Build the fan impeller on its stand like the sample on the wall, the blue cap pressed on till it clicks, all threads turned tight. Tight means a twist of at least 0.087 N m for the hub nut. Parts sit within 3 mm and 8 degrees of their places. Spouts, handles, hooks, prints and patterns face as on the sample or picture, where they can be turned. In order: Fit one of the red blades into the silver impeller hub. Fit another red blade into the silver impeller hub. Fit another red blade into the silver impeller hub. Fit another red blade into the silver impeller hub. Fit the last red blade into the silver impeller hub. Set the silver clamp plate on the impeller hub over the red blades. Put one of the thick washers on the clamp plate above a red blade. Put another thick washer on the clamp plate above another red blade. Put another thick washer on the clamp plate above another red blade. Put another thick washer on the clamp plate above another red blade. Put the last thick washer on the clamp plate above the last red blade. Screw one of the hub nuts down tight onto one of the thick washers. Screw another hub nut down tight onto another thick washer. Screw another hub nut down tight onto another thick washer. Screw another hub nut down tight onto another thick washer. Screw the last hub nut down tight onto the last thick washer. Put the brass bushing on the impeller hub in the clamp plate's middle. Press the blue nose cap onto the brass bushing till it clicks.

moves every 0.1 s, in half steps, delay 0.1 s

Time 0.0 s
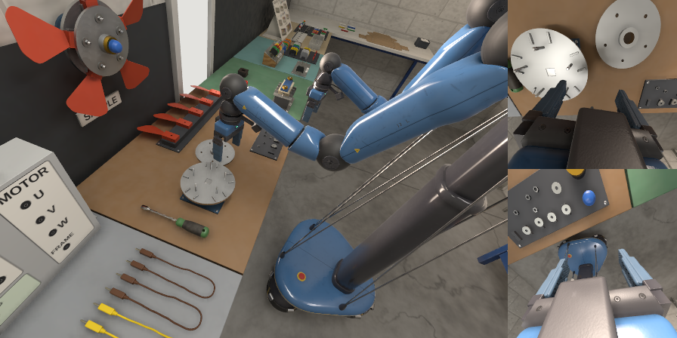C546 R590636473500600500554500584094e658602440 L503636400500600500554500584094e573592364

hold
R500494504502500504500 L500498491500498500500
R498484510504500507500 L498498479500494500500
R497466521506502513500 L497496454499488503500
R495448536511504517500 L498492428500482504500
R492446551511504517500 L499490400498476505500
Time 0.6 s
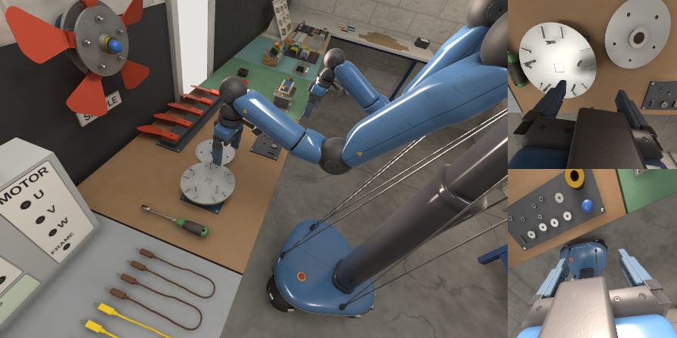C546 R589627480489599506555501583094e659602440 L503635387498600500544501590094e576594360

R489456563510504511460 L506488381498470505500
R487472582506506504460 L514488375499466507500
R484490602501510497460 L521486376499466507500
R487498614500510496500 L531486378499466507500
R496500618500510496500 L539486380499464507500
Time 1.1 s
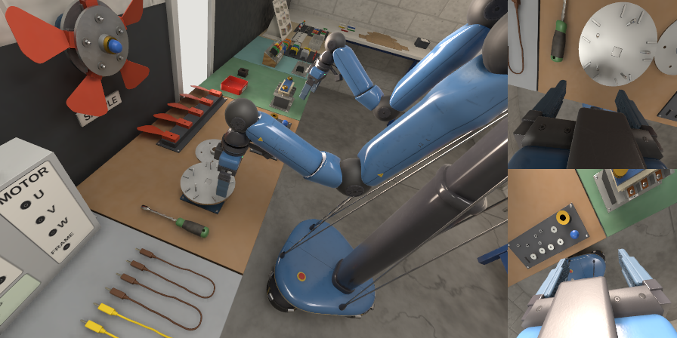C546 R586622503488599509560500580080e648599452 L508631356492600498517503599094e587599348

R504500612500508496468 L547486383499462507500
R509500598497508495500 L557486385499462507500
R511500581495506494500 L564486395502464508500
R512498565495506494500 L564486408502466508500
R511500546495504494500 L557488427501470506500
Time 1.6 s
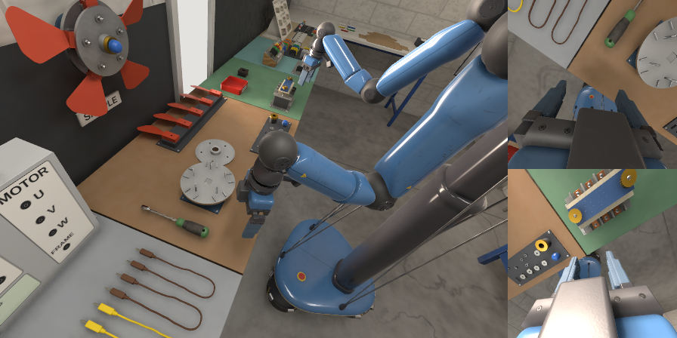C546 R588622529495600505566499575048e640592468 L525627325485599496479501598094e603602343

R507500528495502494500 L548490445500476504500
R504500513 L537494462499482503500
R502498504499500498500 L523498475501488502500
L512498488
hold
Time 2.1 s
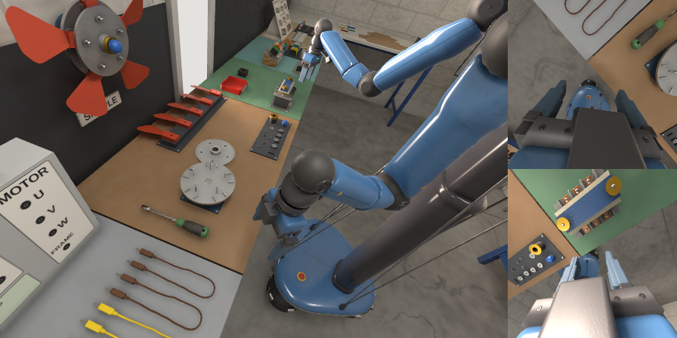C546 R589622532497600503566499575048e638589472 L532626318483598495468499595094e610603344

hold
L500500500
hold
R500500500 B501500501
B505501505
B511503511
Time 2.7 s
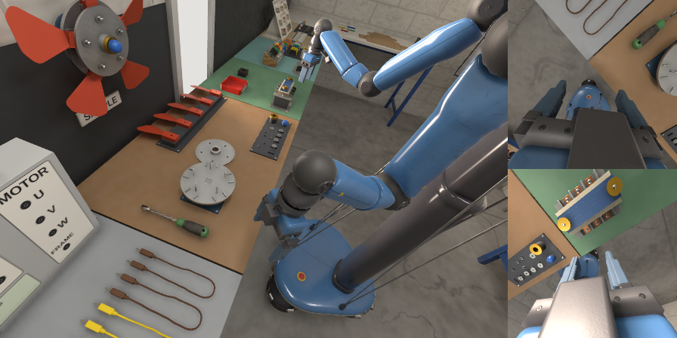C546 R586622531497600503566500575048e637589472 L532625317483598494467500594094e610603344

B516504516
B521505521
B525507525
B529508529
B531508532
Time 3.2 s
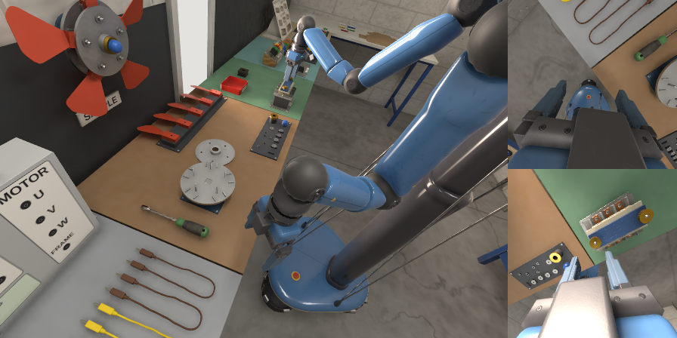C546 R562622529497600503559499581048e617589473 L526626310484598493459500591094e601603344

B533509534
B535510536
B536510537
B536509537
B535509536
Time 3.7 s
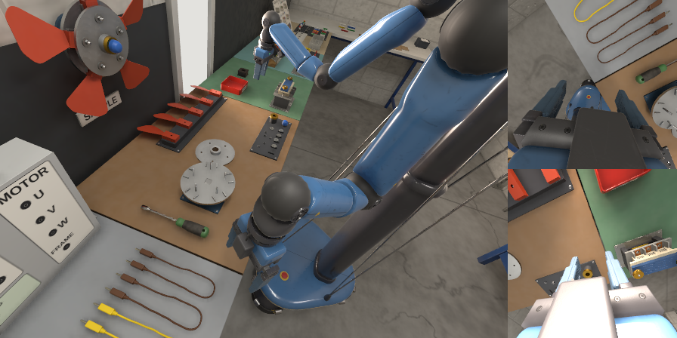C546 R523622520497600503548499588048e585589473 L517626298485598491447500585094e587603342

B534509534
B532509532
B529508530
B525507526
B521505522
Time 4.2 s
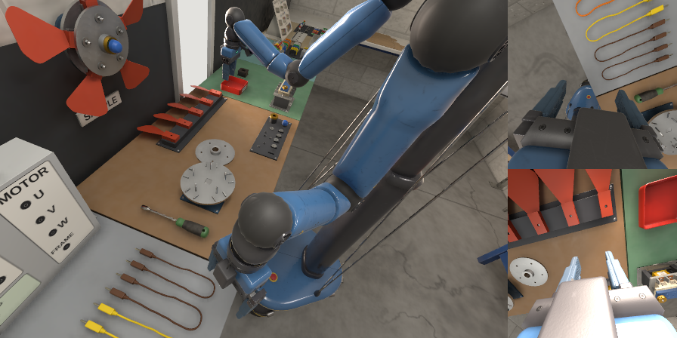C546 R488623506497600502536499593048e558589468 L510626286486598489437500577094e575603339

B517504517
B512503512
B506502507
hold
hold
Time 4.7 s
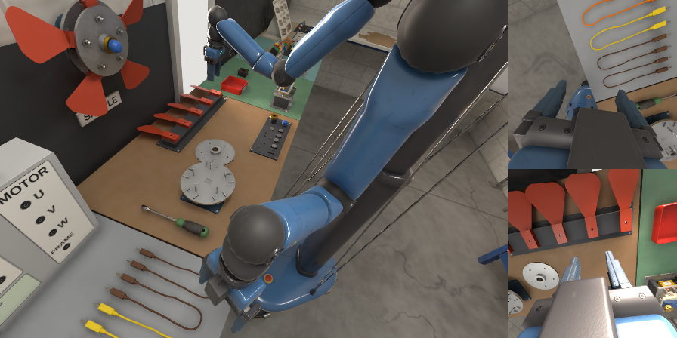C546 R479623502497600502533499594048e549589466 L509626283487598489434500575094e571603337

hold
hold
hold
hold
hold
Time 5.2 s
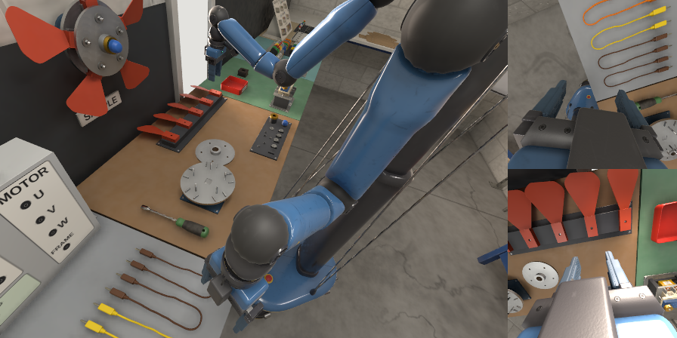C546 R480622502496600502533499594048e549589466 L509626283486598489434500575094e571603337

hold
hold
L502486499498500501500
L498474501497500504500
L487474509497506504500
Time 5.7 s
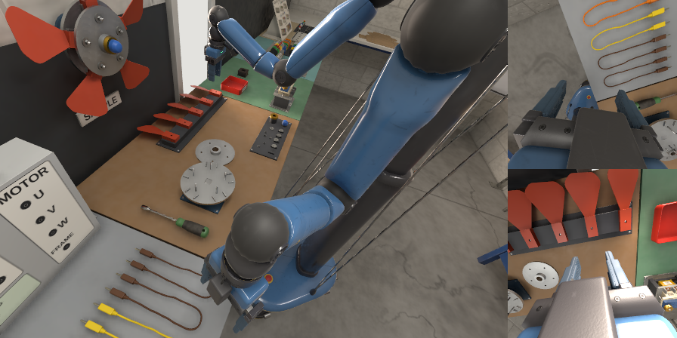C546 R480622502496600502533499594048e549589466 L509623283485598488434500575094e571603337

L471480519496512502466
L451494536496520500500
L433506553499526498500
L422512572502532495500
L418514587502538495500
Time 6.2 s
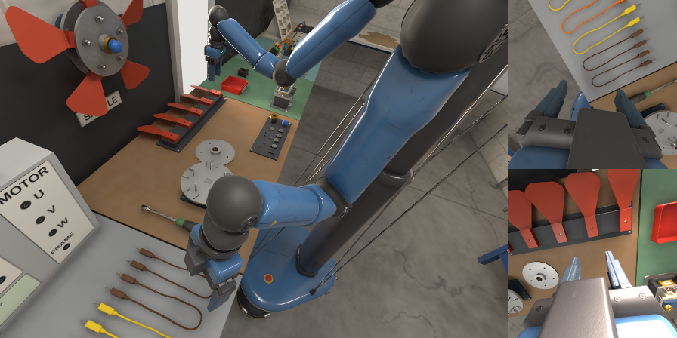C546 R480622502496600502533499594048e549589466 L492622297485598489454502589069e566602335

L424516598502540495500
L432514605502538495500
L441514610502538495500
L447514613503538496500
L455514616503536496500
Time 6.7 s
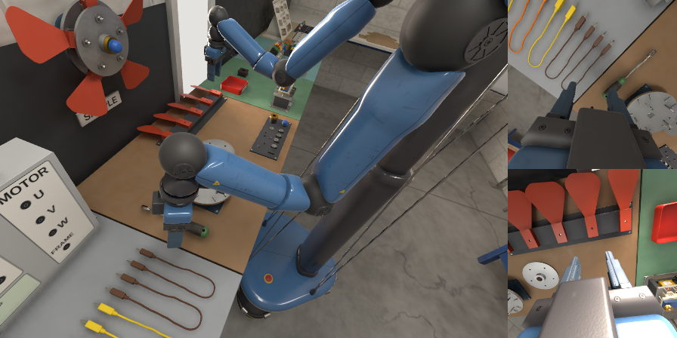C546 R480622502496600502533499594048e549589466 L476626324487599495486503599060e556601336

L463512619502536495500
L473512621502536495500
L481514623503534496500
L491514625502534499500
L498512626502534499500
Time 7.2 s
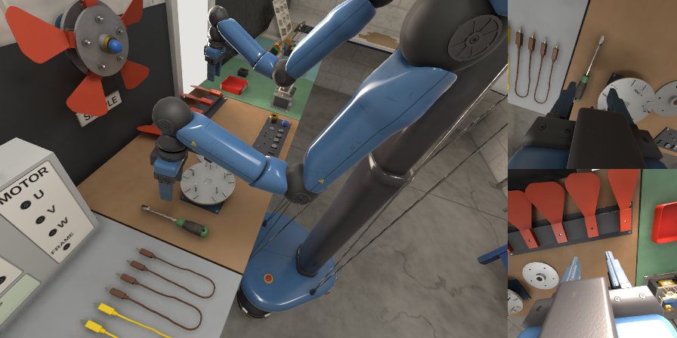C546 R480622502496600502533499594048e549589466 L469630357490599499519503598060e548599343

L509512625503534496500
L515512624504532498500
L523512623502532499500
L529512622502532499500
L539512619504532498500
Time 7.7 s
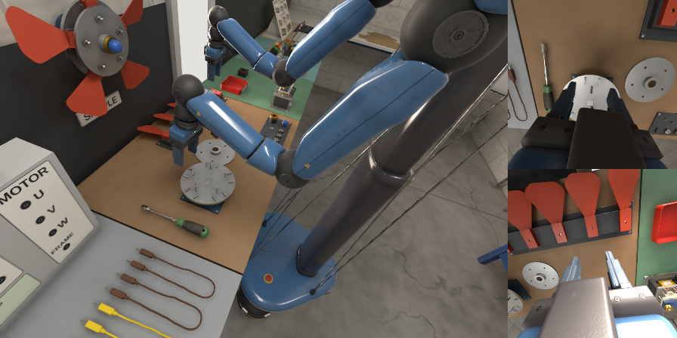C546 R480622502496600502533499594048e549589466 L473634391492600502548502588060e545597353

L545510618504532500500
L552510613503530501500
L557512606503528501500
L554518591503526501500
L549526572502522499500
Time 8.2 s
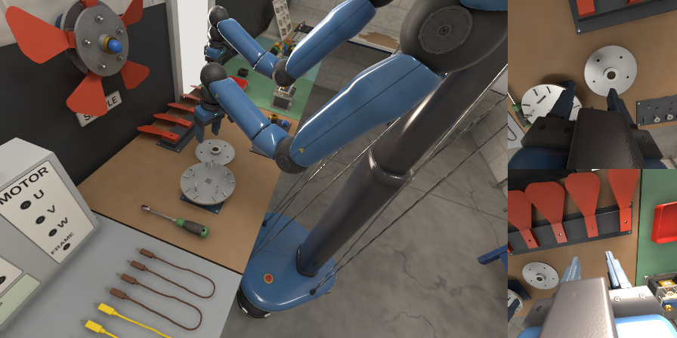C546 R480622503496600502533499594048e549589466 L488638423493600506572501570060e547596362

L534540546502514499500
L517550525502508499500
L507542510
L503526501
L502512499
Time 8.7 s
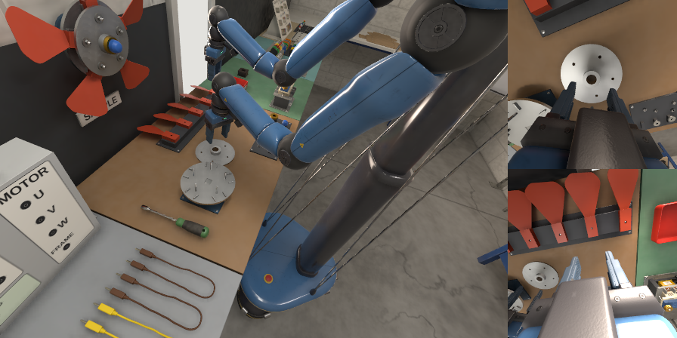C546 R480622502496600502533499594048e549589466 L492648428494600507575500566060e548595364

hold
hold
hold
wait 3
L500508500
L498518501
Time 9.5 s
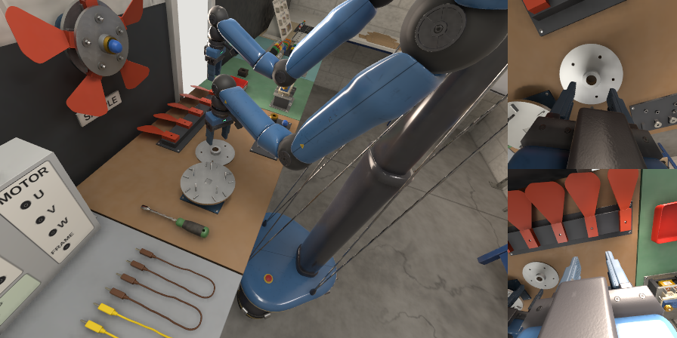C546 R480622502496600502533499594048e549589466 L492649428494600507575500566060e549596364

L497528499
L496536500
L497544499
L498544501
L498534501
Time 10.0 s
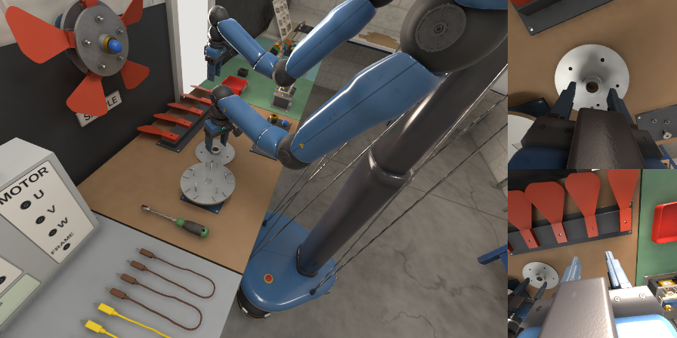C546 R480622502496600502533499594048e549589466 L491659428494600507575500566060e548595364

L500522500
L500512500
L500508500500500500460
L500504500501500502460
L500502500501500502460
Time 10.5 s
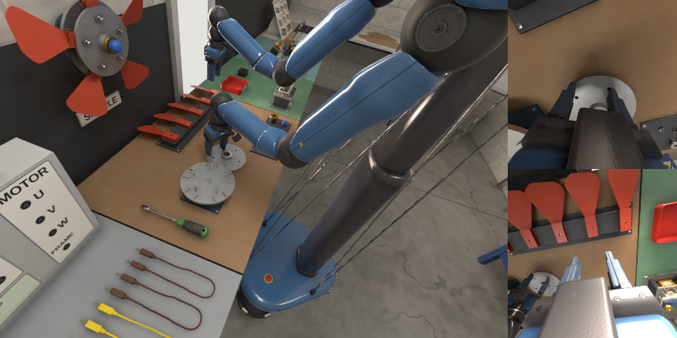C546 R480622502496600502533499594048e549589466 L491663428493600507575500566052e548595365

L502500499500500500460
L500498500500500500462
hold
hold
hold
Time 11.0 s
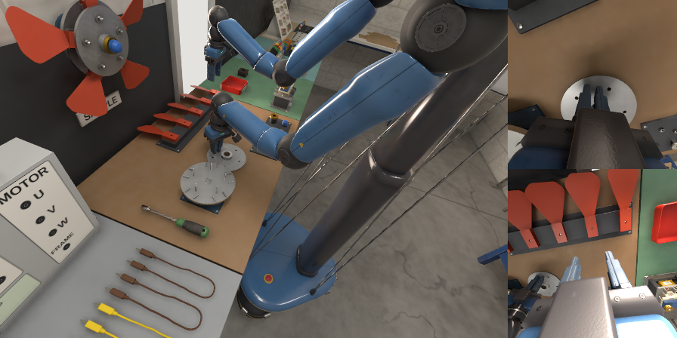C546 R480622502496600502533499594048e549589466 L491663428493599507575500566000e548595365

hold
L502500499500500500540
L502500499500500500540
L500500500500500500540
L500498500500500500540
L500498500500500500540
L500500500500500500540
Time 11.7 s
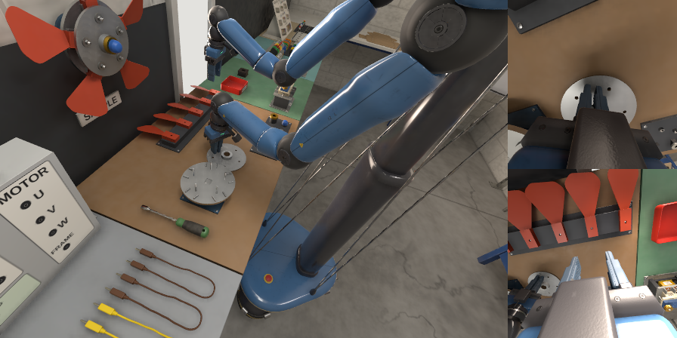C546 R480622502496600502533499594048e549589466 L491663428493599507575500566030e548595365

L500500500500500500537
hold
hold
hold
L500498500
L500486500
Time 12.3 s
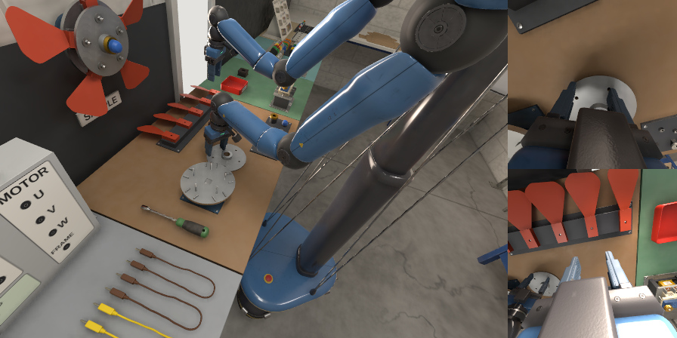C546 R480622502496600502533499594048e549589466 L491663428493599507575500566060e548595365

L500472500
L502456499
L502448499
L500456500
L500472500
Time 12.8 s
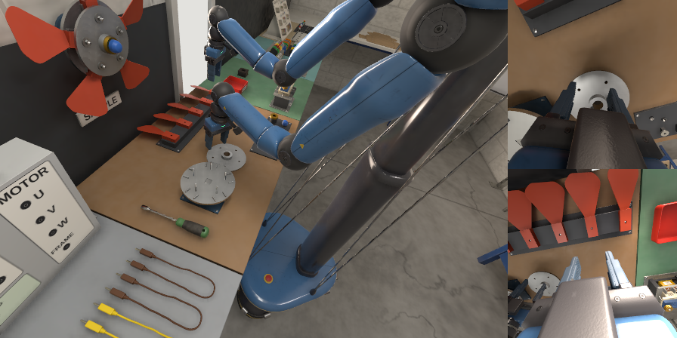C546 R480622502496600502533499594048e549589466 L491652428493599508575500566060e548595364

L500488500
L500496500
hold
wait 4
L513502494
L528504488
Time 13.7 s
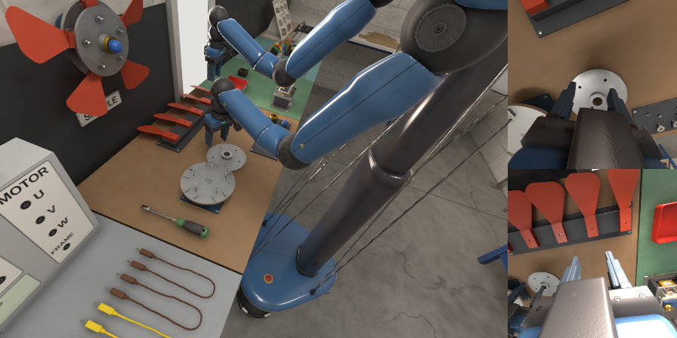C546 R480622503496600502533499594048e549589466 L492651428493599507575500566060e549596364

L544506480
L552506479
L542506481
L527506487
L513510494
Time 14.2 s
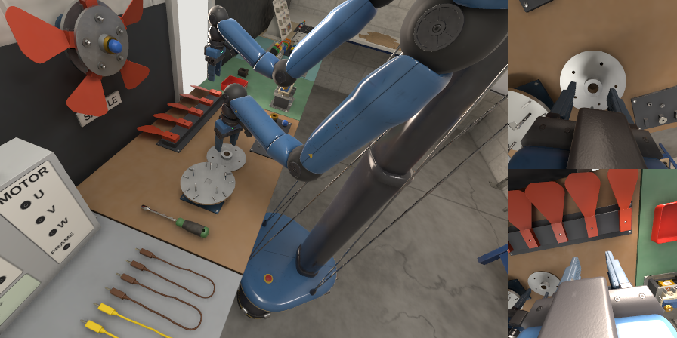C546 R480622502496600502533499594048e549589466 L502652424493599507575500566060e557599357

L502514499
L500520500
L500526500
L502530499
L500530500
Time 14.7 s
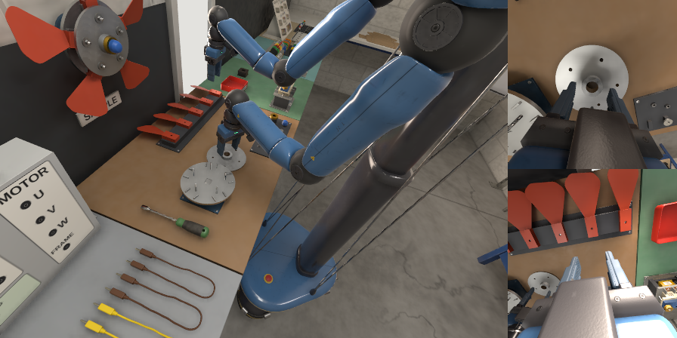C546 R480622503496600502533499594048e549589466 L503659423493600507575500566060e557599356

L500524500
L500516500
L500508500
L500506500500500500460
L502504499500500500460
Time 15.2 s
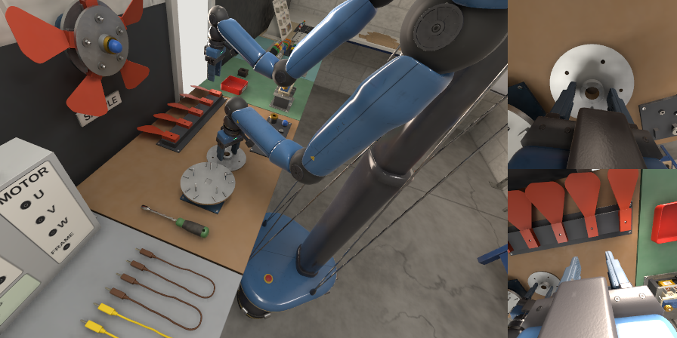C546 R480622502496600502533499594048e549589466 L503663423493599507575500566060e557599356

L500500500500500500460
hold
hold
L502500499500500500460
L502500499500500500490
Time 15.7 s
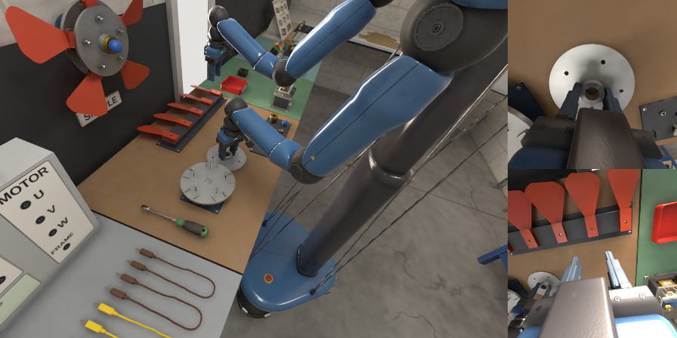C546 R480622502496600502533499594048e549589466 L503663423493600507575500566044e557599356

L500500500500500500490
L500500500500500500490
hold
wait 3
L500486500
L500470500
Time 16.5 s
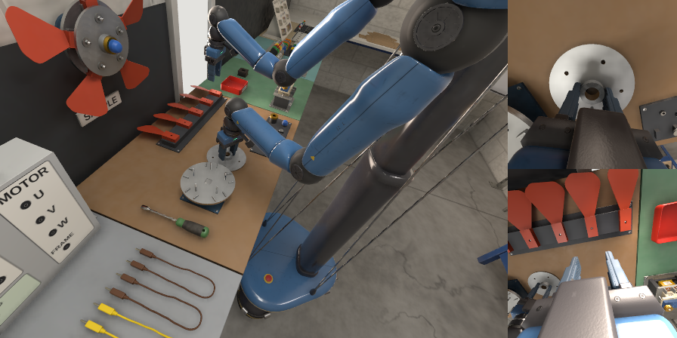C546 R480622502496600502533499594048e549589466 L503663423493600507575500566044e557599356

L500442500
L502418499
L500410500
L499416498
L491434491500496500500
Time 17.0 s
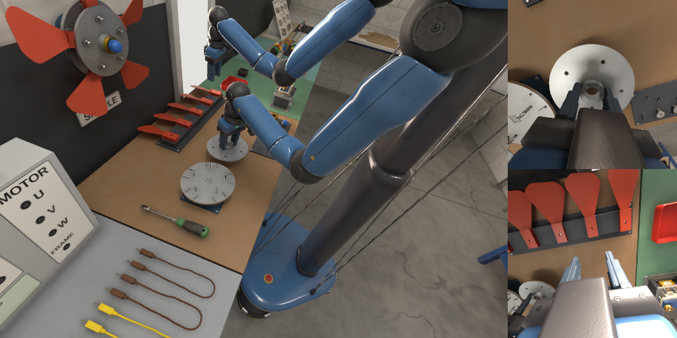C546 R480622502496600502533499594048e549589466 L503643423493600507575500566044e556599357

L480456478500492500500
L463474456499486498500
L447486433499478498500
L438490410500472500500
L436490398498468501500
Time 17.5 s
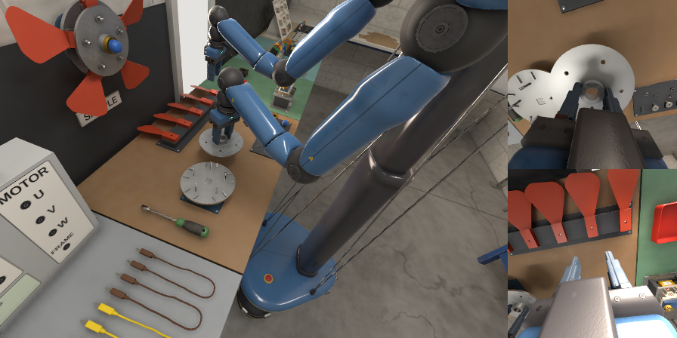C546 R480622503496600502533499594048e549589466 L492636408493600506563500577044e554599354

L441490391496468502500
L448490387496468502500
L458488384498466501500
L464488382498466501500
L472490380498466501500
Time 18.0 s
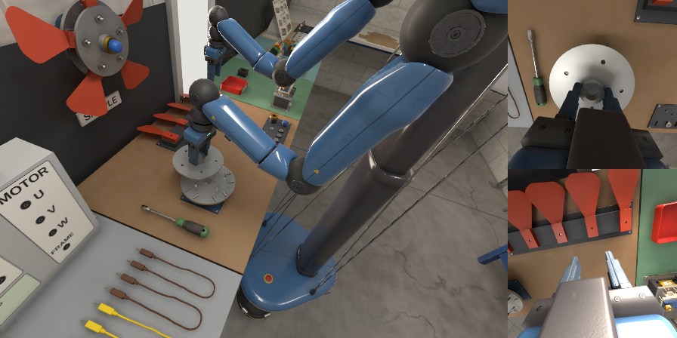C546 R480622502496600502533499594048e549589466 L478634377492600502536501593044e553600346

L482490377496466502500
L490488376497464504500
L499488376499464503500
L508488376498464501500
L515488377496464502500
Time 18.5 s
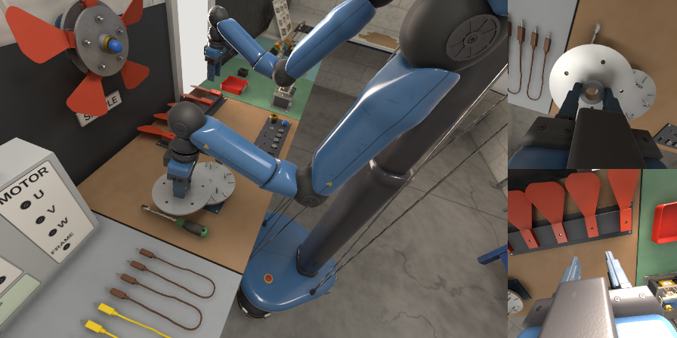C546 R480622502496600502533499594048e549589466 L476632346490600499507502600044e557601339

L525490378497464504500
L534490380497462504500
L542488383497462504500
L550486386498462505500
L560488392500462504500
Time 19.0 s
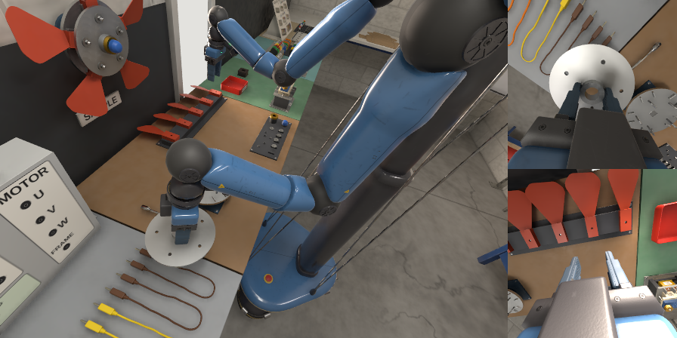C546 R480622502496600502533499594048e549589466 L485629313488599494472503596044e564602335

L566488400500462504500
L569488410497464504500
L565488423497468504500
L557490443499474503500
L546494457499478503500
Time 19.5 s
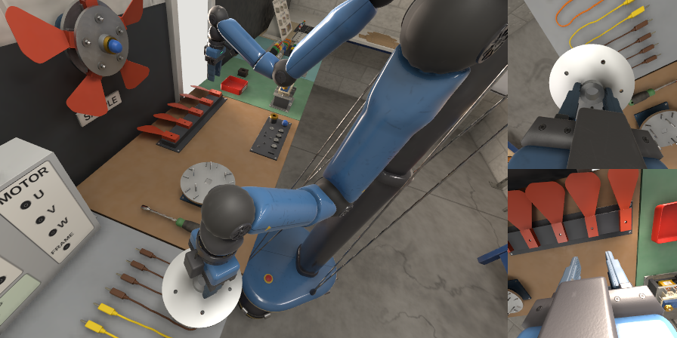C546 R480622502496600502533499594048e549589466 L504626288487599490440500580044e570603336

L531494473499486503500
L520496486500492500500
L510498493500496500500
hold
hold
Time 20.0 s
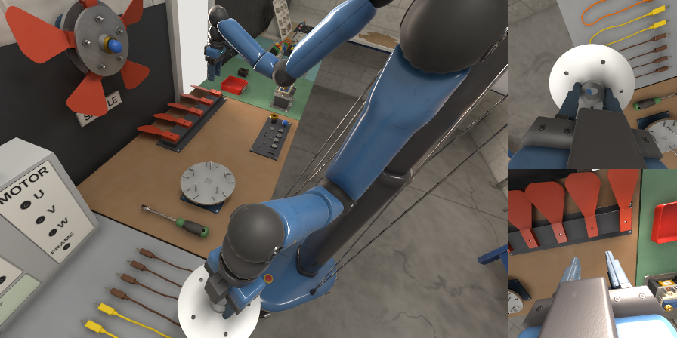C546 R480622502496600502533499594048e549589466 L509626283487598489434500575044e571603337

hold
R500488500502500504500
R497478499503500505500
R491478491503500505500
R481484480
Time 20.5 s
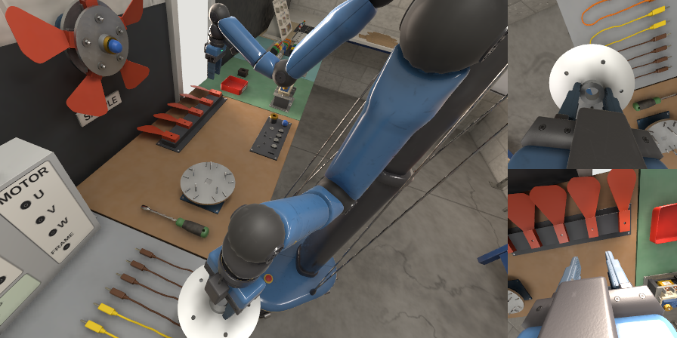C546 R479618501493600504533499594048e549590465 L509626283486598489434500575044e571603337

R467502461
R455520442499500498500
R447532424496500497500
R443536412496500496500
R446538404497500495500
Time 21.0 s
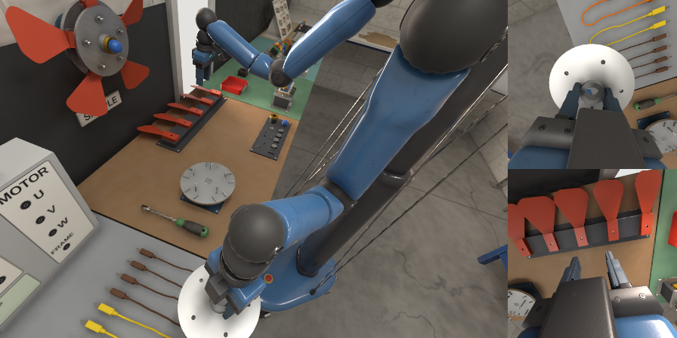C546 R465626482496600502533500594048e543587459 L509626283486598488434500575044e571603337

R449538402498500496500
R455538400
R458536398497500499500
R462536396
R467536398499500498500
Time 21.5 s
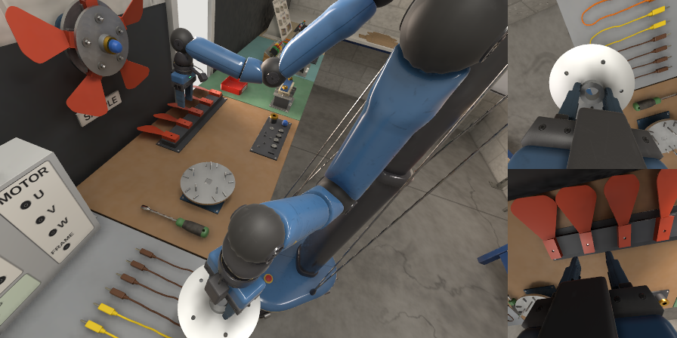C546 R454635456499600501533500594048e534583449 L509626283486598488434500575044e571603337

R474536403
R480534414
R489536436497500499500
R493536459 L501496502
R497532481
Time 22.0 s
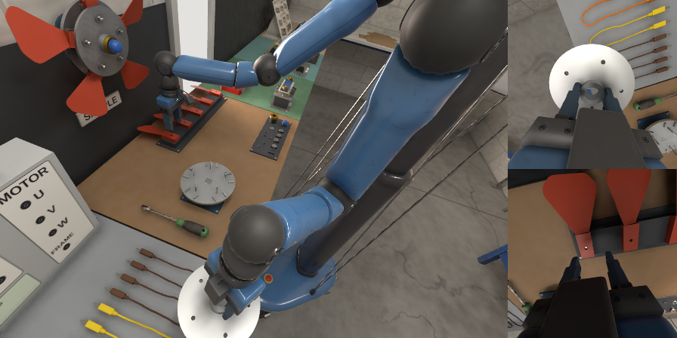C546 R449646435500600500533500594048e529578440 L509626283486598489434500575044e571603337

R500522496
hold
hold
hold
R500500500
hold
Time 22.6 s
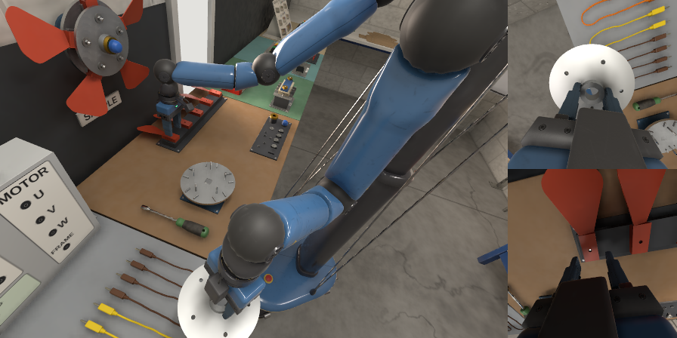C546 R449649434500600500533500594048e528578440 L509626283486598489434500575044e571603337

hold
hold
R500506500
R499514498
R496524497
R496528497
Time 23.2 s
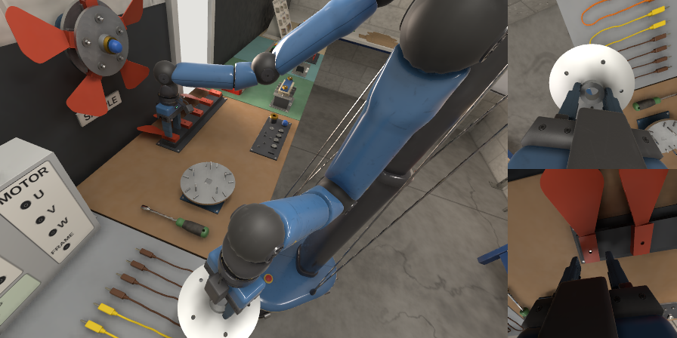C546 R449651434500600500533500594048e527576440 L509626283486598489434500575044e571603337

R497524499
R500518500
R500510500
R500504500500500500460
R500502500500500500460
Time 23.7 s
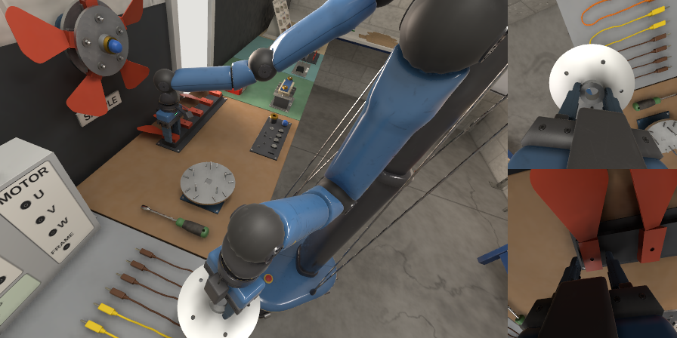C546 R448657434500600500533500594048e524574439 L509626283486598489434500575044e571603337

R500502500501500502460
hold
hold
R501498502500500500464
hold
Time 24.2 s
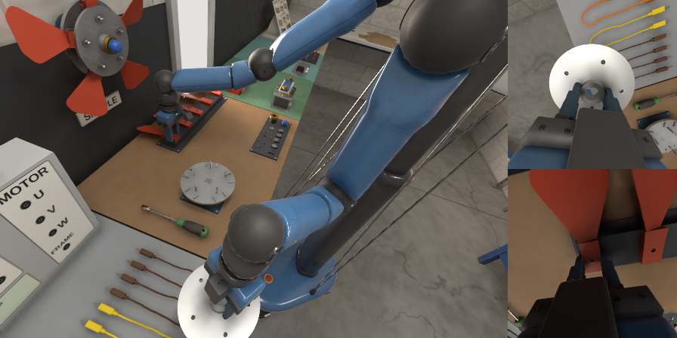C546 R448657434500600500533500594032e525574439 L509626283486598489434500575044e571603337

hold
hold
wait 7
R500484500
R500468500
R502444499
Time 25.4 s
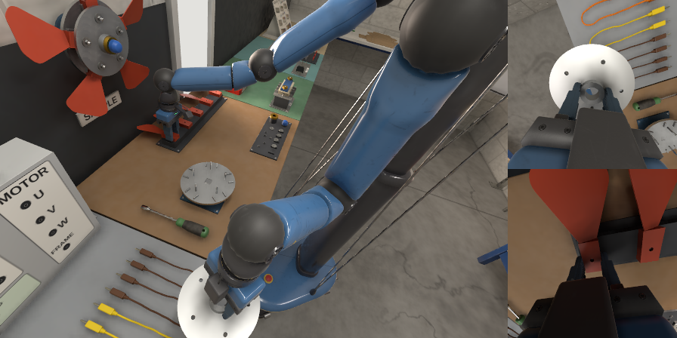C546 R448652434500600500533500594032e526575439 L508626283487598489434500575044e571603337

R504426494500498500500
R507424474500488500500
R514434451499476498500
R523454421499462498500
R532472397500450500500
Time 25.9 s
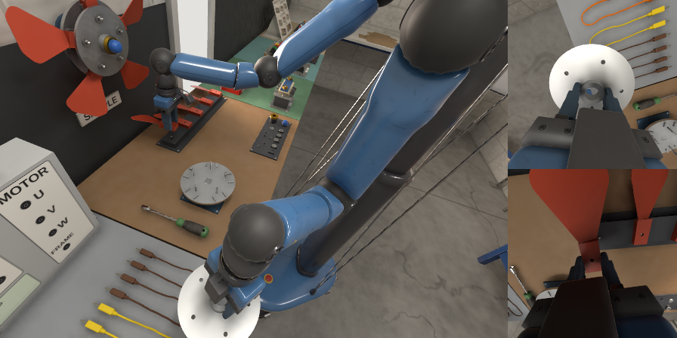C546 R452636420500600500511500599032e530579435 L509626284487598488434500575044e571603337

R541488388500446500500
R547496387500444500500
R552500389500442500500
R557500394500442500500
R561498398498442501500
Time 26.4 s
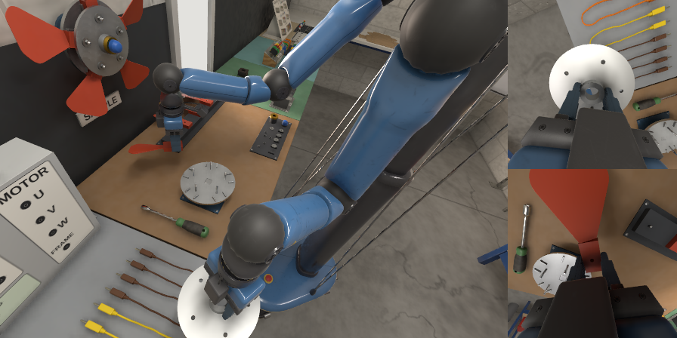C546 R464635393500600501462499593032e538583422 L509626283487598489434500575044e571603337

R564498404498444501500
R561500416500448500500
R557502430500456500500
R547508446499466498500
R534512461499474498500
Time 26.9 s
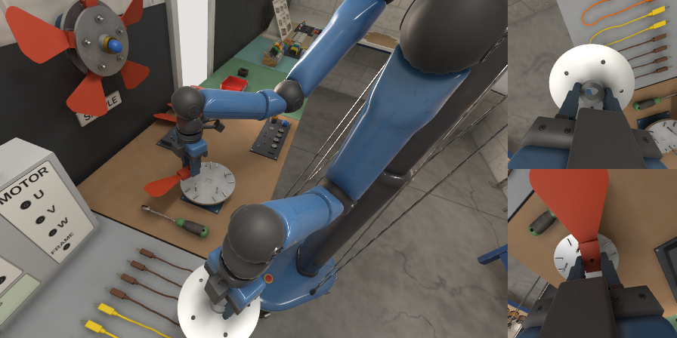C546 R480636371500600500425500567032e547586415 L509626283486598489434500575044e571603337

R520516477500484500500
R509516491
R504510500
R501502502498500501500
hold
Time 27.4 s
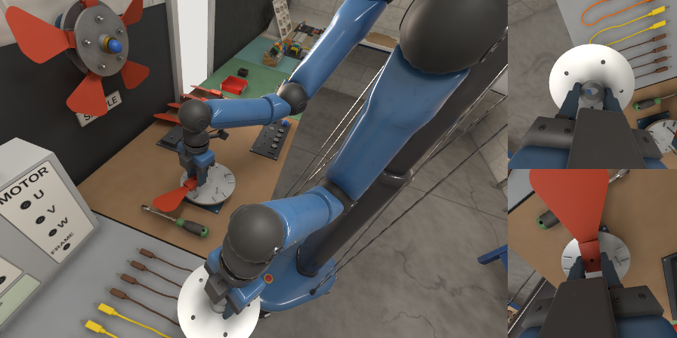C546 R483639368500600500421500561032e549586414 L509626283486598489434500575044e571603337

hold
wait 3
R500502500
R501506502
R501506502
R503506501
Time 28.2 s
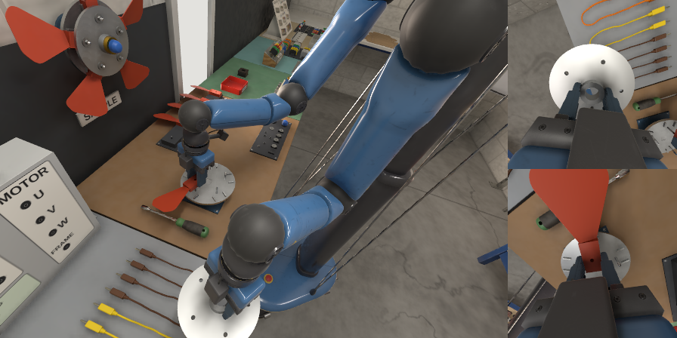C546 R483640368500600500421500561032e549587414 L509626283486598489434500575044e571603337

R502506499
R500510500
R500516500
R501520502
R501524502
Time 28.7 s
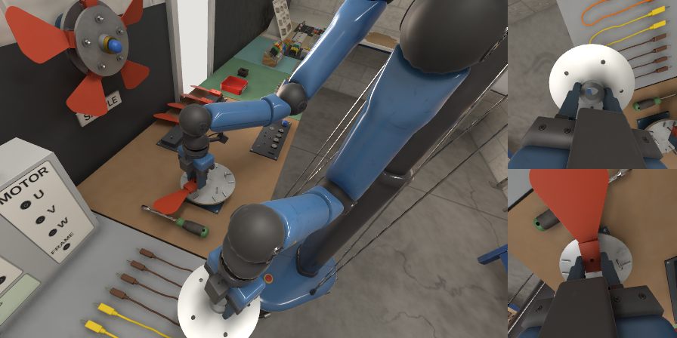C546 R483644368500600500421500561032e549587414 L509626283486598489434500575044e571603337

R500524500
R500518500
R502512499
R503506501
R501504502
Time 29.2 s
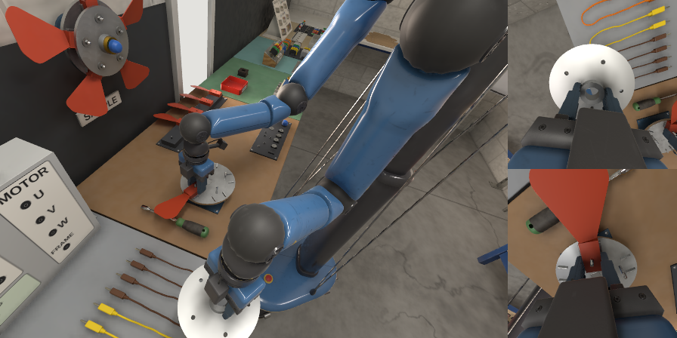C546 R483649368500600500421500561032e549587414 L509626283486598489434500575044e571603337

hold
hold
hold
R500498500500498500511
hold
hold
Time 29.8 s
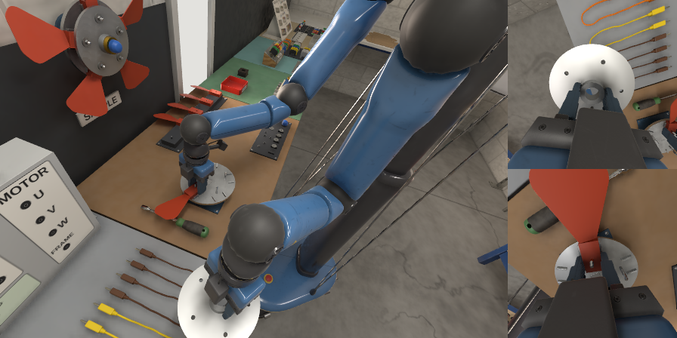C546 R483649368500600500420500560032e549587414 L509626283486598489434500575044e571603337

hold
hold
hold
R503494501
R502480499
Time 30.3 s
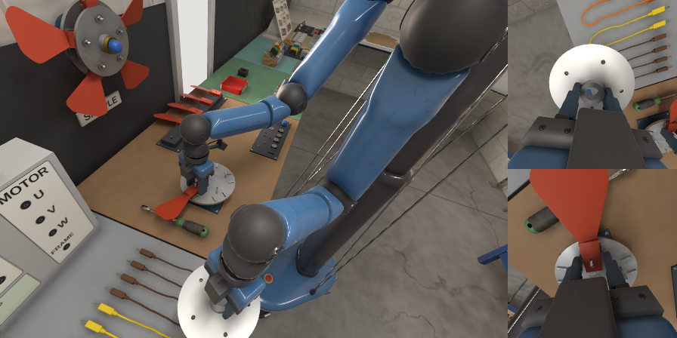C546 R483649368500600500420500560043e549587414 L509626283486598489434500575044e571603337

R499464503500502500500
R496448509500504500500
R484450526500512500505
R469468549500522500500
R454484574500534500500
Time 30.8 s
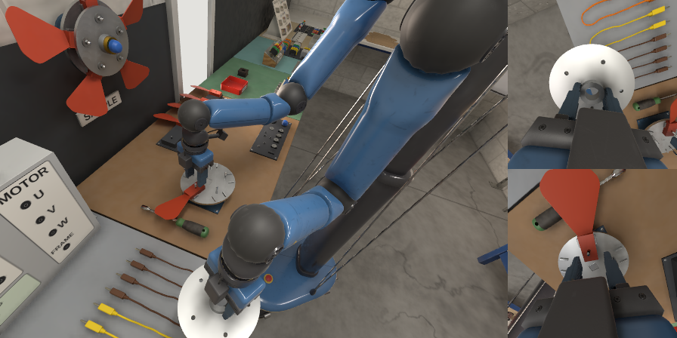C546 R480638372499600500424500566043e547587416 L509626283486598489434500575044e571603337

R445494596500542500500
R443498611500546500500
R448500615500548500500
R453500617500548500500
R460498618500548500500
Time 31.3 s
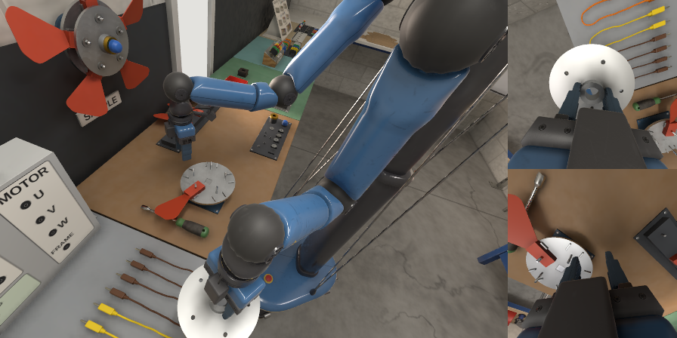C546 R464637403500600500462500592048e541586428 L509626283486598489434500575044e571603337

R468500621500548500500
R474502622502546499500
R478506622502546499500
R485512623501546502500
R493516617501544502500
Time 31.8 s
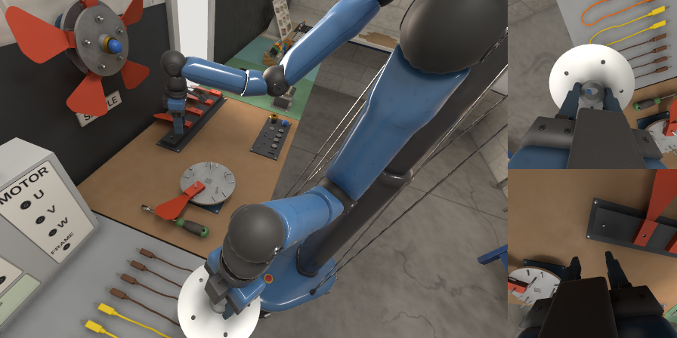C546 R457638433500600500502500600048e537585441 L509626283486598489434500575044e571603337

R499518606502540499500
R501522587500532500500
R504530563501522502500
R503532537503514501500
R501528515
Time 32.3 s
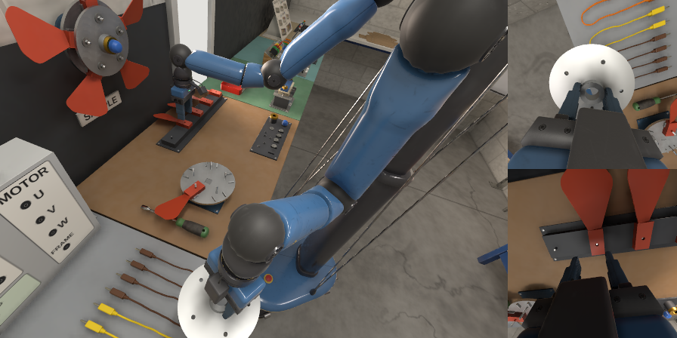C546 R457645457500600500532500595048e537585449 L509626283486598489434500575044e571603337

R500516504500502500500
hold
R502500499
hold
hold
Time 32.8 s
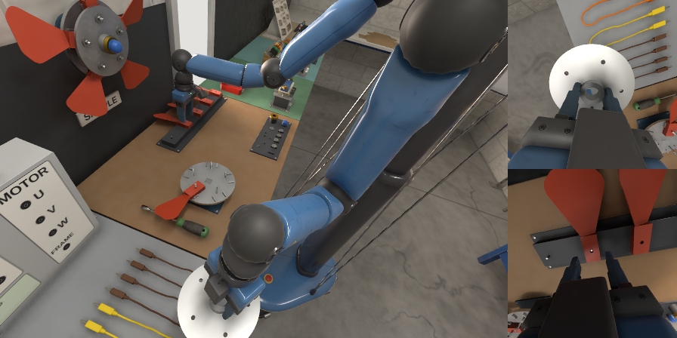C546 R457649458500600500534500594048e537585450 L509626283486598489434500575044e571603337

hold
R500508500
R500516500
R500522500
R500528500
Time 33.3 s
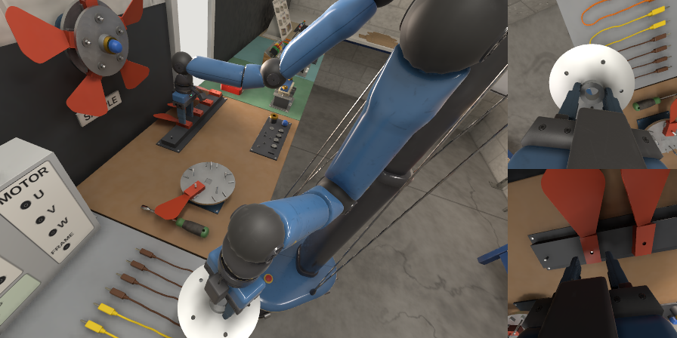C546 R457652458500600500534500594048e536584450 L509626283486598489434500575044e571603337

R500524500
R500516500
R501510502
R501506502500500500460
R500504500500500500460
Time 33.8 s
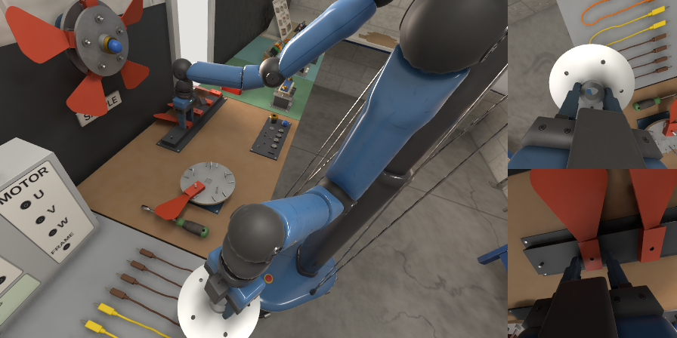C546 R457657458500600500534500594048e535584450 L509626283486598489434500575044e571603337

R500502500500500500460
hold
hold
R500498500500500500466
hold
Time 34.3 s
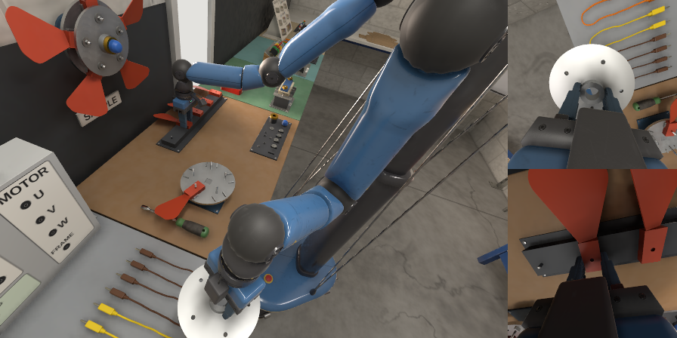C546 R457657458500600500534500594032e535583450 L509626283486598489434500575044e571603337

hold
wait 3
R503486501
R503468501
R502442499500498500500
R501420493500494500500
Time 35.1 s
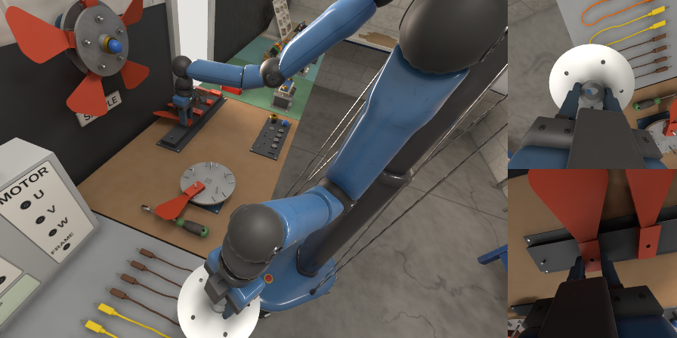C546 R457650458500600500533500594032e536584450 L509626283487598489434500575044e571603337

R502420472500482500500
R504434449500466500500
R507458420500446500500
R513478395500430500500
R520492383500420500500
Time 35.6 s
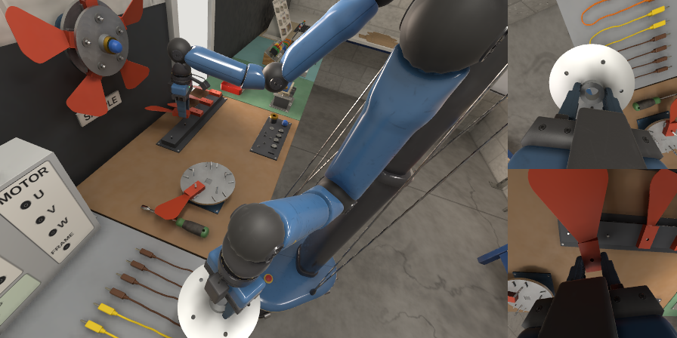C546 R459635437500600500485499599032e538586442 L509626283487598488434500575044e571603337

R527496379500414500500
R536498379500412500500
R539498380500412500500
R545500384499412498500
R553500387499412498500
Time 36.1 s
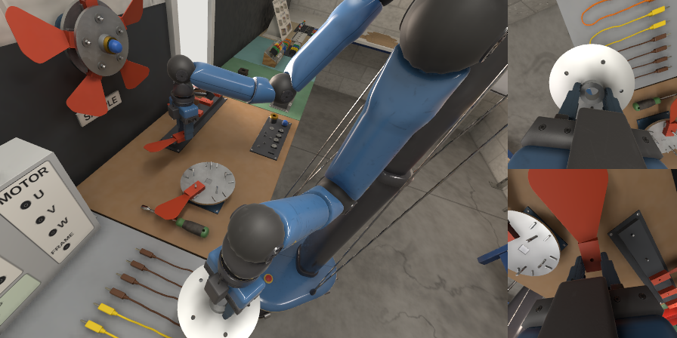C546 R469635408500600501421499562032e544589430 L509626283487598488434500575044e571603337

R559498390498410501500
R566498394498410501500
R567500402500414500500
R567498411500418500500
R564500426499428498500
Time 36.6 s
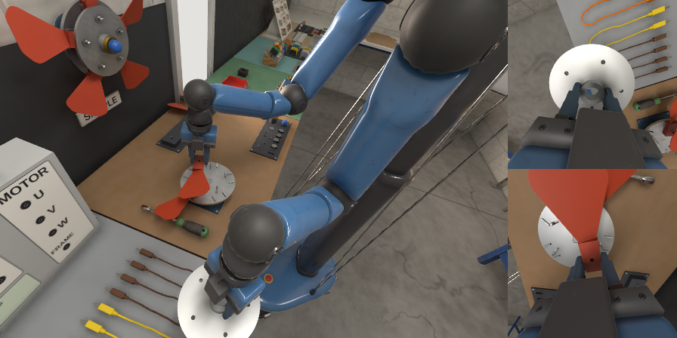C546 R488635377499600501403499476032e554591421 L509626283486598489434500575044e571603337

R556500441499438498500
R545506455499452498500
R535512467500464500500
R520516481498480501500
R508516494497492499500
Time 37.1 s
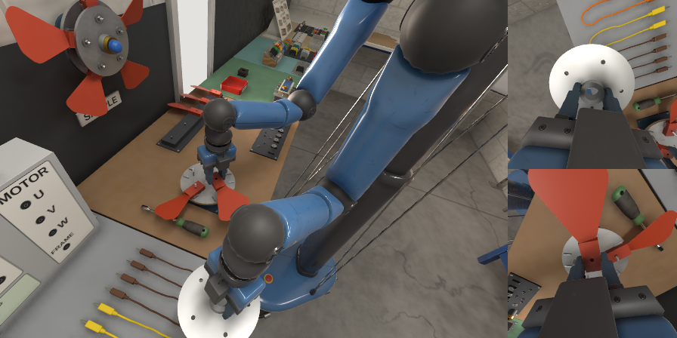C546 R498638368499600500417500444032e559593418 L509626283486598489434500575044e571603337

R502510499
R500502500500500500500
hold
hold
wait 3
R501502502
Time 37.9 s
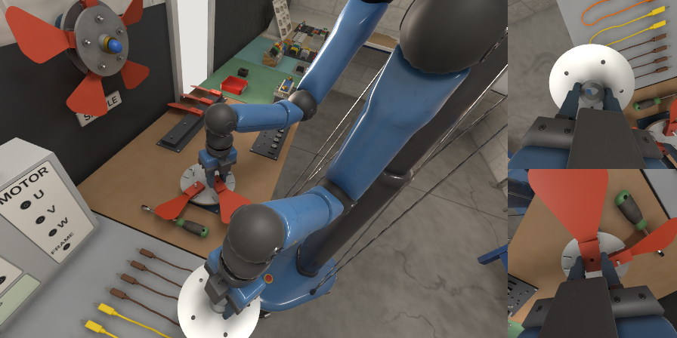C546 R498639367500600500418500443032e559593418 L509626283486598489434500575044e571603337

R501506502
R501508502
R500506500
R500508500
R500510500
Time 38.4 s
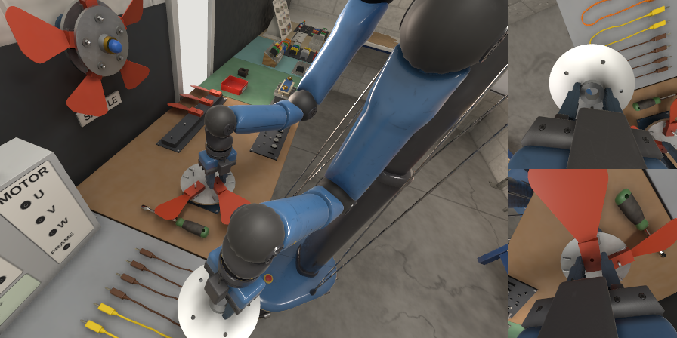C546 R498641368500600500418500443032e559593418 L509626283486598489434500575044e571603337

R501516502
R503520501
R503524501
R500524500
R500518500
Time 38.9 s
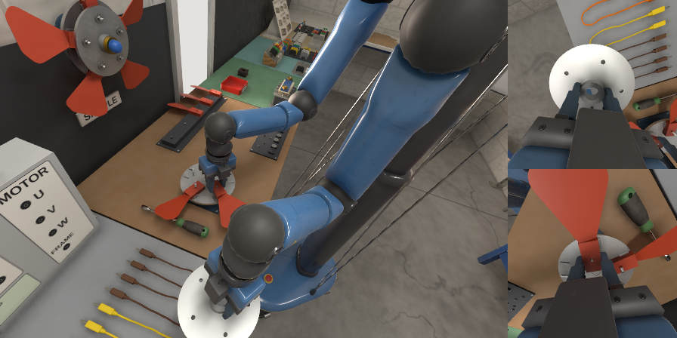C546 R498647368500600500418500443032e560593418 L509626283486598489434500575044e571603337

R500512500
R500506500
R501502502
hold
hold
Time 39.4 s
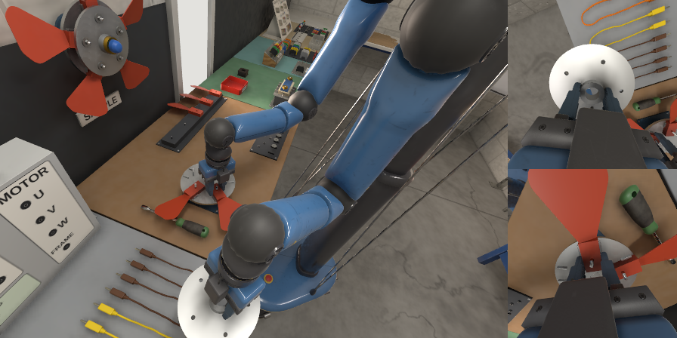C546 R498649368500600500418500443032e560593418 L509626283486598489434500575044e571603337

hold
R502500499500500500511
hold
hold
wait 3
R501492502
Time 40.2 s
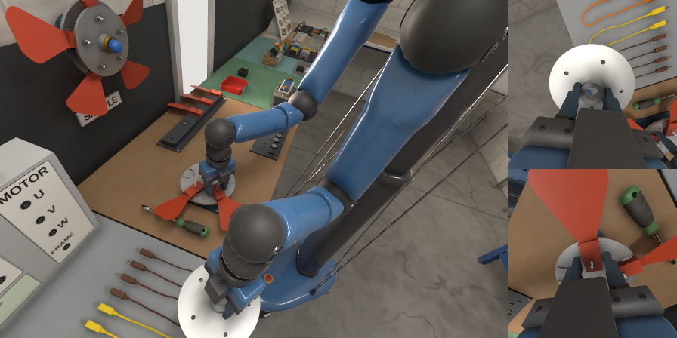C546 R498649368500600500418500443043e560593418 L509626283486598489434500575044e571603337

R501482502
R499466503500502500500
R496450504500504500500
R487450515500512500500
R471466532500526500500
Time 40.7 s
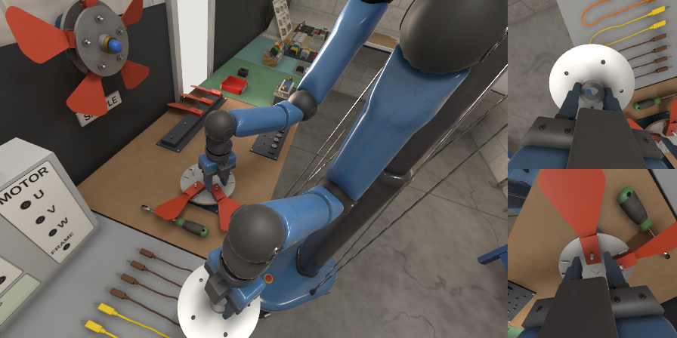C546 R497640369499600500415500447043e559593418 L509626283486598489434500575044e571603337

R454482552499542498505
R442492571499556498500
R436498587500564500500
R437500598501568502500
R442500603501570502500
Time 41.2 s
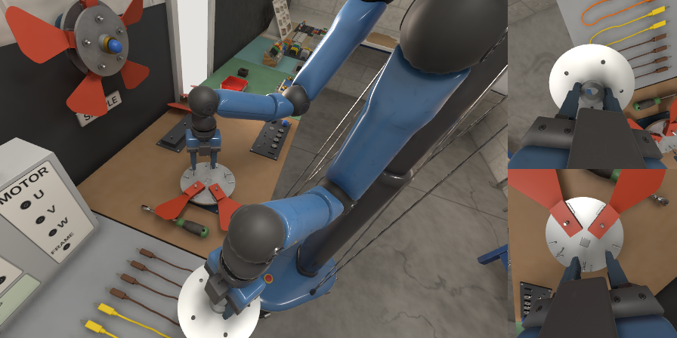C546 R483637387500600500400500491048e552592425 L509626283486598489434500575044e571603337

R447500604500570500500
R451498609500570500500
R458498613500570500500
R463500614502570499500
R469502614503568501500
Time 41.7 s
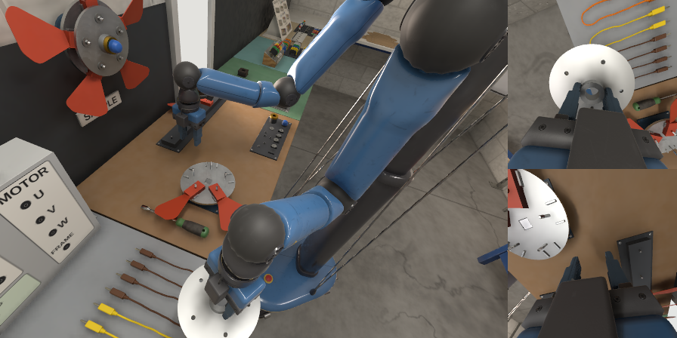C546 R469637416500600499417501556048e545590435 L509626283486598489434500575044e571603337

R475504615501568502500
R482506616500568500500
R489508617500568500500
R494510619501568502500
R498510617503566501500
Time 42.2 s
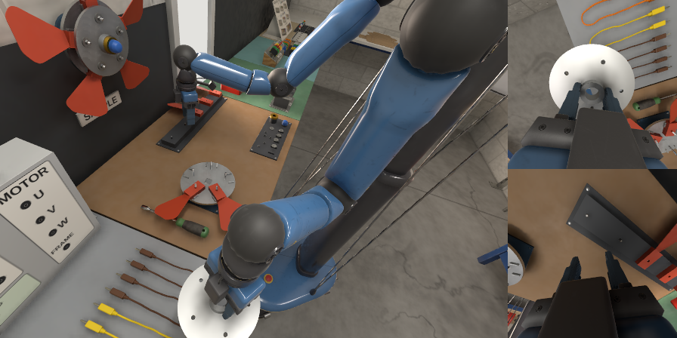C546 R463640452500600499475501597048e542589447 L509626283486598489434500575044e571603337

R505510614502562499500
R509510603500558500500
R512510588500550500500
R512516570500540500500
R509526549501528502500
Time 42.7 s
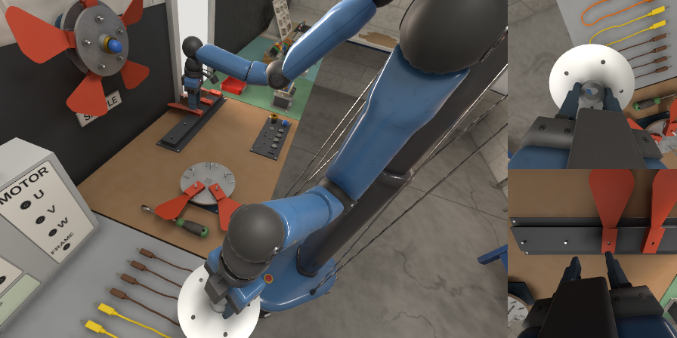C546 R464643477500600499523501597048e542587457 L509626283486598489434500575044e571603337

R506528530503516501500
R504524512502506499500
R501516502
R500506500
hold
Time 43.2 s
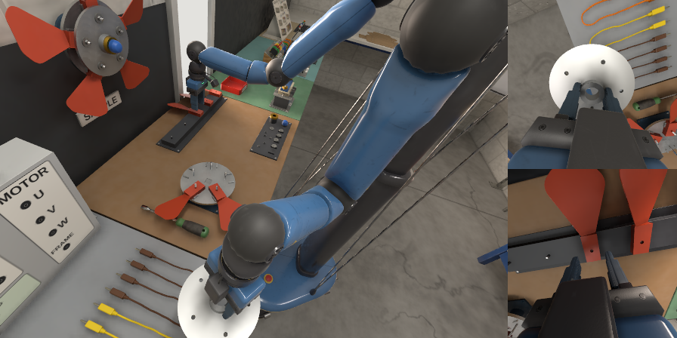C546 R465649482500600500533500594048e542587459 L509626283486598489434500575044e571603337

hold
hold
hold
R500508500
R500516500
R500524500
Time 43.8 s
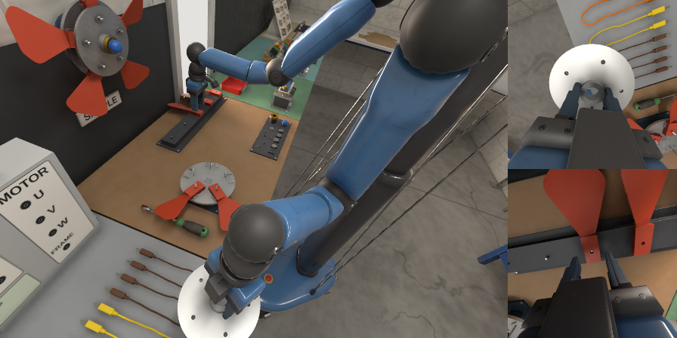C546 R465651482500600500533500594048e542587459 L509626283486598489434500575044e571603337

R501528502
R501524502
R501516502
R500510500
R500506500500500500460
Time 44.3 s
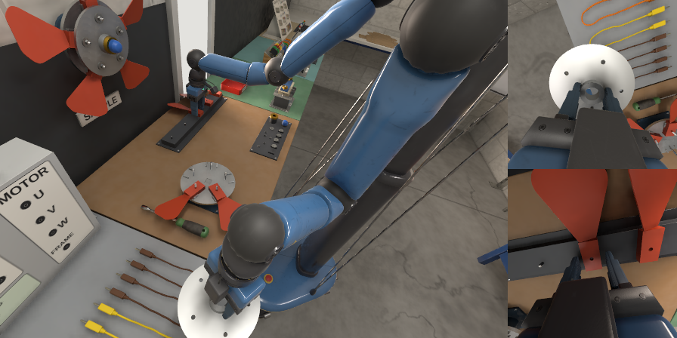C546 R465657482500600500533500594048e541586459 L509626283486598489434500575044e571603337

R500502500500500500460
R500502500500500500460
hold
R502500499500500500460
R503498501500500500468
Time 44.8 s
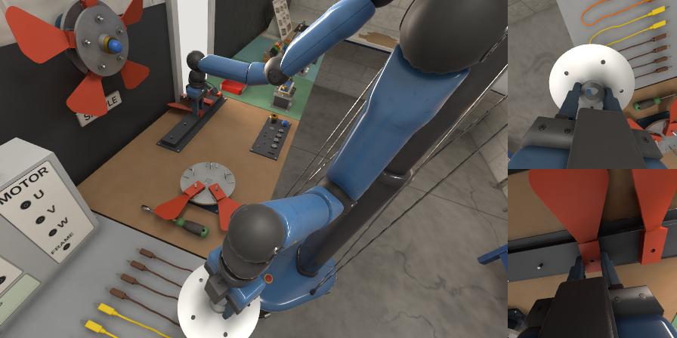C546 R465657482500600500533500594032e541586459 L509626283486598489434500575044e571603337

hold
hold
R500486500
R500470500
R500446500
R500424496501496502500
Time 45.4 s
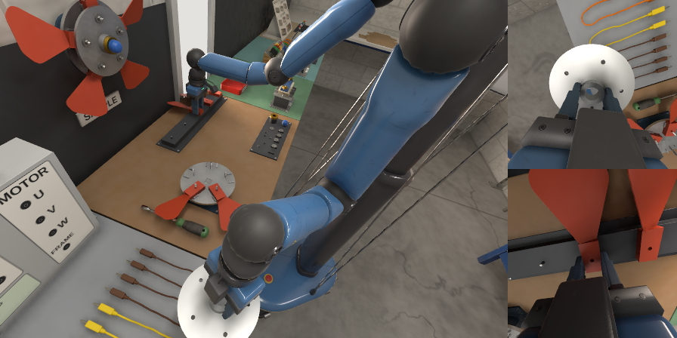C546 R465653482500600500533500594032e541587459 L509626283487598489434500575044e571603337

R499422480500484500500
R499432462500468500500
R497454439500444500500
R497474417500426500500
R501488403500414500500
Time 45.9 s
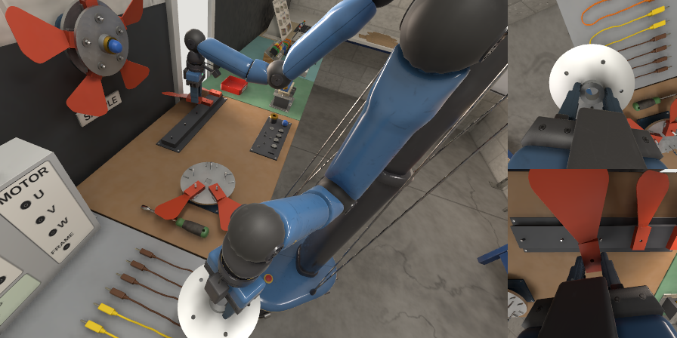C546 R465635469500600500492500600032e542588453 L509626283487598488434500575044e571603337

R505496397500408500500
R511500396499404498500
R515500399499404498500
R518500402498404501500
R524498403498406501500
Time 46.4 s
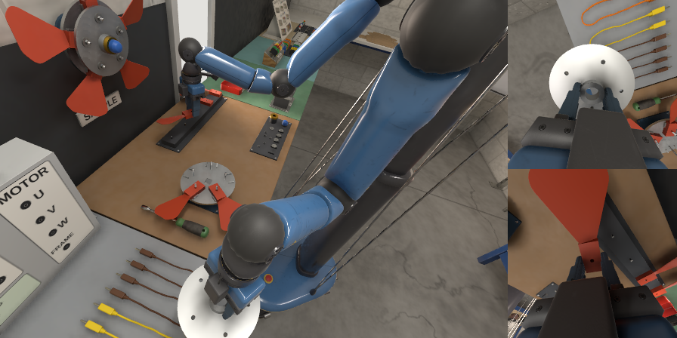C546 R468635441500600500417500555032e546591443 L509626283487598489434500575044e571603337

R529498405500406500500
R532498406500404500500
R535500409498404501500
R540500413498406501500
R543498416500406500500
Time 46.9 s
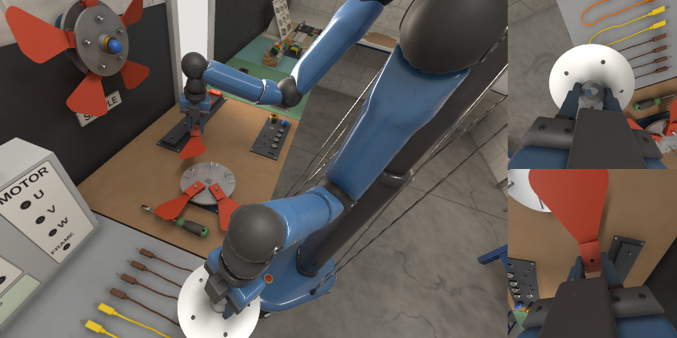C546 R477635415499600500405499468032e553594434 L509626283487598489434500575044e571603337

R549498418499404498500
R549498420499404498500
R551500423500406500500
R554500429500408500500
R555498435498412501500
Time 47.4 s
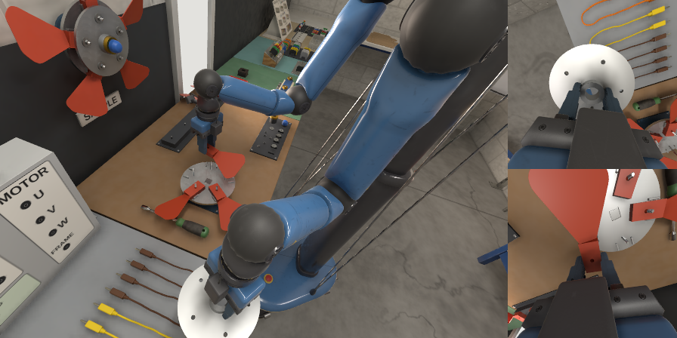C546 R489635395499600501459500409032e560596428 L509626283487598489434500575044e571603337

R551500446499422498500
R543500456499434498500
R535506467499448498500
R526514476500462500500
R516518488500478500500
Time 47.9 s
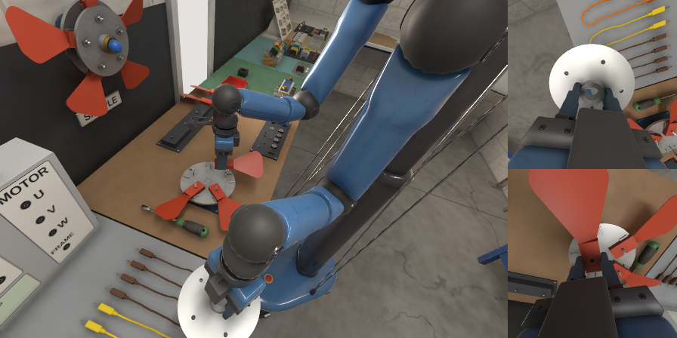C546 R501636383500600500521500402032e566597426 L509626283486598489434500575044e571603337

R506516495
R502508499499498498500
hold
hold
hold
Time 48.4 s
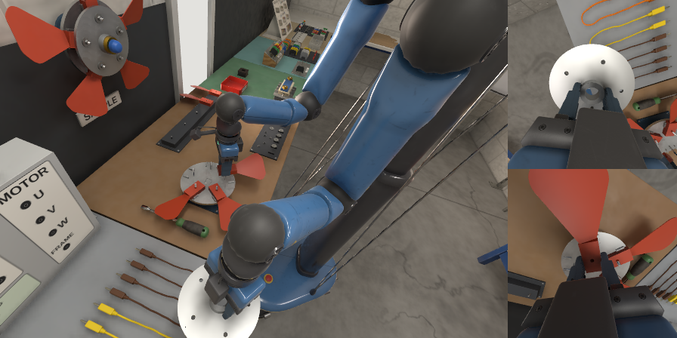C546 R503639381500600500528500404032e566598427 L509626283486598489434500575044e571603337

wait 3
R501502502
R503506501499500503500
R503506501
R503506501
R501508502
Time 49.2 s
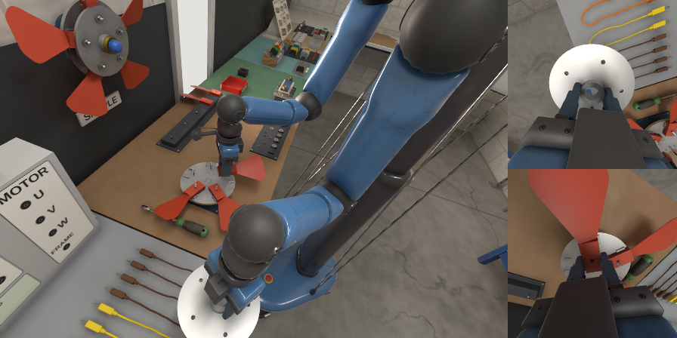C546 R503641381499600500528500404032e567598427 L509626283486598489434500575044e571603337

R500512500
R500516500
R501520502
R501524502
R500524500
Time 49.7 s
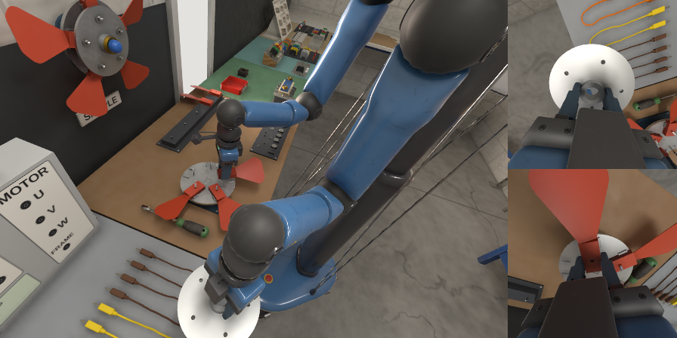C546 R503646382499600500528500404032e568598428 L509626283486598489434500575044e571603337

R502518499
R502512499
R500506500
R501502502
R501500502
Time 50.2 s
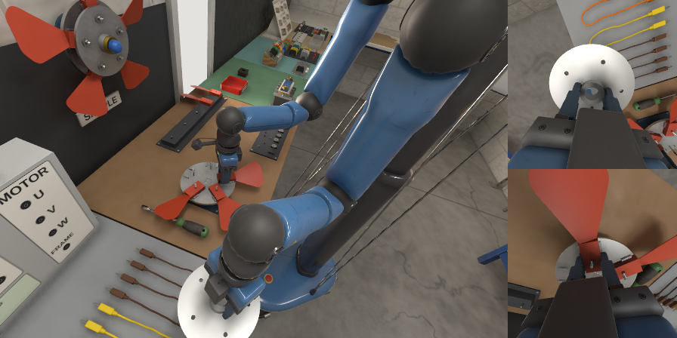C546 R503649381499600500528500404032e568598428 L509626283486598489434500575044e571603337

hold
hold
R500500500500500500511
hold
hold
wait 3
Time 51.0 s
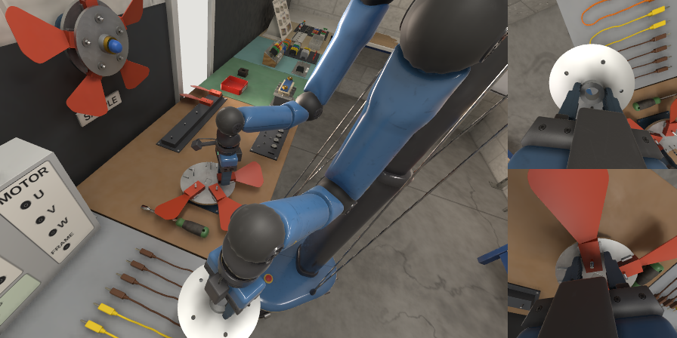C546 R503650381499600500528500404043e568598428 L509626283486598489434500575044e571603337

R501492502
R501480502
R501464502
R497448504500504500500
R487450513500518500505
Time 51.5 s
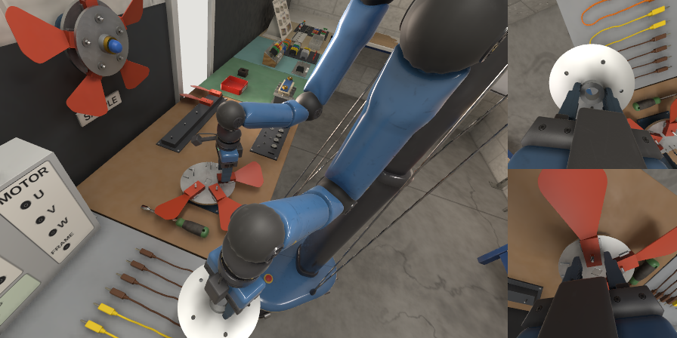C546 R502640382499600499525500403043e568598427 L509626283486598489434500575044e571603337

R471468528500536500500
R459486547499554498500
R445494565499572498500
R439498579500586500500
R437500589500594500500
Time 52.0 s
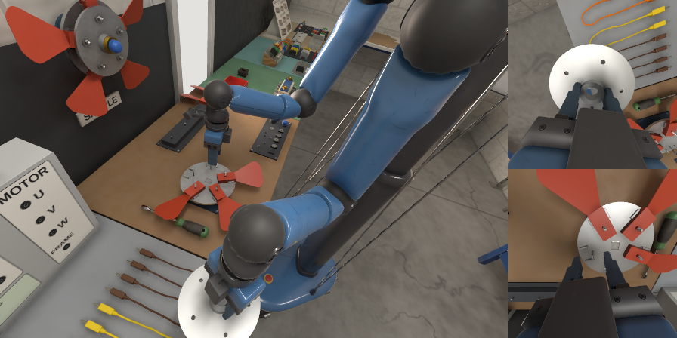C546 R490637396499600499470499405043e561596430 L509626283486598489434500575044e571603337

R440500595500596500500
R444498599500596500500
R451498605500596500500
R456500609502598499500
R461502611502598499500
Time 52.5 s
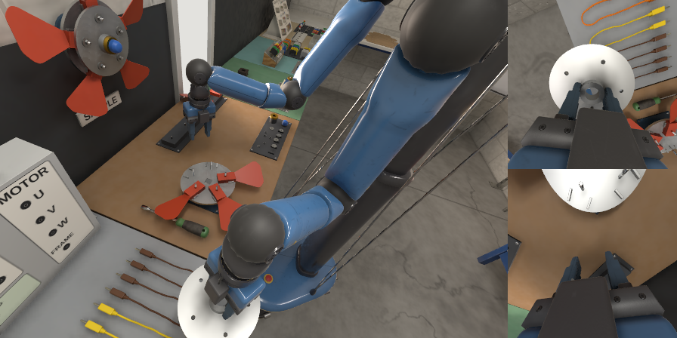C546 R474638427500600500403500476048e553594437 L509626283486598489434500575044e571603337

R466502615500596500500
R474504618500596500500
R479506620501596502500
R487508622503596501500
R493508622502596499500
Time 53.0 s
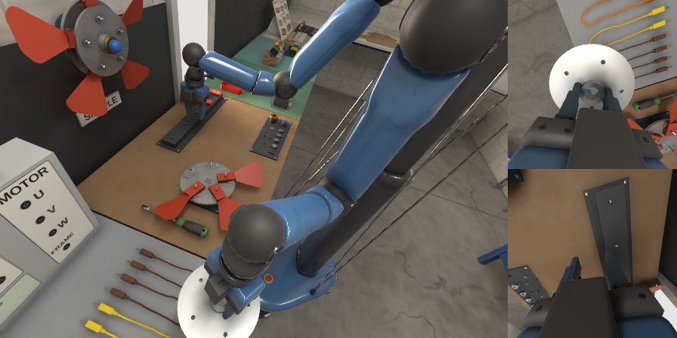C546 R468640460500600500422500563048e547591448 L509626283486598489434500575044e571603337

R501508623500596500500
R508508623500594500500
R512506619500590500500
R517506610500584500500
R519506598502574499500
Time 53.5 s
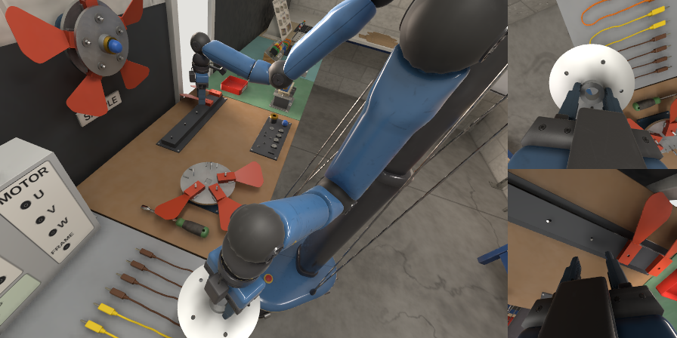C546 R470642489500600499489501599048e544588462 L509626283486598489434500575044e571603337

R521506583502564499500
R519512564503552501500
R515524548501536502500
R510530529500522500500
R504526513
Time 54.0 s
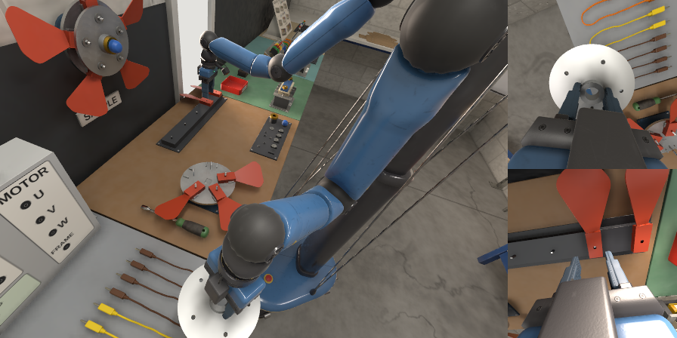C546 R474647506500600499532501595048e545586468 L509626283486598489434500575044e571603337

R502516504
R500506500500500500500
hold
hold
hold
hold
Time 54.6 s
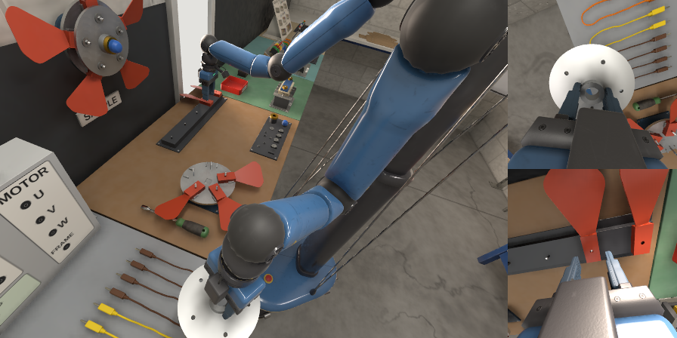C546 R474649506500600500533500594048e544586469 L509626283486598489434500575044e571603337

R500506500
R500514500
R500522500
R500528500
R500524500
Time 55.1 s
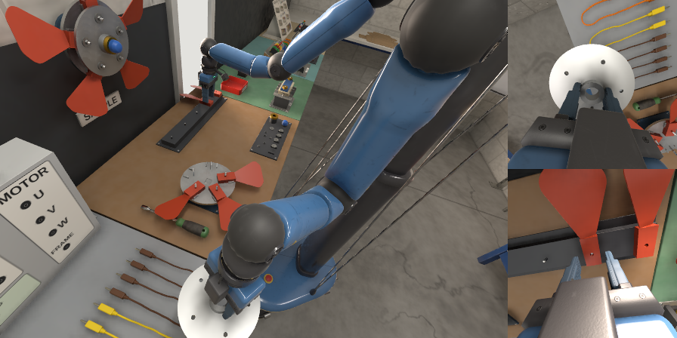C546 R474655506500600500533500594048e544585469 L509626283486598489434500575044e571603337

R500516500
R500510500
R500506500500502500460
R500502500500502500460
R502502499500500500460
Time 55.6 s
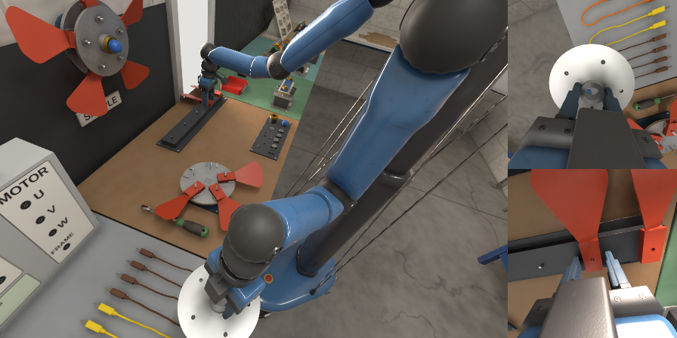C546 R473657506500600500534500594047e543585469 L509626283486598489434500575044e571603337

hold
R503500501500500500460
hold
hold
R500500500
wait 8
R500488500
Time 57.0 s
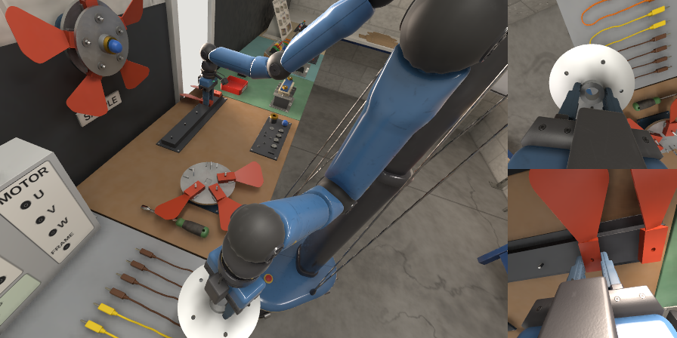C546 R474657506500600500534500594032e543585469 L509626283486598489434500575044e571603337

R500470500
R499444498
R498422492500502500500
R492420470500508500500
R483434444500516500500
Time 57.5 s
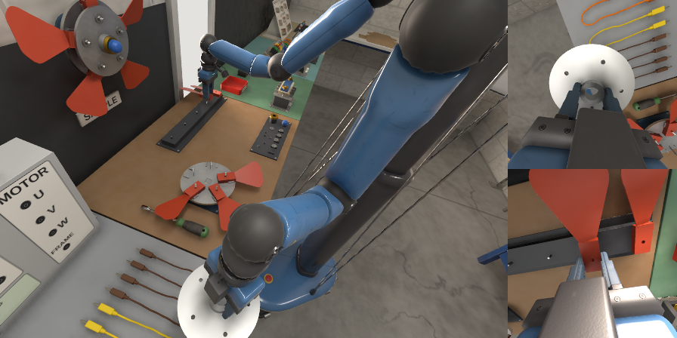C546 R473643505500600500535500594032e544586467 L509626283487598488434500575044e571603337

R477456413500524500500
R474476390500532500500
R478490379500534500500
R482496377498534501500
R491500377498536501500
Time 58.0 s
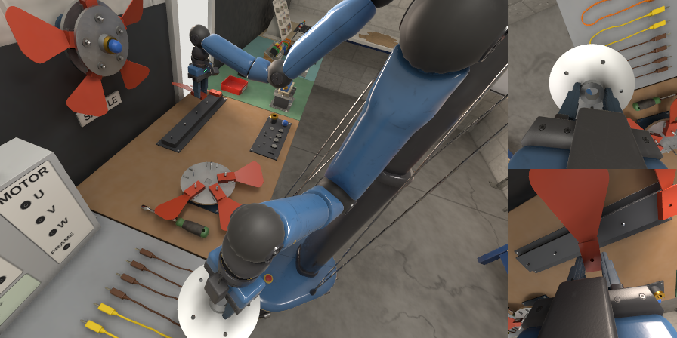C546 R467635477500600501559500581032e544589455 L508626283487598488434500575044e571603337

R499498376500536500500
R506498377500536500500
R511500378498538501500
R517500378498538501500
R525498378498536501500
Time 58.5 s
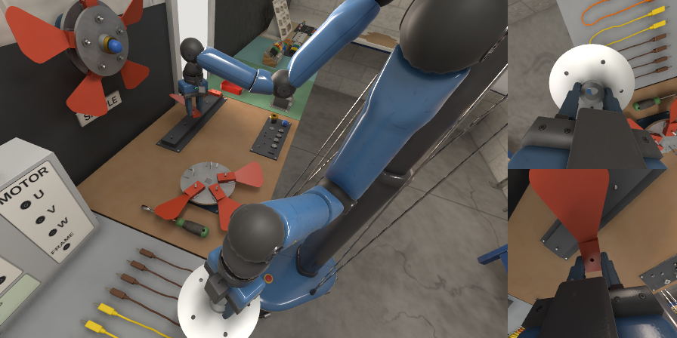C546 R469635439500600500585500553032e547592442 L509626283487598488434500575044e571603337

R533498381498536501500
R540500382500538500500
R546500386500540500500
R550498390498538501500
R554498402497536499500
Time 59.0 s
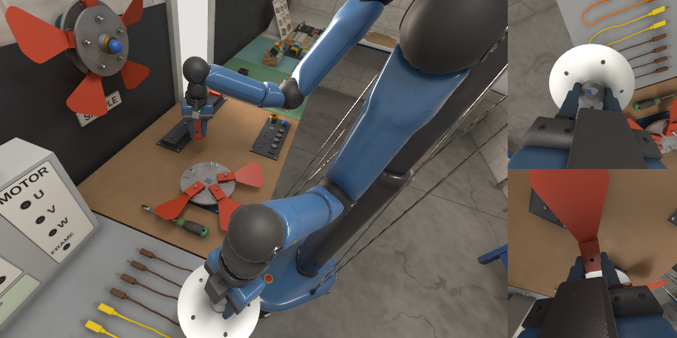C546 R479635410499600501597500523032e555594432 L509626283487598489434500575044e571603337

R551500414499532498500
R545506433500526500500
R534512452498520501500
R520516472498512501500
R508516489
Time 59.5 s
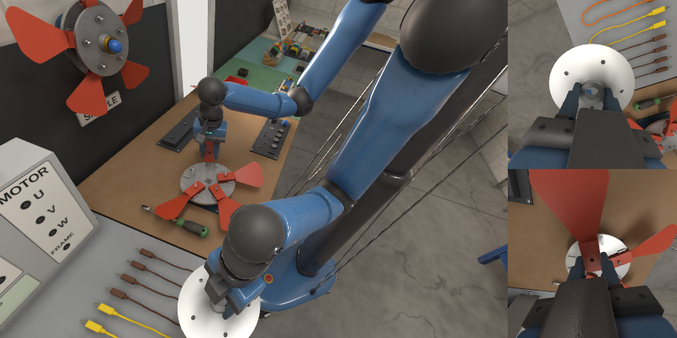C546 R491638390499600500600501498032e560596427 L509626283486598489434500575044e571603337

R502510499
hold
R501500502
hold
hold
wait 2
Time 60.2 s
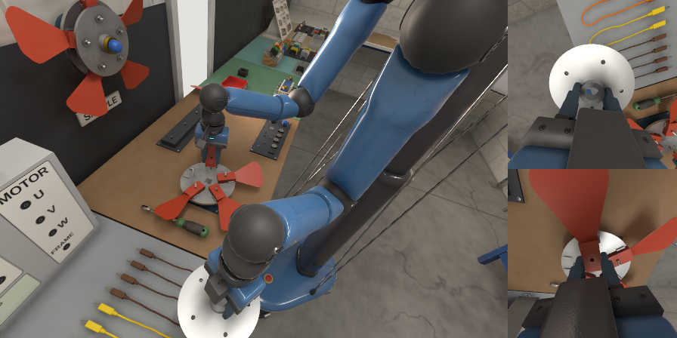C546 R491639390499600500600501498032e561596428 L509626283486598489434500575044e571603337

R501500502
R501504502
R501506502
R501506502
R502508499
R502510499
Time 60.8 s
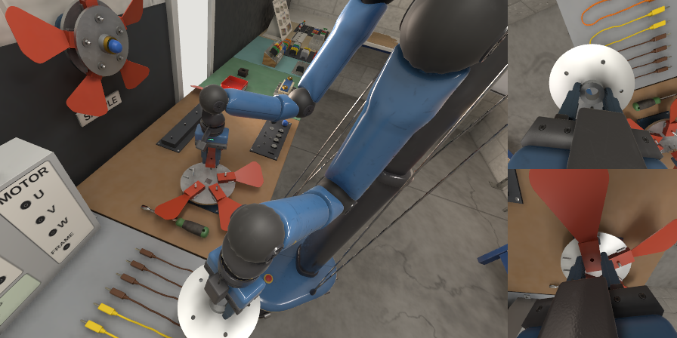C546 R491641390500600500600500497032e561596428 L509626283486598489434500575044e571603337

R500514500
R501520502
R501524502
R500524500
R500518500
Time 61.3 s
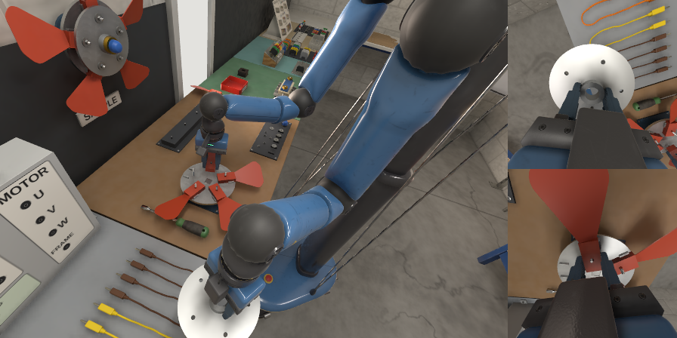C546 R491648390500600500600500498032e562596428 L509626283486598489434500575044e571603337

R500512500
R500506500
R501502502
hold
hold
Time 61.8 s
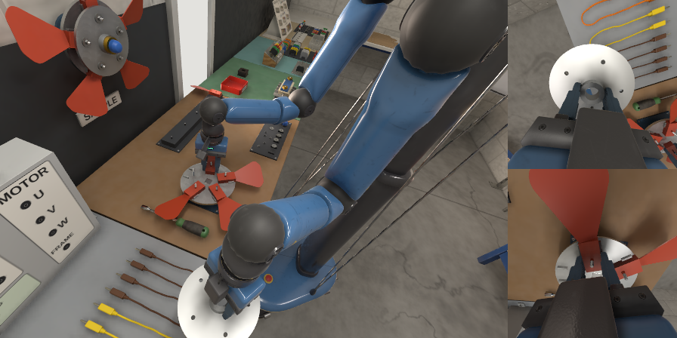C546 R491649390499600500600501498032e562596428 L509626283486598489434500575044e571603337

hold
R502500499500498500511
hold
hold
hold
hold
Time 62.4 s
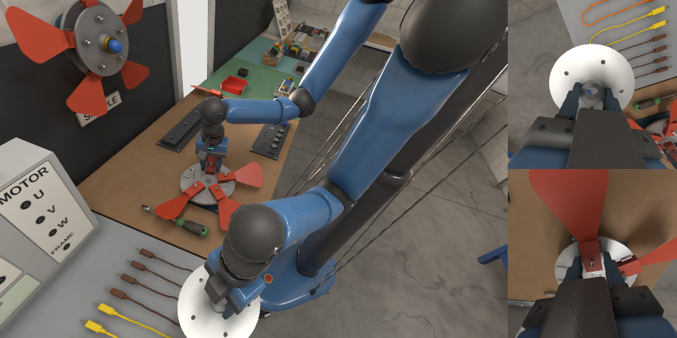C546 R491649390499600500600501498043e562596428 L509626283486598489434500575044e571603337

hold
R500492500
R500480500
R497464504
R495450507
R485452523500494500500
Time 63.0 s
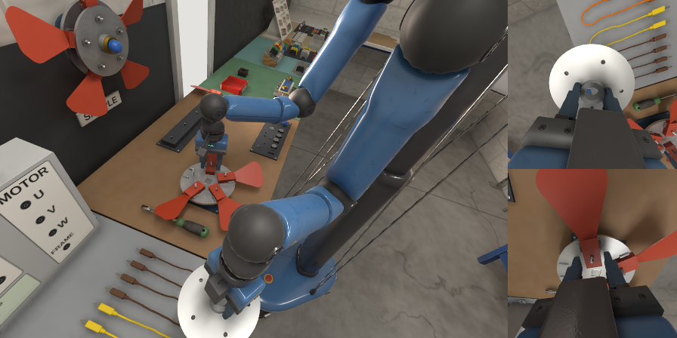C546 R491644391499600500600501498043e561596428 L509626283486598489434500575044e571603337

R469468546500484500500
R455484571502476499505
R443494593502472499500
R441498605500470500500
R448500611500468500500
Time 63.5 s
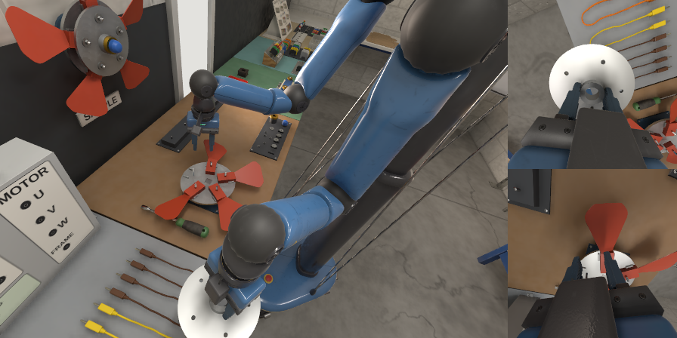C546 R479637408500600500598500518043e553594433 L509626283486598489434500575044e571603337

R454500614500468500500
R461502615500470500500
R467502617501470502500
R475504620503470501500
R482504621503468501500
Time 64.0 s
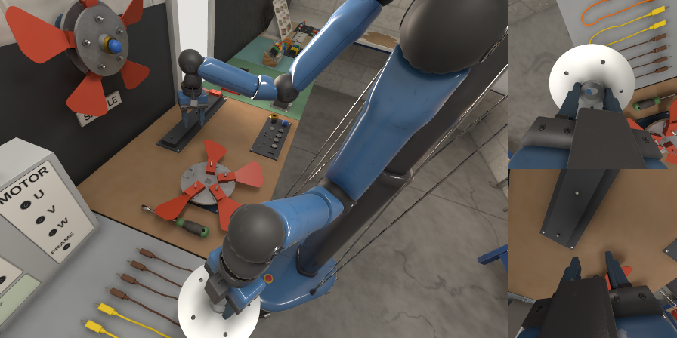C546 R468638440500600499589500545048e546591444 L509626283486598489434500575044e571603337

R487506622501470502500
R494506623500470500500
R501504623500470500500
R509504621503470501500
R513504621503472501500
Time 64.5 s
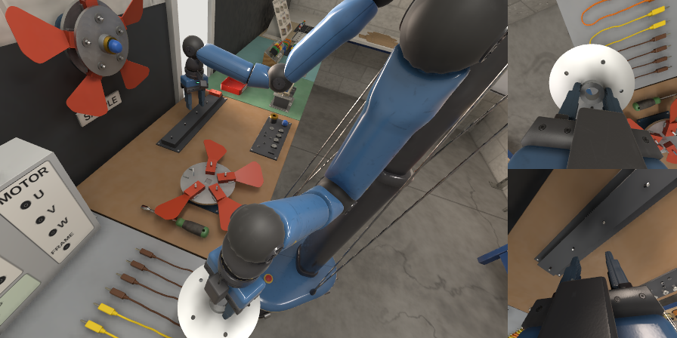C546 R465640474500600499572501569048e543588457 L509626283486598489434500575044e571603337

R521506619500472500500
R526506619500472500500
R532506618502472499500
R538504617503472501500
R543506608501472502500
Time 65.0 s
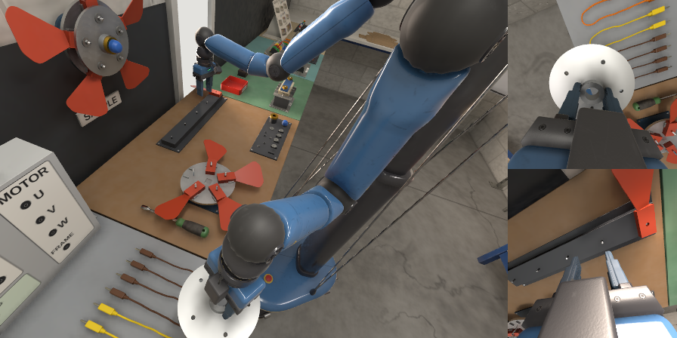C546 R472642507500600500551500586048e543584471 L509626283486598489434500575044e571603337

R544506599500476500500
R538512582502480499500
R529524559502486499500
R520528535500492500500
R509524513501496502500
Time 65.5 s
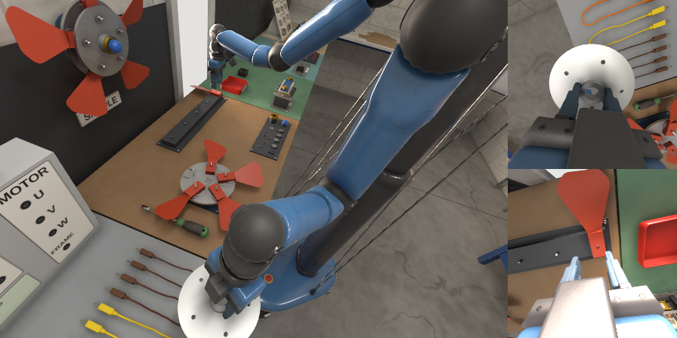C546 R482646529500600499535501594048e544581481 L509626283486598489434500575044e571603337

R502516504
hold
hold
hold
hold
hold
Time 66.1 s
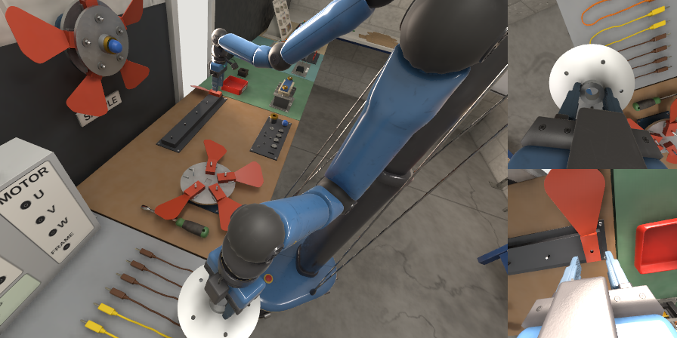C546 R482649530499600500533500594048e545581481 L509626283486598489434500575044e571603337

R500508500
R500516500
R500522500
R498526501
R500524500
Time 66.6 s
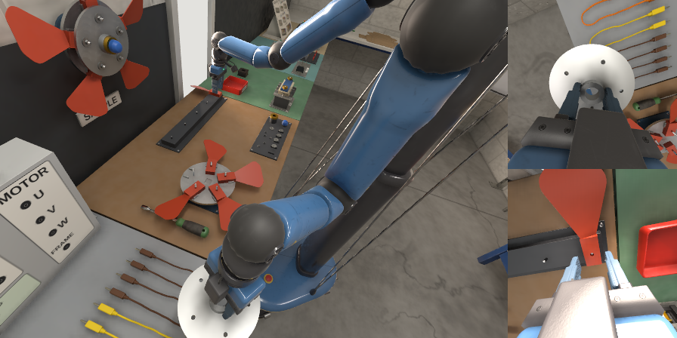C546 R482654530499600500533500594048e544580481 L509626283486598489434500575044e571603337

R500518500
R500510500
R500506500500500500460
R503504501500500500460
R501502502500500500460
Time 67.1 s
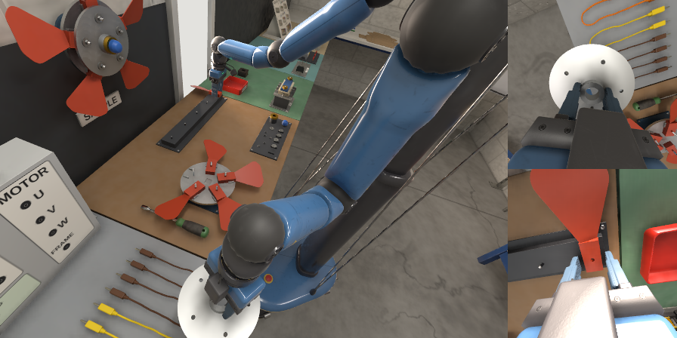C546 R482657530500600500533500594048e543579482 L509626283486598489434500575044e571603337

hold
hold
R502500499500500500464
hold
hold
hold
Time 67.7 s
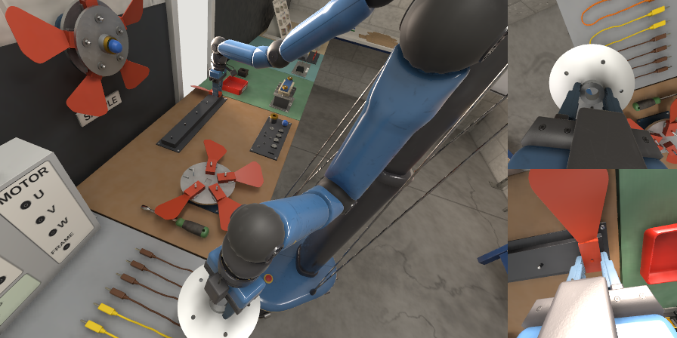C546 R482657530500600500533500594032e543579482 L509626283486598489434500575044e571603337

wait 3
R500486500
R500470500
R500448500
R497428495
R486422476
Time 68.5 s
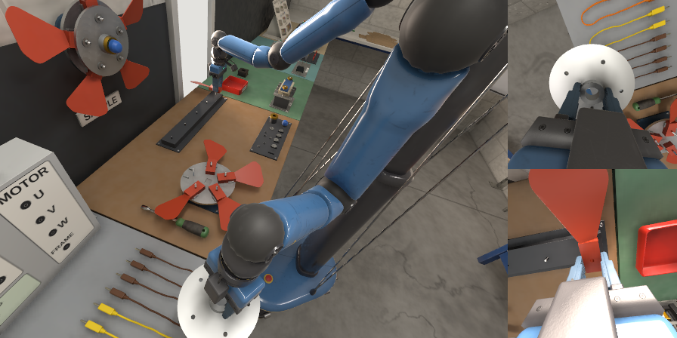C546 R481644529499600500533500594032e545581480 L509626284486598488434500575044e571603337

R472432453
R457454427
R446472409
R446486395
R447492393
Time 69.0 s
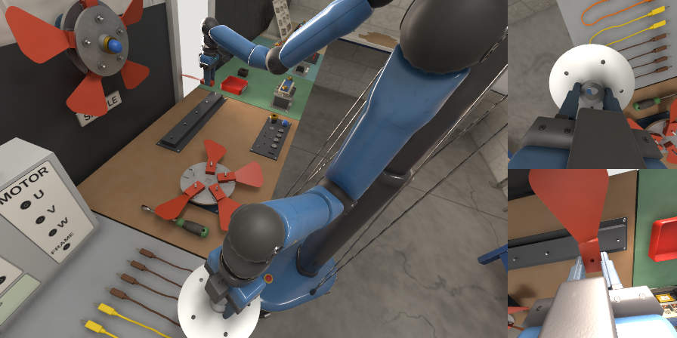C546 R471635509501600500534500594032e541583471 L509626283486598488434500575044e571603337

R448496392
R449498389
R459502386
R472502385
R482498382
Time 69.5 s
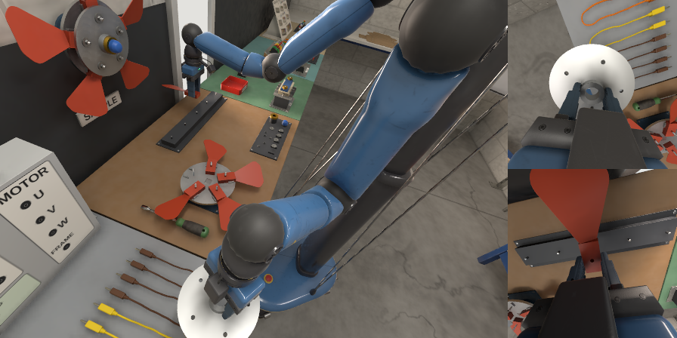C546 R460635477500600500533500594032e538584457 L508626283487598488434500575044e571603337

R489496383
R492498381
R497500381
R501500381
R507498383
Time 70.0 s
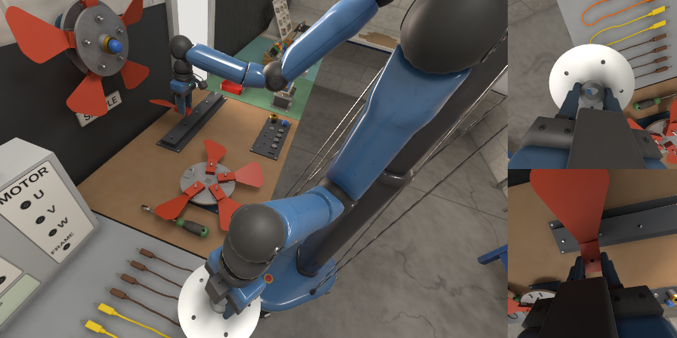C546 R458635444500600500533500594032e538586444 L509626283486598488434500575044e571603337

R516498383
R523498384
R528498386
R533498386
R538500387
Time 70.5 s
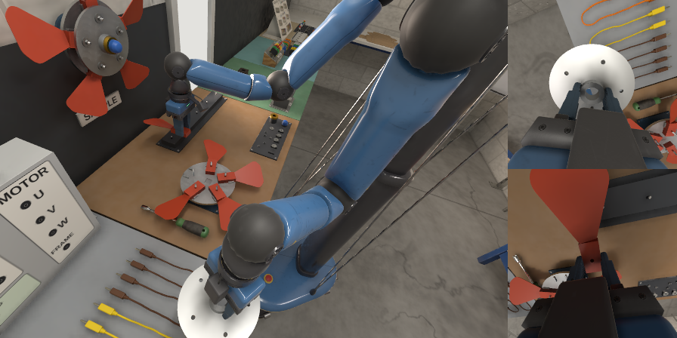C546 R465635412500600500533500594032e542587431 L509626283486598489434500575044e571603337

R541500390
R544498400
R546500412
R541506430
R531514451
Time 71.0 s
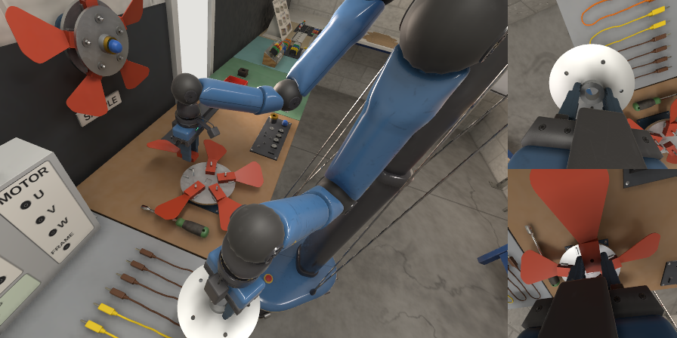C546 R478636385500600500533500594032e548589422 L509626283486598489434500575044e571603337

R517516471
R508516489
R502508499
R500502500
hold
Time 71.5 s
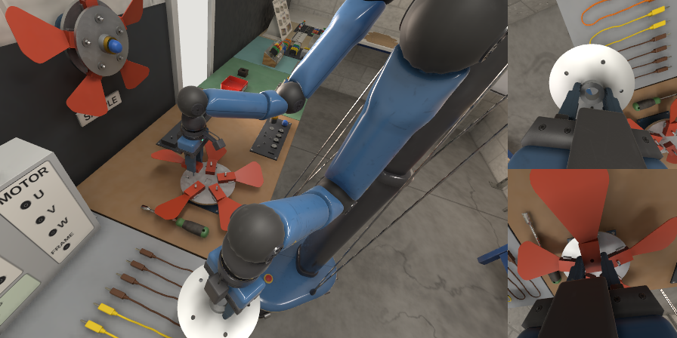C546 R479639382500600500533500594032e549589421 L509626283486598489434500575044e571603337

hold
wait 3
R499502503
R499504503
R500506500
R500506500
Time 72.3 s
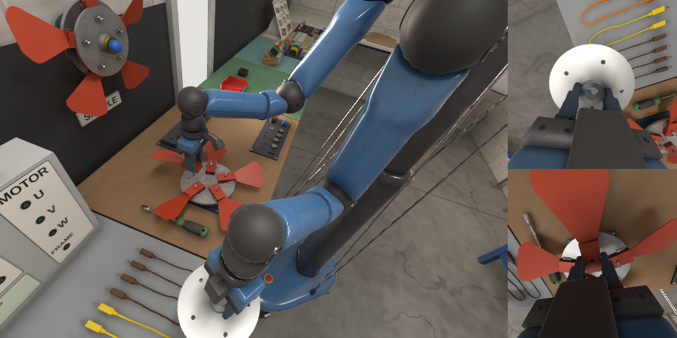C546 R479640382500600500533500594032e549589421 L509626283486598489434500575044e571603337

R500506500
R501510502
R501516502
R501520502
R502524499
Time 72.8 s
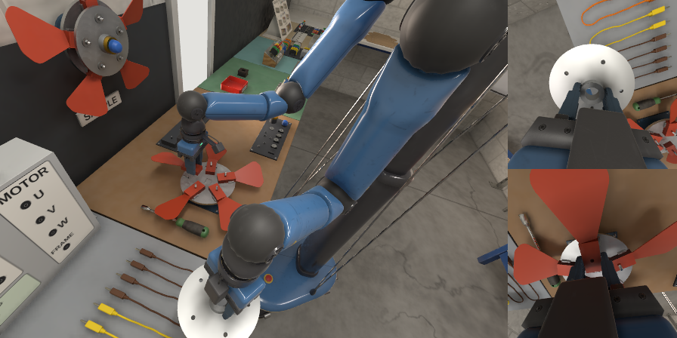C546 R479644382500600500533500594032e549589421 L509626283486598489434500575044e571603337

R502526499
R501518502
R501510502
R500506500
R500504500
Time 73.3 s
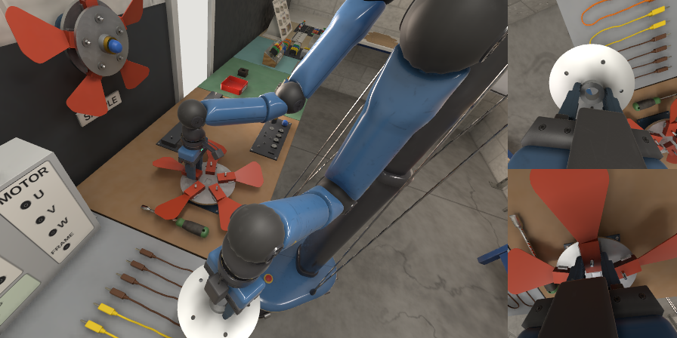C546 R479649382500600500533500594032e549589421 L509626283486598489434500575044e571603337

hold
hold
hold
R503500501500500500511 L494498510500504500500
R503498501 L482500522499508498500
R500488500 L465504542499514498500
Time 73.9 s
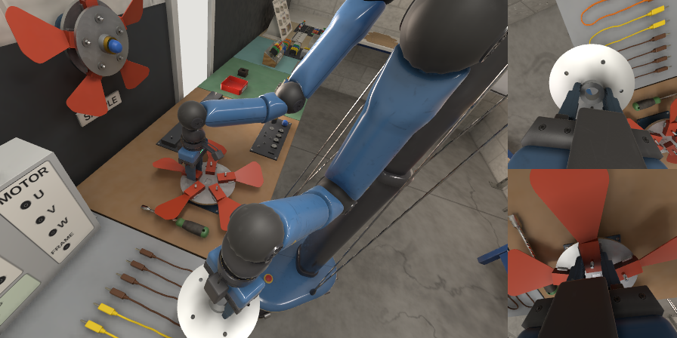C546 R479649382500600500533500594032e549589421 L507626286487598489437500577044e571603337

R500474500 L452506562501520497500
R500458504 L443508582501526497500
R501448515 L438510600501532497500
R498456541500498500500 L443510611501532497500
R497470571501498502500 L453510617503532496500
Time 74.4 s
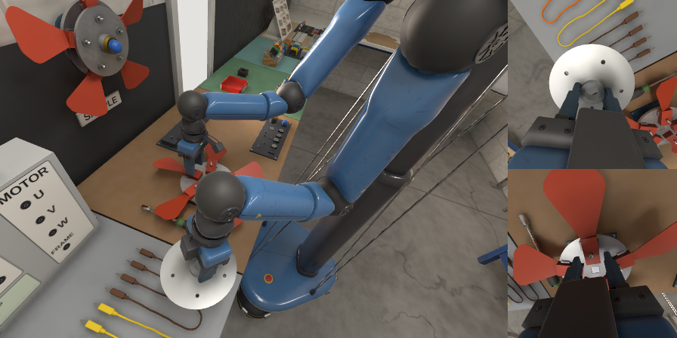C546 R478639386499600500533500594043e550590423 L491630309488599492458502591044e569602337

R499484597 L462510622503532496500
R502492613501500502500 L472510623501532497500
R509496618501498502500 L482510625502534499500
R518494616502498504500 L492510627504534498500
R526494615 L502510626504532498500
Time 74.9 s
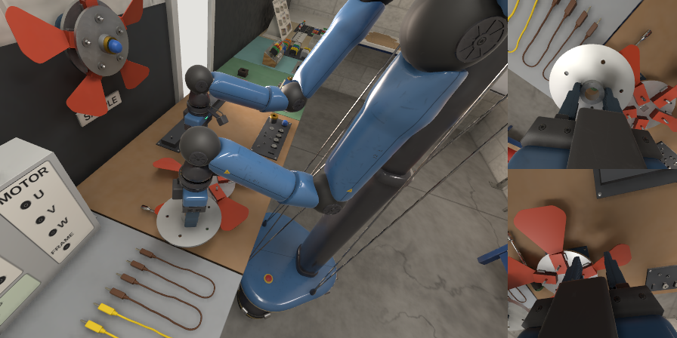C546 R479636413497600500532501595043e557596435 L484633339489599496485502599044e565602338

R530494615503498501500 L511510622504530498500
R537494611504498503500 L518510614502528499500
R544496607502498504500 L522508603502526499500
R552496606502498504500 L524506584502522499500
R557494601 L522504563502516499500
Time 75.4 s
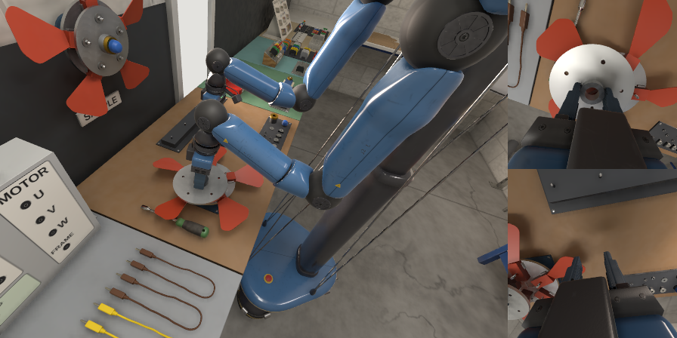C546 R491635447494600501530501595043e570600444 L488637372490599500514501599044e564602341

R561494591503498501500 L517506539502510499500
R558496576503498501500 L510506520502506499500
R552496559503498501500 L504502507
R542496544 L501498502
R528498529501500502500
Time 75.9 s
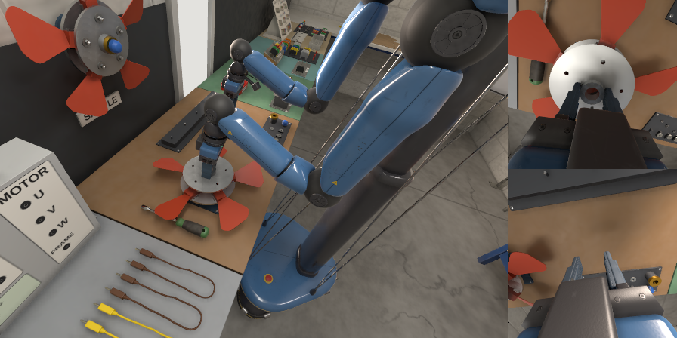C546 R504634465493600502528500596043e582602446 L491638378491600502519500598044e564602341

R517500516
R508500507
hold
hold
R500498500
hold
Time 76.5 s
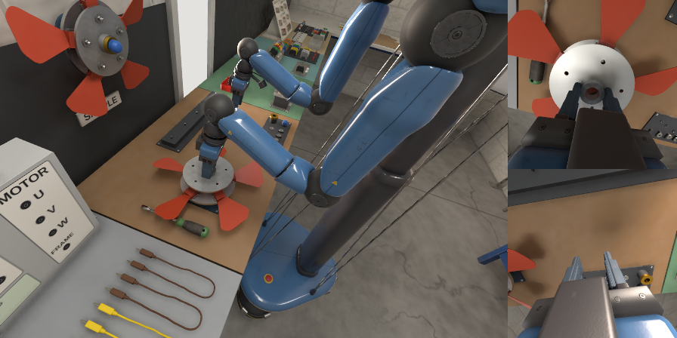C546 R507633468492600502528500596043e584602446 L491638378491600502519500598044e564602341

hold
L500502500
L500506500
L500506500
L500504500
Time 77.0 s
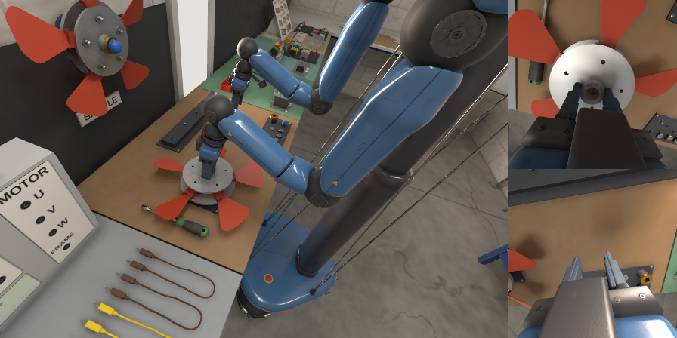C546 R507633468492600502529500596043e584602446 L491640378491600502519500598044e565602341

L501506502
L503508501
L502510499
L500512500
L500510500
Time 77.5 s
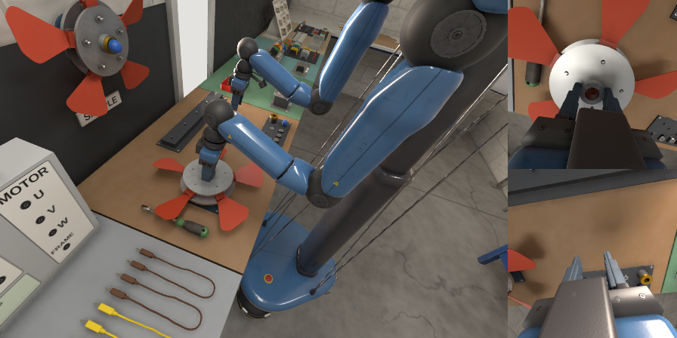C546 R507633468492600502529500596043e584602446 L491643378491600502519500598044e565602341

L502508499
L502506499
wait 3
L500500500500500500512
hold
hold
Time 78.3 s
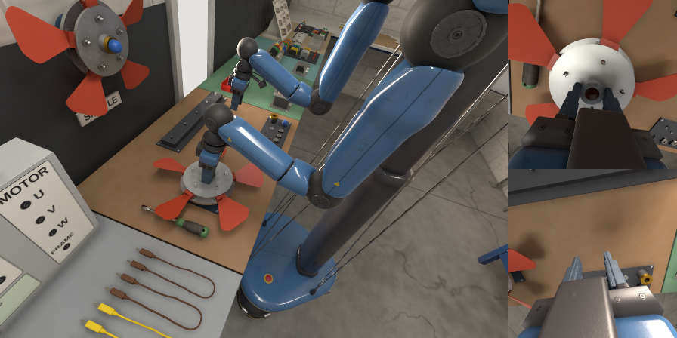C546 R507633468492600502529500596043e584602446 L491645378491600502519500598044e566602341

hold
hold
hold
L500492500
L502480499
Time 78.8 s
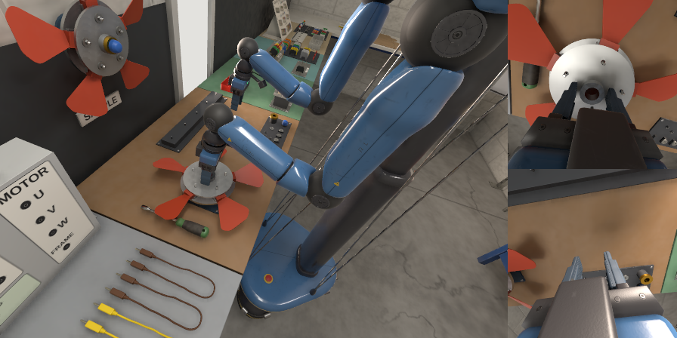C546 R507633468492600502529500596043e584602446 L491644378490600502519500598056e565602341

L498470492500498500500
L493464481500494500500
L485466456498488501500
L475478427498482501500
L474486403498476501500
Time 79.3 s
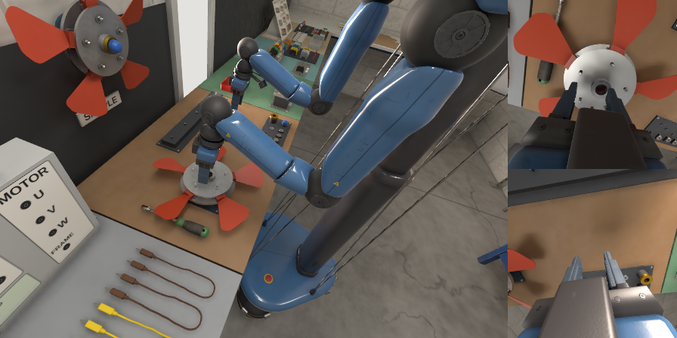C546 R507633468492600502529501596043e584602446 L487636366490599500508501600056e564602341

L477486386498472501500
L484486378499470503500
L493486378497468504500
L504486377496468502500
L513486378496468502500
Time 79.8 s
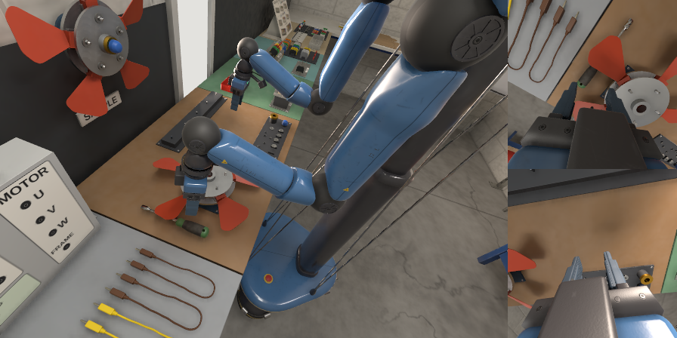C546 R507633468492600502529500596043e584602446 L485632332489599496479501598056e566602338

L523486379497468504500
L530486380497468504500
L540486382497468504500
L550486388497468504500
L554486397497470504500
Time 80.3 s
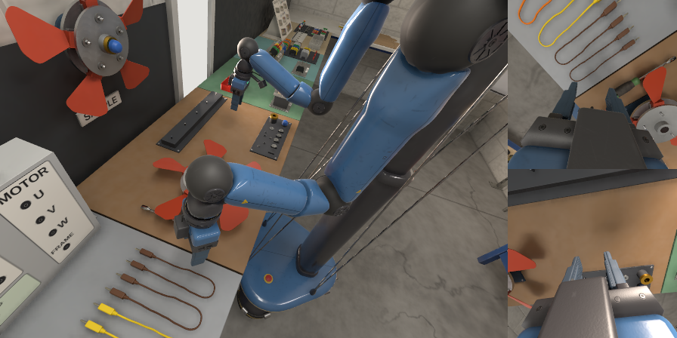C546 R507633468492600502529500596043e584602446 L494629304487599492453501588056e569602337

L556486410497472504500
L552488425499476503500
L545492442498482501500
L534494461498486501500
R500500500 L522496478498490501500
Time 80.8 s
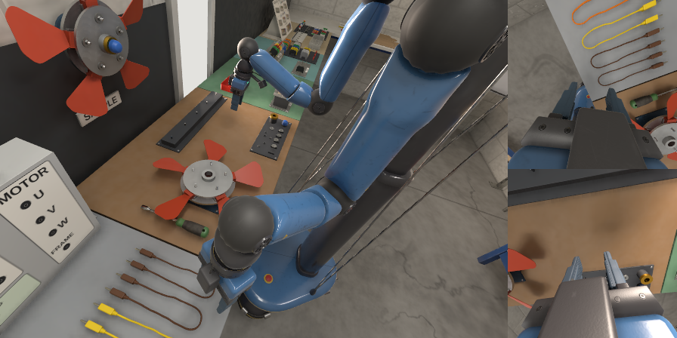C546 R507633468492600502529500596043e584602446 L507626285486598489435500576056e571603337

L512498488
hold
hold
L500500500
hold
B496501495
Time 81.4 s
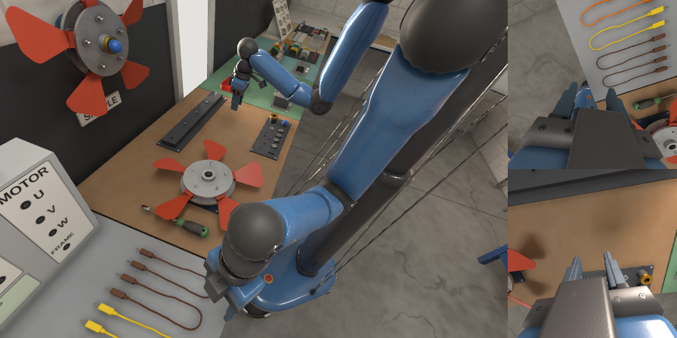C546 R507633468492600502529500596043e584602446 L508626284486598488435500576056e571603337

B486506483
B473511467
B464515457
B463515457
B471512466
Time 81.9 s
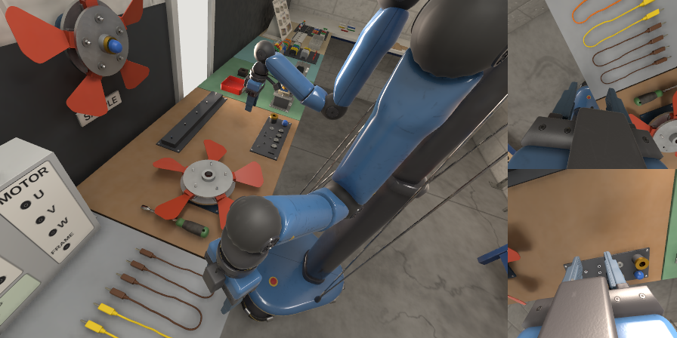C546 R531633471492600503540501592043e604602439 L509625287485598490444500583056e578603333

B485506482
hold
hold
hold
hold
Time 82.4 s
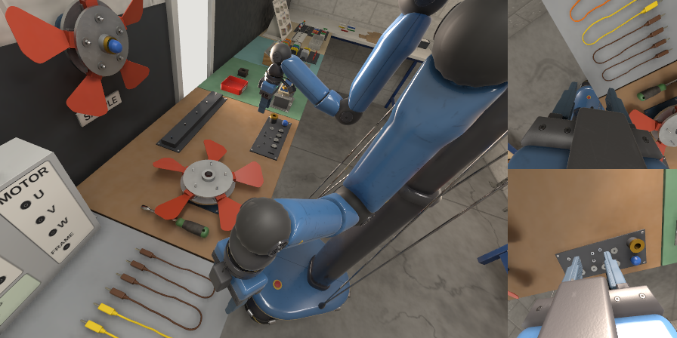C546 R535634471493600503543500590043e609602437 L508626288485598490447501585056e580603331

hold
hold
hold
hold
hold
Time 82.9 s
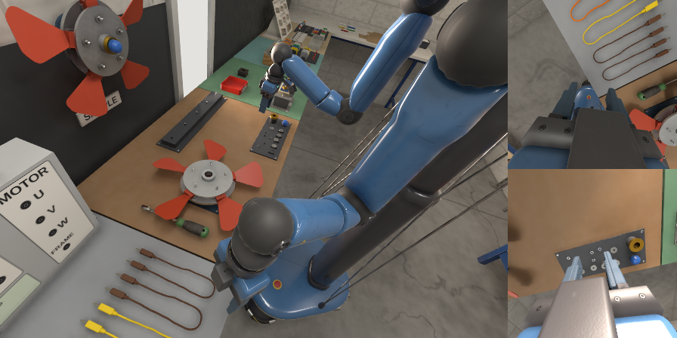C546 R537633470492600503543500590043e609602436 L510625287485598491447500585056e580603331

R495490503500500500500 B500500500
R500476500502500504500
R508472489503506505500
R513478478500514504488
R518504464496524502500
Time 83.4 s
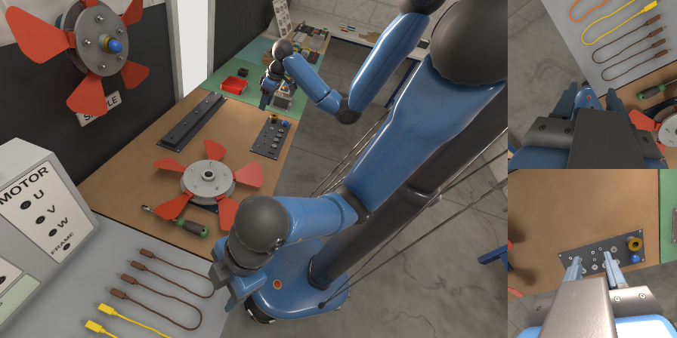C546 R538628467490599504549501587043e610602436 L510625287485598490447500585056e580603331

R525532452495532498500
R535552440492544493500
R546562430491552491500
R549562433494550492500
R547556446495542494500
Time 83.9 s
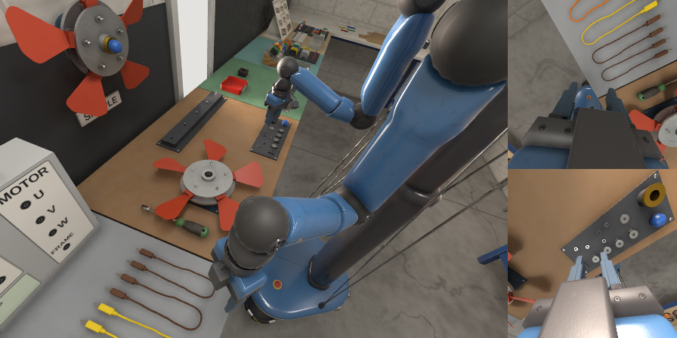C546 R549644451497600502581501559031e625602431 L510626288485598490447500585056e580603331

R533552463495532494500
R521548479497520495500
R508538489499510498500
R503524496
R502510499
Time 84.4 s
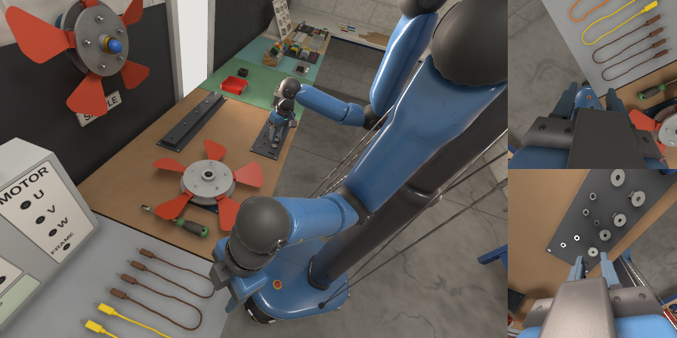C546 R553654446500600500588500547031e631601430 L510626288485598490447500585056e580603331

hold
R500500500
hold
hold
hold
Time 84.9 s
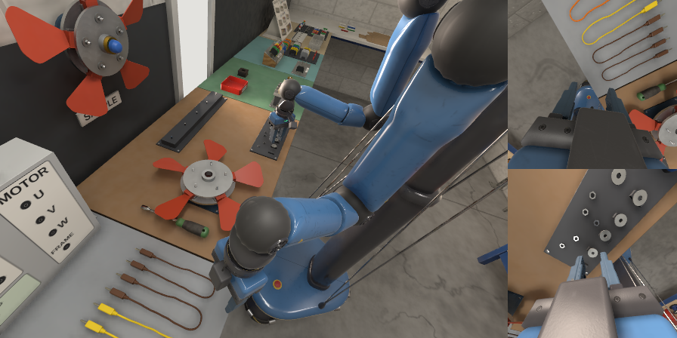C546 R553654446500600500588500547031e631601430 L510626288485598490447500585056e580603331

hold
hold
R502506499
R502516499
R503526496
R503530496
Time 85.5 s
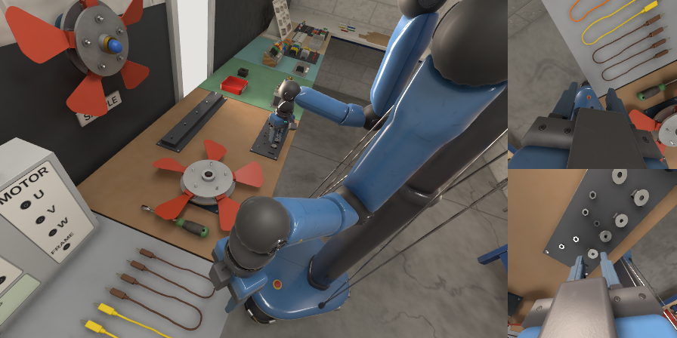C546 R554656446500600500588500547031e632601430 L510626288485598490447500585056e580603331

R502524499
R500516500
R500510500
R500506500
hold
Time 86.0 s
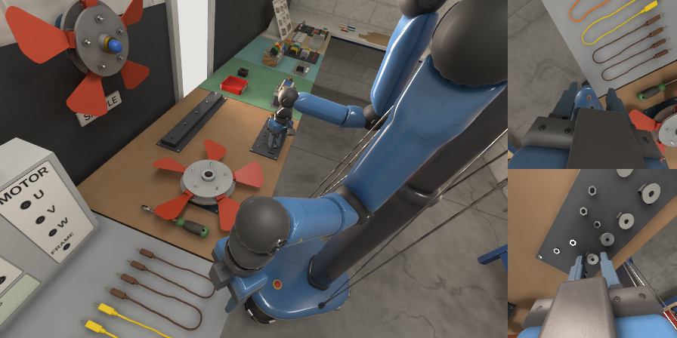C546 R554662446500600500588500547031e632601430 L510626288485598490447500585056e580603331

R500502500500500500469
hold
hold
hold
hold
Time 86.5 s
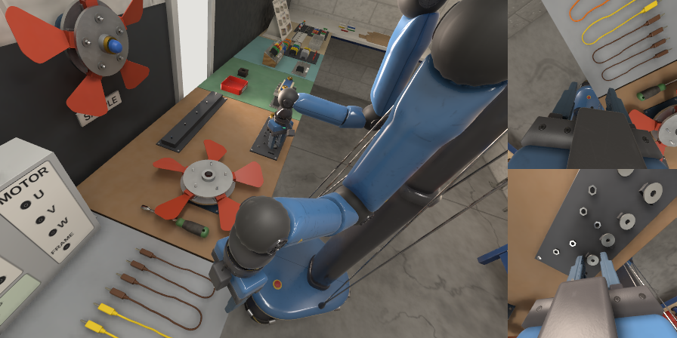C546 R554662446500600500588500547022e632601430 L510626288485598490447500585056e580603331

hold
hold
hold
R500488500
R500472500
R489450496500498500500
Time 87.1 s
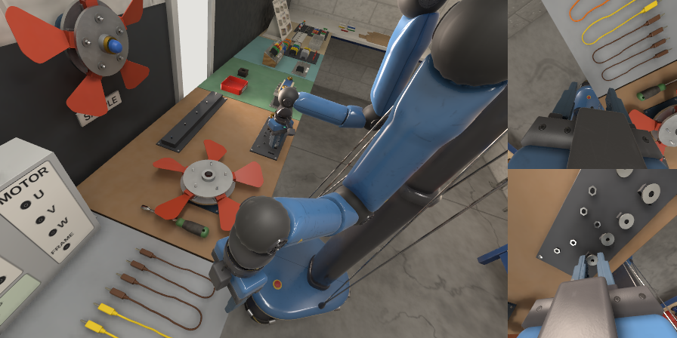C546 R554658446500600500588500548020e632601430 L510626288485598490447500585056e580603331

R474434493499494498500
R445436483499488498500
R418446469500480500500
R403456457500476500500
R398462448500476500500
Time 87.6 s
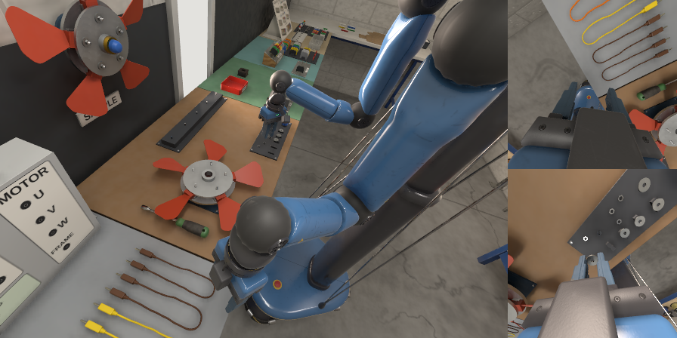C546 R537644439500600500580499559020e614603434 L510626288485598490447500585056e580603331

R401468440498476501500
R405472431498476501500
R409482425498478501500
R413490418498478501500
R419496413498476501500
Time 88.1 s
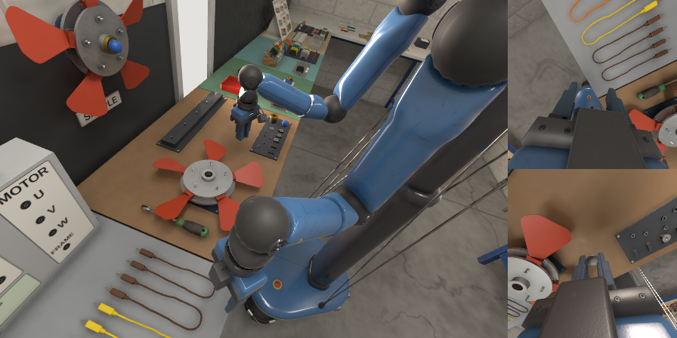C546 R509637417501600500564500577020e587598430 L510626288485598490447500585056e580603331

R423500409500476500500
R430500403501478502500
R434500399499478503500
R441500395498478501500
R448500394498480501500
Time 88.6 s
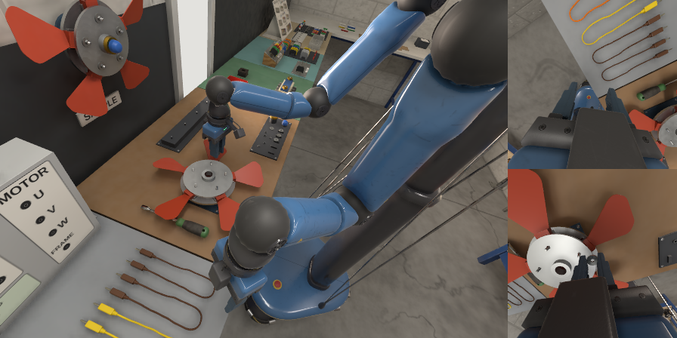C546 R492637392501600500547499588020e567587417 L510626288485598490447500585056e580603331

R456500399498482501500
R463502407498484501500
R473506424499486503500
R482508442499490503500
R490514467498494501500
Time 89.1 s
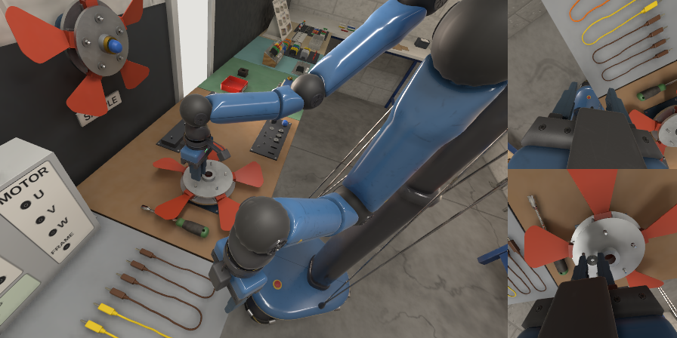C546 R483639368500600500534500594020e554572404 L510626287485598490447500585056e580603331

R496514487
R498510496
R500502500
hold
hold
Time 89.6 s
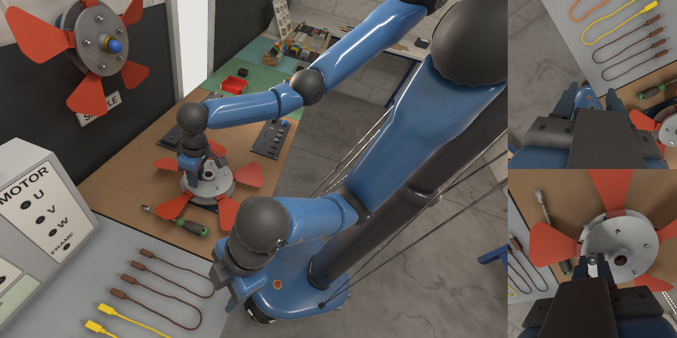C546 R483641367500600500533500594020e553570402 L510626287485598490447500585056e580603331

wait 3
R500504500
R500508500
R499508498
R500506500
R500508500
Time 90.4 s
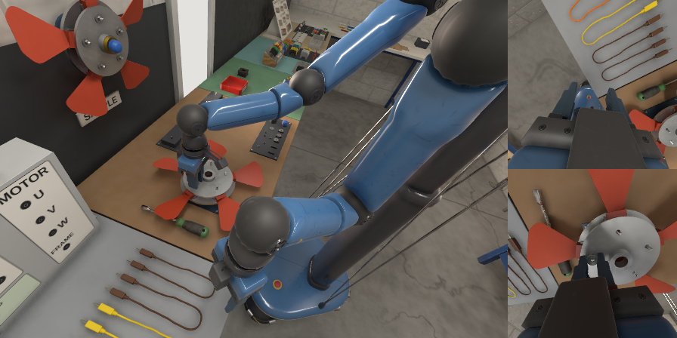C546 R482642367500600500533500594020e553570402 L510626288485598490447500585056e580603331

R500512500
R500510500
R501510502
R500508500
hold
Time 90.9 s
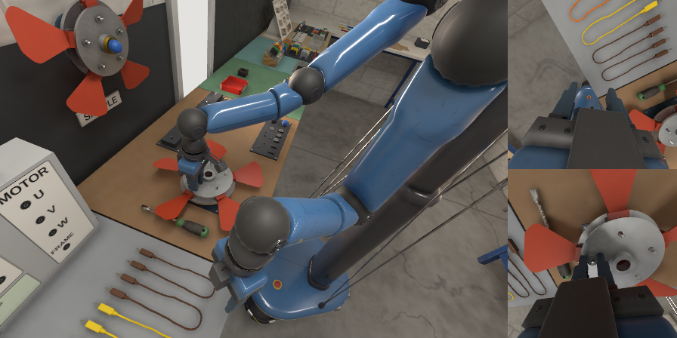C546 R482645367500600500533500594020e552569402 L510626288485598490447500585056e580603331

hold
hold
R500500500500500500511
hold
hold
hold
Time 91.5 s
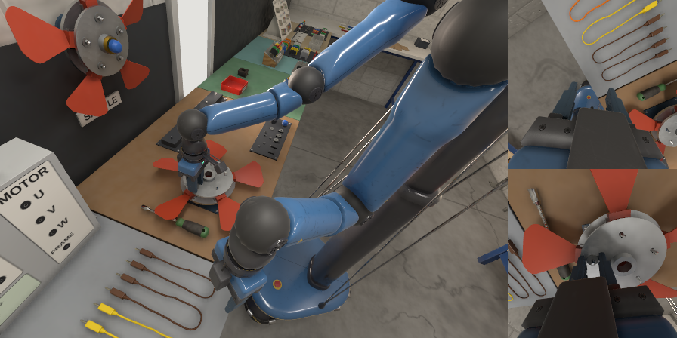C546 R482645367500600500533500594031e552568402 L510626288485598490447500585056e580603331

hold
hold
R503492501
R501482502
R502472508500498500500
R504464522500496500500
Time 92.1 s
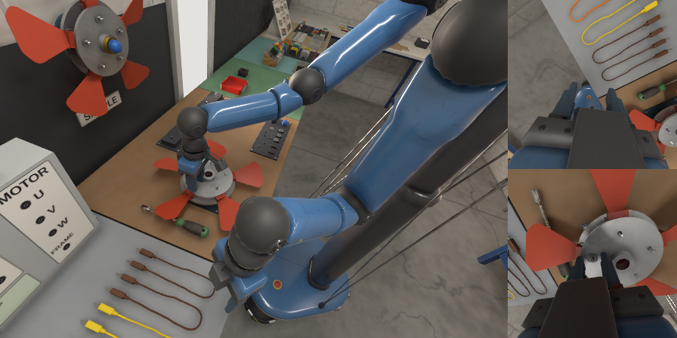C546 R483641368500600500532500595031e553570403 L510626287485598490447500585056e580603331

R511470548500492500500
R519484578500486500500
R526496601500482500500
R533500611502480499500
R541502614502480499500
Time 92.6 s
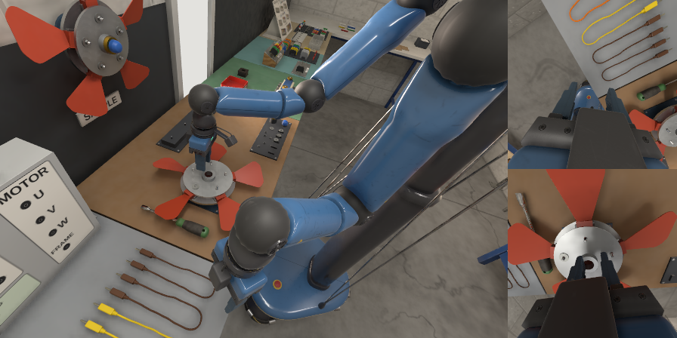C546 R489637392500600500518500598031e563584415 L510626288485598490447500585056e580603331

R547502613500478500500
R554500609500478500500
R561500604502478499500
R566502601502476499500
R571502599502476499500
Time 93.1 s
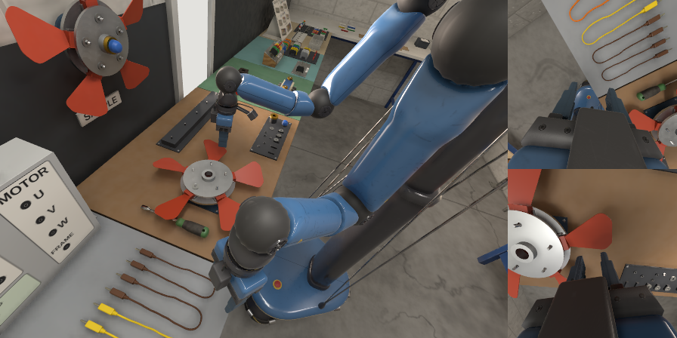C546 R505637421500600499496501600031e581595429 L510626288485598490447500585056e580603331

R578506593502476499500
R584510588501476497500
R589516581501474497500
R595520574502474499500
R598522567502474499500
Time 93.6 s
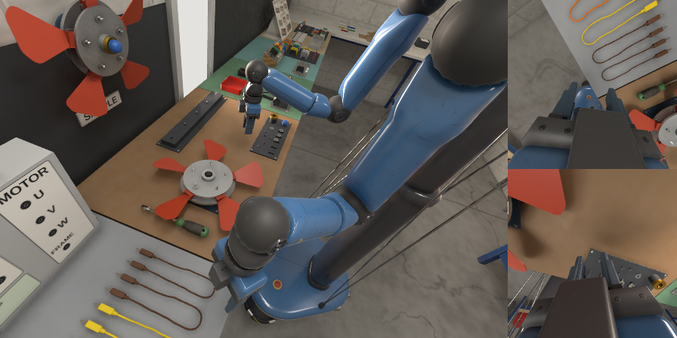C546 R529641444500600500473500596031e603602435 L510626288485598490447500585056e580603331

R603524558500474500500
R602524548500474500500
R595524538502476499500
R579528528502480499500
R556536514502486499500
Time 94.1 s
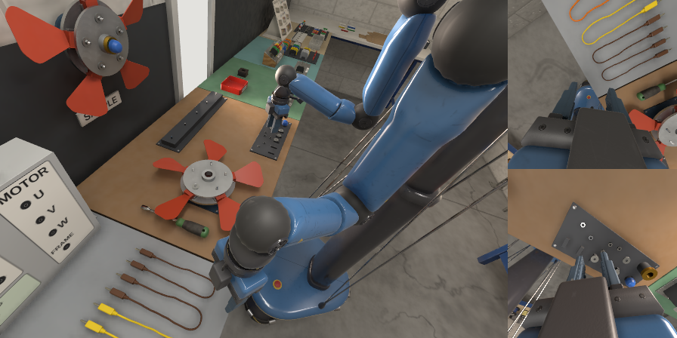C546 R553648455500600499453500588031e626602430 L510626288485598490447500585056e580603331

R532536506502492499500
R513530503
R503518501
hold
hold
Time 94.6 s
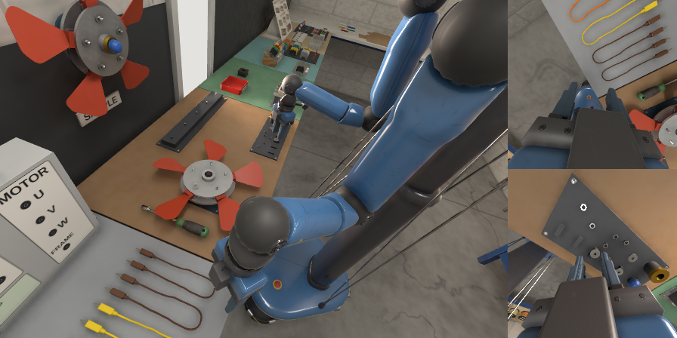C546 R556653455500600500451500587031e631601428 L510626288485598490447500585056e580603331

hold
hold
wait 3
R502508504
R504518507
R502528508
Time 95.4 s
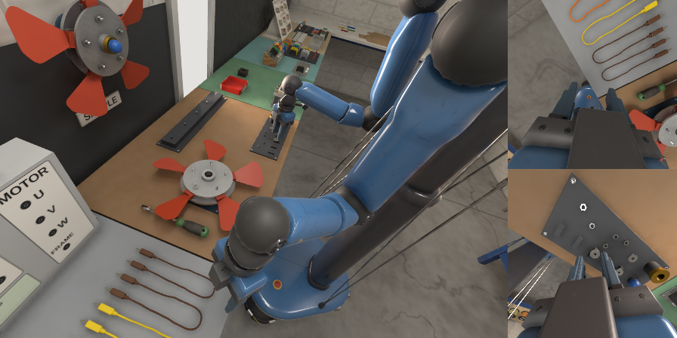C546 R556655456500600500451500587031e631601428 L510626288485598490447500585056e580603331

R502532508
R503526505
R501518502
R500510500
R500504500
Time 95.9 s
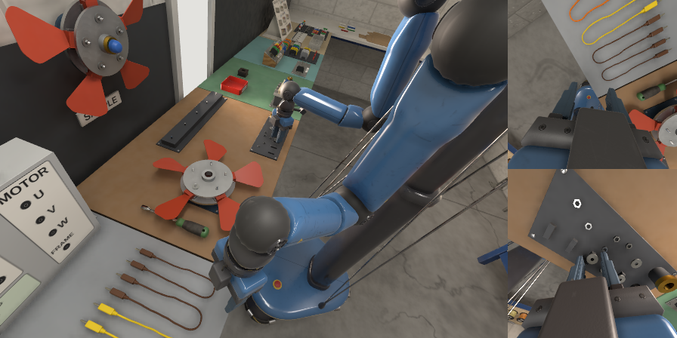C546 R557662457500600500451500587031e631601427 L510626288485598490447500585056e580603331

R500502500
R500502500500500500469
R500502500
hold
hold
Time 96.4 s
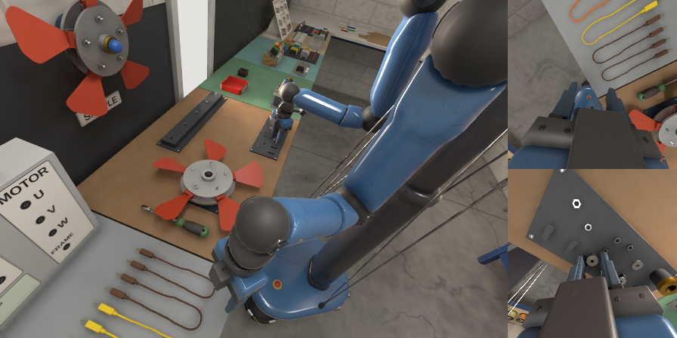C546 R557662457500600500451500587031e631601427 L510626288485598490447500585056e580603331

hold
hold
hold
hold
R500486500
R499470498
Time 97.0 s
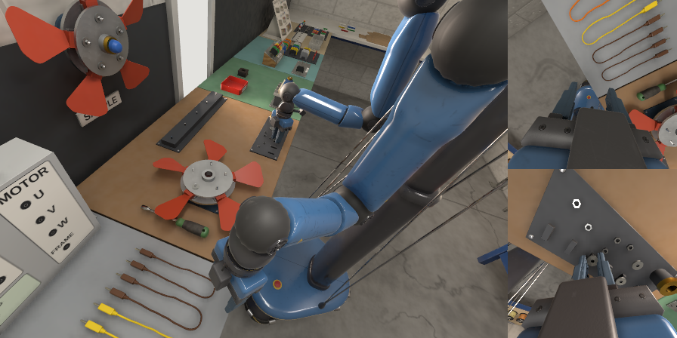C546 R557660457500600500451500587021e631601427 L510626288485598490447500585056e580603331

R489450496500496500500
R473436491500492500500
R445440478500486500500
R417452463499478498500
R403462448497474499500
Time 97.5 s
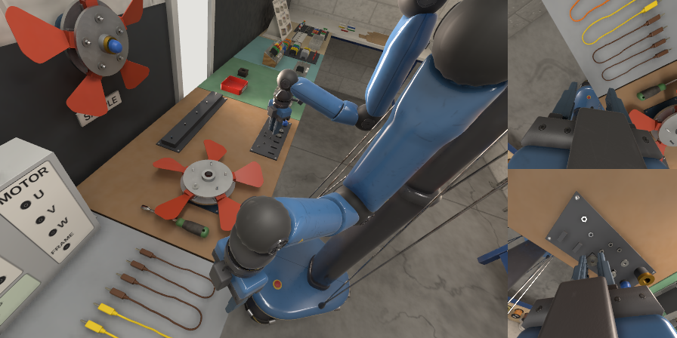C546 R542646451501600500439500580021e621602432 L510625288485598490447500585056e580603331

R402468437498474501500
R405470426498474501500
R412472417498474501500
R420476410498474501500
R426484405498474501500
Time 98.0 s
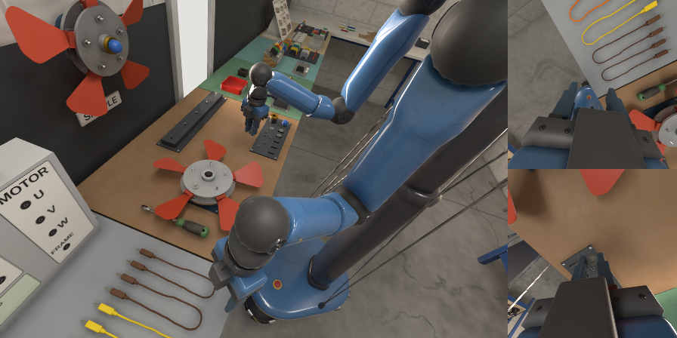C546 R518638428501600500422501562020e597601433 L510626288485598490447500585056e580603331

R431492398498474501500
R438496392499476503500
R447498388501476502500
R455500386500476500500
R462500383498478501500
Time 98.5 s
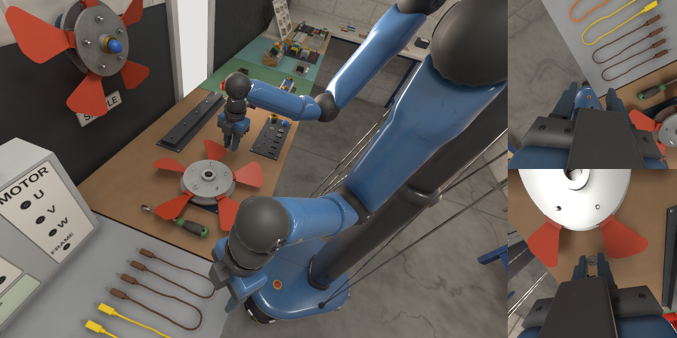C546 R503638398501600501409500542020e579594423 L510626288485598490447500585056e580603331

R470500381498480501500
R480500387498480501500
R485500398498482501500
R490506418498486501500
R496510437498490501500
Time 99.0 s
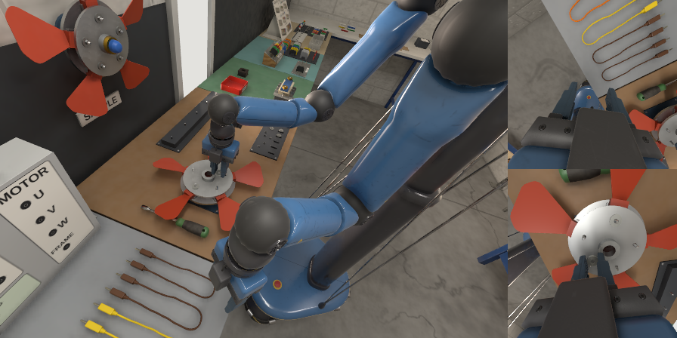C546 R499638370501600500404500527020e569586409 L510626287485598490447500585056e580603331

R499514462498494501500
R500514482
R502510495500498500500
hold
hold
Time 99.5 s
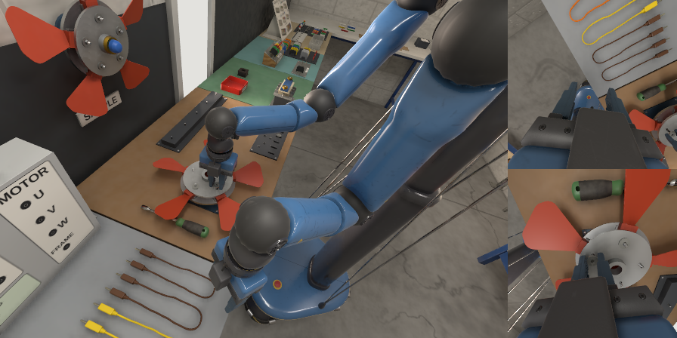C546 R499641366500600500403500524020e568584406 L510626287485598490447500585056e580603331

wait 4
R500502500
R500506500
R500508500
R500508500
R500508500
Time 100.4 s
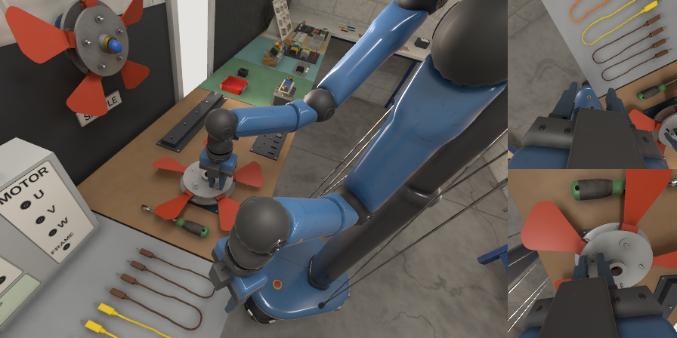C546 R499642366500600500403500524020e568584406 L510626288485598490447500585056e580603331

R500510500
R500510500
R500510500
R500508500
hold
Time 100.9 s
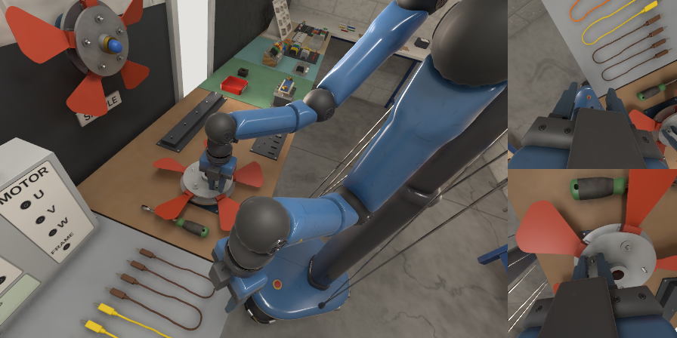C546 R499645366500600500403500524020e568584406 L510626288485598490447500585056e580603331

hold
R501500502
hold
hold
R500500500500500500511
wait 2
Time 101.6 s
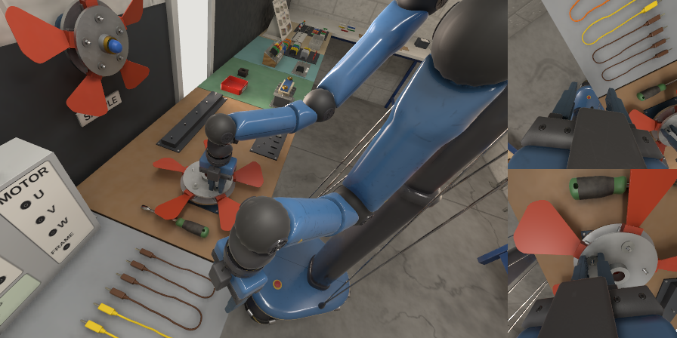C546 R499646366500600500403500524020e568584406 L510626288485598490447500585056e580603331

hold
hold
hold
R500496500
R500486500
R501474502
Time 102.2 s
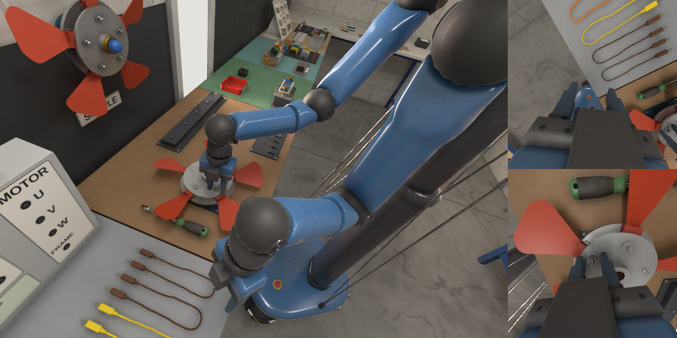C546 R499644366500600500403500524031e568584406 L510626288485598490447500585056e580603331

R502466517500506500500
R501464538500514500500
R501478569500524500500
R503492597500532500500
R510500615499540498500
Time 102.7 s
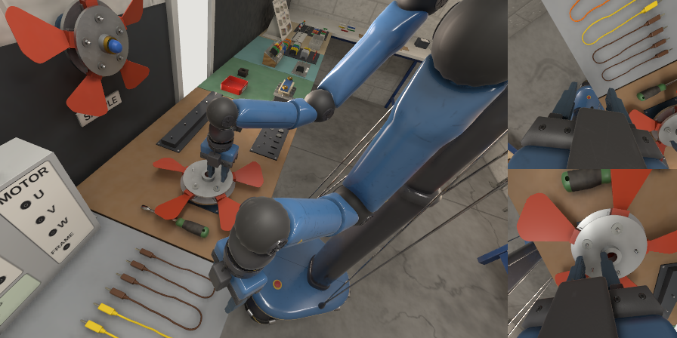C546 R499638378500600500407500537031e571589414 L510626287485598490447500585056e580603331

R516500622500544500500
R523500623502546499500
R532500623502546499500
R541500618502548499500
R548502615502550499500
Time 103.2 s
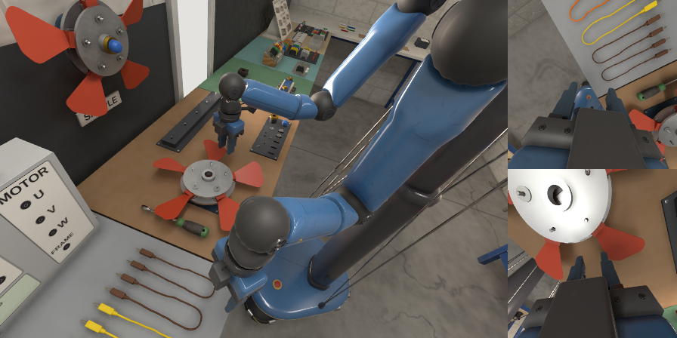C546 R506637414500600499435501576031e583596428 L510626288485598490447500585056e580603331

R556504613502550499500
R563506609500550500500
R571512603500552500500
R579516597502554499500
R587518589502556499500
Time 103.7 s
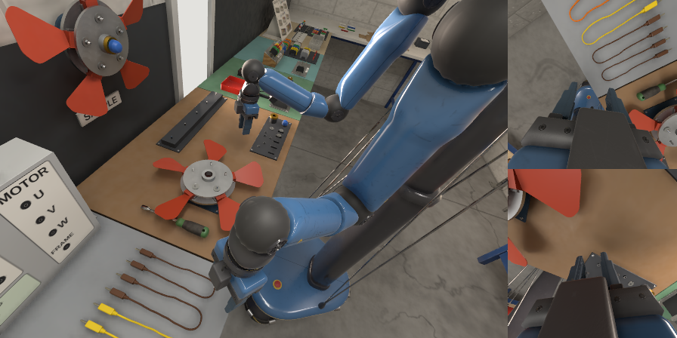C546 R524640444500600499479501598031e601601435 L510626288485598490447500585056e580603331

R592520582502558499500
R599522574502558499500
R601522564502558499500
R596520549502554499500
R585520536501548497500
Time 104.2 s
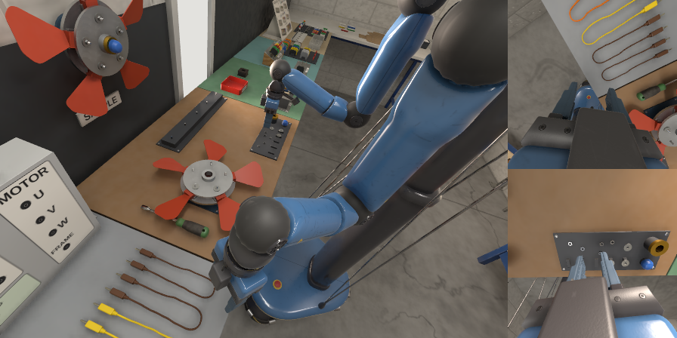C546 R548645461500600499528501596031e622602431 L510626288485598490447500585056e580603331

R564528522501536497500
R542536513502524499500
R521534507502512499500
R508524503502504499500
R500512500
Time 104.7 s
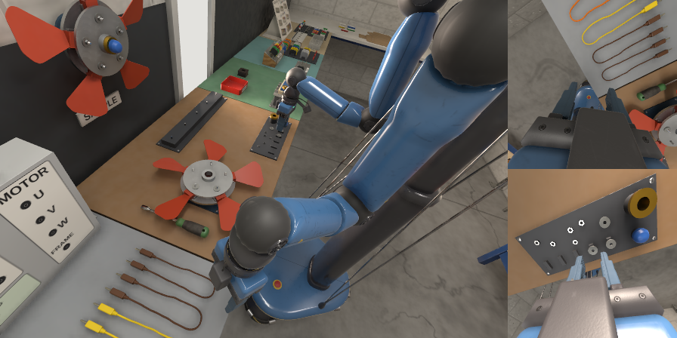C546 R561653466500600500551500586031e629601425 L510626287485598490447500585056e580603331

hold
R500500500
hold
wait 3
R500508500
R500518500
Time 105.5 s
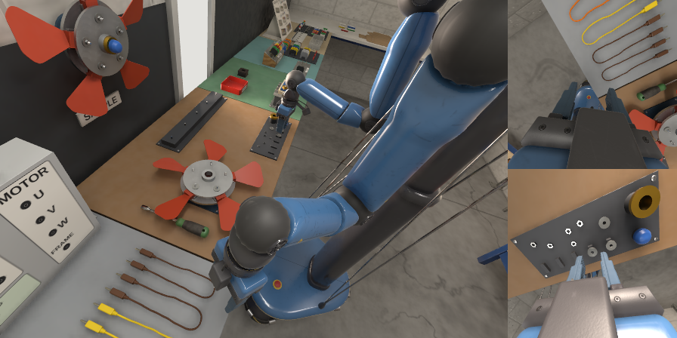C546 R561654466500600500551500586031e629601425 L510626288485598490447500585056e580603331

R502526499
R502532499
R500526500
R500516500
R500510500
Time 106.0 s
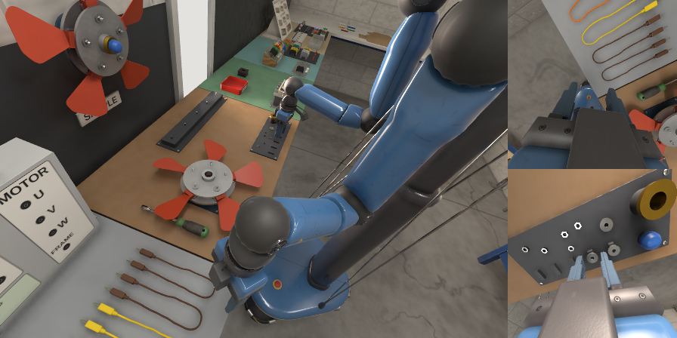C546 R561661466500600500551500586031e629601425 L510626288485598490447500585056e580603331

R500506500
R500502500
R500502500500500500469
hold
hold
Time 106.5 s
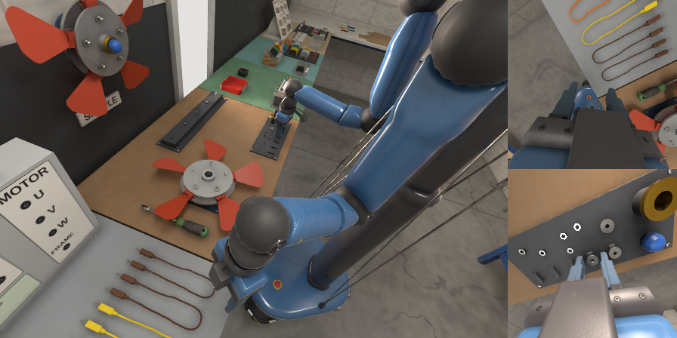C546 R561662466500600500551500586022e629601425 L510626288485598490447500585056e580603331

hold
hold
hold
R500488500
R500472500
R492452497500498500500
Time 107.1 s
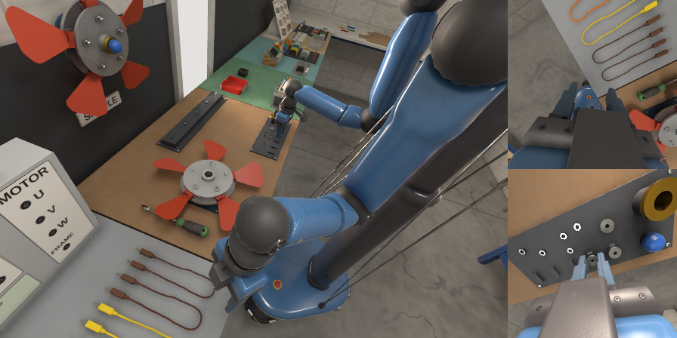C546 R561660466500600500551500586021e629601425 L510626288485598490447500585056e580603331

R479440493500492500500
R451444482500484500500
R427456469500476500500
R411466455497470499500
R403472443497466499500
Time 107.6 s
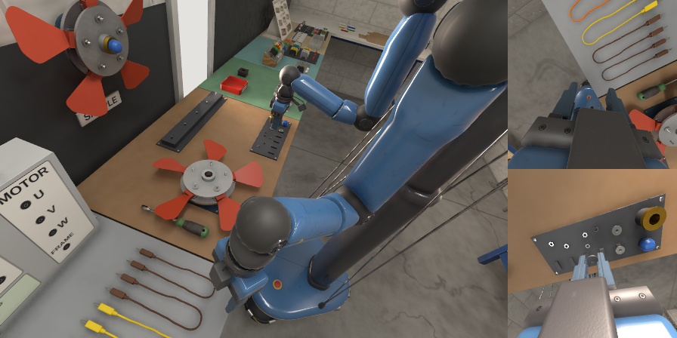C546 R546646459501600500535500594021e619602432 L510626288485598490447500585056e580603331

R406476433498466501500
R411476424498468501500
R419476417498468501500
R426478409498468501500
R432482404498470501500
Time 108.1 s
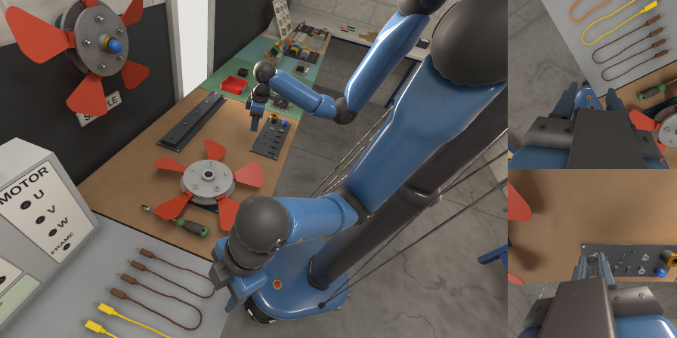C546 R524640440501600500507500600021e599601434 L510626288485598490447500585056e580603331

R439486399498470501500
R446492395499472503500
R453498392499472503500
R462500387500472500500
R470500385500474500500
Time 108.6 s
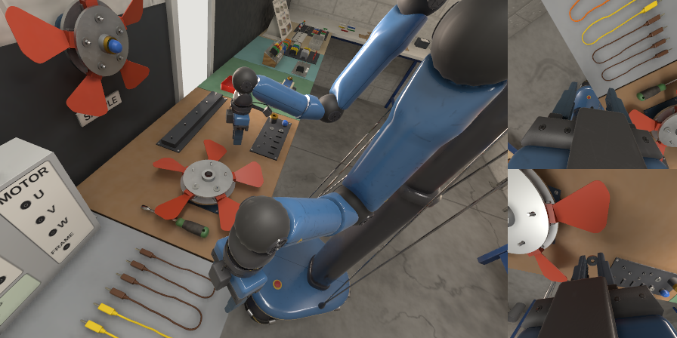C546 R509638411500600500479500598021e583596426 L510626288485598490447500585056e580603331

R477500395498476501500
R485500407498478501500
R491506424498482501500
R496510442498488501500
R498512465498494501500
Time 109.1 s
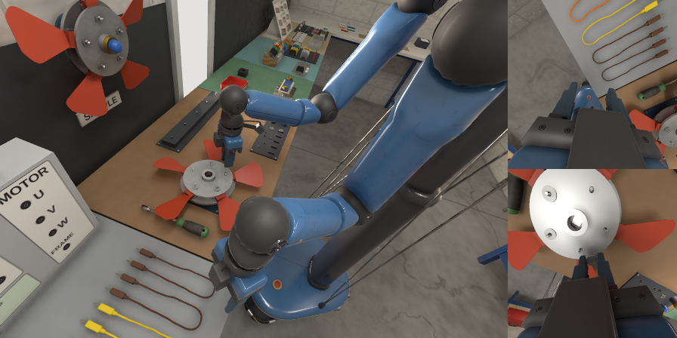C546 R504638385500600500460500592021e576592416 L510626287485598490447500585056e580603331

R499514485
R500510496500498500500
hold
hold
hold
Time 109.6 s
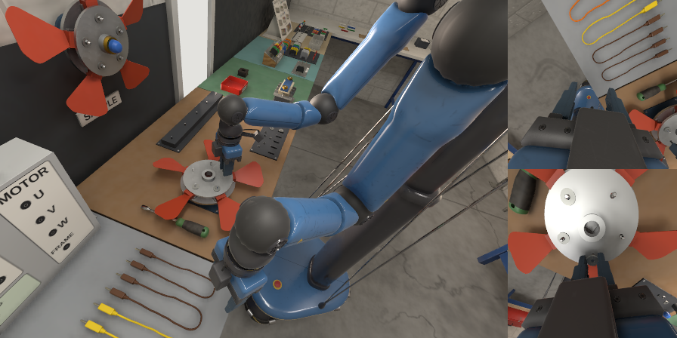C546 R504641382500600500458500591021e576592415 L510626288485598490447500585056e580603331

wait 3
R501502502
R501506502
R500508500
R500508500
R500510500
R500512500
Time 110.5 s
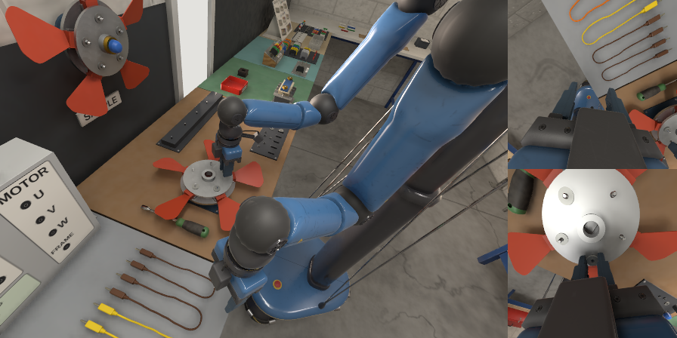C546 R504643382500600500458500591021e576592415 L510626288485598490447500585056e580603331

R500510500
R500508500
R500508500
hold
hold
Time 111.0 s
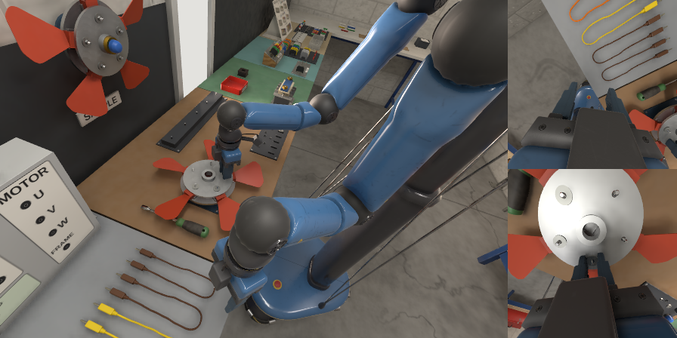C546 R504645382500600500458500591021e576592415 L510626288485598490447500585056e580603331

hold
R500500500500500500510
hold
hold
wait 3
R503492501
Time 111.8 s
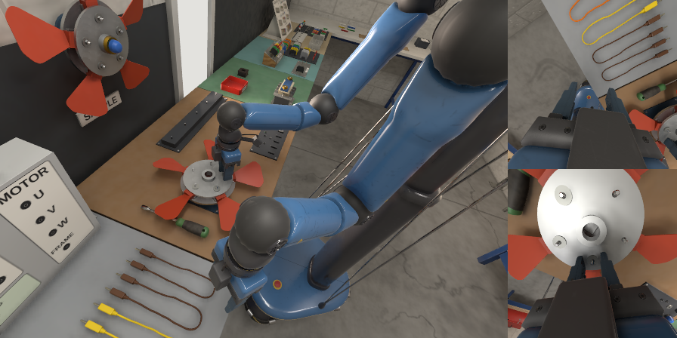C546 R504645382500600500458500591031e576592415 L510626288485598490447500585056e580603331

R503480501
R500470509500502500500
R497462526500506500500
R496470555500512500500
R499486588499520498500
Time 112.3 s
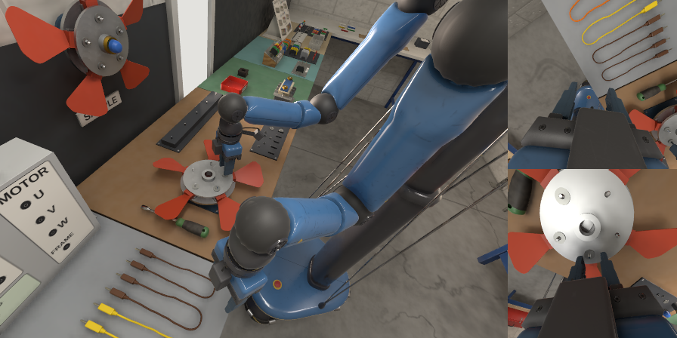C546 R504638388500600500462500593031e577593418 L510626287485598490447500585056e580603331

R504498612499526498500
R509500623500528500500
R518500625500530500500
R526500624502532499500
R533502620502532499500
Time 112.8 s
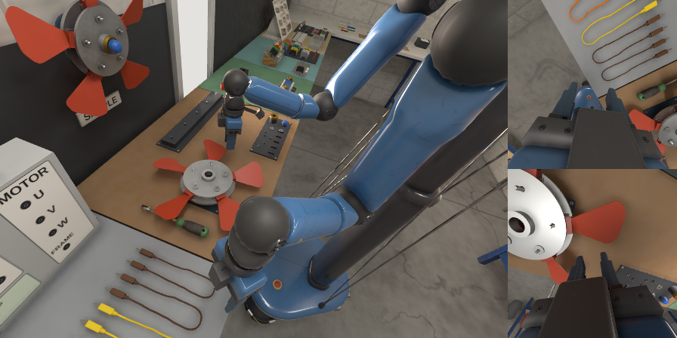C546 R506638418500600499486501599031e584597430 L510626288485598490447500585056e580603331

R541506618503532501500
R551510616503532501500
R558514612502532499500
R566516606502534499500
R573518602502534499500
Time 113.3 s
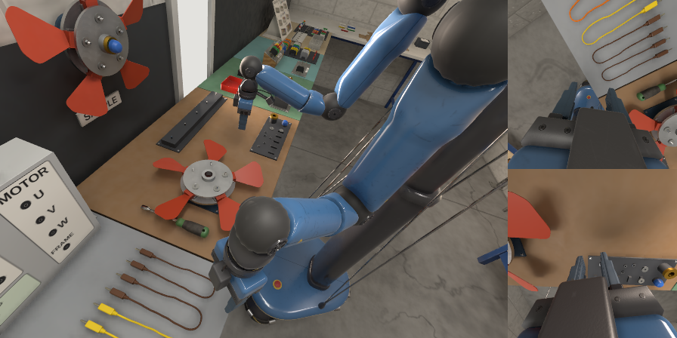C546 R519640450500600499516501599031e597601437 L510626288485598490447500585056e580603331

R581520596502536499500
R588520588502536499500
R592520577502536499500
R590518565502534499500
R576522549502528499500
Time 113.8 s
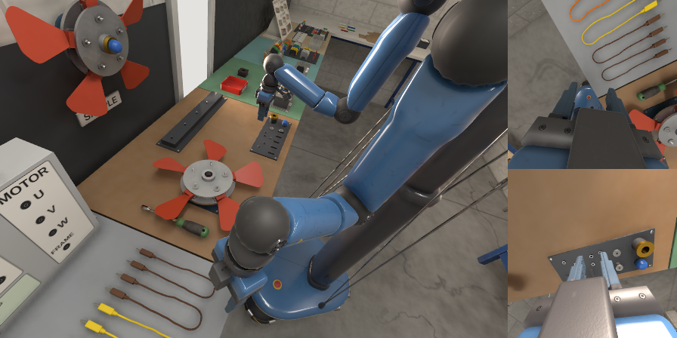C546 R542645474500600499549501587031e612602435 L510626288485598490447500585056e580603331

R554532533502520499500
R533536517502512499500
R514530506
R504518503
R500508500500500500500
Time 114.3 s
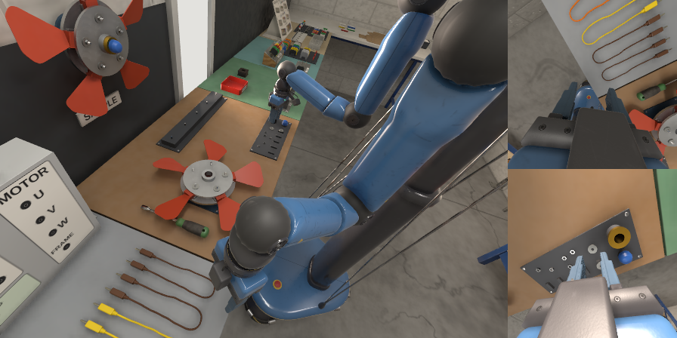C546 R553653480500600500560500580031e617603433 L510626288485598490447500585056e580603331

hold
hold
hold
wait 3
R500506500
R500514500
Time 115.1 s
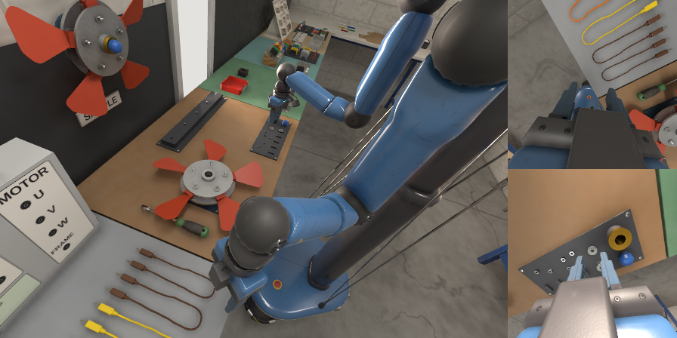C546 R553655480500600500560500580031e617603432 L510626288485598490447500585056e580603331

R502522499
R500526500
R500530500
R500530500
R502524499
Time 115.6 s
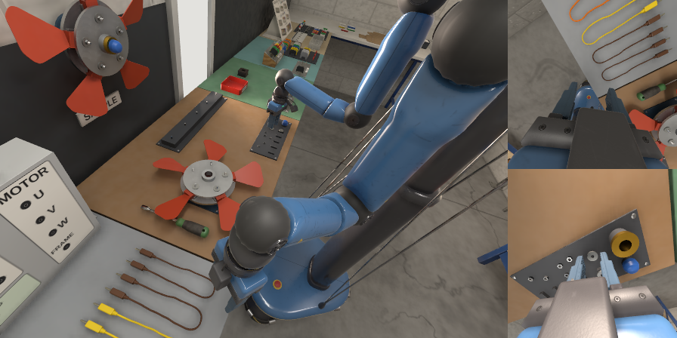C546 R553662480500600500560500580031e617603432 L510626288485598490447500585056e580603331

R502514499
R500508500
hold
R500502500
R500502500500500500469
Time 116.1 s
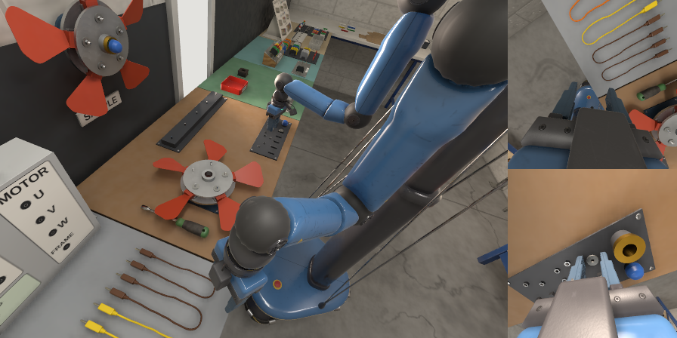C546 R553664480500600500560500580031e617603432 L510626288485598490447500585056e580603331

hold
hold
hold
hold
hold
R500486500
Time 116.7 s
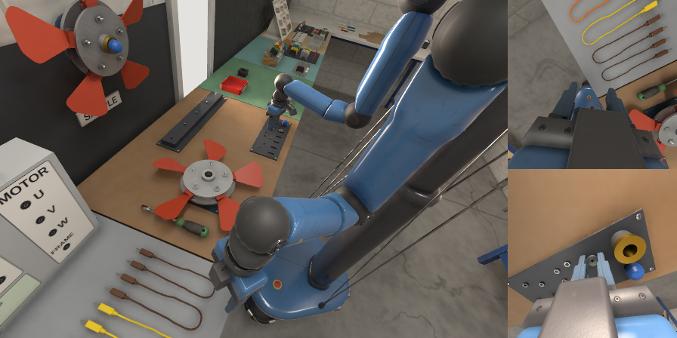C546 R553664480500600500560500580020e617603432 L510626288485598490447500585056e580603331

R500472500
R500454500
R497442499
R481448494500494500500
R462462486500488500500
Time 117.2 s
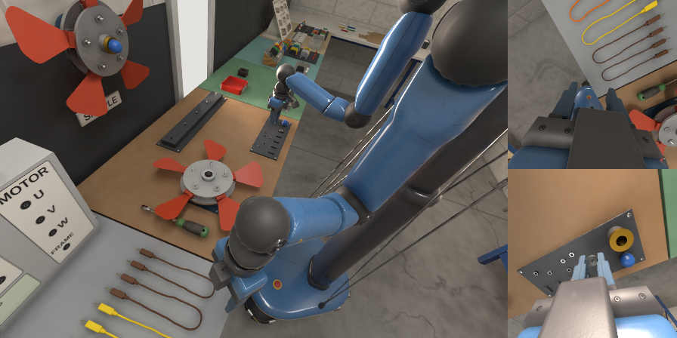C546 R552652479500600500558500581020e616603433 L510626288485598490447500585056e580603331

R436472474500480500500
R415478460500474500500
R404478447500470500500
R404476436498468501500
R407474425498468501500
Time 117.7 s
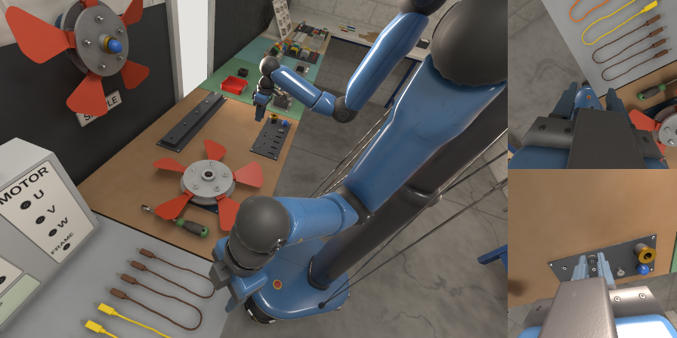C546 R529645467500600500537499593020e602601439 L510626288485598490447500585056e580603331

R413476420498468501500
R417476414498470501500
R423478409498472501500
R431480402498472501500
R439482399498470501500
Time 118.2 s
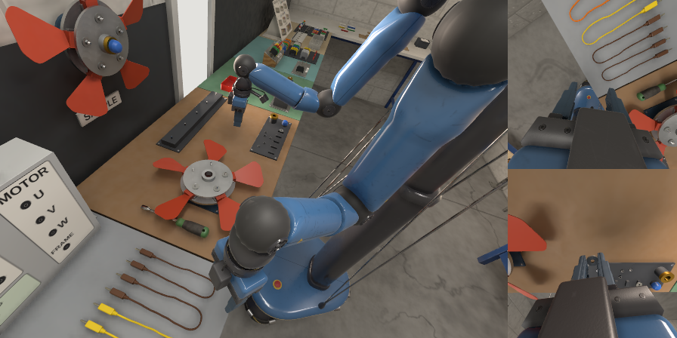C546 R506639440501600500506500600020e585597436 L510626288485598490447500585056e580603331

R446488395500472500500
R450492391500474500500
R457496387498474501500
R464498386498474501500
R472500393498476501500
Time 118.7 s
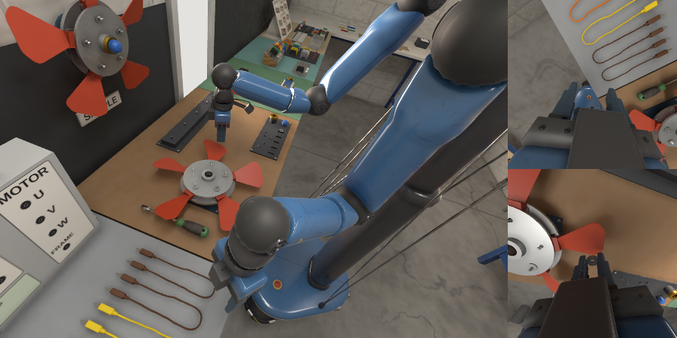C546 R494638409501600500481500598020e572591426 L510626288485598490447500585056e580603331

R479500403499478503500
R488504421498482501500
R493508441498488501500
R497512466498494501500
R499514485
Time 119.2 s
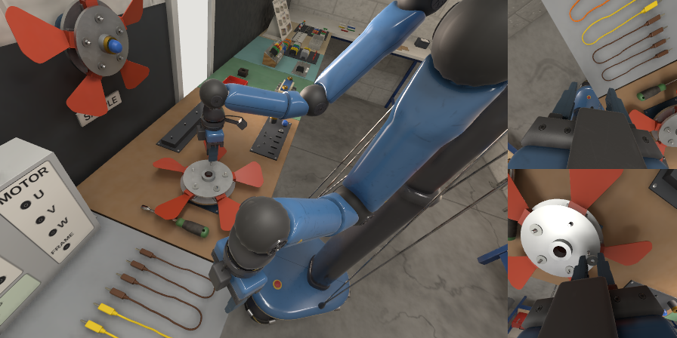C546 R491640392500600500469500595020e567587418 L510626287485598490447500585056e580603331

R500510496500498500500
hold
hold
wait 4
R500502500
R500506500
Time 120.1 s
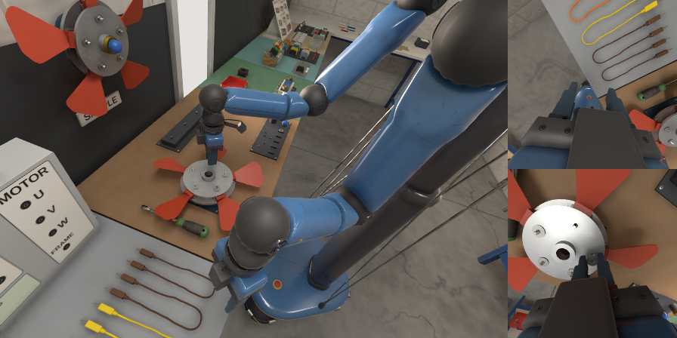C546 R491641392500600500468500595020e567587417 L510626288485598490447500585056e580603331

R500508500
R502508499
R502510499
R500510500
R500510500
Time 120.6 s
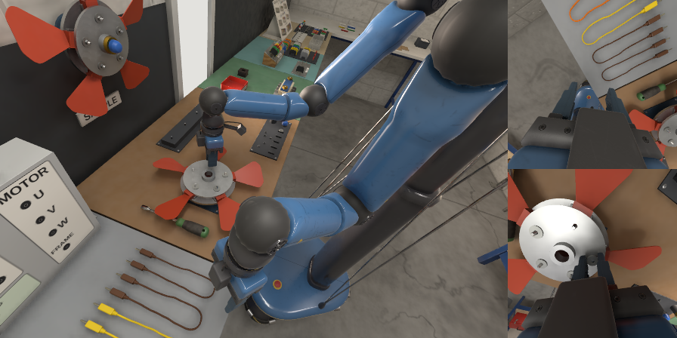C546 R491643392500600500468500595020e567587417 L510626288485598490447500585056e580603331

R500510500
R500508500
R500504500
hold
hold
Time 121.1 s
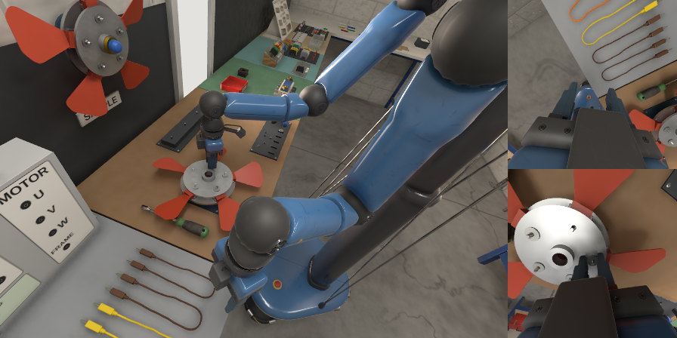C546 R491645392500600500468500595020e567587417 L510626288485598490447500585056e580603331

R501500502500500500511
hold
hold
hold
hold
hold
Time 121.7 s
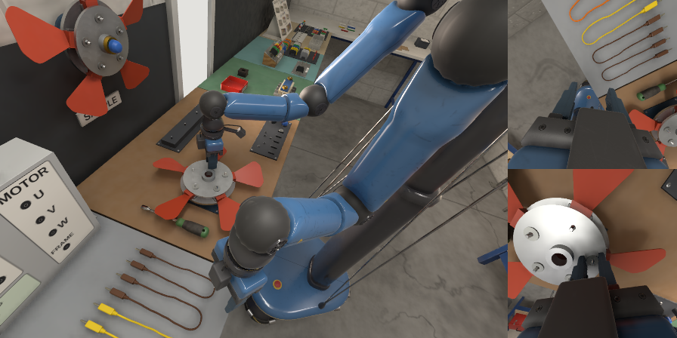C546 R491646392500600500468500595031e567587417 L510626288485598490447500585056e580603331

R500492500
R500480500
R501470506500502500500
R504464521500504500500
R509470545500510500500
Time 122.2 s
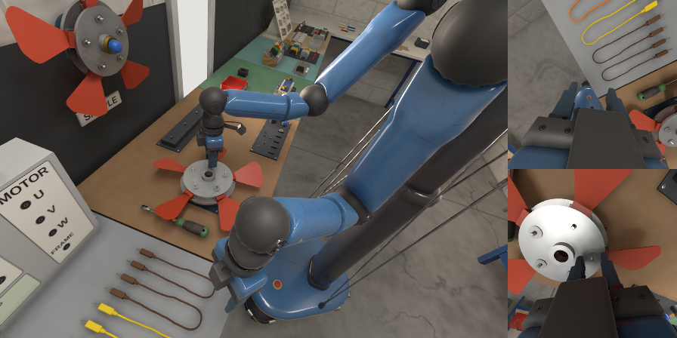C546 R491641393500600500469500595031e567587418 L510626287485598490447500585056e580603331

R515484575500516500500
R523496596500520500500
R531498607500522500500
R540500612500524500500
R547500608502526499500
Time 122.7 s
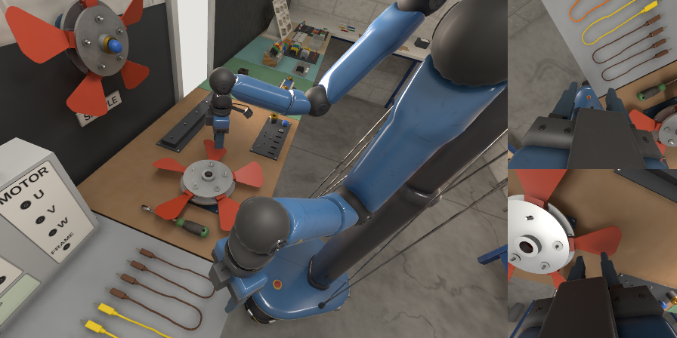C546 R497637417500600499486501599031e577594429 L510626288485598490447500585056e580603331

R552502606502526499500
R558506603502526499500
R567510599502528499500
R572512591500528500500
R578514589500528500500
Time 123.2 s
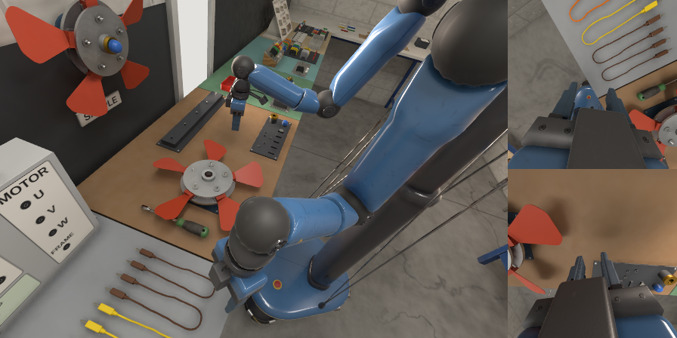C546 R513639445500600500512500599031e592600437 L510626288485598490447500585056e580603331

R584514583502530499500
R589516576502530499500
R594516567502530499500
R599516560501532497500
R604516551501532497500
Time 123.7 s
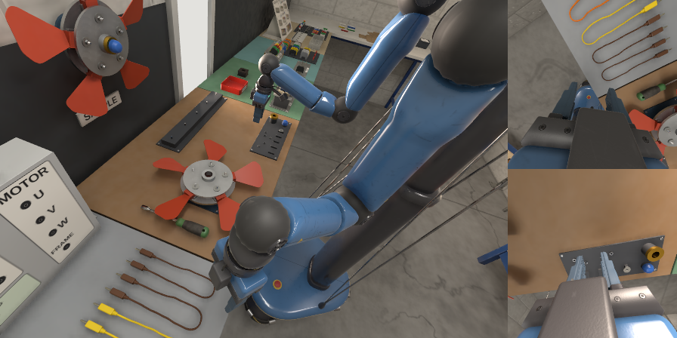C546 R537643466500600499539501592031e611602436 L510626288485598490447500585056e580603331

R601516541502530499500
R596516531502530499500
R577522520502524499500
R552532510502516499500
R529534504500510500500
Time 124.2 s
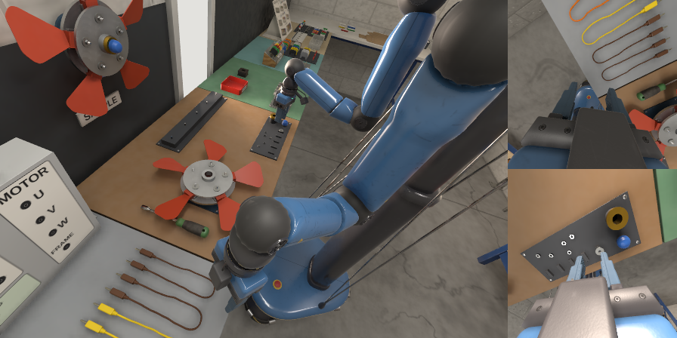C546 R562648475500600500562500579031e624602426 L510626288485598490447500585056e580603331

R512528501
R503516501
hold
hold
R500500500
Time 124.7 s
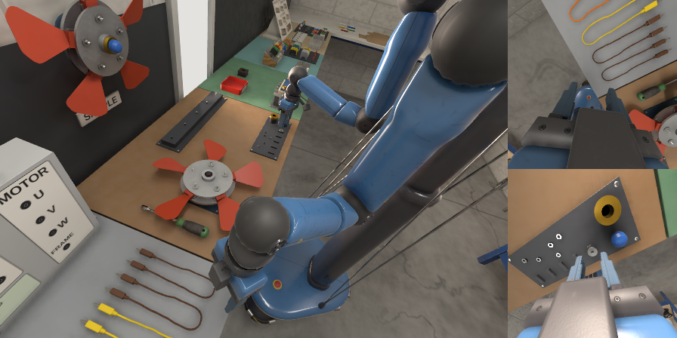C546 R564653476500600499564501577031e626602425 L510626288485598490447500585056e580603331

hold
hold
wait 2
R500508500
R500518500
R500526500
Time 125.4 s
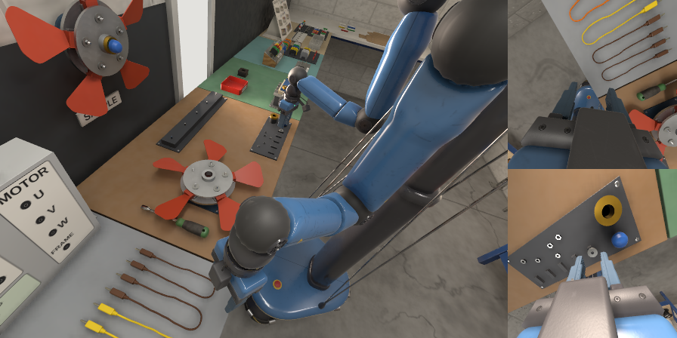C546 R564656476500600500564500577031e626602425 L510626288485598490447500585056e580603331

R500532500
R500526500
R500518500
R502510499
R502506499
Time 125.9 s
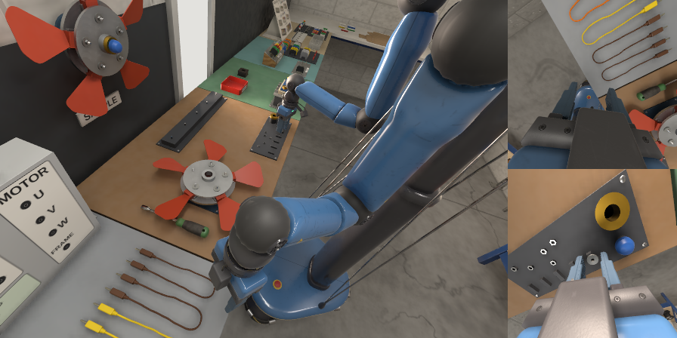C546 R564662476500600499564500577031e626602425 L510626288485598490447500585056e580603331

hold
R500502500500500500469
hold
hold
hold
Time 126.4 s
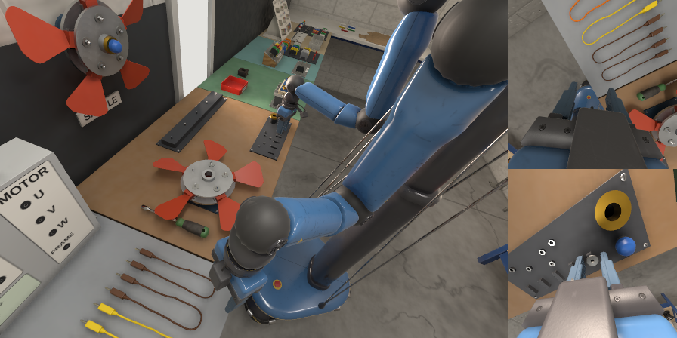C546 R564662476500600499564500577030e626602425 L510626288485598490447500585056e580603331

hold
hold
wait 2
R500488500
R500472500
R500454500
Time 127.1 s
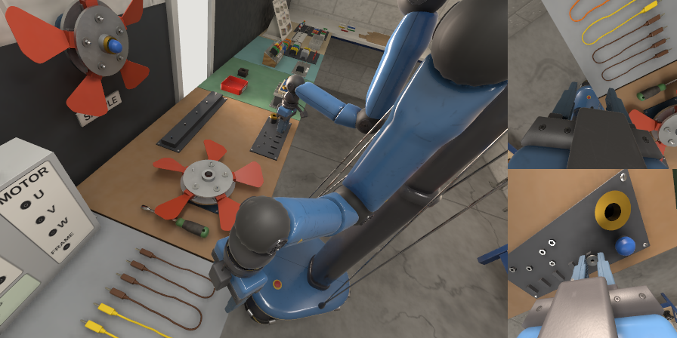C546 R564660476500600500564500577021e626602425 L510626288485598490447500585056e580603331

R497444499
R482450500500496500500
R463464498500490500500
R435476494499482498500
R411482486500476500500
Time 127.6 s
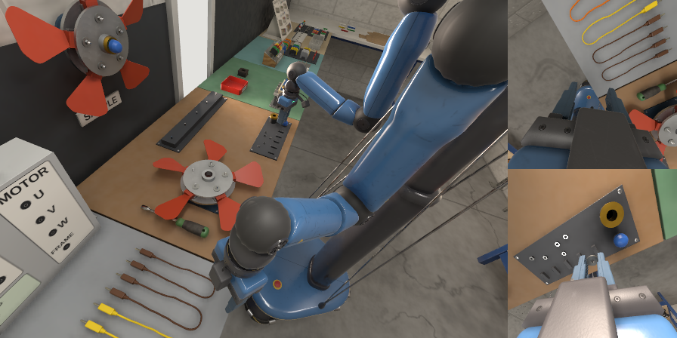C546 R556648475500600500558500581021e620602430 L510626287485598490447500585056e580603331

R396484476500472500500
R391484465500470500500
R390482454498470501500
R395480445498470501500
R400482438499472503500
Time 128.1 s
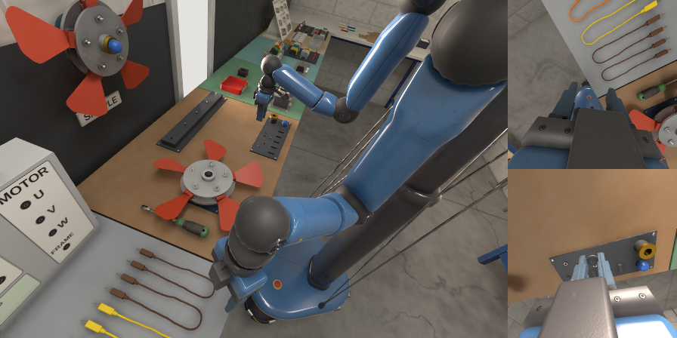C546 R530644466501600500536500593021e600601439 L510626288485598490447500585056e580603331

R406484433499474503500
R409484425498474501500
R415484419500474500500
R421484412500474500500
R425486408498474501500
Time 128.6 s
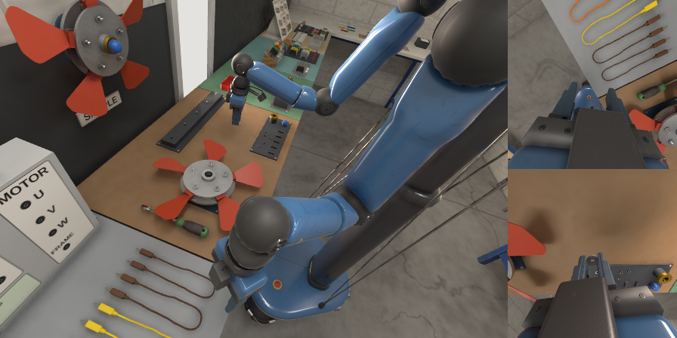C546 R505639445501600500511499599021e580596436 L510626288485598490447500585056e580603331

R432490404499476503500
R439494401499476503500
R444498396498476501500
R448498392498478501500
R455498391500478500500
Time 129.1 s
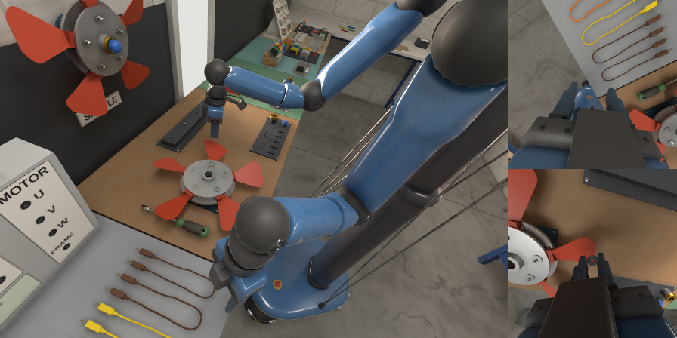C546 R487638417501600500488500599021e564587426 L510626288485598490447500585056e580603331

R461500390500478500500
R471500396498480501500
R478500406498482501500
R484504423498486501500
R489508443498490501500
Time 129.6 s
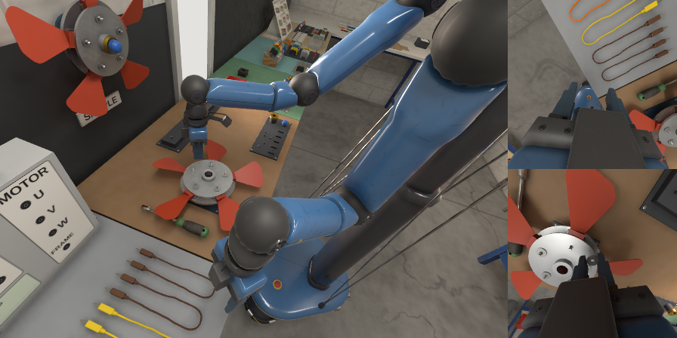C546 R478638387501600500468500595021e554575413 L510626287485598490447500585056e580603331

R495512467498494501500
R497512486
R500508496
hold
hold
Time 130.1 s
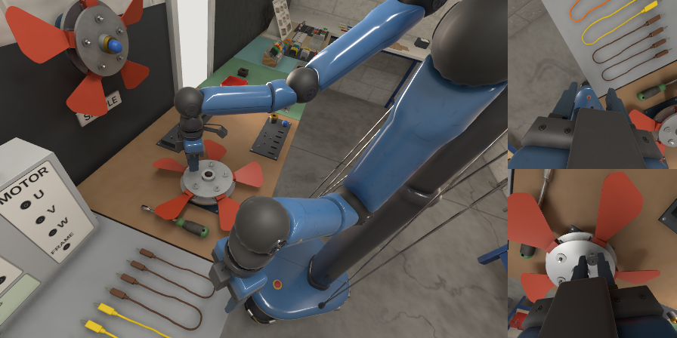C546 R478641383500600499466501594021e552573410 L510626288485598490447500585056e580603331

hold
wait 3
R501504502
R501510502
R502510499
R500506500
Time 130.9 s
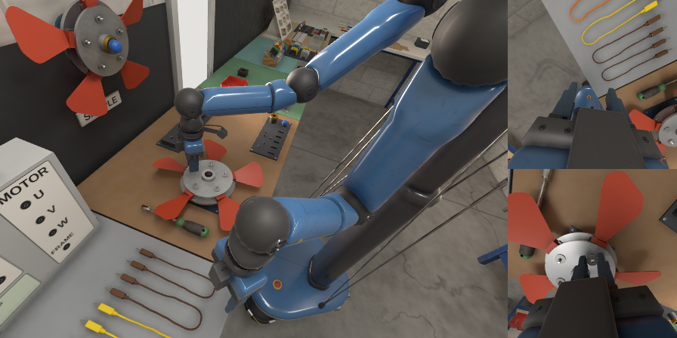C546 R478642383501600499466501594021e552573410 L510626288485598490447500585056e580603331

R500508500
R500510500
R500510500
R500510500
R500508500
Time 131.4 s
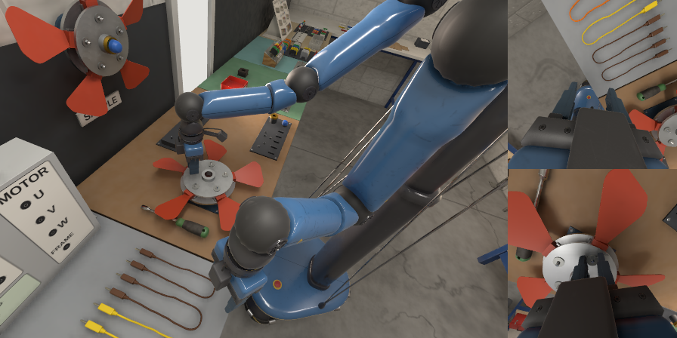C546 R478645383500600499466501594021e551572410 L510626288485598490447500585056e580603331

R500504500
hold
hold
R502500499500500500510
hold
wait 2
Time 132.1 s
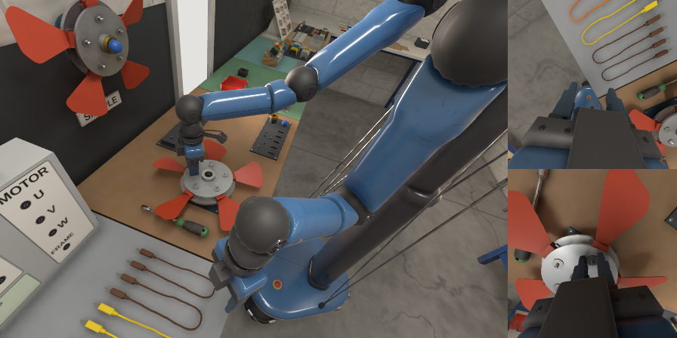C546 R478646382500600499466501594031e551572410 L510626288485598490447500585056e580603331

hold
hold
R501498502
R501486502
R502472504
R508464516501496502500
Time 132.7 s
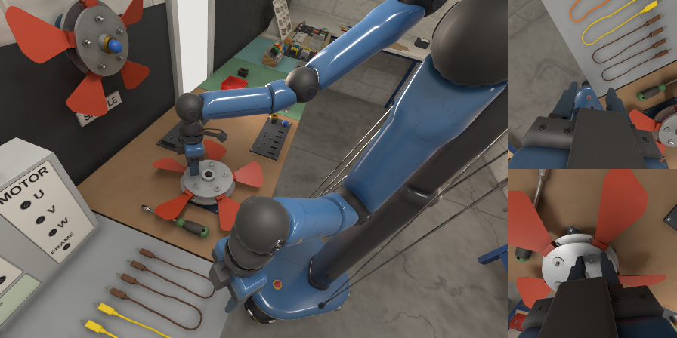C546 R478641383500600499465501594031e552573410 L510626287485598490447500585056e580603331

R517466534500494500487
R532478564500490500500
R547492590502486499500
R561500604502484499500
R568500605500482500500
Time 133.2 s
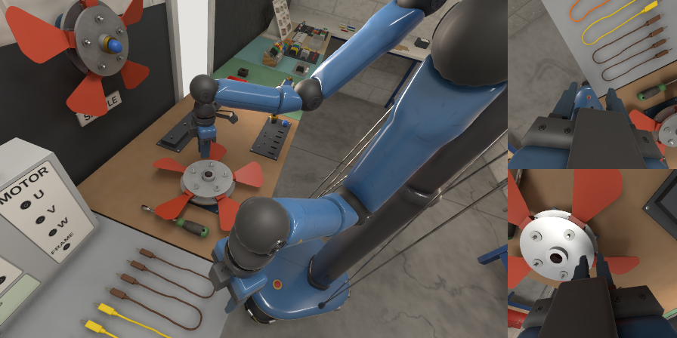C546 R488637402500600500456500590018e565586421 L510626288485598490447500585056e580603331

R577502600499482498500
R582502598501482497500
R588504592502480499500
R593506588502480499500
R597516579502480499500
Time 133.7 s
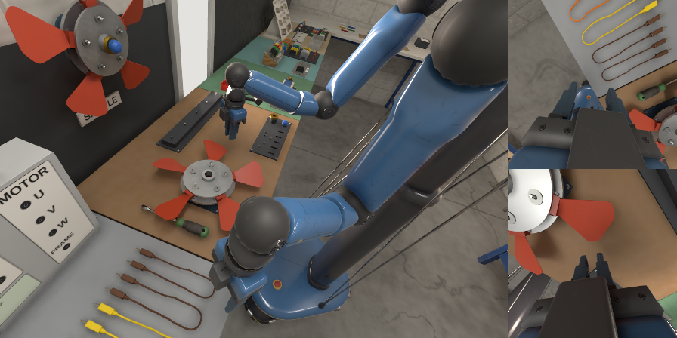C546 R513638430500600500439500579018e588598432 L510626288485598490447500585056e580603331

R598528572500480500500
R596536562500482500500
R588540550502484499500
R568544533502488499500
R543544519502492499500
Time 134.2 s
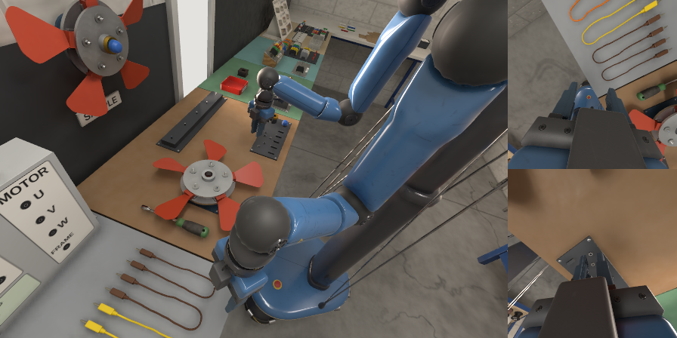C546 R535649444500600499428500569018e612602434 L510625288485598490447500585056e580603331

R522536509
R508526503
R500514500
hold
R500498500
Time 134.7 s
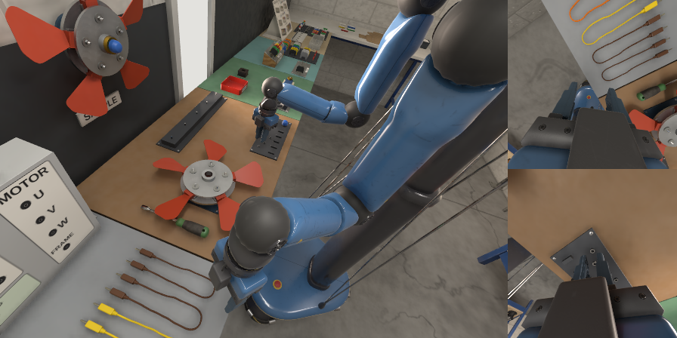C546 R537654444500600500427500569018e616603433 L510626288485598490447500585056e580603331

hold
hold
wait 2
R500506500
R500514500
R500522500500502500500
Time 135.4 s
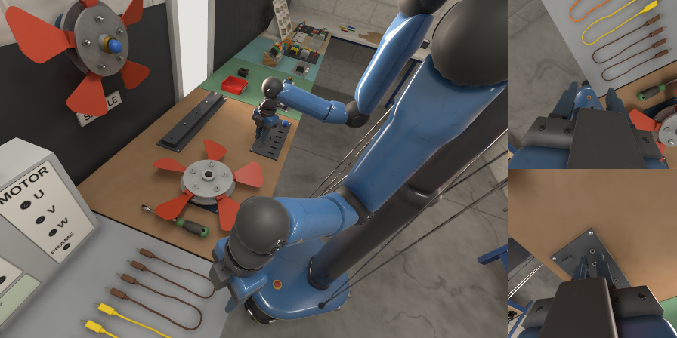C546 R537655444500600500427500569018e616603433 L510626288485598490447500585056e580603331

R500528500500504500500
R502530499
R500530500
R500522500
R500514500
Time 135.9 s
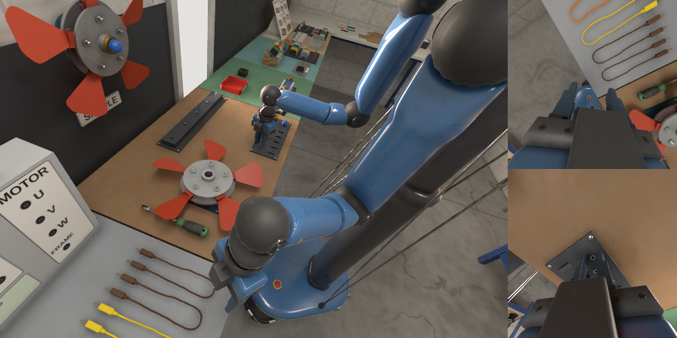C546 R537663444500600500429500570018e616603433 L510626288485598490447500585056e580603331

R500508500
R500504500
R500502500
R500502500500500500482
hold
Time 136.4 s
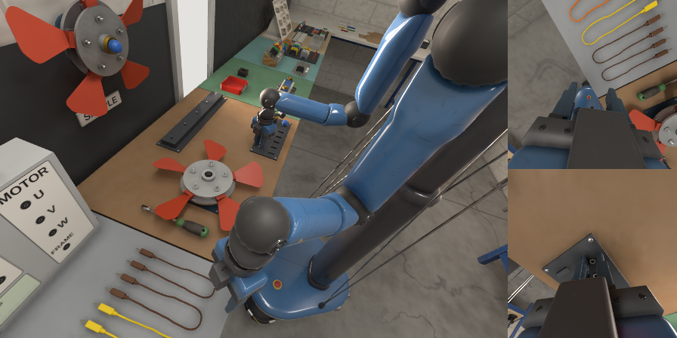C546 R537664444500600500429500570018e616603433 L510626288485598490447500585056e580603331

hold
hold
hold
hold
hold
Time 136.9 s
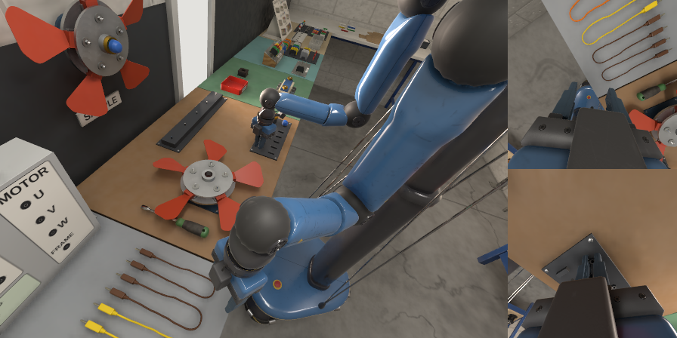C546 R537664444500600500429500570009e616603433 L510626288485598490447500585056e580603331

hold
R501488502
R500472500
R494452496500494500500
R484436490500484500500
R463432480499464498500
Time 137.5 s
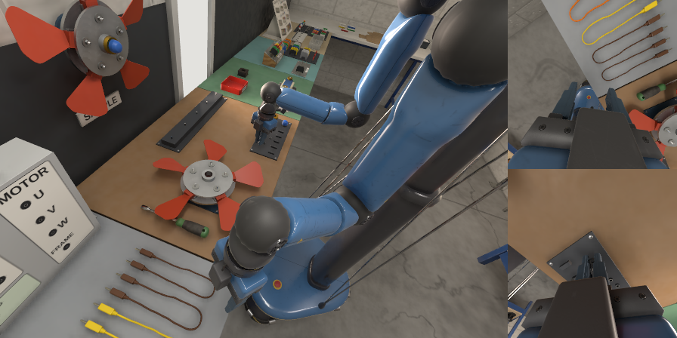C546 R534652443500600500422500563009e614603434 L510626288485598490447500585056e580603331

R444436468499444498500
R428442453500426500500
R420448442500416500500
R416460430498412501500
R417472423498408501500
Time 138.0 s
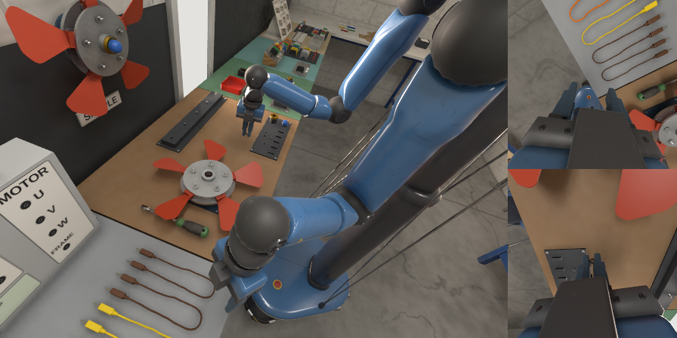C546 R514639427500600500400500493009e593600433 L510626288485598490447500585056e580603331

R422486416500408500500
R426494409500408500500
R431498405498408501500
R437500400498410501500
R442500397498414501500
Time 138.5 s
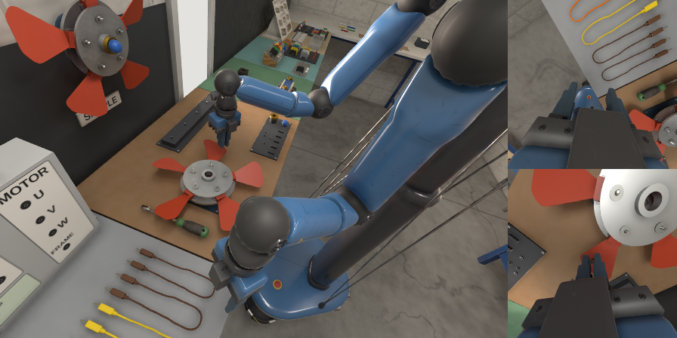C546 R496638404501600501435501424009e572591423 L510626288485598490447500585056e580603331

R448500396498416501500
R456500399498420501500
R464500404497428504500
R472500416497438504500
R480502427498448501500
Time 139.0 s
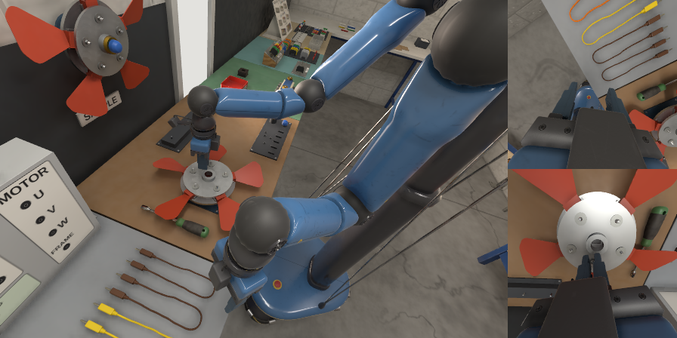C546 R484638375500600500506500400009e558578409 L510626287485598490447500585056e580603331

R485506443500460500500
R490510458500470500500
R495514476498482501500
R498514487498492501500
hold
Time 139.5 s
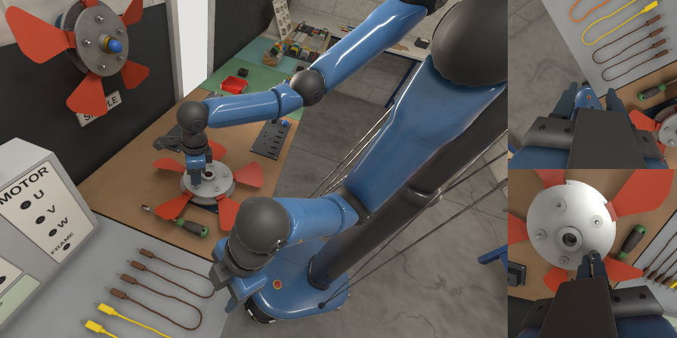C546 R482641367500600500526500404009e553570402 L510626287485598490447500585056e580603331

hold
R501500502
hold
hold
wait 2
R498502501
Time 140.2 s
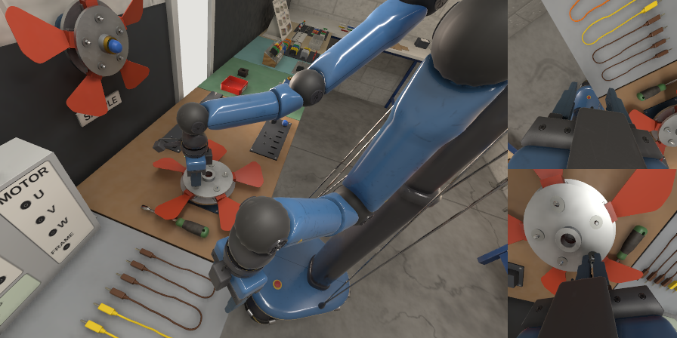C546 R483641367500600500526500403009e553570402 L510626288485598490447500585056e580603331

R498506501
R500506500
R500506500
R500508500
R500508500
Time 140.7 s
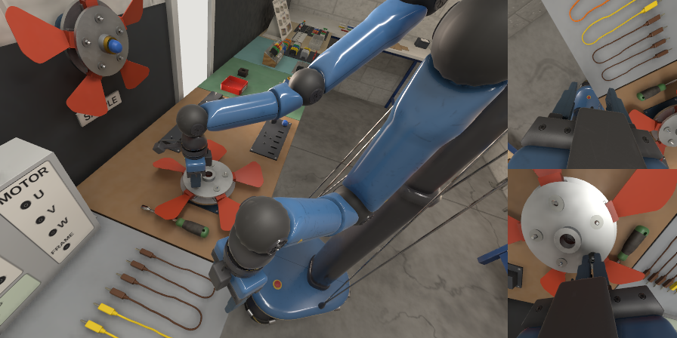C546 R482643367500600500526500403009e552569402 L510626288485598490447500585056e580603331

R500506500
R500504500
hold
hold
R500500500500548500500
R500500500500594500500
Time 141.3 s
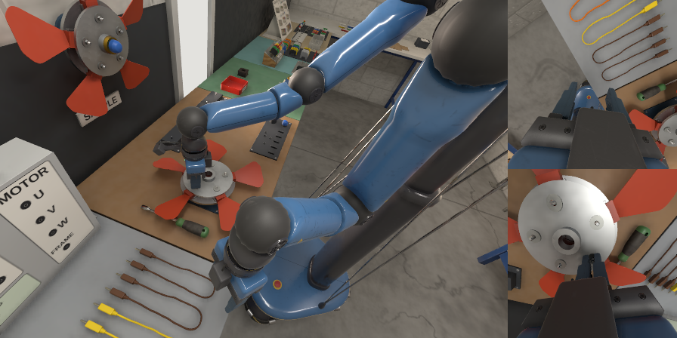C546 R482644367500600500512500401009e552569402 L510626288485598490447500585056e580603331

R500500500500610500500
R500500500500612500500
R500500500500612500500
R500500500500612500500
R500500500500612500500
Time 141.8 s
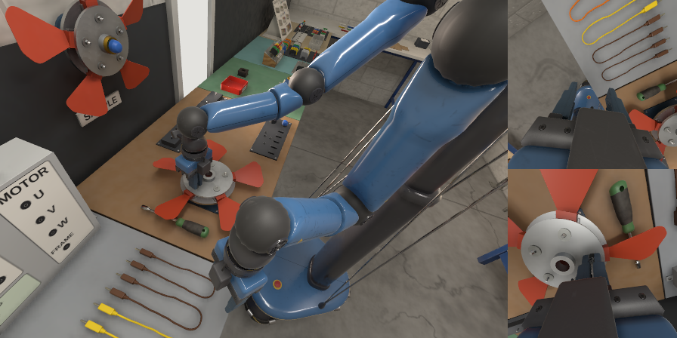C546 R482644367500600500419500441009e552569402 L510626288485598490447500585056e580603331

R500500500500612500500
R500500500500612500500
R500500500500612500500
R500500500499612498500
R500500500499612498500
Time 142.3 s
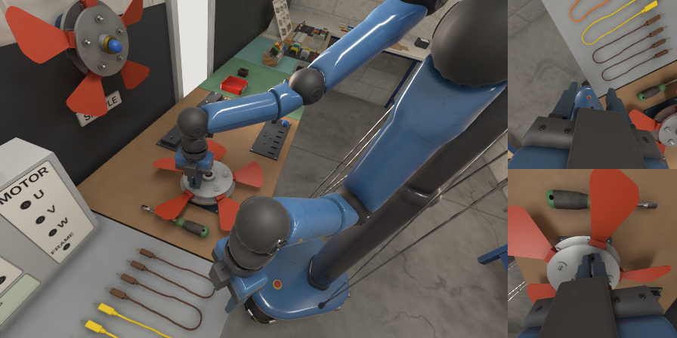C546 R482644367500600500405500532009e552569402 L510626288485598490447500585056e580603331

R500500500500612500500
R500500500500612500500
R500500500500612500500
R500500500500612500500
R500500500500612500500
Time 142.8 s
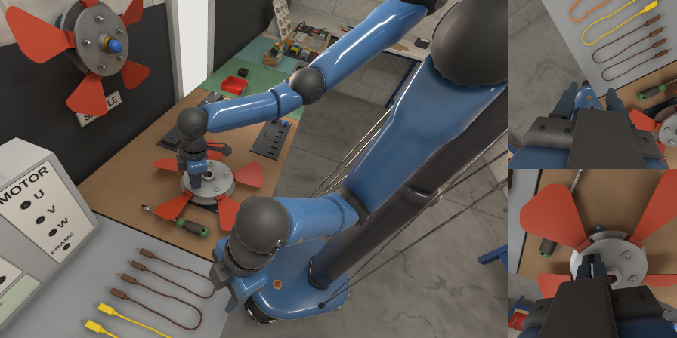C546 R482644367500600500482500598009e552569402 L510626288485598490447500585056e580603331

R500500500500612500500
R500500500500612500500
R500500500500612500500
R500500500500612500500
R500500500500610500500
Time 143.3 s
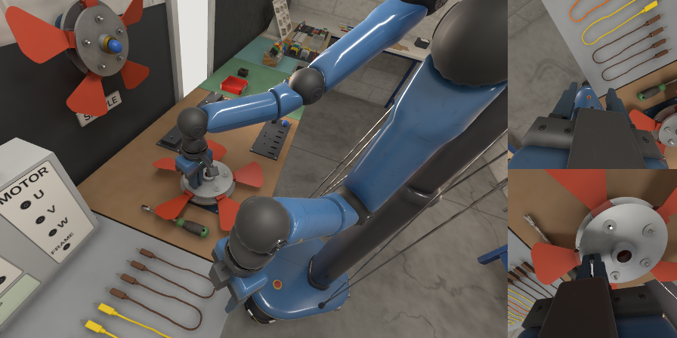C546 R482644367500600500584500554009e552569402 L510626288485598490447500585056e580603331

R500500500500612500500
R500500500500612500500
R500500500500612500500
R500500500500604500510
R500500500500564500508
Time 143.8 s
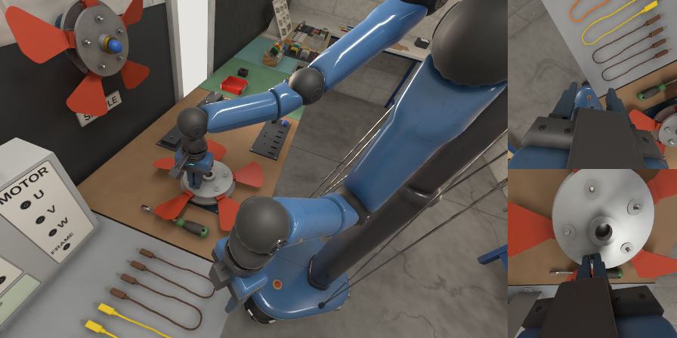C546 R482644367500600500589500455009e552569402 L510626288485598490447500585056e580603331

hold
hold
hold
hold
hold
R500498500500450500500
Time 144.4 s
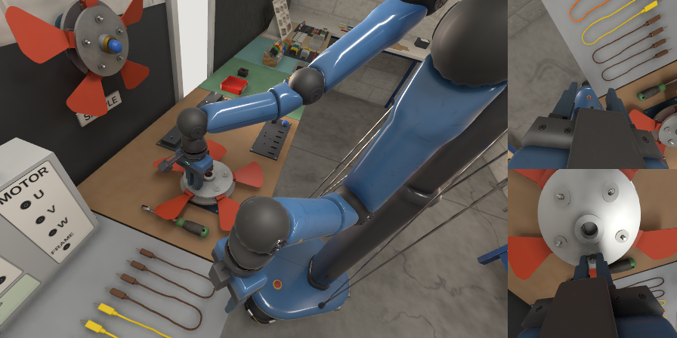C546 R482644367500600500585500447017e552569402 L510626288485598490447500585056e580603331

R500498500500402500500
R500498500500388500500
R503500501500386500500
R503500501500386500500
R500500500500386500500
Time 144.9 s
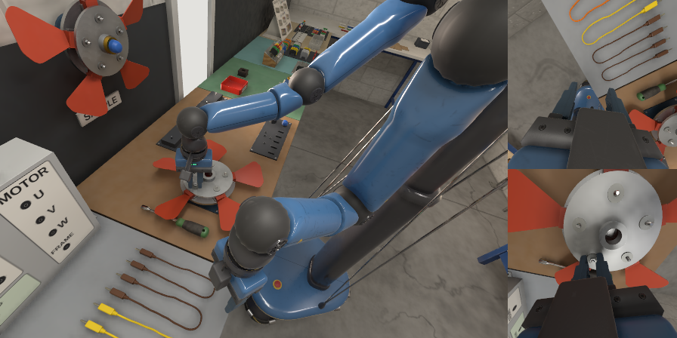C546 R482644367500600500594500534017e553570402 L510626288485598490447500585056e580603331

R500498500500386500500
R500498500500386500500
R500500500500386500500
R500500500500386500500
R500500500500384500500
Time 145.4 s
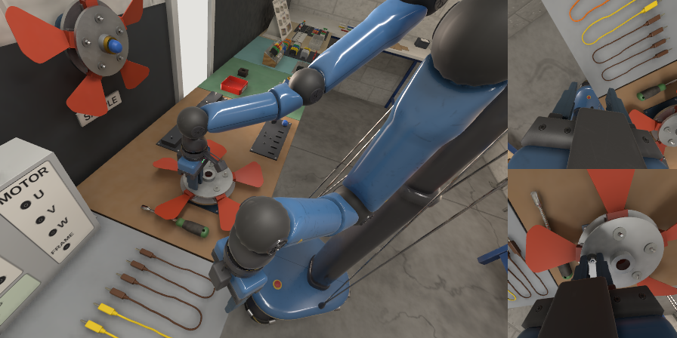C546 R482644367500600500503500600017e552569402 L510626288485598490447500585056e580603331

R500500500500384500500
R500498500500386500500
R501498502500386500500
R501500502500386500500
R502500499500386500500
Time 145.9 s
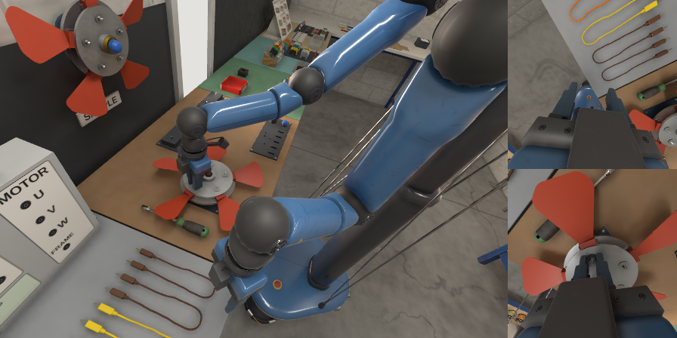C546 R482644367500600500418500558017e552569402 L510626288485598490447500585056e580603331

R502500499500386500500
R500500500501386502500
R500498500501384502500
R500498500500384500500
R500500500500386500500
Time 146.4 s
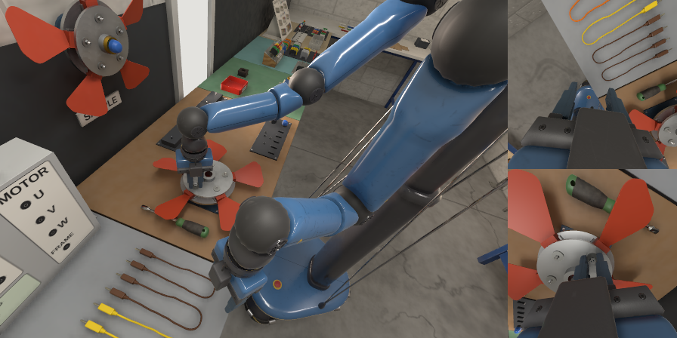C546 R482644367500600500417500445017e552569402 L510626288485598490447500585056e580603331

R500500500500386500500
R500500500500386500500
R500500500500394500483
R500500500500434500500
R500498500500478500500
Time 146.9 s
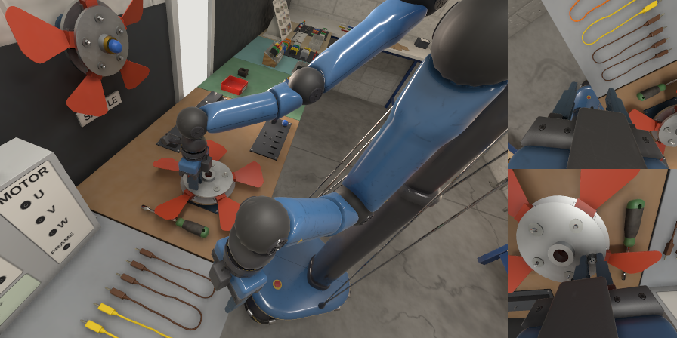C546 R482644367500600500494500400012e552569402 L510626288485598490447500585056e580603331

hold
R500498500500508500500
R500498500500548500500
R500498500500592500500
R500498500500612500500
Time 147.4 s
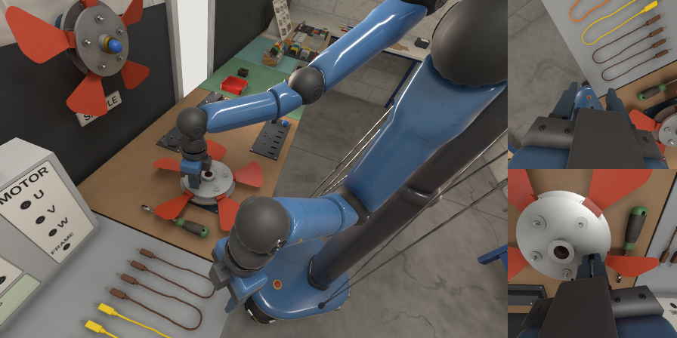C546 R482644367501600500461500408009e552569402 L510626288485598490447500585056e580603331

R500498500500614500500
R500498500500614500500
R500498500500614500500
R500498500500614500500
R500498500500616500500
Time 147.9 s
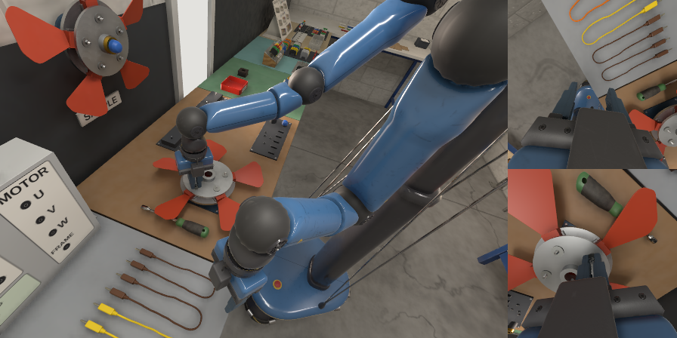C546 R482644367500600500402500481009e552569402 L510626288485598490447500585056e580603331

R500498500500616500500
R500498500500614500500
R500498500500614500500
R500498500502614499500
R500498500502614499500
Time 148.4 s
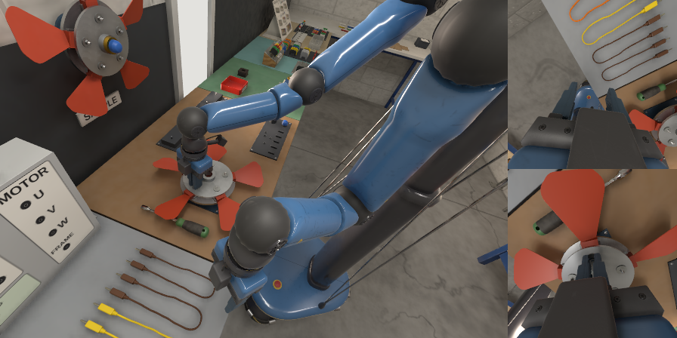C546 R482644367500600500438500578009e552569402 L510626288485598490447500585056e580603331

R500498500500616500500
R500498500500616500500
R500498500500614500500
R500498500500614500500
R500498500500614500500
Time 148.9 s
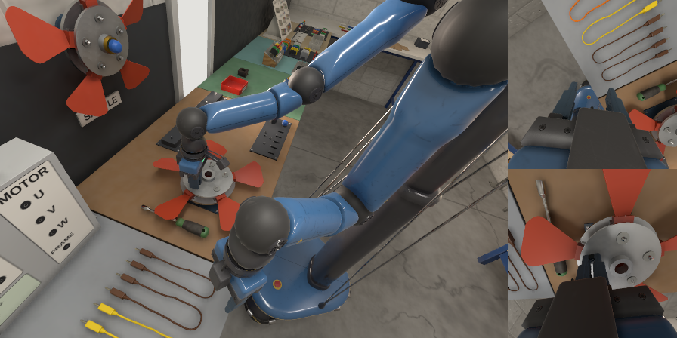C546 R482644367500600500541500591009e552569402 L510626288485598490447500585056e580603331

R500498500500614500500
R500498500500614500500
R500498500500616500500
R500498500500616500500
R500498500500614500500
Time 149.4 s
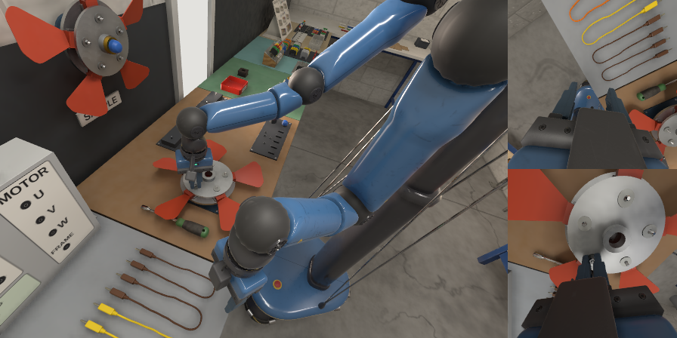C546 R482644367500600499600500506009e552569402 L510626288485598490447500585056e580603331

R500498500502606499510
R500498500502566499508
hold
hold
hold
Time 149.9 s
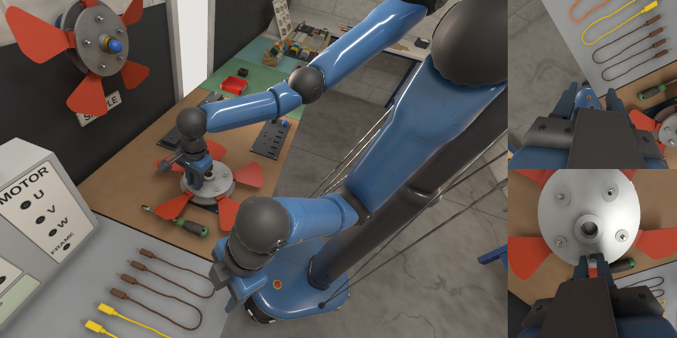C546 R482644367501600500585500447017e552568402 L510626288485598490447500585056e580603331

hold
hold
hold
R501500502500450500500
R501500502498402501500
R500500500498388501500
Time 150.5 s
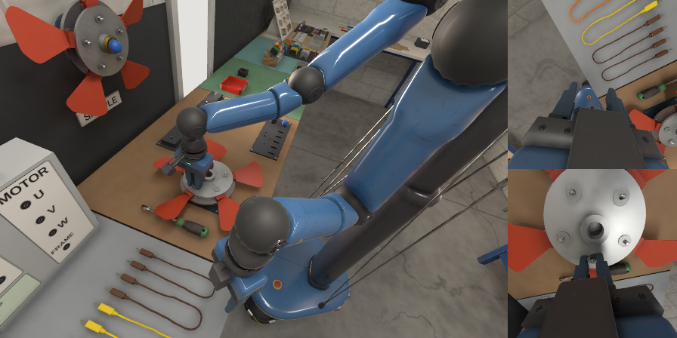C546 R482644367500600500598500481017e552569402 L510626288485598490447500585056e580603331

R502500499500386500500
R502498499500386500500
R500498500500386500500
R500500500500386500500
R500500500500386500500
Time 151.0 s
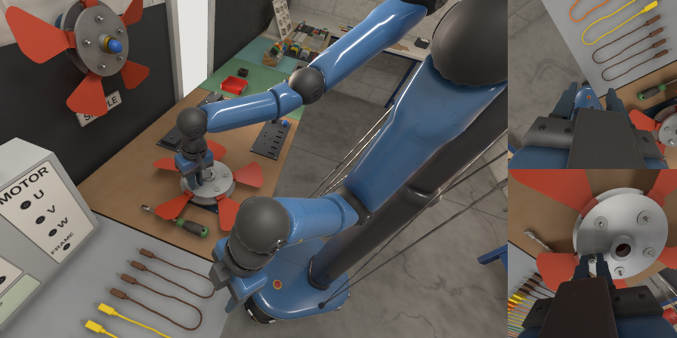C546 R482644367500600500554500584017e552569402 L510626288485598490447500585056e580603331

R500500500500386500500
R500498500498386501500
R500498500498384501500
R501500502500386500500
R500500500500386500500
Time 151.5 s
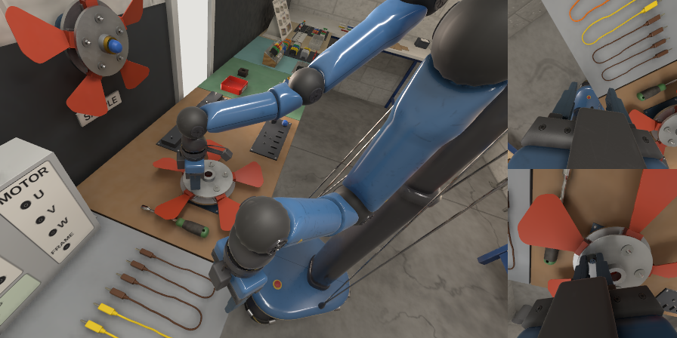C546 R482644367500600500451501587017e552569402 L510626288485598490447500585056e580603331

R500500500500386500500
R500500500501386502500
R500500500501386502500
R502498499500386500500
R502498499500386500500
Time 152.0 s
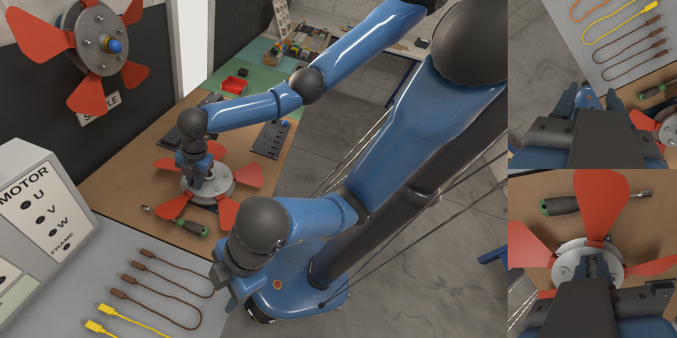C546 R482644367500600500400500508017e552569402 L510626288485598490447500585056e580603331

R500500500500384500500
R501500502500384500500
R500498500500386500500
R500500500500386500500
R500500500500386500500
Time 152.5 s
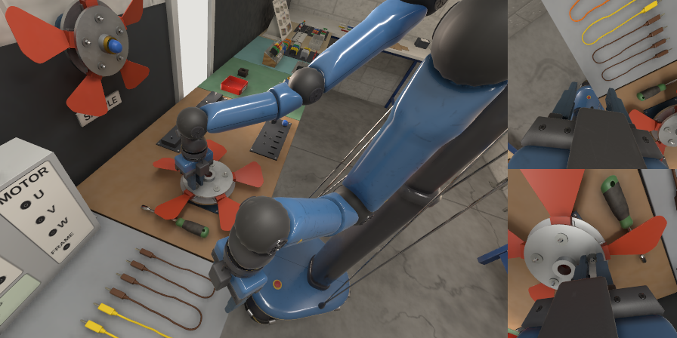C546 R482644367500600500457500410017e552569402 L510626288485598490447500585056e580603331

R500500500500394500483
R500498500500434500500
R500498500500476500500
hold
R500500500498510501500
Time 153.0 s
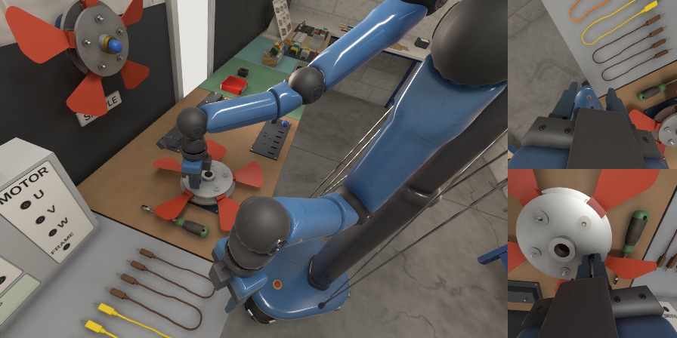C546 R482644367500600500496500400009e552569402 L510626288485598490447500585056e580603331

R500500500500550500500
R500500500500592500500
R500500500500610500500
R500500500500614500500
R500500500500614500500
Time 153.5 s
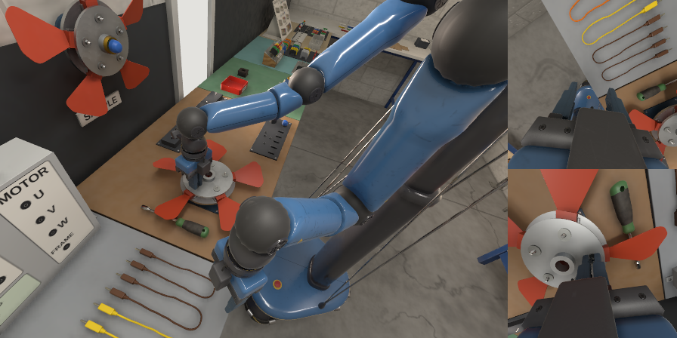C546 R482644367500600500426500433009e552569402 L510626288485598490447500585056e580603331

R500500500500614500500
R500500500500616500500
R500500500500616500500
R500500500500614500500
R500500500500614500500
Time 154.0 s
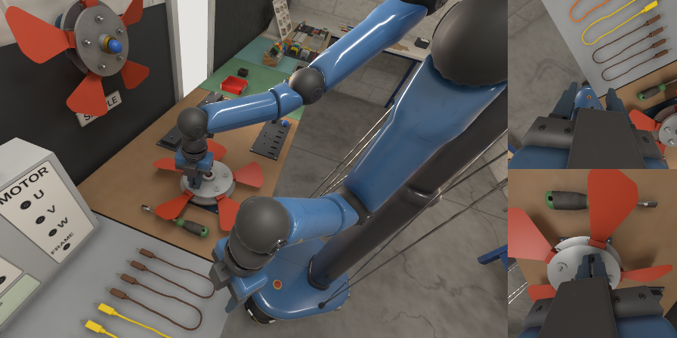C546 R482644367500600500406500535009e552569402 L510626288485598490447500585056e580603331

R500500500500614500500
R500500500500616500500
R500500500500616500500
R500500500500614500500
R500500500500614500500
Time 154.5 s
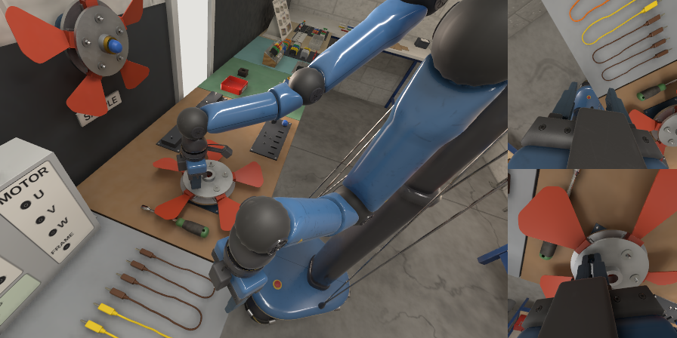C546 R482644367500600500498500600009e552569402 L510626288485598490447500585056e580603331

R500500500500614500500
R500500500500614500500
R500500500500614500500
R500500500500616500500
R500500500500616500500
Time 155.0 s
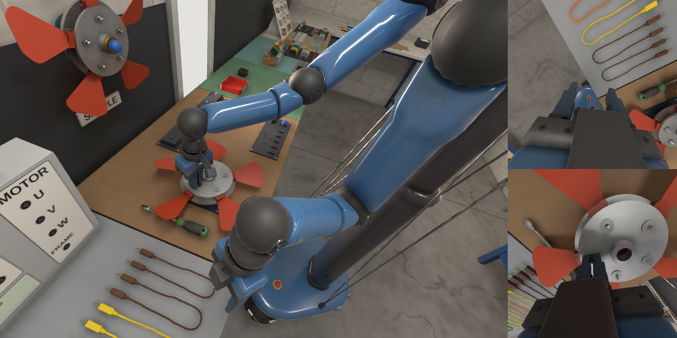C546 R482644367500600500588500547009e552569402 L510626288485598490447500585056e580603331

R500500500500614500500
R500500500500614500500
R500500500500614500500
R500500500500606500510
R500500500500566500508
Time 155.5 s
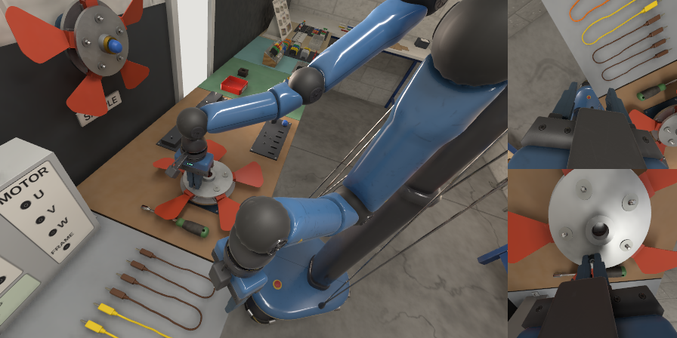C546 R482644367500600500590500456009e552569402 L510626288485598490447500585056e580603331

hold
hold
hold
hold
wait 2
R501498502500452500500
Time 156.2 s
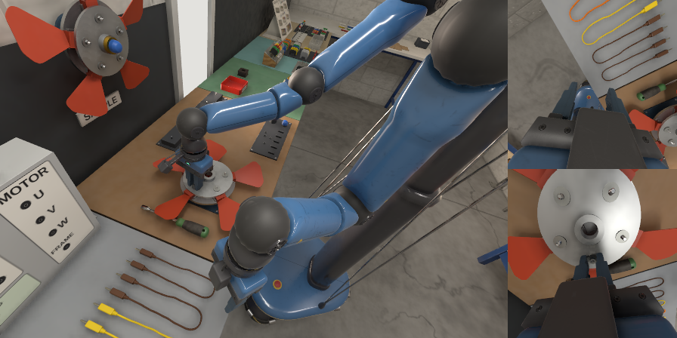C546 R482644367500600500585500447017e552569402 L510626288485598490447500585056e580603331

R500498500500404500500
R500500500500386500500
R500500500500386500500
R502500499500386500500
R502500499500386500500
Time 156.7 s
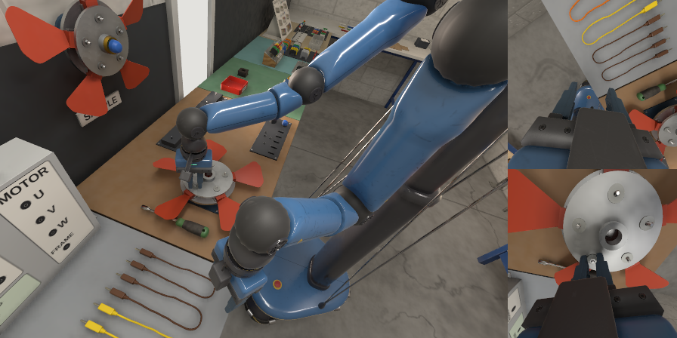C546 R482644367500600500590500544017e552569402 L510626288485598490447500585056e580603331

R501500502500386500500
R501498502500386500500
R500498500500386500500
R500500500500384500500
R500500500500384500500
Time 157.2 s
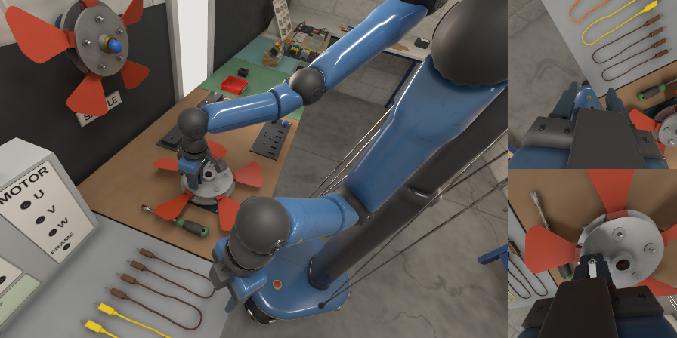C546 R482644367500600500514500599017e552569402 L510626288485598490447500585056e580603331

R500500500500386500500
R500500500500386500500
R500500500500386500500
R500498500500386500500
R500498500500386500500
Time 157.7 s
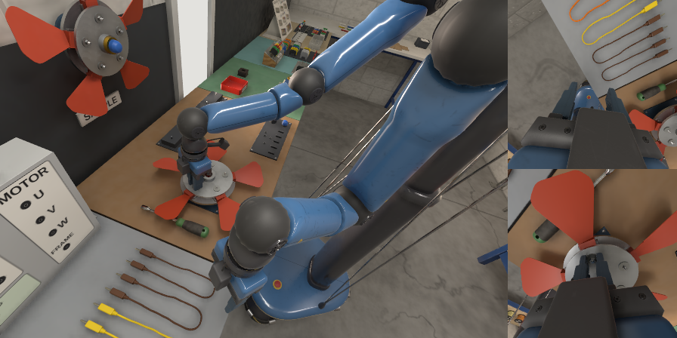C546 R482644367500600500413500549017e552569402 L510626288485598490447500585056e580603331

R500500500500386500500
R500500500500384500500
R500498500500386500500
R503500501500386500500
R503500501500386500500
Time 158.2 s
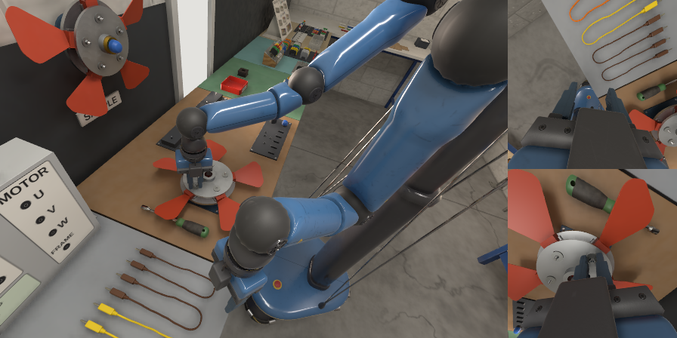C546 R482644367500600500411500455017e552569402 L510626288485598490447500585056e580603331

R500500500500386500500
R499498498500386500500
R500500500500392500483
R500500500498434501500
R500500500498478501500
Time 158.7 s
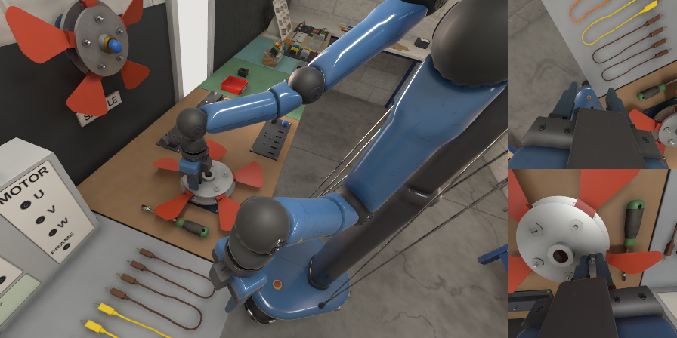C546 R482644367501600500492500400017e552569402 L510626288485598490447500585056e580603331

hold
hold
hold
R500498500500508500500
R500498500500548500500
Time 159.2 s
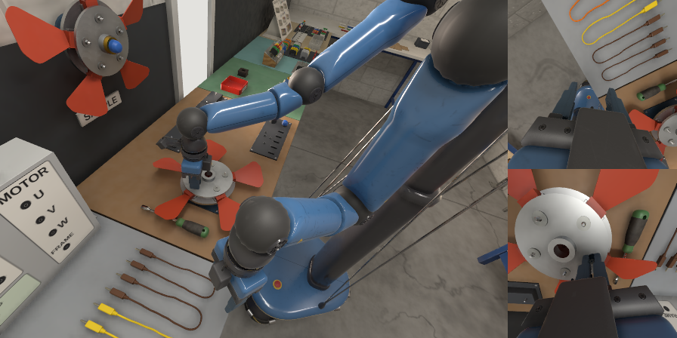C546 R482644367500600500494500400009e552569402 L510626288485598490447500585056e580603331

R500498500500592500500
R500498500500610500500
R500498500500614500500
R500498500500614500500
R500498500502614499500
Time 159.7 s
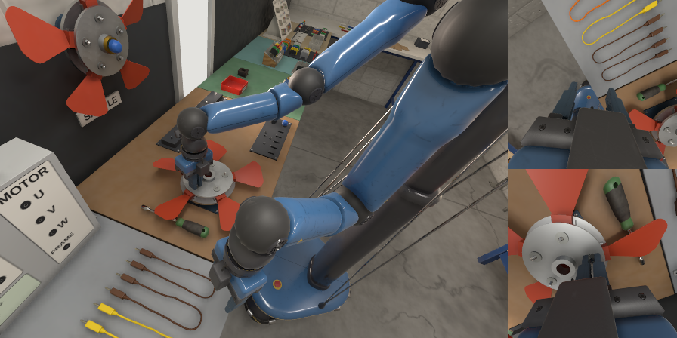C546 R482644367500600500419500441009e552569402 L510626288485598490447500585056e580603331

R500498500502614499500
R500498500500614500500
R500498500500616500500
R500498500500616500500
R500498500500614500500
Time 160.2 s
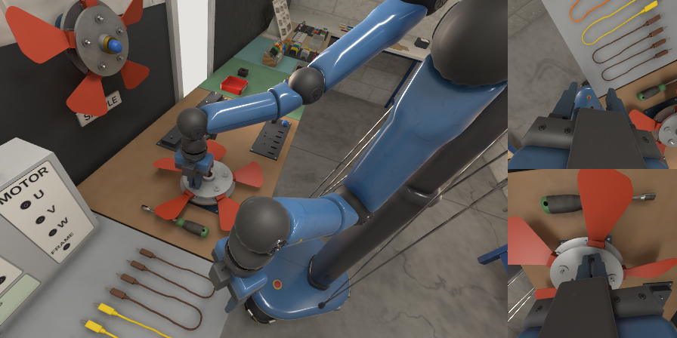C546 R482644367500600500416500554009e552569402 L510626288485598490447500585056e580603331

R500498500500614500500
R500498500500614500500
R500498500500614500500
R500500500500616500500
R500500500500616500500
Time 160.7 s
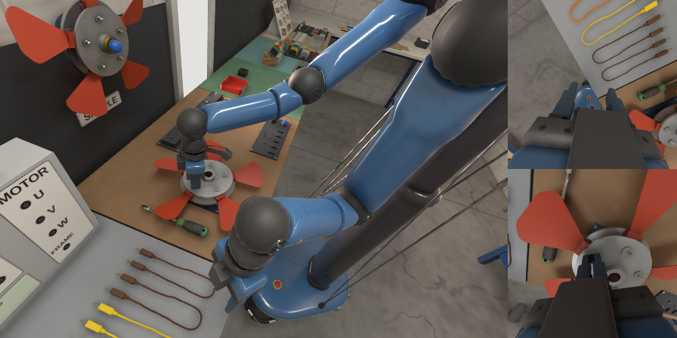C546 R482644367500600500509500600009e552569402 L510626288485598490447500585056e580603331

R500498500500614500500
R500498500500614500500
R500498500500616500500
R500498500500614500500
R500500500500614500500
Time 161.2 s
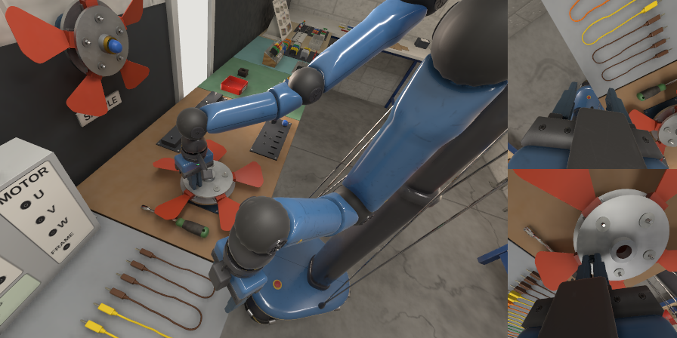C546 R482644367500600500588500548009e552569402 L510626288485598490447500585056e580603331

R500500500500616500500
R500498500500616500500
R500498500502606499510
R501498502502564499508
hold
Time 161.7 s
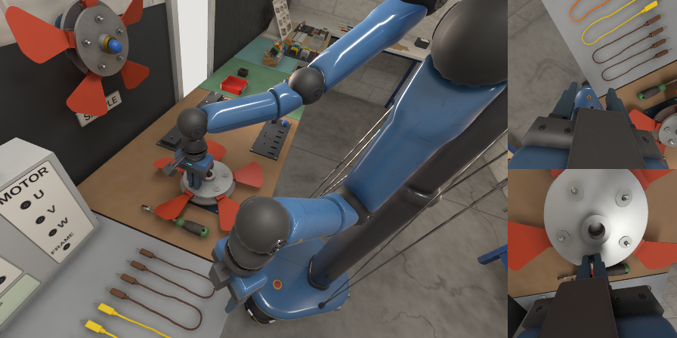C546 R482644367501600500587500450009e552569402 L510626288485598490447500585056e580603331

hold
hold
hold
hold
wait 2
R500500500500452500500
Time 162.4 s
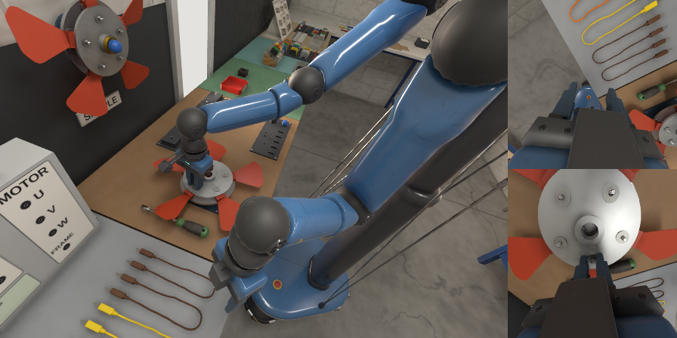C546 R482644367500600500585500448017e552569402 L510626288485598490447500585056e580603331

R500500500498404501500
R500500500498388501500
R500500500500386500500
R500498500500384500500
R502498499500384500500
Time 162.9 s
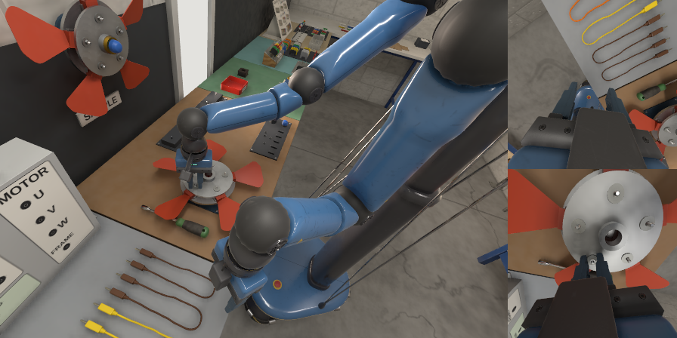C546 R482644367500600500590500544017e552569402 L510626288485598490447500585056e580603331

R502500499500386500500
R500500500500386500500
R500500500500386500500
R500500500500386500500
R500498500500386500500
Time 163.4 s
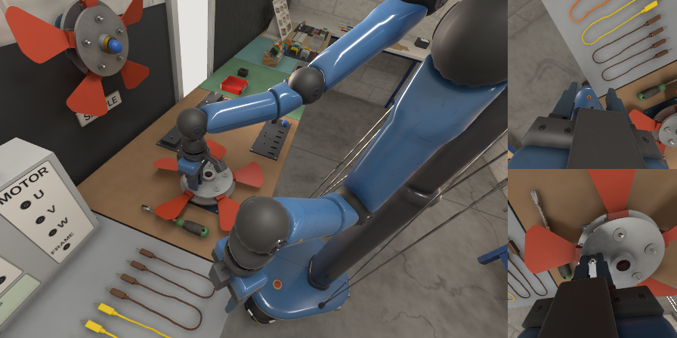C546 R482644367500600500513500599017e552569402 L510626288485598490447500585056e580603331

R501498502500386500500
R501500502500386500500
R500500500500386500500
R500500500500386500500
R502500499500386500500
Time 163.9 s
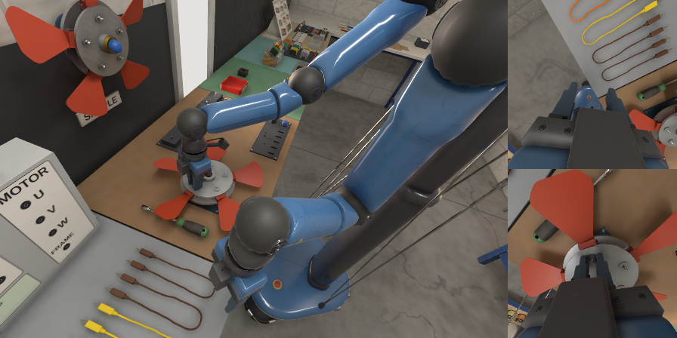C546 R482644367500600500413500549017e552569402 L510626288485598490447500585056e580603331

R502500499500386500500
R500498500500384500500
R500498500500384500500
R500500500498386501500
R500500500498386501500
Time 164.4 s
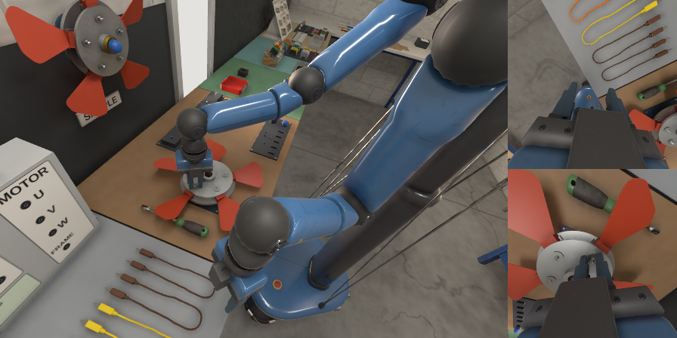C546 R482644367500600500417500445017e552569402 L510626288485598490447500585056e580603331

R501500502500386500500
R500498500500386500500
R500498500500394500483
R500500500500434500500
hold
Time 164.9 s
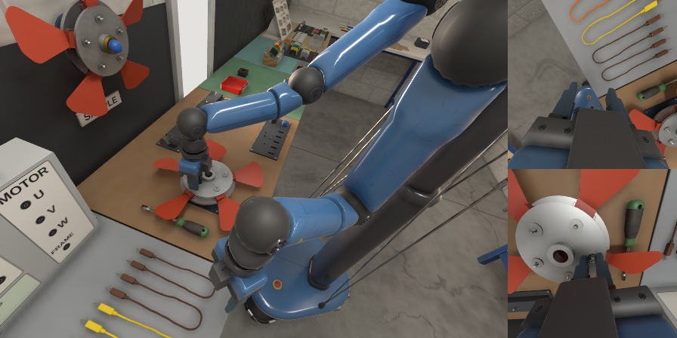C546 R482644367500600500492500400017e552569402 L510626288485598490447500585056e580603331

hold
R500498500500500500500
hold
R500498500500508500500
R500500500500548500500
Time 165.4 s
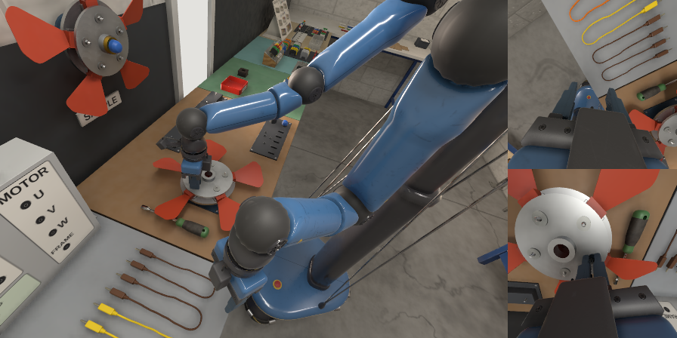C546 R482644367501600500494500400009e552568402 L510626288485598490447500585056e580603331

R500500500500592500500
R500500500501610502500
R500500500500614500500
R500500500500614500500
R500500500500616500500
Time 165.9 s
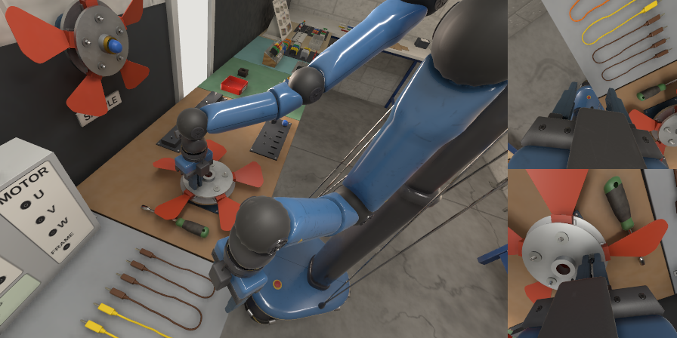C546 R482644367500600500419500441009e552569402 L510626288485598490447500585056e580603331

R500500500500616500500
R500500500500614500500
R500500500500614500500
R500500500500614500500
R500500500500614500500
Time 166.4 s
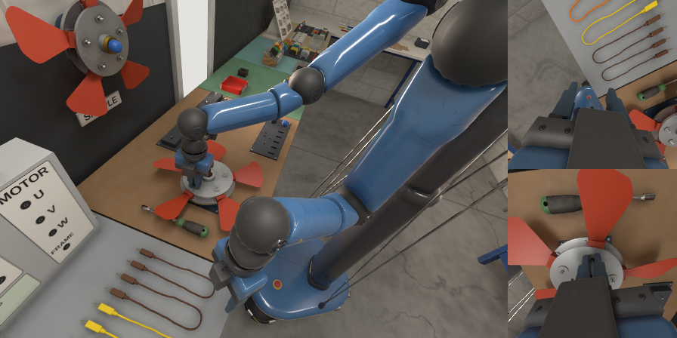C546 R482645367500600500411500545009e552569402 L510626288485598490447500585056e580603331

R500500500500616500500
R500500500500616500500
R500500500500614500500
R500500500500614500500
R500500500500614500500
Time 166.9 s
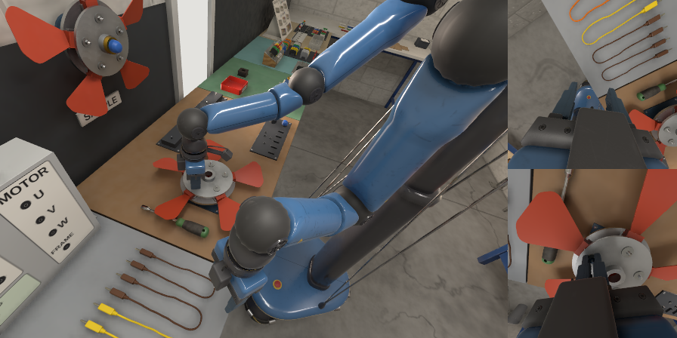C546 R482645367500600500509500600009e552569402 L510626288485598490447500585056e580603331

R500500500500614500500
R500500500500616500500
R500500500500616500500
R500500500500614500500
R500500500500614500500
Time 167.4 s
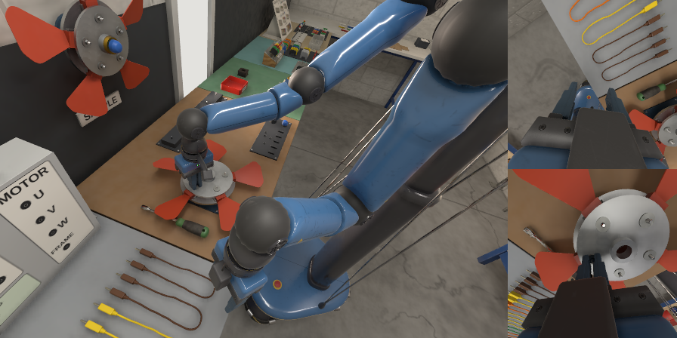C546 R482645367500600500588500547009e552568402 L510626288485598490447500585056e580603331

R500500500500614500500
R500500500500616500500
R500498500500606500510
R500498500500564500508
hold
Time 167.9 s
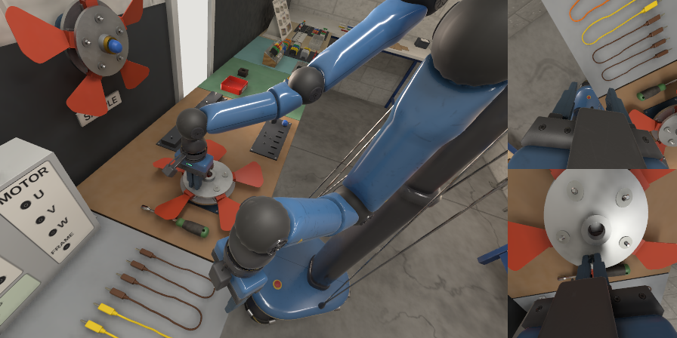C546 R482645367501600500586500448009e552568402 L510626288485598490447500585056e580603331

hold
hold
hold
hold
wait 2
R501500502500452500500
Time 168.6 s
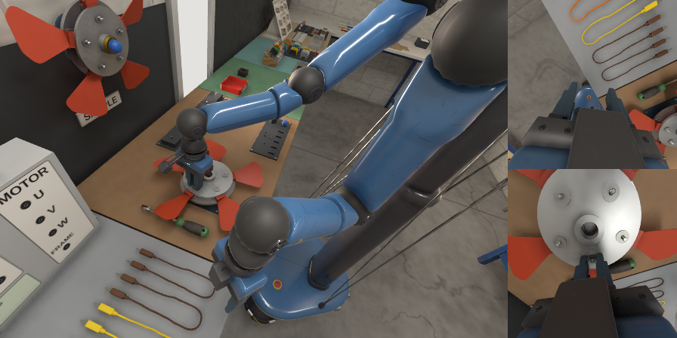C546 R482644367500600500585500448017e552568402 L510626288485598490447500585056e580603331

R501500502500404500500
R500500500500388500500
R502500499500386500500
R502500499498386501500
R500500500500386500500
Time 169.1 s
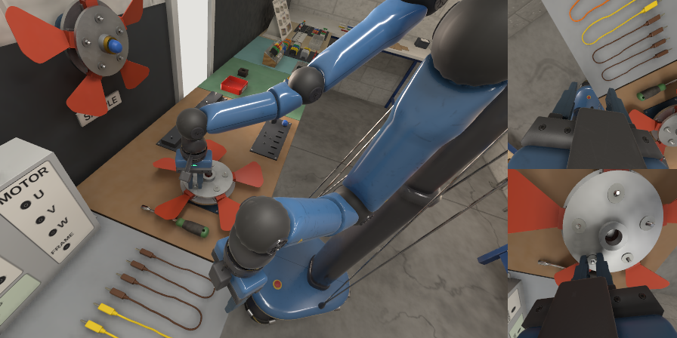C546 R482645367500600500594500534017e552569402 L510626288485598490447500585056e580603331

R500500500500386500500
R500498500500384500500
R501500502500386500500
R500500500500386500500
R500500500500386500500
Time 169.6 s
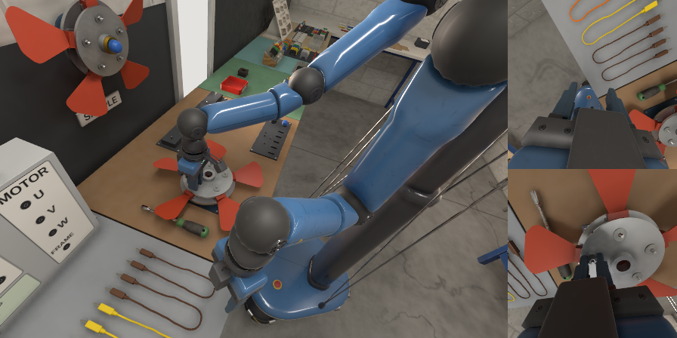C546 R482645367500600500503500600017e552569402 L510626288485598490447500585056e580603331

R500498500500386500500
R501498502500386500500
R500500500500384500500
R502500499500384500500
R502498499500386500500
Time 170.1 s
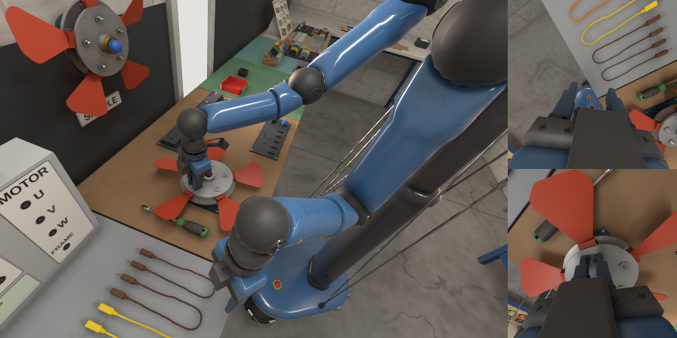C546 R482645367500600500412500548017e552569402 L510626288485598490447500585056e580603331

R500500500500386500500
R500500500500386500500
R500500500500386500500
R500500500500386500500
R500498500500384500500
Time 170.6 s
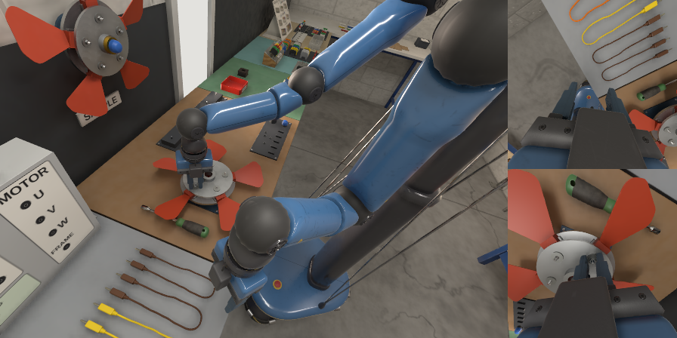C546 R482645367501600500411500455017e552568402 L510626288485598490447500585056e580603331

R500498500498386501500
R500498500498386501500
R501500502500394500483
R501500502500434500500
R500500500500476500500
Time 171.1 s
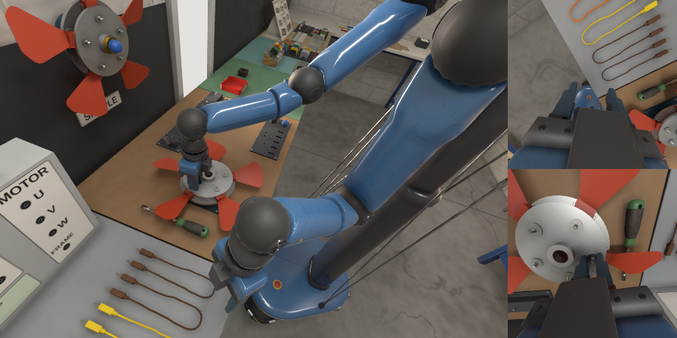C546 R482645367501600500492500400016e552569402 L510626288485598490447500585056e580603331

hold
R500500500500508500500
R500500500500548500500
R500500500500590500500
R500500500500610500500
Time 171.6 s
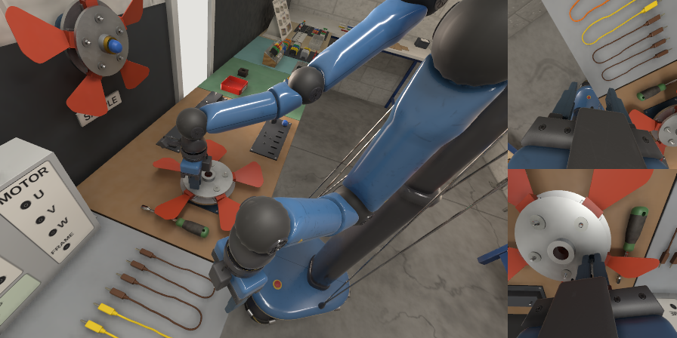C546 R482645367500600500472500404009e552568402 L510626288485598490447500585056e580603331

R500500500500612500500
R500500500500612500500
R500500500502612499500
R500500500502612499500
R500500500500612500500
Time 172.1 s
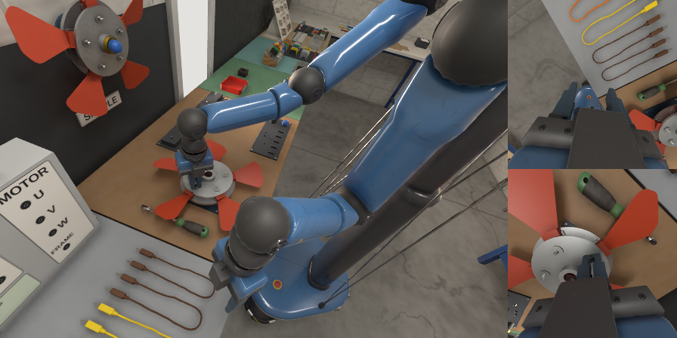C546 R482645367500600500402500478009e552568402 L510626288485598490447500585056e580603331

R500500500500614500500
R500500500500612500500
R500500500500612500500
R500500500500612500500
R500500500500612500500
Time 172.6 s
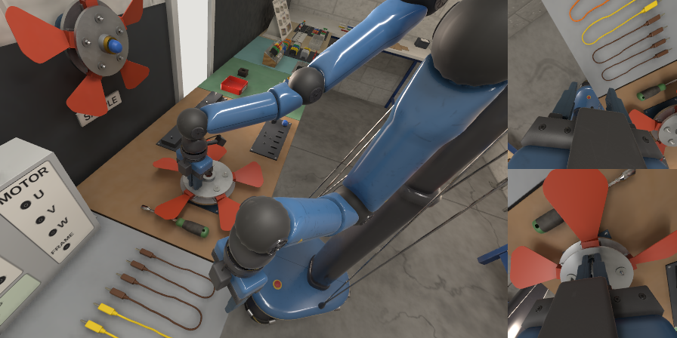C546 R482645367500600500434500575009e552569402 L510626288485598490447500585056e580603331

R500500500500612500500
R500500500500612500500
R500500500500612500500
R500500500500612500500
R500500500500612500500
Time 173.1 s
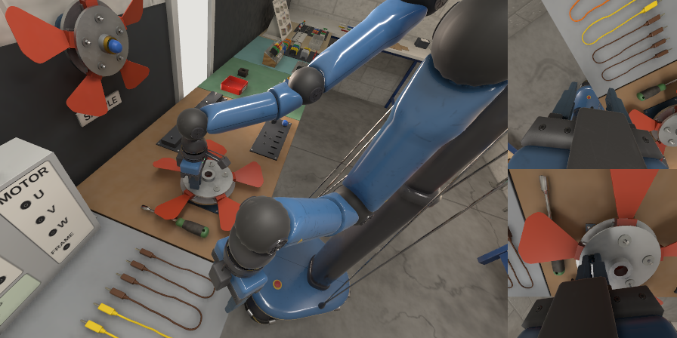C546 R482645367500600500544500590009e552569402 L510626288485598490447500585056e580603331

R500500500500612500500
R500500500500612500500
R500500500500614500500
R500500500500612500500
R500500500500612500500
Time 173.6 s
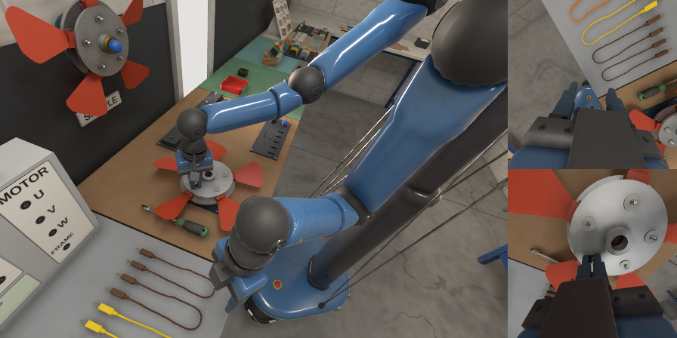C546 R482645367500600500600500505009e552568402 L510626288485598490447500585056e580603331

R500500500500612500500
R500500500500612500500
R500500500500606500500
R500500500500568500500
hold
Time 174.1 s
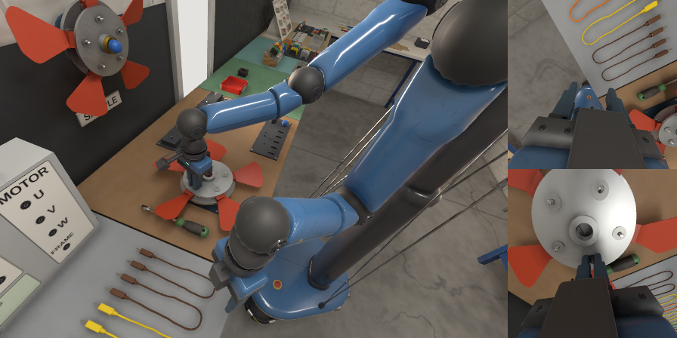C546 R482645367500600500565499424010e552568402 L510626288485598490447500585056e580603331

hold
hold
R501500502500500500510
R501500502500500500508
hold
hold
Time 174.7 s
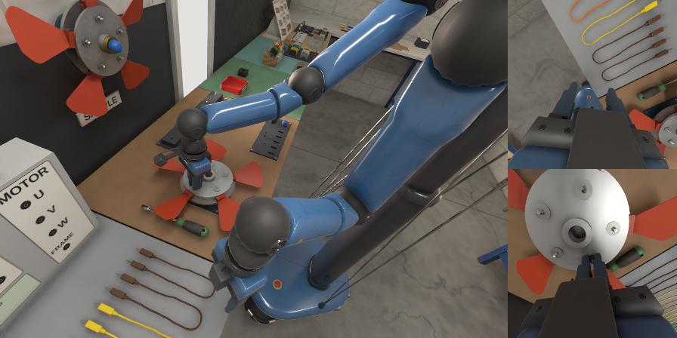C546 R482645367500600500564500423010e552569402 L510626287485598490447500585056e580603331

hold
hold
R502492499
R501480497
R501472506500496500500
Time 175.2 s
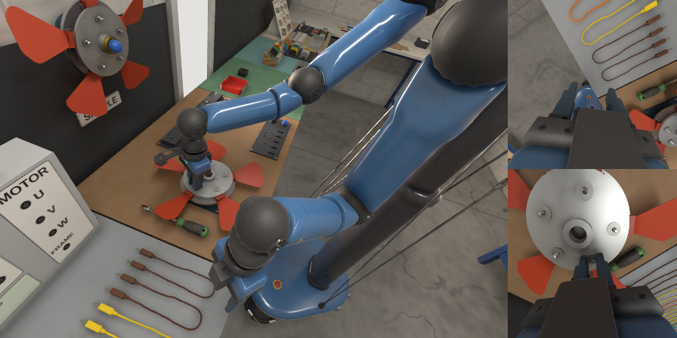C546 R482643367500600500564500423018e552569402 L510626288485598490447500585056e580603331

R504466521500488500500
R509472540500472500500
R515488562500456500500
R521498583500440500500
R529500599500428500500
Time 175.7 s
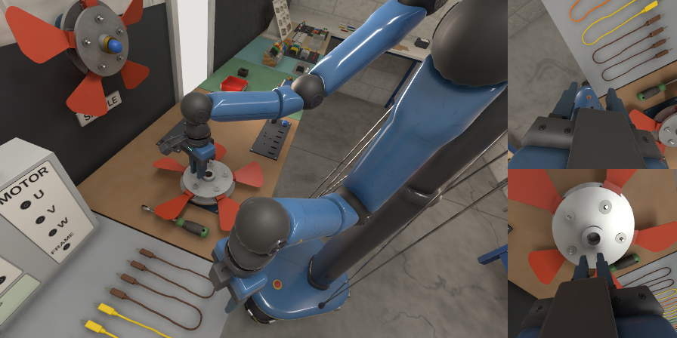C546 R485638378500600500581500442018e559580411 L510626287485598490447500585056e580603331

R536500609500418500500
R544500612502412499500
R552500608502410499500
R557502606500408500500
R561502601500406500500
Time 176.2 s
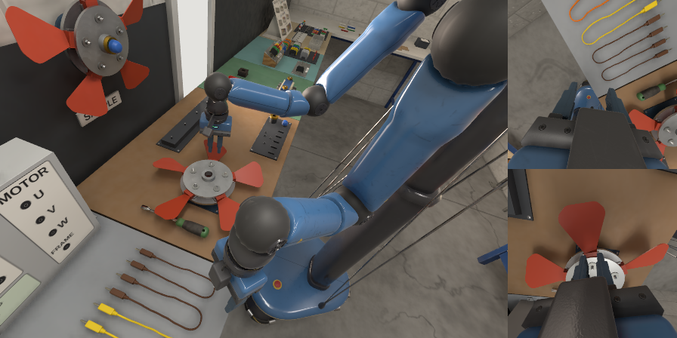C546 R498637410500600499596500527018e575593426 L510626288485598490447500585056e580603331

R568500596502406499500
R572504591502406499500
R576510585502406499500
R578516577502406499500
R582522571502406499500
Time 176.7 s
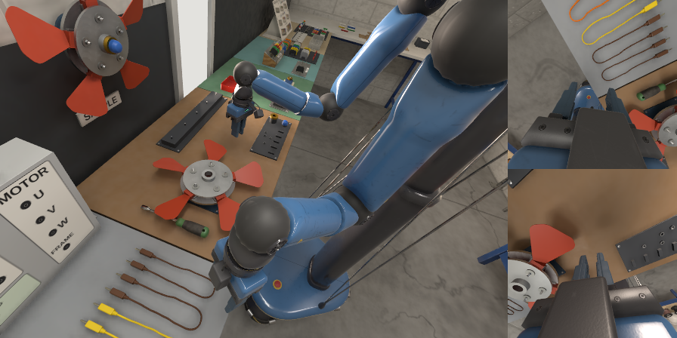C546 R515639433500600500547501588018e595600434 L510626288485598490447500585056e580603331

R582526562500408500500
R579526552500412500500
R571524543502422499500
R562522534502434499500
R550526524502448499500
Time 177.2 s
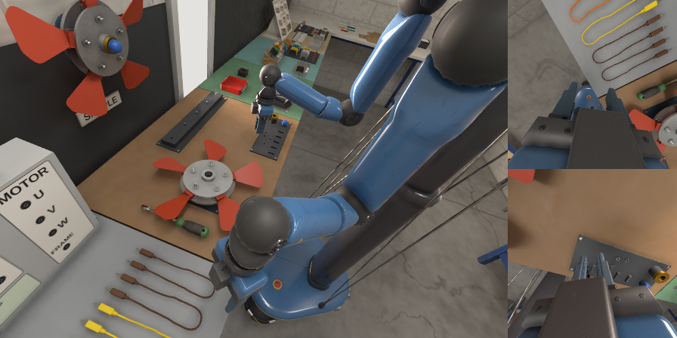C546 R536645448500600499469501595018e615603434 L510626288485598490447500585056e580603331

R535534516502462499500
R520534508500478500500
R508526503500492500500
R503518501
hold
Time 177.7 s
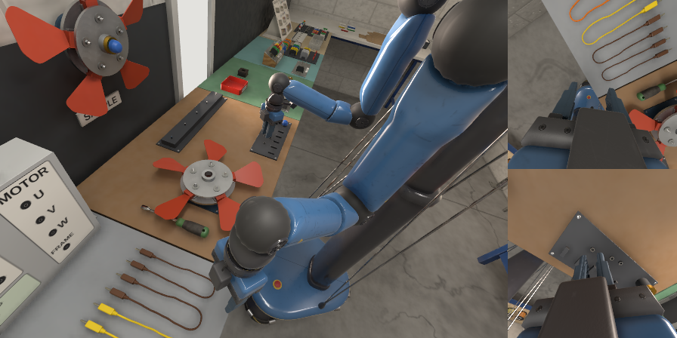C546 R543653451500600500447500585018e620602432 L510626288485598490447500585056e580603331

hold
hold
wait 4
R500506500
R499514498
R499522498500502500500
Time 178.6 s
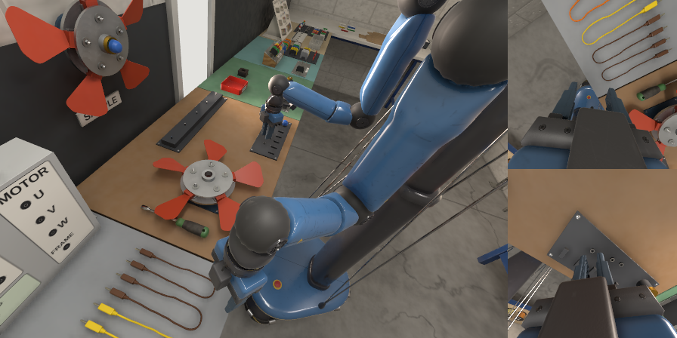C546 R543655451500600500447500585018e621602432 L510626288485598490447500585056e580603331

R500526500
R500530500500502500500
R500530500
R500522500
R500514500
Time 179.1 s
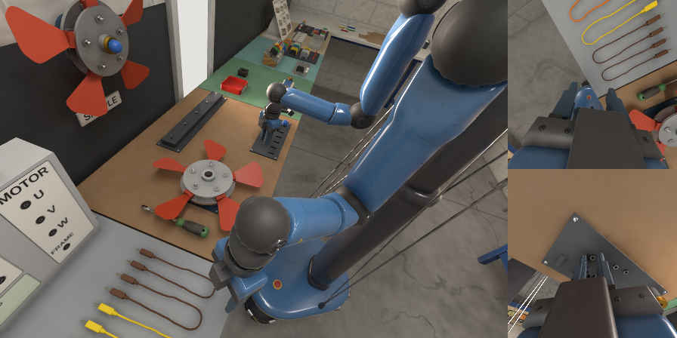C546 R543663451500600500448500586018e621602432 L510626288485598490447500585056e580603331

R500508500
R500504500
hold
R500502500500502500482
hold
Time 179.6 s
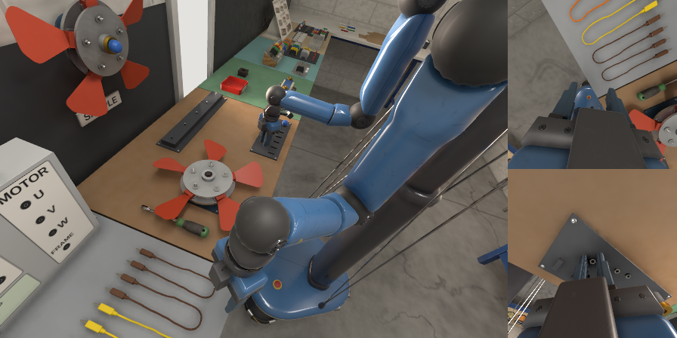C546 R543664451500600500449500586018e621602432 L510626288485598490447500585056e580603331

R500500500500500500500
hold
hold
hold
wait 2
R500488500
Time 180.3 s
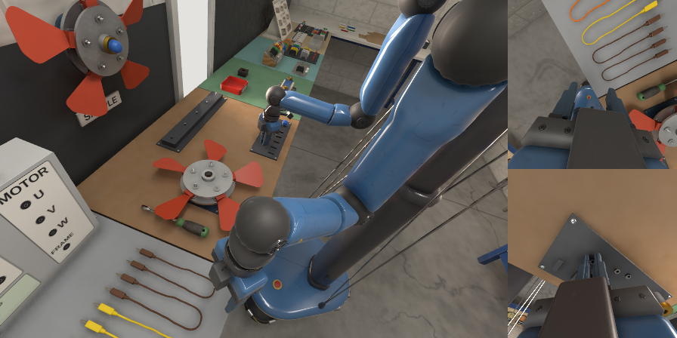C546 R543664451500600500449500586009e621602432 L510626288485598490447500585056e580603331

R500472500500498500500
R496452496500492500500
R488438490500482500500
R471440481500460500500
R455450469500438500500
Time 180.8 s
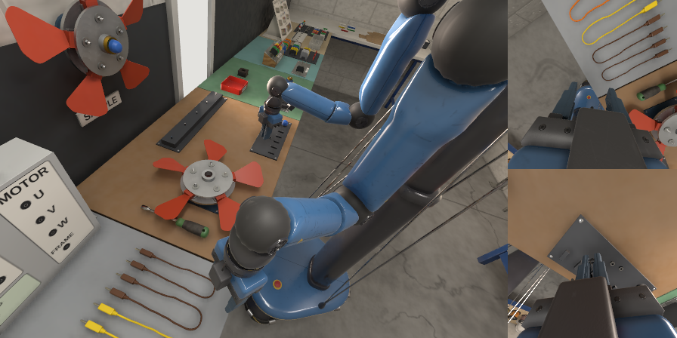C546 R539650447500600500430500572009e618602433 L510626288485598490447500585056e580603331

R444456454500420500500
R439462445499410498500
R438464439499406498500
R441464435498406501500
R447470430498406501500
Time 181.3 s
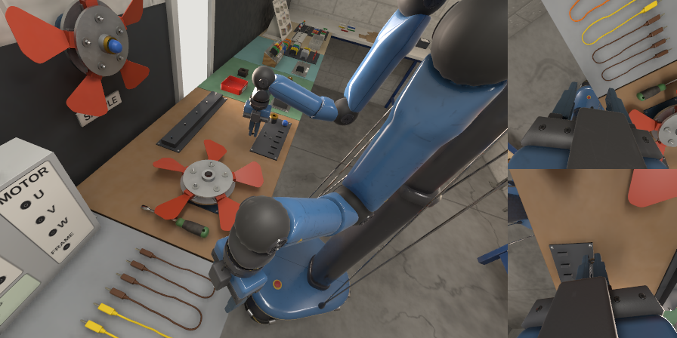C546 R522640431500600500400500493009e601601433 L510626288485598490447500585056e580603331

R449478425498406501500
R451488419498406501500
R454496416498406501500
R459498413498406501500
R464498410498408501500
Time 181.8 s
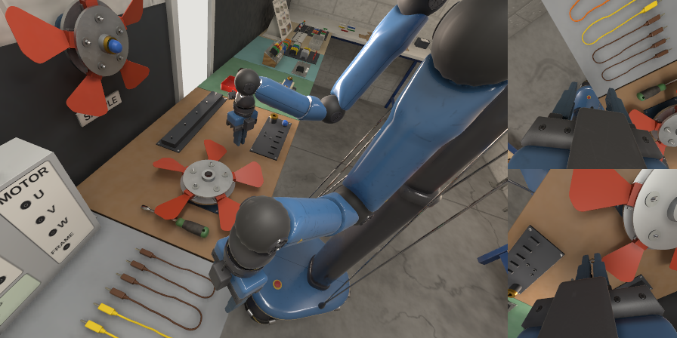C546 R511638410501600500436500423009e587598427 L510626288485598490447500585056e580603331

R471500410498412501500
R477500413499418503500
R484498423501428502500
R487500433500438500500
R491504446498452501500
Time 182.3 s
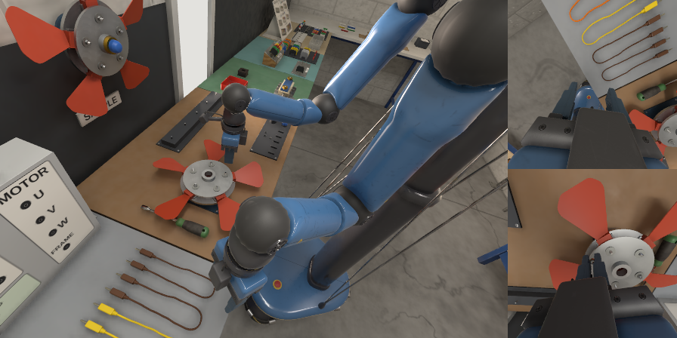C546 R505638386500600501509501400009e578593418 L510626287485598490447500585056e580603331

R494508461498464501500
R497512477498478501500
R499514489500490500500
R501510497
hold
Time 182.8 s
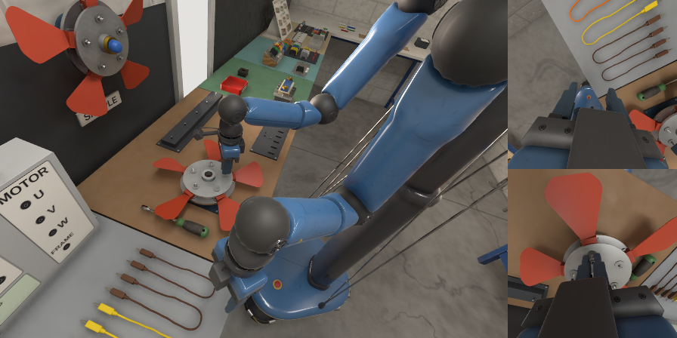C546 R504641382500600500523500403009e576592415 L510626288485598490447500585056e580603331

hold
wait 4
R498502501
R498506501
R501506502
R501506502
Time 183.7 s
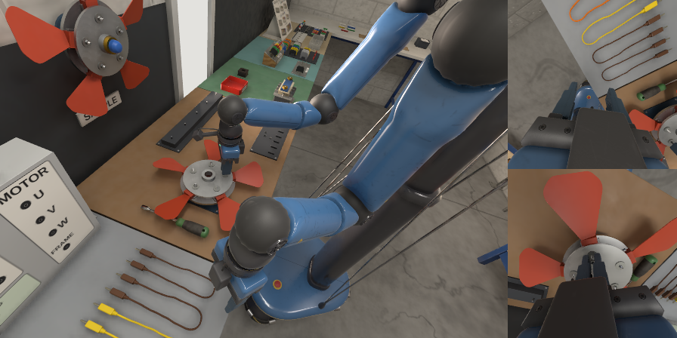C546 R504642382500600500523500403009e576592415 L510626288485598490447500585056e580603331

R500508500
R500508500
R500506500
R500504500
hold
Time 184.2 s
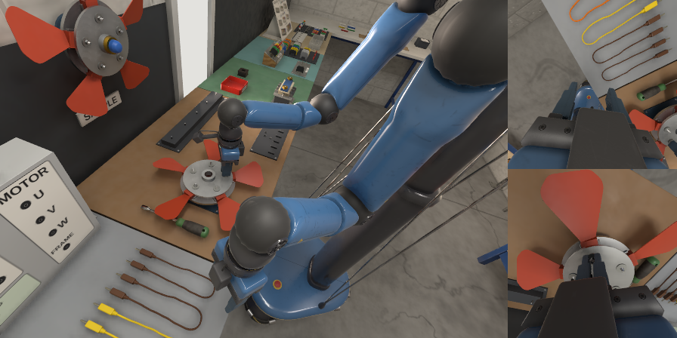C546 R504643382500600500523500403009e576592415 L510626288485598490447500585056e580603331

R500500500
hold
hold
R500500500500548500500
R500500500500594500500
R500500500500610500500
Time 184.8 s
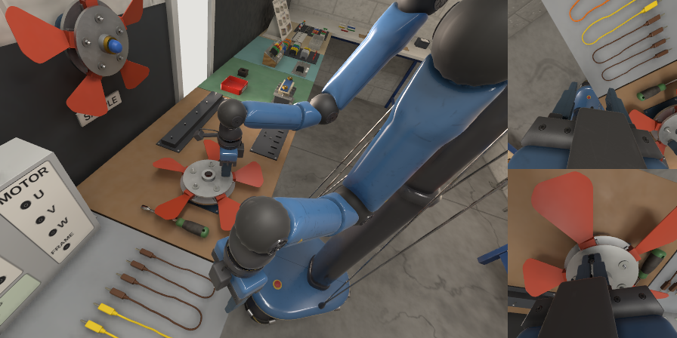C546 R504644382500600500488500401009e576592415 L510626288485598490447500585056e580603331

R500500500500612500500
R500500500500612500500
R500500500500612500500
R500500500500612500500
R500500500500612500500
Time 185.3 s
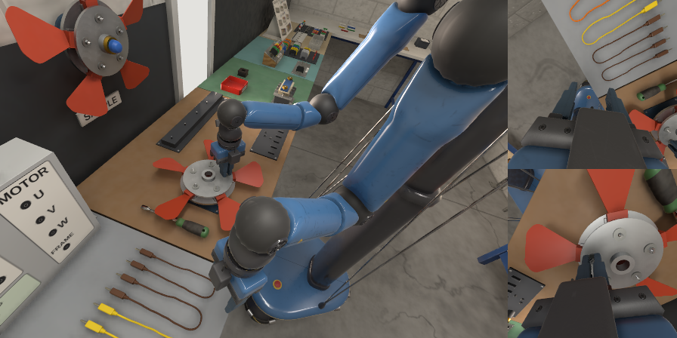C546 R504644382500600500407500462009e576592415 L510626288485598490447500585056e580603331

R500500500500612500500
R500500500500612500500
R500500500500612500500
R500500500500612500500
R500500500500612500500
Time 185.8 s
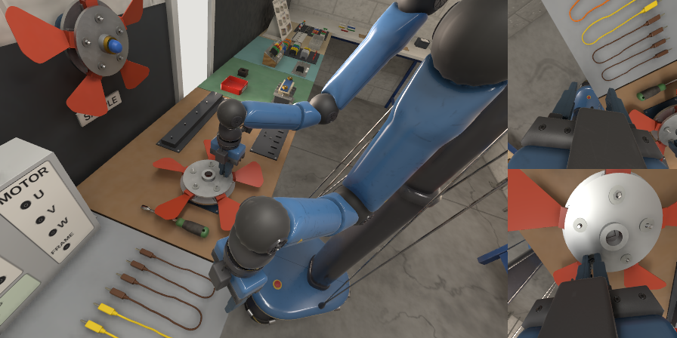C546 R504644382500600500422500563009e576592415 L510626288485598490447500585056e580603331

R500500500500612500500
R501500502500612500500
R501500502500612500500
R501500502500612500500
R500500500500612500500
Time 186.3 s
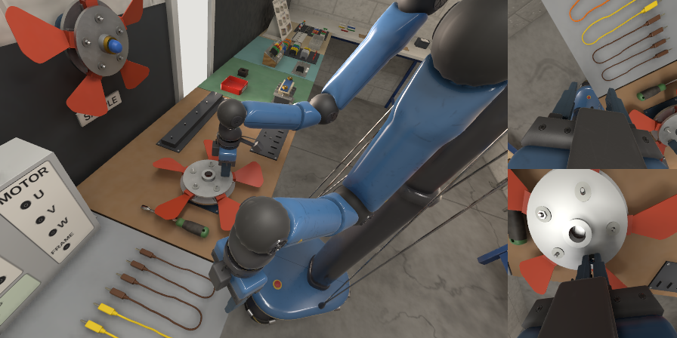C546 R504644382500600500517500599009e576592416 L510626287485598490447500585056e580603331

R500500500500612500500
R500500500500612500500
R500500500500612500500
R500500500500612500500
R502500499500612500500
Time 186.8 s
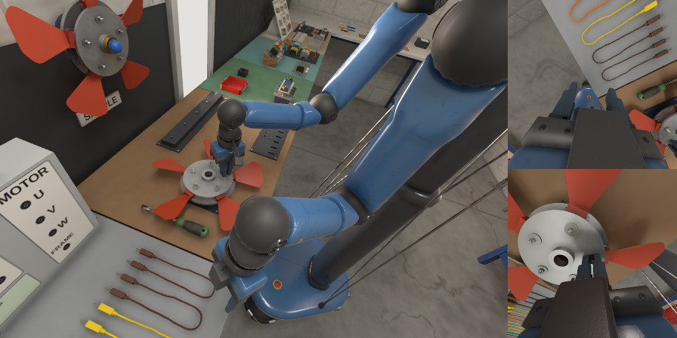C546 R504644382500600500594500533009e576592415 L510626288485598490447500585056e580603331

R500500500500612500500
R500500500500612500500
R500500500500604500510
R500500500500562500508
R500500500500520500500
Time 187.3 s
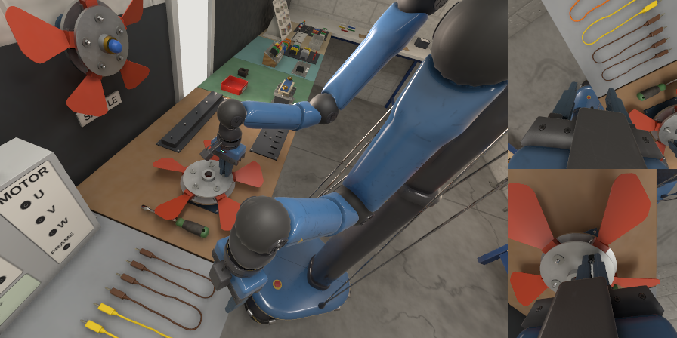C546 R504644382500600500584500446009e576592415 L510626288485598490447500585056e580603331

hold
hold
hold
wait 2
R500498500500452500500
R499498498500404500500
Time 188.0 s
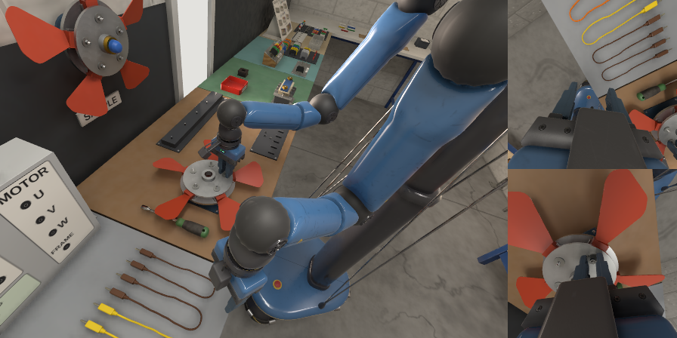C546 R504644382500600500586500449017e576592415 L510626288485598490447500585056e580603331

R499498498498386501500
R500498500498386501500
R501500502500386500500
R503500501500386500500
R502498499500386500500
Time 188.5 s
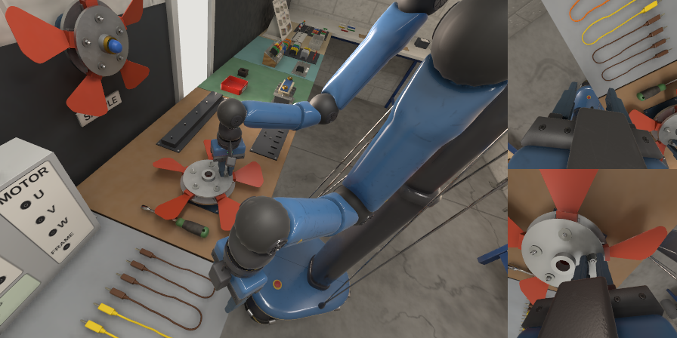C546 R504644382500600500580500560017e576592416 L510626288485598490447500585056e580603331

R500500500500386500500
R500500500500386500500
R500500500500386500500
R500498500500384500500
R500498500500384500500
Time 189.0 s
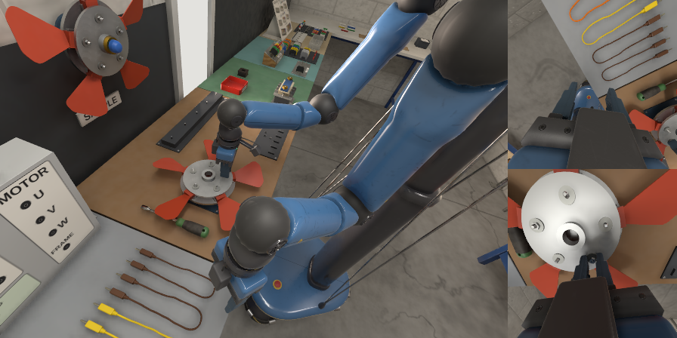C546 R504644382500600500495500600017e576592415 L510626288485598490447500585056e580603331

R500500500500386500500
R500500500500386500500
R500500500500386500500
R500500500500386500500
R500500500500386500500
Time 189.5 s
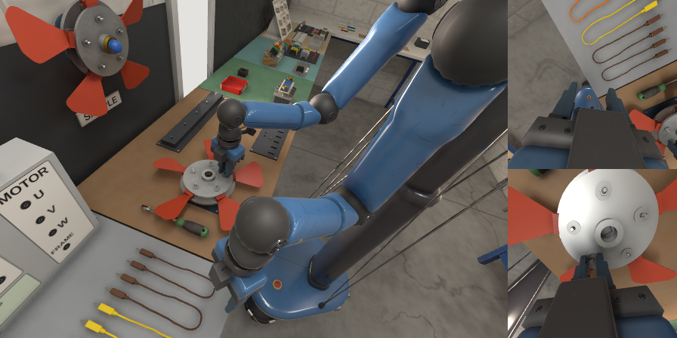C546 R504644382500600500409500542017e576592415 L510626288485598490447500585056e580603331

R500498500498386501500
R500498500498386501500
R501500502500386500500
R500500500500386500500
R500500500500386500500
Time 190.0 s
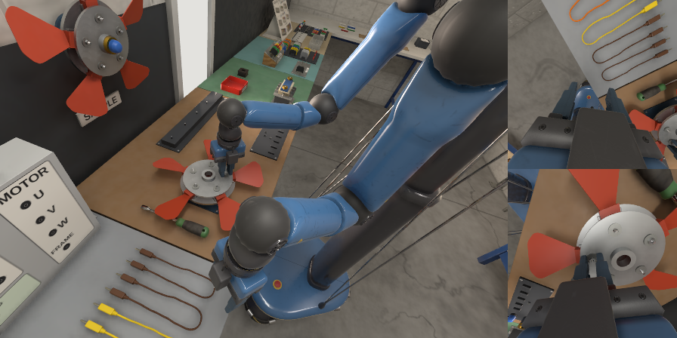C546 R504644382501600500428500431017e576592415 L510626288485598490447500585056e580603331

R500500500501386502500
R502500499500392500483
R502498499500432500500
hold
hold
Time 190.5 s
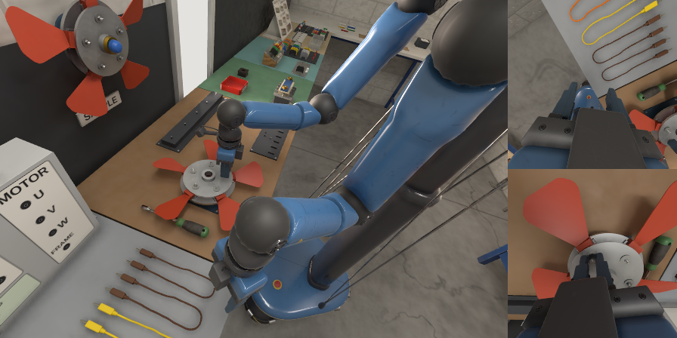C546 R504644382500600500493500400009e576592415 L510626288485598490447500585056e580603331

R500500500500508500500
R500500500500548500500
R500500500500592500500
R500500500500612500500
R500500500500614500500
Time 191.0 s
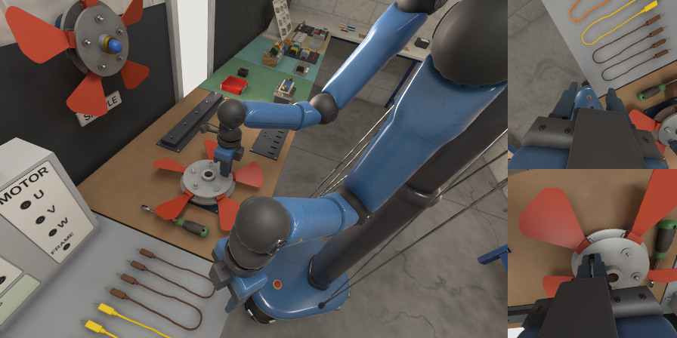C546 R504644382500600500449500414009e576592415 L510626288485598490447500585056e580603331

R500500500500614500500
R500500500500614500500
R500500500500616500500
R500500500500616500500
R500500500500614500500
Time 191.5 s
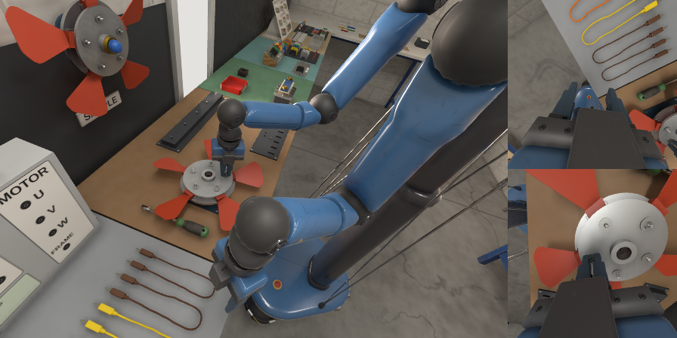C546 R504644382500600500400500506009e576592415 L510626288485598490447500585056e580603331

R500500500500614500500
R500500500500614500500
R500500500500614500500
R500500500500616500500
R500500500500614500500
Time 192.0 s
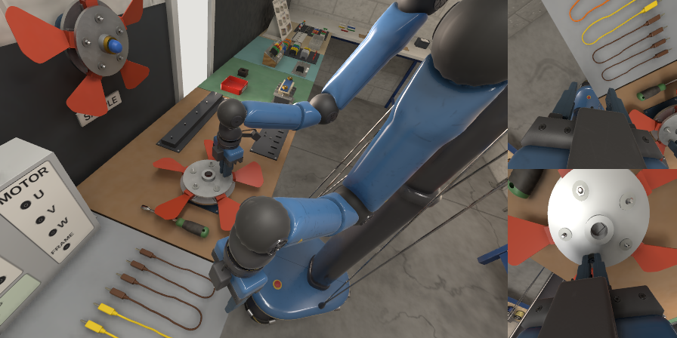C546 R504644382500600500459500591009e576592415 L510626288485598490447500585056e580603331

R500500500500614500500
R500500500500614500500
R500500500500614500500
R500500500500616500500
R500500500500616500500
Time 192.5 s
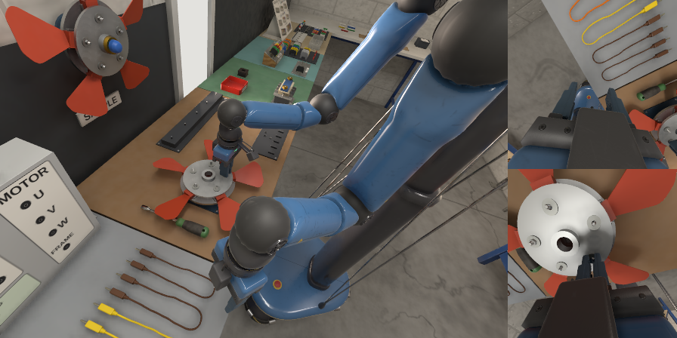C546 R504644382500600500570500571009e576592415 L510626288485598490447500585056e580603331

R500500500500614500500
R500500500500614500500
R500500500500614500500
R500500500500614500500
R500500500500606500510
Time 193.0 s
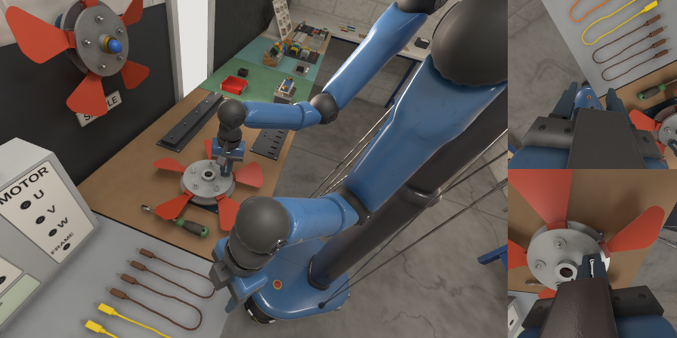C546 R504644382500600500598500482009e576592415 L510626288485598490447500585056e580603331

R500500500500566500508
hold
hold
hold
hold
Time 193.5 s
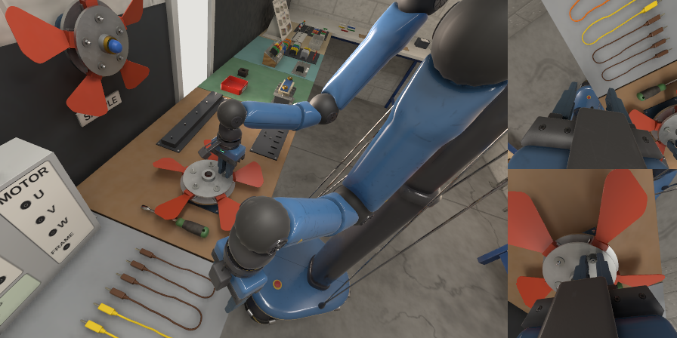C546 R504644382500600500583500445017e576592415 L510626288485598490447500585056e580603331

hold
R500500500500452500500
R500500500500404500500
R500500500500386500500
R500500500500386500500
R501500502500386500500
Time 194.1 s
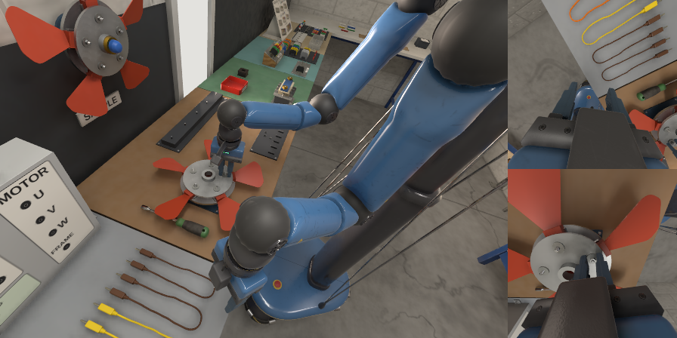C546 R504644382500600500599500510017e576592415 L510626288485598490447500585056e580603331

R503498501500386500500
R502498499500384500500
R500500500500384500500
R500500500500386500500
R500500500500386500500
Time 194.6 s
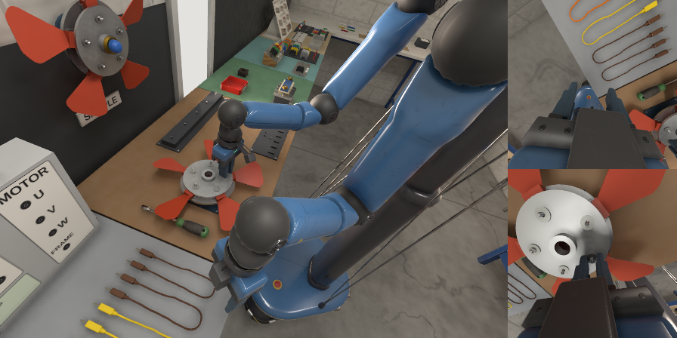C546 R504644382500600500537500593017e577592416 L510626288485598490447500585056e580603331

R500500500500386500500
R500500500500386500500
R500498500500386500500
R500498500500386500500
R500500500500384500500
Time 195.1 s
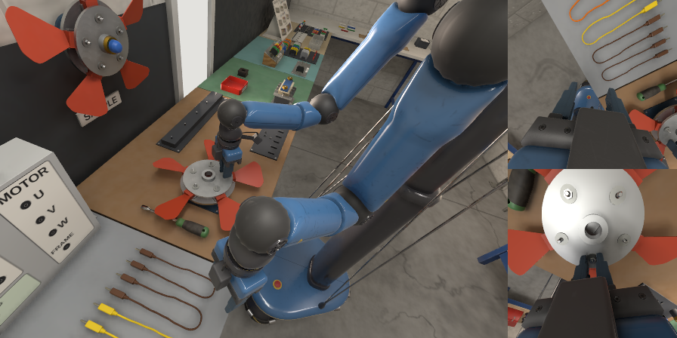C546 R504644382500600500435500576017e576592416 L510626288485598490447500585056e580603331

R500500500500386500500
R500500500500386500500
R500500500500386500500
R500498500501386502500
R500498500501386502500
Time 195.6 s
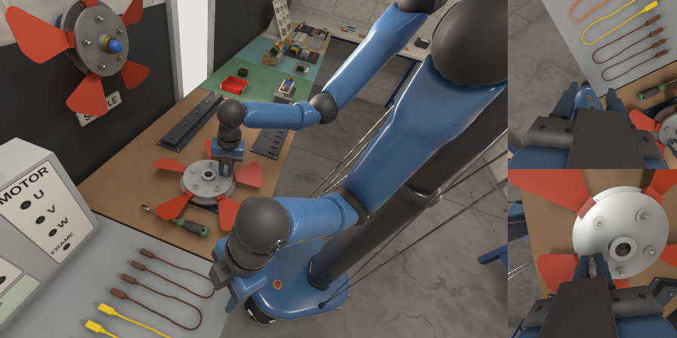C546 R504644382500600500405500468017e576592415 L510626288485598490447500585056e580603331

R502500499500384500500
R500500500500384500500
R501500502500386500500
R501500502500394500483
R500500500500434500500
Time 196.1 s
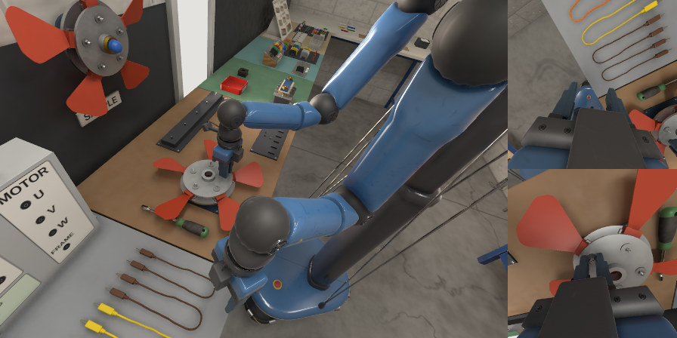C546 R504644382500600500483500401017e576592415 L510626288485598490447500585056e580603331

R500498500500478500500
hold
hold
hold
R500500500500508500500
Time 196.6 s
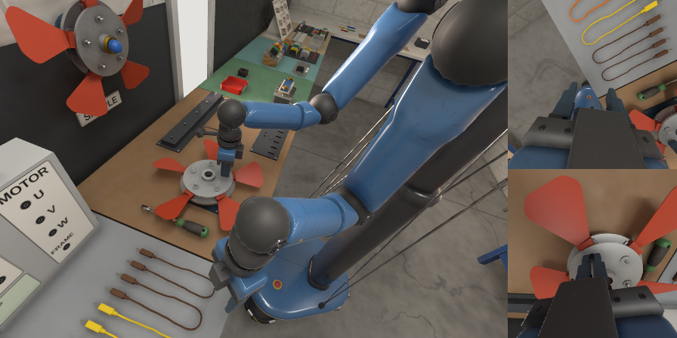C546 R504644382500600500493500400009e576592415 L510626288485598490447500585056e580603331

R500500500500548500500
R500500500500592500500
R500500500500610500500
R500500500500614500500
R500500500500614500500
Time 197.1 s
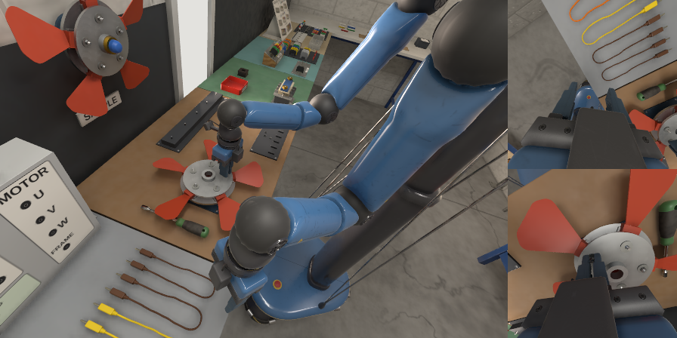C546 R504644382500600500431500427009e576592415 L510626288485598490447500585056e580603331

R500500500500614500500
R500500500500614500500
R500500500500616500500
R500500500500616500500
R500500500500614500500
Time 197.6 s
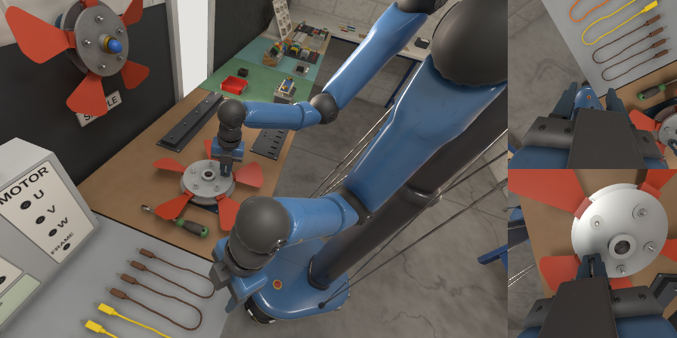C546 R504644382500600500407500538009e576592416 L510626288485598490447500585056e580603331

R500500500500614500500
R500500500500614500500
R500500500500614500500
R500500500500614500500
R500500500500614500500
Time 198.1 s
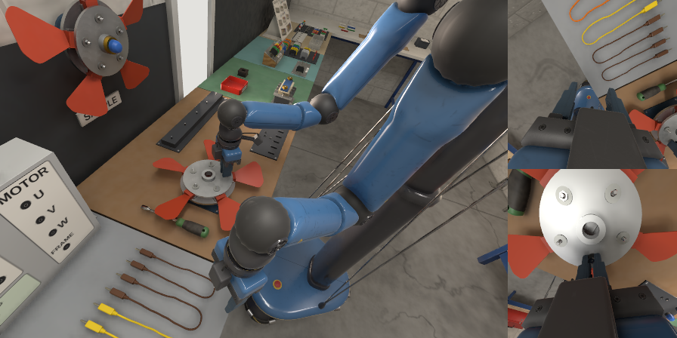C546 R504644382500600500490500600009e576592415 L510626288485598490447500585056e580603331

R500500500500616500500
R500500500500616500500
R500500500500614500500
R500500500500614500500
R500500500500614500500
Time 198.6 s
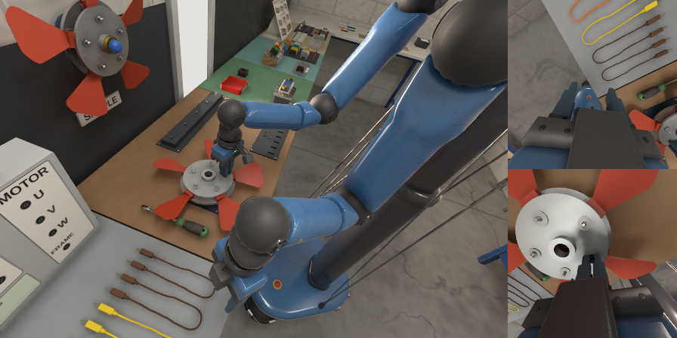C546 R504644382500600500578500563009e576592415 L510626288485598490447500585056e580603331

R500500500500614500500
R500500500500616500500
R500500500500616500500
R500500500500606500510
R500500500500564500508
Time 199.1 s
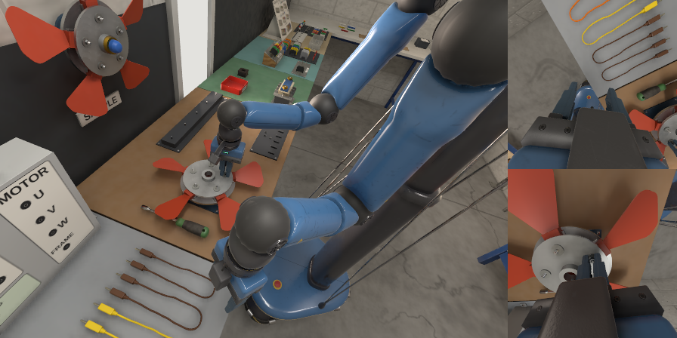C546 R504644382500600500588500453009e576592415 L510626288485598490447500585056e580603331

hold
hold
hold
hold
hold
R500500500500452500500
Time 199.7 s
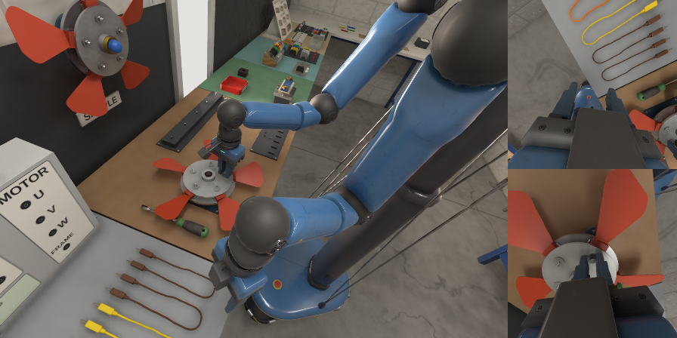C546 R504644382500600500584500445017e576592415 L510626288485598490447500585056e580603331

R500500500500404500500
R500500500500388500500
R500498500500386500500
R500498500500384500500
R500500500500384500500
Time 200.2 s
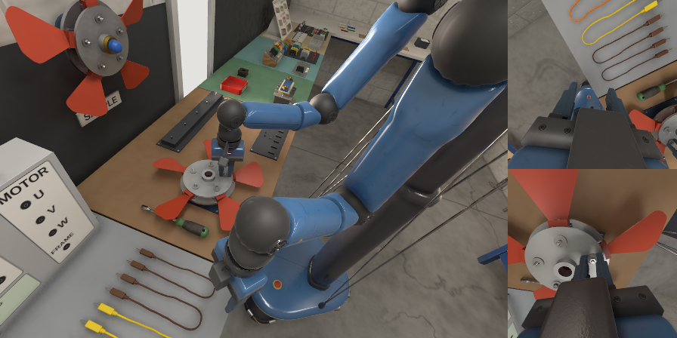C546 R504644382500600500595500531017e576592415 L510626288485598490447500585056e580603331

R503500501500386500500
R503500501500386500500
R500500500500386500500
R500500500500386500500
R500498500500386500500
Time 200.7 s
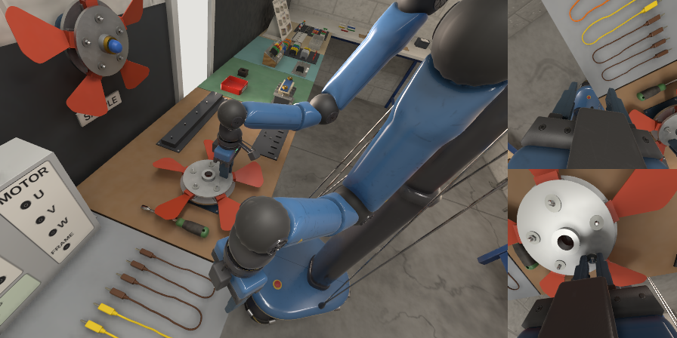C546 R504644382500600500505500600017e577592415 L510626288485598490447500585056e580603331

R500498500500386500500
R500500500500386500500
R500500500500386500500
R500500500500386500500
R500500500500386500500
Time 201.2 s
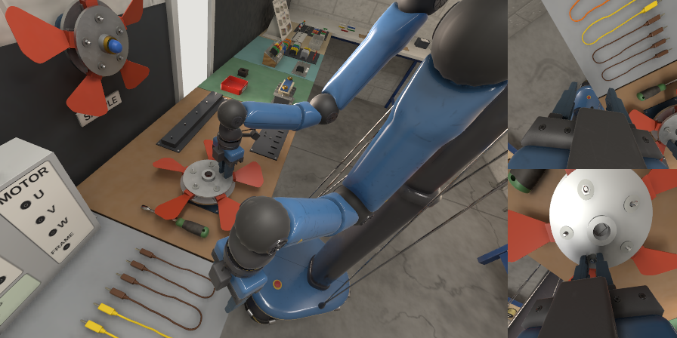C546 R504644382500600500414500551017e577592416 L510626288485598490447500585056e580603331

R500500500500386500500
R500498500500386500500
R500498500500386500500
R500500500500386500500
R500500500500386500500
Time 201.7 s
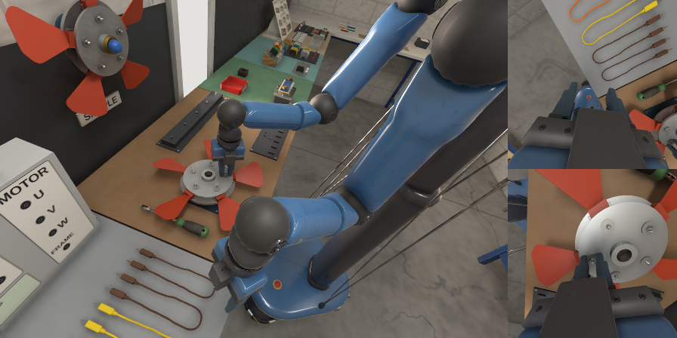C546 R504644382500600500409500457017e576592415 L510626288485598490447500585056e580603331

R500500500500384500500
R501500502500384500500
R501500502500394500483
R502498499498434501500
hold
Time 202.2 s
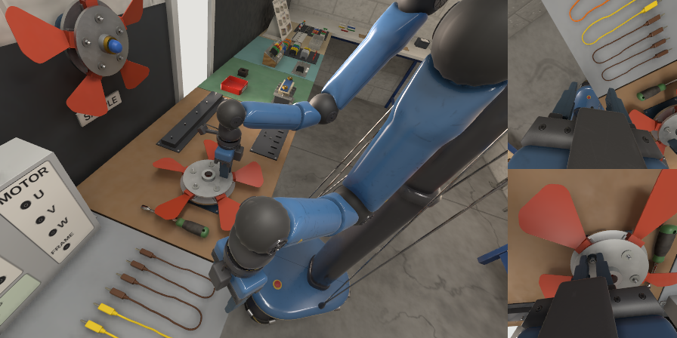C546 R504644382500600500492500400017e576592415 L510626288485598490447500585056e580603331

R500500500
hold
hold
R500500500500508500500
R500500500500548500500
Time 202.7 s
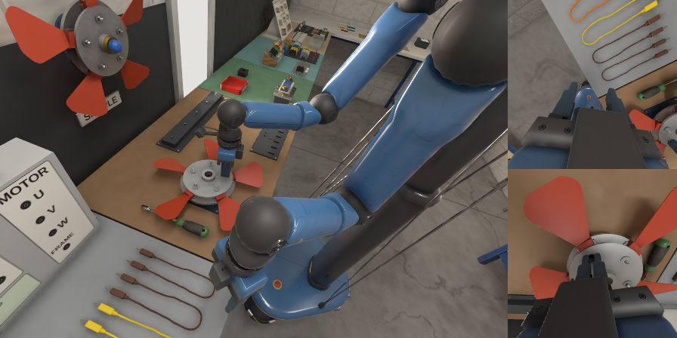C546 R504644382500600500492500400009e576592416 L510626288485598490447500585056e580603331

R500500500500592500500
R500500500500610500500
R500500500502614499500
R500500500502614499500
R500500500500614500500
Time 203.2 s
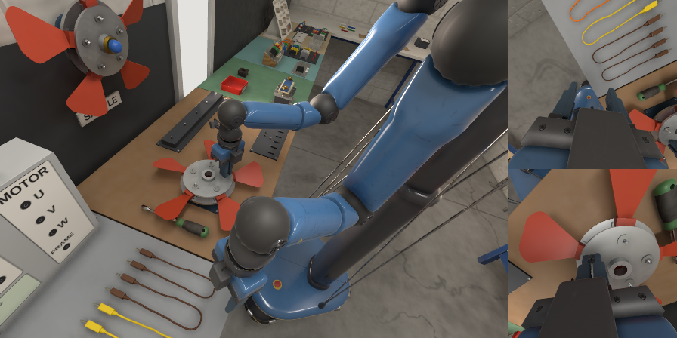C546 R504644382500600500417500444009e576592415 L510626288485598490447500585056e580603331

R500500500500614500500
R500500500500616500500
R500500500500616500500
R501500502500614500500
R501500502500614500500
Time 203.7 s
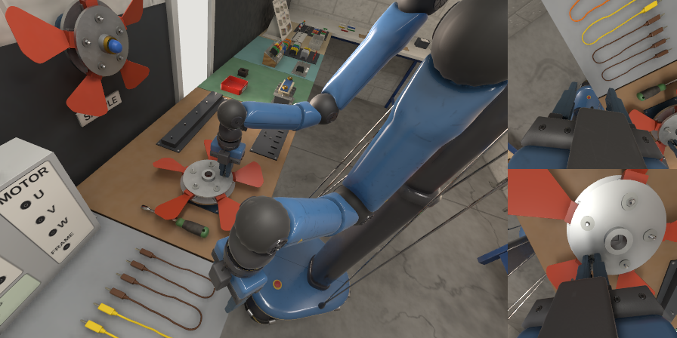C546 R504644382500600500412500548009e576592415 L510626288485598490447500585056e580603331

R501500502500616500500
R500500500500614500500
R500500500499614498500
R500500500499614498500
R500500500500614500500
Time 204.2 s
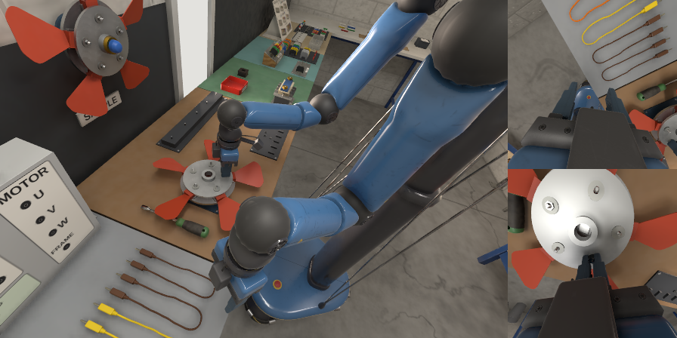C546 R504644382500600500501500600009e576592415 L510626288485598490447500585056e580603331

R500500500500616500500
R500500500500616500500
R500500500500614500500
R500500500500614500500
R500500500500614500500
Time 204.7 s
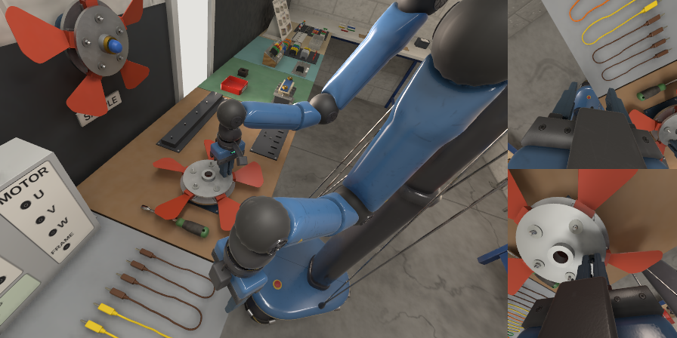C546 R504644382500600500594500535009e576592415 L510626288485598490447500585056e580603331

R500500500500614500500
R500500500500616500500
R500500500500608500510
R500500500500564500508
hold
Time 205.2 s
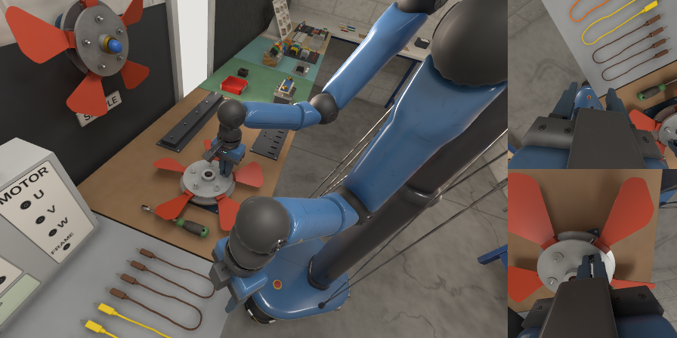C546 R504644382500600500584500446009e576592416 L510626288485598490447500585056e580603331

hold
hold
hold
hold
hold
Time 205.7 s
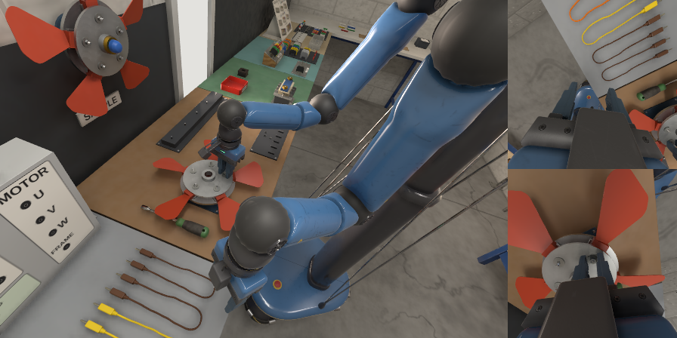C546 R504644382500600500584500445019e576592416 L510626288485598490447500585056e580603331

hold
hold
hold
R500500500500452500500
R500500500500404500500
R500498500500388500500
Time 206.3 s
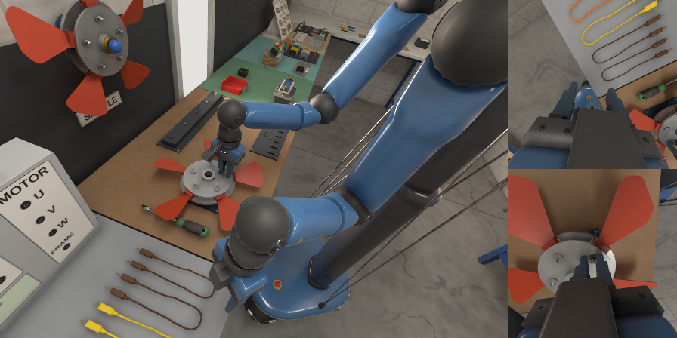C546 R504644382500600500598500478017e576592416 L510626288485598490447500585056e580603331

R500498500500386500500
R500500500500386500500
R502500499500386500500
R502500499500384500500
R500500500500386500500
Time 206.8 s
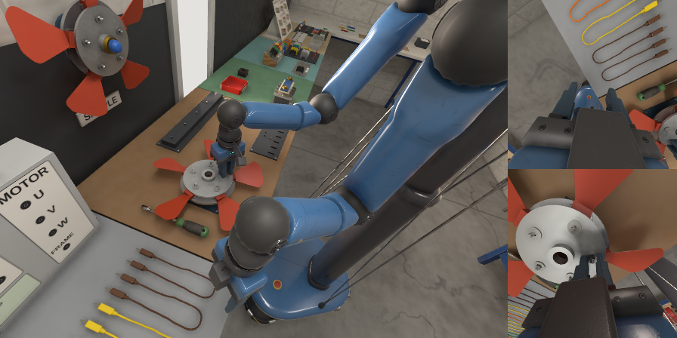C546 R504644382500600500565500576017e576592415 L510626288485598490447500585056e580603331

R500500500500386500500
R500498500500386500500
R500500500500386500500
R500500500500384500500
R500500500500384500500
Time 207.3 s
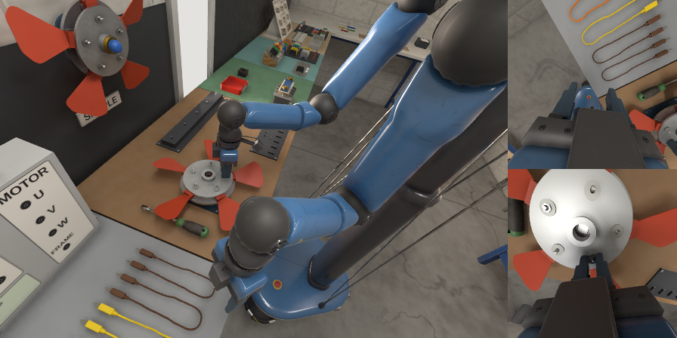C546 R504644382500600500463500593017e576592415 L510626288485598490447500585056e580603331

R500498500500386500500
R501498502500386500500
R501500502500386500500
R500500500500386500500
R500500500500386500500
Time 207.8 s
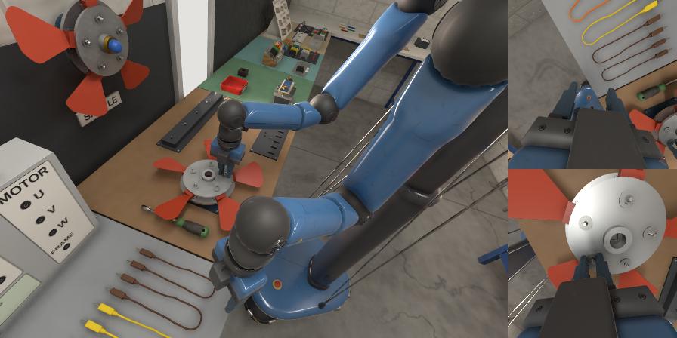C546 R504644382500600500401500510017e576592415 L510626288485598490447500585056e580603331

R500500500500386500500
R500500500500386500500
R500498500500386500500
R500498500500384500500
R500500500500386500500
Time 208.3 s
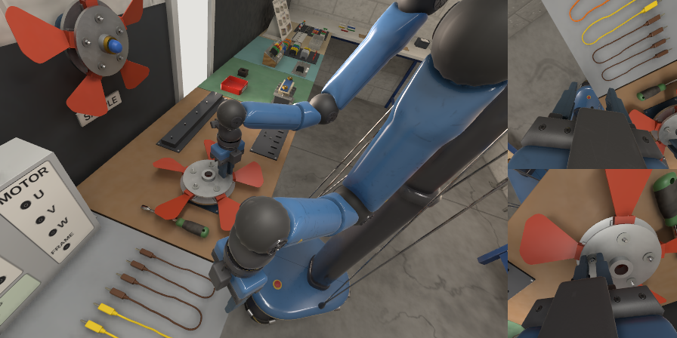C546 R504644382500600500445500417017e576592415 L510626288485598490447500585056e580603331

R502500499500394500483
R502500499500434500500
R500500500500476500500
hold
hold
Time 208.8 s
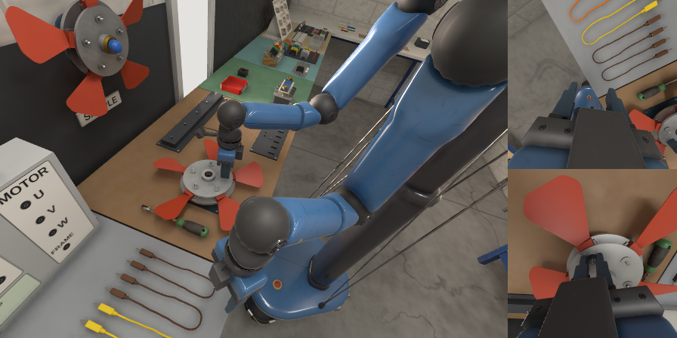C546 R504644382500600500493500400009e576592415 L510626288485598490447500585056e580603331

hold
R500498500500508500500
R500498500500548500500
R500500500500592500500
R500498500500612500500
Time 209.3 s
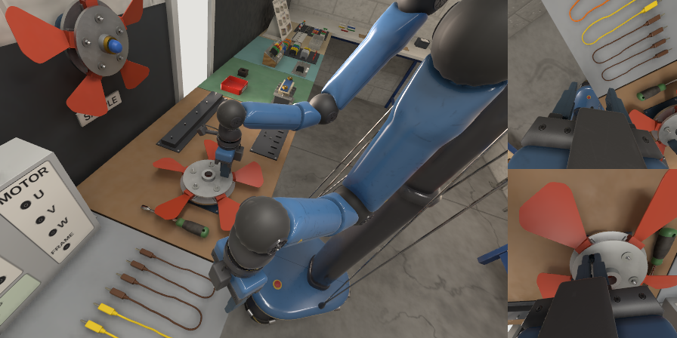C546 R504644382500600500449500414009e576592415 L510626288485598490447500585056e580603331

R500498500500614500500
R500498500500614500500
R500498500500614500500
R500500500500614500500
R500500500500616500500
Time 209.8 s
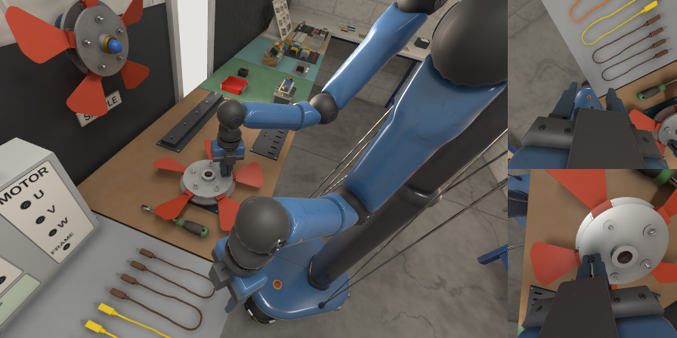C546 R504644382500600500400500505009e576592416 L510626288485598490447500585056e580603331

R500498500500616500500
R500498500500614500500
R500498500502614499500
R500498500500616500500
R500500500500616500500
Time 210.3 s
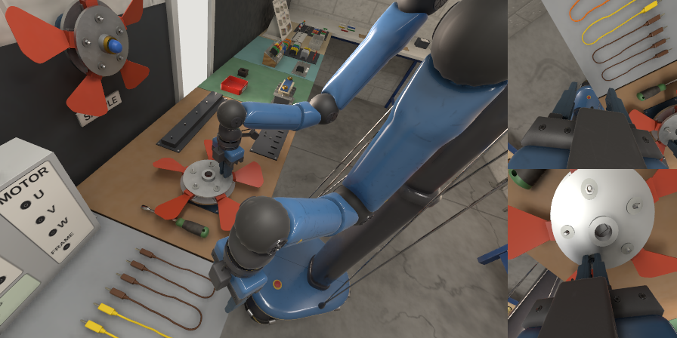C546 R504645382500600500459500591009e576592415 L510626288485598490447500585056e580603331

R500500500500614500500
R500500500500614500500
R500500500500614500500
R500500500500614500500
R500498500500616500500
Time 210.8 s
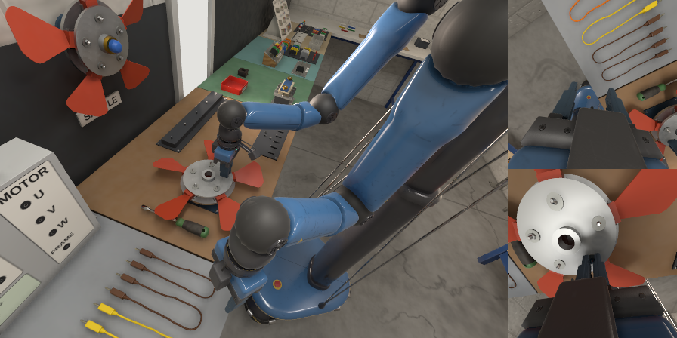C546 R504645382500600500562500578009e576592415 L510626288485598490447500585056e580603331

R500500500500616500500
R500500500500614500500
R500500500500614500500
R500500500500614500500
R500500500500614500500
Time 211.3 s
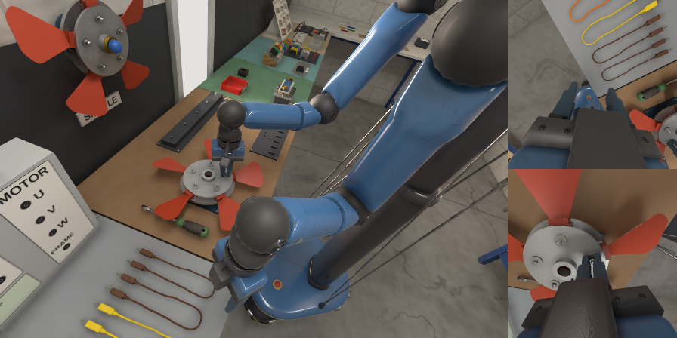C546 R504645382500600500598500481009e576592415 L510626288485598490447500585056e580603331

R500498500500606500510
R500498500500566500508
hold
hold
hold
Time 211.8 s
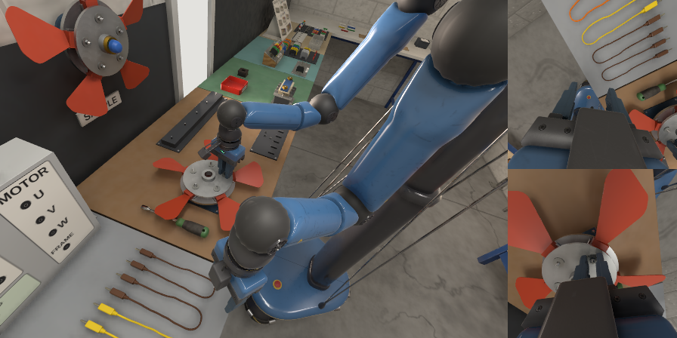C546 R504644382500600500583500445019e576592415 L510626288485598490447500585056e580603331

hold
hold
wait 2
R500500500500452500500
R500500500500402500500
R500500500500386500500
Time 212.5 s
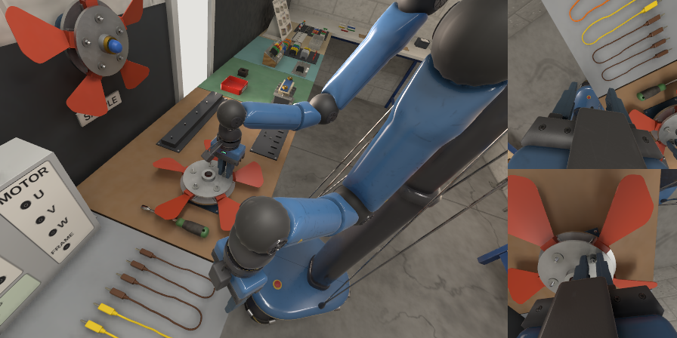C546 R504644382500600500598500478017e576592415 L510626288485598490447500585056e580603331

R501500502500386500500
R501500502500386500500
R500500500500386500500
R500500500500386500500
R502498499500386500500
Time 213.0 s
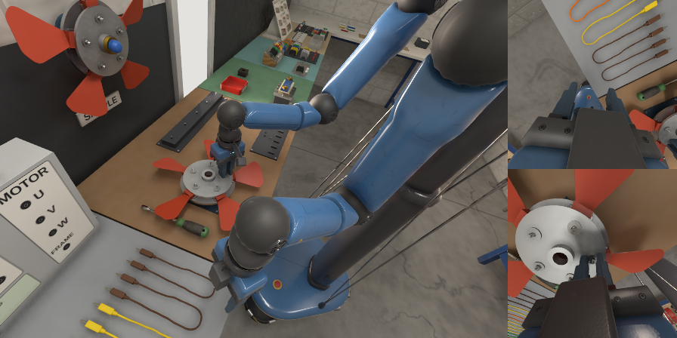C546 R504645382500600500556500583017e576592415 L510626288485598490447500585056e580603331

R502498499500386500500
R500500500500386500500
R500500500500386500500
R500500500500386500500
R500500500500386500500
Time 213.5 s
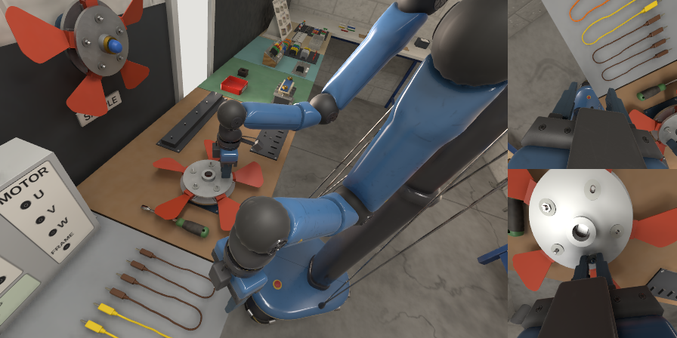C546 R504645382500600500453500588017e576592415 L510626288485598490447500585056e580603331

R500500500500386500500
R500498500500386500500
R500498500500384500500
R500500500500384500500
R500500500500386500500
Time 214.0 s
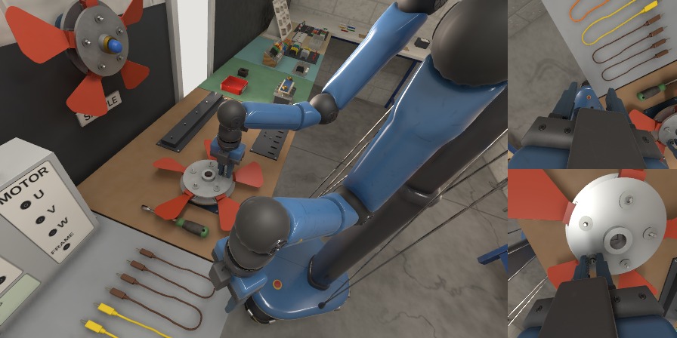C546 R504645382500600500400500510017e576592415 L510626288485598490447500585056e580603331

R500500500500386500500
R501500502500386500500
R501498502500386500500
R500498500500386500500
R500500500500386500500
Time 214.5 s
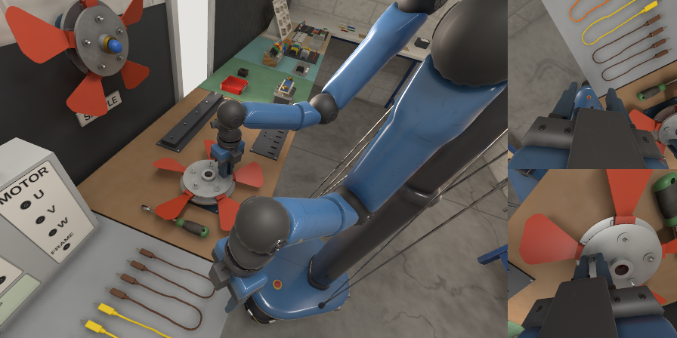C546 R504644382500600500445500417017e576592415 L510626288485598490447500585056e580603331

R502500499500394500483
R502500499498434501500
R500500500498476501500
R500500500500496500500
R500500500500508500500
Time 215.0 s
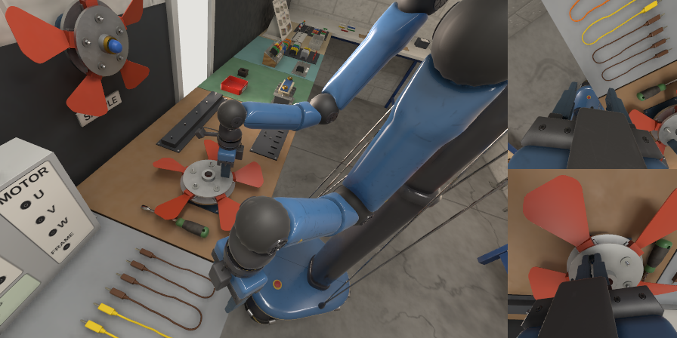C546 R504645382500600500493500400009e576592416 L510626288485598490447500585056e580603331

R500500500500548500500
R500500500500590500500
R500500500500610500500
R500500500500612500500
R500500500502612499500
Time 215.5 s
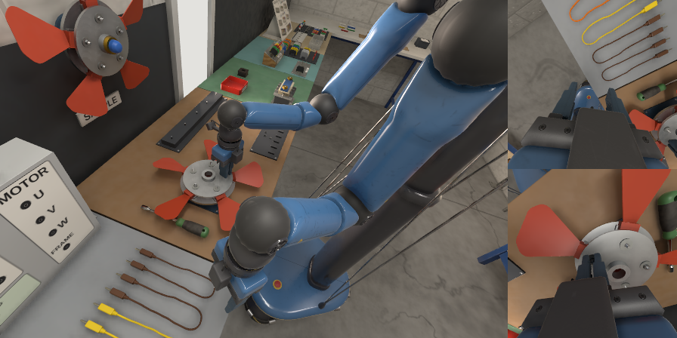C546 R504645382500600500425500434009e577592416 L510626288485598490447500585056e580603331

R500500500502612499500
R501500502500612500500
R501500502500612500500
R501500502500612500500
R501500502500612500500
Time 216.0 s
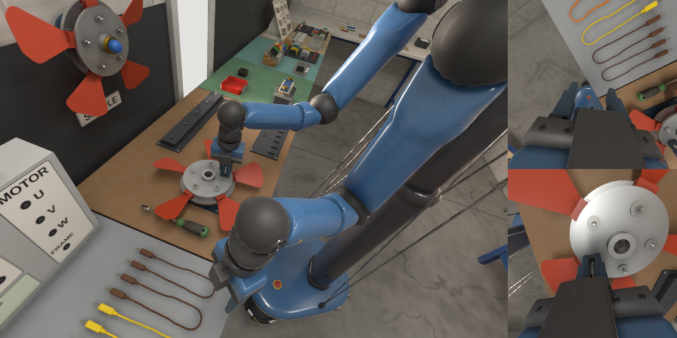C546 R504645382500600500406500534009e577592415 L510626287485598490447500585056e580603331

R501500502500614500500
R501500502500614500500
R500500500499612498500
R500500500499612498500
R500500500500612500500
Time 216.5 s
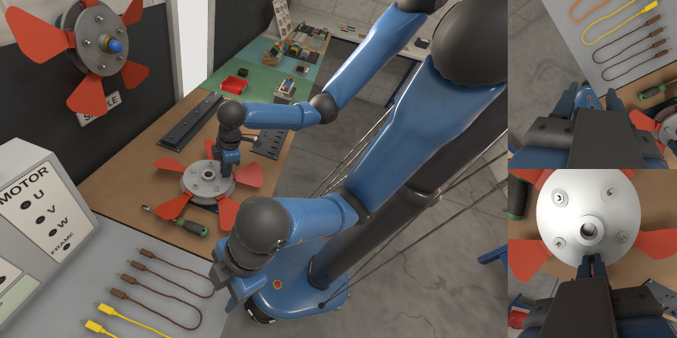C546 R504645382500600500485500599009e576592415 L510626288485598490447500585056e580603331

R501500502500612500500
R501500502500612500500
R500500500500612500500
R500500500500612500500
R500500500500612500500
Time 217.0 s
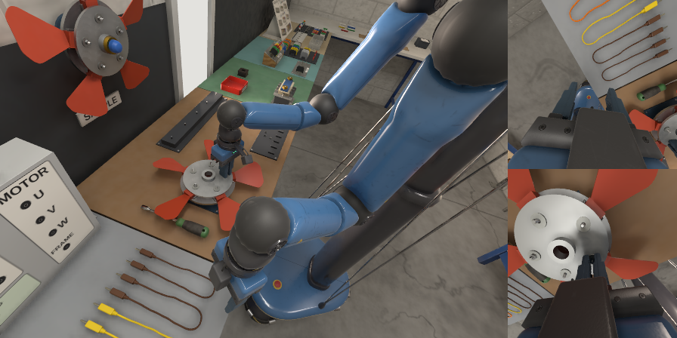C546 R504645382500600500585500552009e576592416 L510626288485598490447500585056e580603331

R500500500500612500500
R500500500500612500500
R500500500500614500500
R500500500500614500500
R500500500500612500500
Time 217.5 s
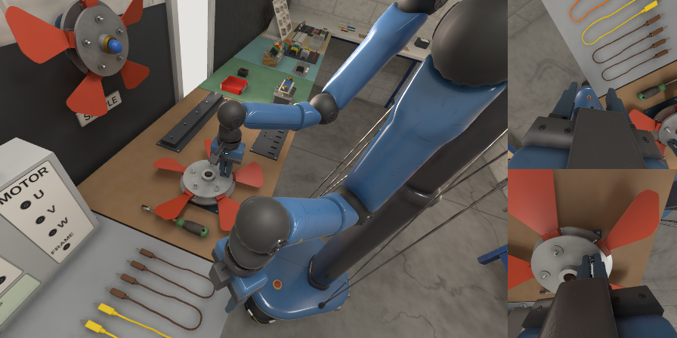C546 R504645382500600500592500460009e576592416 L510626288485598490447500585056e580603331

R500500500500606500500
R500500500500566500500
hold
R500500500500504500500
hold
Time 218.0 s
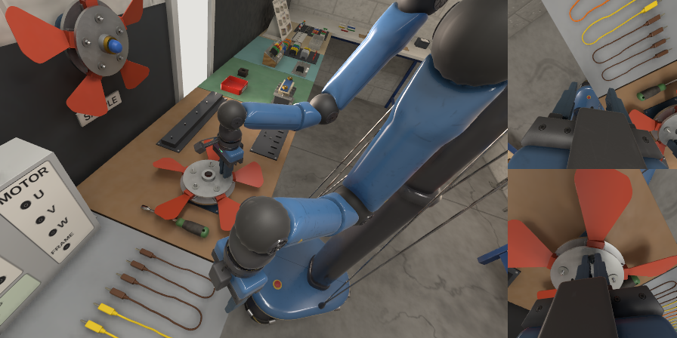C546 R504645382500600500561500421010e577592416 L510626288485598490447500585056e580603331

hold
R500500500500500500510
R500500500500500500508
hold
hold
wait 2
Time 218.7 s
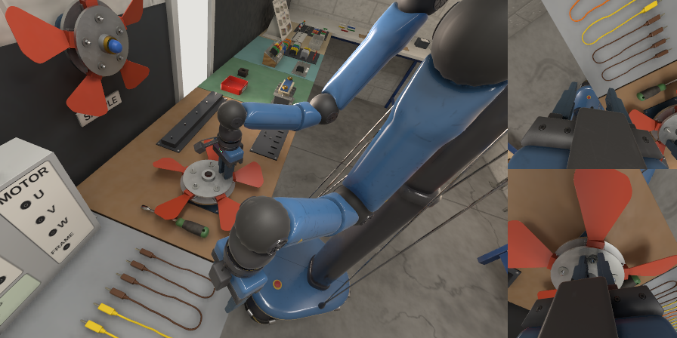C546 R504645382500600500561500421018e577592416 L510626288485598490447500585056e580603331

R500496500
R501484502
R500472504500498500500
R500468518500490500500
R502470535500480500496
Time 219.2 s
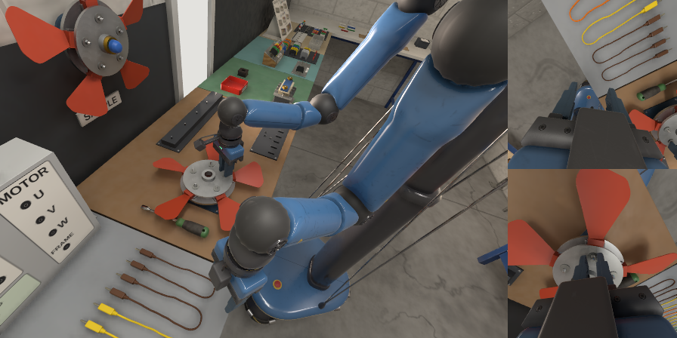C546 R504640384500600500564500423018e576592416 L510626287485598490447500585056e580603331

R504482563500464500500
R507494590500448500500
R514500609500436500500
R524500620502428499500
R532500623502422499500
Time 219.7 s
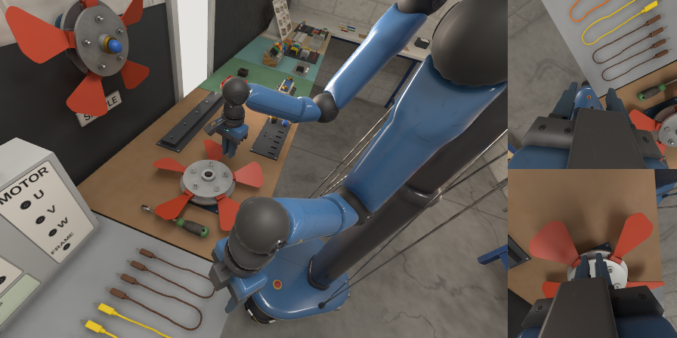C546 R506638405500600499590500457014e583596426 L510626288485598490447500585056e580603331

R540502621502420499500
R547506617502420499500
R556512613502418499500
R564520607500414500500
R570524601500414500500
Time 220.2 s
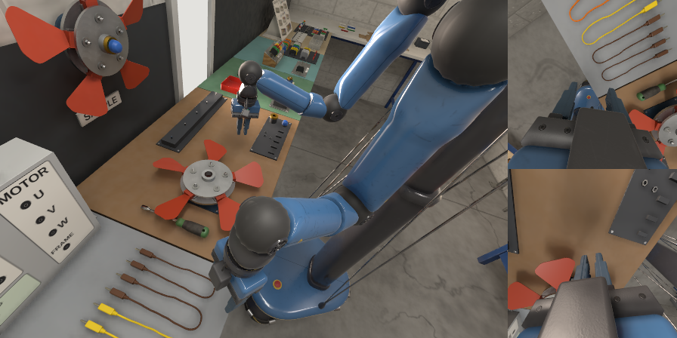C546 R521640440500600499592500540014e598601435 L510626288485598490447500585056e580603331

R575524592503416501500
R577524583503418501500
R570522565502426499500
R563522551502438499500
R546530535502454499500
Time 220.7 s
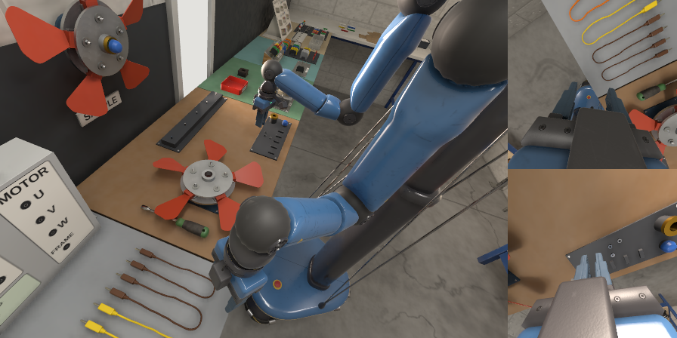C546 R538646460500600499548501588014e614603434 L510626288485598490447500585056e580603331

R531536522502468499500
R517532512502482499500
R506524504
hold
R500504500
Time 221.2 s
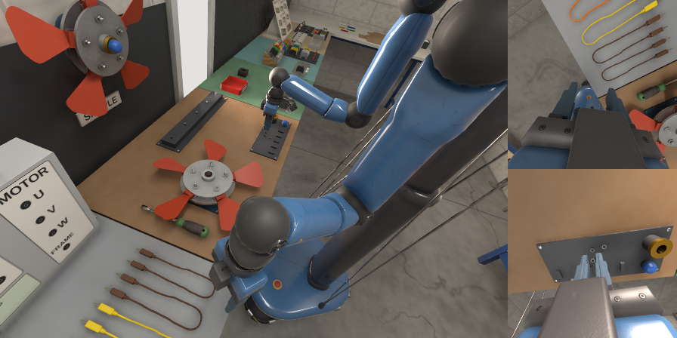C546 R544653464500600500529500596014e617603433 L510626288485598490447500585056e580603331

hold
hold
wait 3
R500506500
R500514500
R502522499
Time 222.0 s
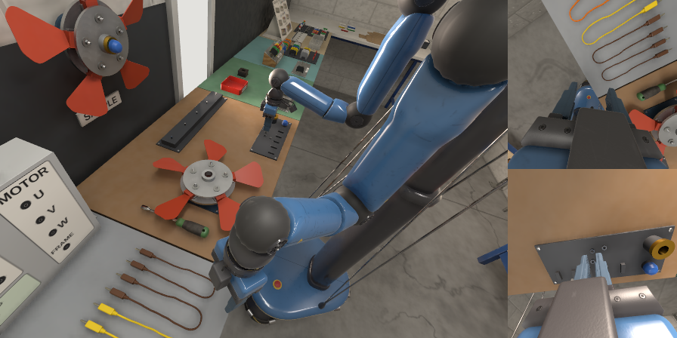C546 R544655464500600500529500596014e617603433 L510626288485598490447500585056e580603331

R500526500
R500530500500498500500
R500528500
R502522499
R500514500
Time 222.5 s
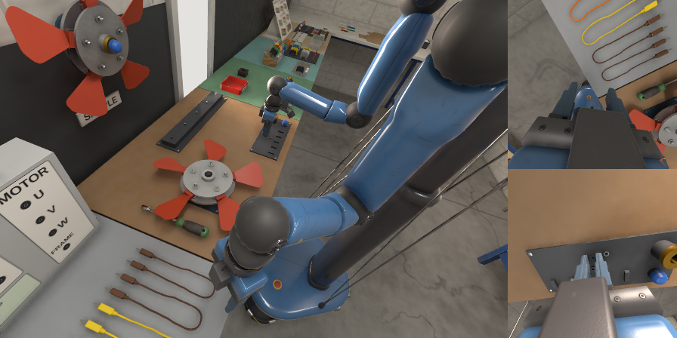C546 R544662464500600500528500596014e618602432 L510626288485598490447500585056e580603331

R500508500
R500504500
hold
R500502500500500500486
hold
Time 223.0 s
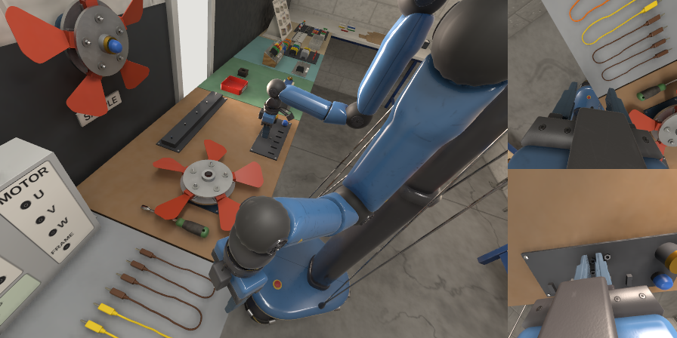C546 R544664464500600500528500596014e618602432 L510626288485598490447500585056e580603331

hold
hold
hold
hold
hold
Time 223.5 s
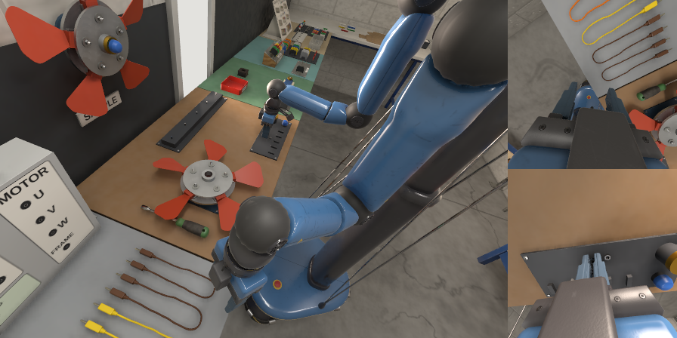C546 R544664464500600500528500596009e618602432 L510626288485598490447500585056e580603331

hold
R500486500
R499472498
R494452496500492500500
R484440495500480500500
R465444488500458500500
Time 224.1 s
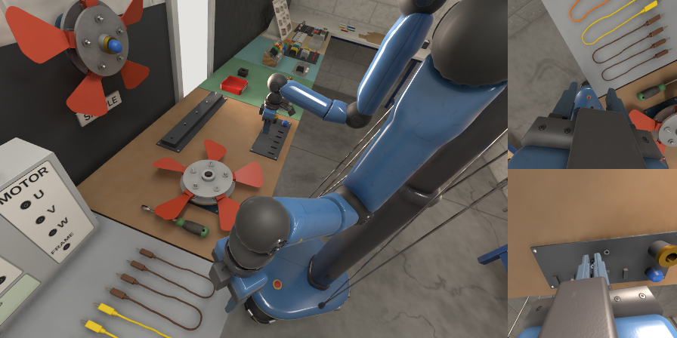C546 R542653463500600500517500599009e616603433 L510626288485598490447500585056e580603331

R445458480500438500500
R429468470500420500500
R421474463497410499500
R422474456497406499500
R422474451500404500500
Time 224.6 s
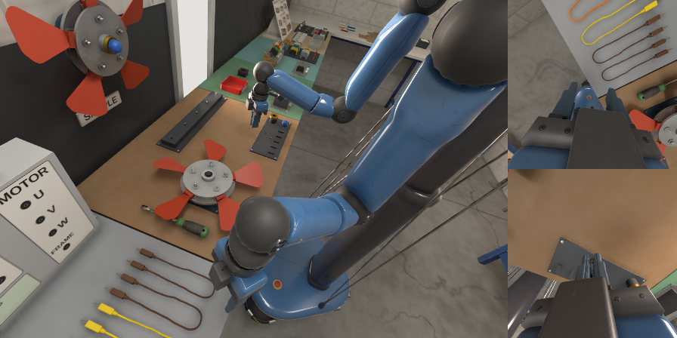C546 R524645455501600500448501586009e600601437 L510626288485598490447500585056e580603331

R426474445501404502500
R427474438498404501500
R430476435498406501500
R430478430498406501500
R433484424498404501500
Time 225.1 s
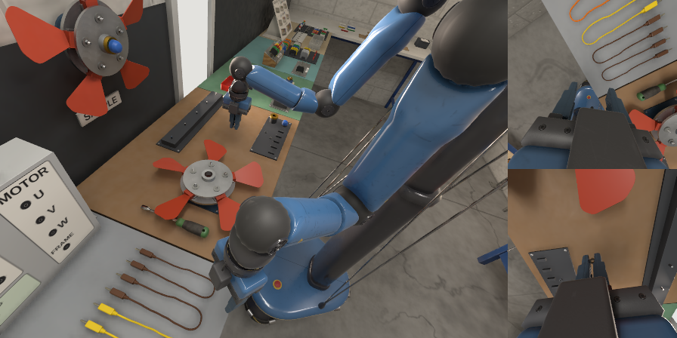C546 R504639437501600500401501511009e582596435 L510626288485598490447500585056e580603331

R436490420498404501500
R439494414499404503500
R444498409499404503500
R448500405501406502500
R454498402500406500500
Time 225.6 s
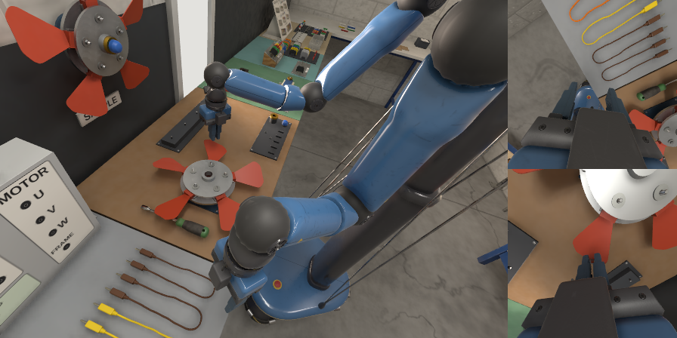C546 R488638413500600500431501428009e566588425 L510626288485598490447500585056e580603331

R459498404498410501500
R464498409498418501500
R473498418498430501500
R479500430498440501500
R486506445498454501500
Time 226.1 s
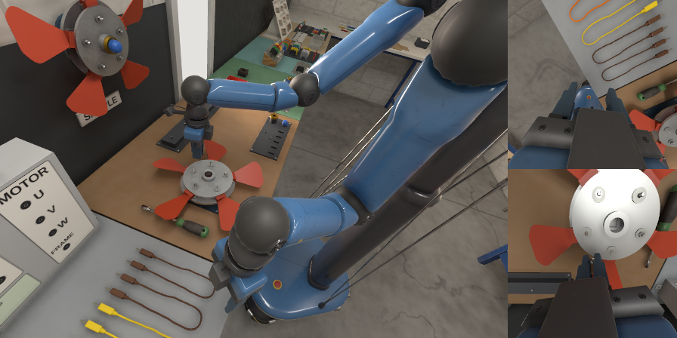C546 R479638387501600500501500400009e555577414 L510626287485598490447500585056e580603331

R490508458500466500500
R495512476500478500500
R497514490499490503500
hold
R500502500500500500500
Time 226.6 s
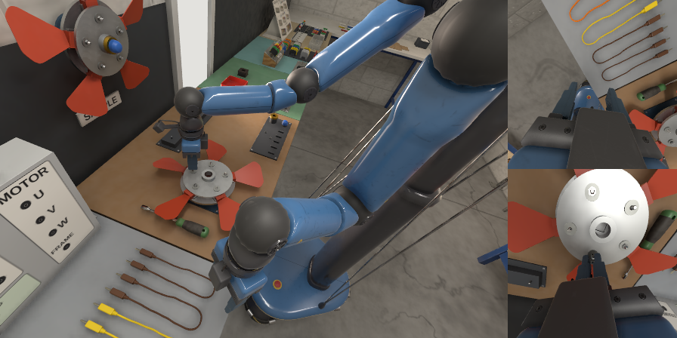C546 R478641383500600500515500401009e552573410 L510626287485598490447500585056e580603331

hold
hold
hold
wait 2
R500502500
R500506500
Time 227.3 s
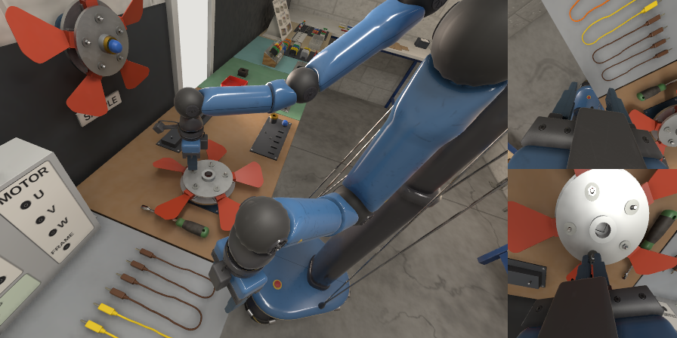C546 R477641383500600500515500401009e552572410 L510626288485598490447500585056e580603331

R500508500
R500506500
R500506500
R500508500
R502506499
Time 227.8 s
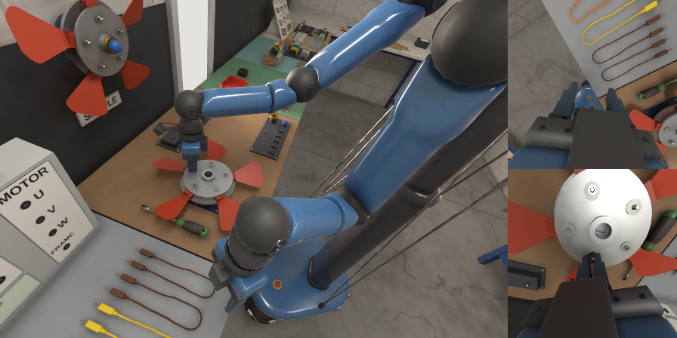C546 R477643383500600500515500401009e551572410 L510626288485598490447500585056e580603331

R502502499
R500502500
R500500500
hold
hold
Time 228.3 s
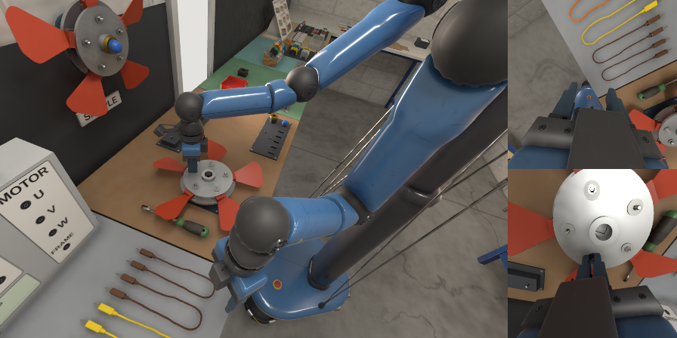C546 R478644383500600500515500401009e551572410 L510626288485598490447500585056e580603331

R500500500500548500500
R500500500500594500500
R500500500500610500500
R500500500500612500500
R500500500500612500500
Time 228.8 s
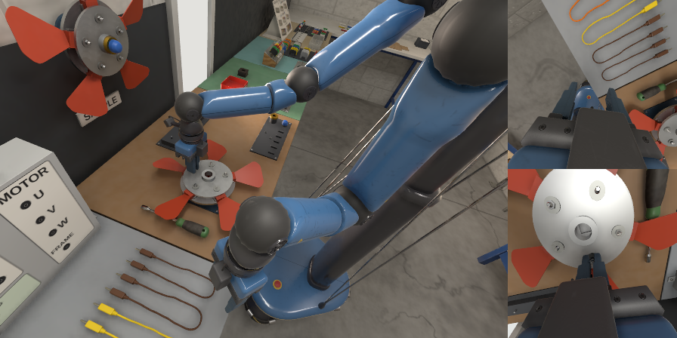C546 R478644383500600500433500426009e551572410 L510626288485598490447500585056e580603331

R500500500500612500500
R500500500500612500500
R500500500500612500500
R500500500500612500500
R500500500500612500500
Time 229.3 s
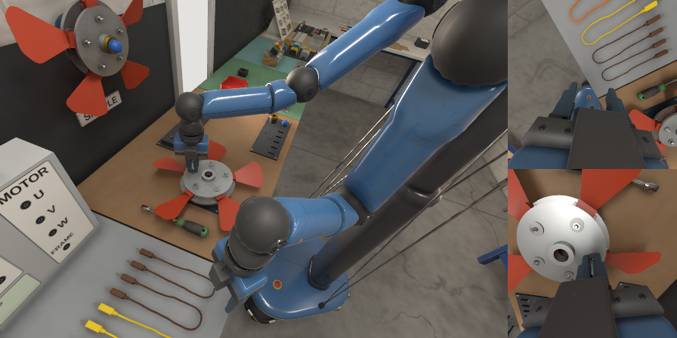C546 R478644383500600500403500522009e552572410 L510626288485598490447500585056e580603331

R500500500500612500500
R500500500500612500500
R500500500500612500500
R500500500500612500500
R500500500500612500500
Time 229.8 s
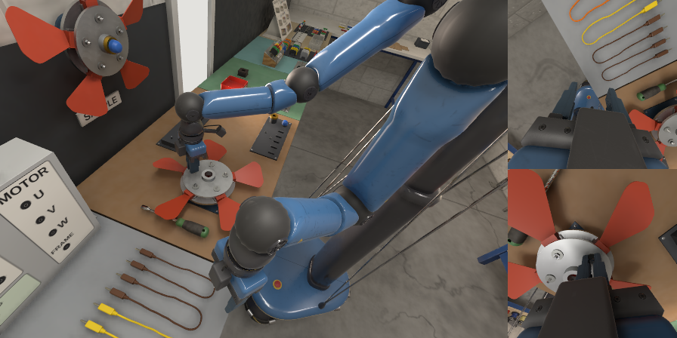C546 R478644383500600500473500596009e552572410 L510626288485598490447500585056e580603331

R500500500500612500500
R500500500500612500500
R500500500500612500500
R500500500500612500500
R500500500500612500500
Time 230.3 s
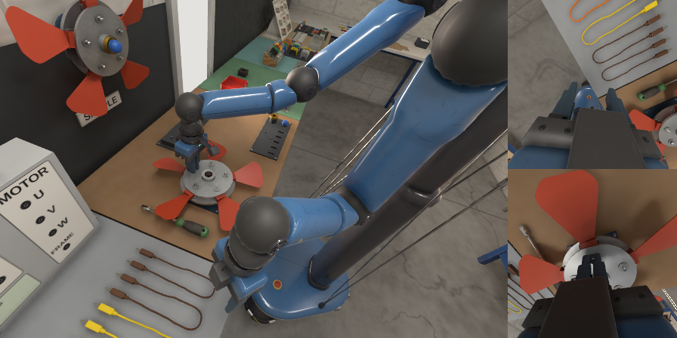C546 R478644383500600500571500571009e551572410 L510626288485598490447500585056e580603331

R500500500500612500500
R500500500500612500500
R500500500500612500500
R500500500500612500500
R500500500500612500500
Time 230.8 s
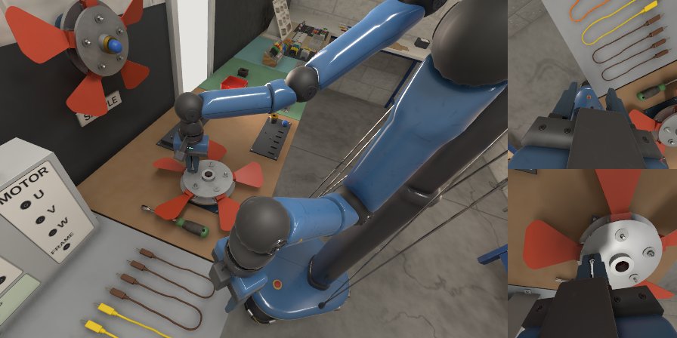C546 R478644383500600500596500472009e551572410 L510626288485598490447500585056e580603331

R500500500500604500510
R500500500500562500508
hold
hold
hold
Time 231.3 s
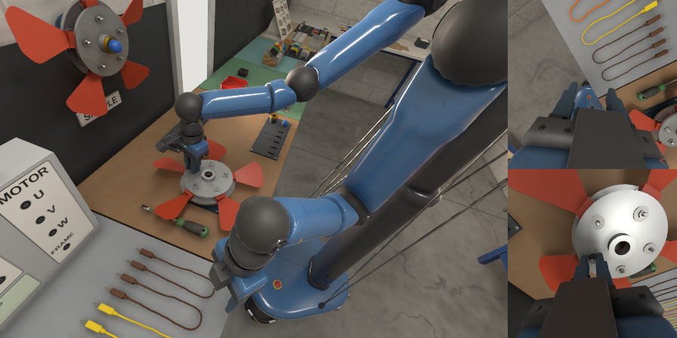C546 R477644383500600500579500438017e551572410 L510626288485598490447500585056e580603331

hold
hold
R502498499500452500500
R500496500500404500500
R500498500500388500500
R500500500500386500500
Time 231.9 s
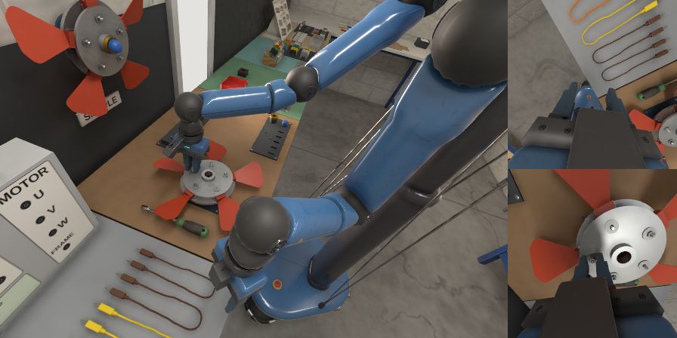C546 R477644382500600500600500491017e551572410 L510626288485598490447500585056e580603331

R503500501500386500500
R503500501500386500500
R500500500500384500500
R500498500498386501500
R500498500500386500500
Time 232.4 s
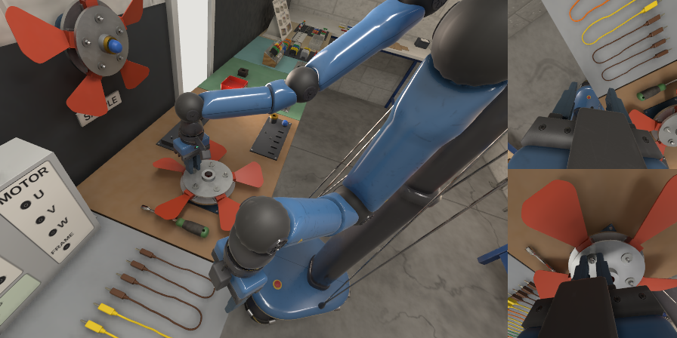C546 R478644383500600500554500584017e552572410 L510626288485598490447500585056e580603331

R500500500500386500500
R499498498500386500500
R500498500500386500500
R500500500500384500500
R501500502500386500500
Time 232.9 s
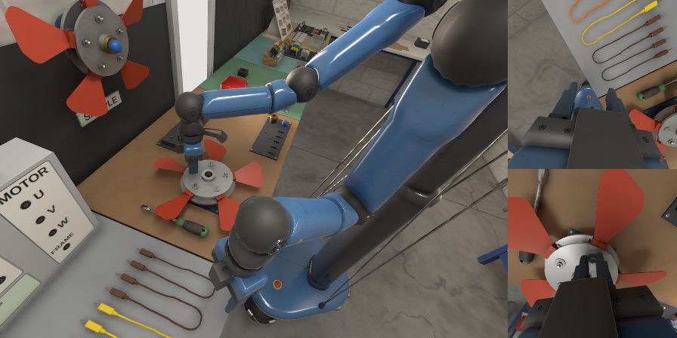C546 R478644382500600500450500587017e552572410 L510626288485598490447500585056e580603331

R500498500500386500500
R500500500500386500500
R500500500500386500500
R500500500500386500500
R500498500500386500500
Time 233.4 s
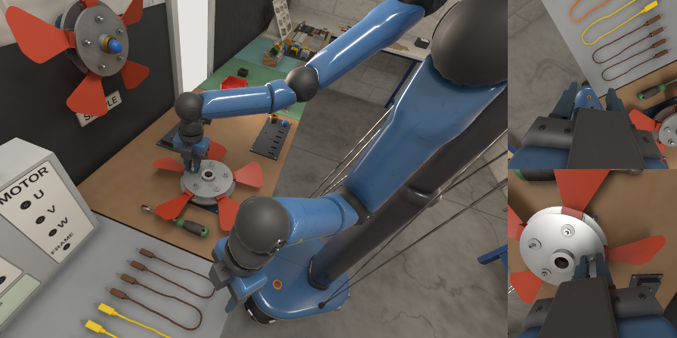C546 R477644383500600500400500497017e551572410 L510626288485598490447500585056e580603331

R503500501500384500500
R503500501500386500500
R500500500500386500500
R499498498498386501500
R500500500498394501483
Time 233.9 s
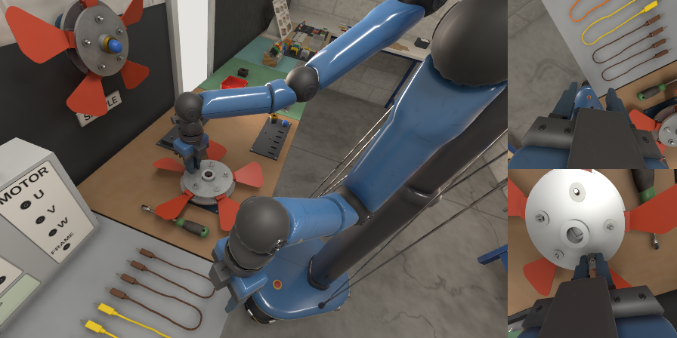C546 R478644382500600500466500406017e551572410 L510626288485598490447500585056e580603331

R501500502500434500500
R500498500500476500500
hold
hold
hold
R500500500500508500500
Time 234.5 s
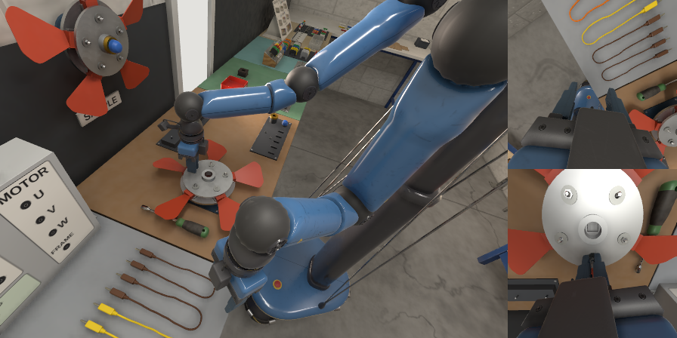C546 R478644383500600500485500401009e551572410 L510626288485598490447500585056e580603331

R500500500500550500500
R500500500500592500500
R500500500500610500500
R500500500500614500500
R500500500500616500500
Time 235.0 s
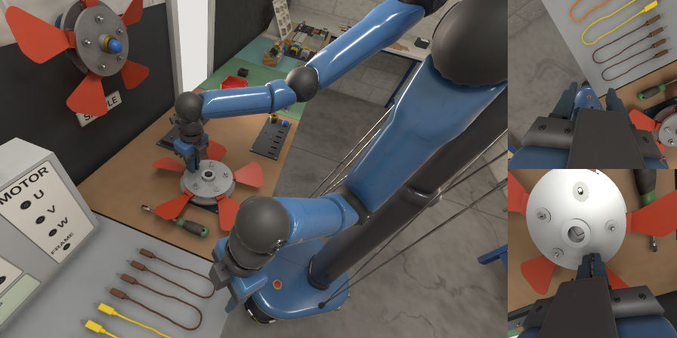C546 R478644383500600500419500442009e552572410 L510626288485598490447500585056e580603331

R500500500500614500500
R500500500502614499500
R500500500502614499500
R500500500500614500500
R500500500500616500500
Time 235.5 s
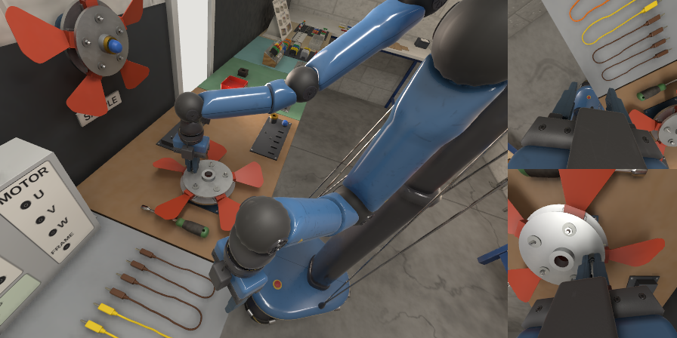C546 R478644383500600500410500545009e551572410 L510626288485598490447500585056e580603331

R500500500500616500500
R500500500500614500500
R500500500500614500500
R500500500500614500500
R500500500500614500500
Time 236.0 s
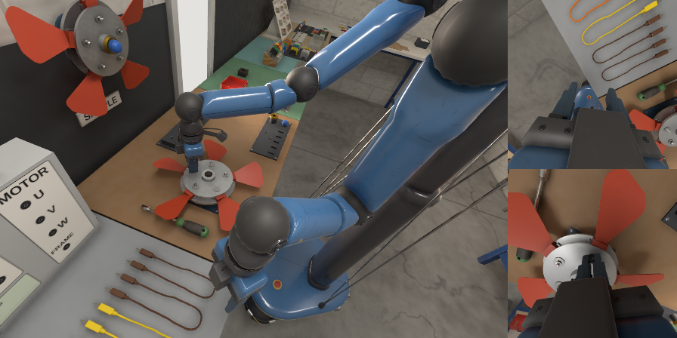C546 R478644383500600500487500599009e551572410 L510626288485598490447500585056e580603331

R500500500500616500500
R500500500500616500500
R500500500500614500500
R500500500500614500500
R500500500500616500500
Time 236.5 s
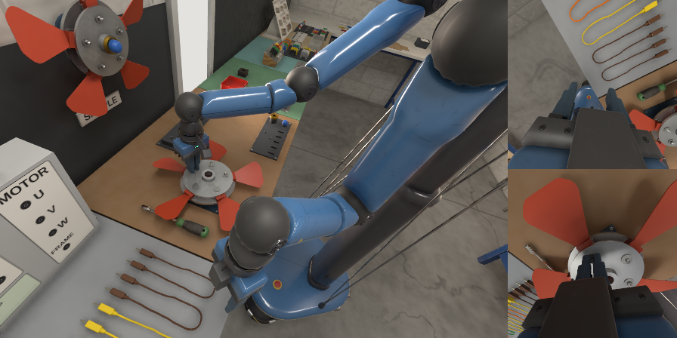C546 R478644383500600500582500557009e551572410 L510626288485598490447500585056e580603331

R500500500500616500500
R500500500500614500500
R500500500500614500500
R500500500500606500510
R500500500500564500508
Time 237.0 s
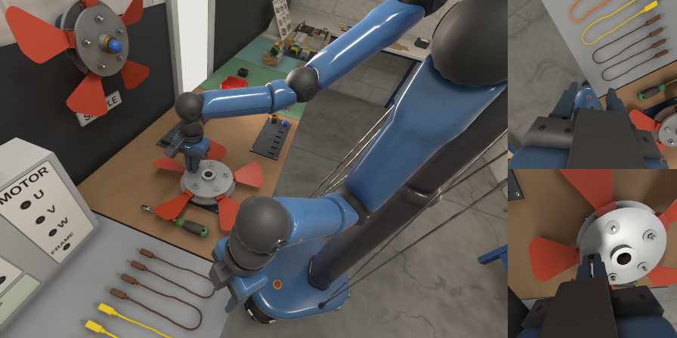C546 R478644383500600500584500446009e552572410 L510626288485598490447500585056e580603331

hold
hold
hold
hold
hold
hold
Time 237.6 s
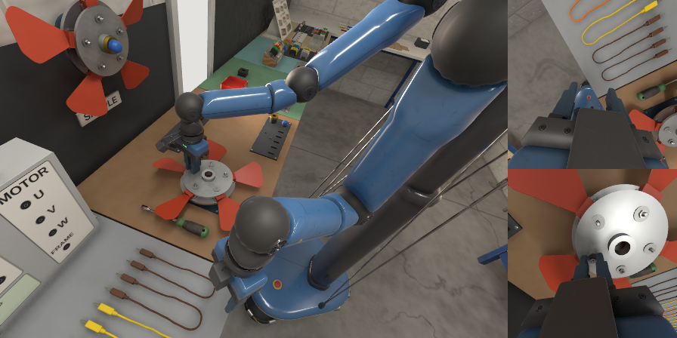C546 R477644383500600500579500439017e552572410 L510626288485598490447500585056e580603331

R500498500500452500500
R500498500500404500500
R500500500500388500500
R502500499500386500500
R502500499500386500500
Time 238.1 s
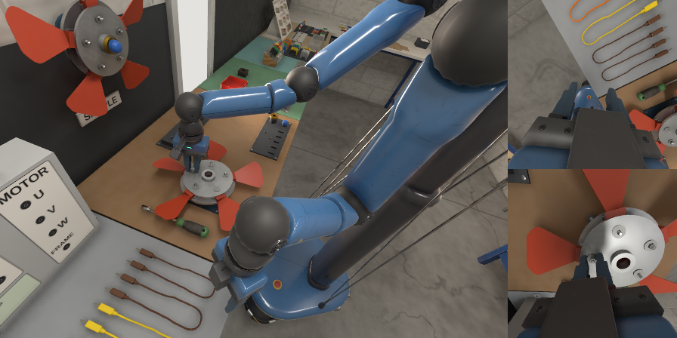C546 R478644382500600500597500523017e551572410 L510626288485598490447500585056e580603331

R501500502500386500500
R501500502500384500500
R500500500500386500500
R500500500500386500500
R500498500500386500500
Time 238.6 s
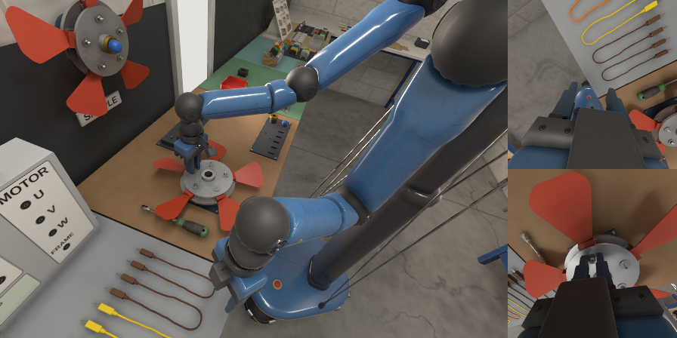C546 R477644383500600500524500597017e551572410 L510626288485598490447500585056e580603331

R500498500500386500500
R502500499500386500500
R502500499500386500500
R500500500500384500500
R500498500500386500500
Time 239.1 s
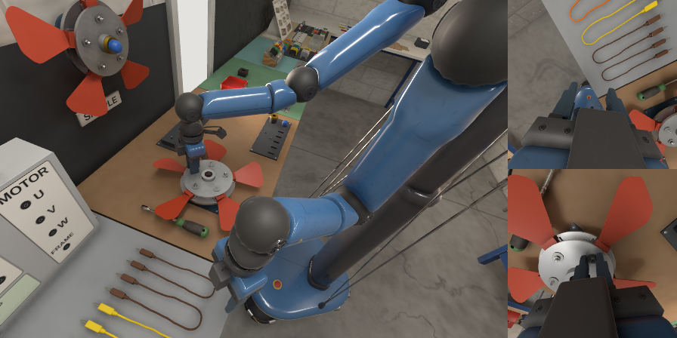C546 R478644382500600500433500574017e551572410 L510626288485598490447500585056e580603331

R500500500500386500500
R501500502500386500500
R500498500500386500500
R500500500500386500500
R500500500500386500500
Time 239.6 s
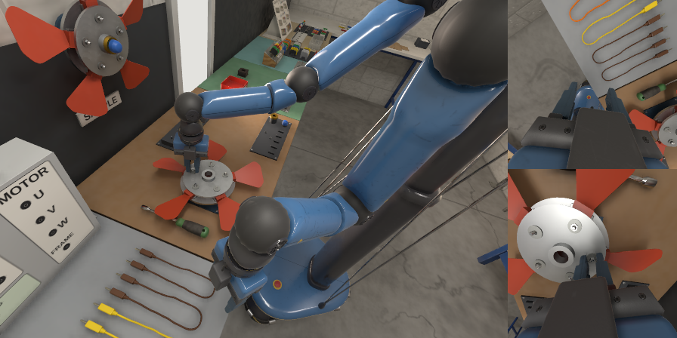C546 R477644383500600500403500475017e551572410 L510626288485598490447500585056e580603331

R500500500500384500500
R500498500498386501500
R502498499498386501500
R503500501500394500483
R500500500500434500500
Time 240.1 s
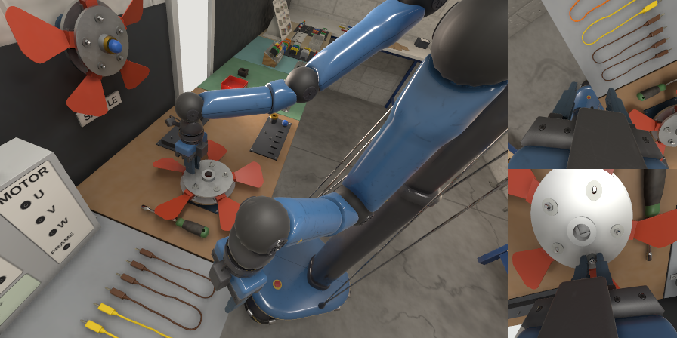C546 R478644383500600500475500403017e552572410 L510626288485598490447500585056e580603331

R500500500500476500500
hold
hold
hold
R500500500500508500500
R500500500500548500500
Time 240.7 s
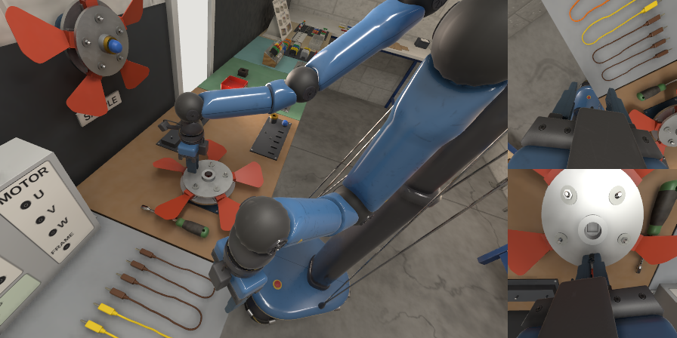C546 R478644383500600500483500401009e551572410 L510626288485598490447500585056e580603331

R500500500500592500500
R500500500500612500500
R500500500500614500500
R500500500500614500500
R500500500500614500500
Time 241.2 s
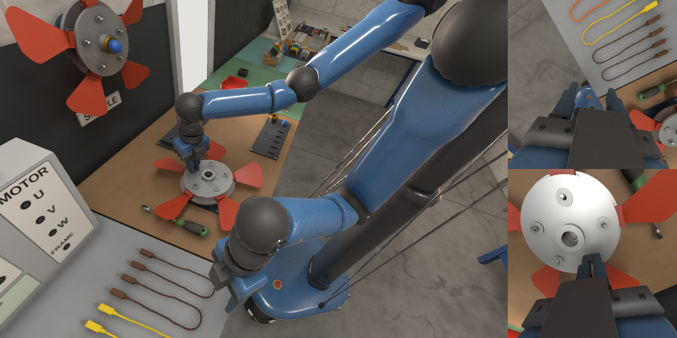C546 R478644382500600500413500451009e552572410 L510626288485598490447500585056e580603331

R500500500500616500500
R500500500500616500500
R500500500500614500500
R500500500499614498500
R500500500499614498500
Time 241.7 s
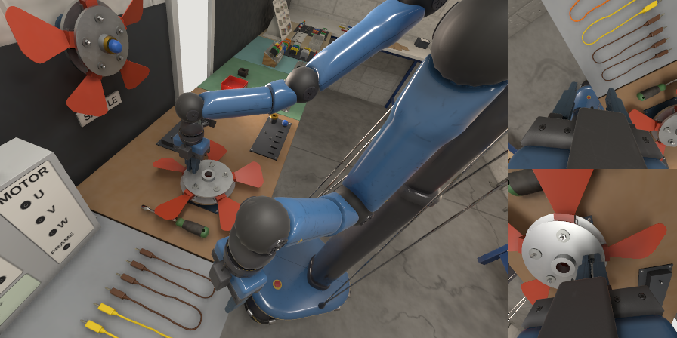C546 R477644382500600500416500554009e551572410 L510626288485598490447500585056e580603331

R500500500500614500500
R500500500500616500500
R500500500500614500500
R500500500500614500500
R500500500500614500500
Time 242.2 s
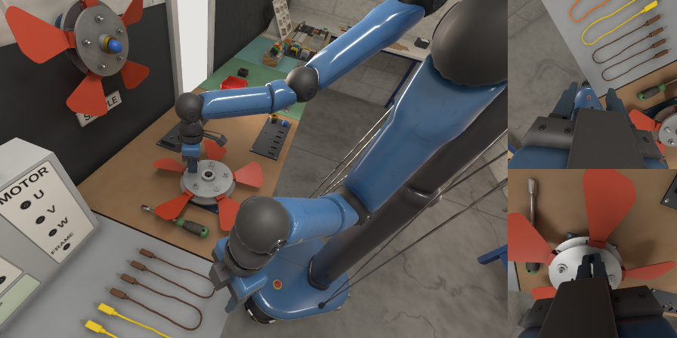C546 R477644383500600500520500598009e551572410 L510626288485598490447500585056e580603331

R502500499500616500500
R502500499500616500500
R502500499500614500500
R500500500500614500500
R500500500500614500500
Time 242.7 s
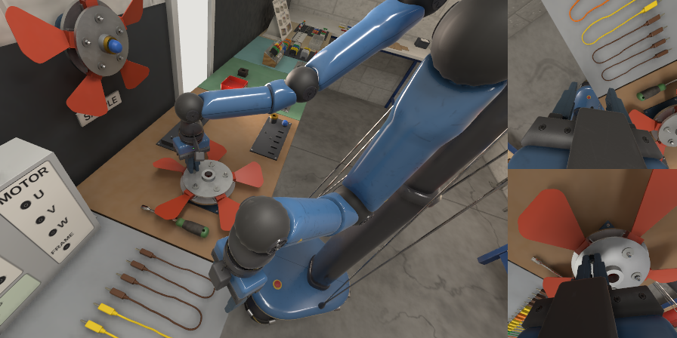C546 R478644383500600500593500538009e551572410 L510626288485598490447500585056e580603331

R500500500500614500500
R500500500500616500500
R500500500500608500510
R500498500500564500508
hold
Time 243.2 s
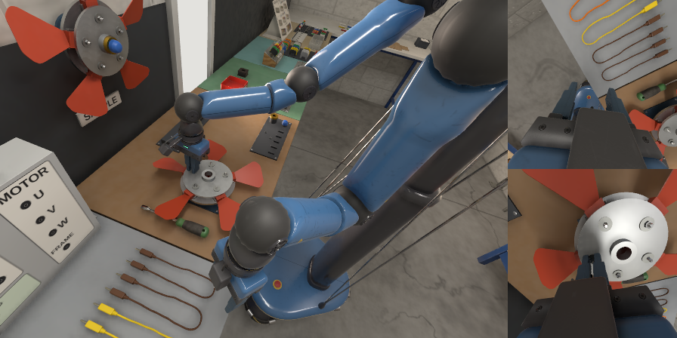C546 R478644383500600500581500441009e551572410 L510626288485598490447500585056e580603331

hold
hold
hold
hold
R500500500500452500500
R500500500500404500500
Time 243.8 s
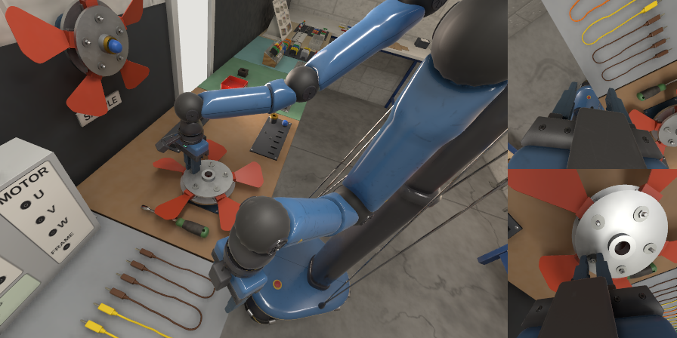C546 R477644383501600500587500451017e551572410 L510626288485598490447500585056e580603331

R500500500498386501500
R502500499498386501500
R502500499500386500500
R500500500500386500500
R500498500500386500500
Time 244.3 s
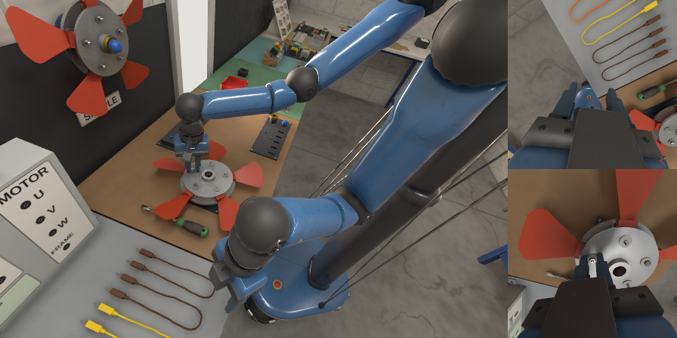C546 R478644382500600500584500554017e551572410 L510626288485598490447500585056e580603331

R500498500500386500500
R500500500500386500500
R500500500500386500500
R501500502500384500500
R500500500500384500500
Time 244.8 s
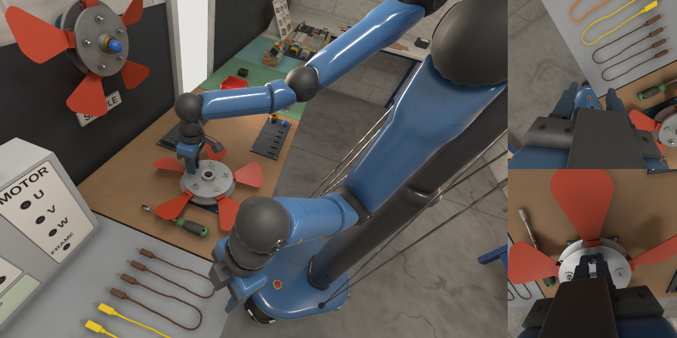C546 R477644383500600500492500600017e551572410 L510626288485598490447500585056e580603331

R500500500500386500500
R500498500500386500500
R502498499500386500500
R502500499500386500500
R500500500500386500500
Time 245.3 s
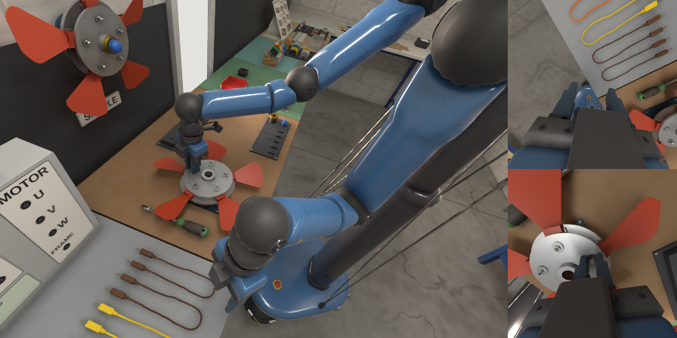C546 R478644382500600500413500549017e551572410 L510626288485598490447500585056e580603331

R501500502500386500500
R501498502500386500500
R500500500500386500500
R500500500500386500500
R500498500500384500500
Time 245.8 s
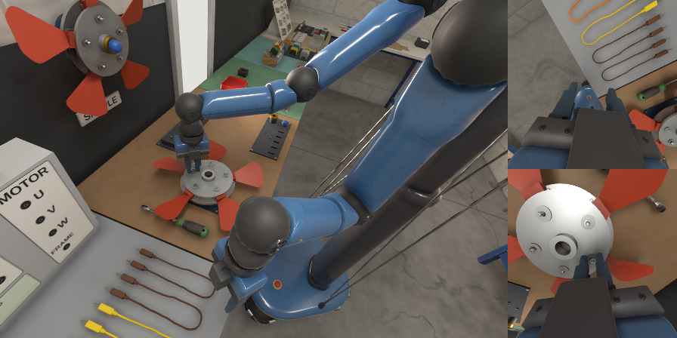C546 R478644383500600500416500445017e551572410 L510626288485598490447500585056e580603331

R500498500500386500500
R500500500500394500483
R500500500500434500500
R500500500500478500500
hold
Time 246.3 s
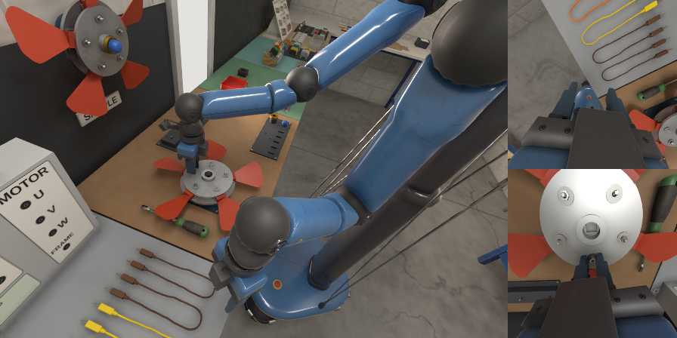C546 R477644383500600500485500401010e551572410 L510626288485598490447500585056e580603331

hold
hold
R502500499500508500500
R502500499500548500500
R502500499500592500500
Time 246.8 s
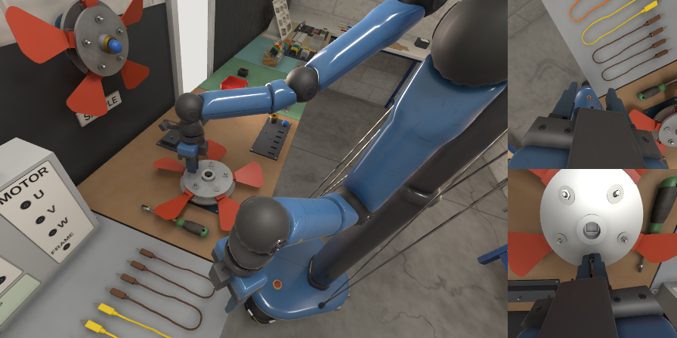C546 R477644383500600500469500405009e551572410 L510626288485598490447500585056e580603331

R502500499498610501500
R502500499498614501500
R500500500499614498500
R500500500499614498500
R500500500500614500500
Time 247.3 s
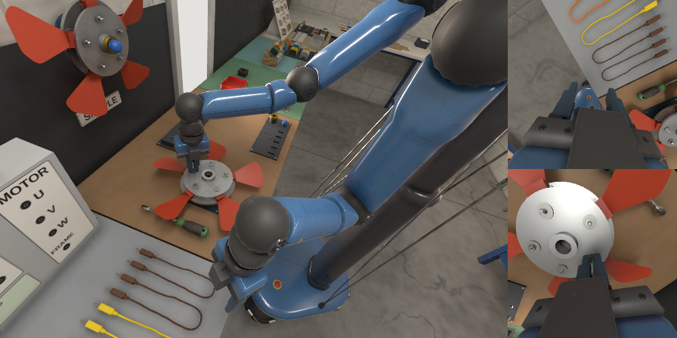C546 R478644383500600500400500492009e551572410 L510626288485598490447500585056e580603331

R500500500500614500500
R500500500500616500500
R500500500500616500500
R500500500500614500500
R500500500500614500500
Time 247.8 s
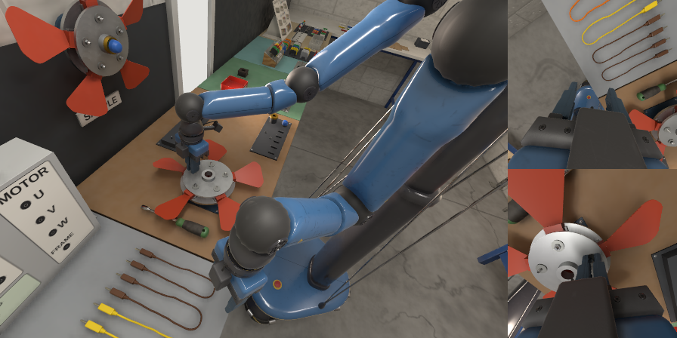C546 R478644383500600500438500578009e552572410 L510626288485598490447500585056e580603331

R500500500500614500500
R500500500500614500500
R500500500500616500500
R500500500500616500500
R500500500500614500500
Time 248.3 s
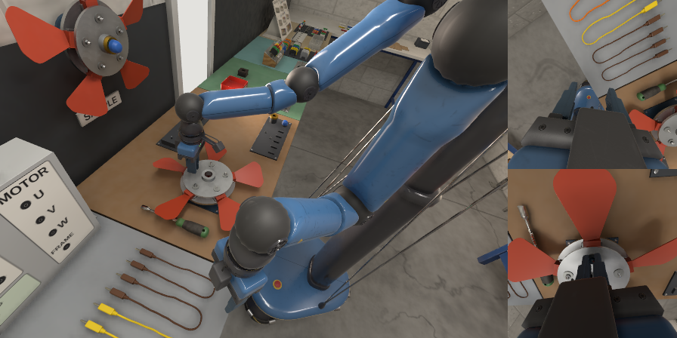C546 R478644383500600500551500586009e552572410 L510626288485598490447500585056e580603331

R500500500500614500500
R500500500500614500500
R500500500500614500500
R500500500500616500500
R500500500500616500500
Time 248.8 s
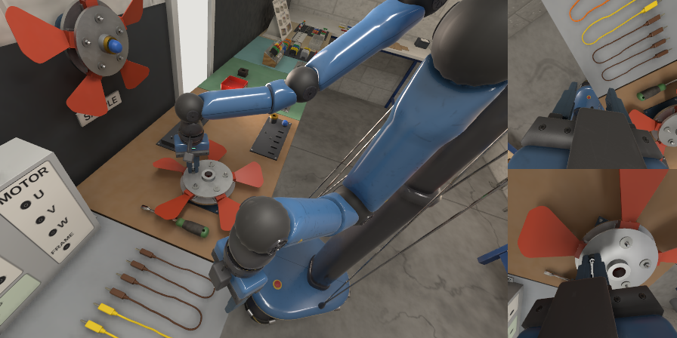C546 R478644382500600500600500506009e551572410 L510626288485598490447500585056e580603331

R500500500500614500500
R500500500500606500510
R500500500500566500508
hold
hold
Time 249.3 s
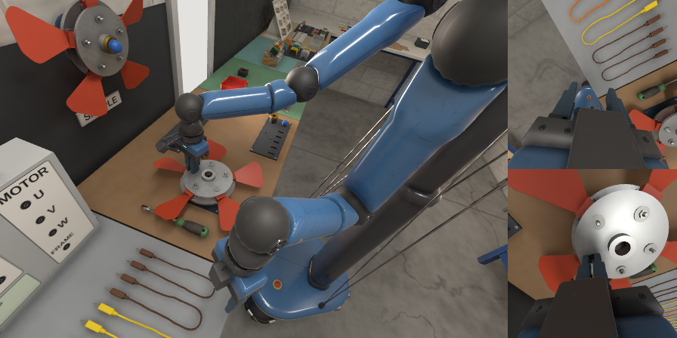C546 R477644382500600500578500438009e551572410 L510626288485598490447500585056e580603331

hold
hold
hold
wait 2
R501498502500450500500
R501498502500402500500
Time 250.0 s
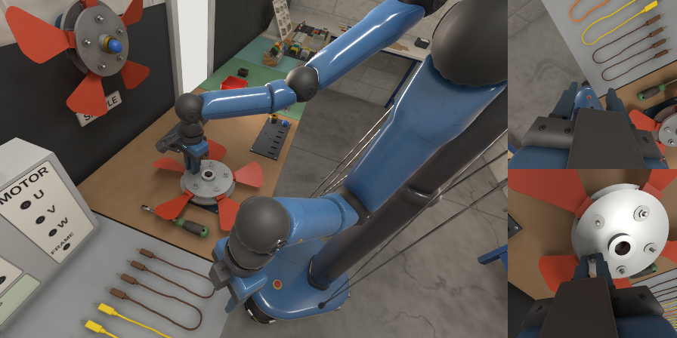C546 R477644383500600500592500460017e551572410 L510626288485598490447500585056e580603331

R500500500500388500500
R502500499500386500500
R502500499500386500500
R500500500500386500500
R500498500500386500500
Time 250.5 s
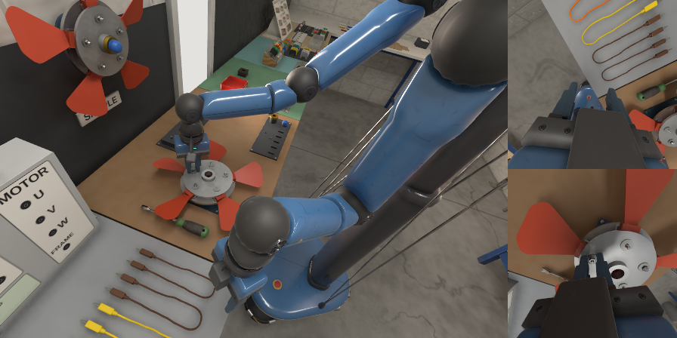C546 R478644383500600500578500562017e552572410 L510626288485598490447500585056e580603331

R500498500500386500500
R500500500500386500500
R500500500500386500500
R500500500500384500500
R500500500500384500500
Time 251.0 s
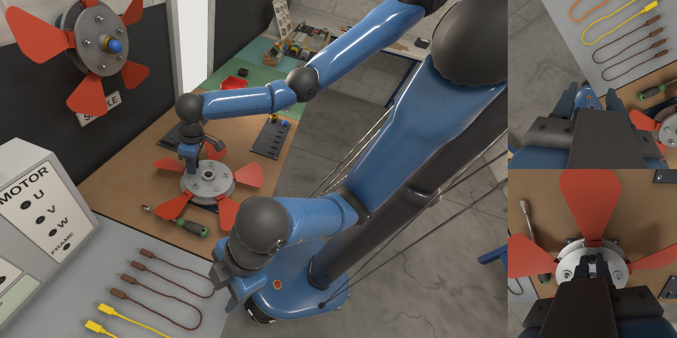C546 R478644382500600500492500600017e552572410 L510626288485598490447500585056e580603331

R500498500500386500500
R501498502500386500500
R501500502500386500500
R502500499500386500500
R500500500500386500500
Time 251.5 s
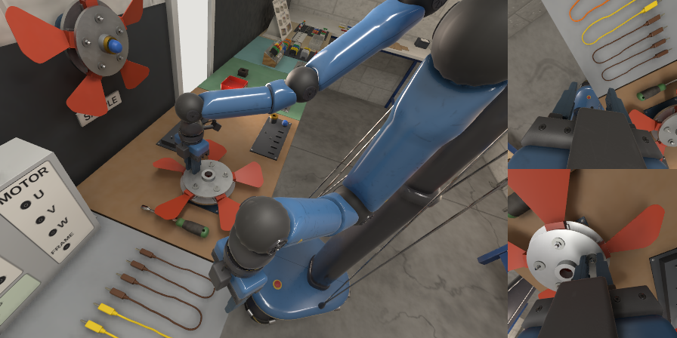C546 R478644383500600500408500539017e551572410 L510626288485598490447500585056e580603331

R500500500500386500500
R500500500500386500500
R500498500500386500500
R500498500500386500500
R500500500500386500500
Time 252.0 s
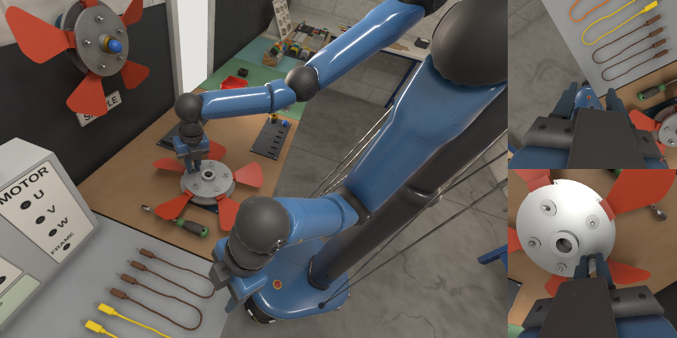C546 R477644383501600500430501429017e551571410 L510626288485598490447500585056e580603331

R502500499498386501500
R502500499498394501483
R501500502500434500500
R500498500500476500500
R500498500
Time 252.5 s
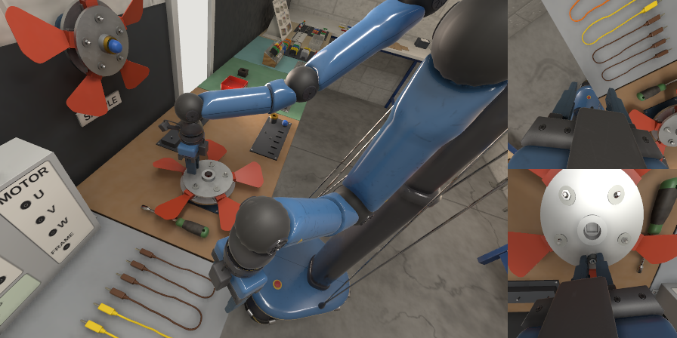C546 R478644383500600500485500401014e551572410 L510626288485598490447500585056e580603331

hold
hold
R500500500500508500500
R500500500500548500500
R500500500500592500500
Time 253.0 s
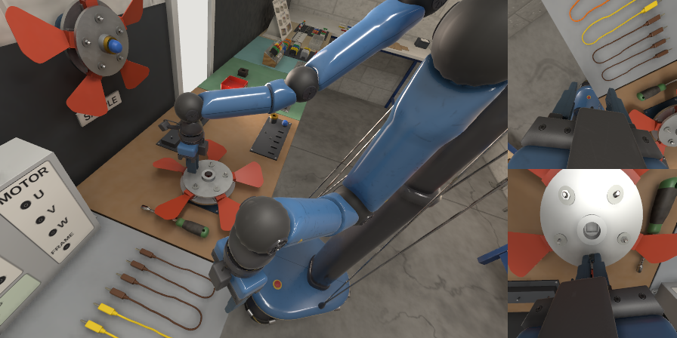C546 R478644383500600499470500405009e551572410 L510626288485598490447500585056e580603331

R500500500500612500500
R500500500502614499500
R500500500502614499500
R500500500500614500500
R500500500500614500500
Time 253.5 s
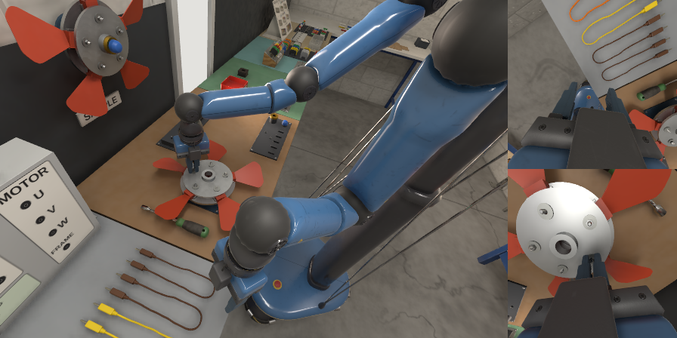C546 R478644383500600500402500481009e551572410 L510626288485598490447500585056e580603331

R500500500500616500500
R500500500500616500500
R500500500500614500500
R500500500500614500500
R500500500500614500500
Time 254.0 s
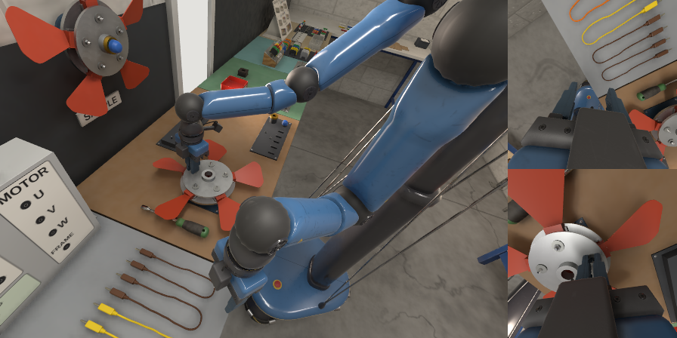C546 R478644383500600500438500579009e551572410 L510626288485598490447500585056e580603331

R500500500500614500500
R500500500500614500500
R500500500500616500500
R500500500500616500500
R500500500500614500500
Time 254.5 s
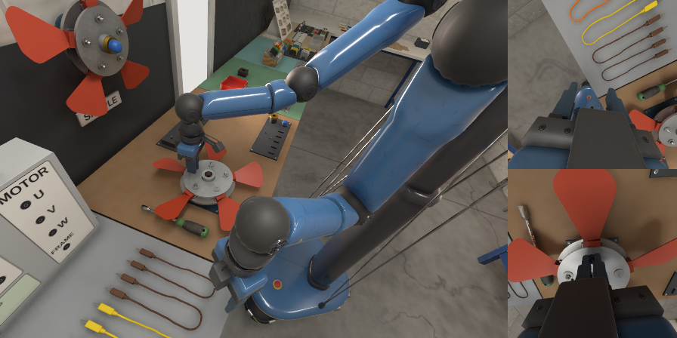C546 R478644383500600500541500591009e551572410 L510626288485598490447500585056e580603331

R500500500500614500500
R500500500500614500500
R500500500500614500500
R500500500500616500500
R500500500500616500500
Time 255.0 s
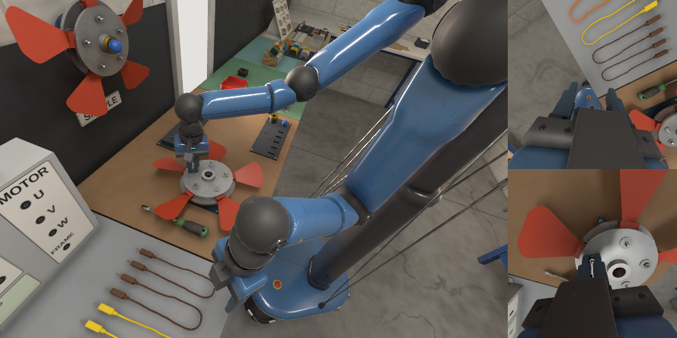C546 R478644383501600500600499505009e551571410 L510626288485598490447500585056e580603331

R500500500500614500500
R500500500500606500510
R500500500501564502508
R500500500501520502500
R500500500500502500500
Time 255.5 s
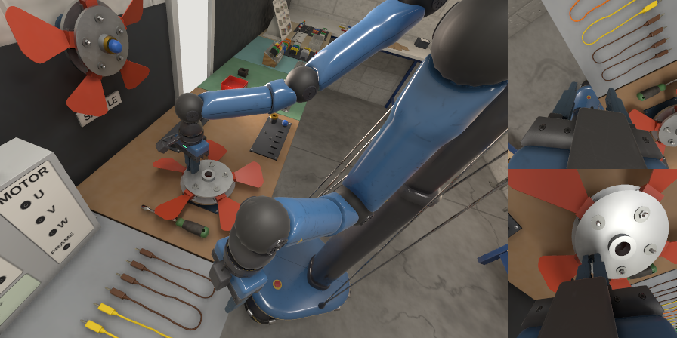C546 R478644383500600500579500438012e551572410 L510626288485598490447500585056e580603331

hold
hold
hold
hold
R502500499500452500500
R500500500500404500500
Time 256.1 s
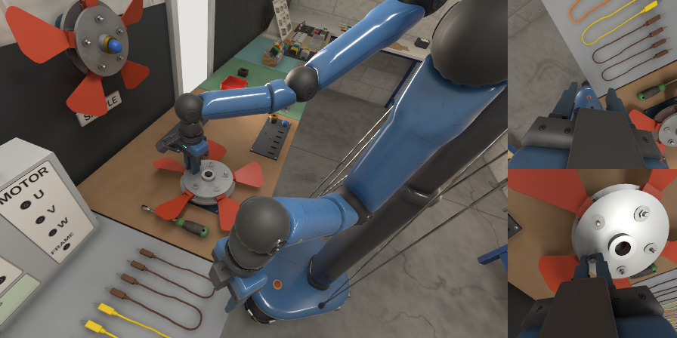C546 R478644382500600500587500450017e551572410 L510626288485598490447500585056e580603331

R500500500500386500500
R500498500500386500500
R501500502500386500500
R501500502500384500500
R500500500500384500500
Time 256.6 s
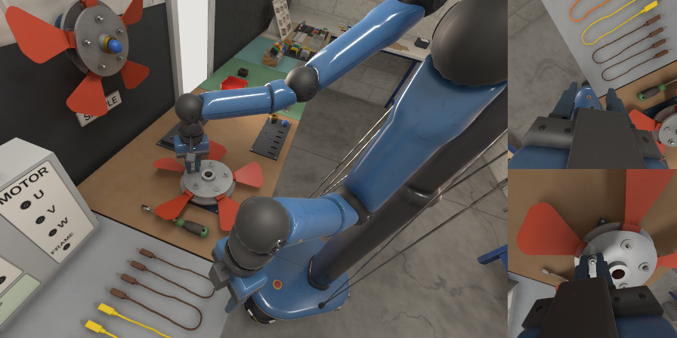C546 R478645383500600500584500554017e551572410 L510626288485598490447500585056e580603331

R502498499500386500500
R502498499500386500500
R500500500500386500500
R500500500500386500500
R500500500500386500500
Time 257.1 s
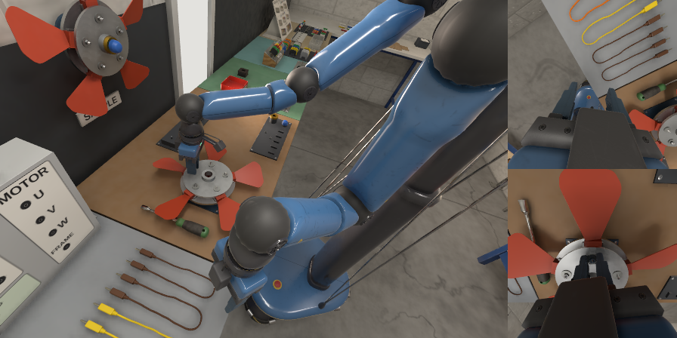C546 R478645383500600500492500600017e552572410 L510626288485598490447500585056e580603331

R500500500500386500500
R500498500500386500500
R500498500500386500500
R500500500500386500500
R500500500500386500500
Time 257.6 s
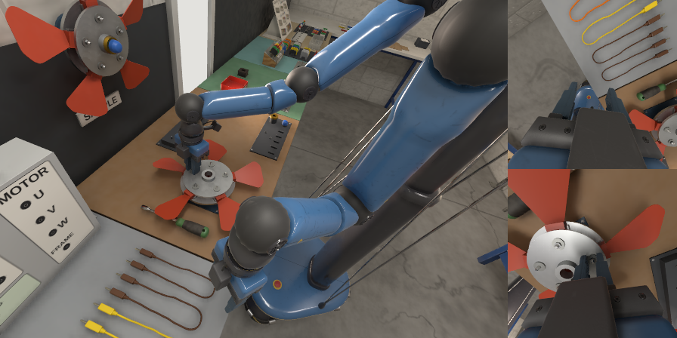C546 R478645382500600500404500529017e551572410 L510626288485598490447500585056e580603331

R500500500500386500500
R500498500500386500500
R501498502500384500500
R501500502500384500500
R502500499500386500500
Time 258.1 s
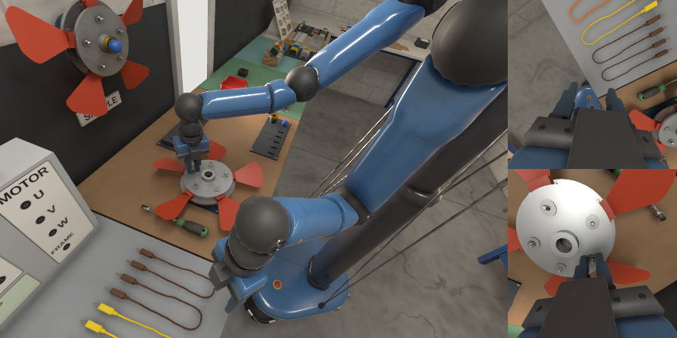C546 R478645383501600500423500436017e551572410 L510626288485598490447500585056e580603331

R500500500500386500500
R500500500500394500483
R500500500498434501500
hold
hold
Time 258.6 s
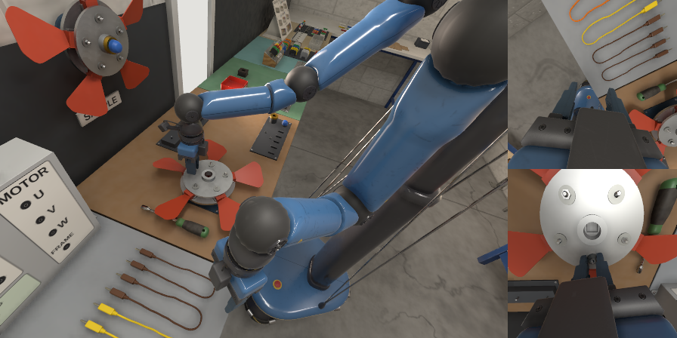C546 R478645383500600499485499401014e551572410 L510626288485598490447500585056e580603331

hold
hold
R500498500500508500500
R500498500500546500500
R500498500500590500500
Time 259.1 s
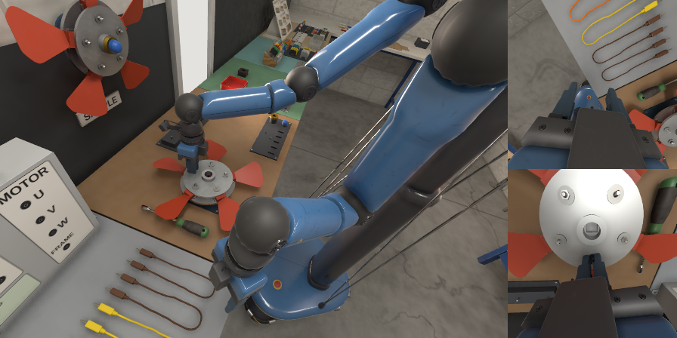C546 R478645383500600499470500405009e551572410 L510626288485598490447500585056e580603331

R500498500500608500500
R500498500502612499500
R500498500502612499500
R500498500500612500500
R500498500500612500500
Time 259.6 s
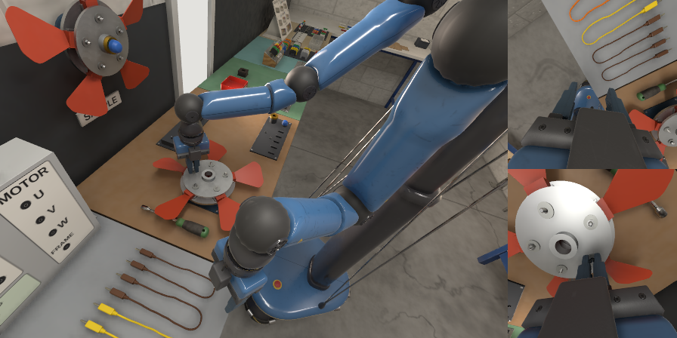C546 R478645383500600500401500489009e551572410 L510626288485598490447500585056e580603331

R500498500500612500500
R500498500500612500500
R500498500500612500500
R500498500500614500500
R500498500500612500500
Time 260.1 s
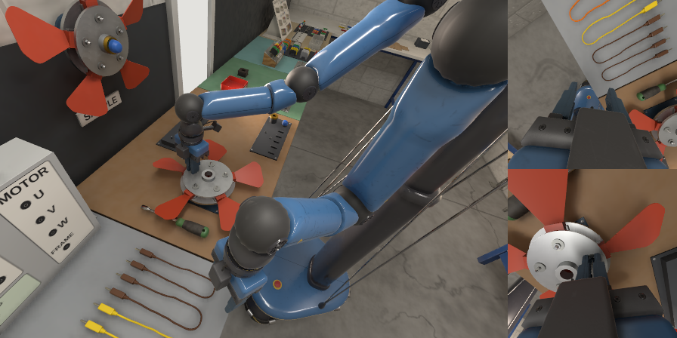C546 R478645383500600500443500582009e551572410 L510626288485598490447500585056e580603331

R500498500500612500500
R500498500500612500500
R500498500500612500500
R500498500500612500500
R500498500500612500500
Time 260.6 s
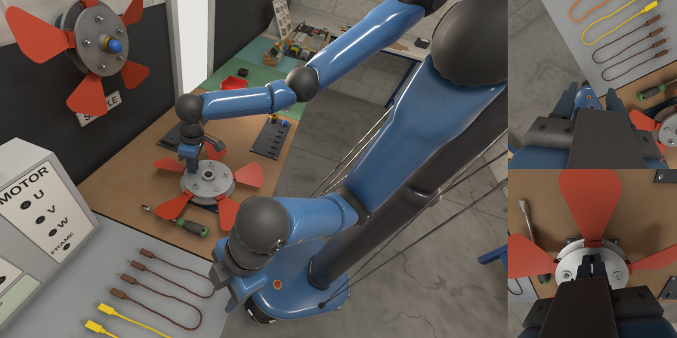C546 R478645383500600500544500590009e551572410 L510626288485598490447500585056e580603331

R500498500500612500500
R500498500500612500500
R500498500500614500500
R500498500500614500500
R500498500500612500500
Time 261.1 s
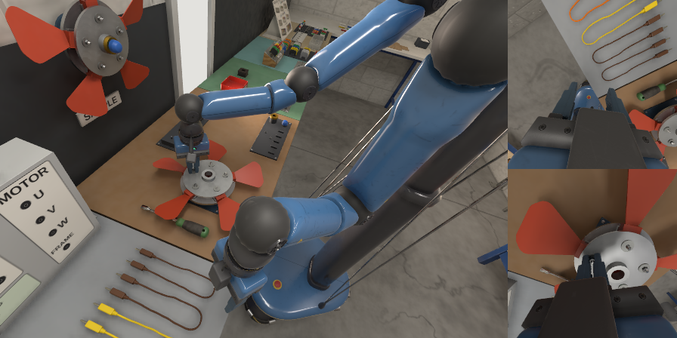C546 R478645383500600500599500515009e551572410 L510626288485598490447500585056e580603331

R500498500500612500500
R500498500500612500500
R500498500500612500500
R500498500500606500500
R500498500500566500500
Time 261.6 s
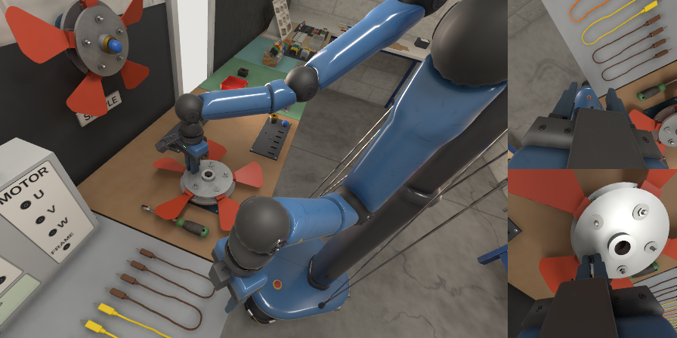C546 R477645382500600500563500422010e551572410 L510626288485598490447500585056e580603331

R501500502500524500500
hold
hold
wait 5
R502500504500500500510
R502500504500500500508
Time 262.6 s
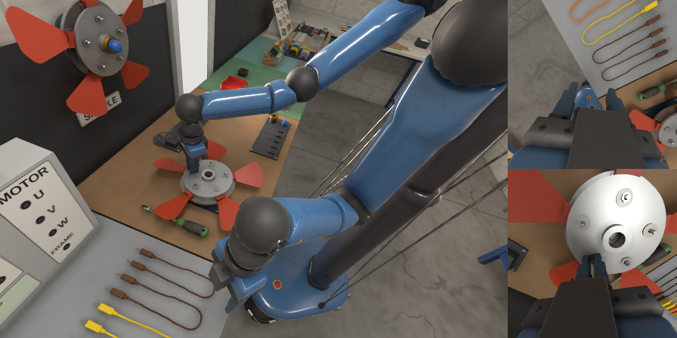C546 R477645382500600499554500416010e552572410 L510626287485598490447500585056e580603331

hold
hold
hold
hold
hold
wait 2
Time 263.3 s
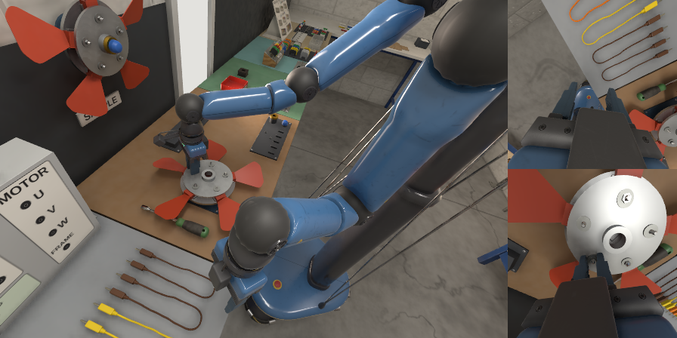C546 R478645383500600500554500416018e552572410 L510626288485598490447500585056e580603331

hold
R501492497
R501478497
R503470510500496500500
R507468528500490500500
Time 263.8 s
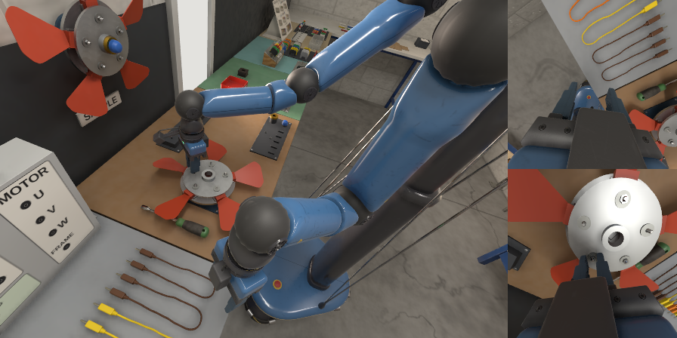C546 R478641383500600500555500417018e553574411 L510626287485598490447500585056e580603331

R518474554500480500500
R527486582500470500500
R539498601502460499500
R548502610502454499500
R555500611500454500500
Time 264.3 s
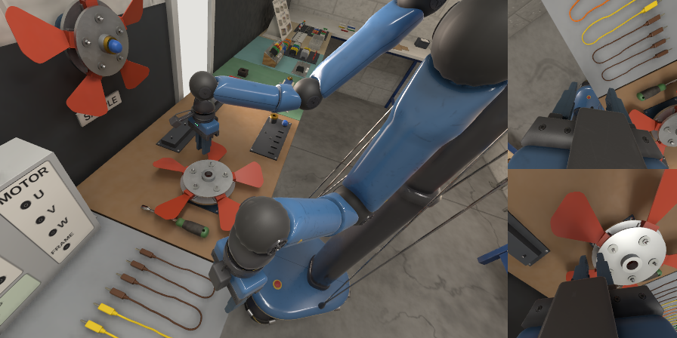C546 R488637409500600500581500441018e564586423 L510626288485598490447500585056e580603331

R563500609500452500500
R569502604502450499500
R574504599501450497500
R580506594501448497500
R587512589502446499500
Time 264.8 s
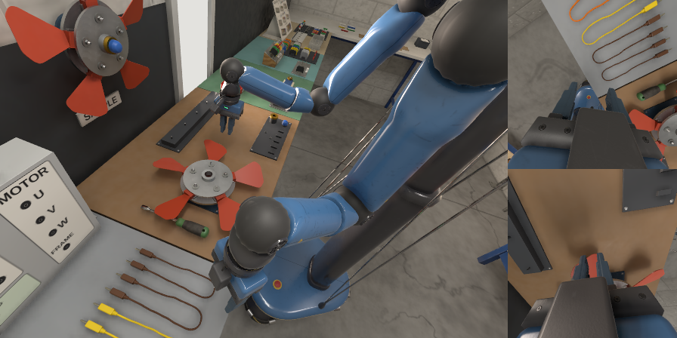C546 R505638434500600499598500480018e583597434 L510626288485598490447500585056e580603331

R593518583500446500500
R598520576500446500500
R603522567502444499500
R605524559502442499500
R601524550502446499500
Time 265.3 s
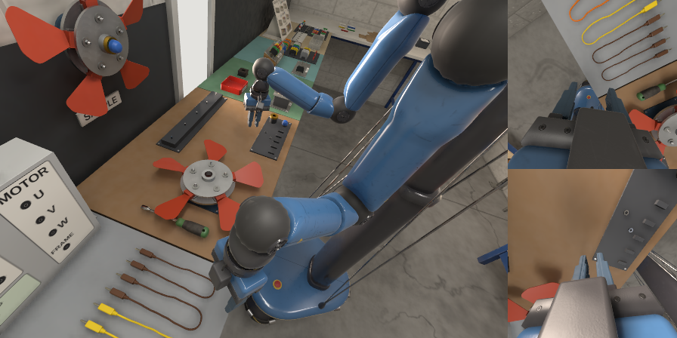C546 R532643455500600499595501533018e608602435 L510626288485598490447500585056e580603331

R593520539502452499500
R575524525502460499500
R555534515502470499500
R533536508502482499500
R513530503
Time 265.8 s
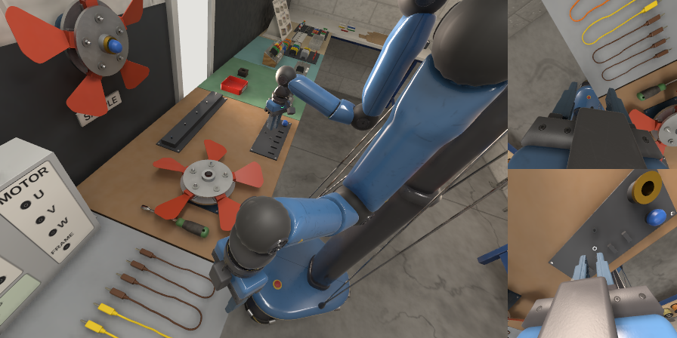C546 R551652461500600500578500562018e624602430 L510626288485598490447500585056e580603331

R503520501499498498500
hold
hold
hold
hold
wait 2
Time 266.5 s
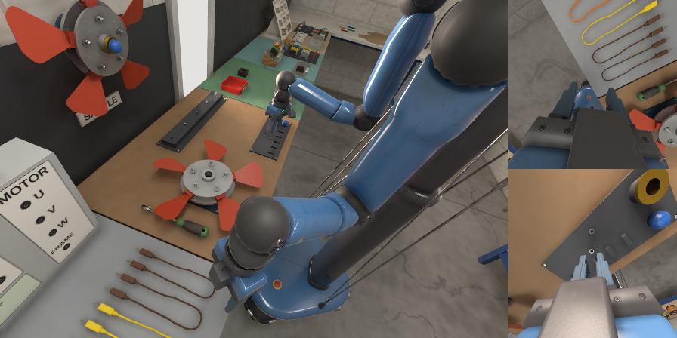C546 R551653461500600500578500562018e624602430 L510626288485598490447500585056e580603331

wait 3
R499500498
hold
hold
R500498500
hold
R500500500
R500506500
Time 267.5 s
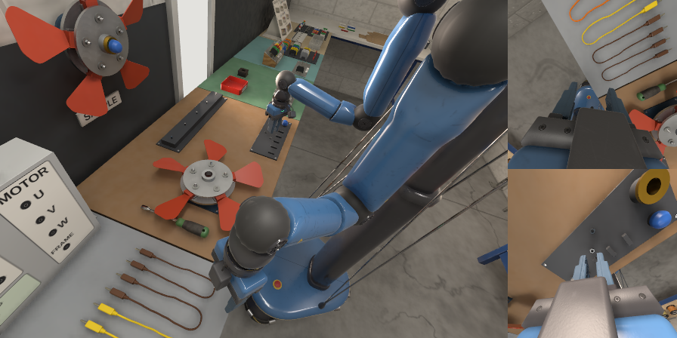C546 R551653461500600500578500562018e624602430 L510626288485598490447500585056e580603331

R500514500
R502522499
R502528499
R500530500
R500530500501502502500
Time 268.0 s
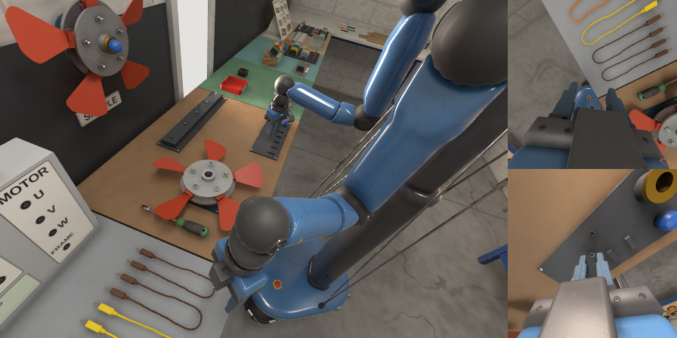C546 R551661461500600500578500562018e624602430 L510626288485598490447500585056e580603331

R500522500
R500514500500500500500
R500508500
R500504500
R500502500
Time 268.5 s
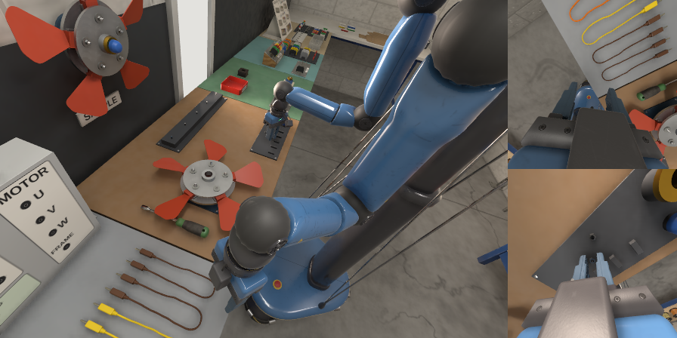C546 R551664461500600500579500562018e624602430 L510626288485598490447500585056e580603331

R500502500500500500482
hold
hold
hold
hold
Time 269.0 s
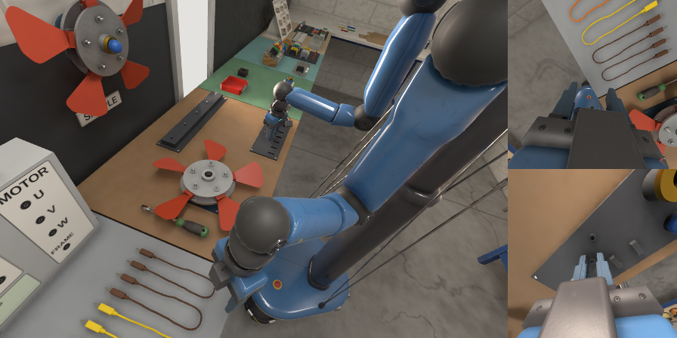C546 R551664461500600500579500562009e624602430 L510626288485598490447500585056e580603331

hold
hold
hold
R500486500
R500472500500498500500
R495454498500492500500
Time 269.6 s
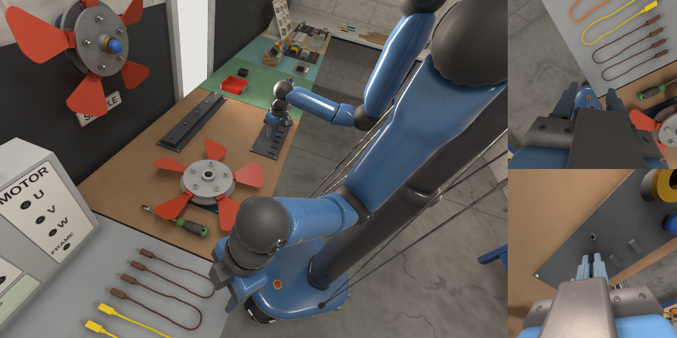C546 R551660461500600500578500563009e624602430 L510626288485598490447500585056e580603331

R487440493500480500500
R471444486500456500500
R455458478500434500500
R443470470499418498500
R437476464499410498500
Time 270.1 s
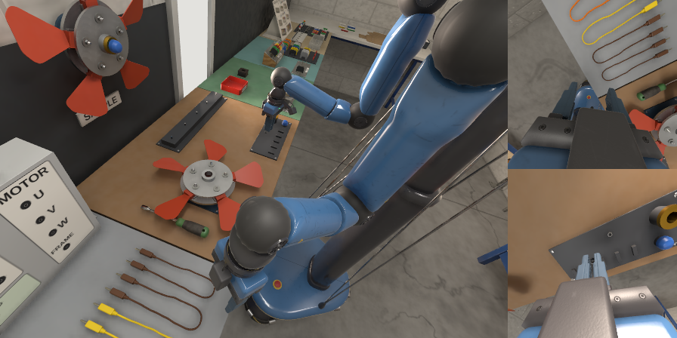C546 R540648455501600500532500595009e617603433 L510626288485598490447500585056e580603331

R439478459500406500500
R441478453498404501500
R442478451498404501500
R445476447498406501500
R447476442500406500500
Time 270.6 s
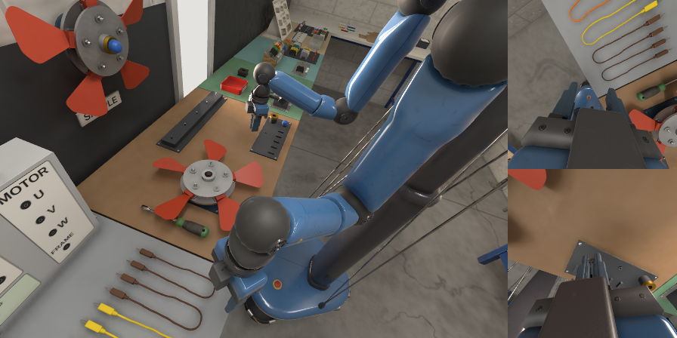C546 R524641441500600500445500583009e602602435 L510626288485598490447500585056e580603331

R447478437500404500500
R449482434498404501500
R453486432498406501500
R455490427500406500500
R459494422500404500500
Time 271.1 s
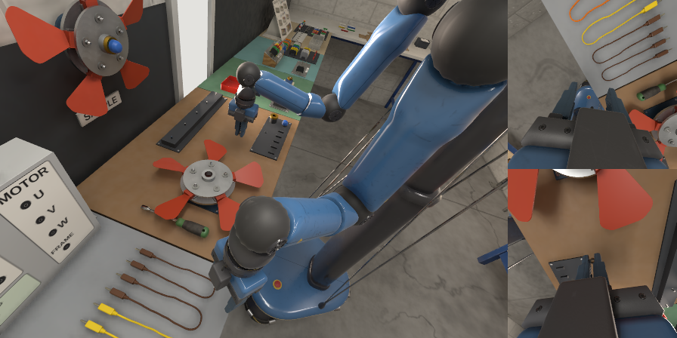C546 R510638422501600501400501507009e588598431 L510626288485598490447500585056e580603331

R463498420498404501500
R466500419498406501500
R468500413498406501500
R473498409498404501500
R476498407498404501500
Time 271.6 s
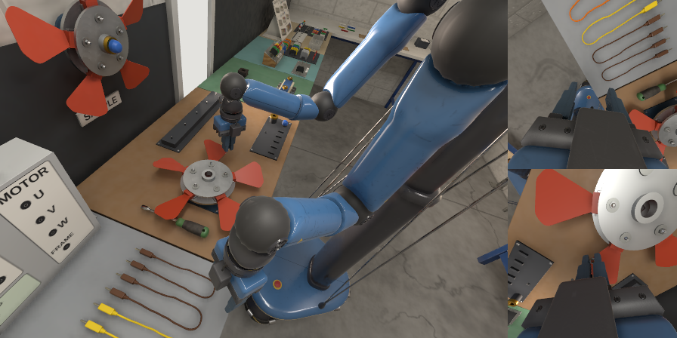C546 R501637398500600500434500425009e577593422 L510626288485598490447500585056e580603331

R481498407498406501500
R486498409498410501500
R490500411500414500500
R494500420500424500500
R498498432498438501500
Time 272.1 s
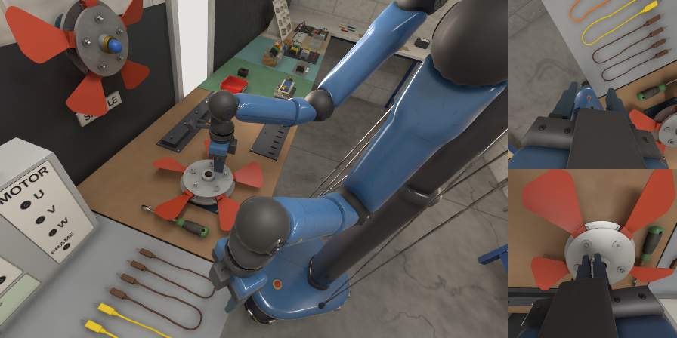C546 R499638374501600501507501400009e569587411 L510626287485598490447500585056e580603331

R500502446498452501500
R501510462498462501500
R502514477498476501500
R501514488500490500500
R500508496
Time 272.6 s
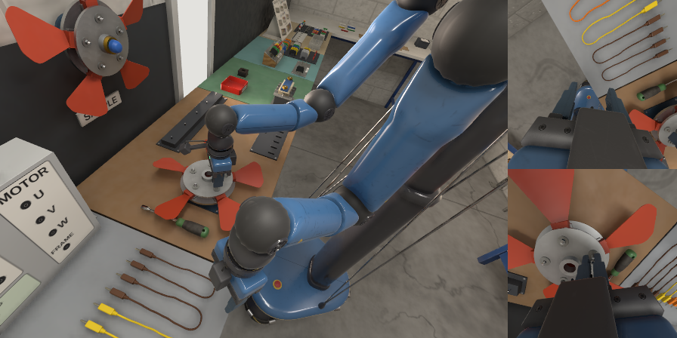C546 R499640366500600500531500405009e568584406 L510626288485598490447500585056e580603331

R500502500
hold
hold
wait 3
R500504500
R500508500
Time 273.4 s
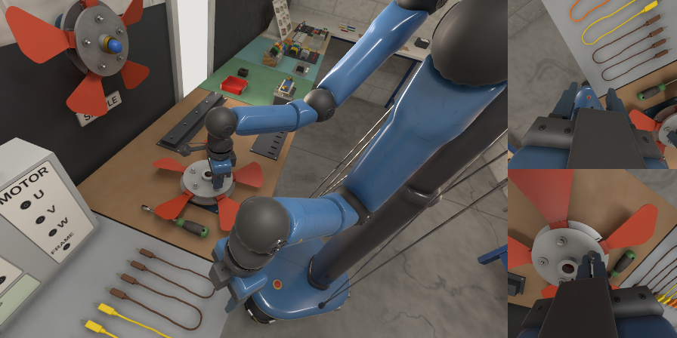C546 R499641366500600500531500405009e568584406 L510626288485598490447500585056e580603331

R500506500
R500506500
R500508500
R500508500
R500504500
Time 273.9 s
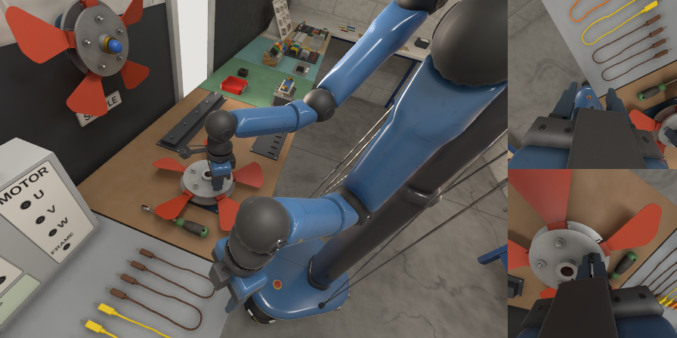C546 R499643366500600500531500405009e568584406 L510626288485598490447500585056e580603331

R500502500
R501502502
hold
hold
R500500500500546500500
R500500500500594500500
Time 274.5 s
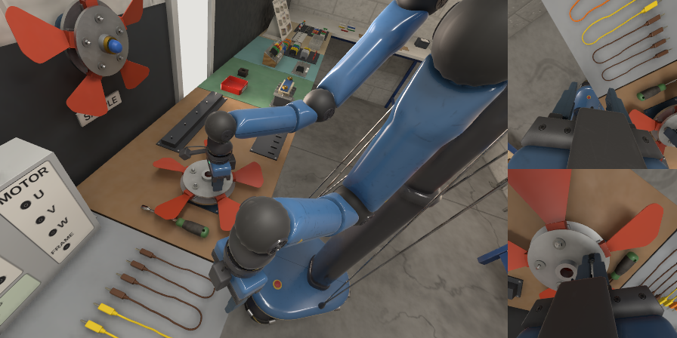C546 R499644366500600500518500402009e568584406 L510626287485598490447500585056e580603331

R500500500500610500500
R500500500500612500500
R500500500500612500500
R501500502500612500500
R501500502500612500500
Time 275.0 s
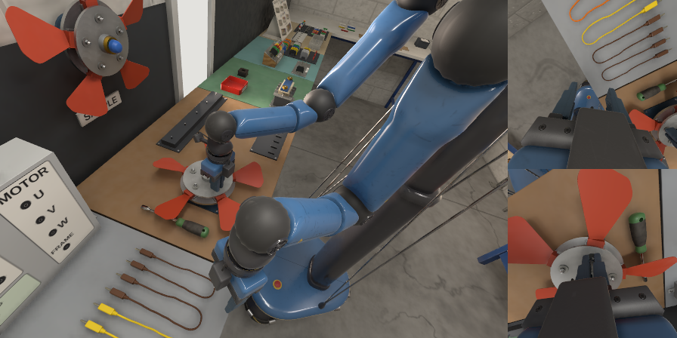C546 R499644366500600500430500428009e568584406 L510626288485598490447500585056e580603331

R501500502500612500500
R501500502502612499500
R500500500502612499500
R500500500500612500500
R500500500500612500500
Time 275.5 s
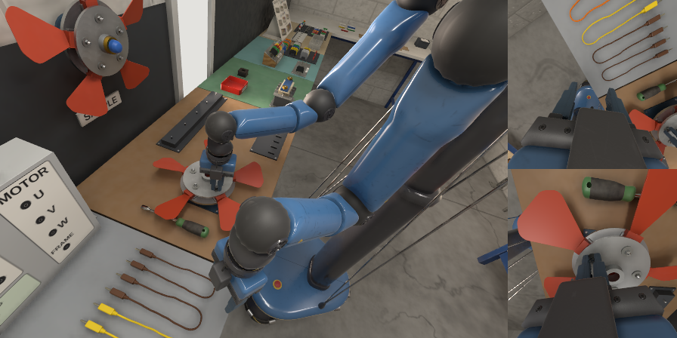C546 R499644366500600500404500527009e568584406 L510626287485598490447500585056e580603331

R501500502500612500500
R501500502500612500500
R501500502500612500500
R500500500500612500500
R500500500500612500500
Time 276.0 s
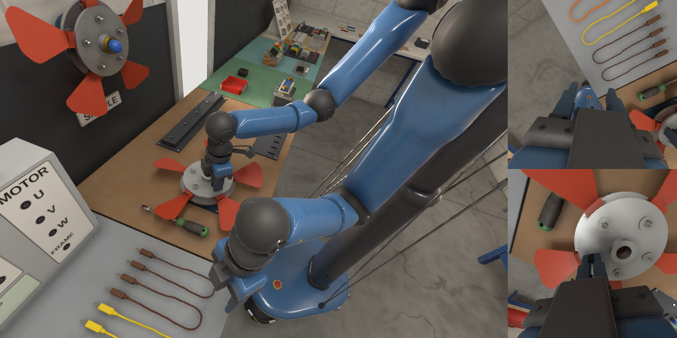C546 R499644366500600500477500597009e568584406 L510626287485598490447500585056e580603331

R500500500500612500500
R500500500500612500500
R500500500500612500500
R500500500500612500500
R500500500500612500500
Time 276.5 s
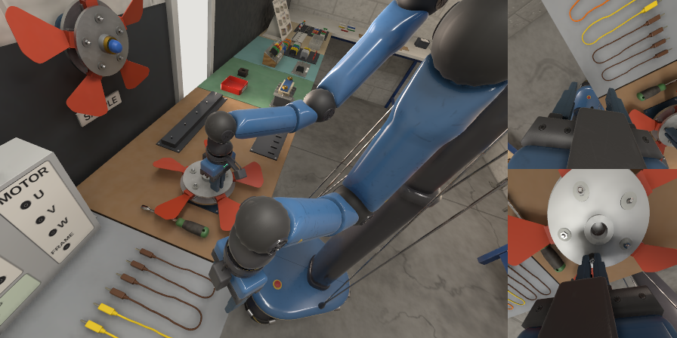C546 R499644366500600500581500559009e568584406 L510626288485598490447500585056e580603331

R500500500500612500500
R500500500500612500500
R500500500500612500500
R500500500500604500510
R500500500500562500508
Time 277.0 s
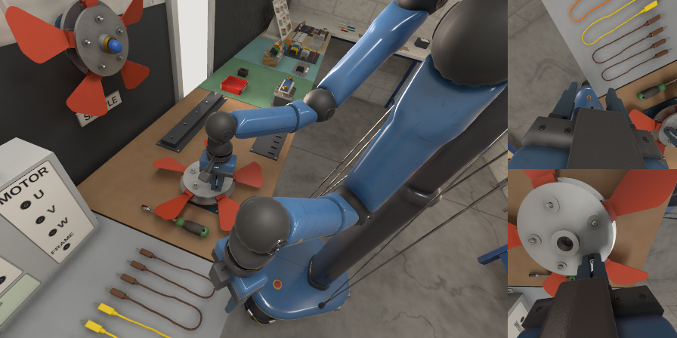C546 R499644366500600500592500460009e568584406 L510626288485598490447500585056e580603331

hold
hold
hold
hold
R500498500500500500500
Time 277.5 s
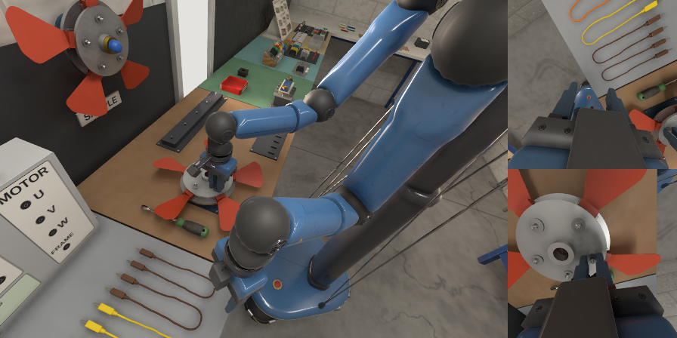C546 R499644366500600500588500452017e568584406 L510626288485598490447500585056e580603331

hold
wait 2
R501500502500452500500
R501500502500404500500
R500500500500386500500
R500498500500386500500
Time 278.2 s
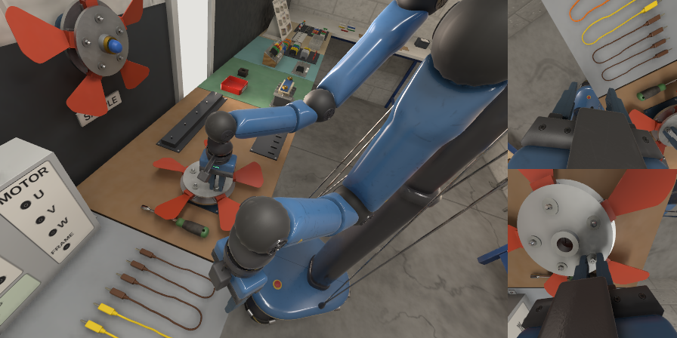C546 R499644366500600500598500519017e568584406 L510626288485598490447500585056e580603331

R502498499500386500500
R502500499500386500500
R500500500500386500500
R500500500500386500500
R500500500500386500500
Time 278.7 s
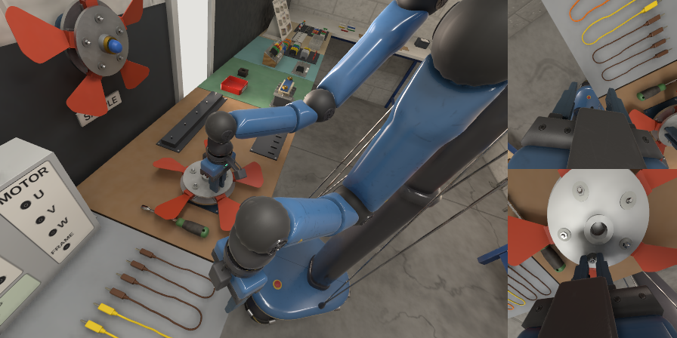C546 R499644366500600500540500592017e568584406 L510626288485598490447500585056e580603331

R501500502500384500500
R501498502500386500500
R500498500500386500500
R500500500500386500500
R500500500500386500500
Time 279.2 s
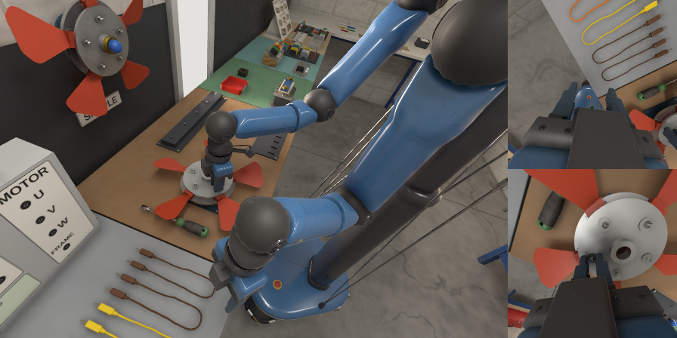C546 R499644366500600500437500578017e568584406 L510626288485598490447500585056e580603331

R500500500500386500500
R500500500500384500500
R500498500500386500500
R500498500500386500500
R500500500500386500500
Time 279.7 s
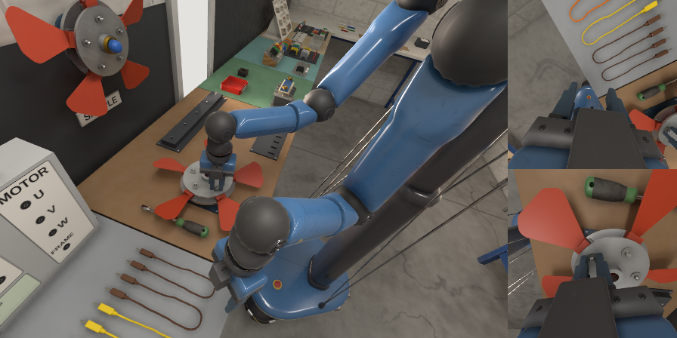C546 R499644366500600500405500469017e568584406 L510626288485598490447500585056e580603331

R502500499500386500500
R502498499500386500500
R500500500500384500500
R500500500498384501500
R500500500498394501483
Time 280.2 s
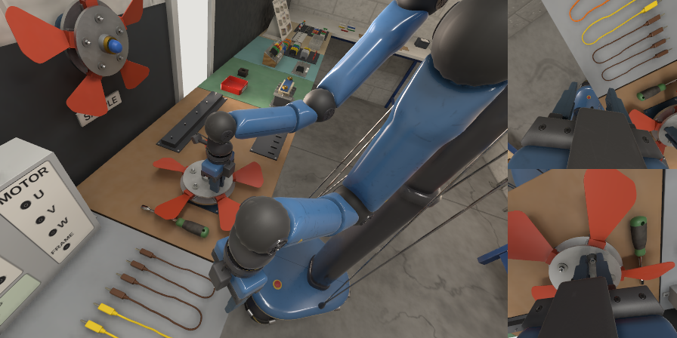C546 R499644366500600500473500404017e568584406 L510626288485598490447500585056e580603331

R501500502500434500500
hold
R500498500
hold
R500498500500500500500
R500498500500508500500
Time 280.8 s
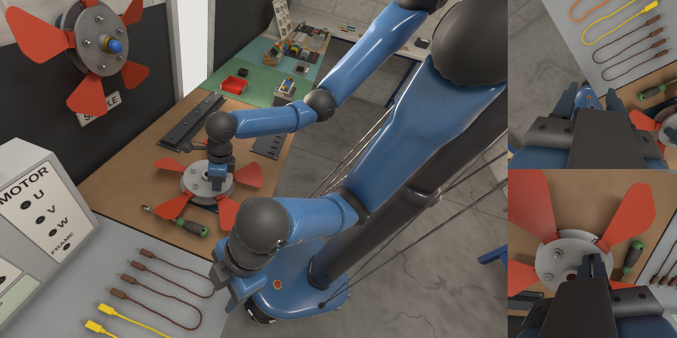C546 R499644366500600500502500400009e568584406 L510626287485598490447500585056e580603331

R500498500500548500500
R500498500500592500500
R500498500500612500500
R500498500500614500500
R500498500500614500500
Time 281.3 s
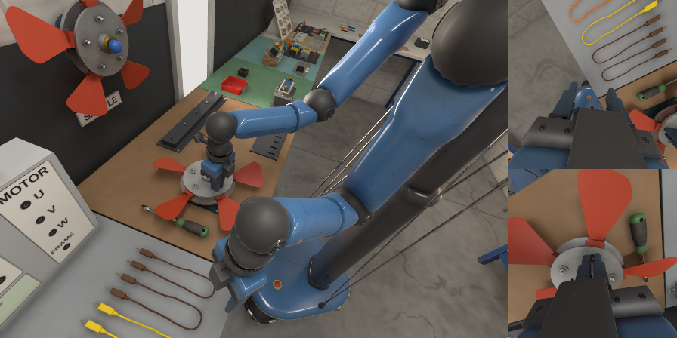C546 R499644366500600500422500437009e568584406 L510626288485598490447500585056e580603331

R500498500500614500500
R500498500500614500500
R500498500500614500500
R500498500500614500500
R501498502500614500500
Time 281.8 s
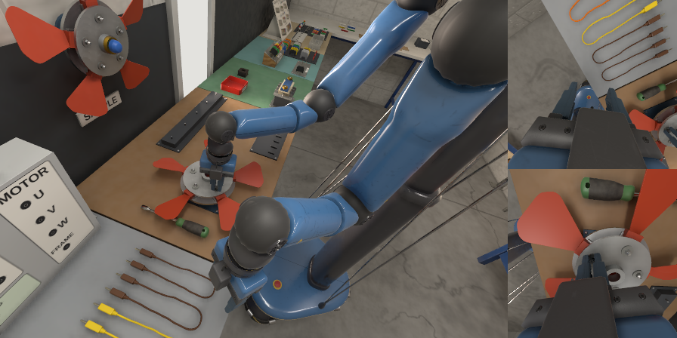C546 R499644366500600500404500529009e568584406 L510626288485598490447500585056e580603331

R501498502500616500500
R501498502500616500500
R500498500499614498500
R500498500499614498500
R500498500500614500500
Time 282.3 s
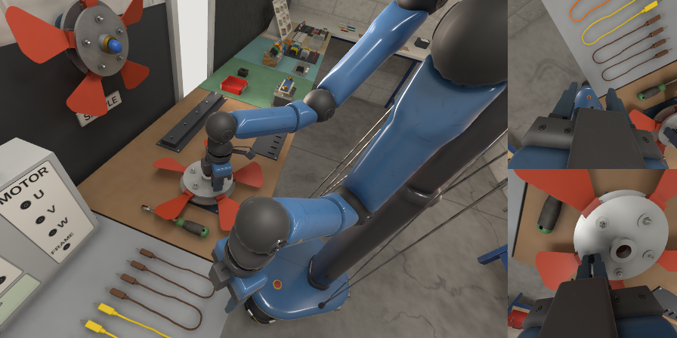C546 R499644366500600500482500598009e568584406 L510626288485598490447500585056e580603331

R500498500500614500500
R500498500500614500500
R500498500500616500500
R500498500500616500500
R500498500500614500500
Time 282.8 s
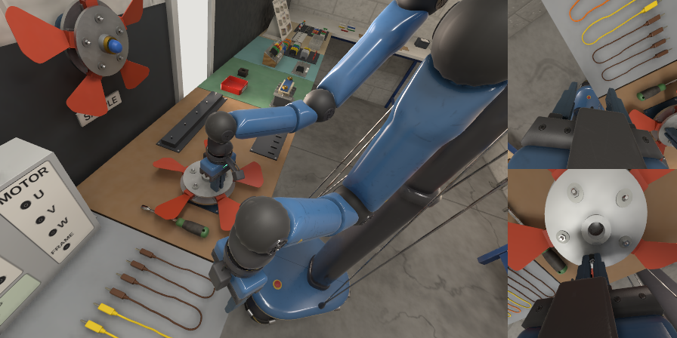C546 R499644366500600500585500553009e568584406 L510626288485598490447500585056e580603331

R500498500500614500500
R500498500500616500500
R500498500500616500500
R500498500500606500510
R500498500500564500508
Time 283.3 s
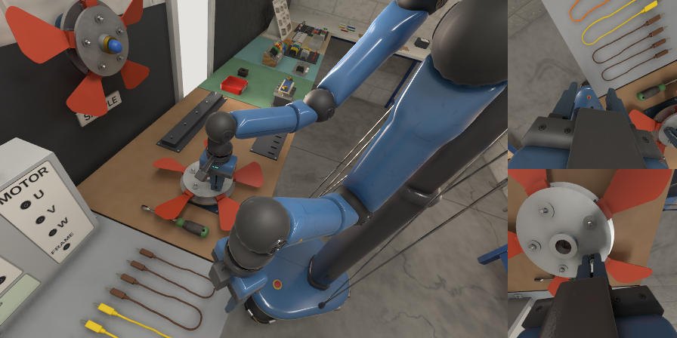C546 R499644366500600500592500461009e568584406 L510626288485598490447500585056e580603331

hold
hold
hold
hold
hold
R502500499500452500500
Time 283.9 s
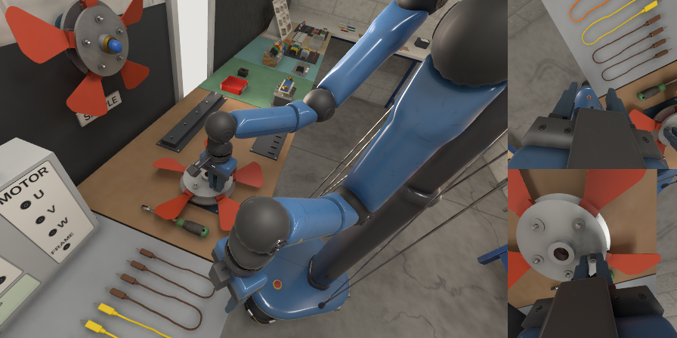C546 R499644366500600500588500452017e568584406 L510626288485598490447500585056e580603331

R500500500500404500500
R500500500500388500500
R500500500500386500500
R500500500500386500500
R501500502500386500500
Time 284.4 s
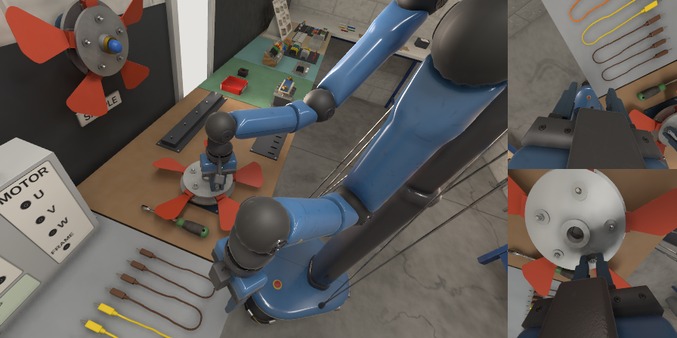C546 R499644366500600500587500549017e568584406 L510626288485598490447500585056e580603331

R501500502500384500500
R500500500500384500500
R500498500500386500500
R502498499500386500500
R502500499500386500500
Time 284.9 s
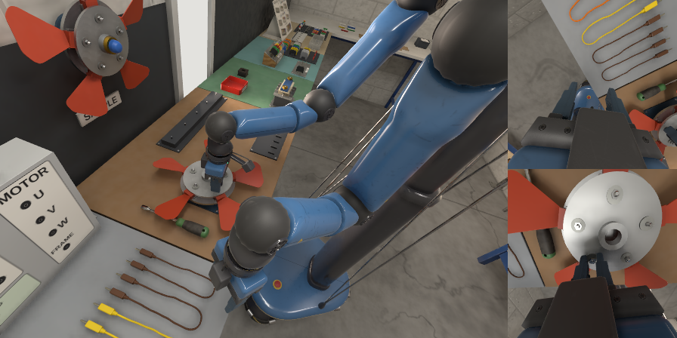C546 R499644366500600500497500600017e568584406 L510626288485598490447500585056e580603331

R500500500500386500500
R500500500500386500500
R500500500500386500500
R500500500500386500500
R500498500500386500500
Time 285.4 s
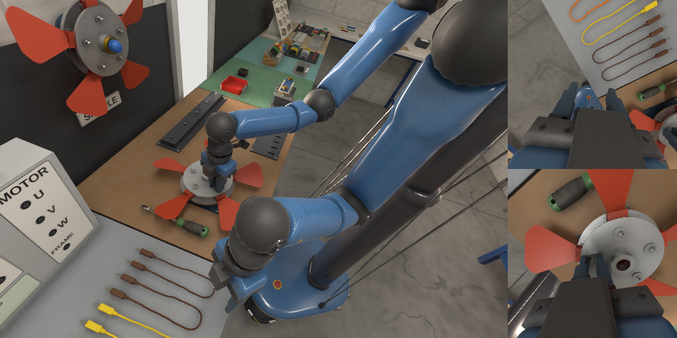C546 R499644366500600500410500544017e568584406 L510626288485598490447500585056e580603331

R500498500500386500500
R500498500500386500500
R500500500500386500500
R500500500500386500500
R500500500500384500500
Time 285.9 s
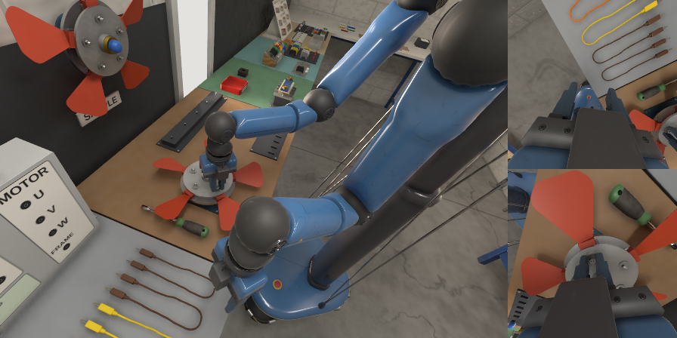C546 R499644366500600500419500441017e568584406 L510626288485598490447500585056e580603331

R501500502500384500500
R501498502498386501500
R500498500498394501483
R502500499500434500500
hold
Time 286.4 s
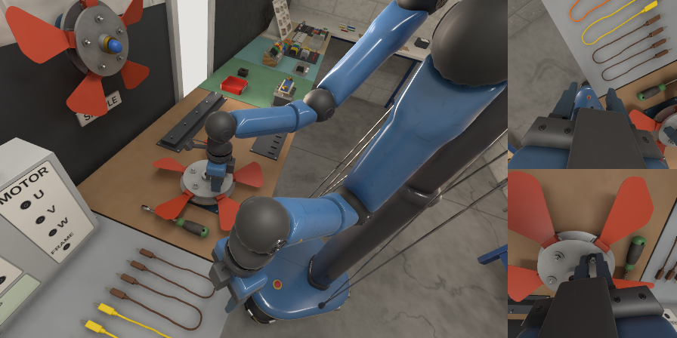C546 R499644366501600500501500400017e568584406 L510626288485598490447500585056e580603331

hold
hold
hold
R500500500500508500500
R500500500500548500500
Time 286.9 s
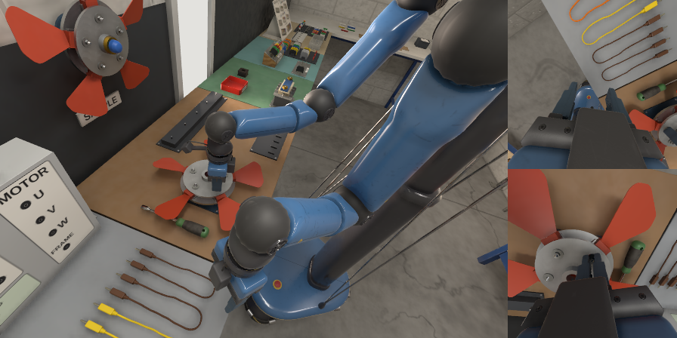C546 R499644366501600500499500400009e568584406 L510626288485598490447500585056e580603331

R500500500500592500500
R500500500500610500500
R500500500500614500500
R500500500500614500500
R500500500500614500500
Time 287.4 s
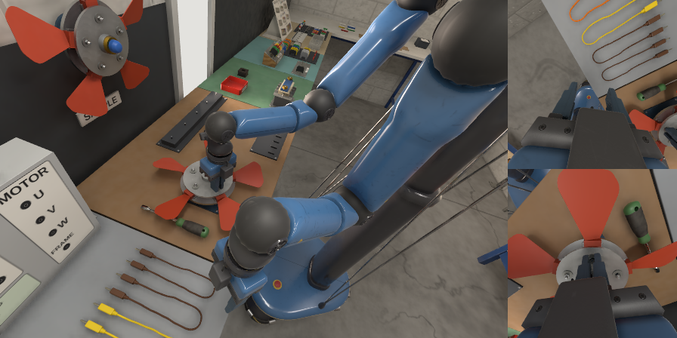C546 R499644366500600499411500455009e568584406 L510626288485598490447500585056e580603331

R500500500502614499500
R501500502502614499500
R501500502500616500500
R501500502500616500500
R501500502500614500500
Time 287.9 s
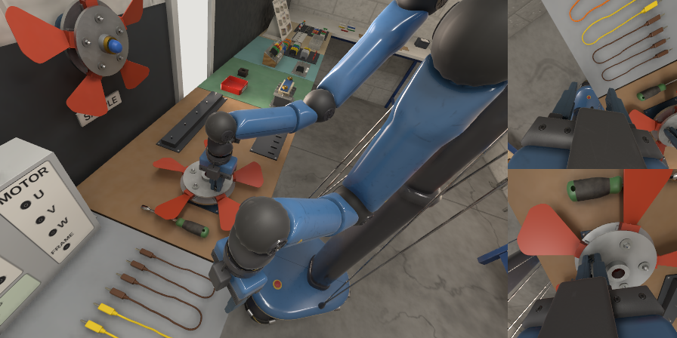C546 R499644366500600500419500559009e568584406 L510626287485598490447500585056e580603331

R501500502500614500500
R501500502500614500500
R501500502500614500500
R501500502499616498500
R500500500499616498500
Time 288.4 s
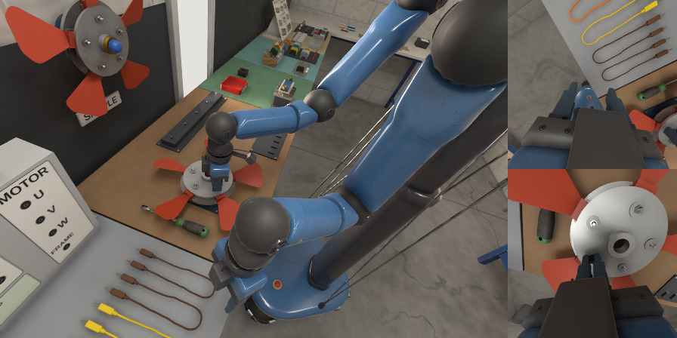C546 R499644366500600500504500600009e568584406 L510626287485598490447500585056e580603331

R502500499500614500500
R502500499500614500500
R502500499500614500500
R500500500500614500500
R500500500500614500500
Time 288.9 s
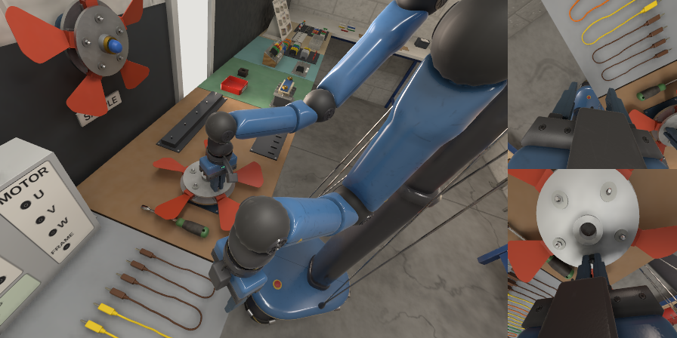C546 R499644367500600500594500533009e568584406 L510626288485598490447500585056e580603331

R500500500500616500500
R500500500500616500500
R500500500500606500510
R500498500500564500508
hold
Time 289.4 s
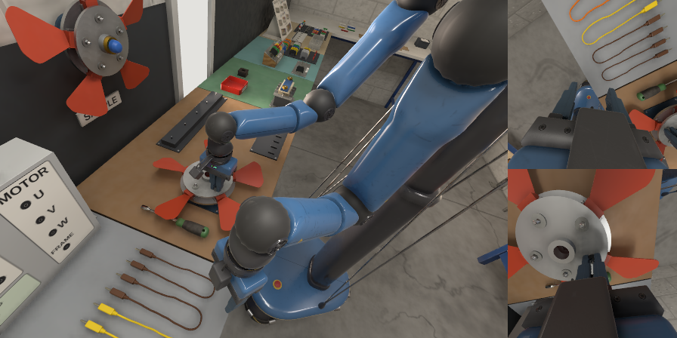C546 R499644367500600500588500452019e568584406 L510626288485598490447500585056e580603331

hold
hold
hold
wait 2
R500500500500452500500
R500500500500404500500
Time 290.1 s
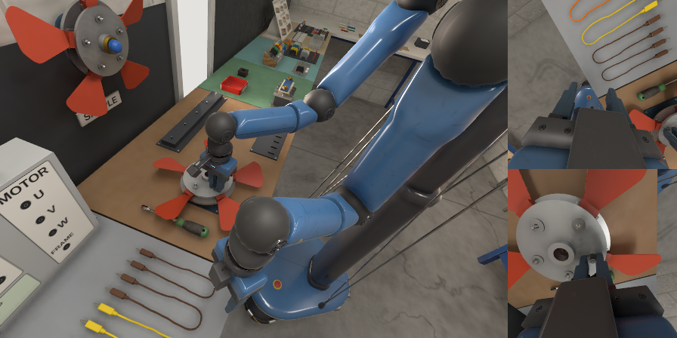C546 R499644366500600500597500476017e568584406 L510626288485598490447500585056e580603331

R500500500500388500500
R502500499500386500500
R502500499500386500500
R500500500500386500500
R500500500500386500500
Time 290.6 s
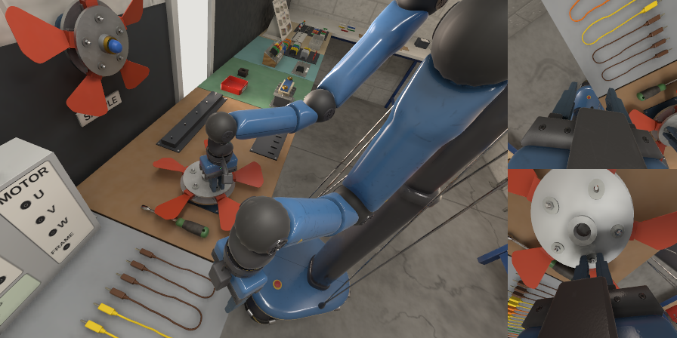C546 R499644366500600500575500567017e568584406 L510626288485598490447500585056e580603331

R500500500500384500500
R500498500500384500500
R501498502500386500500
R501500502500386500500
R500500500500386500500
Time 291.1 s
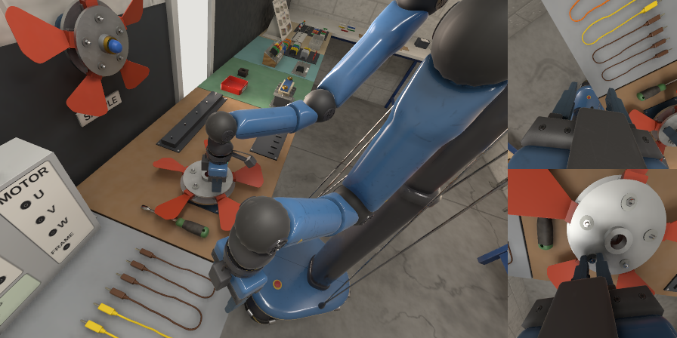C546 R499644367500600500465500594017e568585407 L510626288485598490447500585056e580603331

R500500500500386500500
R500500500500386500500
R500500500500386500500
R500498500500384500500
R500498500500386500500
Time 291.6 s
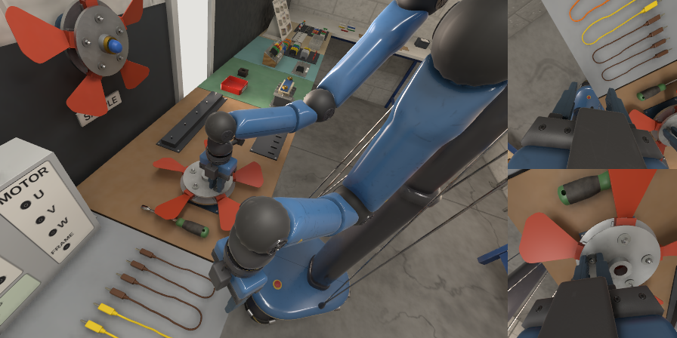C546 R499644366500600500401500512017e568584406 L510626288485598490447500585056e580603331

R500500500501386502500
R502500499501386502500
R502500499500386500500
R500498500500384500500
R500498500500386500500
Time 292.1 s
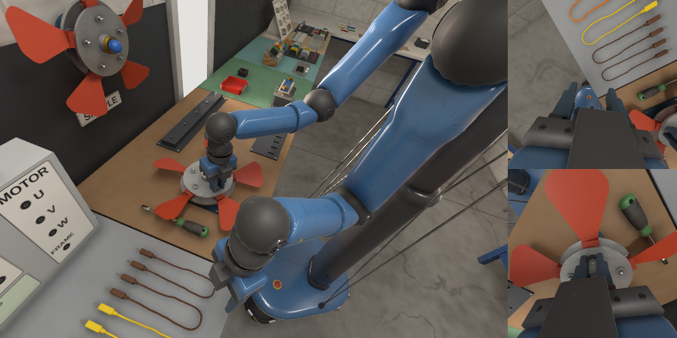C546 R499644366500600500443500418017e568584406 L510626288485598490447500585056e580603331

R500500500500386500500
R500500500500394500483
R500500500500434500500
R500500500500476500500
hold
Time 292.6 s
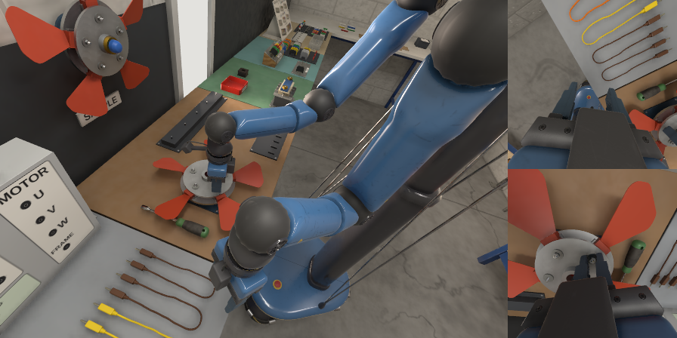C546 R499644366500600500502500400010e568584406 L510626288485598490447500585056e580603331

hold
hold
R500498500500508500500
R500498500500548500500
R500498500500592500500
R500498500500612500500
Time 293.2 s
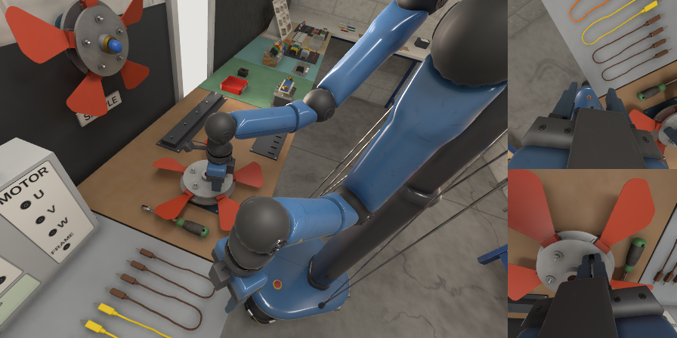C546 R499644366500600500466500406009e568584406 L510626288485598490447500585056e580603331

R500498500500614500500
R500498500500614500500
R500498500500614500500
R500498500500614500500
R500498500500616500500
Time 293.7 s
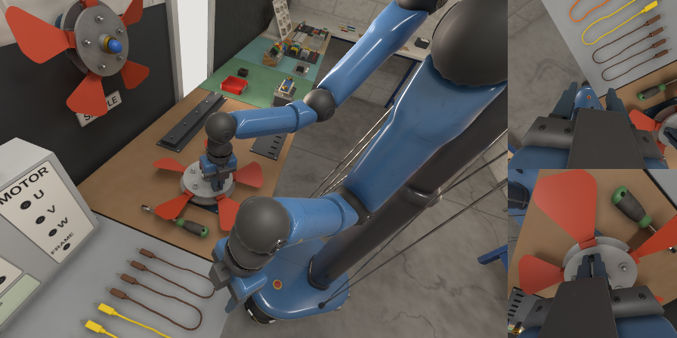C546 R499644366500600500401500486009e568584406 L510626288485598490447500585056e580603331

R500498500500616500500
R500498500500614500500
R500498500500614500500
R500498500502614499500
R500498500500614500500
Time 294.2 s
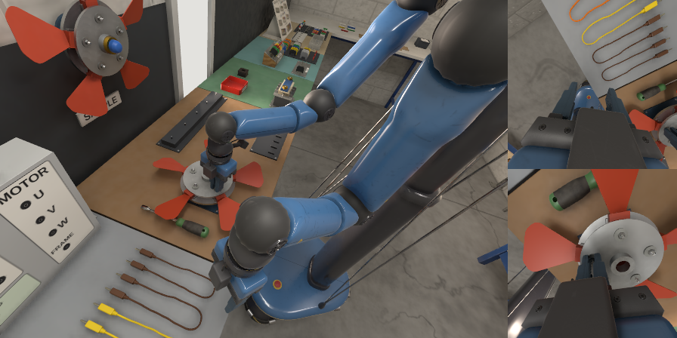C546 R499644366500600500442500581009e568584406 L510626288485598490447500585056e580603331

R500498500500616500500
R500498500500616500500
R500498500500614500500
R500498500500614500500
R500498500500614500500
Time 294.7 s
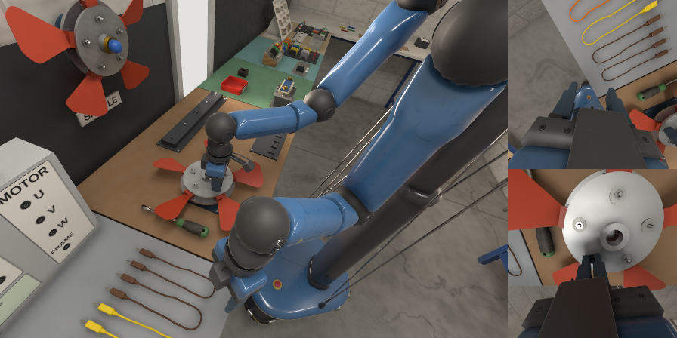C546 R499644366500600500546500589009e568584406 L510626288485598490447500585056e580603331

R500498500500614500500
R500498500500614500500
R500498500500616500500
R500498500500616500500
R500498500500614500500
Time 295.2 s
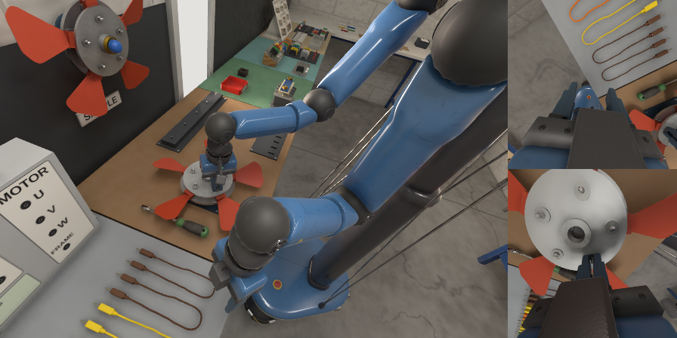C546 R499644366500600500599500511009e568584406 L510626288485598490447500585056e580603331

R500498500500606500510
R500498500500566500508
hold
hold
hold
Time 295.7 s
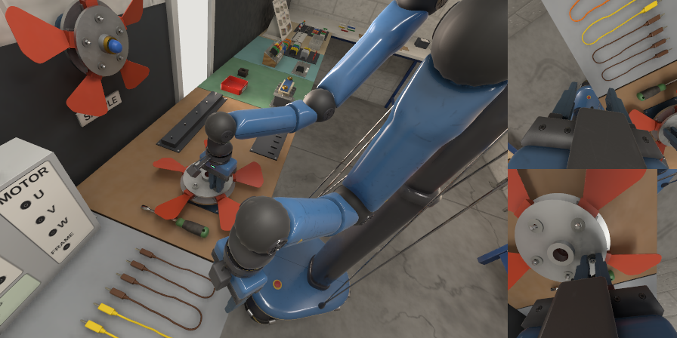C546 R499644366500600500588500452017e568584406 L510626288485598490447500585056e580603331

hold
hold
hold
R501500502500452500500
R501500502500402500500
R500500500500386500500
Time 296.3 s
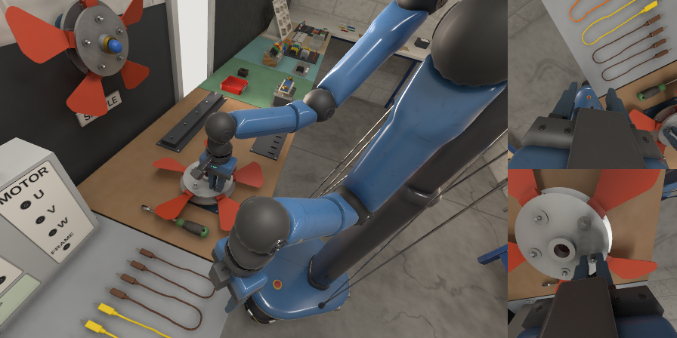C546 R499644367500600500599500487017e568584406 L510626288485598490447500585056e580603331

R502500499500386500500
R502500499500386500500
R500500500500386500500
R500498500500386500500
R500498500500386500500
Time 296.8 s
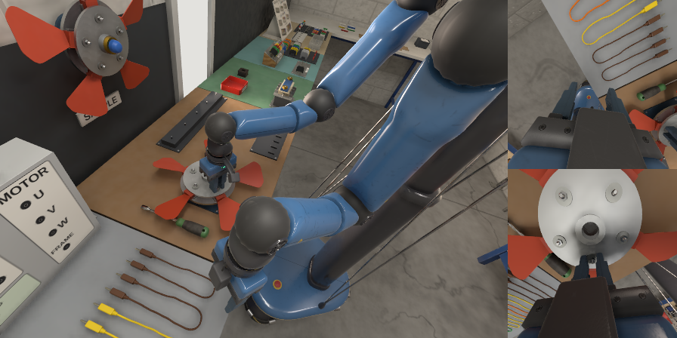C546 R499644366500600500549500587017e568584406 L510626288485598490447500585056e580603331

R500500500500384500500
R500500500500384500500
R500500500500386500500
R500500500500386500500
R501500502500386500500
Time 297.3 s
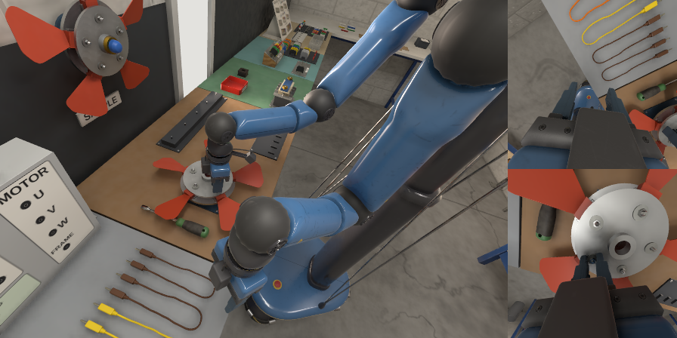C546 R499644366500600500445500584017e568584406 L510626288485598490447500585056e580603331

R501498502500386500500
R500498500500386500500
R500500500500386500500
R500500500500386500500
R500500500500386500500
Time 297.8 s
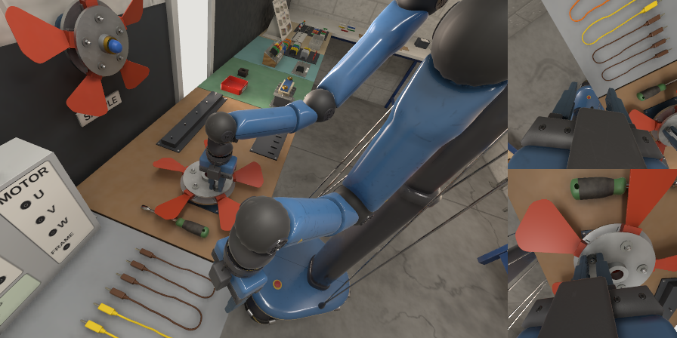C546 R499644367500600500400500502017e568584406 L510626288485598490447500585056e580603331

R502500499500386500500
R502498499500386500500
R500498500500386500500
R500500500500386500500
R500500500500386500500
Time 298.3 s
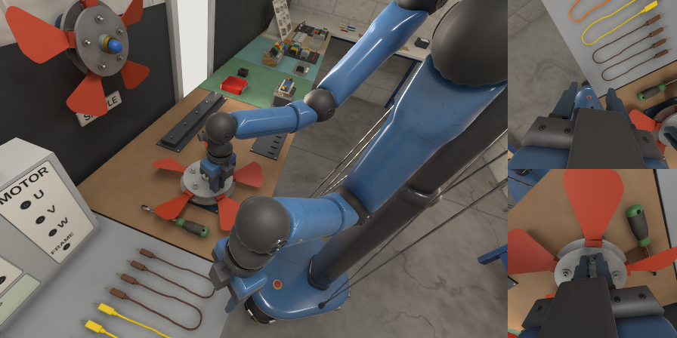C546 R499644366500600500452500412017e568584406 L510626288485598490447500585056e580603331

R500500500500392500483
R500500500500432500500
hold
hold
hold
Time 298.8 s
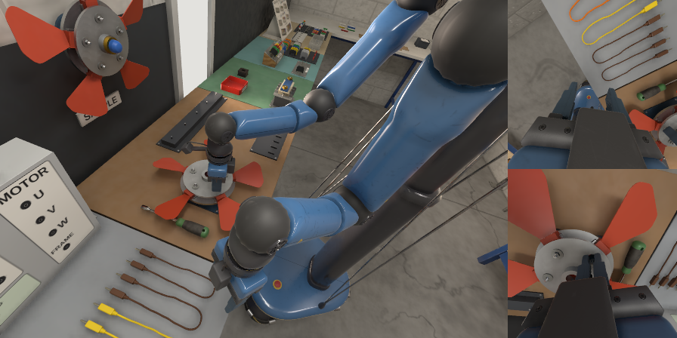C546 R499644366500600500501500400009e568584406 L510626288485598490447500585056e580603331

hold
R500498500500508500500
R500498500500548500500
R500498500500592500500
R500498500500610500500
R500498500500614500500
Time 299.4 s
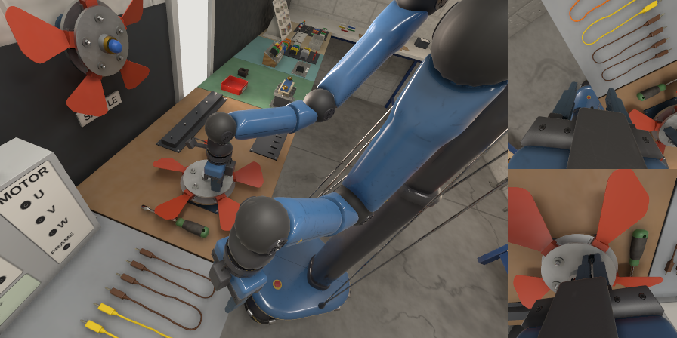C546 R499644366500600500447500415009e568584406 L510626288485598490447500585056e580603331

R500498500500614500500
R500498500500614500500
R500498500500614500500
R500498500500614500500
R500498500500616500500
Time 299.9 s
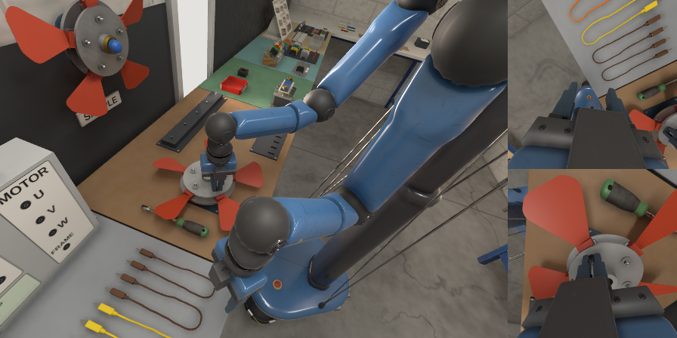C546 R499645366500600500400500497009e568584406 L510626288485598490447500585056e580603331

R500498500500616500500
R500498500500614500500
R500498500500614500500
R500498500500616500500
R500498500500616500500
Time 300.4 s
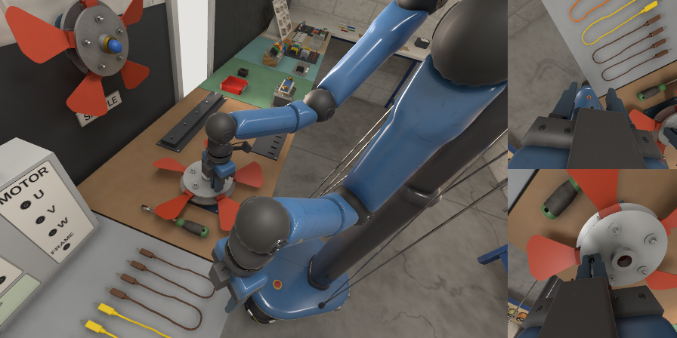C546 R499645366500600500451500587009e568584406 L510626288485598490447500585056e580603331

R500498500500614500500
R500498500500614500500
R500498500500614500500
R500498500500614500500
R500498500500616500500
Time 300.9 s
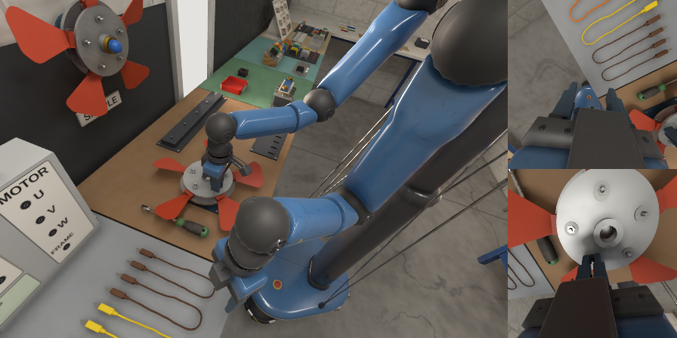C546 R499645366500600500563500577009e568584406 L510626288485598490447500585056e580603331

R500498500500616500500
R500498500500614500500
R500498500500614500500
R500498500500614500500
R500498500500606500510
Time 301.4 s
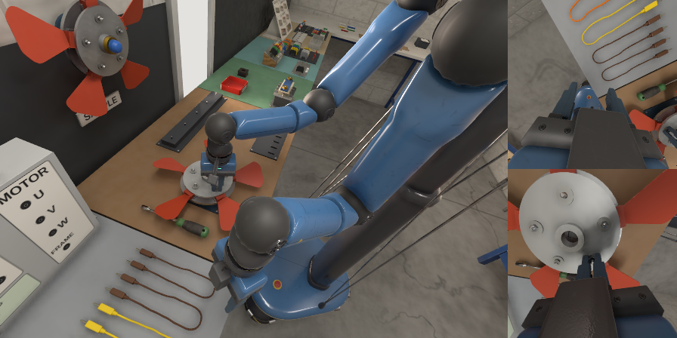C546 R499645366500600500600500490009e568584406 L510626288485598490447500585056e580603331

R500498500500566500508
hold
hold
hold
hold
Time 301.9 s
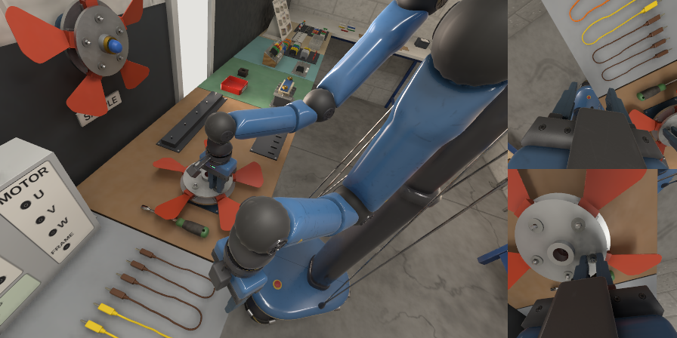C546 R499644366500600500588500452017e568584406 L510626288485598490447500585056e580603331

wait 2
R501500502500452500500
R501500502500404500500
R500500500500388500500
R502500499500386500500
R502500499500384500500
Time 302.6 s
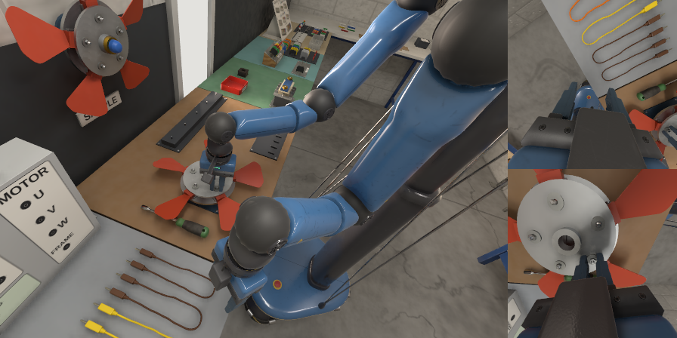C546 R499645366500600500596500529017e568584406 L510626288485598490447500585056e580603331

R500500500500386500500
R500498500500386500500
R500498500500386500500
R500500500500386500500
R500500500500384500500
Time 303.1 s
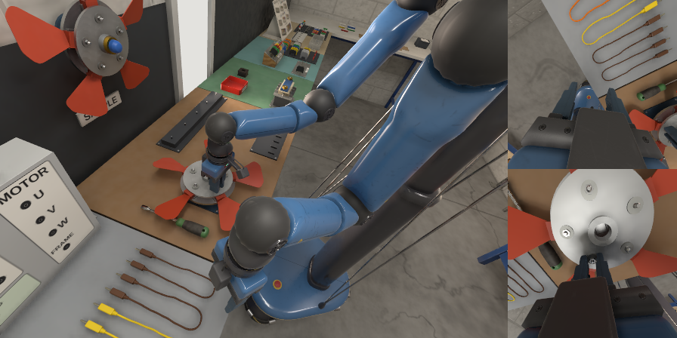C546 R499645366500600500530500596017e568584406 L510626288485598490447500585056e580603331

R500500500500384500500
R500500500500386500500
R501500502500386500500
R501498502500386500500
R500498500500386500500
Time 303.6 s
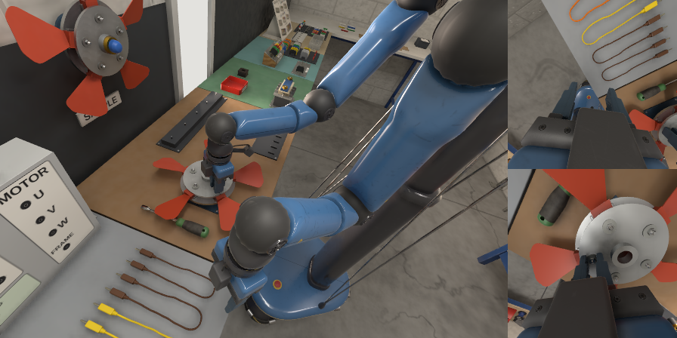C546 R499645367500600500421500562017e568584406 L510626288485598490447500585056e580603331

R500500500500386500500
R500500500500386500500
R500500500500386500500
R502500499500386500500
R502498499500384500500
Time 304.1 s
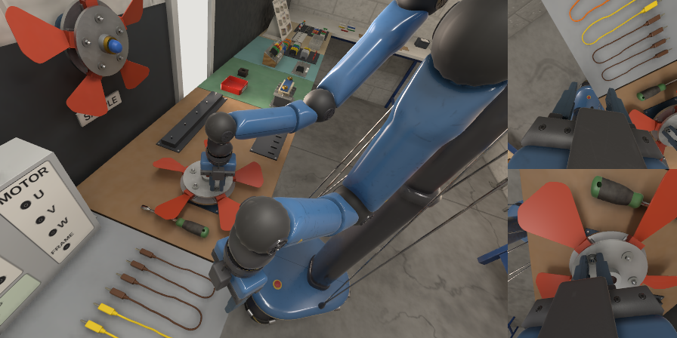C546 R499645367500600500405500470017e568584406 L510626288485598490447500585056e580603331

R500498500500384500500
R500500500500386500500
R500500500500386500500
R500500500500394500483
R500500500500434500500
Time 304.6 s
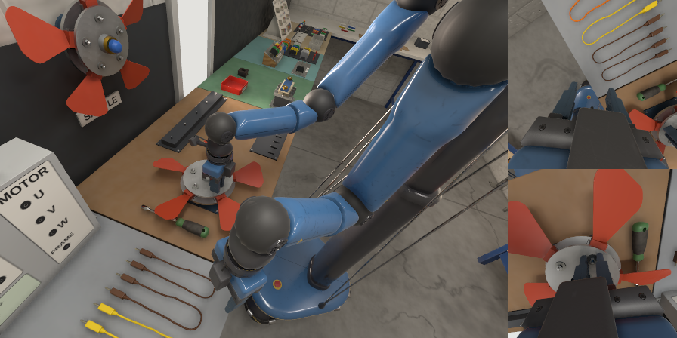C546 R499645366500600500491500400017e568584406 L510626288485598490447500585056e580603331

hold
R500498500
R500498500498500501500
hold
R500498500500508500500
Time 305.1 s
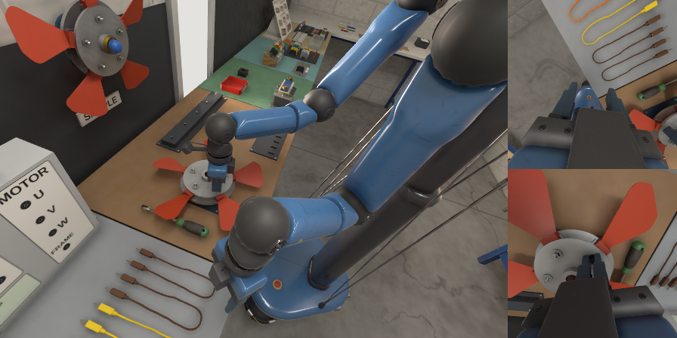C546 R499645366500600500502500400009e568584406 L510626288485598490447500585056e580603331

R500498500500548500500
R500498500500590500500
R500498500500608500500
R500498500500612500500
R500498500500612500500
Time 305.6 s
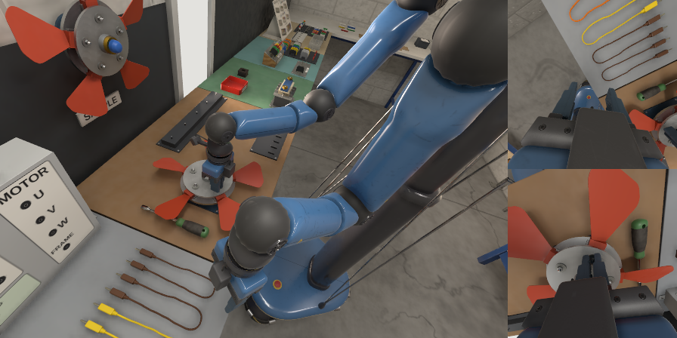C546 R499645366500600500439500421009e568584406 L510626288485598490447500585056e580603331

R500498500500612500500
R500498500500612500500
R500498500500612500500
R500498500500612500500
R500498500500612500500
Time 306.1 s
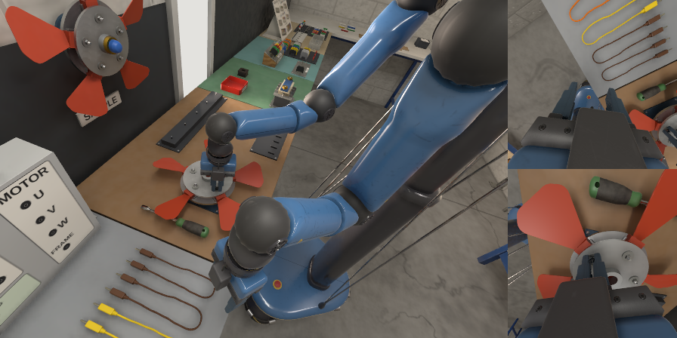C546 R499645366500600500401500515009e568584406 L510626288485598490447500585056e580603331

R500498500500612500500
R500498500500612500500
R500498500500612500500
R500498500500612500500
R500498500499612498500
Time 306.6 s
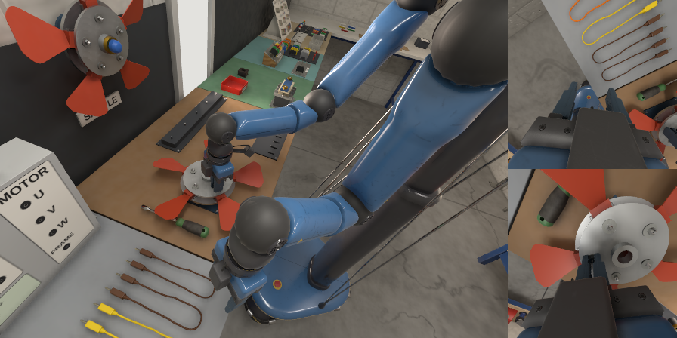C546 R499645366500600500466500594009e568584406 L510626288485598490447500585056e580603331

R500498500499612498500
R500498500500614500500
R500498500501612502500
R500498500500612500500
R500498500500612500500
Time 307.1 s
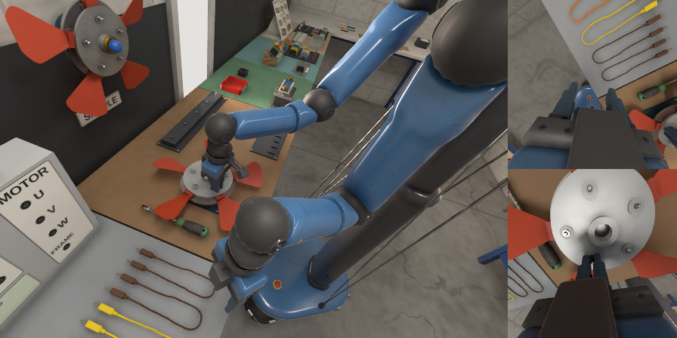C546 R499645366500600500573500568009e568584406 L510626288485598490447500585056e580603331

R500498500500612500500
R500498500500612500500
R500498500500612500500
R500498500500614500500
R500498500500612500500
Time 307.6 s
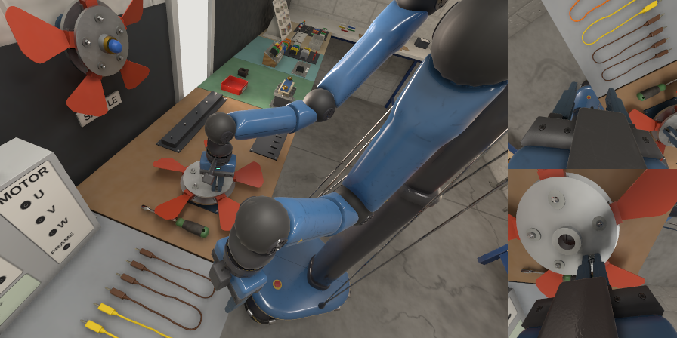C546 R499645366500600500598499479009e568584406 L510626288485598490447500585056e580603331

R500498500500604500500
R501498502500566500500
R501498502501524502500
hold
hold
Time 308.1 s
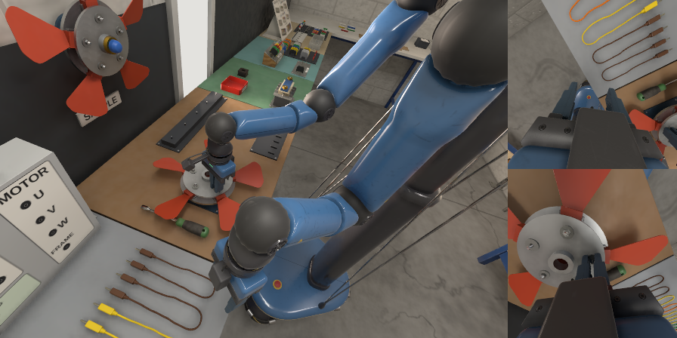C546 R499645366500600500568500427010e568585406 L510626287485598490447500585056e580603331

hold
hold
R500500500502500499510
R500500500502500499508
R500500500500500500500
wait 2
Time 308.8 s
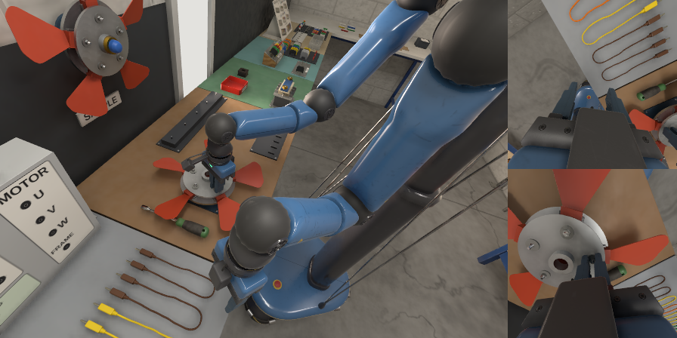C546 R499645366500600500568500426018e568584406 L510626288485598490447500585056e580603331

hold
R503492501
R503480501
R500470509500496500500
R497466526500490500500
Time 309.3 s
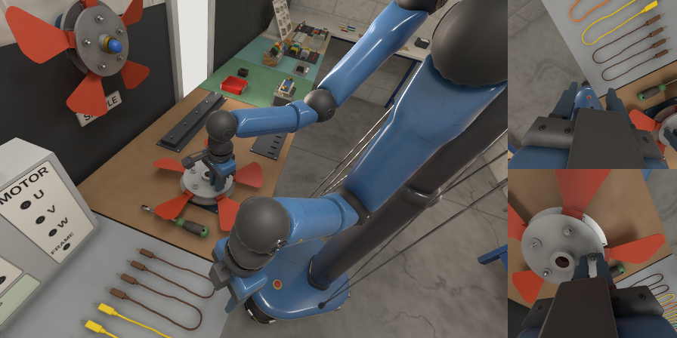C546 R499640368500600500569500428018e568585407 L510626287485598490447500585056e580603331

R496474551500480500500
R494488579499468498500
R497496602499458498500
R502500617500450500500
R509500623501446502500
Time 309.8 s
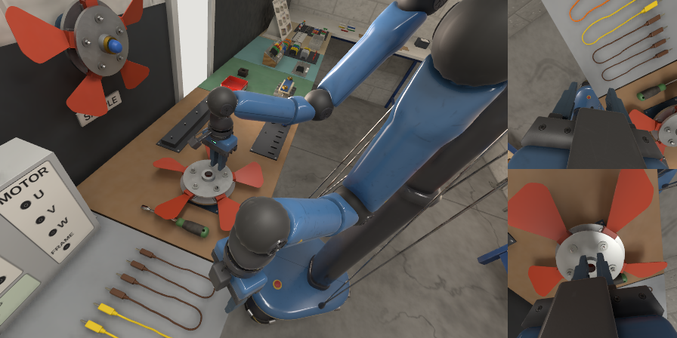C546 R498637390500600499588500453018e572590418 L510626288485598490447500585056e580603331

R516500622502446499500
R525500617502446499500
R531500616500444500500
R538502617502442499500
R545504614502440499500
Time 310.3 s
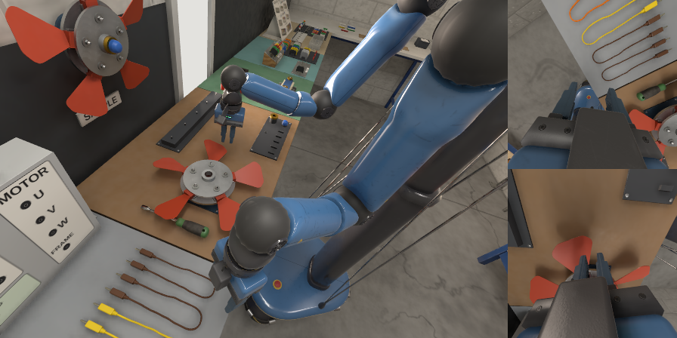C546 R505638423500600499600500504018e582596430 L510626287485598490447500585056e580603331

R554508609500440500500
R559514605500438500500
R566518601503436501500
R574520595503436501500
R579522588502436499500
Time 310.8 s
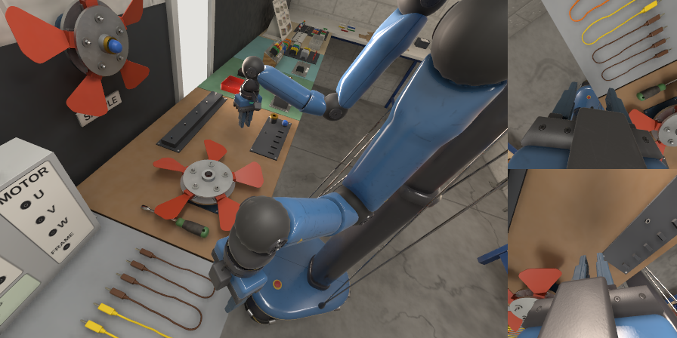C546 R522641452500600499580501559018e598601437 L510626288485598490447500585056e580603331

R583522582502436499500
R581520569502438499500
R576520554502444499500
R560524540502456499500
R544532525502470499500
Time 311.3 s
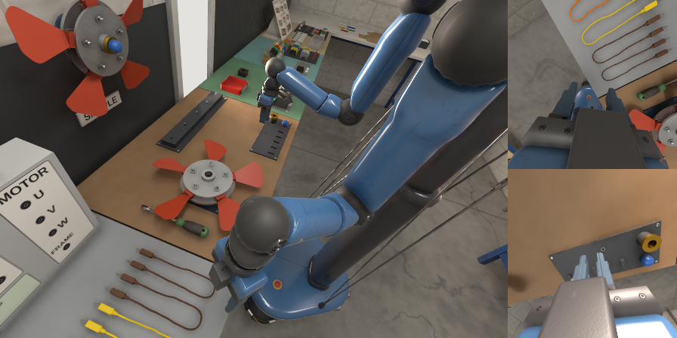C546 R542647469500600499539501592018e613602435 L510626288485598490447500585056e580603331

R527534513502482499500
R510528506
R501518502500498500500
R500508500
hold
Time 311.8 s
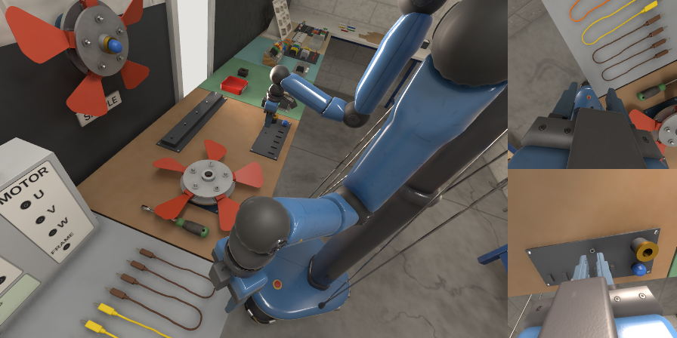C546 R546654471500600500531500595018e616603433 L510626288485598490447500585056e580603331

hold
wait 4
R500506500
R500514500
R500522500500502500500
R498528501500504500500
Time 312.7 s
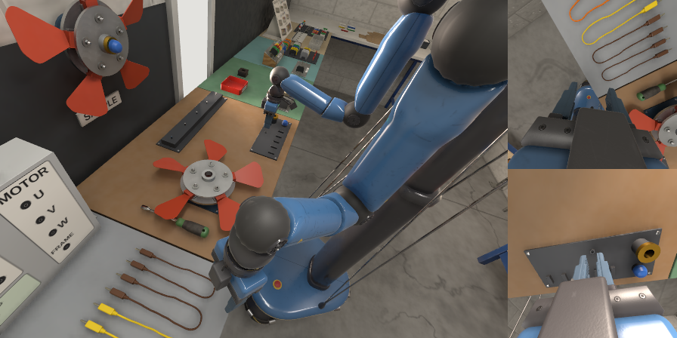C546 R546657471500600500532500595018e616603433 L510626288485598490447500585056e580603331

R500530500
R500528500500502500500
R500522500
R500514500
R500508500
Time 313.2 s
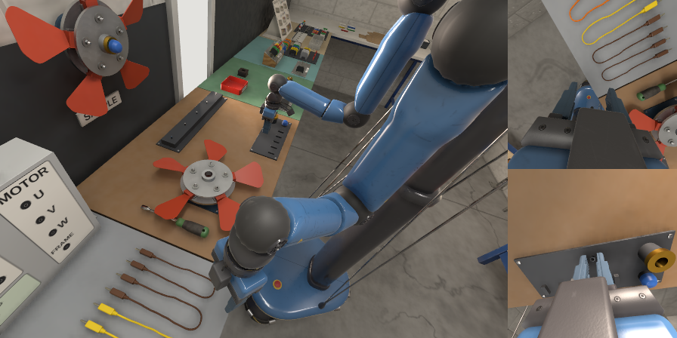C546 R545663471500600500534500594018e616603433 L510626288485598490447500585056e580603331

R500504500
R500502500
R500502500500500500482
hold
hold
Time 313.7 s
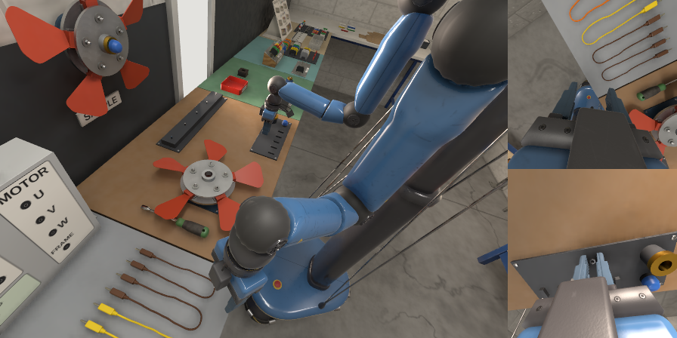C546 R545664471500600500534500594018e616603433 L510626288485598490447500585056e580603331

hold
hold
hold
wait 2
R500488500
R500472500
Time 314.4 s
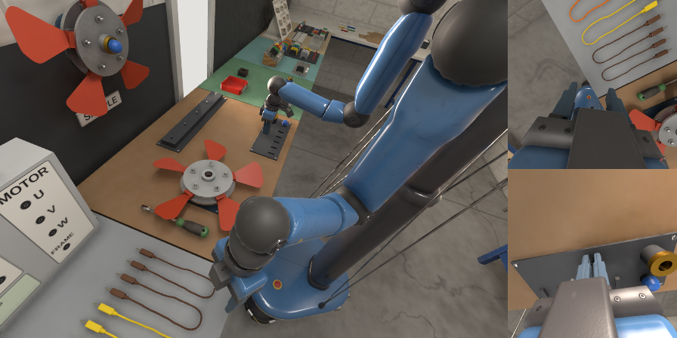C546 R545664471500600500534500594009e616603433 L510626288485598490447500585056e580603331

R495452498500492500500
R486440494500480500500
R470446484500458500500
R454460476500436500500
R439470468500420500500
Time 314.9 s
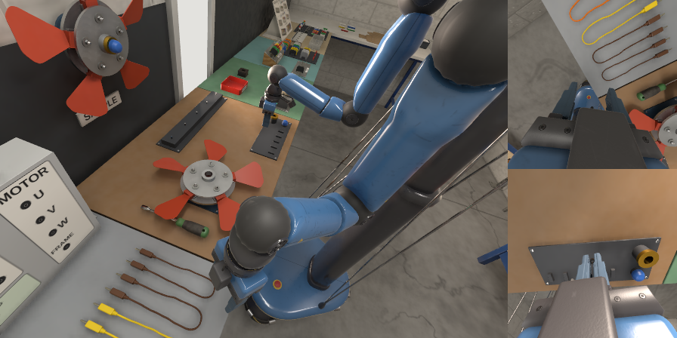C546 R539650468500600500503500600009e611602435 L510626288485598490447500585056e580603331

R433476460500410500500
R434478452500406500500
R437478449500404500500
R438478446498404501500
R439478441498406501500
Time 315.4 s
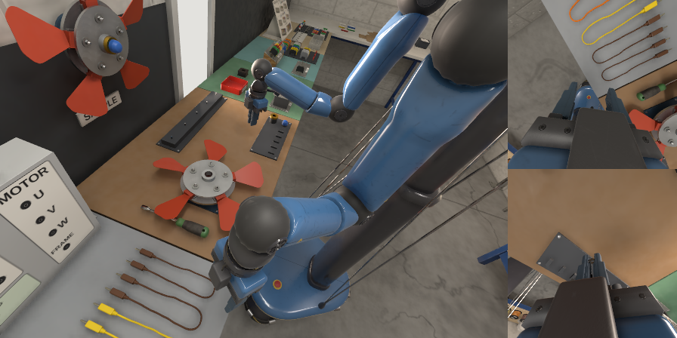C546 R523644456500600501430500572009e598601437 L510626288485598490447500585056e580603331

R441478435500406500500
R444480432500406500500
R446480426498406501500
R448482423498406501500
R454488420500404500500
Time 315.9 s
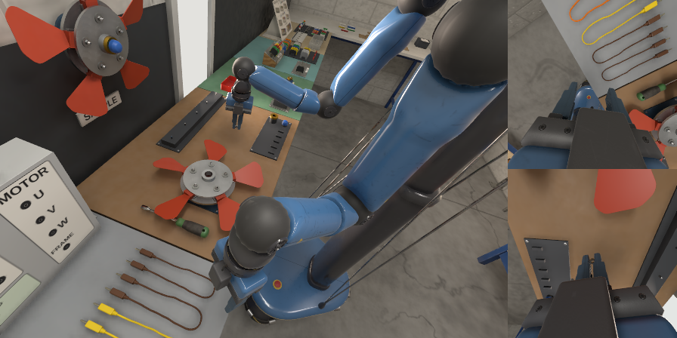C546 R507639437500600500401500489009e584597434 L510626288485598490447500585056e580603331

R456494417500404500500
R458496411498406501500
R462498410498406501500
R469498410498410501500
R474498412498416501500
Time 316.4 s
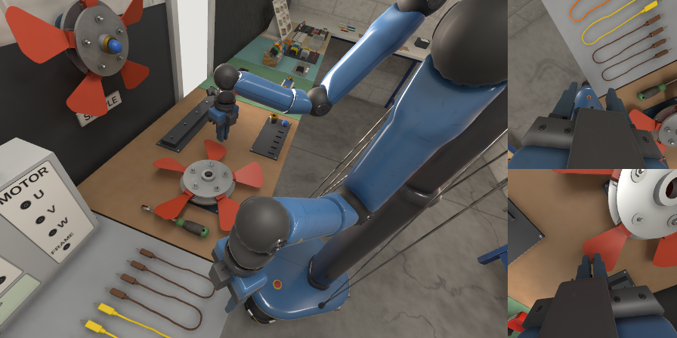C546 R495638411501600500454500411009e572591425 L510626288485598490447500585056e580603331

R481500422498426501500
R485500434500438500500
R489504447500452500500
R494508461498464501500
R497514477498478501500
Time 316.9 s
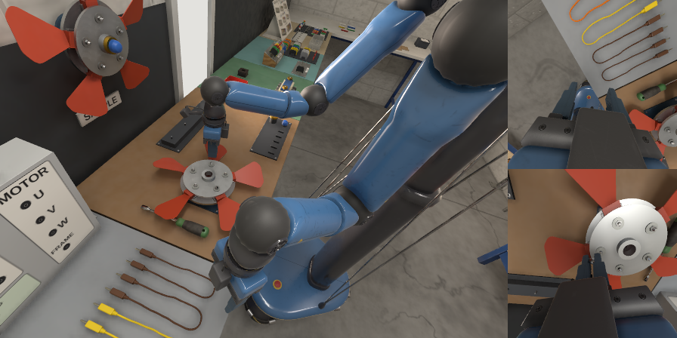C546 R492638394501600500504500400009e567587418 L510626287485598490447500585056e580603331

R499514489500490500500
hold
R500502500
hold
hold
hold
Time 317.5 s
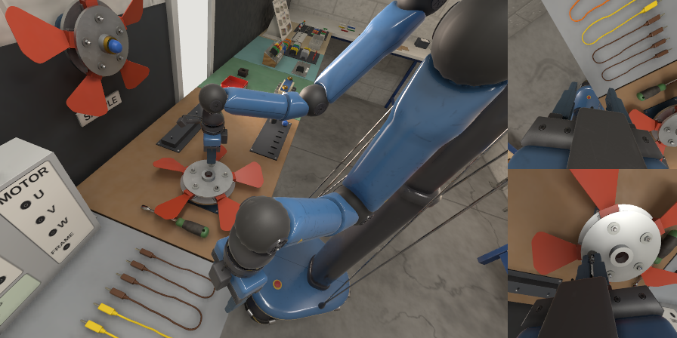C546 R491641392501600500512500401009e567587417 L510626288485598490447500585056e580603331

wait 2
R500502500
R502506499
R502506499
R501506502
R500508500
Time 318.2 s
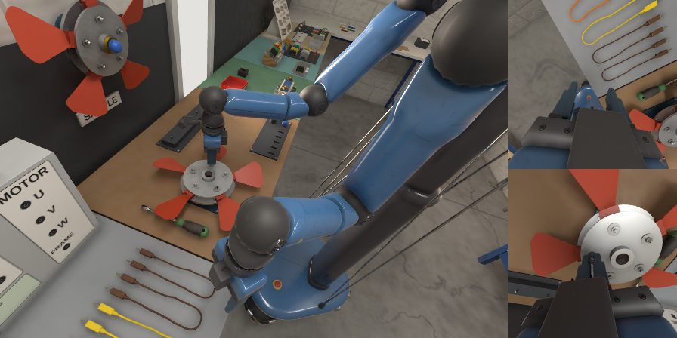C546 R491642392501600500512500401009e567587417 L510626288485598490447500585056e580603331

R500508500
R500506500
hold
hold
R500500500
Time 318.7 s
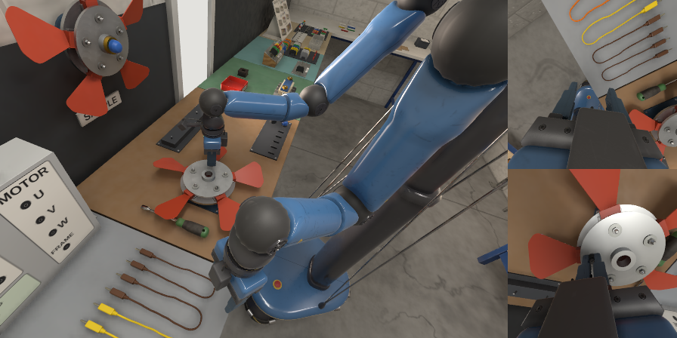C546 R491644392501600500512500401009e567587417 L510626288485598490447500585056e580603331

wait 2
R500500500500546500500
R500500500500594500500
R500500500500610500500
R500500500500612500500
R500500500500612500500
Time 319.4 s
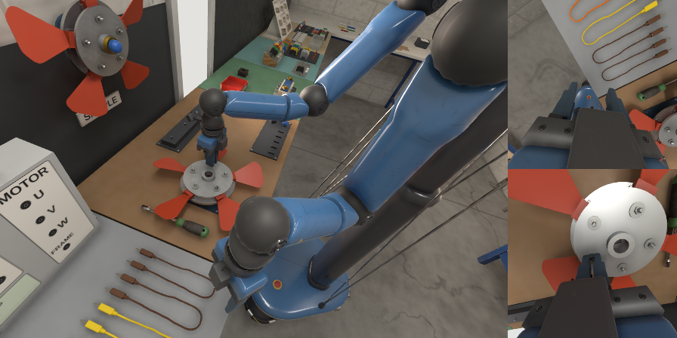C546 R491644392500600500439500421009e567587417 L510626288485598490447500585056e580603331

R500500500500612500500
R500500500500612500500
R500500500500612500500
R501500502502612499500
R501500502502612499500
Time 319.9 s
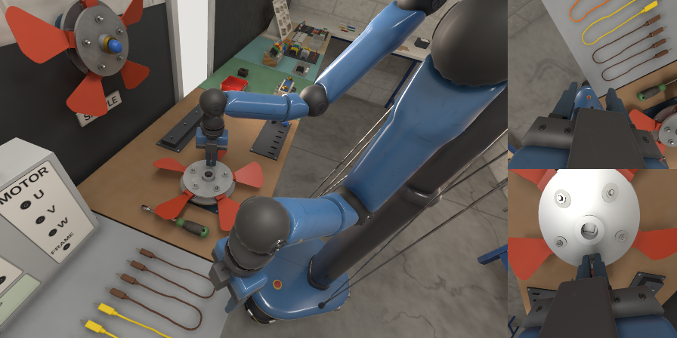C546 R491644392500600500403500525009e567587417 L510626287485598490447500585056e580603331

R501500502500612500500
R501500502500612500500
R501500502500612500500
R501500502500612500500
R501500502500612500500
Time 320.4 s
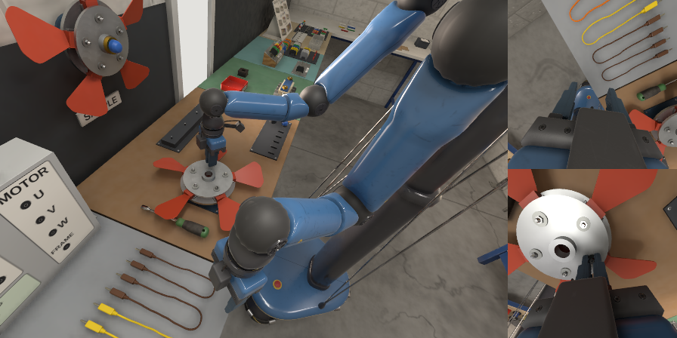C546 R491644392500600500465500594009e567587417 L510626287485598490447500585056e580603331

R501500502499612498500
R501500502499612498500
R501500502500612500500
R501500502500612500500
R501500502500612500500
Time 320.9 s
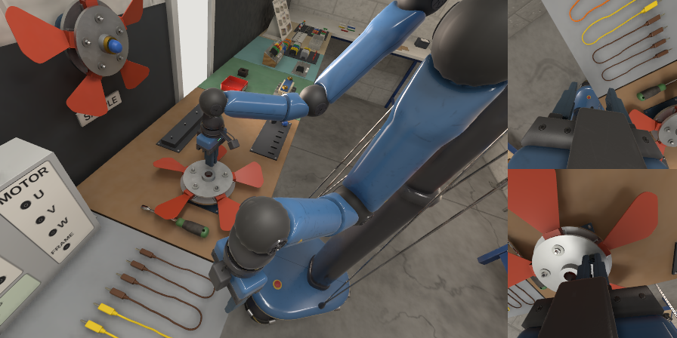C546 R491644392500600500565500576009e567587417 L510626287485598490447500585056e580603331

R501500502500612500500
R501500502500612500500
R500500500500612500500
R500500500500612500500
R500500500500612500500
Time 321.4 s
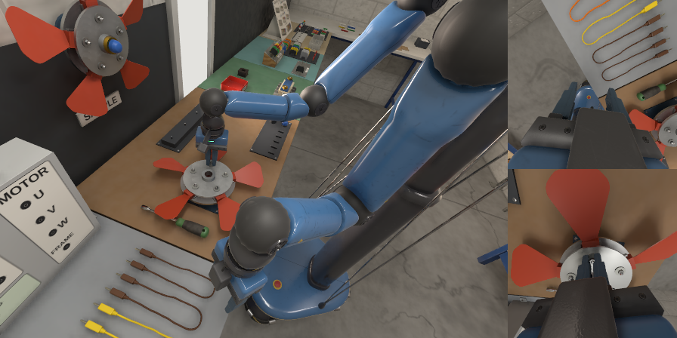C546 R491644392500600500598500479009e567587418 L510626288485598490447500585056e580603331

R500500500500604500510
R500500500500562500508
hold
R500500500500502500500
hold
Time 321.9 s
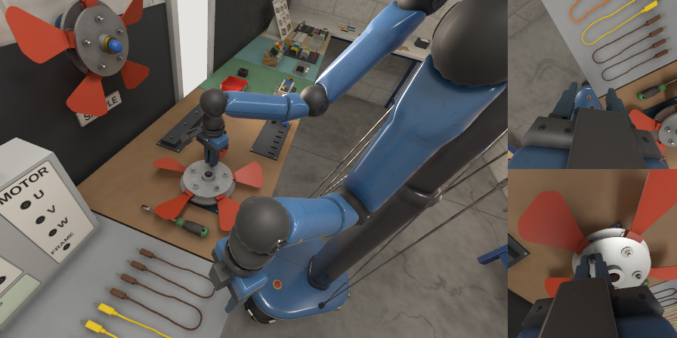C546 R491644392500600500577500436017e567587417 L510626288485598490447500585056e580603331

hold
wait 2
R500498500500452500500
R500498500500402500500
R500498500500386500500
R500498500500386500500
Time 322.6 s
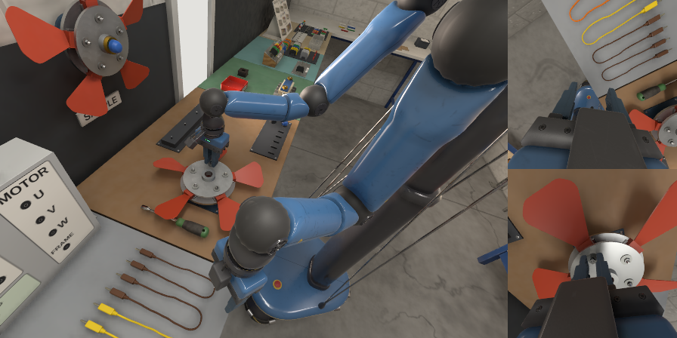C546 R491644392500600500599500488017e567587417 L510626288485598490447500585056e580603331

R500498500500386500500
R500500500500386500500
R500500500500386500500
R502500499500386500500
R502500499500386500500
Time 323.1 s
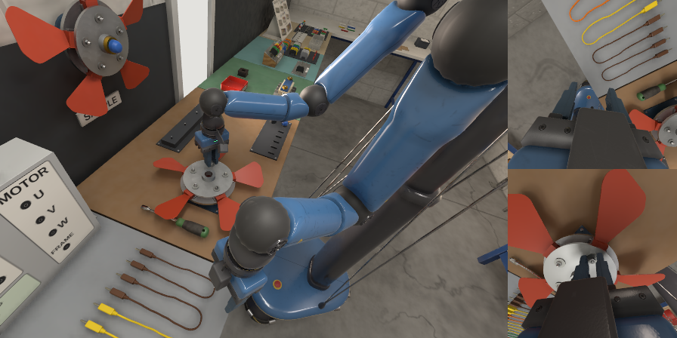C546 R491644392500600500565500576017e567587417 L510626288485598490447500585056e580603331

R500500500500386500500
R500498500500386500500
R500498500500386500500
R501500502500386500500
R501500502500386500500
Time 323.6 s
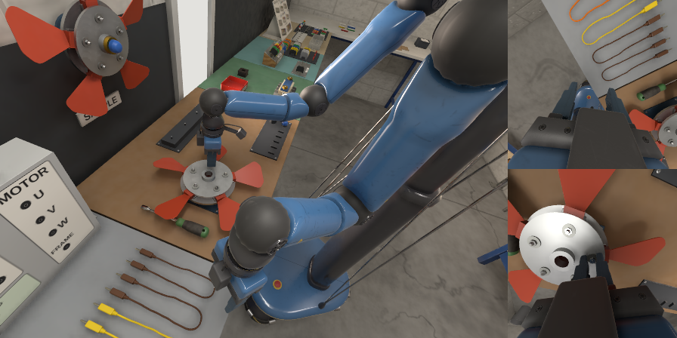C546 R491644392500600500454500589017e567587417 L510626288485598490447500585056e580603331

R500500500500386500500
R500500500500384500500
R500500500500384500500
R502500499500386500500
R500498500500386500500
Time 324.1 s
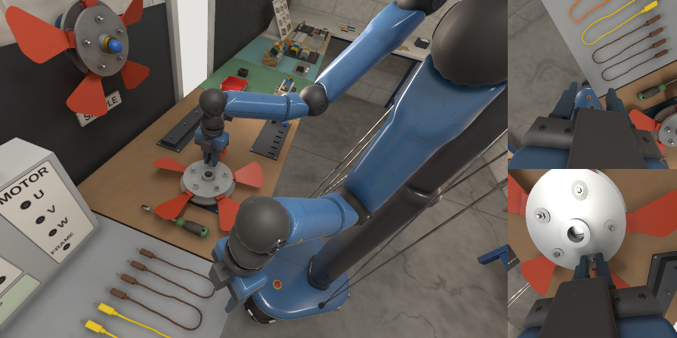C546 R491644392501600500400501499017e567587417 L510626288485598490447500585056e580603331

R500498500500386500500
R500500500500386500500
R502500499500386500500
R500500500498386501500
R501500502498394501483
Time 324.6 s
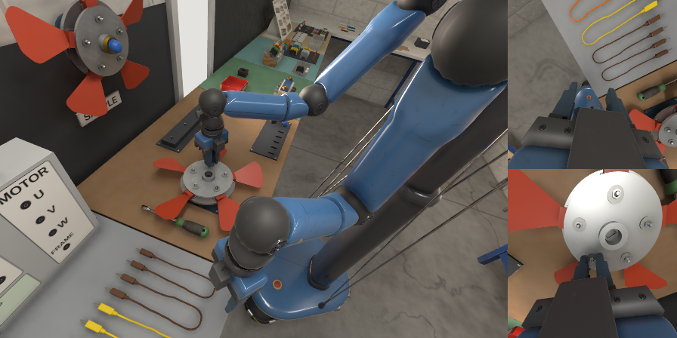C546 R491644392501600500454500411017e567587417 L510626288485598490447500585056e580603331

R501500502500434500500
R500500500500476500500
hold
hold
hold
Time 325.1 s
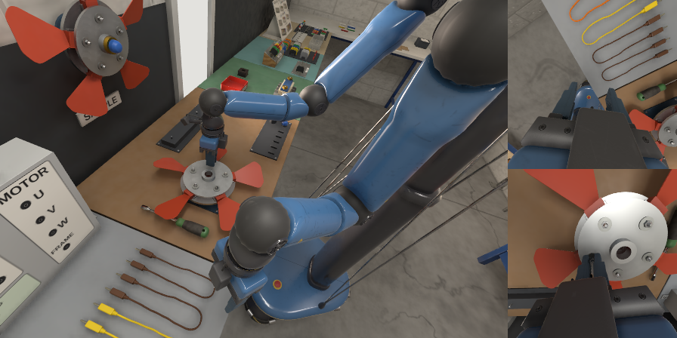C546 R491644392500600500482500402009e567587417 L510626287485598490447500585056e580603331

R500498500500510500500
R500498500500550500500
R500500500500592500500
R500500500500610500500
R500500500500612500500
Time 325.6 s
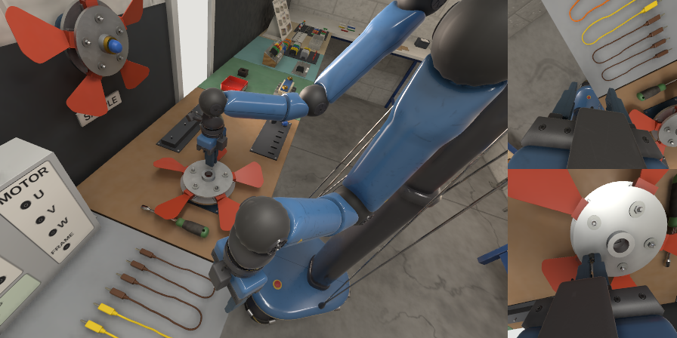C546 R491644392500600500439500421009e567587417 L510626288485598490447500585056e580603331

R500500500500614500500
R500500500502616499500
R500500500502614499500
R500500500500614500500
R500500500500616500500
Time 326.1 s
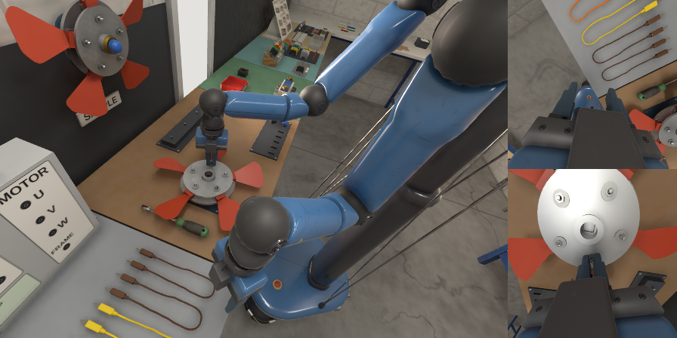C546 R491644392500600500404500527009e567587417 L510626288485598490447500585056e580603331

R500500500500616500500
R500500500500614500500
R500500500500614500500
R500500500500614500500
R500500500500614500500
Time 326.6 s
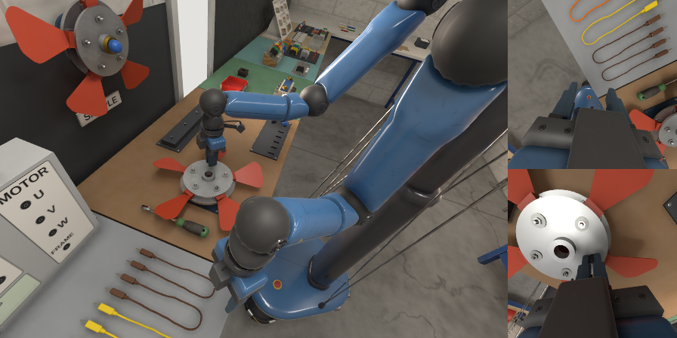C546 R491644392500600500480500598009e567587417 L510626288485598490447500585056e580603331

R500500500500616500500
R500500500500616500500
R500500500500614500500
R500500500500614500500
R500500500500614500500
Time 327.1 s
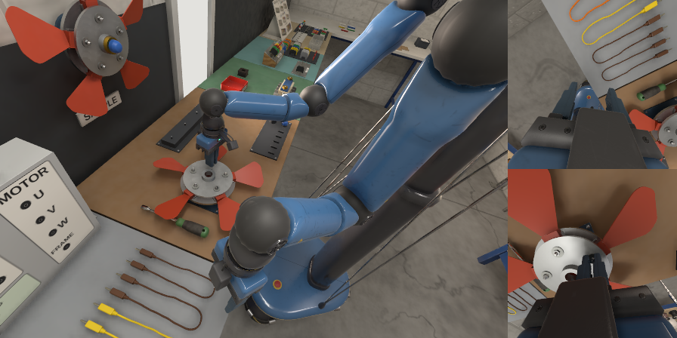C546 R491644392500600500570500571009e567587417 L510626288485598490447500585056e580603331

R500500500500614500500
R500500500500616500500
R501500502500616500500
R501500502500614500500
R501500502500606500510
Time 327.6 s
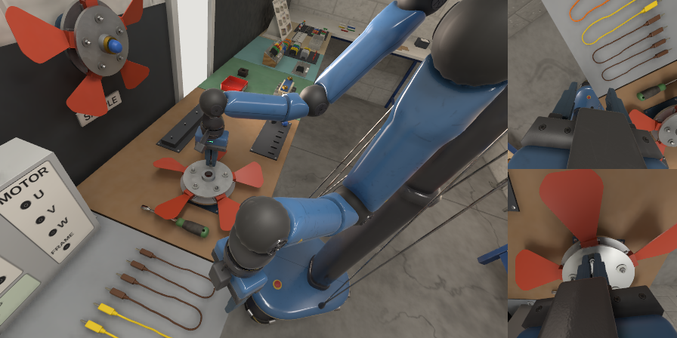C546 R491644392500600500592500460009e567587417 L510626287485598490447500585056e580603331

R500498500500566500508
hold
hold
hold
hold
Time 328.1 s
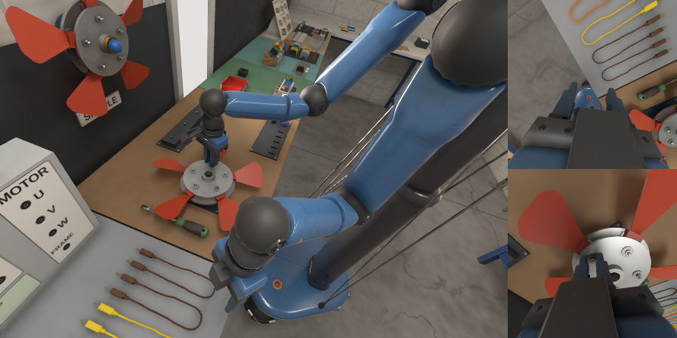C546 R491644392500600500577500436017e567587417 L510626288485598490447500585056e580603331

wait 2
R501500502500452500500
R501500502500404500500
R500500500500386500500
R500500500500386500500
R502500499500386500500
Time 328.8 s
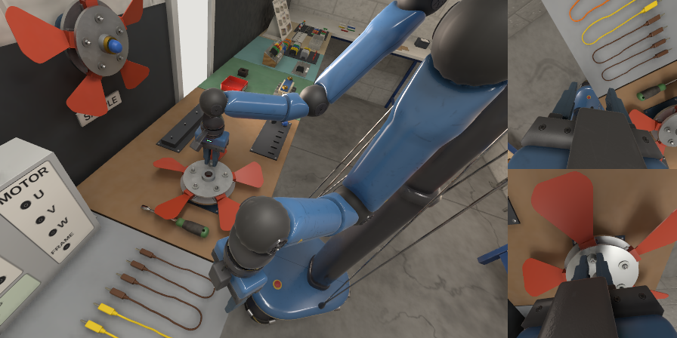C546 R491644392500600500600500499017e567587417 L510626288485598490447500585056e580603331

R502500499500386500500
R500500500500384500500
R500498500500386500500
R500498500500386500500
R500500500500386500500
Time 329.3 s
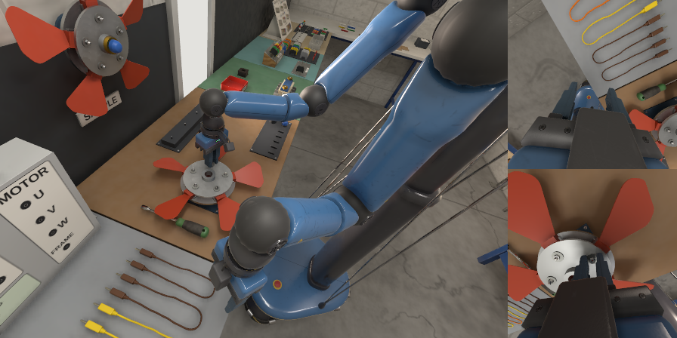C546 R491644392500600500538500593017e567587417 L510626288485598490447500585056e580603331

R500500500500386500500
R500500500500386500500
R500500500500386500500
R500500500500384500500
R500498500500384500500
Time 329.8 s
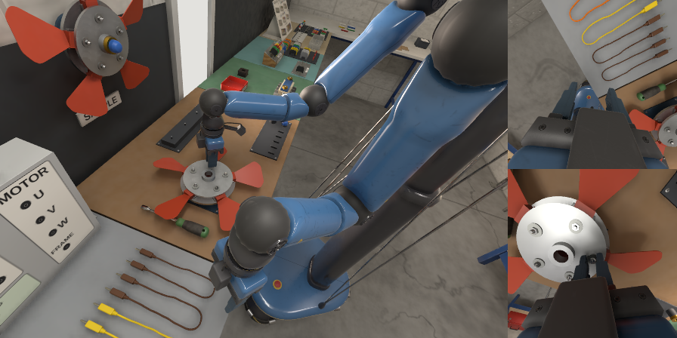C546 R491644392500600500444500583017e567587417 L510626288485598490447500585056e580603331

R501498502500386500500
R501500502500386500500
R502500499500386500500
R502500499500386500500
R500500500500386500500
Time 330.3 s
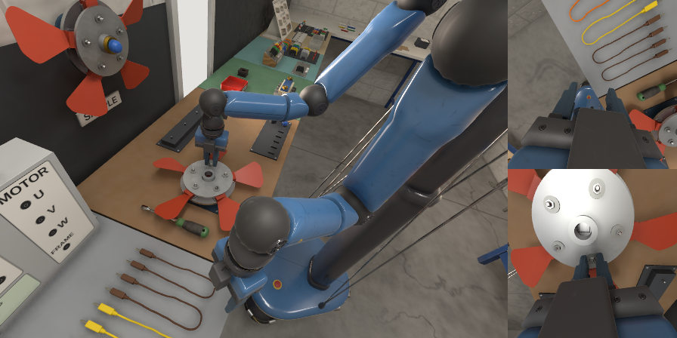C546 R491644392500600500402500478017e567587417 L510626288485598490447500585056e580603331

R500500500500386500500
R500498500498384501500
R500498500498386501500
R500500500500394500483
R500500500501434502500
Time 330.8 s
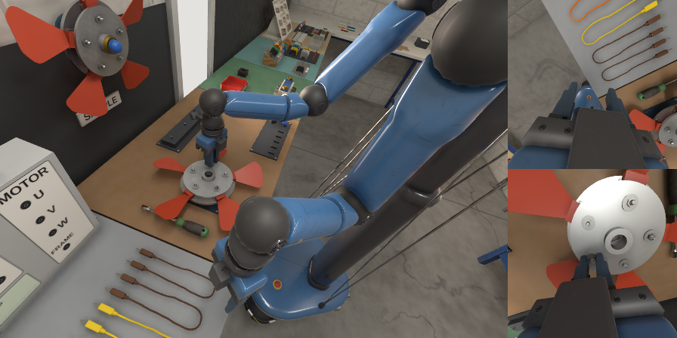C546 R491644392500600500463500407017e567587417 L510626288485598490447500585056e580603331

R500500500501476502500
R502500499500496500500
hold
hold
R500500500500508500500
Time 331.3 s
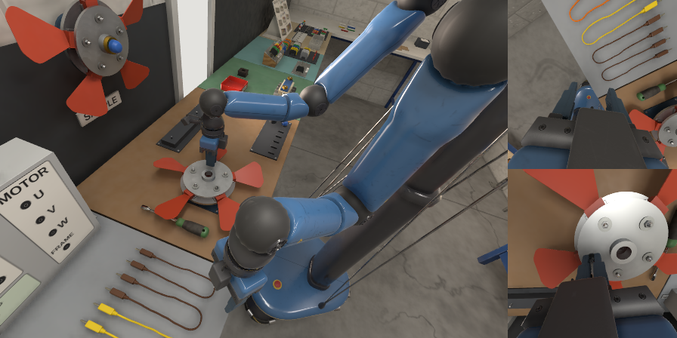C546 R491644392500600500482500402009e567587417 L510626288485598490447500585056e580603331

R500500500500550500500
R500500500500592500500
R500500500500610500500
R500500500500614500500
R500500500500614500500
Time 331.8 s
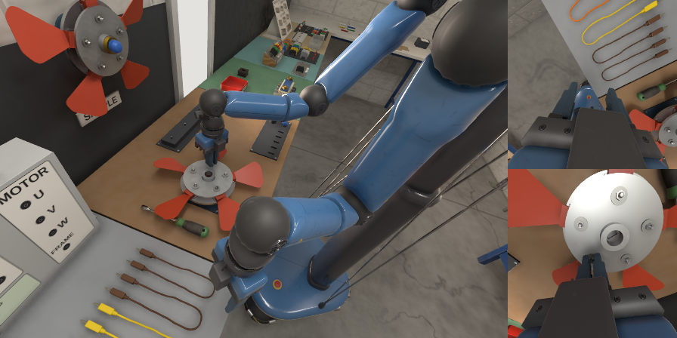C546 R491644392500600500412500453009e567587417 L510626288485598490447500585056e580603331

R500500500500614500500
R500500500500616500500
R500500500500616500500
R500500500500614500500
R500500500500614500500
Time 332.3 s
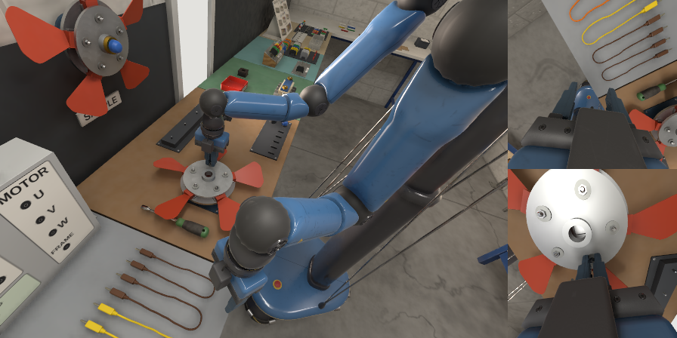C546 R491644392500600500418500557009e567587417 L510626288485598490447500585056e580603331

R500500500500616500500
R500500500500614500500
R500500500500614500500
R500500500500616500500
R500500500500614500500
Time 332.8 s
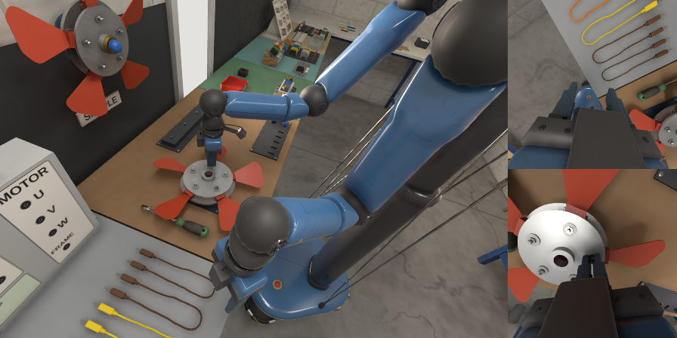C546 R491644392500600500502500600009e567587417 L510626288485598490447500585056e580603331

R500500500500614500500
R500500500500616500500
R500500500500614500500
R500500500500614500500
R500500500500614500500
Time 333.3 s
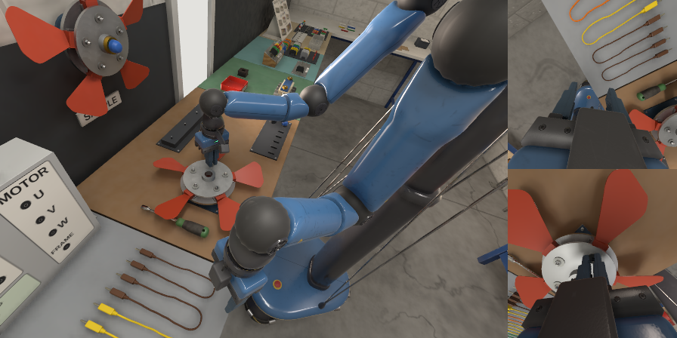C546 R491644392500600500589500545009e567587417 L510626288485598490447500585056e580603331

R500500500500616500500
R501500502500614500500
R501500502500614500500
R501500502500606500510
R501498502500566500508
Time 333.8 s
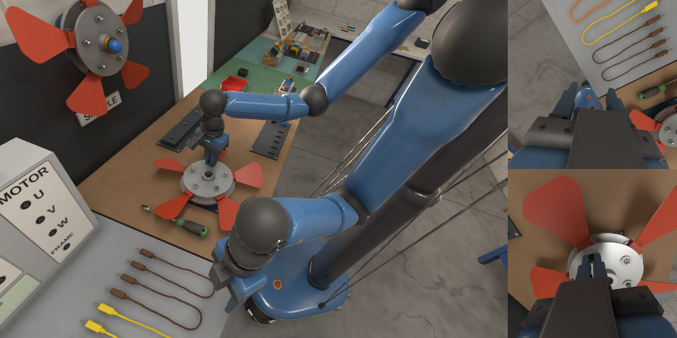C546 R491644392500600500579500439009e567587417 L510626287485598490447500585056e580603331

hold
hold
hold
hold
R499500498
hold
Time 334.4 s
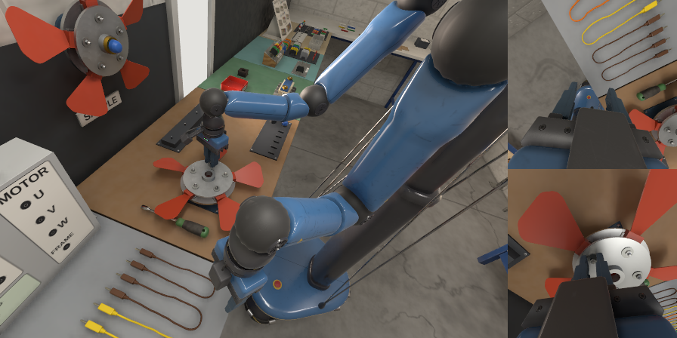C546 R491644392500600500577500436017e567587418 L510626288485598490447500585056e580603331

hold
hold
R500500500500452500500
R500500500500402500500
R502500499500386500500
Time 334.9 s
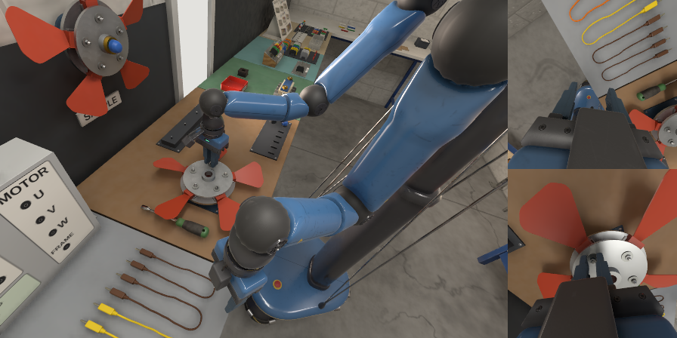C546 R491644392500600500594500467017e567587417 L510626288485598490447500585056e580603331

R502500499500386500500
R500500500500386500500
R501498502500386500500
R501498502500386500500
R500500500500386500500
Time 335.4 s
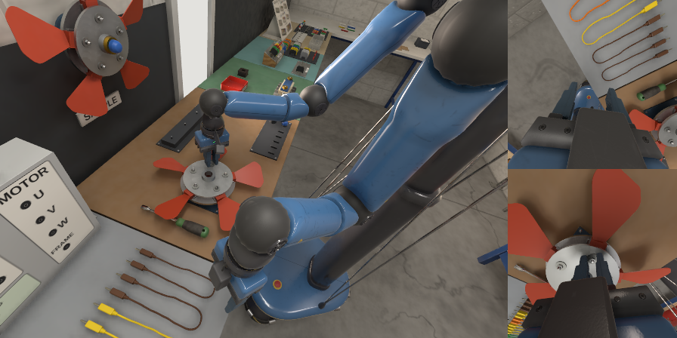C546 R491644392500600500565500576017e567587417 L510626288485598490447500585056e580603331

R500500500500386500500
R500500500500386500500
R500500500500384500500
R500500500500386500500
R500498500500386500500
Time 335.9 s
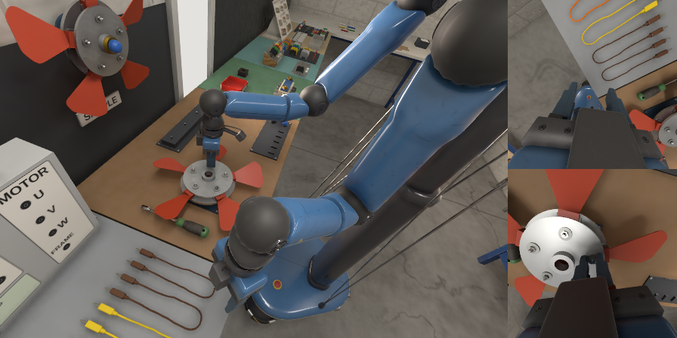C546 R491644392500600500474500596017e567587417 L510626288485598490447500585056e580603331

R500498500500386500500
R500500500500386500500
R502500499500386500500
R502500499500384500500
R500500500500386500500
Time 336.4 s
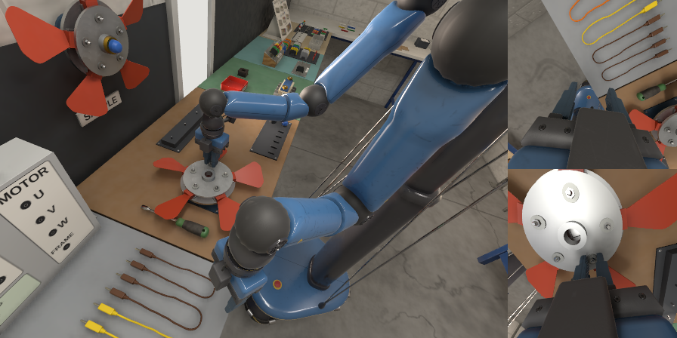C546 R491644392500600500402500521017e567587417 L510626288485598490447500585056e580603331

R500500500500386500500
R500498500500386500500
R501498502500386500500
R500500500500386500500
R500500500500386500500
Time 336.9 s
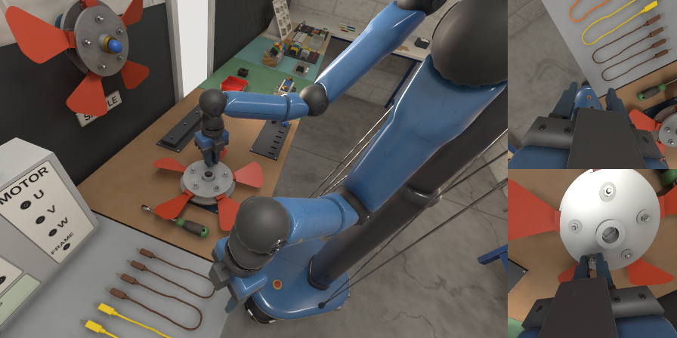C546 R491644392500600500444500417017e567587417 L510626288485598490447500585056e580603331

R500500500498392501483
R500500500498434501500
R503500501500478500500
R500498500
hold
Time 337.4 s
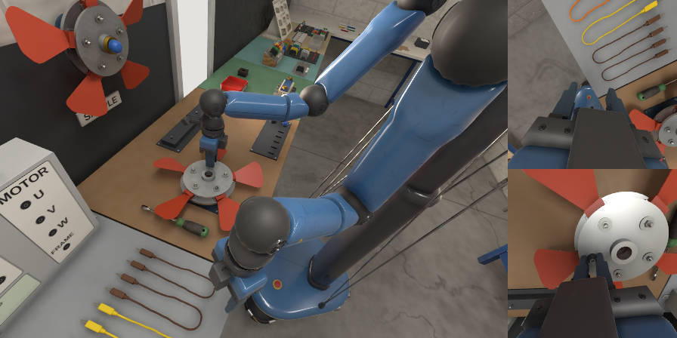C546 R491644392500600500482500402009e567587417 L510626288485598490447500585056e580603331

hold
R500498500500508500500
R500498500500548500500
R500498500500592500500
R500498500500610500500
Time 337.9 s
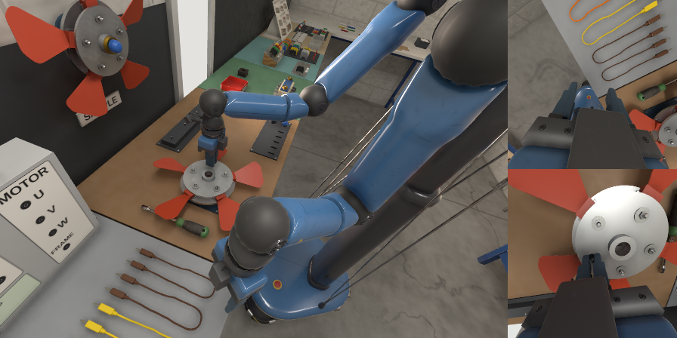C546 R491644392500600500439500420009e567587417 L510626288485598490447500585056e580603331

R500498500500614500500
R500498500500614500500
R501498502502614499500
R501498502502616499500
R501498502500616500500
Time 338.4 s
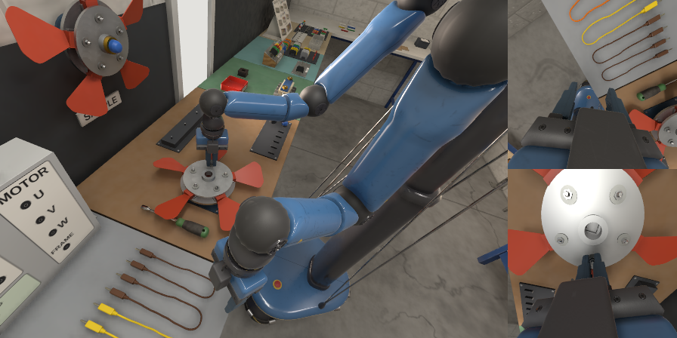C546 R491644392500600500400500506009e567587417 L510626287485598490447500585056e580603331

R500498500500614500500
R501498502500614500500
R501498502500614500500
R501498502500614500500
R501498502500616500500
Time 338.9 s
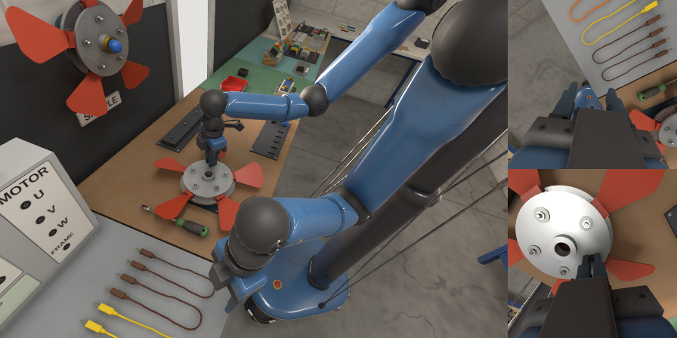C546 R491644392500600500459500591009e567587417 L510626287485598490447500585056e580603331

R501500502500616500500
R500500500500614500500
R500500500499614498500
R500500500499614498500
R500498500500614500500
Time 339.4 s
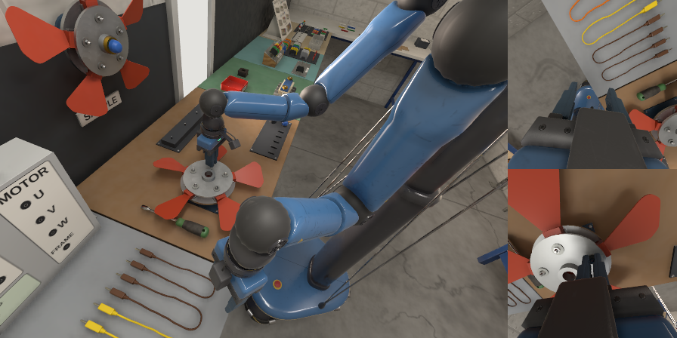C546 R491644392500600500562500578009e567587417 L510626288485598490447500585056e580603331

R500498500500616500500
R500500500500616500500
R500500500500614500500
R500500500500614500500
R500500500500614500500
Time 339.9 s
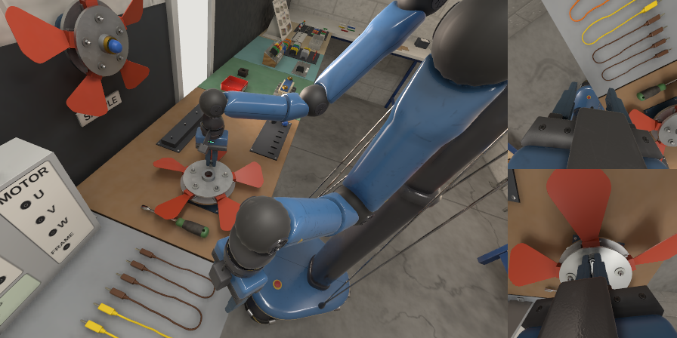C546 R491644392500600500595500470009e567587417 L510626288485598490447500585056e580603331

R500498500500606500510
R500498500500566500508
hold
hold
hold
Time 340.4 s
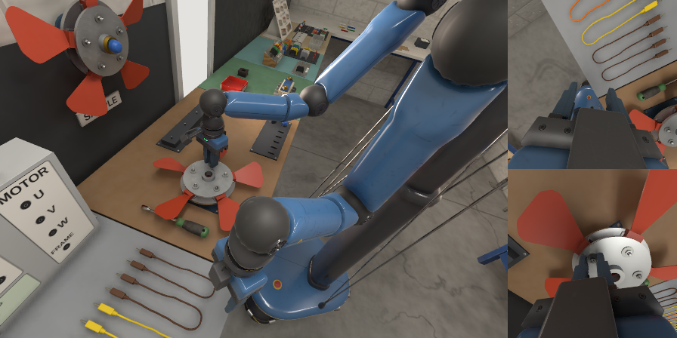C546 R491644392500600500576500436018e567587417 L510626288485598490447500585056e580603331

hold
hold
hold
R500500500500450500500
R500500500500402500500
R500500500500388500500
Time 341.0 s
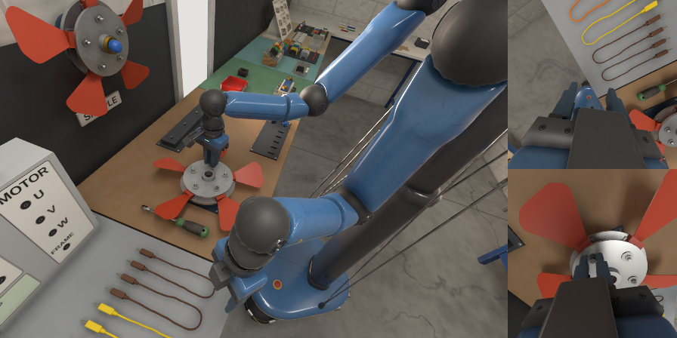C546 R491644392500600500597500477017e567587417 L510626288485598490447500585056e580603331

R502500499500386500500
R502500499500386500500
R501500502500386500500
R501500502500384500500
R500498500500384500500
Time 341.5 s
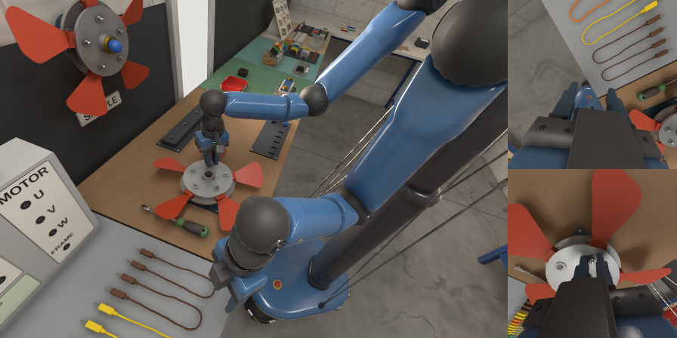C546 R491644392500600500565500576017e567587417 L510626288485598490447500585056e580603331

R500498500500386500500
R500500500500386500500
R500500500500386500500
R500500500500386500500
R500498500500386500500
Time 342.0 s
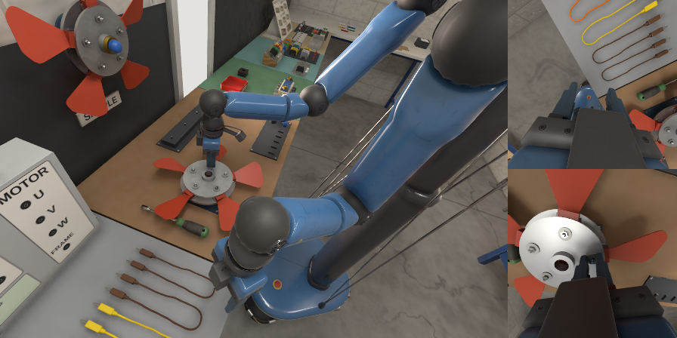C546 R491644392500600500473500596017e567587417 L510626288485598490447500585056e580603331

R500500500500386500500
R500500500500386500500
R502500499500386500500
R502498499500384500500
R500498500500386500500
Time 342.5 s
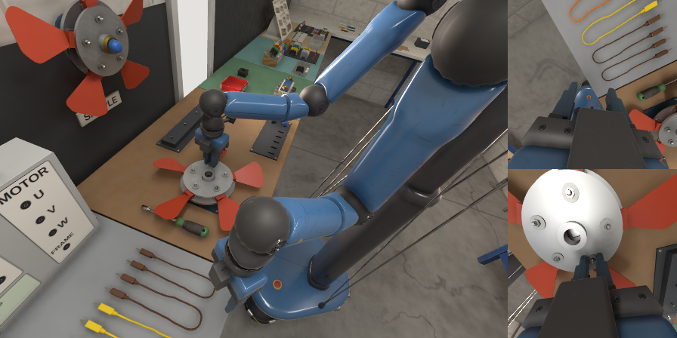C546 R491644392500600500402500521017e567587417 L510626288485598490447500585056e580603331

R500500500500386500500
R500500500500386500500
R500500500500386500500
R500500500500384500500
R500500500500384500500
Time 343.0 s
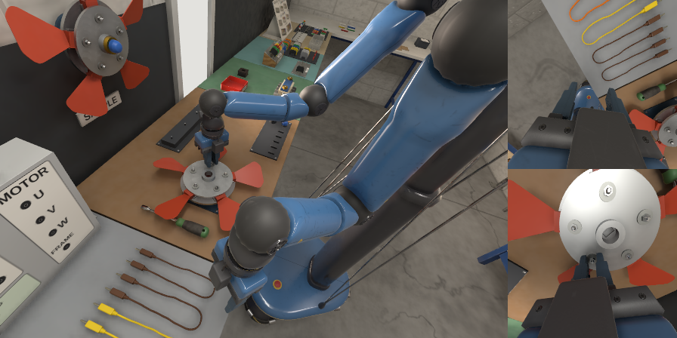C546 R491644392500600500445500417017e567587417 L510626288485598490447500585056e580603331

R500498500498394501483
R500498500498434501500
hold
hold
R501500502500508500500
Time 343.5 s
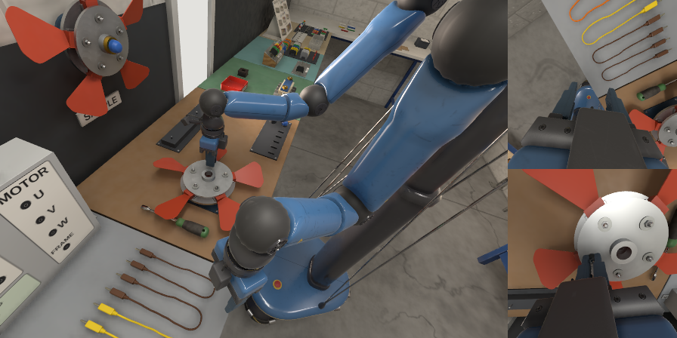C546 R491644392500600500481500402009e567587417 L510626288485598490447500585056e580603331

R501500502500548500500
R500500500502592499500
R502500499502612499500
R502500499500614500500
R500500500500614500500
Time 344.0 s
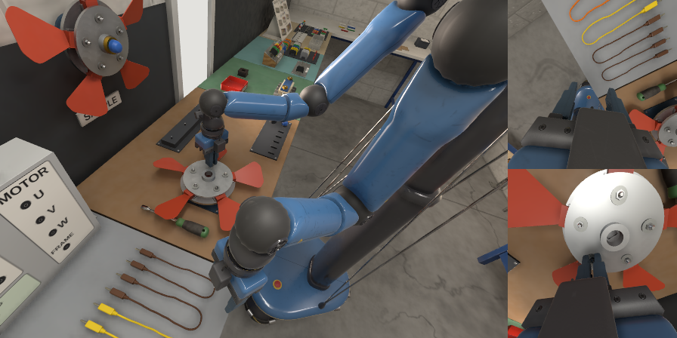C546 R491644392500600500411500454009e567587417 L510626288485598490447500585056e580603331

R500500500500614500500
R500500500500614500500
R500500500500614500500
R500500500500614500500
R500500500500616500500
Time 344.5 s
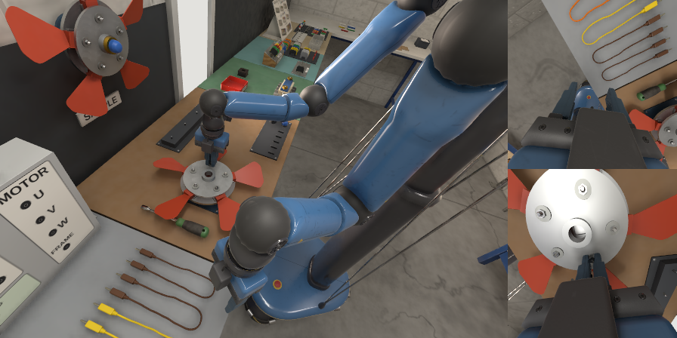C546 R491644392500600500418500557009e567587417 L510626288485598490447500585056e580603331

R500500500500616500500
R500500500500614500500
R500500500500614500500
R500500500500614500500
R500500500500614500500
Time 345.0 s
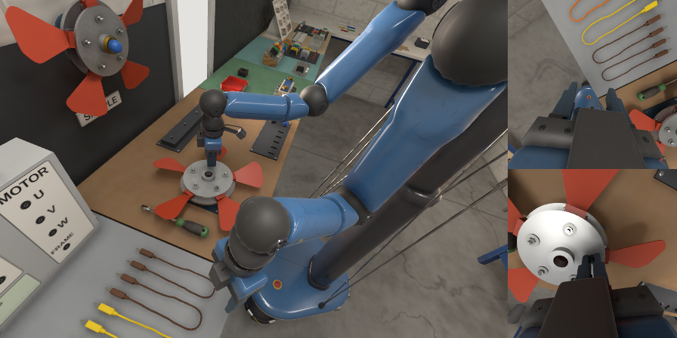C546 R491644392500600500512500599009e567587417 L510626288485598490447500585056e580603331

R500500500500614500500
R500500500500614500500
R500500500500616500500
R500500500500616500500
R500500500500614500500
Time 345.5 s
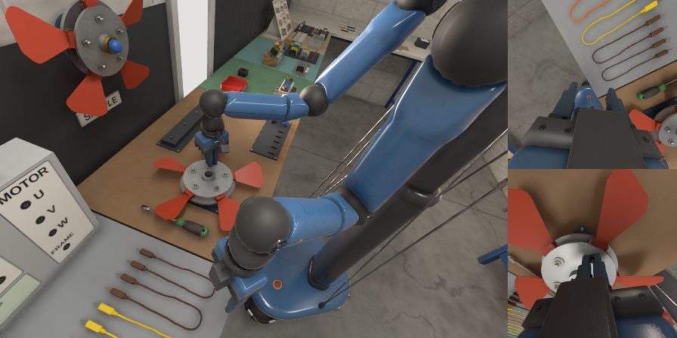C546 R491644392500600500590500544009e567587417 L510626288485598490447500585056e580603331

R501500502500614500500
R501500502500616500500
R501500502500616500500
R501500502502606499510
R501500502502564499508
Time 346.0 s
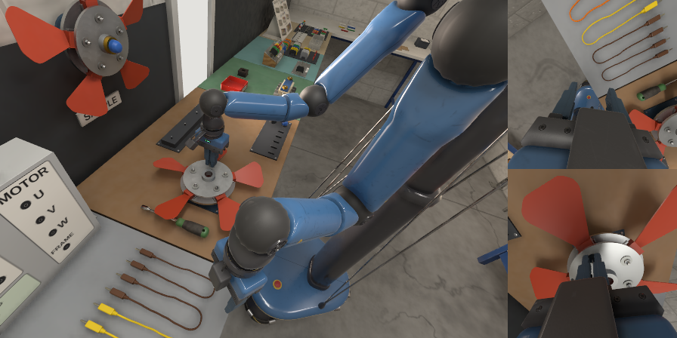C546 R491644392500600500582500443009e567587417 L510626287485598490447500585056e580603331

hold
R501500502500502500500
hold
hold
hold
hold
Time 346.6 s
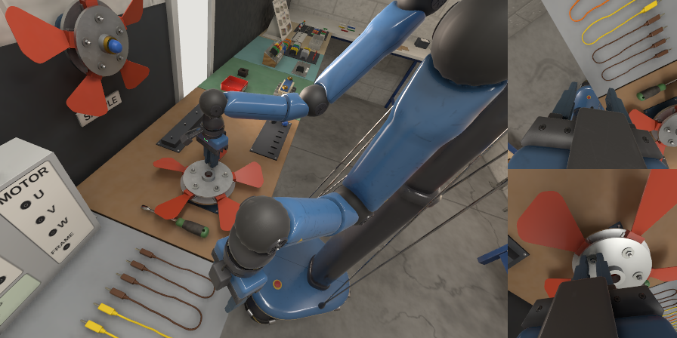C546 R491645392500600500577500436017e567587417 L510626288485598490447500585056e580603331

hold
R500498500500452500500
R500500500500404500500
R500500500500386500500
R502500499500386500500
R502498499500386500500
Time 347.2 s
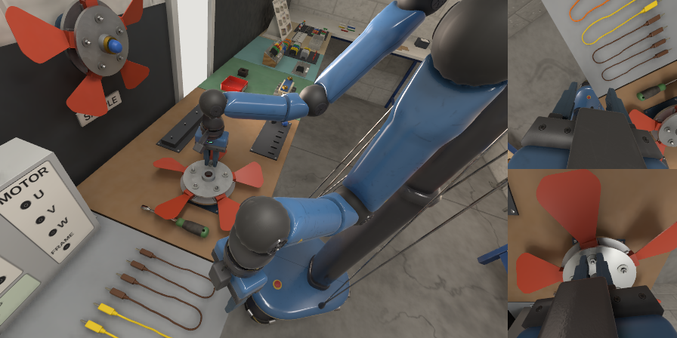C546 R491645392500600500598500520017e567587417 L510626288485598490447500585056e580603331

R500500500500386500500
R500500500500386500500
R500500500500384500500
R500500500500386500500
R500498500500386500500
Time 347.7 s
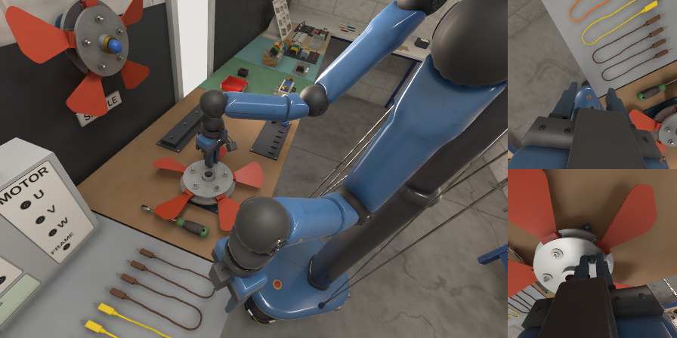C546 R491645392500600500527500596017e567587417 L510626288485598490447500585056e580603331

R500498500500386500500
R500500500500386500500
R500500500500384500500
R500500500500384500500
R500500500500386500500
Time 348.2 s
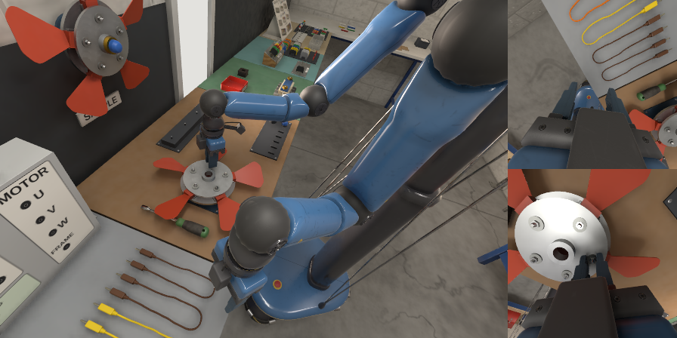C546 R491645392500600500427500569017e567587417 L510626288485598490447500585056e580603331

R500498500500386500500
R500498500500386500500
R500500500500386500500
R503500501500386500500
R501500502500386500500
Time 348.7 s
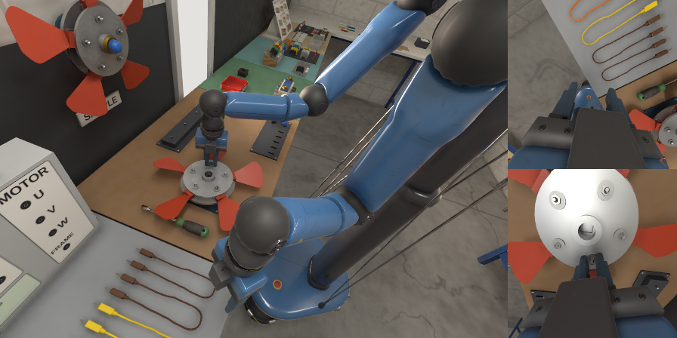C546 R491645392500600500402500478017e567587417 L510626288485598490447500585056e580603331

R500500500500386500500
R500498500500386500500
R500498500501384502500
R500500500501394502483
R502500499500434500500
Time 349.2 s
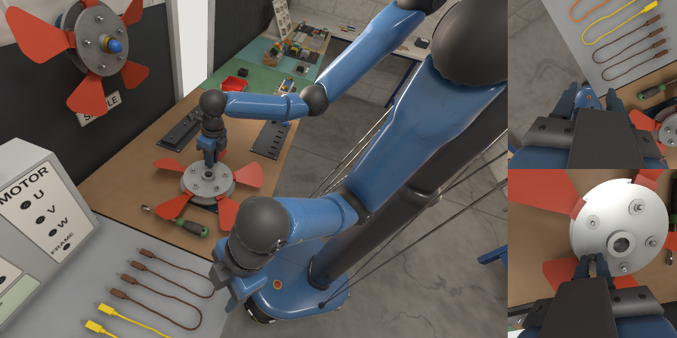C546 R491645392500600500472500404017e567587417 L510626288485598490447500585056e580603331

hold
hold
R500500500500500500500
hold
R500500500500508500500
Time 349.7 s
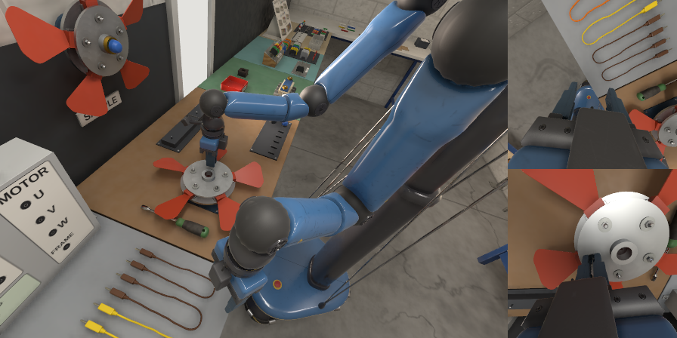C546 R491644392500600500482500402009e567587417 L510626288485598490447500585056e580603331

R500500500500548500500
R500500500500590500500
R500500500500608500500
R500500500500612500500
R500500500500612500500
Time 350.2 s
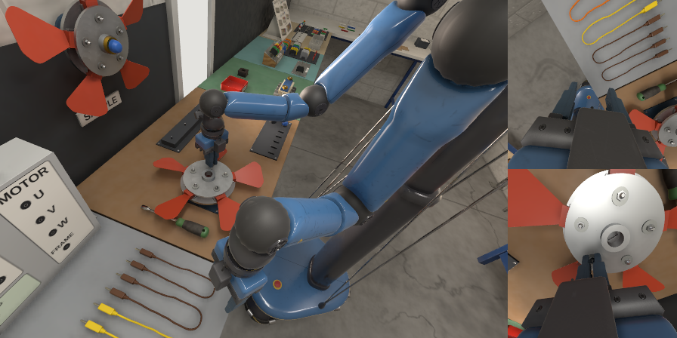C546 R491644392500600500412500452009e567587417 L510626288485598490447500585056e580603331

R500500500500612500500
R501500502500612500500
R501500502500612500500
R501500502500612500500
R501500502500612500500
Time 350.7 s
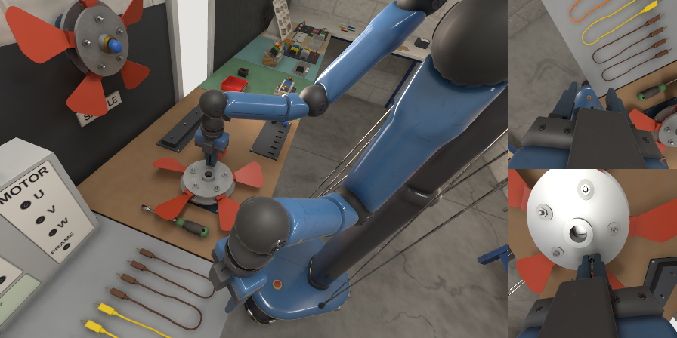C546 R491645392500600500410500544009e567587417 L510626287485598490447500585056e580603331

R501500502500612500500
R500500500500612500500
R500500500500612500500
R500500500500612500500
R501500502500612500500
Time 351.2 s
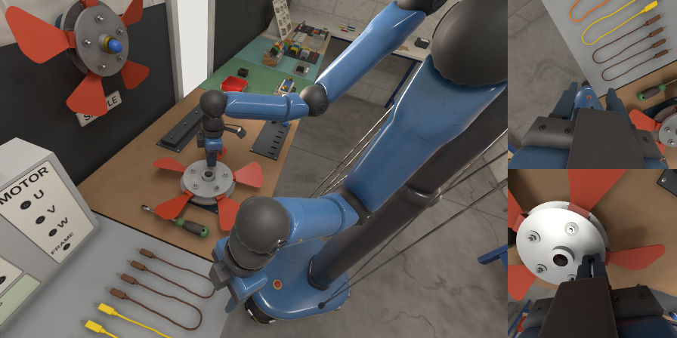C546 R491645392500600500496500600009e567587417 L510626288485598490447500585056e580603331

R501500502500612500500
R500500500500614500500
R500500500500612500500
R500500500500612500500
R500500500500612500500
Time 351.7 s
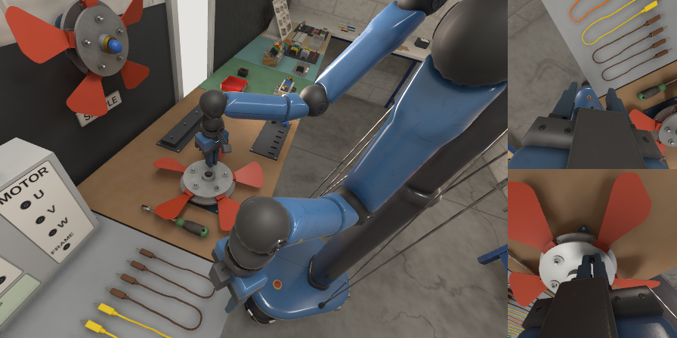C546 R491645392500600500591500542009e567587417 L510626288485598490447500585056e580603331

R500500500500612500500
R500500500500612500500
R500500500500612500500
R500500500500612500500
R500500500500614500500
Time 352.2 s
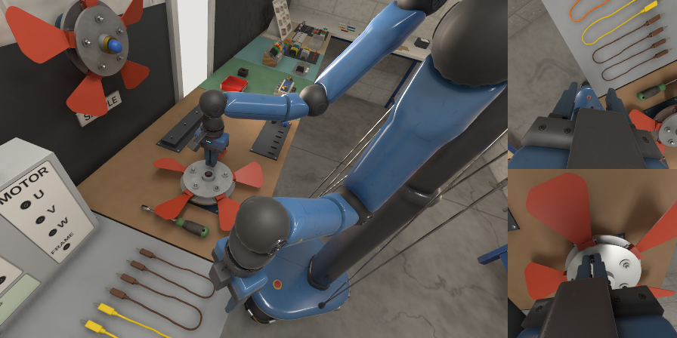C546 R491645392500600500581500442009e567587417 L510626288485598490447500585056e580603331

R500500500500606500500
R500500500500566500500
R500500500500524500500
hold
hold
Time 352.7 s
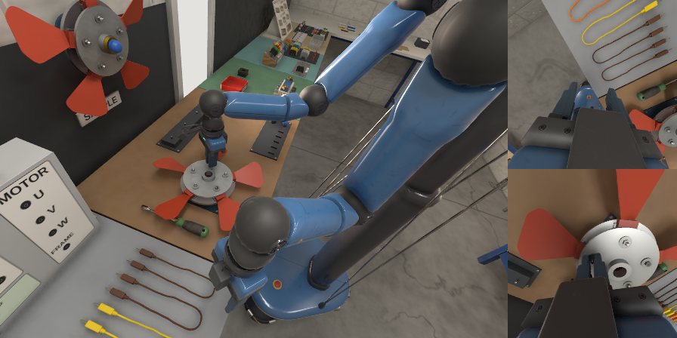C546 R491645392500600500552500414010e567587417 L510626288485598490447500585056e580603331

R500500500500500500510
R500500500500500500508
hold
hold
R500496500
R501486502
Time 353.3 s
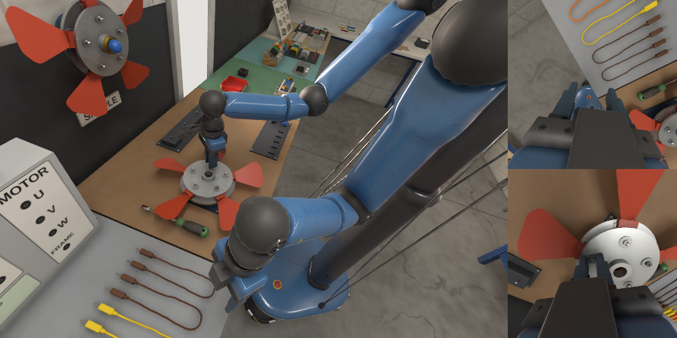C546 R491644392500600500552500414018e567587417 L510626288485598490447500585056e580603331

R502474504500498500500
R501468520500494500500
R501468542500486500538
R503480574500476500500
R507494599500466500500
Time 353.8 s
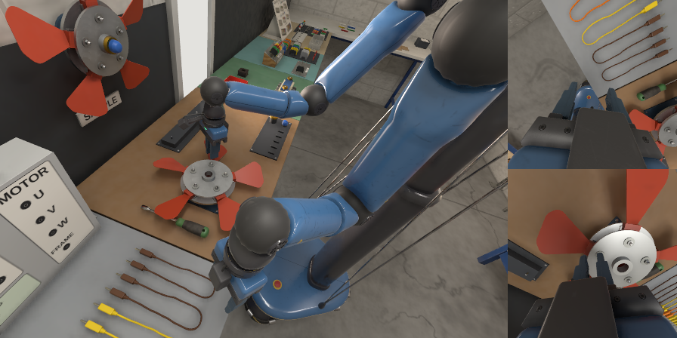C546 R492637404500600500563500423018e568588421 L510626287485598490447500585056e580603331

R515502615500460500500
R523500623500456500500
R530500624502454499500
R535502621502454499500
R543506617500452500500
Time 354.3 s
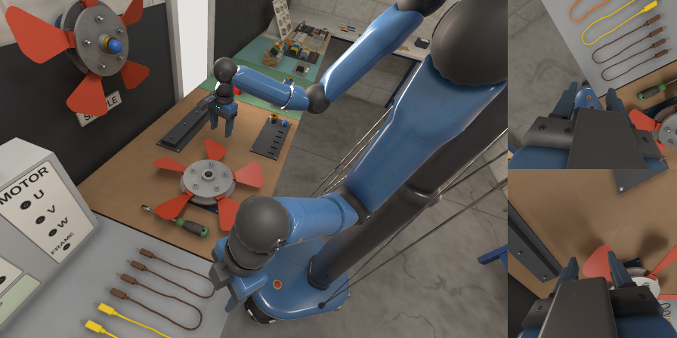C546 R499638438500600499590500456056e576594434 L510626288485598490447500585056e580603331

R550506614500452500500
R560508611502452499500
R565508608502450499500
R571510603502448499500
R579510597502448499500
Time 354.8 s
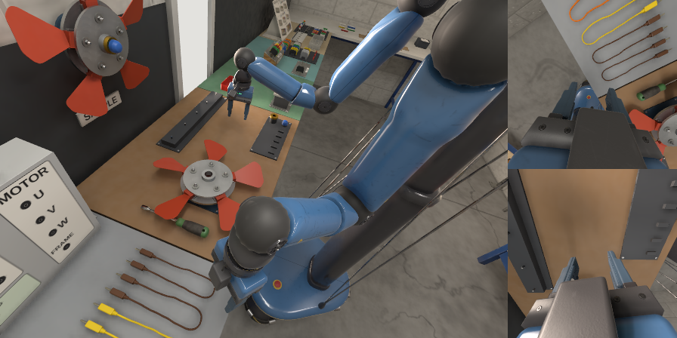C546 R514640465500600499600500497056e589598442 L510626288485598490447500585056e580603331

R587510591502448499500
R592508586500446500500
R596508577500444500500
R601510568502446499500
R595510556502450499500
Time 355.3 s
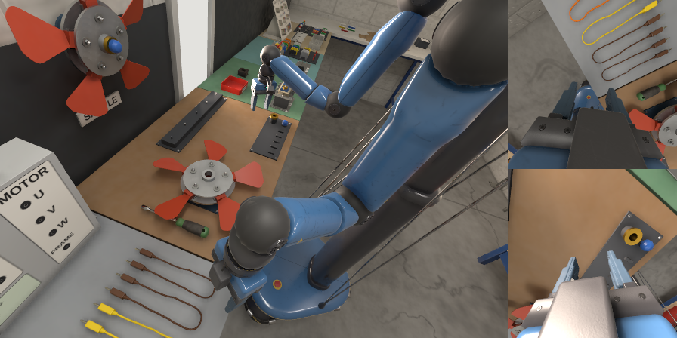C546 R542643489500600499587501550056e603601442 L510626288485598490447500585056e580603331

R585512545502454499500
R564522531502466499500
R545532518502476499500
R524530508
R508522503502496499500
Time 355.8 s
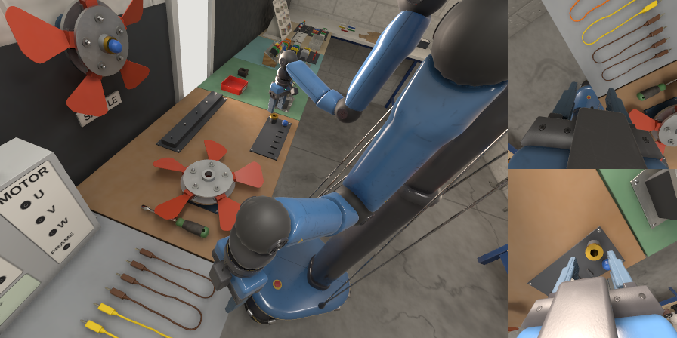C546 R556649495500600500572500569056e611602439 L510626288485598490447500585056e580603331

R500512500
hold
hold
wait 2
R500506500
R500514500
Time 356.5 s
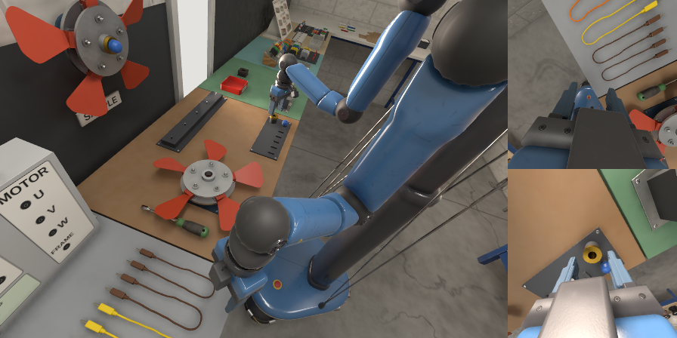C546 R555651495500600500572500569056e611602438 L510626288485598490447500585056e580603331

R501522497
R501524497
R500520500
R500514500
R500508500
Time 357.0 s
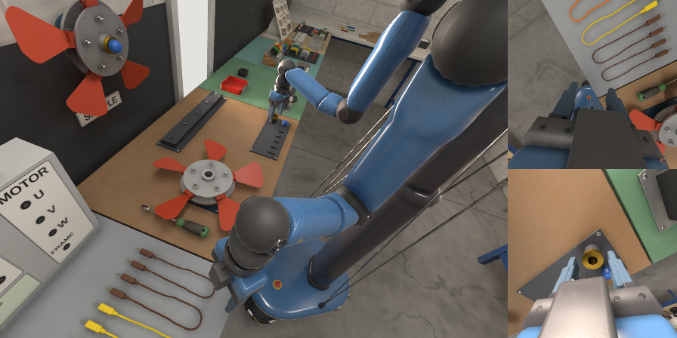C546 R556656495500600500572500569056e611602438 L510626288485598490447500585056e580603331

R500506500500500500460
R500504500500500500460
R500502500500500500460
hold
R500500500500500500460
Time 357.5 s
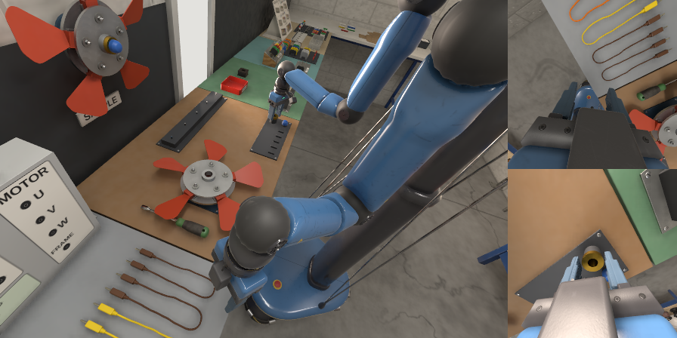C546 R556657495500600500572500569039e611602438 L510626288485598490447500585056e580603331

R500498500500500500490
R500498500500500500490
R500498500500500500490
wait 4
R500488500
R500472500
R497450499
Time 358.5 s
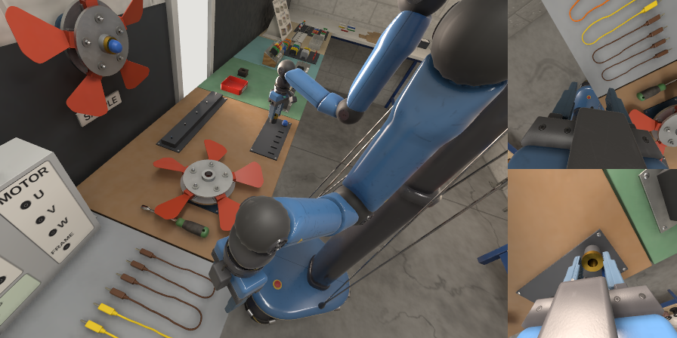C546 R555653495500600500572500569039e611602438 L510626288485598490447500585056e580603331

R492434497500496500500
R472438489500490500500
R450454480497484499500
R423470467497476499500
R404482451500470500500
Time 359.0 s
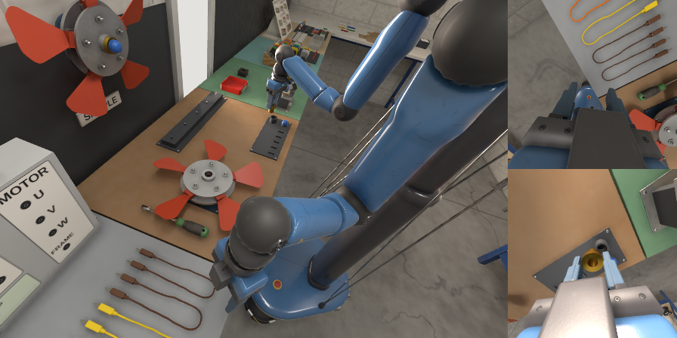C546 R545641491500600500563500578039e605602442 L510626288485598490447500585056e580603331

R401486440500468500500
R404488432498468501500
R409488425499468503500
R413486418501468502500
R418486411500468500500
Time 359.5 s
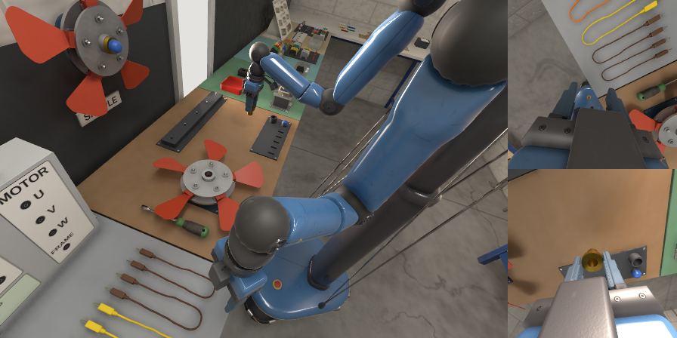C546 R519637471501600501537499593039e591599443 L510626288485598490447500585056e580603331

R425488408498470501500
R432488404498470501500
R437488400498470501500
R443488394499472503500
R450488391499474503500
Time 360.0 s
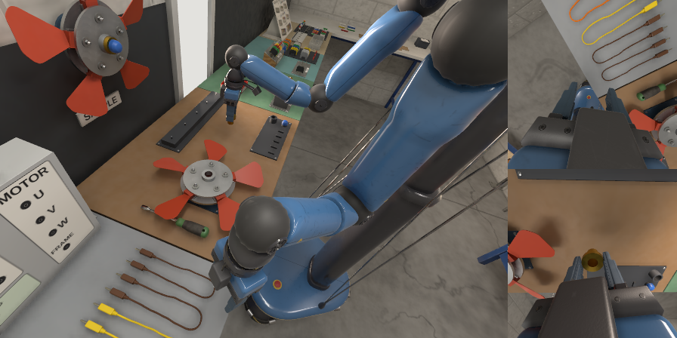C546 R500634444500600500509500600039e578594437 L510626288485598490447500585056e580603331

R458492389500472500500
R464496386500472500500
R470496385498474501500
R476496385498474501500
R484498383498474501500
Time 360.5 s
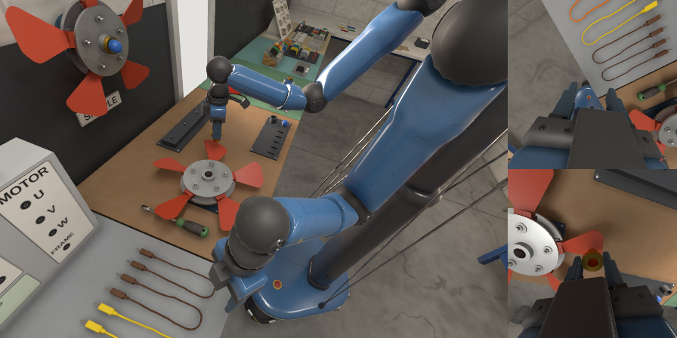C546 R491633409500600500480500598039e568589425 L510626288485598490447500585056e580603331

R491500382498476501500
R495498391500478500500
R499498404500480500500
R504500422498482501500
R504500440498486501500
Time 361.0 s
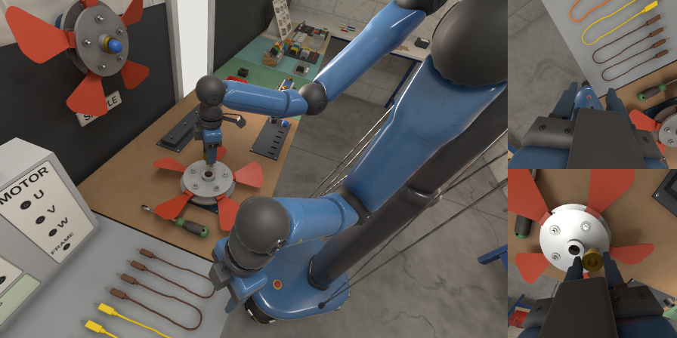C546 R490634382500600500462500592039e564584413 L510626287485598490447500585056e580603331

R503500461
R503502479500496500500
R503502492
hold
hold
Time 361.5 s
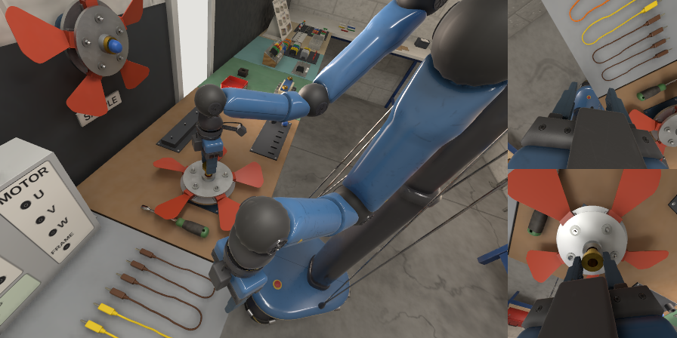C546 R491634378500600500459500591039e563583410 L510626288485598490447500585056e580603331

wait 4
R500502500
R500506500
R500506500
R500506500
R500510500
R500514500
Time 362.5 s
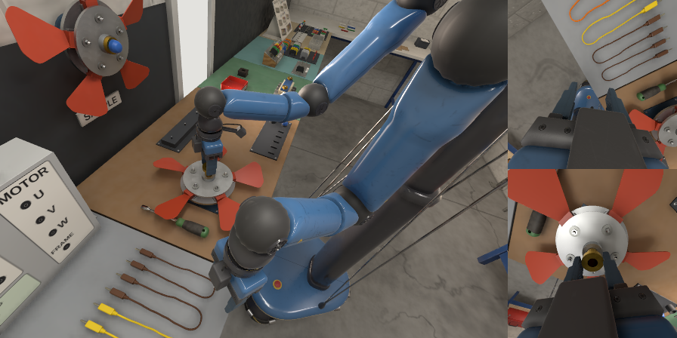C546 R491636378500600500459500591039e564583410 L510626288485598490447500585056e580603331

R503518501
R503520501
R500518500
R500514500
R500508500
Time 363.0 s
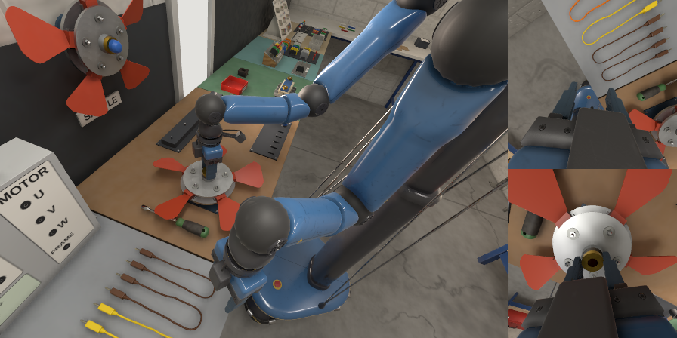C546 R491641378500600500459500591039e564583411 L510626288485598490447500585056e580603331

R500504500
hold
hold
R503500501500500500513
hold
R500500500
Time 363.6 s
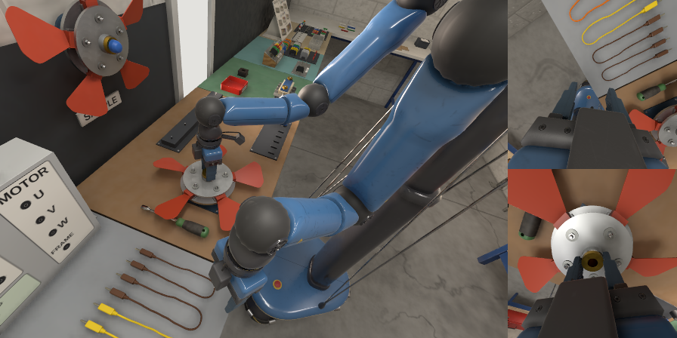C546 R491642378500600500459500591047e564583411 L510626288485598490447500585056e580603331

hold
R500492500
R500480500
R501472511500502500500
R498470528500506500500
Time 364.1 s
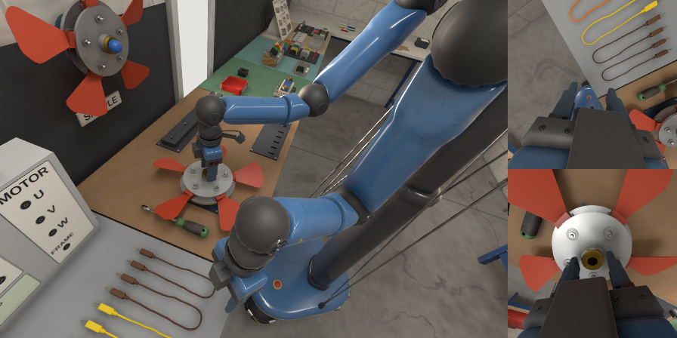C546 R491638379500600500460500592052e564583411 L510626287485598490447500585056e580603331

R498476555500510500492
R500488585500516500500
R503498606499522498500
R509500616499526498500
R516500622500526500500
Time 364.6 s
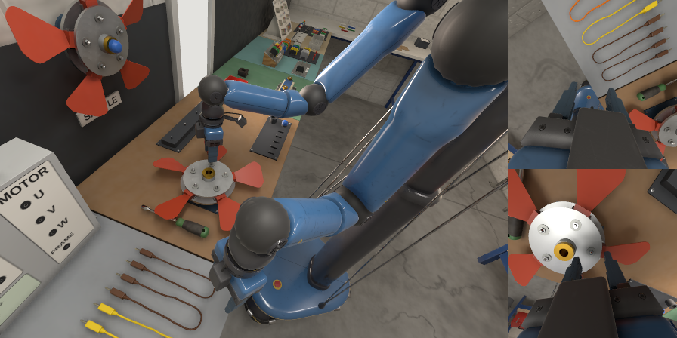C546 R491635399500600499473501596044e568588422 L510626288485598490447500585056e580603331

R522500621501526502500
R529500617502526499500
R535502615502526499500
R541504614502528499500
R549506612502528499500
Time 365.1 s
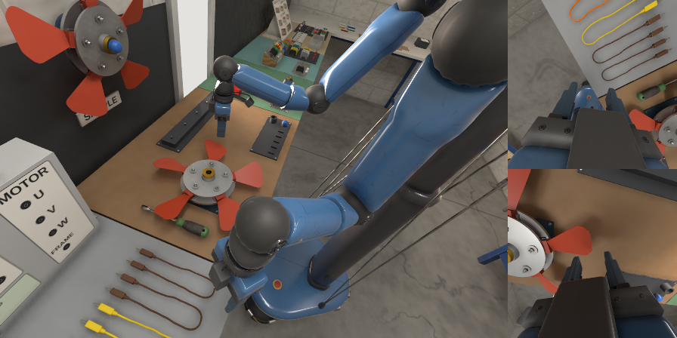C546 R498636432500600499498501600044e577594434 L510626288485598490447500585056e580603331

R555510607500528500500
R562512603500528500500
R569512599502530499500
R576512594502530499500
R581512587502532499500
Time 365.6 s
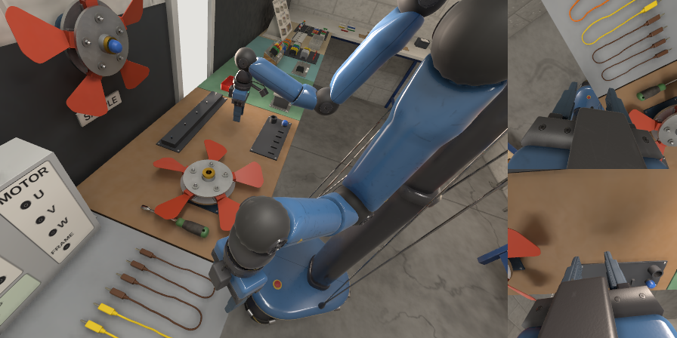C546 R517639463500600499529501596044e591599441 L510626288485598490447500585056e580603331

R587514582502532499500
R594514576502532499500
R597514570502532499500
R602514561502534499500
R608514551500536500500
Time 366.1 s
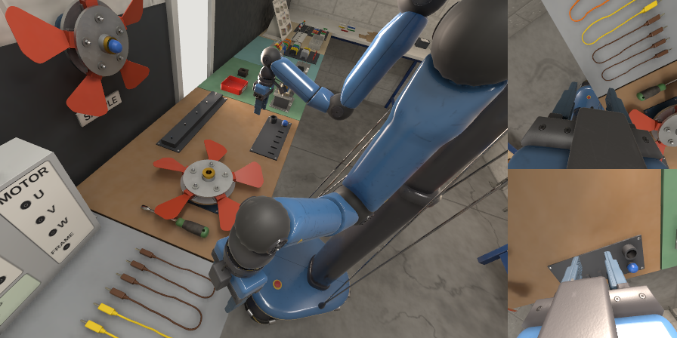C546 R543643484500600500557500582044e607602439 L510626288485598490447500585056e580603331

R605514541500534500500
R598514532501530497500
R581520520501526497500
R557530512502518499500
R532534506502510499500
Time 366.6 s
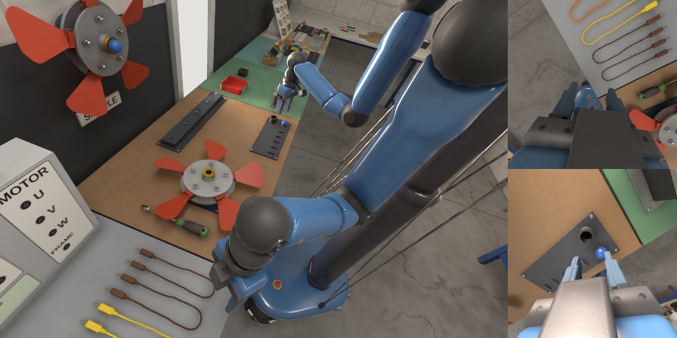C546 R567648492499600499577501564044e617602431 L510626288485598490447500585056e580603331

R514528502
R503518501
hold
hold
hold
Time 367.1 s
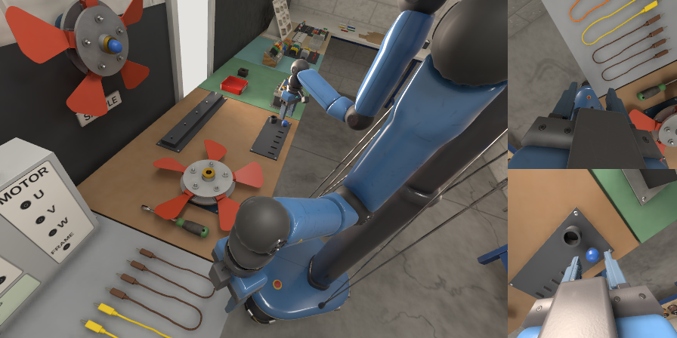C546 R569652492500600500578500563044e618602430 L510626288485598490447500585056e580603331

hold
hold
R501508497
R504518494500502500500
R505528493
R506532490
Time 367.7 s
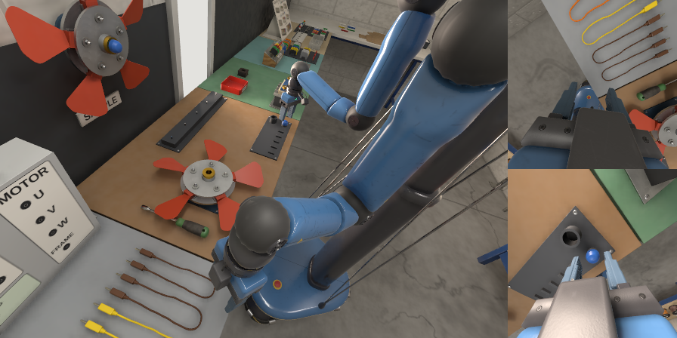C546 R569656491500600500578500562044e619602429 L510626288485598490447500585056e580603331

R504528494
R502520499
R500512500
R500508500500500500460
R500504500500500500460
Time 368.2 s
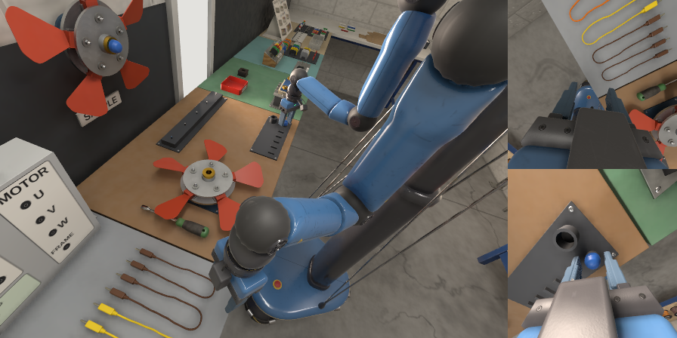C546 R570661490500600500578500562044e620602428 L510626288485598490447500585056e580603331

R500500500500500500460
R500500500
R500500500500500500460
R500500500500500500471
hold
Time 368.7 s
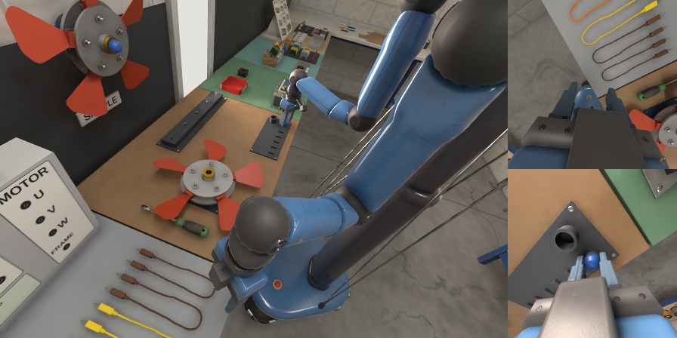C546 R570662490500600500578500562028e620602428 L510626288485598490447500585056e580603331

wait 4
R500488500
R498472501500498500500
R491450500500496500500
R479436497500492500500
R451442491500484500500
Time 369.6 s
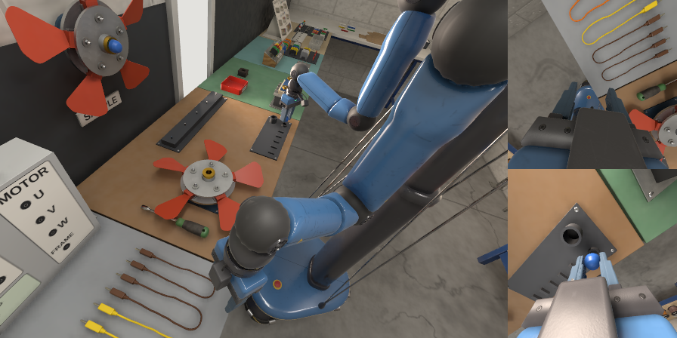C546 R566650490500600500575500566028e619602429 L510626288485598490447500585056e580603331

R420456484500476500500
R400470474500468500500
R392480462498466501500
R391482451498466501500
R394482443498466501500
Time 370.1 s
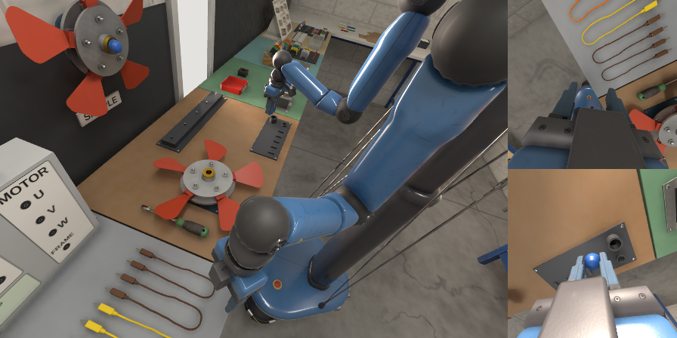C546 R538643480501600500552499585028e607602439 L510626288485598490447500585056e580603331

R400484434498466501500
R405484426498466501500
R411484419498468501500
R417486414498470501500
R423486409501470502500
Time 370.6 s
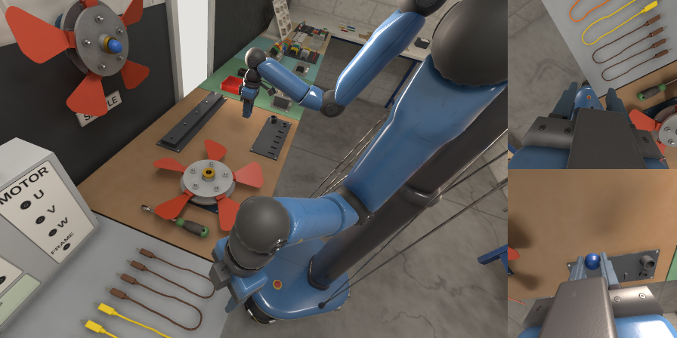C546 R514639458501600500524500597028e590599440 L510626288485598490447500585056e580603331

R428486404501470502500
R436486398498470501500
R443488394498472501500
R448490392498472501500
R456494388498472501500
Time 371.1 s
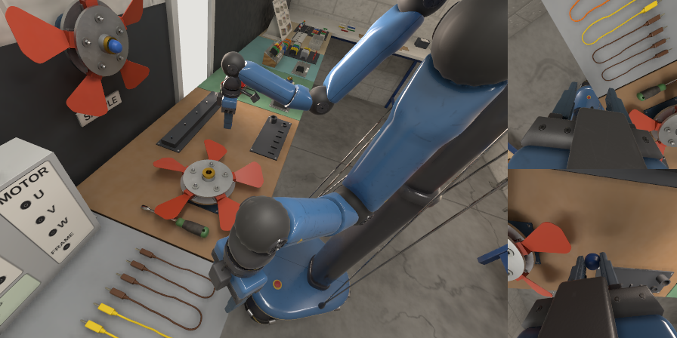C546 R497635429500600500496500600028e577594433 L510626288485598490447500585056e580603331

R464496386498474501500
R469498384498474501500
R475498383500474500500
R482498384500474500500
R490498389498476501500
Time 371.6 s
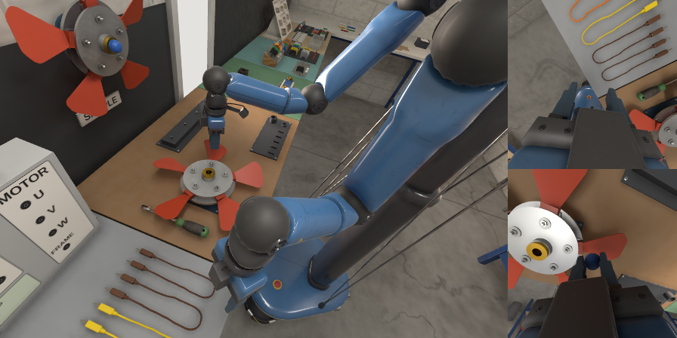C546 R491635400500600501474499596028e567587420 L510626288485598490447500585056e580603331

R496500402498480501500
R500500420498484501500
R501500439498488501500
R501504462500492500500
R502504477500496500500
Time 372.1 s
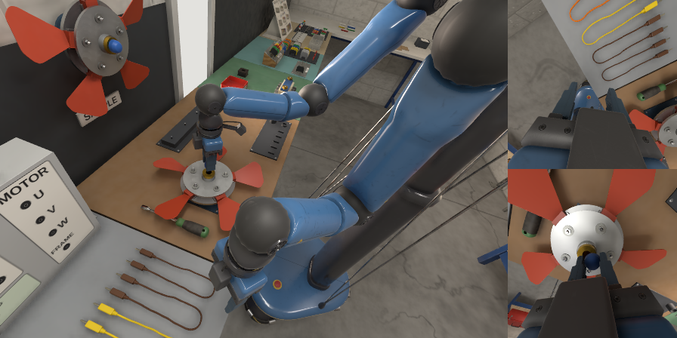C546 R491636379500600500460500592028e564583411 L510626287485598490447500585056e580603331

hold
hold
R500500500
hold
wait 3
R501504502
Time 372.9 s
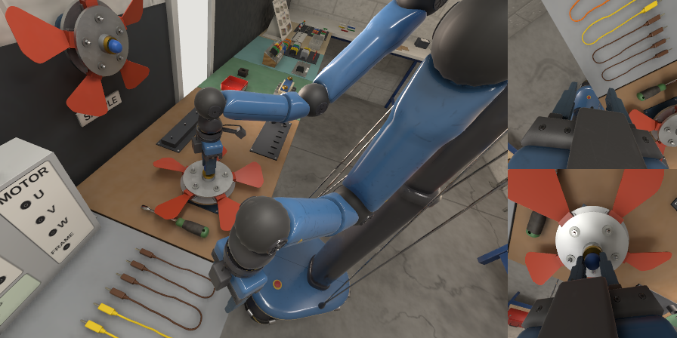C546 R491636378500600500460500592028e564583410 L510626288485598490447500585056e580603331

R501506502
R501508502
R500508500
R500508500
R500508500
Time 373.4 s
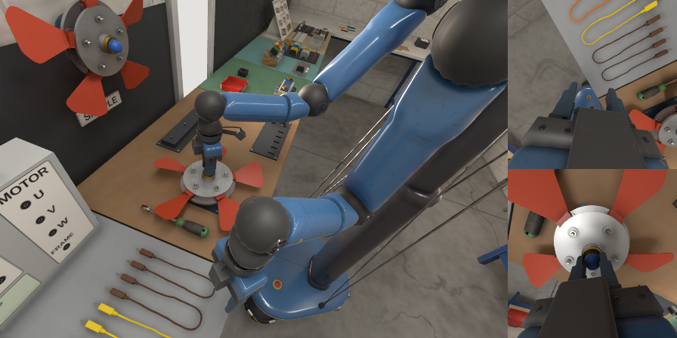C546 R491638378500600500460500592028e564583411 L510626288485598490447500585056e580603331

R500508500
R500506500
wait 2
R502504499
R502508499
R502514499
R501518502
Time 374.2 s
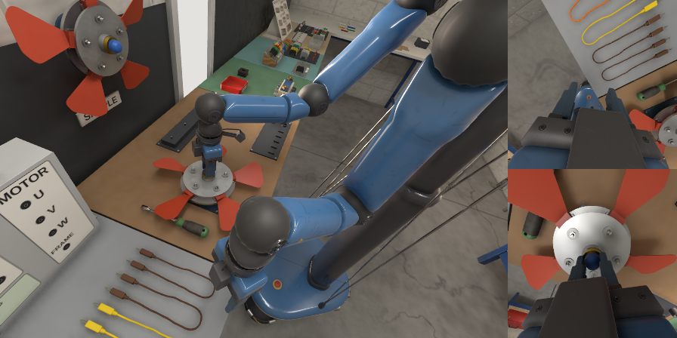C546 R491640378500600500460500592028e564583410 L510625288485598490447500585056e580602331

R501522502
R500526500
R500530500
R500534500
hold
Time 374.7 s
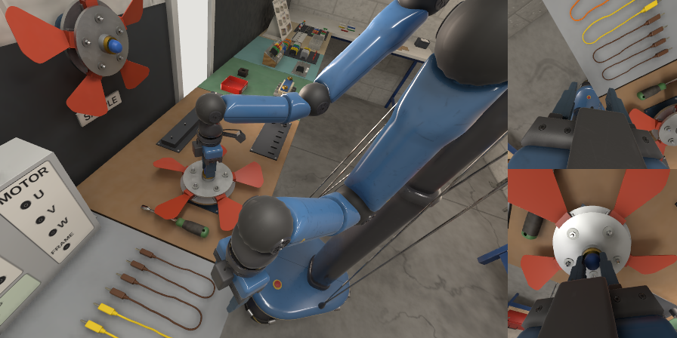C546 R491640378499600500460500592029e563582410 L511625288484598490447500585056e580602331

R501530502
R501524502
R501516502
R501508502
R500500500
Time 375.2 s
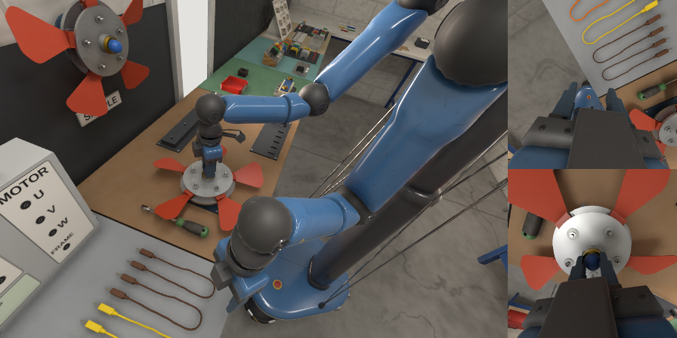C546 R491640378500600500460500592029e564583411 L510626287485598490447500585056e580603331

R500496500
R500492500
R502490499
hold
hold
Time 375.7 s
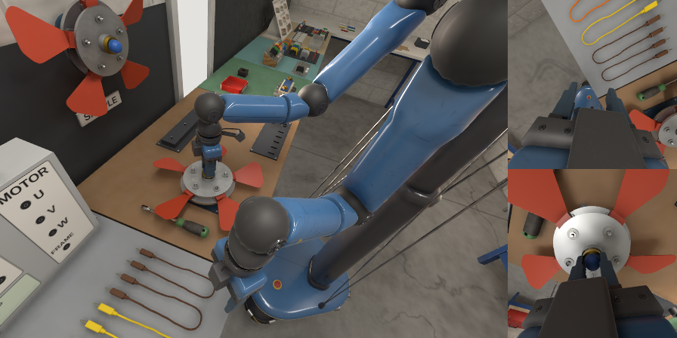C546 R491639378500600500460500592029e564583410 L510625288485598490447500585056e580603331

R500498500
hold
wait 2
R501502502
R501504502
R500504500
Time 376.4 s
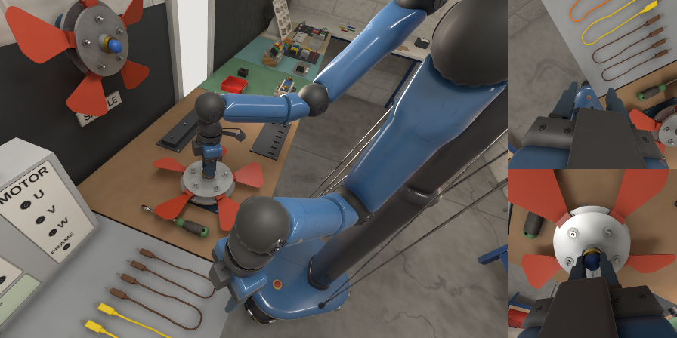C546 R491639378500600500460500592029e564583411 L510626288485598490447500585056e580603331

R500506500
hold
R502502499
hold
hold
hold
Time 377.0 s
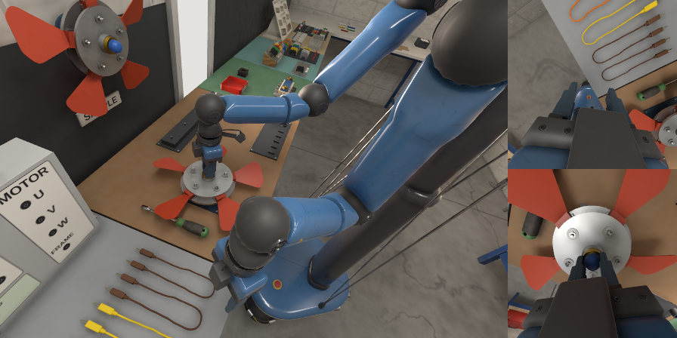C546 R491640378500600500460500592029e564583411 L510626288485598490447500585056e580603331

R500502500500498500515
hold
hold
hold
hold
hold
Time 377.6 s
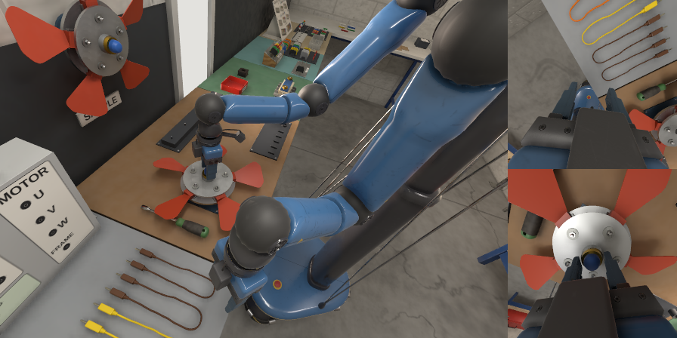C546 R491640378500600500459500591044e564583411 L510626288485598490447500585056e580603331

R500492500
R501480502
R501468502
R502456504500502500500
R502458521500504500500
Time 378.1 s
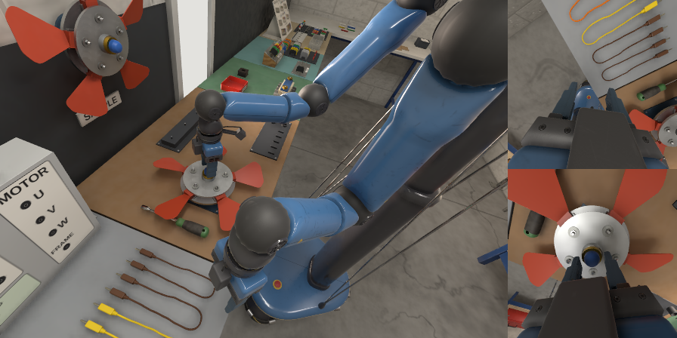C546 R491635378500600500459500591044e564583411 L510626288485598490447500585056e580603331

R503474547500508500500
R509488576501514502540
R514494600500520504540
R520498613500524504540
R526498616500524504540
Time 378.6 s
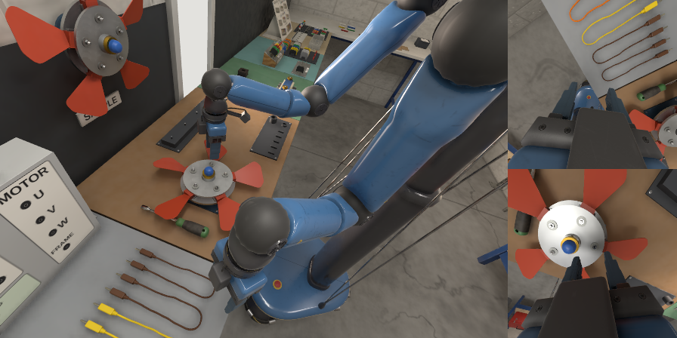C546 R493630397497600500471499596044e570590421 L510626287485598490447500585056e580603331

R535498615500524504540
R543498613502526504535
R548498610503526505500
R554496605501526506500
R558496599500526504500
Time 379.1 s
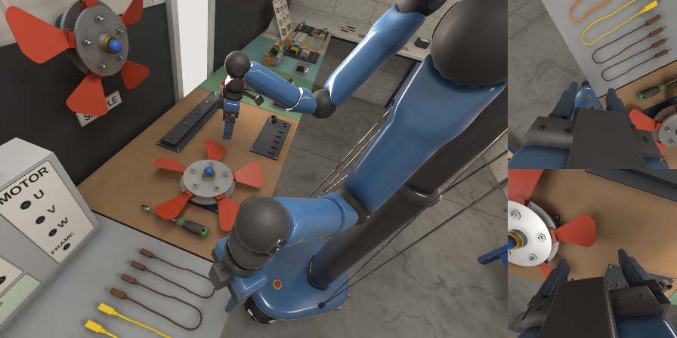C546 R504629428492600501495499600094e585597433 L510626288485598490447500585056e580603331

R557498588500524504500
R553500570500520504500
R544498552499516503500
R532498538500512500500
R521500523500508500500
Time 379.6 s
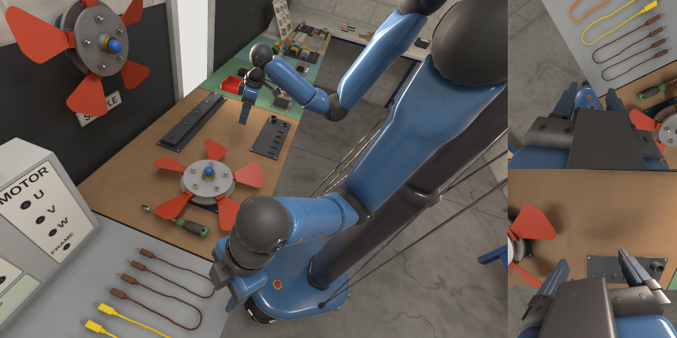C546 R518628449489599501516500599094e598601436 L510626288485598490447500585056e580603331

R511500513
R504500504500502500500
hold
hold
hold
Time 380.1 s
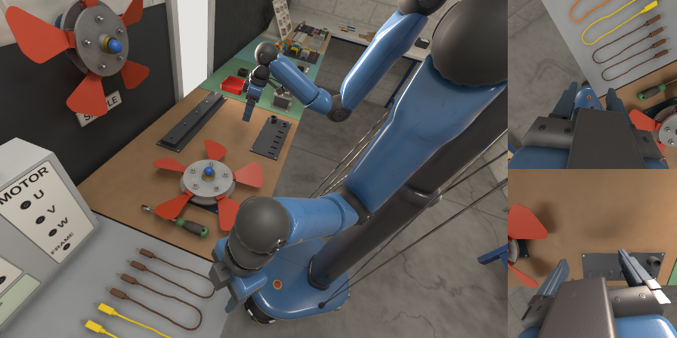C546 R520628451488599502518501598094e599601437 L510626288485598490447500585056e580603331

hold
hold
hold
hold
hold
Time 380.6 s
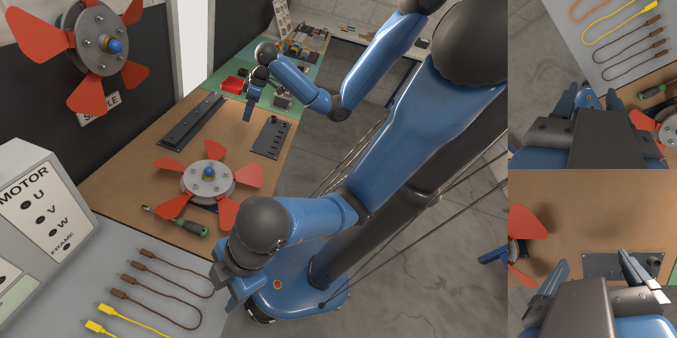C546 R520628451488599502518500598094e599601437 L510626288485598490447500585056e580603331

hold
hold
hold
hold
hold
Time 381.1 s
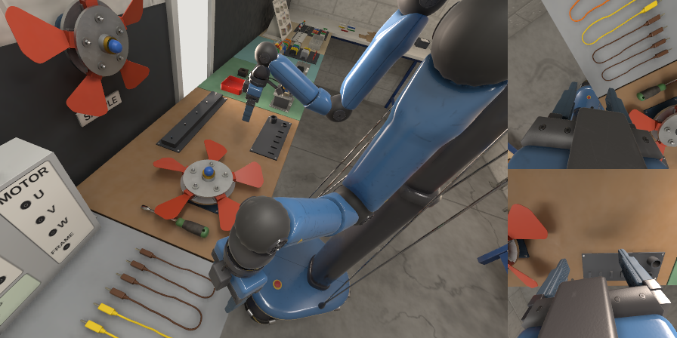C546 R520628451488599502518500598094e599601437 L510626288485598490447500585056e580603331

done
